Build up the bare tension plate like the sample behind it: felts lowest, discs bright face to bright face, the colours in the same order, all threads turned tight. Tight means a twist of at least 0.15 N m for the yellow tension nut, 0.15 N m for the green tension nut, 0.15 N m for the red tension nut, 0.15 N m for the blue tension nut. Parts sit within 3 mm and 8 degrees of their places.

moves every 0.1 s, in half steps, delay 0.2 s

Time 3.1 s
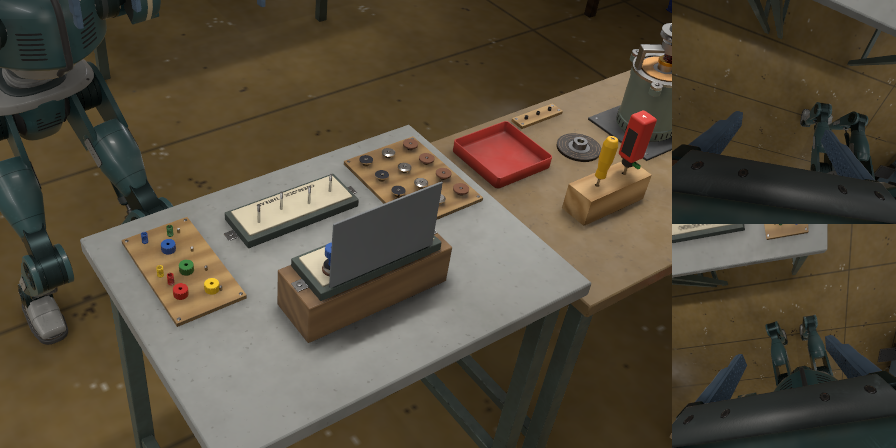C542 R405715632500600500421500438110e331675622 L485739705499600500421500439110e444697767

hold
B501501500
B505505499
B510510498
B515515498
B520519498
B524523497
B528526496
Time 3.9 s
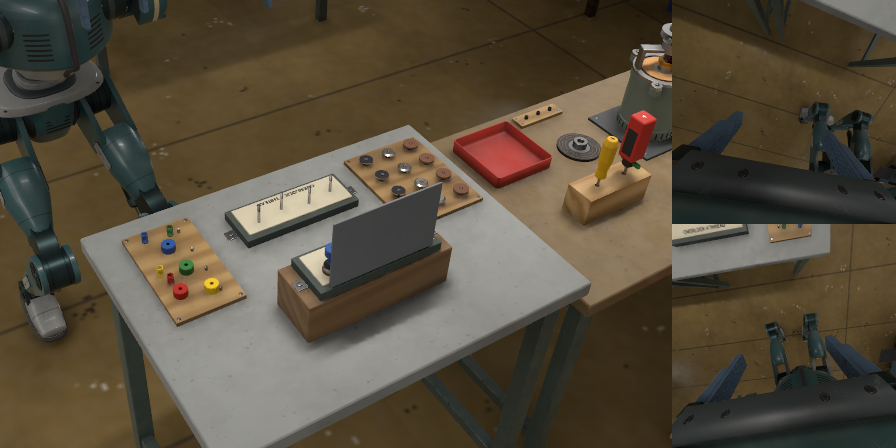C542 R410715631500600500421500438110e336675621 L490739704500600500420500439110e449697766

B532530495
B535532495
B536535495
B538536495
B539537494
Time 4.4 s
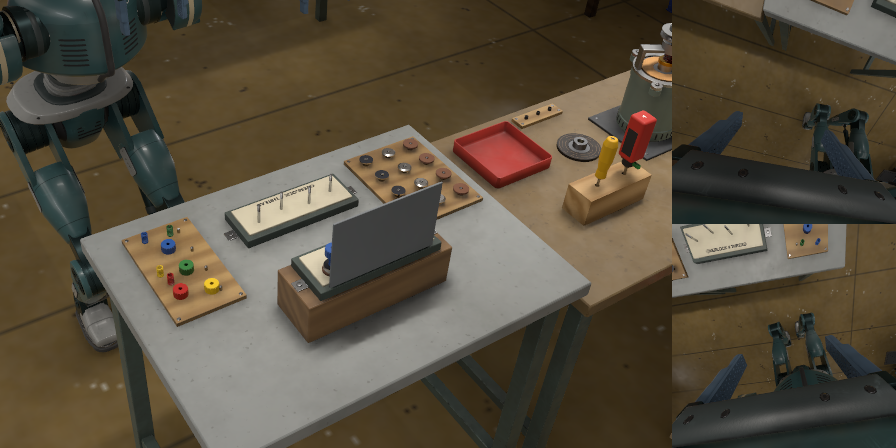C542 R430715626500600500420500440110e356675618 L511739698500600500419500441110e472696761

B539537494
B538537495
B538536495
B536534495
B534532495
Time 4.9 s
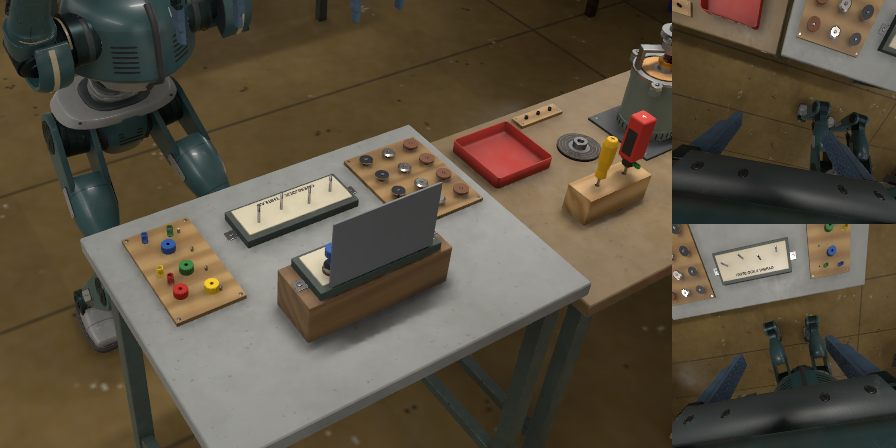C542 R457715620500600500419500441110e383675613 L540739691499600500418500442110e502696754

B531529496
B527526496
B523522496
B519518497
B515514498
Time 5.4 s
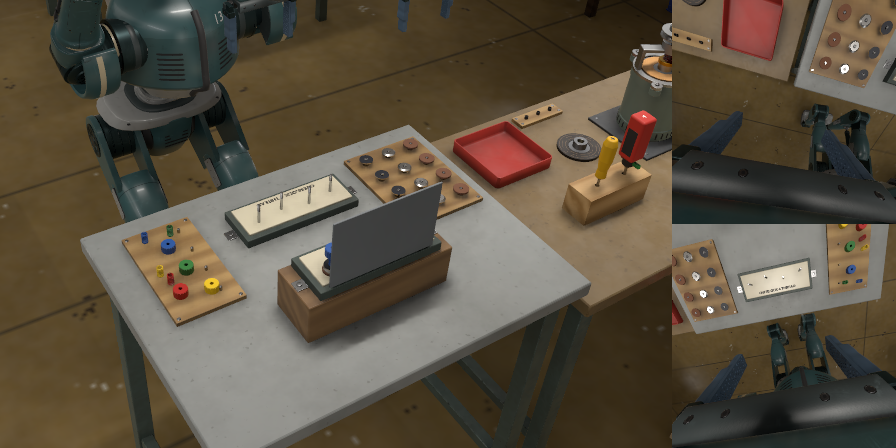C542 R480715615500600500418500443110e406675609 L564740684499600500417500444110e527696748

B510510499
hold
hold
hold
hold
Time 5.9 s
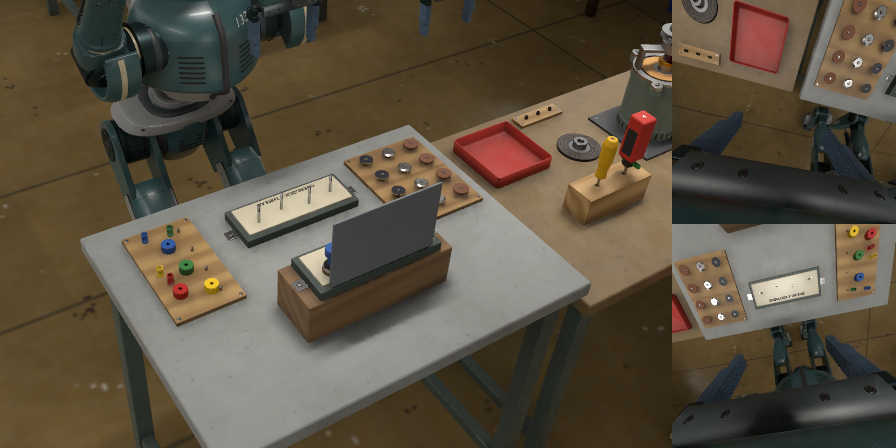C542 R489715612500600500418500443110e415675607 L574740681499600500417500444110e537697745

hold
E497504
E486523
E469551
E454576
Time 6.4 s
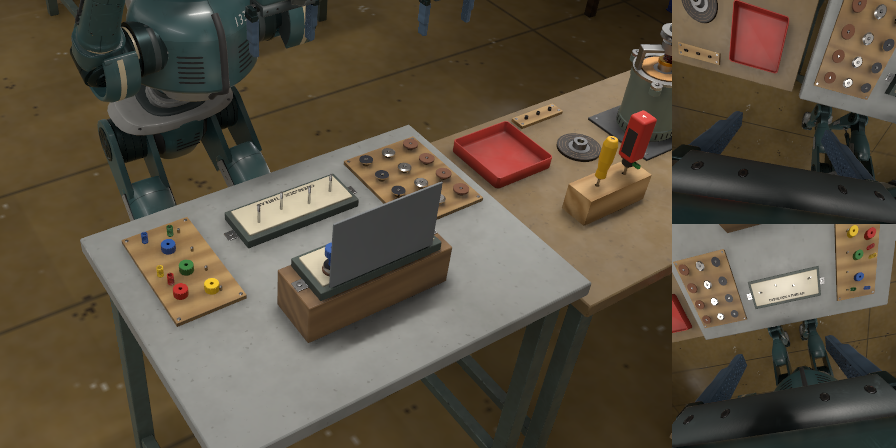C542 R489715612500600500418500443110e415675607 L573739681499600500417500444110e536697745

E450582
E460566
hold
hold
hold
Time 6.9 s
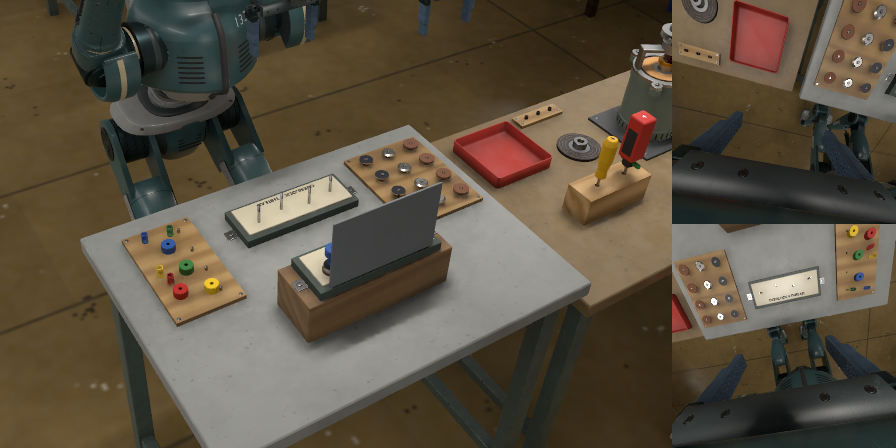C542 R489715612500600500418500443110e415675607 L573739681500600500417500444110e536697745

hold
hold
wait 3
L502504504499498502500
L503508509499496502500
L506516516496492502500
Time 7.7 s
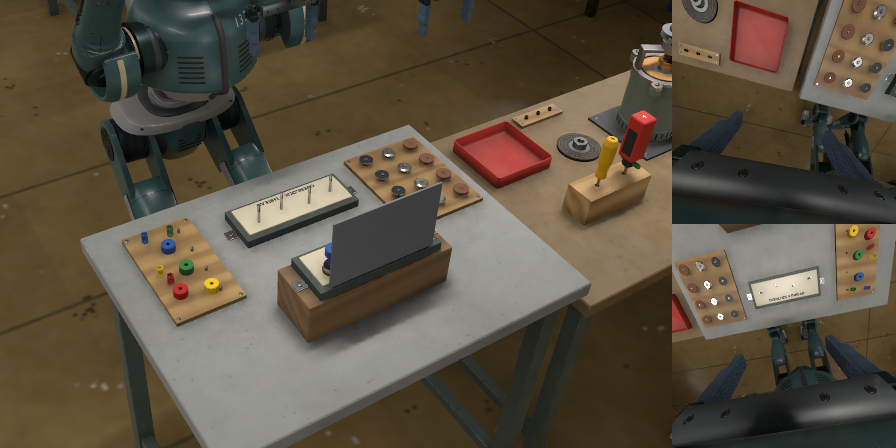C542 R489715612500600500418500443110e415675607 L573739681499600500417500444110e536697745

L507524522495490504500e506532523
L510532524496488507500e511542527
L509538523494486508500e514546526
L505546521493486510500e514554526
L503554514495488511500e518562524
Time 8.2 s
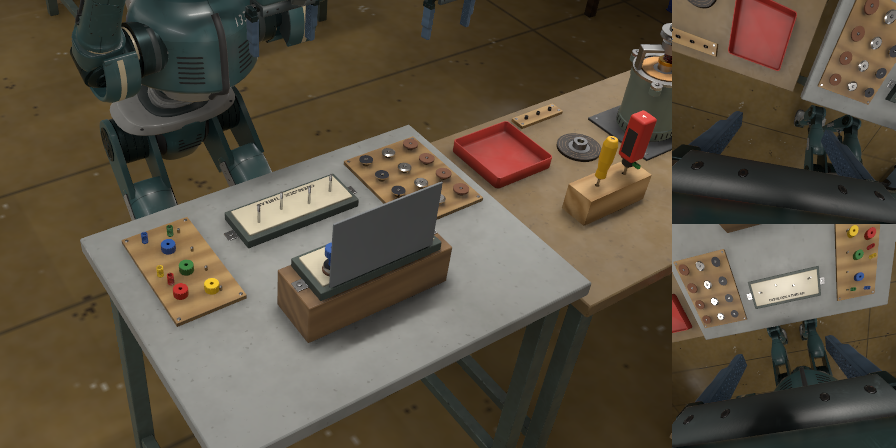C542 R489715612500600500418500443110e415675607 L575746686495600496422494437110e538703750

L501560506495488511500e522568517
L496564495495490511500e525572510
L492566483497494512500e529574500
L488564468497498512500e534574489
L484560455498500511500e536570479
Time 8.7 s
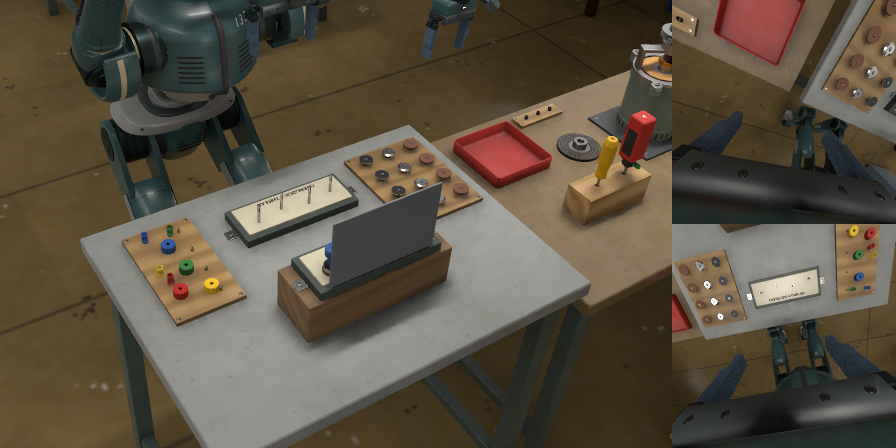C542 R489715612500600500418500443110e415675607 L575761687486598489431483430110e543720756

L478554447500504507500e538560465
L476544440502506504500e540552459
L473536433503508499500
L472526430503510495500
Re500500500 L473520433504512493500e533524440
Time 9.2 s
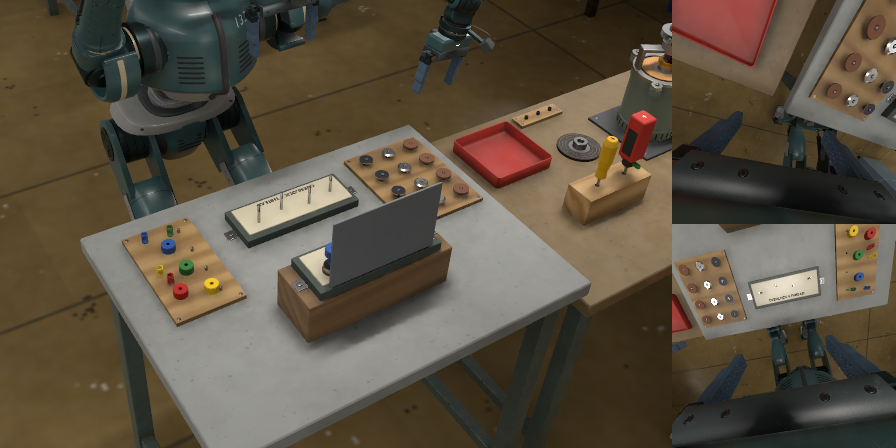C542 R489715612500600500418500443110e415675607 L570775673479597490430478432110e552738749

L475510437505512489500e531510444
L476502440505512486500e528500441
Re498498499 L476500447505512486500e523494445
Re500504500 L482496456505510486500e517488454
L484494463505506486500e512488457
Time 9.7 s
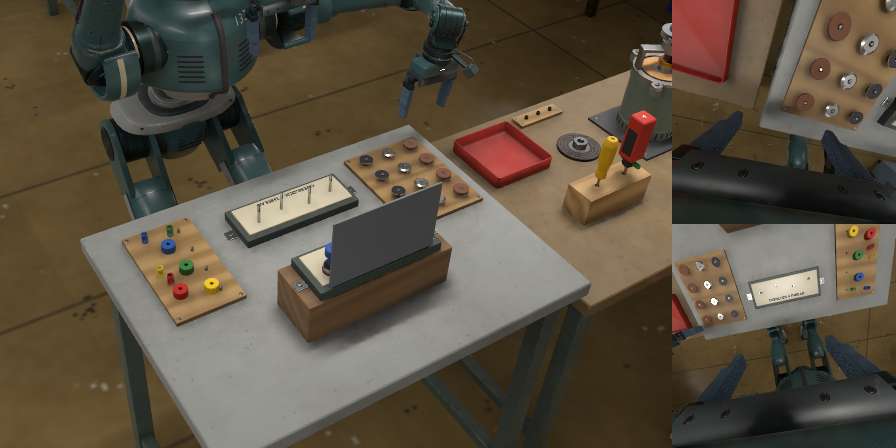C542 R489715612500600500418500443110e415674607 L562779657487599496422487439110e561743733

L489494470503506488500e509490465
L491494477502506489500e506488473
L494494484500504493500e503486485
L497496491501502496500e502492489
hold
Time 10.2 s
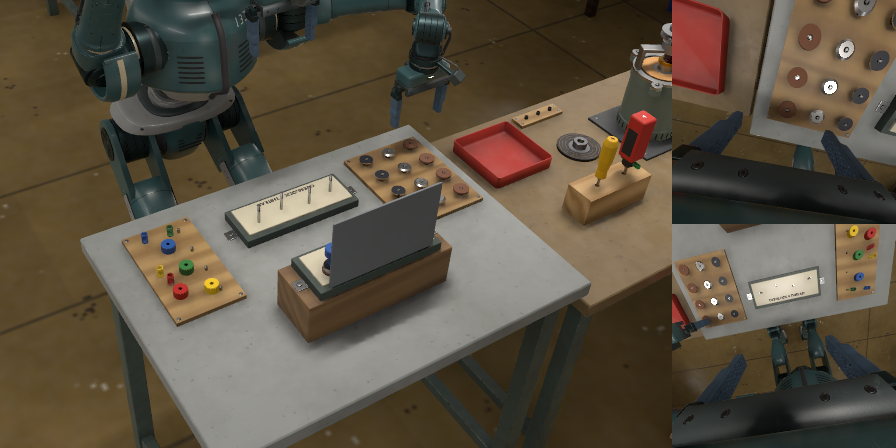C542 R489715612500600500418500443110e415675607 L559777648499600500417499444110e565740722

hold
hold
L500508500500500500460
L498520499500500500460
L497538498500500500460
L498548496500498500460
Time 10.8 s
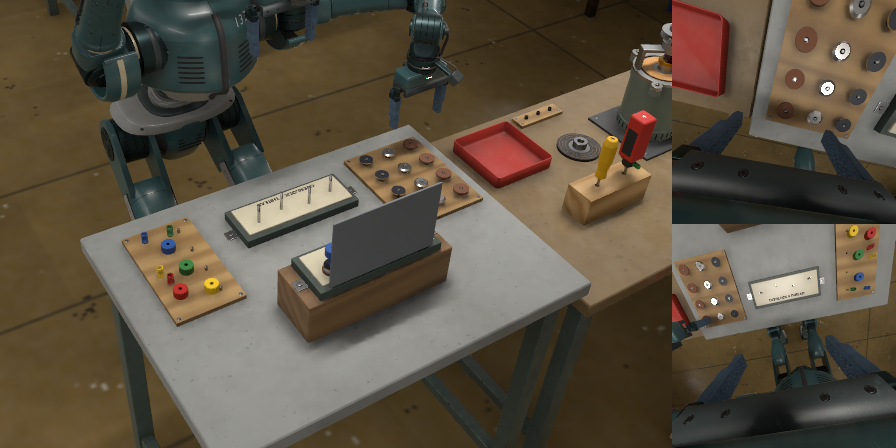C542 R489715612500600500418500443110e415675607 L559777647500600500417500445106e565739721

L498540496497498501460
L497526498497500501466
hold
hold
hold
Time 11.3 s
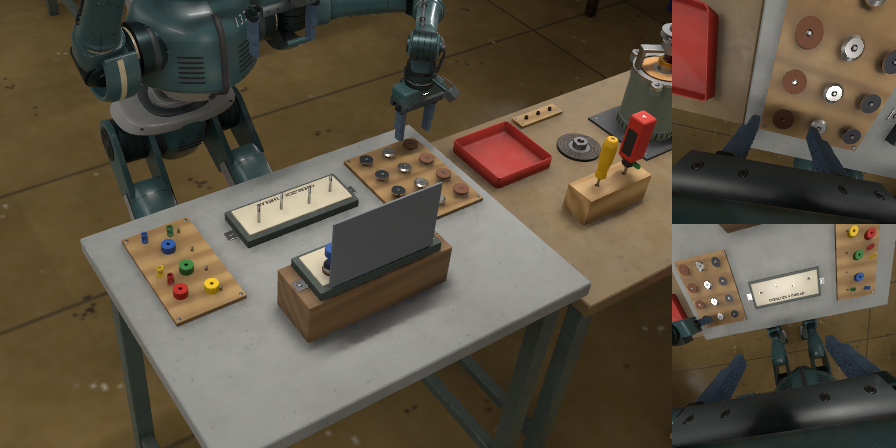C542 R489715612500600500418500443110e415675607 L558787647500600499417499444061e565742722

hold
hold
R495504497500500500460 L502506501
R490510490500500500460 L502512501
R474526478500500500460 L500524500
R459542465500500500460 L499530502501500498500
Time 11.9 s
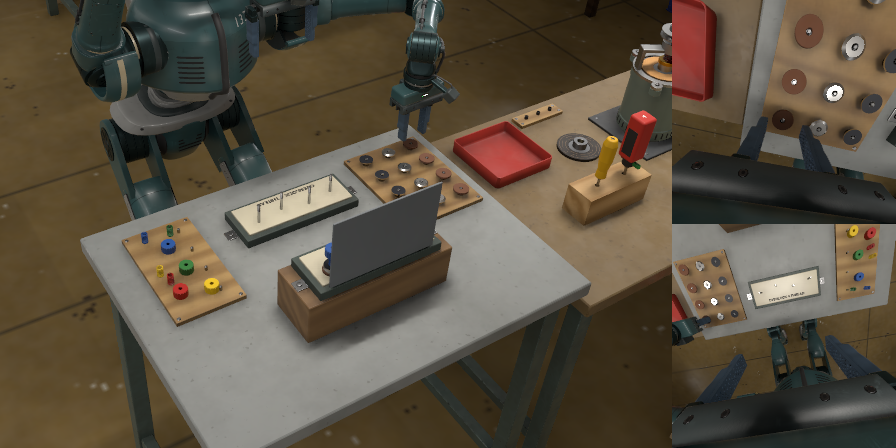C542 R489715612500600500418500443110e414675607 L558787647500600499417499444045e565742722

R444552455500500500460e438508463 L499526502
R436558449500500500460e431512463 L502516501500500500477
R435562446500500500460e432518461 L502510501
R433564445500502500461e434524462
R433564445
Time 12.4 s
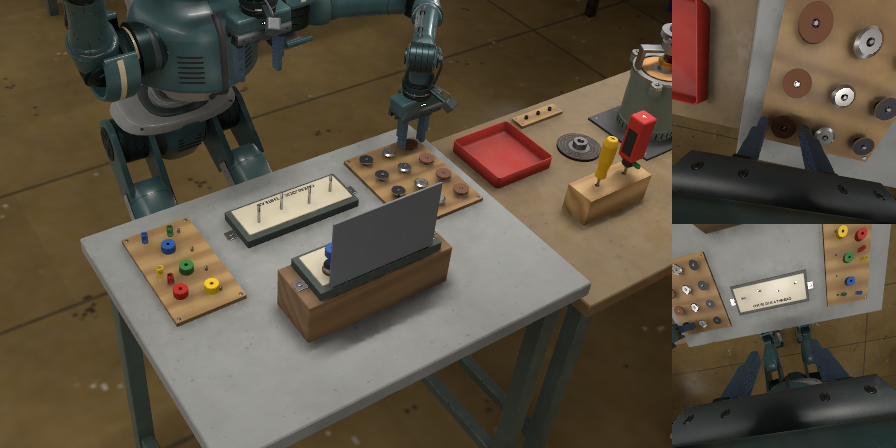C542 R476726602501600500418500443064e401677598 L558794647500600500417500444039e564743722

R433562445e437546450
R435562446e437552450
R433562445e437548464
R433562445e438548474
R435564446e438564467 L500500500
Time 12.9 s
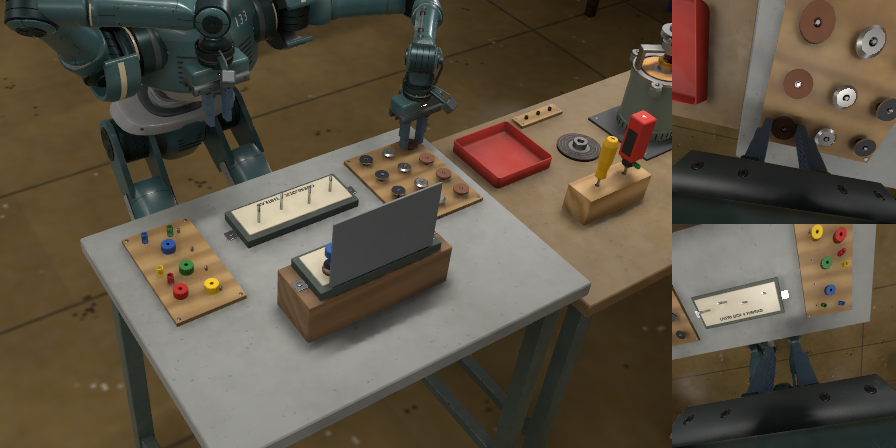C542 R458744588501600500417501444025e383687586 L558794647500600499417500444033e564743723

R435564446 L500492500
R433562445 L497478498
R434562448e441570487 L487452491
R437562447e445574489 L476434479
R442556451501502503500e451570493 L455436460
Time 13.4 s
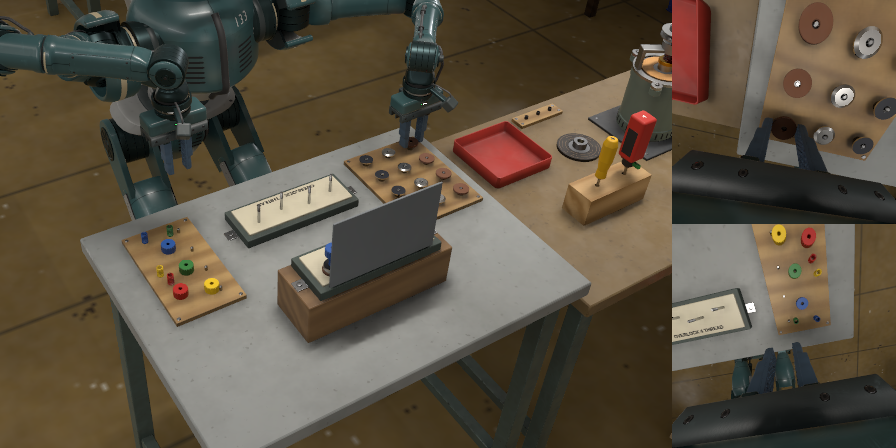C542 R440761573501600500417501444025e365703579 L558792647500600499417499444033e564743722

R450548459e460558499 L436450442
R468532473 L425472432
R483516486 L422490430e501484409
R493504496 L421498432
L420500429
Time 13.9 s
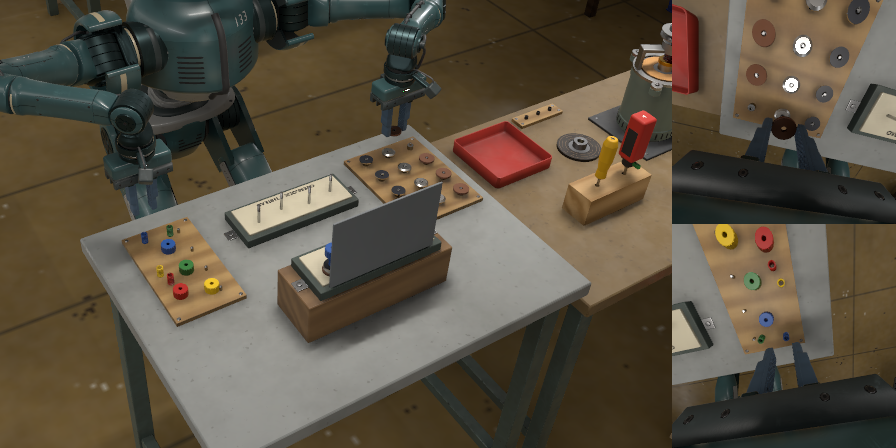C542 R427774562500600501417501444025e353720578 L547778637500600500417500444033e567739706

R500500500 L420502429
L422500430
L422500430
L422500430500500500500e458488406
L422500430e453486412
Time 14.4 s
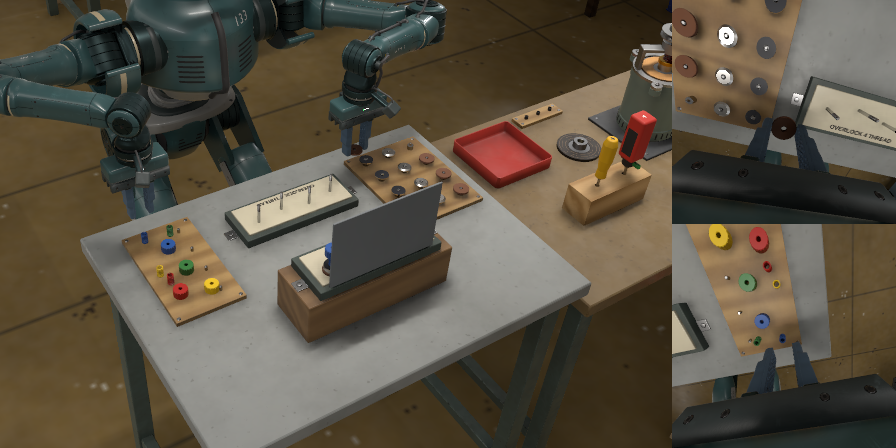C542 R426775561500600500417500444025e353720578 L525778618500600500417500444033e562737679

L421498432e446488415
L419500430
L422502430
L422500430
L424500431
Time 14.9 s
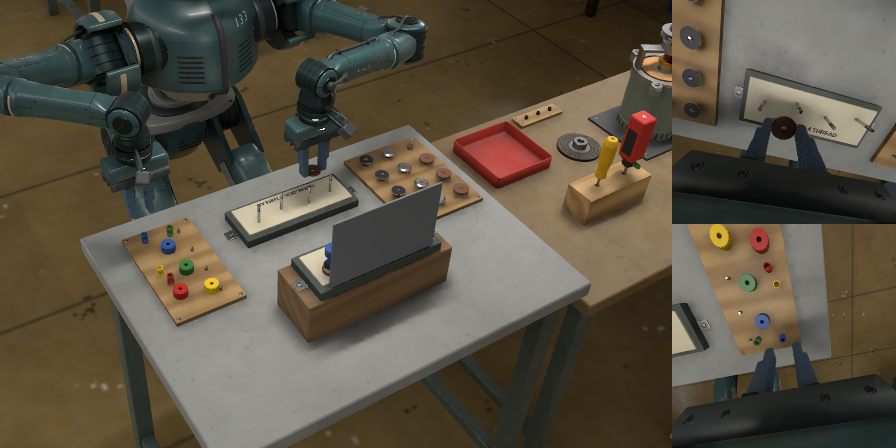C542 R426775561500600500417500444025e353720578 L501778598500600501417500444033e549734655

L426502435
L434504441
L454506457e446494468
L475504476
L491500492
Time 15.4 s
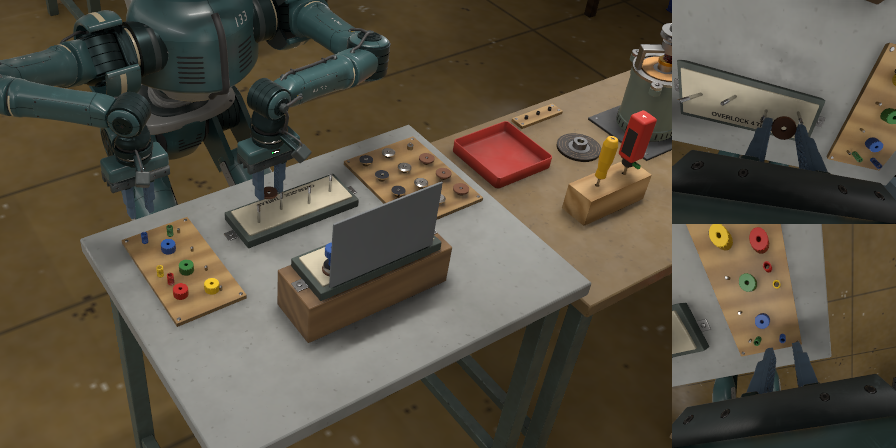C542 R426775561500600500417500444025e353720578 L481778580500600501417500444033e528733638

L499500497
hold
hold
L500500500
hold
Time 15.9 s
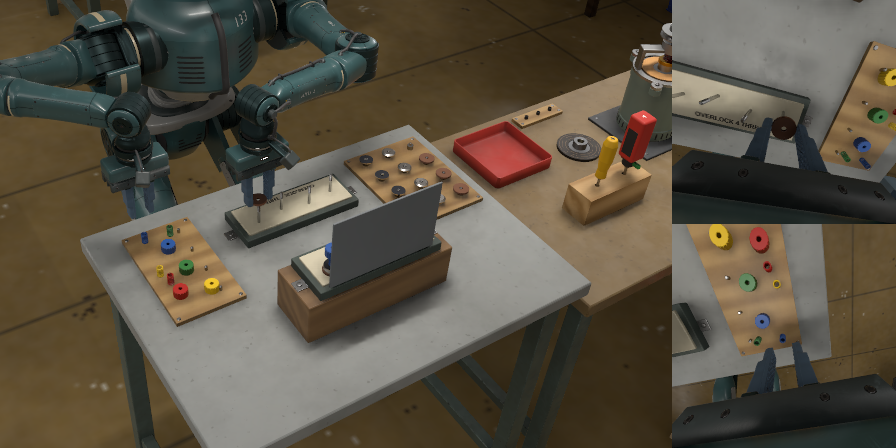C542 R426775561500600500417500444025e353720578 L477779577500600500417500444033e524733636

hold
L500502500
L503506499
L503510499
L502510501
L500510500
L500512500
L500512500
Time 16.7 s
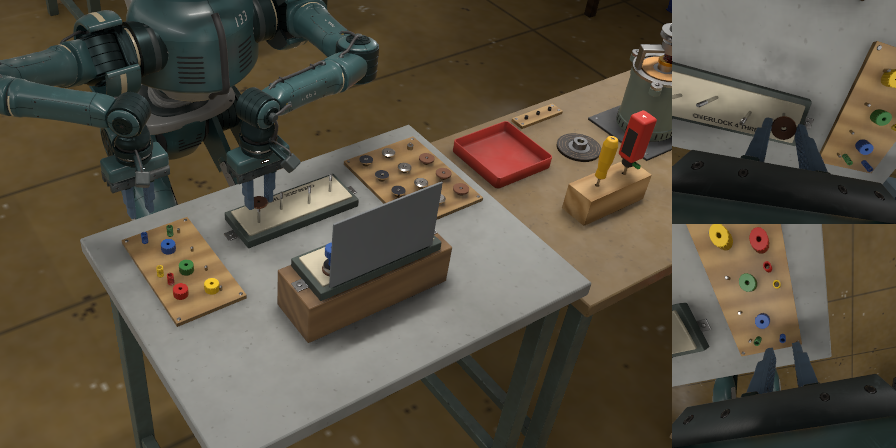C542 R426775561500600500417500444025e353720578 L478781577500600500417500444033e525734636

L500510500
L500510500
L500510500
L500510500
L500510500
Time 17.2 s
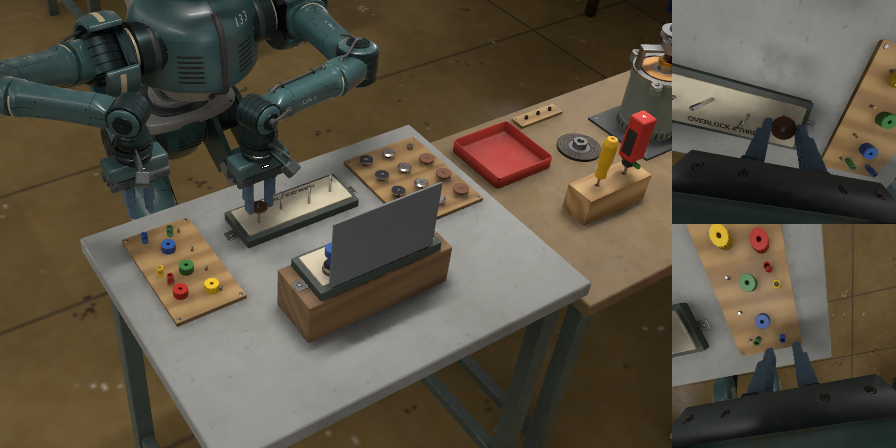C542 R426775561500600500417500444025e353720578 L478783577500600500417500444033e525735636

L500512500
L500512500
L500510500
L501514498
L501512498
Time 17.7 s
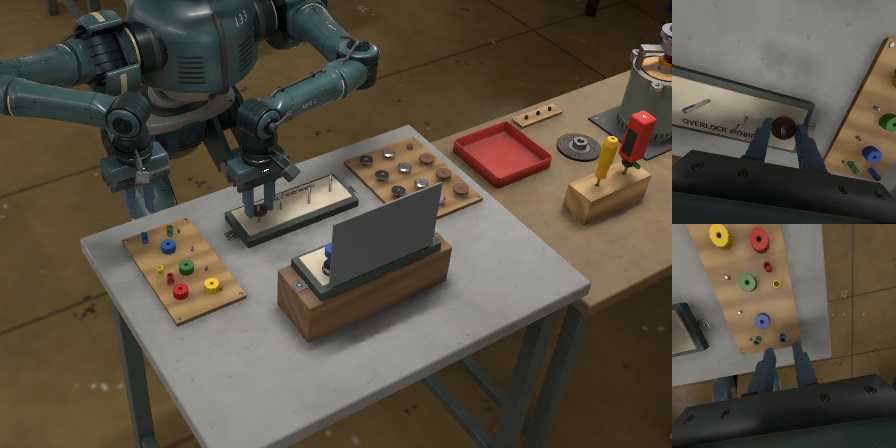C542 R426775561500600500417500444025e353720578 L478786577500600500417500444033e525737636

L501512498
L500512500
L501510498
L501510498
L501510498
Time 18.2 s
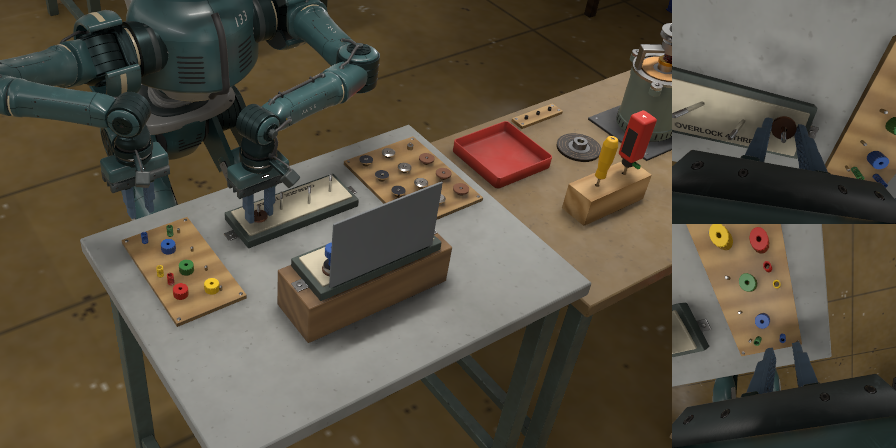C542 R426775561500600500417500444025e353720578 L478790577500600500417500444033e525739636

L501512498
L501512498
L501510498
hold
hold
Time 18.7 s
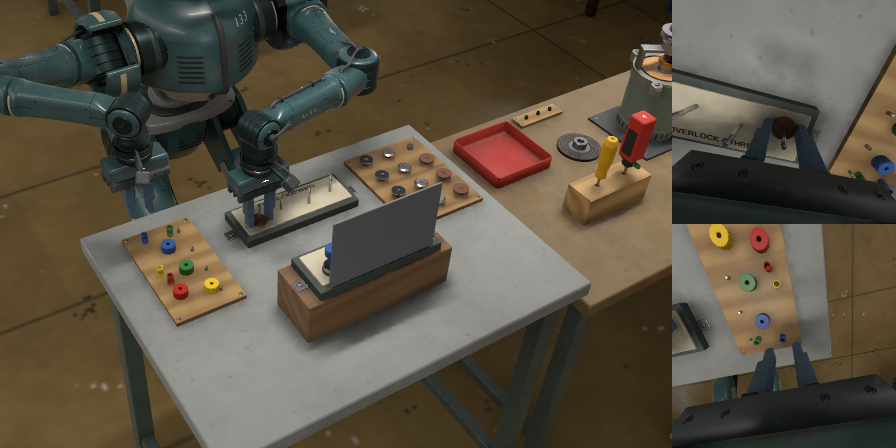C542 R426775561500600500417500444025e353720578 L478792577500600500417500444033e525740636

hold
L501500498500500500510
L501502498500500500509
L500502500
hold
hold
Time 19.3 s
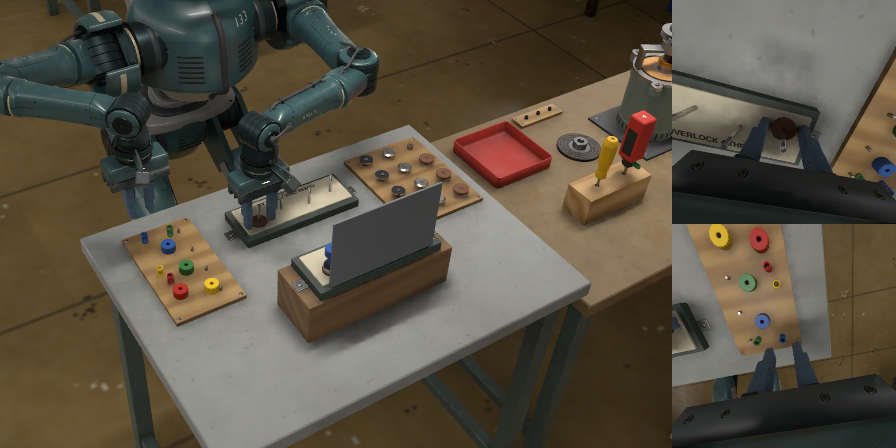C542 R426775561500600500417500444025e353720578 L478793577500600500417500444041e525741635

hold
L500494500
L500484500
L502464501
L501440503
L513436513e514460512
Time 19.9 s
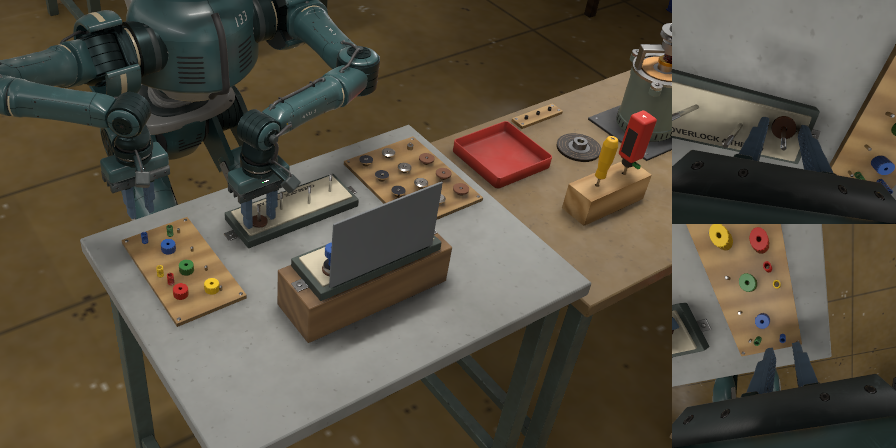C542 R426775561500600500417500444025e353720578 L478792577500600500417500444042e525740636

L534450532
L556472550
L570488564
L577498572
L579502576
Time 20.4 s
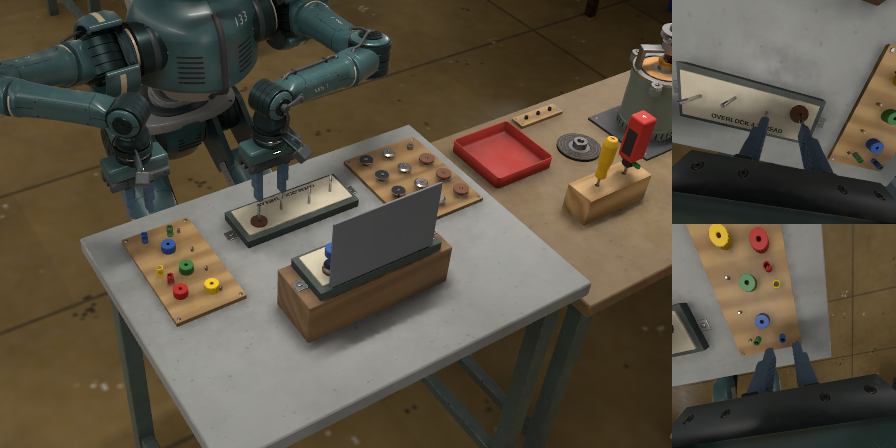C542 R426775561500600500417500444025e353720578 L483779581500600500417500444042e533733641

L579502576
L579502576e563502582
L579502573e557498587
L579500573
L580500574
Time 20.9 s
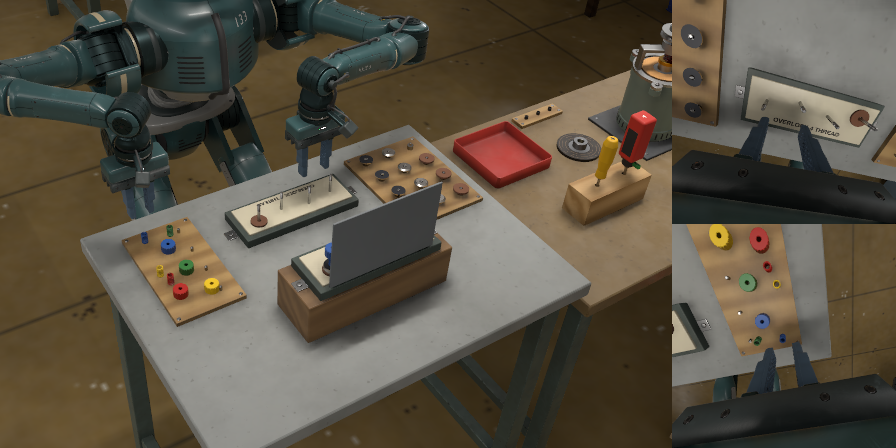C542 R426775561500600500417500444025e353720578 L506778603500600500417500444042e553735661

L580502574
L579506576
L579512576
L579524573
L575540568
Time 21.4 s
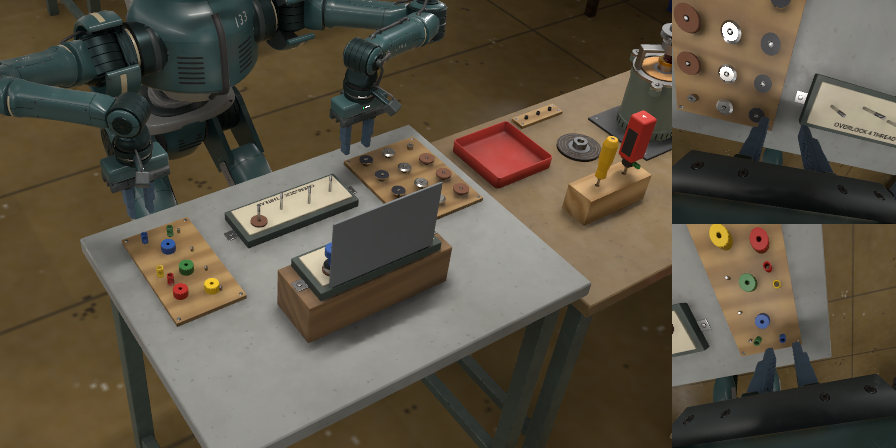C542 R426775561500600500417500444025e353720578 L528779623500600500417500444042e565737687

L559540555
L537528535
L518514517
L505506506
hold
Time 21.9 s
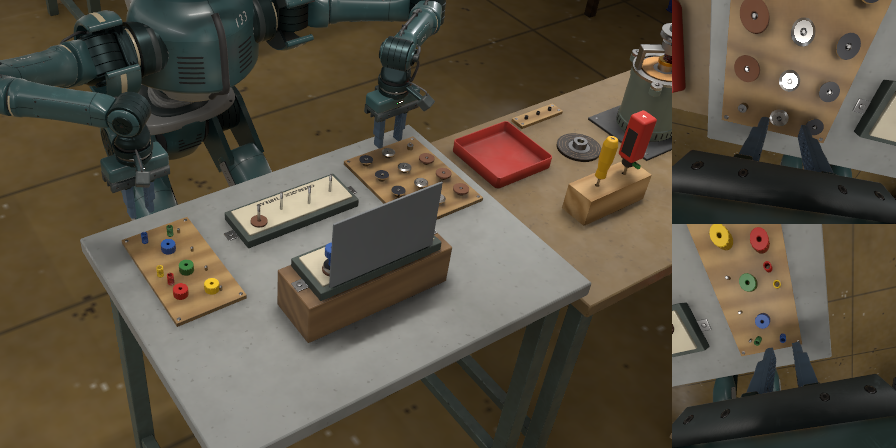C542 R426775561500600500417500444025e353720578 L545787638500600500417500444042e566742710

hold
hold
hold
L500506500
L500512500
L500524500
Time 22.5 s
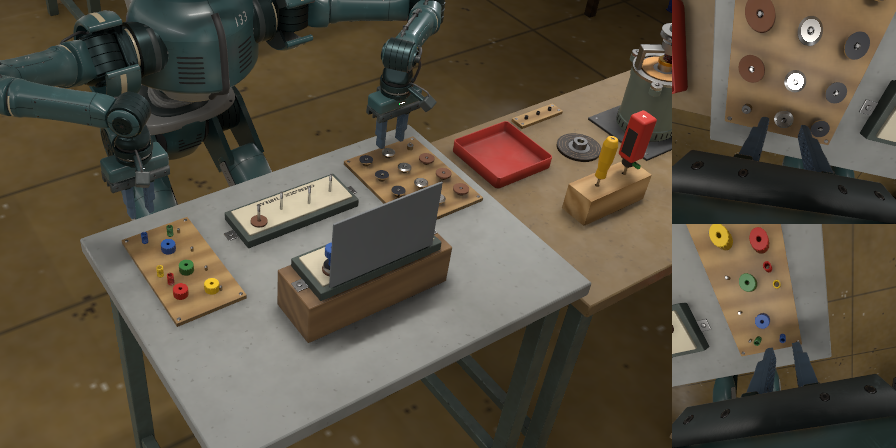C542 R426775561500600500417500444025e353720578 L545788639500600500417500444042e566742711

L500534500e501500503
L500530500e499502504
L500516500498500499476
L500510500
hold
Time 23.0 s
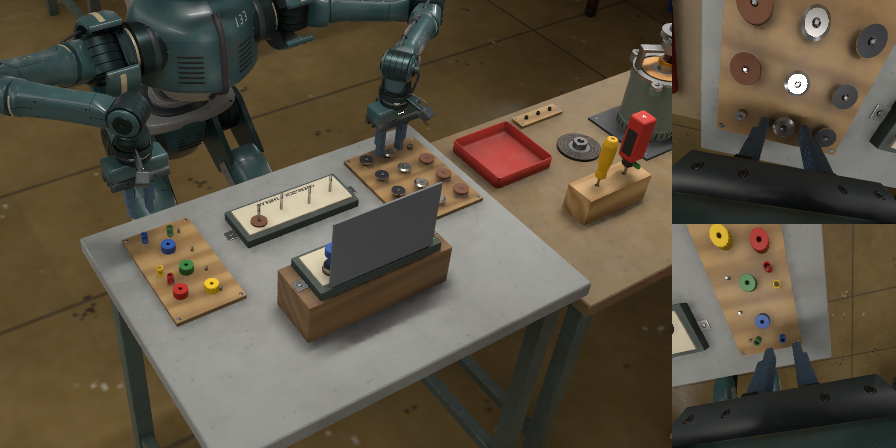C542 R426775561500600500417500444025e353720578 L545794639500600500417500444042e566743711

hold
hold
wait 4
L500492500
L498478499
L491454492
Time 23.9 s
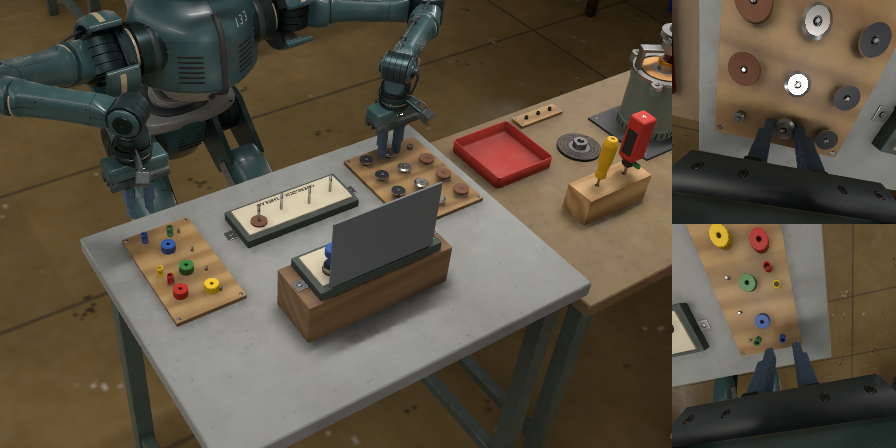C542 R426775561500600500417500444025e353720578 L545795639500600500417500444029e566744712

L479436481
L458434462
L439444444
L430466433e491478402
L426488431e486482406
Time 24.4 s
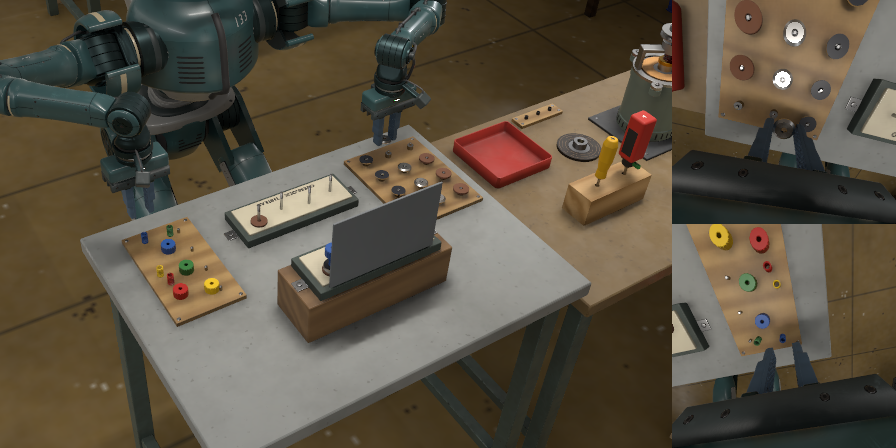C542 R426775561500600500417500444025e353720578 L541783635500600500417500444029e567740705

L425498429
L425500429
L425500429
L426500431
L426500431
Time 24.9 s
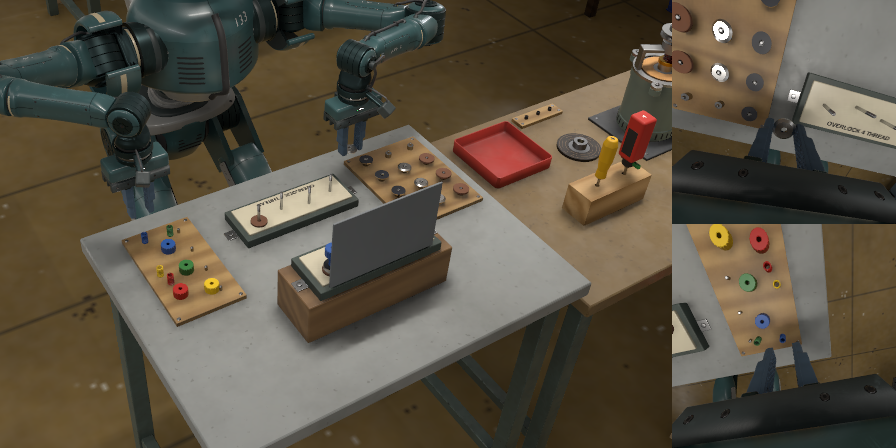C542 R426775561500600500417500444025e353721578 L521778616500600500417500444029e562736678

L426500431e447488418
L425500429
L425500429
L426502431
L426502431
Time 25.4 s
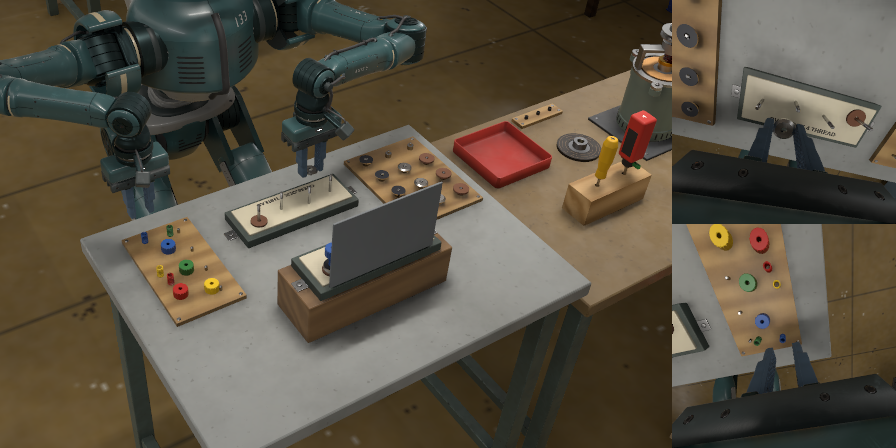C542 R426775561500600500417500444025e353720578 L502778599500600500417501444029e548734655

L430506436
L437512443
L458512459e451496472
L477508477e475494488
L492504490e492500497
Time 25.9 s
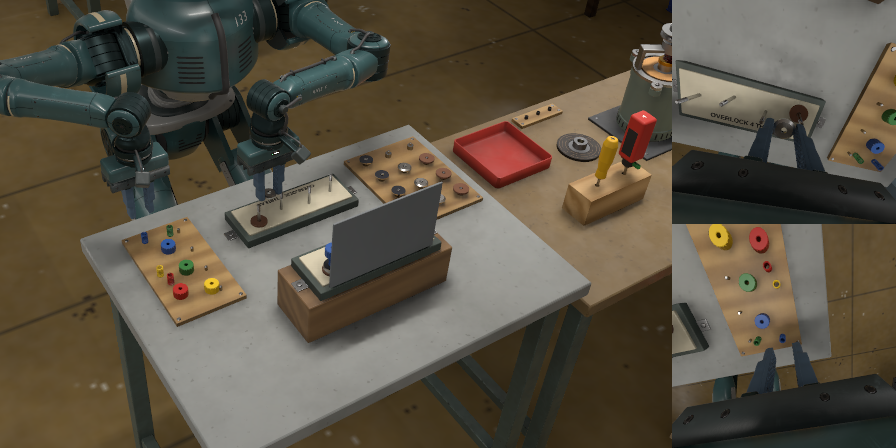C542 R426775561500600500417500444025e353720578 L481779580500600500417500444029e528734638

hold
hold
hold
hold
hold
hold
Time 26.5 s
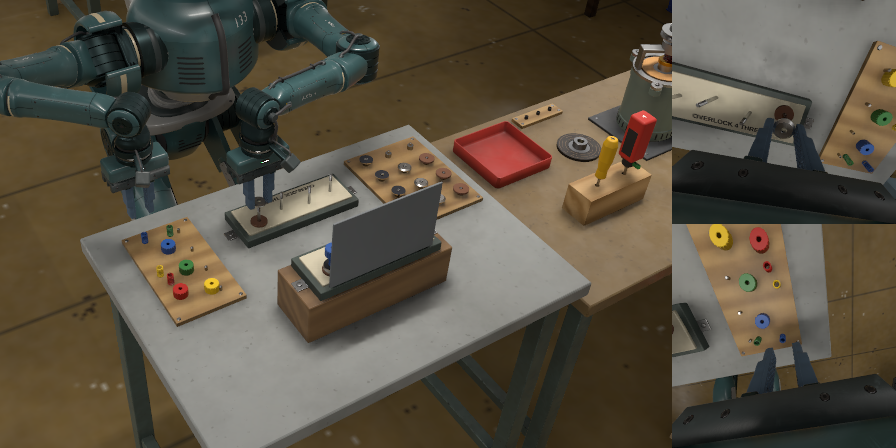C542 R426775561500600500417500444025e353721578 L478781577500600500417500444029e525734636

hold
L499504502
L499508502
L500510500
L500512500
L500512500
L500512500
L500512500
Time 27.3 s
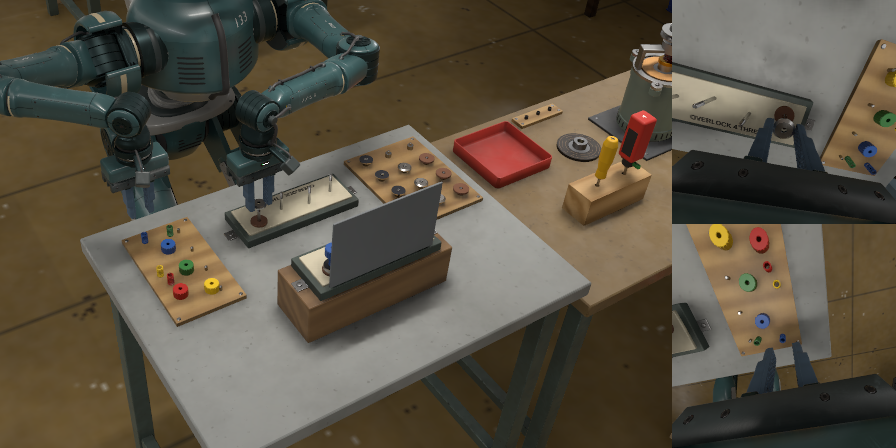C542 R426775561500600500417500444025e353721578 L478783577500600500417500444029e525735636

L500512500
L500510500
L501510498
L501512498
L500512500
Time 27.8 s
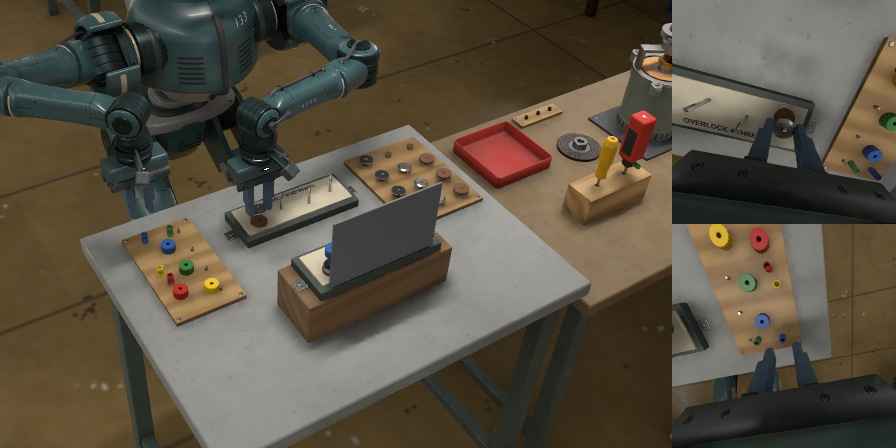C542 R426775561500600500417500444025e353721578 L477786577500600500417500444029e525736636

L499512502
L500510500
L500510500
L500510500
L500512500
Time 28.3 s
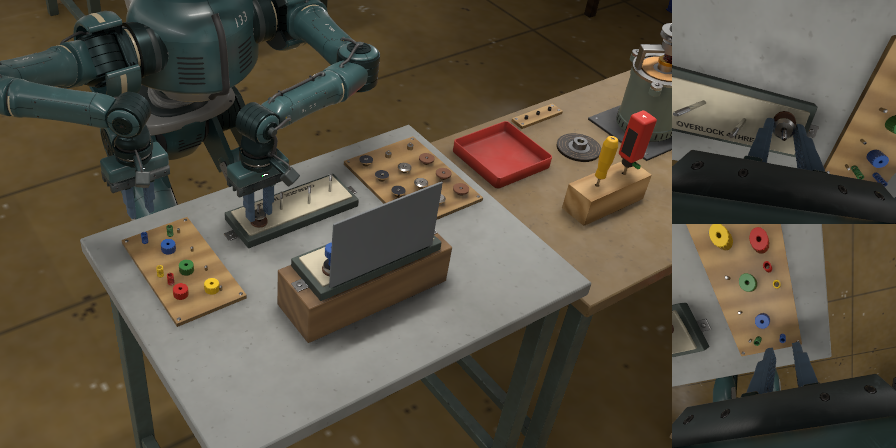C542 R426775561500600500417500444025e353721578 L478789577500600500417500444029e525738636

L500510500
hold
hold
hold
L500500500500500500510
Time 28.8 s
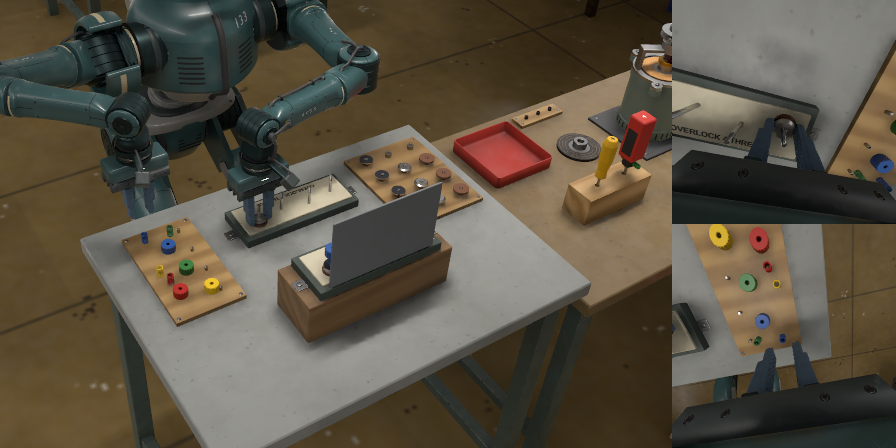C542 R426775561500600500417500444025e353721578 L478791577500600500417500444029e525739636

L500500500500500500509
L500502500
hold
hold
hold
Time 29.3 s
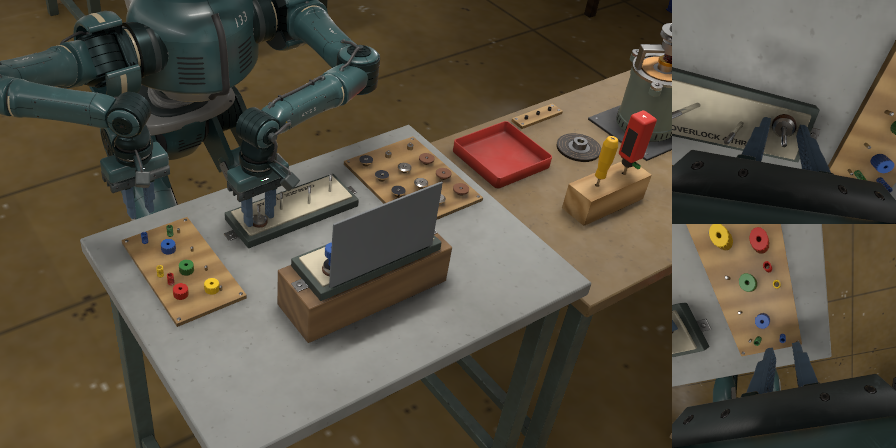C542 R426775561500600500417500444025e353721578 L478792577500600500417500444038e525739636

L500494500
L500484500
L502466501
L502444501
L511440512
L529456529
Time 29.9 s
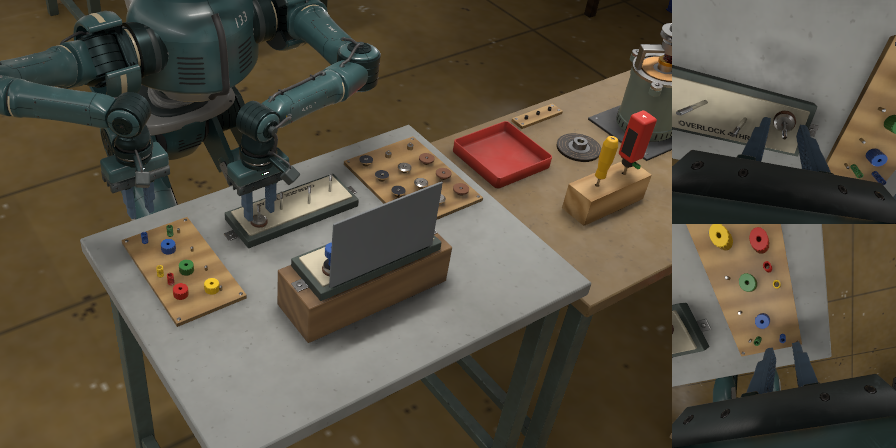C542 R426775561500600500417500444025e353721578 L478786577500600500417500444038e525738636

L549476548500500500503e557486537
L564490563e573492552
L571498573e578500563
L575502575e577506572
L575500575
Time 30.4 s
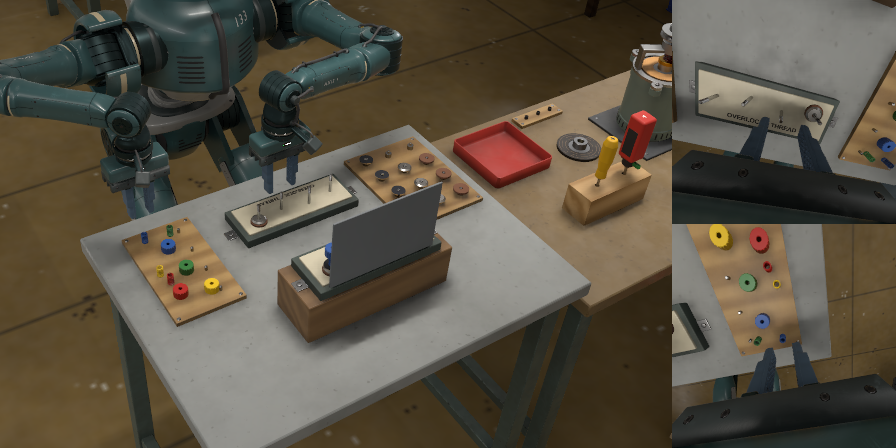C542 R426775561500600500417500444025e353720578 L489778589500600499417500444041e537733644

L575502575
L576502576
L576502576
L575506575
L575514575
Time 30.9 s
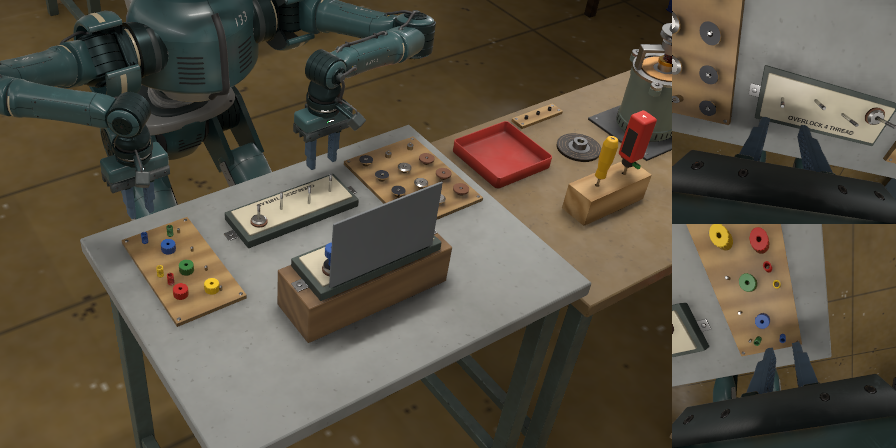C542 R426775561500600500417500444025e353721578 L510778609500600499417499444041e555735665

L574528572e532514599
L569542569
L555540554
L534528535
L516514516
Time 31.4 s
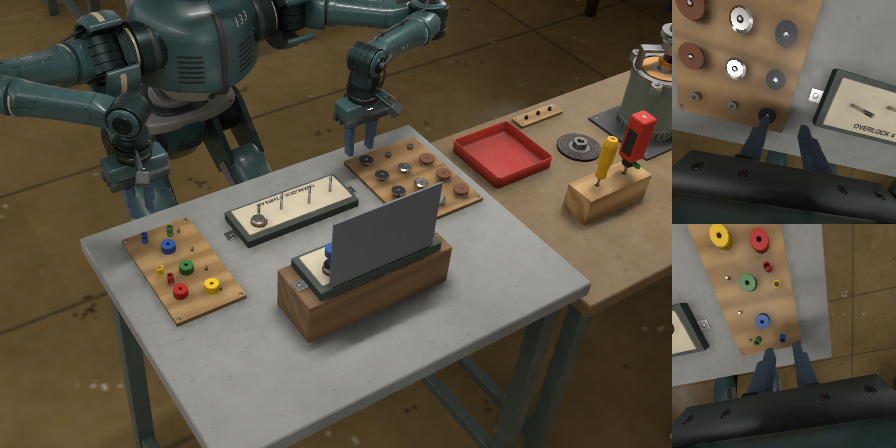C542 R426775561500600500417500444025e353720578 L529785628500600499417500444041e566739691

L505506506
hold
hold
L501500498502500501500
hold
hold
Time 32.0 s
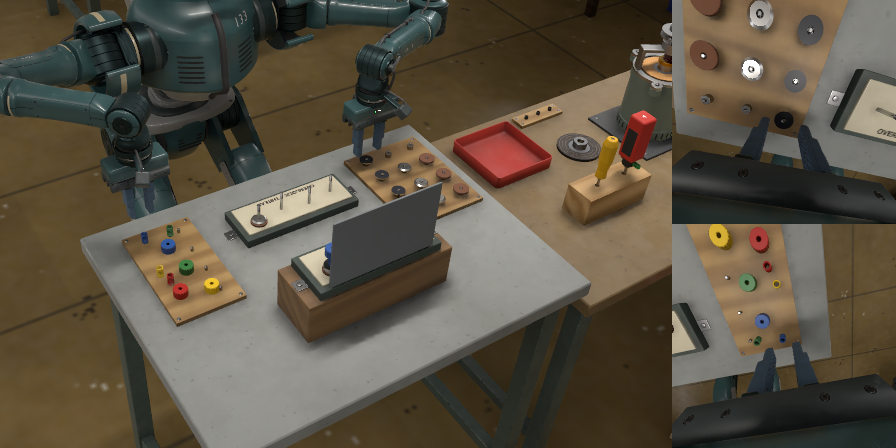C542 R426775561500600500417500444025e353720578 L533788631500600499417500444041e566741698

hold
L500504500
L500512500
L500522500
L500530500
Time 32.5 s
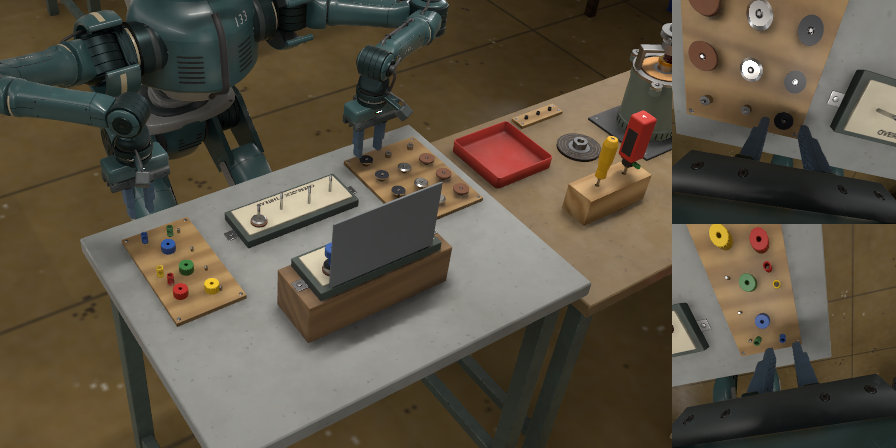C542 R426775561500600500417500444025e353720578 L533788631500600500417500444041e566742698

L500526500
L500518500498500499477
L503508499
L500504500500500500500
hold
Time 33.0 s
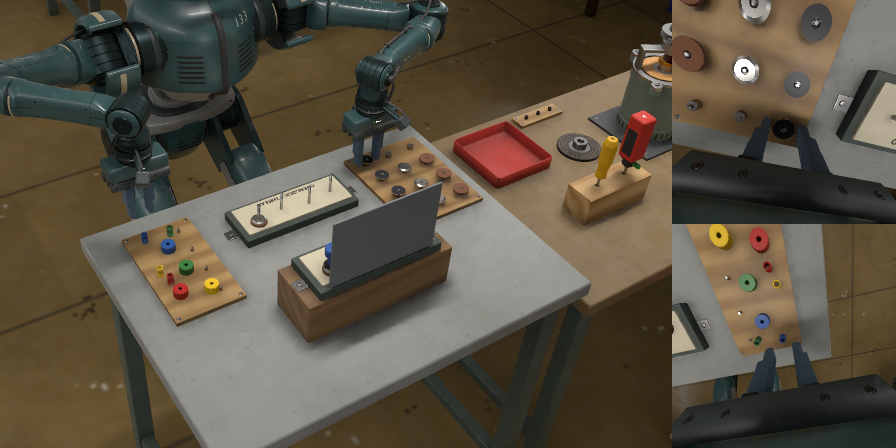C542 R426775561500600500417500444025e353720578 L533794631500600500417500444036e566744699

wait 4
L500500500
L500490500
L498476499
L489450488
L475430473
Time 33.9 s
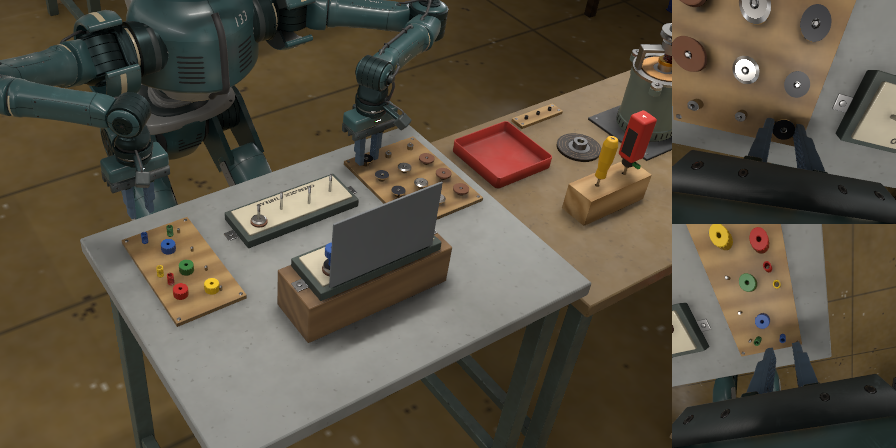C542 R426775561500600500417500444025e353720578 L533793631500600500417500444029e566744699

L451434452e487464426
L433452435e477468402
L424474424e468480394
L422492423e460484398
L422500423
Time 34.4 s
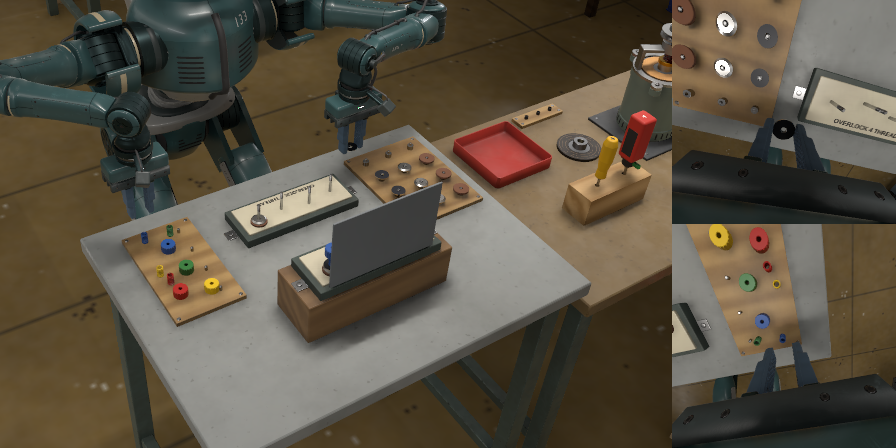C542 R426775561500600500417500444025e353720578 L523779621500600500417500444029e564737684

L423500421
L421500420
L420500422
L422502423
L424502424
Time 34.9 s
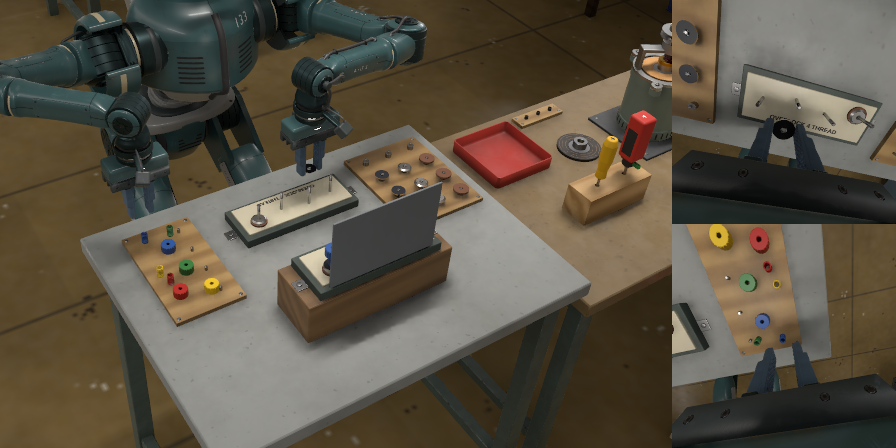C542 R426775561500600500417500444025e353720578 L499778598500600501417500444029e550734657

L427506426
L433510431e422492447
L453512451e441496462
L473508472
L491506489
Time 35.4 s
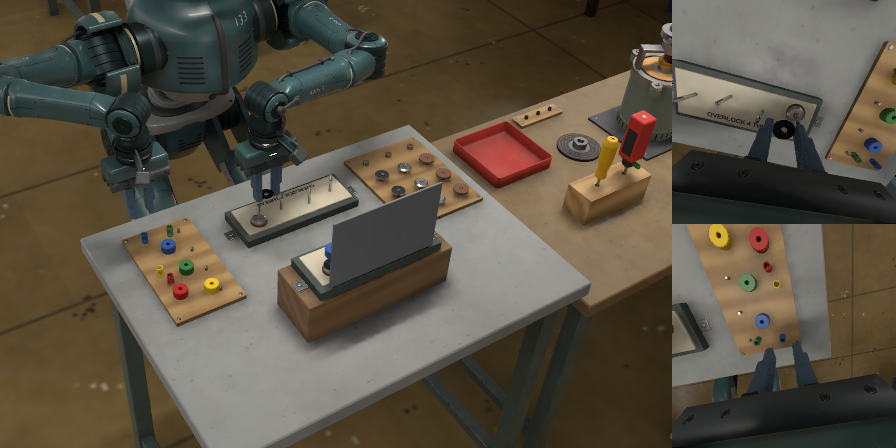C542 R426775561500600500417500444025e353720578 L480779579500600501417501444029e529733638

hold
L501500498
hold
hold
hold
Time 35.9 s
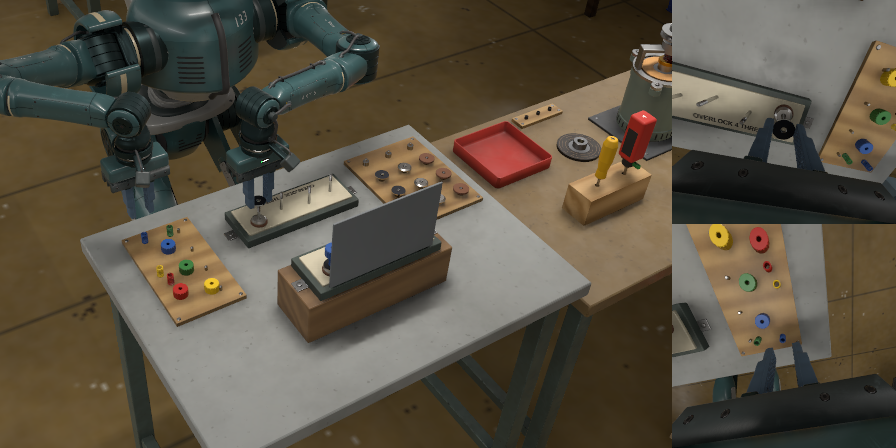C542 R426775561500600500417500444025e353720578 L478780577500600500417500444029e525734636

hold
L500502500
L500504500
L500508500
L500510500
L500510500
L500510500
L500510500
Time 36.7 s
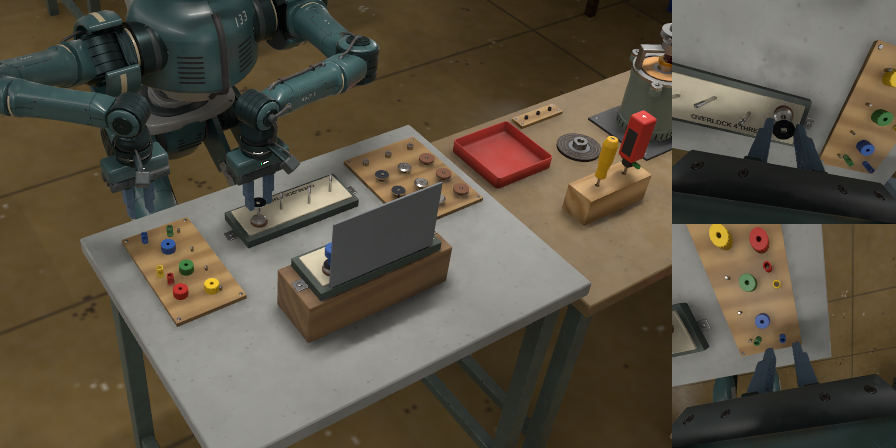C542 R426775561500600500417500444025e353720578 L477781577500600500417500444029e525734636

L500512500
L500510500
L500510500
L500510500
L500510500
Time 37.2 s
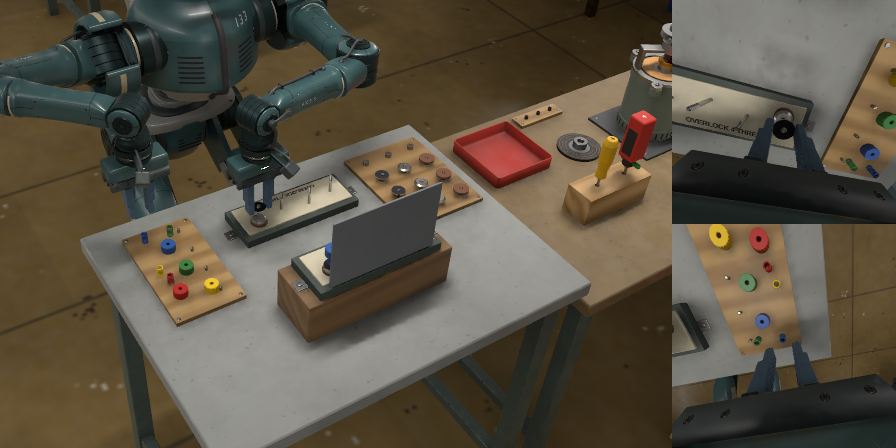C542 R426775561500600500417500444025e353720578 L477784577500600500417500444029e525736636

L500510500
L500512500
L500512500
L500510500
L500510500
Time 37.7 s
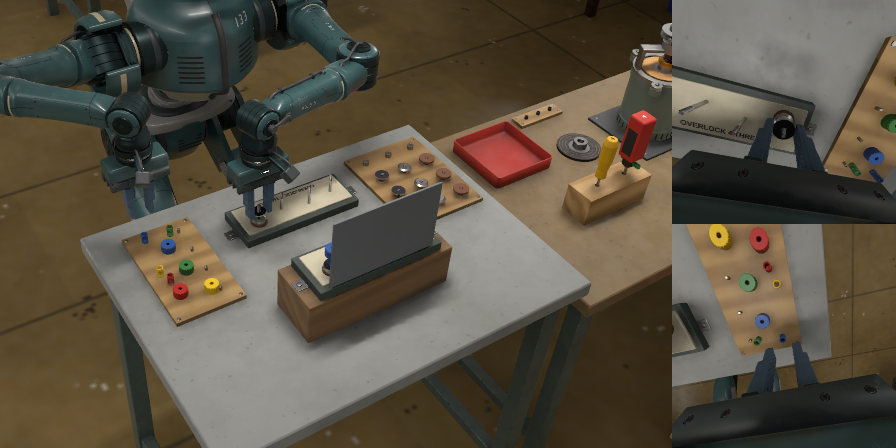C542 R426775561500600500417500444025e353720578 L478787577500600500417500444029e525737636

L500510500
L500508500
hold
hold
hold
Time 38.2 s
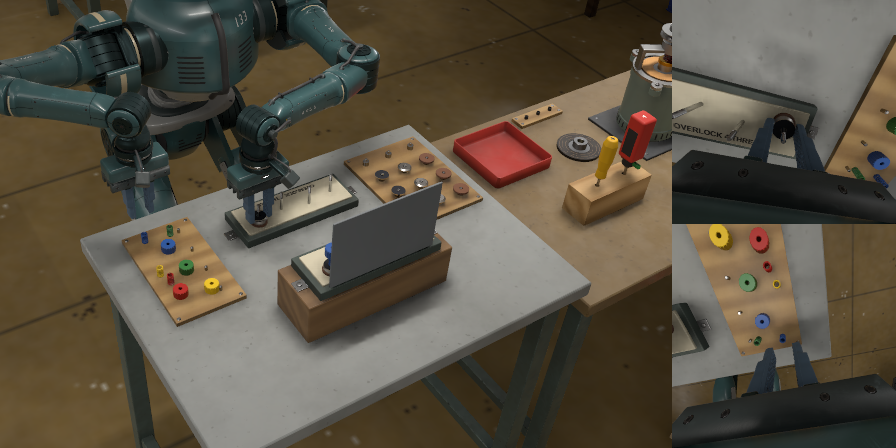C542 R426775561500600500417500444025e353720578 L477790577500600500417500444029e525739636

R499508502 L500500500500500500510
R499518504 L500502500500500500509
R498536511
R498548513 L501500498
R499542512 L500490500
R500524507e495520497 L502476501
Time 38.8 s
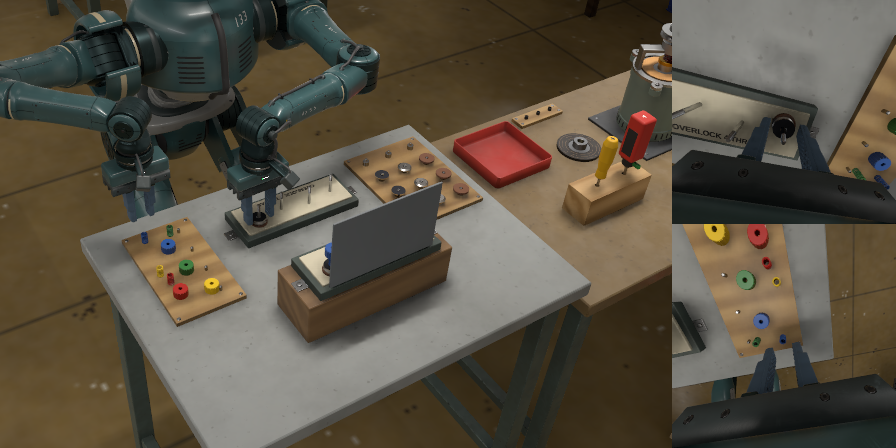C542 R425779562500600500417500444025e352722578 L477790577500600500417500444038e525739636

R498510503 L512456508
R499504502 L525442517500500500507
L548450533e546472531
L571472546e567480548
L584488555e576494559
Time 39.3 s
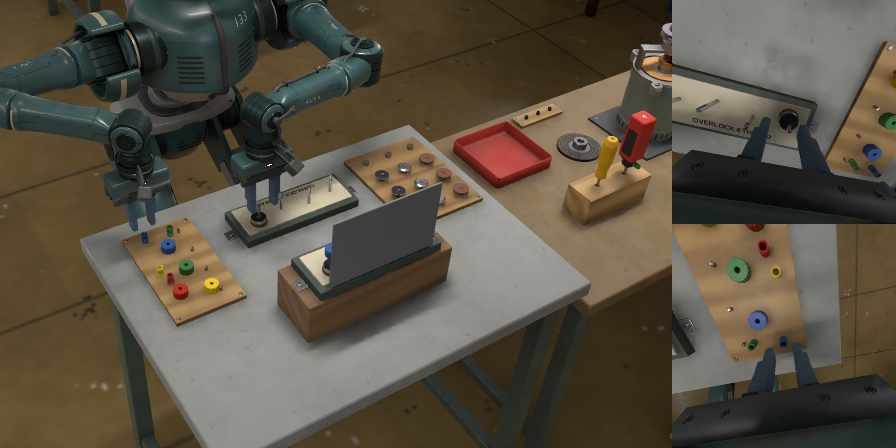C542 R425786564500600500417500444025e351726577 L480782578500600500417500444042e528735637

L587496557
L587500557
L587500557
L586500558
L586502558
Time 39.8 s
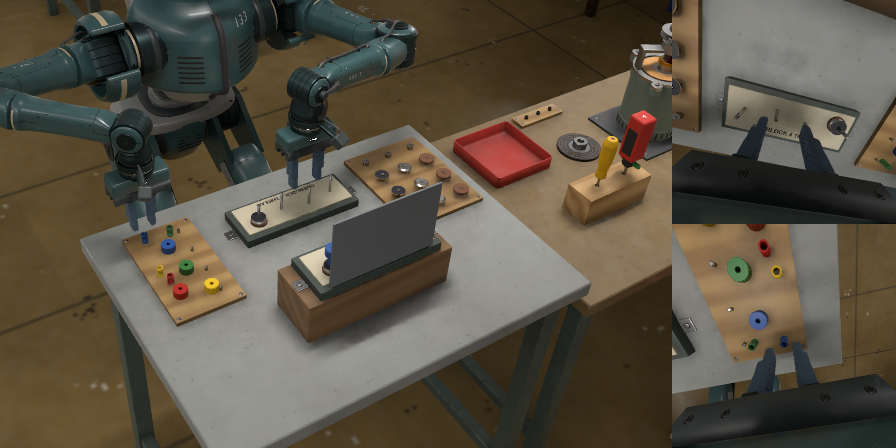C542 R425785564500600500417500444025e351726577 L502778592500600499417499444045e547734653

L587502557
L589500558e540504580
L589500558e535500584
L587500557
L587500557
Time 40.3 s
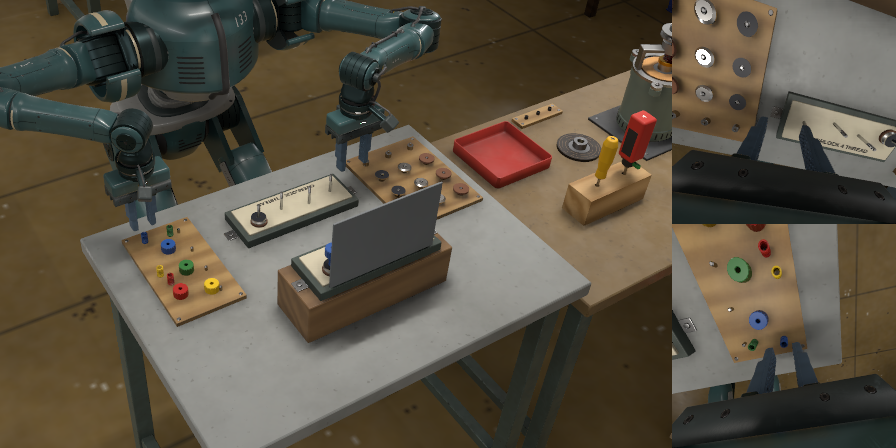C542 R425785564500600500417500444025e351726577 L526778608500600499417499444045e560736674

L587502557
L587510557
L587522557
L584534555
L574542548
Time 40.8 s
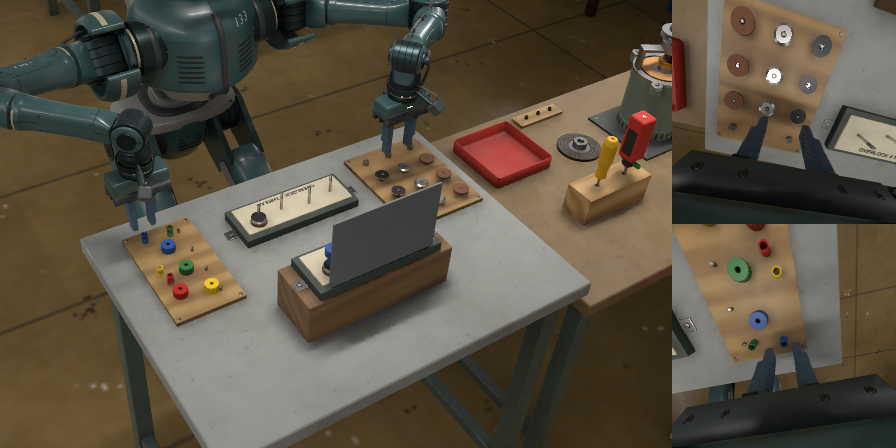C542 R425786564500600500417500444025e351726577 L549779623500600499417500445045e566738696

L551534535
L528520519e497500522
L512508508
hold
hold
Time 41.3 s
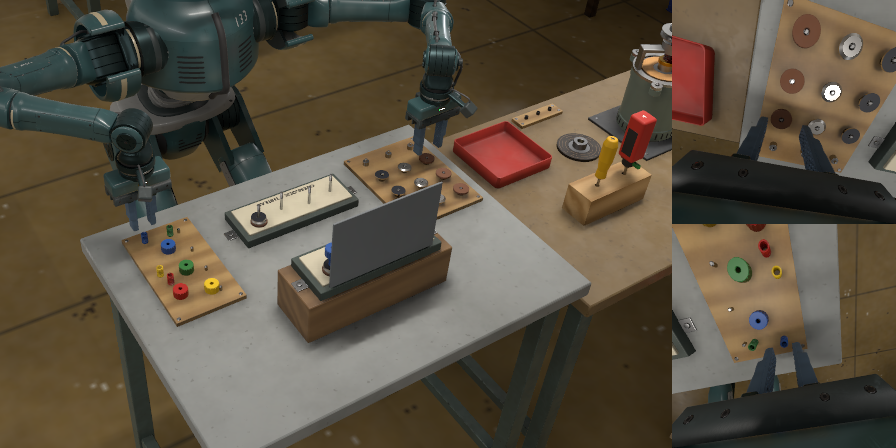C542 R425785564500600500417500444025e351725577 L565787633500600500417500445045e566742709

hold
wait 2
R500502500
R500508500
R500520500
R500530500498500499500
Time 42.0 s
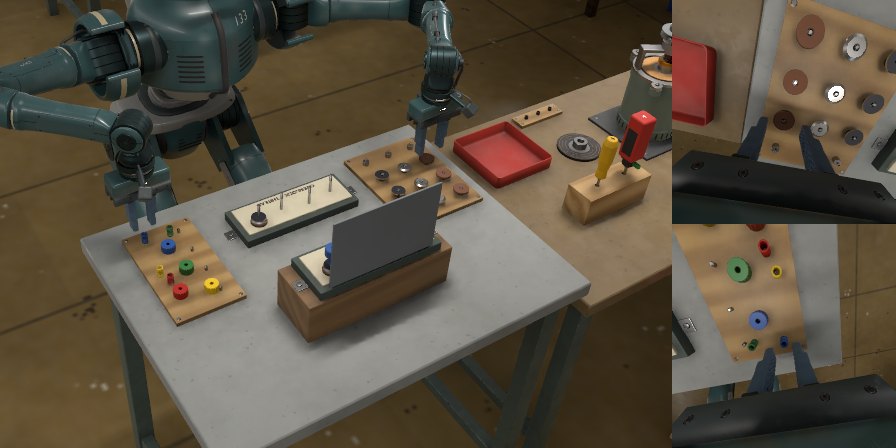C542 R425786564500600500417500444025e351725577 L566787634500600500417500444045e566741709

R500534500
R500532500
R500522500
R500512500500500500476
R500506500
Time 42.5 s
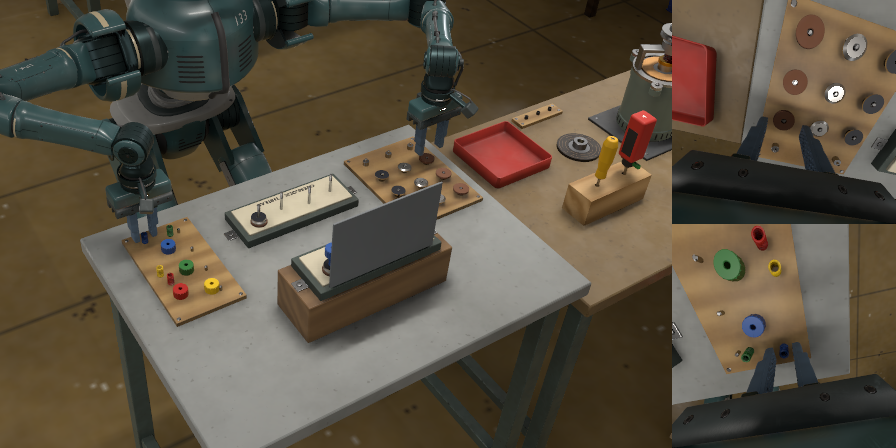C542 R425794564500600500417500444025e352727576 L566787634500600500417500444045e566741709

hold
hold
hold
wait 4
R500492500
R502480501
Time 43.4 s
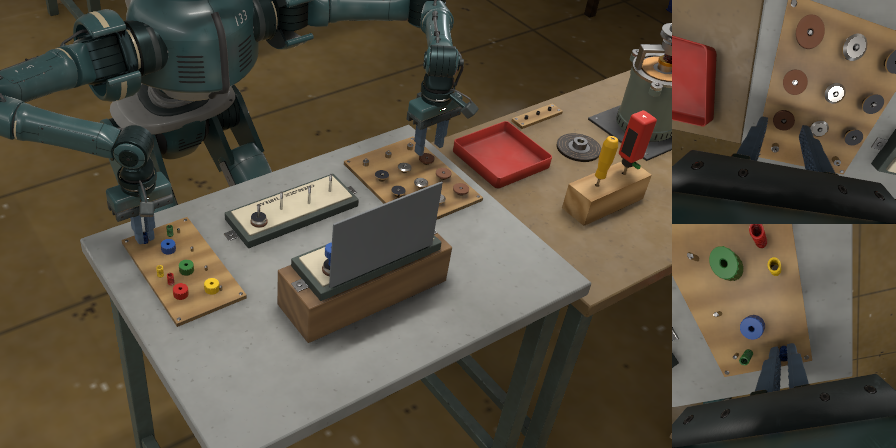C542 R425795564500600500417500444011e352728576 L566787634500600500417500444045e566741709

R511458502
R524438507
R551428513e545452487
R577434518e570442480
R592456521e589448476
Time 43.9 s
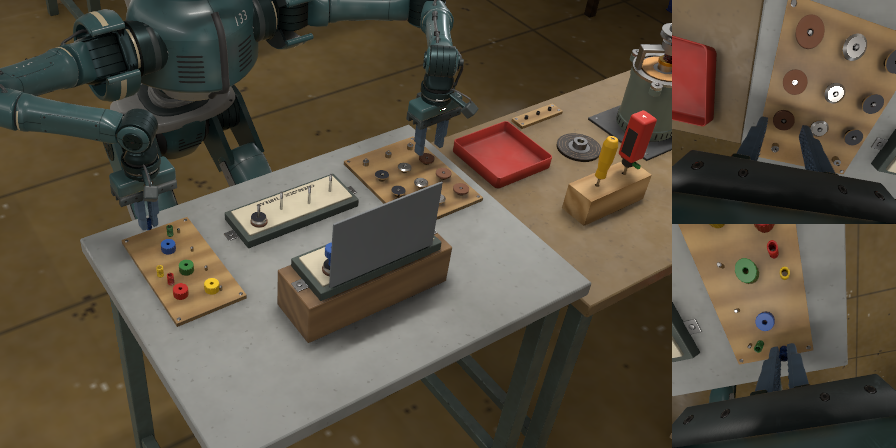C542 R429784565500600500417500445011e353725576 L566787634500600500417500444045e566741709

R595480524e592458478
R597494525
R597498525
R597500525
R597500525e598484499
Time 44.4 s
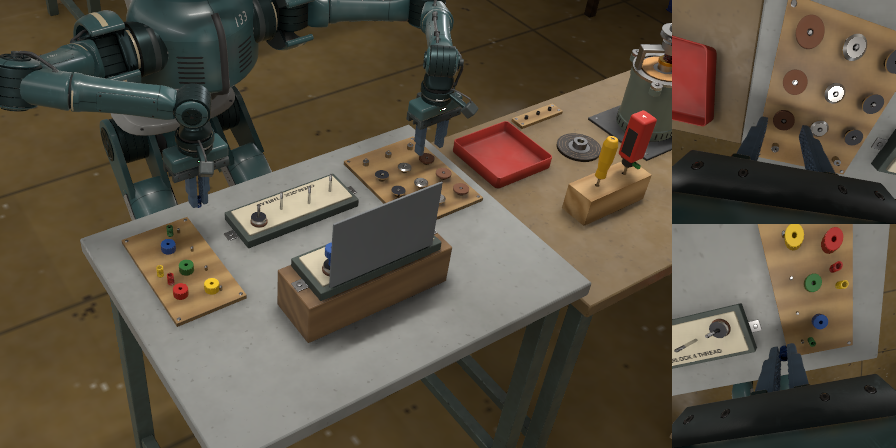C542 R451776570499600500417499445011e377712570 L566787634500600500417500444045e566742709

R591502523e591488504
R580504521e580496506
R556504514e554500505
R530502506
R511502502
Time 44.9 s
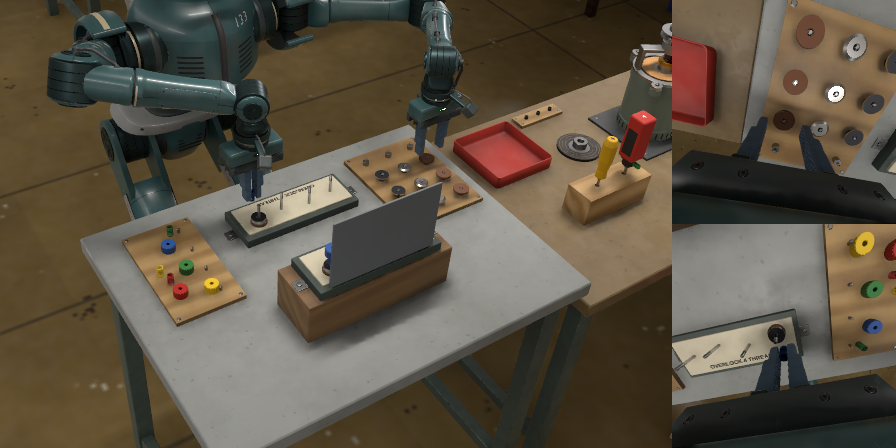C542 R478777577499600500417500444011e402709570 L566787634500600500417500444045e566742709

hold
R500500500
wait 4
R498502499
R499504497
R498504496
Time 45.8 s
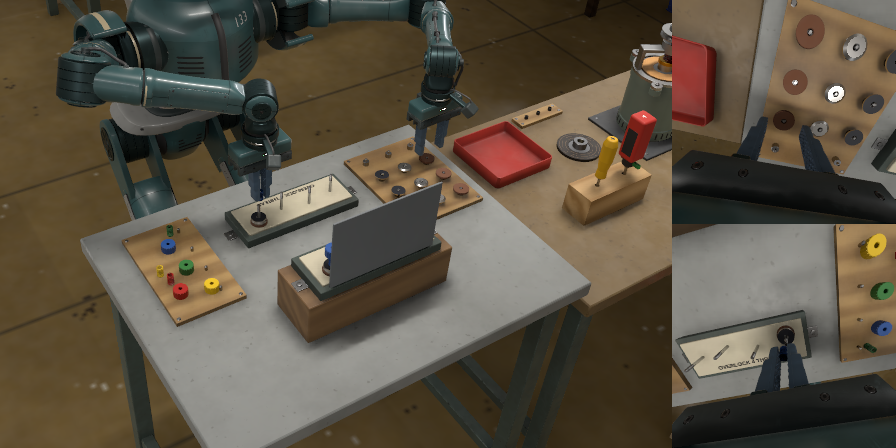C542 R480777578500600500417500444011e406709570 L566787634500600500417500444045e566742709

R498504496
R497506498
R498508499
R500510500
R500510500
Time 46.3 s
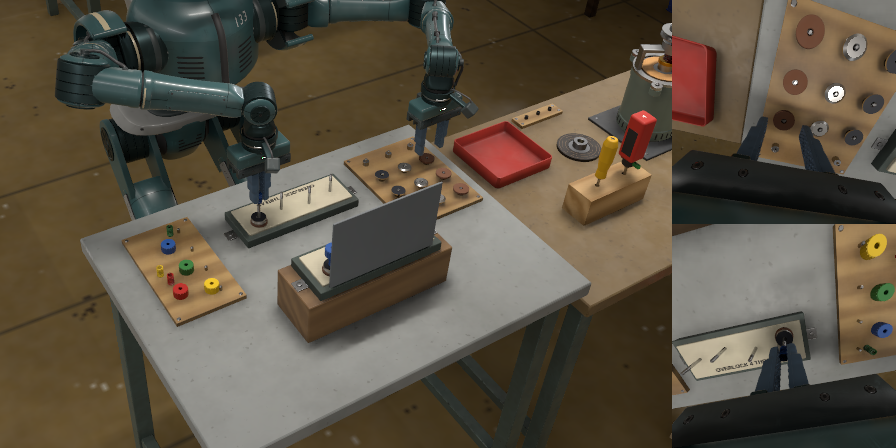C542 R479778577500600500417500444011e406710570 L566787634500600500417500444045e566742709

R500510500
R500510500
R500512500
R500512500
R501510498
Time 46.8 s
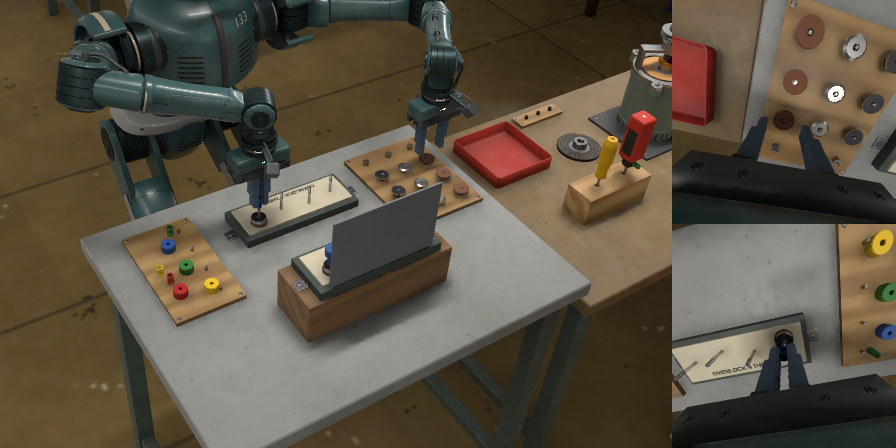C542 R479781577500600500417500444011e406711569 L566787634500600500417500444045e566742709

R501510498
R500510500
R499510502
R500510500
R500512500
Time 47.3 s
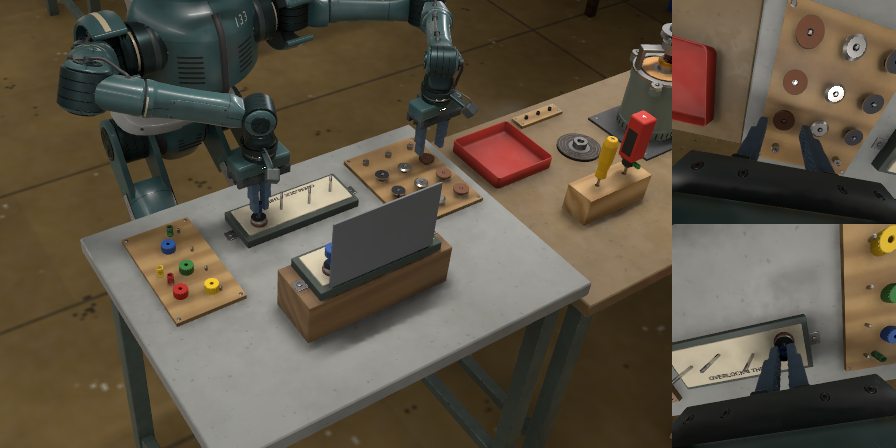C542 R479784577500600500417500444011e406713569 L566787634500600500417500444045e566742709

R500512500
R500510500
R500508500
hold
hold
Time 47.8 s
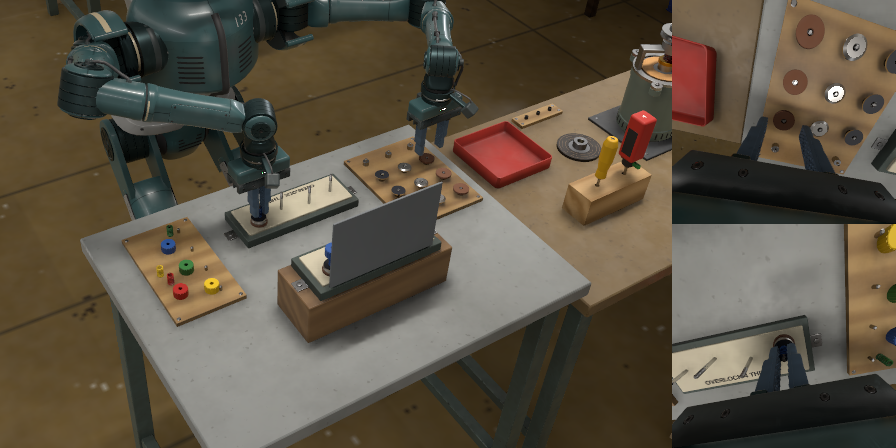C542 R479787577500600500417500445011e407714568 L566787634500600500417500444045e566742709

hold
R500500500500500500510 L500506500
L500512500
R500502500 L499524502
R500500500 L499530502
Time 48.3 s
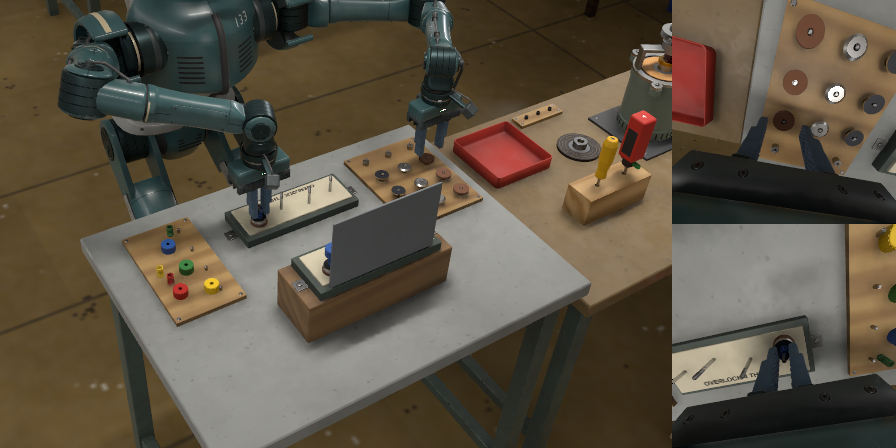C542 R479787577500600500417500444020e407714568 L566788634500600500417500444045e566742709

R500490500 L499526502
R500476500 L499516502500500500477
R494460498 L500508500
R485452494500500500517e478476507 L500504500
R461464483e457482502
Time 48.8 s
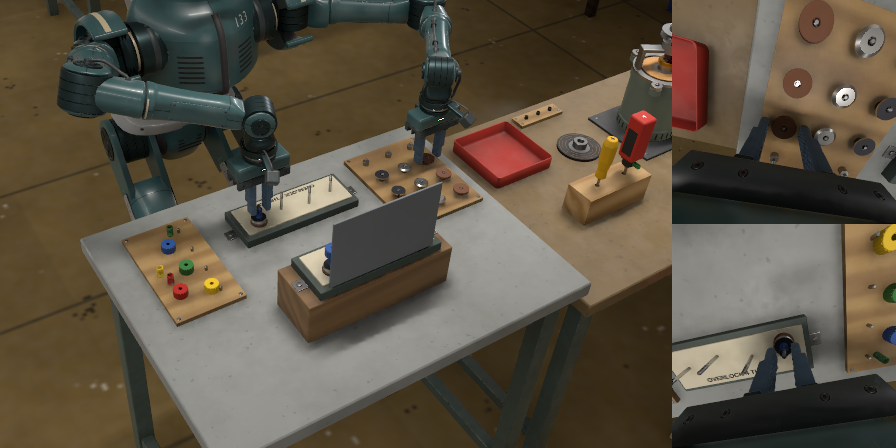C542 R479785577500600500417500444021e406713569 L566794634500600500417500444041e566744710

R434484472e432496497 L500502500
R415498464e414508495
R408502461e405514498
R404508459e404520502
R404516459e405526508
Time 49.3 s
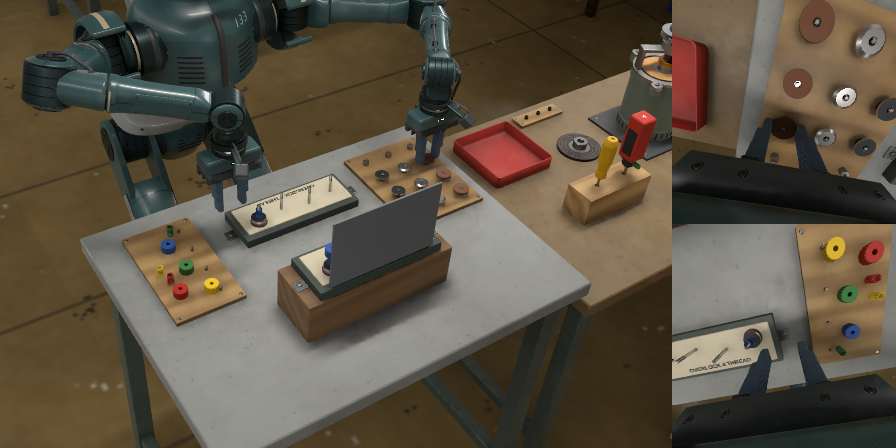C542 R464778570500600500417500444038e392711569 L566794634500600500417500444033e566744710

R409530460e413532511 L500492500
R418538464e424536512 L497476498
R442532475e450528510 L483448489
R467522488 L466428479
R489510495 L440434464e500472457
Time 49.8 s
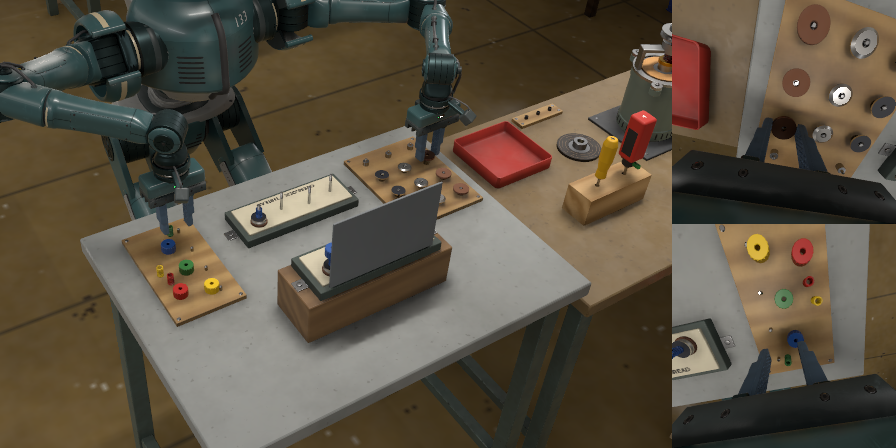C542 R440784560501600500417500445038e367719571 L565791634500600500417500444033e566743710

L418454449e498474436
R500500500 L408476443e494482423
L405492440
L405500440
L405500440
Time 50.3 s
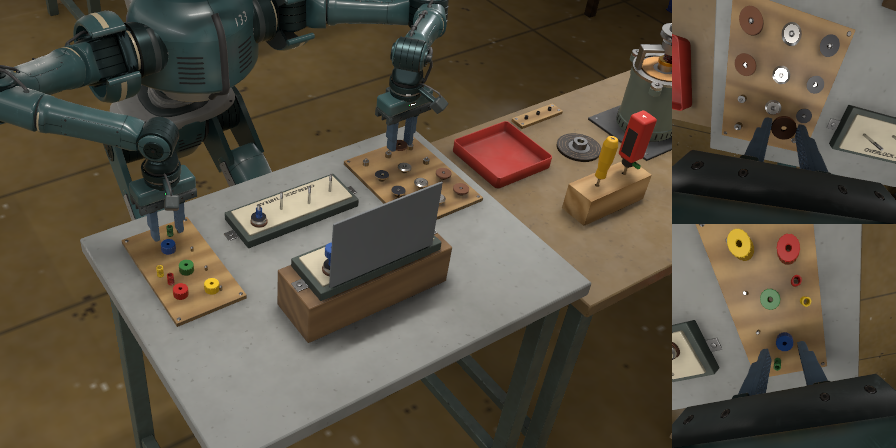C542 R437786559500600500417500444038e364721572 L546778622501600500417501444034e566737696

L405500440
L405500440
L405500440e459486414
L404500442
L406500443
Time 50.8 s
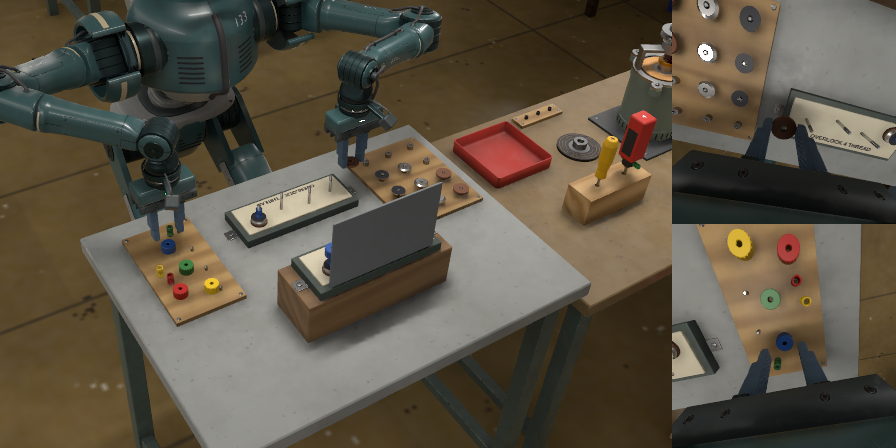C542 R438786559500600500417500444038e364721572 L520778606500600500417500444033e560736672

L407502441
L408506443
L417510448
L443510463
L467508480
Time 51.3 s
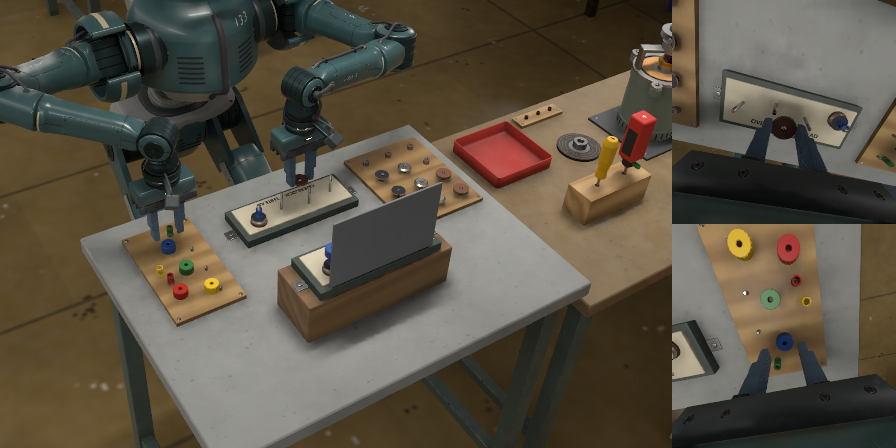C542 R437786559500600500417500444038e364721572 L495779591500600500417500444033e544734650

R500500500 L487504491
L497502498
hold
hold
hold
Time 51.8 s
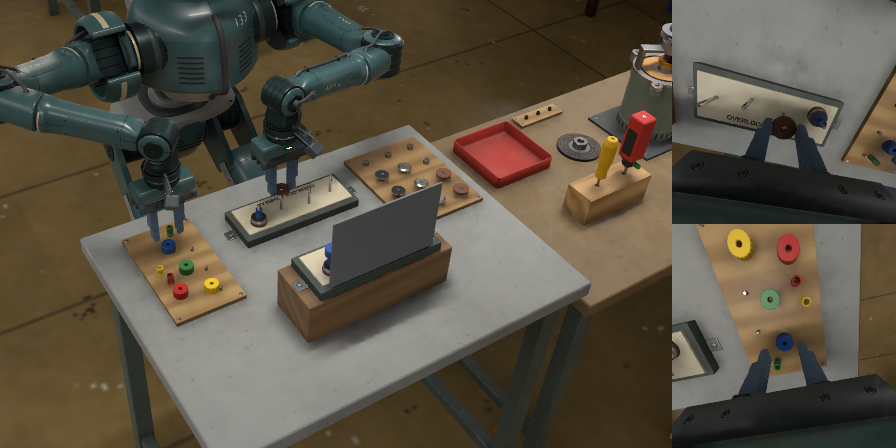C542 R437786559500600500417500444038e364721572 L488780587500600500417500444033e537735644

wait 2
L500502500
L501506498
L501508498
L500510500
L500510500e502500501
L500510500e502500501
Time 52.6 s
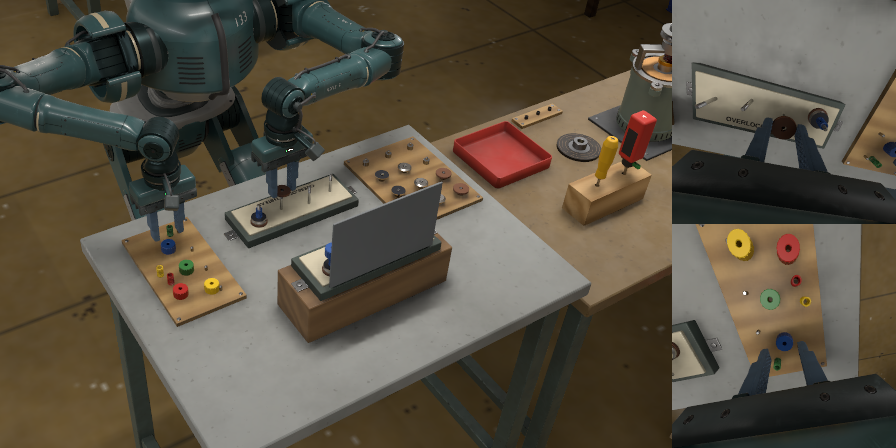C542 R437786559500600500417500444038e364721572 L488781587500600500417500444033e537735644

L500514500e502502501
L500500500
hold
hold
hold
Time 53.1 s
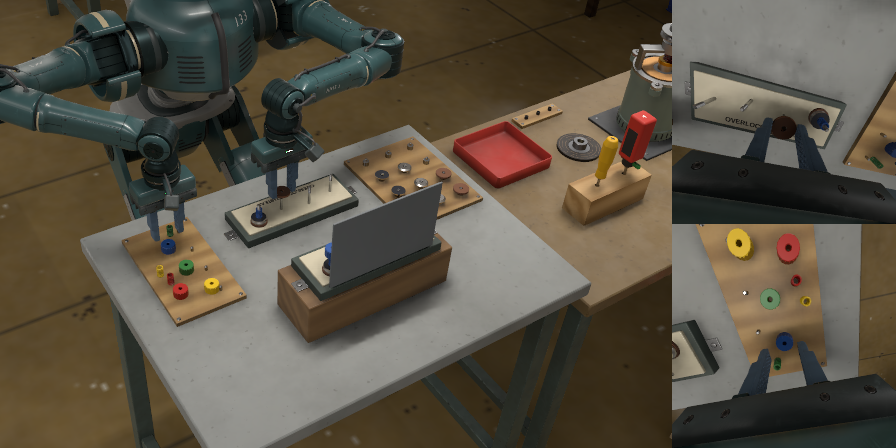C542 R437786559500600500417500445038e364721572 L488782587500600500417500444033e538735644

hold
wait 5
L500496500
L500494500
hold
L500502500
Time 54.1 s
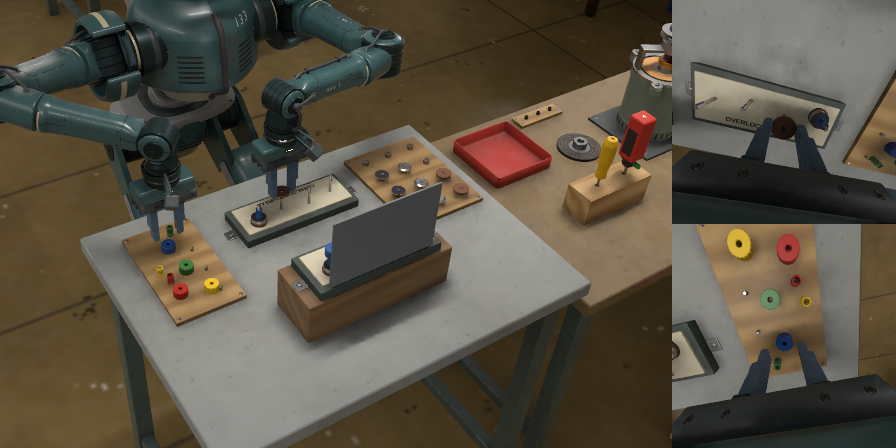C542 R437786559500600500417500444038e364721572 L488781587500600500417500444033e538735644

L500508500
L500512500
L500512500
L500516500
L500500500
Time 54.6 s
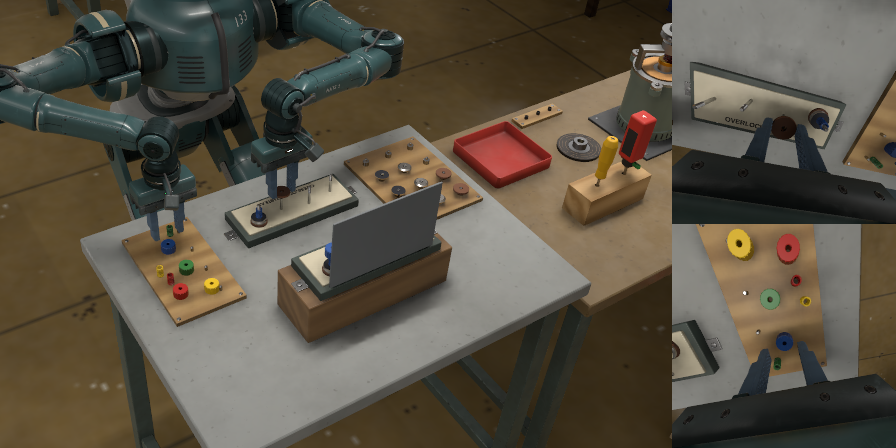C542 R437786559500600500417500444038e364721572 L488782587500600500417500444033e538735644

hold
hold
hold
hold
hold
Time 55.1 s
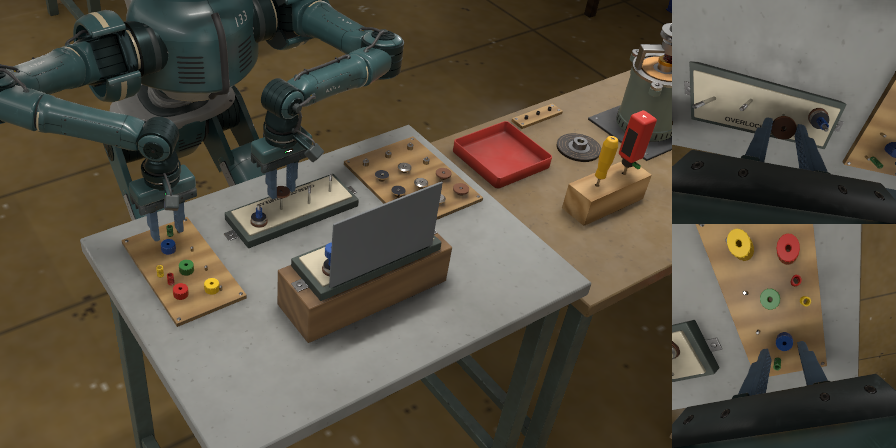C542 R437786559500600500417500444038e364721572 L488782587500600500417500444033e538735644

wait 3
L500498500
L500494500
L500494500
L501498498
L501502498
L501508498
L500512500
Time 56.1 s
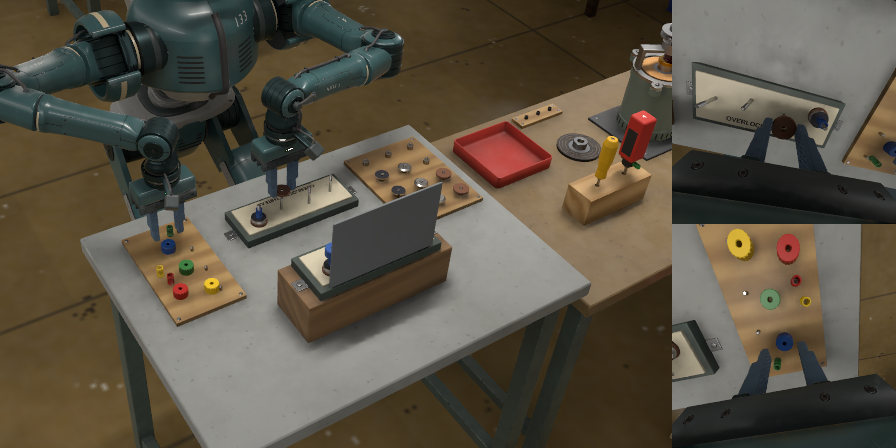C542 R437786559500600500417500444038e364721572 L488781587500600500417500444033e538735644

L500512500
L500500500
hold
hold
hold
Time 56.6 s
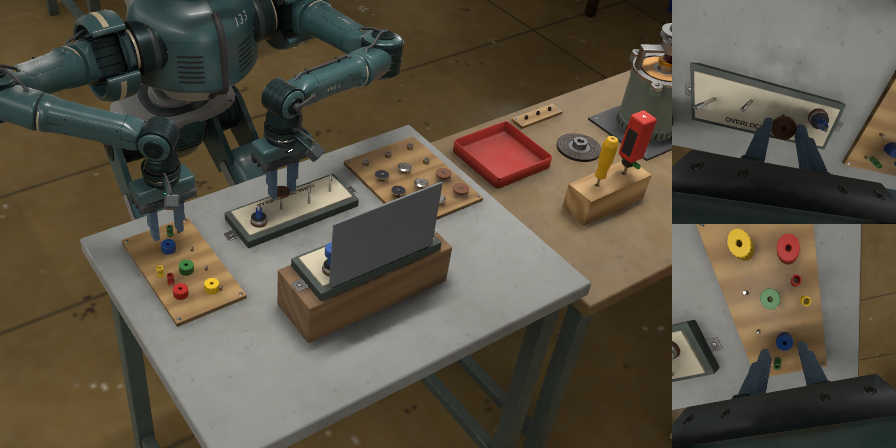C542 R437786559500600500417500444038e364721572 L488782587500600500417500444033e538735644

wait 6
L500498500
hold
L499498502
L498502503
L499506502
L500510500
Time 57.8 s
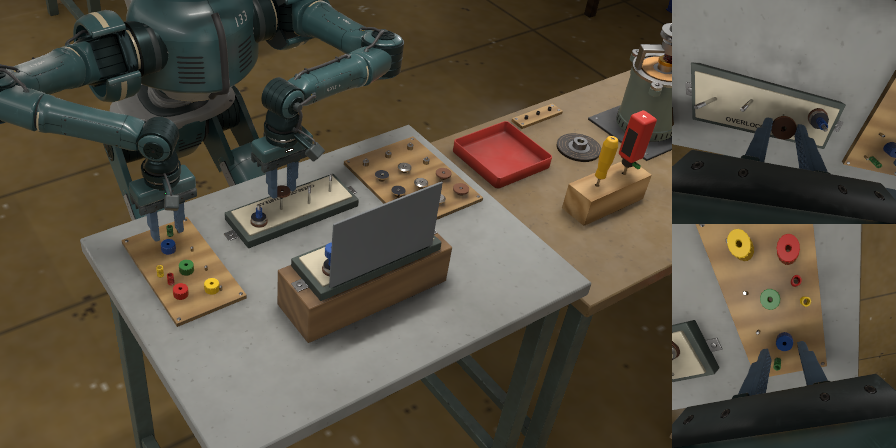C542 R437786559500600500417500444038e364721572 L488781587500600500417500444033e538735644

L500512500
L500512500
L500512500
L500510500
L500510500
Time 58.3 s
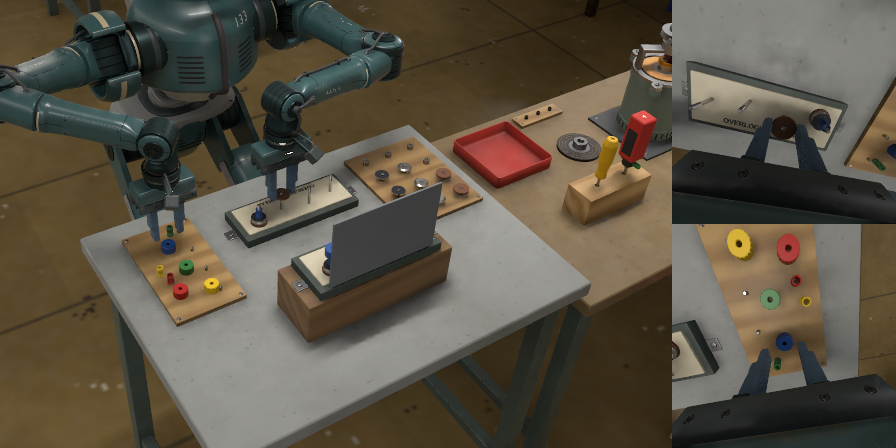C542 R437786559500600500417500444038e364721572 L488784587500600500417500444033e538736644

L500510500
L500512500
L500510500
L500510500
L500510500
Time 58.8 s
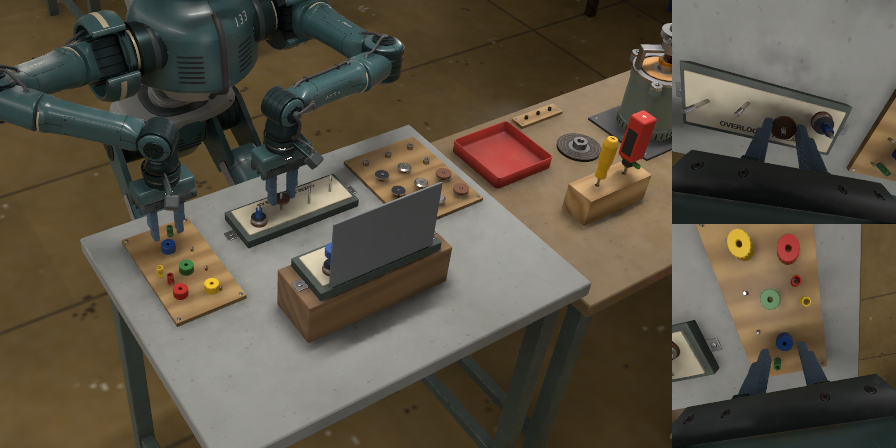C542 R437786559500600500417500444038e364721572 L488786587500600500417500444033e538738644

L500512500
L500512500
L500510500
L500510500
L500510500
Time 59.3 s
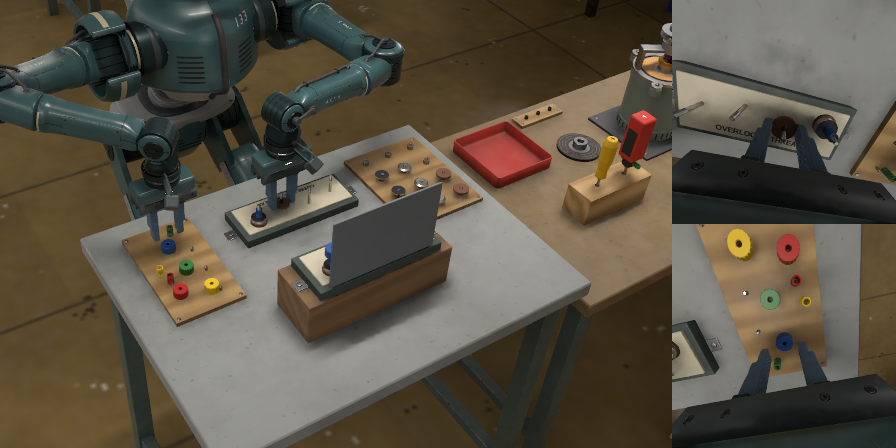C542 R437786559500600500417500444038e364721572 L488790587500600500417500444033e538740644

L500510500
L500510500
L500510500
hold
hold
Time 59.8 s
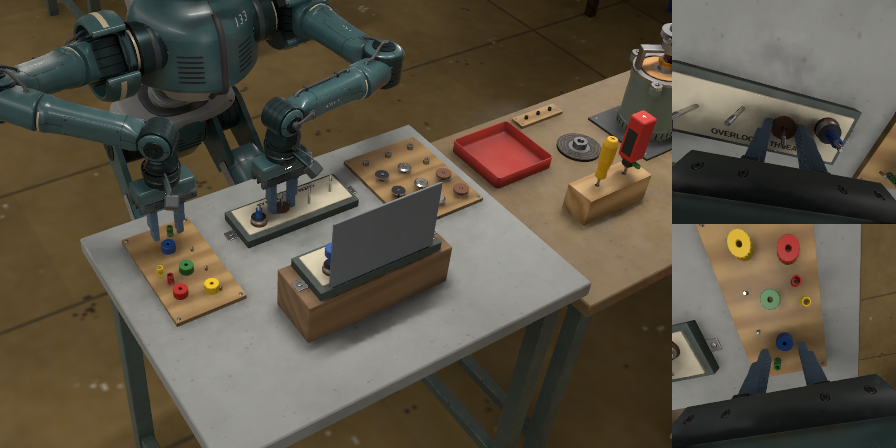C542 R437786559500600500417500444038e364721572 L488792587500600500417500444033e538741644

R500504500 L500502500501500498510
R500508500 L500504500
R498518499 L500504500500500500500
R498528499 L500500500
R498534499 L500492500
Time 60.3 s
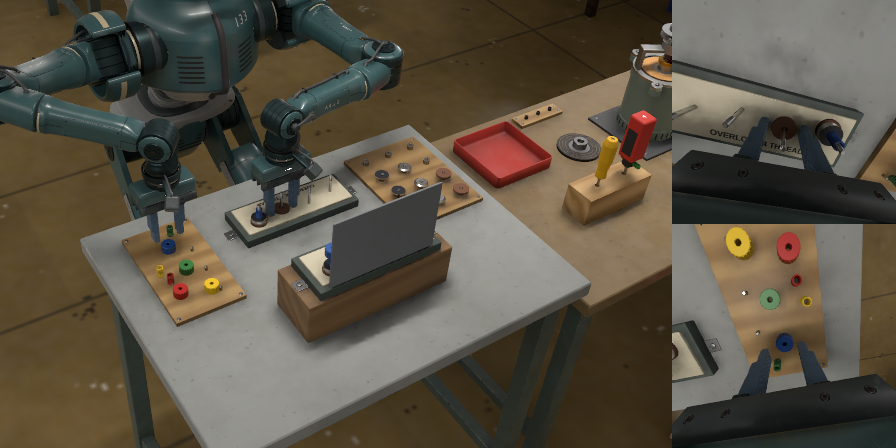C542 R437787559500600500417500444038e364721571 L488793587500600500417500444042e538741644

R500532500 L500480500
R500522500 L503456502
R500512500500500500476 L512438508
R500506500 L533440520e523466523
L554456534e541476540
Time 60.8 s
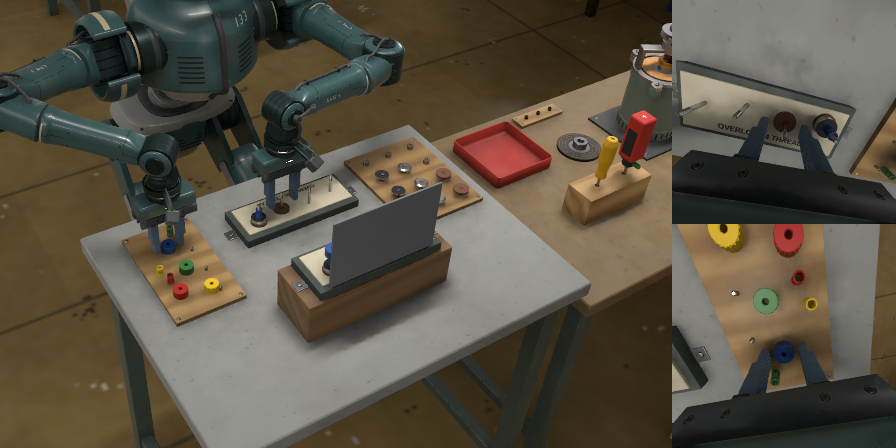C542 R437795559500600500417500444038e364724570 L489786588500600500417500444043e538739644

L573476545e554488556
L584492550
L588500552
L585500553
L585500553
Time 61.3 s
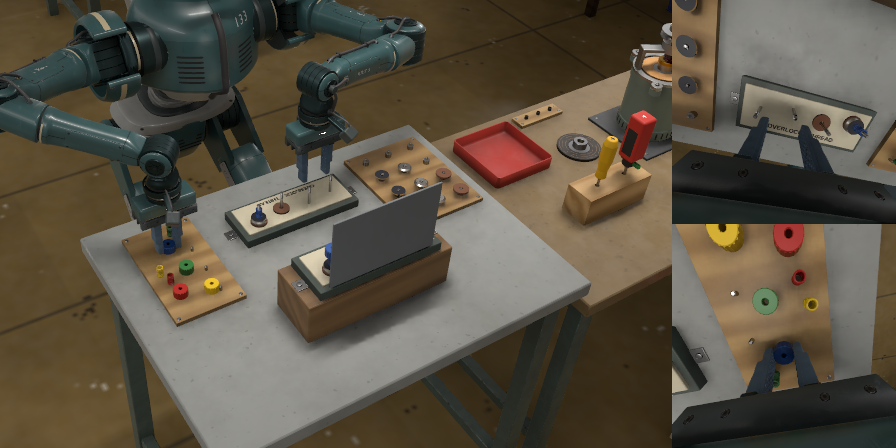C542 R437795559500600500417500444026e365724570 L506778598500600499417500444043e550734656

R500500500 L586500551
R500492500 L588502552
R502480501 L588504552e530502581
R511456505 L587510554
R525436510 L585520553
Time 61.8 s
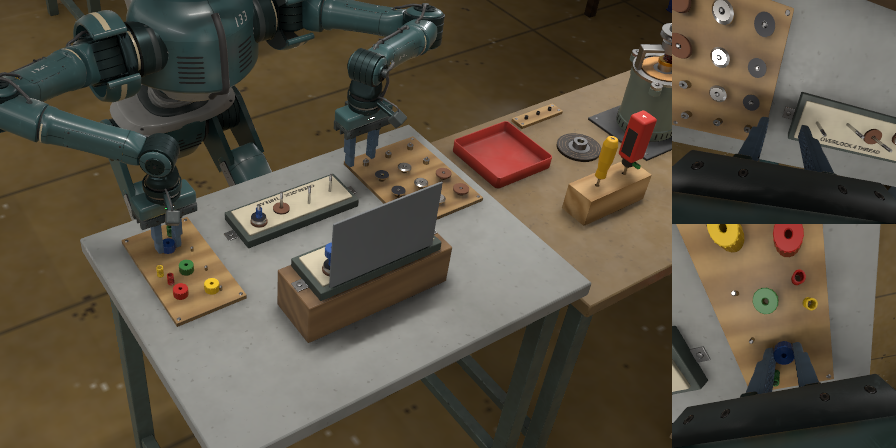C542 R437794559500600500417500445026e364724570 L530779612500600499417500444043e562737677

R549430521 L581536548
R574434531e567452494 L573542542
R586456537e582456493 L552534530
R591478537e587468494 L528518516
R592494539e591480494 L510506507
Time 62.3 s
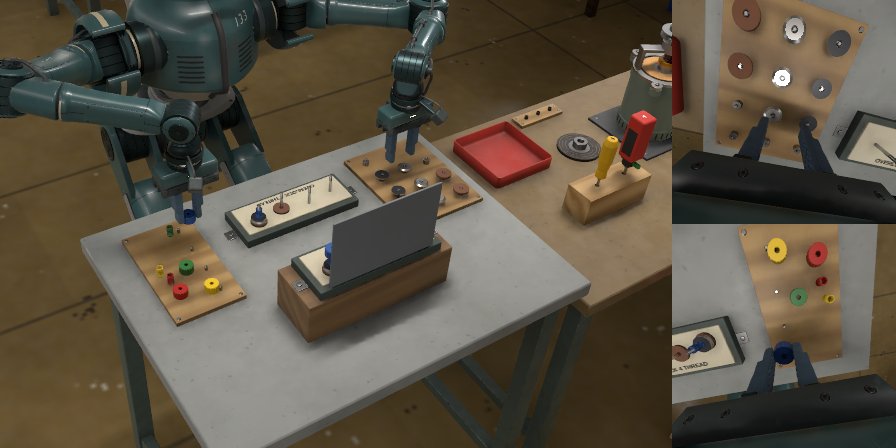C542 R447779563500600500417500444025e373716570 L550785624500600500417500444043e566741697

R592500539e590486499
R588504538e588492502 L500500500
R577510533e576496506
R552510523
R528508512
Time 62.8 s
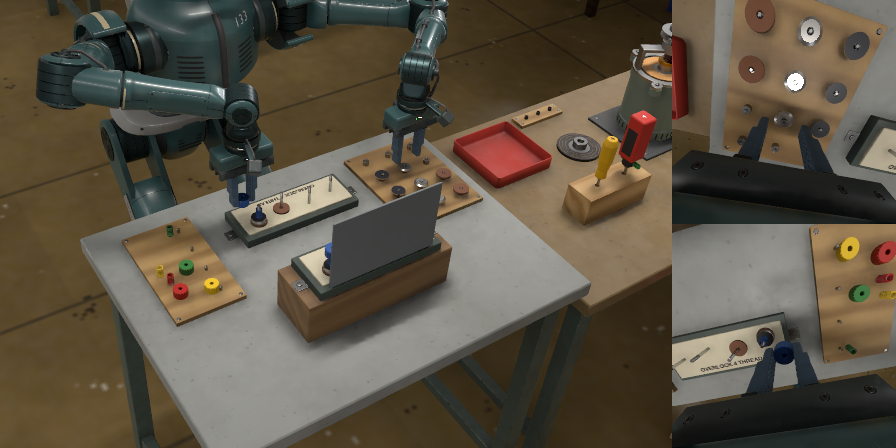C542 R472777574499600500417499445025e398710569 L553788626500600500417500444043e567742700

R511504505
hold
hold
hold
hold
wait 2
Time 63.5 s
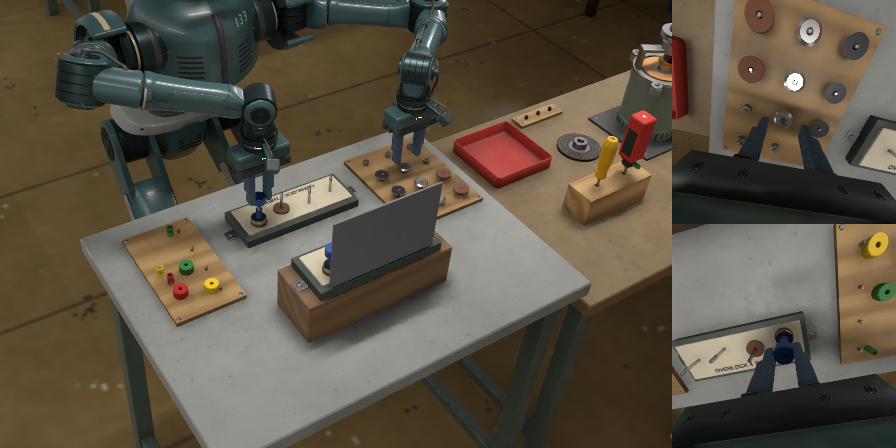C542 R479779577500600500417500444025e406710570 L553788626500600500417500444043e567742700

R499502497
R501506498
R500508500
R500508500
R500508500
R500510500
R500510500
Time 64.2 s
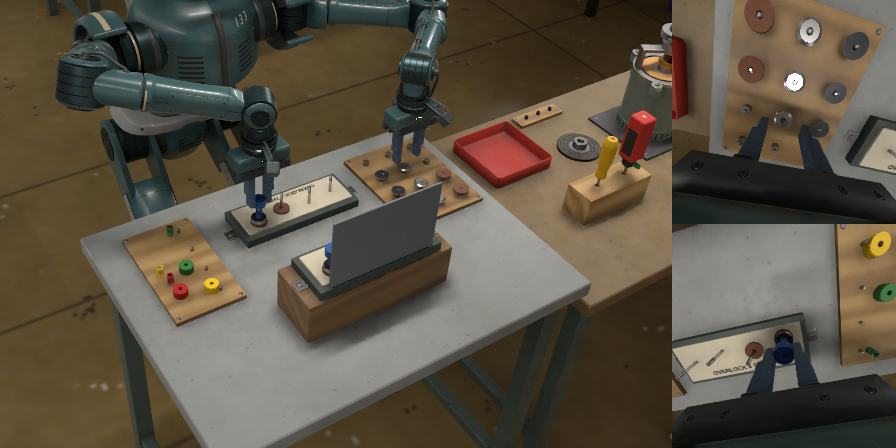C542 R479780577500600500417500444025e406711570 L553788626500600500417500444043e567742700

R500512500
R501508498
hold
R501500498
hold
hold
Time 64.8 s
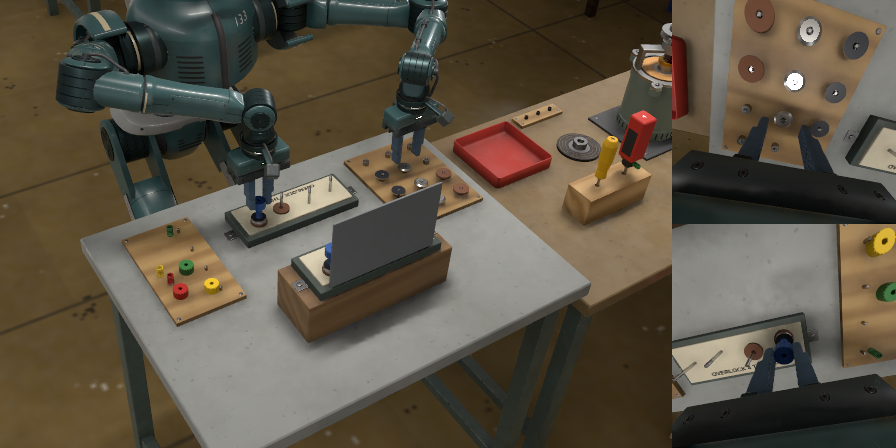C542 R479781577500600500417500444025e406711569 L553788626500600500417500444043e567742700

hold
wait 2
R501502498500516500505
R501502498498536499500
R501502498498568499500
R501502498500596500500e505480511
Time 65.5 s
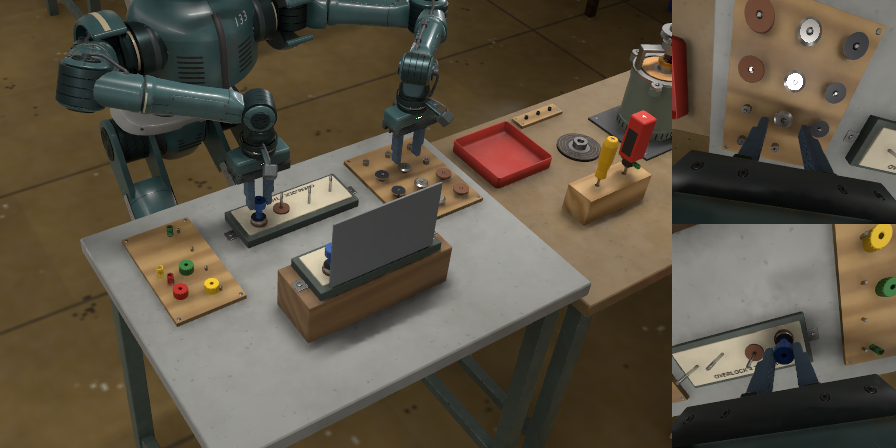C542 R479781577500600500413500451026e406711569 L553788626500600500417500444043e567742700

R501502498500608500500
R501502498498612499500
R501502498498612499500e507474514
R501502498498612499500
R501502498498612499500
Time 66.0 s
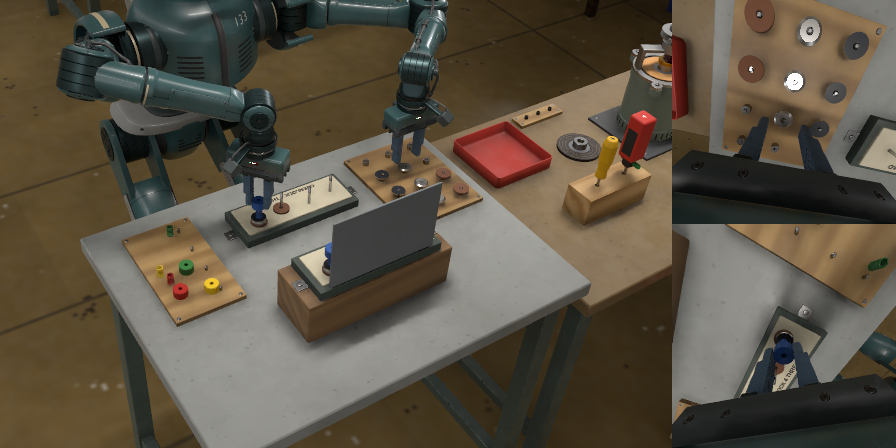C542 R479781577500600500408500539026e407707572 L553788626500600500417500444043e567742700

R503502499498612499500e511472520
R504502498498612499500
R504502498498612499500e507484512
R502502497498612499500e503492507
R502502497498612499500e501498503
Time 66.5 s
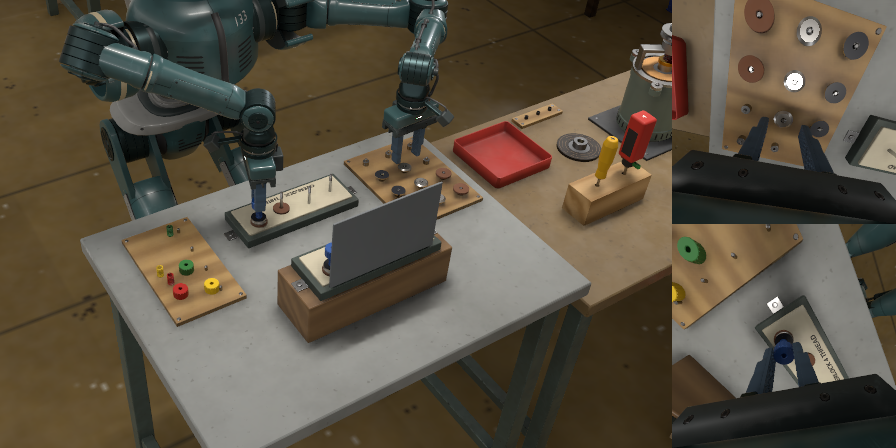C542 R479781577500600501486499599026e409700576 L553788626500600500417500444043e567742700

R502502497497612501500e501502498
R502502497497612501500e502498501
R502502497497612501500e500500500
R502502497497612501500
R502502497497612501500e503498502
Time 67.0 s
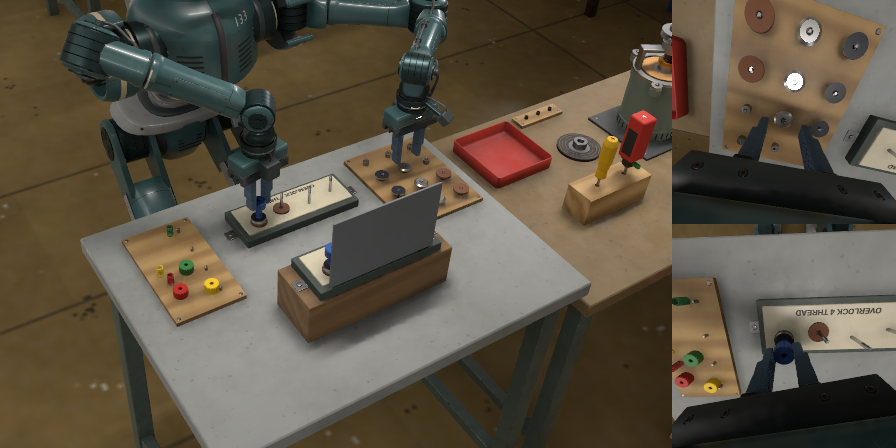C542 R479781577500600501578500562026e409699577 L553788626500600500417500444043e567742700

R502502497497612501500e502500501
R502500497498612499500e500500500
R502500497498612499500e501500498
R502500497498612499500e503498502
R502500497498608499500
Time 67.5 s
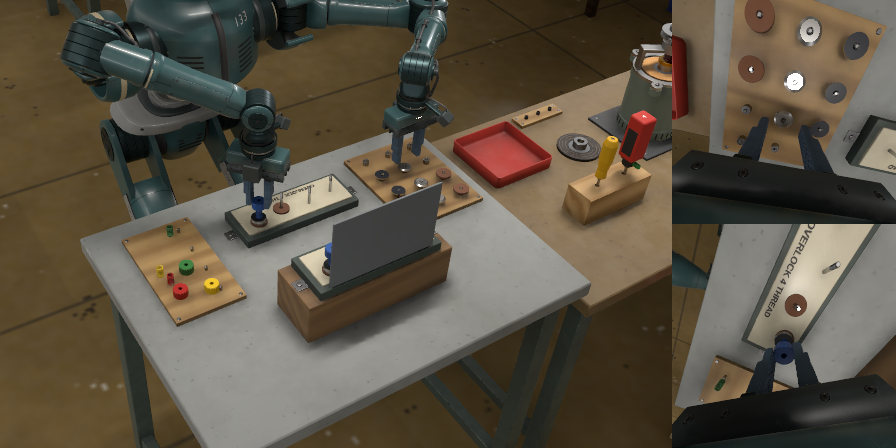C542 R479781577500600500597500474026e409699577 L553788626500600500417500444043e567742700

R501500496497582501500
R501500496497552501500
R501500496498524499500
R501500498498508499500
hold
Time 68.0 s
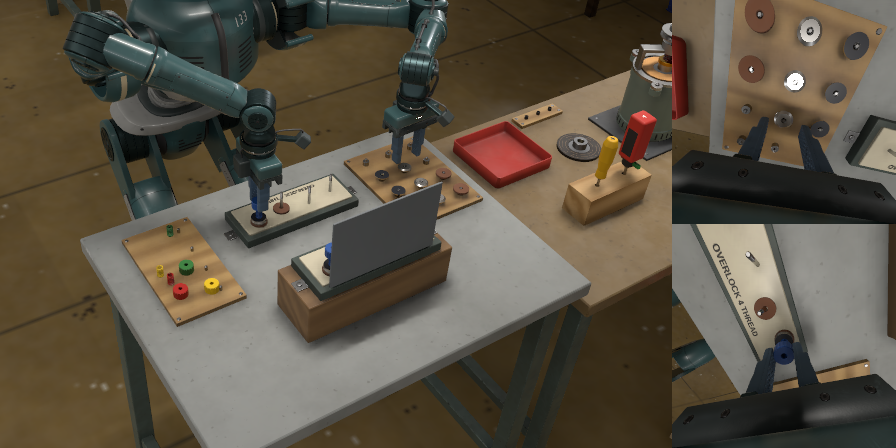C542 R479782577500600500547500412026e410696579 L553788626500600500417500444043e567742700

hold
R499500497500484500510
R499500497500464500500
R500500500500434500500
R501500503500406500500
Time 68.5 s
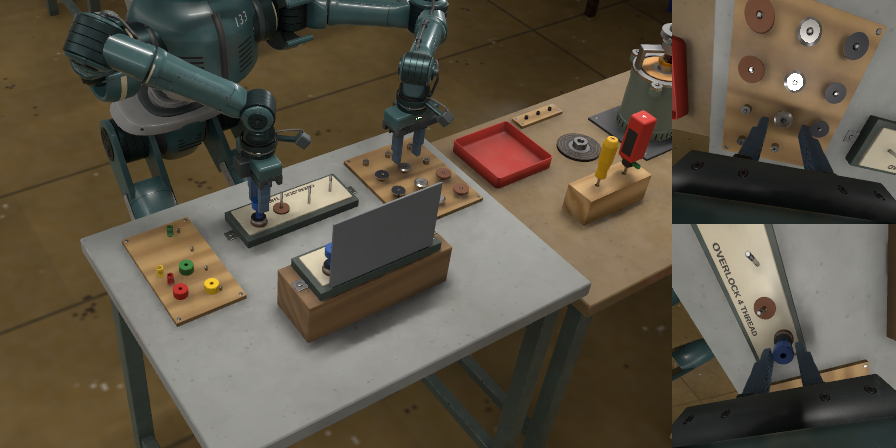C542 R479782577500600500551500414036e410696579 L553788626500600500417500444043e567742700

R500502500500394500500
R500502500500392500500
R500500500500390500500
R500500500500390500500e495520487
R500500500500392500500
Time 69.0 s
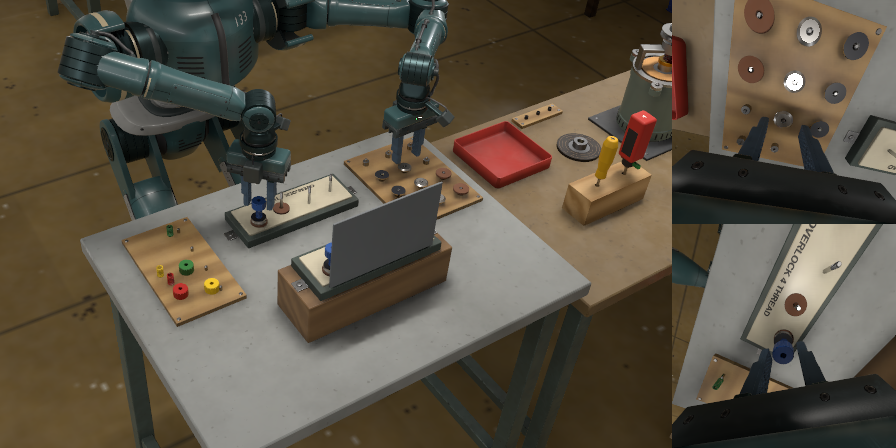C542 R479782577500600500597500475036e408703574 L553788626500600500417500444043e567742700

R500500500500392500500
R500500500500392500500
R500502500500390500500
R500500500500390500500e498518492
R500500500500392500500
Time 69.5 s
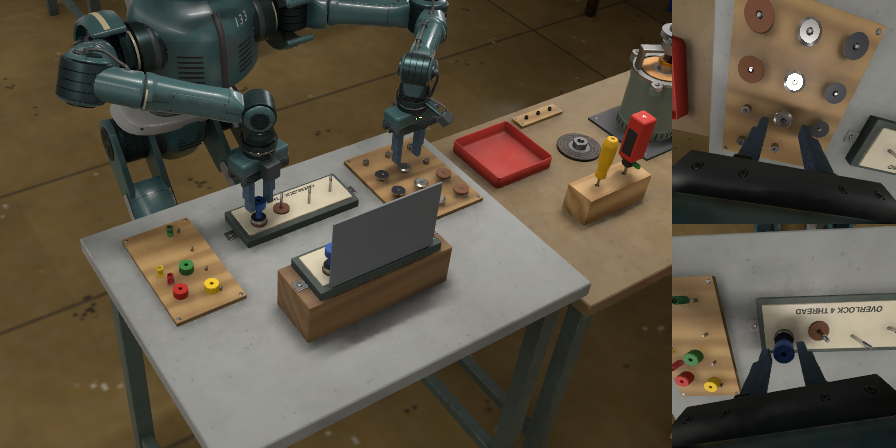C542 R479781577500600500564500577036e406709570 L553788626500600500417500444043e567742700

R500500500500392500500
R500502500499392502500
R500500500499392502500e499514494
R500500500502390501500
R498500499502390501500
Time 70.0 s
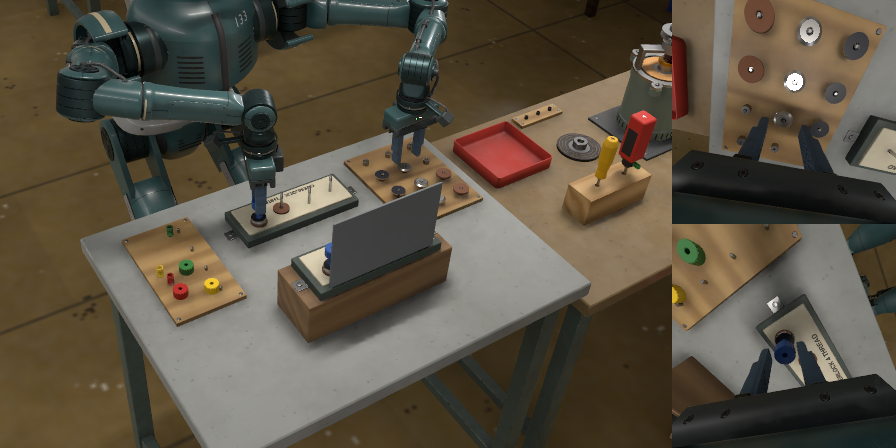C542 R479782577500600499469501595036e406715568 L553788626500600500417500444043e567742700

R500500500500392500500
R499500502500392500500e501514496
R500500500502392501500
R500500500502390501500
R500502500500390500500e499510497
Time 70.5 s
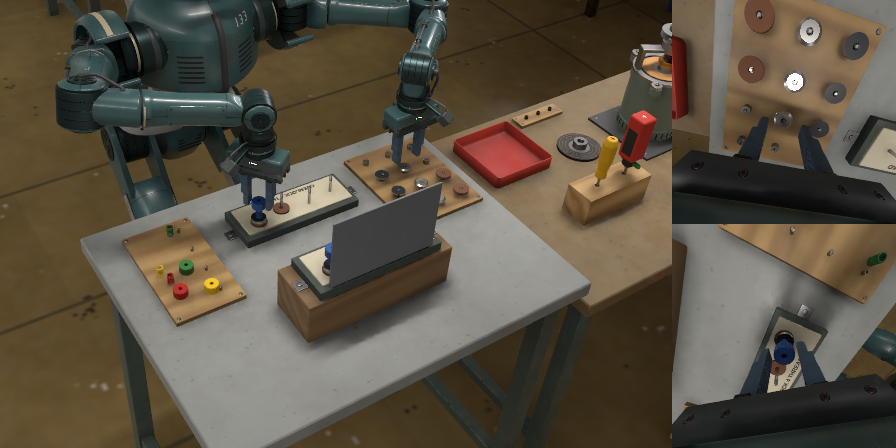C542 R479781577500600500403500523036e405719566 L553788626500600500417500444043e567742700

R500500500500392500500
R500500500499392502500
R500500500499390502500
R500500500500396500500
R500500500502422501500e503504499
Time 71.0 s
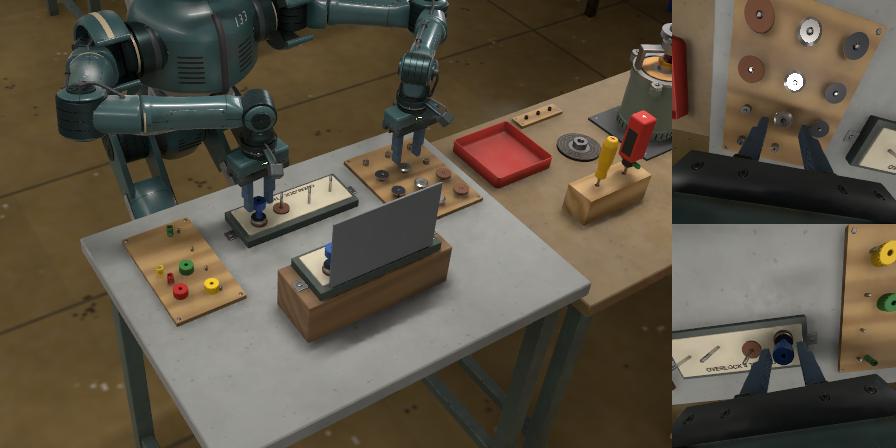C542 R479782577500600500429500430036e405723565 L553788626500600500417500444043e567742700

R500502500502452501485
R502500501500490500500
R500502500498528499500
R498500499498568499500
R499500497500596500500
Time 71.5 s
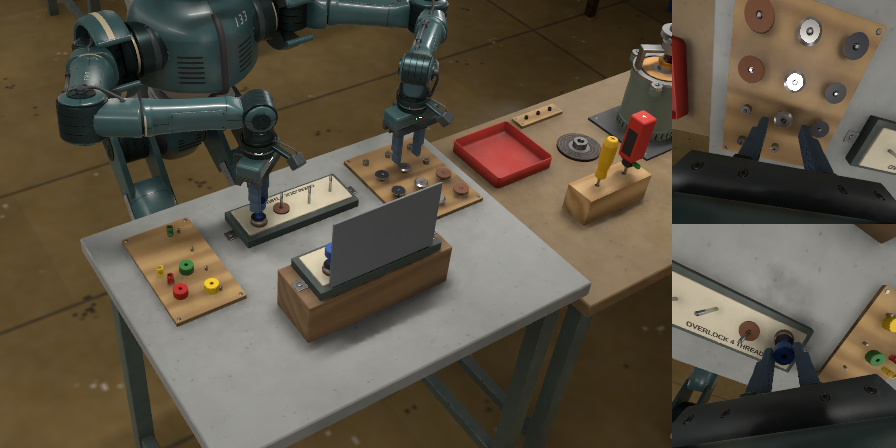C542 R479782577500600500467500406027e405725565 L553788626500600500417500444043e567742700

R498500499500608500500e502484504
R500500500498612499500
R500500500500614500500
R500500500500612500500
R500500500498612499500e498480506
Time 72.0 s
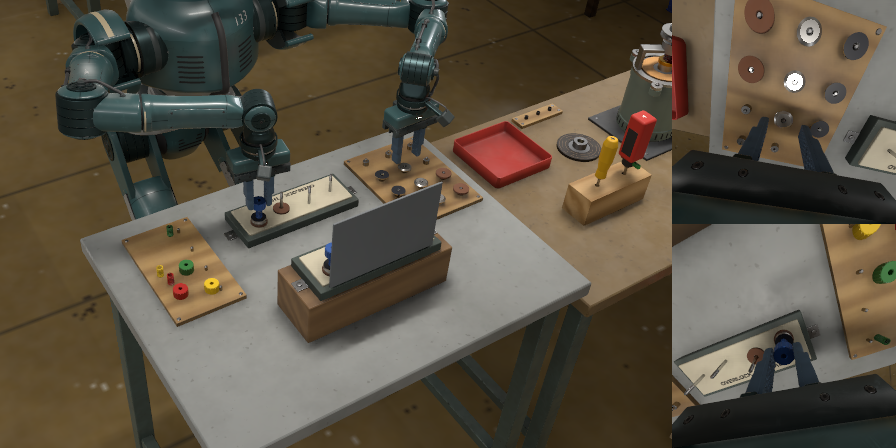C542 R479782577500600500405500469026e405722565 L553788626500600500417500444043e567742700

R501500498498612499500
R501500498500612500500
R501500498498612499500
R501500498498612499500e502478508
R501500498498612499500
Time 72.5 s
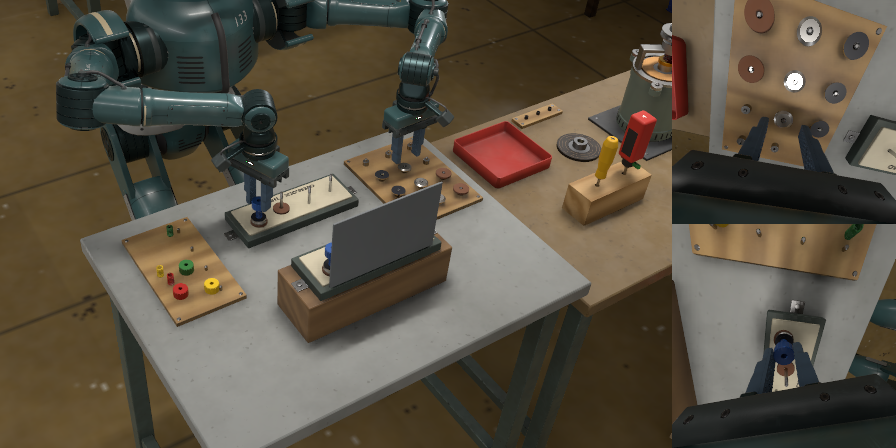C542 R479782577500600500425500567026e405718567 L553788626500600500417500444043e567742700

R501500498498612499500
R501500498498612499500
R501500498498612499500e503476509
R501500498498612499500
R501500498498612499500
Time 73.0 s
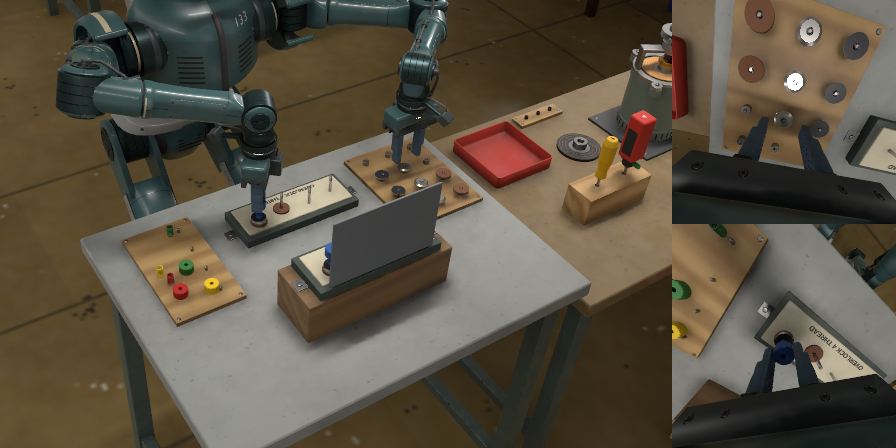C542 R479782577500600501520500598026e406714568 L553788626500600500417500444043e567742700

R501500498498612499500
R501500498497612501500e507472514
R501500498497612501500
R501500498497612501500
R501500498498612499500
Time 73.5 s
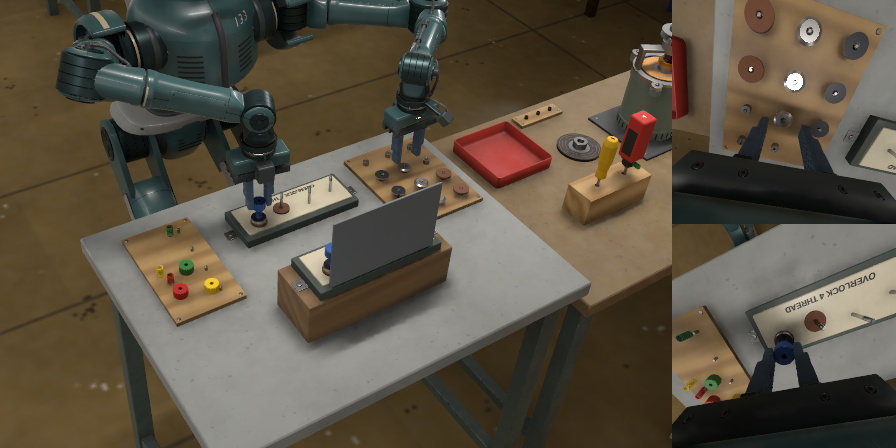C542 R479782577500600500595500532026e407708571 L553788626500600500417500444043e567742700

R501498498498612499500e508472520
R501498498498612499500
R501498498498610499500
R501498498500606500500
R501498498500582500500
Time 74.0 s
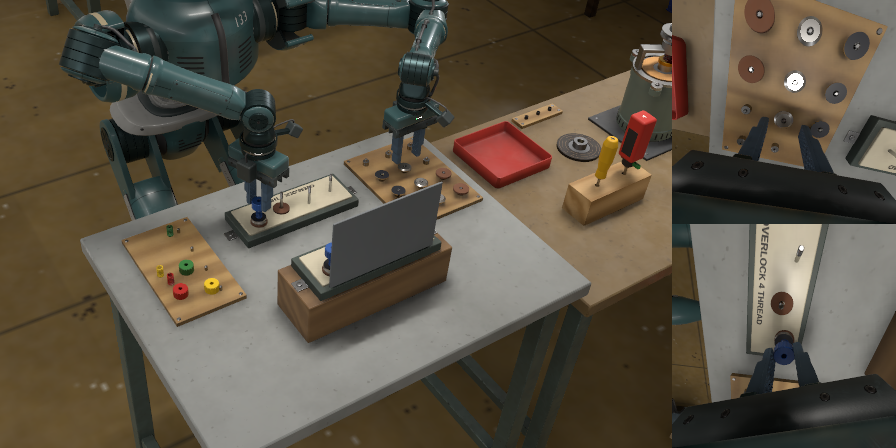C542 R479782577500600500575500434026e409701576 L553788626500600500417500444043e567742700

R501498498498550499500
R501498498498524499500
hold
hold
R501498498500484500510
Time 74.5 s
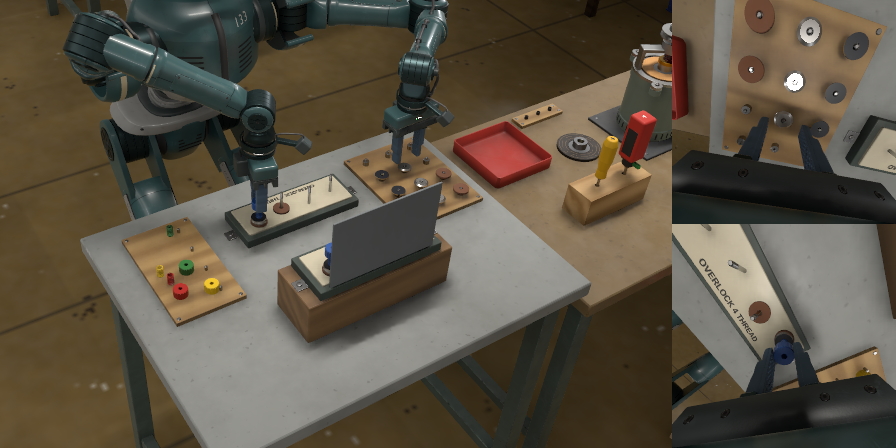C542 R479782577500600500531500405026e410697579 L553788626500600500417500444043e567742700

R501498498500462500509
R498500499500430500500
R497502501500404500500e491518484
R499502502499392502500
R502500501499388502500
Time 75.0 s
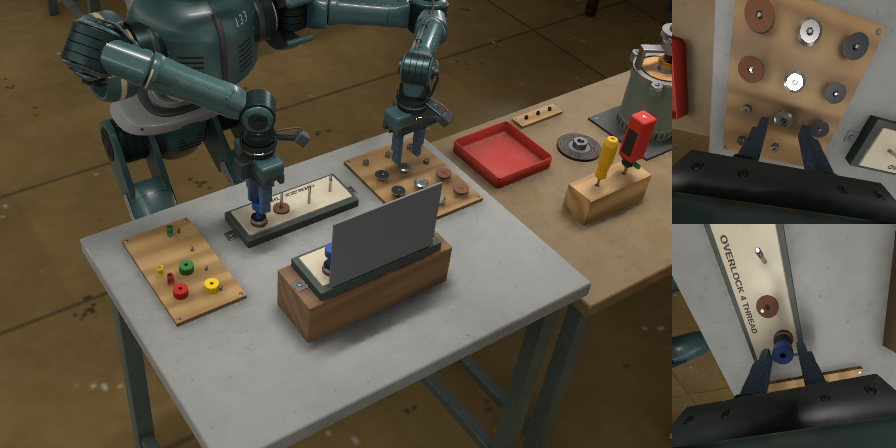C542 R479782577500600500556500417035e409699577 L553788626500600500417500444043e567742700

R500500500500388500500
R498500499500388500500
R500500500500388500500
R500500500502388501500
R500500500502388501500e497520491
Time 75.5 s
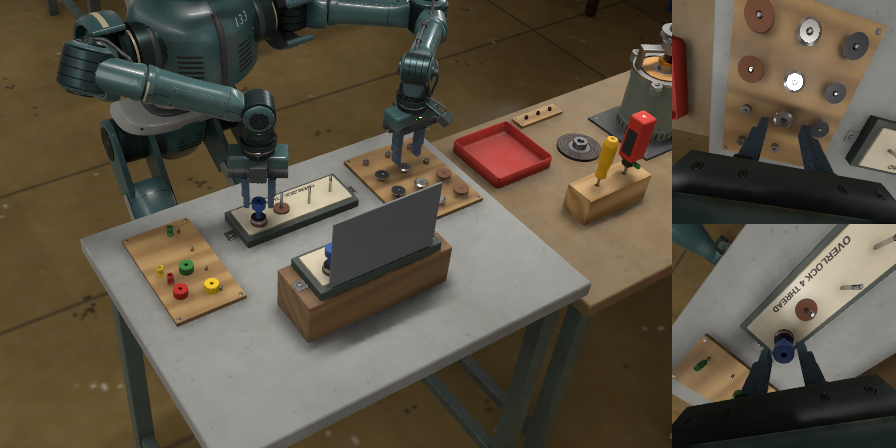C542 R479782577500600499599500516035e407705572 L553788626500600500417500444043e567742700

R500502500500388500500
R500502500500388500500
R500500500500388500500
R500500500500390500500e498516492
R500500500500390500500
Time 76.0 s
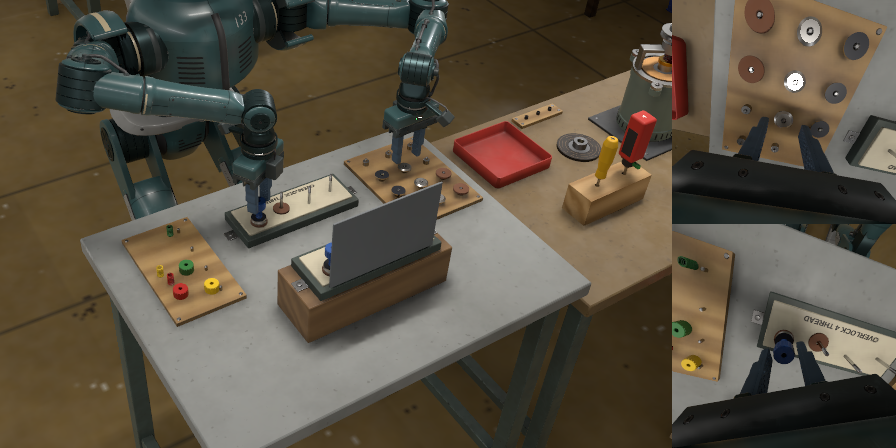C542 R479782577500600500536500593035e406712569 L553788626500600500417500444043e567742700

R500500500499388502500
R500500500502388501500
R500500500502388501500e499516494
R500500500500388500500
R500500500500388500500
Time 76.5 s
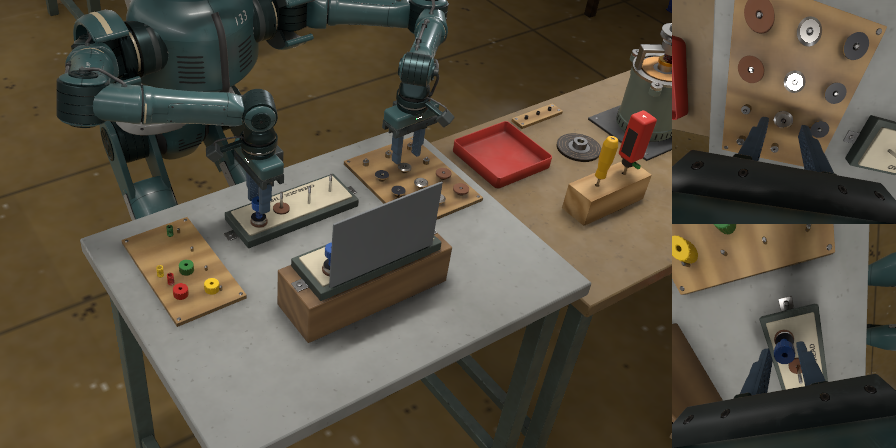C542 R479782577500600500438500578035e405717567 L553788626500600500417500444043e567742700

R500502500500388500500
R500500500500388500500e499510497
R500500500499388502500
R500500500501388503500
R500502500502388501500
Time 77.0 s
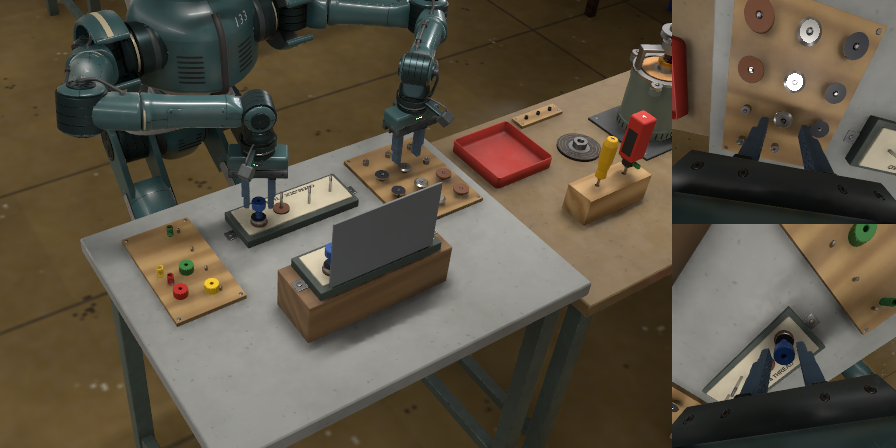C542 R479782577501600500401500485035e405721566 L553788626500600500417500444043e567742700

R500500500500388500500e499510497
R500500500500394500500
R500498500500418500500
R500500500500452500485
R500502500499492502500
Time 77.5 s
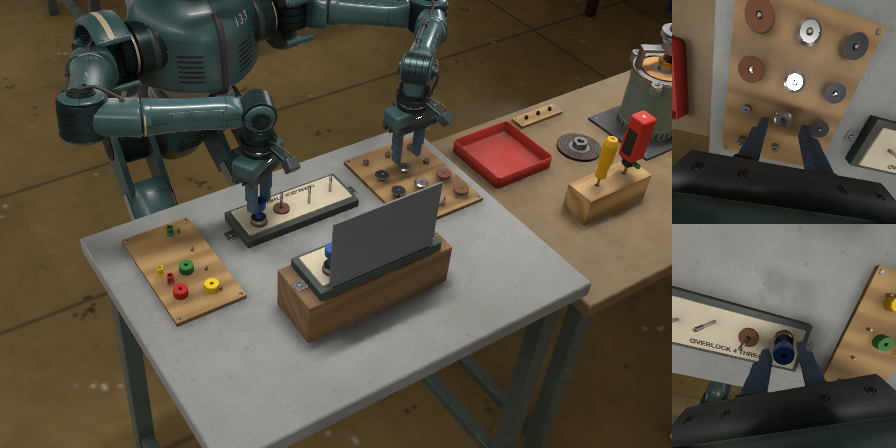C542 R479782577501600500459500409035e405725565 L553788626500600500417500444043e567742700

R500502500499526502500
R499502497500566500500
R499502497500598500500e498486503
R499502497500610500500
R501502498498612499500
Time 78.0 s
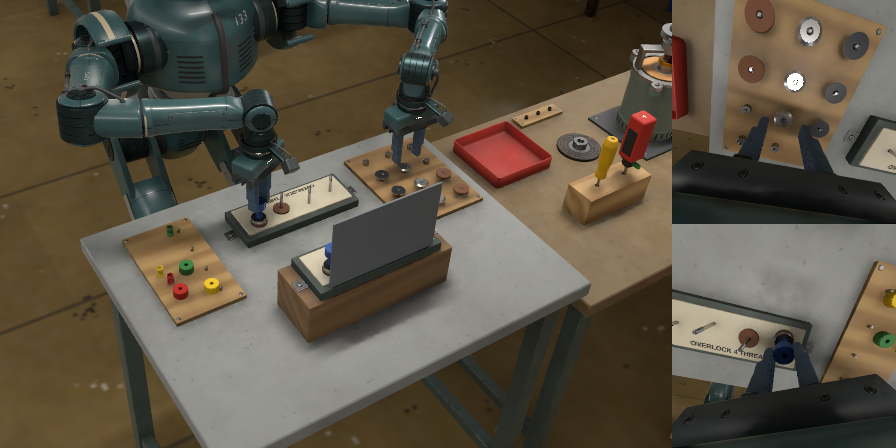C542 R479782577500600500442500419026e405725565 L553788626500600500417500444043e567742700

R501502498498614499500
R501502498498614499500e499482504
R501502498498612499500
R501502498498612499500
R501502498498612499500e503482507
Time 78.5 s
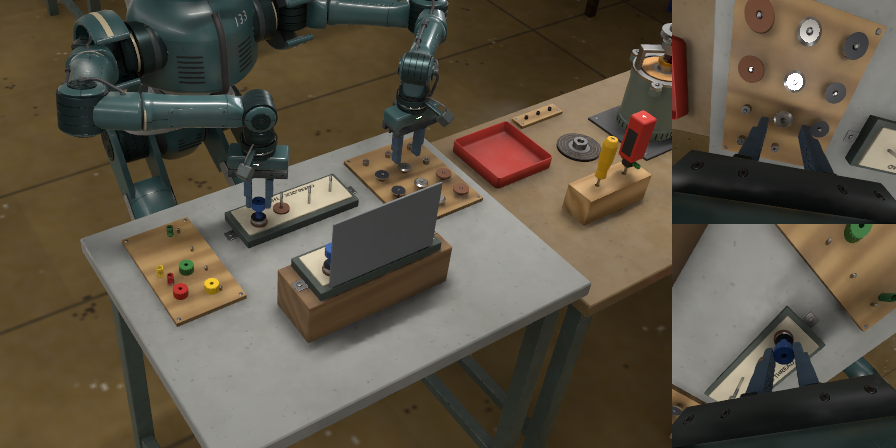C542 R479782577500600500400500510026e405721566 L553787626500600500417500444043e567742700

R501502498498612499500
R501500498498612499500
R501500498498612499500
R501500498498612499500e502478508
R501500498498612499500
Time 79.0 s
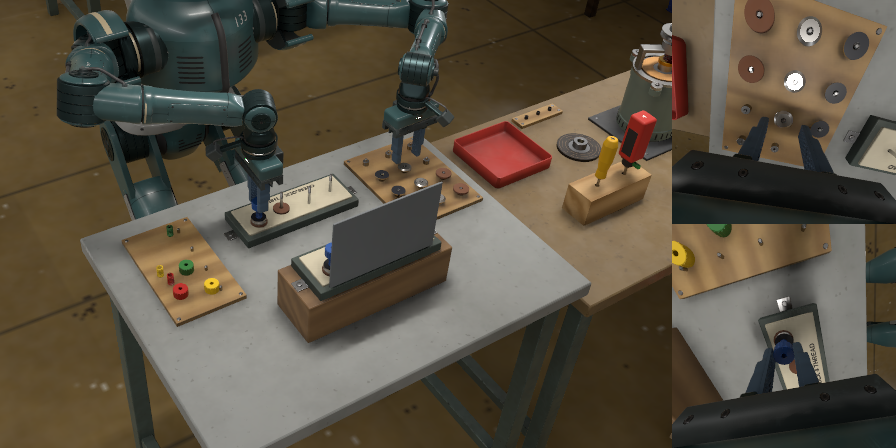C542 R479782577499600500449500586026e405717567 L553788626500600500417500444043e567742700

R501500498498612499500
R501500498497612498500
R501500498497612498500e504474512
R501500498497612501500
R501500498499612502500
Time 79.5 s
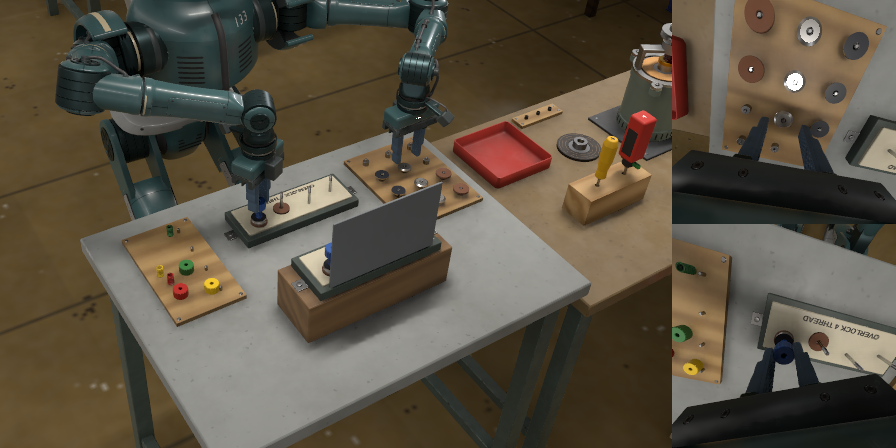C542 R479782577500600500557500582026e406712569 L553788626500600500417500444043e567742700

R501500498498612499500
R501500498498612499500e509472516
R501500498500612500500
R501500498500612500500
R501500498498612499500
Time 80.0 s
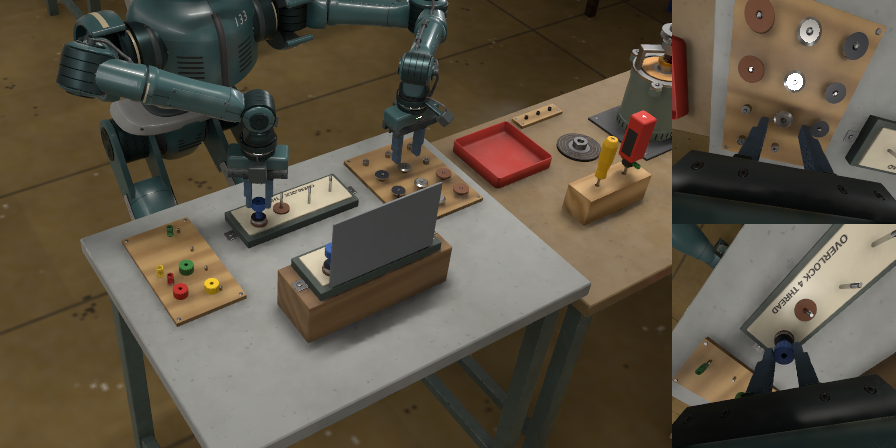C542 R479782577500600500600500502026e407706572 L553787626500600500417500444043e567742700

R501500498498612499500
R501500498500606500500e512468525
R501500498500582500500
R501500498500552500500
R501500498498524499500
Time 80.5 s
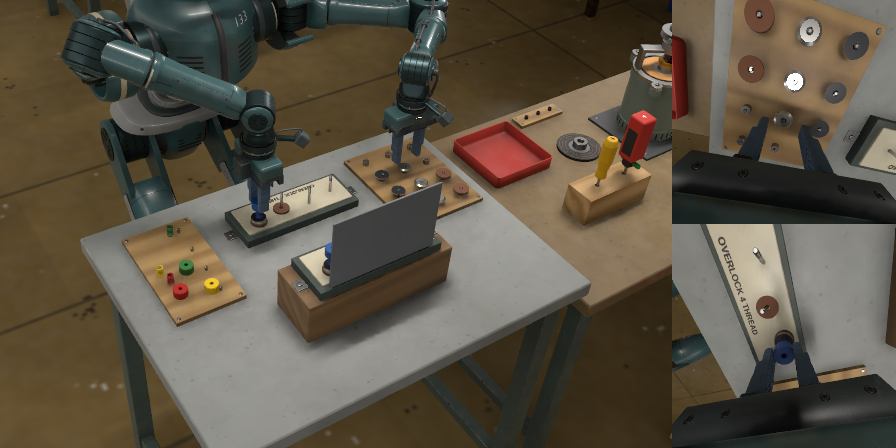C542 R479782577500600500547500412026e409699577 L553788626500600500417500444043e567742700

hold
hold
R501500498500484500510
R501500498500464500509
R500500500499432502500
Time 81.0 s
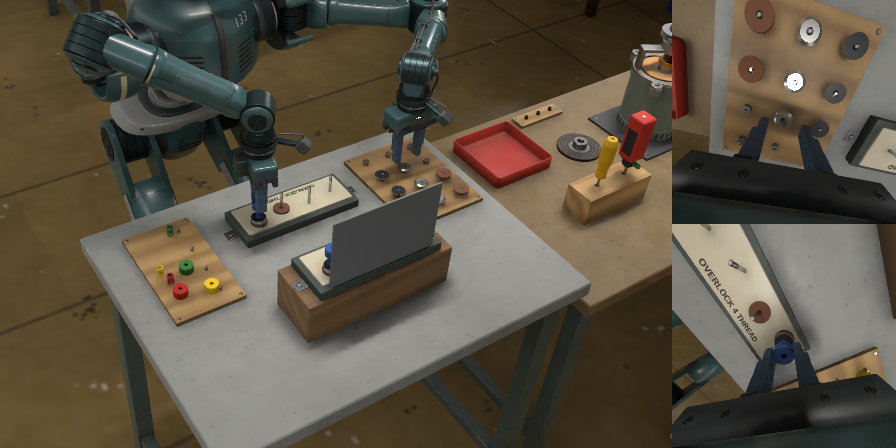C542 R479782577500600500532500405027e410696579 L553788626500600500417500444043e567742700

R499500502499402502500
R500500500500390500500
R500500500500388500500
R500500500500388500500
R500500500500388500500
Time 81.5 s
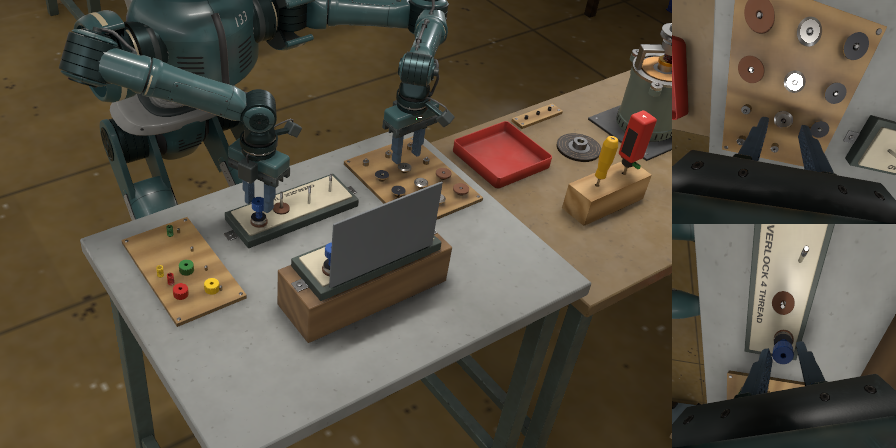C542 R479782577500600500589500455035e408702575 L553788626500600500417500444043e567742700

R500500500500388500500
R500500500502388501500e495518489
R500502500501390503500
R500500500500390500500
R498500499500388500500
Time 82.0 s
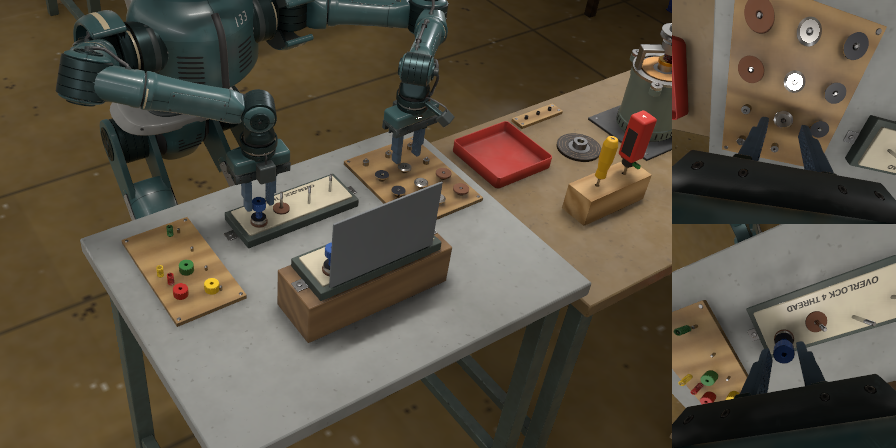C542 R479782577500600500584500555035e406709571 L553788626500600500417500444043e567742700

R500500500500388500500
R500502500500388500500e497516493
R500500500502388501500
R500500500502388501500
R500500500500388500500
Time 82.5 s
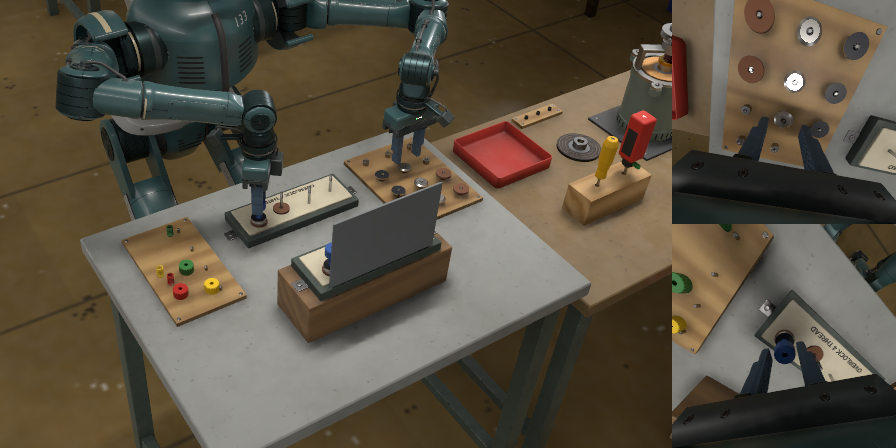C542 R479782577500600500495500600035e405714568 L553788626500600500417500444043e567742700

R500500500500388500500
R500500500500388500500e501512496
R500500500500390500500
R500500500500388500500
R500502500501388503500
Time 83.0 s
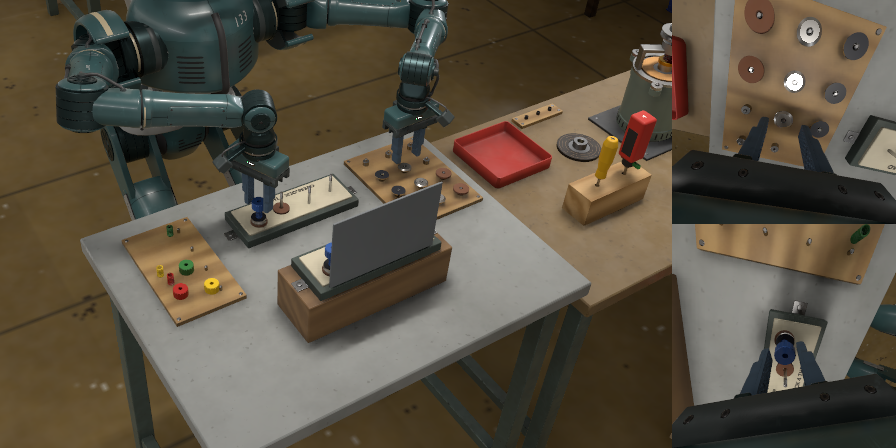C542 R479782577500600500411501545035e405719566 L553788626500600500417500444043e567742700

R500500500499388502500e501510498
R502500501500388500500
R500500500502388501500
R500500500501388503500
R500500500500394500500e501506498
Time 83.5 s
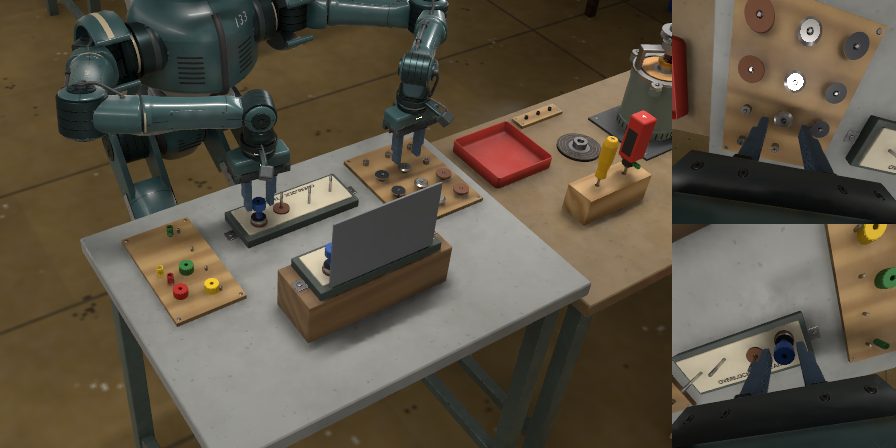C542 R479782577500600500416500446035e405723565 L553788626500600500417500444043e567742700

R500500500500420500500
R498502499500452500485
R500502500500490500500
R500500500500526500500
R499500497500568500500
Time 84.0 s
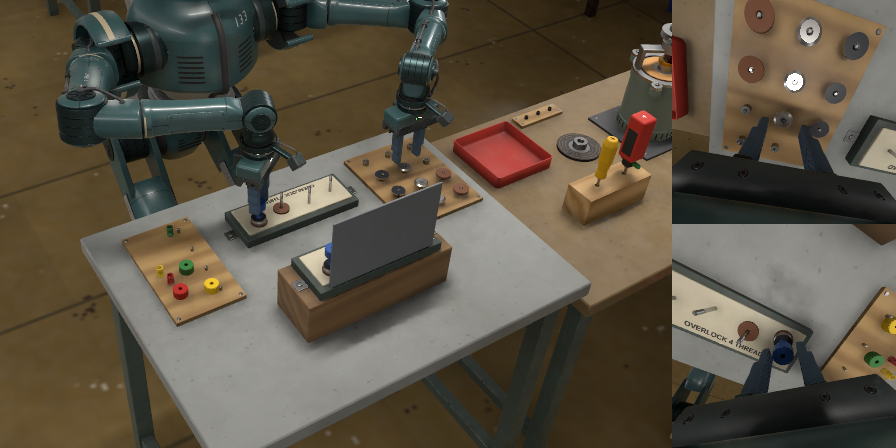C542 R479782577500600500472500404030e405725565 L553788626500600500417500444043e567742700

R499500497500598500500
R501500498498612499500e498484503
R501500498498614499500
R501500498498614499500
R501500498498612499500e501482506
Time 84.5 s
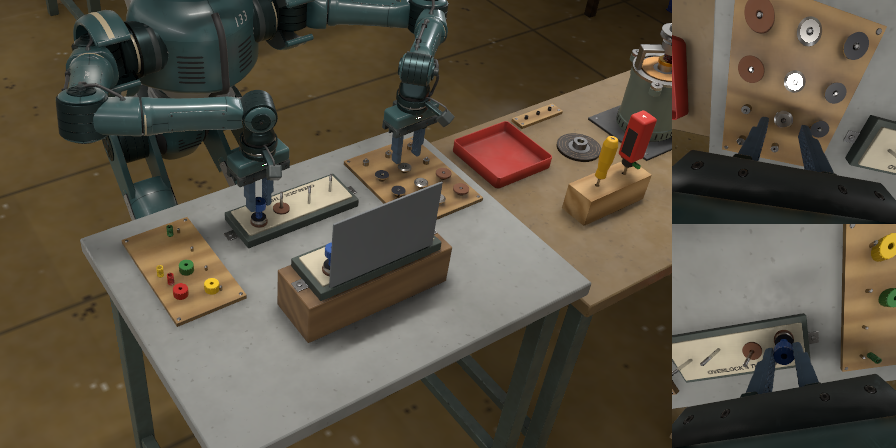C542 R479782577500600500420500440026e405724565 L553788626500600500417500444043e567742700

R501500498498612499500
R501500498498612499500
R501500498498612499500
R501500498498612499500e501480506
R501500498498612499500
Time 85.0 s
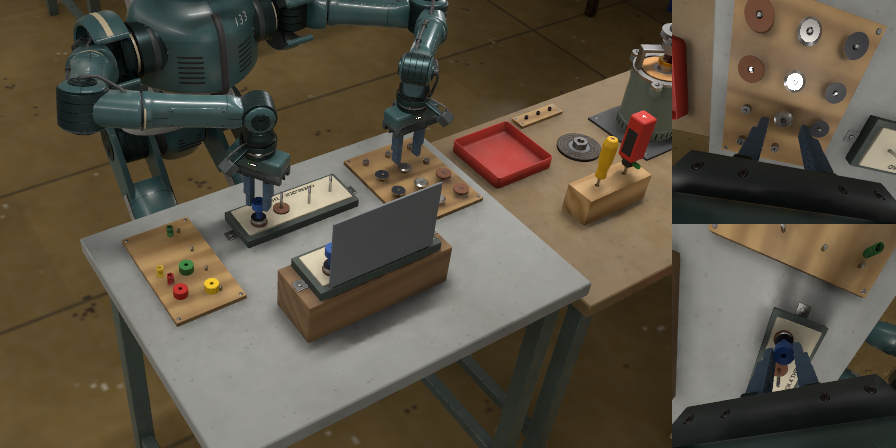C542 R479782577500600500413500549026e405720566 L553788626500600500417500444043e567742700

R501500498498612499500
R501500498498612499500
R501500498498612499500e503476509
R501498498498612499500
R501498498498612499500
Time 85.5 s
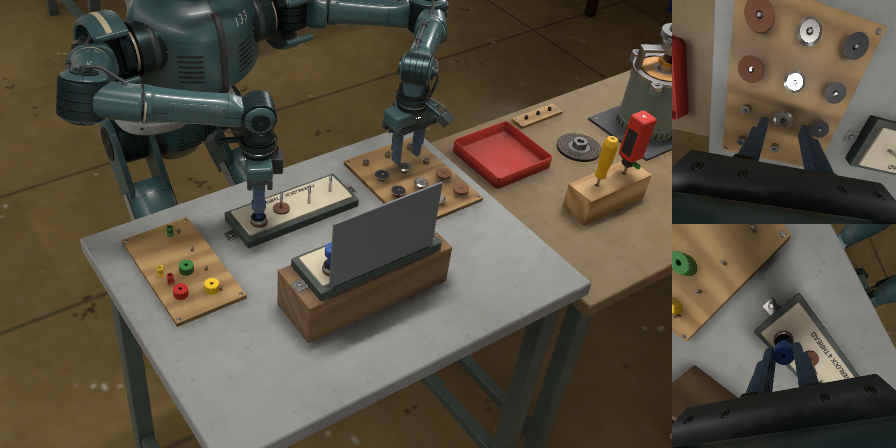C542 R479782577500600501499499600026e405716567 L553788626500600500417500444043e567742700

R501498498497612501500
R501498498497612501500e505474513
R501498498497612501500
R501498498497612501500
R501498498497612501500
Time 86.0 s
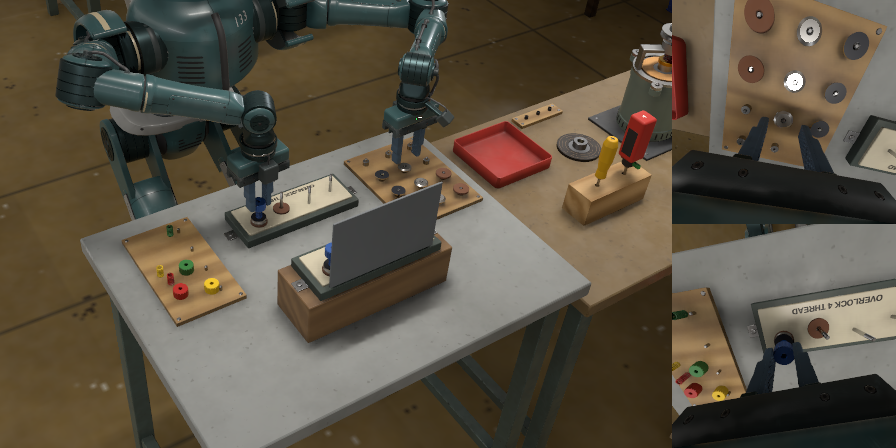C542 R479782577500600501586500551026e406710570 L553788626500600500417500444043e567742700

R501498498497612501500e508470517
R501498498497612501500
R501498498497612501500
R501498498498612499500
R501498498498606499500
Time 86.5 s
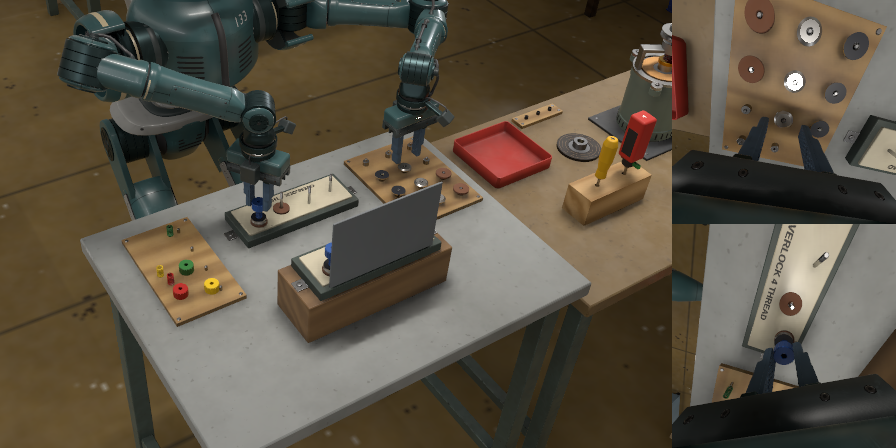C542 R479782577500600500588500452026e408704573 L553788626500600500417500444043e567742700

R501498498500580500500e509474518
R501498498498552499500
R501498498498526499500
hold
hold
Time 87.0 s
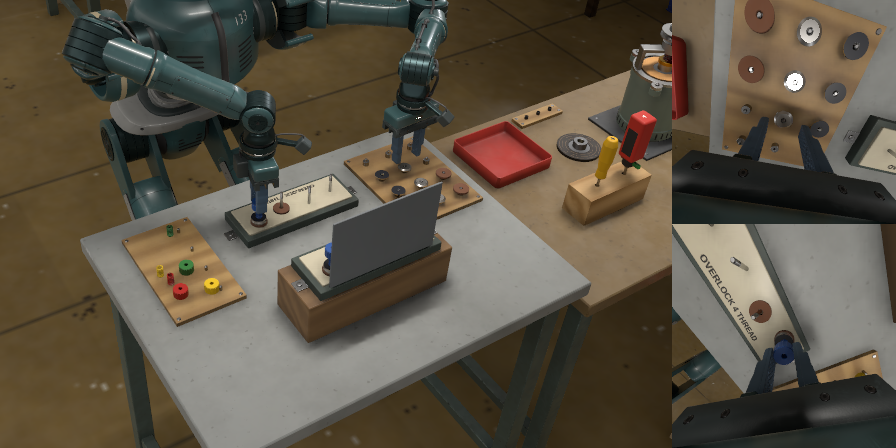C542 R479782577500600500532500405026e410698578 L553788626500600500417500444043e567742700

R501498498500484500510
R501498498500462500500
R500498500500432500500
R499500502500404500500
R498502499500392500500
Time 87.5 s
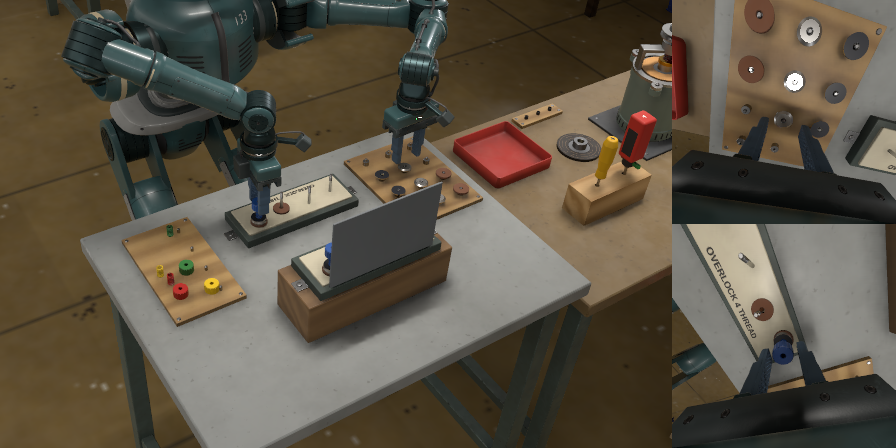C542 R479782577500600500548500413036e410698577 L553788626500600500417500444043e567742700

R500502500500390500500
R500500500500390500500
R500500500499392502500
R500500500499392502500
R500500500500390500500e496516492
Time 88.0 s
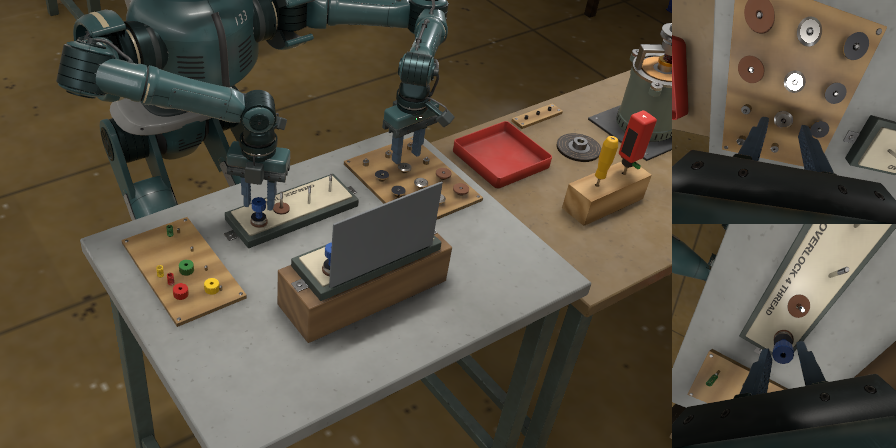C542 R479782577500600500599500484036e407706572 L553788626500600500417500444043e567742700

R500500500502390501500
R500500500500390500500
R500502500500390500500
R498502499500390500500
R500500500502390501500
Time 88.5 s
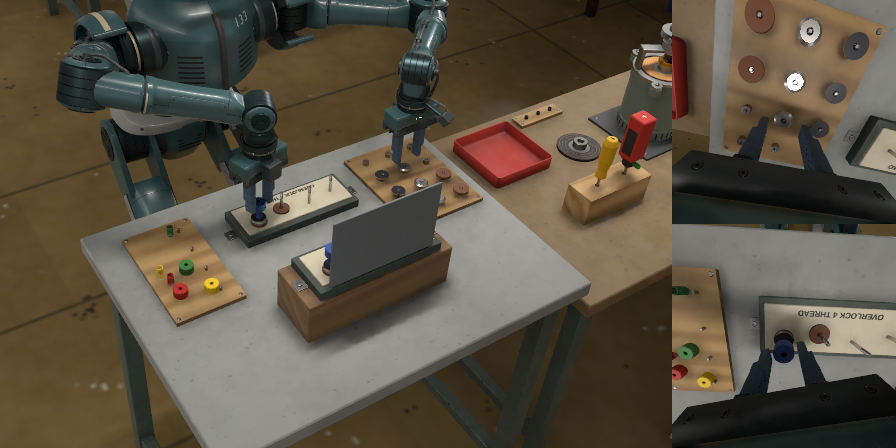C542 R479782577500600500557500582036e406711569 L553788626500600500417500444043e567742700

R500500500502390501500e499514494
R500500500500392500500
R500500500500392500500
R500500500500390500500
R500500500500390500500
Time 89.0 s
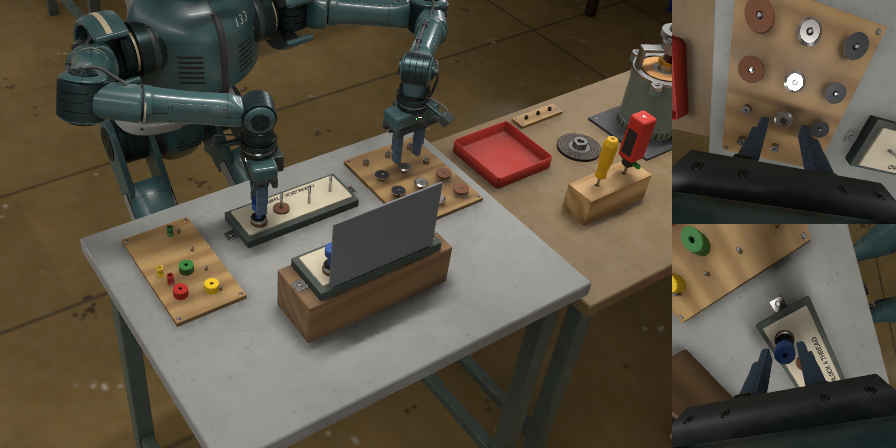C542 R479782577500600500460500592036e405716567 L553788626500600500417500444043e567742700

R500500500499390502500e499510497
R500500500501390503500
R500500500502390501500
R500500500500396500500
R500500500500420500500e498502499
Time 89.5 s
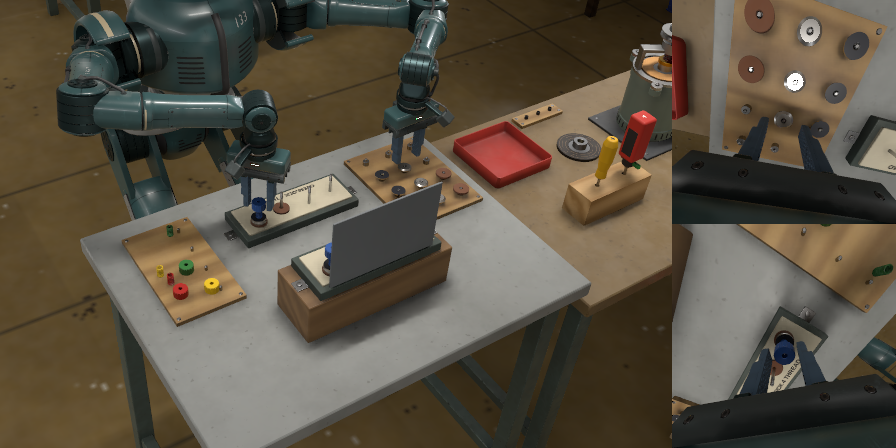C542 R479782577500600500401500513036e405721566 L553788626500600500417500444043e567742700

R500500500500452500485
R500502500500492500500
R500502500500528500500
R500502500500566500500
R500502500500594500500
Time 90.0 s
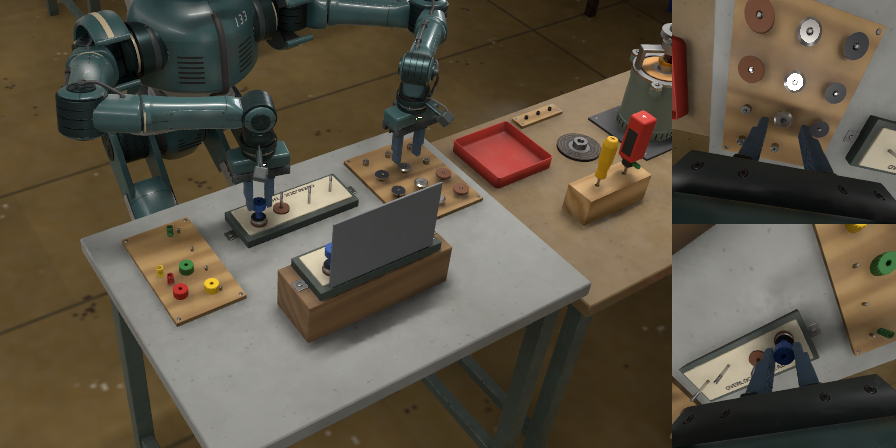C542 R479782577500600500405500469026e405722565 L553788626500600500417500444043e567742700

R500502500500608500500
R500502500500610500500e499484504
R502502501500610500500
R502502501498610499500
R503502499498610499500
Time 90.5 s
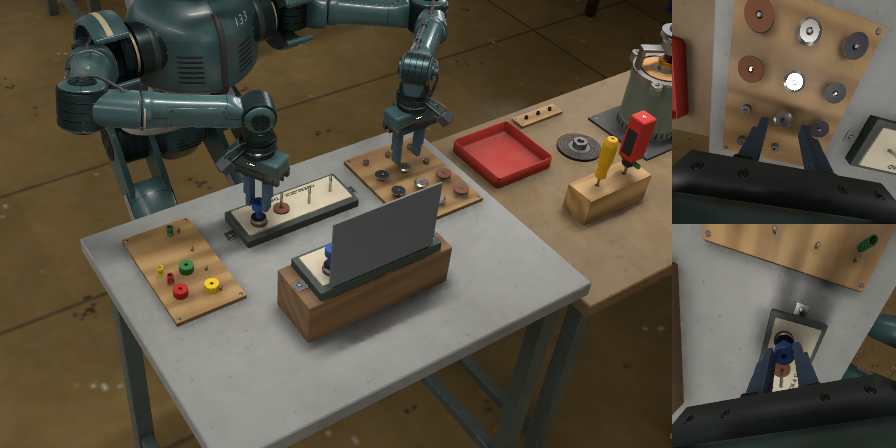C542 R479782577500600500417500555026e405720566 L553788626500600500417500444043e567742700

R503502499498610499500e503480507
R503502499498610499500
R503502499498610499500
R504502498498610499500e502480508
R504502498498610499500
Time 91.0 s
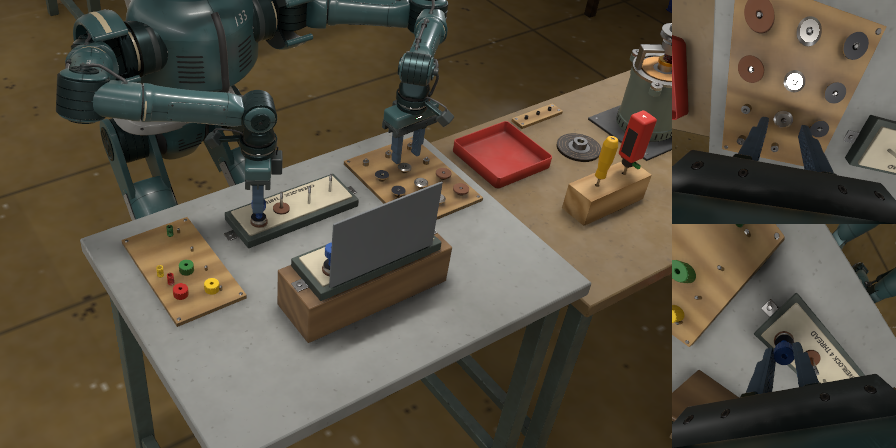C542 R479782577499600500504500600026e406716567 L553788626500600500417500444043e567742700

R504500498497610498500
R502500497497610498500
R502500497498610499500e505474513
R502500497498610499500
R502500497498610499500
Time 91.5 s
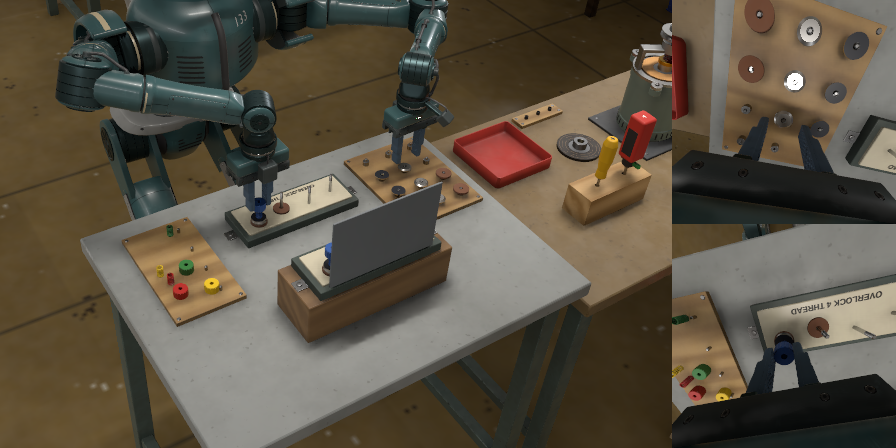C542 R479782577500600500582500557026e406711570 L553788626500600500417500444043e567742700

R501500496497606501500
R501500496497590501500
R501500496498570499500
R499500497500550500500
R501500498500536500500
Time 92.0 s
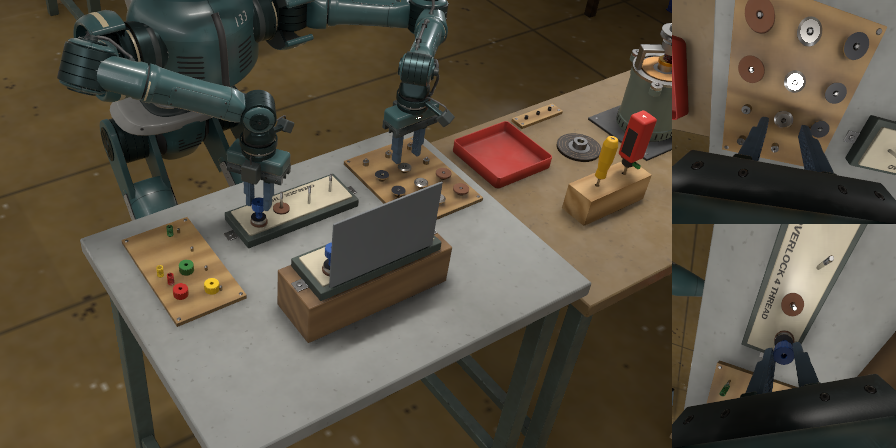C542 R479782577500600500592500460026e408705573 L553788626500600500417500444043e567742700

R501500498500522500500
R501500498500512500500
R501500498500508500500
R501500498498506499500
R503500499498504499500
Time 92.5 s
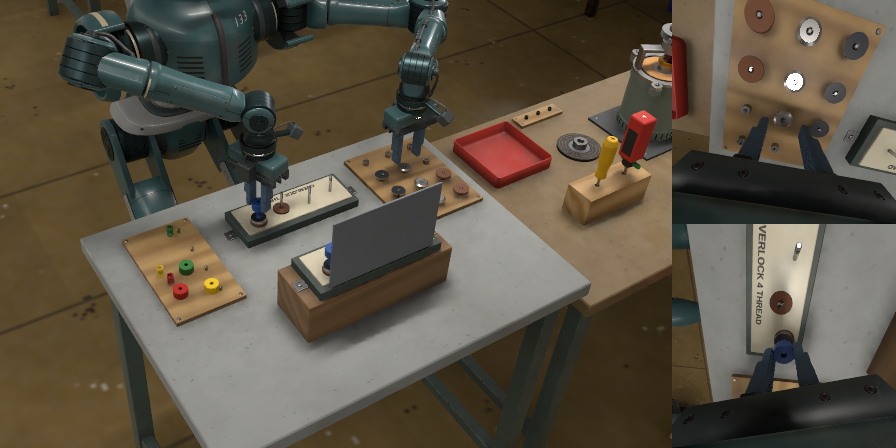C542 R479782577500600500580500440026e408703574 L553788626500600500417500444043e567742700

R503500499500506500500
R503500499500508500500
hold
R503500499499504497500
hold
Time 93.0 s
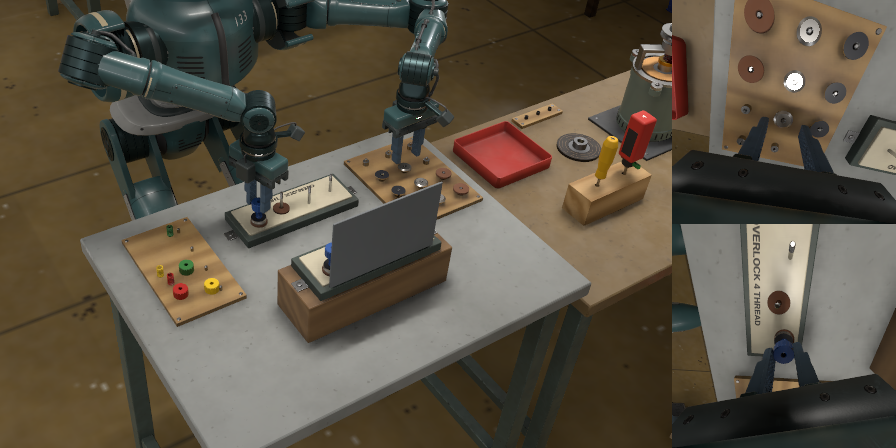C542 R479782577499600500577500436026e408703574 L553788626500600500417500444043e567742700

hold
R503500499500510500500
R503500499500520500500
R503500499500524500500
R503500499498524499500e503488509
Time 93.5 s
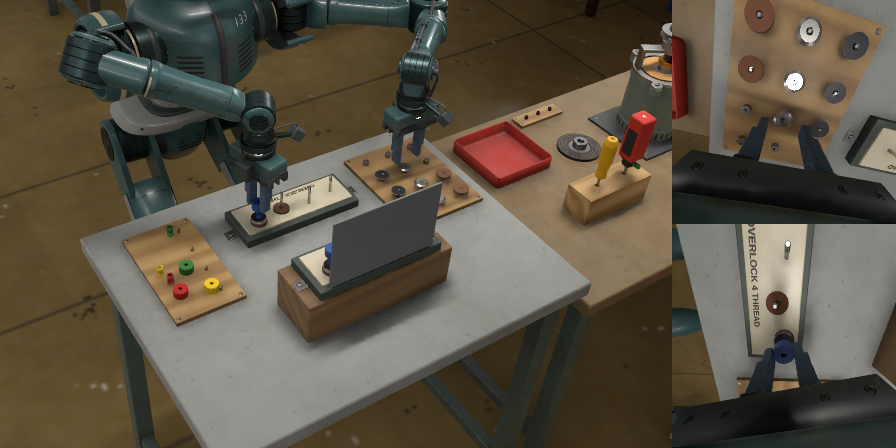C542 R479782577500600500574500433026e408702574 L553788626500600500417500444043e567742700

R501500498498522499500
R503500499501518498500
R501500498501512498500
R501500498500508500500
hold
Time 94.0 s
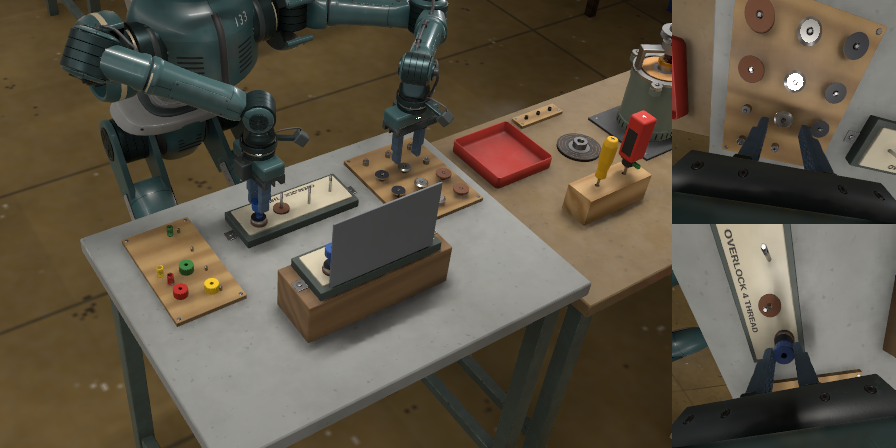C542 R479782577500600500559500420026e409701576 L553788626500600500417500444043e567742700

R501500498498502499500
hold
hold
R501500498500510500500
R501500498500520500500
R503500499498524499500
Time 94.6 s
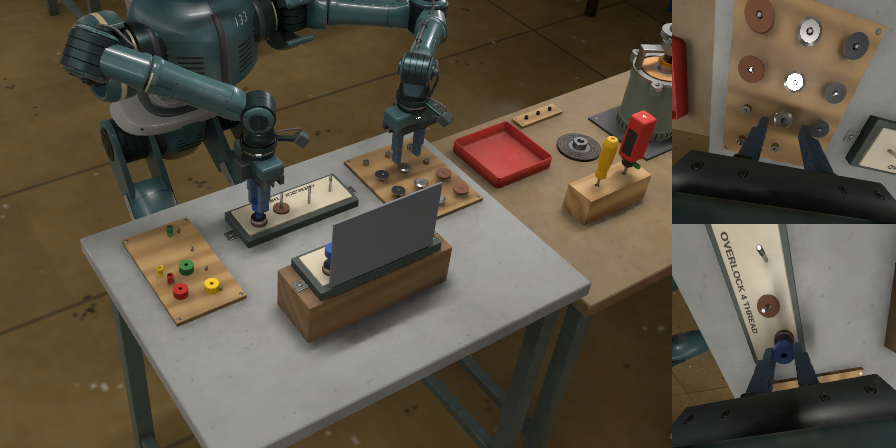C542 R479782577500600500557500418026e409700576 L553788626500600500417500444043e567742700

R503500499498524499500
R503500499500524500500
R503500499501520498500
R503500499499516497500
R501500498498512499500
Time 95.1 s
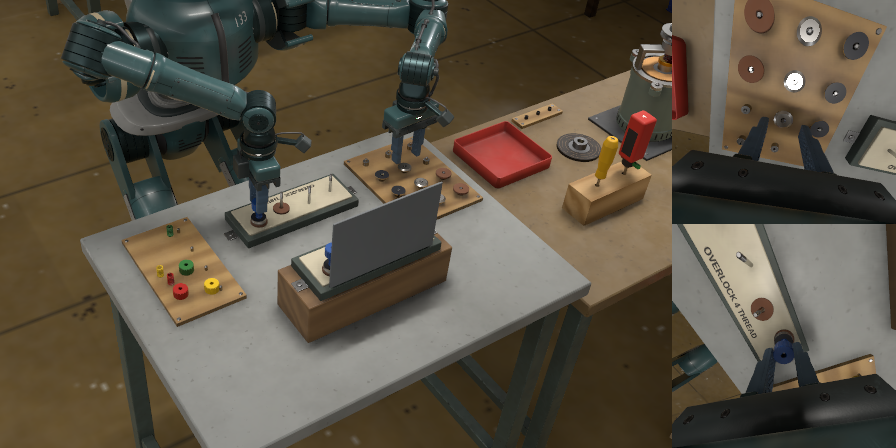C542 R479782577499600500539500408026e410699577 L553788626500600500417500444043e567742700

hold
hold
R501498498500502500510 L500506500
R501498498500502500509 L500512500
L500524500
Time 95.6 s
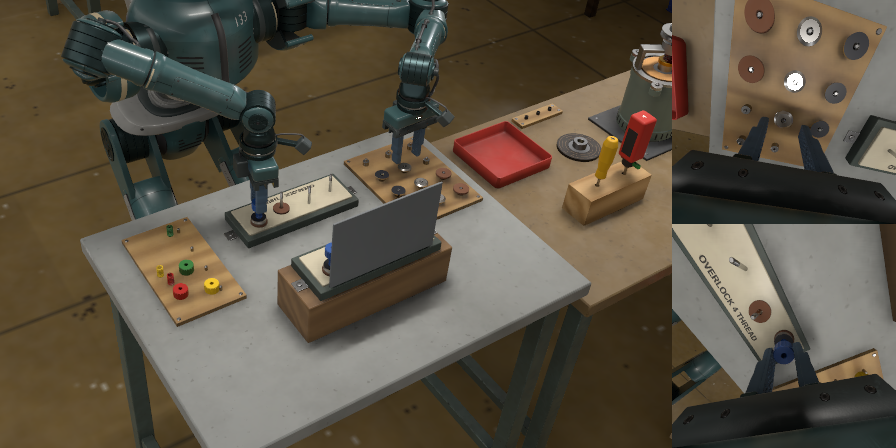C542 R479782577500600500534500406026e410699577 L553788626500600500417500444043e567742700

R501496498 L502532501
R501486498 L501530503
R501472498 L499518502500500500475
R495470497500496500500 L500508500
R488472489500492500489 L500504500
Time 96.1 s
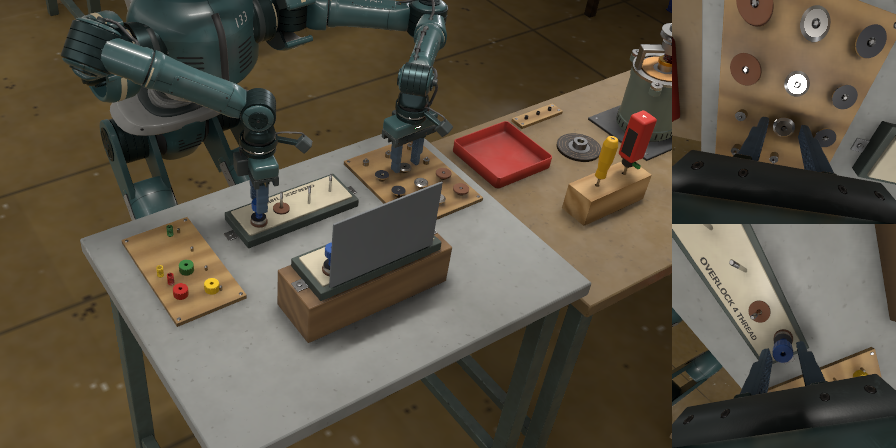C542 R479781577500600500533500406035e409698578 L553794626500600500417500444043e567744701

R473484472500484500500
R460494456500474500500
R448500445502466501500
R444500440500462500500
R442502439500462500500e441534477 L500502500
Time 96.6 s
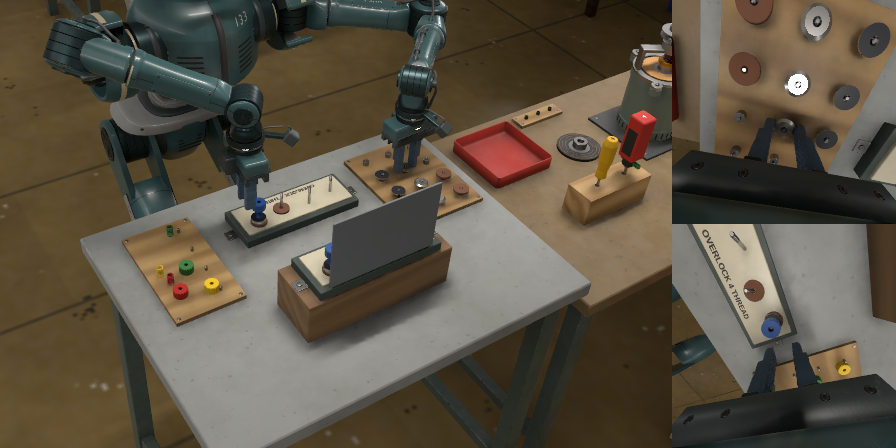C542 R474776571500600500544499410024e402698576 L553795626500600500417500444029e567745701

R444502440500462500500e444538479 L500500500
R445500438499464502500e449532487 L500492500
R444502440499464502500e455526491 L498478499
R444508440500462500500e458524494 L487450491
R444518440500462500500e458536491 L467430480
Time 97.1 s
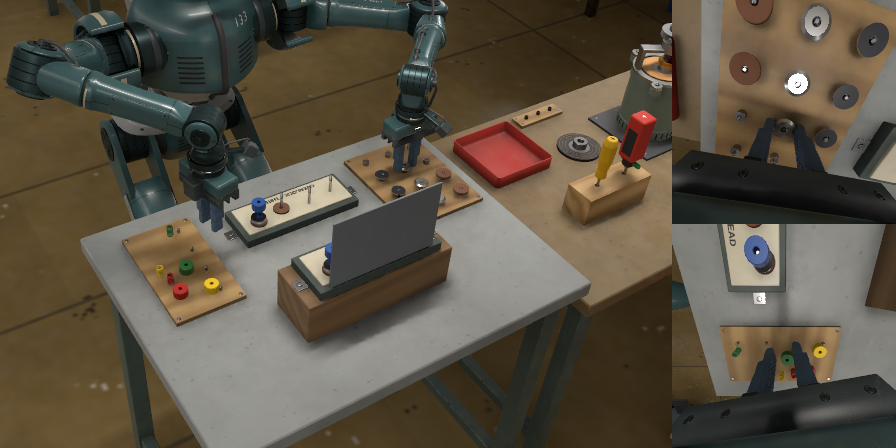C542 R459776555500600500572500431024e386706571 L553794626500600500417500444029e567744701

R446536441500464500500e463550487 L442432465
R451546445500468500500e469546489 L422450452
R464538461499476502500 L412472445
R480522479499484502500 L408490443
R494510491500480500500 L408500443
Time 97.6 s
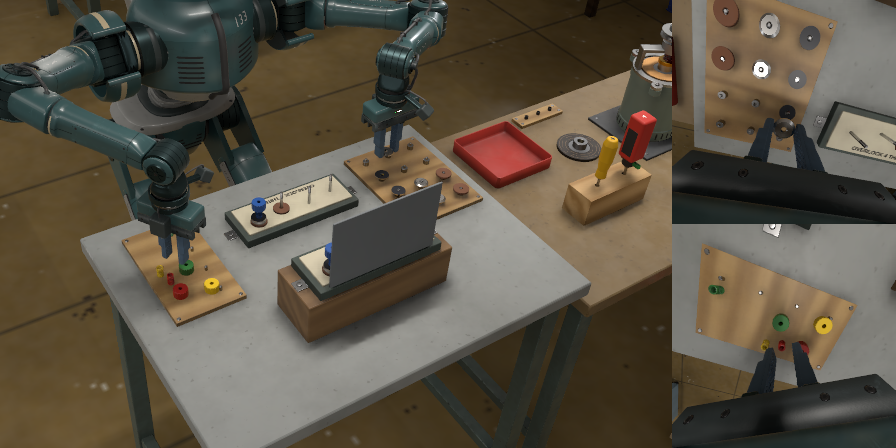C542 R443784538500600500592500461024e376717569 L539779618501600500417501444029e565739690

R499502497500466500500 L407502441e465490416
R500500500500436500500 L406500443e458486416
R499500502500412500500 L407500444
R500500500500400500500 L407500444
R502500501500398500500 L408502443
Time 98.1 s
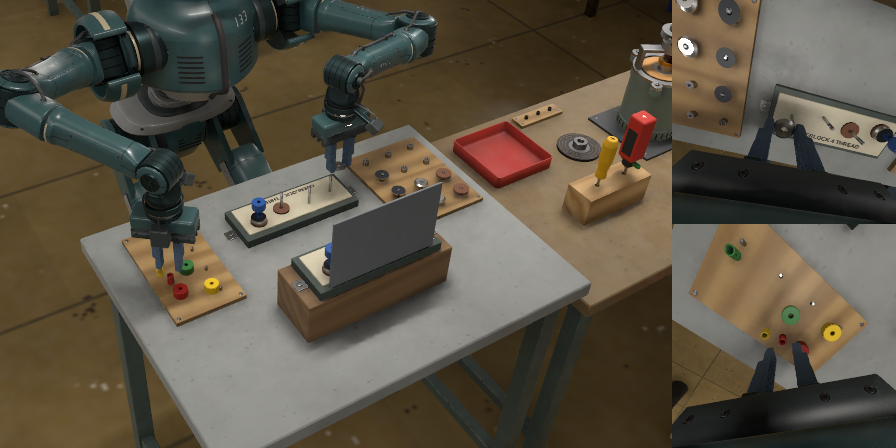C542 R442786536500600500600500499024e375719568 L514778603501600500417501444029e557736667

R500500500500398500500e498504499 L412506445
R500500500500398500500 L420512450
R500500500500398500500 L443512466
R500500500500398500500 L467510480
R500500500500398500500e498506499 L488506492
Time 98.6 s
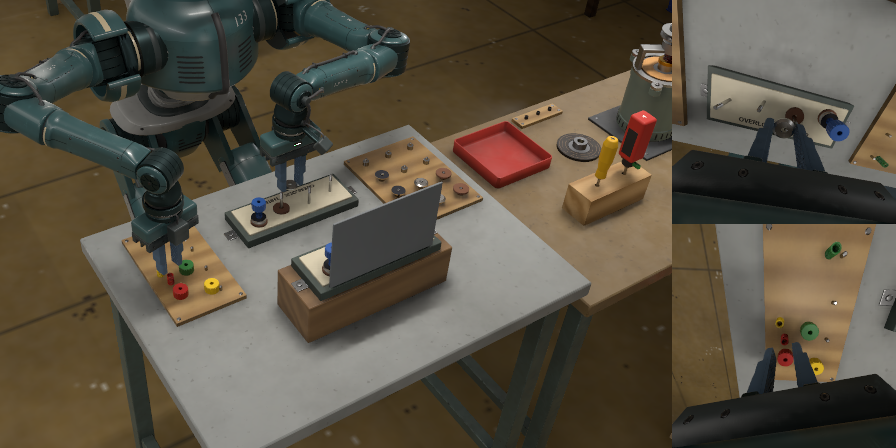C542 R442785536500600500559500581024e374722568 L491780589501600500417501444029e541735646

R500500500500398500500
R500500500502398501500
R500500500502398501500 L500500500
R500500500500398500500e500502500
R500500500500398500500
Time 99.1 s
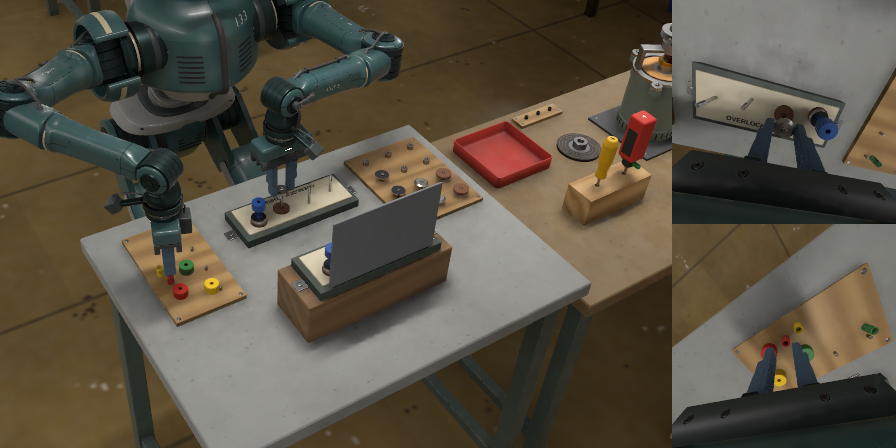C542 R442785536500600500468500595024e373724567 L488781587500600500417500444029e537736644

R502500501500398500500
R500500500500398500500
R500500500502398501500e500500500
R500500500502398501500
R500500500500398500500
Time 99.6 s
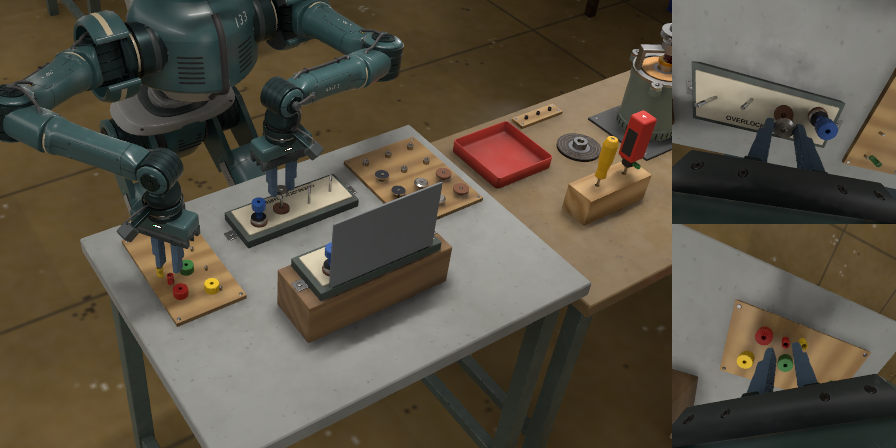C542 R442786536500600500404500529024e373726567 L488781587500600500417500444029e537736644

R500500500500402500500
R500500500500424500500
R500500500500452500500
R500500500500476500500
R500500500
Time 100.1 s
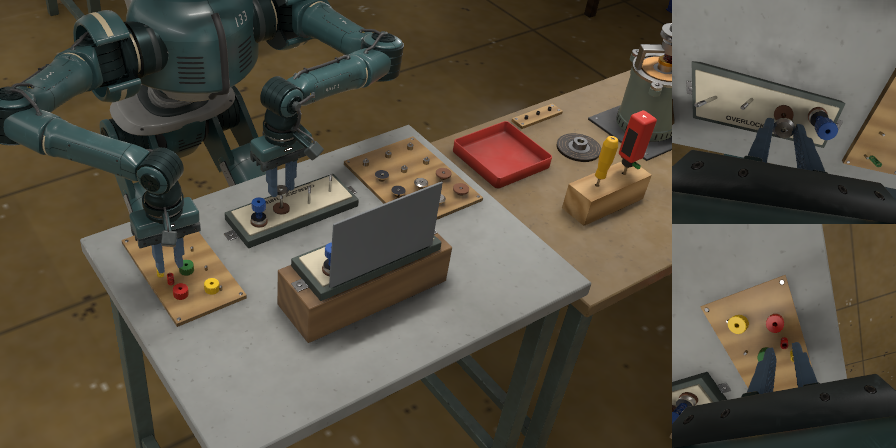C542 R442785536500600500414500450024e373727567 L488781587500600500417500444029e537736644

hold
hold
L500502500
L500504500
L500508500
L501510498
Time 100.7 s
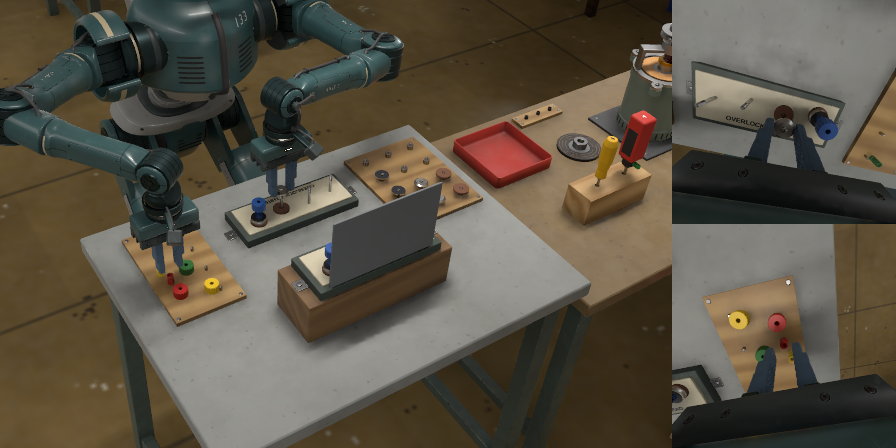C542 R442785536500600500417500444024e373728566 L488781587500600500417500444029e537736644

L501510498
L500510500
L500512500
L500512500
L500510500
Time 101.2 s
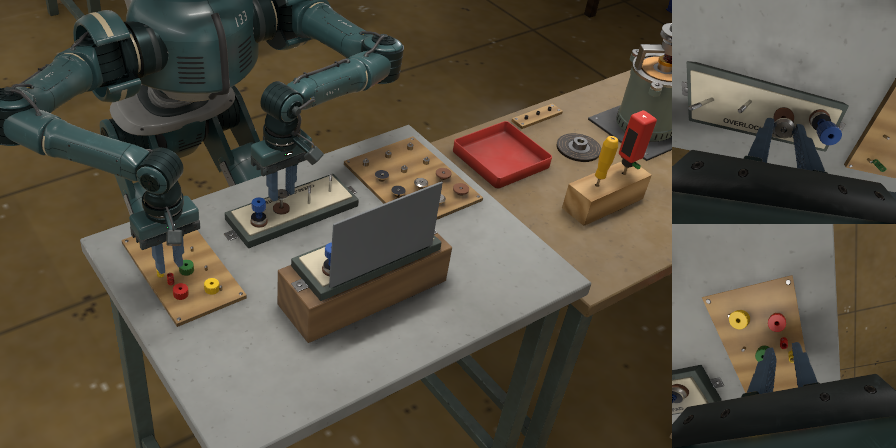C542 R442785536500600500417500444024e373728566 L488784587500600500417500444029e537738644

L500510500
L500512500
L500512500e500496500
L500514500e502498501
L500510500
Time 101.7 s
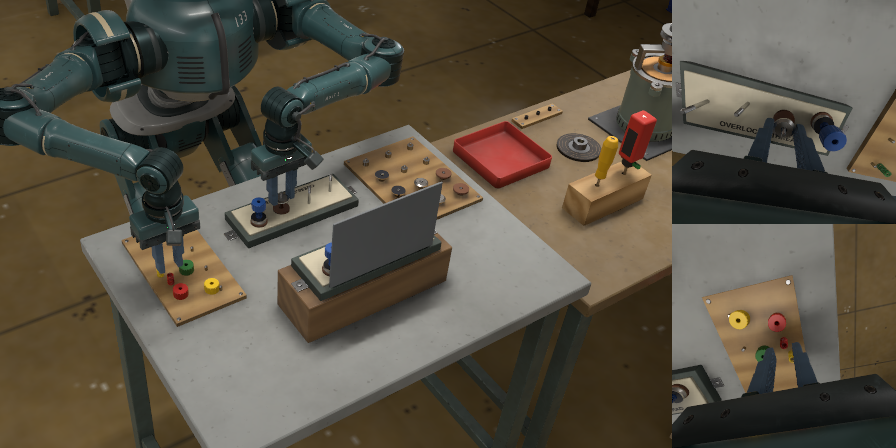C542 R442785536500600500417500444024e373728566 L488787587500600500417500444029e538739644

L500512500
L500512500
L500510500
L500510500
L500510500
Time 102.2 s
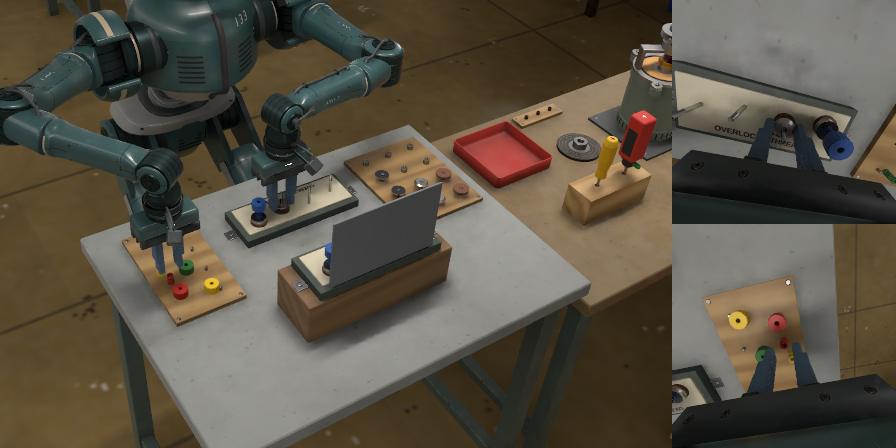C542 R442785536500600500417500444024e373727566 L488790587500600500417500444029e538740644

hold
hold
hold
L500500500500500500510
L500502500500500500509
hold
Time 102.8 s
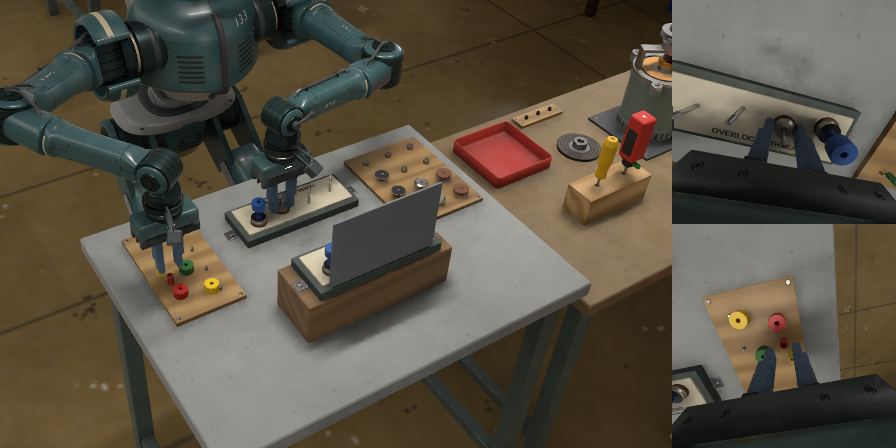C542 R442785536500600500417500444024e373727566 L488792587500600500417500444029e538741644

L500498500
L500488500
L502476501
L507454504
L518436510500500500503
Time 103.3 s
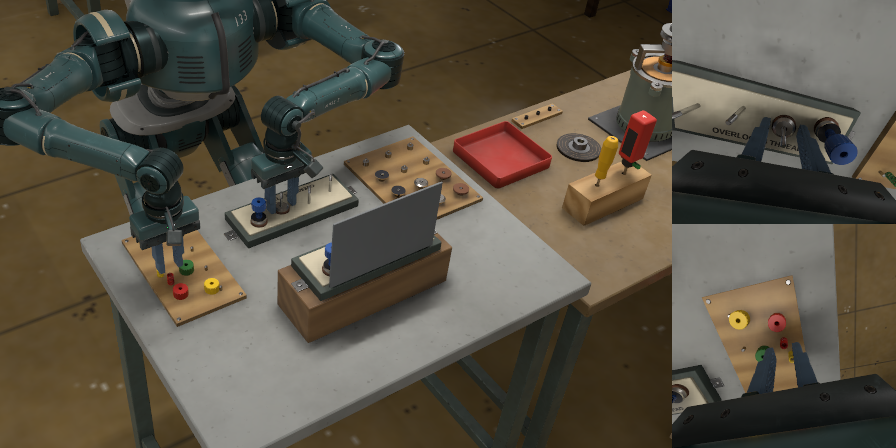C542 R442785536500600500417500444024e373727566 L488791587500600500417500444038e538741644

L541446525
L567468541
L586486551
L591496555e560500572
L592500557e557498580
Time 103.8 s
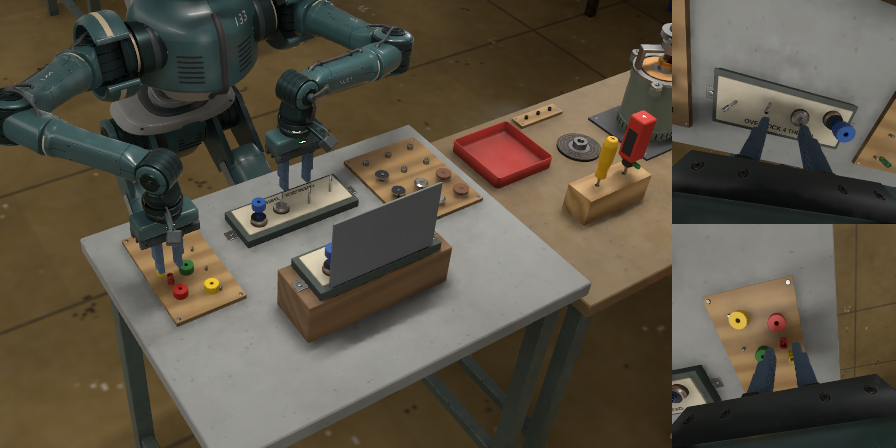C542 R442785536500600500417500444024e373727566 L497779592500600500417500444041e544736650

L594502557
L594508557
L593518556
L589532553
L583542549
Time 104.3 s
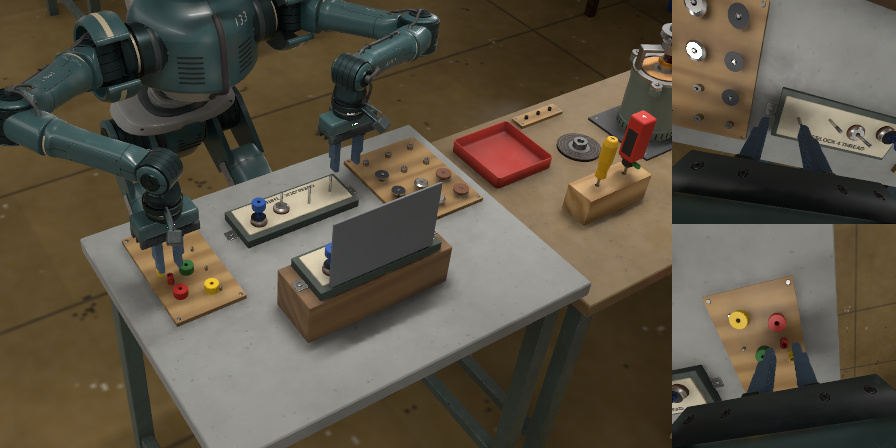C542 R442785536500600500417500444024e373728567 L520778606500600499417500444041e560737672

L558536535
L531522519
L512510508
hold
hold
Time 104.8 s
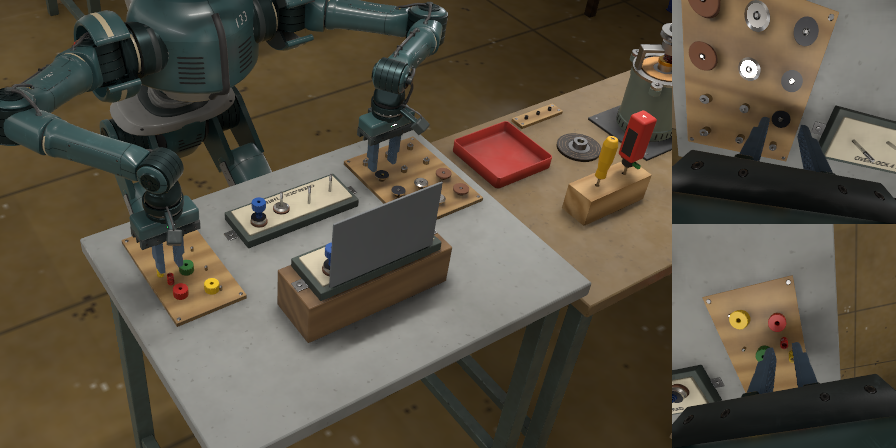C542 R442785536500600500417500444024e373728567 L540787618500600499417500444041e565742689

hold
hold
L500506500
L500512500
L499524502
L499530502
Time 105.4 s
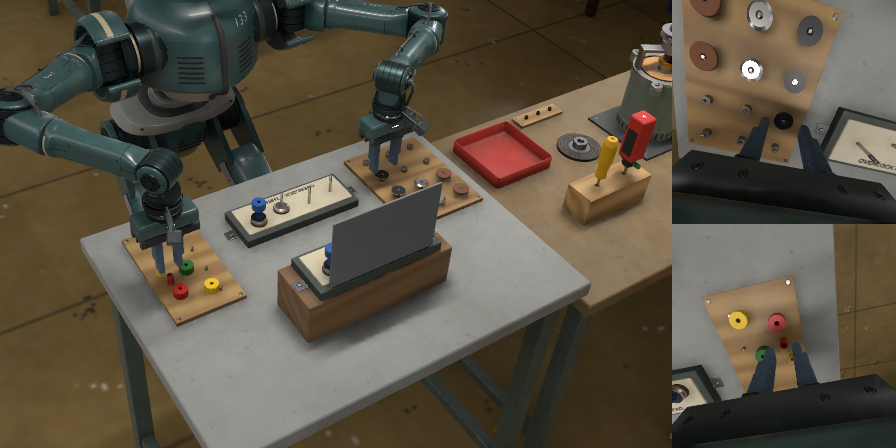C542 R442785536500600500417500444024e373728567 L541788618500600500417500444041e565742689

L501526503
L502516501500500500477
L500510500e500496500
hold
hold
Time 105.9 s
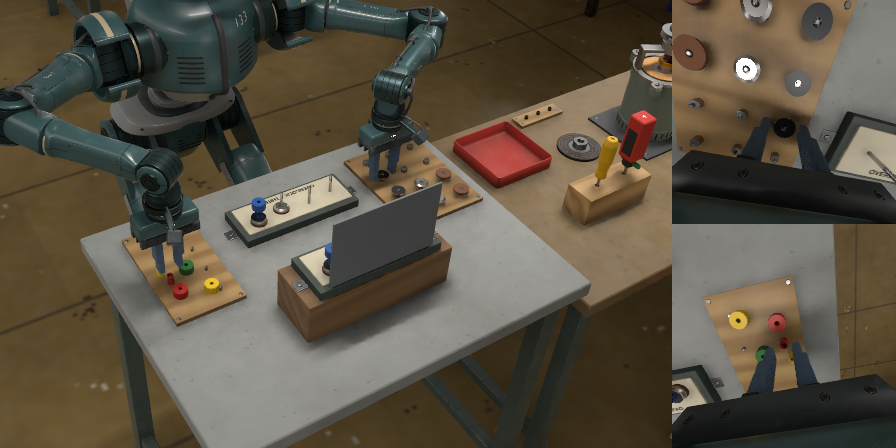C542 R442785536500600500417500444024e373728567 L541794619500600500417500444034e565745690

hold
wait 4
L500490500
L498478499
L487452494
L472434484
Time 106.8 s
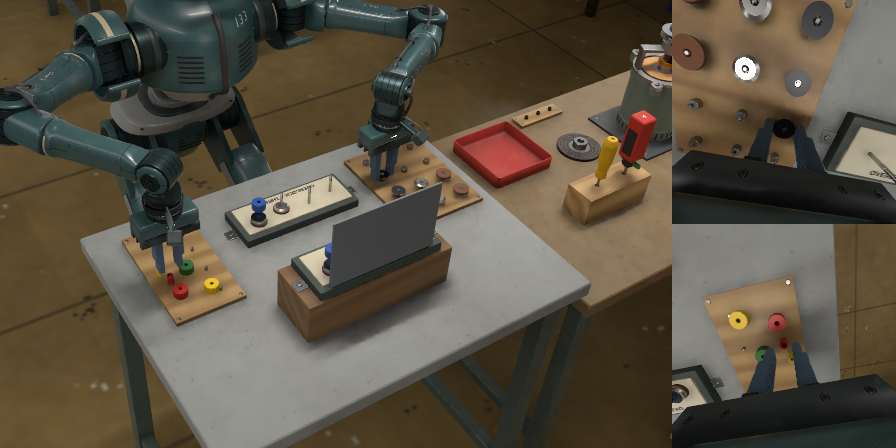C542 R442785536500600500417500444024e373728566 L541794619500600500417500444029e565744690

L446436468
L425450454
L415472447
L412490445e464486418
L410498444e457484418
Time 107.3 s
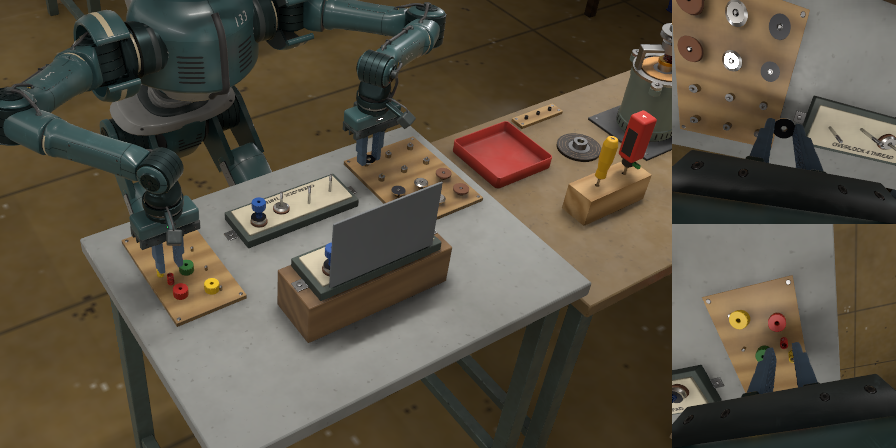C542 R442785536500600500417500444024e373728566 L530779612500600500417500444026e562738679

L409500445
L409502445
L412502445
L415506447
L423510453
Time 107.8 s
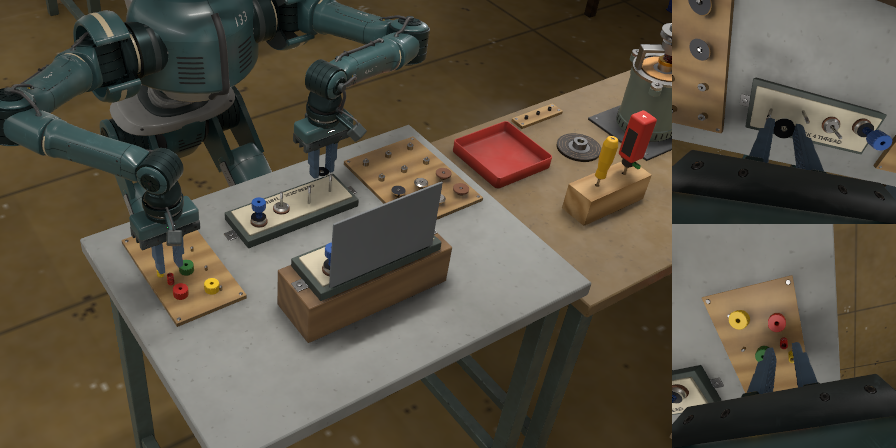C542 R442785536500600500417500444024e373728566 L506778598500600500417501444027e550735657

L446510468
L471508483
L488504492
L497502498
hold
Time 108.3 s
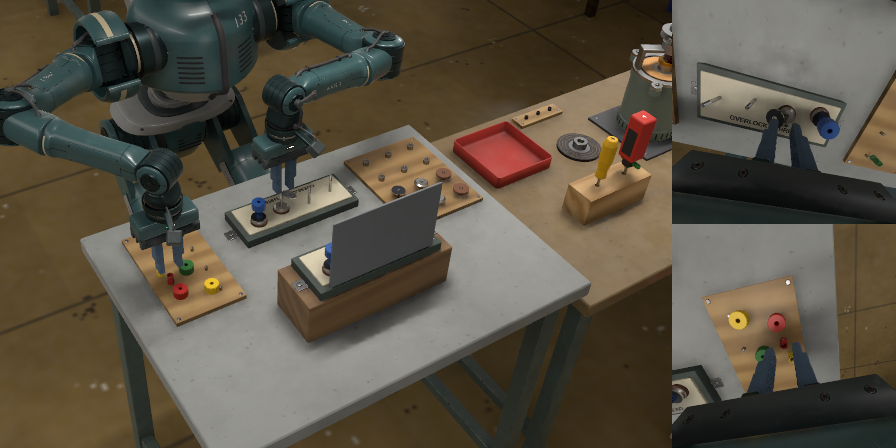C542 R442785536500600500417500444024e373728566 L489780588500600500417501444018e537736644

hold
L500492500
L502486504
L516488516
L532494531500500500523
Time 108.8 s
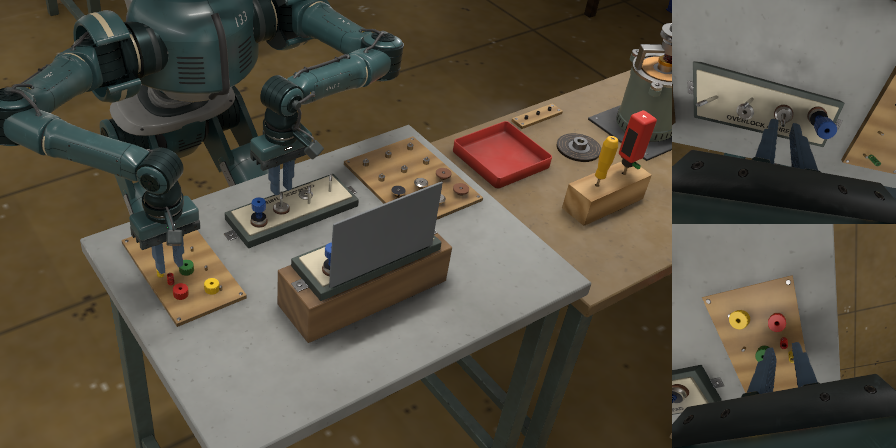C542 R442785536500600500417500444024e373728567 L488780587500600500417500444018e537736644

L547502544
L551508549
L541508540
L523506523
L509504508
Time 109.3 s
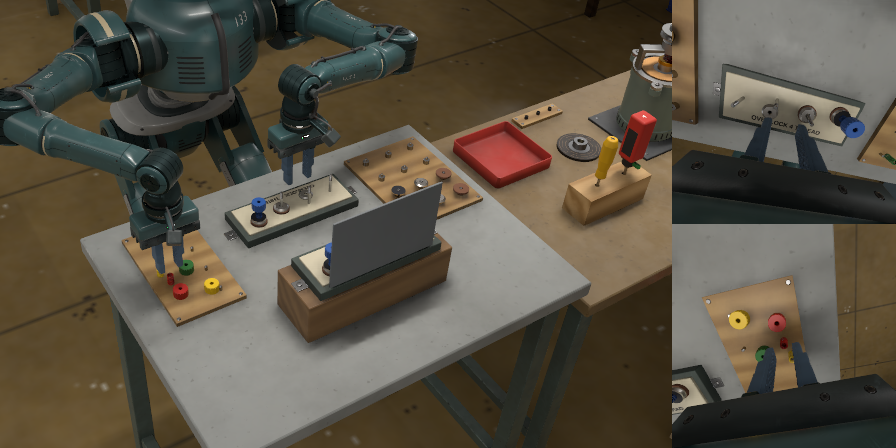C542 R442785536500600500417500444024e373728566 L497779596500600499417500444038e546737652

hold
L500500500
hold
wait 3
L500504500
L500510500
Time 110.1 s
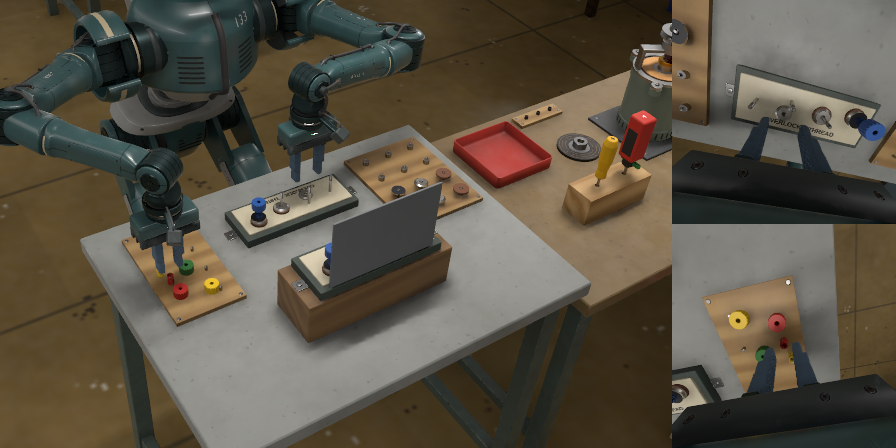C542 R442785536500600500417500444024e373728566 L500780599500600500417500444041e549738655

L502526501
L502538501
L500544500
L500542500
L500530500e503508502
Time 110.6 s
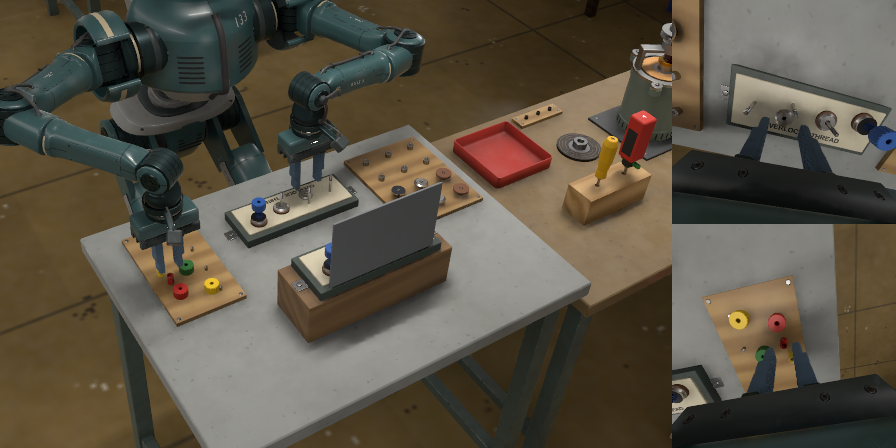C542 R442785536500600500417500444024e373728567 L500786599500600500417500444041e549740655

L500516500
L500506500
hold
hold
hold
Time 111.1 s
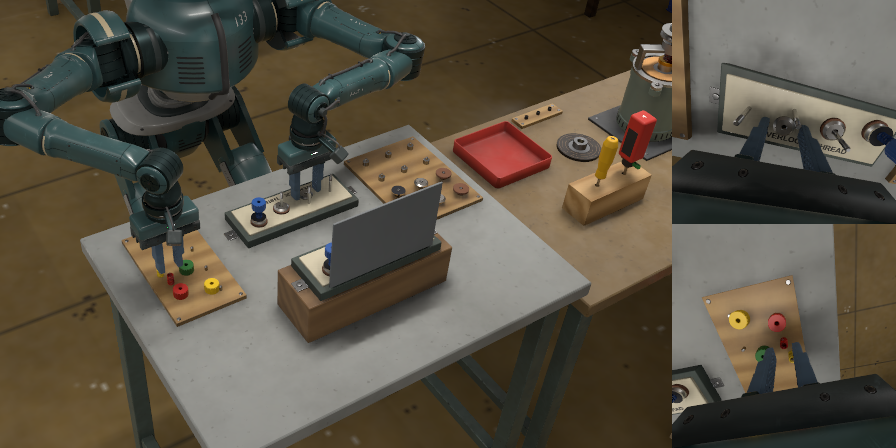C542 R442785536500600500417500444024e373728567 L500792599500600500417500444041e550743656

hold
L500502500
L500504500
L500506500
L500506500
L500506500
L500506500
L502508501
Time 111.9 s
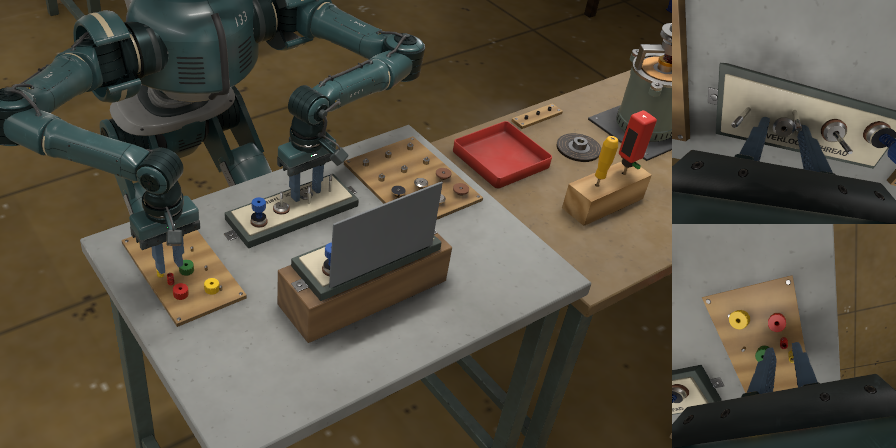C542 R442785536500600500417500444024e373728567 L500793599500600500417500444041e550743656

L500500500
hold
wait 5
L502502501500500500477
hold
hold
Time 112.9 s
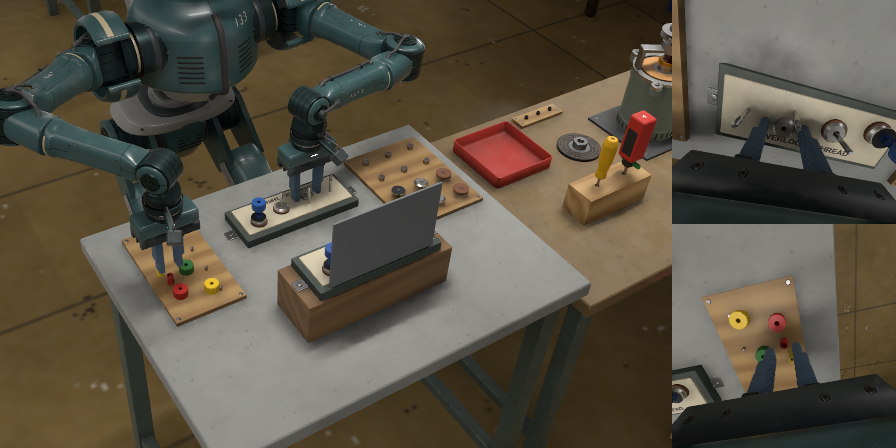C542 R442785536500600500417500444024e373728567 L500793599500600500417500444041e550744656

L500502500
hold
hold
R500496500 L500498500
R500486500e500486500 L500488500e500486500
R500472500e500470500 L500472500e500470500
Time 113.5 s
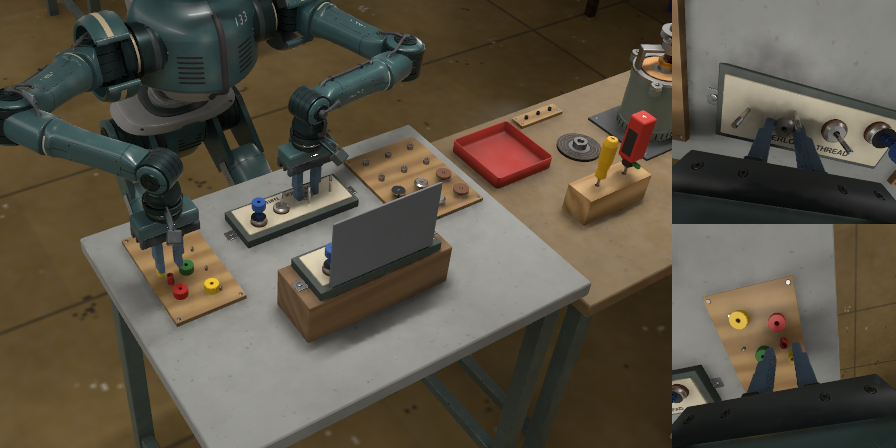C542 R442785536500600500417500444024e373728567 L500793599500600500417500444029e550744656

R500458500e500460500 L500458500e500458500
R500450500e500456500 L500448500e500454500
R500446500e500454500 L500446500e500452500
R500452500e500454500 L500452500e500454500
R500458500e500454500 L500456500e500456500
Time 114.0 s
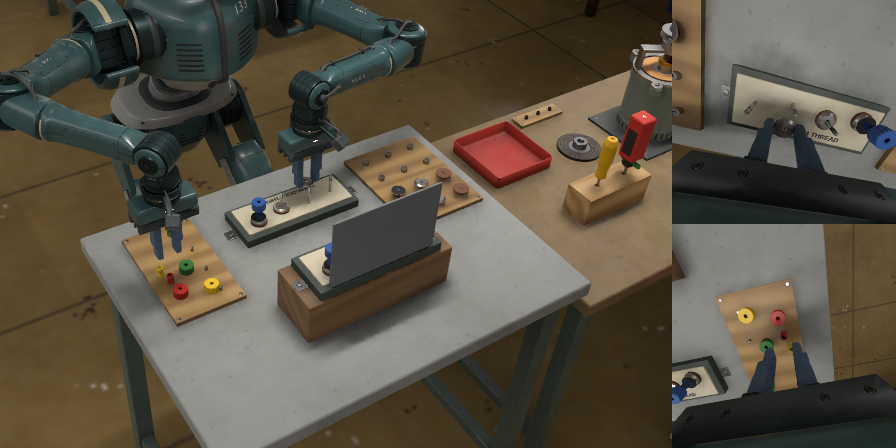C542 R442775536500600500417500444024e373720567 L500783599500600500417500444029e550735656

R500458500e500454500 L500458500e500456500
R500454500e500454500 L500454500e500454500
R500454500e500456500 L500454500e500454500
R500456500e500458500 L500456500e500456500
R500462500e500460500 L500464500e500460500
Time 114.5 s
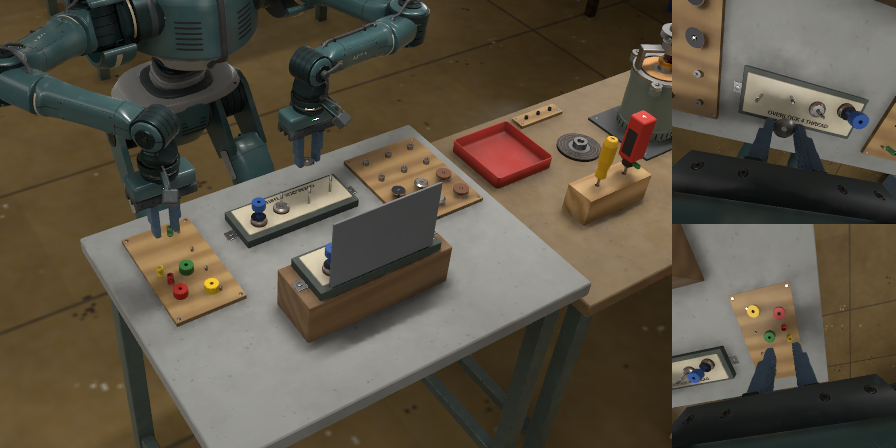C542 R442763536500600500417500444024e373707567 L500770599500600500417500444029e550723656

R500472500e500462500 L500472500e500466500
Le500480500
hold
hold
hold
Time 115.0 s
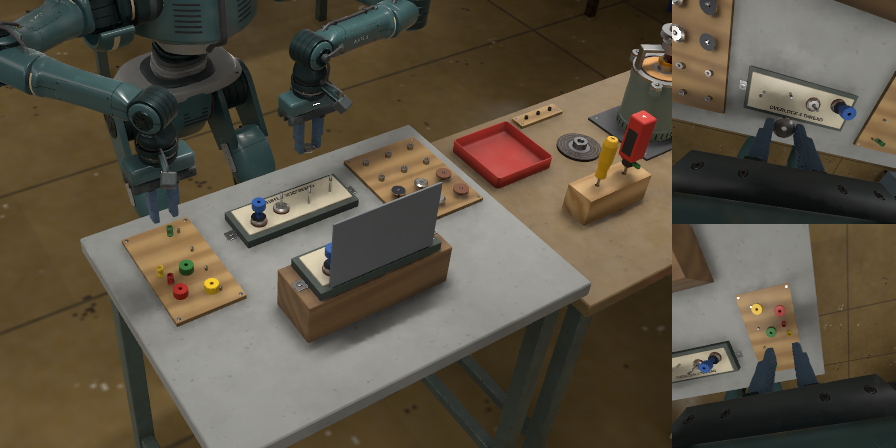C542 R442755536500600500417500444024e373697567 L500763599500600500417500444029e550713656

hold
R502498504503502499521 L498496499498500503500
R507496507507506497500 L499494497496500507500
R515494517514510497500 L498490496490500515500
R521492526522516496500 L495486494483500525500
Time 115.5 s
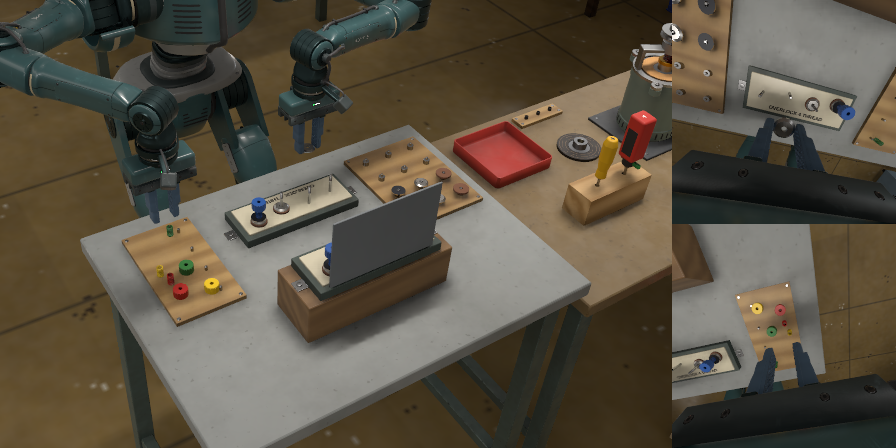C542 R442755537501600501416501445030e373698567 L500763599498600499417498444029e550714656

R525490531528520495500 L494482491481500531500
R525490534529520493500 L492480490481502531500
R525488534529520493500 L492480490480502530500
R528488534531522494500 L494478491479500531500
R528488534531522494500 L496478492479500531500
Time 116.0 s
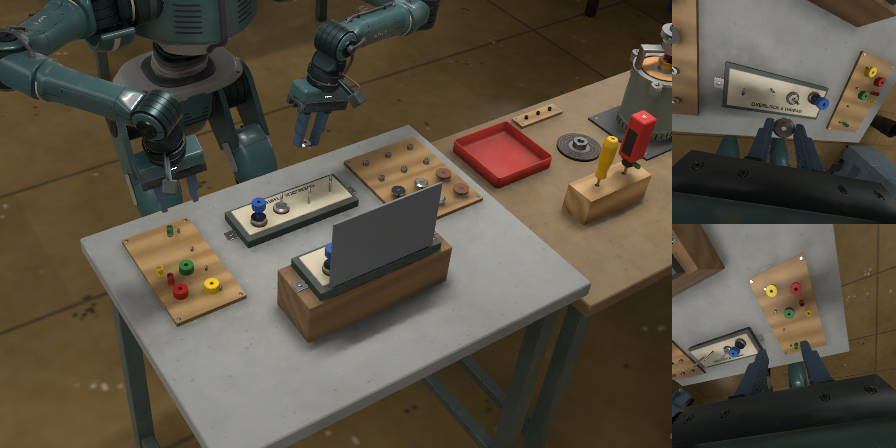C542 R448753544507597523409516461045e376699565 L499758597475595484420470447029e556718665

R528488534529522493500 L496478492480500533500
R526488532529522493500 L494478491481500531500
R527488531529520493500 L494476491480500530500
R527486531529520493500 L496476492479500531500
R529486532529522493500e498506499 L496476492479502531500
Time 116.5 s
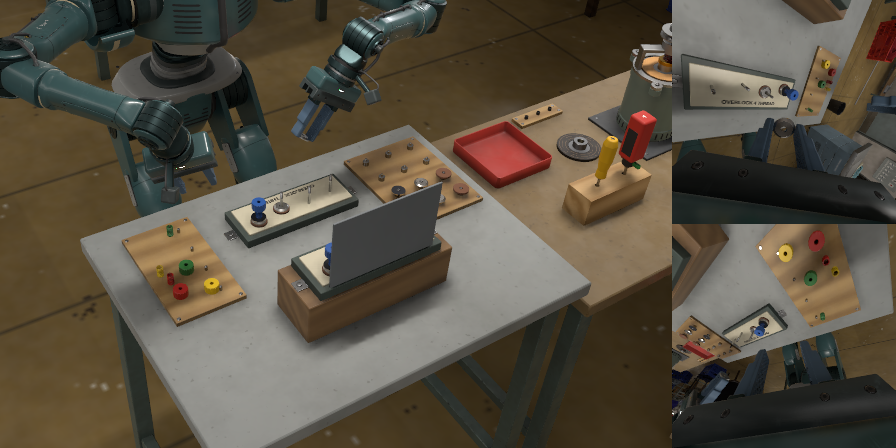C542 R455750553520587546405529487045e378702564 L497752594449579467434439456029e560726676

R529486532531522494500 L496476492480502530500
R527486531531520494500 L496474492480500530500
R527486528529520493500 L497474493480500533500
R529486529529522493500 L496474495480500533500
R529486529529522493500 L497474493479500531500
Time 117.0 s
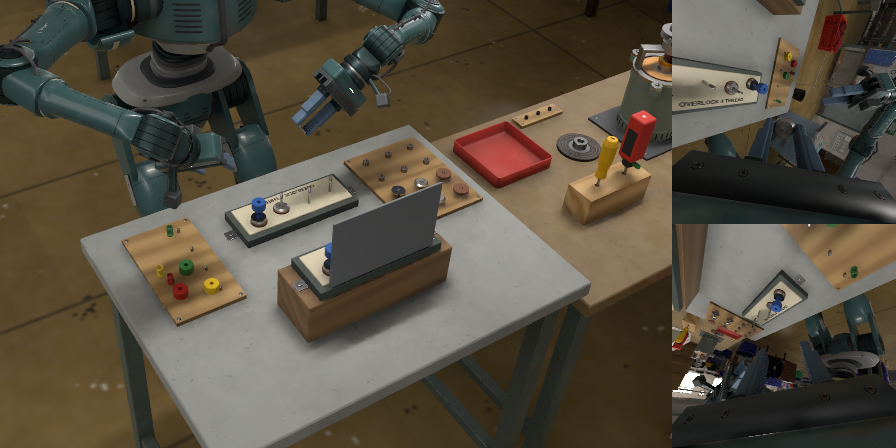C542 R463746562535570562407534514045e378705564 L496745592429554455455416470029e561735685

R529484529529522493500 L499474494480500530500
R530484527529522493500 L499474494480502530500
R530486527529520493500 L499474494479502531500e483540510
R528484526529520493500 L499474494481500531500e480540508
R528484526531522494500 L498474496484500528500e478540504
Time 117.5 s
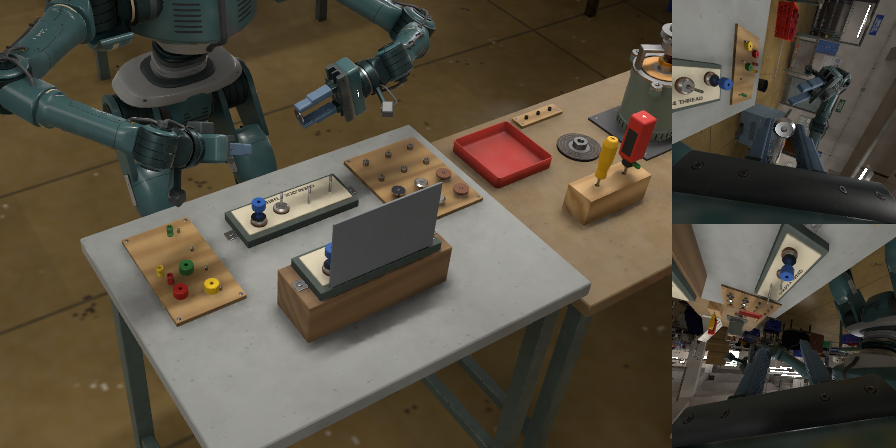C542 R471742569552549570415531542045e375709564 L496738591417522448482402488029e557746690

R528484526531522494500 L499482497487500520500
R528486526529522493500 L501492498492500512500
R528484524529522493500 L500496500
R528484524529522493500e484514506
R529484525529520493500e487514505
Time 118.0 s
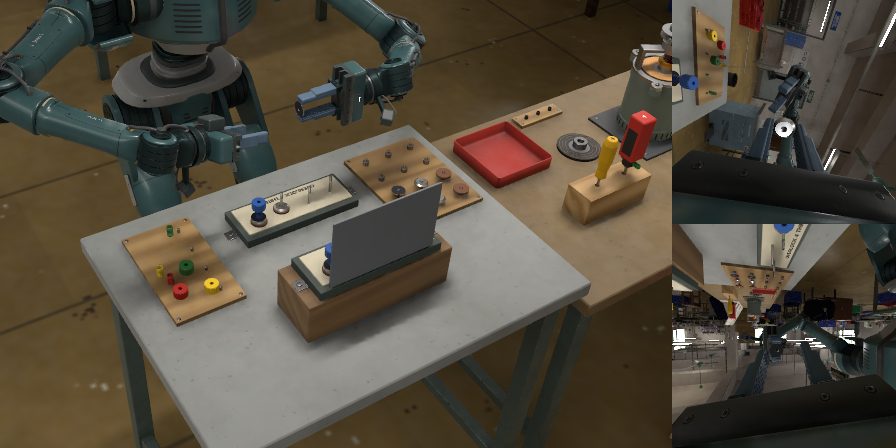C542 R479738576568527568427521565045e372714565 L496733590416500446501400499029e553755691

R528486524529520493500e487518505
R526486522529520493500 L500502500
R523486520526518494500
R515490513518514495500
R510496507509508497500
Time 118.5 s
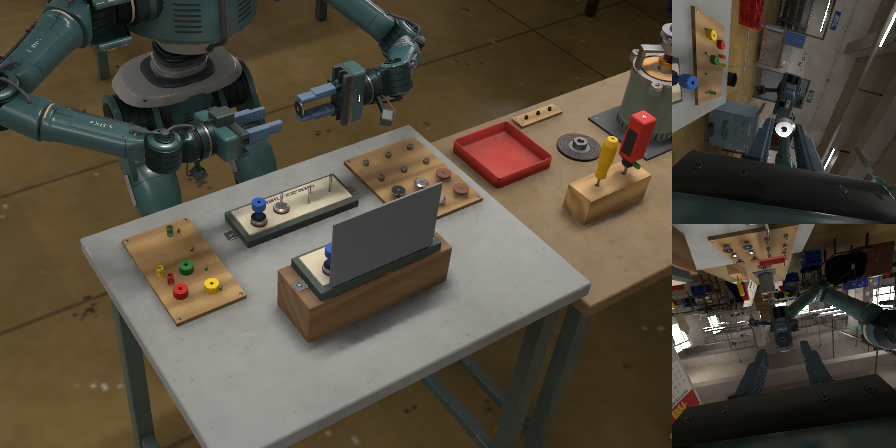C542 R486734583582505558442505581045e369719567 L496733590415500447500400499029e553755691

hold
hold
R499498502500500500500
hold
R500500500
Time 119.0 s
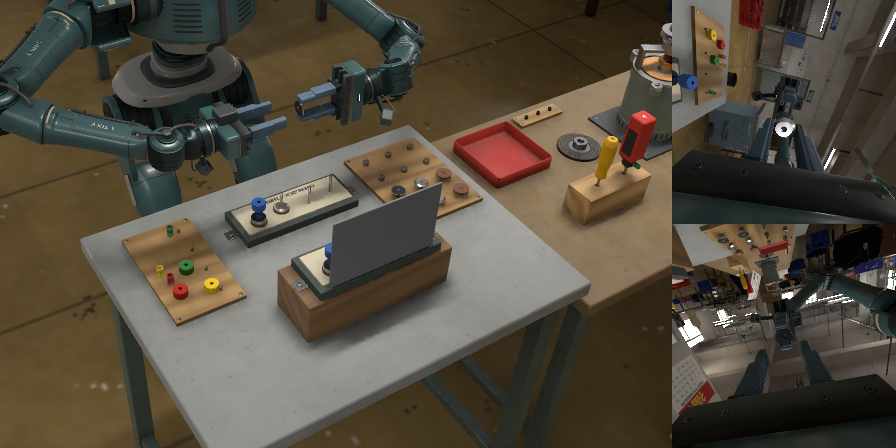C542 R488733584585500553447500585045e368722567 L496733590415500447500400499029e553755691

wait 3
R503500502
R507500504
R515502510
R522502515
R528502516
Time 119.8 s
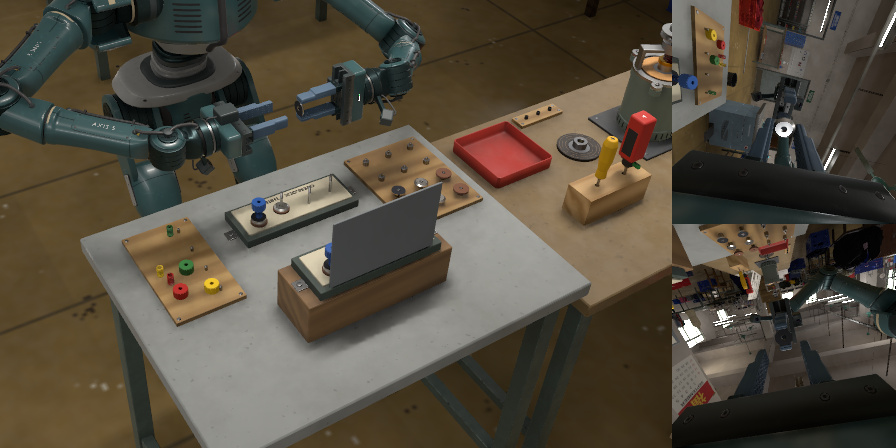C542 R489733585585500553447500585045e369722567 L496733590415500447500400499029e553755691

R531504519
R529504517
R526502515
R517502511
R510502507
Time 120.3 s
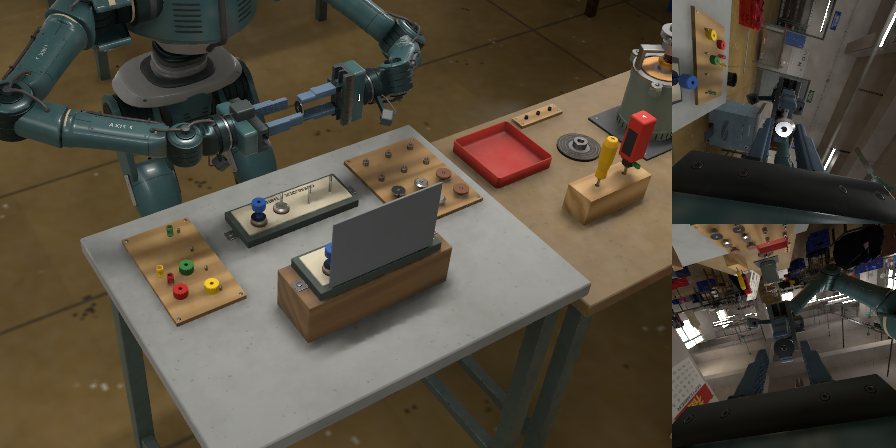C542 R495733589584500554446500584045e375724565 L496733590415500447500400499029e553755691

hold
hold
hold
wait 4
R500500500500500500473
hold
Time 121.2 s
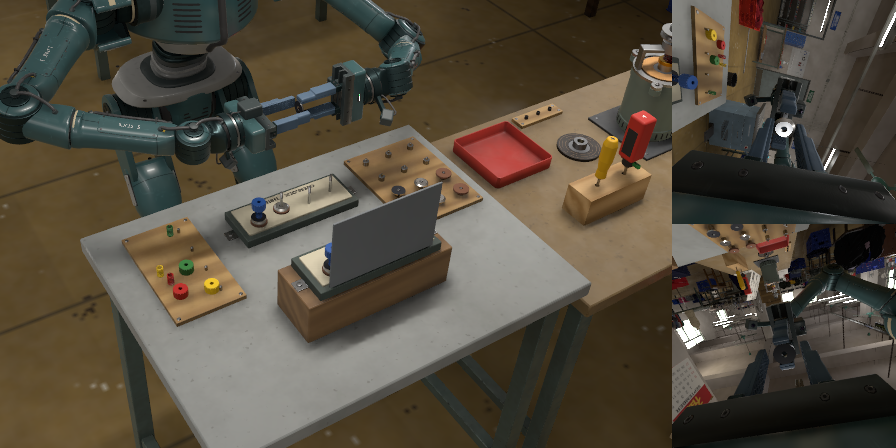C542 R498734591585500553447500585045e377725565 L496733590415500447500400499029e553755691

hold
hold
hold
hold
hold
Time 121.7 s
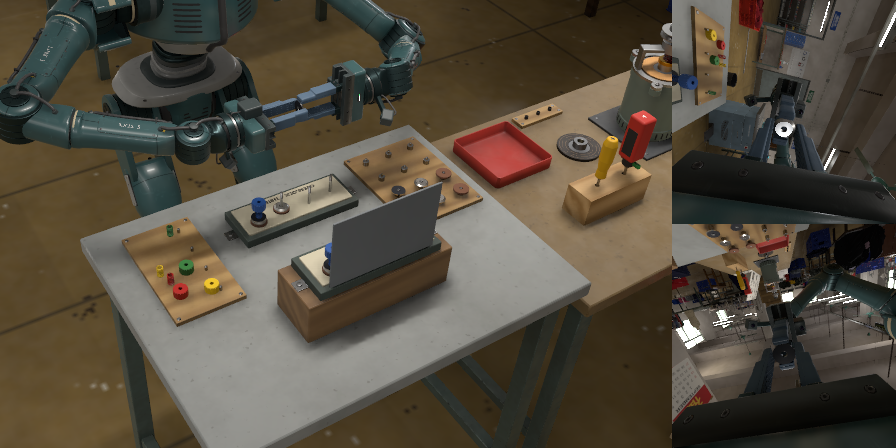C542 R498734591585500553447500585029e377725565 L496733590416500446500400499029e553755691

hold
hold
hold
hold
hold
hold
hold
L500500500500500500516
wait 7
L505500503
L513500509
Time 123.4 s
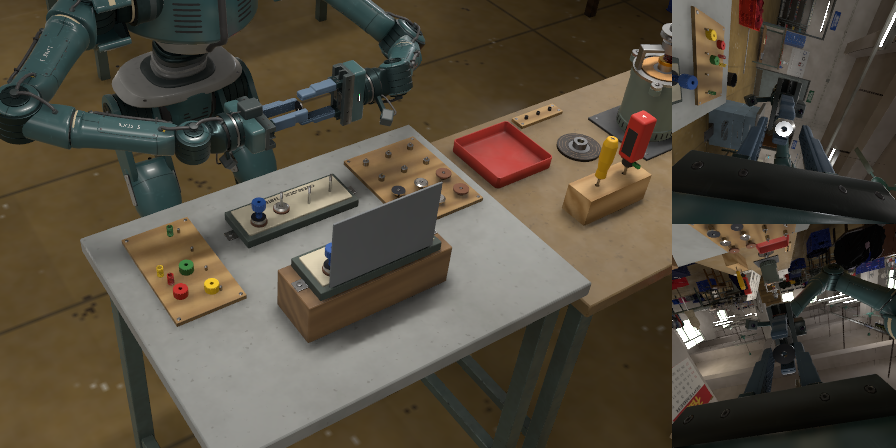C542 R498734591585500553447500585029e377725565 L496733590416500446500400499045e553755691

L528500519
L540500527
L546504529501500498500
L545510526504500493500
R499502502497498501500 L546522521510500485500
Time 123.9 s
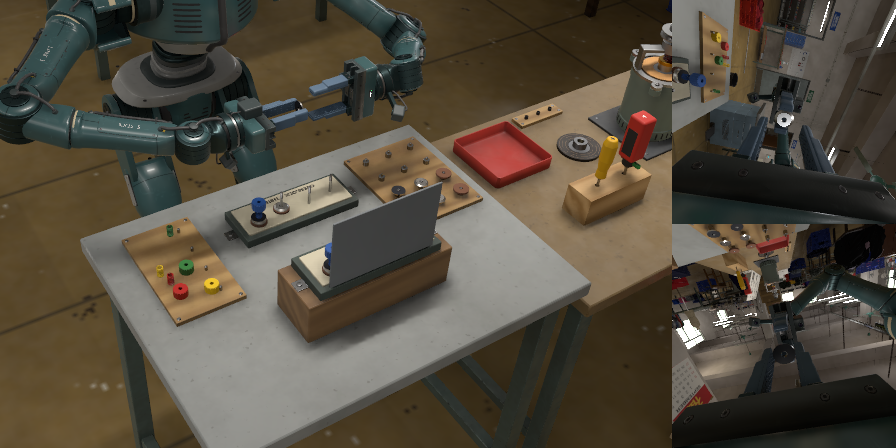C542 R498734591585500553447500585029e377725565 L501733594416500446500400499045e554754695

R499506502493494503500 L546532517516500477500
R499514502485490504500 L549540517518500474500
R496520502478484504500e517470492 L551542518517500471500
R495524504472480505500 L551542518519500469500
R495526504471478507500 L550542519520500470500
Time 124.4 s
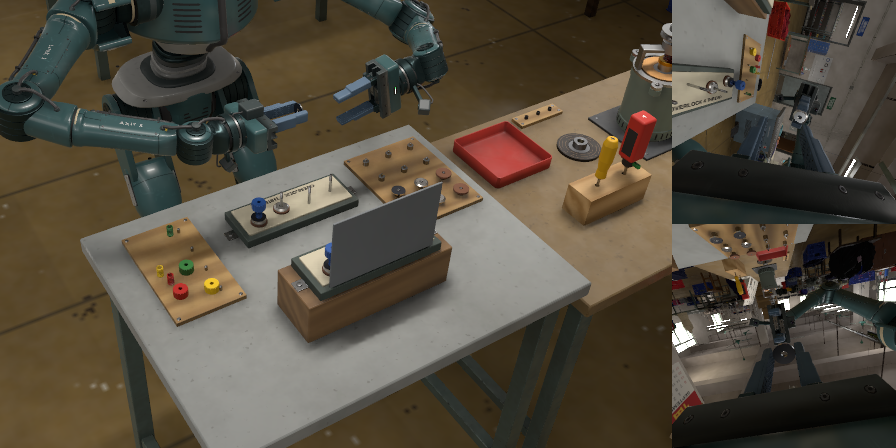C542 R498735591582504557443504582029e378723564 L514740599417519447485402489045e558748701

R495526504471478507500 L553542519520500470500e514464507
R496526502469478506500 L553544519520500470500
R494526501468478507500 L551542520520498470500
R494526501470478509500 L551542520520498470500
R494526501471480507500 L553542519520500470500
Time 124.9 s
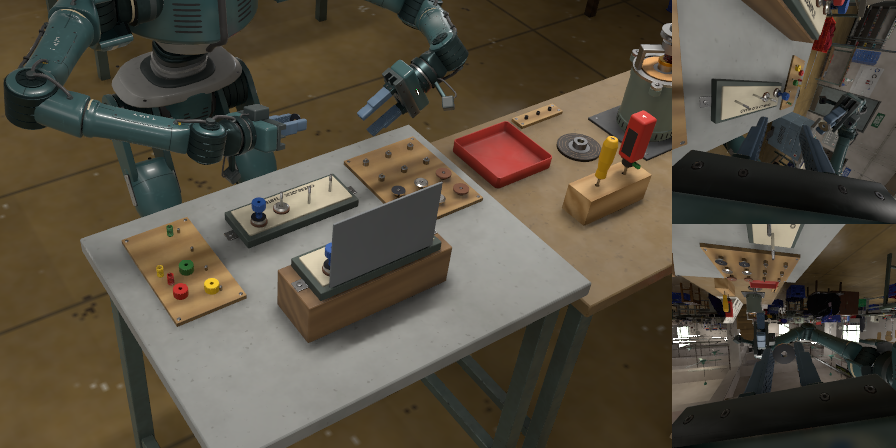C542 R497742592569525568428521566029e385715563 L528751604427550453459413473045e562739703

R494526501469480506500 L553542519520500470500
R493526500469478506500 L553540522520500470500
R494526498471478507500 L553538522519500469500
R494526498471478507500 L554540520519500469500
R494526498469478506500 L556540521520500470500
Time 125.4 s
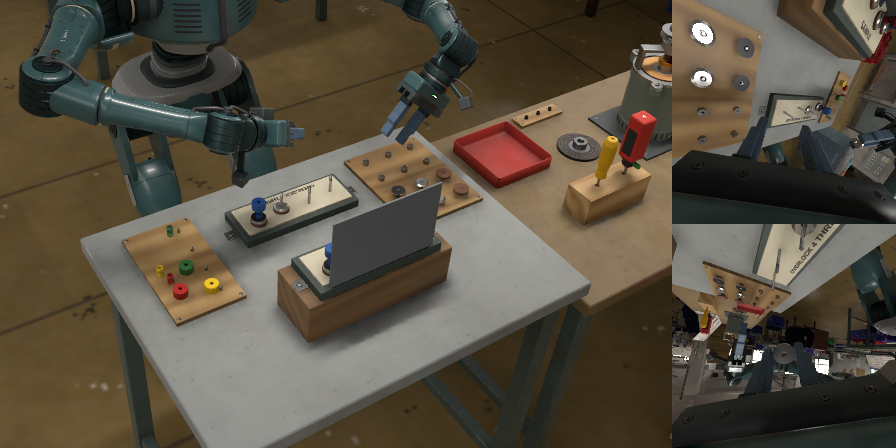C542 R495749592553549570415532542029e393708562 L542763610445575465437434458045e563734703

R494526498469480506500 L555538523520500470500
R495526497471480507500e533472505 L553538522520500470500
R495524497471478507500e532470507 L554538520520498470500
R495524497471478507500e533472508 L556536521520498470500
R495524497469478506500 L556536521519500469500
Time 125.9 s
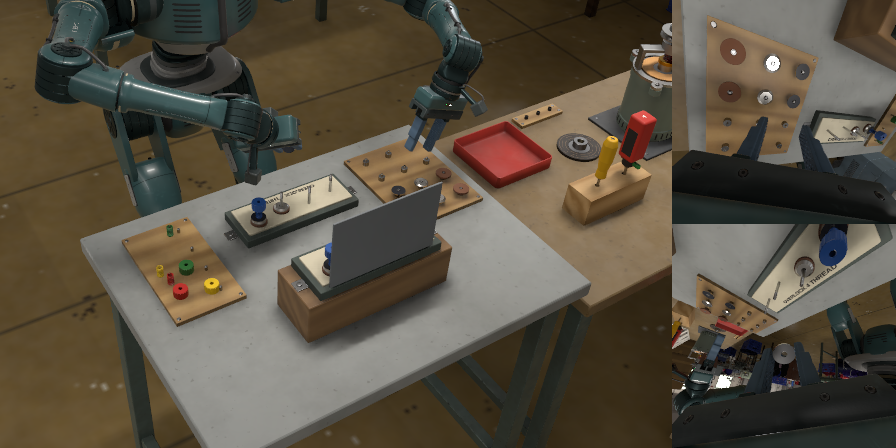C542 R493757592534572561407534512029e400702563 L558775616471594482422466448045e564732701

R493524496469478506500 L553538522517500471500
R493524496470480509500 L545538519517500475500e500496490
R495524494470480509500 L536534515513500480500
R496522495469478506500 L520522506508500488500
R496522495469478506500 L507512504
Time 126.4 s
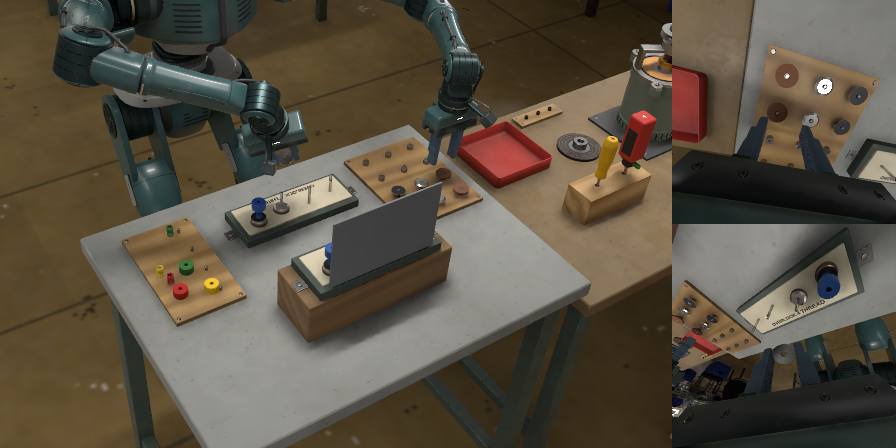C542 R492764591518588544405527484029e409695565 L572785621496600498417496445045e564731697

R496522492471478507500
R496522492471478507500
R496522492469478506500
R497522493471480504500
R496524495474482506500
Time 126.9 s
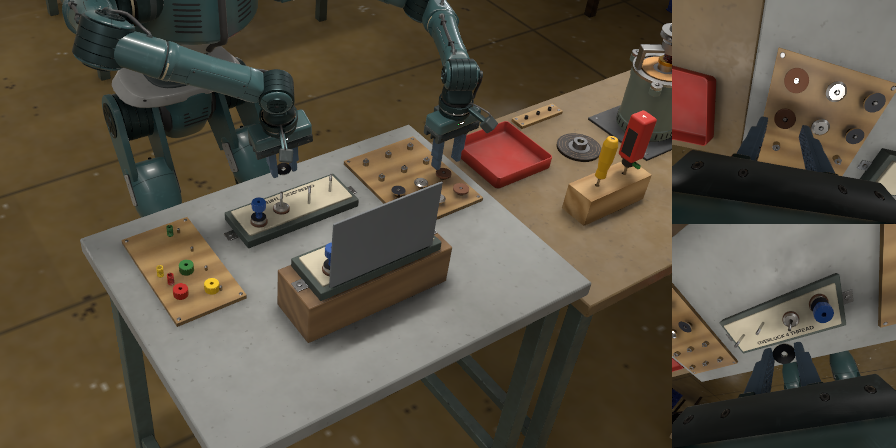C542 R491770589505598520410513459029e417690569 L574787622500600500417500444045e564731697

R497528493477484506500
R498528496485488504500
R500526500493494500500
R500518500
R500510500500500500500
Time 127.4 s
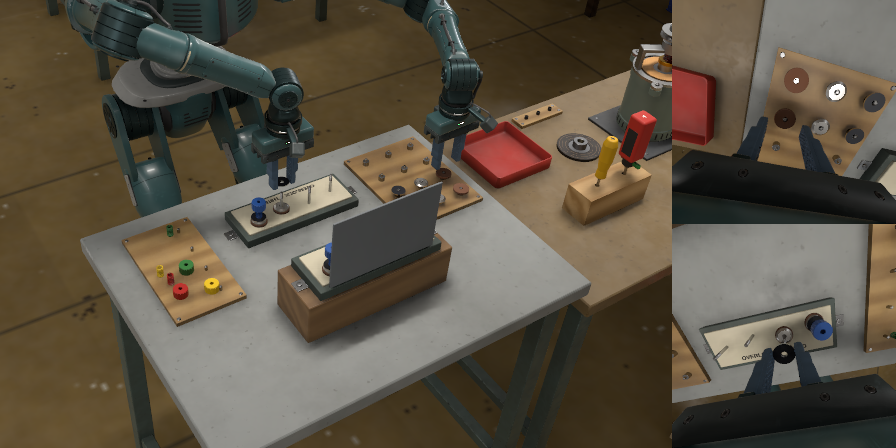C542 R490776587500600501417500445029e424687573 L574787622500600500417500444045e564731697

Re505496503
hold
hold
hold
hold
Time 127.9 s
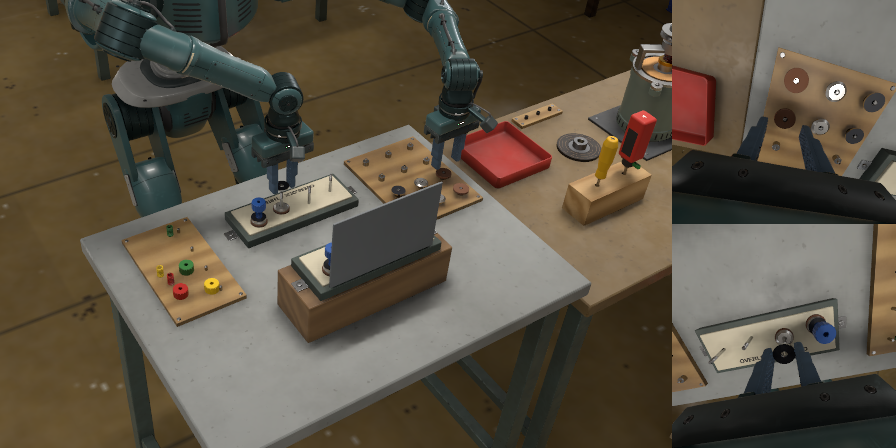C542 R490779587500600500417500444029e426687573 L574787622500600500417500444045e564731697

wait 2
R500502500
R500506500
R500510500
R500510500
R500510500
R500512500
R500512500
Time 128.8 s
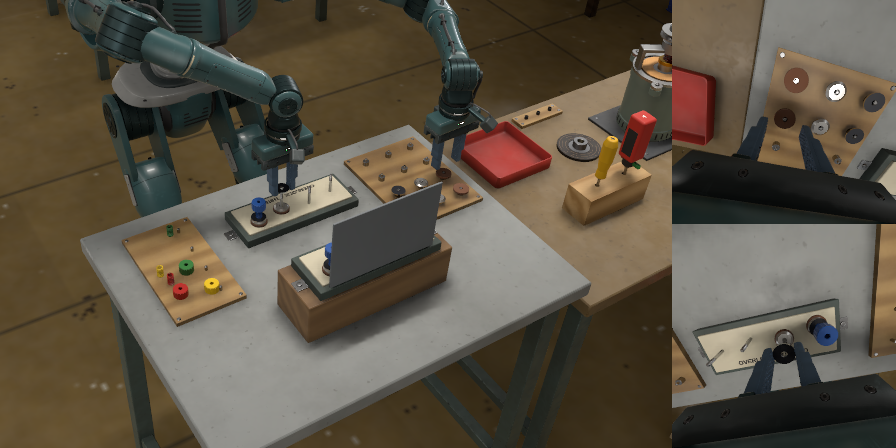C542 R490781587500600500417500444029e426688573 L574787622500600500417500444045e564731697

R500512500
R500510500
R500510500
R500512500
R500512500
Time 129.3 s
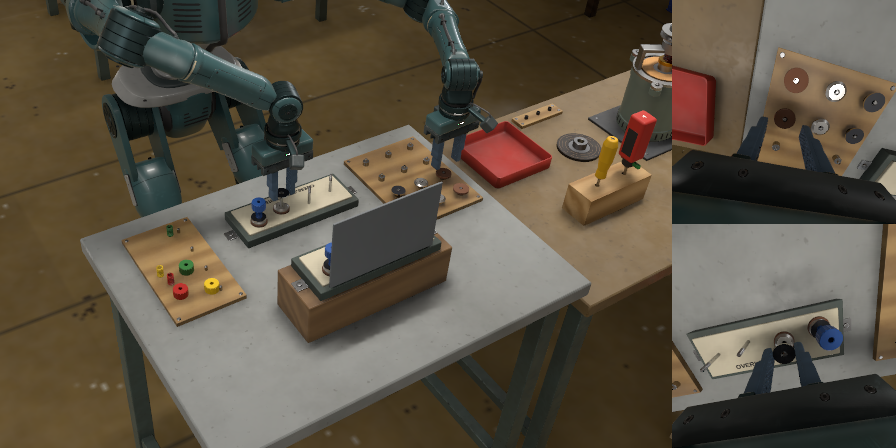C542 R490784587500600500417500444029e427690573 L574787622500600500417500444045e564731697

R500512500
R500510500
R500510500
R500512500
R500512500
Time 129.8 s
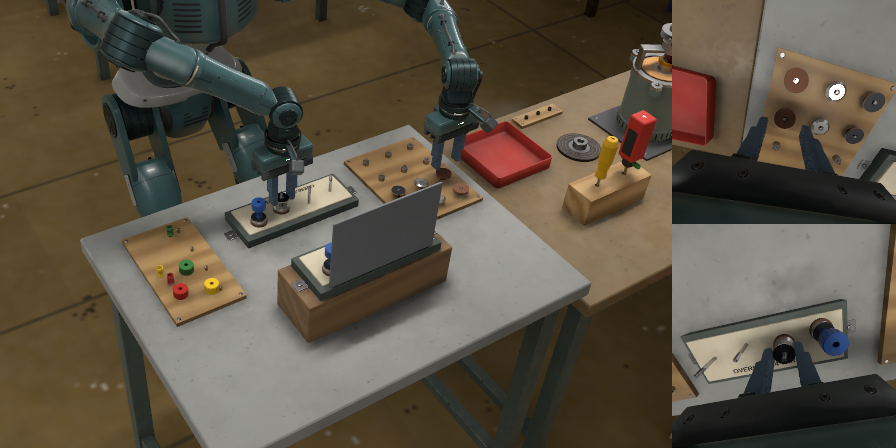C542 R490786587500600500417500444029e428692573 L574787622500600500417500444045e564731697

R500510500
R500508500
hold
hold
hold
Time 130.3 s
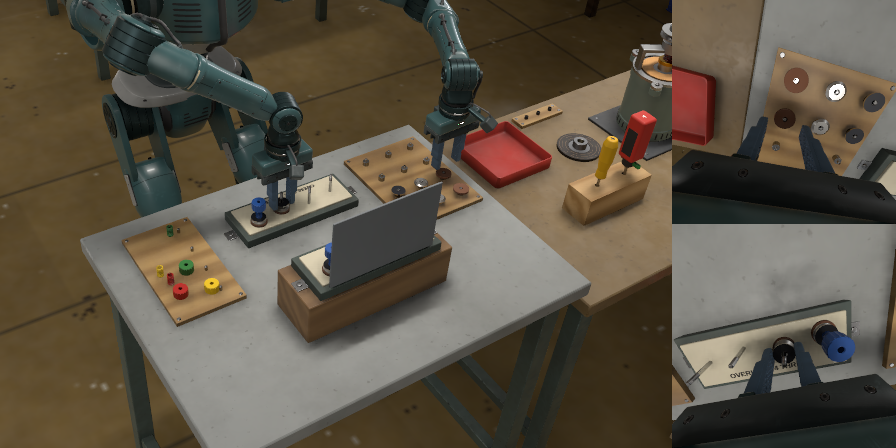C542 R490790587500600500417500444029e429693572 L574787622500600500417500444045e564731697

R500500500500500500510
R500502500500500500509
hold
R500500500
R500488500
R500474500
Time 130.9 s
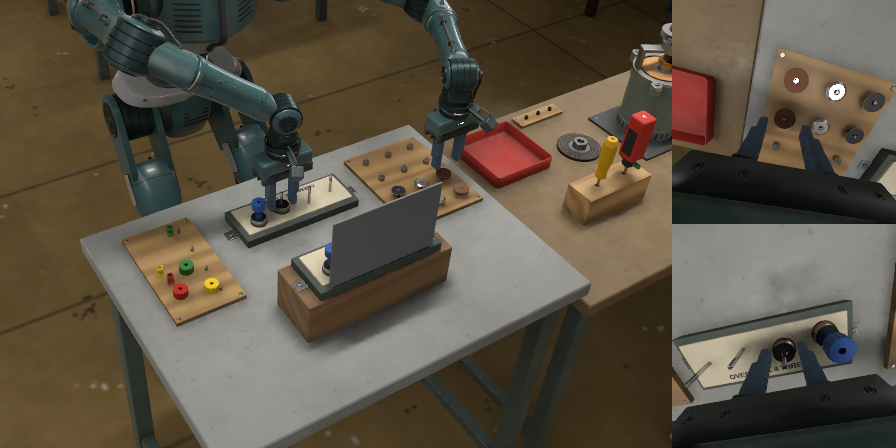C542 R490790587500600500417500444038e429694572 L574787622500600500417500444045e564731697

R498450499
R493434493500500500486
R475444476e462466496
R455466455e446476487
R438484434e431490480
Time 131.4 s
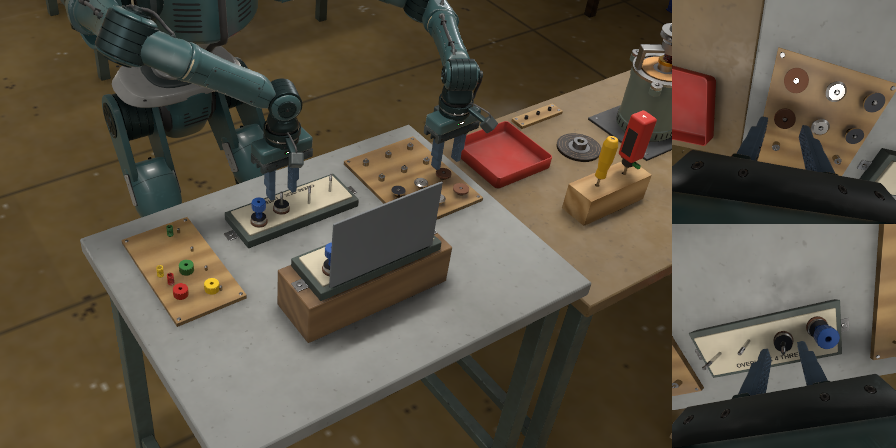C542 R489780587500600500417500444037e425688572 L574787622500600500417500444045e564731697

R429494423e419502477
R423500421e410524473
R423502421
R423502418e414528485
R424502419e417532490
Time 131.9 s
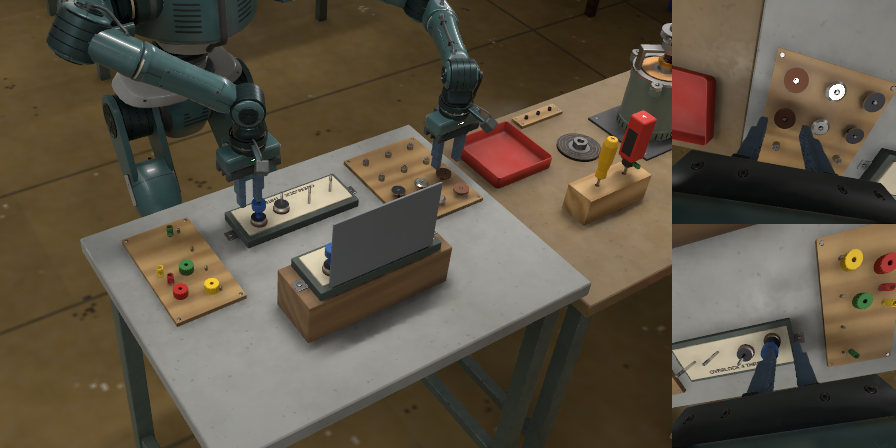C542 R473775570501600500417501444024e405687567 L574787622500600500417500444045e564731697

R423510421
R425520422
R427534422e445542499
R433544431
R452538450
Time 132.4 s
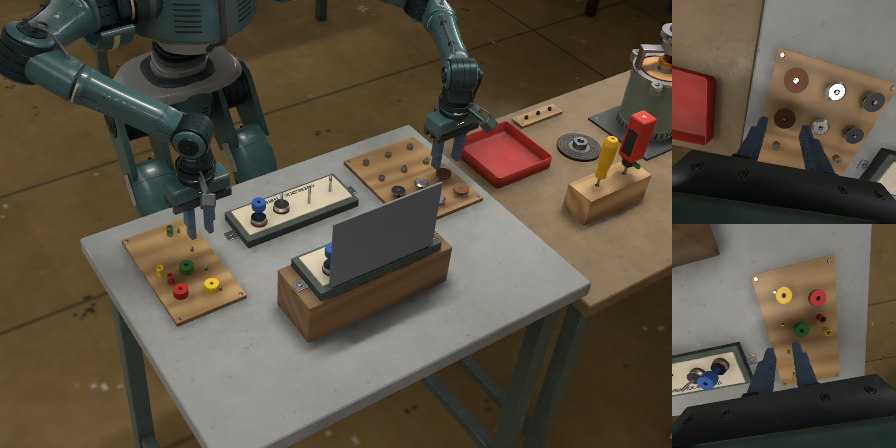C542 R452778548501600500417501444024e384695565 L574787622500600500417500444045e564731697

R474522470
R491508489
hold
R500500500
hold
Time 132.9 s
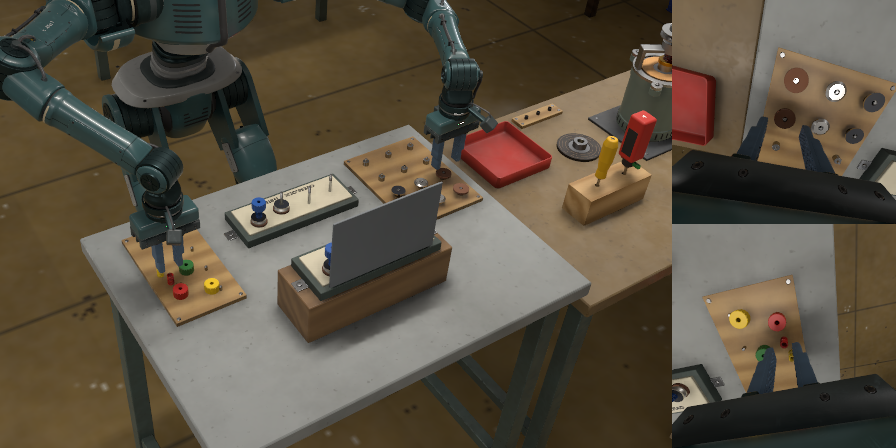C542 R442785536500600500417500444024e378702565 L574787622500600500417500444045e564731697

hold
R500502500
R500508500
R501520503
R501530503
R499534502
R499534502
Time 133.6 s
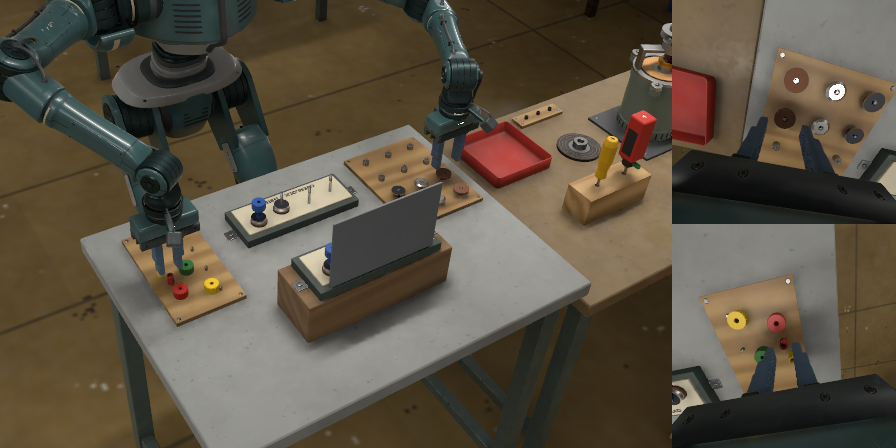C542 R441787536500600500417500444024e378703564 L574787622500600500417500444045e564731697

R499524502
R499514502500500500476
hold
R500502500
hold
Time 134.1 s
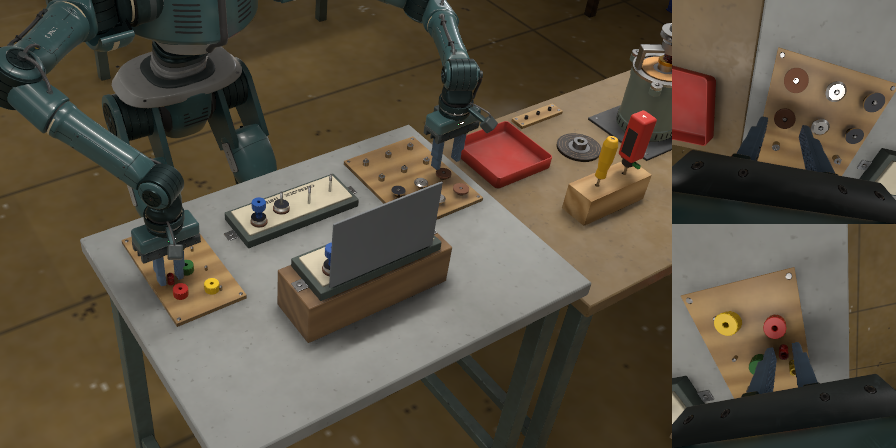C542 R441794537500600500417500444023e379706564 L574787622500600500417500444045e564731697

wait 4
R500500500
R500492500
R502480501
R510454510
R520434521
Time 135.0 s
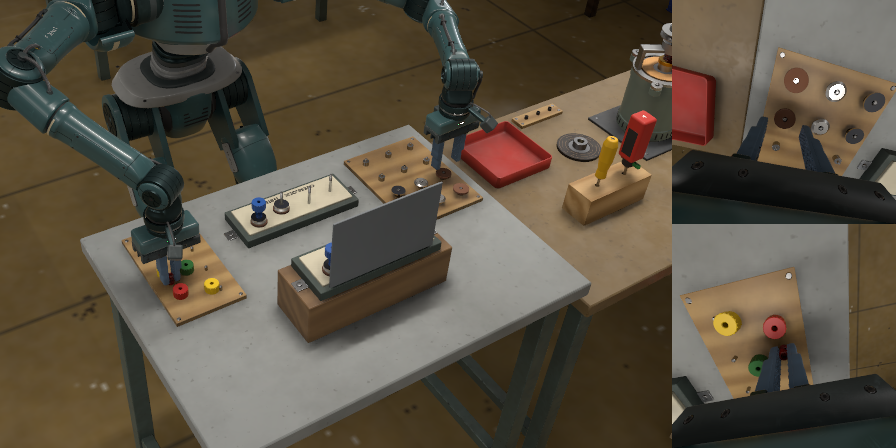C542 R441794537500600500417500444011e379706564 L574787622500600500417500444045e564731697

R539426539
R554430556e529462500
R567448569e544464499
R573470574e557474498
R575488575e564484498
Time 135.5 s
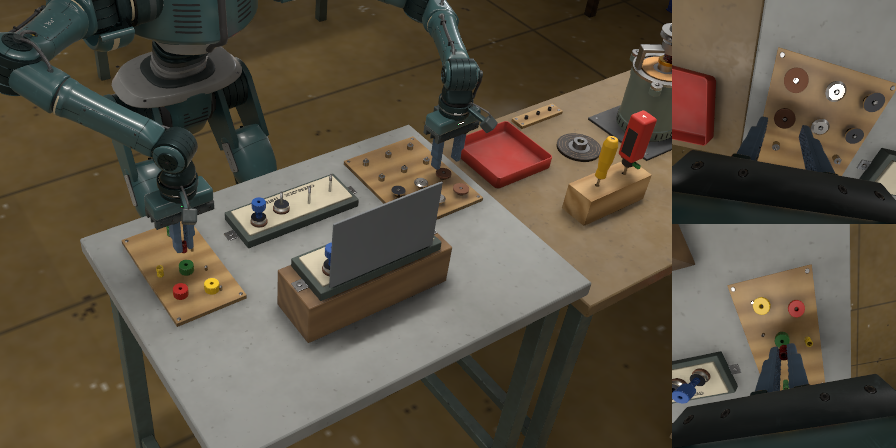C542 R447780543500600500417500445011e380698565 L574787622500600500417500444045e564731697

R573496574 L501500498
R572498576
R572500576
R571502573
R570504572e578494514
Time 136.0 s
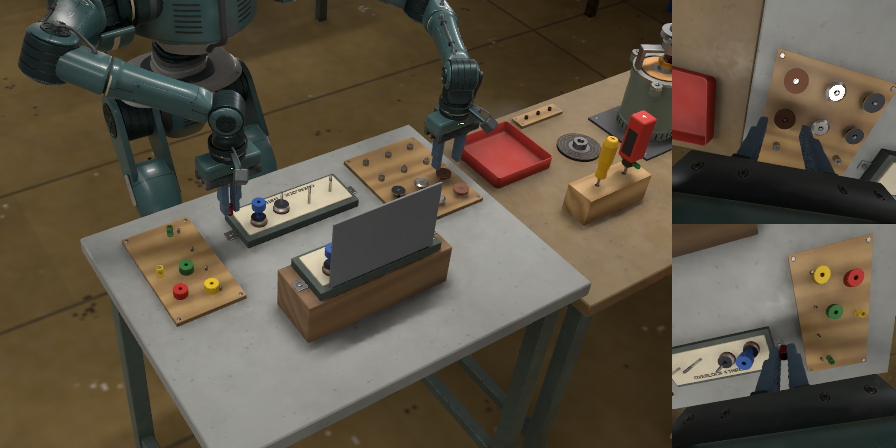C542 R467774563500600500417500444011e398694564 L574787622500600500417500444045e564731696

R567510569500500500500
R561518563
R543520544
R523514523
R509506508
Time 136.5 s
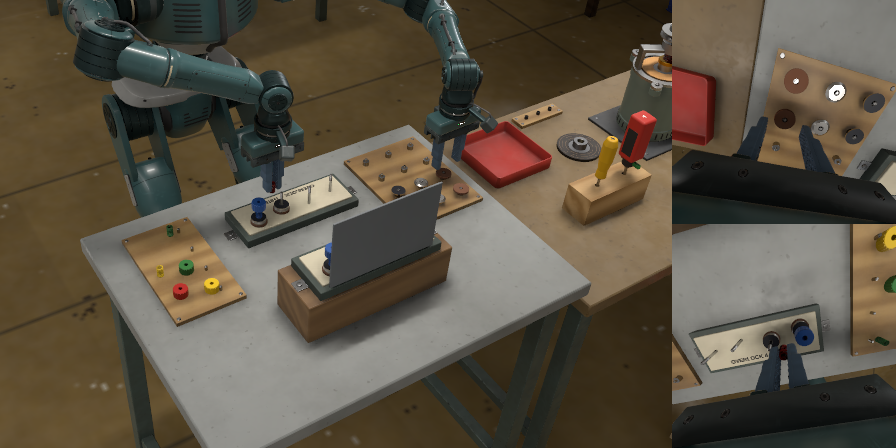C542 R485775583499600500417499445011e419694568 L574787622500600500417500444045e564731696

hold
hold
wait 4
R500502500
R500506500
R500510500
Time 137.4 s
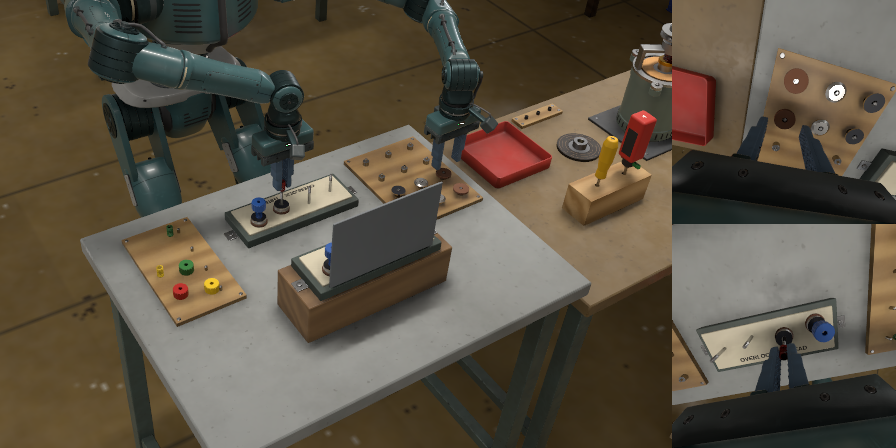C542 R490778588500600500417500444011e422695569 L574787622500600500417500444045e564731696

R500510500
R500510500
R500510500
R500510500
R500510500
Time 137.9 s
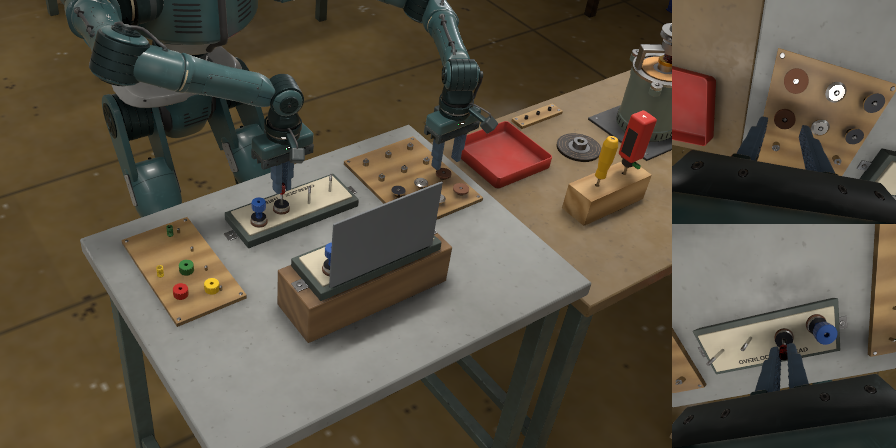C542 R490780588500600500417500444011e423697569 L574787622500600500417500444045e564731696

R500512500
R500512500
R500510500
R500510500
R500510500
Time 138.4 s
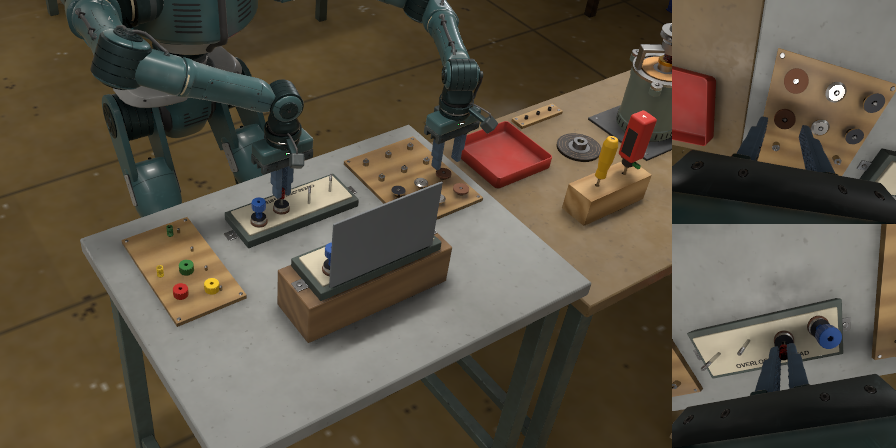C542 R490783588500600500417500444011e423698569 L574787622500600500417500444045e564731696

R500510500
R500510500
R500510500
R500508500
hold
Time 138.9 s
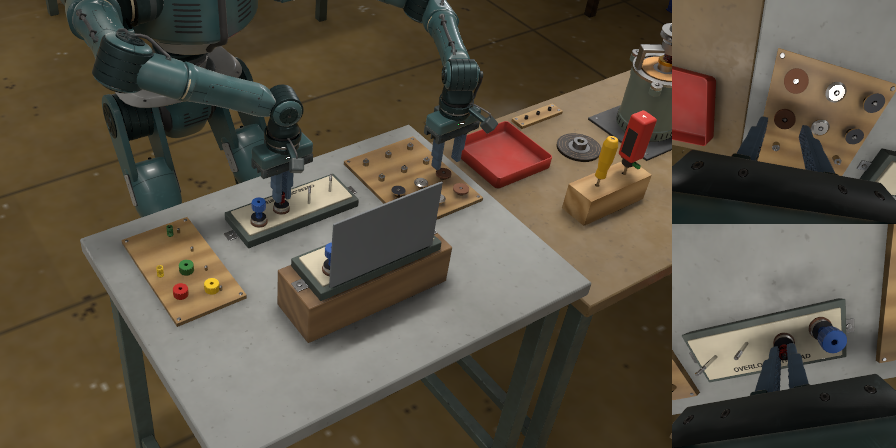C542 R490786588500600500417500444011e424700569 L574787622500600500417500444045e564731696

R500502500
hold
hold
R500500500500500500510 L500506500
L500512500
R500502500 L498524499
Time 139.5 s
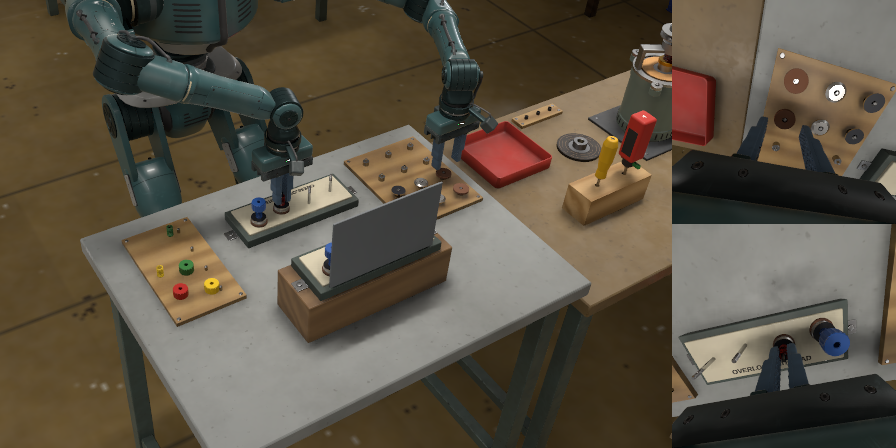C542 R490787588500600500417500444011e424701569 L574787622500600500417500444045e564731696

R500500500 L498532499
R500488500 L498526499
R500474500 L500516500501500498477
R497454498e487470501 L500508500
R494442491500500500517e484464502 L498504499
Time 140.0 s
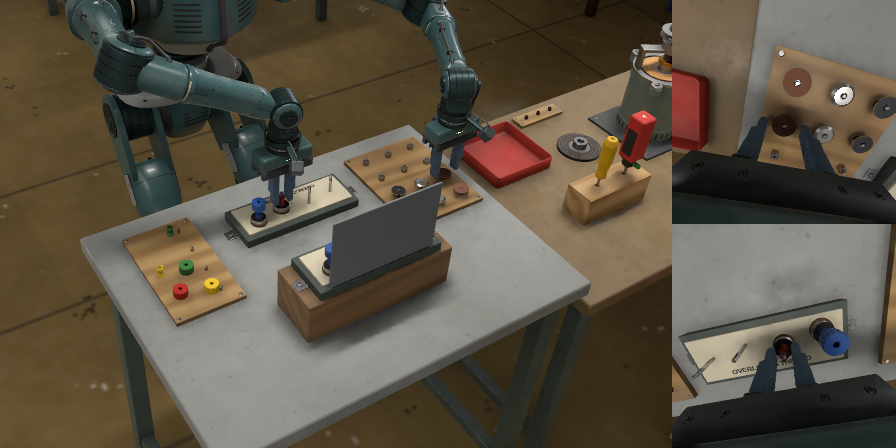C542 R490786588500600500417500444021e424700569 L574793621499600500417500444045e563733696

R479454471 L498502499
R461480447 L500502500
R445496424
R438498414
R433500411
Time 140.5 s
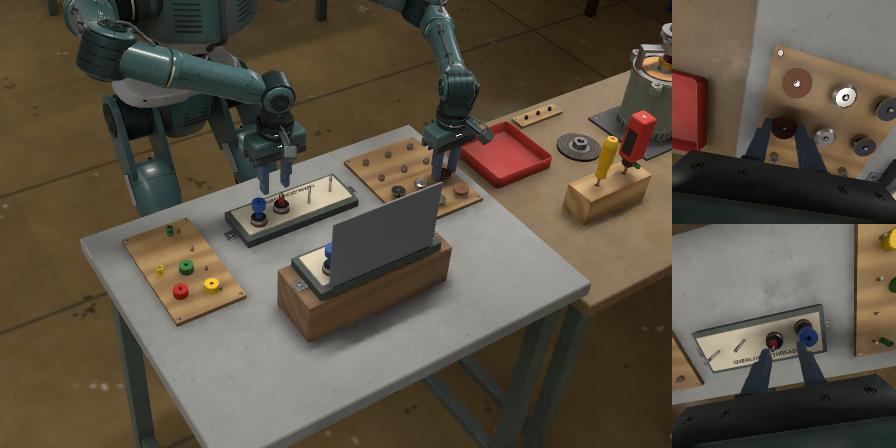C542 R487776583500600500417500444035e416694567 L574794621500600500417500444033e563734696

R433500411e429504490 L500500500
R433502411e438504494 L500490500
R435502410e442508497 L497476501
R433512411e451512498 L483450493
R434524412 L464430485
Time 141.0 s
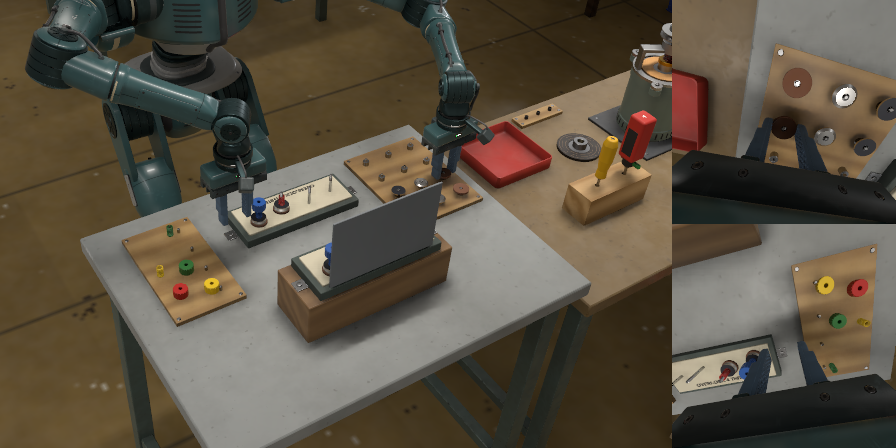C542 R468776557500600500417500444038e397696564 L574793621500600501417500444032e563733696

R438538414500500500500 L437434472
R442548422 L414454463
R458540445 L403478458e493496454
R476524467 L398492457
R490508486 L398500457
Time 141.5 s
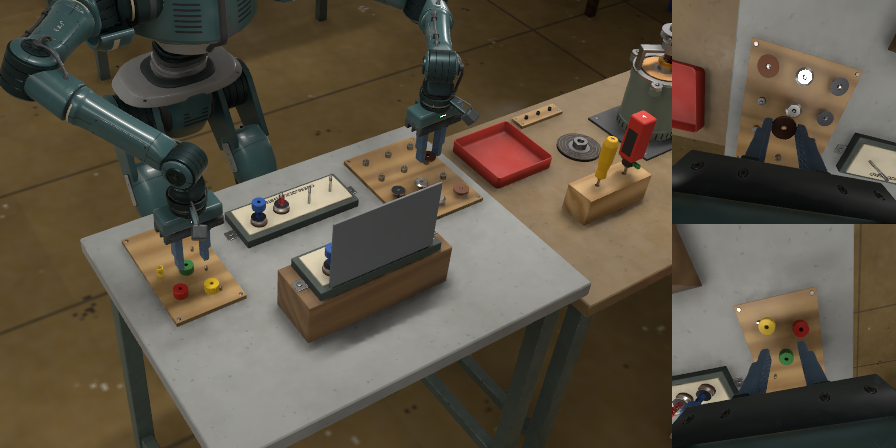C542 R451783534500600500417500444038e386702563 L561779616501600500417501444032e563730691

L398502457
R500500500 L398502457
L398500457
L398500457
L398502457
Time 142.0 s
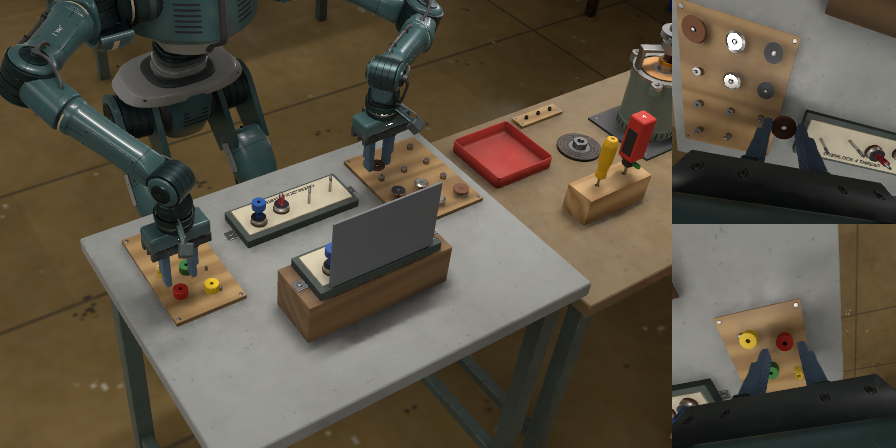C542 R447786530500600500417500444038e385704563 L533778605500600501417501444032e558733675

L402506460e456504434
L412510462
L439510473
L466508486
L486504495
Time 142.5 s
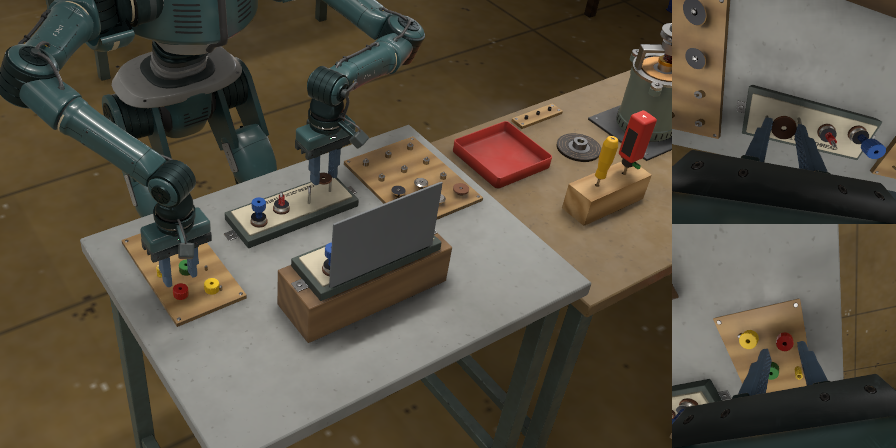C542 R447786530500600500417500444038e385704563 L507779594500600501417501444032e547735657

L497502498
hold
L500500500
hold
hold
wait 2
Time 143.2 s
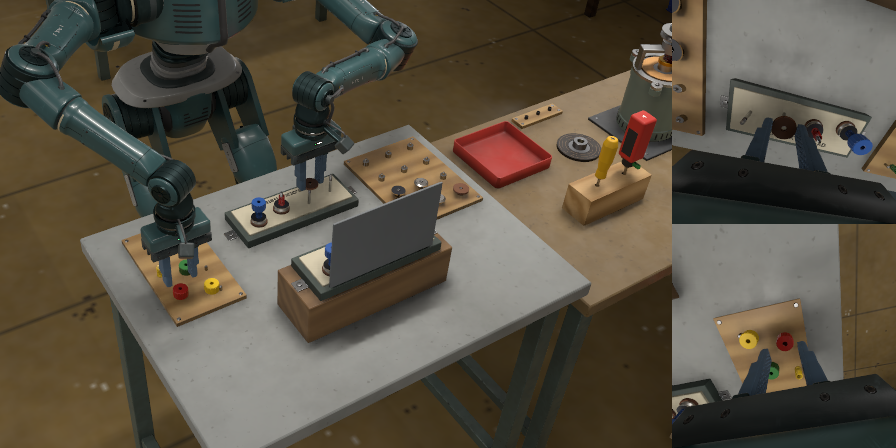C542 R447786530500600500417500444038e385704563 L502780592500600500417500444032e544736654

L498502499
L498504499
L497508501
L499510502
L500510500
L500512500
L500516500
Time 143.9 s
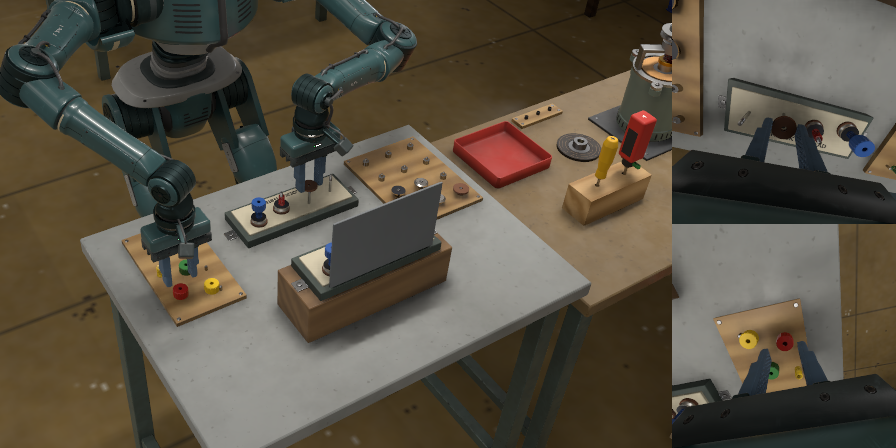C542 R447786530500600500417500444038e385704563 L502781592500600500417500444032e544736654

L500512500
L500510500
L500510500
L500510500
L500510500
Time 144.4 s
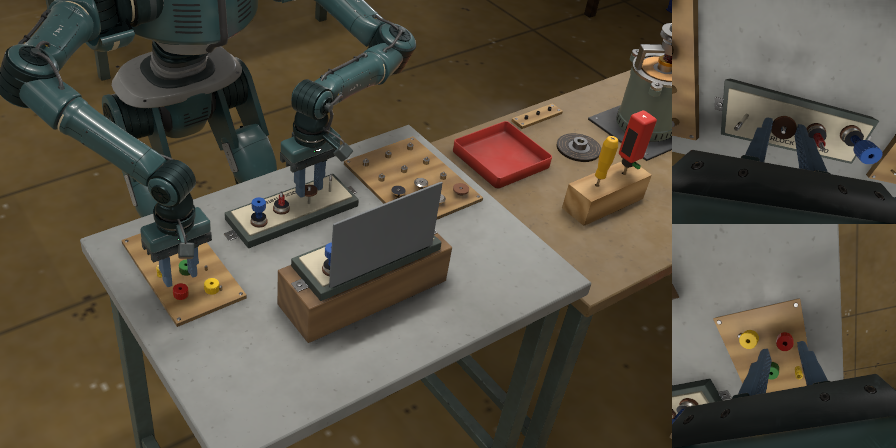C542 R447786530500600500417500444038e385704563 L502785592500600500417500444032e543738655

L500514500
L500512500
L500510500498500499500
L500510500
L500510500
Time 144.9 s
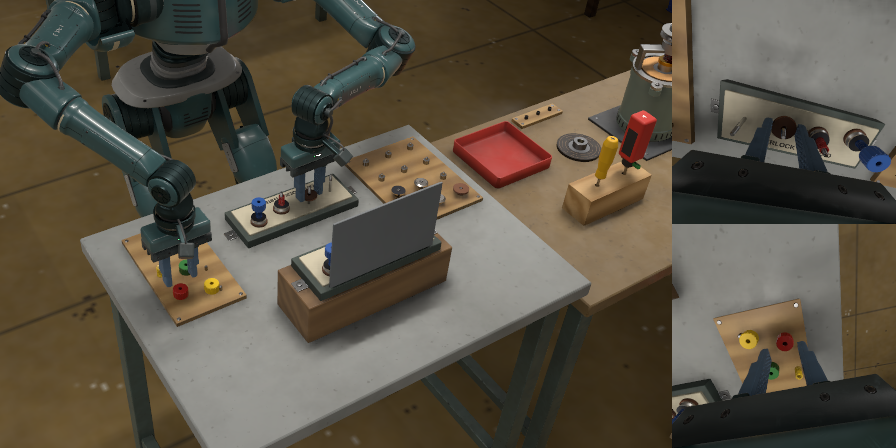C542 R447786530500600500417500444038e385704563 L502788592500600500417500444032e543739655

L500510500
L500510500
L500510500
L500512500
L500510500
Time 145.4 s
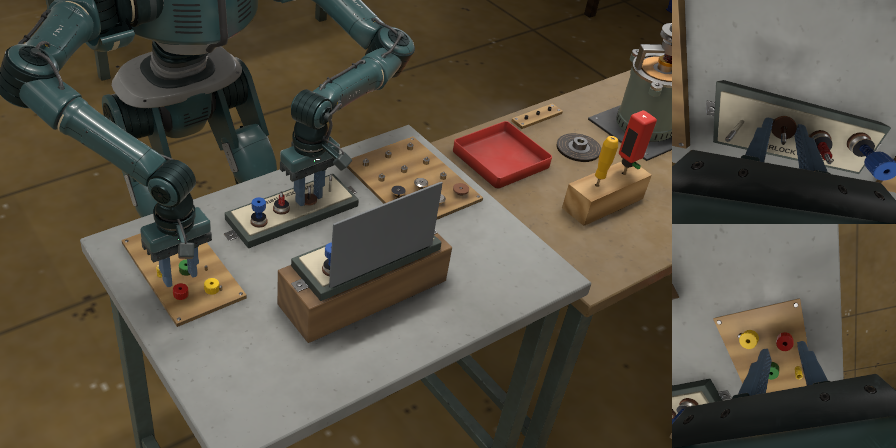C542 R447786530500600500417500444038e385704563 L502790592500600500417500444032e543740656

hold
hold
hold
R500506500 L500500500500500500510
R500516500
R498530499 L501502498
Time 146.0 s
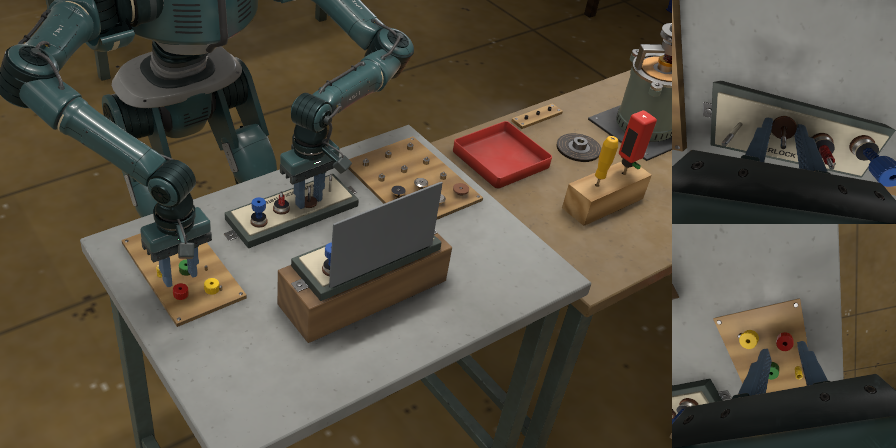C542 R447786530500600500417500444038e385704563 L502792592500600500417500444032e543741656

R498540499 L501500498
R498536499 L498490499
R498522499500500500476 L500474500
R500510500 L507448504
L520432509
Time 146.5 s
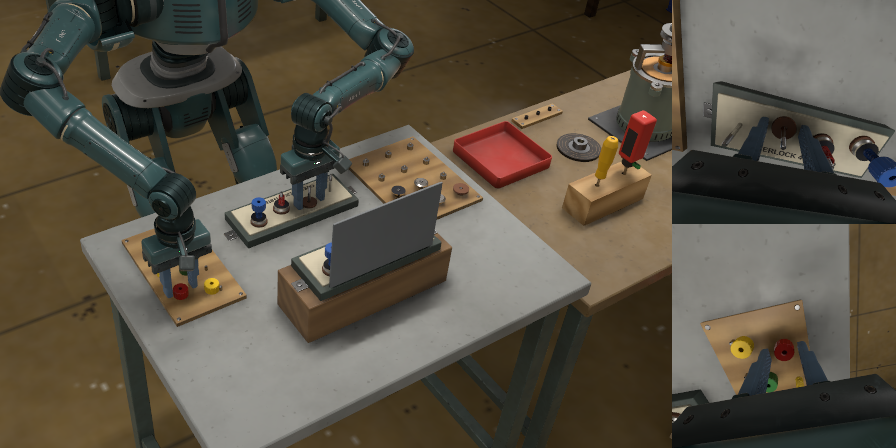C542 R447794530500600500417500444038e387708562 L502791592500600500417500444042e543741656

L549442517
L577466528e546472546
L596484536
L604494539
L605500538
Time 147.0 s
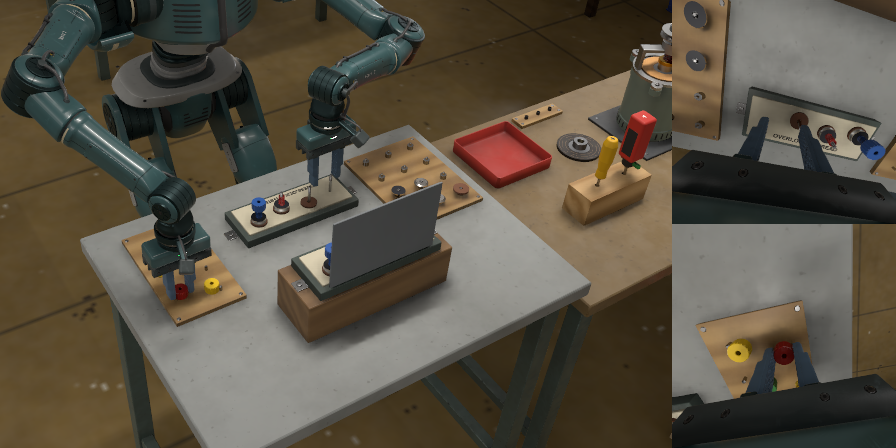C542 R447795530500600500417500444026e387709562 L509779595500600499417500444042e549734661

L605502538
R499492502 L605508538
R501478503 L604518539
R508452510 L600534539
R519432522e494458505 L593544534500500500500
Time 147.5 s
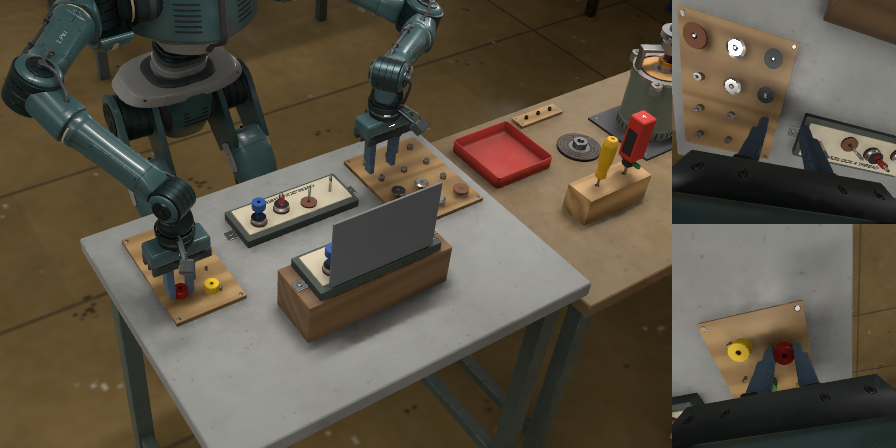C542 R447795530500600500417500444026e387708562 L540778606500600500417500444042e560732678

R535426545 L568536524
R548432564 L539522514
R560450579 L514510505
R564470587
R566486588
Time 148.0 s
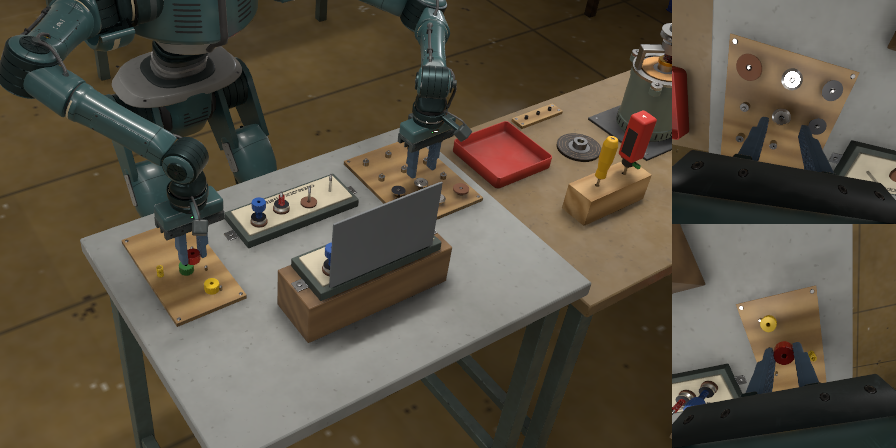C542 R454778539500600500417500444026e387699563 L561787613500600500417500445042e562733689

R564496584e554486503 L500500500
R562500583e562486506
R562500583
R564500584
R563502582
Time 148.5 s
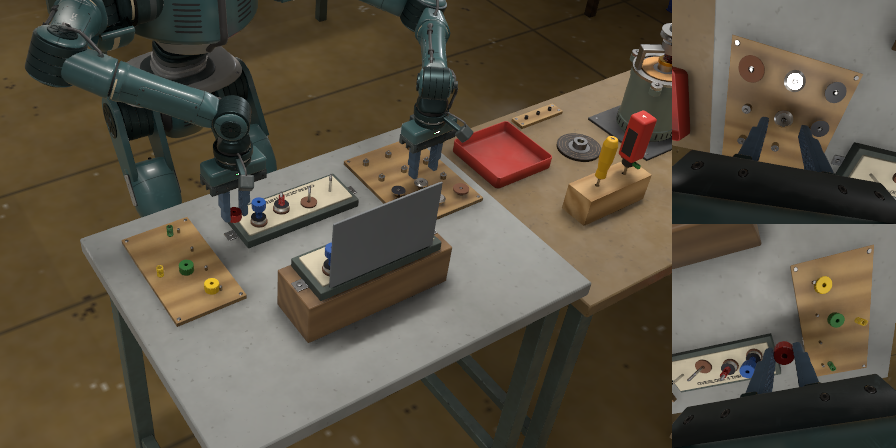C542 R469774560500600500417500444026e400694564 L561787613500600500417500445042e562733689

R560512579
R555520571e567502519
R537520549e552504516
R521514526
R508508510
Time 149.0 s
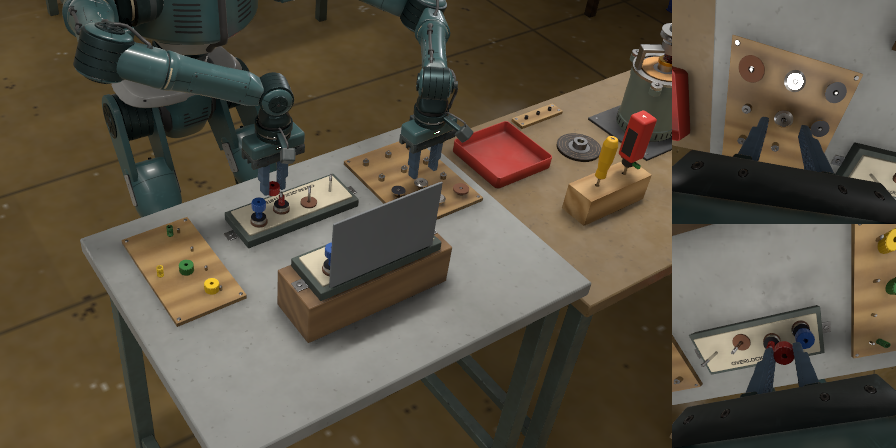C542 R486776582500600500417500444026e419694568 L561787613500600500417500444042e562733689

R502502504
hold
hold
hold
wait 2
R500502500
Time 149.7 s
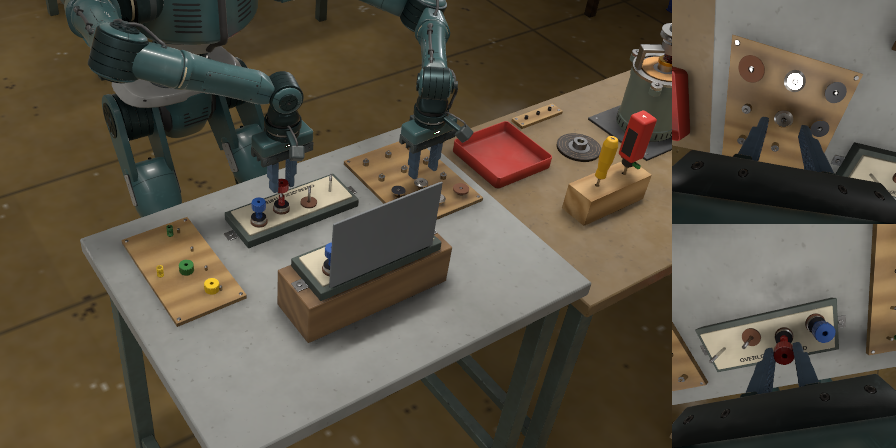C542 R490778588500600500417500444026e422695569 L561787613500600500417500444042e562733689

R501506498
R501510498
R500510500
R500508500
R500508500
R500508500
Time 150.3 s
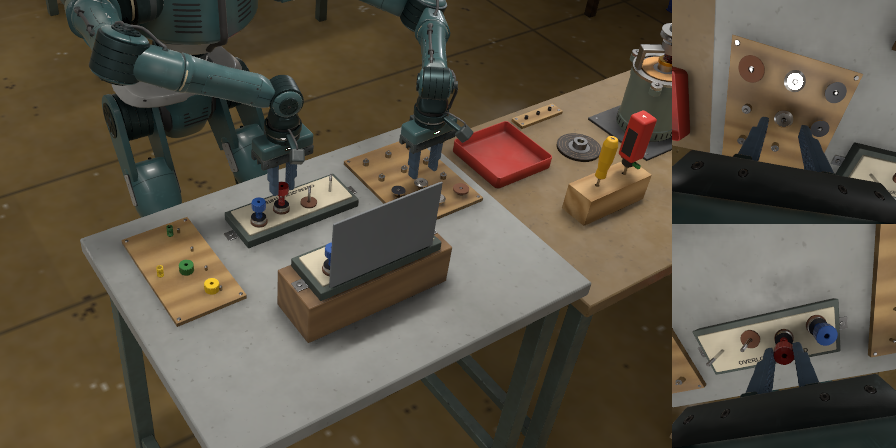C542 R490780587500600500417500444026e423696569 L561787613500600500417500444042e562733689

R501508498
R501508498
hold
R501500498
hold
hold
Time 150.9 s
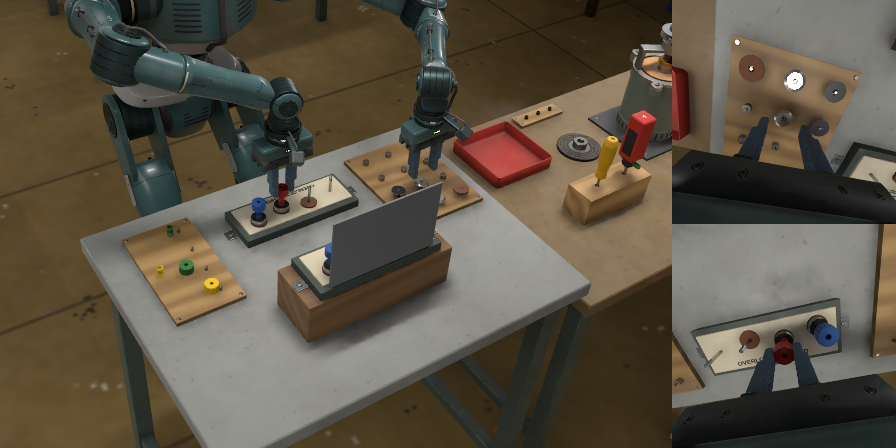C542 R490781588500600501417500444026e423697569 L561787613500600500417500444042e562733689

hold
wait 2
R501502498498516499504
R501502498498536499500
R501502498498566499500
R501502498498592499500
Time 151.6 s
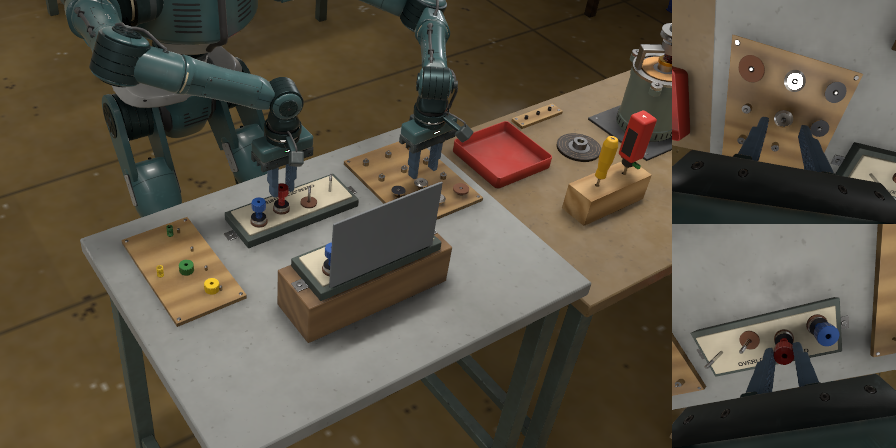C542 R490781588500600501416500446026e423697569 L561787613500600500417500444042e562733689

R501502498500606500500e507482507
R501502498500608500500
R503502499498608499500
R503502499498608499500
R503502499498608499500
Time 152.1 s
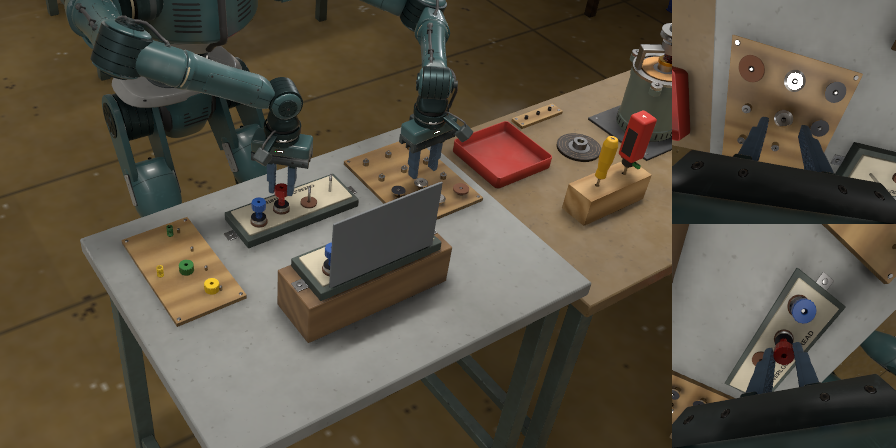C542 R490781587500600501404500526026e424694570 L561787613500600500417500444042e562733689

R503502499498608499500e510484510
R503502499498608499500
R503502499498608499500e513478513
R504502498498610499500
R504502498498610499500
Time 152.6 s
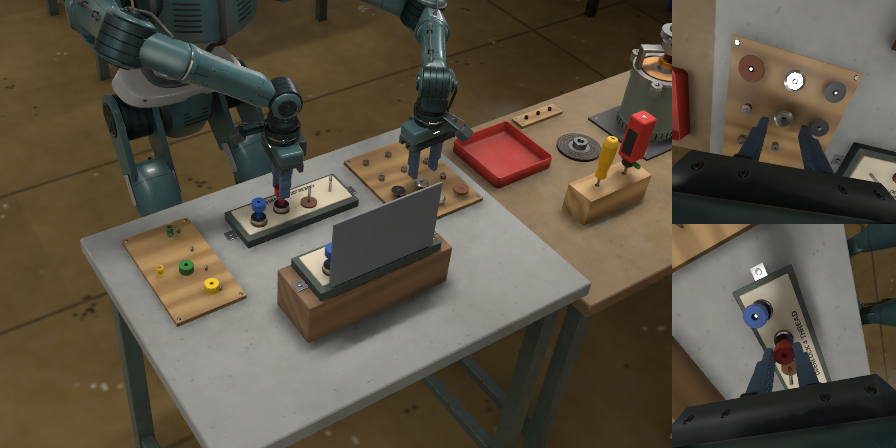C542 R490781588500600500470500595026e426690572 L561787613500600500417500444042e562733689

R504502498498608499500
R504502498498608499500e507490507
R504502498498608499500
R502502497498608499500e502500501
R502502497497608501500
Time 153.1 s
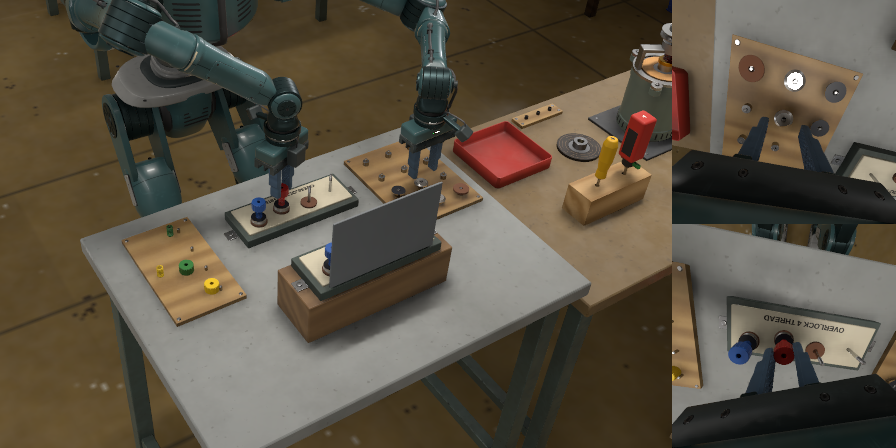C542 R490781588500600501564500577026e428686575 L561787613500600500417500444042e562733689

R502502497498608499500e501504498
R502502497498610499500e499504497
R502502497498610499500
R502502497498608499500
R502502497500604500500
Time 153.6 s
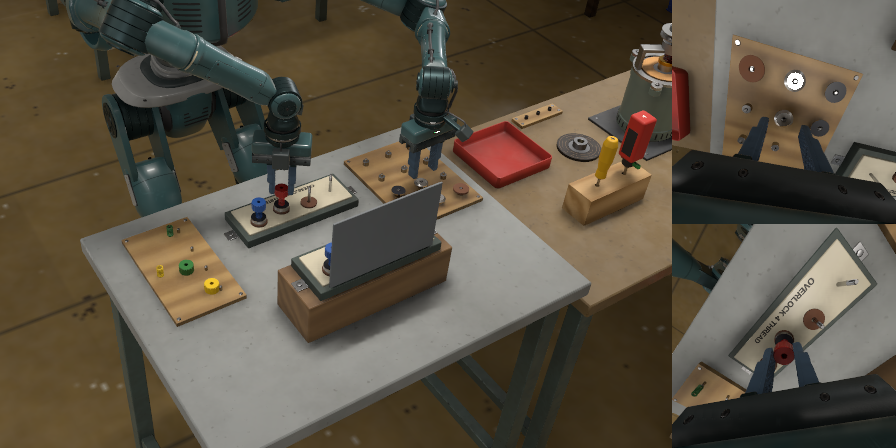C542 R490781588500600500599500487026e428685575 L561787613500600500417500444042e562733689

R502502497500580500500
R502500497498550499500
R501500498498526499500
hold
hold
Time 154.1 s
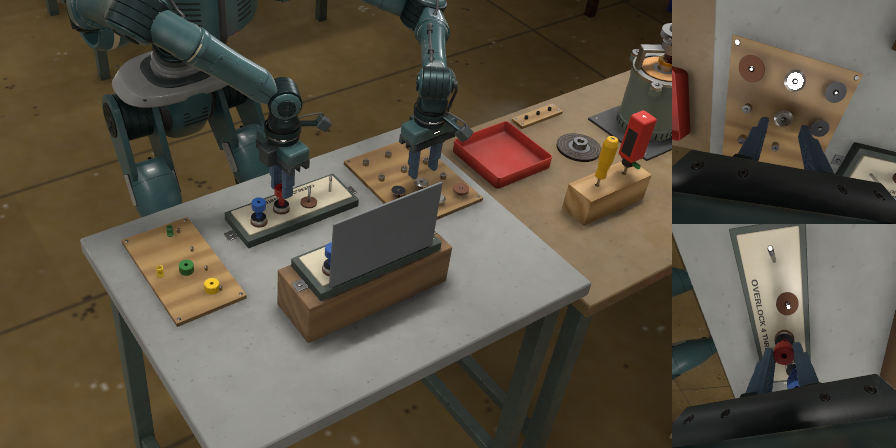C542 R490782588500600501563501423026e430681578 L561787613500600500417500444042e562733689

R501500498500484500510
R501502498500464500509
R500502500500434500500
R499500502500406500500
R499500502500392500500
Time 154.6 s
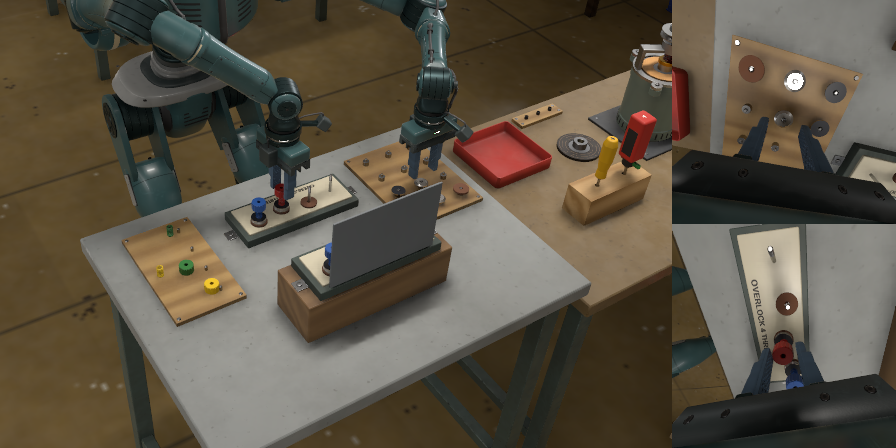C542 R490782587500600501567501426035e430682577 L561787613500600500417500444042e562733689

R500500500500390500500
R500500500500390500500
R498500499500392500500
R500502500500392500500e493514493
R500502500500390500500
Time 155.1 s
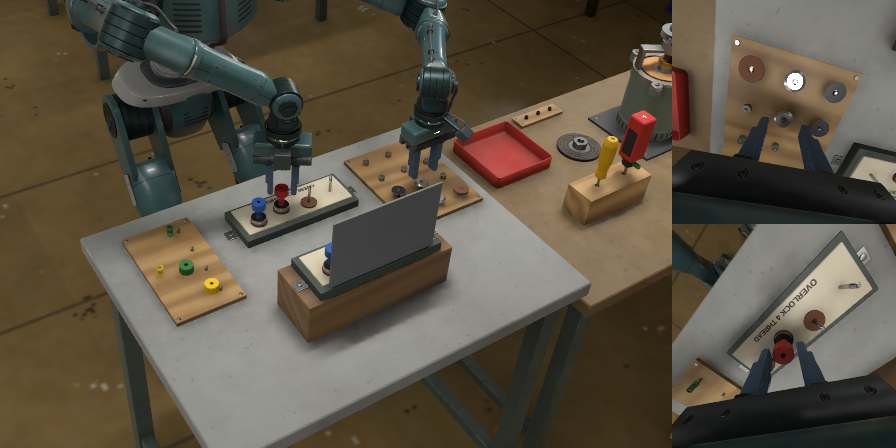C542 R490782588500600500599500513035e427688573 L561787613500600500417500444042e562733689

R500500500500390500500
R500500500500390500500
R500500500500390500500
R500500500500390500500
R500500500502392501500e498510496
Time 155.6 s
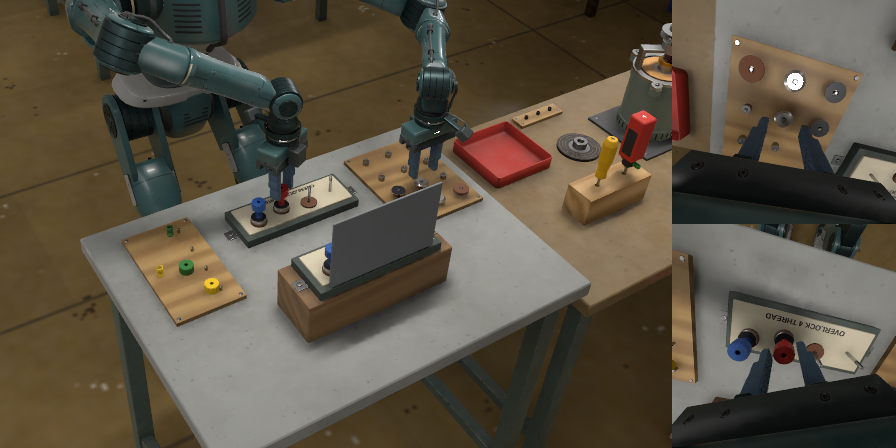C542 R490782588500600500541500591035e425693571 L561787613500600500417500444042e562733689

R500500500502392501500
R500500500500390500500
R500502500500390500500
R500500500500390500500
R500500500500390500500
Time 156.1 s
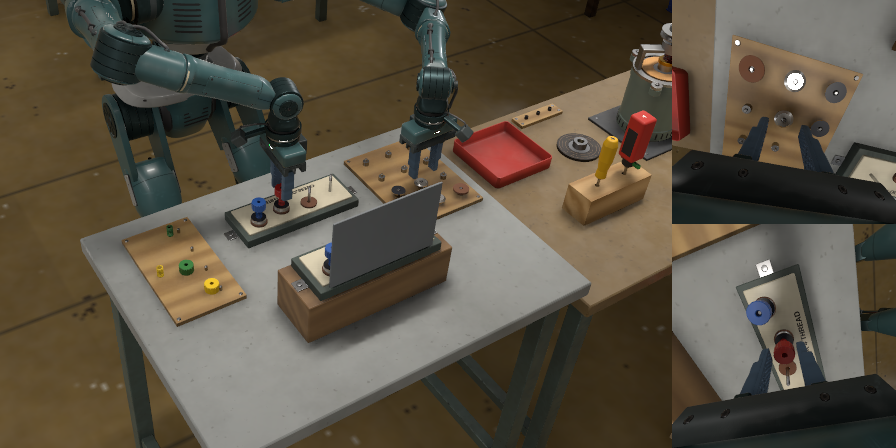C542 R490782588500600500452500588035e423697569 L561787613500600500417500444042e562733689

R500500500500390500500e497506498
R500500500502390501500
R500500500501390503500
R500500500500392500500
R500500500500392500500e497506498
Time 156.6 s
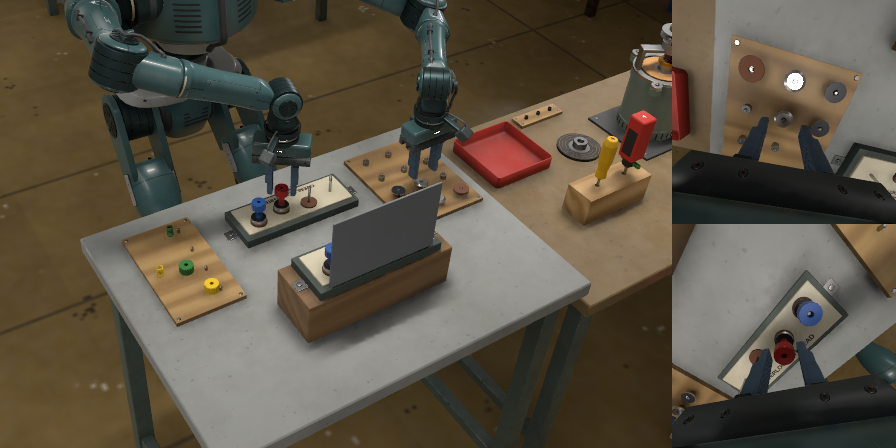C542 R490782588500600500400500494035e422700568 L561787613500600500417500444042e562733689

R500500500500390500500
R500500500500390500500
R500500500502396501500
R500500500499420502500
R500500500499452502485e502496501
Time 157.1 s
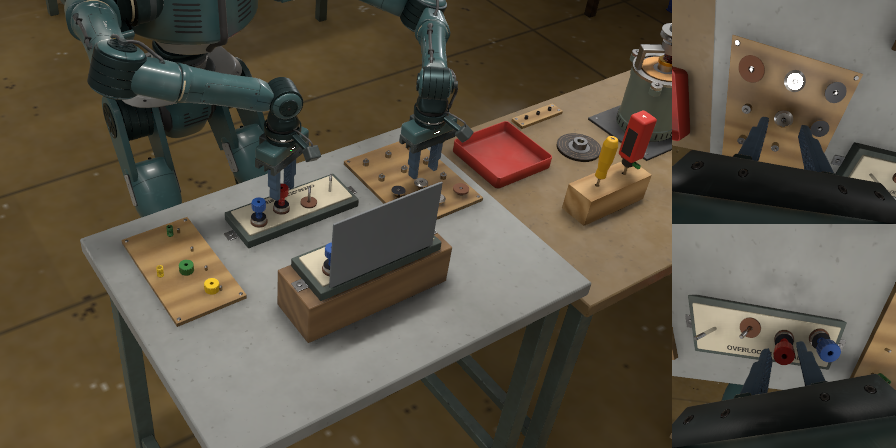C542 R490782588500600500453500412035e421702567 L561787613500600500417500444042e562733689

R500502500500490500500
R500502500500526500500
R500502500500568500500
R500502500500598500500
R500502500498610499500e503492502
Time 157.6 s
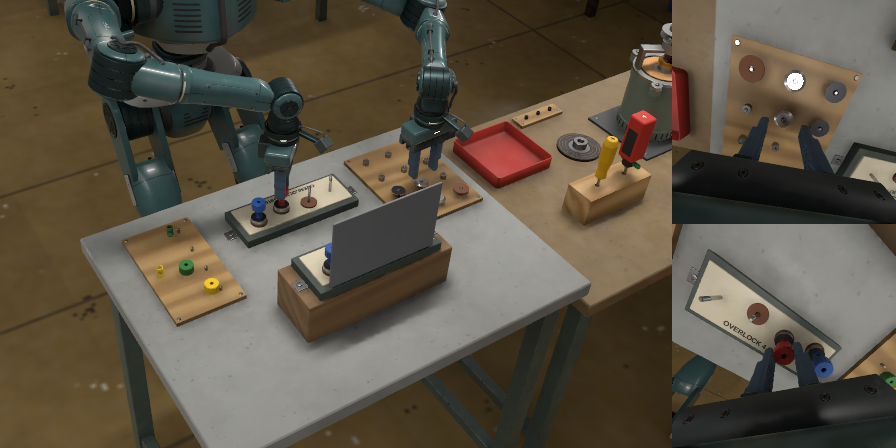C542 R490782588500600500486500401026e421703567 L561787613500600500417500444042e562733689

R500502500498612499500
R500502500498612499500
R500502500500612500500e507488504
R500502500500612500500
R500502500498612499500
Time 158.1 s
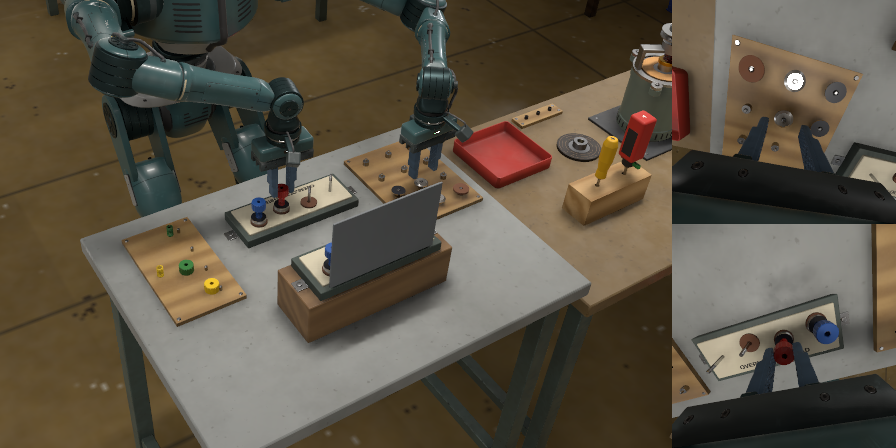C542 R490782588500600500408500461026e422701568 L561787613500600500417500444042e562733689

R500502500498612499500
R502502501498612499500e504484505
R502502501498612499500
R502502501498612499500
R503500499498610499500
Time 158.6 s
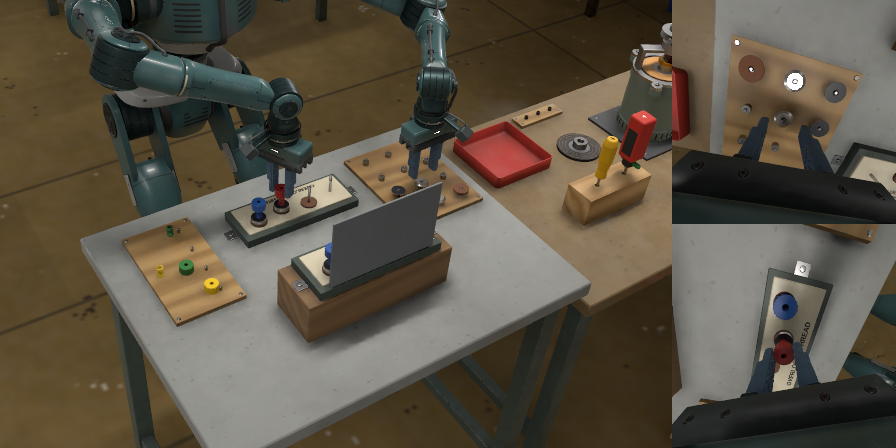C542 R490782588500600500420500560026e423698569 L561787613500600500417500444042e562733689

R503500499498610499500
R503500499498612499500e507482507
R503500499498612499500
R503500499497612501500
R503500499497612501500
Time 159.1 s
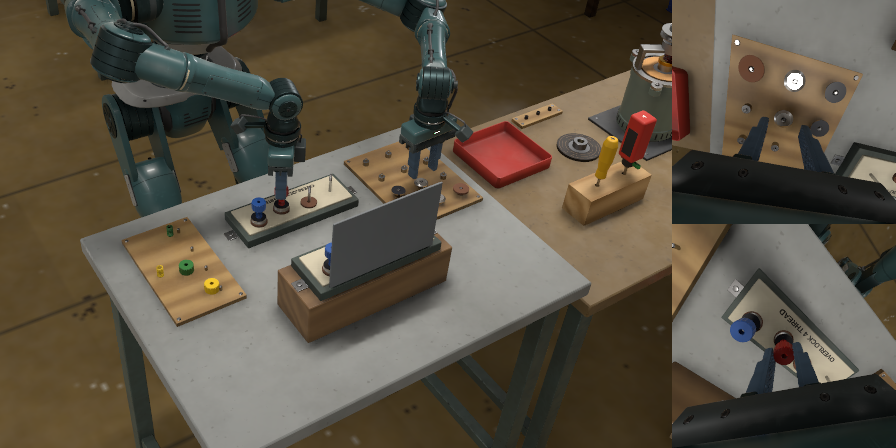C542 R490782588500600501511499599026e424695570 L561787613500600500417500444042e562733689

R501500498497612501500e511476512
R501500498498612499500
R501500498497612501500
R501500498497612501500
R501500498498612499500
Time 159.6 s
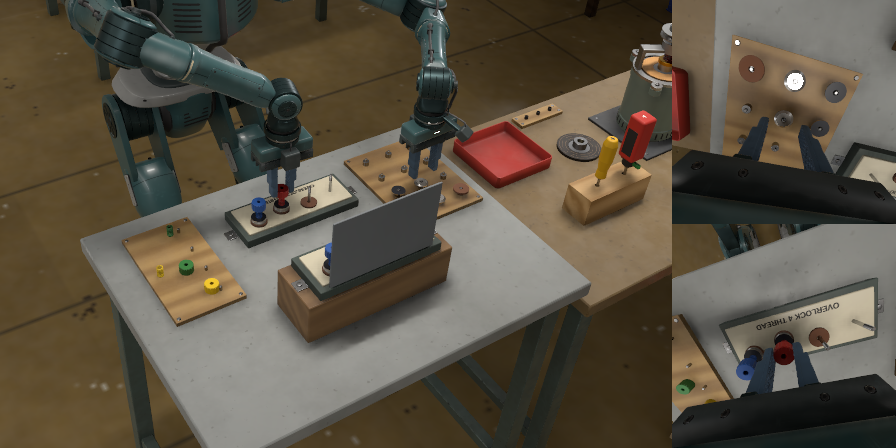C542 R490782588500600501591499541026e426690572 L561787613500600500417500444042e562733689

R501500498498612499500
R501500498500612500500e515472520
R501500498498606499500
R501500498497582501500
R501500498500552500500
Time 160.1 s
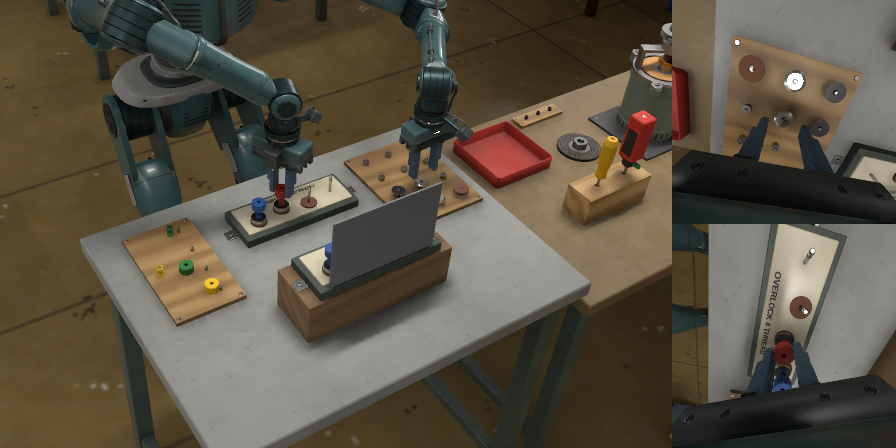C542 R490782588500600501581500441026e429684576 L561787613500600500417500444042e562733689

R501500498500524500500
hold
hold
R500500500500484500510
R500500500500464500500
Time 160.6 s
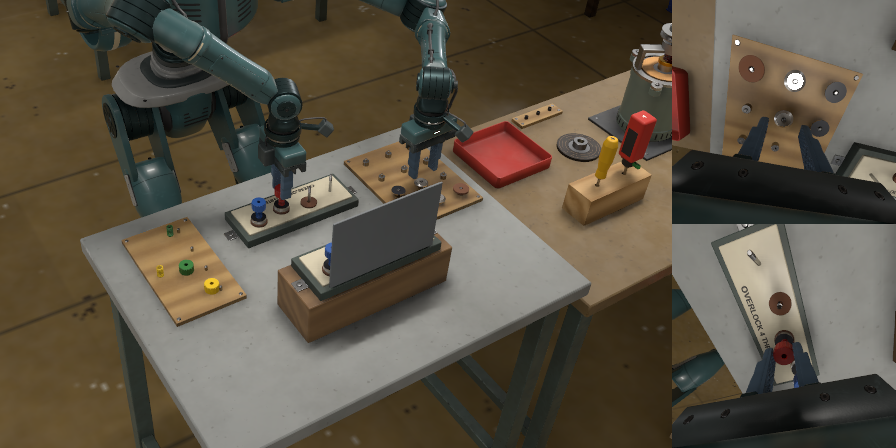C542 R490782588500600500549500413026e431681578 L561787613500600500417500444042e562733689

R500500500500432500500
R500500500500404500500
R500500500500390500500
R500500500500388500500
R500500500500388500500
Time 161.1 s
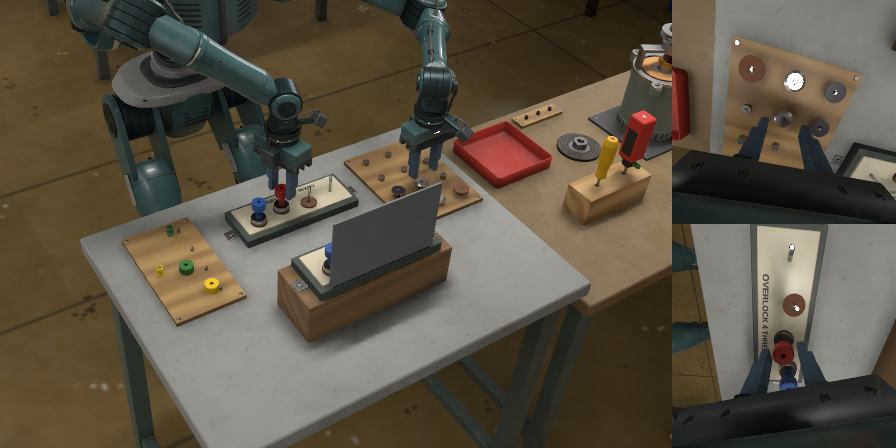C542 R490782588500600500583500444036e429684576 L561787613500600500417500444042e562733689

R500500500500388500500
R500500500499388502500
R500502500499388502500
R500500500500388500500
R498500499502388501500e493514493
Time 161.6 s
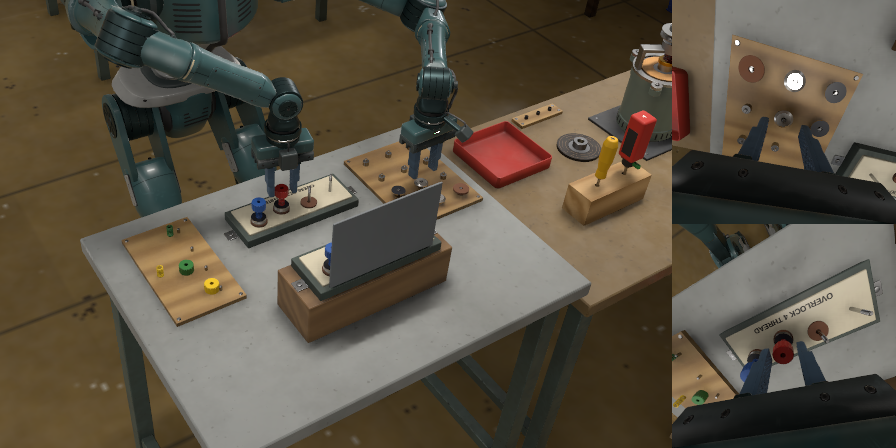C542 R490782588500600500590500544036e426690572 L561787613500600500417500444042e562733689

R500500500502388501500
R500502500500390500500
R500500500500390500500
R500500500502388501500
R500500500502388501500e499510497
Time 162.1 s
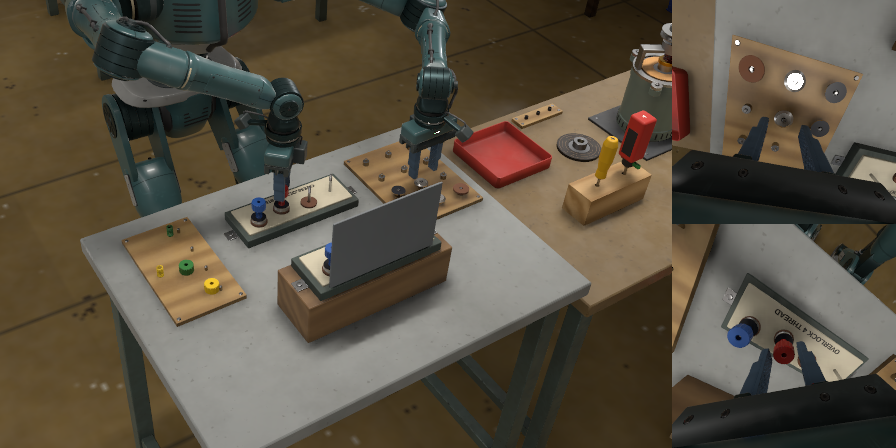C542 R490782588500600500507500600036e424695570 L561787613500600500417500444042e562733689

R500500500500388500500
R500500500500388500500
R500502500502388501500
R500500500502388501500
R500500500500388500500e497506498
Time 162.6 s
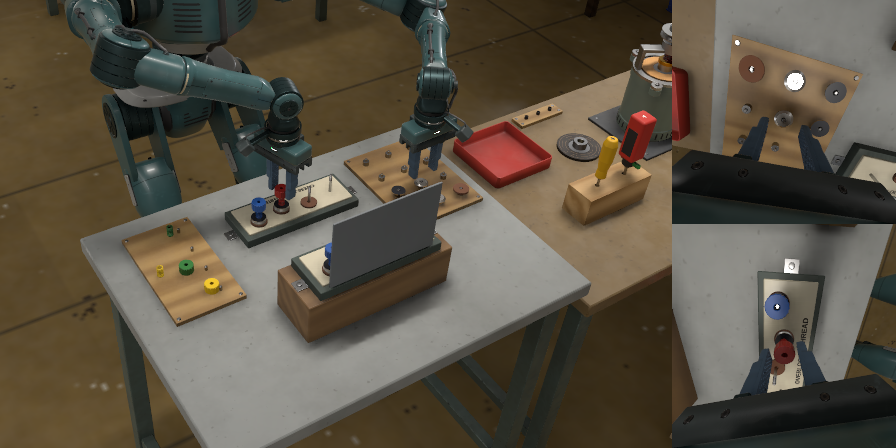C542 R490782588500600500417500556036e423698569 L561787613500600500417500444042e562733689

R499500502500388500500
R500500500500388500500
R500500500502388501500
R500500500502388501500e498504499
R500500500500390500500
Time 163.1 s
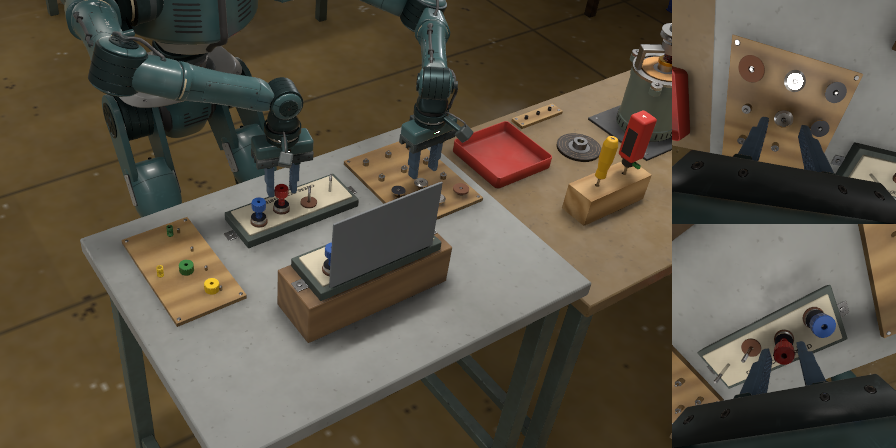C542 R490782588500600500410500457036e422701568 L561787613500600500417500444042e562733689

R500500500500394500500
R500502500500418500500
R500500500500452500485
R500500500499492502500
R500502500499528502500
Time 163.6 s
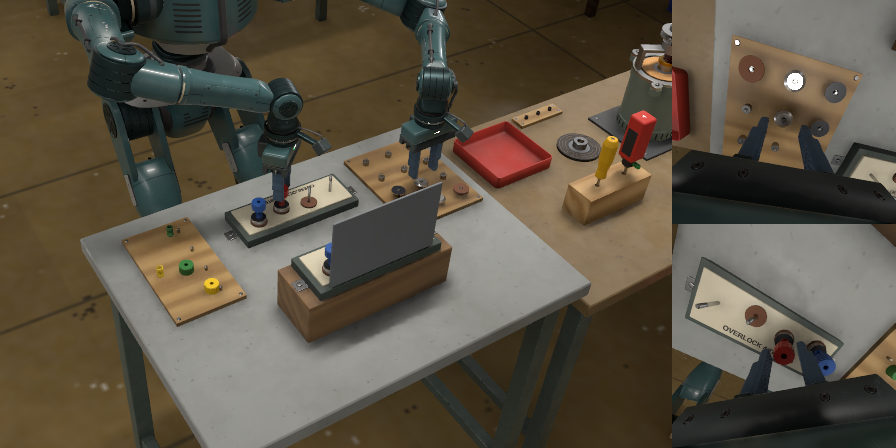C542 R490782588500600500483500401036e421703567 L561787613500600500417500444042e562733689

R500502500500566500500
R500502500500596500500e503492502
R500502500498610499500
R500502500498612499500
R500502500500612500500e505490503
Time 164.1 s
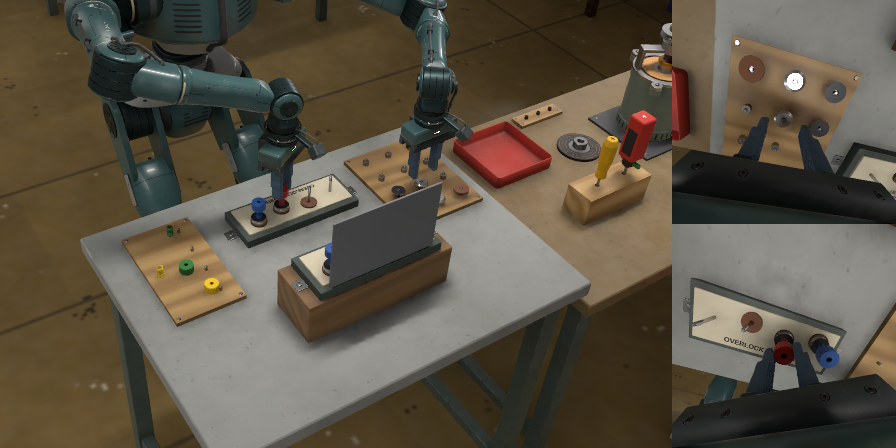C542 R490782588500600500458500409026e422703568 L561787613500600500417500444042e562733689

R500502500500612500500
R500502500498612499500
R500502500498612499500
R500502500498612499500
R500502500500612500500e502484504
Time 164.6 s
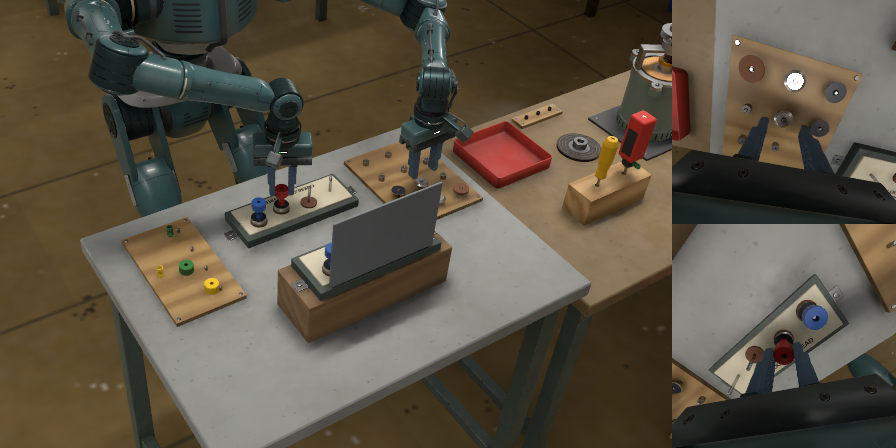C542 R490782588500600500400500501026e422700568 L561787613500600500417500444042e562733689

R500500500498612499500
R501500498498612499500
R501500498498612499500
R501500498498612499500
R501500498498612499500e505484506
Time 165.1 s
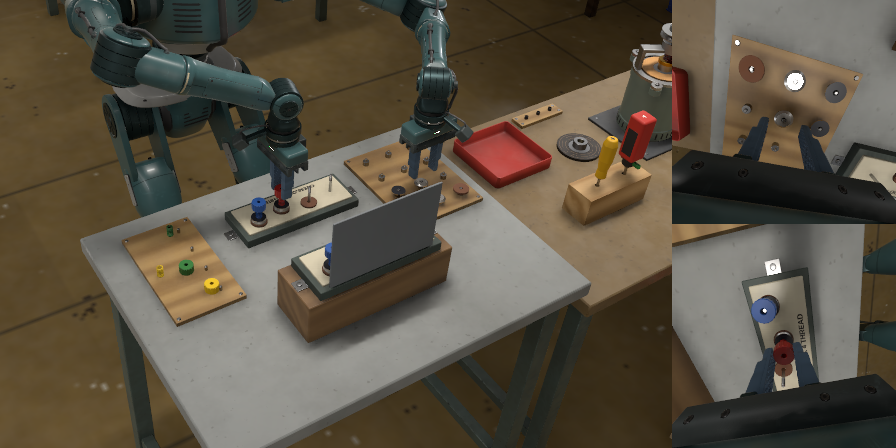C542 R490782588500600500451500587026e423697569 L561787613500600500417500444042e562733689

R501500498498612499500
R501500498498612499500
R501500498498612499500e510482510
R501500498498612499500
R501500498497612501500
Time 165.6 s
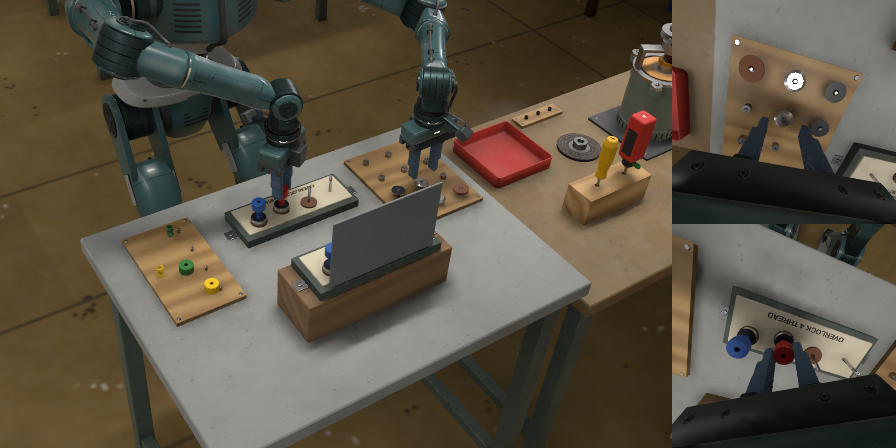C542 R490782588500600501550499586026e424694570 L561787613500600500417500444042e562733689

R501500498497612501500
R501500498498612499500
R501500498500612500500e513474516
R501500498500612500500
R501500498498612499500
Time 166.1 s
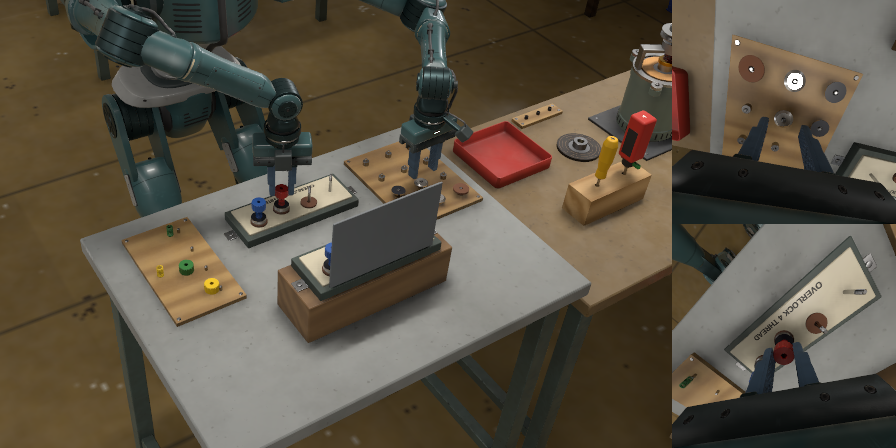C542 R490782588500600500600500500026e426689573 L561787613500600500417500444042e562733689

R501500498497606501500
R501500498499580502500
R501500498500550500500
R501500498498524499500
R500500500500508500500
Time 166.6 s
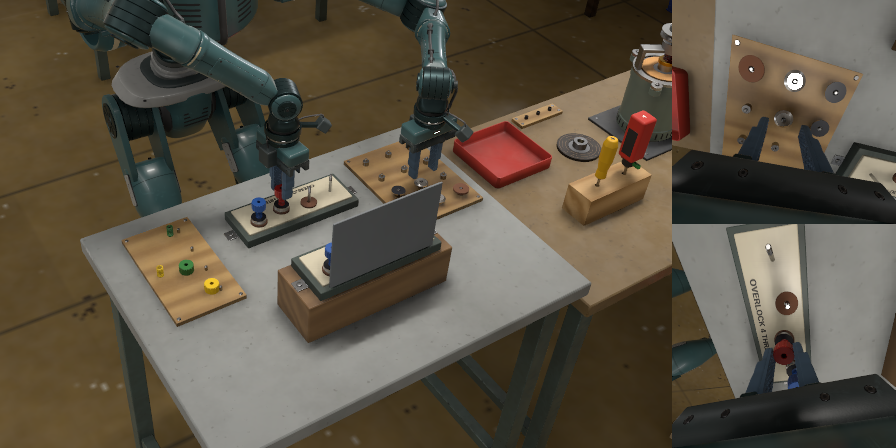C542 R490782588500600500558500419026e430683577 L561787613500600500417500444042e562733689

hold
hold
R501500498500484500510
R501500498500464500509
R500500500500432500500
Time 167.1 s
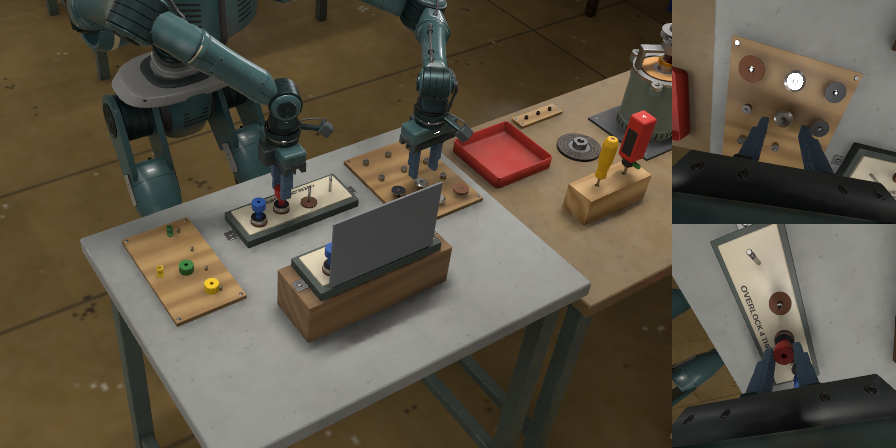C542 R490782588500600500549500413026e430682578 L561787613500600500417500444042e562733689

R501500503500404500500
R499500502500390500500
R500500500502388501500
R500500500502388501500
R500500500500388500500
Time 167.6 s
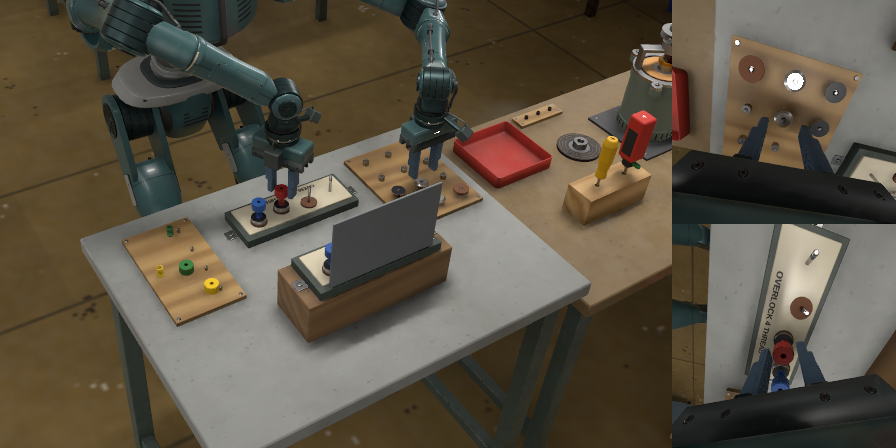C542 R490782588500600500589500454035e428686575 L561787613500600500417500444042e562733689

R500500500500388500500
R500500500500388500500
R500502500500388500500e495512494
R500500500500388500500
R500500500500388500500
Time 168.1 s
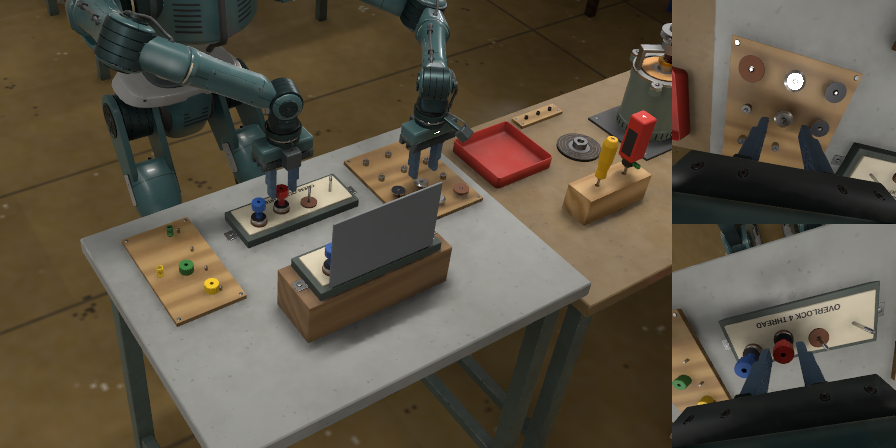C542 R490782588500600500578500562035e425692571 L561787613500600500417500444042e562733689

R500502500502388501500
R500500500502388501500
R500500500500390500500
R500500500500390500500e495506497
R500500500500388500500
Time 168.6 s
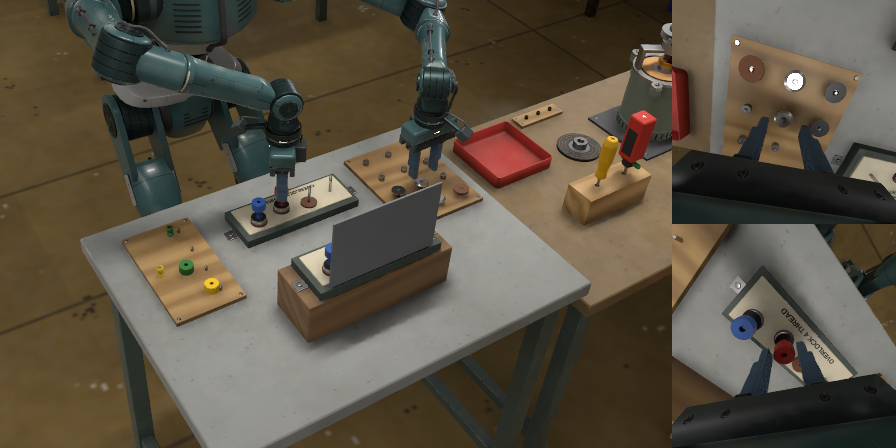C542 R490782588500600500485500599035e423697569 L561787613500600500417500444042e562733689

R500500500500388500500
R500500500502388501500
R500500500501388503500
R500500500500388500500e497506498
R500500500500388500500
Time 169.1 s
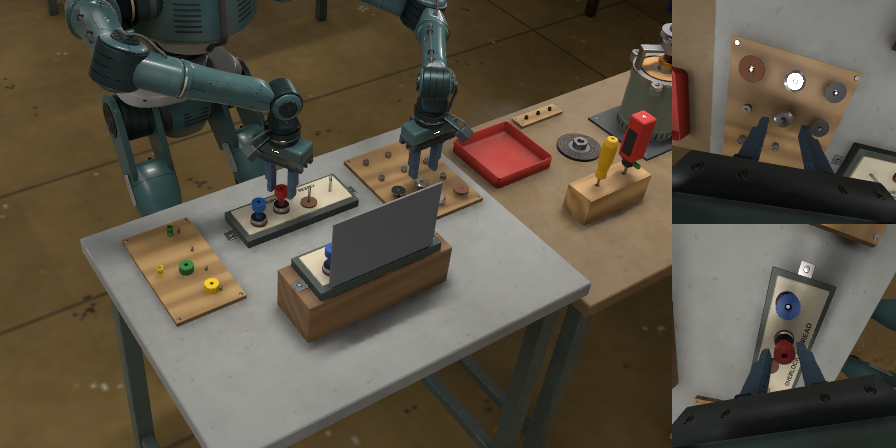C542 R490782588500600500407500538035e422700568 L561787613500600500417500444042e562733689

R500500500500388500500
R500500500500388500500
R500500500502388501500e498504499
R500502500502388501500
R500500500500392500500
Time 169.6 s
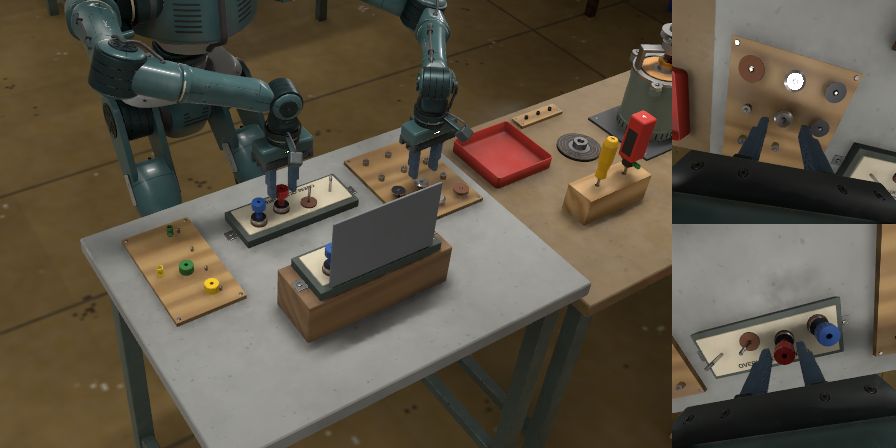C542 R490782588500600500421500439035e421702567 L561787613500600500417500444042e562733689

R498500499500418500500
R500500500500452500485
R500502500499492502500
R500502500499528502500
R500502500500566500500
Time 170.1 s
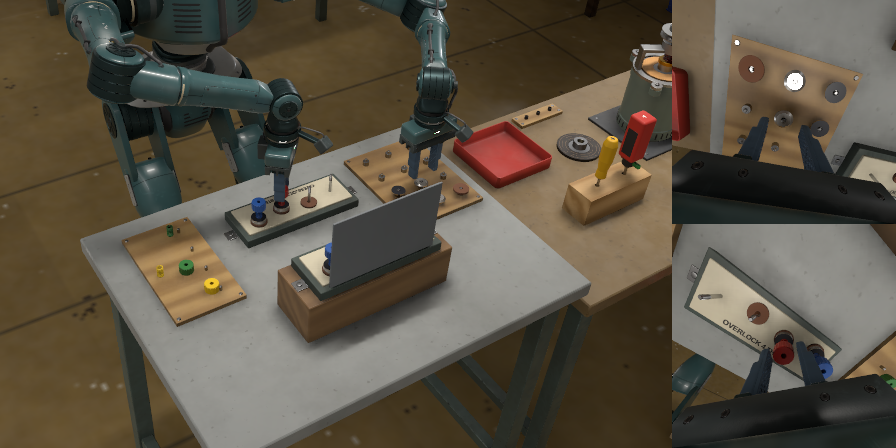C542 R490782588500600500488500401035e421704567 L561787613500600500417500444042e562733689

R500502500498596499500e505488503
R500502500498610499500
R500502500500612500500
R500500500500612500500
R500500500498612499500
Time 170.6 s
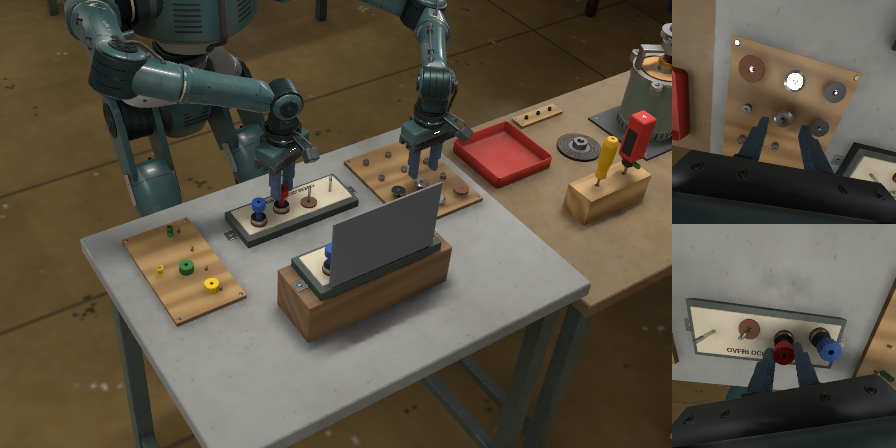C542 R490782588500600500433500426026e422702568 L561787613500600500417500444042e562733689

R500500500498612499500e505488503
R500500500498612499500
R500500500498612499500
R500500500498612499500e502486504
R502500501498612499500
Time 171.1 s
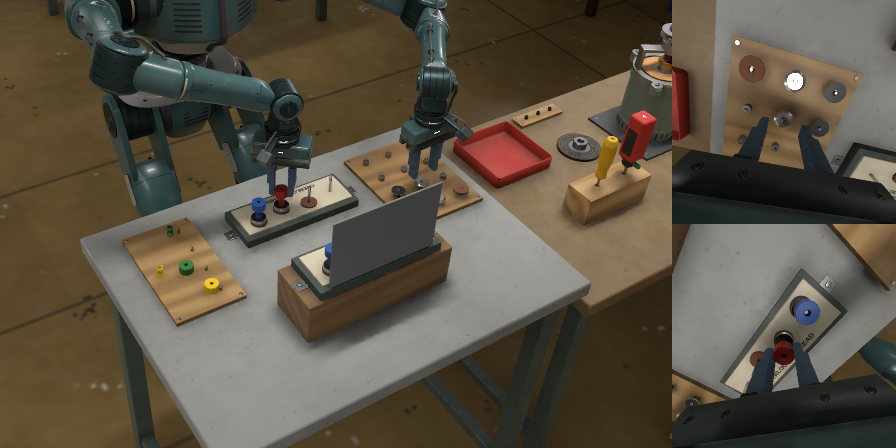C542 R490782588500600500402500521026e422700568 L561787613500600500417500444042e562733689

R502500501498610499500
R503500499499610497500e502486504
R503500499499612497500
R501500498498612499500
R501500498498612499500
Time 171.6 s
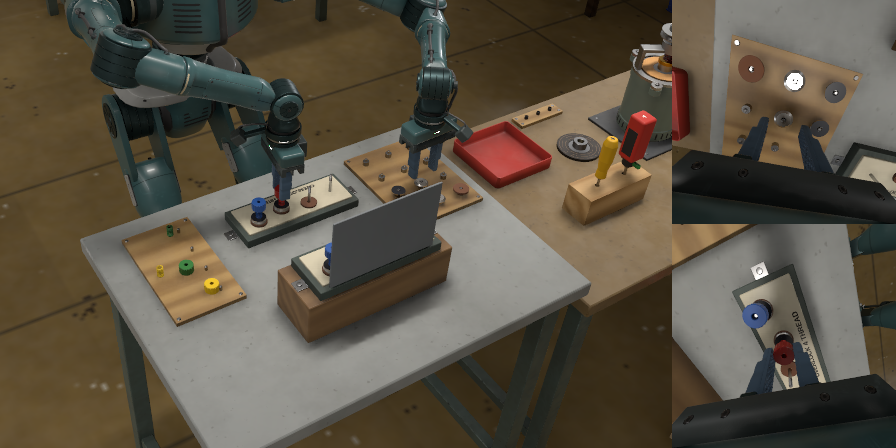C542 R490782588499600500459499591026e423697569 L561787613500600500417500444042e562733689

R501500498498612499500e507480507
R501500498498612499500
R501500498497612501500
R501500498497612501500
R501500498498612499500
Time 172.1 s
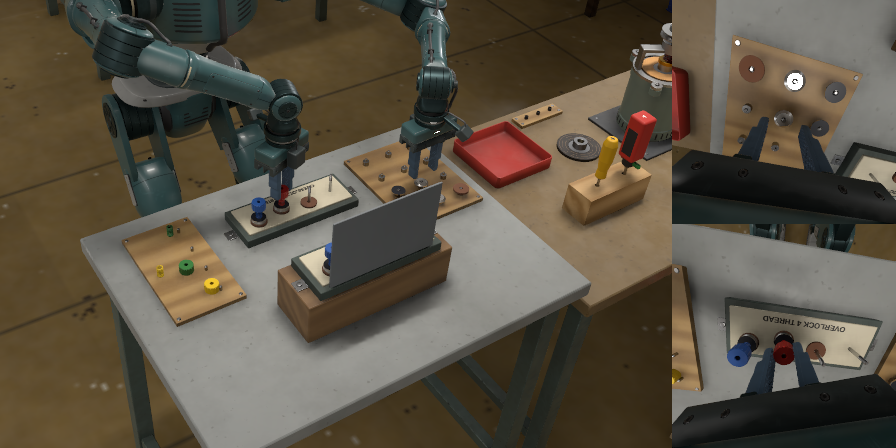C542 R490782588500600501566499575026e425693571 L561787613500600500417500444042e562733689

R501500498498612499500e511478512
R501500498498612499500
R501500498500612500500
R501500498500612500500
R501498498500606500500
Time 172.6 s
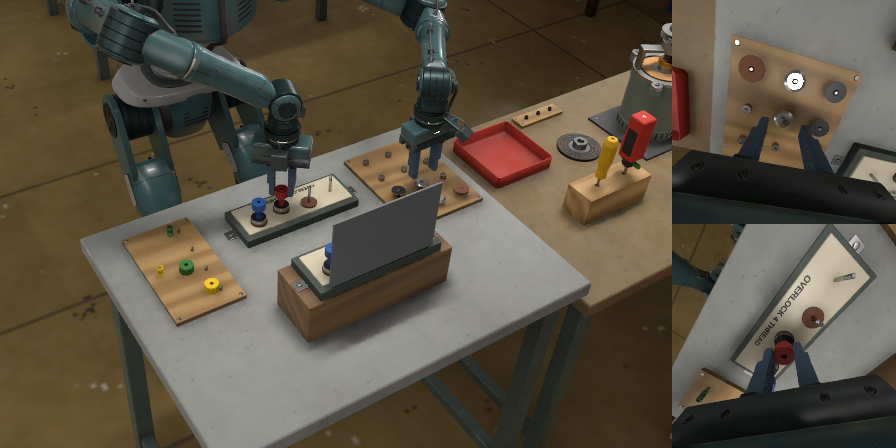C542 R490782588500600500598500480026e427688573 L561787613500600500417500444042e562733689

R501498498500580500500
R501498498499552502500
R501498498499526502500
hold
hold
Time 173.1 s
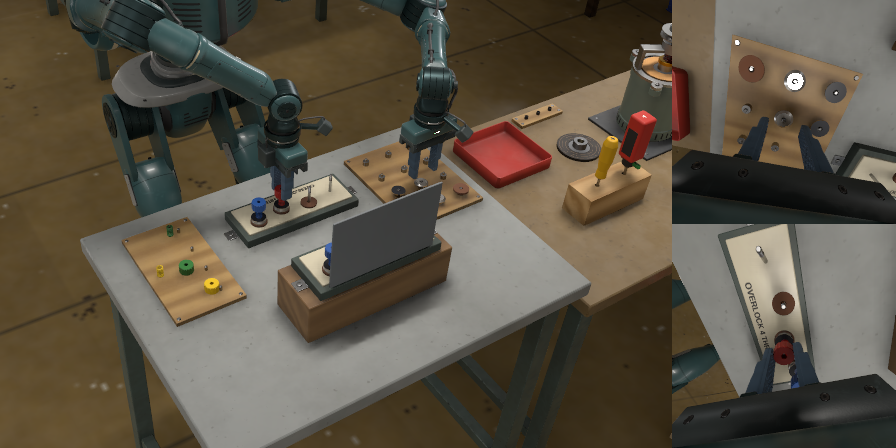C542 R490782588500600500553500415026e429684576 L561787613500600500417500444042e562733689

R500498500500484500510
R500498500500464500509
R500500500500434500500
R500502500500408500500
R500502500500398500500e492516490
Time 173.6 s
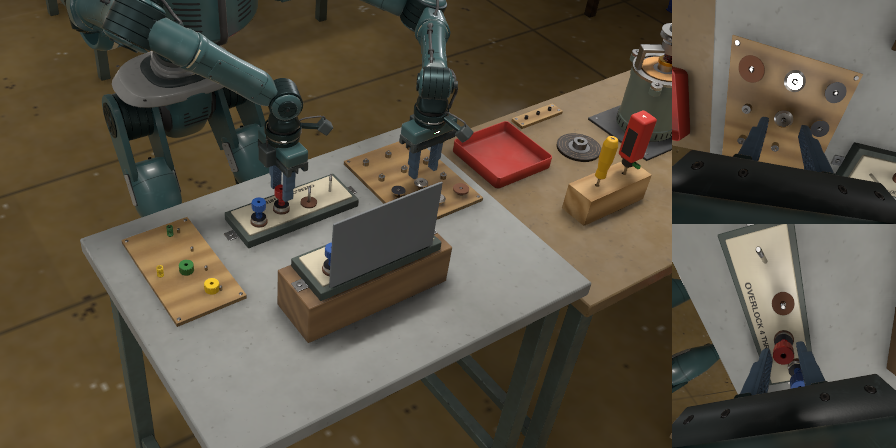C542 R490782588500600500560500420035e429685576 L561787613500600500417500444042e562733689

R500500500500396500500
R500498500500396500500
R499500502502396501500
R500502500500394500500
R500500500500396500500
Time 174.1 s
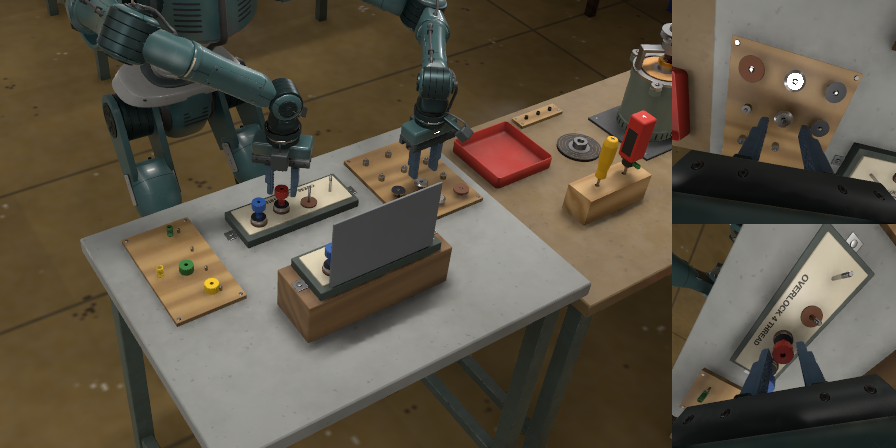C542 R490782587500600500599500489035e426689573 L561787613500600500417500444042e562733689

R500500500500396500500
R500500500500396500500e498512496
R498502499500396500500
R500500500500396500500
R500500500500396500500
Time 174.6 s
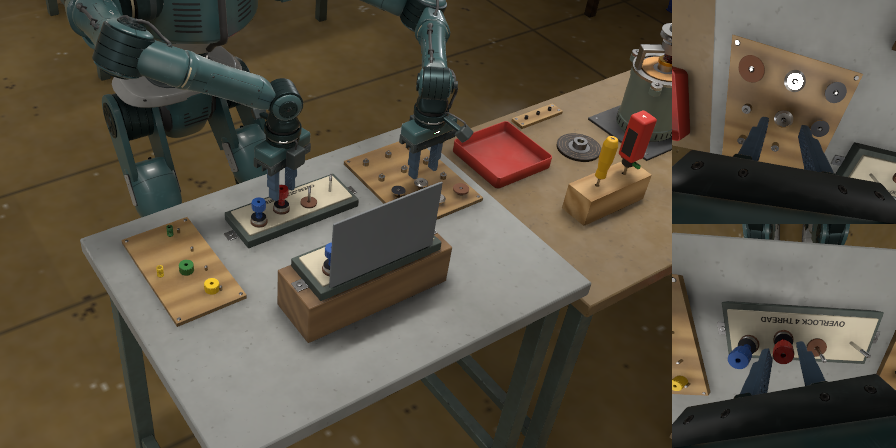C542 R490782588500600500557500582035e424694570 L561787613500600500417500444042e562733689

R500500500501394503500
R500500500502394501500e501508498
R500500500500396500500
R500500500500396500500
R500500500500396500500
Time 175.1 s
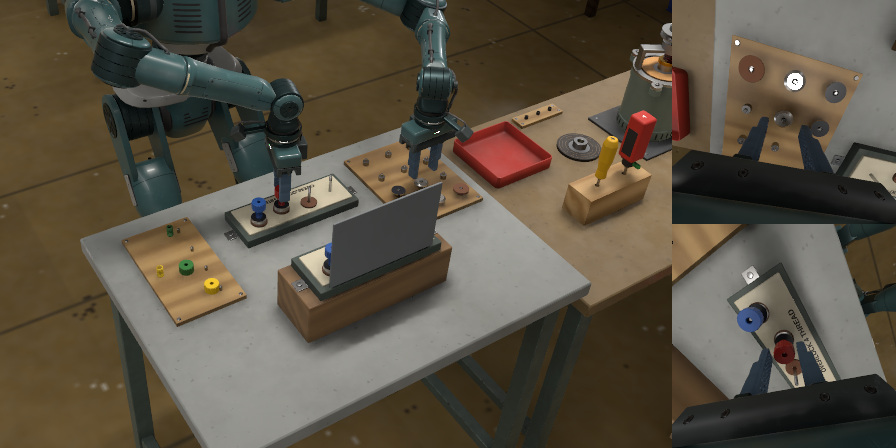C542 R490782588500600500464500593035e423697569 L561787613500600500417500444042e562733689

R501500498500396500500
R500500500502396501500
R499500502502396501500
R500500500500396500500e498504499
R500500500500394500500
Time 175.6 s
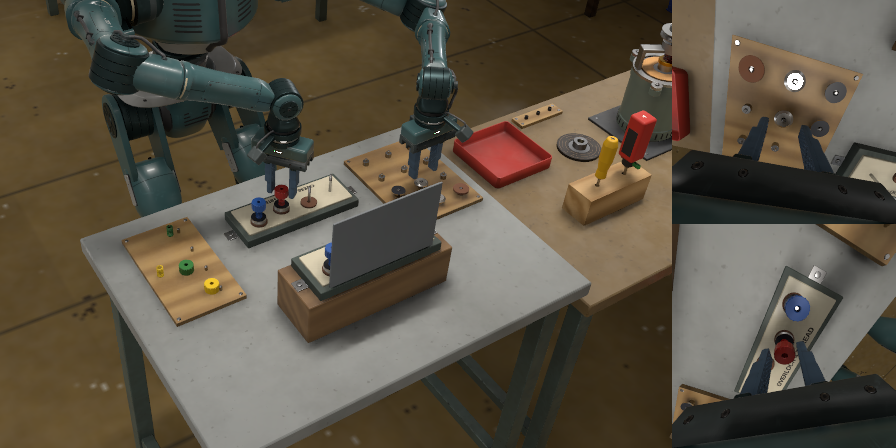C542 R490782588500600500403500523035e422701568 L561787613500600500417500444042e562733689

R500500500500400500500
R500500500500424500500
R500502500500454500485
R500502500500492500500
R500500500500526500500
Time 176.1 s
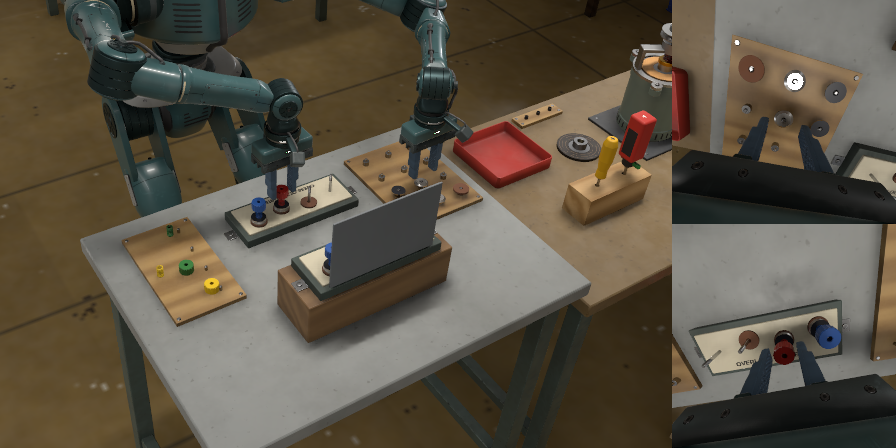C542 R490782588500600500418500443035e421703567 L561787613500600500417500444042e562733689

R500500500500562500500e505490503
R500500500500590500500
R500500500500602500500
R500500500500604500500
R500500500500604500500
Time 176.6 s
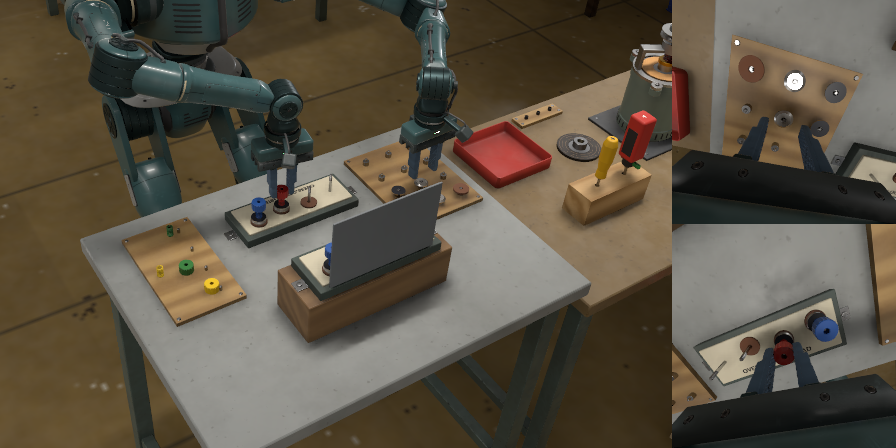C542 R490782588500600500405500468026e422702568 L561787613500600500417500444042e562733689

R500500500500604500500e507486504
R500500500498602499500
R500500500498602499500
R500500500498604499500
R501500498498604499500
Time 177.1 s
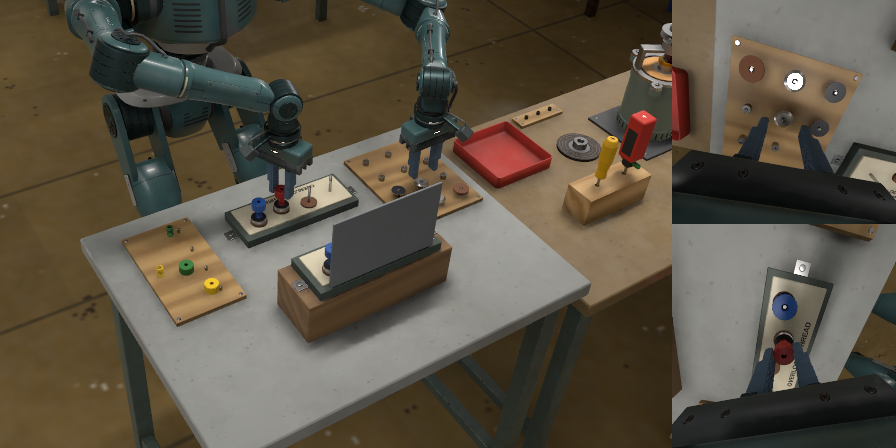C542 R490783588500600500420500560026e423699568 L561787613500600500417500444042e562733689

R501500498498604499500e504484505
R501500498498604499500
R501500498497604501500
R501500498497602501500
R501500498497602501500
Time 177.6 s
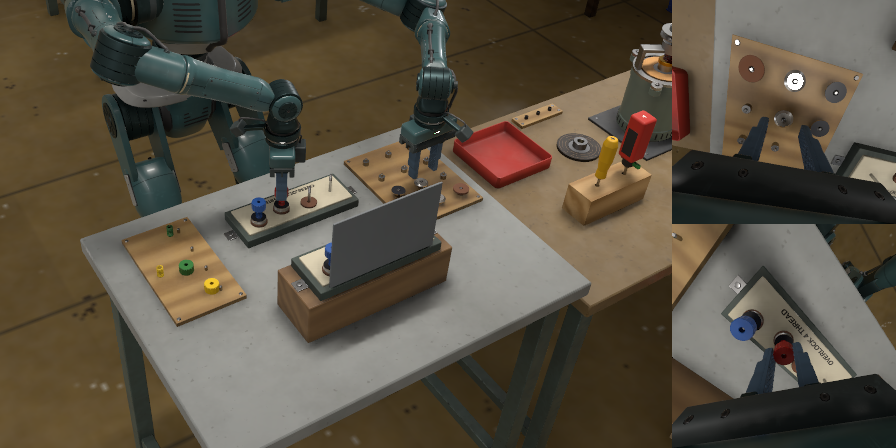C542 R490783588500600501504499600026e423696569 L561787613500600500417500444042e562733689

R501500498497604501500e509482508
R501500498497604501500
R501500498497604501500
R501498498497604501500e509478511
R501498498498600499500
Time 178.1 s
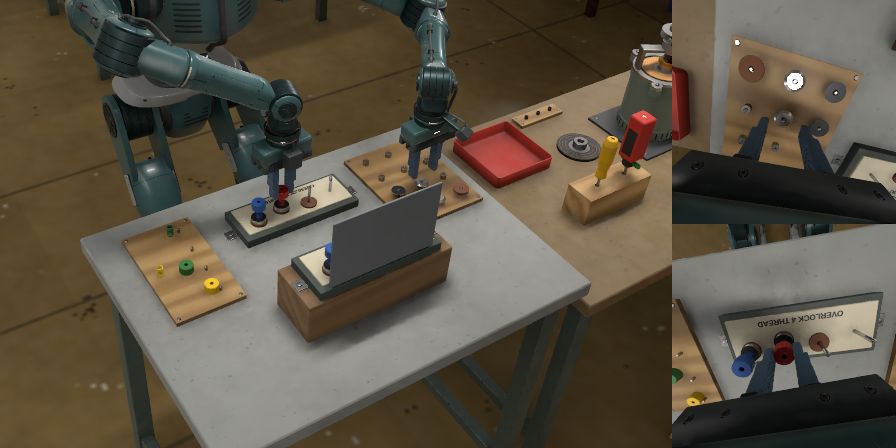C542 R490783588500600501584500554026e425693571 L561787613500600500417500444042e562733689

R501498498500586500500
R501498498500568500500
R501498498500550500500
R501498498499536502500
R501498498499522502500
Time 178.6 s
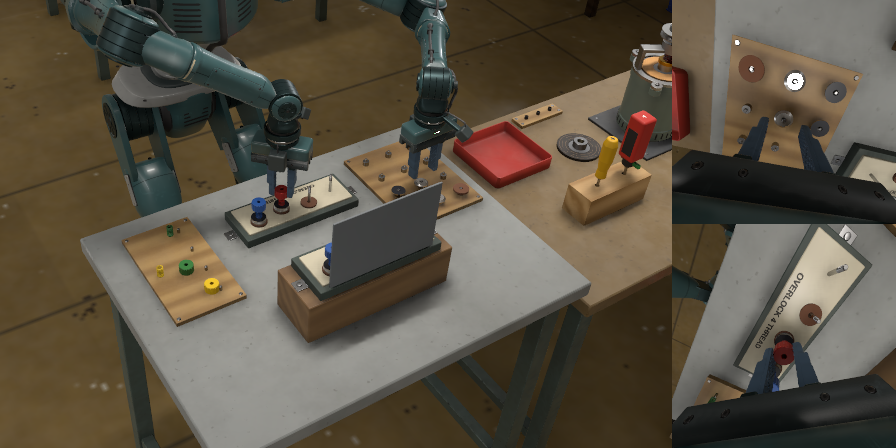C542 R490783588500600501597500475026e427689573 L561787613500600500417500444042e562733689

R502498501498512499500
hold
R502498501500506500500
R502498501500506500500
R502498501501506498500
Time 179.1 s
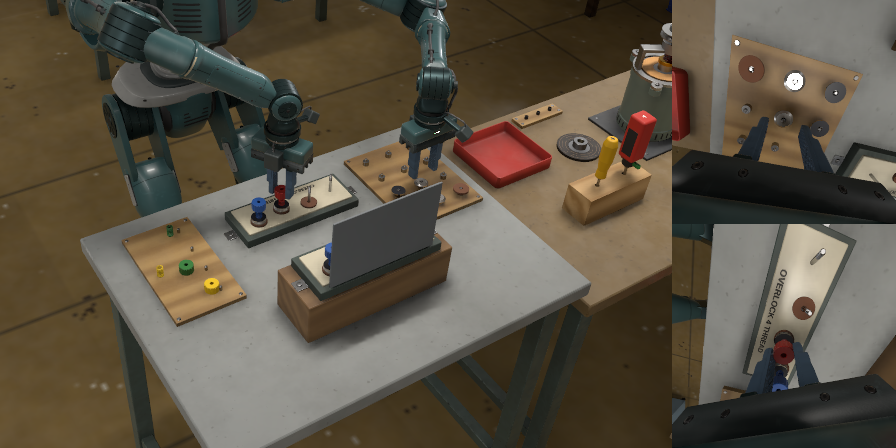C542 R490783587500600500591500458026e427688574 L561787613500600500417500444042e562733689

R502498501501506498500
R502498501500508500500
hold
hold
R502498501500500500510 L500506500
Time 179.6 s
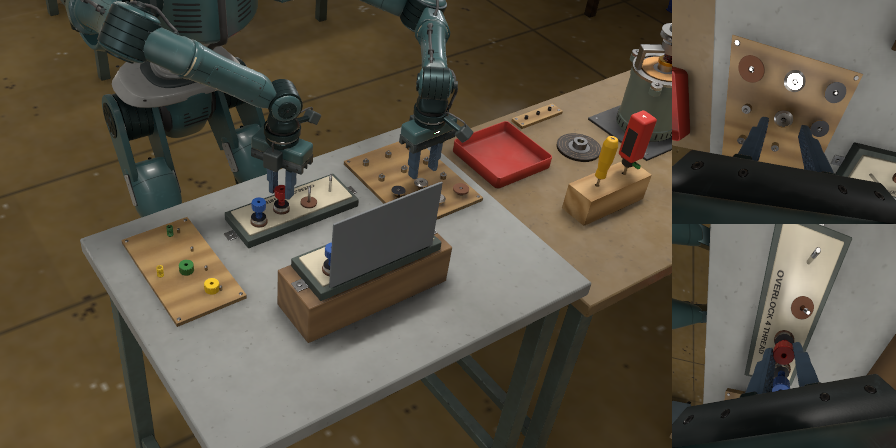C542 R490783588500600500588500453026e427688574 L561787613500600500417500444042e562733689

R502498501500500500509 L500512500
R500498500 L500524500
R498498499 L500532500
R498490499 L500528500
R500480500 L500518500500500500475
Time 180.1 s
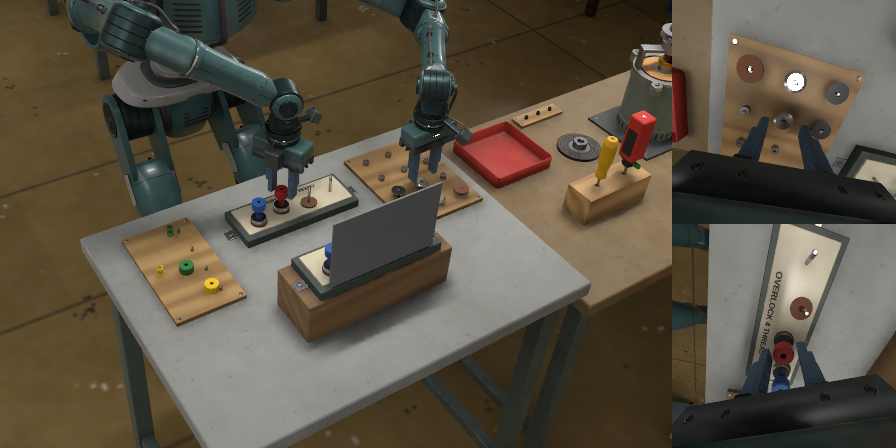C542 R490782588500600500588500453035e428688574 L561790613500600500417500444042e562734689

R500470500 L500508500
R496470499500498500500 L500504500
R480482494500492500500
R465494488500484500489
R445500482500474500500
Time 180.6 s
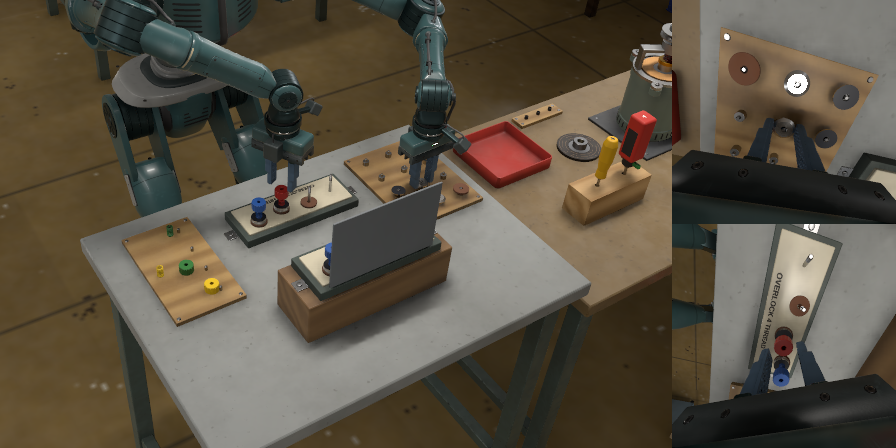C542 R490777587500600500588500453035e425685574 L561794613500600500417500445029e561736689

R434500477500468500500e436488483
R428500475502466501500
R428500475502466501500e423510479 L500500500
R426502474500466500500e414522478 L500492500
R425502475500466500500e407530480 L497478501
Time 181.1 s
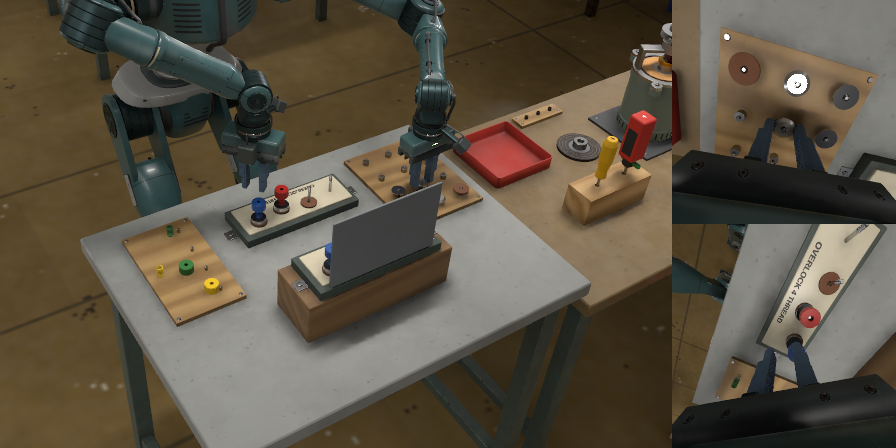C542 R477776583500600500596500472024e411682570 L561794613500600500417500445029e561736689

R425500475499466502500e410532487 L485450494
R426502474499464502500e414528495 L467430488
R426512474502464501500e413536499 L440432478
R428524475502466501500e418544503 L415448469
R429536476499468502500e423552506 L402470463
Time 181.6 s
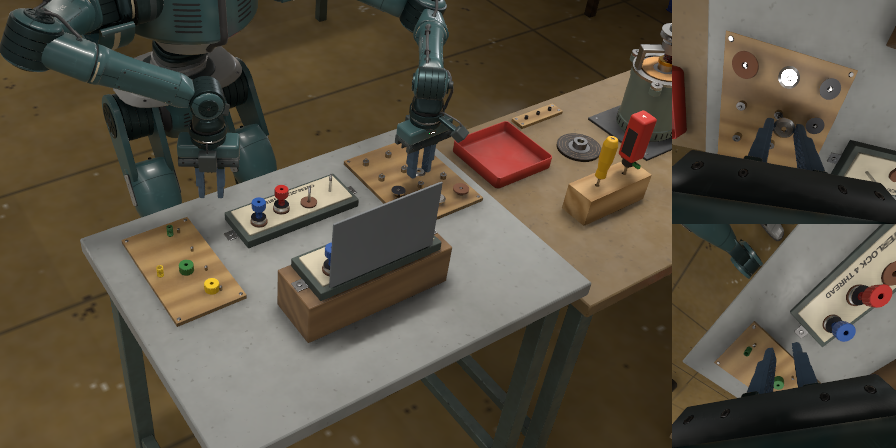C542 R455776576500600500600500508024e387690566 L558785612500600500417500444029e562733688

R437542479499472502500e438546509 L400490461
R457534485500480500500 L399500463
R477520491500486500500 L399502463
R489508498500480500500 L399502463
R497502501500466500500 L401502464
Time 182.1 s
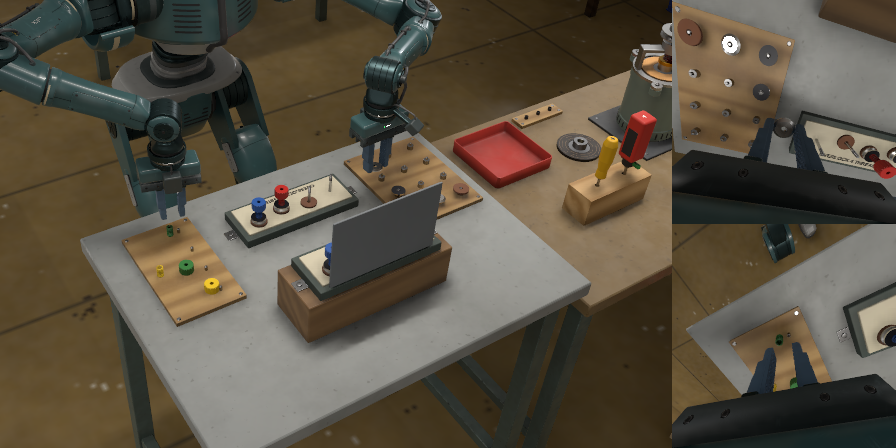C542 R438784570500600500594500535024e368701567 L532777603500600500417500444029e557733674

R500500500500440500500 L404506464e457504439
R501500498499418502500 L413512468
R501500498500408500500 L438512477
R502500501502406501500e496516499 L466510489
R500500500502406501500 L486506495
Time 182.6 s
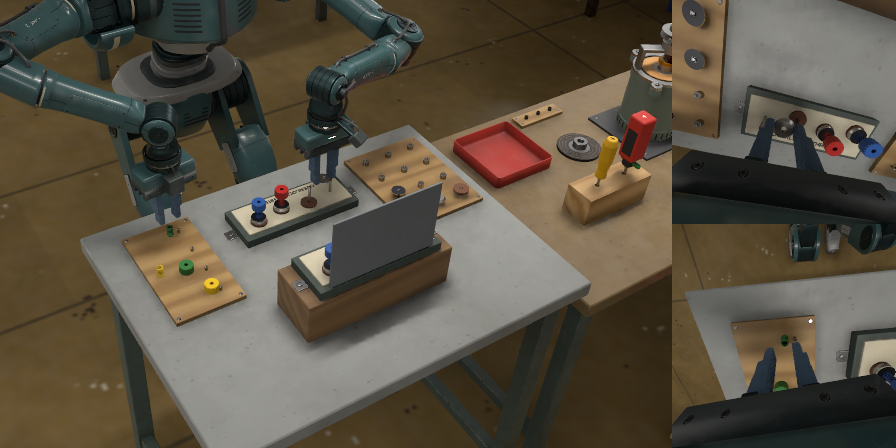C542 R436785569500600500570500572024e367701568 L506779594500600500417500444028e546736657

R500500500500406500500
R500500500500406500500
R499500502500406500500e504494501
R500500500500404500500
R500500500502408501500
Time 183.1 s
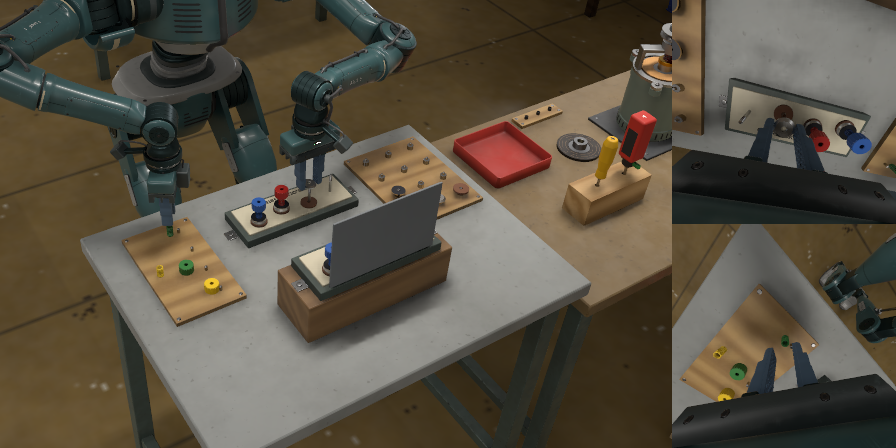C542 R437785569500600500489500599024e366704568 L501780592500600500417500444028e543737654

R500500500502430501500
R500500500500454500500
R500500500500476500500
hold
hold
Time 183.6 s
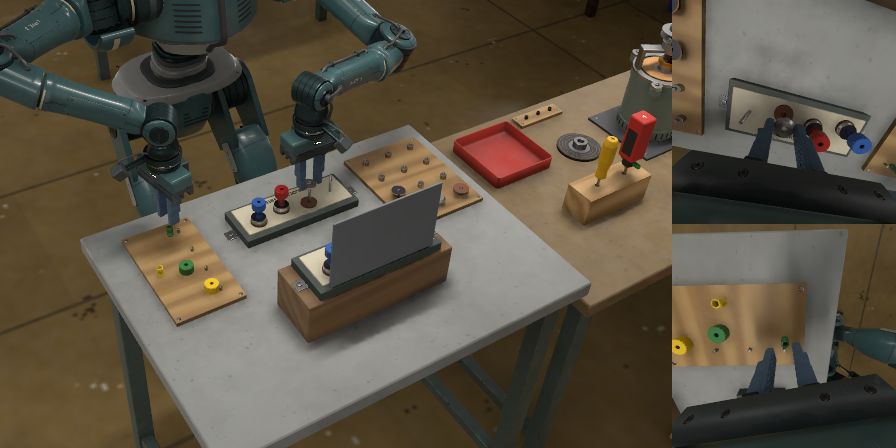C542 R437785569500600500427500568024e366703568 L502780592500600500417500444028e543737654

hold
L503504499
L503506499
L501510498
L500510500
L500510500
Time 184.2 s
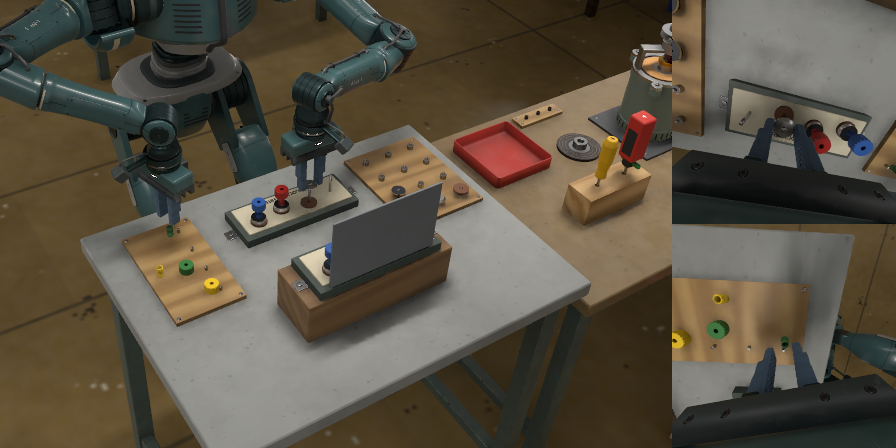C542 R437786569500600500425500566024e366703568 L502781592500600500417500444028e543737654

L500510500
L500510500
L500510500
L500510500
L500510500
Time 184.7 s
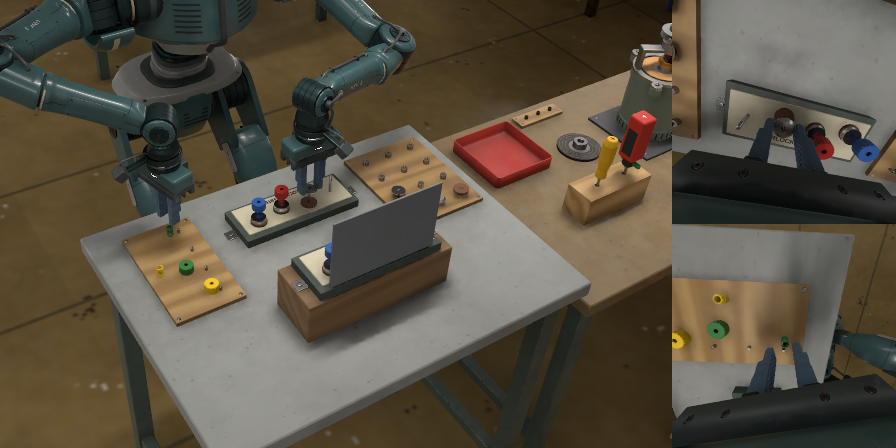C542 R437786569500600500425500566024e366703568 L502784592500600500417500444028e543738655

L500510500
L500510500
L500510500
L500510500
L500510500
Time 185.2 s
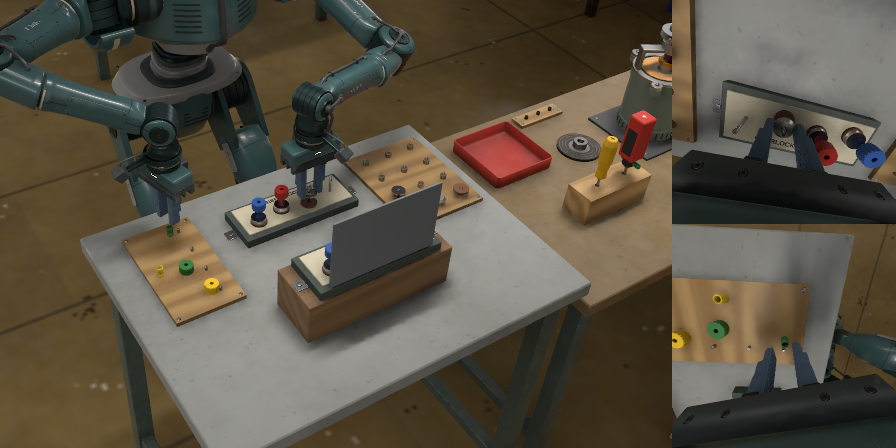C542 R437785569500600500425500566024e366703568 L502786592500600500417500444028e543740655

L500510500
L500510500
L500510500
L500510500
L500510500
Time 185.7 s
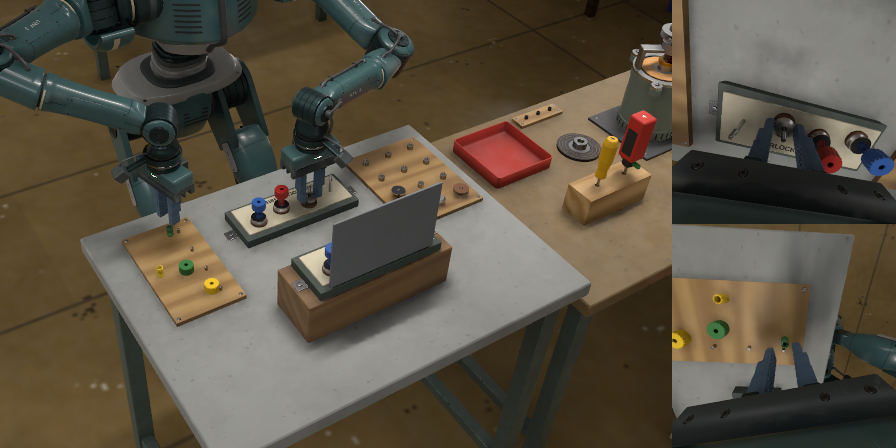C542 R437786569500600500425500566024e366703568 L502789592500600500417500444028e543741656

hold
L500502500
hold
hold
L500500500500500500510
L500502500
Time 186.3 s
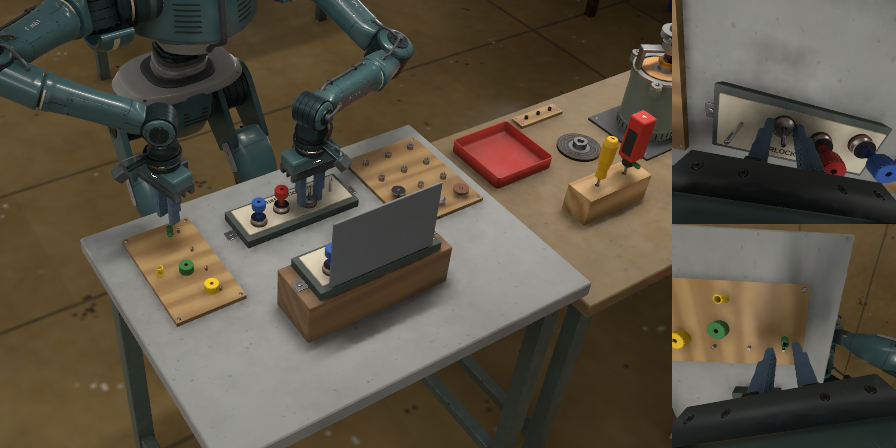C542 R437786569500600500425500566024e366703568 L502791592500600500417500444028e542742656

hold
L500500500
L500490500
L502474501
L508452503
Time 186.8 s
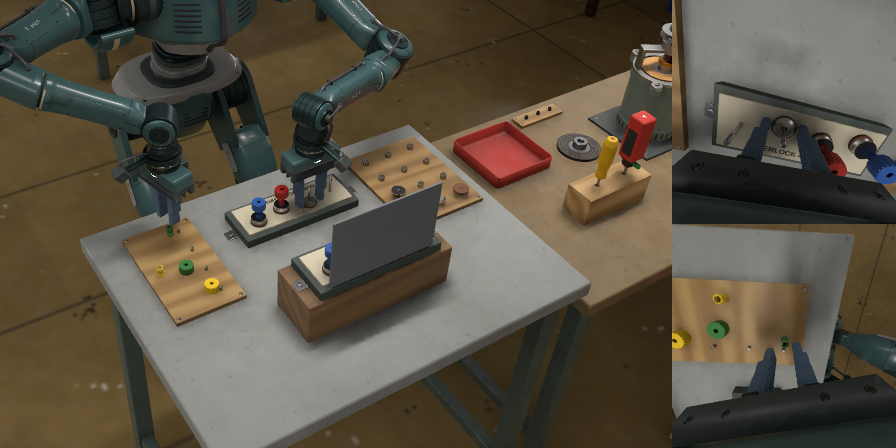C542 R437786569500600500425500566024e366703568 L502791592500600500417500444038e542742656

L518438505500500500503e517462500
L544446513e529466517
L575466522
L595486528
L601498530
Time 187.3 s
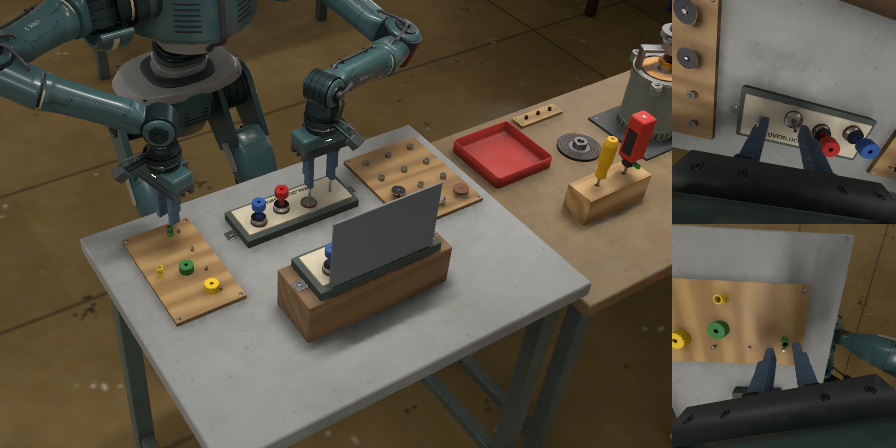C542 R436786569500600500425500566024e366703568 L509779594500600500417500444041e546735657

L602510531
L603518529
L601534530
L590544527
L564536519
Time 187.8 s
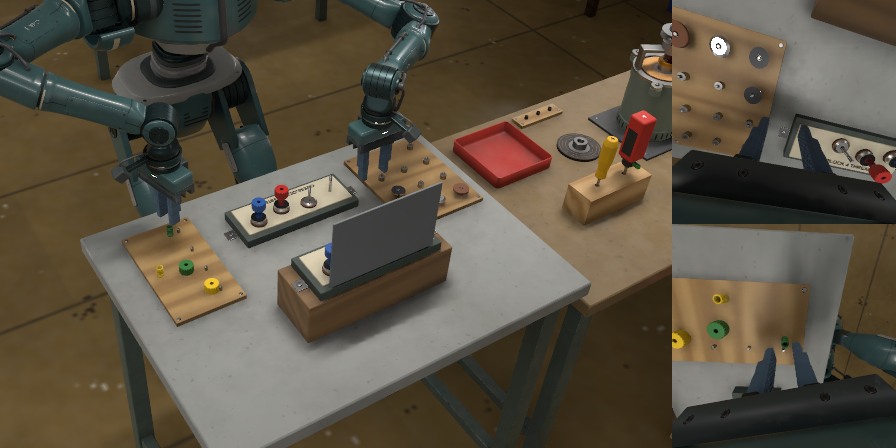C542 R437786569500600500425500566024e366703568 L536780602500600500417500445041e557734673

L537520510
L514508505
hold
hold
hold
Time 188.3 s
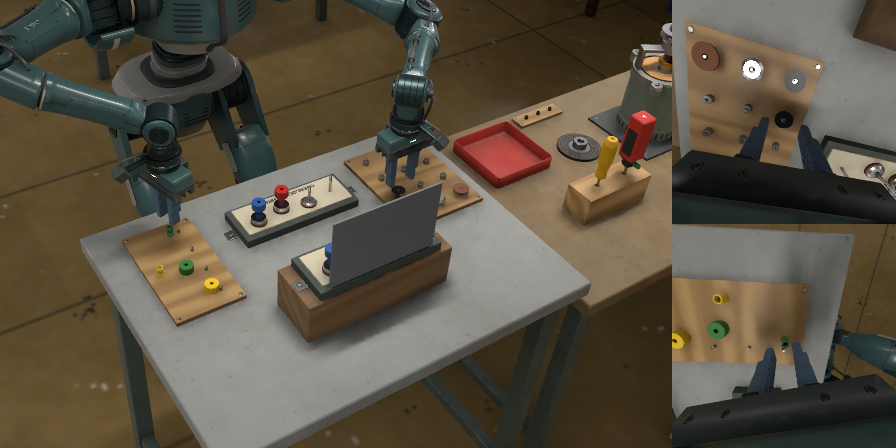C542 R437786569500600500425500566024e366703568 L548787606500600500417500445041e559736680

hold
L500506500
L500512500
L500524500e500502500
L500532500
L499526502
L497516501500500500476
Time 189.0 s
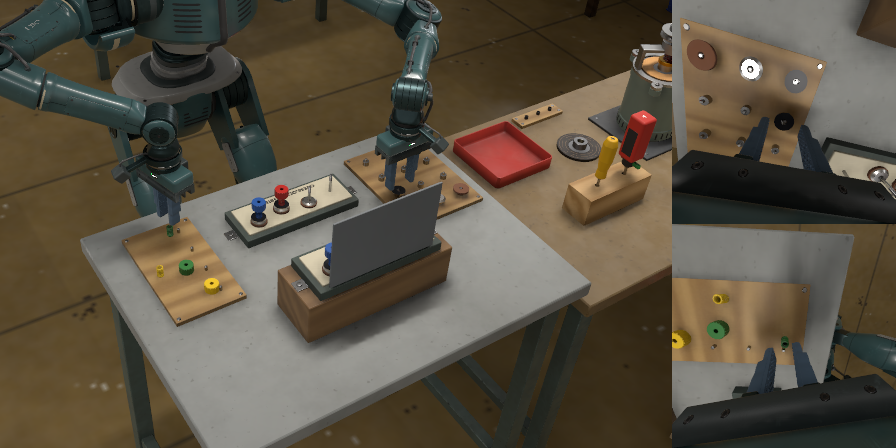C542 R437786569500600500425500566024e366703568 L548789606500600500417500445041e559736680

L500508500
hold
hold
hold
hold
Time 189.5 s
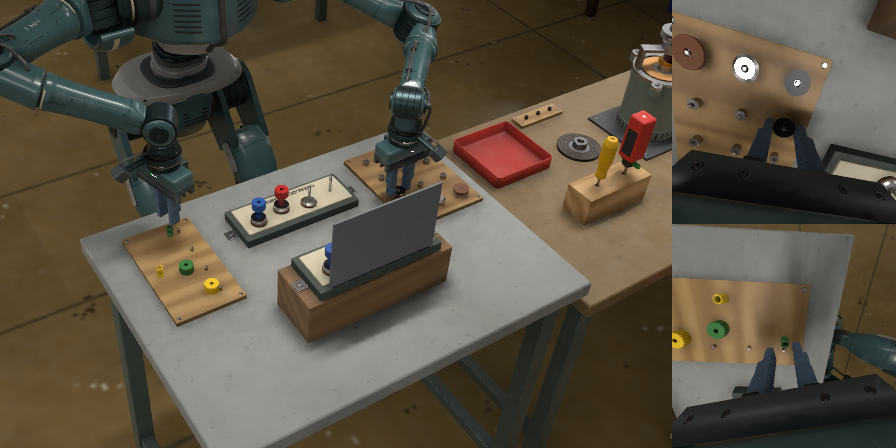C542 R437785569500600500425500566024e366703568 L548794606500600500417500445029e559737681

hold
L500502500
L500500500
L500492500
L498480499
L486454495
L470434491
L444434483
L420446475
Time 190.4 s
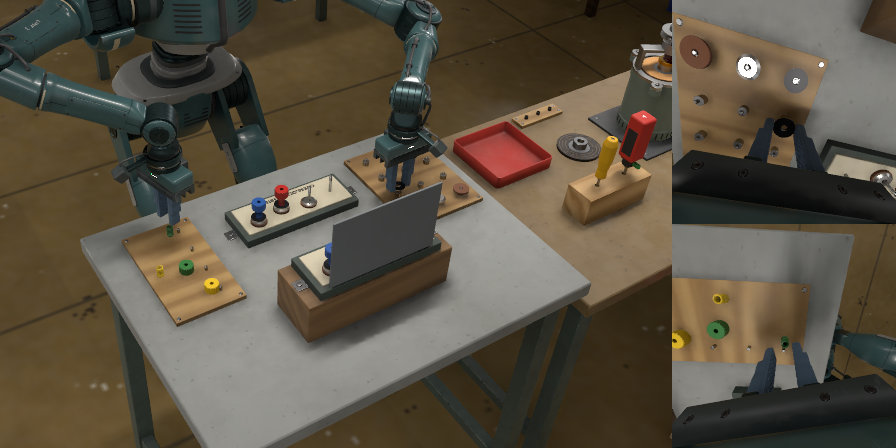C542 R437786569500600500425500566024e366703568 L547789605500600500417500444029e559736680

L407470470
L402490470
L401500471e466504443
L401502471e463502444
R500500500 L405506472
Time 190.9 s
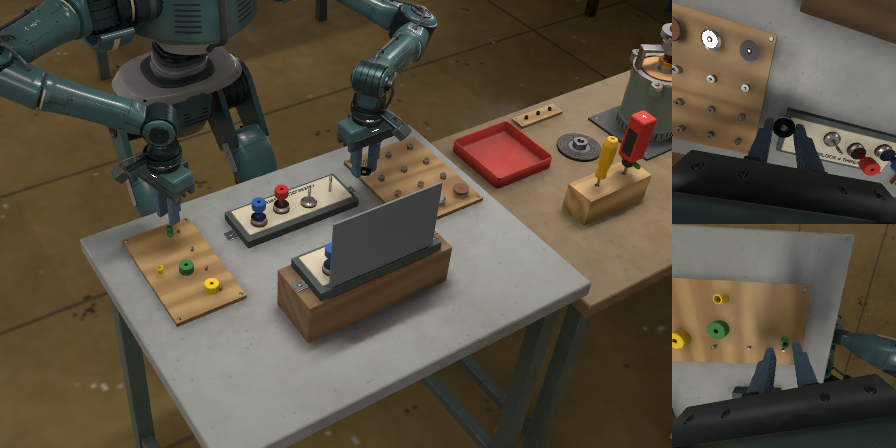C542 R437786569500600500425500566024e366703568 L526777599500600500417500444029e554734668

L416512474
L442510482
L468508490
L488506497
hold
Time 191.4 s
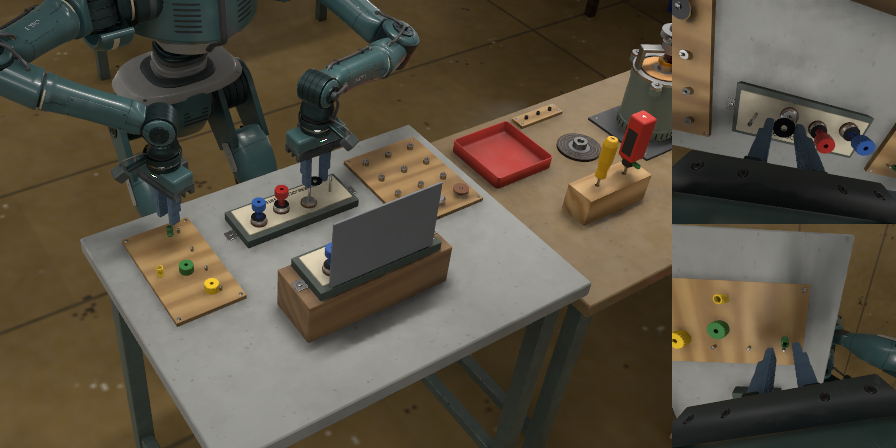C542 R437786569500600500425500566024e367703568 L504779593500600500417500445029e544736655

hold
hold
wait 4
L500504500
L500508500
L500510500
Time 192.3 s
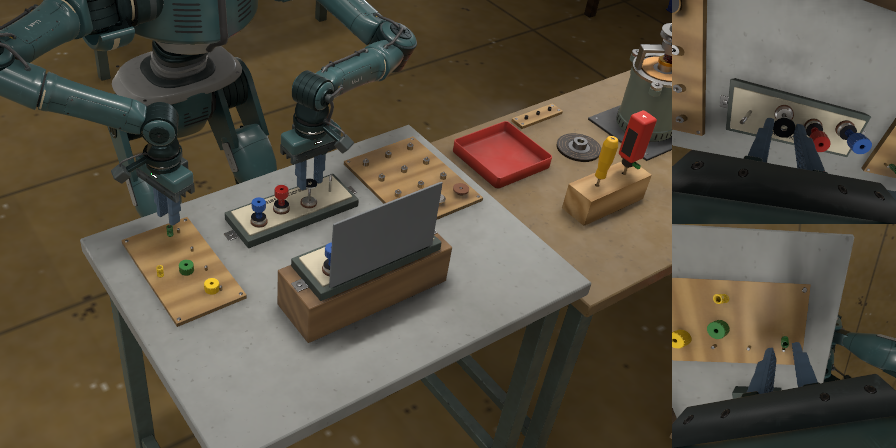C542 R437785569500600500425500566024e367703568 L502780592500600500417500444029e543736654

L500510500
L500510500
L500512500
L500510500
L500510500
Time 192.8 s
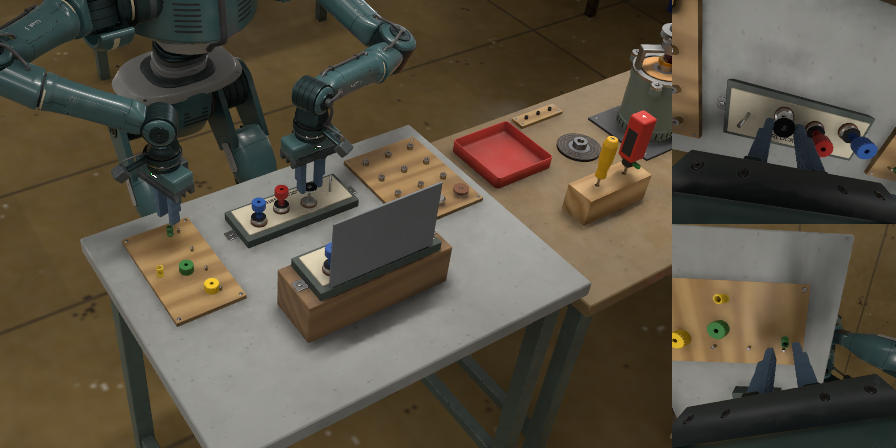C542 R437785569500600500425500566024e367703568 L502783592500600500417500444029e543738655

L500510500
L500512500
L500510500
L500510500
L500510500
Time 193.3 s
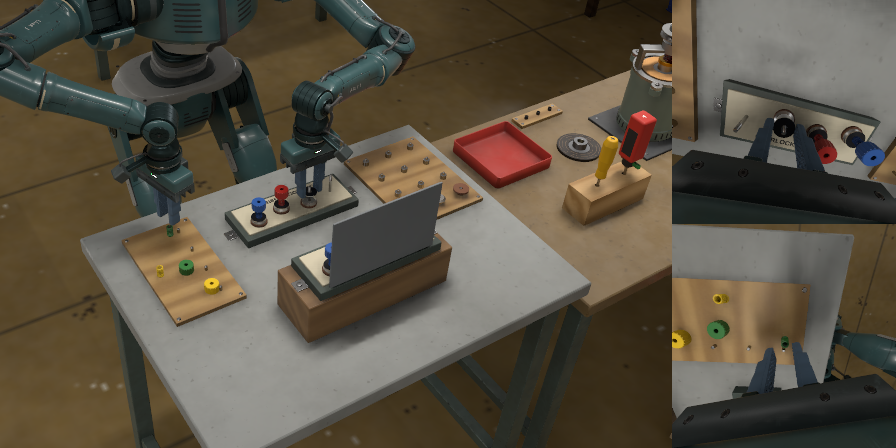C542 R437785569500600500425500566024e367703568 L502786592500600500417500444029e543739655

L500512500
L500512500
L500510500
L500510500
L500508500
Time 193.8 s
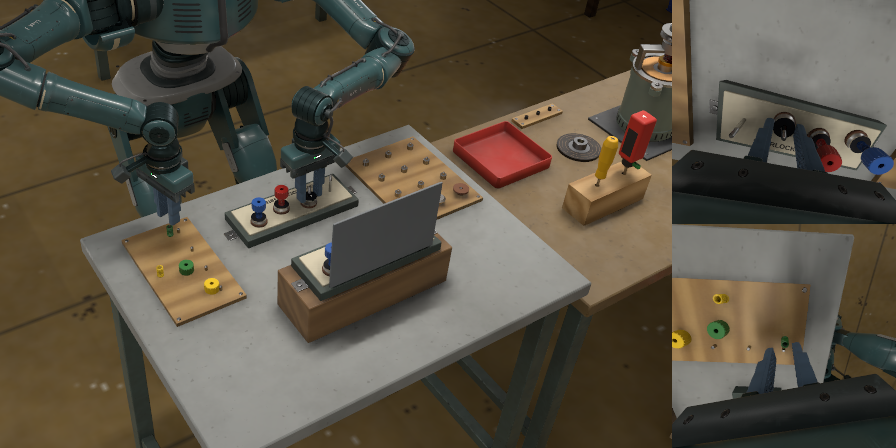C542 R437785569500600500425500566024e367703568 L502789592500600500417500444029e543740656

hold
hold
R500504500 L500502500500500500510
R500508500 L500502500500500500509
R499518502
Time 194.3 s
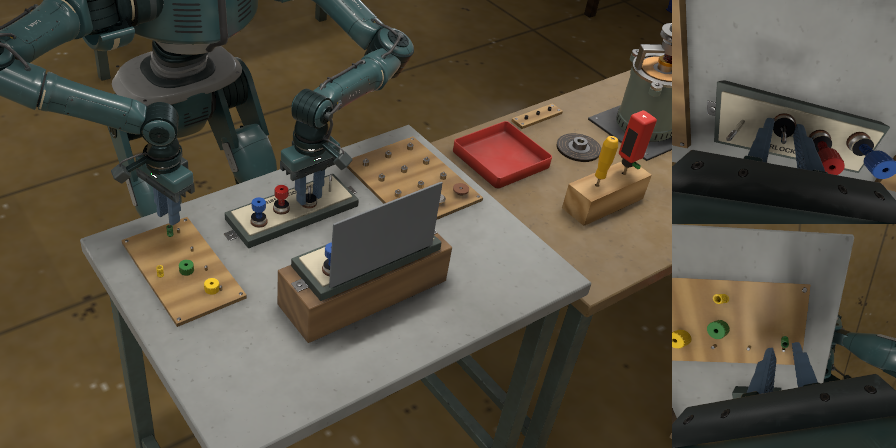C542 R437785569500600500425500566024e367703568 L502790592500600500417500444029e542741656

R499530502
R499534502 L500490500
R502532501 L502478501
R502522501 L513456502
R499512502500500500476 L528442505500500500507
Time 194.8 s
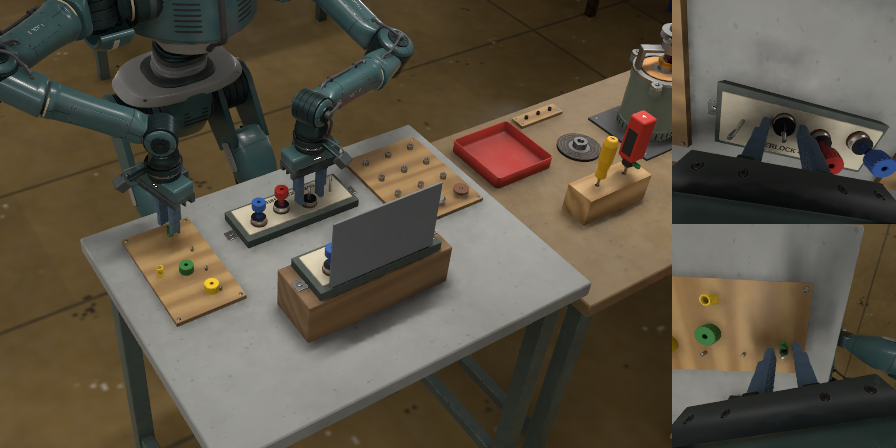C542 R436791570500600500425500566024e368706567 L502789592500600500417500444038e543741656

R500506500 L555450511
L581472519e542474541
L596486522
R500502500 L599496521
L602500521
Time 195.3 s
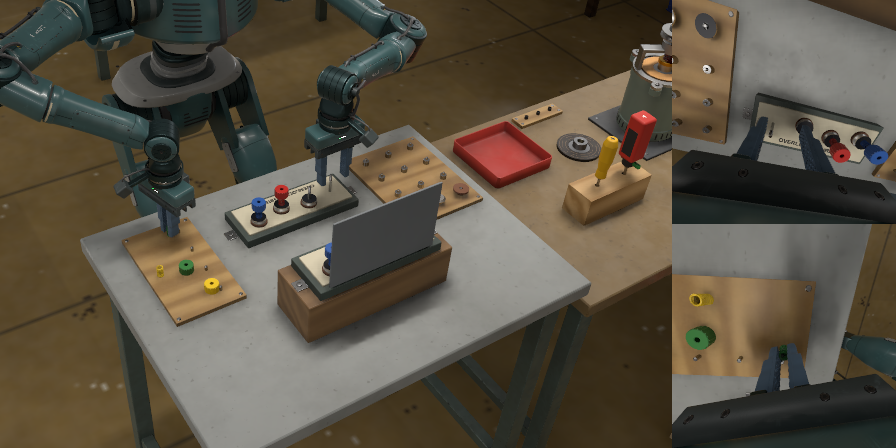C542 R436795570500600500425500566012e369707566 L513778595500600500417500444045e549735660

L602500521
L601500523
R500500500 L601500523
R500490500 L601500523
R502476501e496484502 L600500520
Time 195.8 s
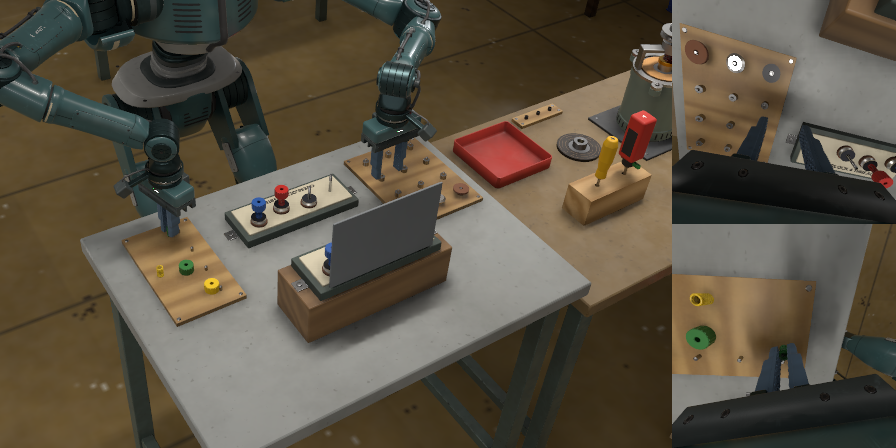C542 R437795570500600500425500566011e369707566 L543778601500600500417500445045e558732673

R509450504500494500500e501474503 L599508521
R522430507500488500500e506468502 L599522521
R540422513500478500500e524464497 L596536522
R554430520500468500500 L586542520
R565454522500464500500 L560534514
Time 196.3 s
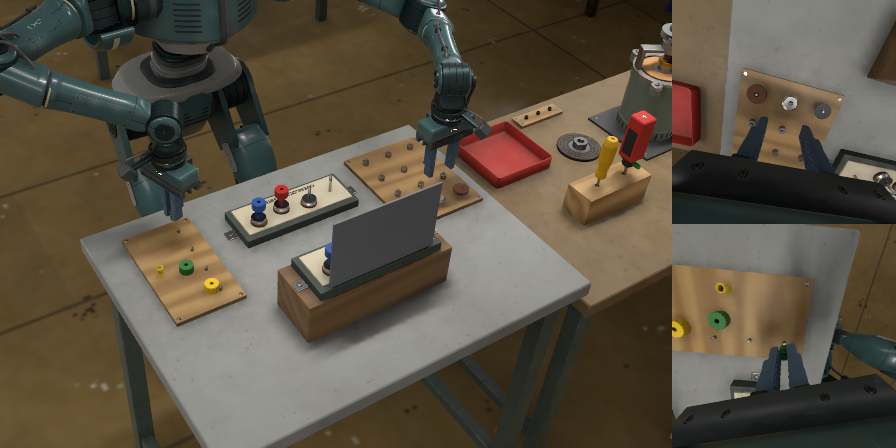C542 R440783571500600500421500561011e369702567 L571781606500600500417500445045e561730681

R566478523502464501500 L532520507
R567494522502464501500 L512508501
R565500522500464500500
R565500522500464500500
R565500522501464498500e568496500
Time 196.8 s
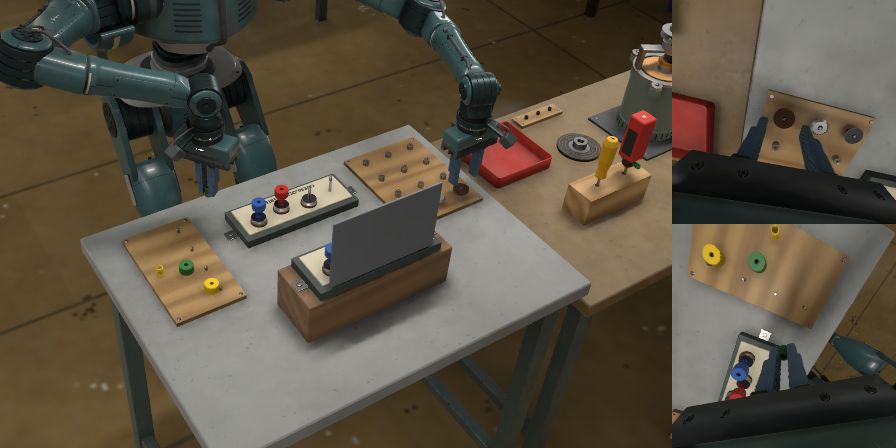C542 R455774576499600500406499535011e385697564 L582787609500600500417500445045e561731681

R566500521501462498500
R566498521498462499500 L500500500
R566500523500464500500
R566500523500464500500
R565500522501464498500
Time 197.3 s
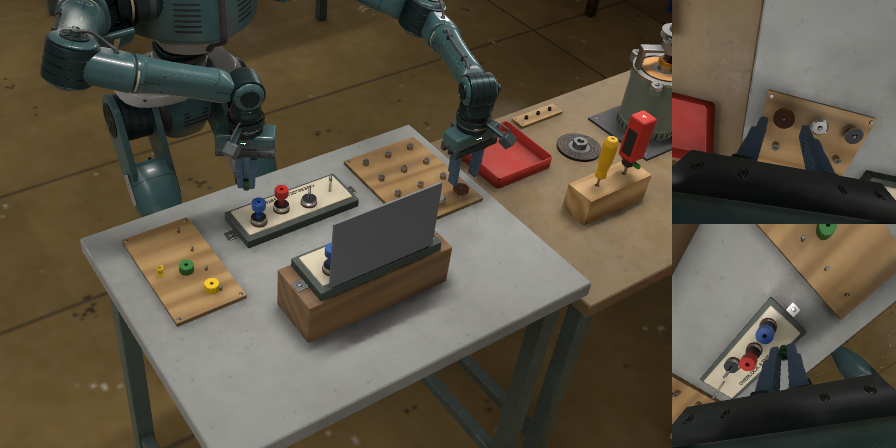C542 R475774583499600500400499497011e404696564 L582787609501600500417500445045e561731681

R565500522501464498500
R565502522500464500500
R565502522498464499500
R563510521498464499500
R557518519500468500500
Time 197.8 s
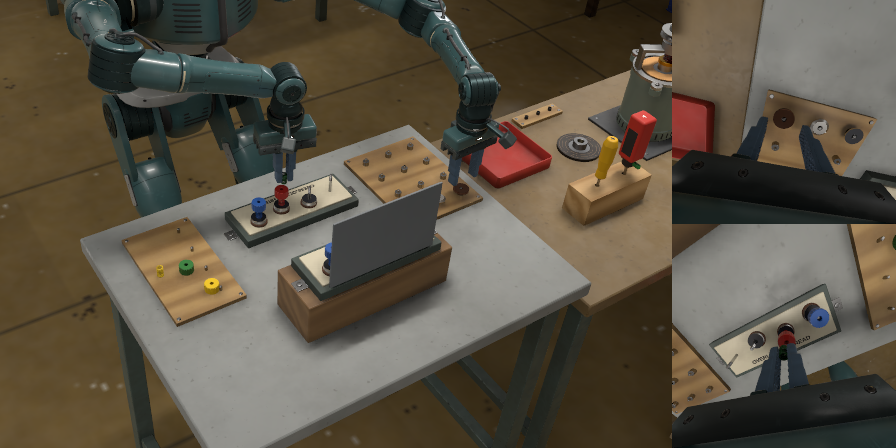C542 R491774588499600500406500467011e421699568 L582787609501600500417501445045e561731681

R540518513501478498500
R522514507501488498500
R508508503
R502504501
hold
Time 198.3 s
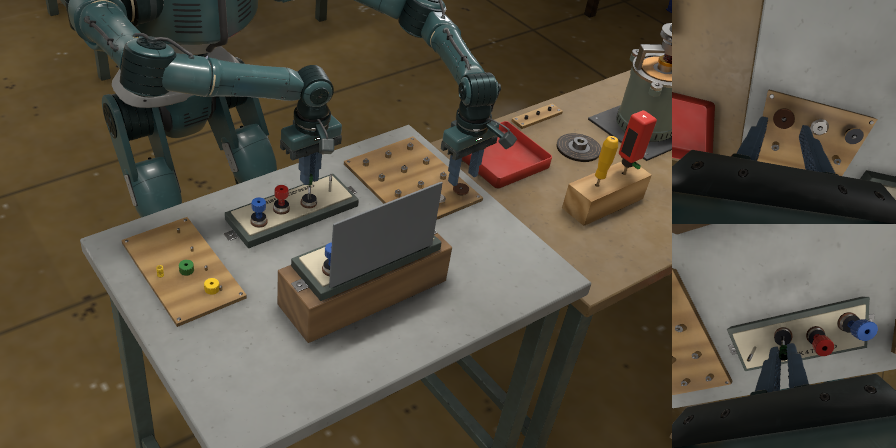C542 R503778593500600500417500445011e433704573 L582787609501600500417500445045e561731681

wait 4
R500502500
R502506501e505494503
R502510501e505496503
R502508501e502502501
R500510500
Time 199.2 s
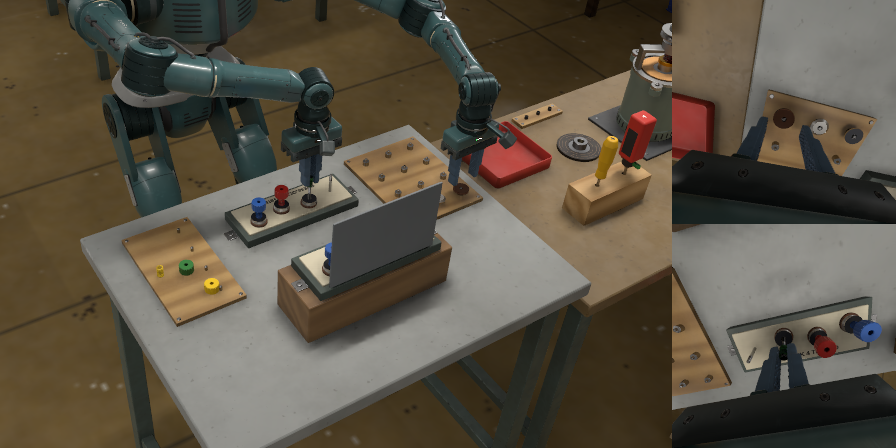C542 R504779593500600500417500445011e434704573 L582787609501600500417500445045e561731681

R500510500
R500512500
R500512500
R500510500
R500510500
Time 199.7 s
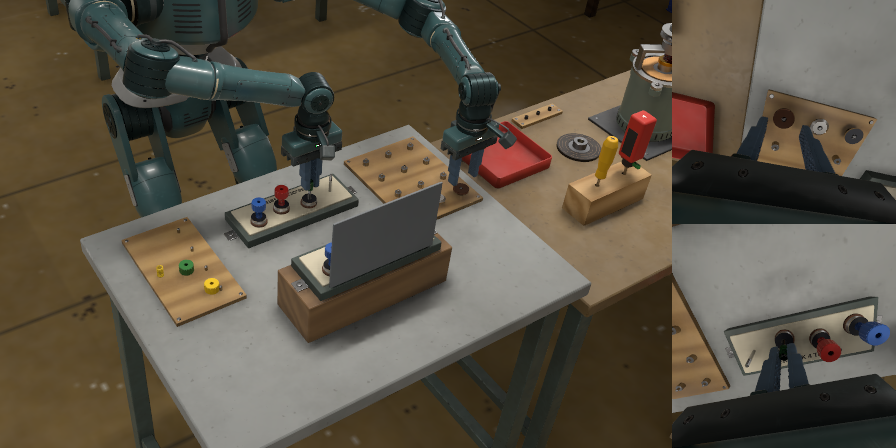C542 R504782593500600500417500445011e434705573 L582787609501600500417500445045e561731681

R500510500
R501510498
R501510498
R500512500
R499512502
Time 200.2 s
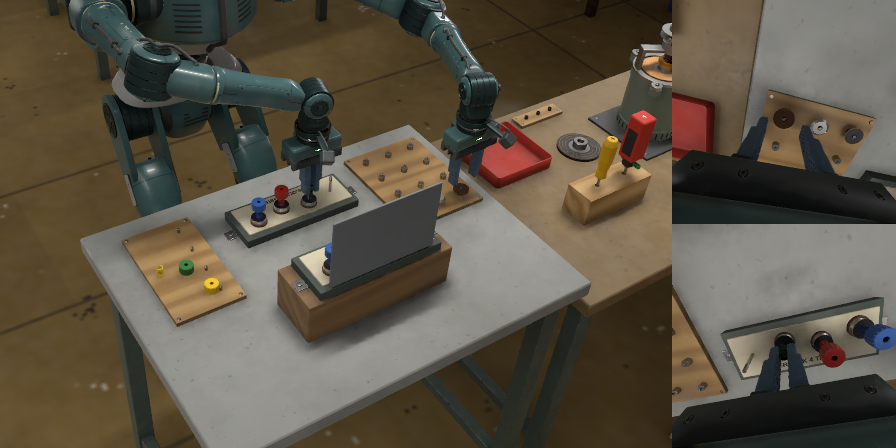C542 R504785593500600500417500445011e435707573 L582787609501600500417500445045e561731681

R500510500
R500506500
R500504500
hold
hold
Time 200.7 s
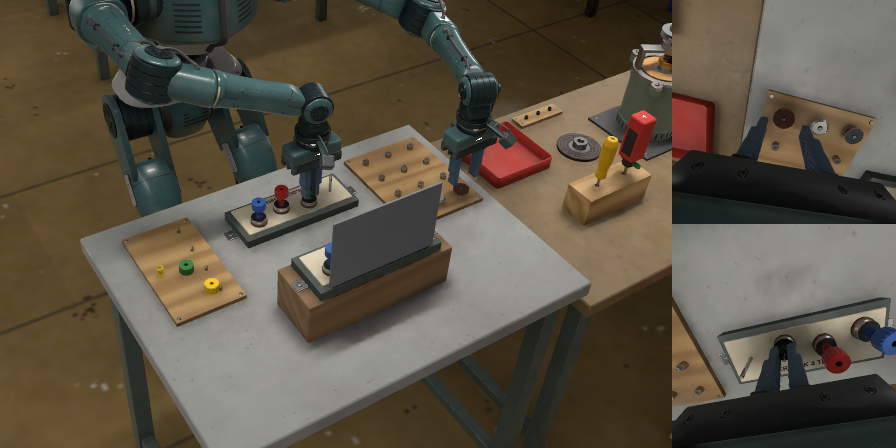C542 R504787593500600500417500445011e435708574 L582787609501600500417500445045e561731681

R498502499500500500510 L500506500
L500512500
L500524500
R500498500 L500532500
R500490500 L500526500
R500478500 L500516500500500500477e499498497
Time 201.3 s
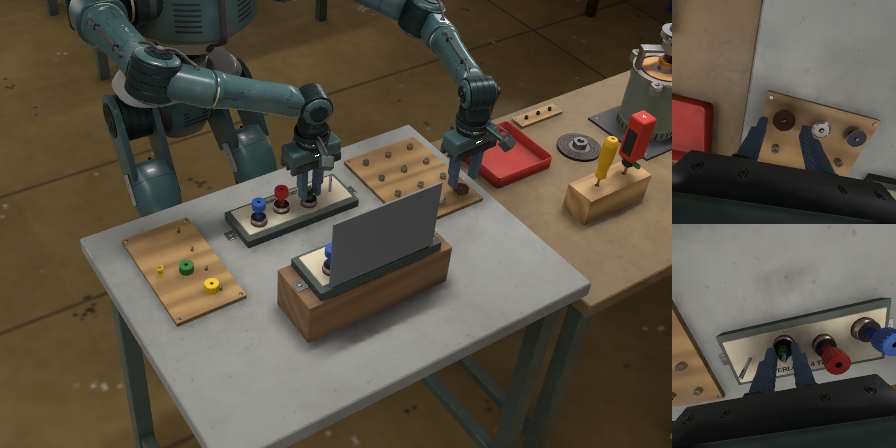C542 R504788593500600500417500445021e435708573 L582790609501600500417500444045e560733681

R500458500 L501508498
R497444498 L501504498
R481454485
R462474467500498500516
R444490450
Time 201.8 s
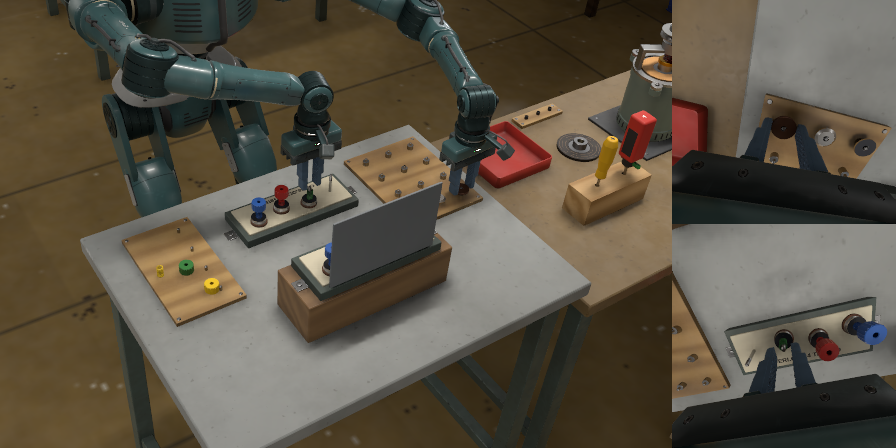C542 R504781593500600500417500445021e433704573 L582794609500600500417500444033e560733681

R430496440
R423500436
R421502434 L499500502
R421502434e418496483 L499492502
R422500433e423494489 L497480501
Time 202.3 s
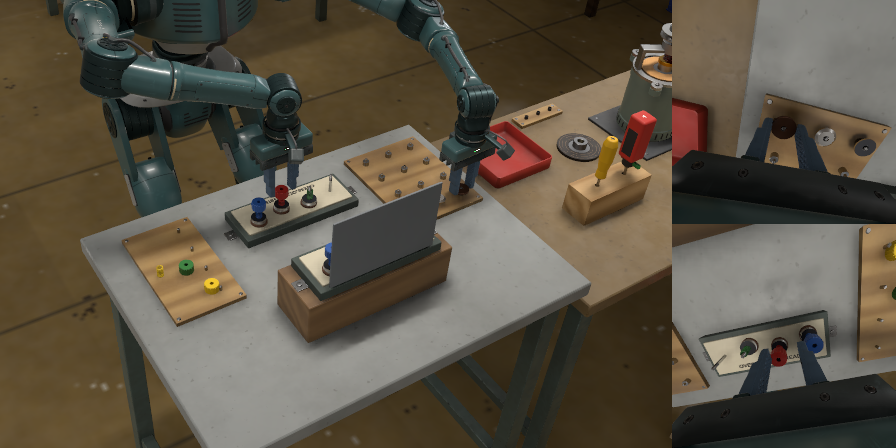C542 R488776580501600500417501444037e416701566 L582794609500600500417500444032e560733681

R422500433 L487454498
R421504434 L472434495
R421514434 L446434495
R421528434 L421446492
R426540438 L406468489
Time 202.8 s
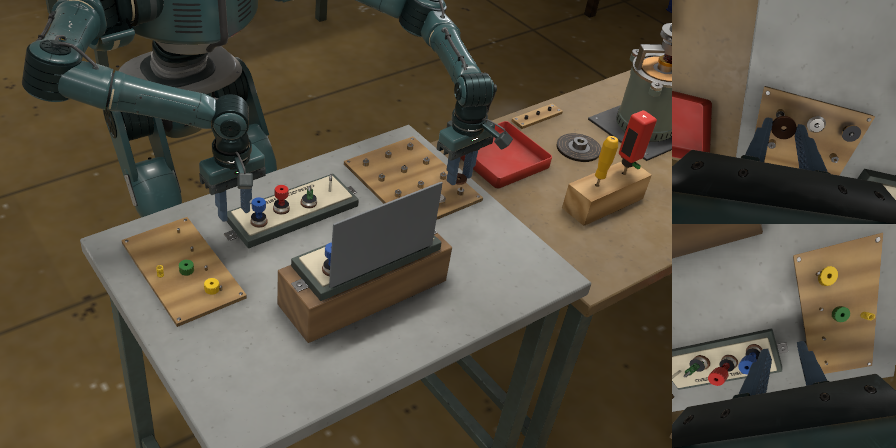C542 R469776563501600500417501444037e394701563 L580787609501600500417500444033e561730682

R433544445e455514506 L399488489
R454534461e473510504 L396500490e493510486
R476518479 L399502489e492506480
R491508492 L399502489
L399502489
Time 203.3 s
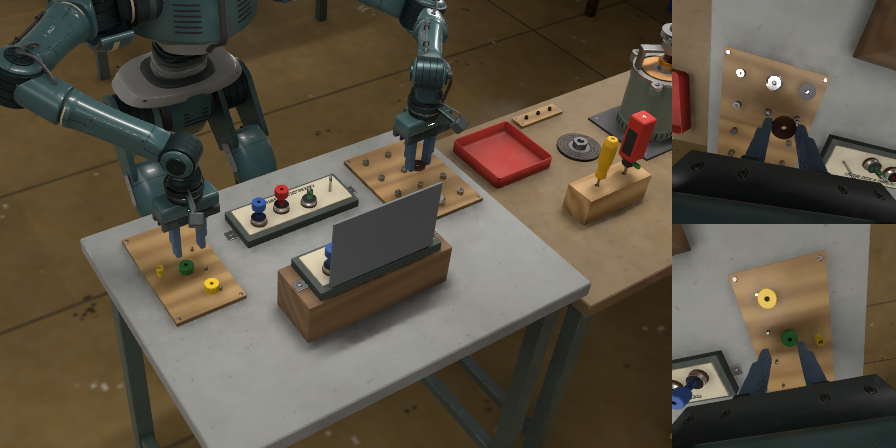C542 R449785546500600500417500444037e379706564 L554778606501600500417501444033e561731681

L399500489
L400502490
L405508491
R500500500 L415512490
L441510494
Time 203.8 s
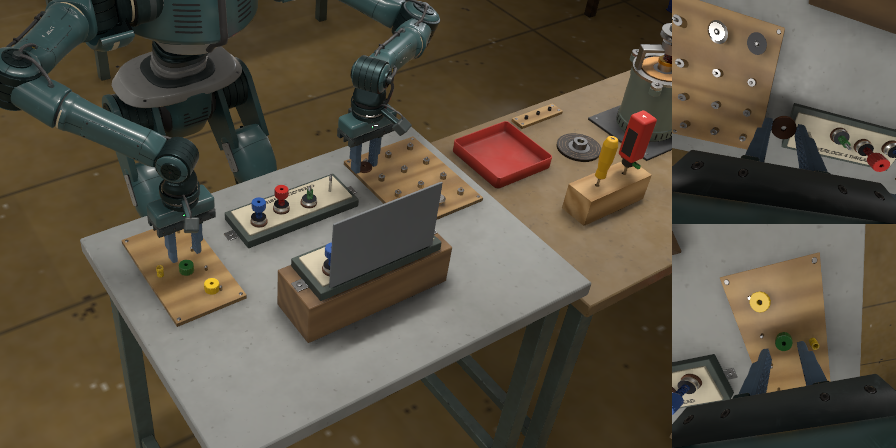C542 R447786545500600500417500444037e379706564 L526778604501600500417500444033e556734672

L468506497
L487504498
L496502499
hold
hold
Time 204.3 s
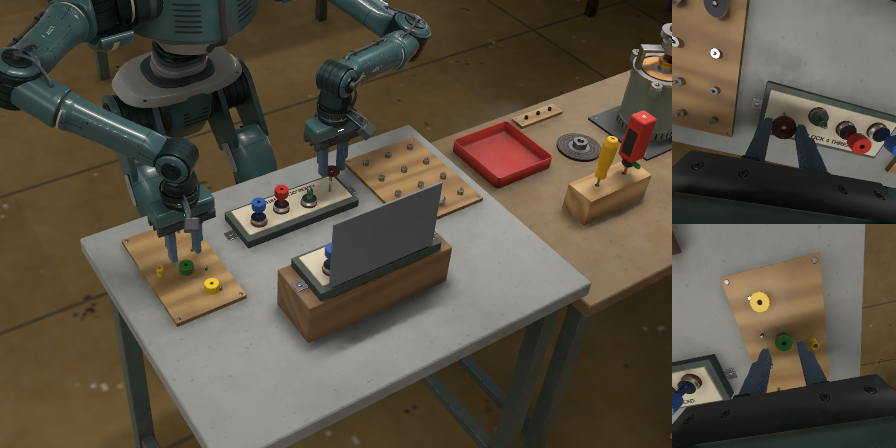C542 R447786545500600500417500444037e379706564 L513780603500600500417500444032e552737666

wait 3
L500502500
L501504498
L501506498
L500508500
L500510500
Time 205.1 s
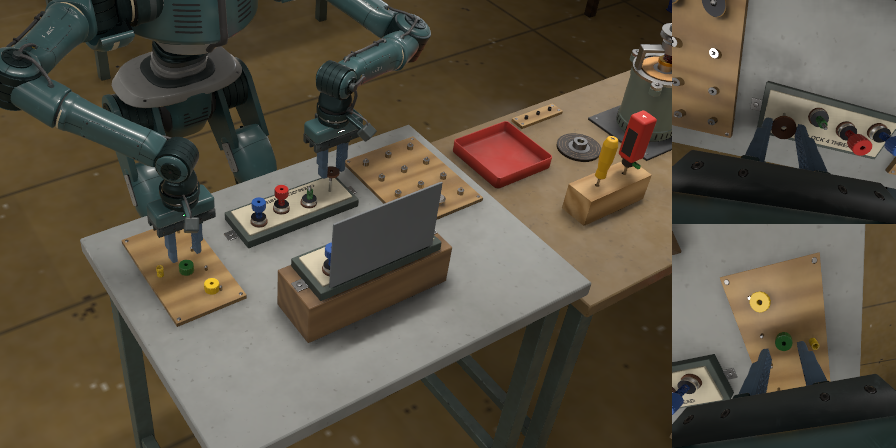C542 R447786545500600500417500444037e379706564 L513780602500600500417500444032e552737666

L500512500
L500512500
L500510500
L500510500
L500510500e502496501
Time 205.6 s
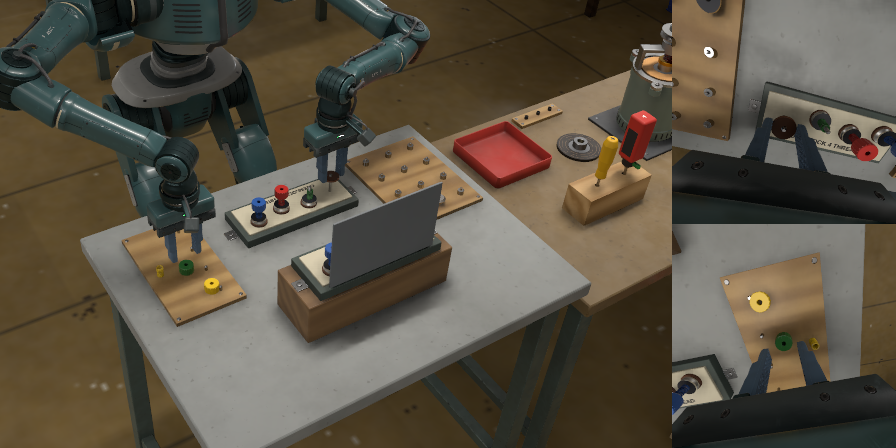C542 R447786545500600500417500444037e379706564 L513783602500600500417500444032e552739666

L500512500
L500510500
L500510500
L500514500
L500500500
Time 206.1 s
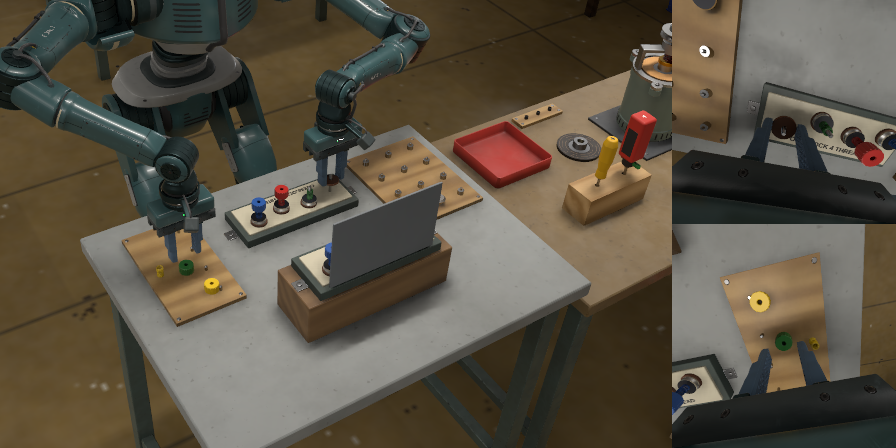C542 R447786545500600500417500444037e379706564 L513785602500600500417500444032e552738667

hold
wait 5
L501502498
hold
hold
L498502499
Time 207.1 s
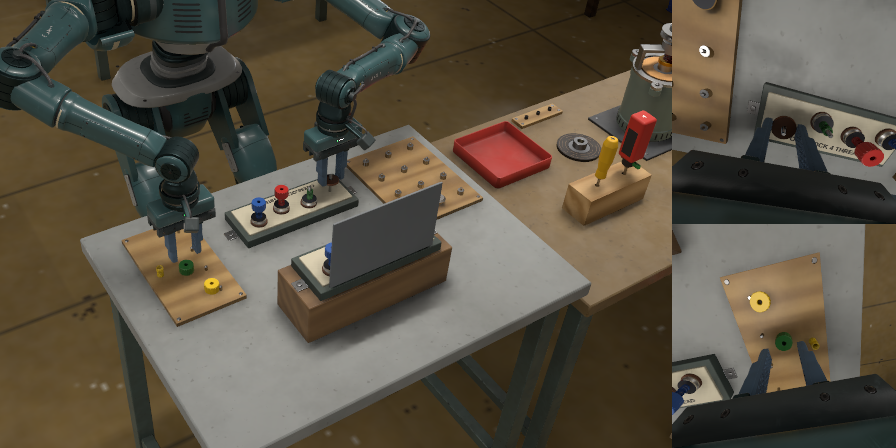C542 R447786545500600500417500444037e379706564 L513785602500600500417500444032e552739667

L500502500
hold
L502502501
hold
L501502498
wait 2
L500504500
L500508500
L500512500
L501512498
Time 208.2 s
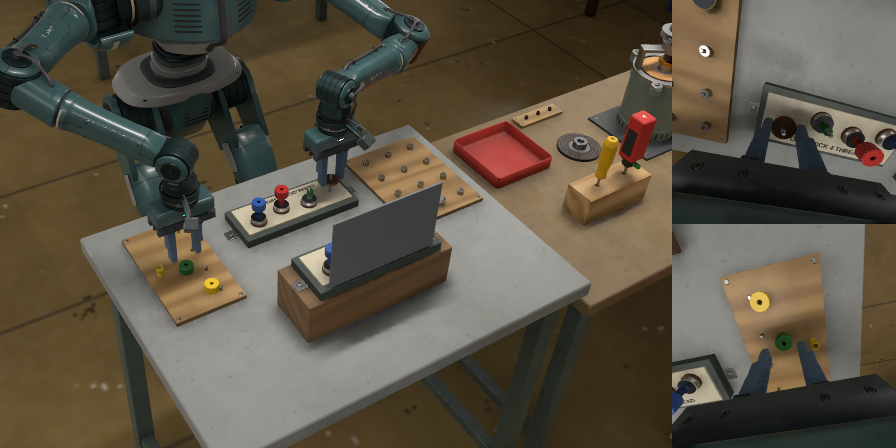C542 R447786545500600500417500444037e379706564 L513785602500600500417500444032e552739667

L501510498
L501510498
L501510498
L500510500
L500510500
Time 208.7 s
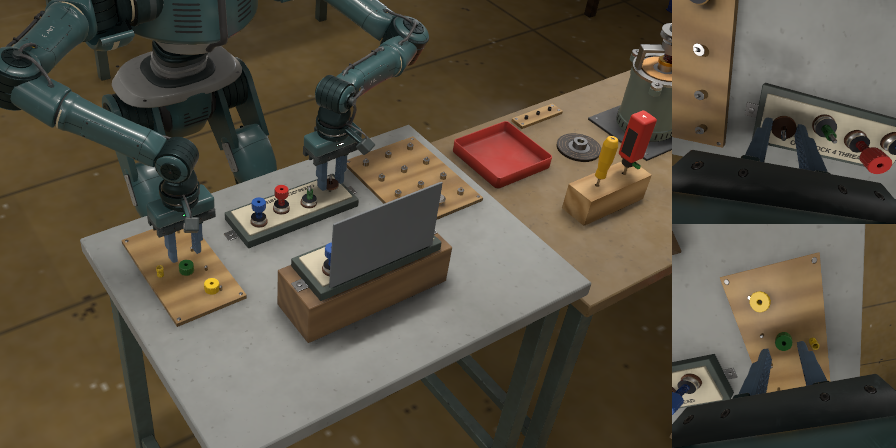C542 R447786545500600500417500444037e379706564 L513788602500600500417500444032e551740667

L500510500
L501510498
L501512498
L501510498
hold
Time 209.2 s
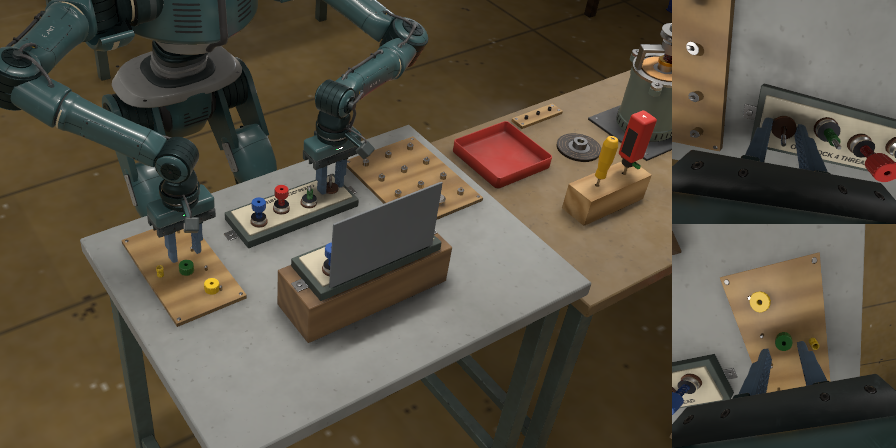C542 R447786545500600500417500444037e379706564 L513791602500600500417500444032e551741667

hold
R500502500500496500500 L501502498500500500510
R500506500500494500500
R501516498500490500500 L500502500
R501526498500488500500
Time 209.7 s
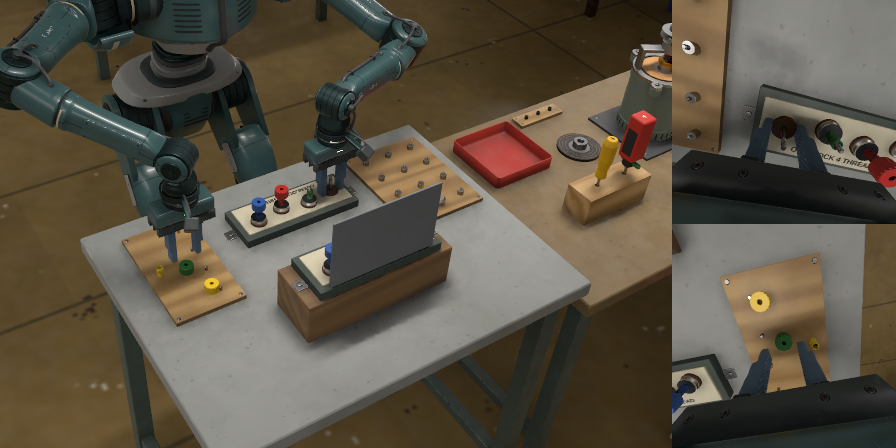C542 R447786545500600500417500444037e379706564 L513792602500600500417500444032e551742667

R500534500500492500500 L500490500
R500536500500496500500 L502478501
R500526500 L506454499
R500514500500500500477 L514436500
R500506500 L542440499
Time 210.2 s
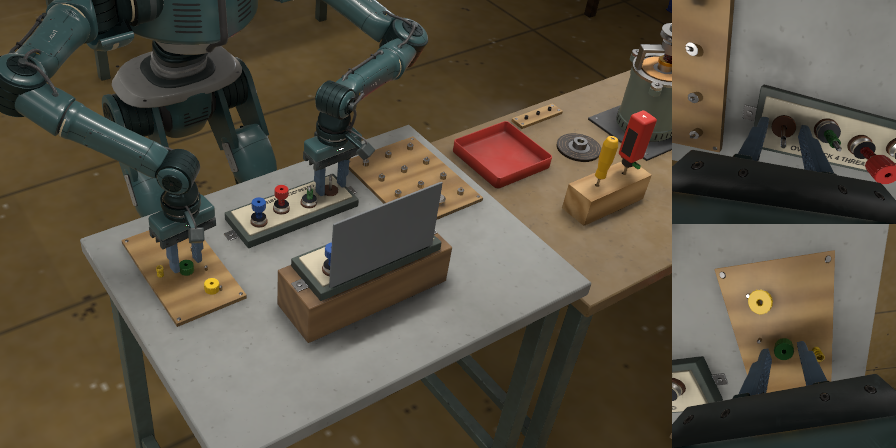C542 R448792545500600500422500437037e380710563 L513791602500600500417500444042e551741667

L569458498
L592478497
L600494498
L605500499e520480528
L605502499
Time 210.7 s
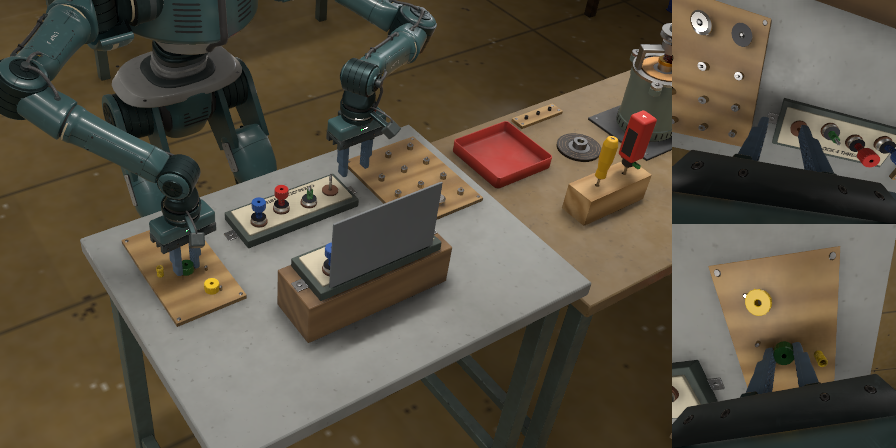C542 R448795545500600500422500437026e381711563 L524778602500600500417500444042e555734671

L603510498
L603522498
R500492500 L599536497
R502478501 L588542499
R513452509 L560534500
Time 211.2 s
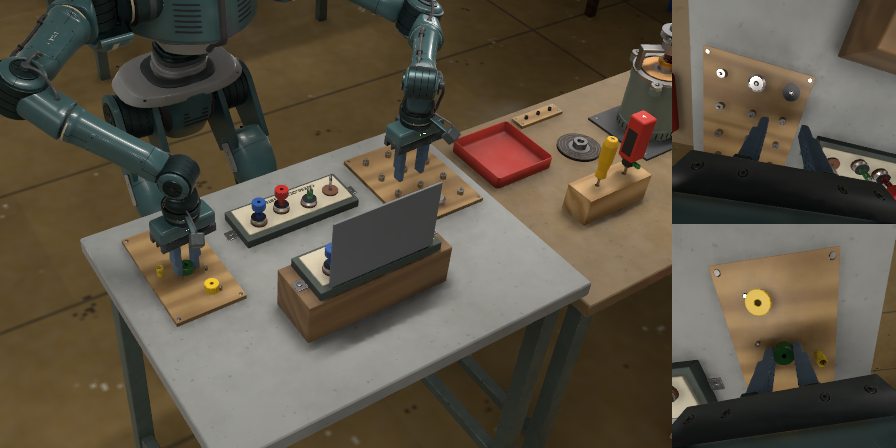C542 R448795545500600500422500437025e381711563 L552779601500600500417500444042e559731676

R524430521 L534522499
R545424538500502500500e523464499 L513510499
R563432553500504500500e546462497
R577452564e563470497
R583472571500504500500e576480498
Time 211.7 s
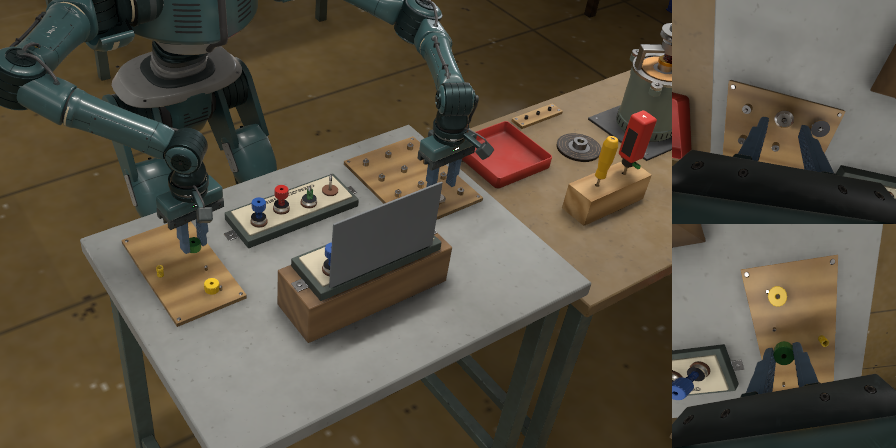C542 R453782550501600500422500438025e382705563 L569787601500600500417500445042e558732675

R584486572500504500500
R584496572500504500500
R584502569
R582500568501504498500
R581500570
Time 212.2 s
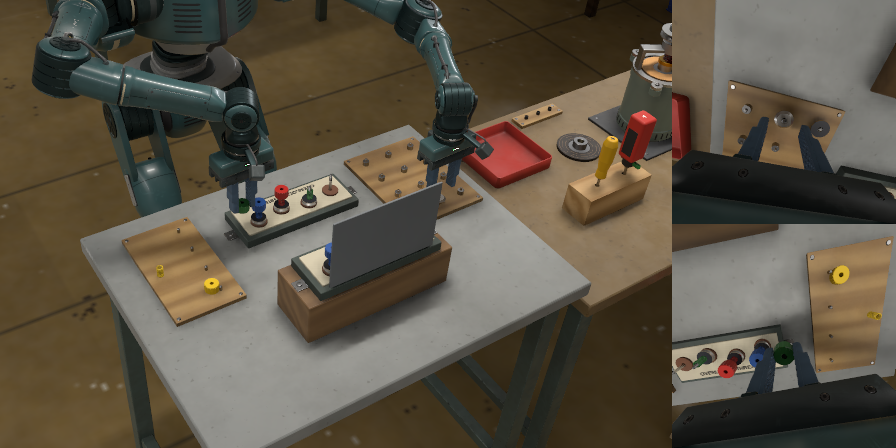C542 R475774568500600499419499441025e402700563 L569787601500600500417500444042e558732675

R581502570500504500500
R577510564
R569518559501502498500e577510533
R548520543499502497500
R526516522
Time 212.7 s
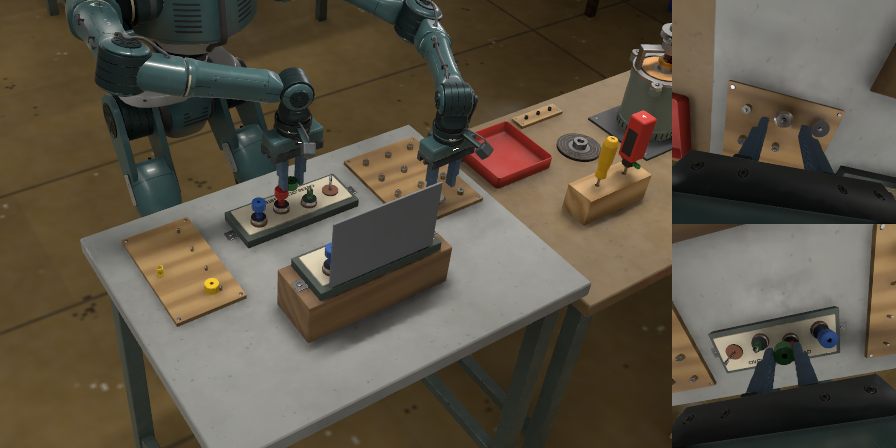C542 R496775587499600500418499443025e426702569 L569787601500600500417500444042e558732675

R512508508
hold
hold
hold
hold
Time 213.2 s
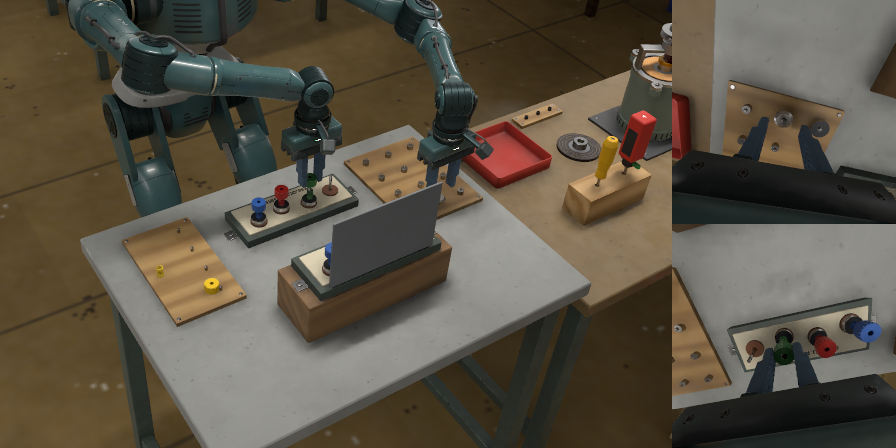C542 R504779593500600500417500444025e434703573 L569787601500600500417500444042e558732675

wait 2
R500502500
R500506500
R500510500
R500510500
R500508500
R500508500
R500508500
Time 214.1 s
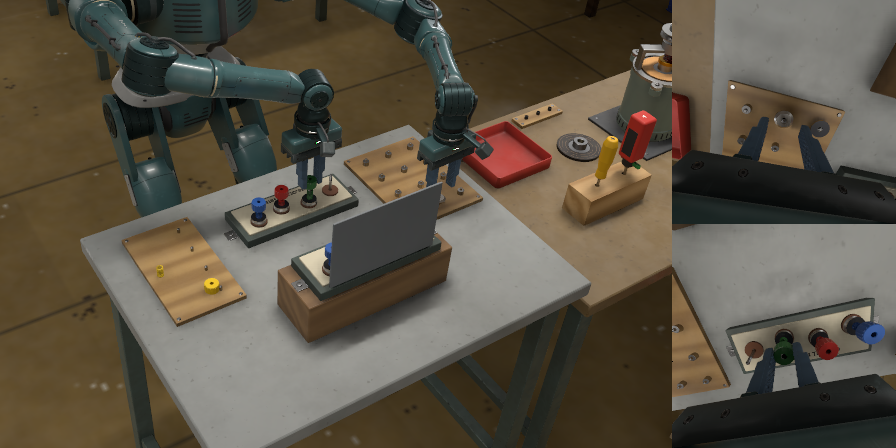C542 R504780593500600500417500444025e434704573 L569787601500600500417500444042e558732675

R500508500
R500508500
hold
R500500500
hold
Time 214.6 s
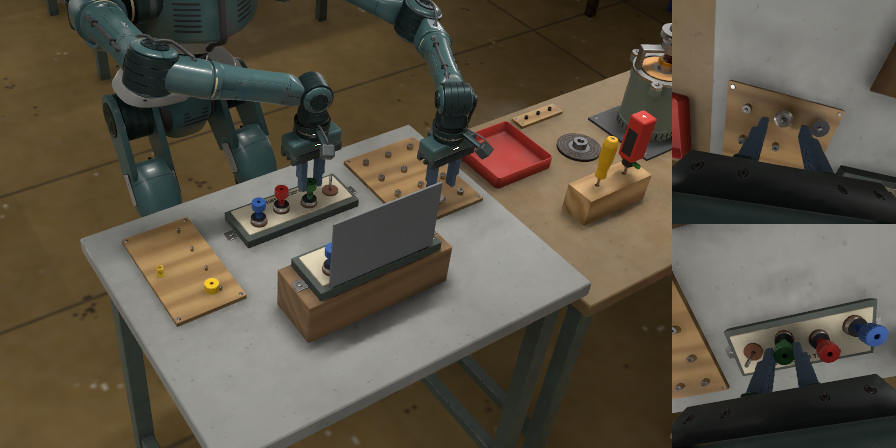C542 R504781593500600499417500444025e434705573 L569787601500600500417500444042e558732675

hold
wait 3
R500500500500502500505
R500502500502516501500
R500502500502534501500
R500502500500566500500
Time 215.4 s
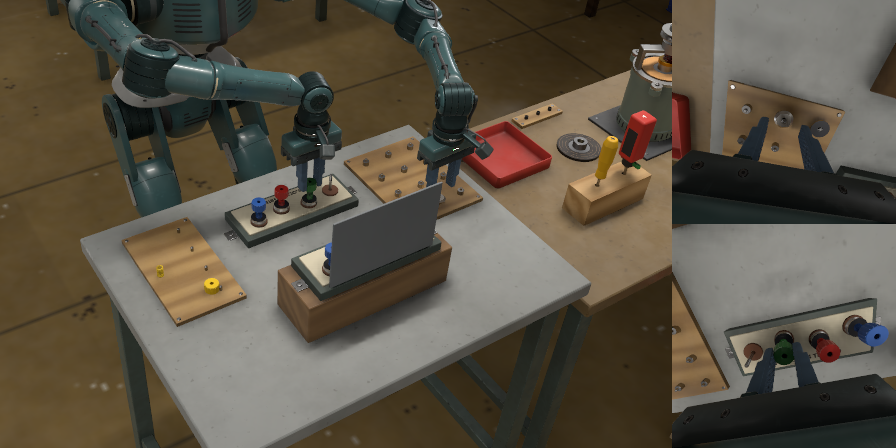C542 R504781593500600499417500445025e434705573 L569787601500600500417500444042e558732675

R500502500501592498500
R500502500501604498500
R502502501498606499500
R502502501498608499500e502486504
R502502501499608497500
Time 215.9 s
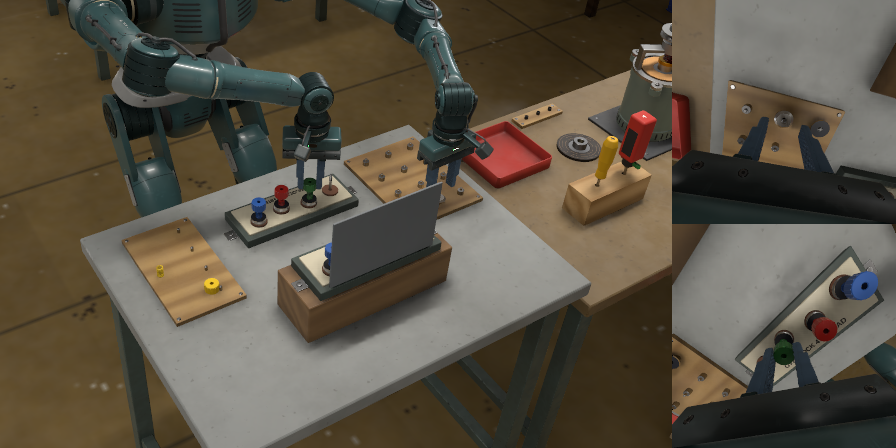C542 R504782593500600500400500506026e434704574 L569787601500600500417500444042e558732675

R502502501499606497500
R502502501498606499500
R502502501498606499500
R502502501499608497500e504484505
R502502501499608497500
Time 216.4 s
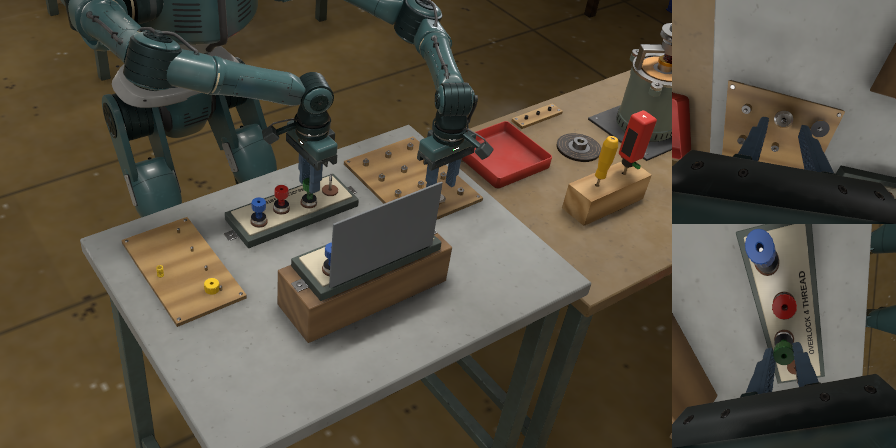C542 R503782593500600500451500587026e435701574 L569787601500600500417500444042e558732675

R503502499498606499500
R503502499498606499500
R503502499498606499500
R503502499498606499500e508480510
R503502499498608499500
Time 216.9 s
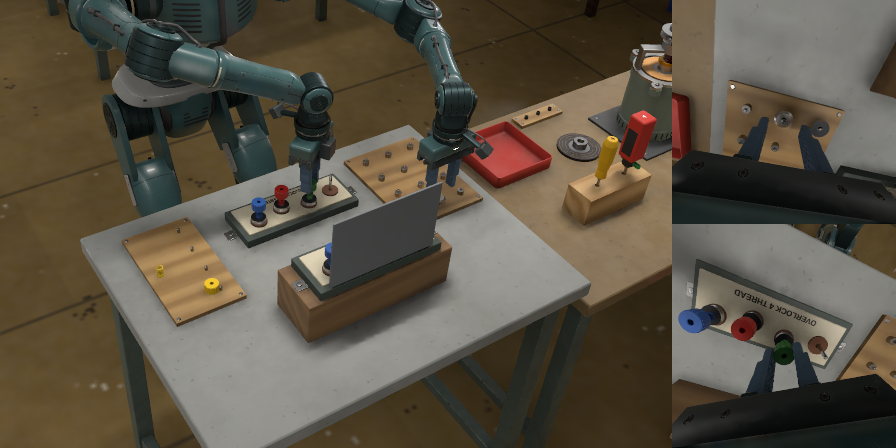C542 R503782593500600500547500588026e436698576 L569787601500600500417500444042e558732675

R503502499498608499500
R501502498498606499500
R501502498500606500500
R501502498500608500500
R501502498498608499500
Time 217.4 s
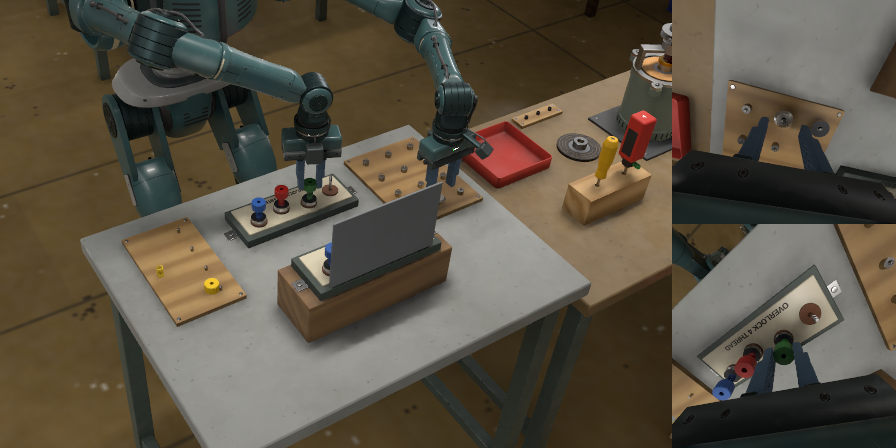C542 R504782593500600500600500508026e438693578 L569787601500600500417500444042e558732675

R500500500498602499500
R500500500500578500500
R500500500500550500500e508484513
R500500500498524499500
hold
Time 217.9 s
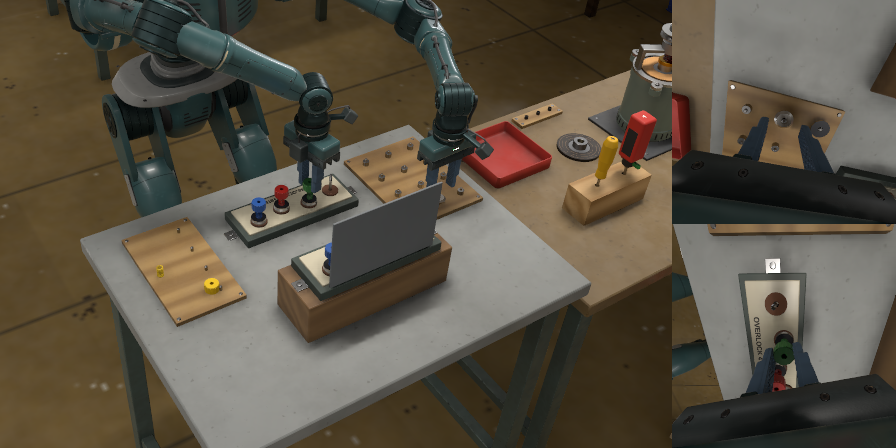C542 R504782593500600500568500426026e439689581 L569788601500600500417500444042e558732675

hold
R500500500500484500510
R500500500500464500500
R501500498500434500500
R500500500500406500500
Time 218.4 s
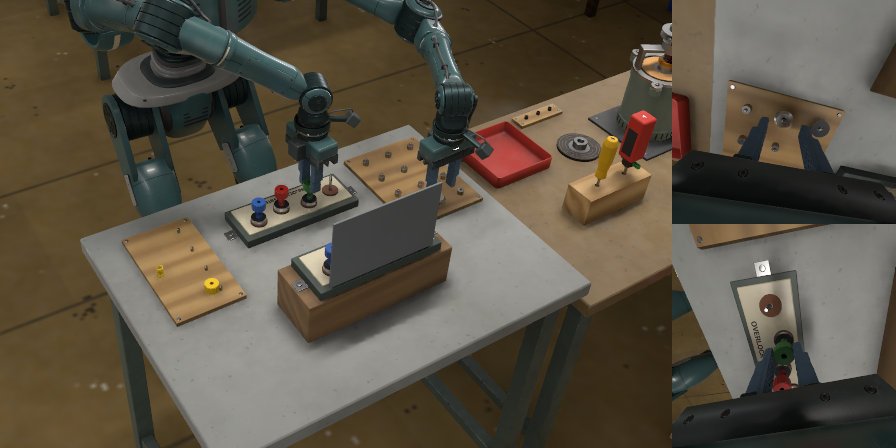C542 R504782593500600500560500420026e440688582 L569787601500600500417500444042e558732675

R500502500500392500500
R500500500500390500500
R500500500500390500500
R500500500500390500500
R500502500500392500500
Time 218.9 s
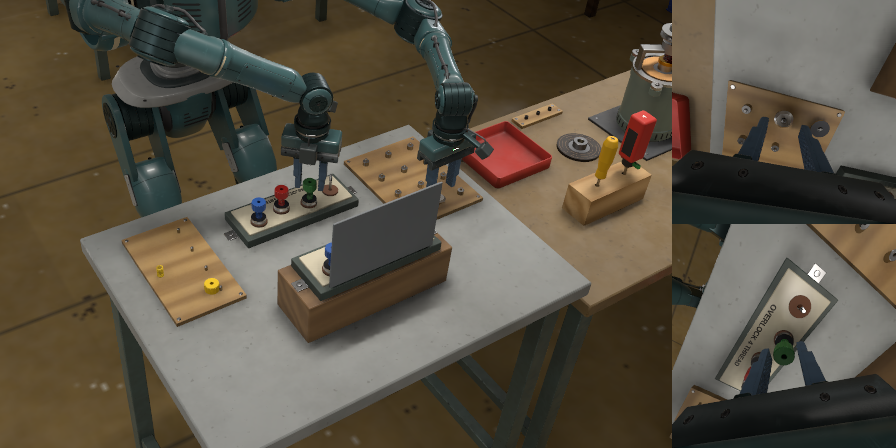C542 R504782593500600500600500494036e438693578 L569787601500600500417500444042e558732675

R500500500500392500500
R500500500500390500500
R500500500500390500500
R500502500500390500500e498510496
R501500498500390500500
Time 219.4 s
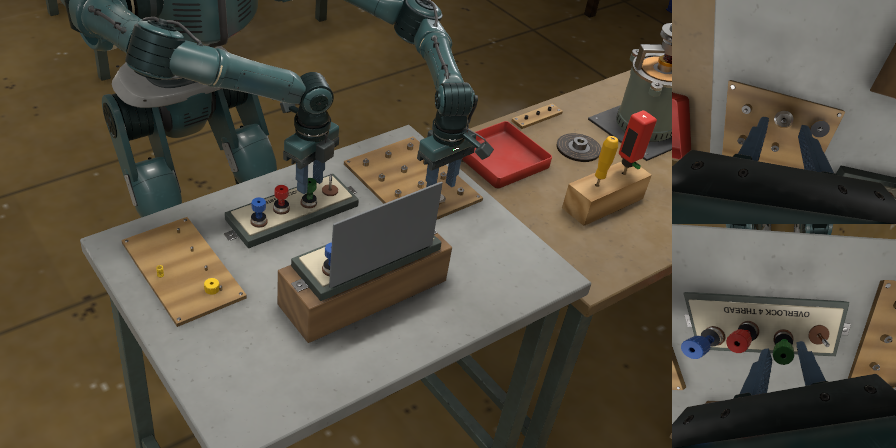C542 R504782593500600500557500582036e436698576 L569787601500600500417500444042e558732675

R500500500500390500500
R500500500500392500500
R500500500499392502500
R500500500499390502500
R500500500502390501500
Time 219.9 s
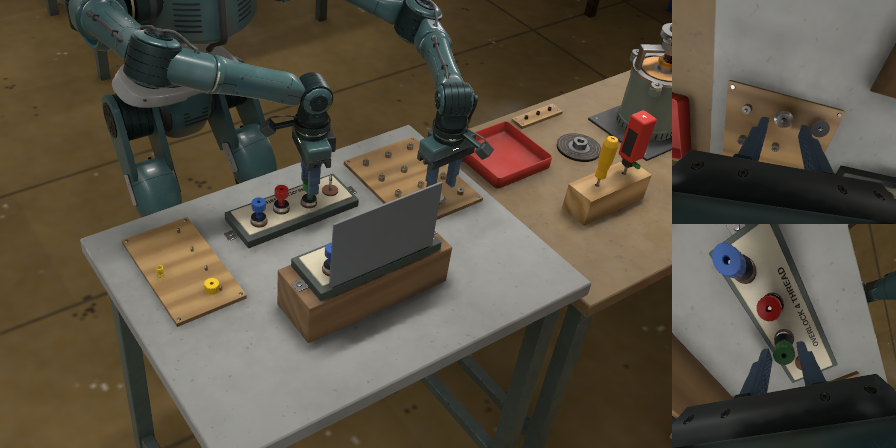C542 R504782593501600500460500591036e435701574 L569787601500600500417500444042e558732675

R500500500502390501500
R500500500500390500500e498502499
R500502500500390500500
R500500500500392500500
R498500499501392503500
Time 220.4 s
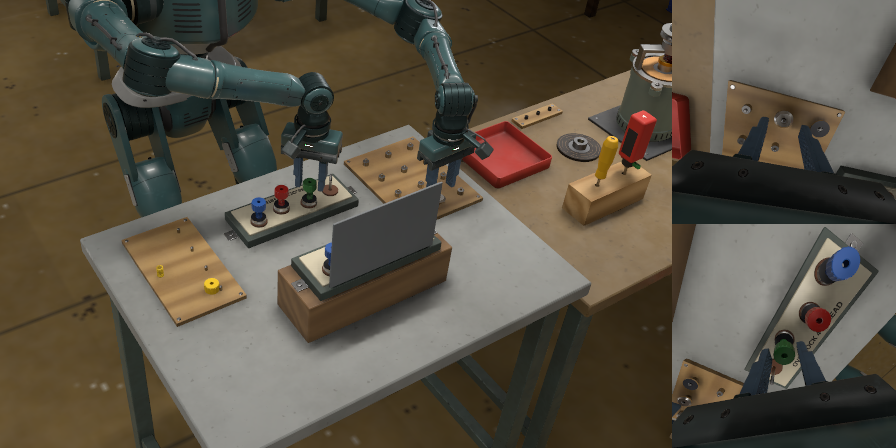C542 R504782593500600500403500523036e434704574 L569787601500600500417500444042e558732675

R500500500499390502500
R502500501500390500500
R500500500502390501500
R500500500502394501500
R500500500500420500500
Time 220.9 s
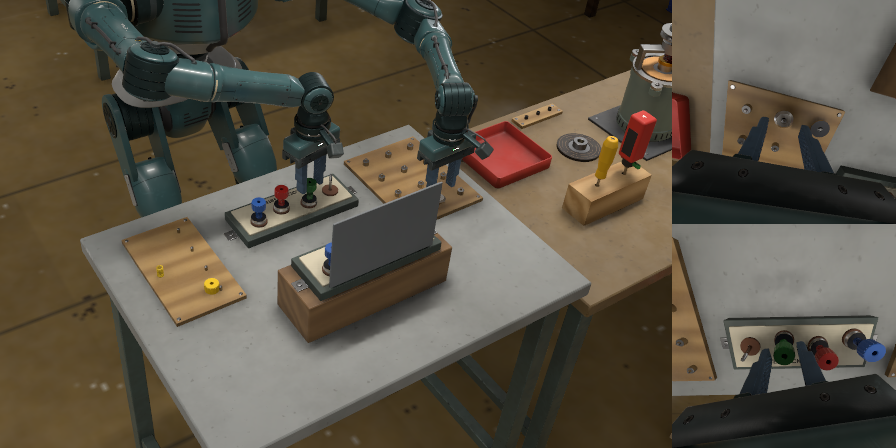C542 R504782593500600500437500422036e434706573 L569787601500600500417500444042e558732675

R500500500500452500485
R500502500500492500500e502496501
R500502500500528500500e503492502
R500502500500566500500
R500502500500596500500
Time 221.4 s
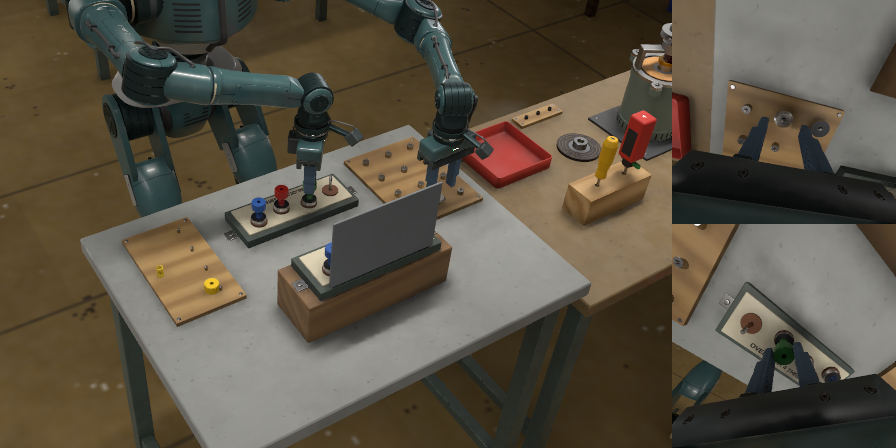C542 R504782593500600500490500400027e434708573 L569787601500600500417500444042e558732675

R500502500498610499500
R500502500498612499500
R500502500500612500500
R500502500500612500500e507490504
R500502500500612500500
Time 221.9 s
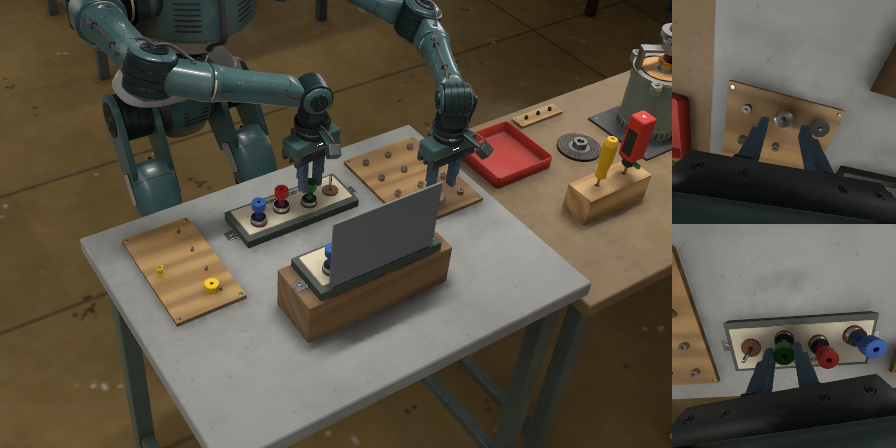C542 R504782593500600500420500441026e434706573 L569787601500600500417500444042e558732675

R500502500500612500500
R500502500498612499500
R502502501498612499500
R502502501498612499500e504484505
R502502501499612497500
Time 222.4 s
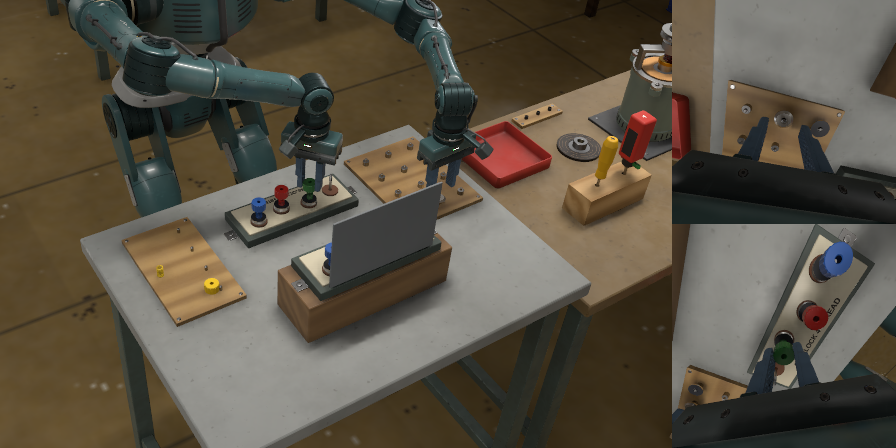C542 R504782593500600500408500540026e435704574 L569787601500600500417500444042e558732675

R502502501499612497500
R502500501498612499500
R502500501498612499500
R502500501498612499500e507484507
R502500501498612499500
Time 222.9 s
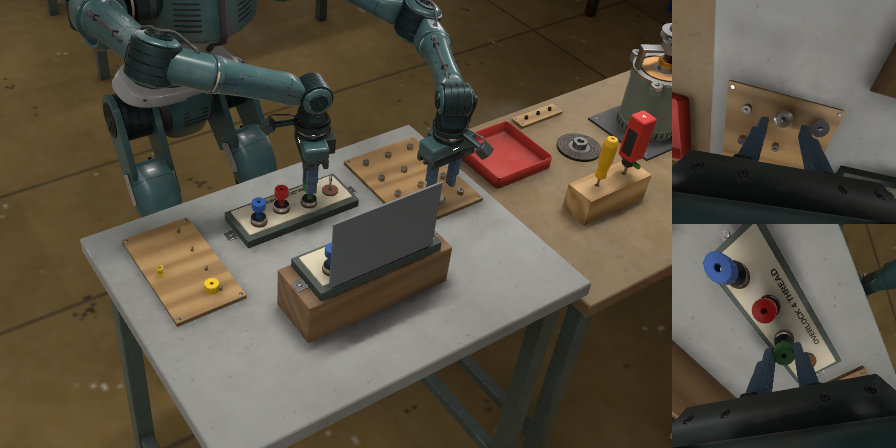C542 R503782593500600500488500599026e435701575 L569787601500600500417500444042e558732675

R502500501498612499500
R503500499498612499500
R503500499498612499500e508482510
R502500501498612499500
R500500500498612499500
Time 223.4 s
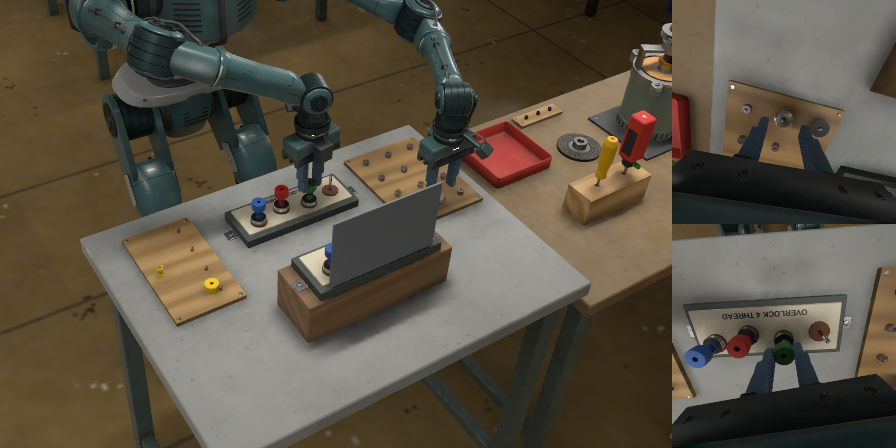C542 R503782593500600500580500560026e437697576 L569787601500600500417500444042e558732675

R500500500501610498500e508476513
R502500501501612498500
R502500501498612499500
R500500500498606499500
R500500500500580500500
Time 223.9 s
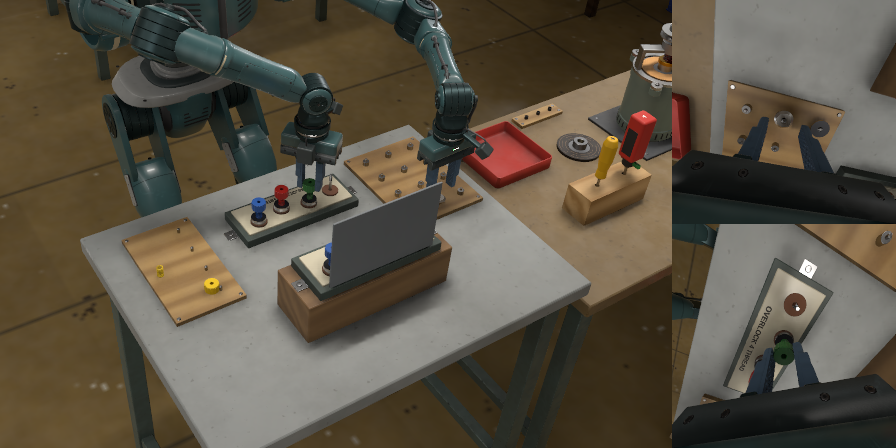C542 R504782593500600500592500461026e439691579 L569787601500600500417500444042e558732675

R500500500500552500500
R500500500500526500500
hold
hold
R500500500500484500510
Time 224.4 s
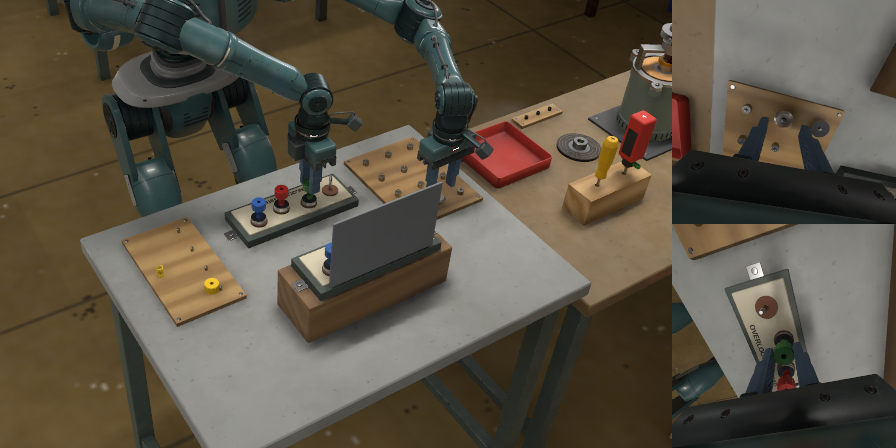C542 R504782593500600500551500414026e440688582 L569787601500600500417500444042e558732675

R500500500500462500509
R500500500500432500500
R500500500500404500500
R500500500500390500500
R500500500500388500500
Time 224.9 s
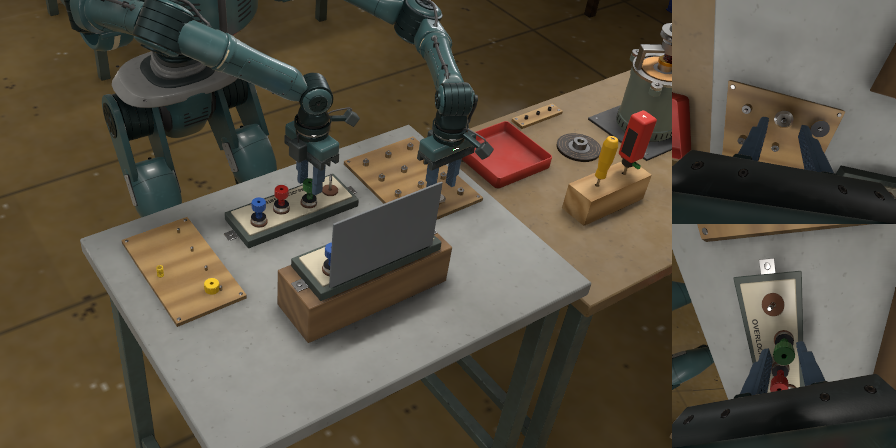C542 R504782593500600500572500431035e440689581 L569787601500600500417500444042e558732675

R500500500500388500500
R500500500500388500500
R500500500500388500500
R500500500500390500500
R500502500499388502500
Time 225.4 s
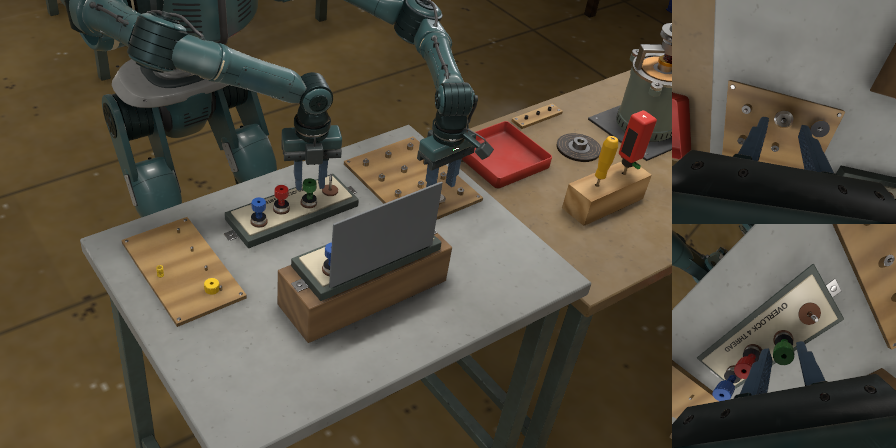C542 R504782593500600500596500527035e437695577 L569787601500600500417500444042e558732675

R500500500499388502500
R500500500502388501500
R500500500502388501500e498510496
R500502500500388500500
R500500500500388500500
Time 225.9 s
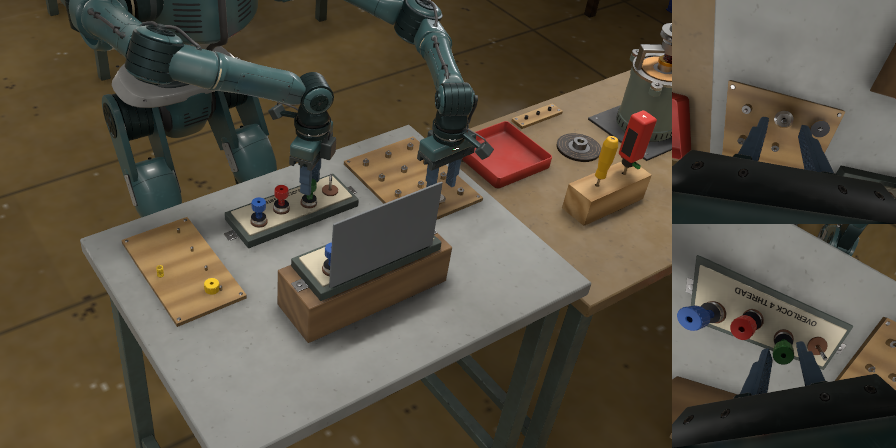C542 R504782593500600500525500597035e436700575 L569787601500600500417500444042e558732675

R500500500500388500500
R501500498500390500500
R500500500500390500500
R500500500500388500500
R500500500501388503500e500504500
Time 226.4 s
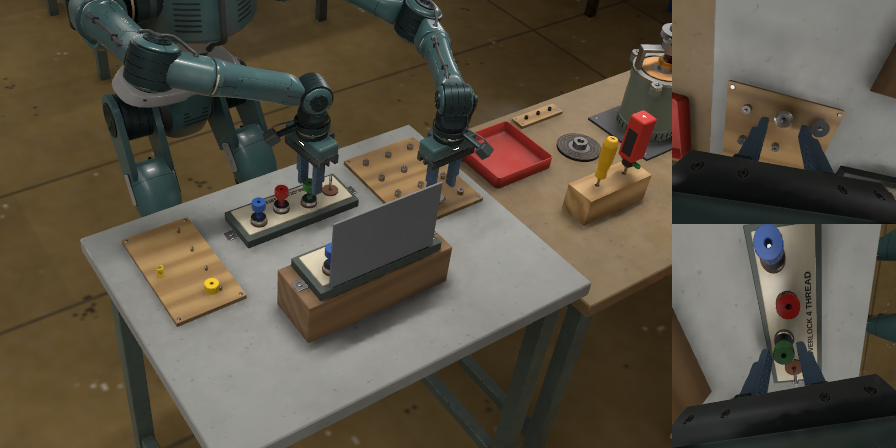C542 R504782593500600500429500571035e435703574 L569787601500600500417500444042e558732675

R500500500501388503500
R500500500500388500500
R500502500500388500500
R500500500500388500500
R500500500501388503500
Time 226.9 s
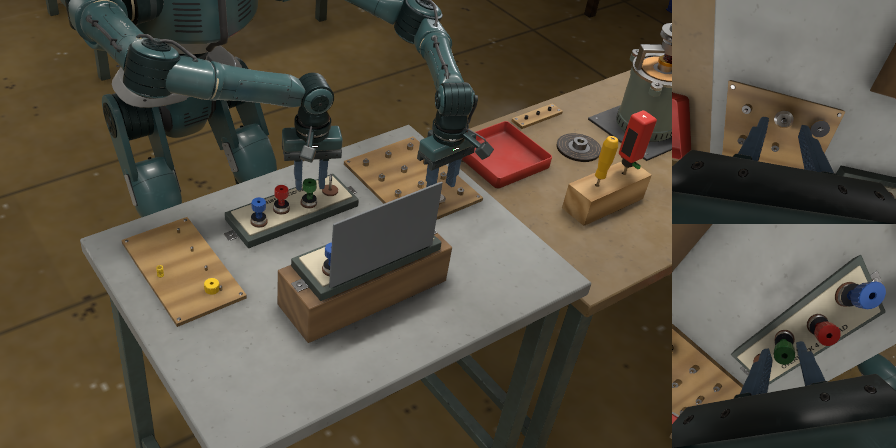C542 R504782593500600500403500475035e434705573 L569787601500600500417500444042e558732675

R500500500499388502500
R500500500500394500500
R500500500500418500500e500498500
R500500500500452500485
R500500500500492500500
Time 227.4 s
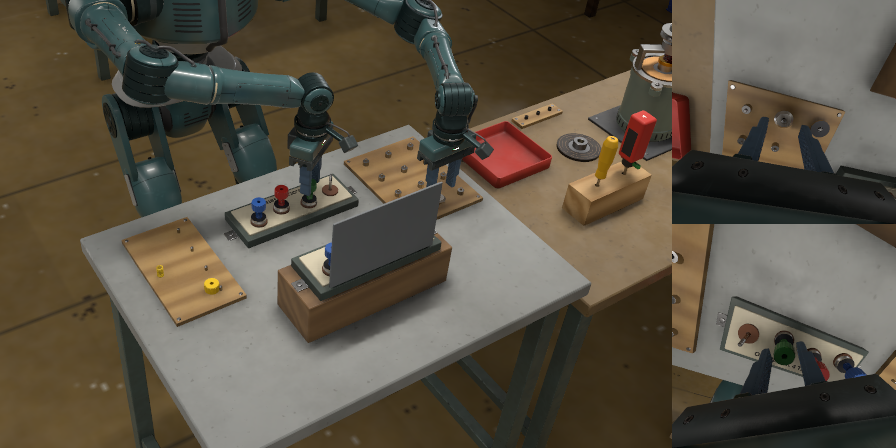C542 R504782593500600500472500404035e434708573 L569787601500600500417500444042e558732675

R500502500500526500500
R500502500500566500500
R500502500500596500500
R500502500500610500500
R500502500500612500500
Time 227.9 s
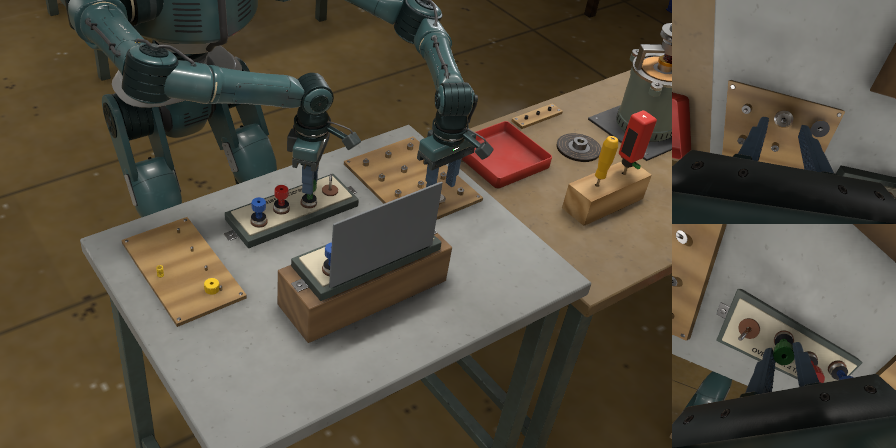C542 R504782593500600500469500405026e434707573 L569787601500600500417500444042e558732675

R500502500500612500500e505490503
R500502500498612499500
R500502500498612499500
R500502500499612497500
R500502500499612497500
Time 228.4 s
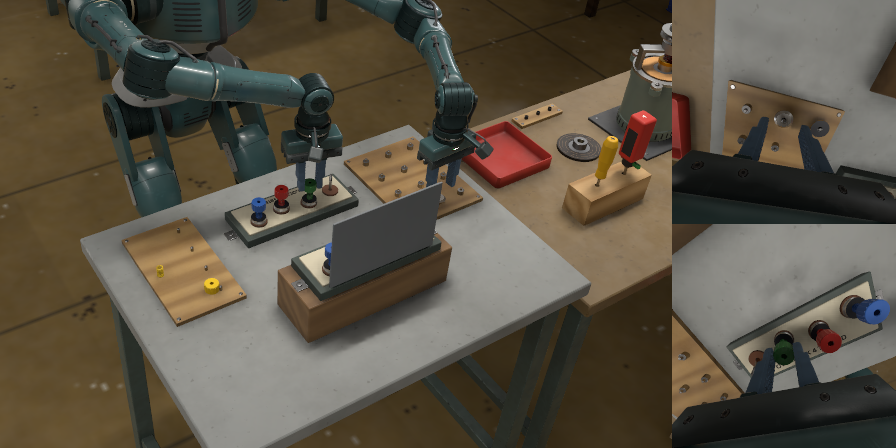C542 R504782593500600500402500478026e434705573 L569787601500600500417500444042e558732675

R502500501500612500500e504486505
R502500501500612500500
R502500501498612499500
R502500501498612499500
R502500501499612497500
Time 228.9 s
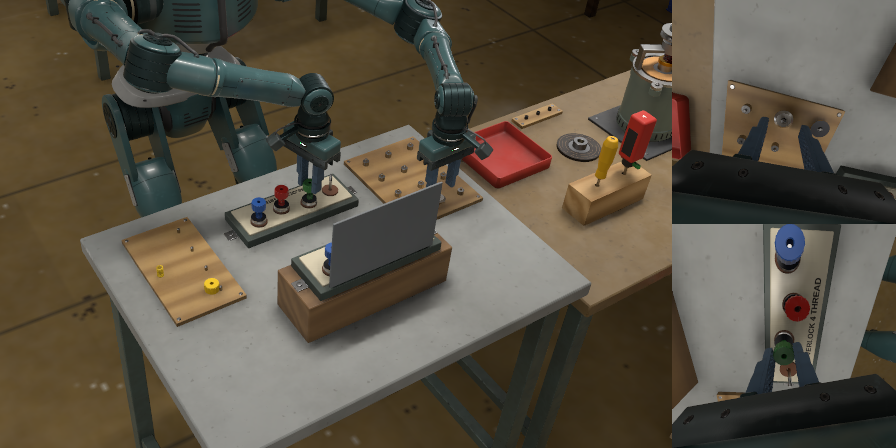C542 R504782593500600500425500566026e435703574 L569788601500600500417500444042e558732675

R502500501499612497500
R502500501498612499500e507484507
R502500501498612499500
R502500501498612499500
R500500500498612499500
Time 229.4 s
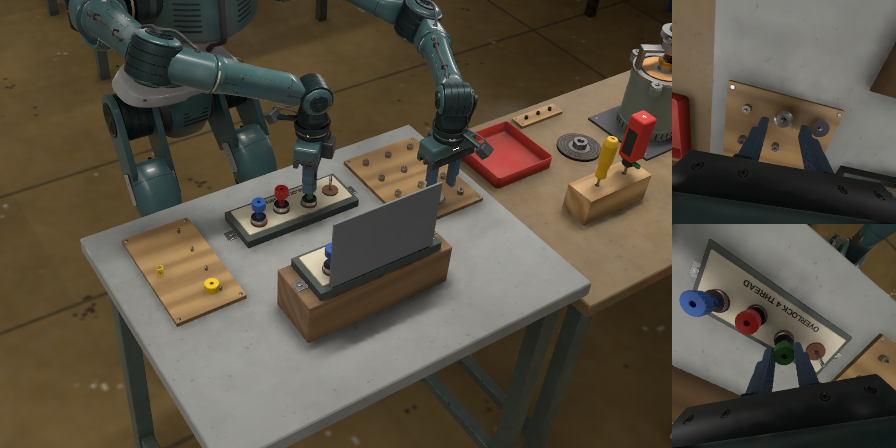C542 R503782593500600500529500596026e436700575 L569787601500600500417500444042e558732675

R502500501498612499500e508480510
R502500501500612500500
R502500501500612500500
R500500500498612499500
R500500500498612499500
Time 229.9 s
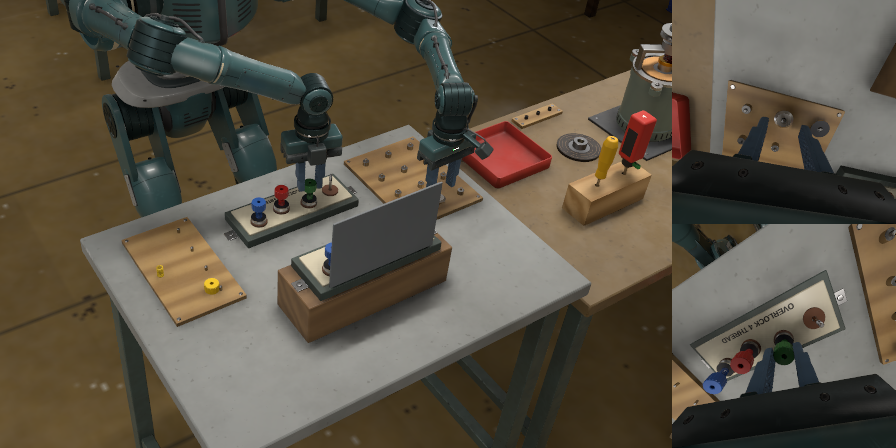C542 R504782593500600500595500533026e437695577 L569787601500600500417500444042e558732675

R500500500500612500500
R502500501501606498500e509474516
R502500501499580497500
R502500501498550499500
R500498500500526500500
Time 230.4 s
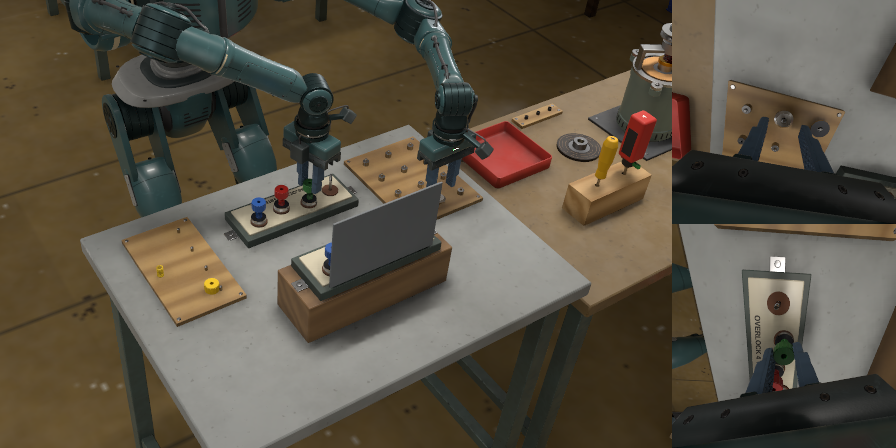C542 R504782593500600500576500435026e439690580 L569787601500600500417500444042e558732675

hold
hold
hold
hold
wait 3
R500496500500484500510
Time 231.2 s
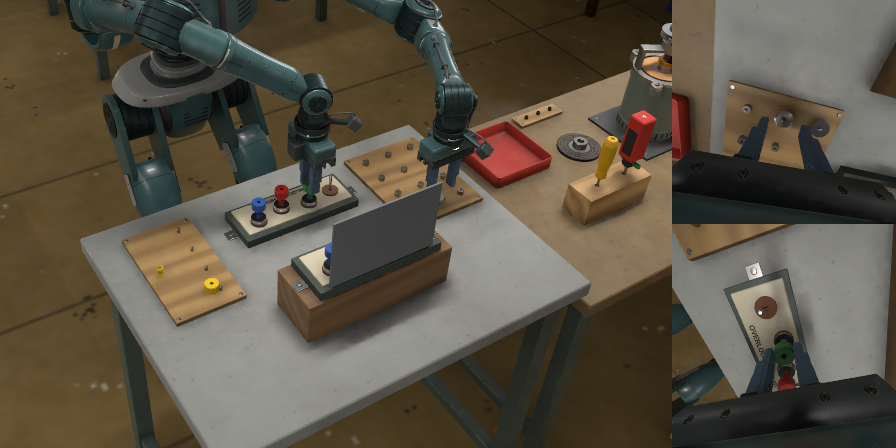C542 R504782593500600500550500414026e440688581 L569787601500600500417500444042e558732675

R500496500500464500509
R500498500500432500500
R500502500500404500500
R500502500500390500500
R500502500501388503500
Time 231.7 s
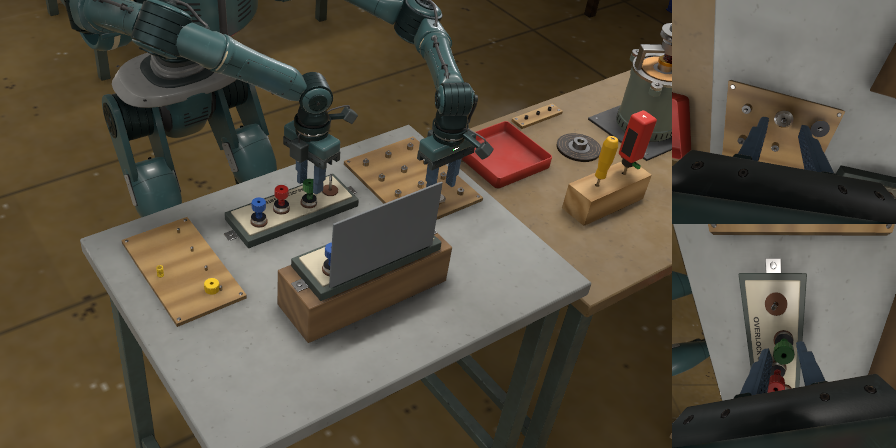C542 R504782593500600500572500431035e439690580 L569787601500600500417500444042e558732675

R500500500499388502500
R500500500500388500500
R500500500500388500500
R500500500500388500500
R500500500500388500500
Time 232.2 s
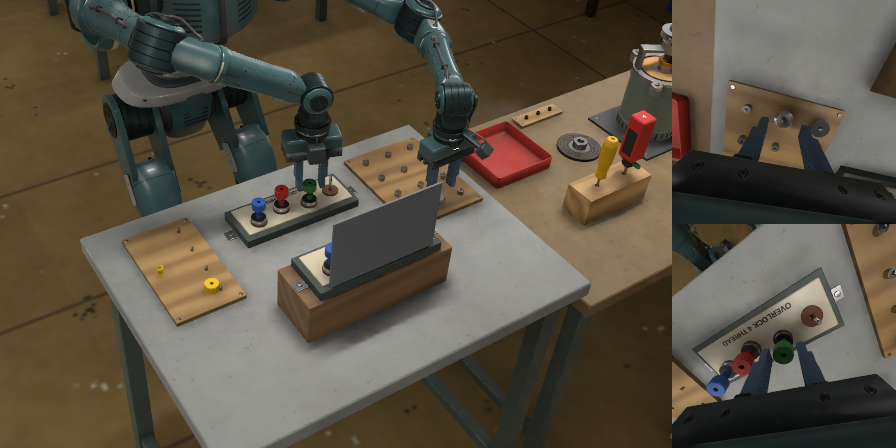C542 R504782593500600500593500537035e437695577 L569787601500600500417500444042e558732675

R497502501501388503500
R500500500499388502500
R500500500500388500500
R500500500502388501500e495506497
R500500500502388501500
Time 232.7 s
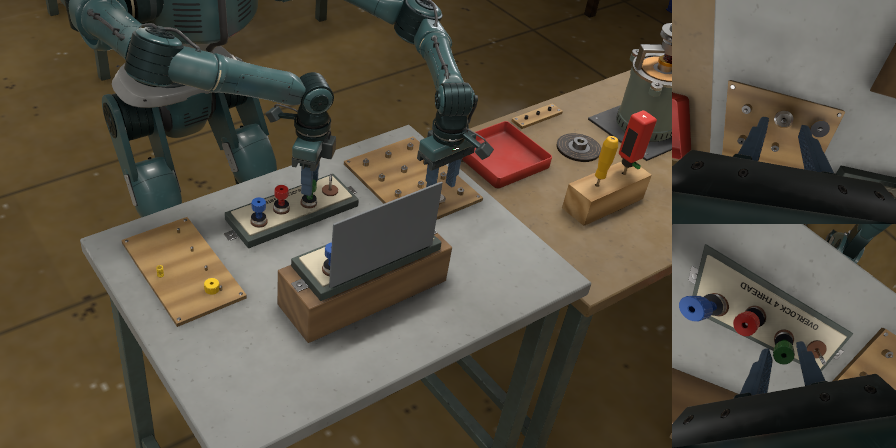C542 R504782593500600499515501599035e436700575 L569787601500600500417500444042e558732675

R502500501500388500500
R500500500500388500500
R500500500500388500500
R500500500500388500500
R500500500499388502500
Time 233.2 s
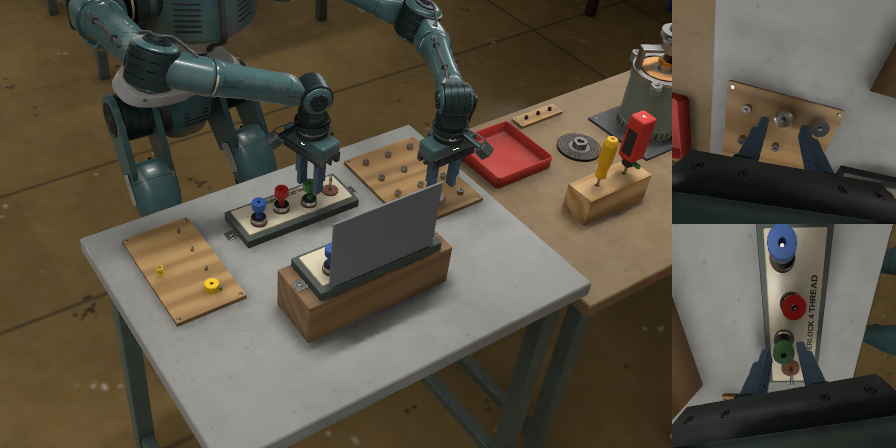C542 R504782593500600500422500562035e435703574 L569787601500600500417500444042e558732675

R500500500501388503500
R500500500502388501500e498502499
R498502499500388500500
R500500500500388500500
R500500500499388502500
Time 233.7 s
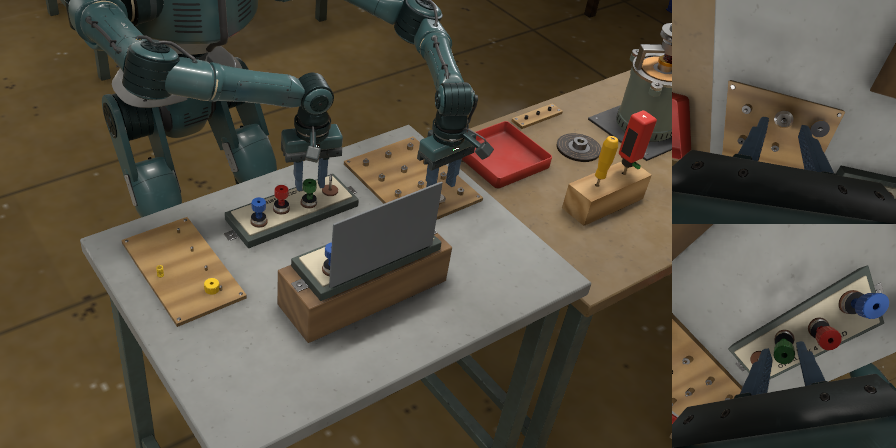C542 R504782593500600500404500474035e434705573 L569787601500600500417500444042e558732675

R500500500499388502500
R500500500502394501500
R500500500502420501500
R500500500500452500485
R500502500500490500500
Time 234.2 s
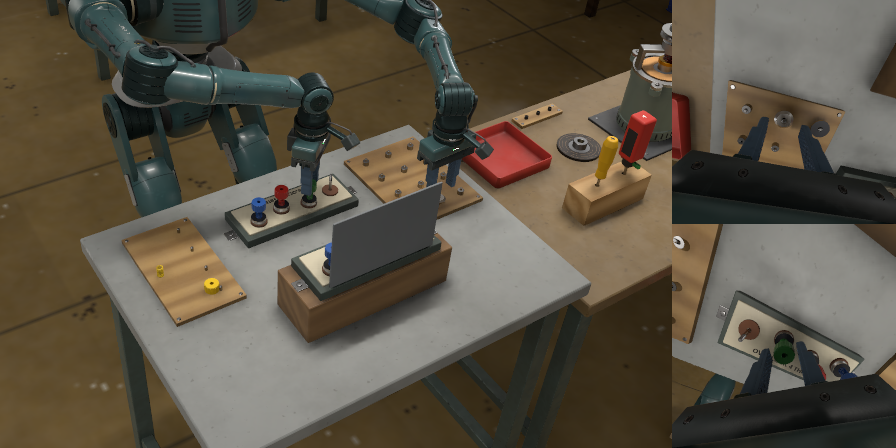C542 R504782593500600500480500402035e434708573 L569787601500600500417500444042e558732675

R500502500500526500500
R500502500500568500500
R500502500500598500500e505490503
R500502500498610499500
R500502500498610499500
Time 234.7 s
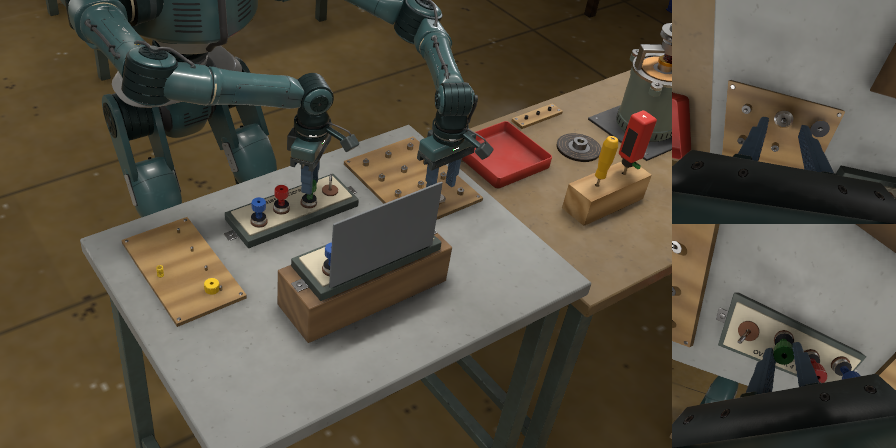C542 R504782593500600500469500405026e434708573 L569787601500600500417500444042e558732675

R500500500500612500500
R500500500500612500500
R500500500500612500500
R500500500498612499500e505490503
R500500500498612499500
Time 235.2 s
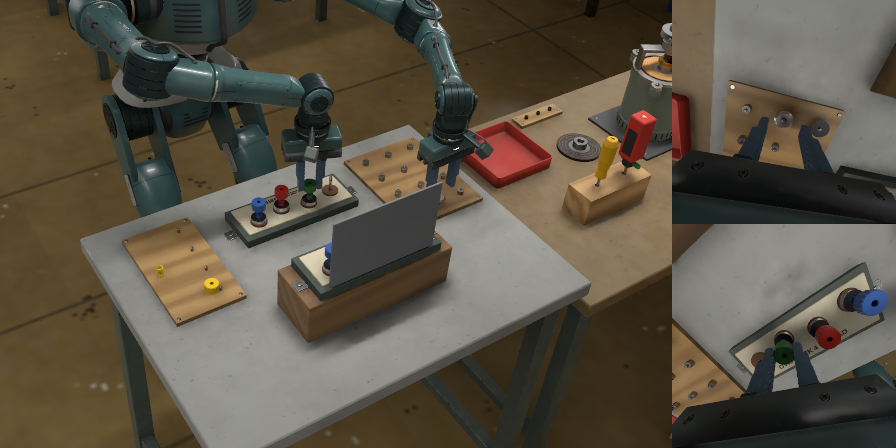C542 R504782593500600500401500488026e434706573 L569787601500600500417500444042e558732675

R500500500498612499500
R500500500499612497500e501484503
R500500500499612497500
R500500500498612499500
R500500500498612499500
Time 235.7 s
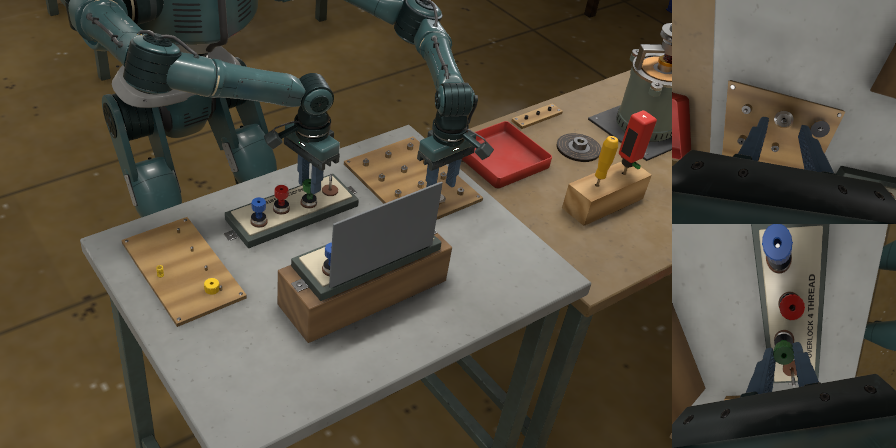C542 R504782593500600500439500580026e435703574 L569788601500600500417500444042e558732675

R500500500498612499500
R500500500498612499500
R500500500498612499500e505484506
R500500500498612499500
R500500500498612499500
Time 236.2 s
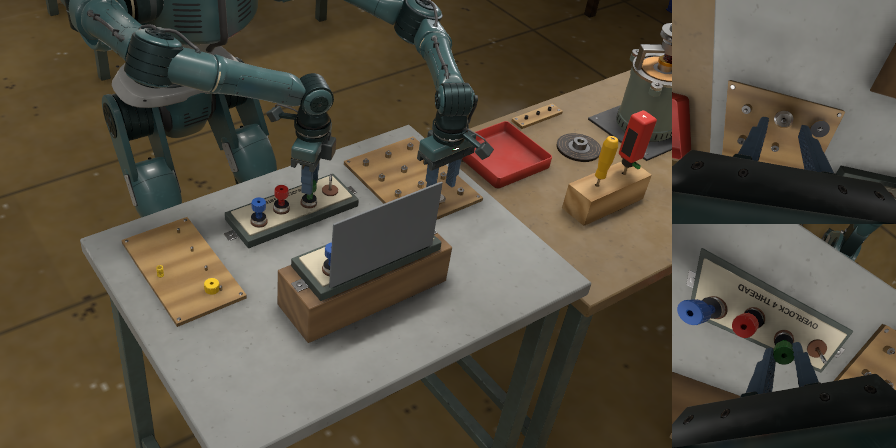C542 R504782593500600500539500592026e435701575 L569787601500600500417500444042e558732675

R500500500498612499500
R500500500500612500500e508480510
R500500500500612500500
R502500501500612500500
R502500501500612500500
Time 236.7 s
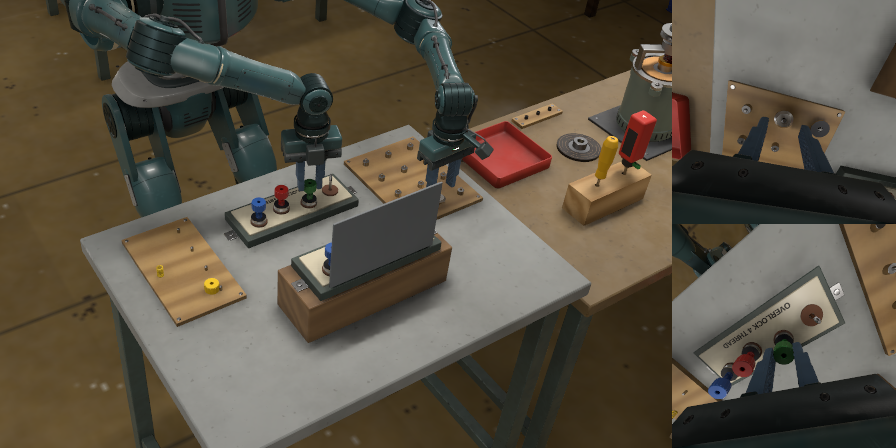C542 R504782593500600500599500513026e437696577 L569788601500600500417500444042e558732675

R502500501498612499500
R502498501498606499500
R502498501500580500500
R502498501500550500500
R502498501500524500500
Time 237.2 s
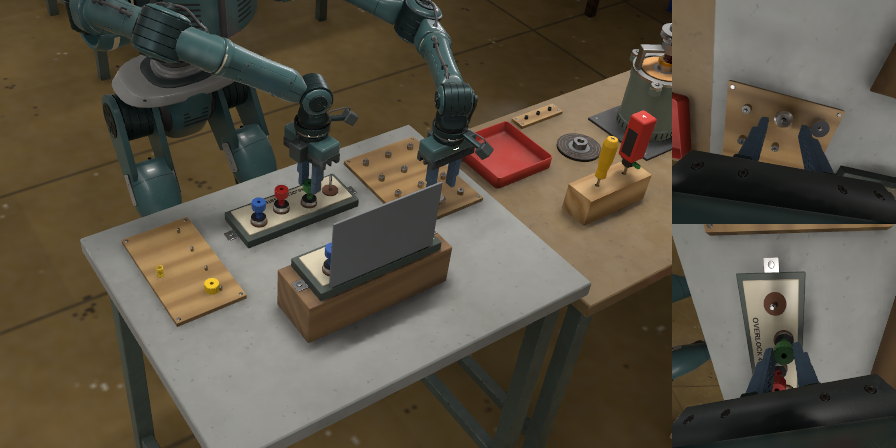C542 R503782593500600500565500424026e439691580 L569788601500600500417500444042e558732675

hold
hold
R502498501500484500510
R502498501500464500500
R500500500500434500500
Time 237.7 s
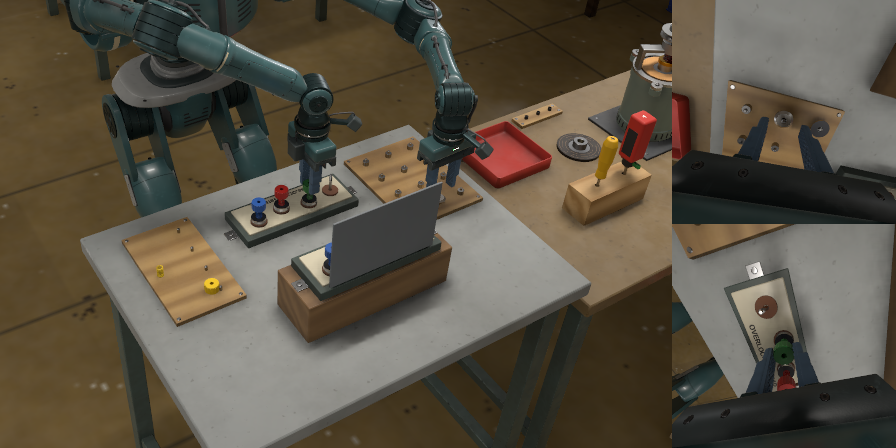C542 R504782593500600500552500415026e439690580 L569787601500600500417500444042e558732675

R498502499500410500500
R498502499500398500500
R500500500500396500500
R500500500502396501500
R498500499499396502500
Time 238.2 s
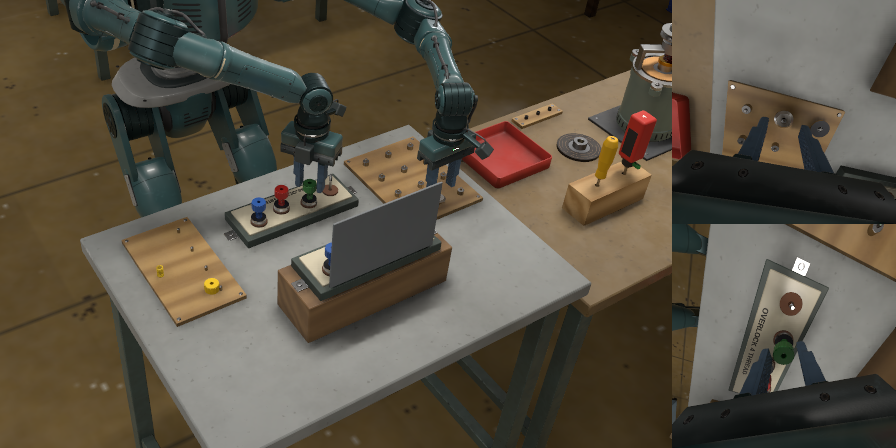C542 R504782593501600500596499472036e438693578 L569787601500600500417500444042e558732675

R500500500500394500500
R500500500500394500500e498508496
R500500500500396500500
R500500500500396500500
R500500500499396502500
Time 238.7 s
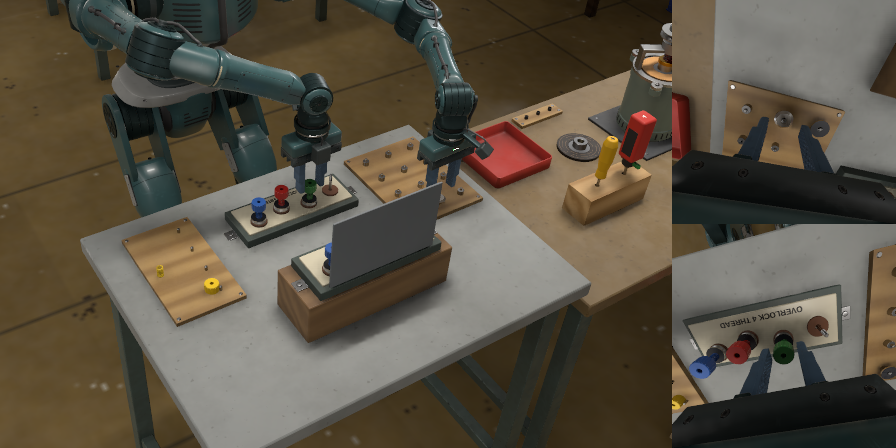C542 R504782593500600500577500564036e436698576 L569787601500600500417500444042e558732675

R500500500499396502500
R500500500502396501500
R500500500502396501500
R500500500500396500500
R500502500500396500500
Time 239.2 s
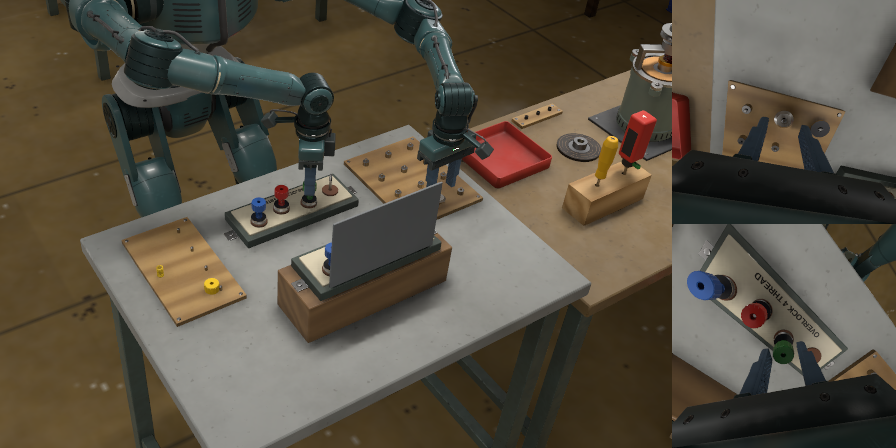C542 R504782593500600500491500600036e435701575 L569787601500600500417500444042e558732675

R500500500500396500500e498502499
R501500498500396500500
R500500500500394500500
R500500500502394501500
R500500500501396503500
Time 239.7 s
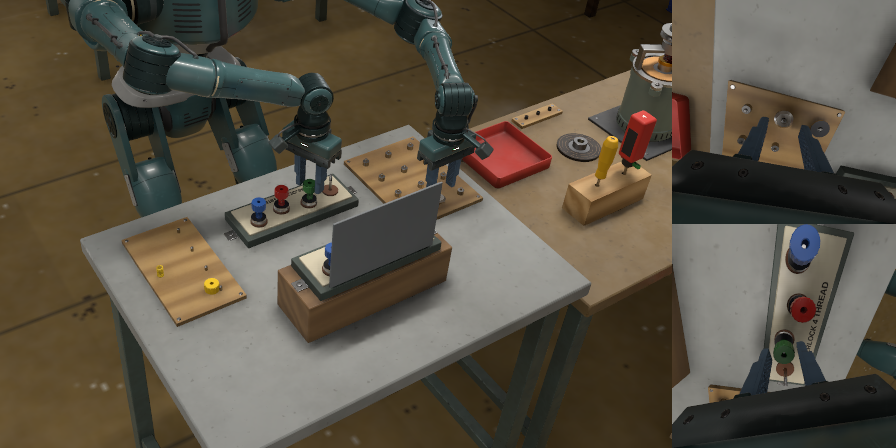C542 R504782593500600500418501557036e435703574 L569788601500600500417500444042e558732675

R500500500499396502500
R500500500500396500500
R498500499500400500500
R500500500500424500500
R502500501500454500485
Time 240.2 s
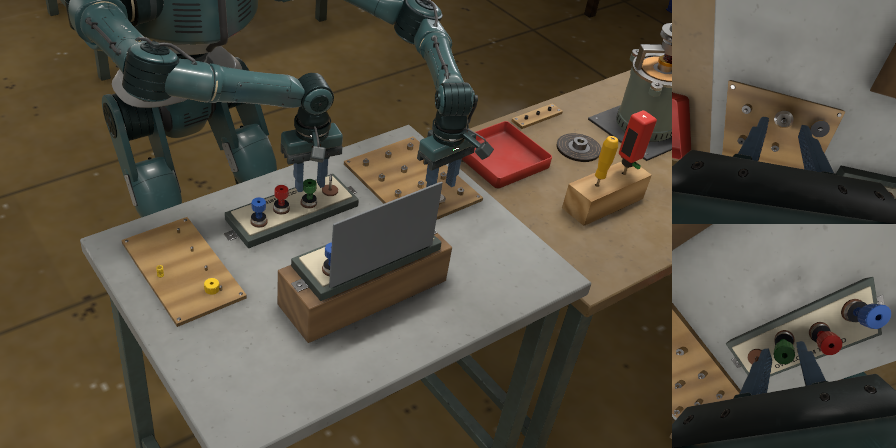C542 R504782593500600500411500455036e434706573 L569787601500600500417500444042e558732675

R500502500500492500500
R500502500500526500500
R500502500500562500500e505490503
R500502500500590500500
R500502500500602500500
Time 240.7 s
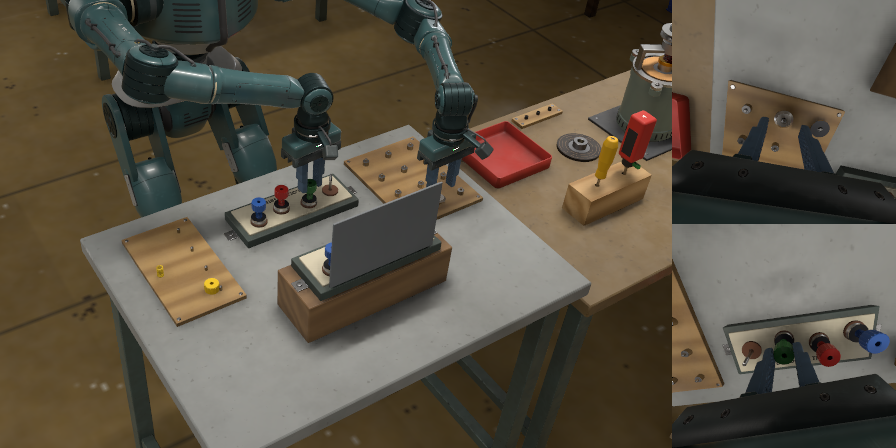C542 R504782593500600500422500438026e434707573 L569787601500600500417500444042e558732675

R500502500500604500500
R500502500500604500500
R500502500498604499500
R502502501498604499500e501488503
R502502501499604497500
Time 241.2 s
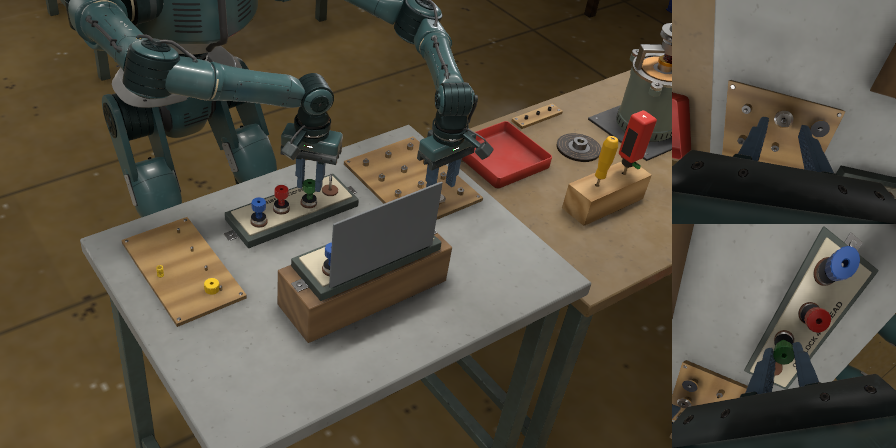C542 R504782593500600500406500533026e434705573 L569787601500600500417500444042e558732675

R502502501499604497500
R502502501499604497500
R502502501500604500500e504486505
R502502501500604500500
R502502501498604499500
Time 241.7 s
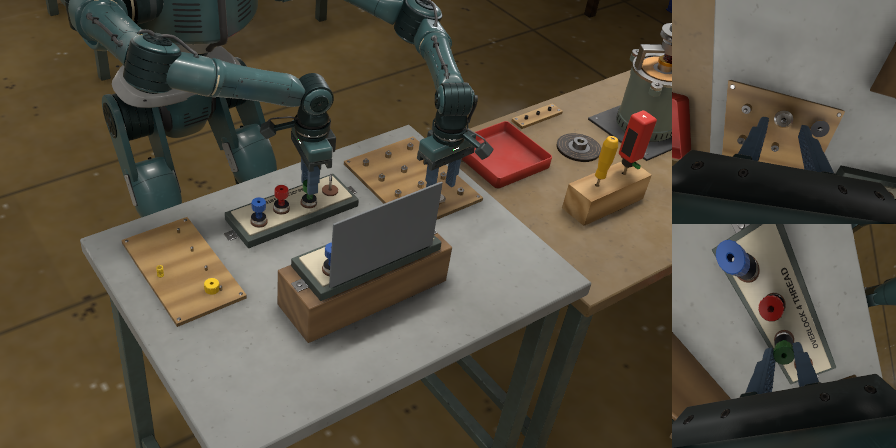C542 R503782593500600500474500597026e435703574 L569787601500600500417500444042e558732675

R502500501498604499500
R502500501498604499500
R502500501498604499500
R502500501498602499500
R500500500498602499500e504480508
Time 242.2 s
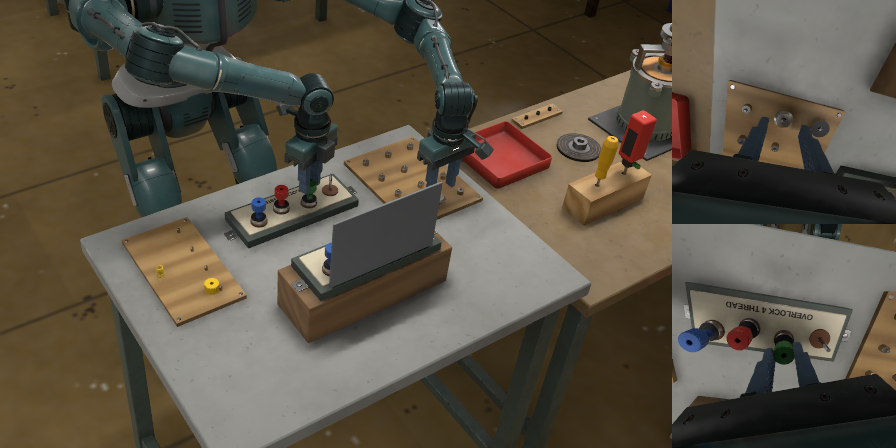C542 R503782593500600500565500576026e436700575 L569787601500600500417500444042e558732675

R500500500498604499500
R500500500500602500500
R502500501501586498500
R501500498500568500500
R500500500500550500500
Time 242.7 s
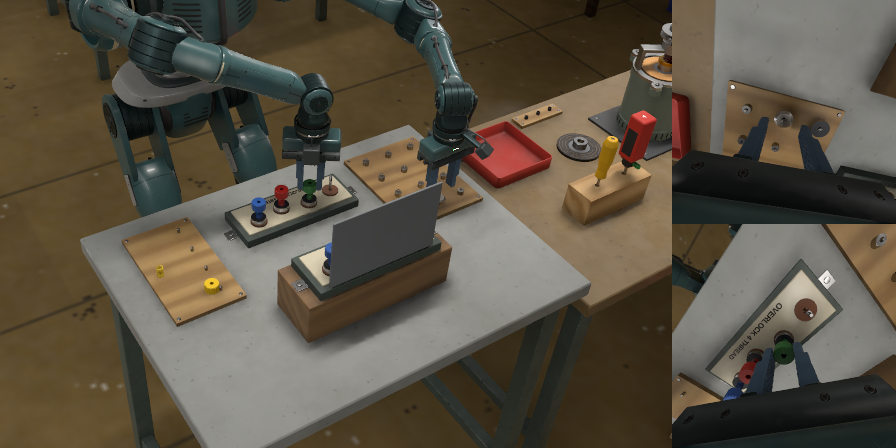C542 R504782593500600500600500493027e437696577 L569787601500600500417500444042e558732675

R500500500500536500500
R500500500500524500500
R500500500500518500500
R500500500500514500500
R500500500500510500500
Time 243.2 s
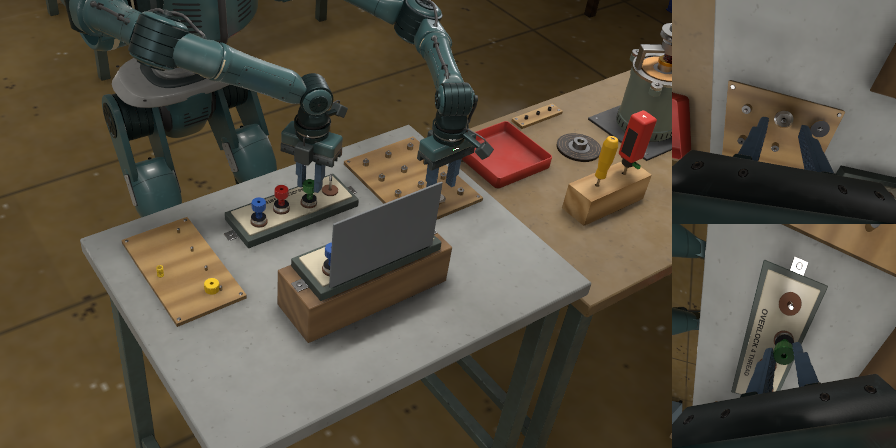C542 R504782593500600500591500459026e438694578 L569787601500600500417500444042e558732675

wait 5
R500502500
hold
hold
R500502500500510500500
R500502500500520500500
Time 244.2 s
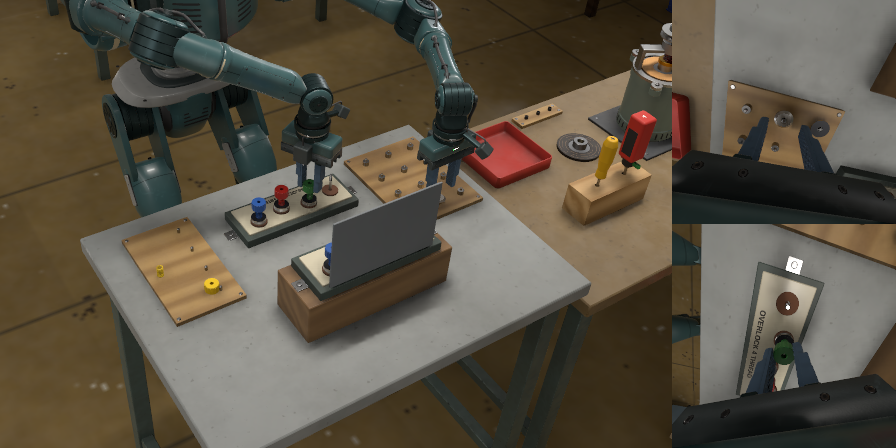C542 R504782593500600500588500453026e438694578 L569787601500600500417500444042e558732675

R500502500500526500500
R500502500500526500500
R500502500500522500500
R500502500500520500500
R498502499500516500500
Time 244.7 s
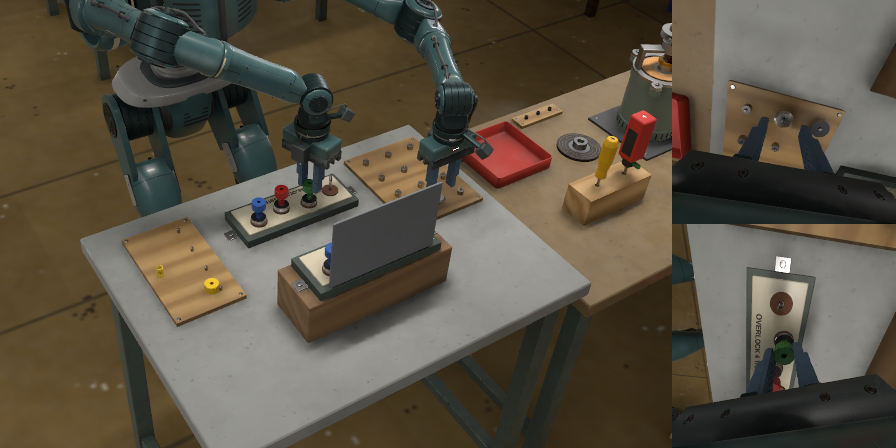C542 R504782593500600500580500440026e438693578 L569787601500600500417500444042e558732675

R498502499500510500500
hold
hold
R500500500500502500510 L500506500
R500500500500502500509 L500512500
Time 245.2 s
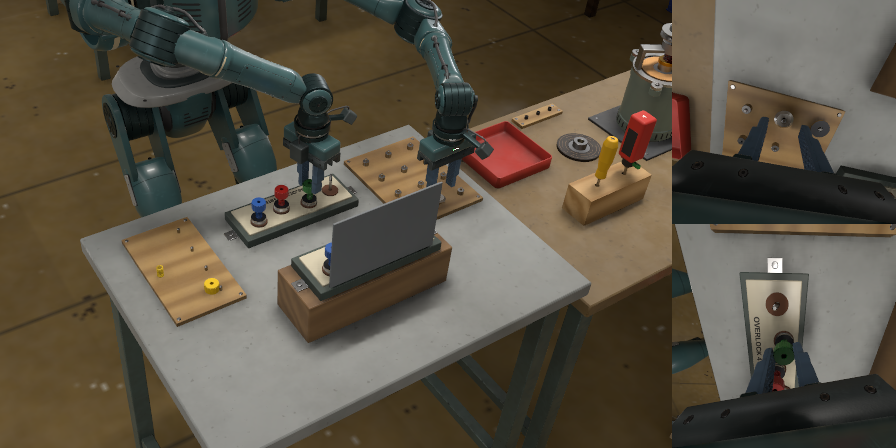C542 R504782593500600500573500432026e438692579 L569787601500600500417500444042e558732675

L499524502
R500496500 L501534503
R500488500 L501530503
R498478499 L500516500500500500475
R490470490500496500500 L500508500
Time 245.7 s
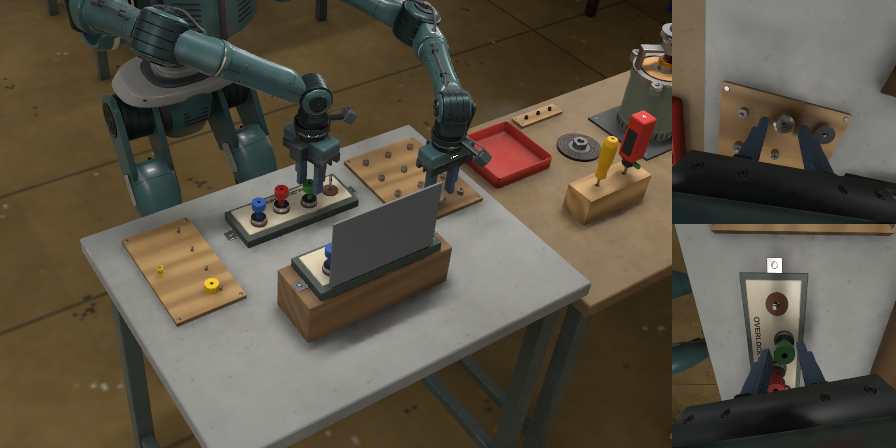C542 R504782593500600500573500431035e438692579 L569793601500600500417500444042e558734675

R475470480500490500489 L500504500
R449480461500482500500
R431492446500474500500
R419500438500470500500e422490466
R416502435499468502500
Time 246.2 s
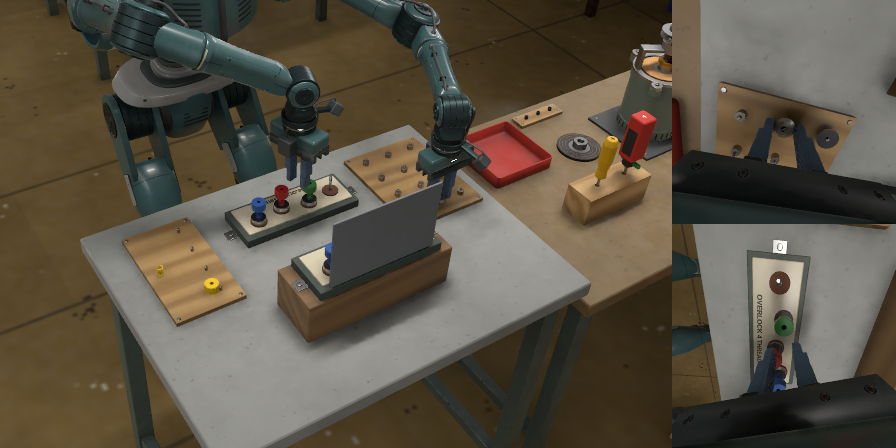C542 R496776587501600500579499439024e431688576 L569795601500600500417500444029e557735675

R416500435499468502500
R413502436502470501500
R416500435502470501500 L500492500
R416500435499468502500e408524483 L498480499
R416500435499468502500e404528488 L488456499
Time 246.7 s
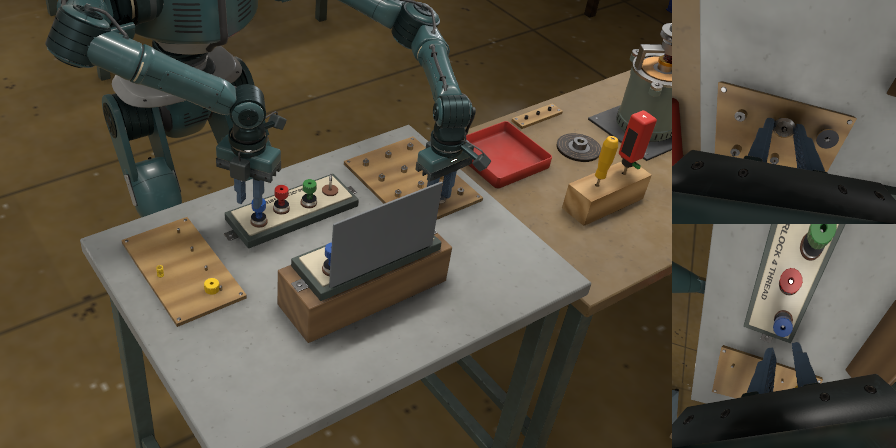C542 R473776570501600500593499464024e408687567 L569795601500600501417500444029e557735675

R413504436502468501500 L473438501
R416510435500468500500e413538499 L448432501
R416522435500470500500 L422442500
R418536439499472502500 L405464501
R428544446499472502500 L401486503
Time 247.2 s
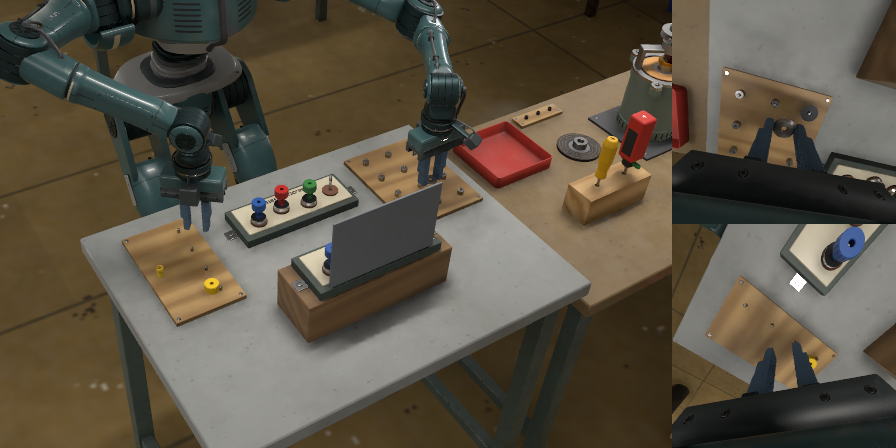C542 R450777552501600500600499494024e383695565 L561781601501600500417500444029e559731676

R449536461500480500500 L400500502e492508487
R471522478500486500500e481516504 L400502502
R490510490500480500500e493518500 L400500502
R498502496499466502500e496516499 L400504502
R500500500499434502500 L407508502500500500500
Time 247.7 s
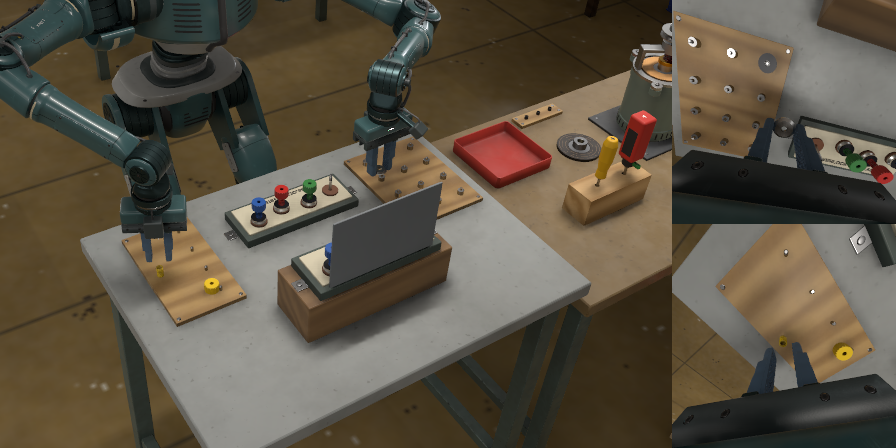C542 R436786541500600500599500514024e371702566 L534778602500600500417500444029e557733674

R502500501500404500500 L418514503
R500500500500392500500e500500500 L444512501
R500498500500388500500 L468510500
R502498501500388500500
R500502500502388501500 L497502501
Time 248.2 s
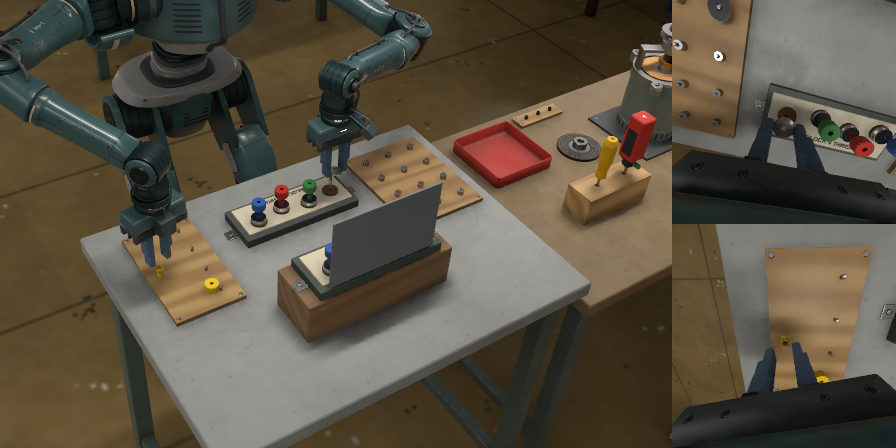C542 R436786541500600500562500578024e370704566 L513780603501600500417500444029e552737667

R500500500502388501500e500500500
R500500500501388498500
R500500500501388498500
R500500500500388500500e500500500
R500500500500388500500
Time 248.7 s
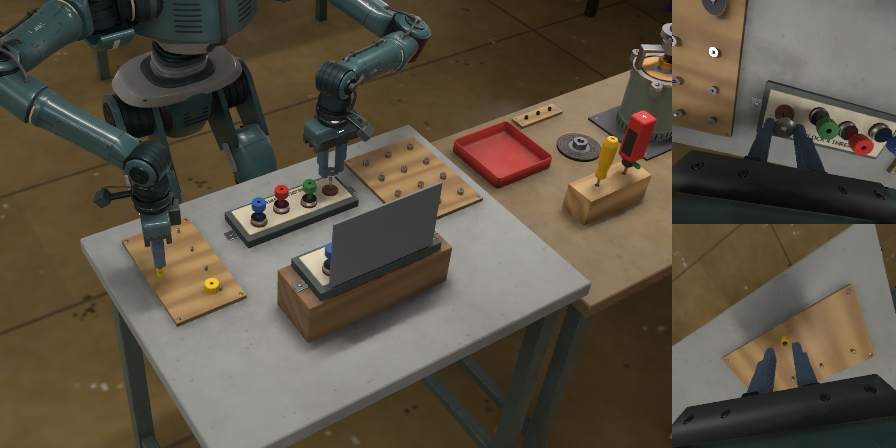C542 R436786541500600500463500593024e370705566 L513781603500600500417500444029e552737666

R500500500500388500500
R500502500502390501500
R500500500500388500500e503498499
R500500500500388500500
R500498500500394500500
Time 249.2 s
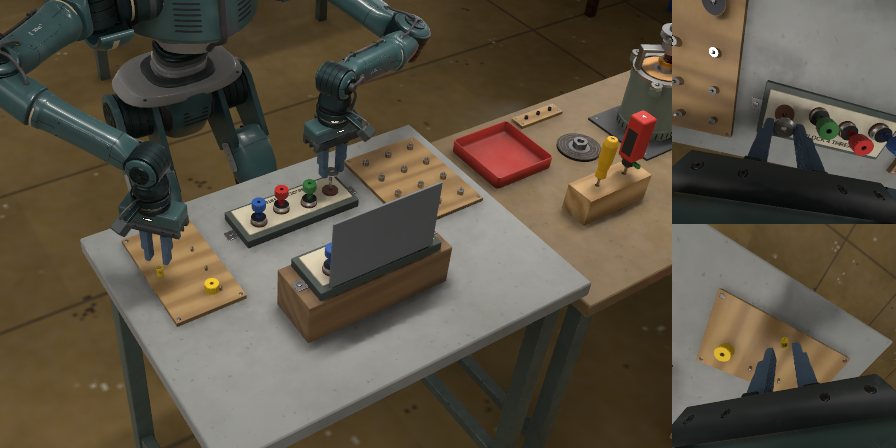C542 R436786541500600500401500515024e369706566 L513781603500600500417500444029e552737666

R500500500500420500500
R500500500500450500500
R500500500500476500500
R500500500500492500500
hold
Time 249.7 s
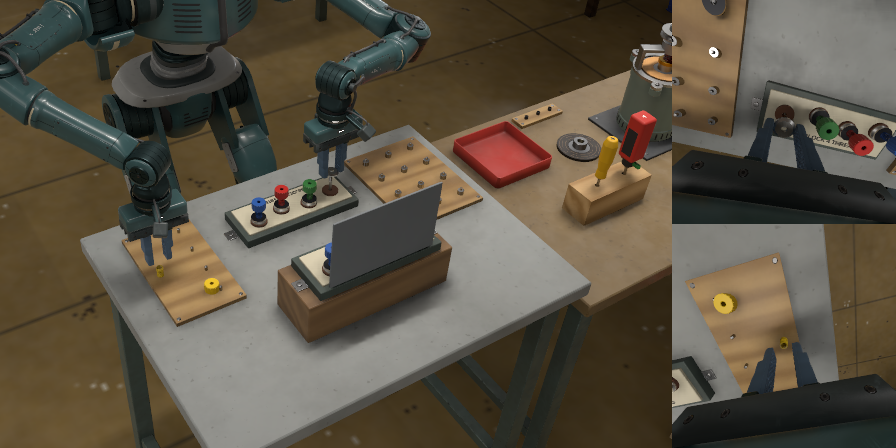C542 R436786541500600500416500445024e369706566 L513780603500600500417500444029e552737666

hold
L498502499
L498504499
L499508502
L499510502
L500512500
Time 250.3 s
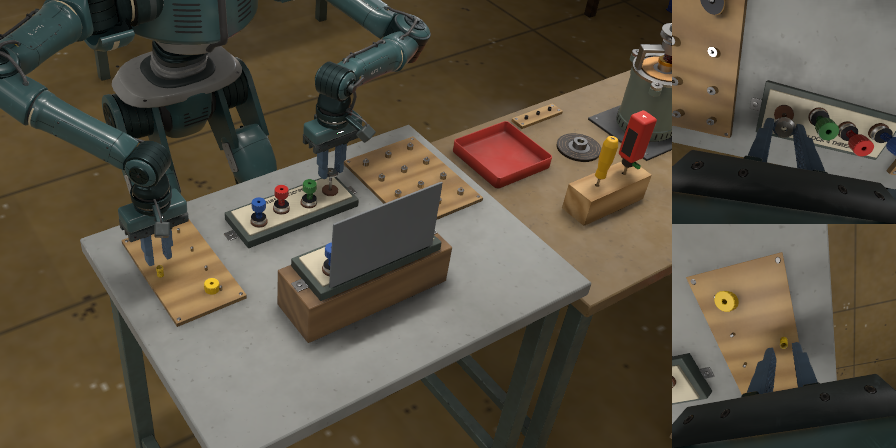C542 R436786541500600500417500444024e369707566 L512781603500600500417500444029e552738666

L500512500
L500512500
L502512501
L500510500
L500510500
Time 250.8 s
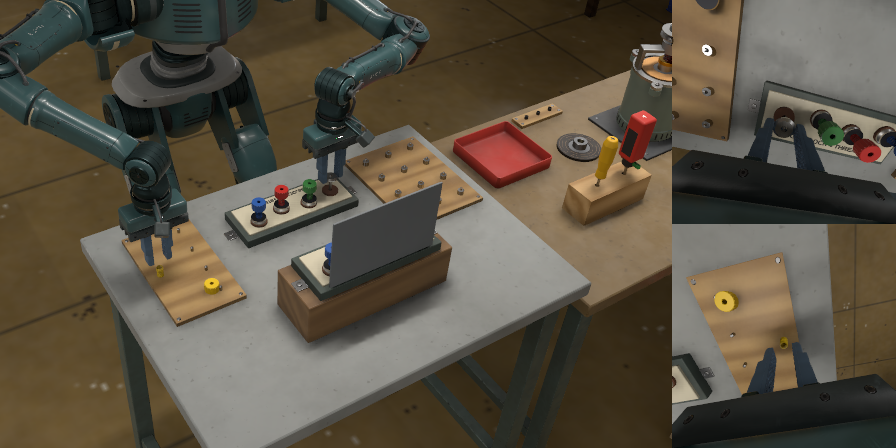C542 R436786541500600500417500444024e369707566 L512784603500600500417500444029e551739666

L500512500
L500512500
L500510500
L500510500
L500512500
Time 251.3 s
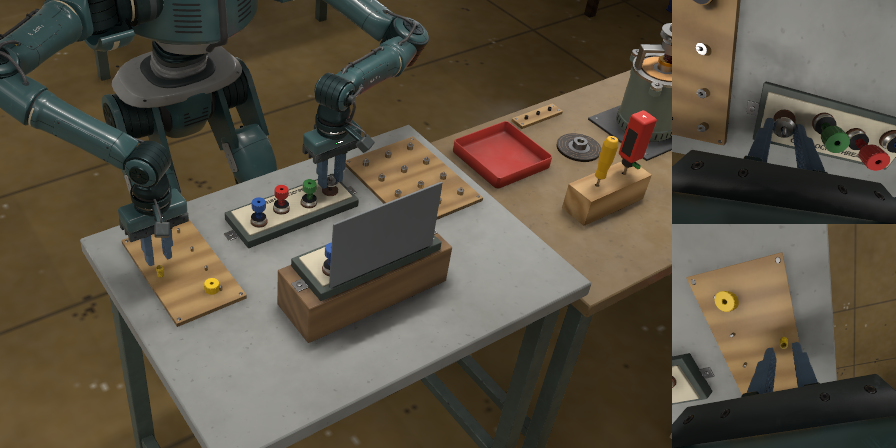C542 R436786541500600500417500444024e369707566 L512787603500600500417500444029e551740667

L500512500
L500512500
L500512500
L500508500
hold
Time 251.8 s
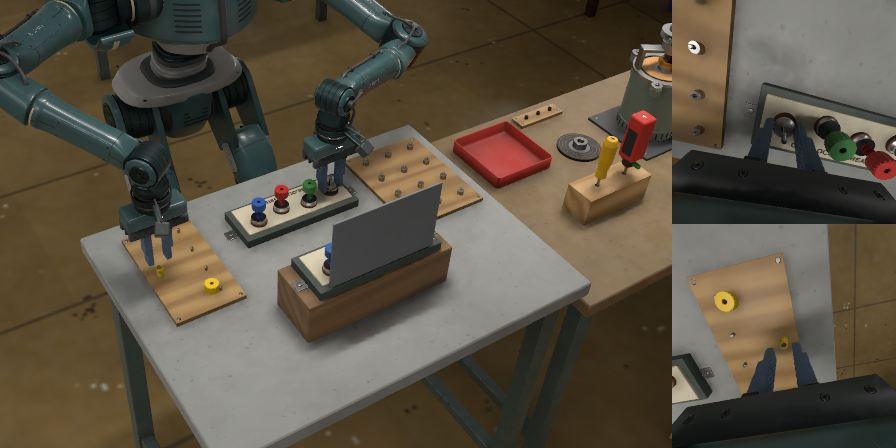C542 R436786541500600500417500444024e369707566 L512790603500600500417500444029e551742667

hold
L500502500500500500510
L500502500500500500509
hold
L500500500
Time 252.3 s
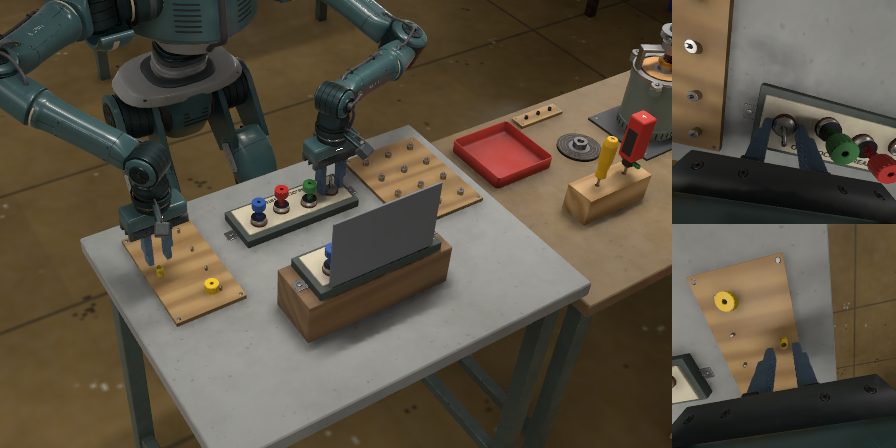C542 R436786541500600500417500444024e369707566 L512791603500600500417500444037e551742668

L500492500
L503480499
L511458498
L523440494
L549444488
L574460483500500500503e519464511
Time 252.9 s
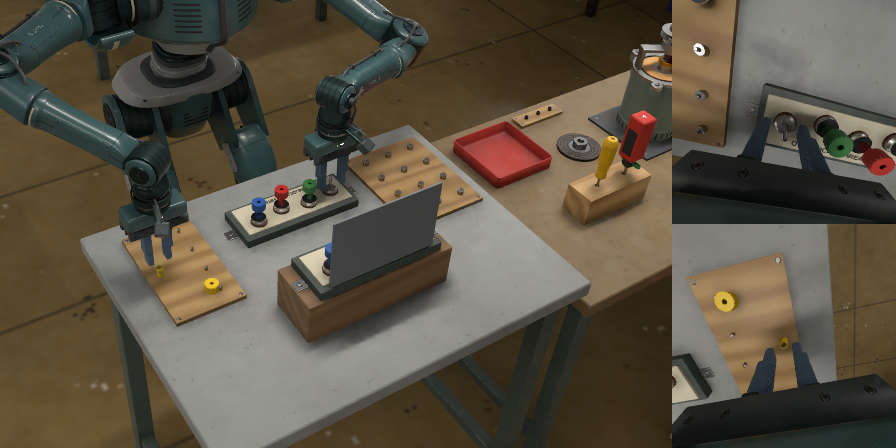C542 R436786541500600500417500444024e369707566 L513787603500600500417500444038e551740667

L591480480
L596496480
L598512480
L597524479500500500500
L591536480
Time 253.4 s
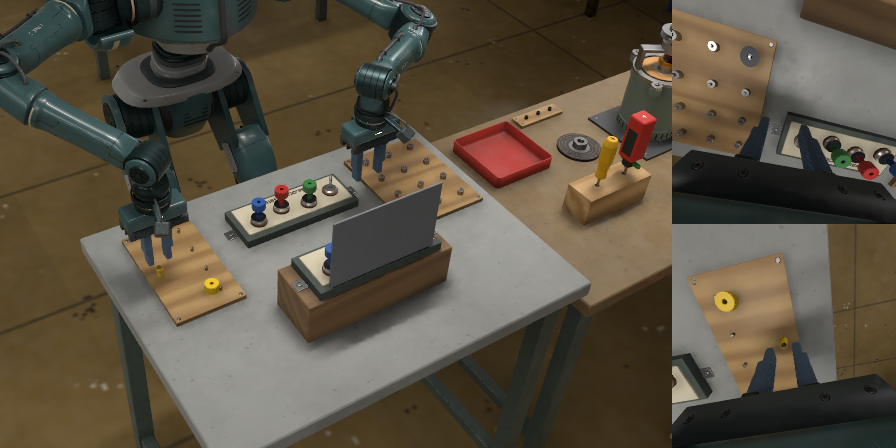C542 R436786541500600500417500444024e369707566 L530778598500600500417500444041e555733669

L580542482
L554534488
L529520493
L511508498
hold
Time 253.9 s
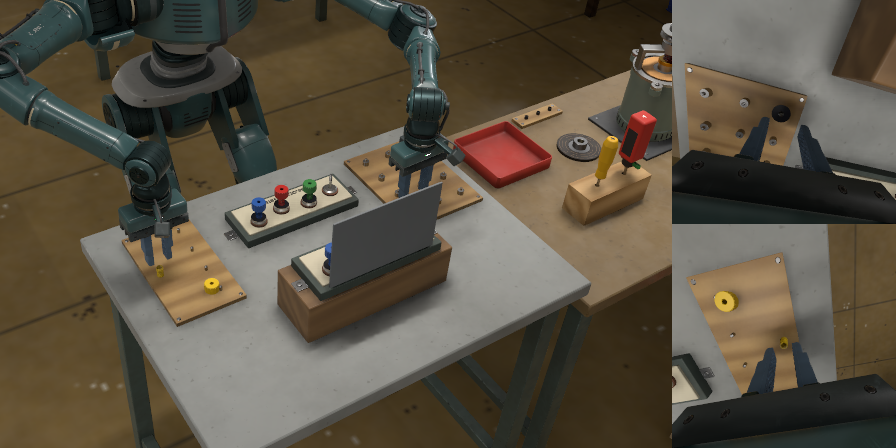C542 R436786541500600500417500444024e369707566 L555786593500600501417500444041e555733668

hold
hold
hold
L500506500
L500512500
L498524499
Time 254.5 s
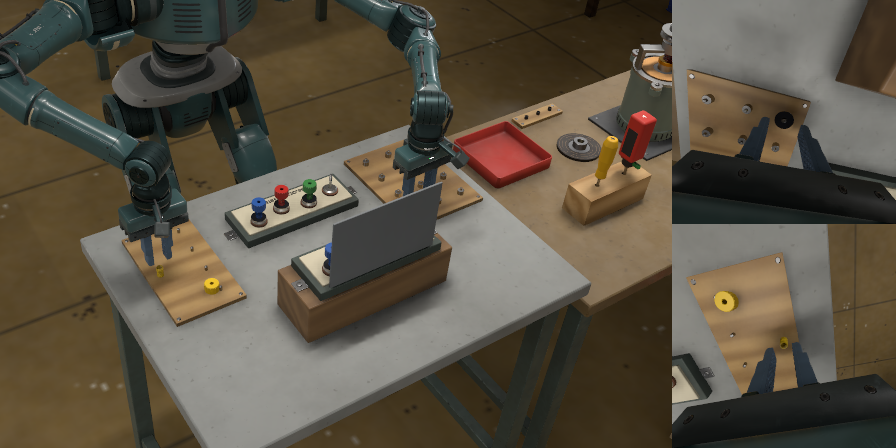C542 R436786541500600500417500444024e369707566 L557787593500600500417500444041e554733668

L498530499
L500526500
L500516500500500500477
L500508500
L500504500
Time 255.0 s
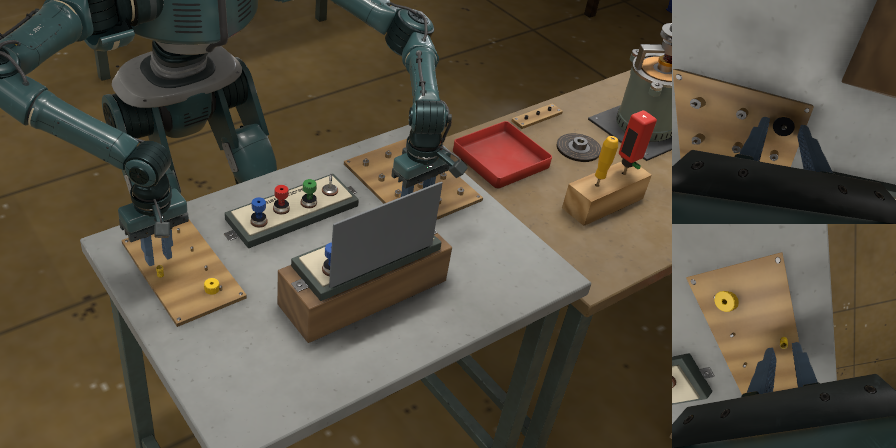C542 R436786541500600500417500444024e369707566 L556793593500600500417500444041e553736668

hold
hold
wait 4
L500494500
L499482502
L489456502
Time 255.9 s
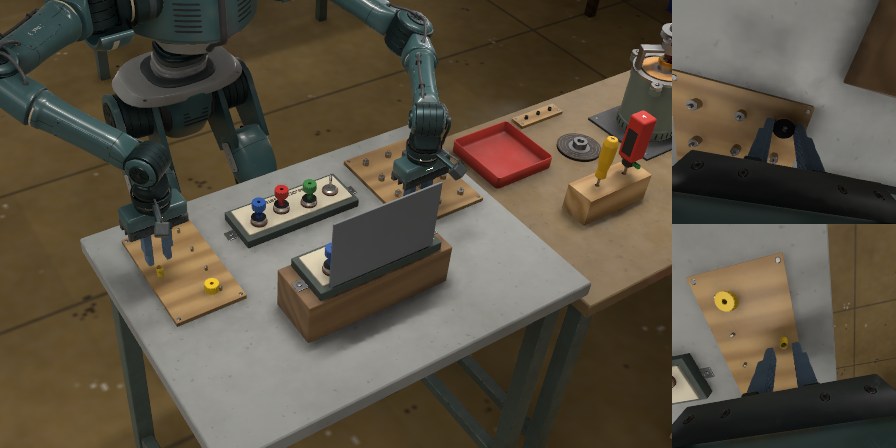C542 R436786541500600500417500444024e369707566 L556794593500600500417500444029e553736668

L475438505e513470506
L450434510e512474508
L427444515
L410466519
L404486520
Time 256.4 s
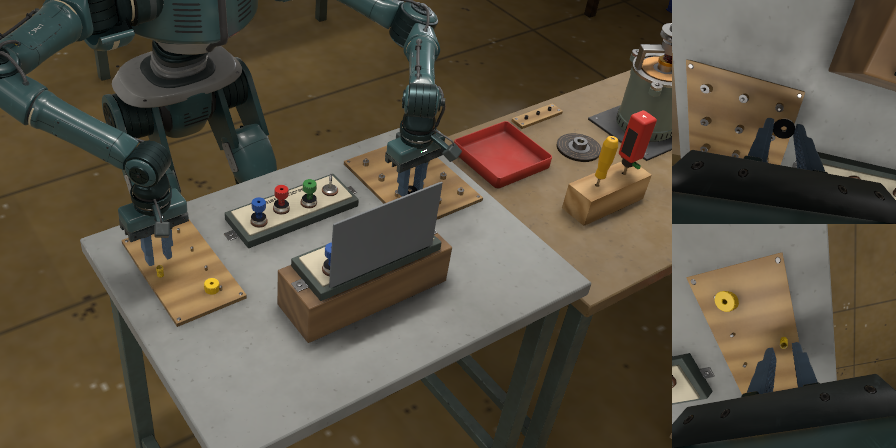C542 R436786541500600500417500444024e369706566 L551782594500600500417500444029e556732669

L402498520
L402502520
L409508520
L421512516
L444512511
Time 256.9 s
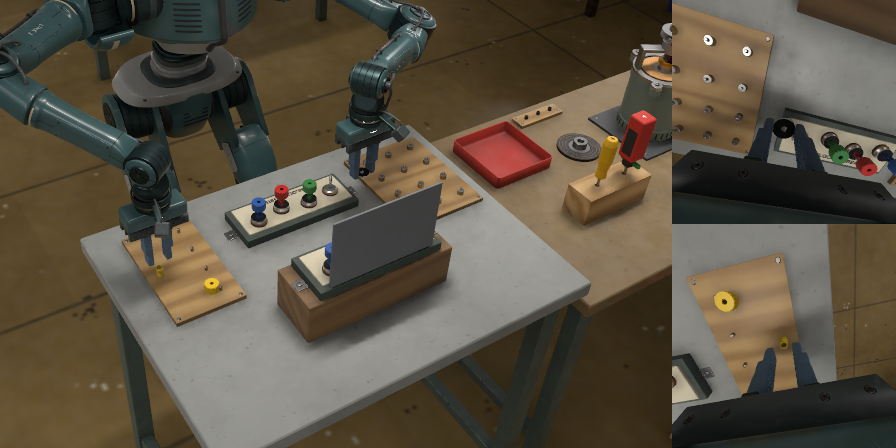C542 R436786541500600500417500444024e369706566 L528778599500600500417500444029e554734668

L469508506
L489504502
L497500501
L500500500
hold
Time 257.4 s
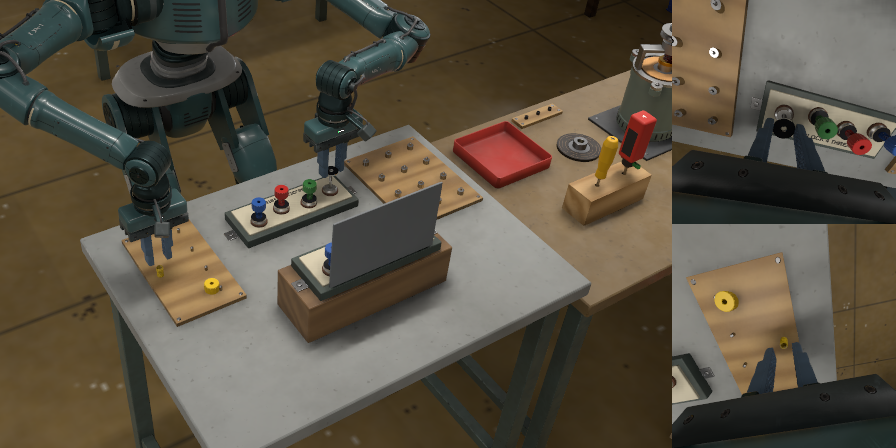C542 R436786541500600500417500444024e369706566 L513780603500600500417500444029e552738666

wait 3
L500502500
L500504500
L501508498
L501510498
L500510500
L499510502
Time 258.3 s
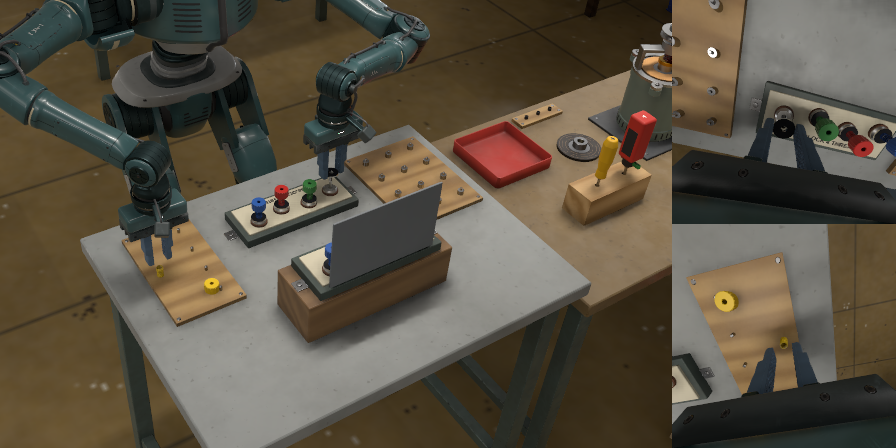C542 R436786541500600500417500444024e369706566 L513781602500600500417500444029e551738666

L500514500
L500512500
L500510500
L500510500e501496498
L500510500
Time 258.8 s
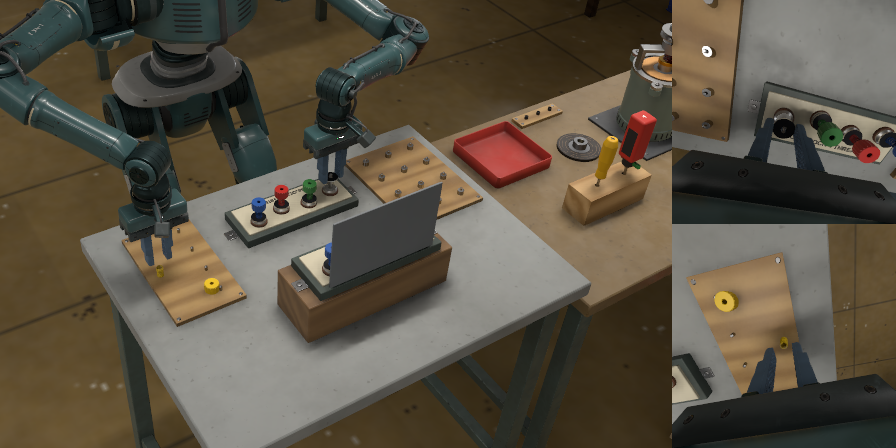C542 R436786541500600500417500444024e369706566 L513784602500600500417500444029e551739666

L500508500
L500510500
L500512500
L500512500
L500510500
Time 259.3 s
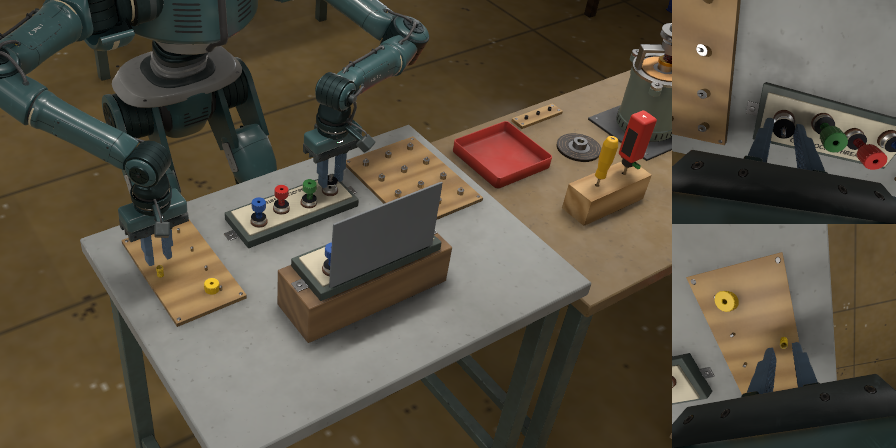C542 R436786541500600500417500444024e369706566 L513786602500600500417500444029e551740667

L500510500
L500510500
L500508500
L500504500
hold
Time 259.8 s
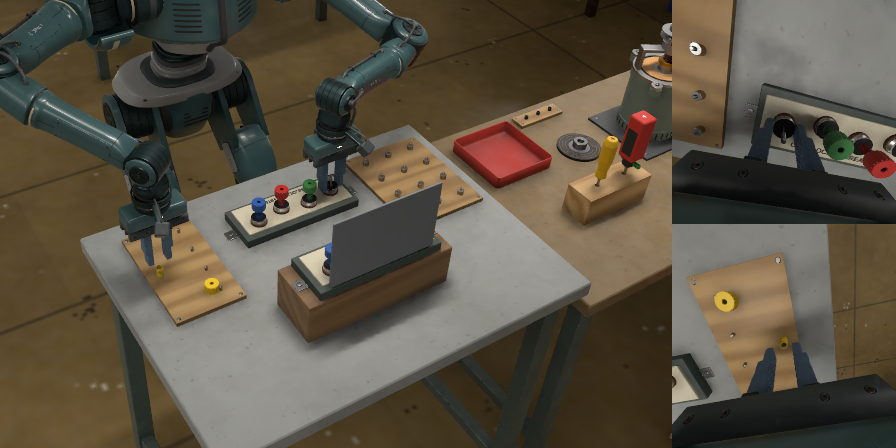C542 R436786541500600500417500444024e369706566 L513790602500600500417500444029e551741667

hold
R500504500 L500500500500500500510
R500508500 L500502500500500500509
R500518500
R500530500 L500500500
R499536502 L500490500
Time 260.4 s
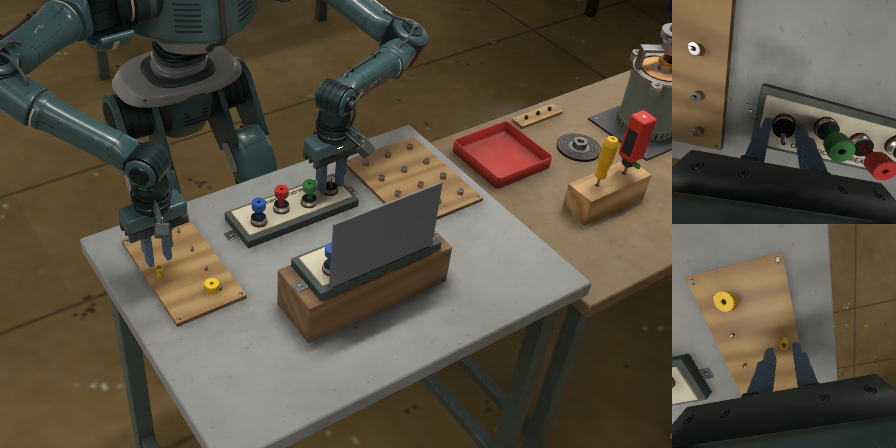C542 R436787541500600500417500444024e369707566 L513790602500600500417500444037e551741667

R499532502 L502478501
R499522502 L510458507
R500512500500500500476 L523442516
R500506500 L545450530
R500504500 L567470543
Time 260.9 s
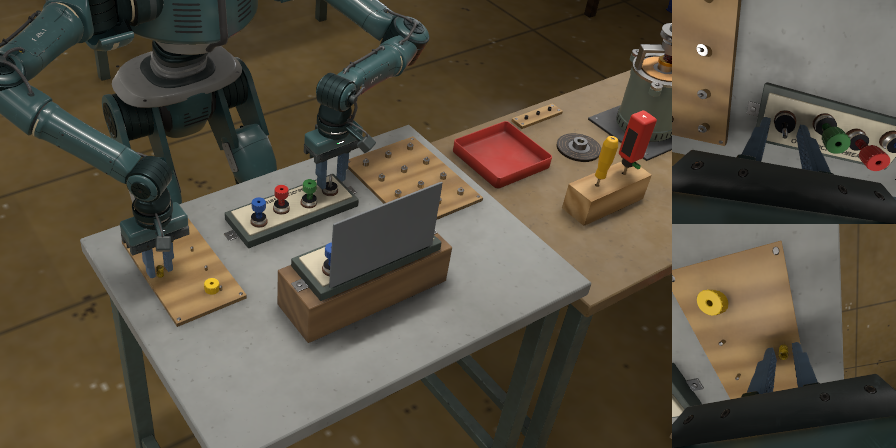C542 R436794541500600500417500444024e371710566 L513785603500600500417500444038e552739668

L581486552
L585496556
L584500557
L583500556
L579500551e518478573
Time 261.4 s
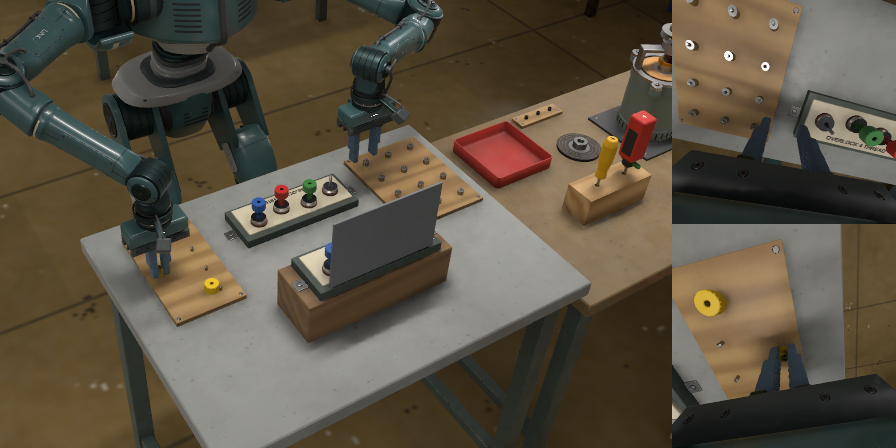C542 R436795541500600500417500444012e371710566 L531778615500600500417500444038e560735683

R500500500e503494499 L571502546
R500492500 L551502532
R503476502 L526502518
R513450509 L510500507
R529428522 L503500502
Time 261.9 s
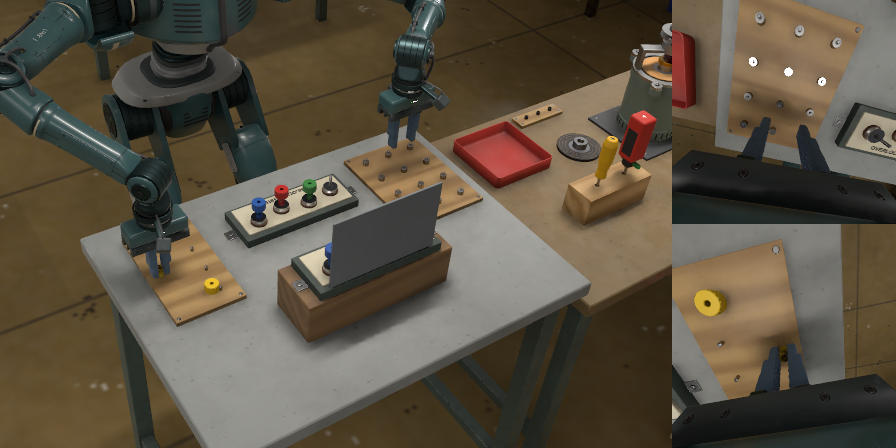C542 R436794541500600500417500444012e371709566 L551778627500600500417500444038e564730701

R549424538
R566434552
R578454563e561472488
R586474566e573474489
R588490570
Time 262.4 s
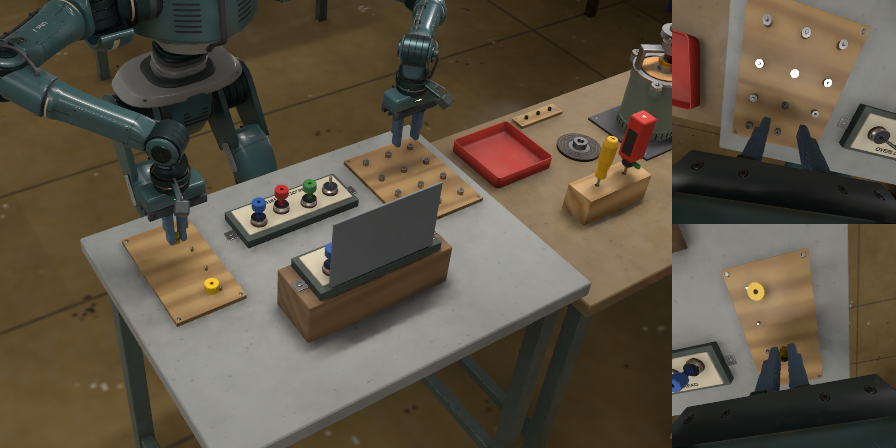C542 R446778549500600500417500444012e375703565 L552778628500600500417500444038e565730702

R590496571
R590500571
R589500568
R586500568e591494511
R585500567
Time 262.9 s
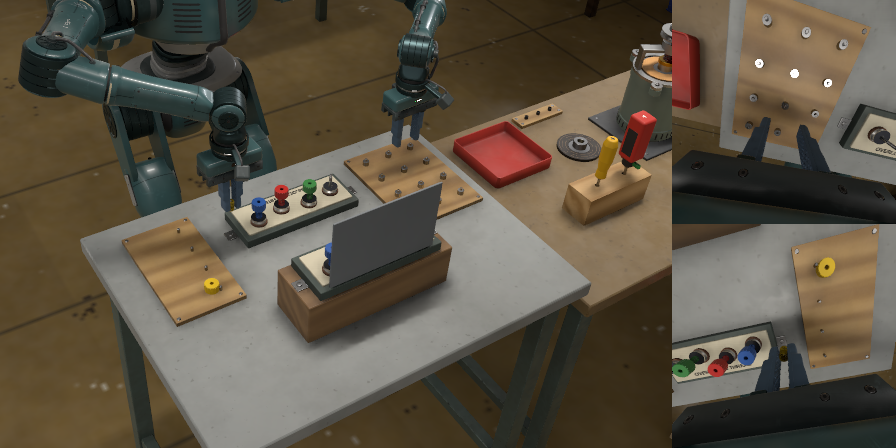C542 R469774568500600500417500444012e397699563 L552778628500600500417500444038e565730702

R586500566
R585500567
R585498567
R585502567
R583510563
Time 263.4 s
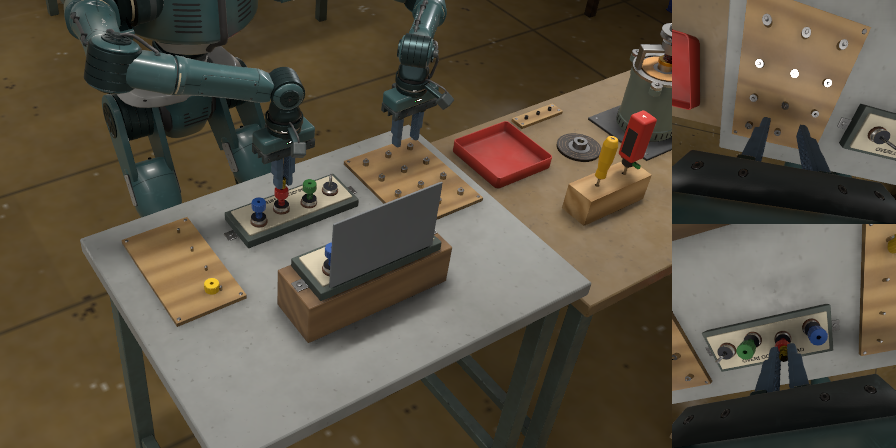C542 R490774584500600500417500444012e422700568 L552778628500600500417500444038e565730702

R574518558
R551520542
R529516522
R512508508
R503502502
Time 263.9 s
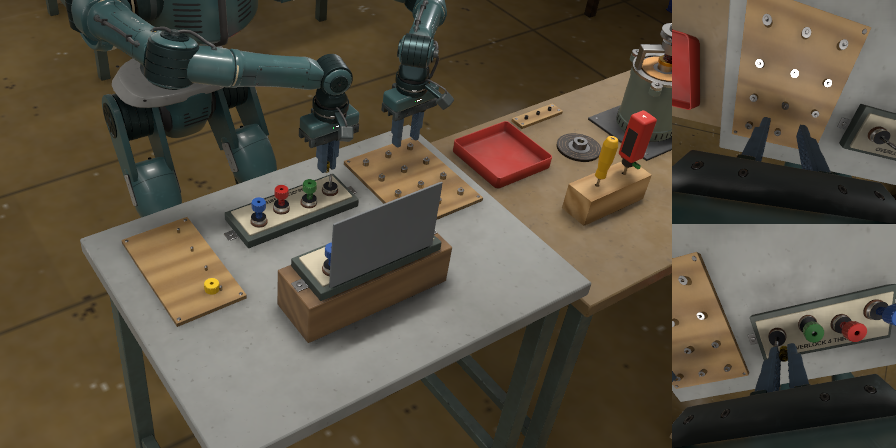C542 R512777602500600500417500444012e443704580 L552778628500600500417500444038e565730702

hold
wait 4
R500502500
R501506498
R501510498
R500510500e505498503
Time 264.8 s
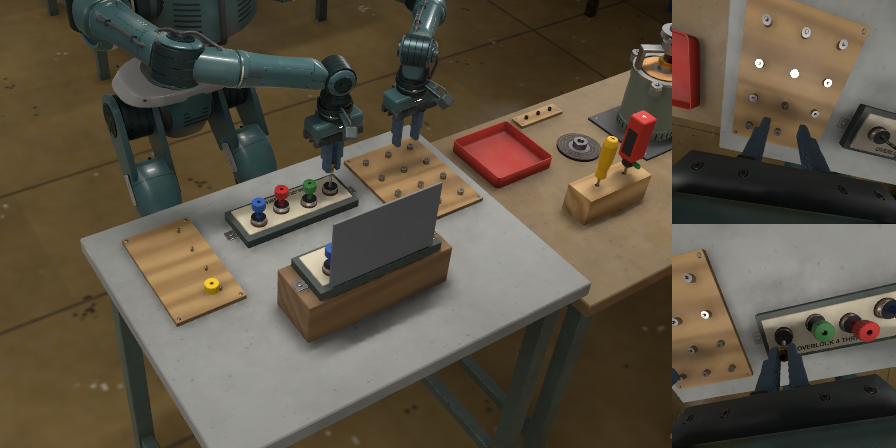C542 R514778603500600500417500444012e444705581 L552778628500600500417500444038e565730702

R500510500
R500510500
R500512500
R500512500
R500510500
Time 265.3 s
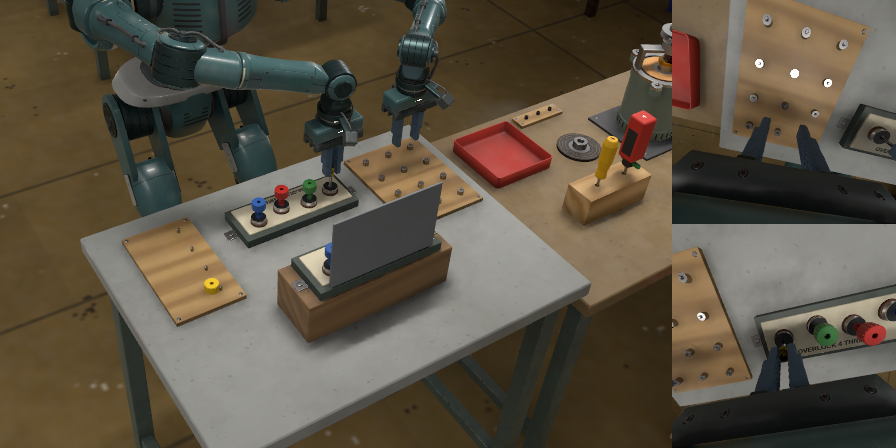C542 R514781603500600500417500444012e445706581 L552778628500600500417500444038e565730702

R500510500
R500510500
R500512500
R500510500
R502510501
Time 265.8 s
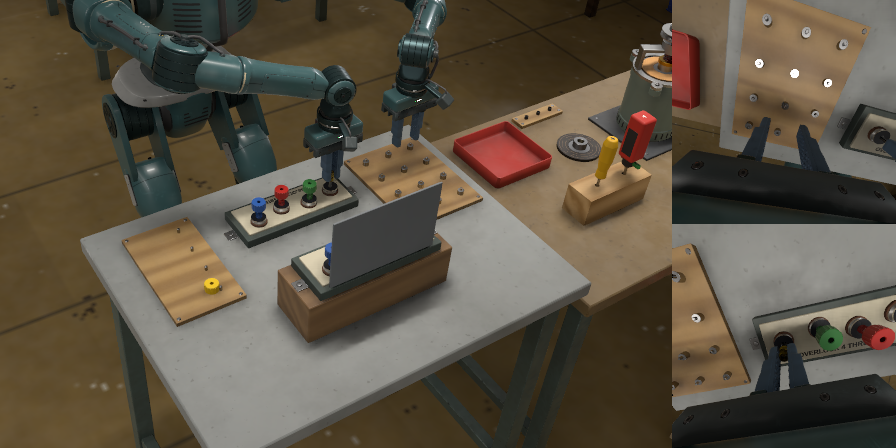C542 R514784603500600500417500444012e445707581 L552778628500600500417500444038e565730702

R502510501
R499512502
hold
R500504500
hold
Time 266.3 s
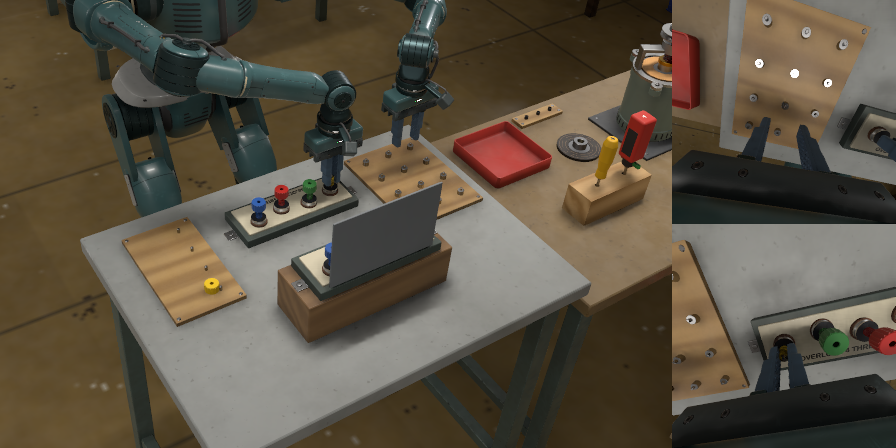C542 R514787603500600500417500444012e446709581 L552778628500600500417500444038e565730702

hold
hold
R500500500500500500510
hold
hold
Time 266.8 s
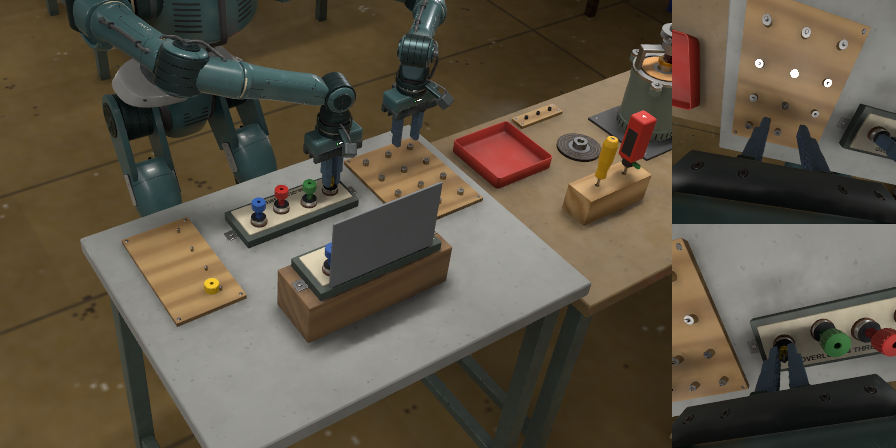C542 R514787603500600500417500444012e446709581 L552778628500600500417500444038e565730702

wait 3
R500496500
R500486500
R497470498
R495450494500502500500
R485448480500508500516
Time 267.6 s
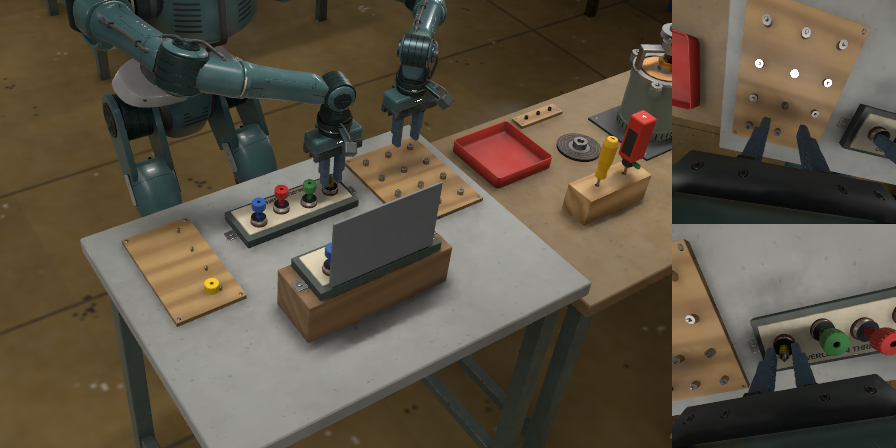C542 R514786603500600500417500444022e446709581 L552778628500600500417500444038e565730702

R469462457499516502500
R452480439500522500500 L500500500
R441494426500526500500
R437500421500528500500
R439500420500528500500
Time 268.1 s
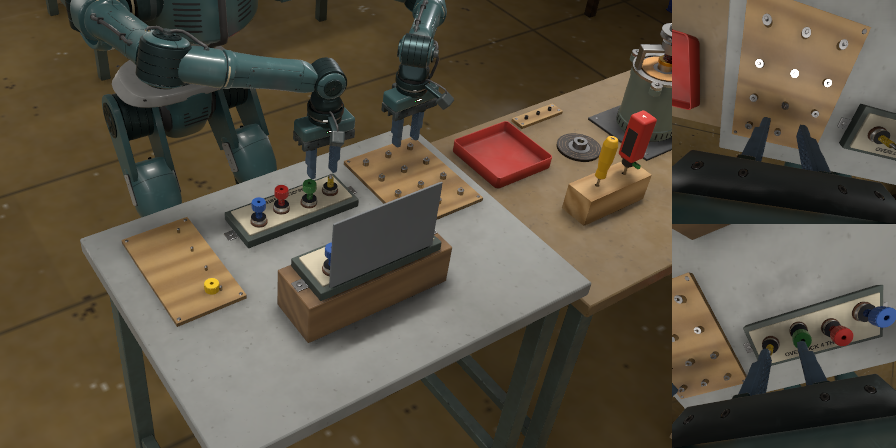C542 R509776597500600500413500451038e437702576 L552778628500600500417500444038e565730702

R439500420500530500500e434490472
R437500418499530502500
R437500418499530502500
R436500420502528501500
R437500421500528500500
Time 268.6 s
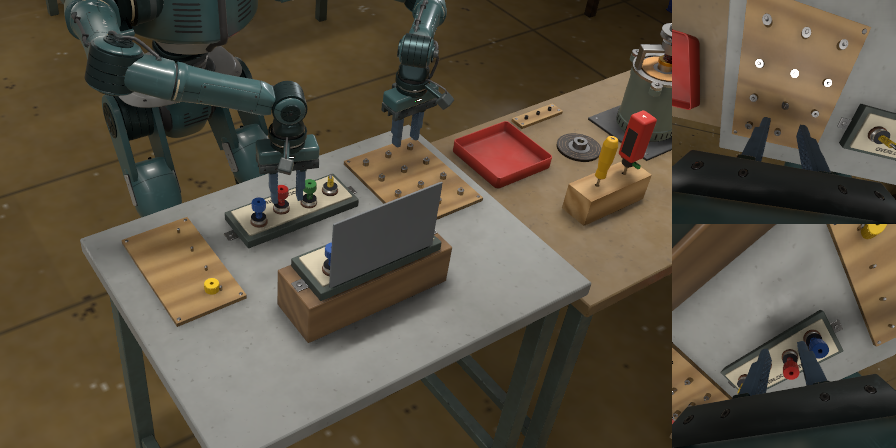C542 R493776575501600500403501476038e419700567 L552778628500600500417500444038e565730702

R439502420500528500500
R439510420500530500500
R439524420500530500500
R439536422499528502500e466512496
R443544427499526502500
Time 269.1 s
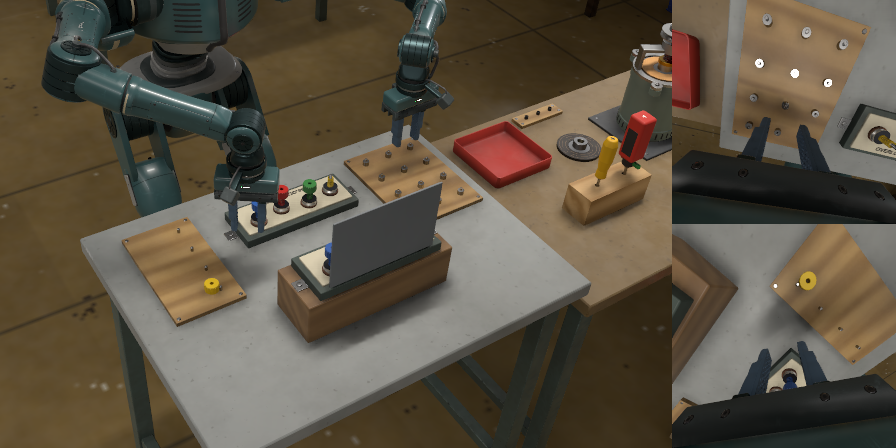C542 R474776551500600500400500506038e402702563 L552778628500600500417500444038e565730702

R454538442500520500500
R471526464500512500500
R488512482498514499500
R496504495497526501500
R500502500500538500500
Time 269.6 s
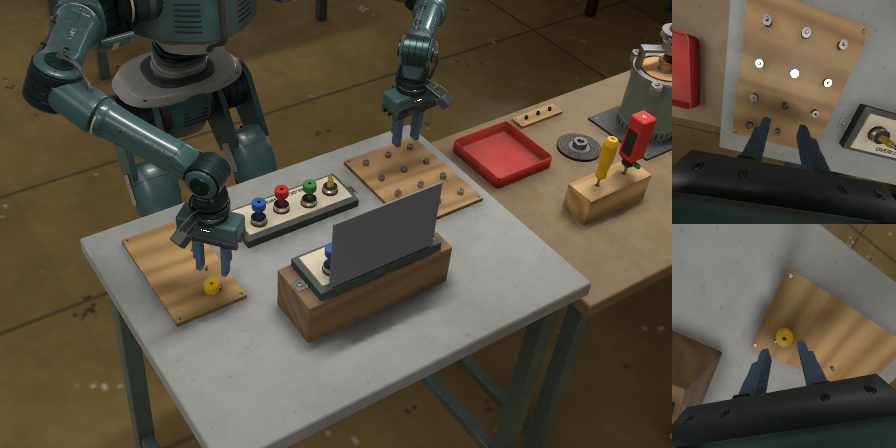C542 R461785535500600500403500526038e396706562 L552778628500600500417500444038e565730702

R502500501500548500500
R500500500500554500500
R500498500500556500500
R500500500500552500500
R500500500500544500500
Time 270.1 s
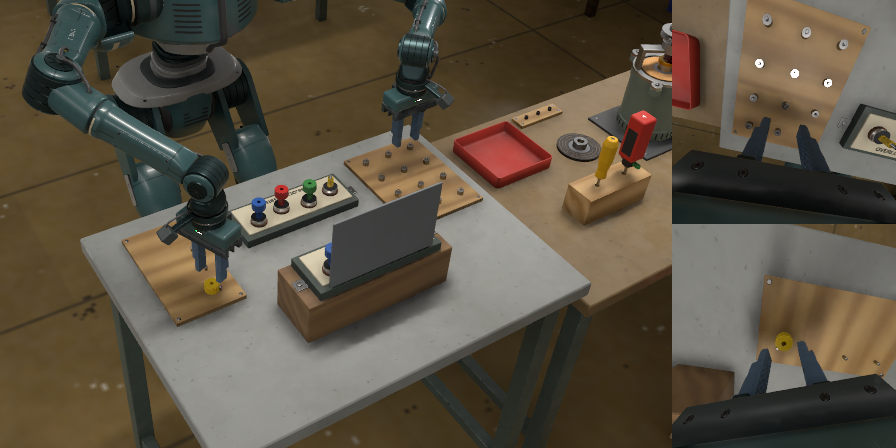C542 R461787534500600500417500556038e395707562 L552778628500600500417500444038e565730702

R500500500500530500500
R500500500500514500500
hold
hold
hold
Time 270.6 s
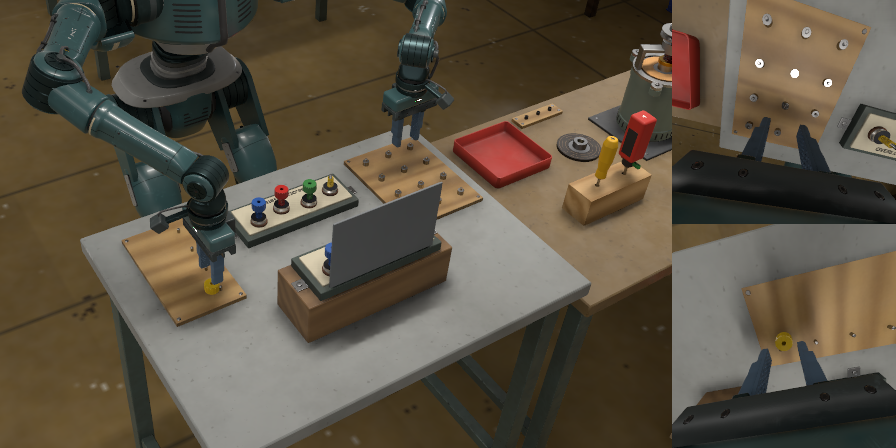C542 R461786534500600500445500583038e396706562 L552778628500600500417500444038e565730702

hold
R500502500
R500508500
R500518500
R500528500
R498532499
R498532499
R500522500
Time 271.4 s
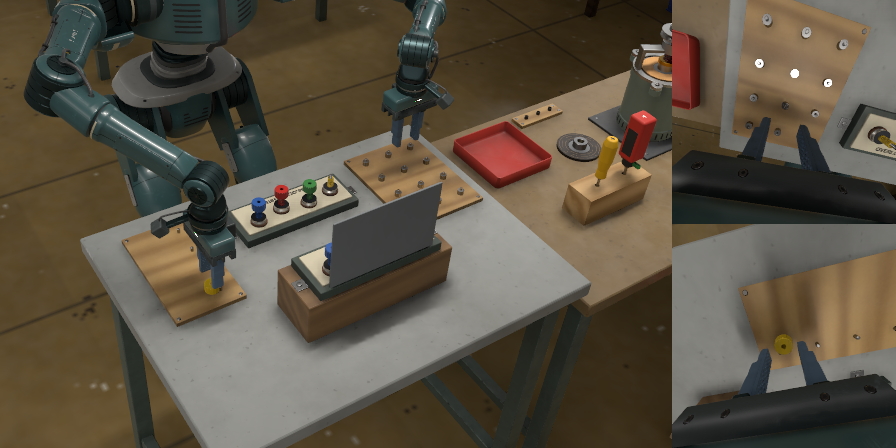C542 R461790534500600500444500583038e396708562 L552778628500600500417500444038e565730702

R502512501500500500476
R500506500
hold
hold
R500502500
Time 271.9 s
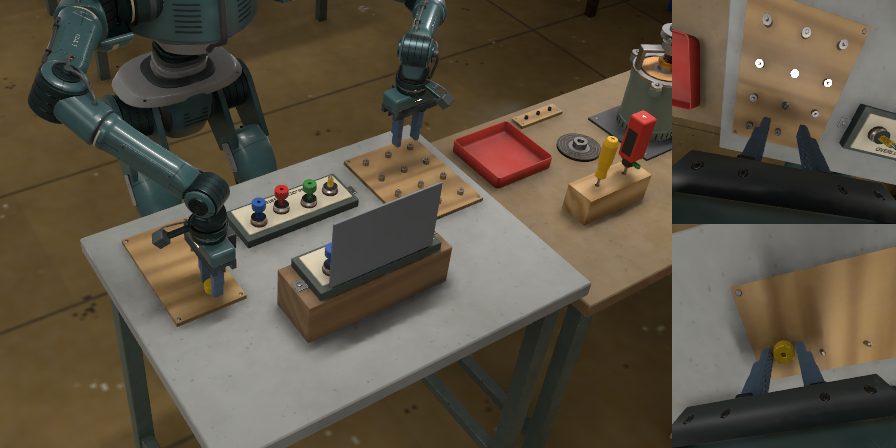C542 R461795534500600500444500583033e397711562 L552778628500600500417500444038e565730702

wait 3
R500500500
R500490500e500490500
R502476501e497482501
R511450512498494499500e497470501
R521430529500488500500
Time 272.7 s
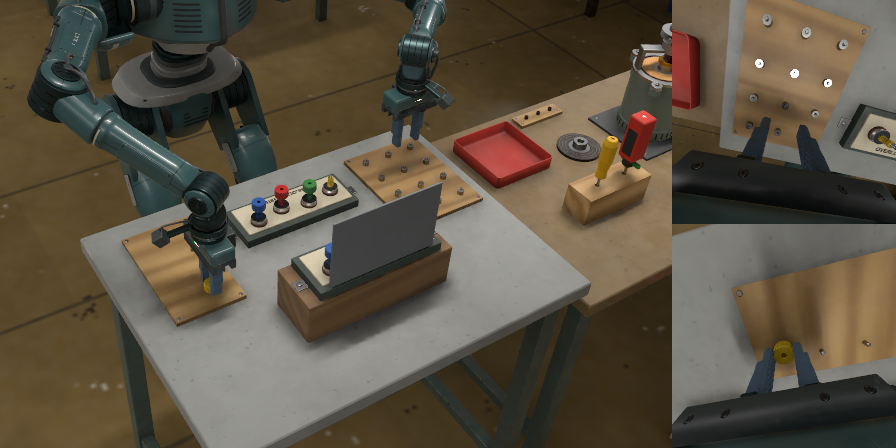C542 R461794534500600500444500583026e397710562 L552778628500600500417500444038e565730702

R537424549500482500500
R552432566500478500500
R563454579500472500500
R568474585502468501500
R570490589502468501500e563486511
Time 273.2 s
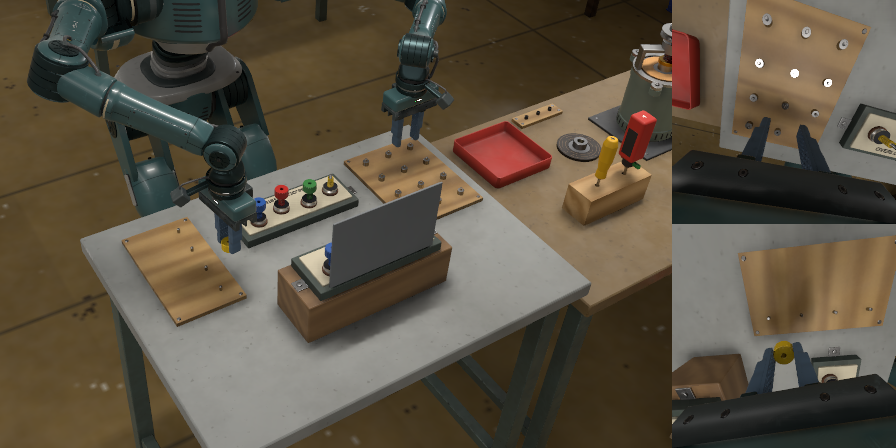C542 R470777546501600499433501574026e398701563 L552778628500600500417500444038e565730702

R569496590500468500500
R567498589500468500500
R569500588500468500500
R569502588500468500500
R567500587500468500500
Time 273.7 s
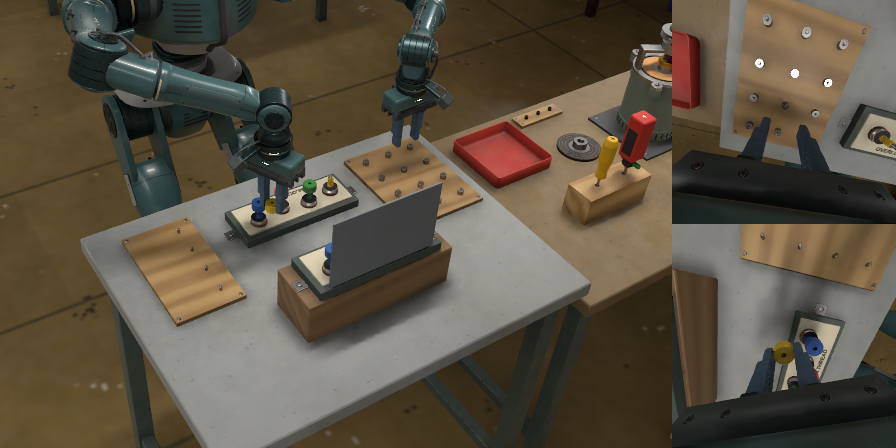C542 R488774570500600500413500550026e414698566 L552778628500600500417500444038e565730702

R567500587501470498500
R566502584501470498500
R563512582500470500500
R558518575500474500500e565510544
R541518554500482500500
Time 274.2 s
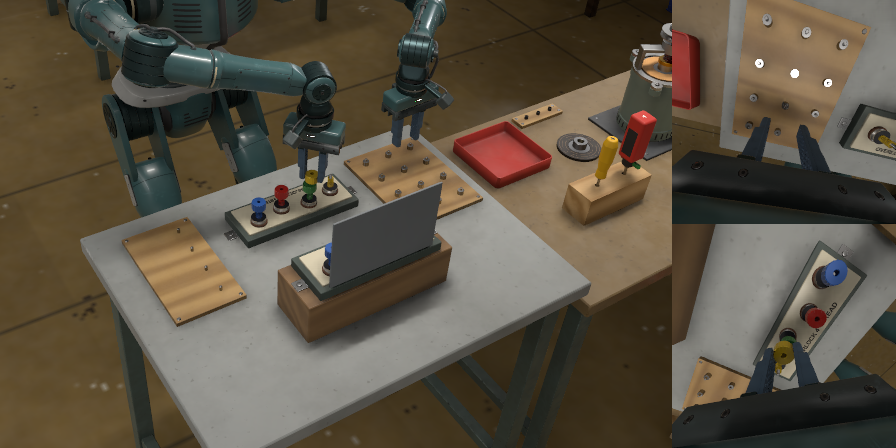C542 R505775591500600500403500526026e434700574 L552778628500600500417500444038e565730702

R524514529501486498500
R509510511501480498500
R502504501500468500500
R500500500500456500500
R500500500500448500500
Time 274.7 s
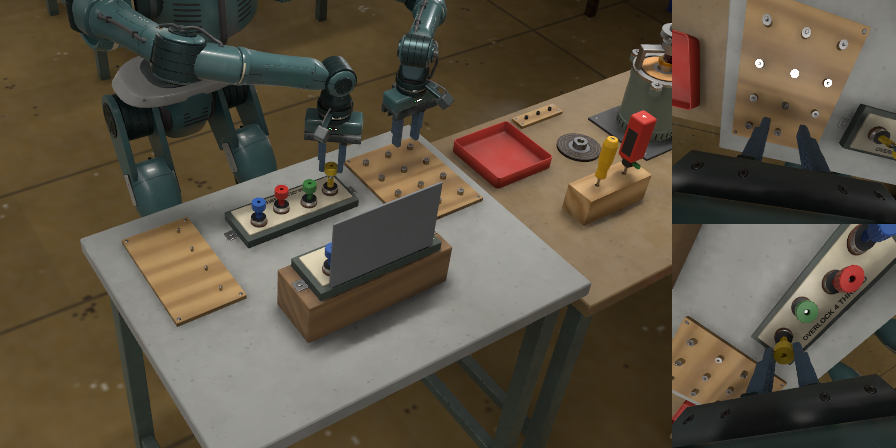C542 R514779603500600500400500503026e445703581 L552778628500600500417500444038e565730702

R500500500500446500500
R500500500500446500500
R500500500500452500500
R498500499500462500500
R499500497500478500500
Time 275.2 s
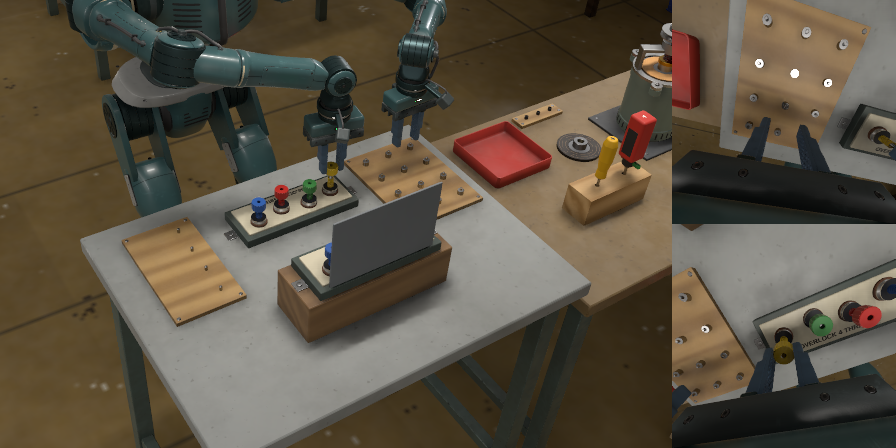C542 R514779603500600500410500456026e445705581 L552778628500600500417500444038e565730702

hold
R500500500
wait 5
R501504503
R501508503
R500510500
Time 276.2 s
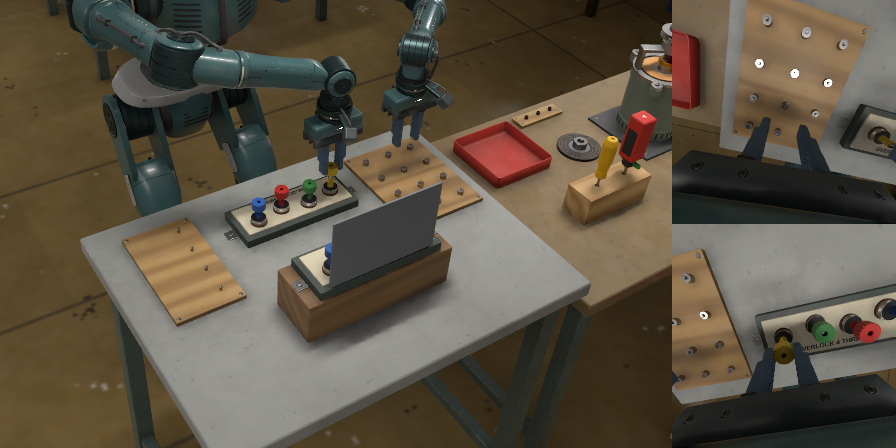C542 R514779603500600500417500444026e444705581 L552778628500600500417500444038e565730702

R500510500
R500508500
R500508500
R500508500
R499508502
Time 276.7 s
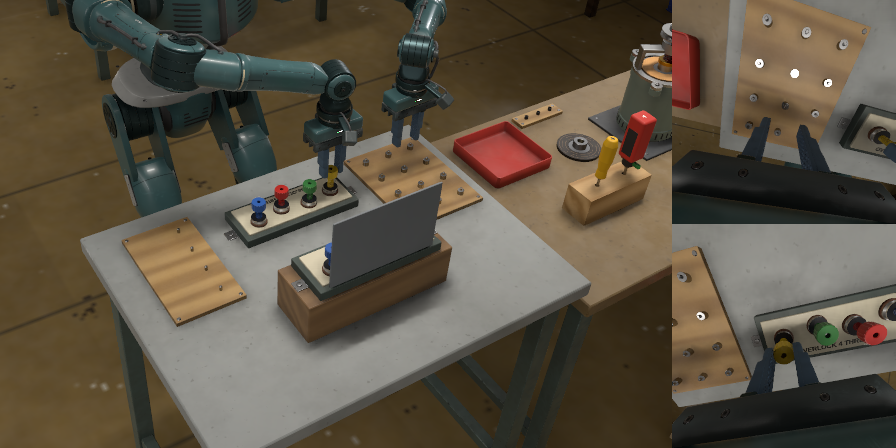C542 R514781603501600500417500444026e445706581 L552778628500600500417500444038e565730702

hold
R500500500
hold
hold
hold
hold
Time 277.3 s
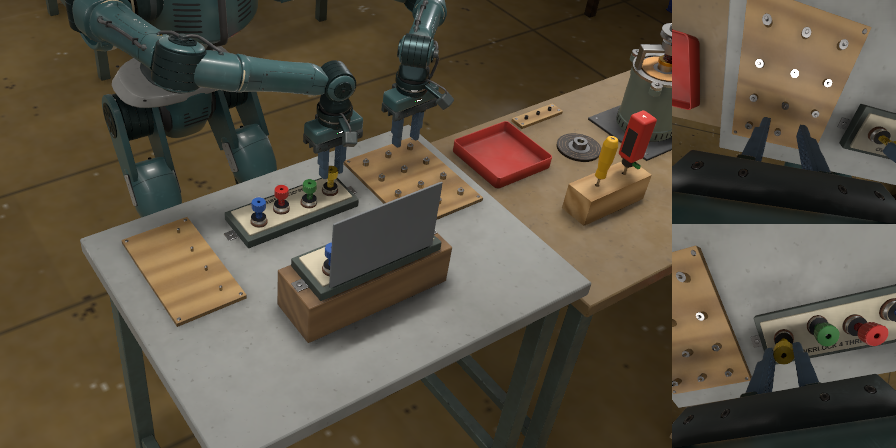C542 R514781603501600500417500444026e445707581 L552778628500600500417500444038e565730702

hold
R500500500500502500504
R499502502500516500500
R499502502500534500500
R499502502500564500500
R499502502500590500500
R499502502500604500500
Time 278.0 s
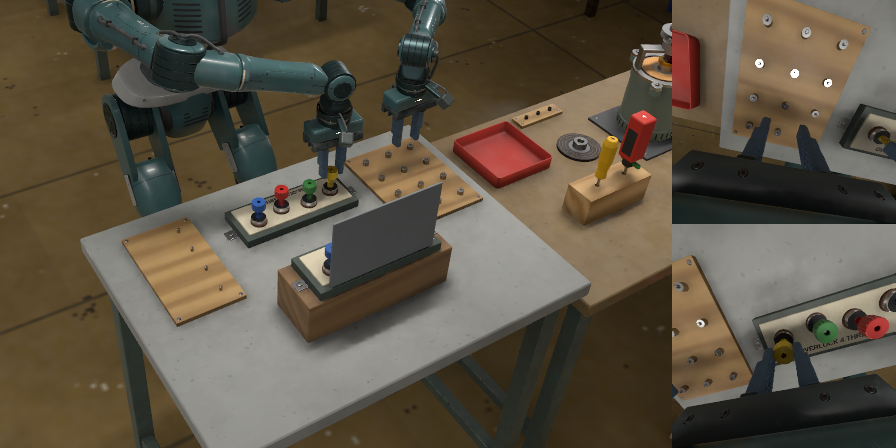C542 R514781603500600500411500455026e445706581 L552778628500600500417500444038e565730702

R499502502500606500500
R499502502500606500500
R499502502500606500500e504486505
R499502502498606499500
R499502502498606499500
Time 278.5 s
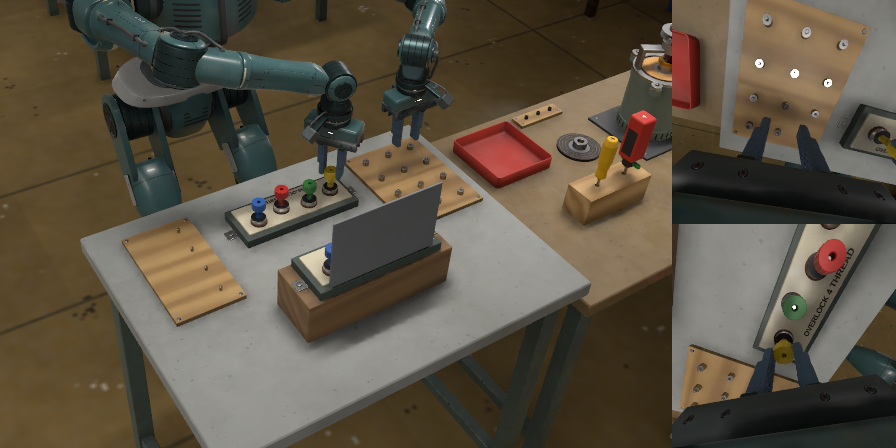C542 R514781603500600500410500544026e445705582 L552778628500600500417500444038e565730702

R499502502498606499500
R499502502498606499500
R499502502498606499500
R499502502500606500500
R499502502500606500500e504484508
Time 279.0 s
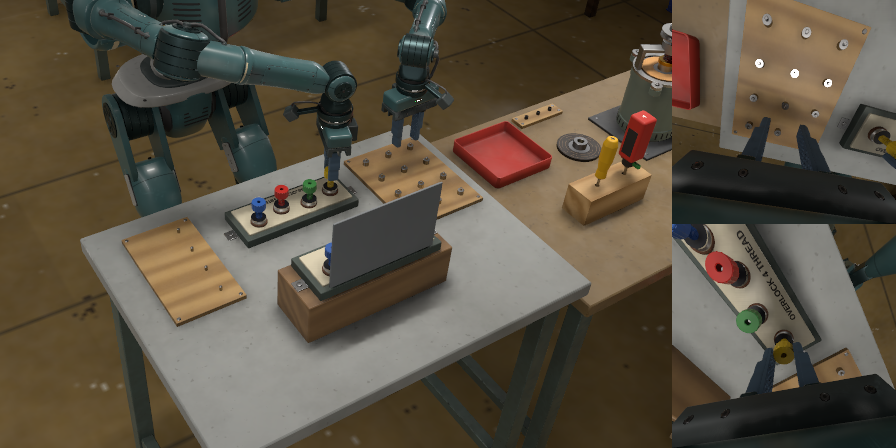C542 R514781603500600500478500598026e446702583 L552778628500600500417500444038e565730702

R499502502498606499500
R499502502498604499500
R499502502500604500500
R499502502500606500500
R499502502500606500500
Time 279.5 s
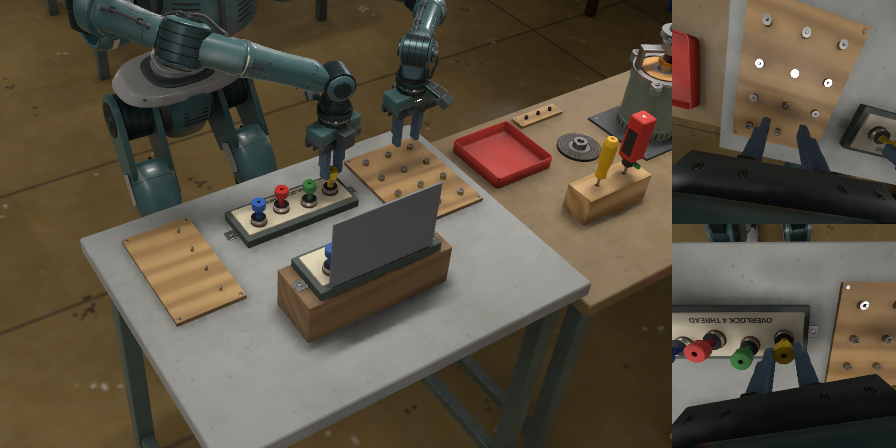C542 R514782603500600500576500565026e447698584 L552778628500600500417500444038e565730702

R501502503500606500500e507480514
R501500503500606500500
R501500503500606500500
R501500503498602499500
R501500503498578499500
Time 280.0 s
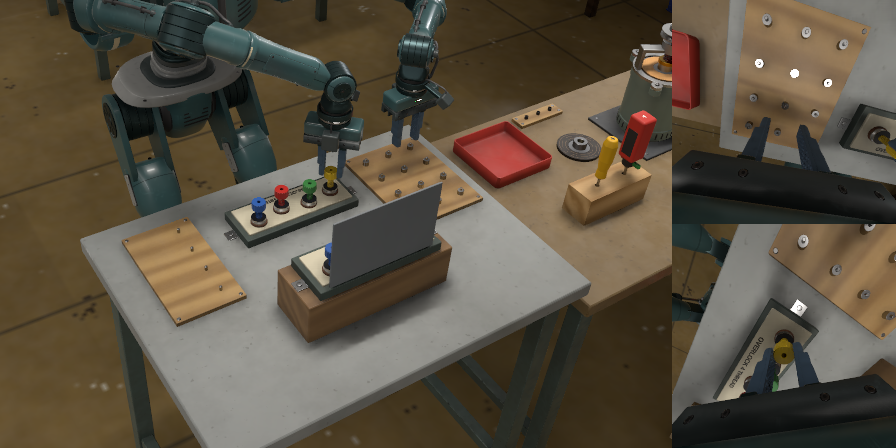C542 R514782603500600500596500472026e449693587 L552778628500600500417500444038e565730702

R501500503501548498500
R501500503501524498500
hold
hold
R501500503500482500510
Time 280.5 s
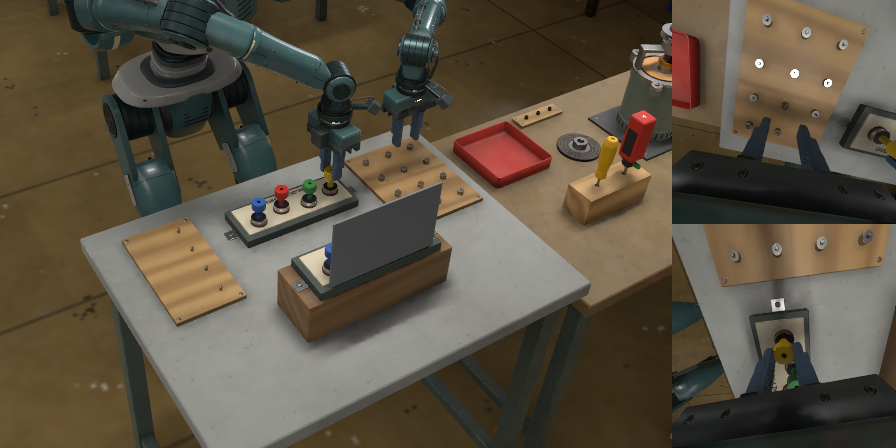C542 R514782603500600500562500422026e450690590 L552778628500600500417500444038e565730702

R501500503500462500509
R500500500500432500500
R501500498500406500500
R499500497500392500500
R501500498500390500500
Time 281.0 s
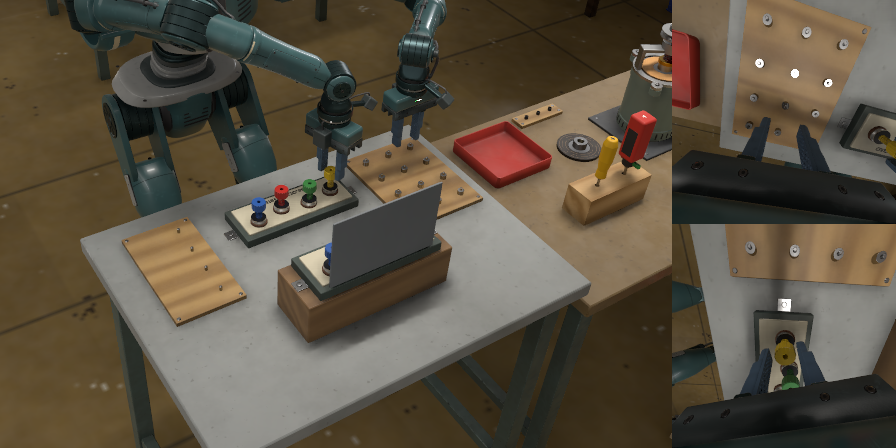C542 R514782604500600500581500442035e449691589 L552778628500600500417500444038e565730702

R500500500502390501500
R500500500500392500500
R500500500500392500500
R500500500500390500500
R501502498499390502500
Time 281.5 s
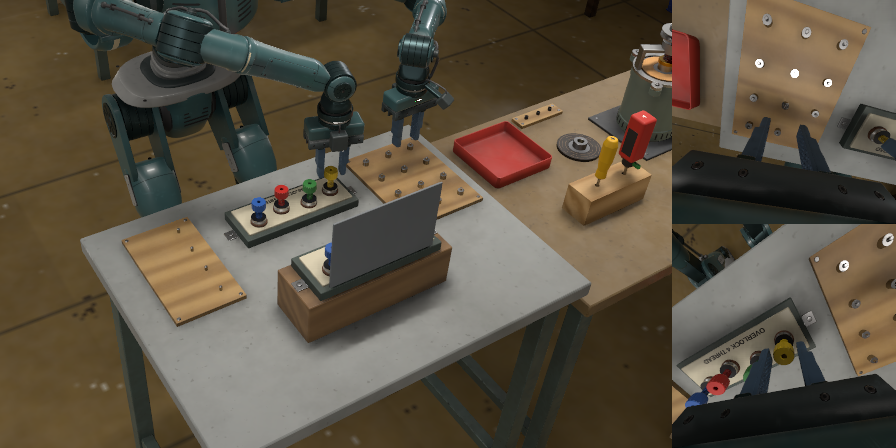C542 R514782604500600500592500538035e447697585 L552778628500600500417500444038e565730702

R500500500500390500500
R500500500502390501500e498508496
R500500500502390501500
R500500500500392500500
R500500500500392500500
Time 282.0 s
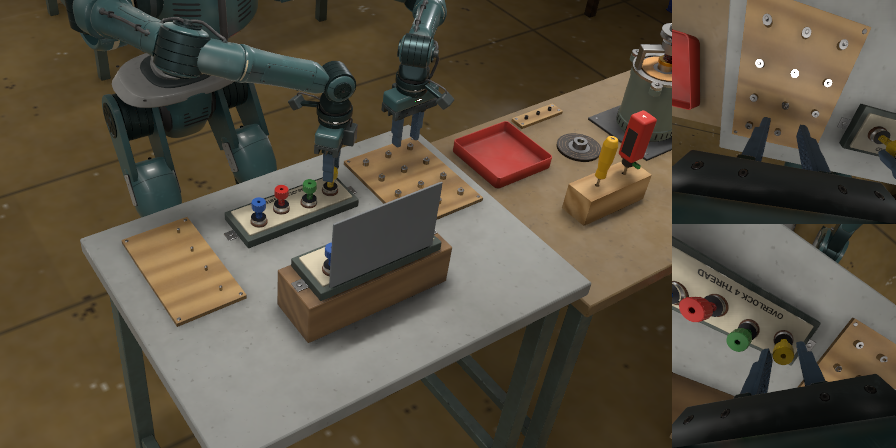C542 R514782603500600500515500599035e446701583 L552778628500600500417500444038e565730702

R500500500500390500500
R500500500499390502500
R500500500499390502500
R500502500502390501500
R500500500502390501500
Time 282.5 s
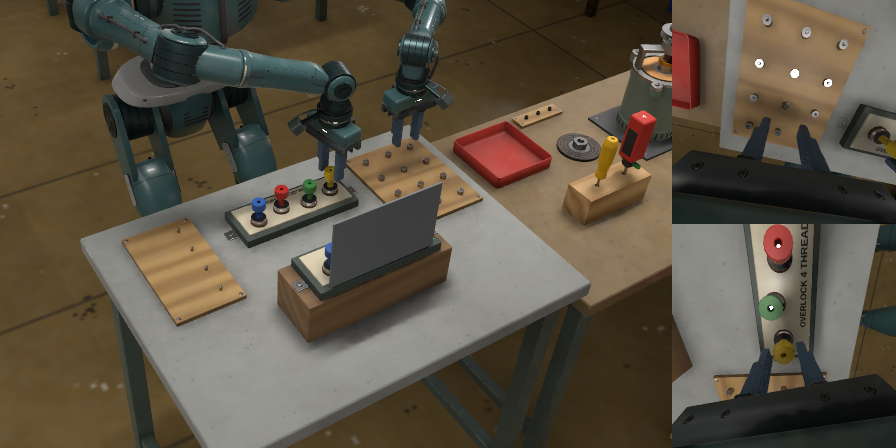C542 R514782603500600500424500565035e446704582 L552778628500600500417500444038e565730702

R500500500500390500500
R500500500500390500500
R500500500502392501500
R500500500501392503500e503504502
R500502500499390502500
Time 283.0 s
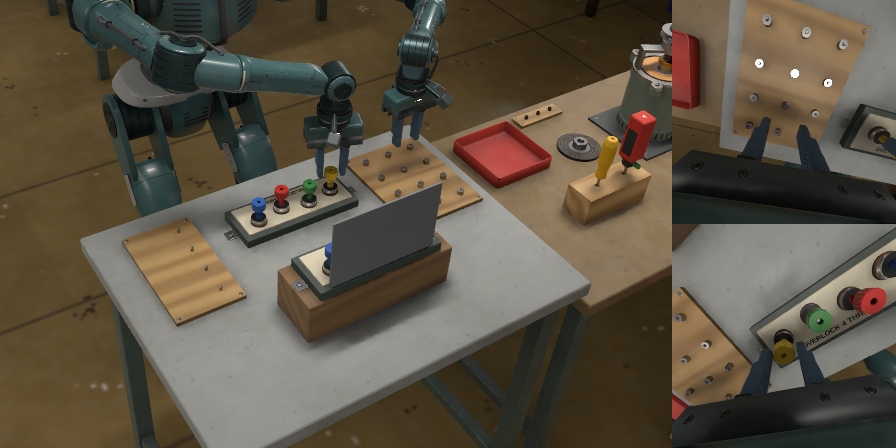C542 R514782604500600500405500468035e445707581 L552778628500600500417500444038e565730702

R500500500500390500500
R498500499502396501500
R500500500500420500500
R500500500500452500485
R500500500500492500500
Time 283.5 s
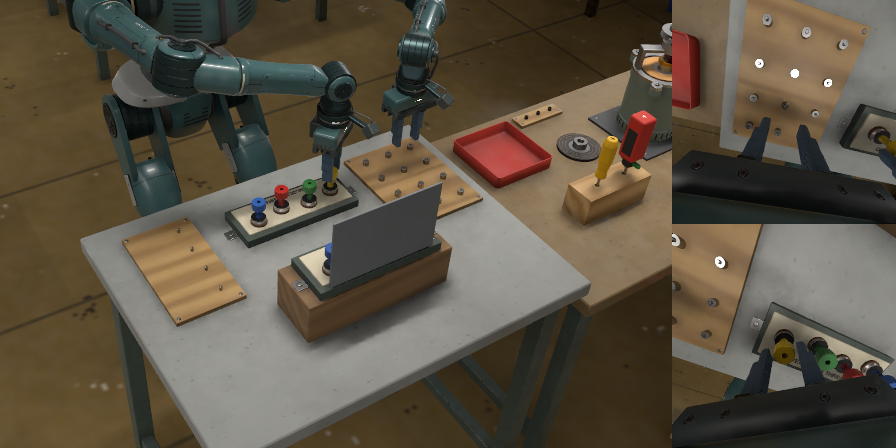C542 R514782603500600500467500406035e445709580 L552778628500600500417500444038e565730702

R500502500500528500500
R502502501500566500500
R500502500500596500500e505492503
R500502500498610499500
R500502500498612499500
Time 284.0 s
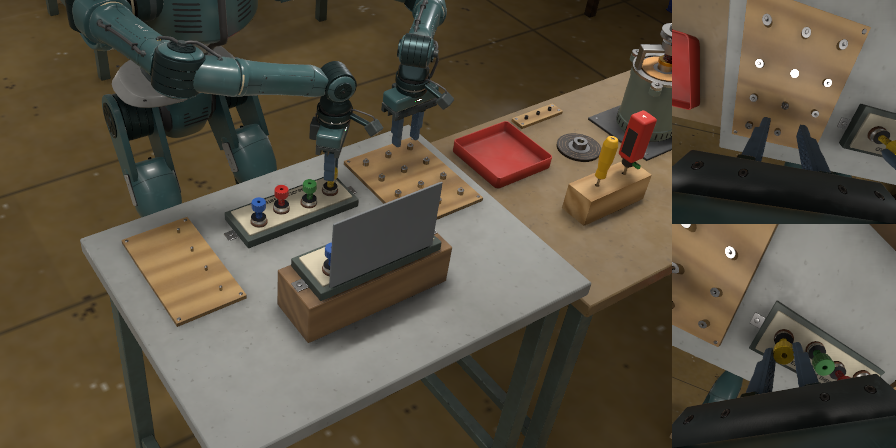C542 R514782603500600500472500404026e445709580 L552778628500600500417500444038e565730702

R500502500498612499500
R500502500498612499500
R500502500498612499500e502486504
R500502500498612499500
R500502500498612499500
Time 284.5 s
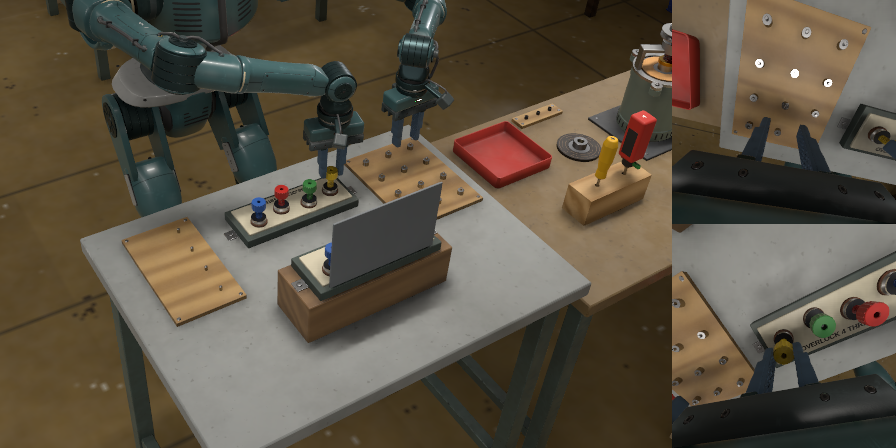C542 R514782603500600500403500475026e445707581 L552778628500600500417500444038e565730702

R500502500498612499500
R500500500498612499500
R500500500498612499500
R500500500498612499500
R499500502498610499500e501480506
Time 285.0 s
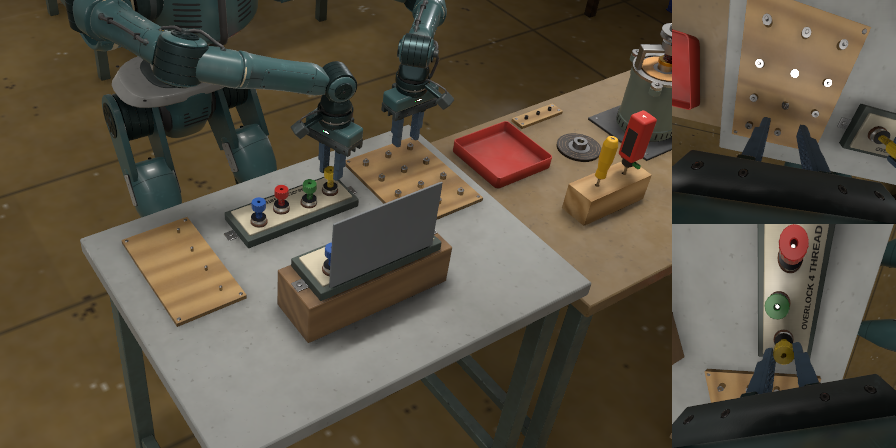C542 R514782603500600500423500563026e446704582 L552778628500600500417500444038e565730702

R499500502498610499500
R499500502498612499500
R499500502498612499500
R499500502497612501500
R499500502499612502500
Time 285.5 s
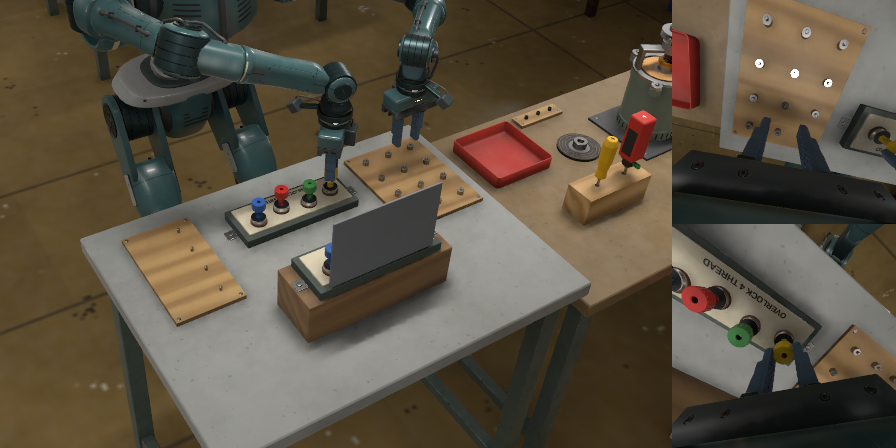C542 R514782603500600500526499597026e446701583 L552778628500600500417500444038e565730702

R499500502500612500500
R499500502498612499500
R501500503500612500500e509476516
R501500503500612500500
R501500503500612500500
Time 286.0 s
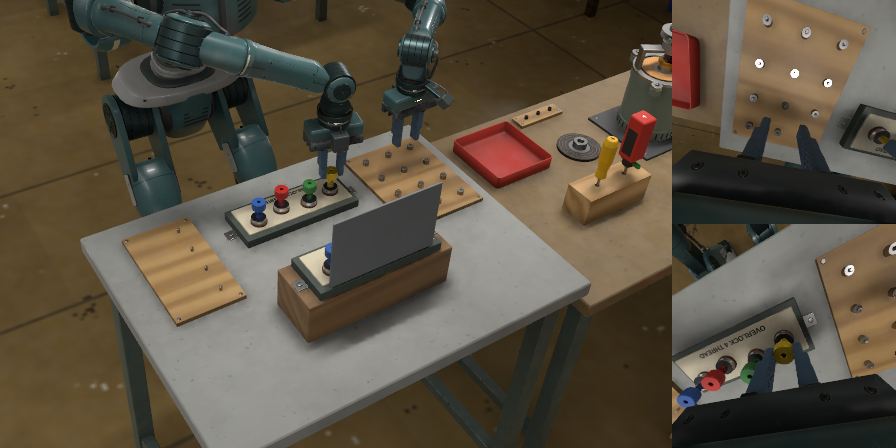C542 R514782603500600500597500526026e447697585 L552778628500600500417500444038e565730702

R501500503500612500500
R501500503500606500500
R501500503498580499500
R501500503498550499500
R501500503500524500500
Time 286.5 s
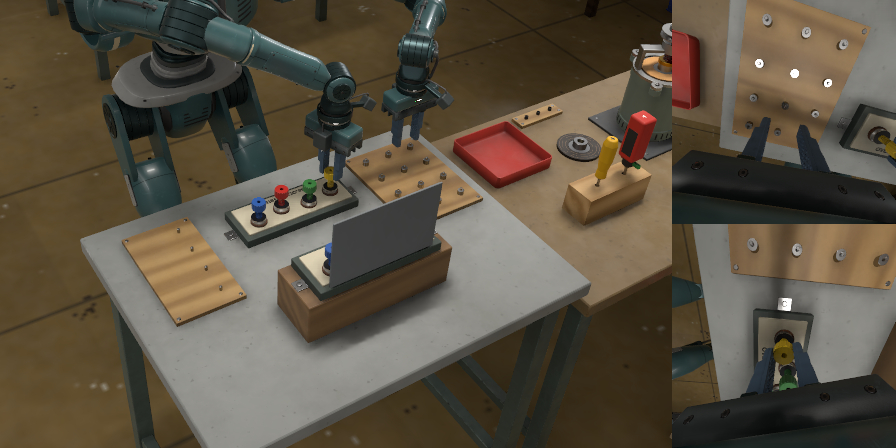C542 R514782603500600500572500431026e449691589 L552778628500600500417500444038e565730702

R501500503500508500500
hold
hold
R501500503500484500510
R501500503500462500500
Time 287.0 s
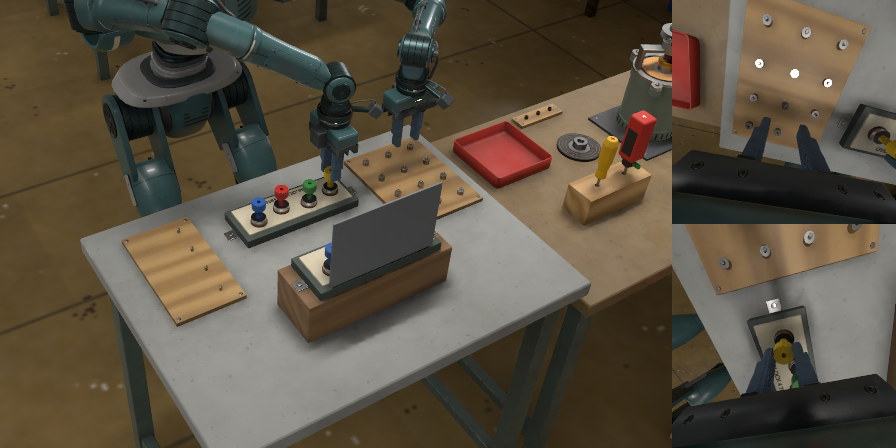C542 R514782603500600500553500415026e450690590 L552778628500600500417500444038e565730702

R500500500500430500500
R501498498500404500500
R501500498500392500500
R501500498500388500500
R498500499500388500500
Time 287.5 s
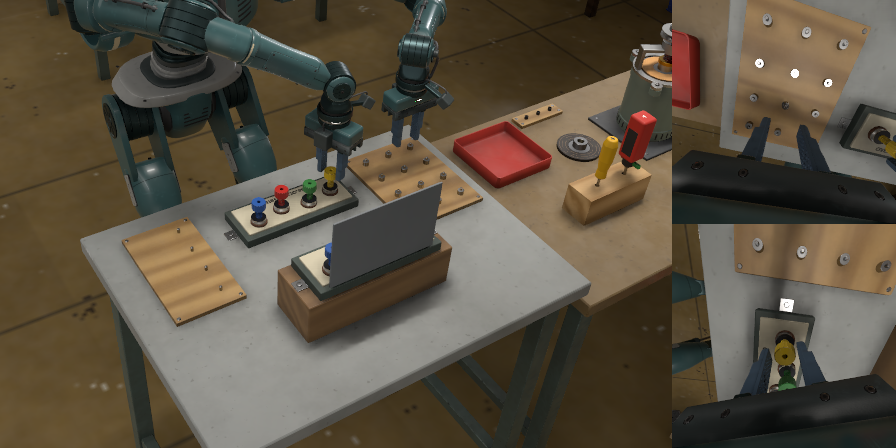C542 R514782604500600500586500450036e449693588 L552778628500600500417500444038e565730702

R500500500500388500500
R500500500501388503500
R501500498501390503500
R500500500500390500500
R500500500501388498500
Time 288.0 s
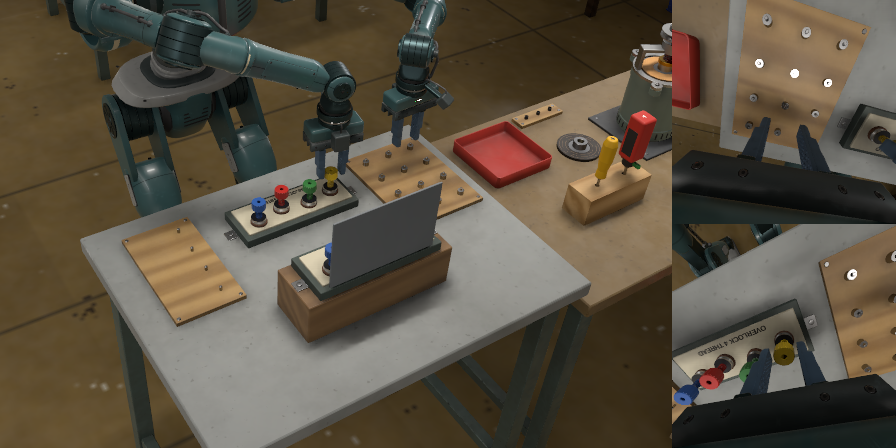C542 R514782604500600500592500540036e447698585 L552778628500600500417500444038e565730702

R499502502502388501500
R500502500500388500500
R500500500500388500500e498508496
R500500500500388500500
R500500500500388500500
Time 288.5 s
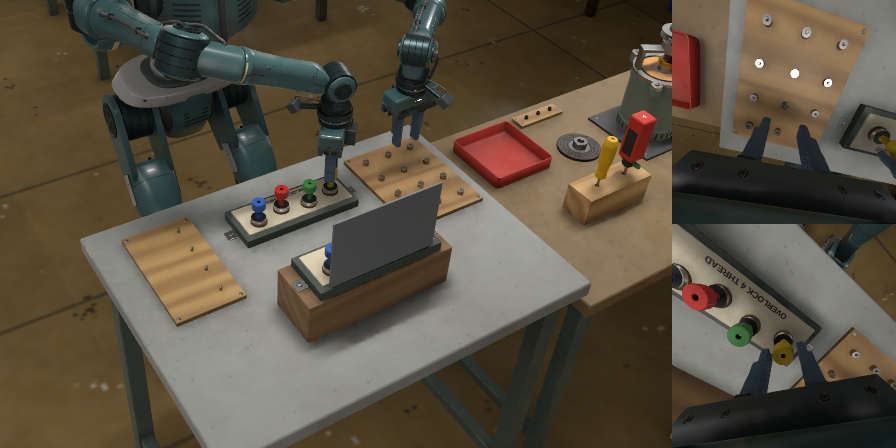C542 R514782603500600500502500600036e446702582 L552778628500600500417500444038e565730702

R500500500501388503500
R500500500501388503500
R500500500500388500500
R500500500500390500500
R500500500502388501500
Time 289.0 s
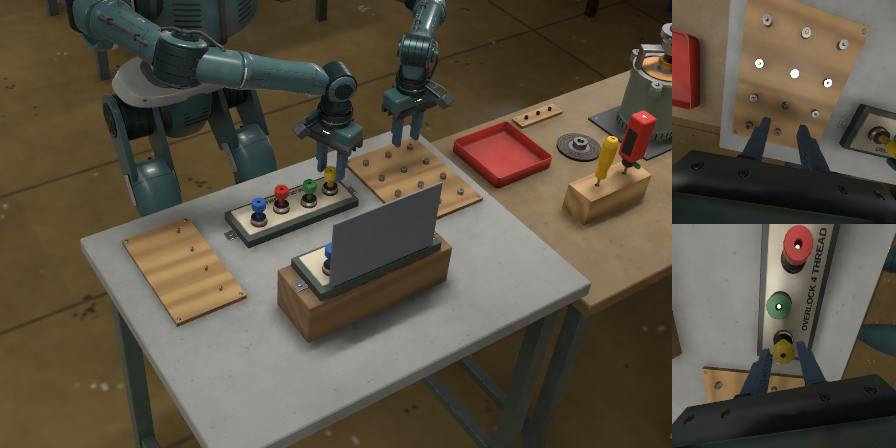C542 R514782603500600500420500560036e446705582 L552778628500600500417500444038e565730702

R500500500502388501500e498502499
R500500500500388500500
R500500500500388500500
R500500500502390501500
R501500498499390502500
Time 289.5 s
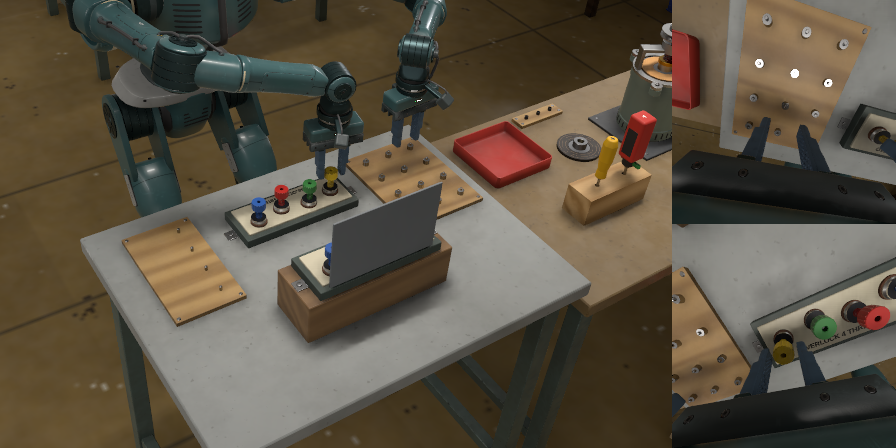C542 R514782603500600500412500452036e445707581 L552778628500600500417500444038e565730702

R500500500499394502500
R499500502500418500500
R500500500500452500485
R500502500500490500500
R500502500500526500500
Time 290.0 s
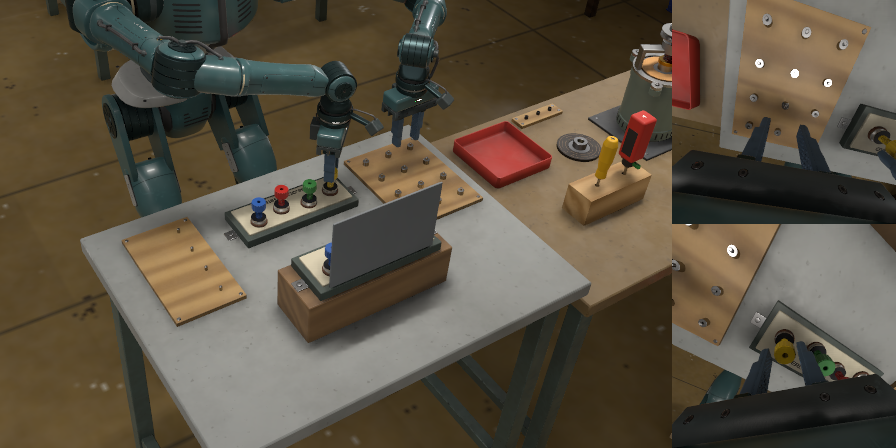C542 R514782604500600500482500402036e445709580 L552778628500600500417500444038e565730702

R499502502500566500500
R500502500500598500500
R500502500500610500500e505492503
R500502500500612500500
R500502500498612499500
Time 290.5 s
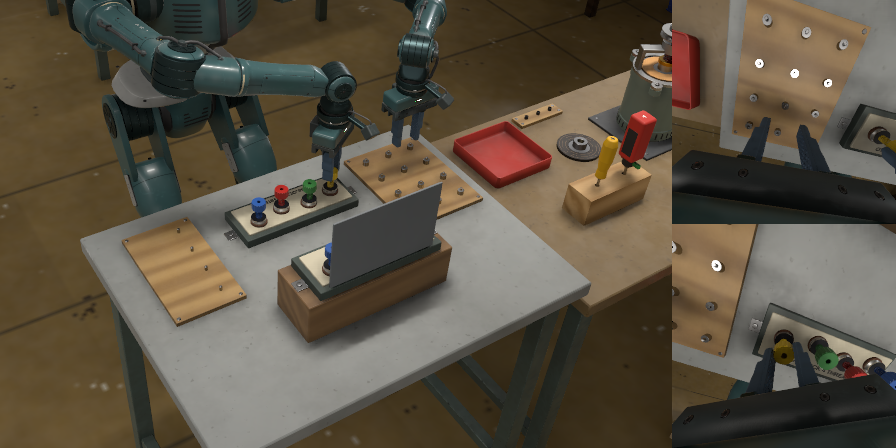C542 R514782603500600500453500412026e445709581 L552778628500600500417500444038e565730702

R500502500498612499500
R500502500498612499500e501488503
R500502500499612497500
R500502500499612497500
R500502500500612500500
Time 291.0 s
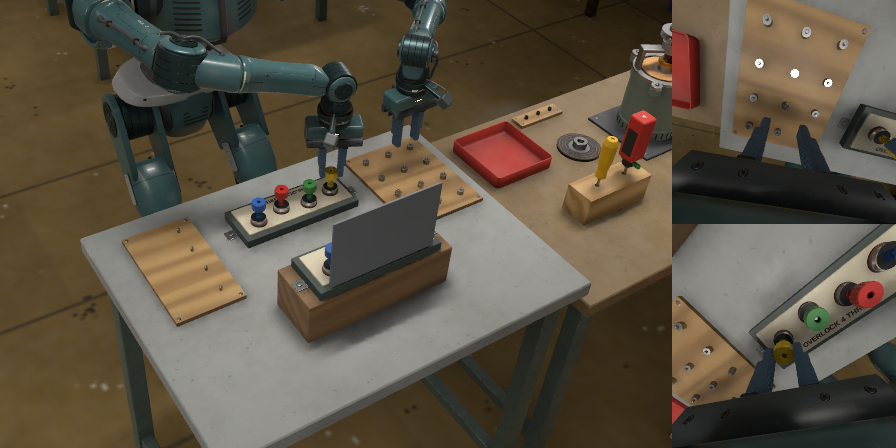C542 R514782603500600500400500496026e445707581 L552778628500600500417500444038e564730702

R499502502500612500500
R499502502498612499500e504486505
R499500502498612499500
R499500502498612499500
R499500502500612500500
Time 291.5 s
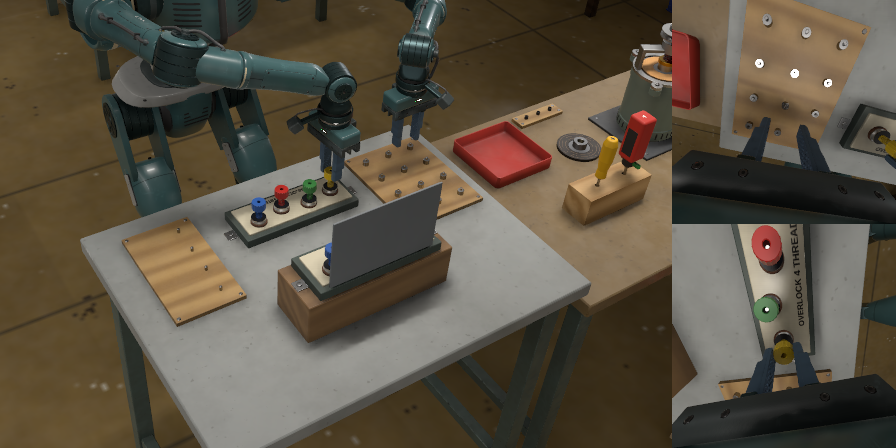C542 R514782603500600500447500585026e446704582 L552778628500600500417500444038e565730702

R499500502498612499500
R499500502498612499500e504482508
R499500502500610500500
R499500502500610500500
R499500502500612500500
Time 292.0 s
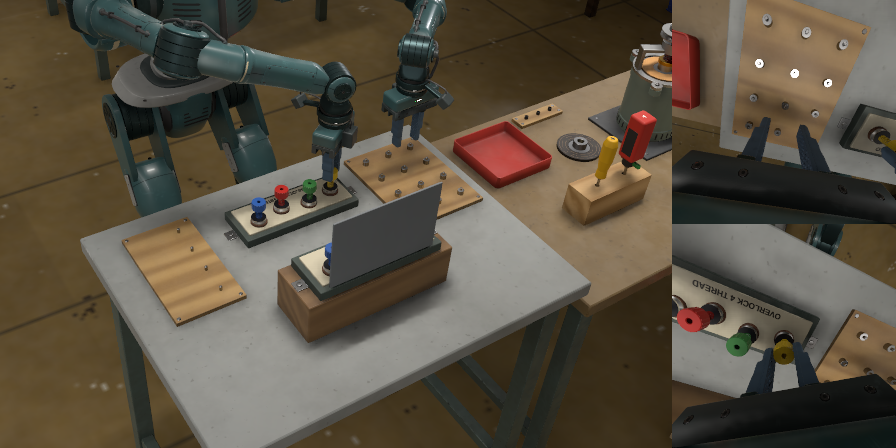C542 R514782603500600500537500593026e446701583 L552778628500600500417500444038e565730702

R501500503500612500500
R501500503498612499500e508480513
R501500503498612499500
R501500503501612498500
R501500503501612498500
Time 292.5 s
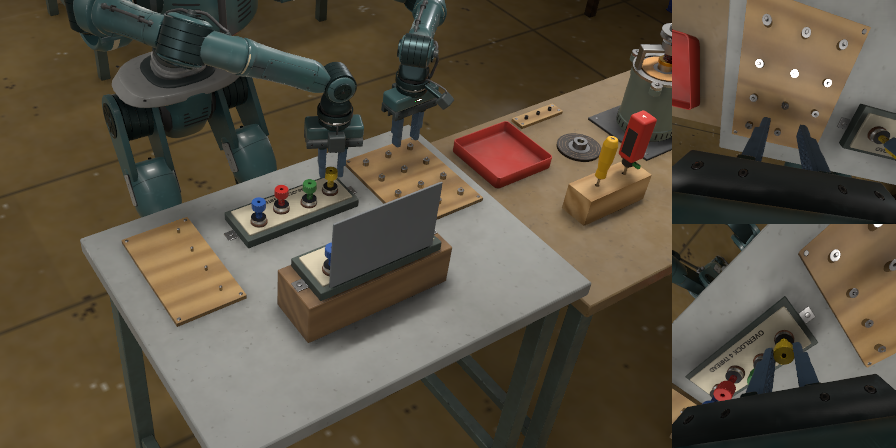C542 R514782603500600500599500515026e448697586 L552778628500600500417500444038e565730702

R501500503498606499500
R501500503498580499500
R501500503500550500500
R501500503501524498500
R501500503501508498500
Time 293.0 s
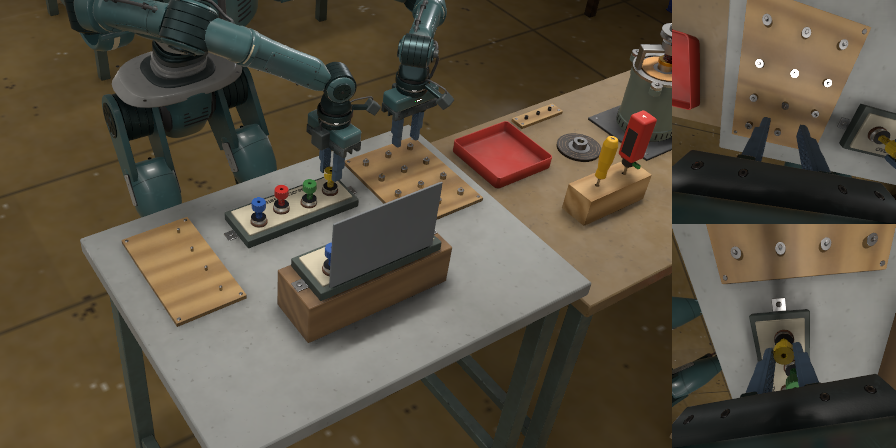C542 R514782603500600500562500422026e449692589 L552778628500600500417500444038e565730702

hold
hold
R501500503500484500510
R501500503500462500500
R501500503502430501500
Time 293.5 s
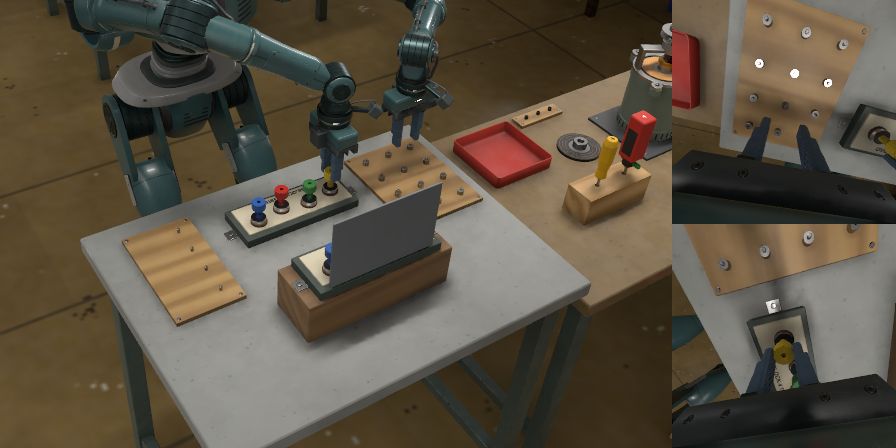C542 R514782603500600500553500415026e449691589 L552778628500600500417500444038e565730702

R499498497502404501500
R501498498500390500500
R501500498500388500500
R500500500500388500500
R500500500500388500500e497512493
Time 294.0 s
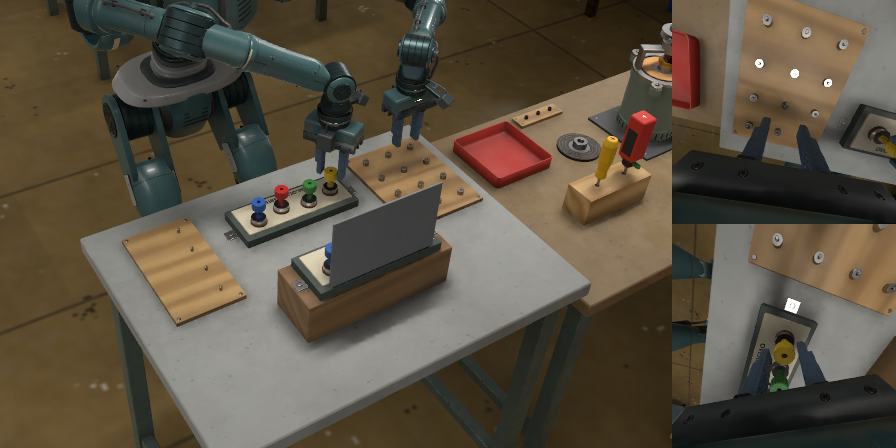C542 R514782604500600500595500468036e448695586 L552778628500600500417500444038e565730702

R500500500500388500500
R500502500500388500500
R498502499500388500500
R500500500500388500500
R500500500499388502500
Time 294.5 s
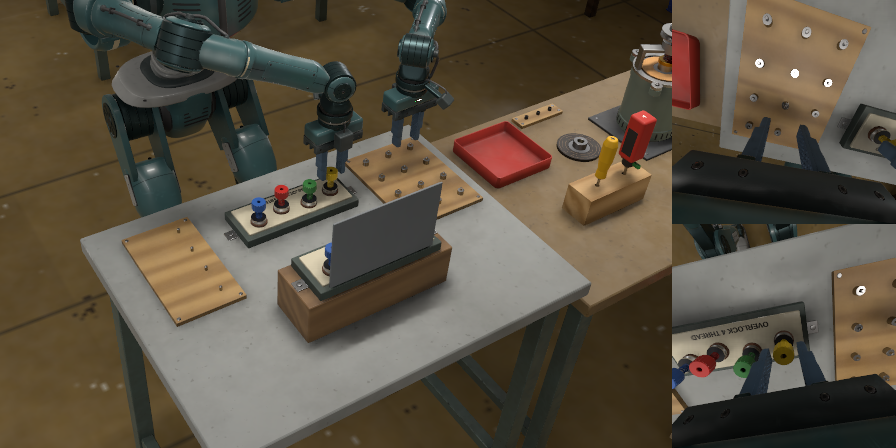C542 R514782604500600500575500566036e447699584 L552778628500600500417500444038e565730702

R501500498501388503500
R500500500502388501500
R500500500500388500500
R500500500500388500500
R500500500502388501500e497504498
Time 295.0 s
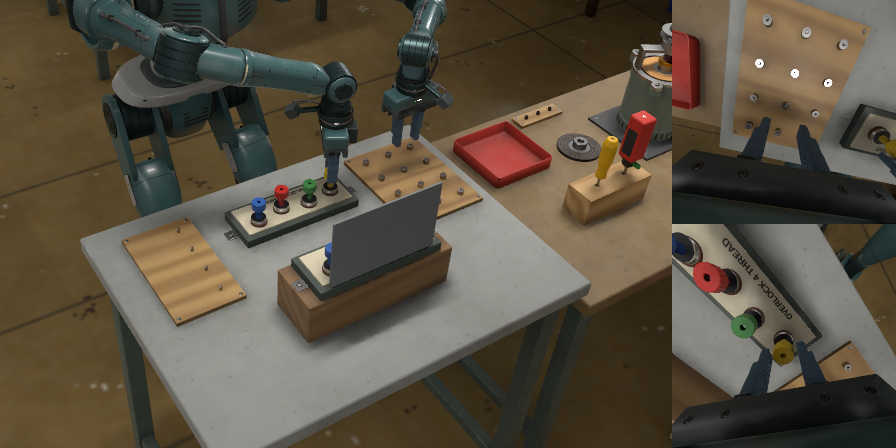C542 R514782603500600500481500598036e446704582 L552778628500600500417500444038e565730702

R500500500502388501500
R500500500500388500500
R500500500500388500500
R500500500500388500500
R500500500499388502500
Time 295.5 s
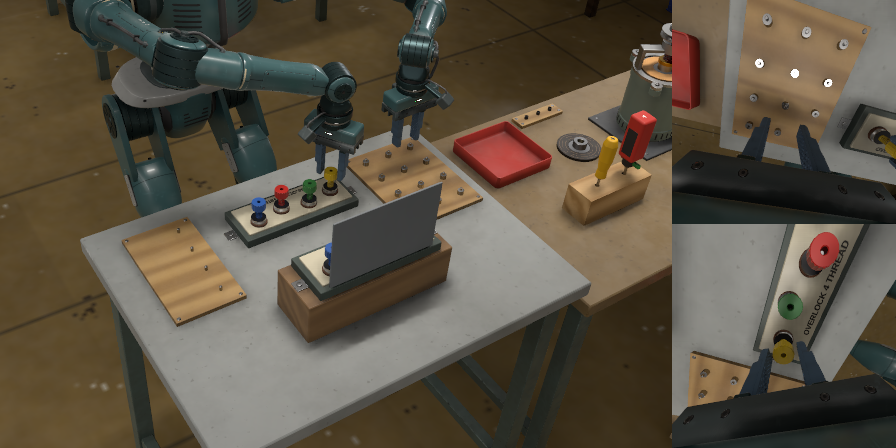C542 R514782603500600500405500532036e445706581 L552778628500600500417500444038e565730702

R500500500501388503500
R500500500502388501500
R500502500500390500500
R500500500500388500500
R500500500502392501500
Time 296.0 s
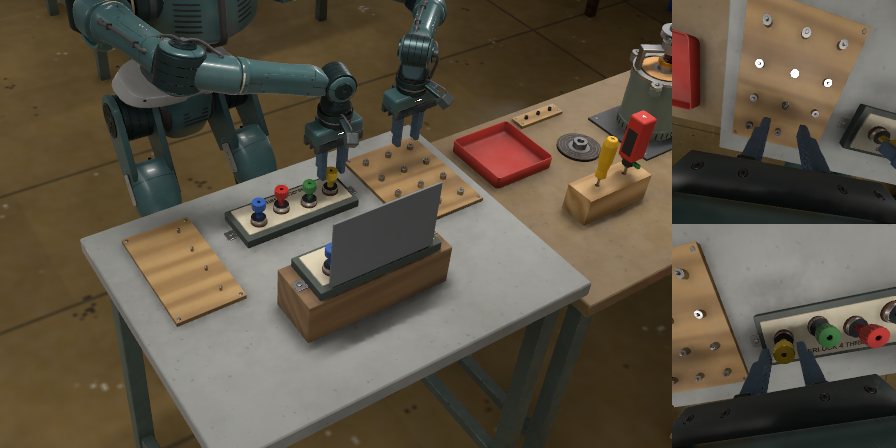C542 R514782603500600500425500434036e445709581 L552778628500600500417500444038e565730702

R500500500500420500500e500496500
R500500500499452502485
R500500500499490502500
R500502500500528500500
R499502502501568498500
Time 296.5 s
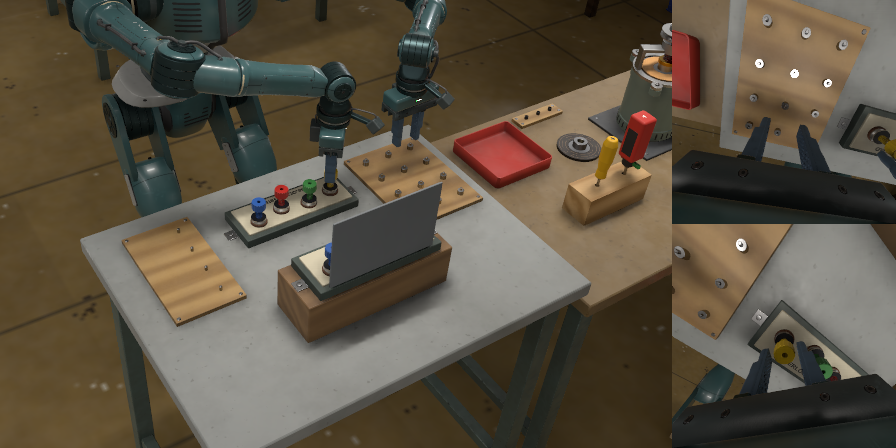C542 R514782604500600500495500400035e445709581 L552778628500600500417500444038e565730702

R499502502500596500500
R499502502500608500494
R499502502498612499500
R499502502498612499500
R499502502500612500500
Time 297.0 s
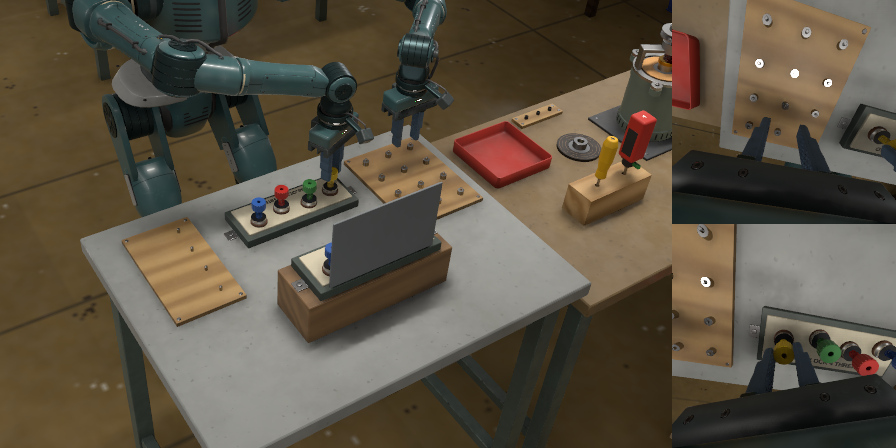C542 R514782603500600500437500423026e445709581 L552778628500600500417500444038e565730702

R499502502501612498500e505488503
R499502502501612498500
R499502502500612500500
R499502502498612499500
R499500502498612499500
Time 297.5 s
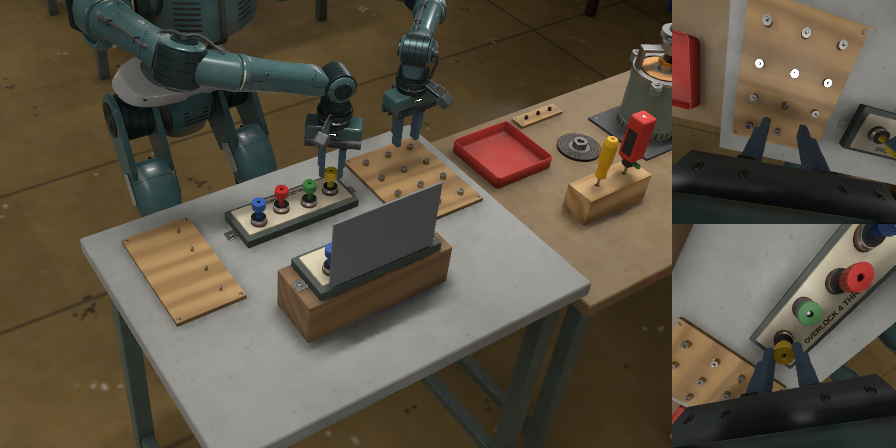C542 R514782603500600500401500516026e445706581 L552778628500600500417500444038e565730702

R499500502500610500500
R499500502500610500500
R499500502498612499500
R499500502498612499500e504480508
R499500502498612499500
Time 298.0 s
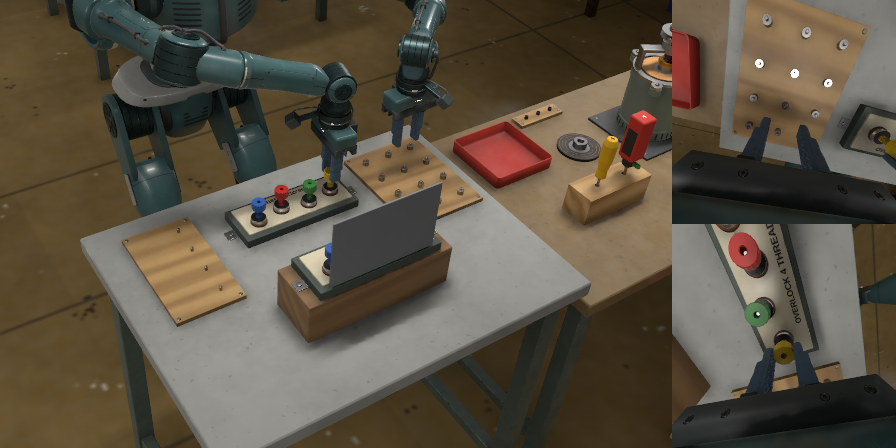C542 R514782603500600500454500589026e446704582 L552778628500600500417500444038e565730702

R499500502498612499500
R499500502498612499500
R499500502500612500500
R499500502500610500500
R499500502500610500500
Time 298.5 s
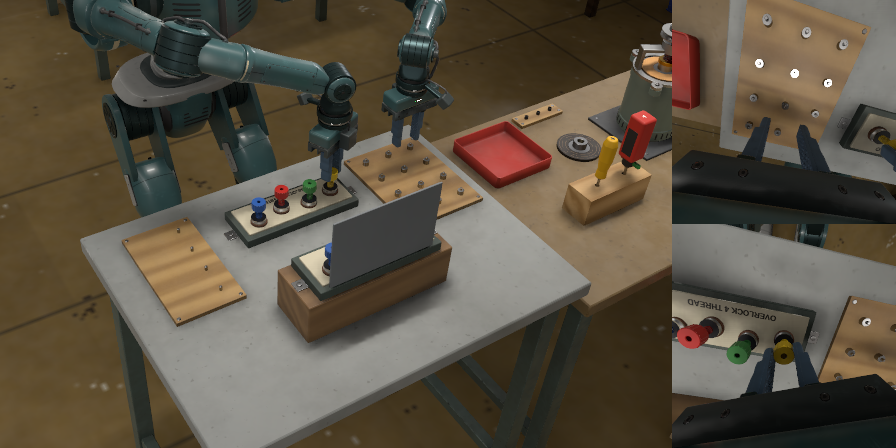C542 R514782603500600500562500578026e447700583 L552778628500600500417500444038e565730702

R501500503500612500500
R501500503498612499500
R501500503498612499500
R501500503500612500500e506474516
R501500503501606498500
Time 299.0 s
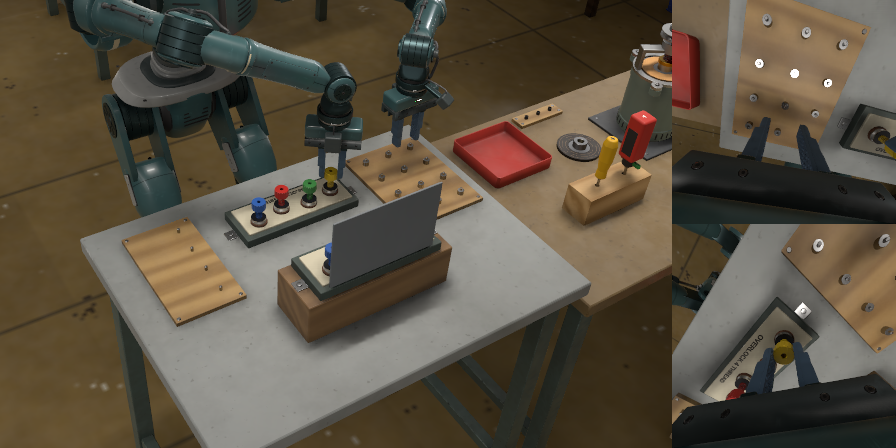C542 R514782603500600500599500486026e448696586 L552778628500600500417500444038e565730702

R501500503501582498500
R501500503498550499500
R501498503500524500500
hold
hold
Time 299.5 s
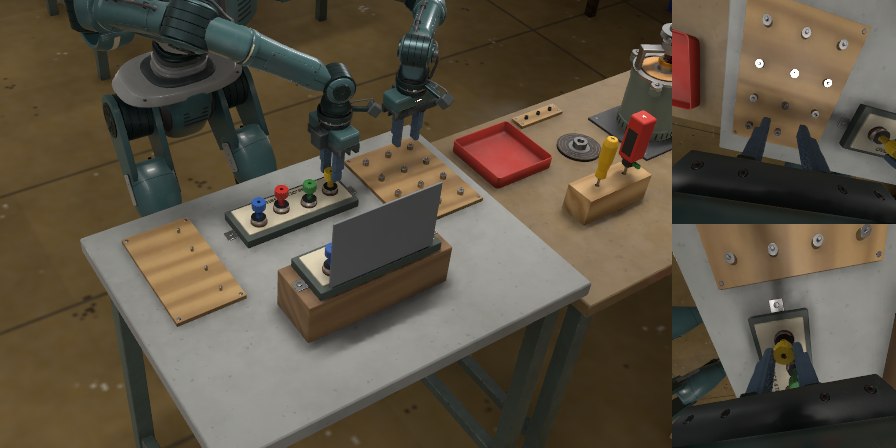C542 R514782603500600500560500420026e449692589 L552778628500600500417500444038e565730702

R501498503500484500510
R501498503500464500509
R500500500500434500500
R499500497502408501500
R501500498502396501500
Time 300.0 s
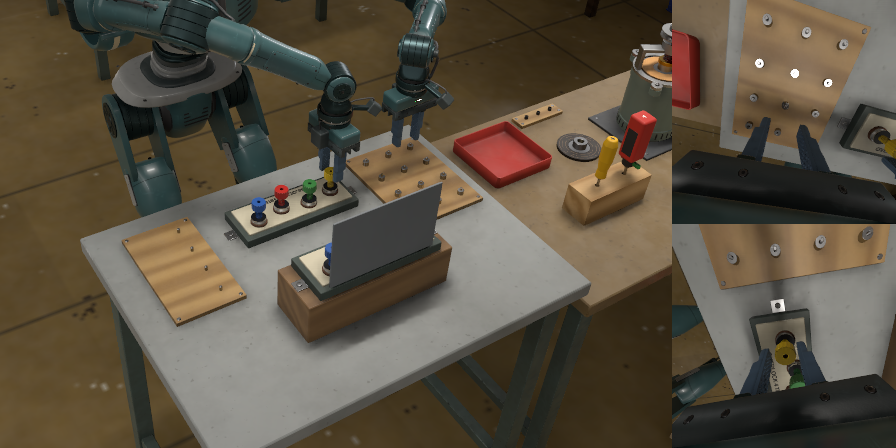C542 R514782604500600500564500424036e449692589 L552778628500600500417500444038e565730702

R501500498500396500500
R500500500500396500500
R500500500500394500500
R500500500500394500500
R500500500500396500500
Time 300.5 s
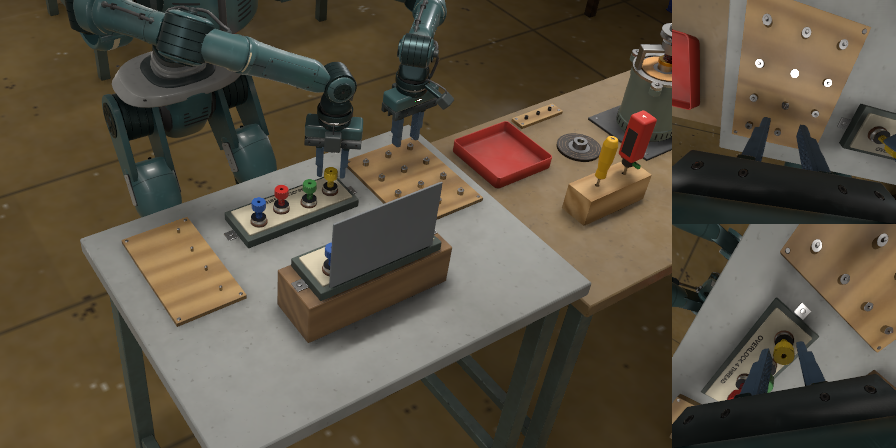C542 R514782604500600500600500505035e448697585 L552778628500600500417500444038e565730702

R500500500502396501500
R500502500502394501500
R500502500500394500500
R500500500500394500500
R500500500500394500500
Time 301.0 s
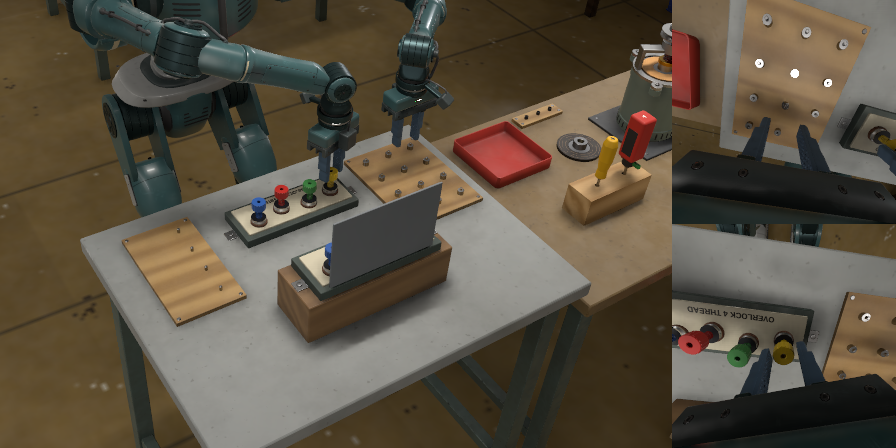C542 R514782603500600500551500586035e446701583 L552778628500600500417500444038e565730702

R500500500500396500500
R500500500500396500500
R500500500499396502500
R500500500499394502500
R500500500502394501500e498502499
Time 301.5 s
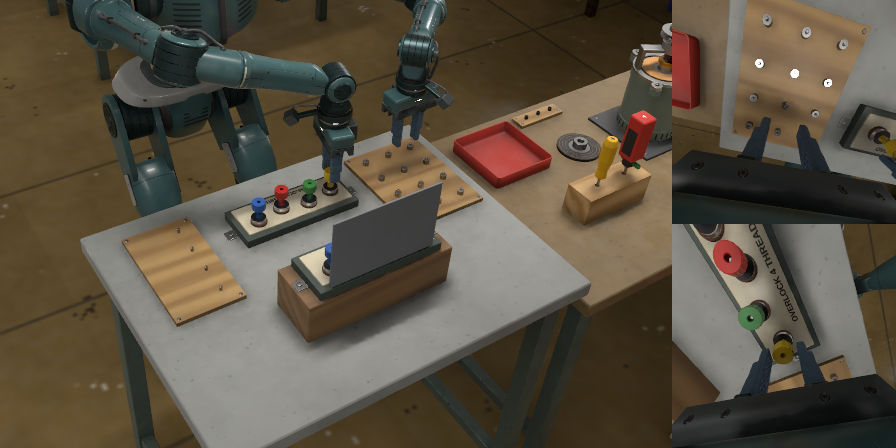C542 R514782604500600500457500590035e445705582 L552778628500600500417500444038e565730702

R498500499502394501500
R500500500500396500500
R502500501500396500500
R500500500501396503500
R500500500501394503500
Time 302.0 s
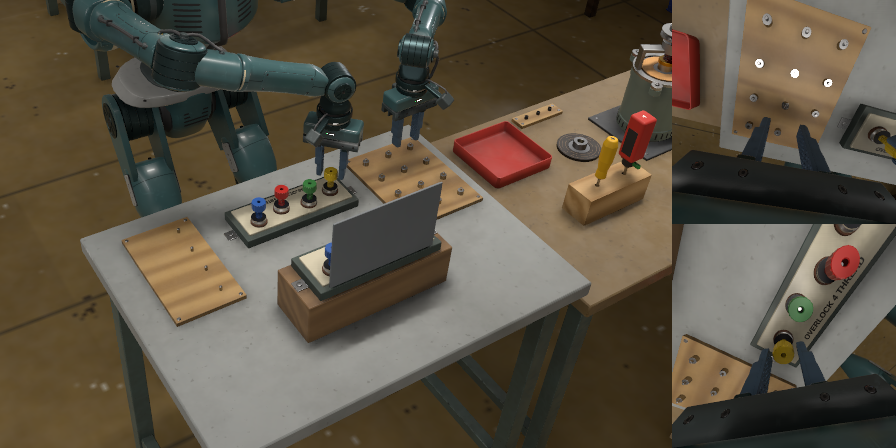C542 R514782604500600500401500514035e445706581 L552778628500600500417500444038e565730702

R500500500500398500500
R498500499500422500500
R500500500500454500485
R500502500500492500500
R500502500500526500500
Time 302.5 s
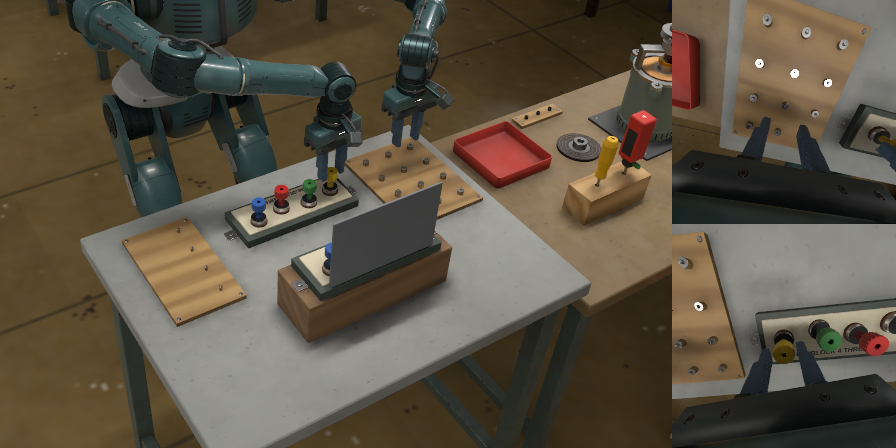C542 R514782603500600500427500431035e445709581 L552778628500600500417500444038e565730702

R500502500500564500500
R500502500500592500500
R500502500500604500500e501486503
R500502500500606500500
R500502500498604499500
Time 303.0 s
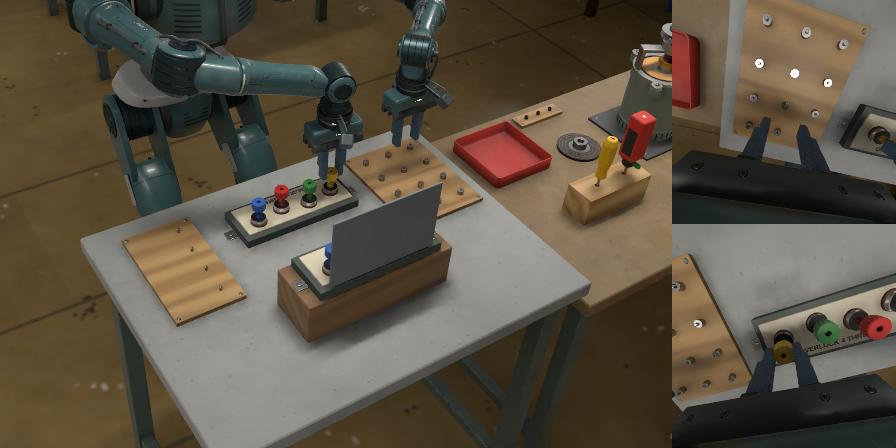C542 R514782603500600500413500451026e445709581 L552778628500600500417500444038e565730702

R500500500498604499500
R500500500498604499500
R500500500498606499500
R500500500498606499500
R500500500498604499500
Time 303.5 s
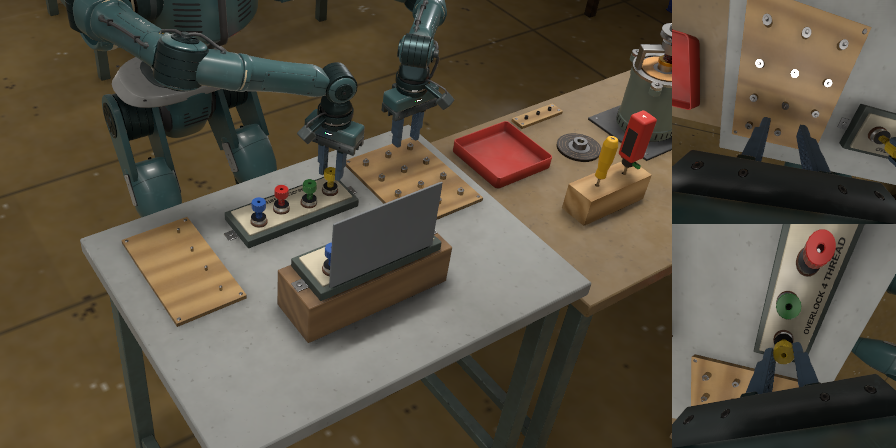C542 R514782603499600500416499554026e446706582 L552778628500600500417500444038e565730702

R500500500498604499500
R499500502498606499500
R499500502497606498500e501478506
R499500502498604499500
R499500502498604499500
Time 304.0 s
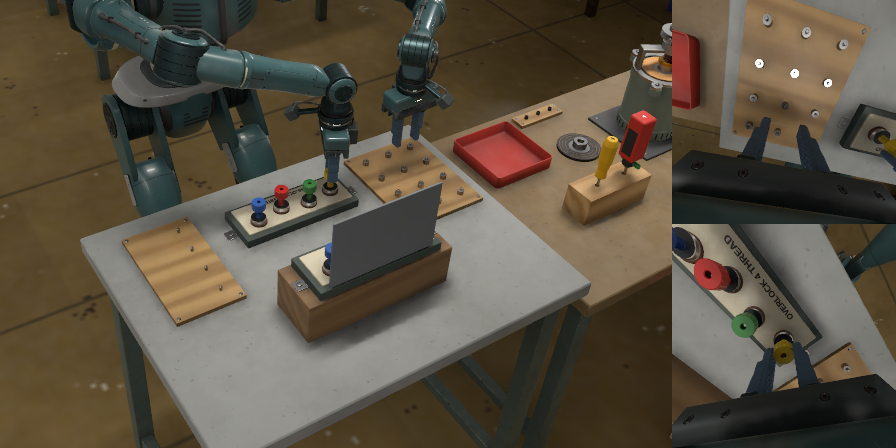C542 R514782603500600501498499600026e446704582 L552778628500600500417500444038e565730702

R499500502499606502500
R499500502500606500500
R499500502500604500500
R499500502500604500500
R501500503500602500500
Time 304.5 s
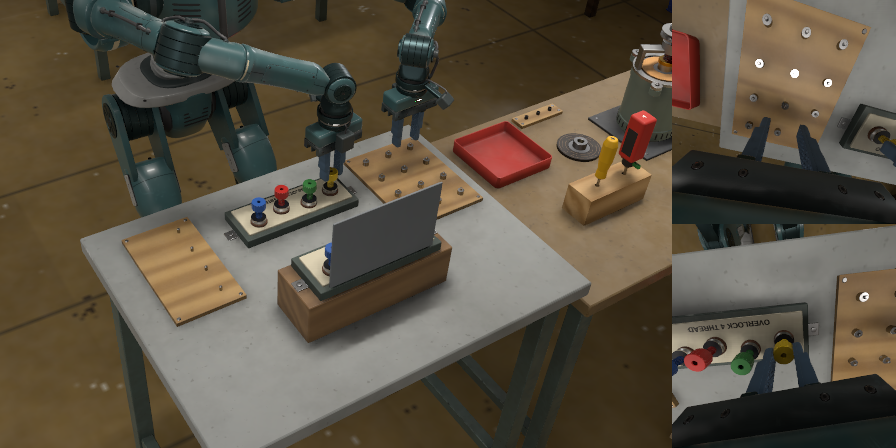C542 R514783603500600500582500557026e447700584 L552778628500600500417500444038e565730702

R501500503500588500500
R501500503500570500500
R501500503500550500500
R501500503500534500500
R500500500500522500500
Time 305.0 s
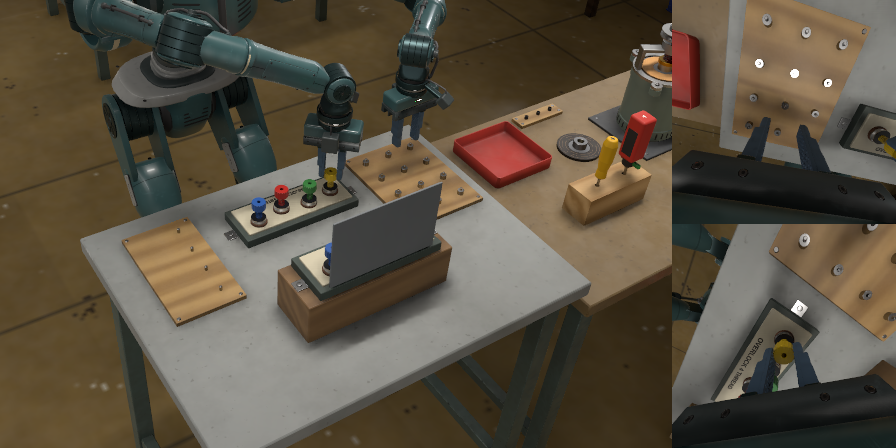C542 R514783603500600500598500483026e448697585 L552778628500600500417500444038e565730702

R500500500500512500500
R500500500500508500500
R500500500500506500500
R498500499500506500500
R498500499500506500500
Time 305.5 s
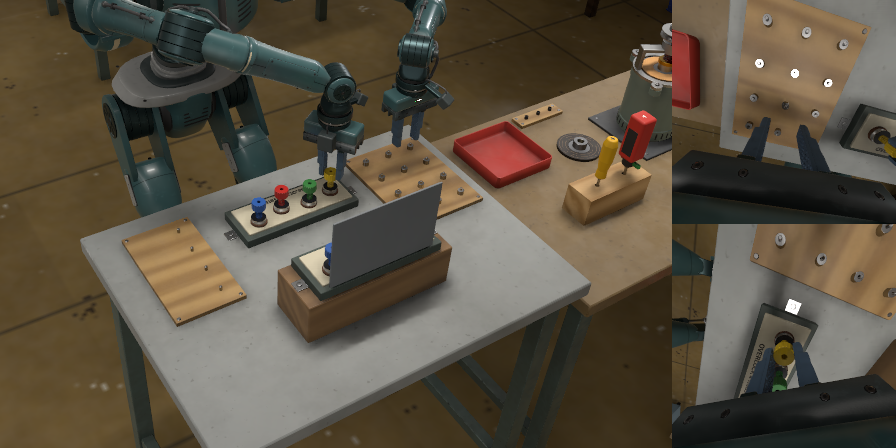C542 R514783604500600500592500460026e448696586 L552778628500600500417500444038e565730702

R498500499500508500500
R498500499500508500500
hold
hold
R500500500499502502511
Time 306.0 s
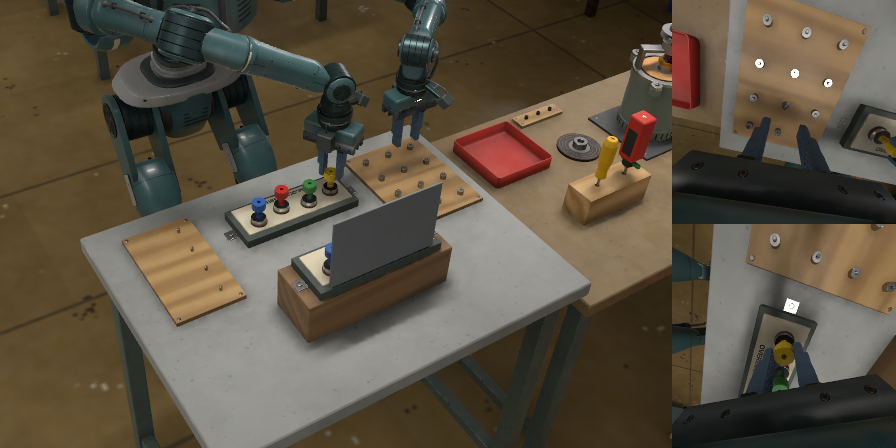C542 R514783604500600500590500456026e448696586 L552778628500600500417500444038e565730702

R500498500
hold
hold
hold
hold
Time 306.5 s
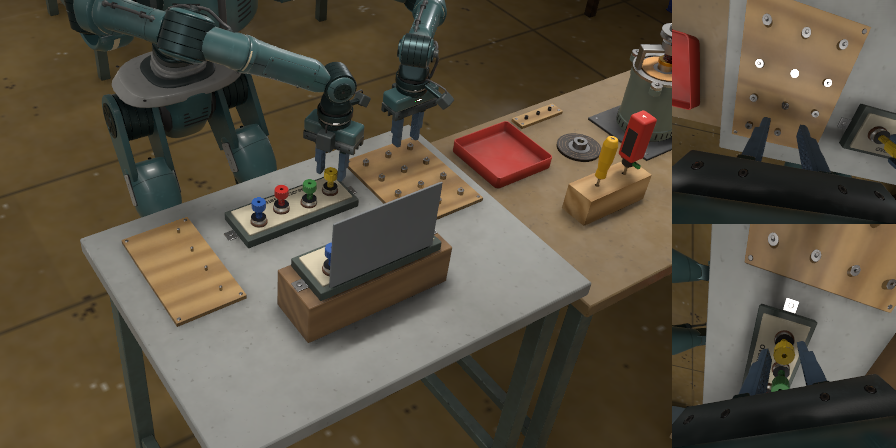C542 R514782603500600500589500455037e448696586 L552778628500600500417500444038e565730702

R500498500
R500494500
R500484500
R500464500e493474503
R498444499
R492432494500496500500
R481428489500492500500
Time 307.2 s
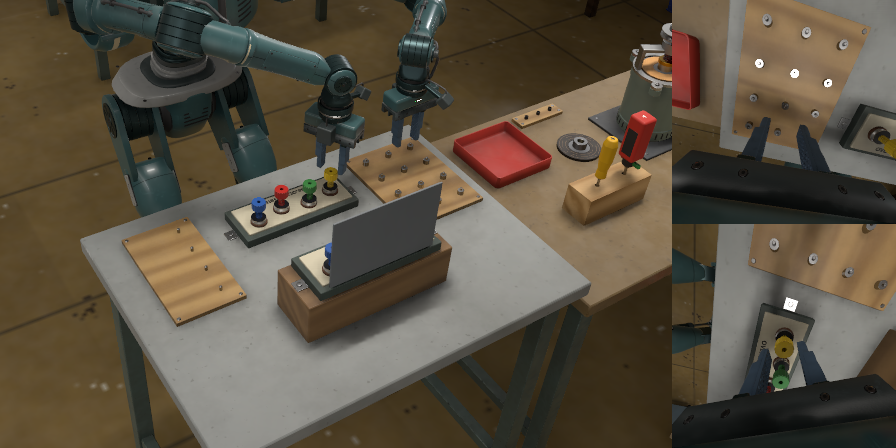C542 R514777603500600500589500455037e448693586 L552778628500600500417500444038e565730702

R461430476500484500500
R439438461500474500500
R427458451502470501500
R424480448502468501500
R421494449502466501500
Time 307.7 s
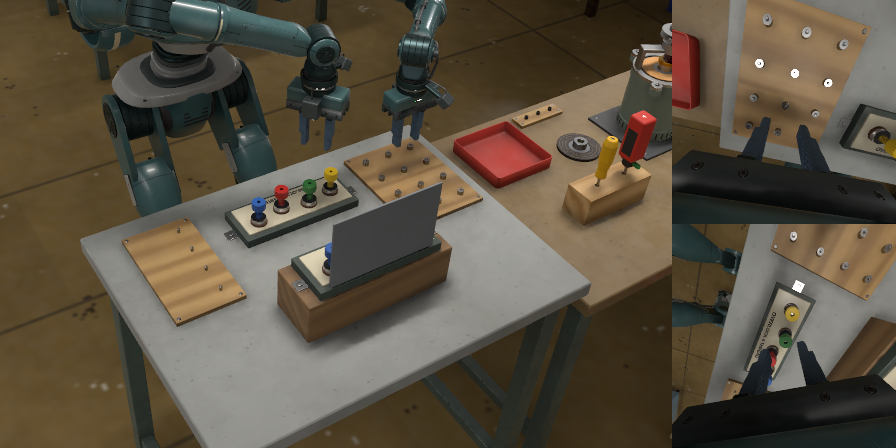C542 R504759597500600499595499469037e436682582 L552778628500600500417500444038e565730702

R421498449500466500500
R424500451499468502500
R434500458499472502500
R454500471501482503500
R475502483502490501500
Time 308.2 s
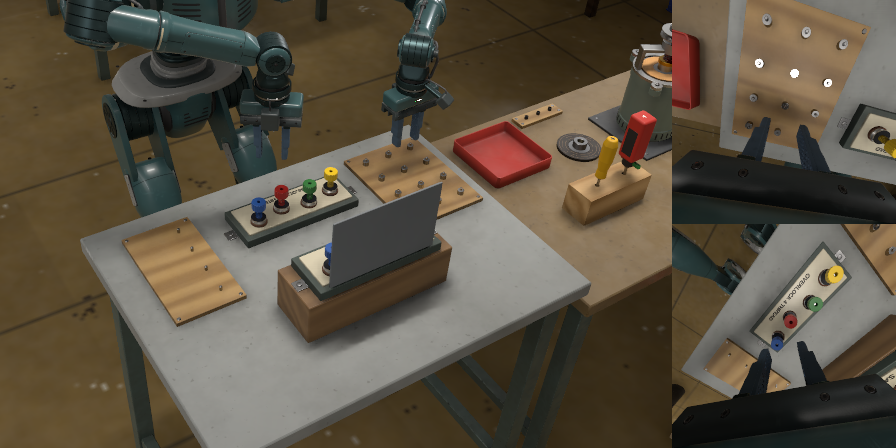C542 R483757583500600500600500499037e414681571 L552778628500600500417500444038e565730702

R492502494500496500500
R498500499
hold
hold
hold
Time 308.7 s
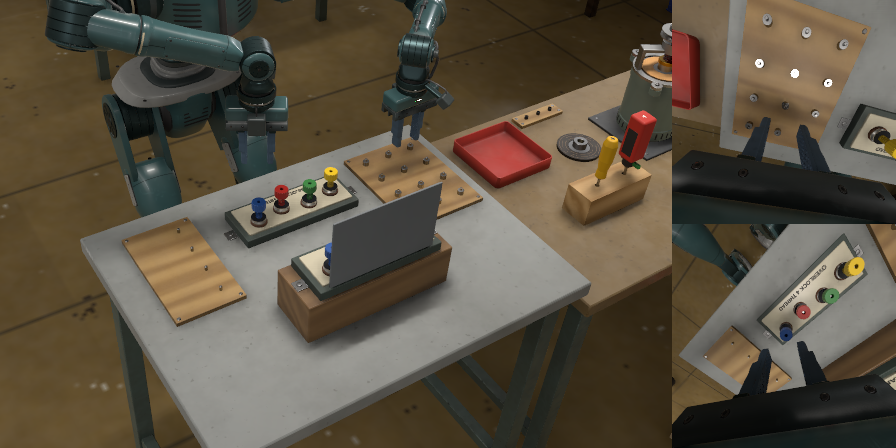C542 R478757580500600500600500506037e407681569 L552778628500600500417500444038e565730702

hold
hold
hold
hold
hold
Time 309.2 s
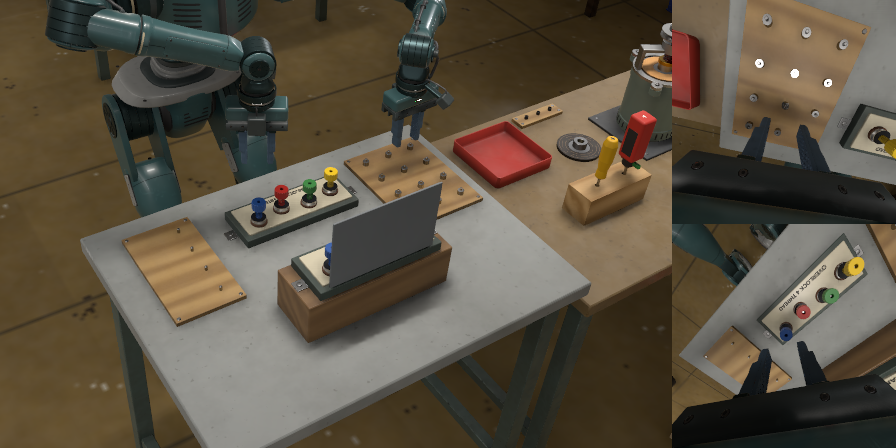C542 R479757580500600500600500506037e407681569 L552778628500600500417500444038e565730702

hold
hold
hold
hold
hold
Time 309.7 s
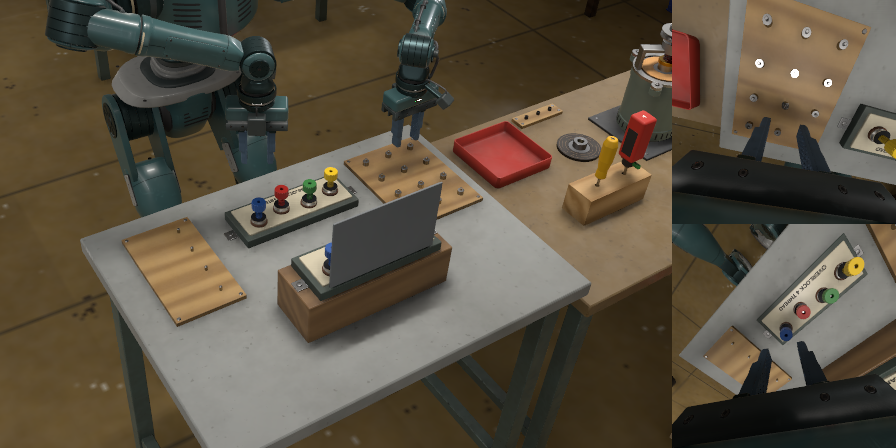C542 R479757580500600500600500506037e407681569 L552778628500600500417500444038e565730702

done
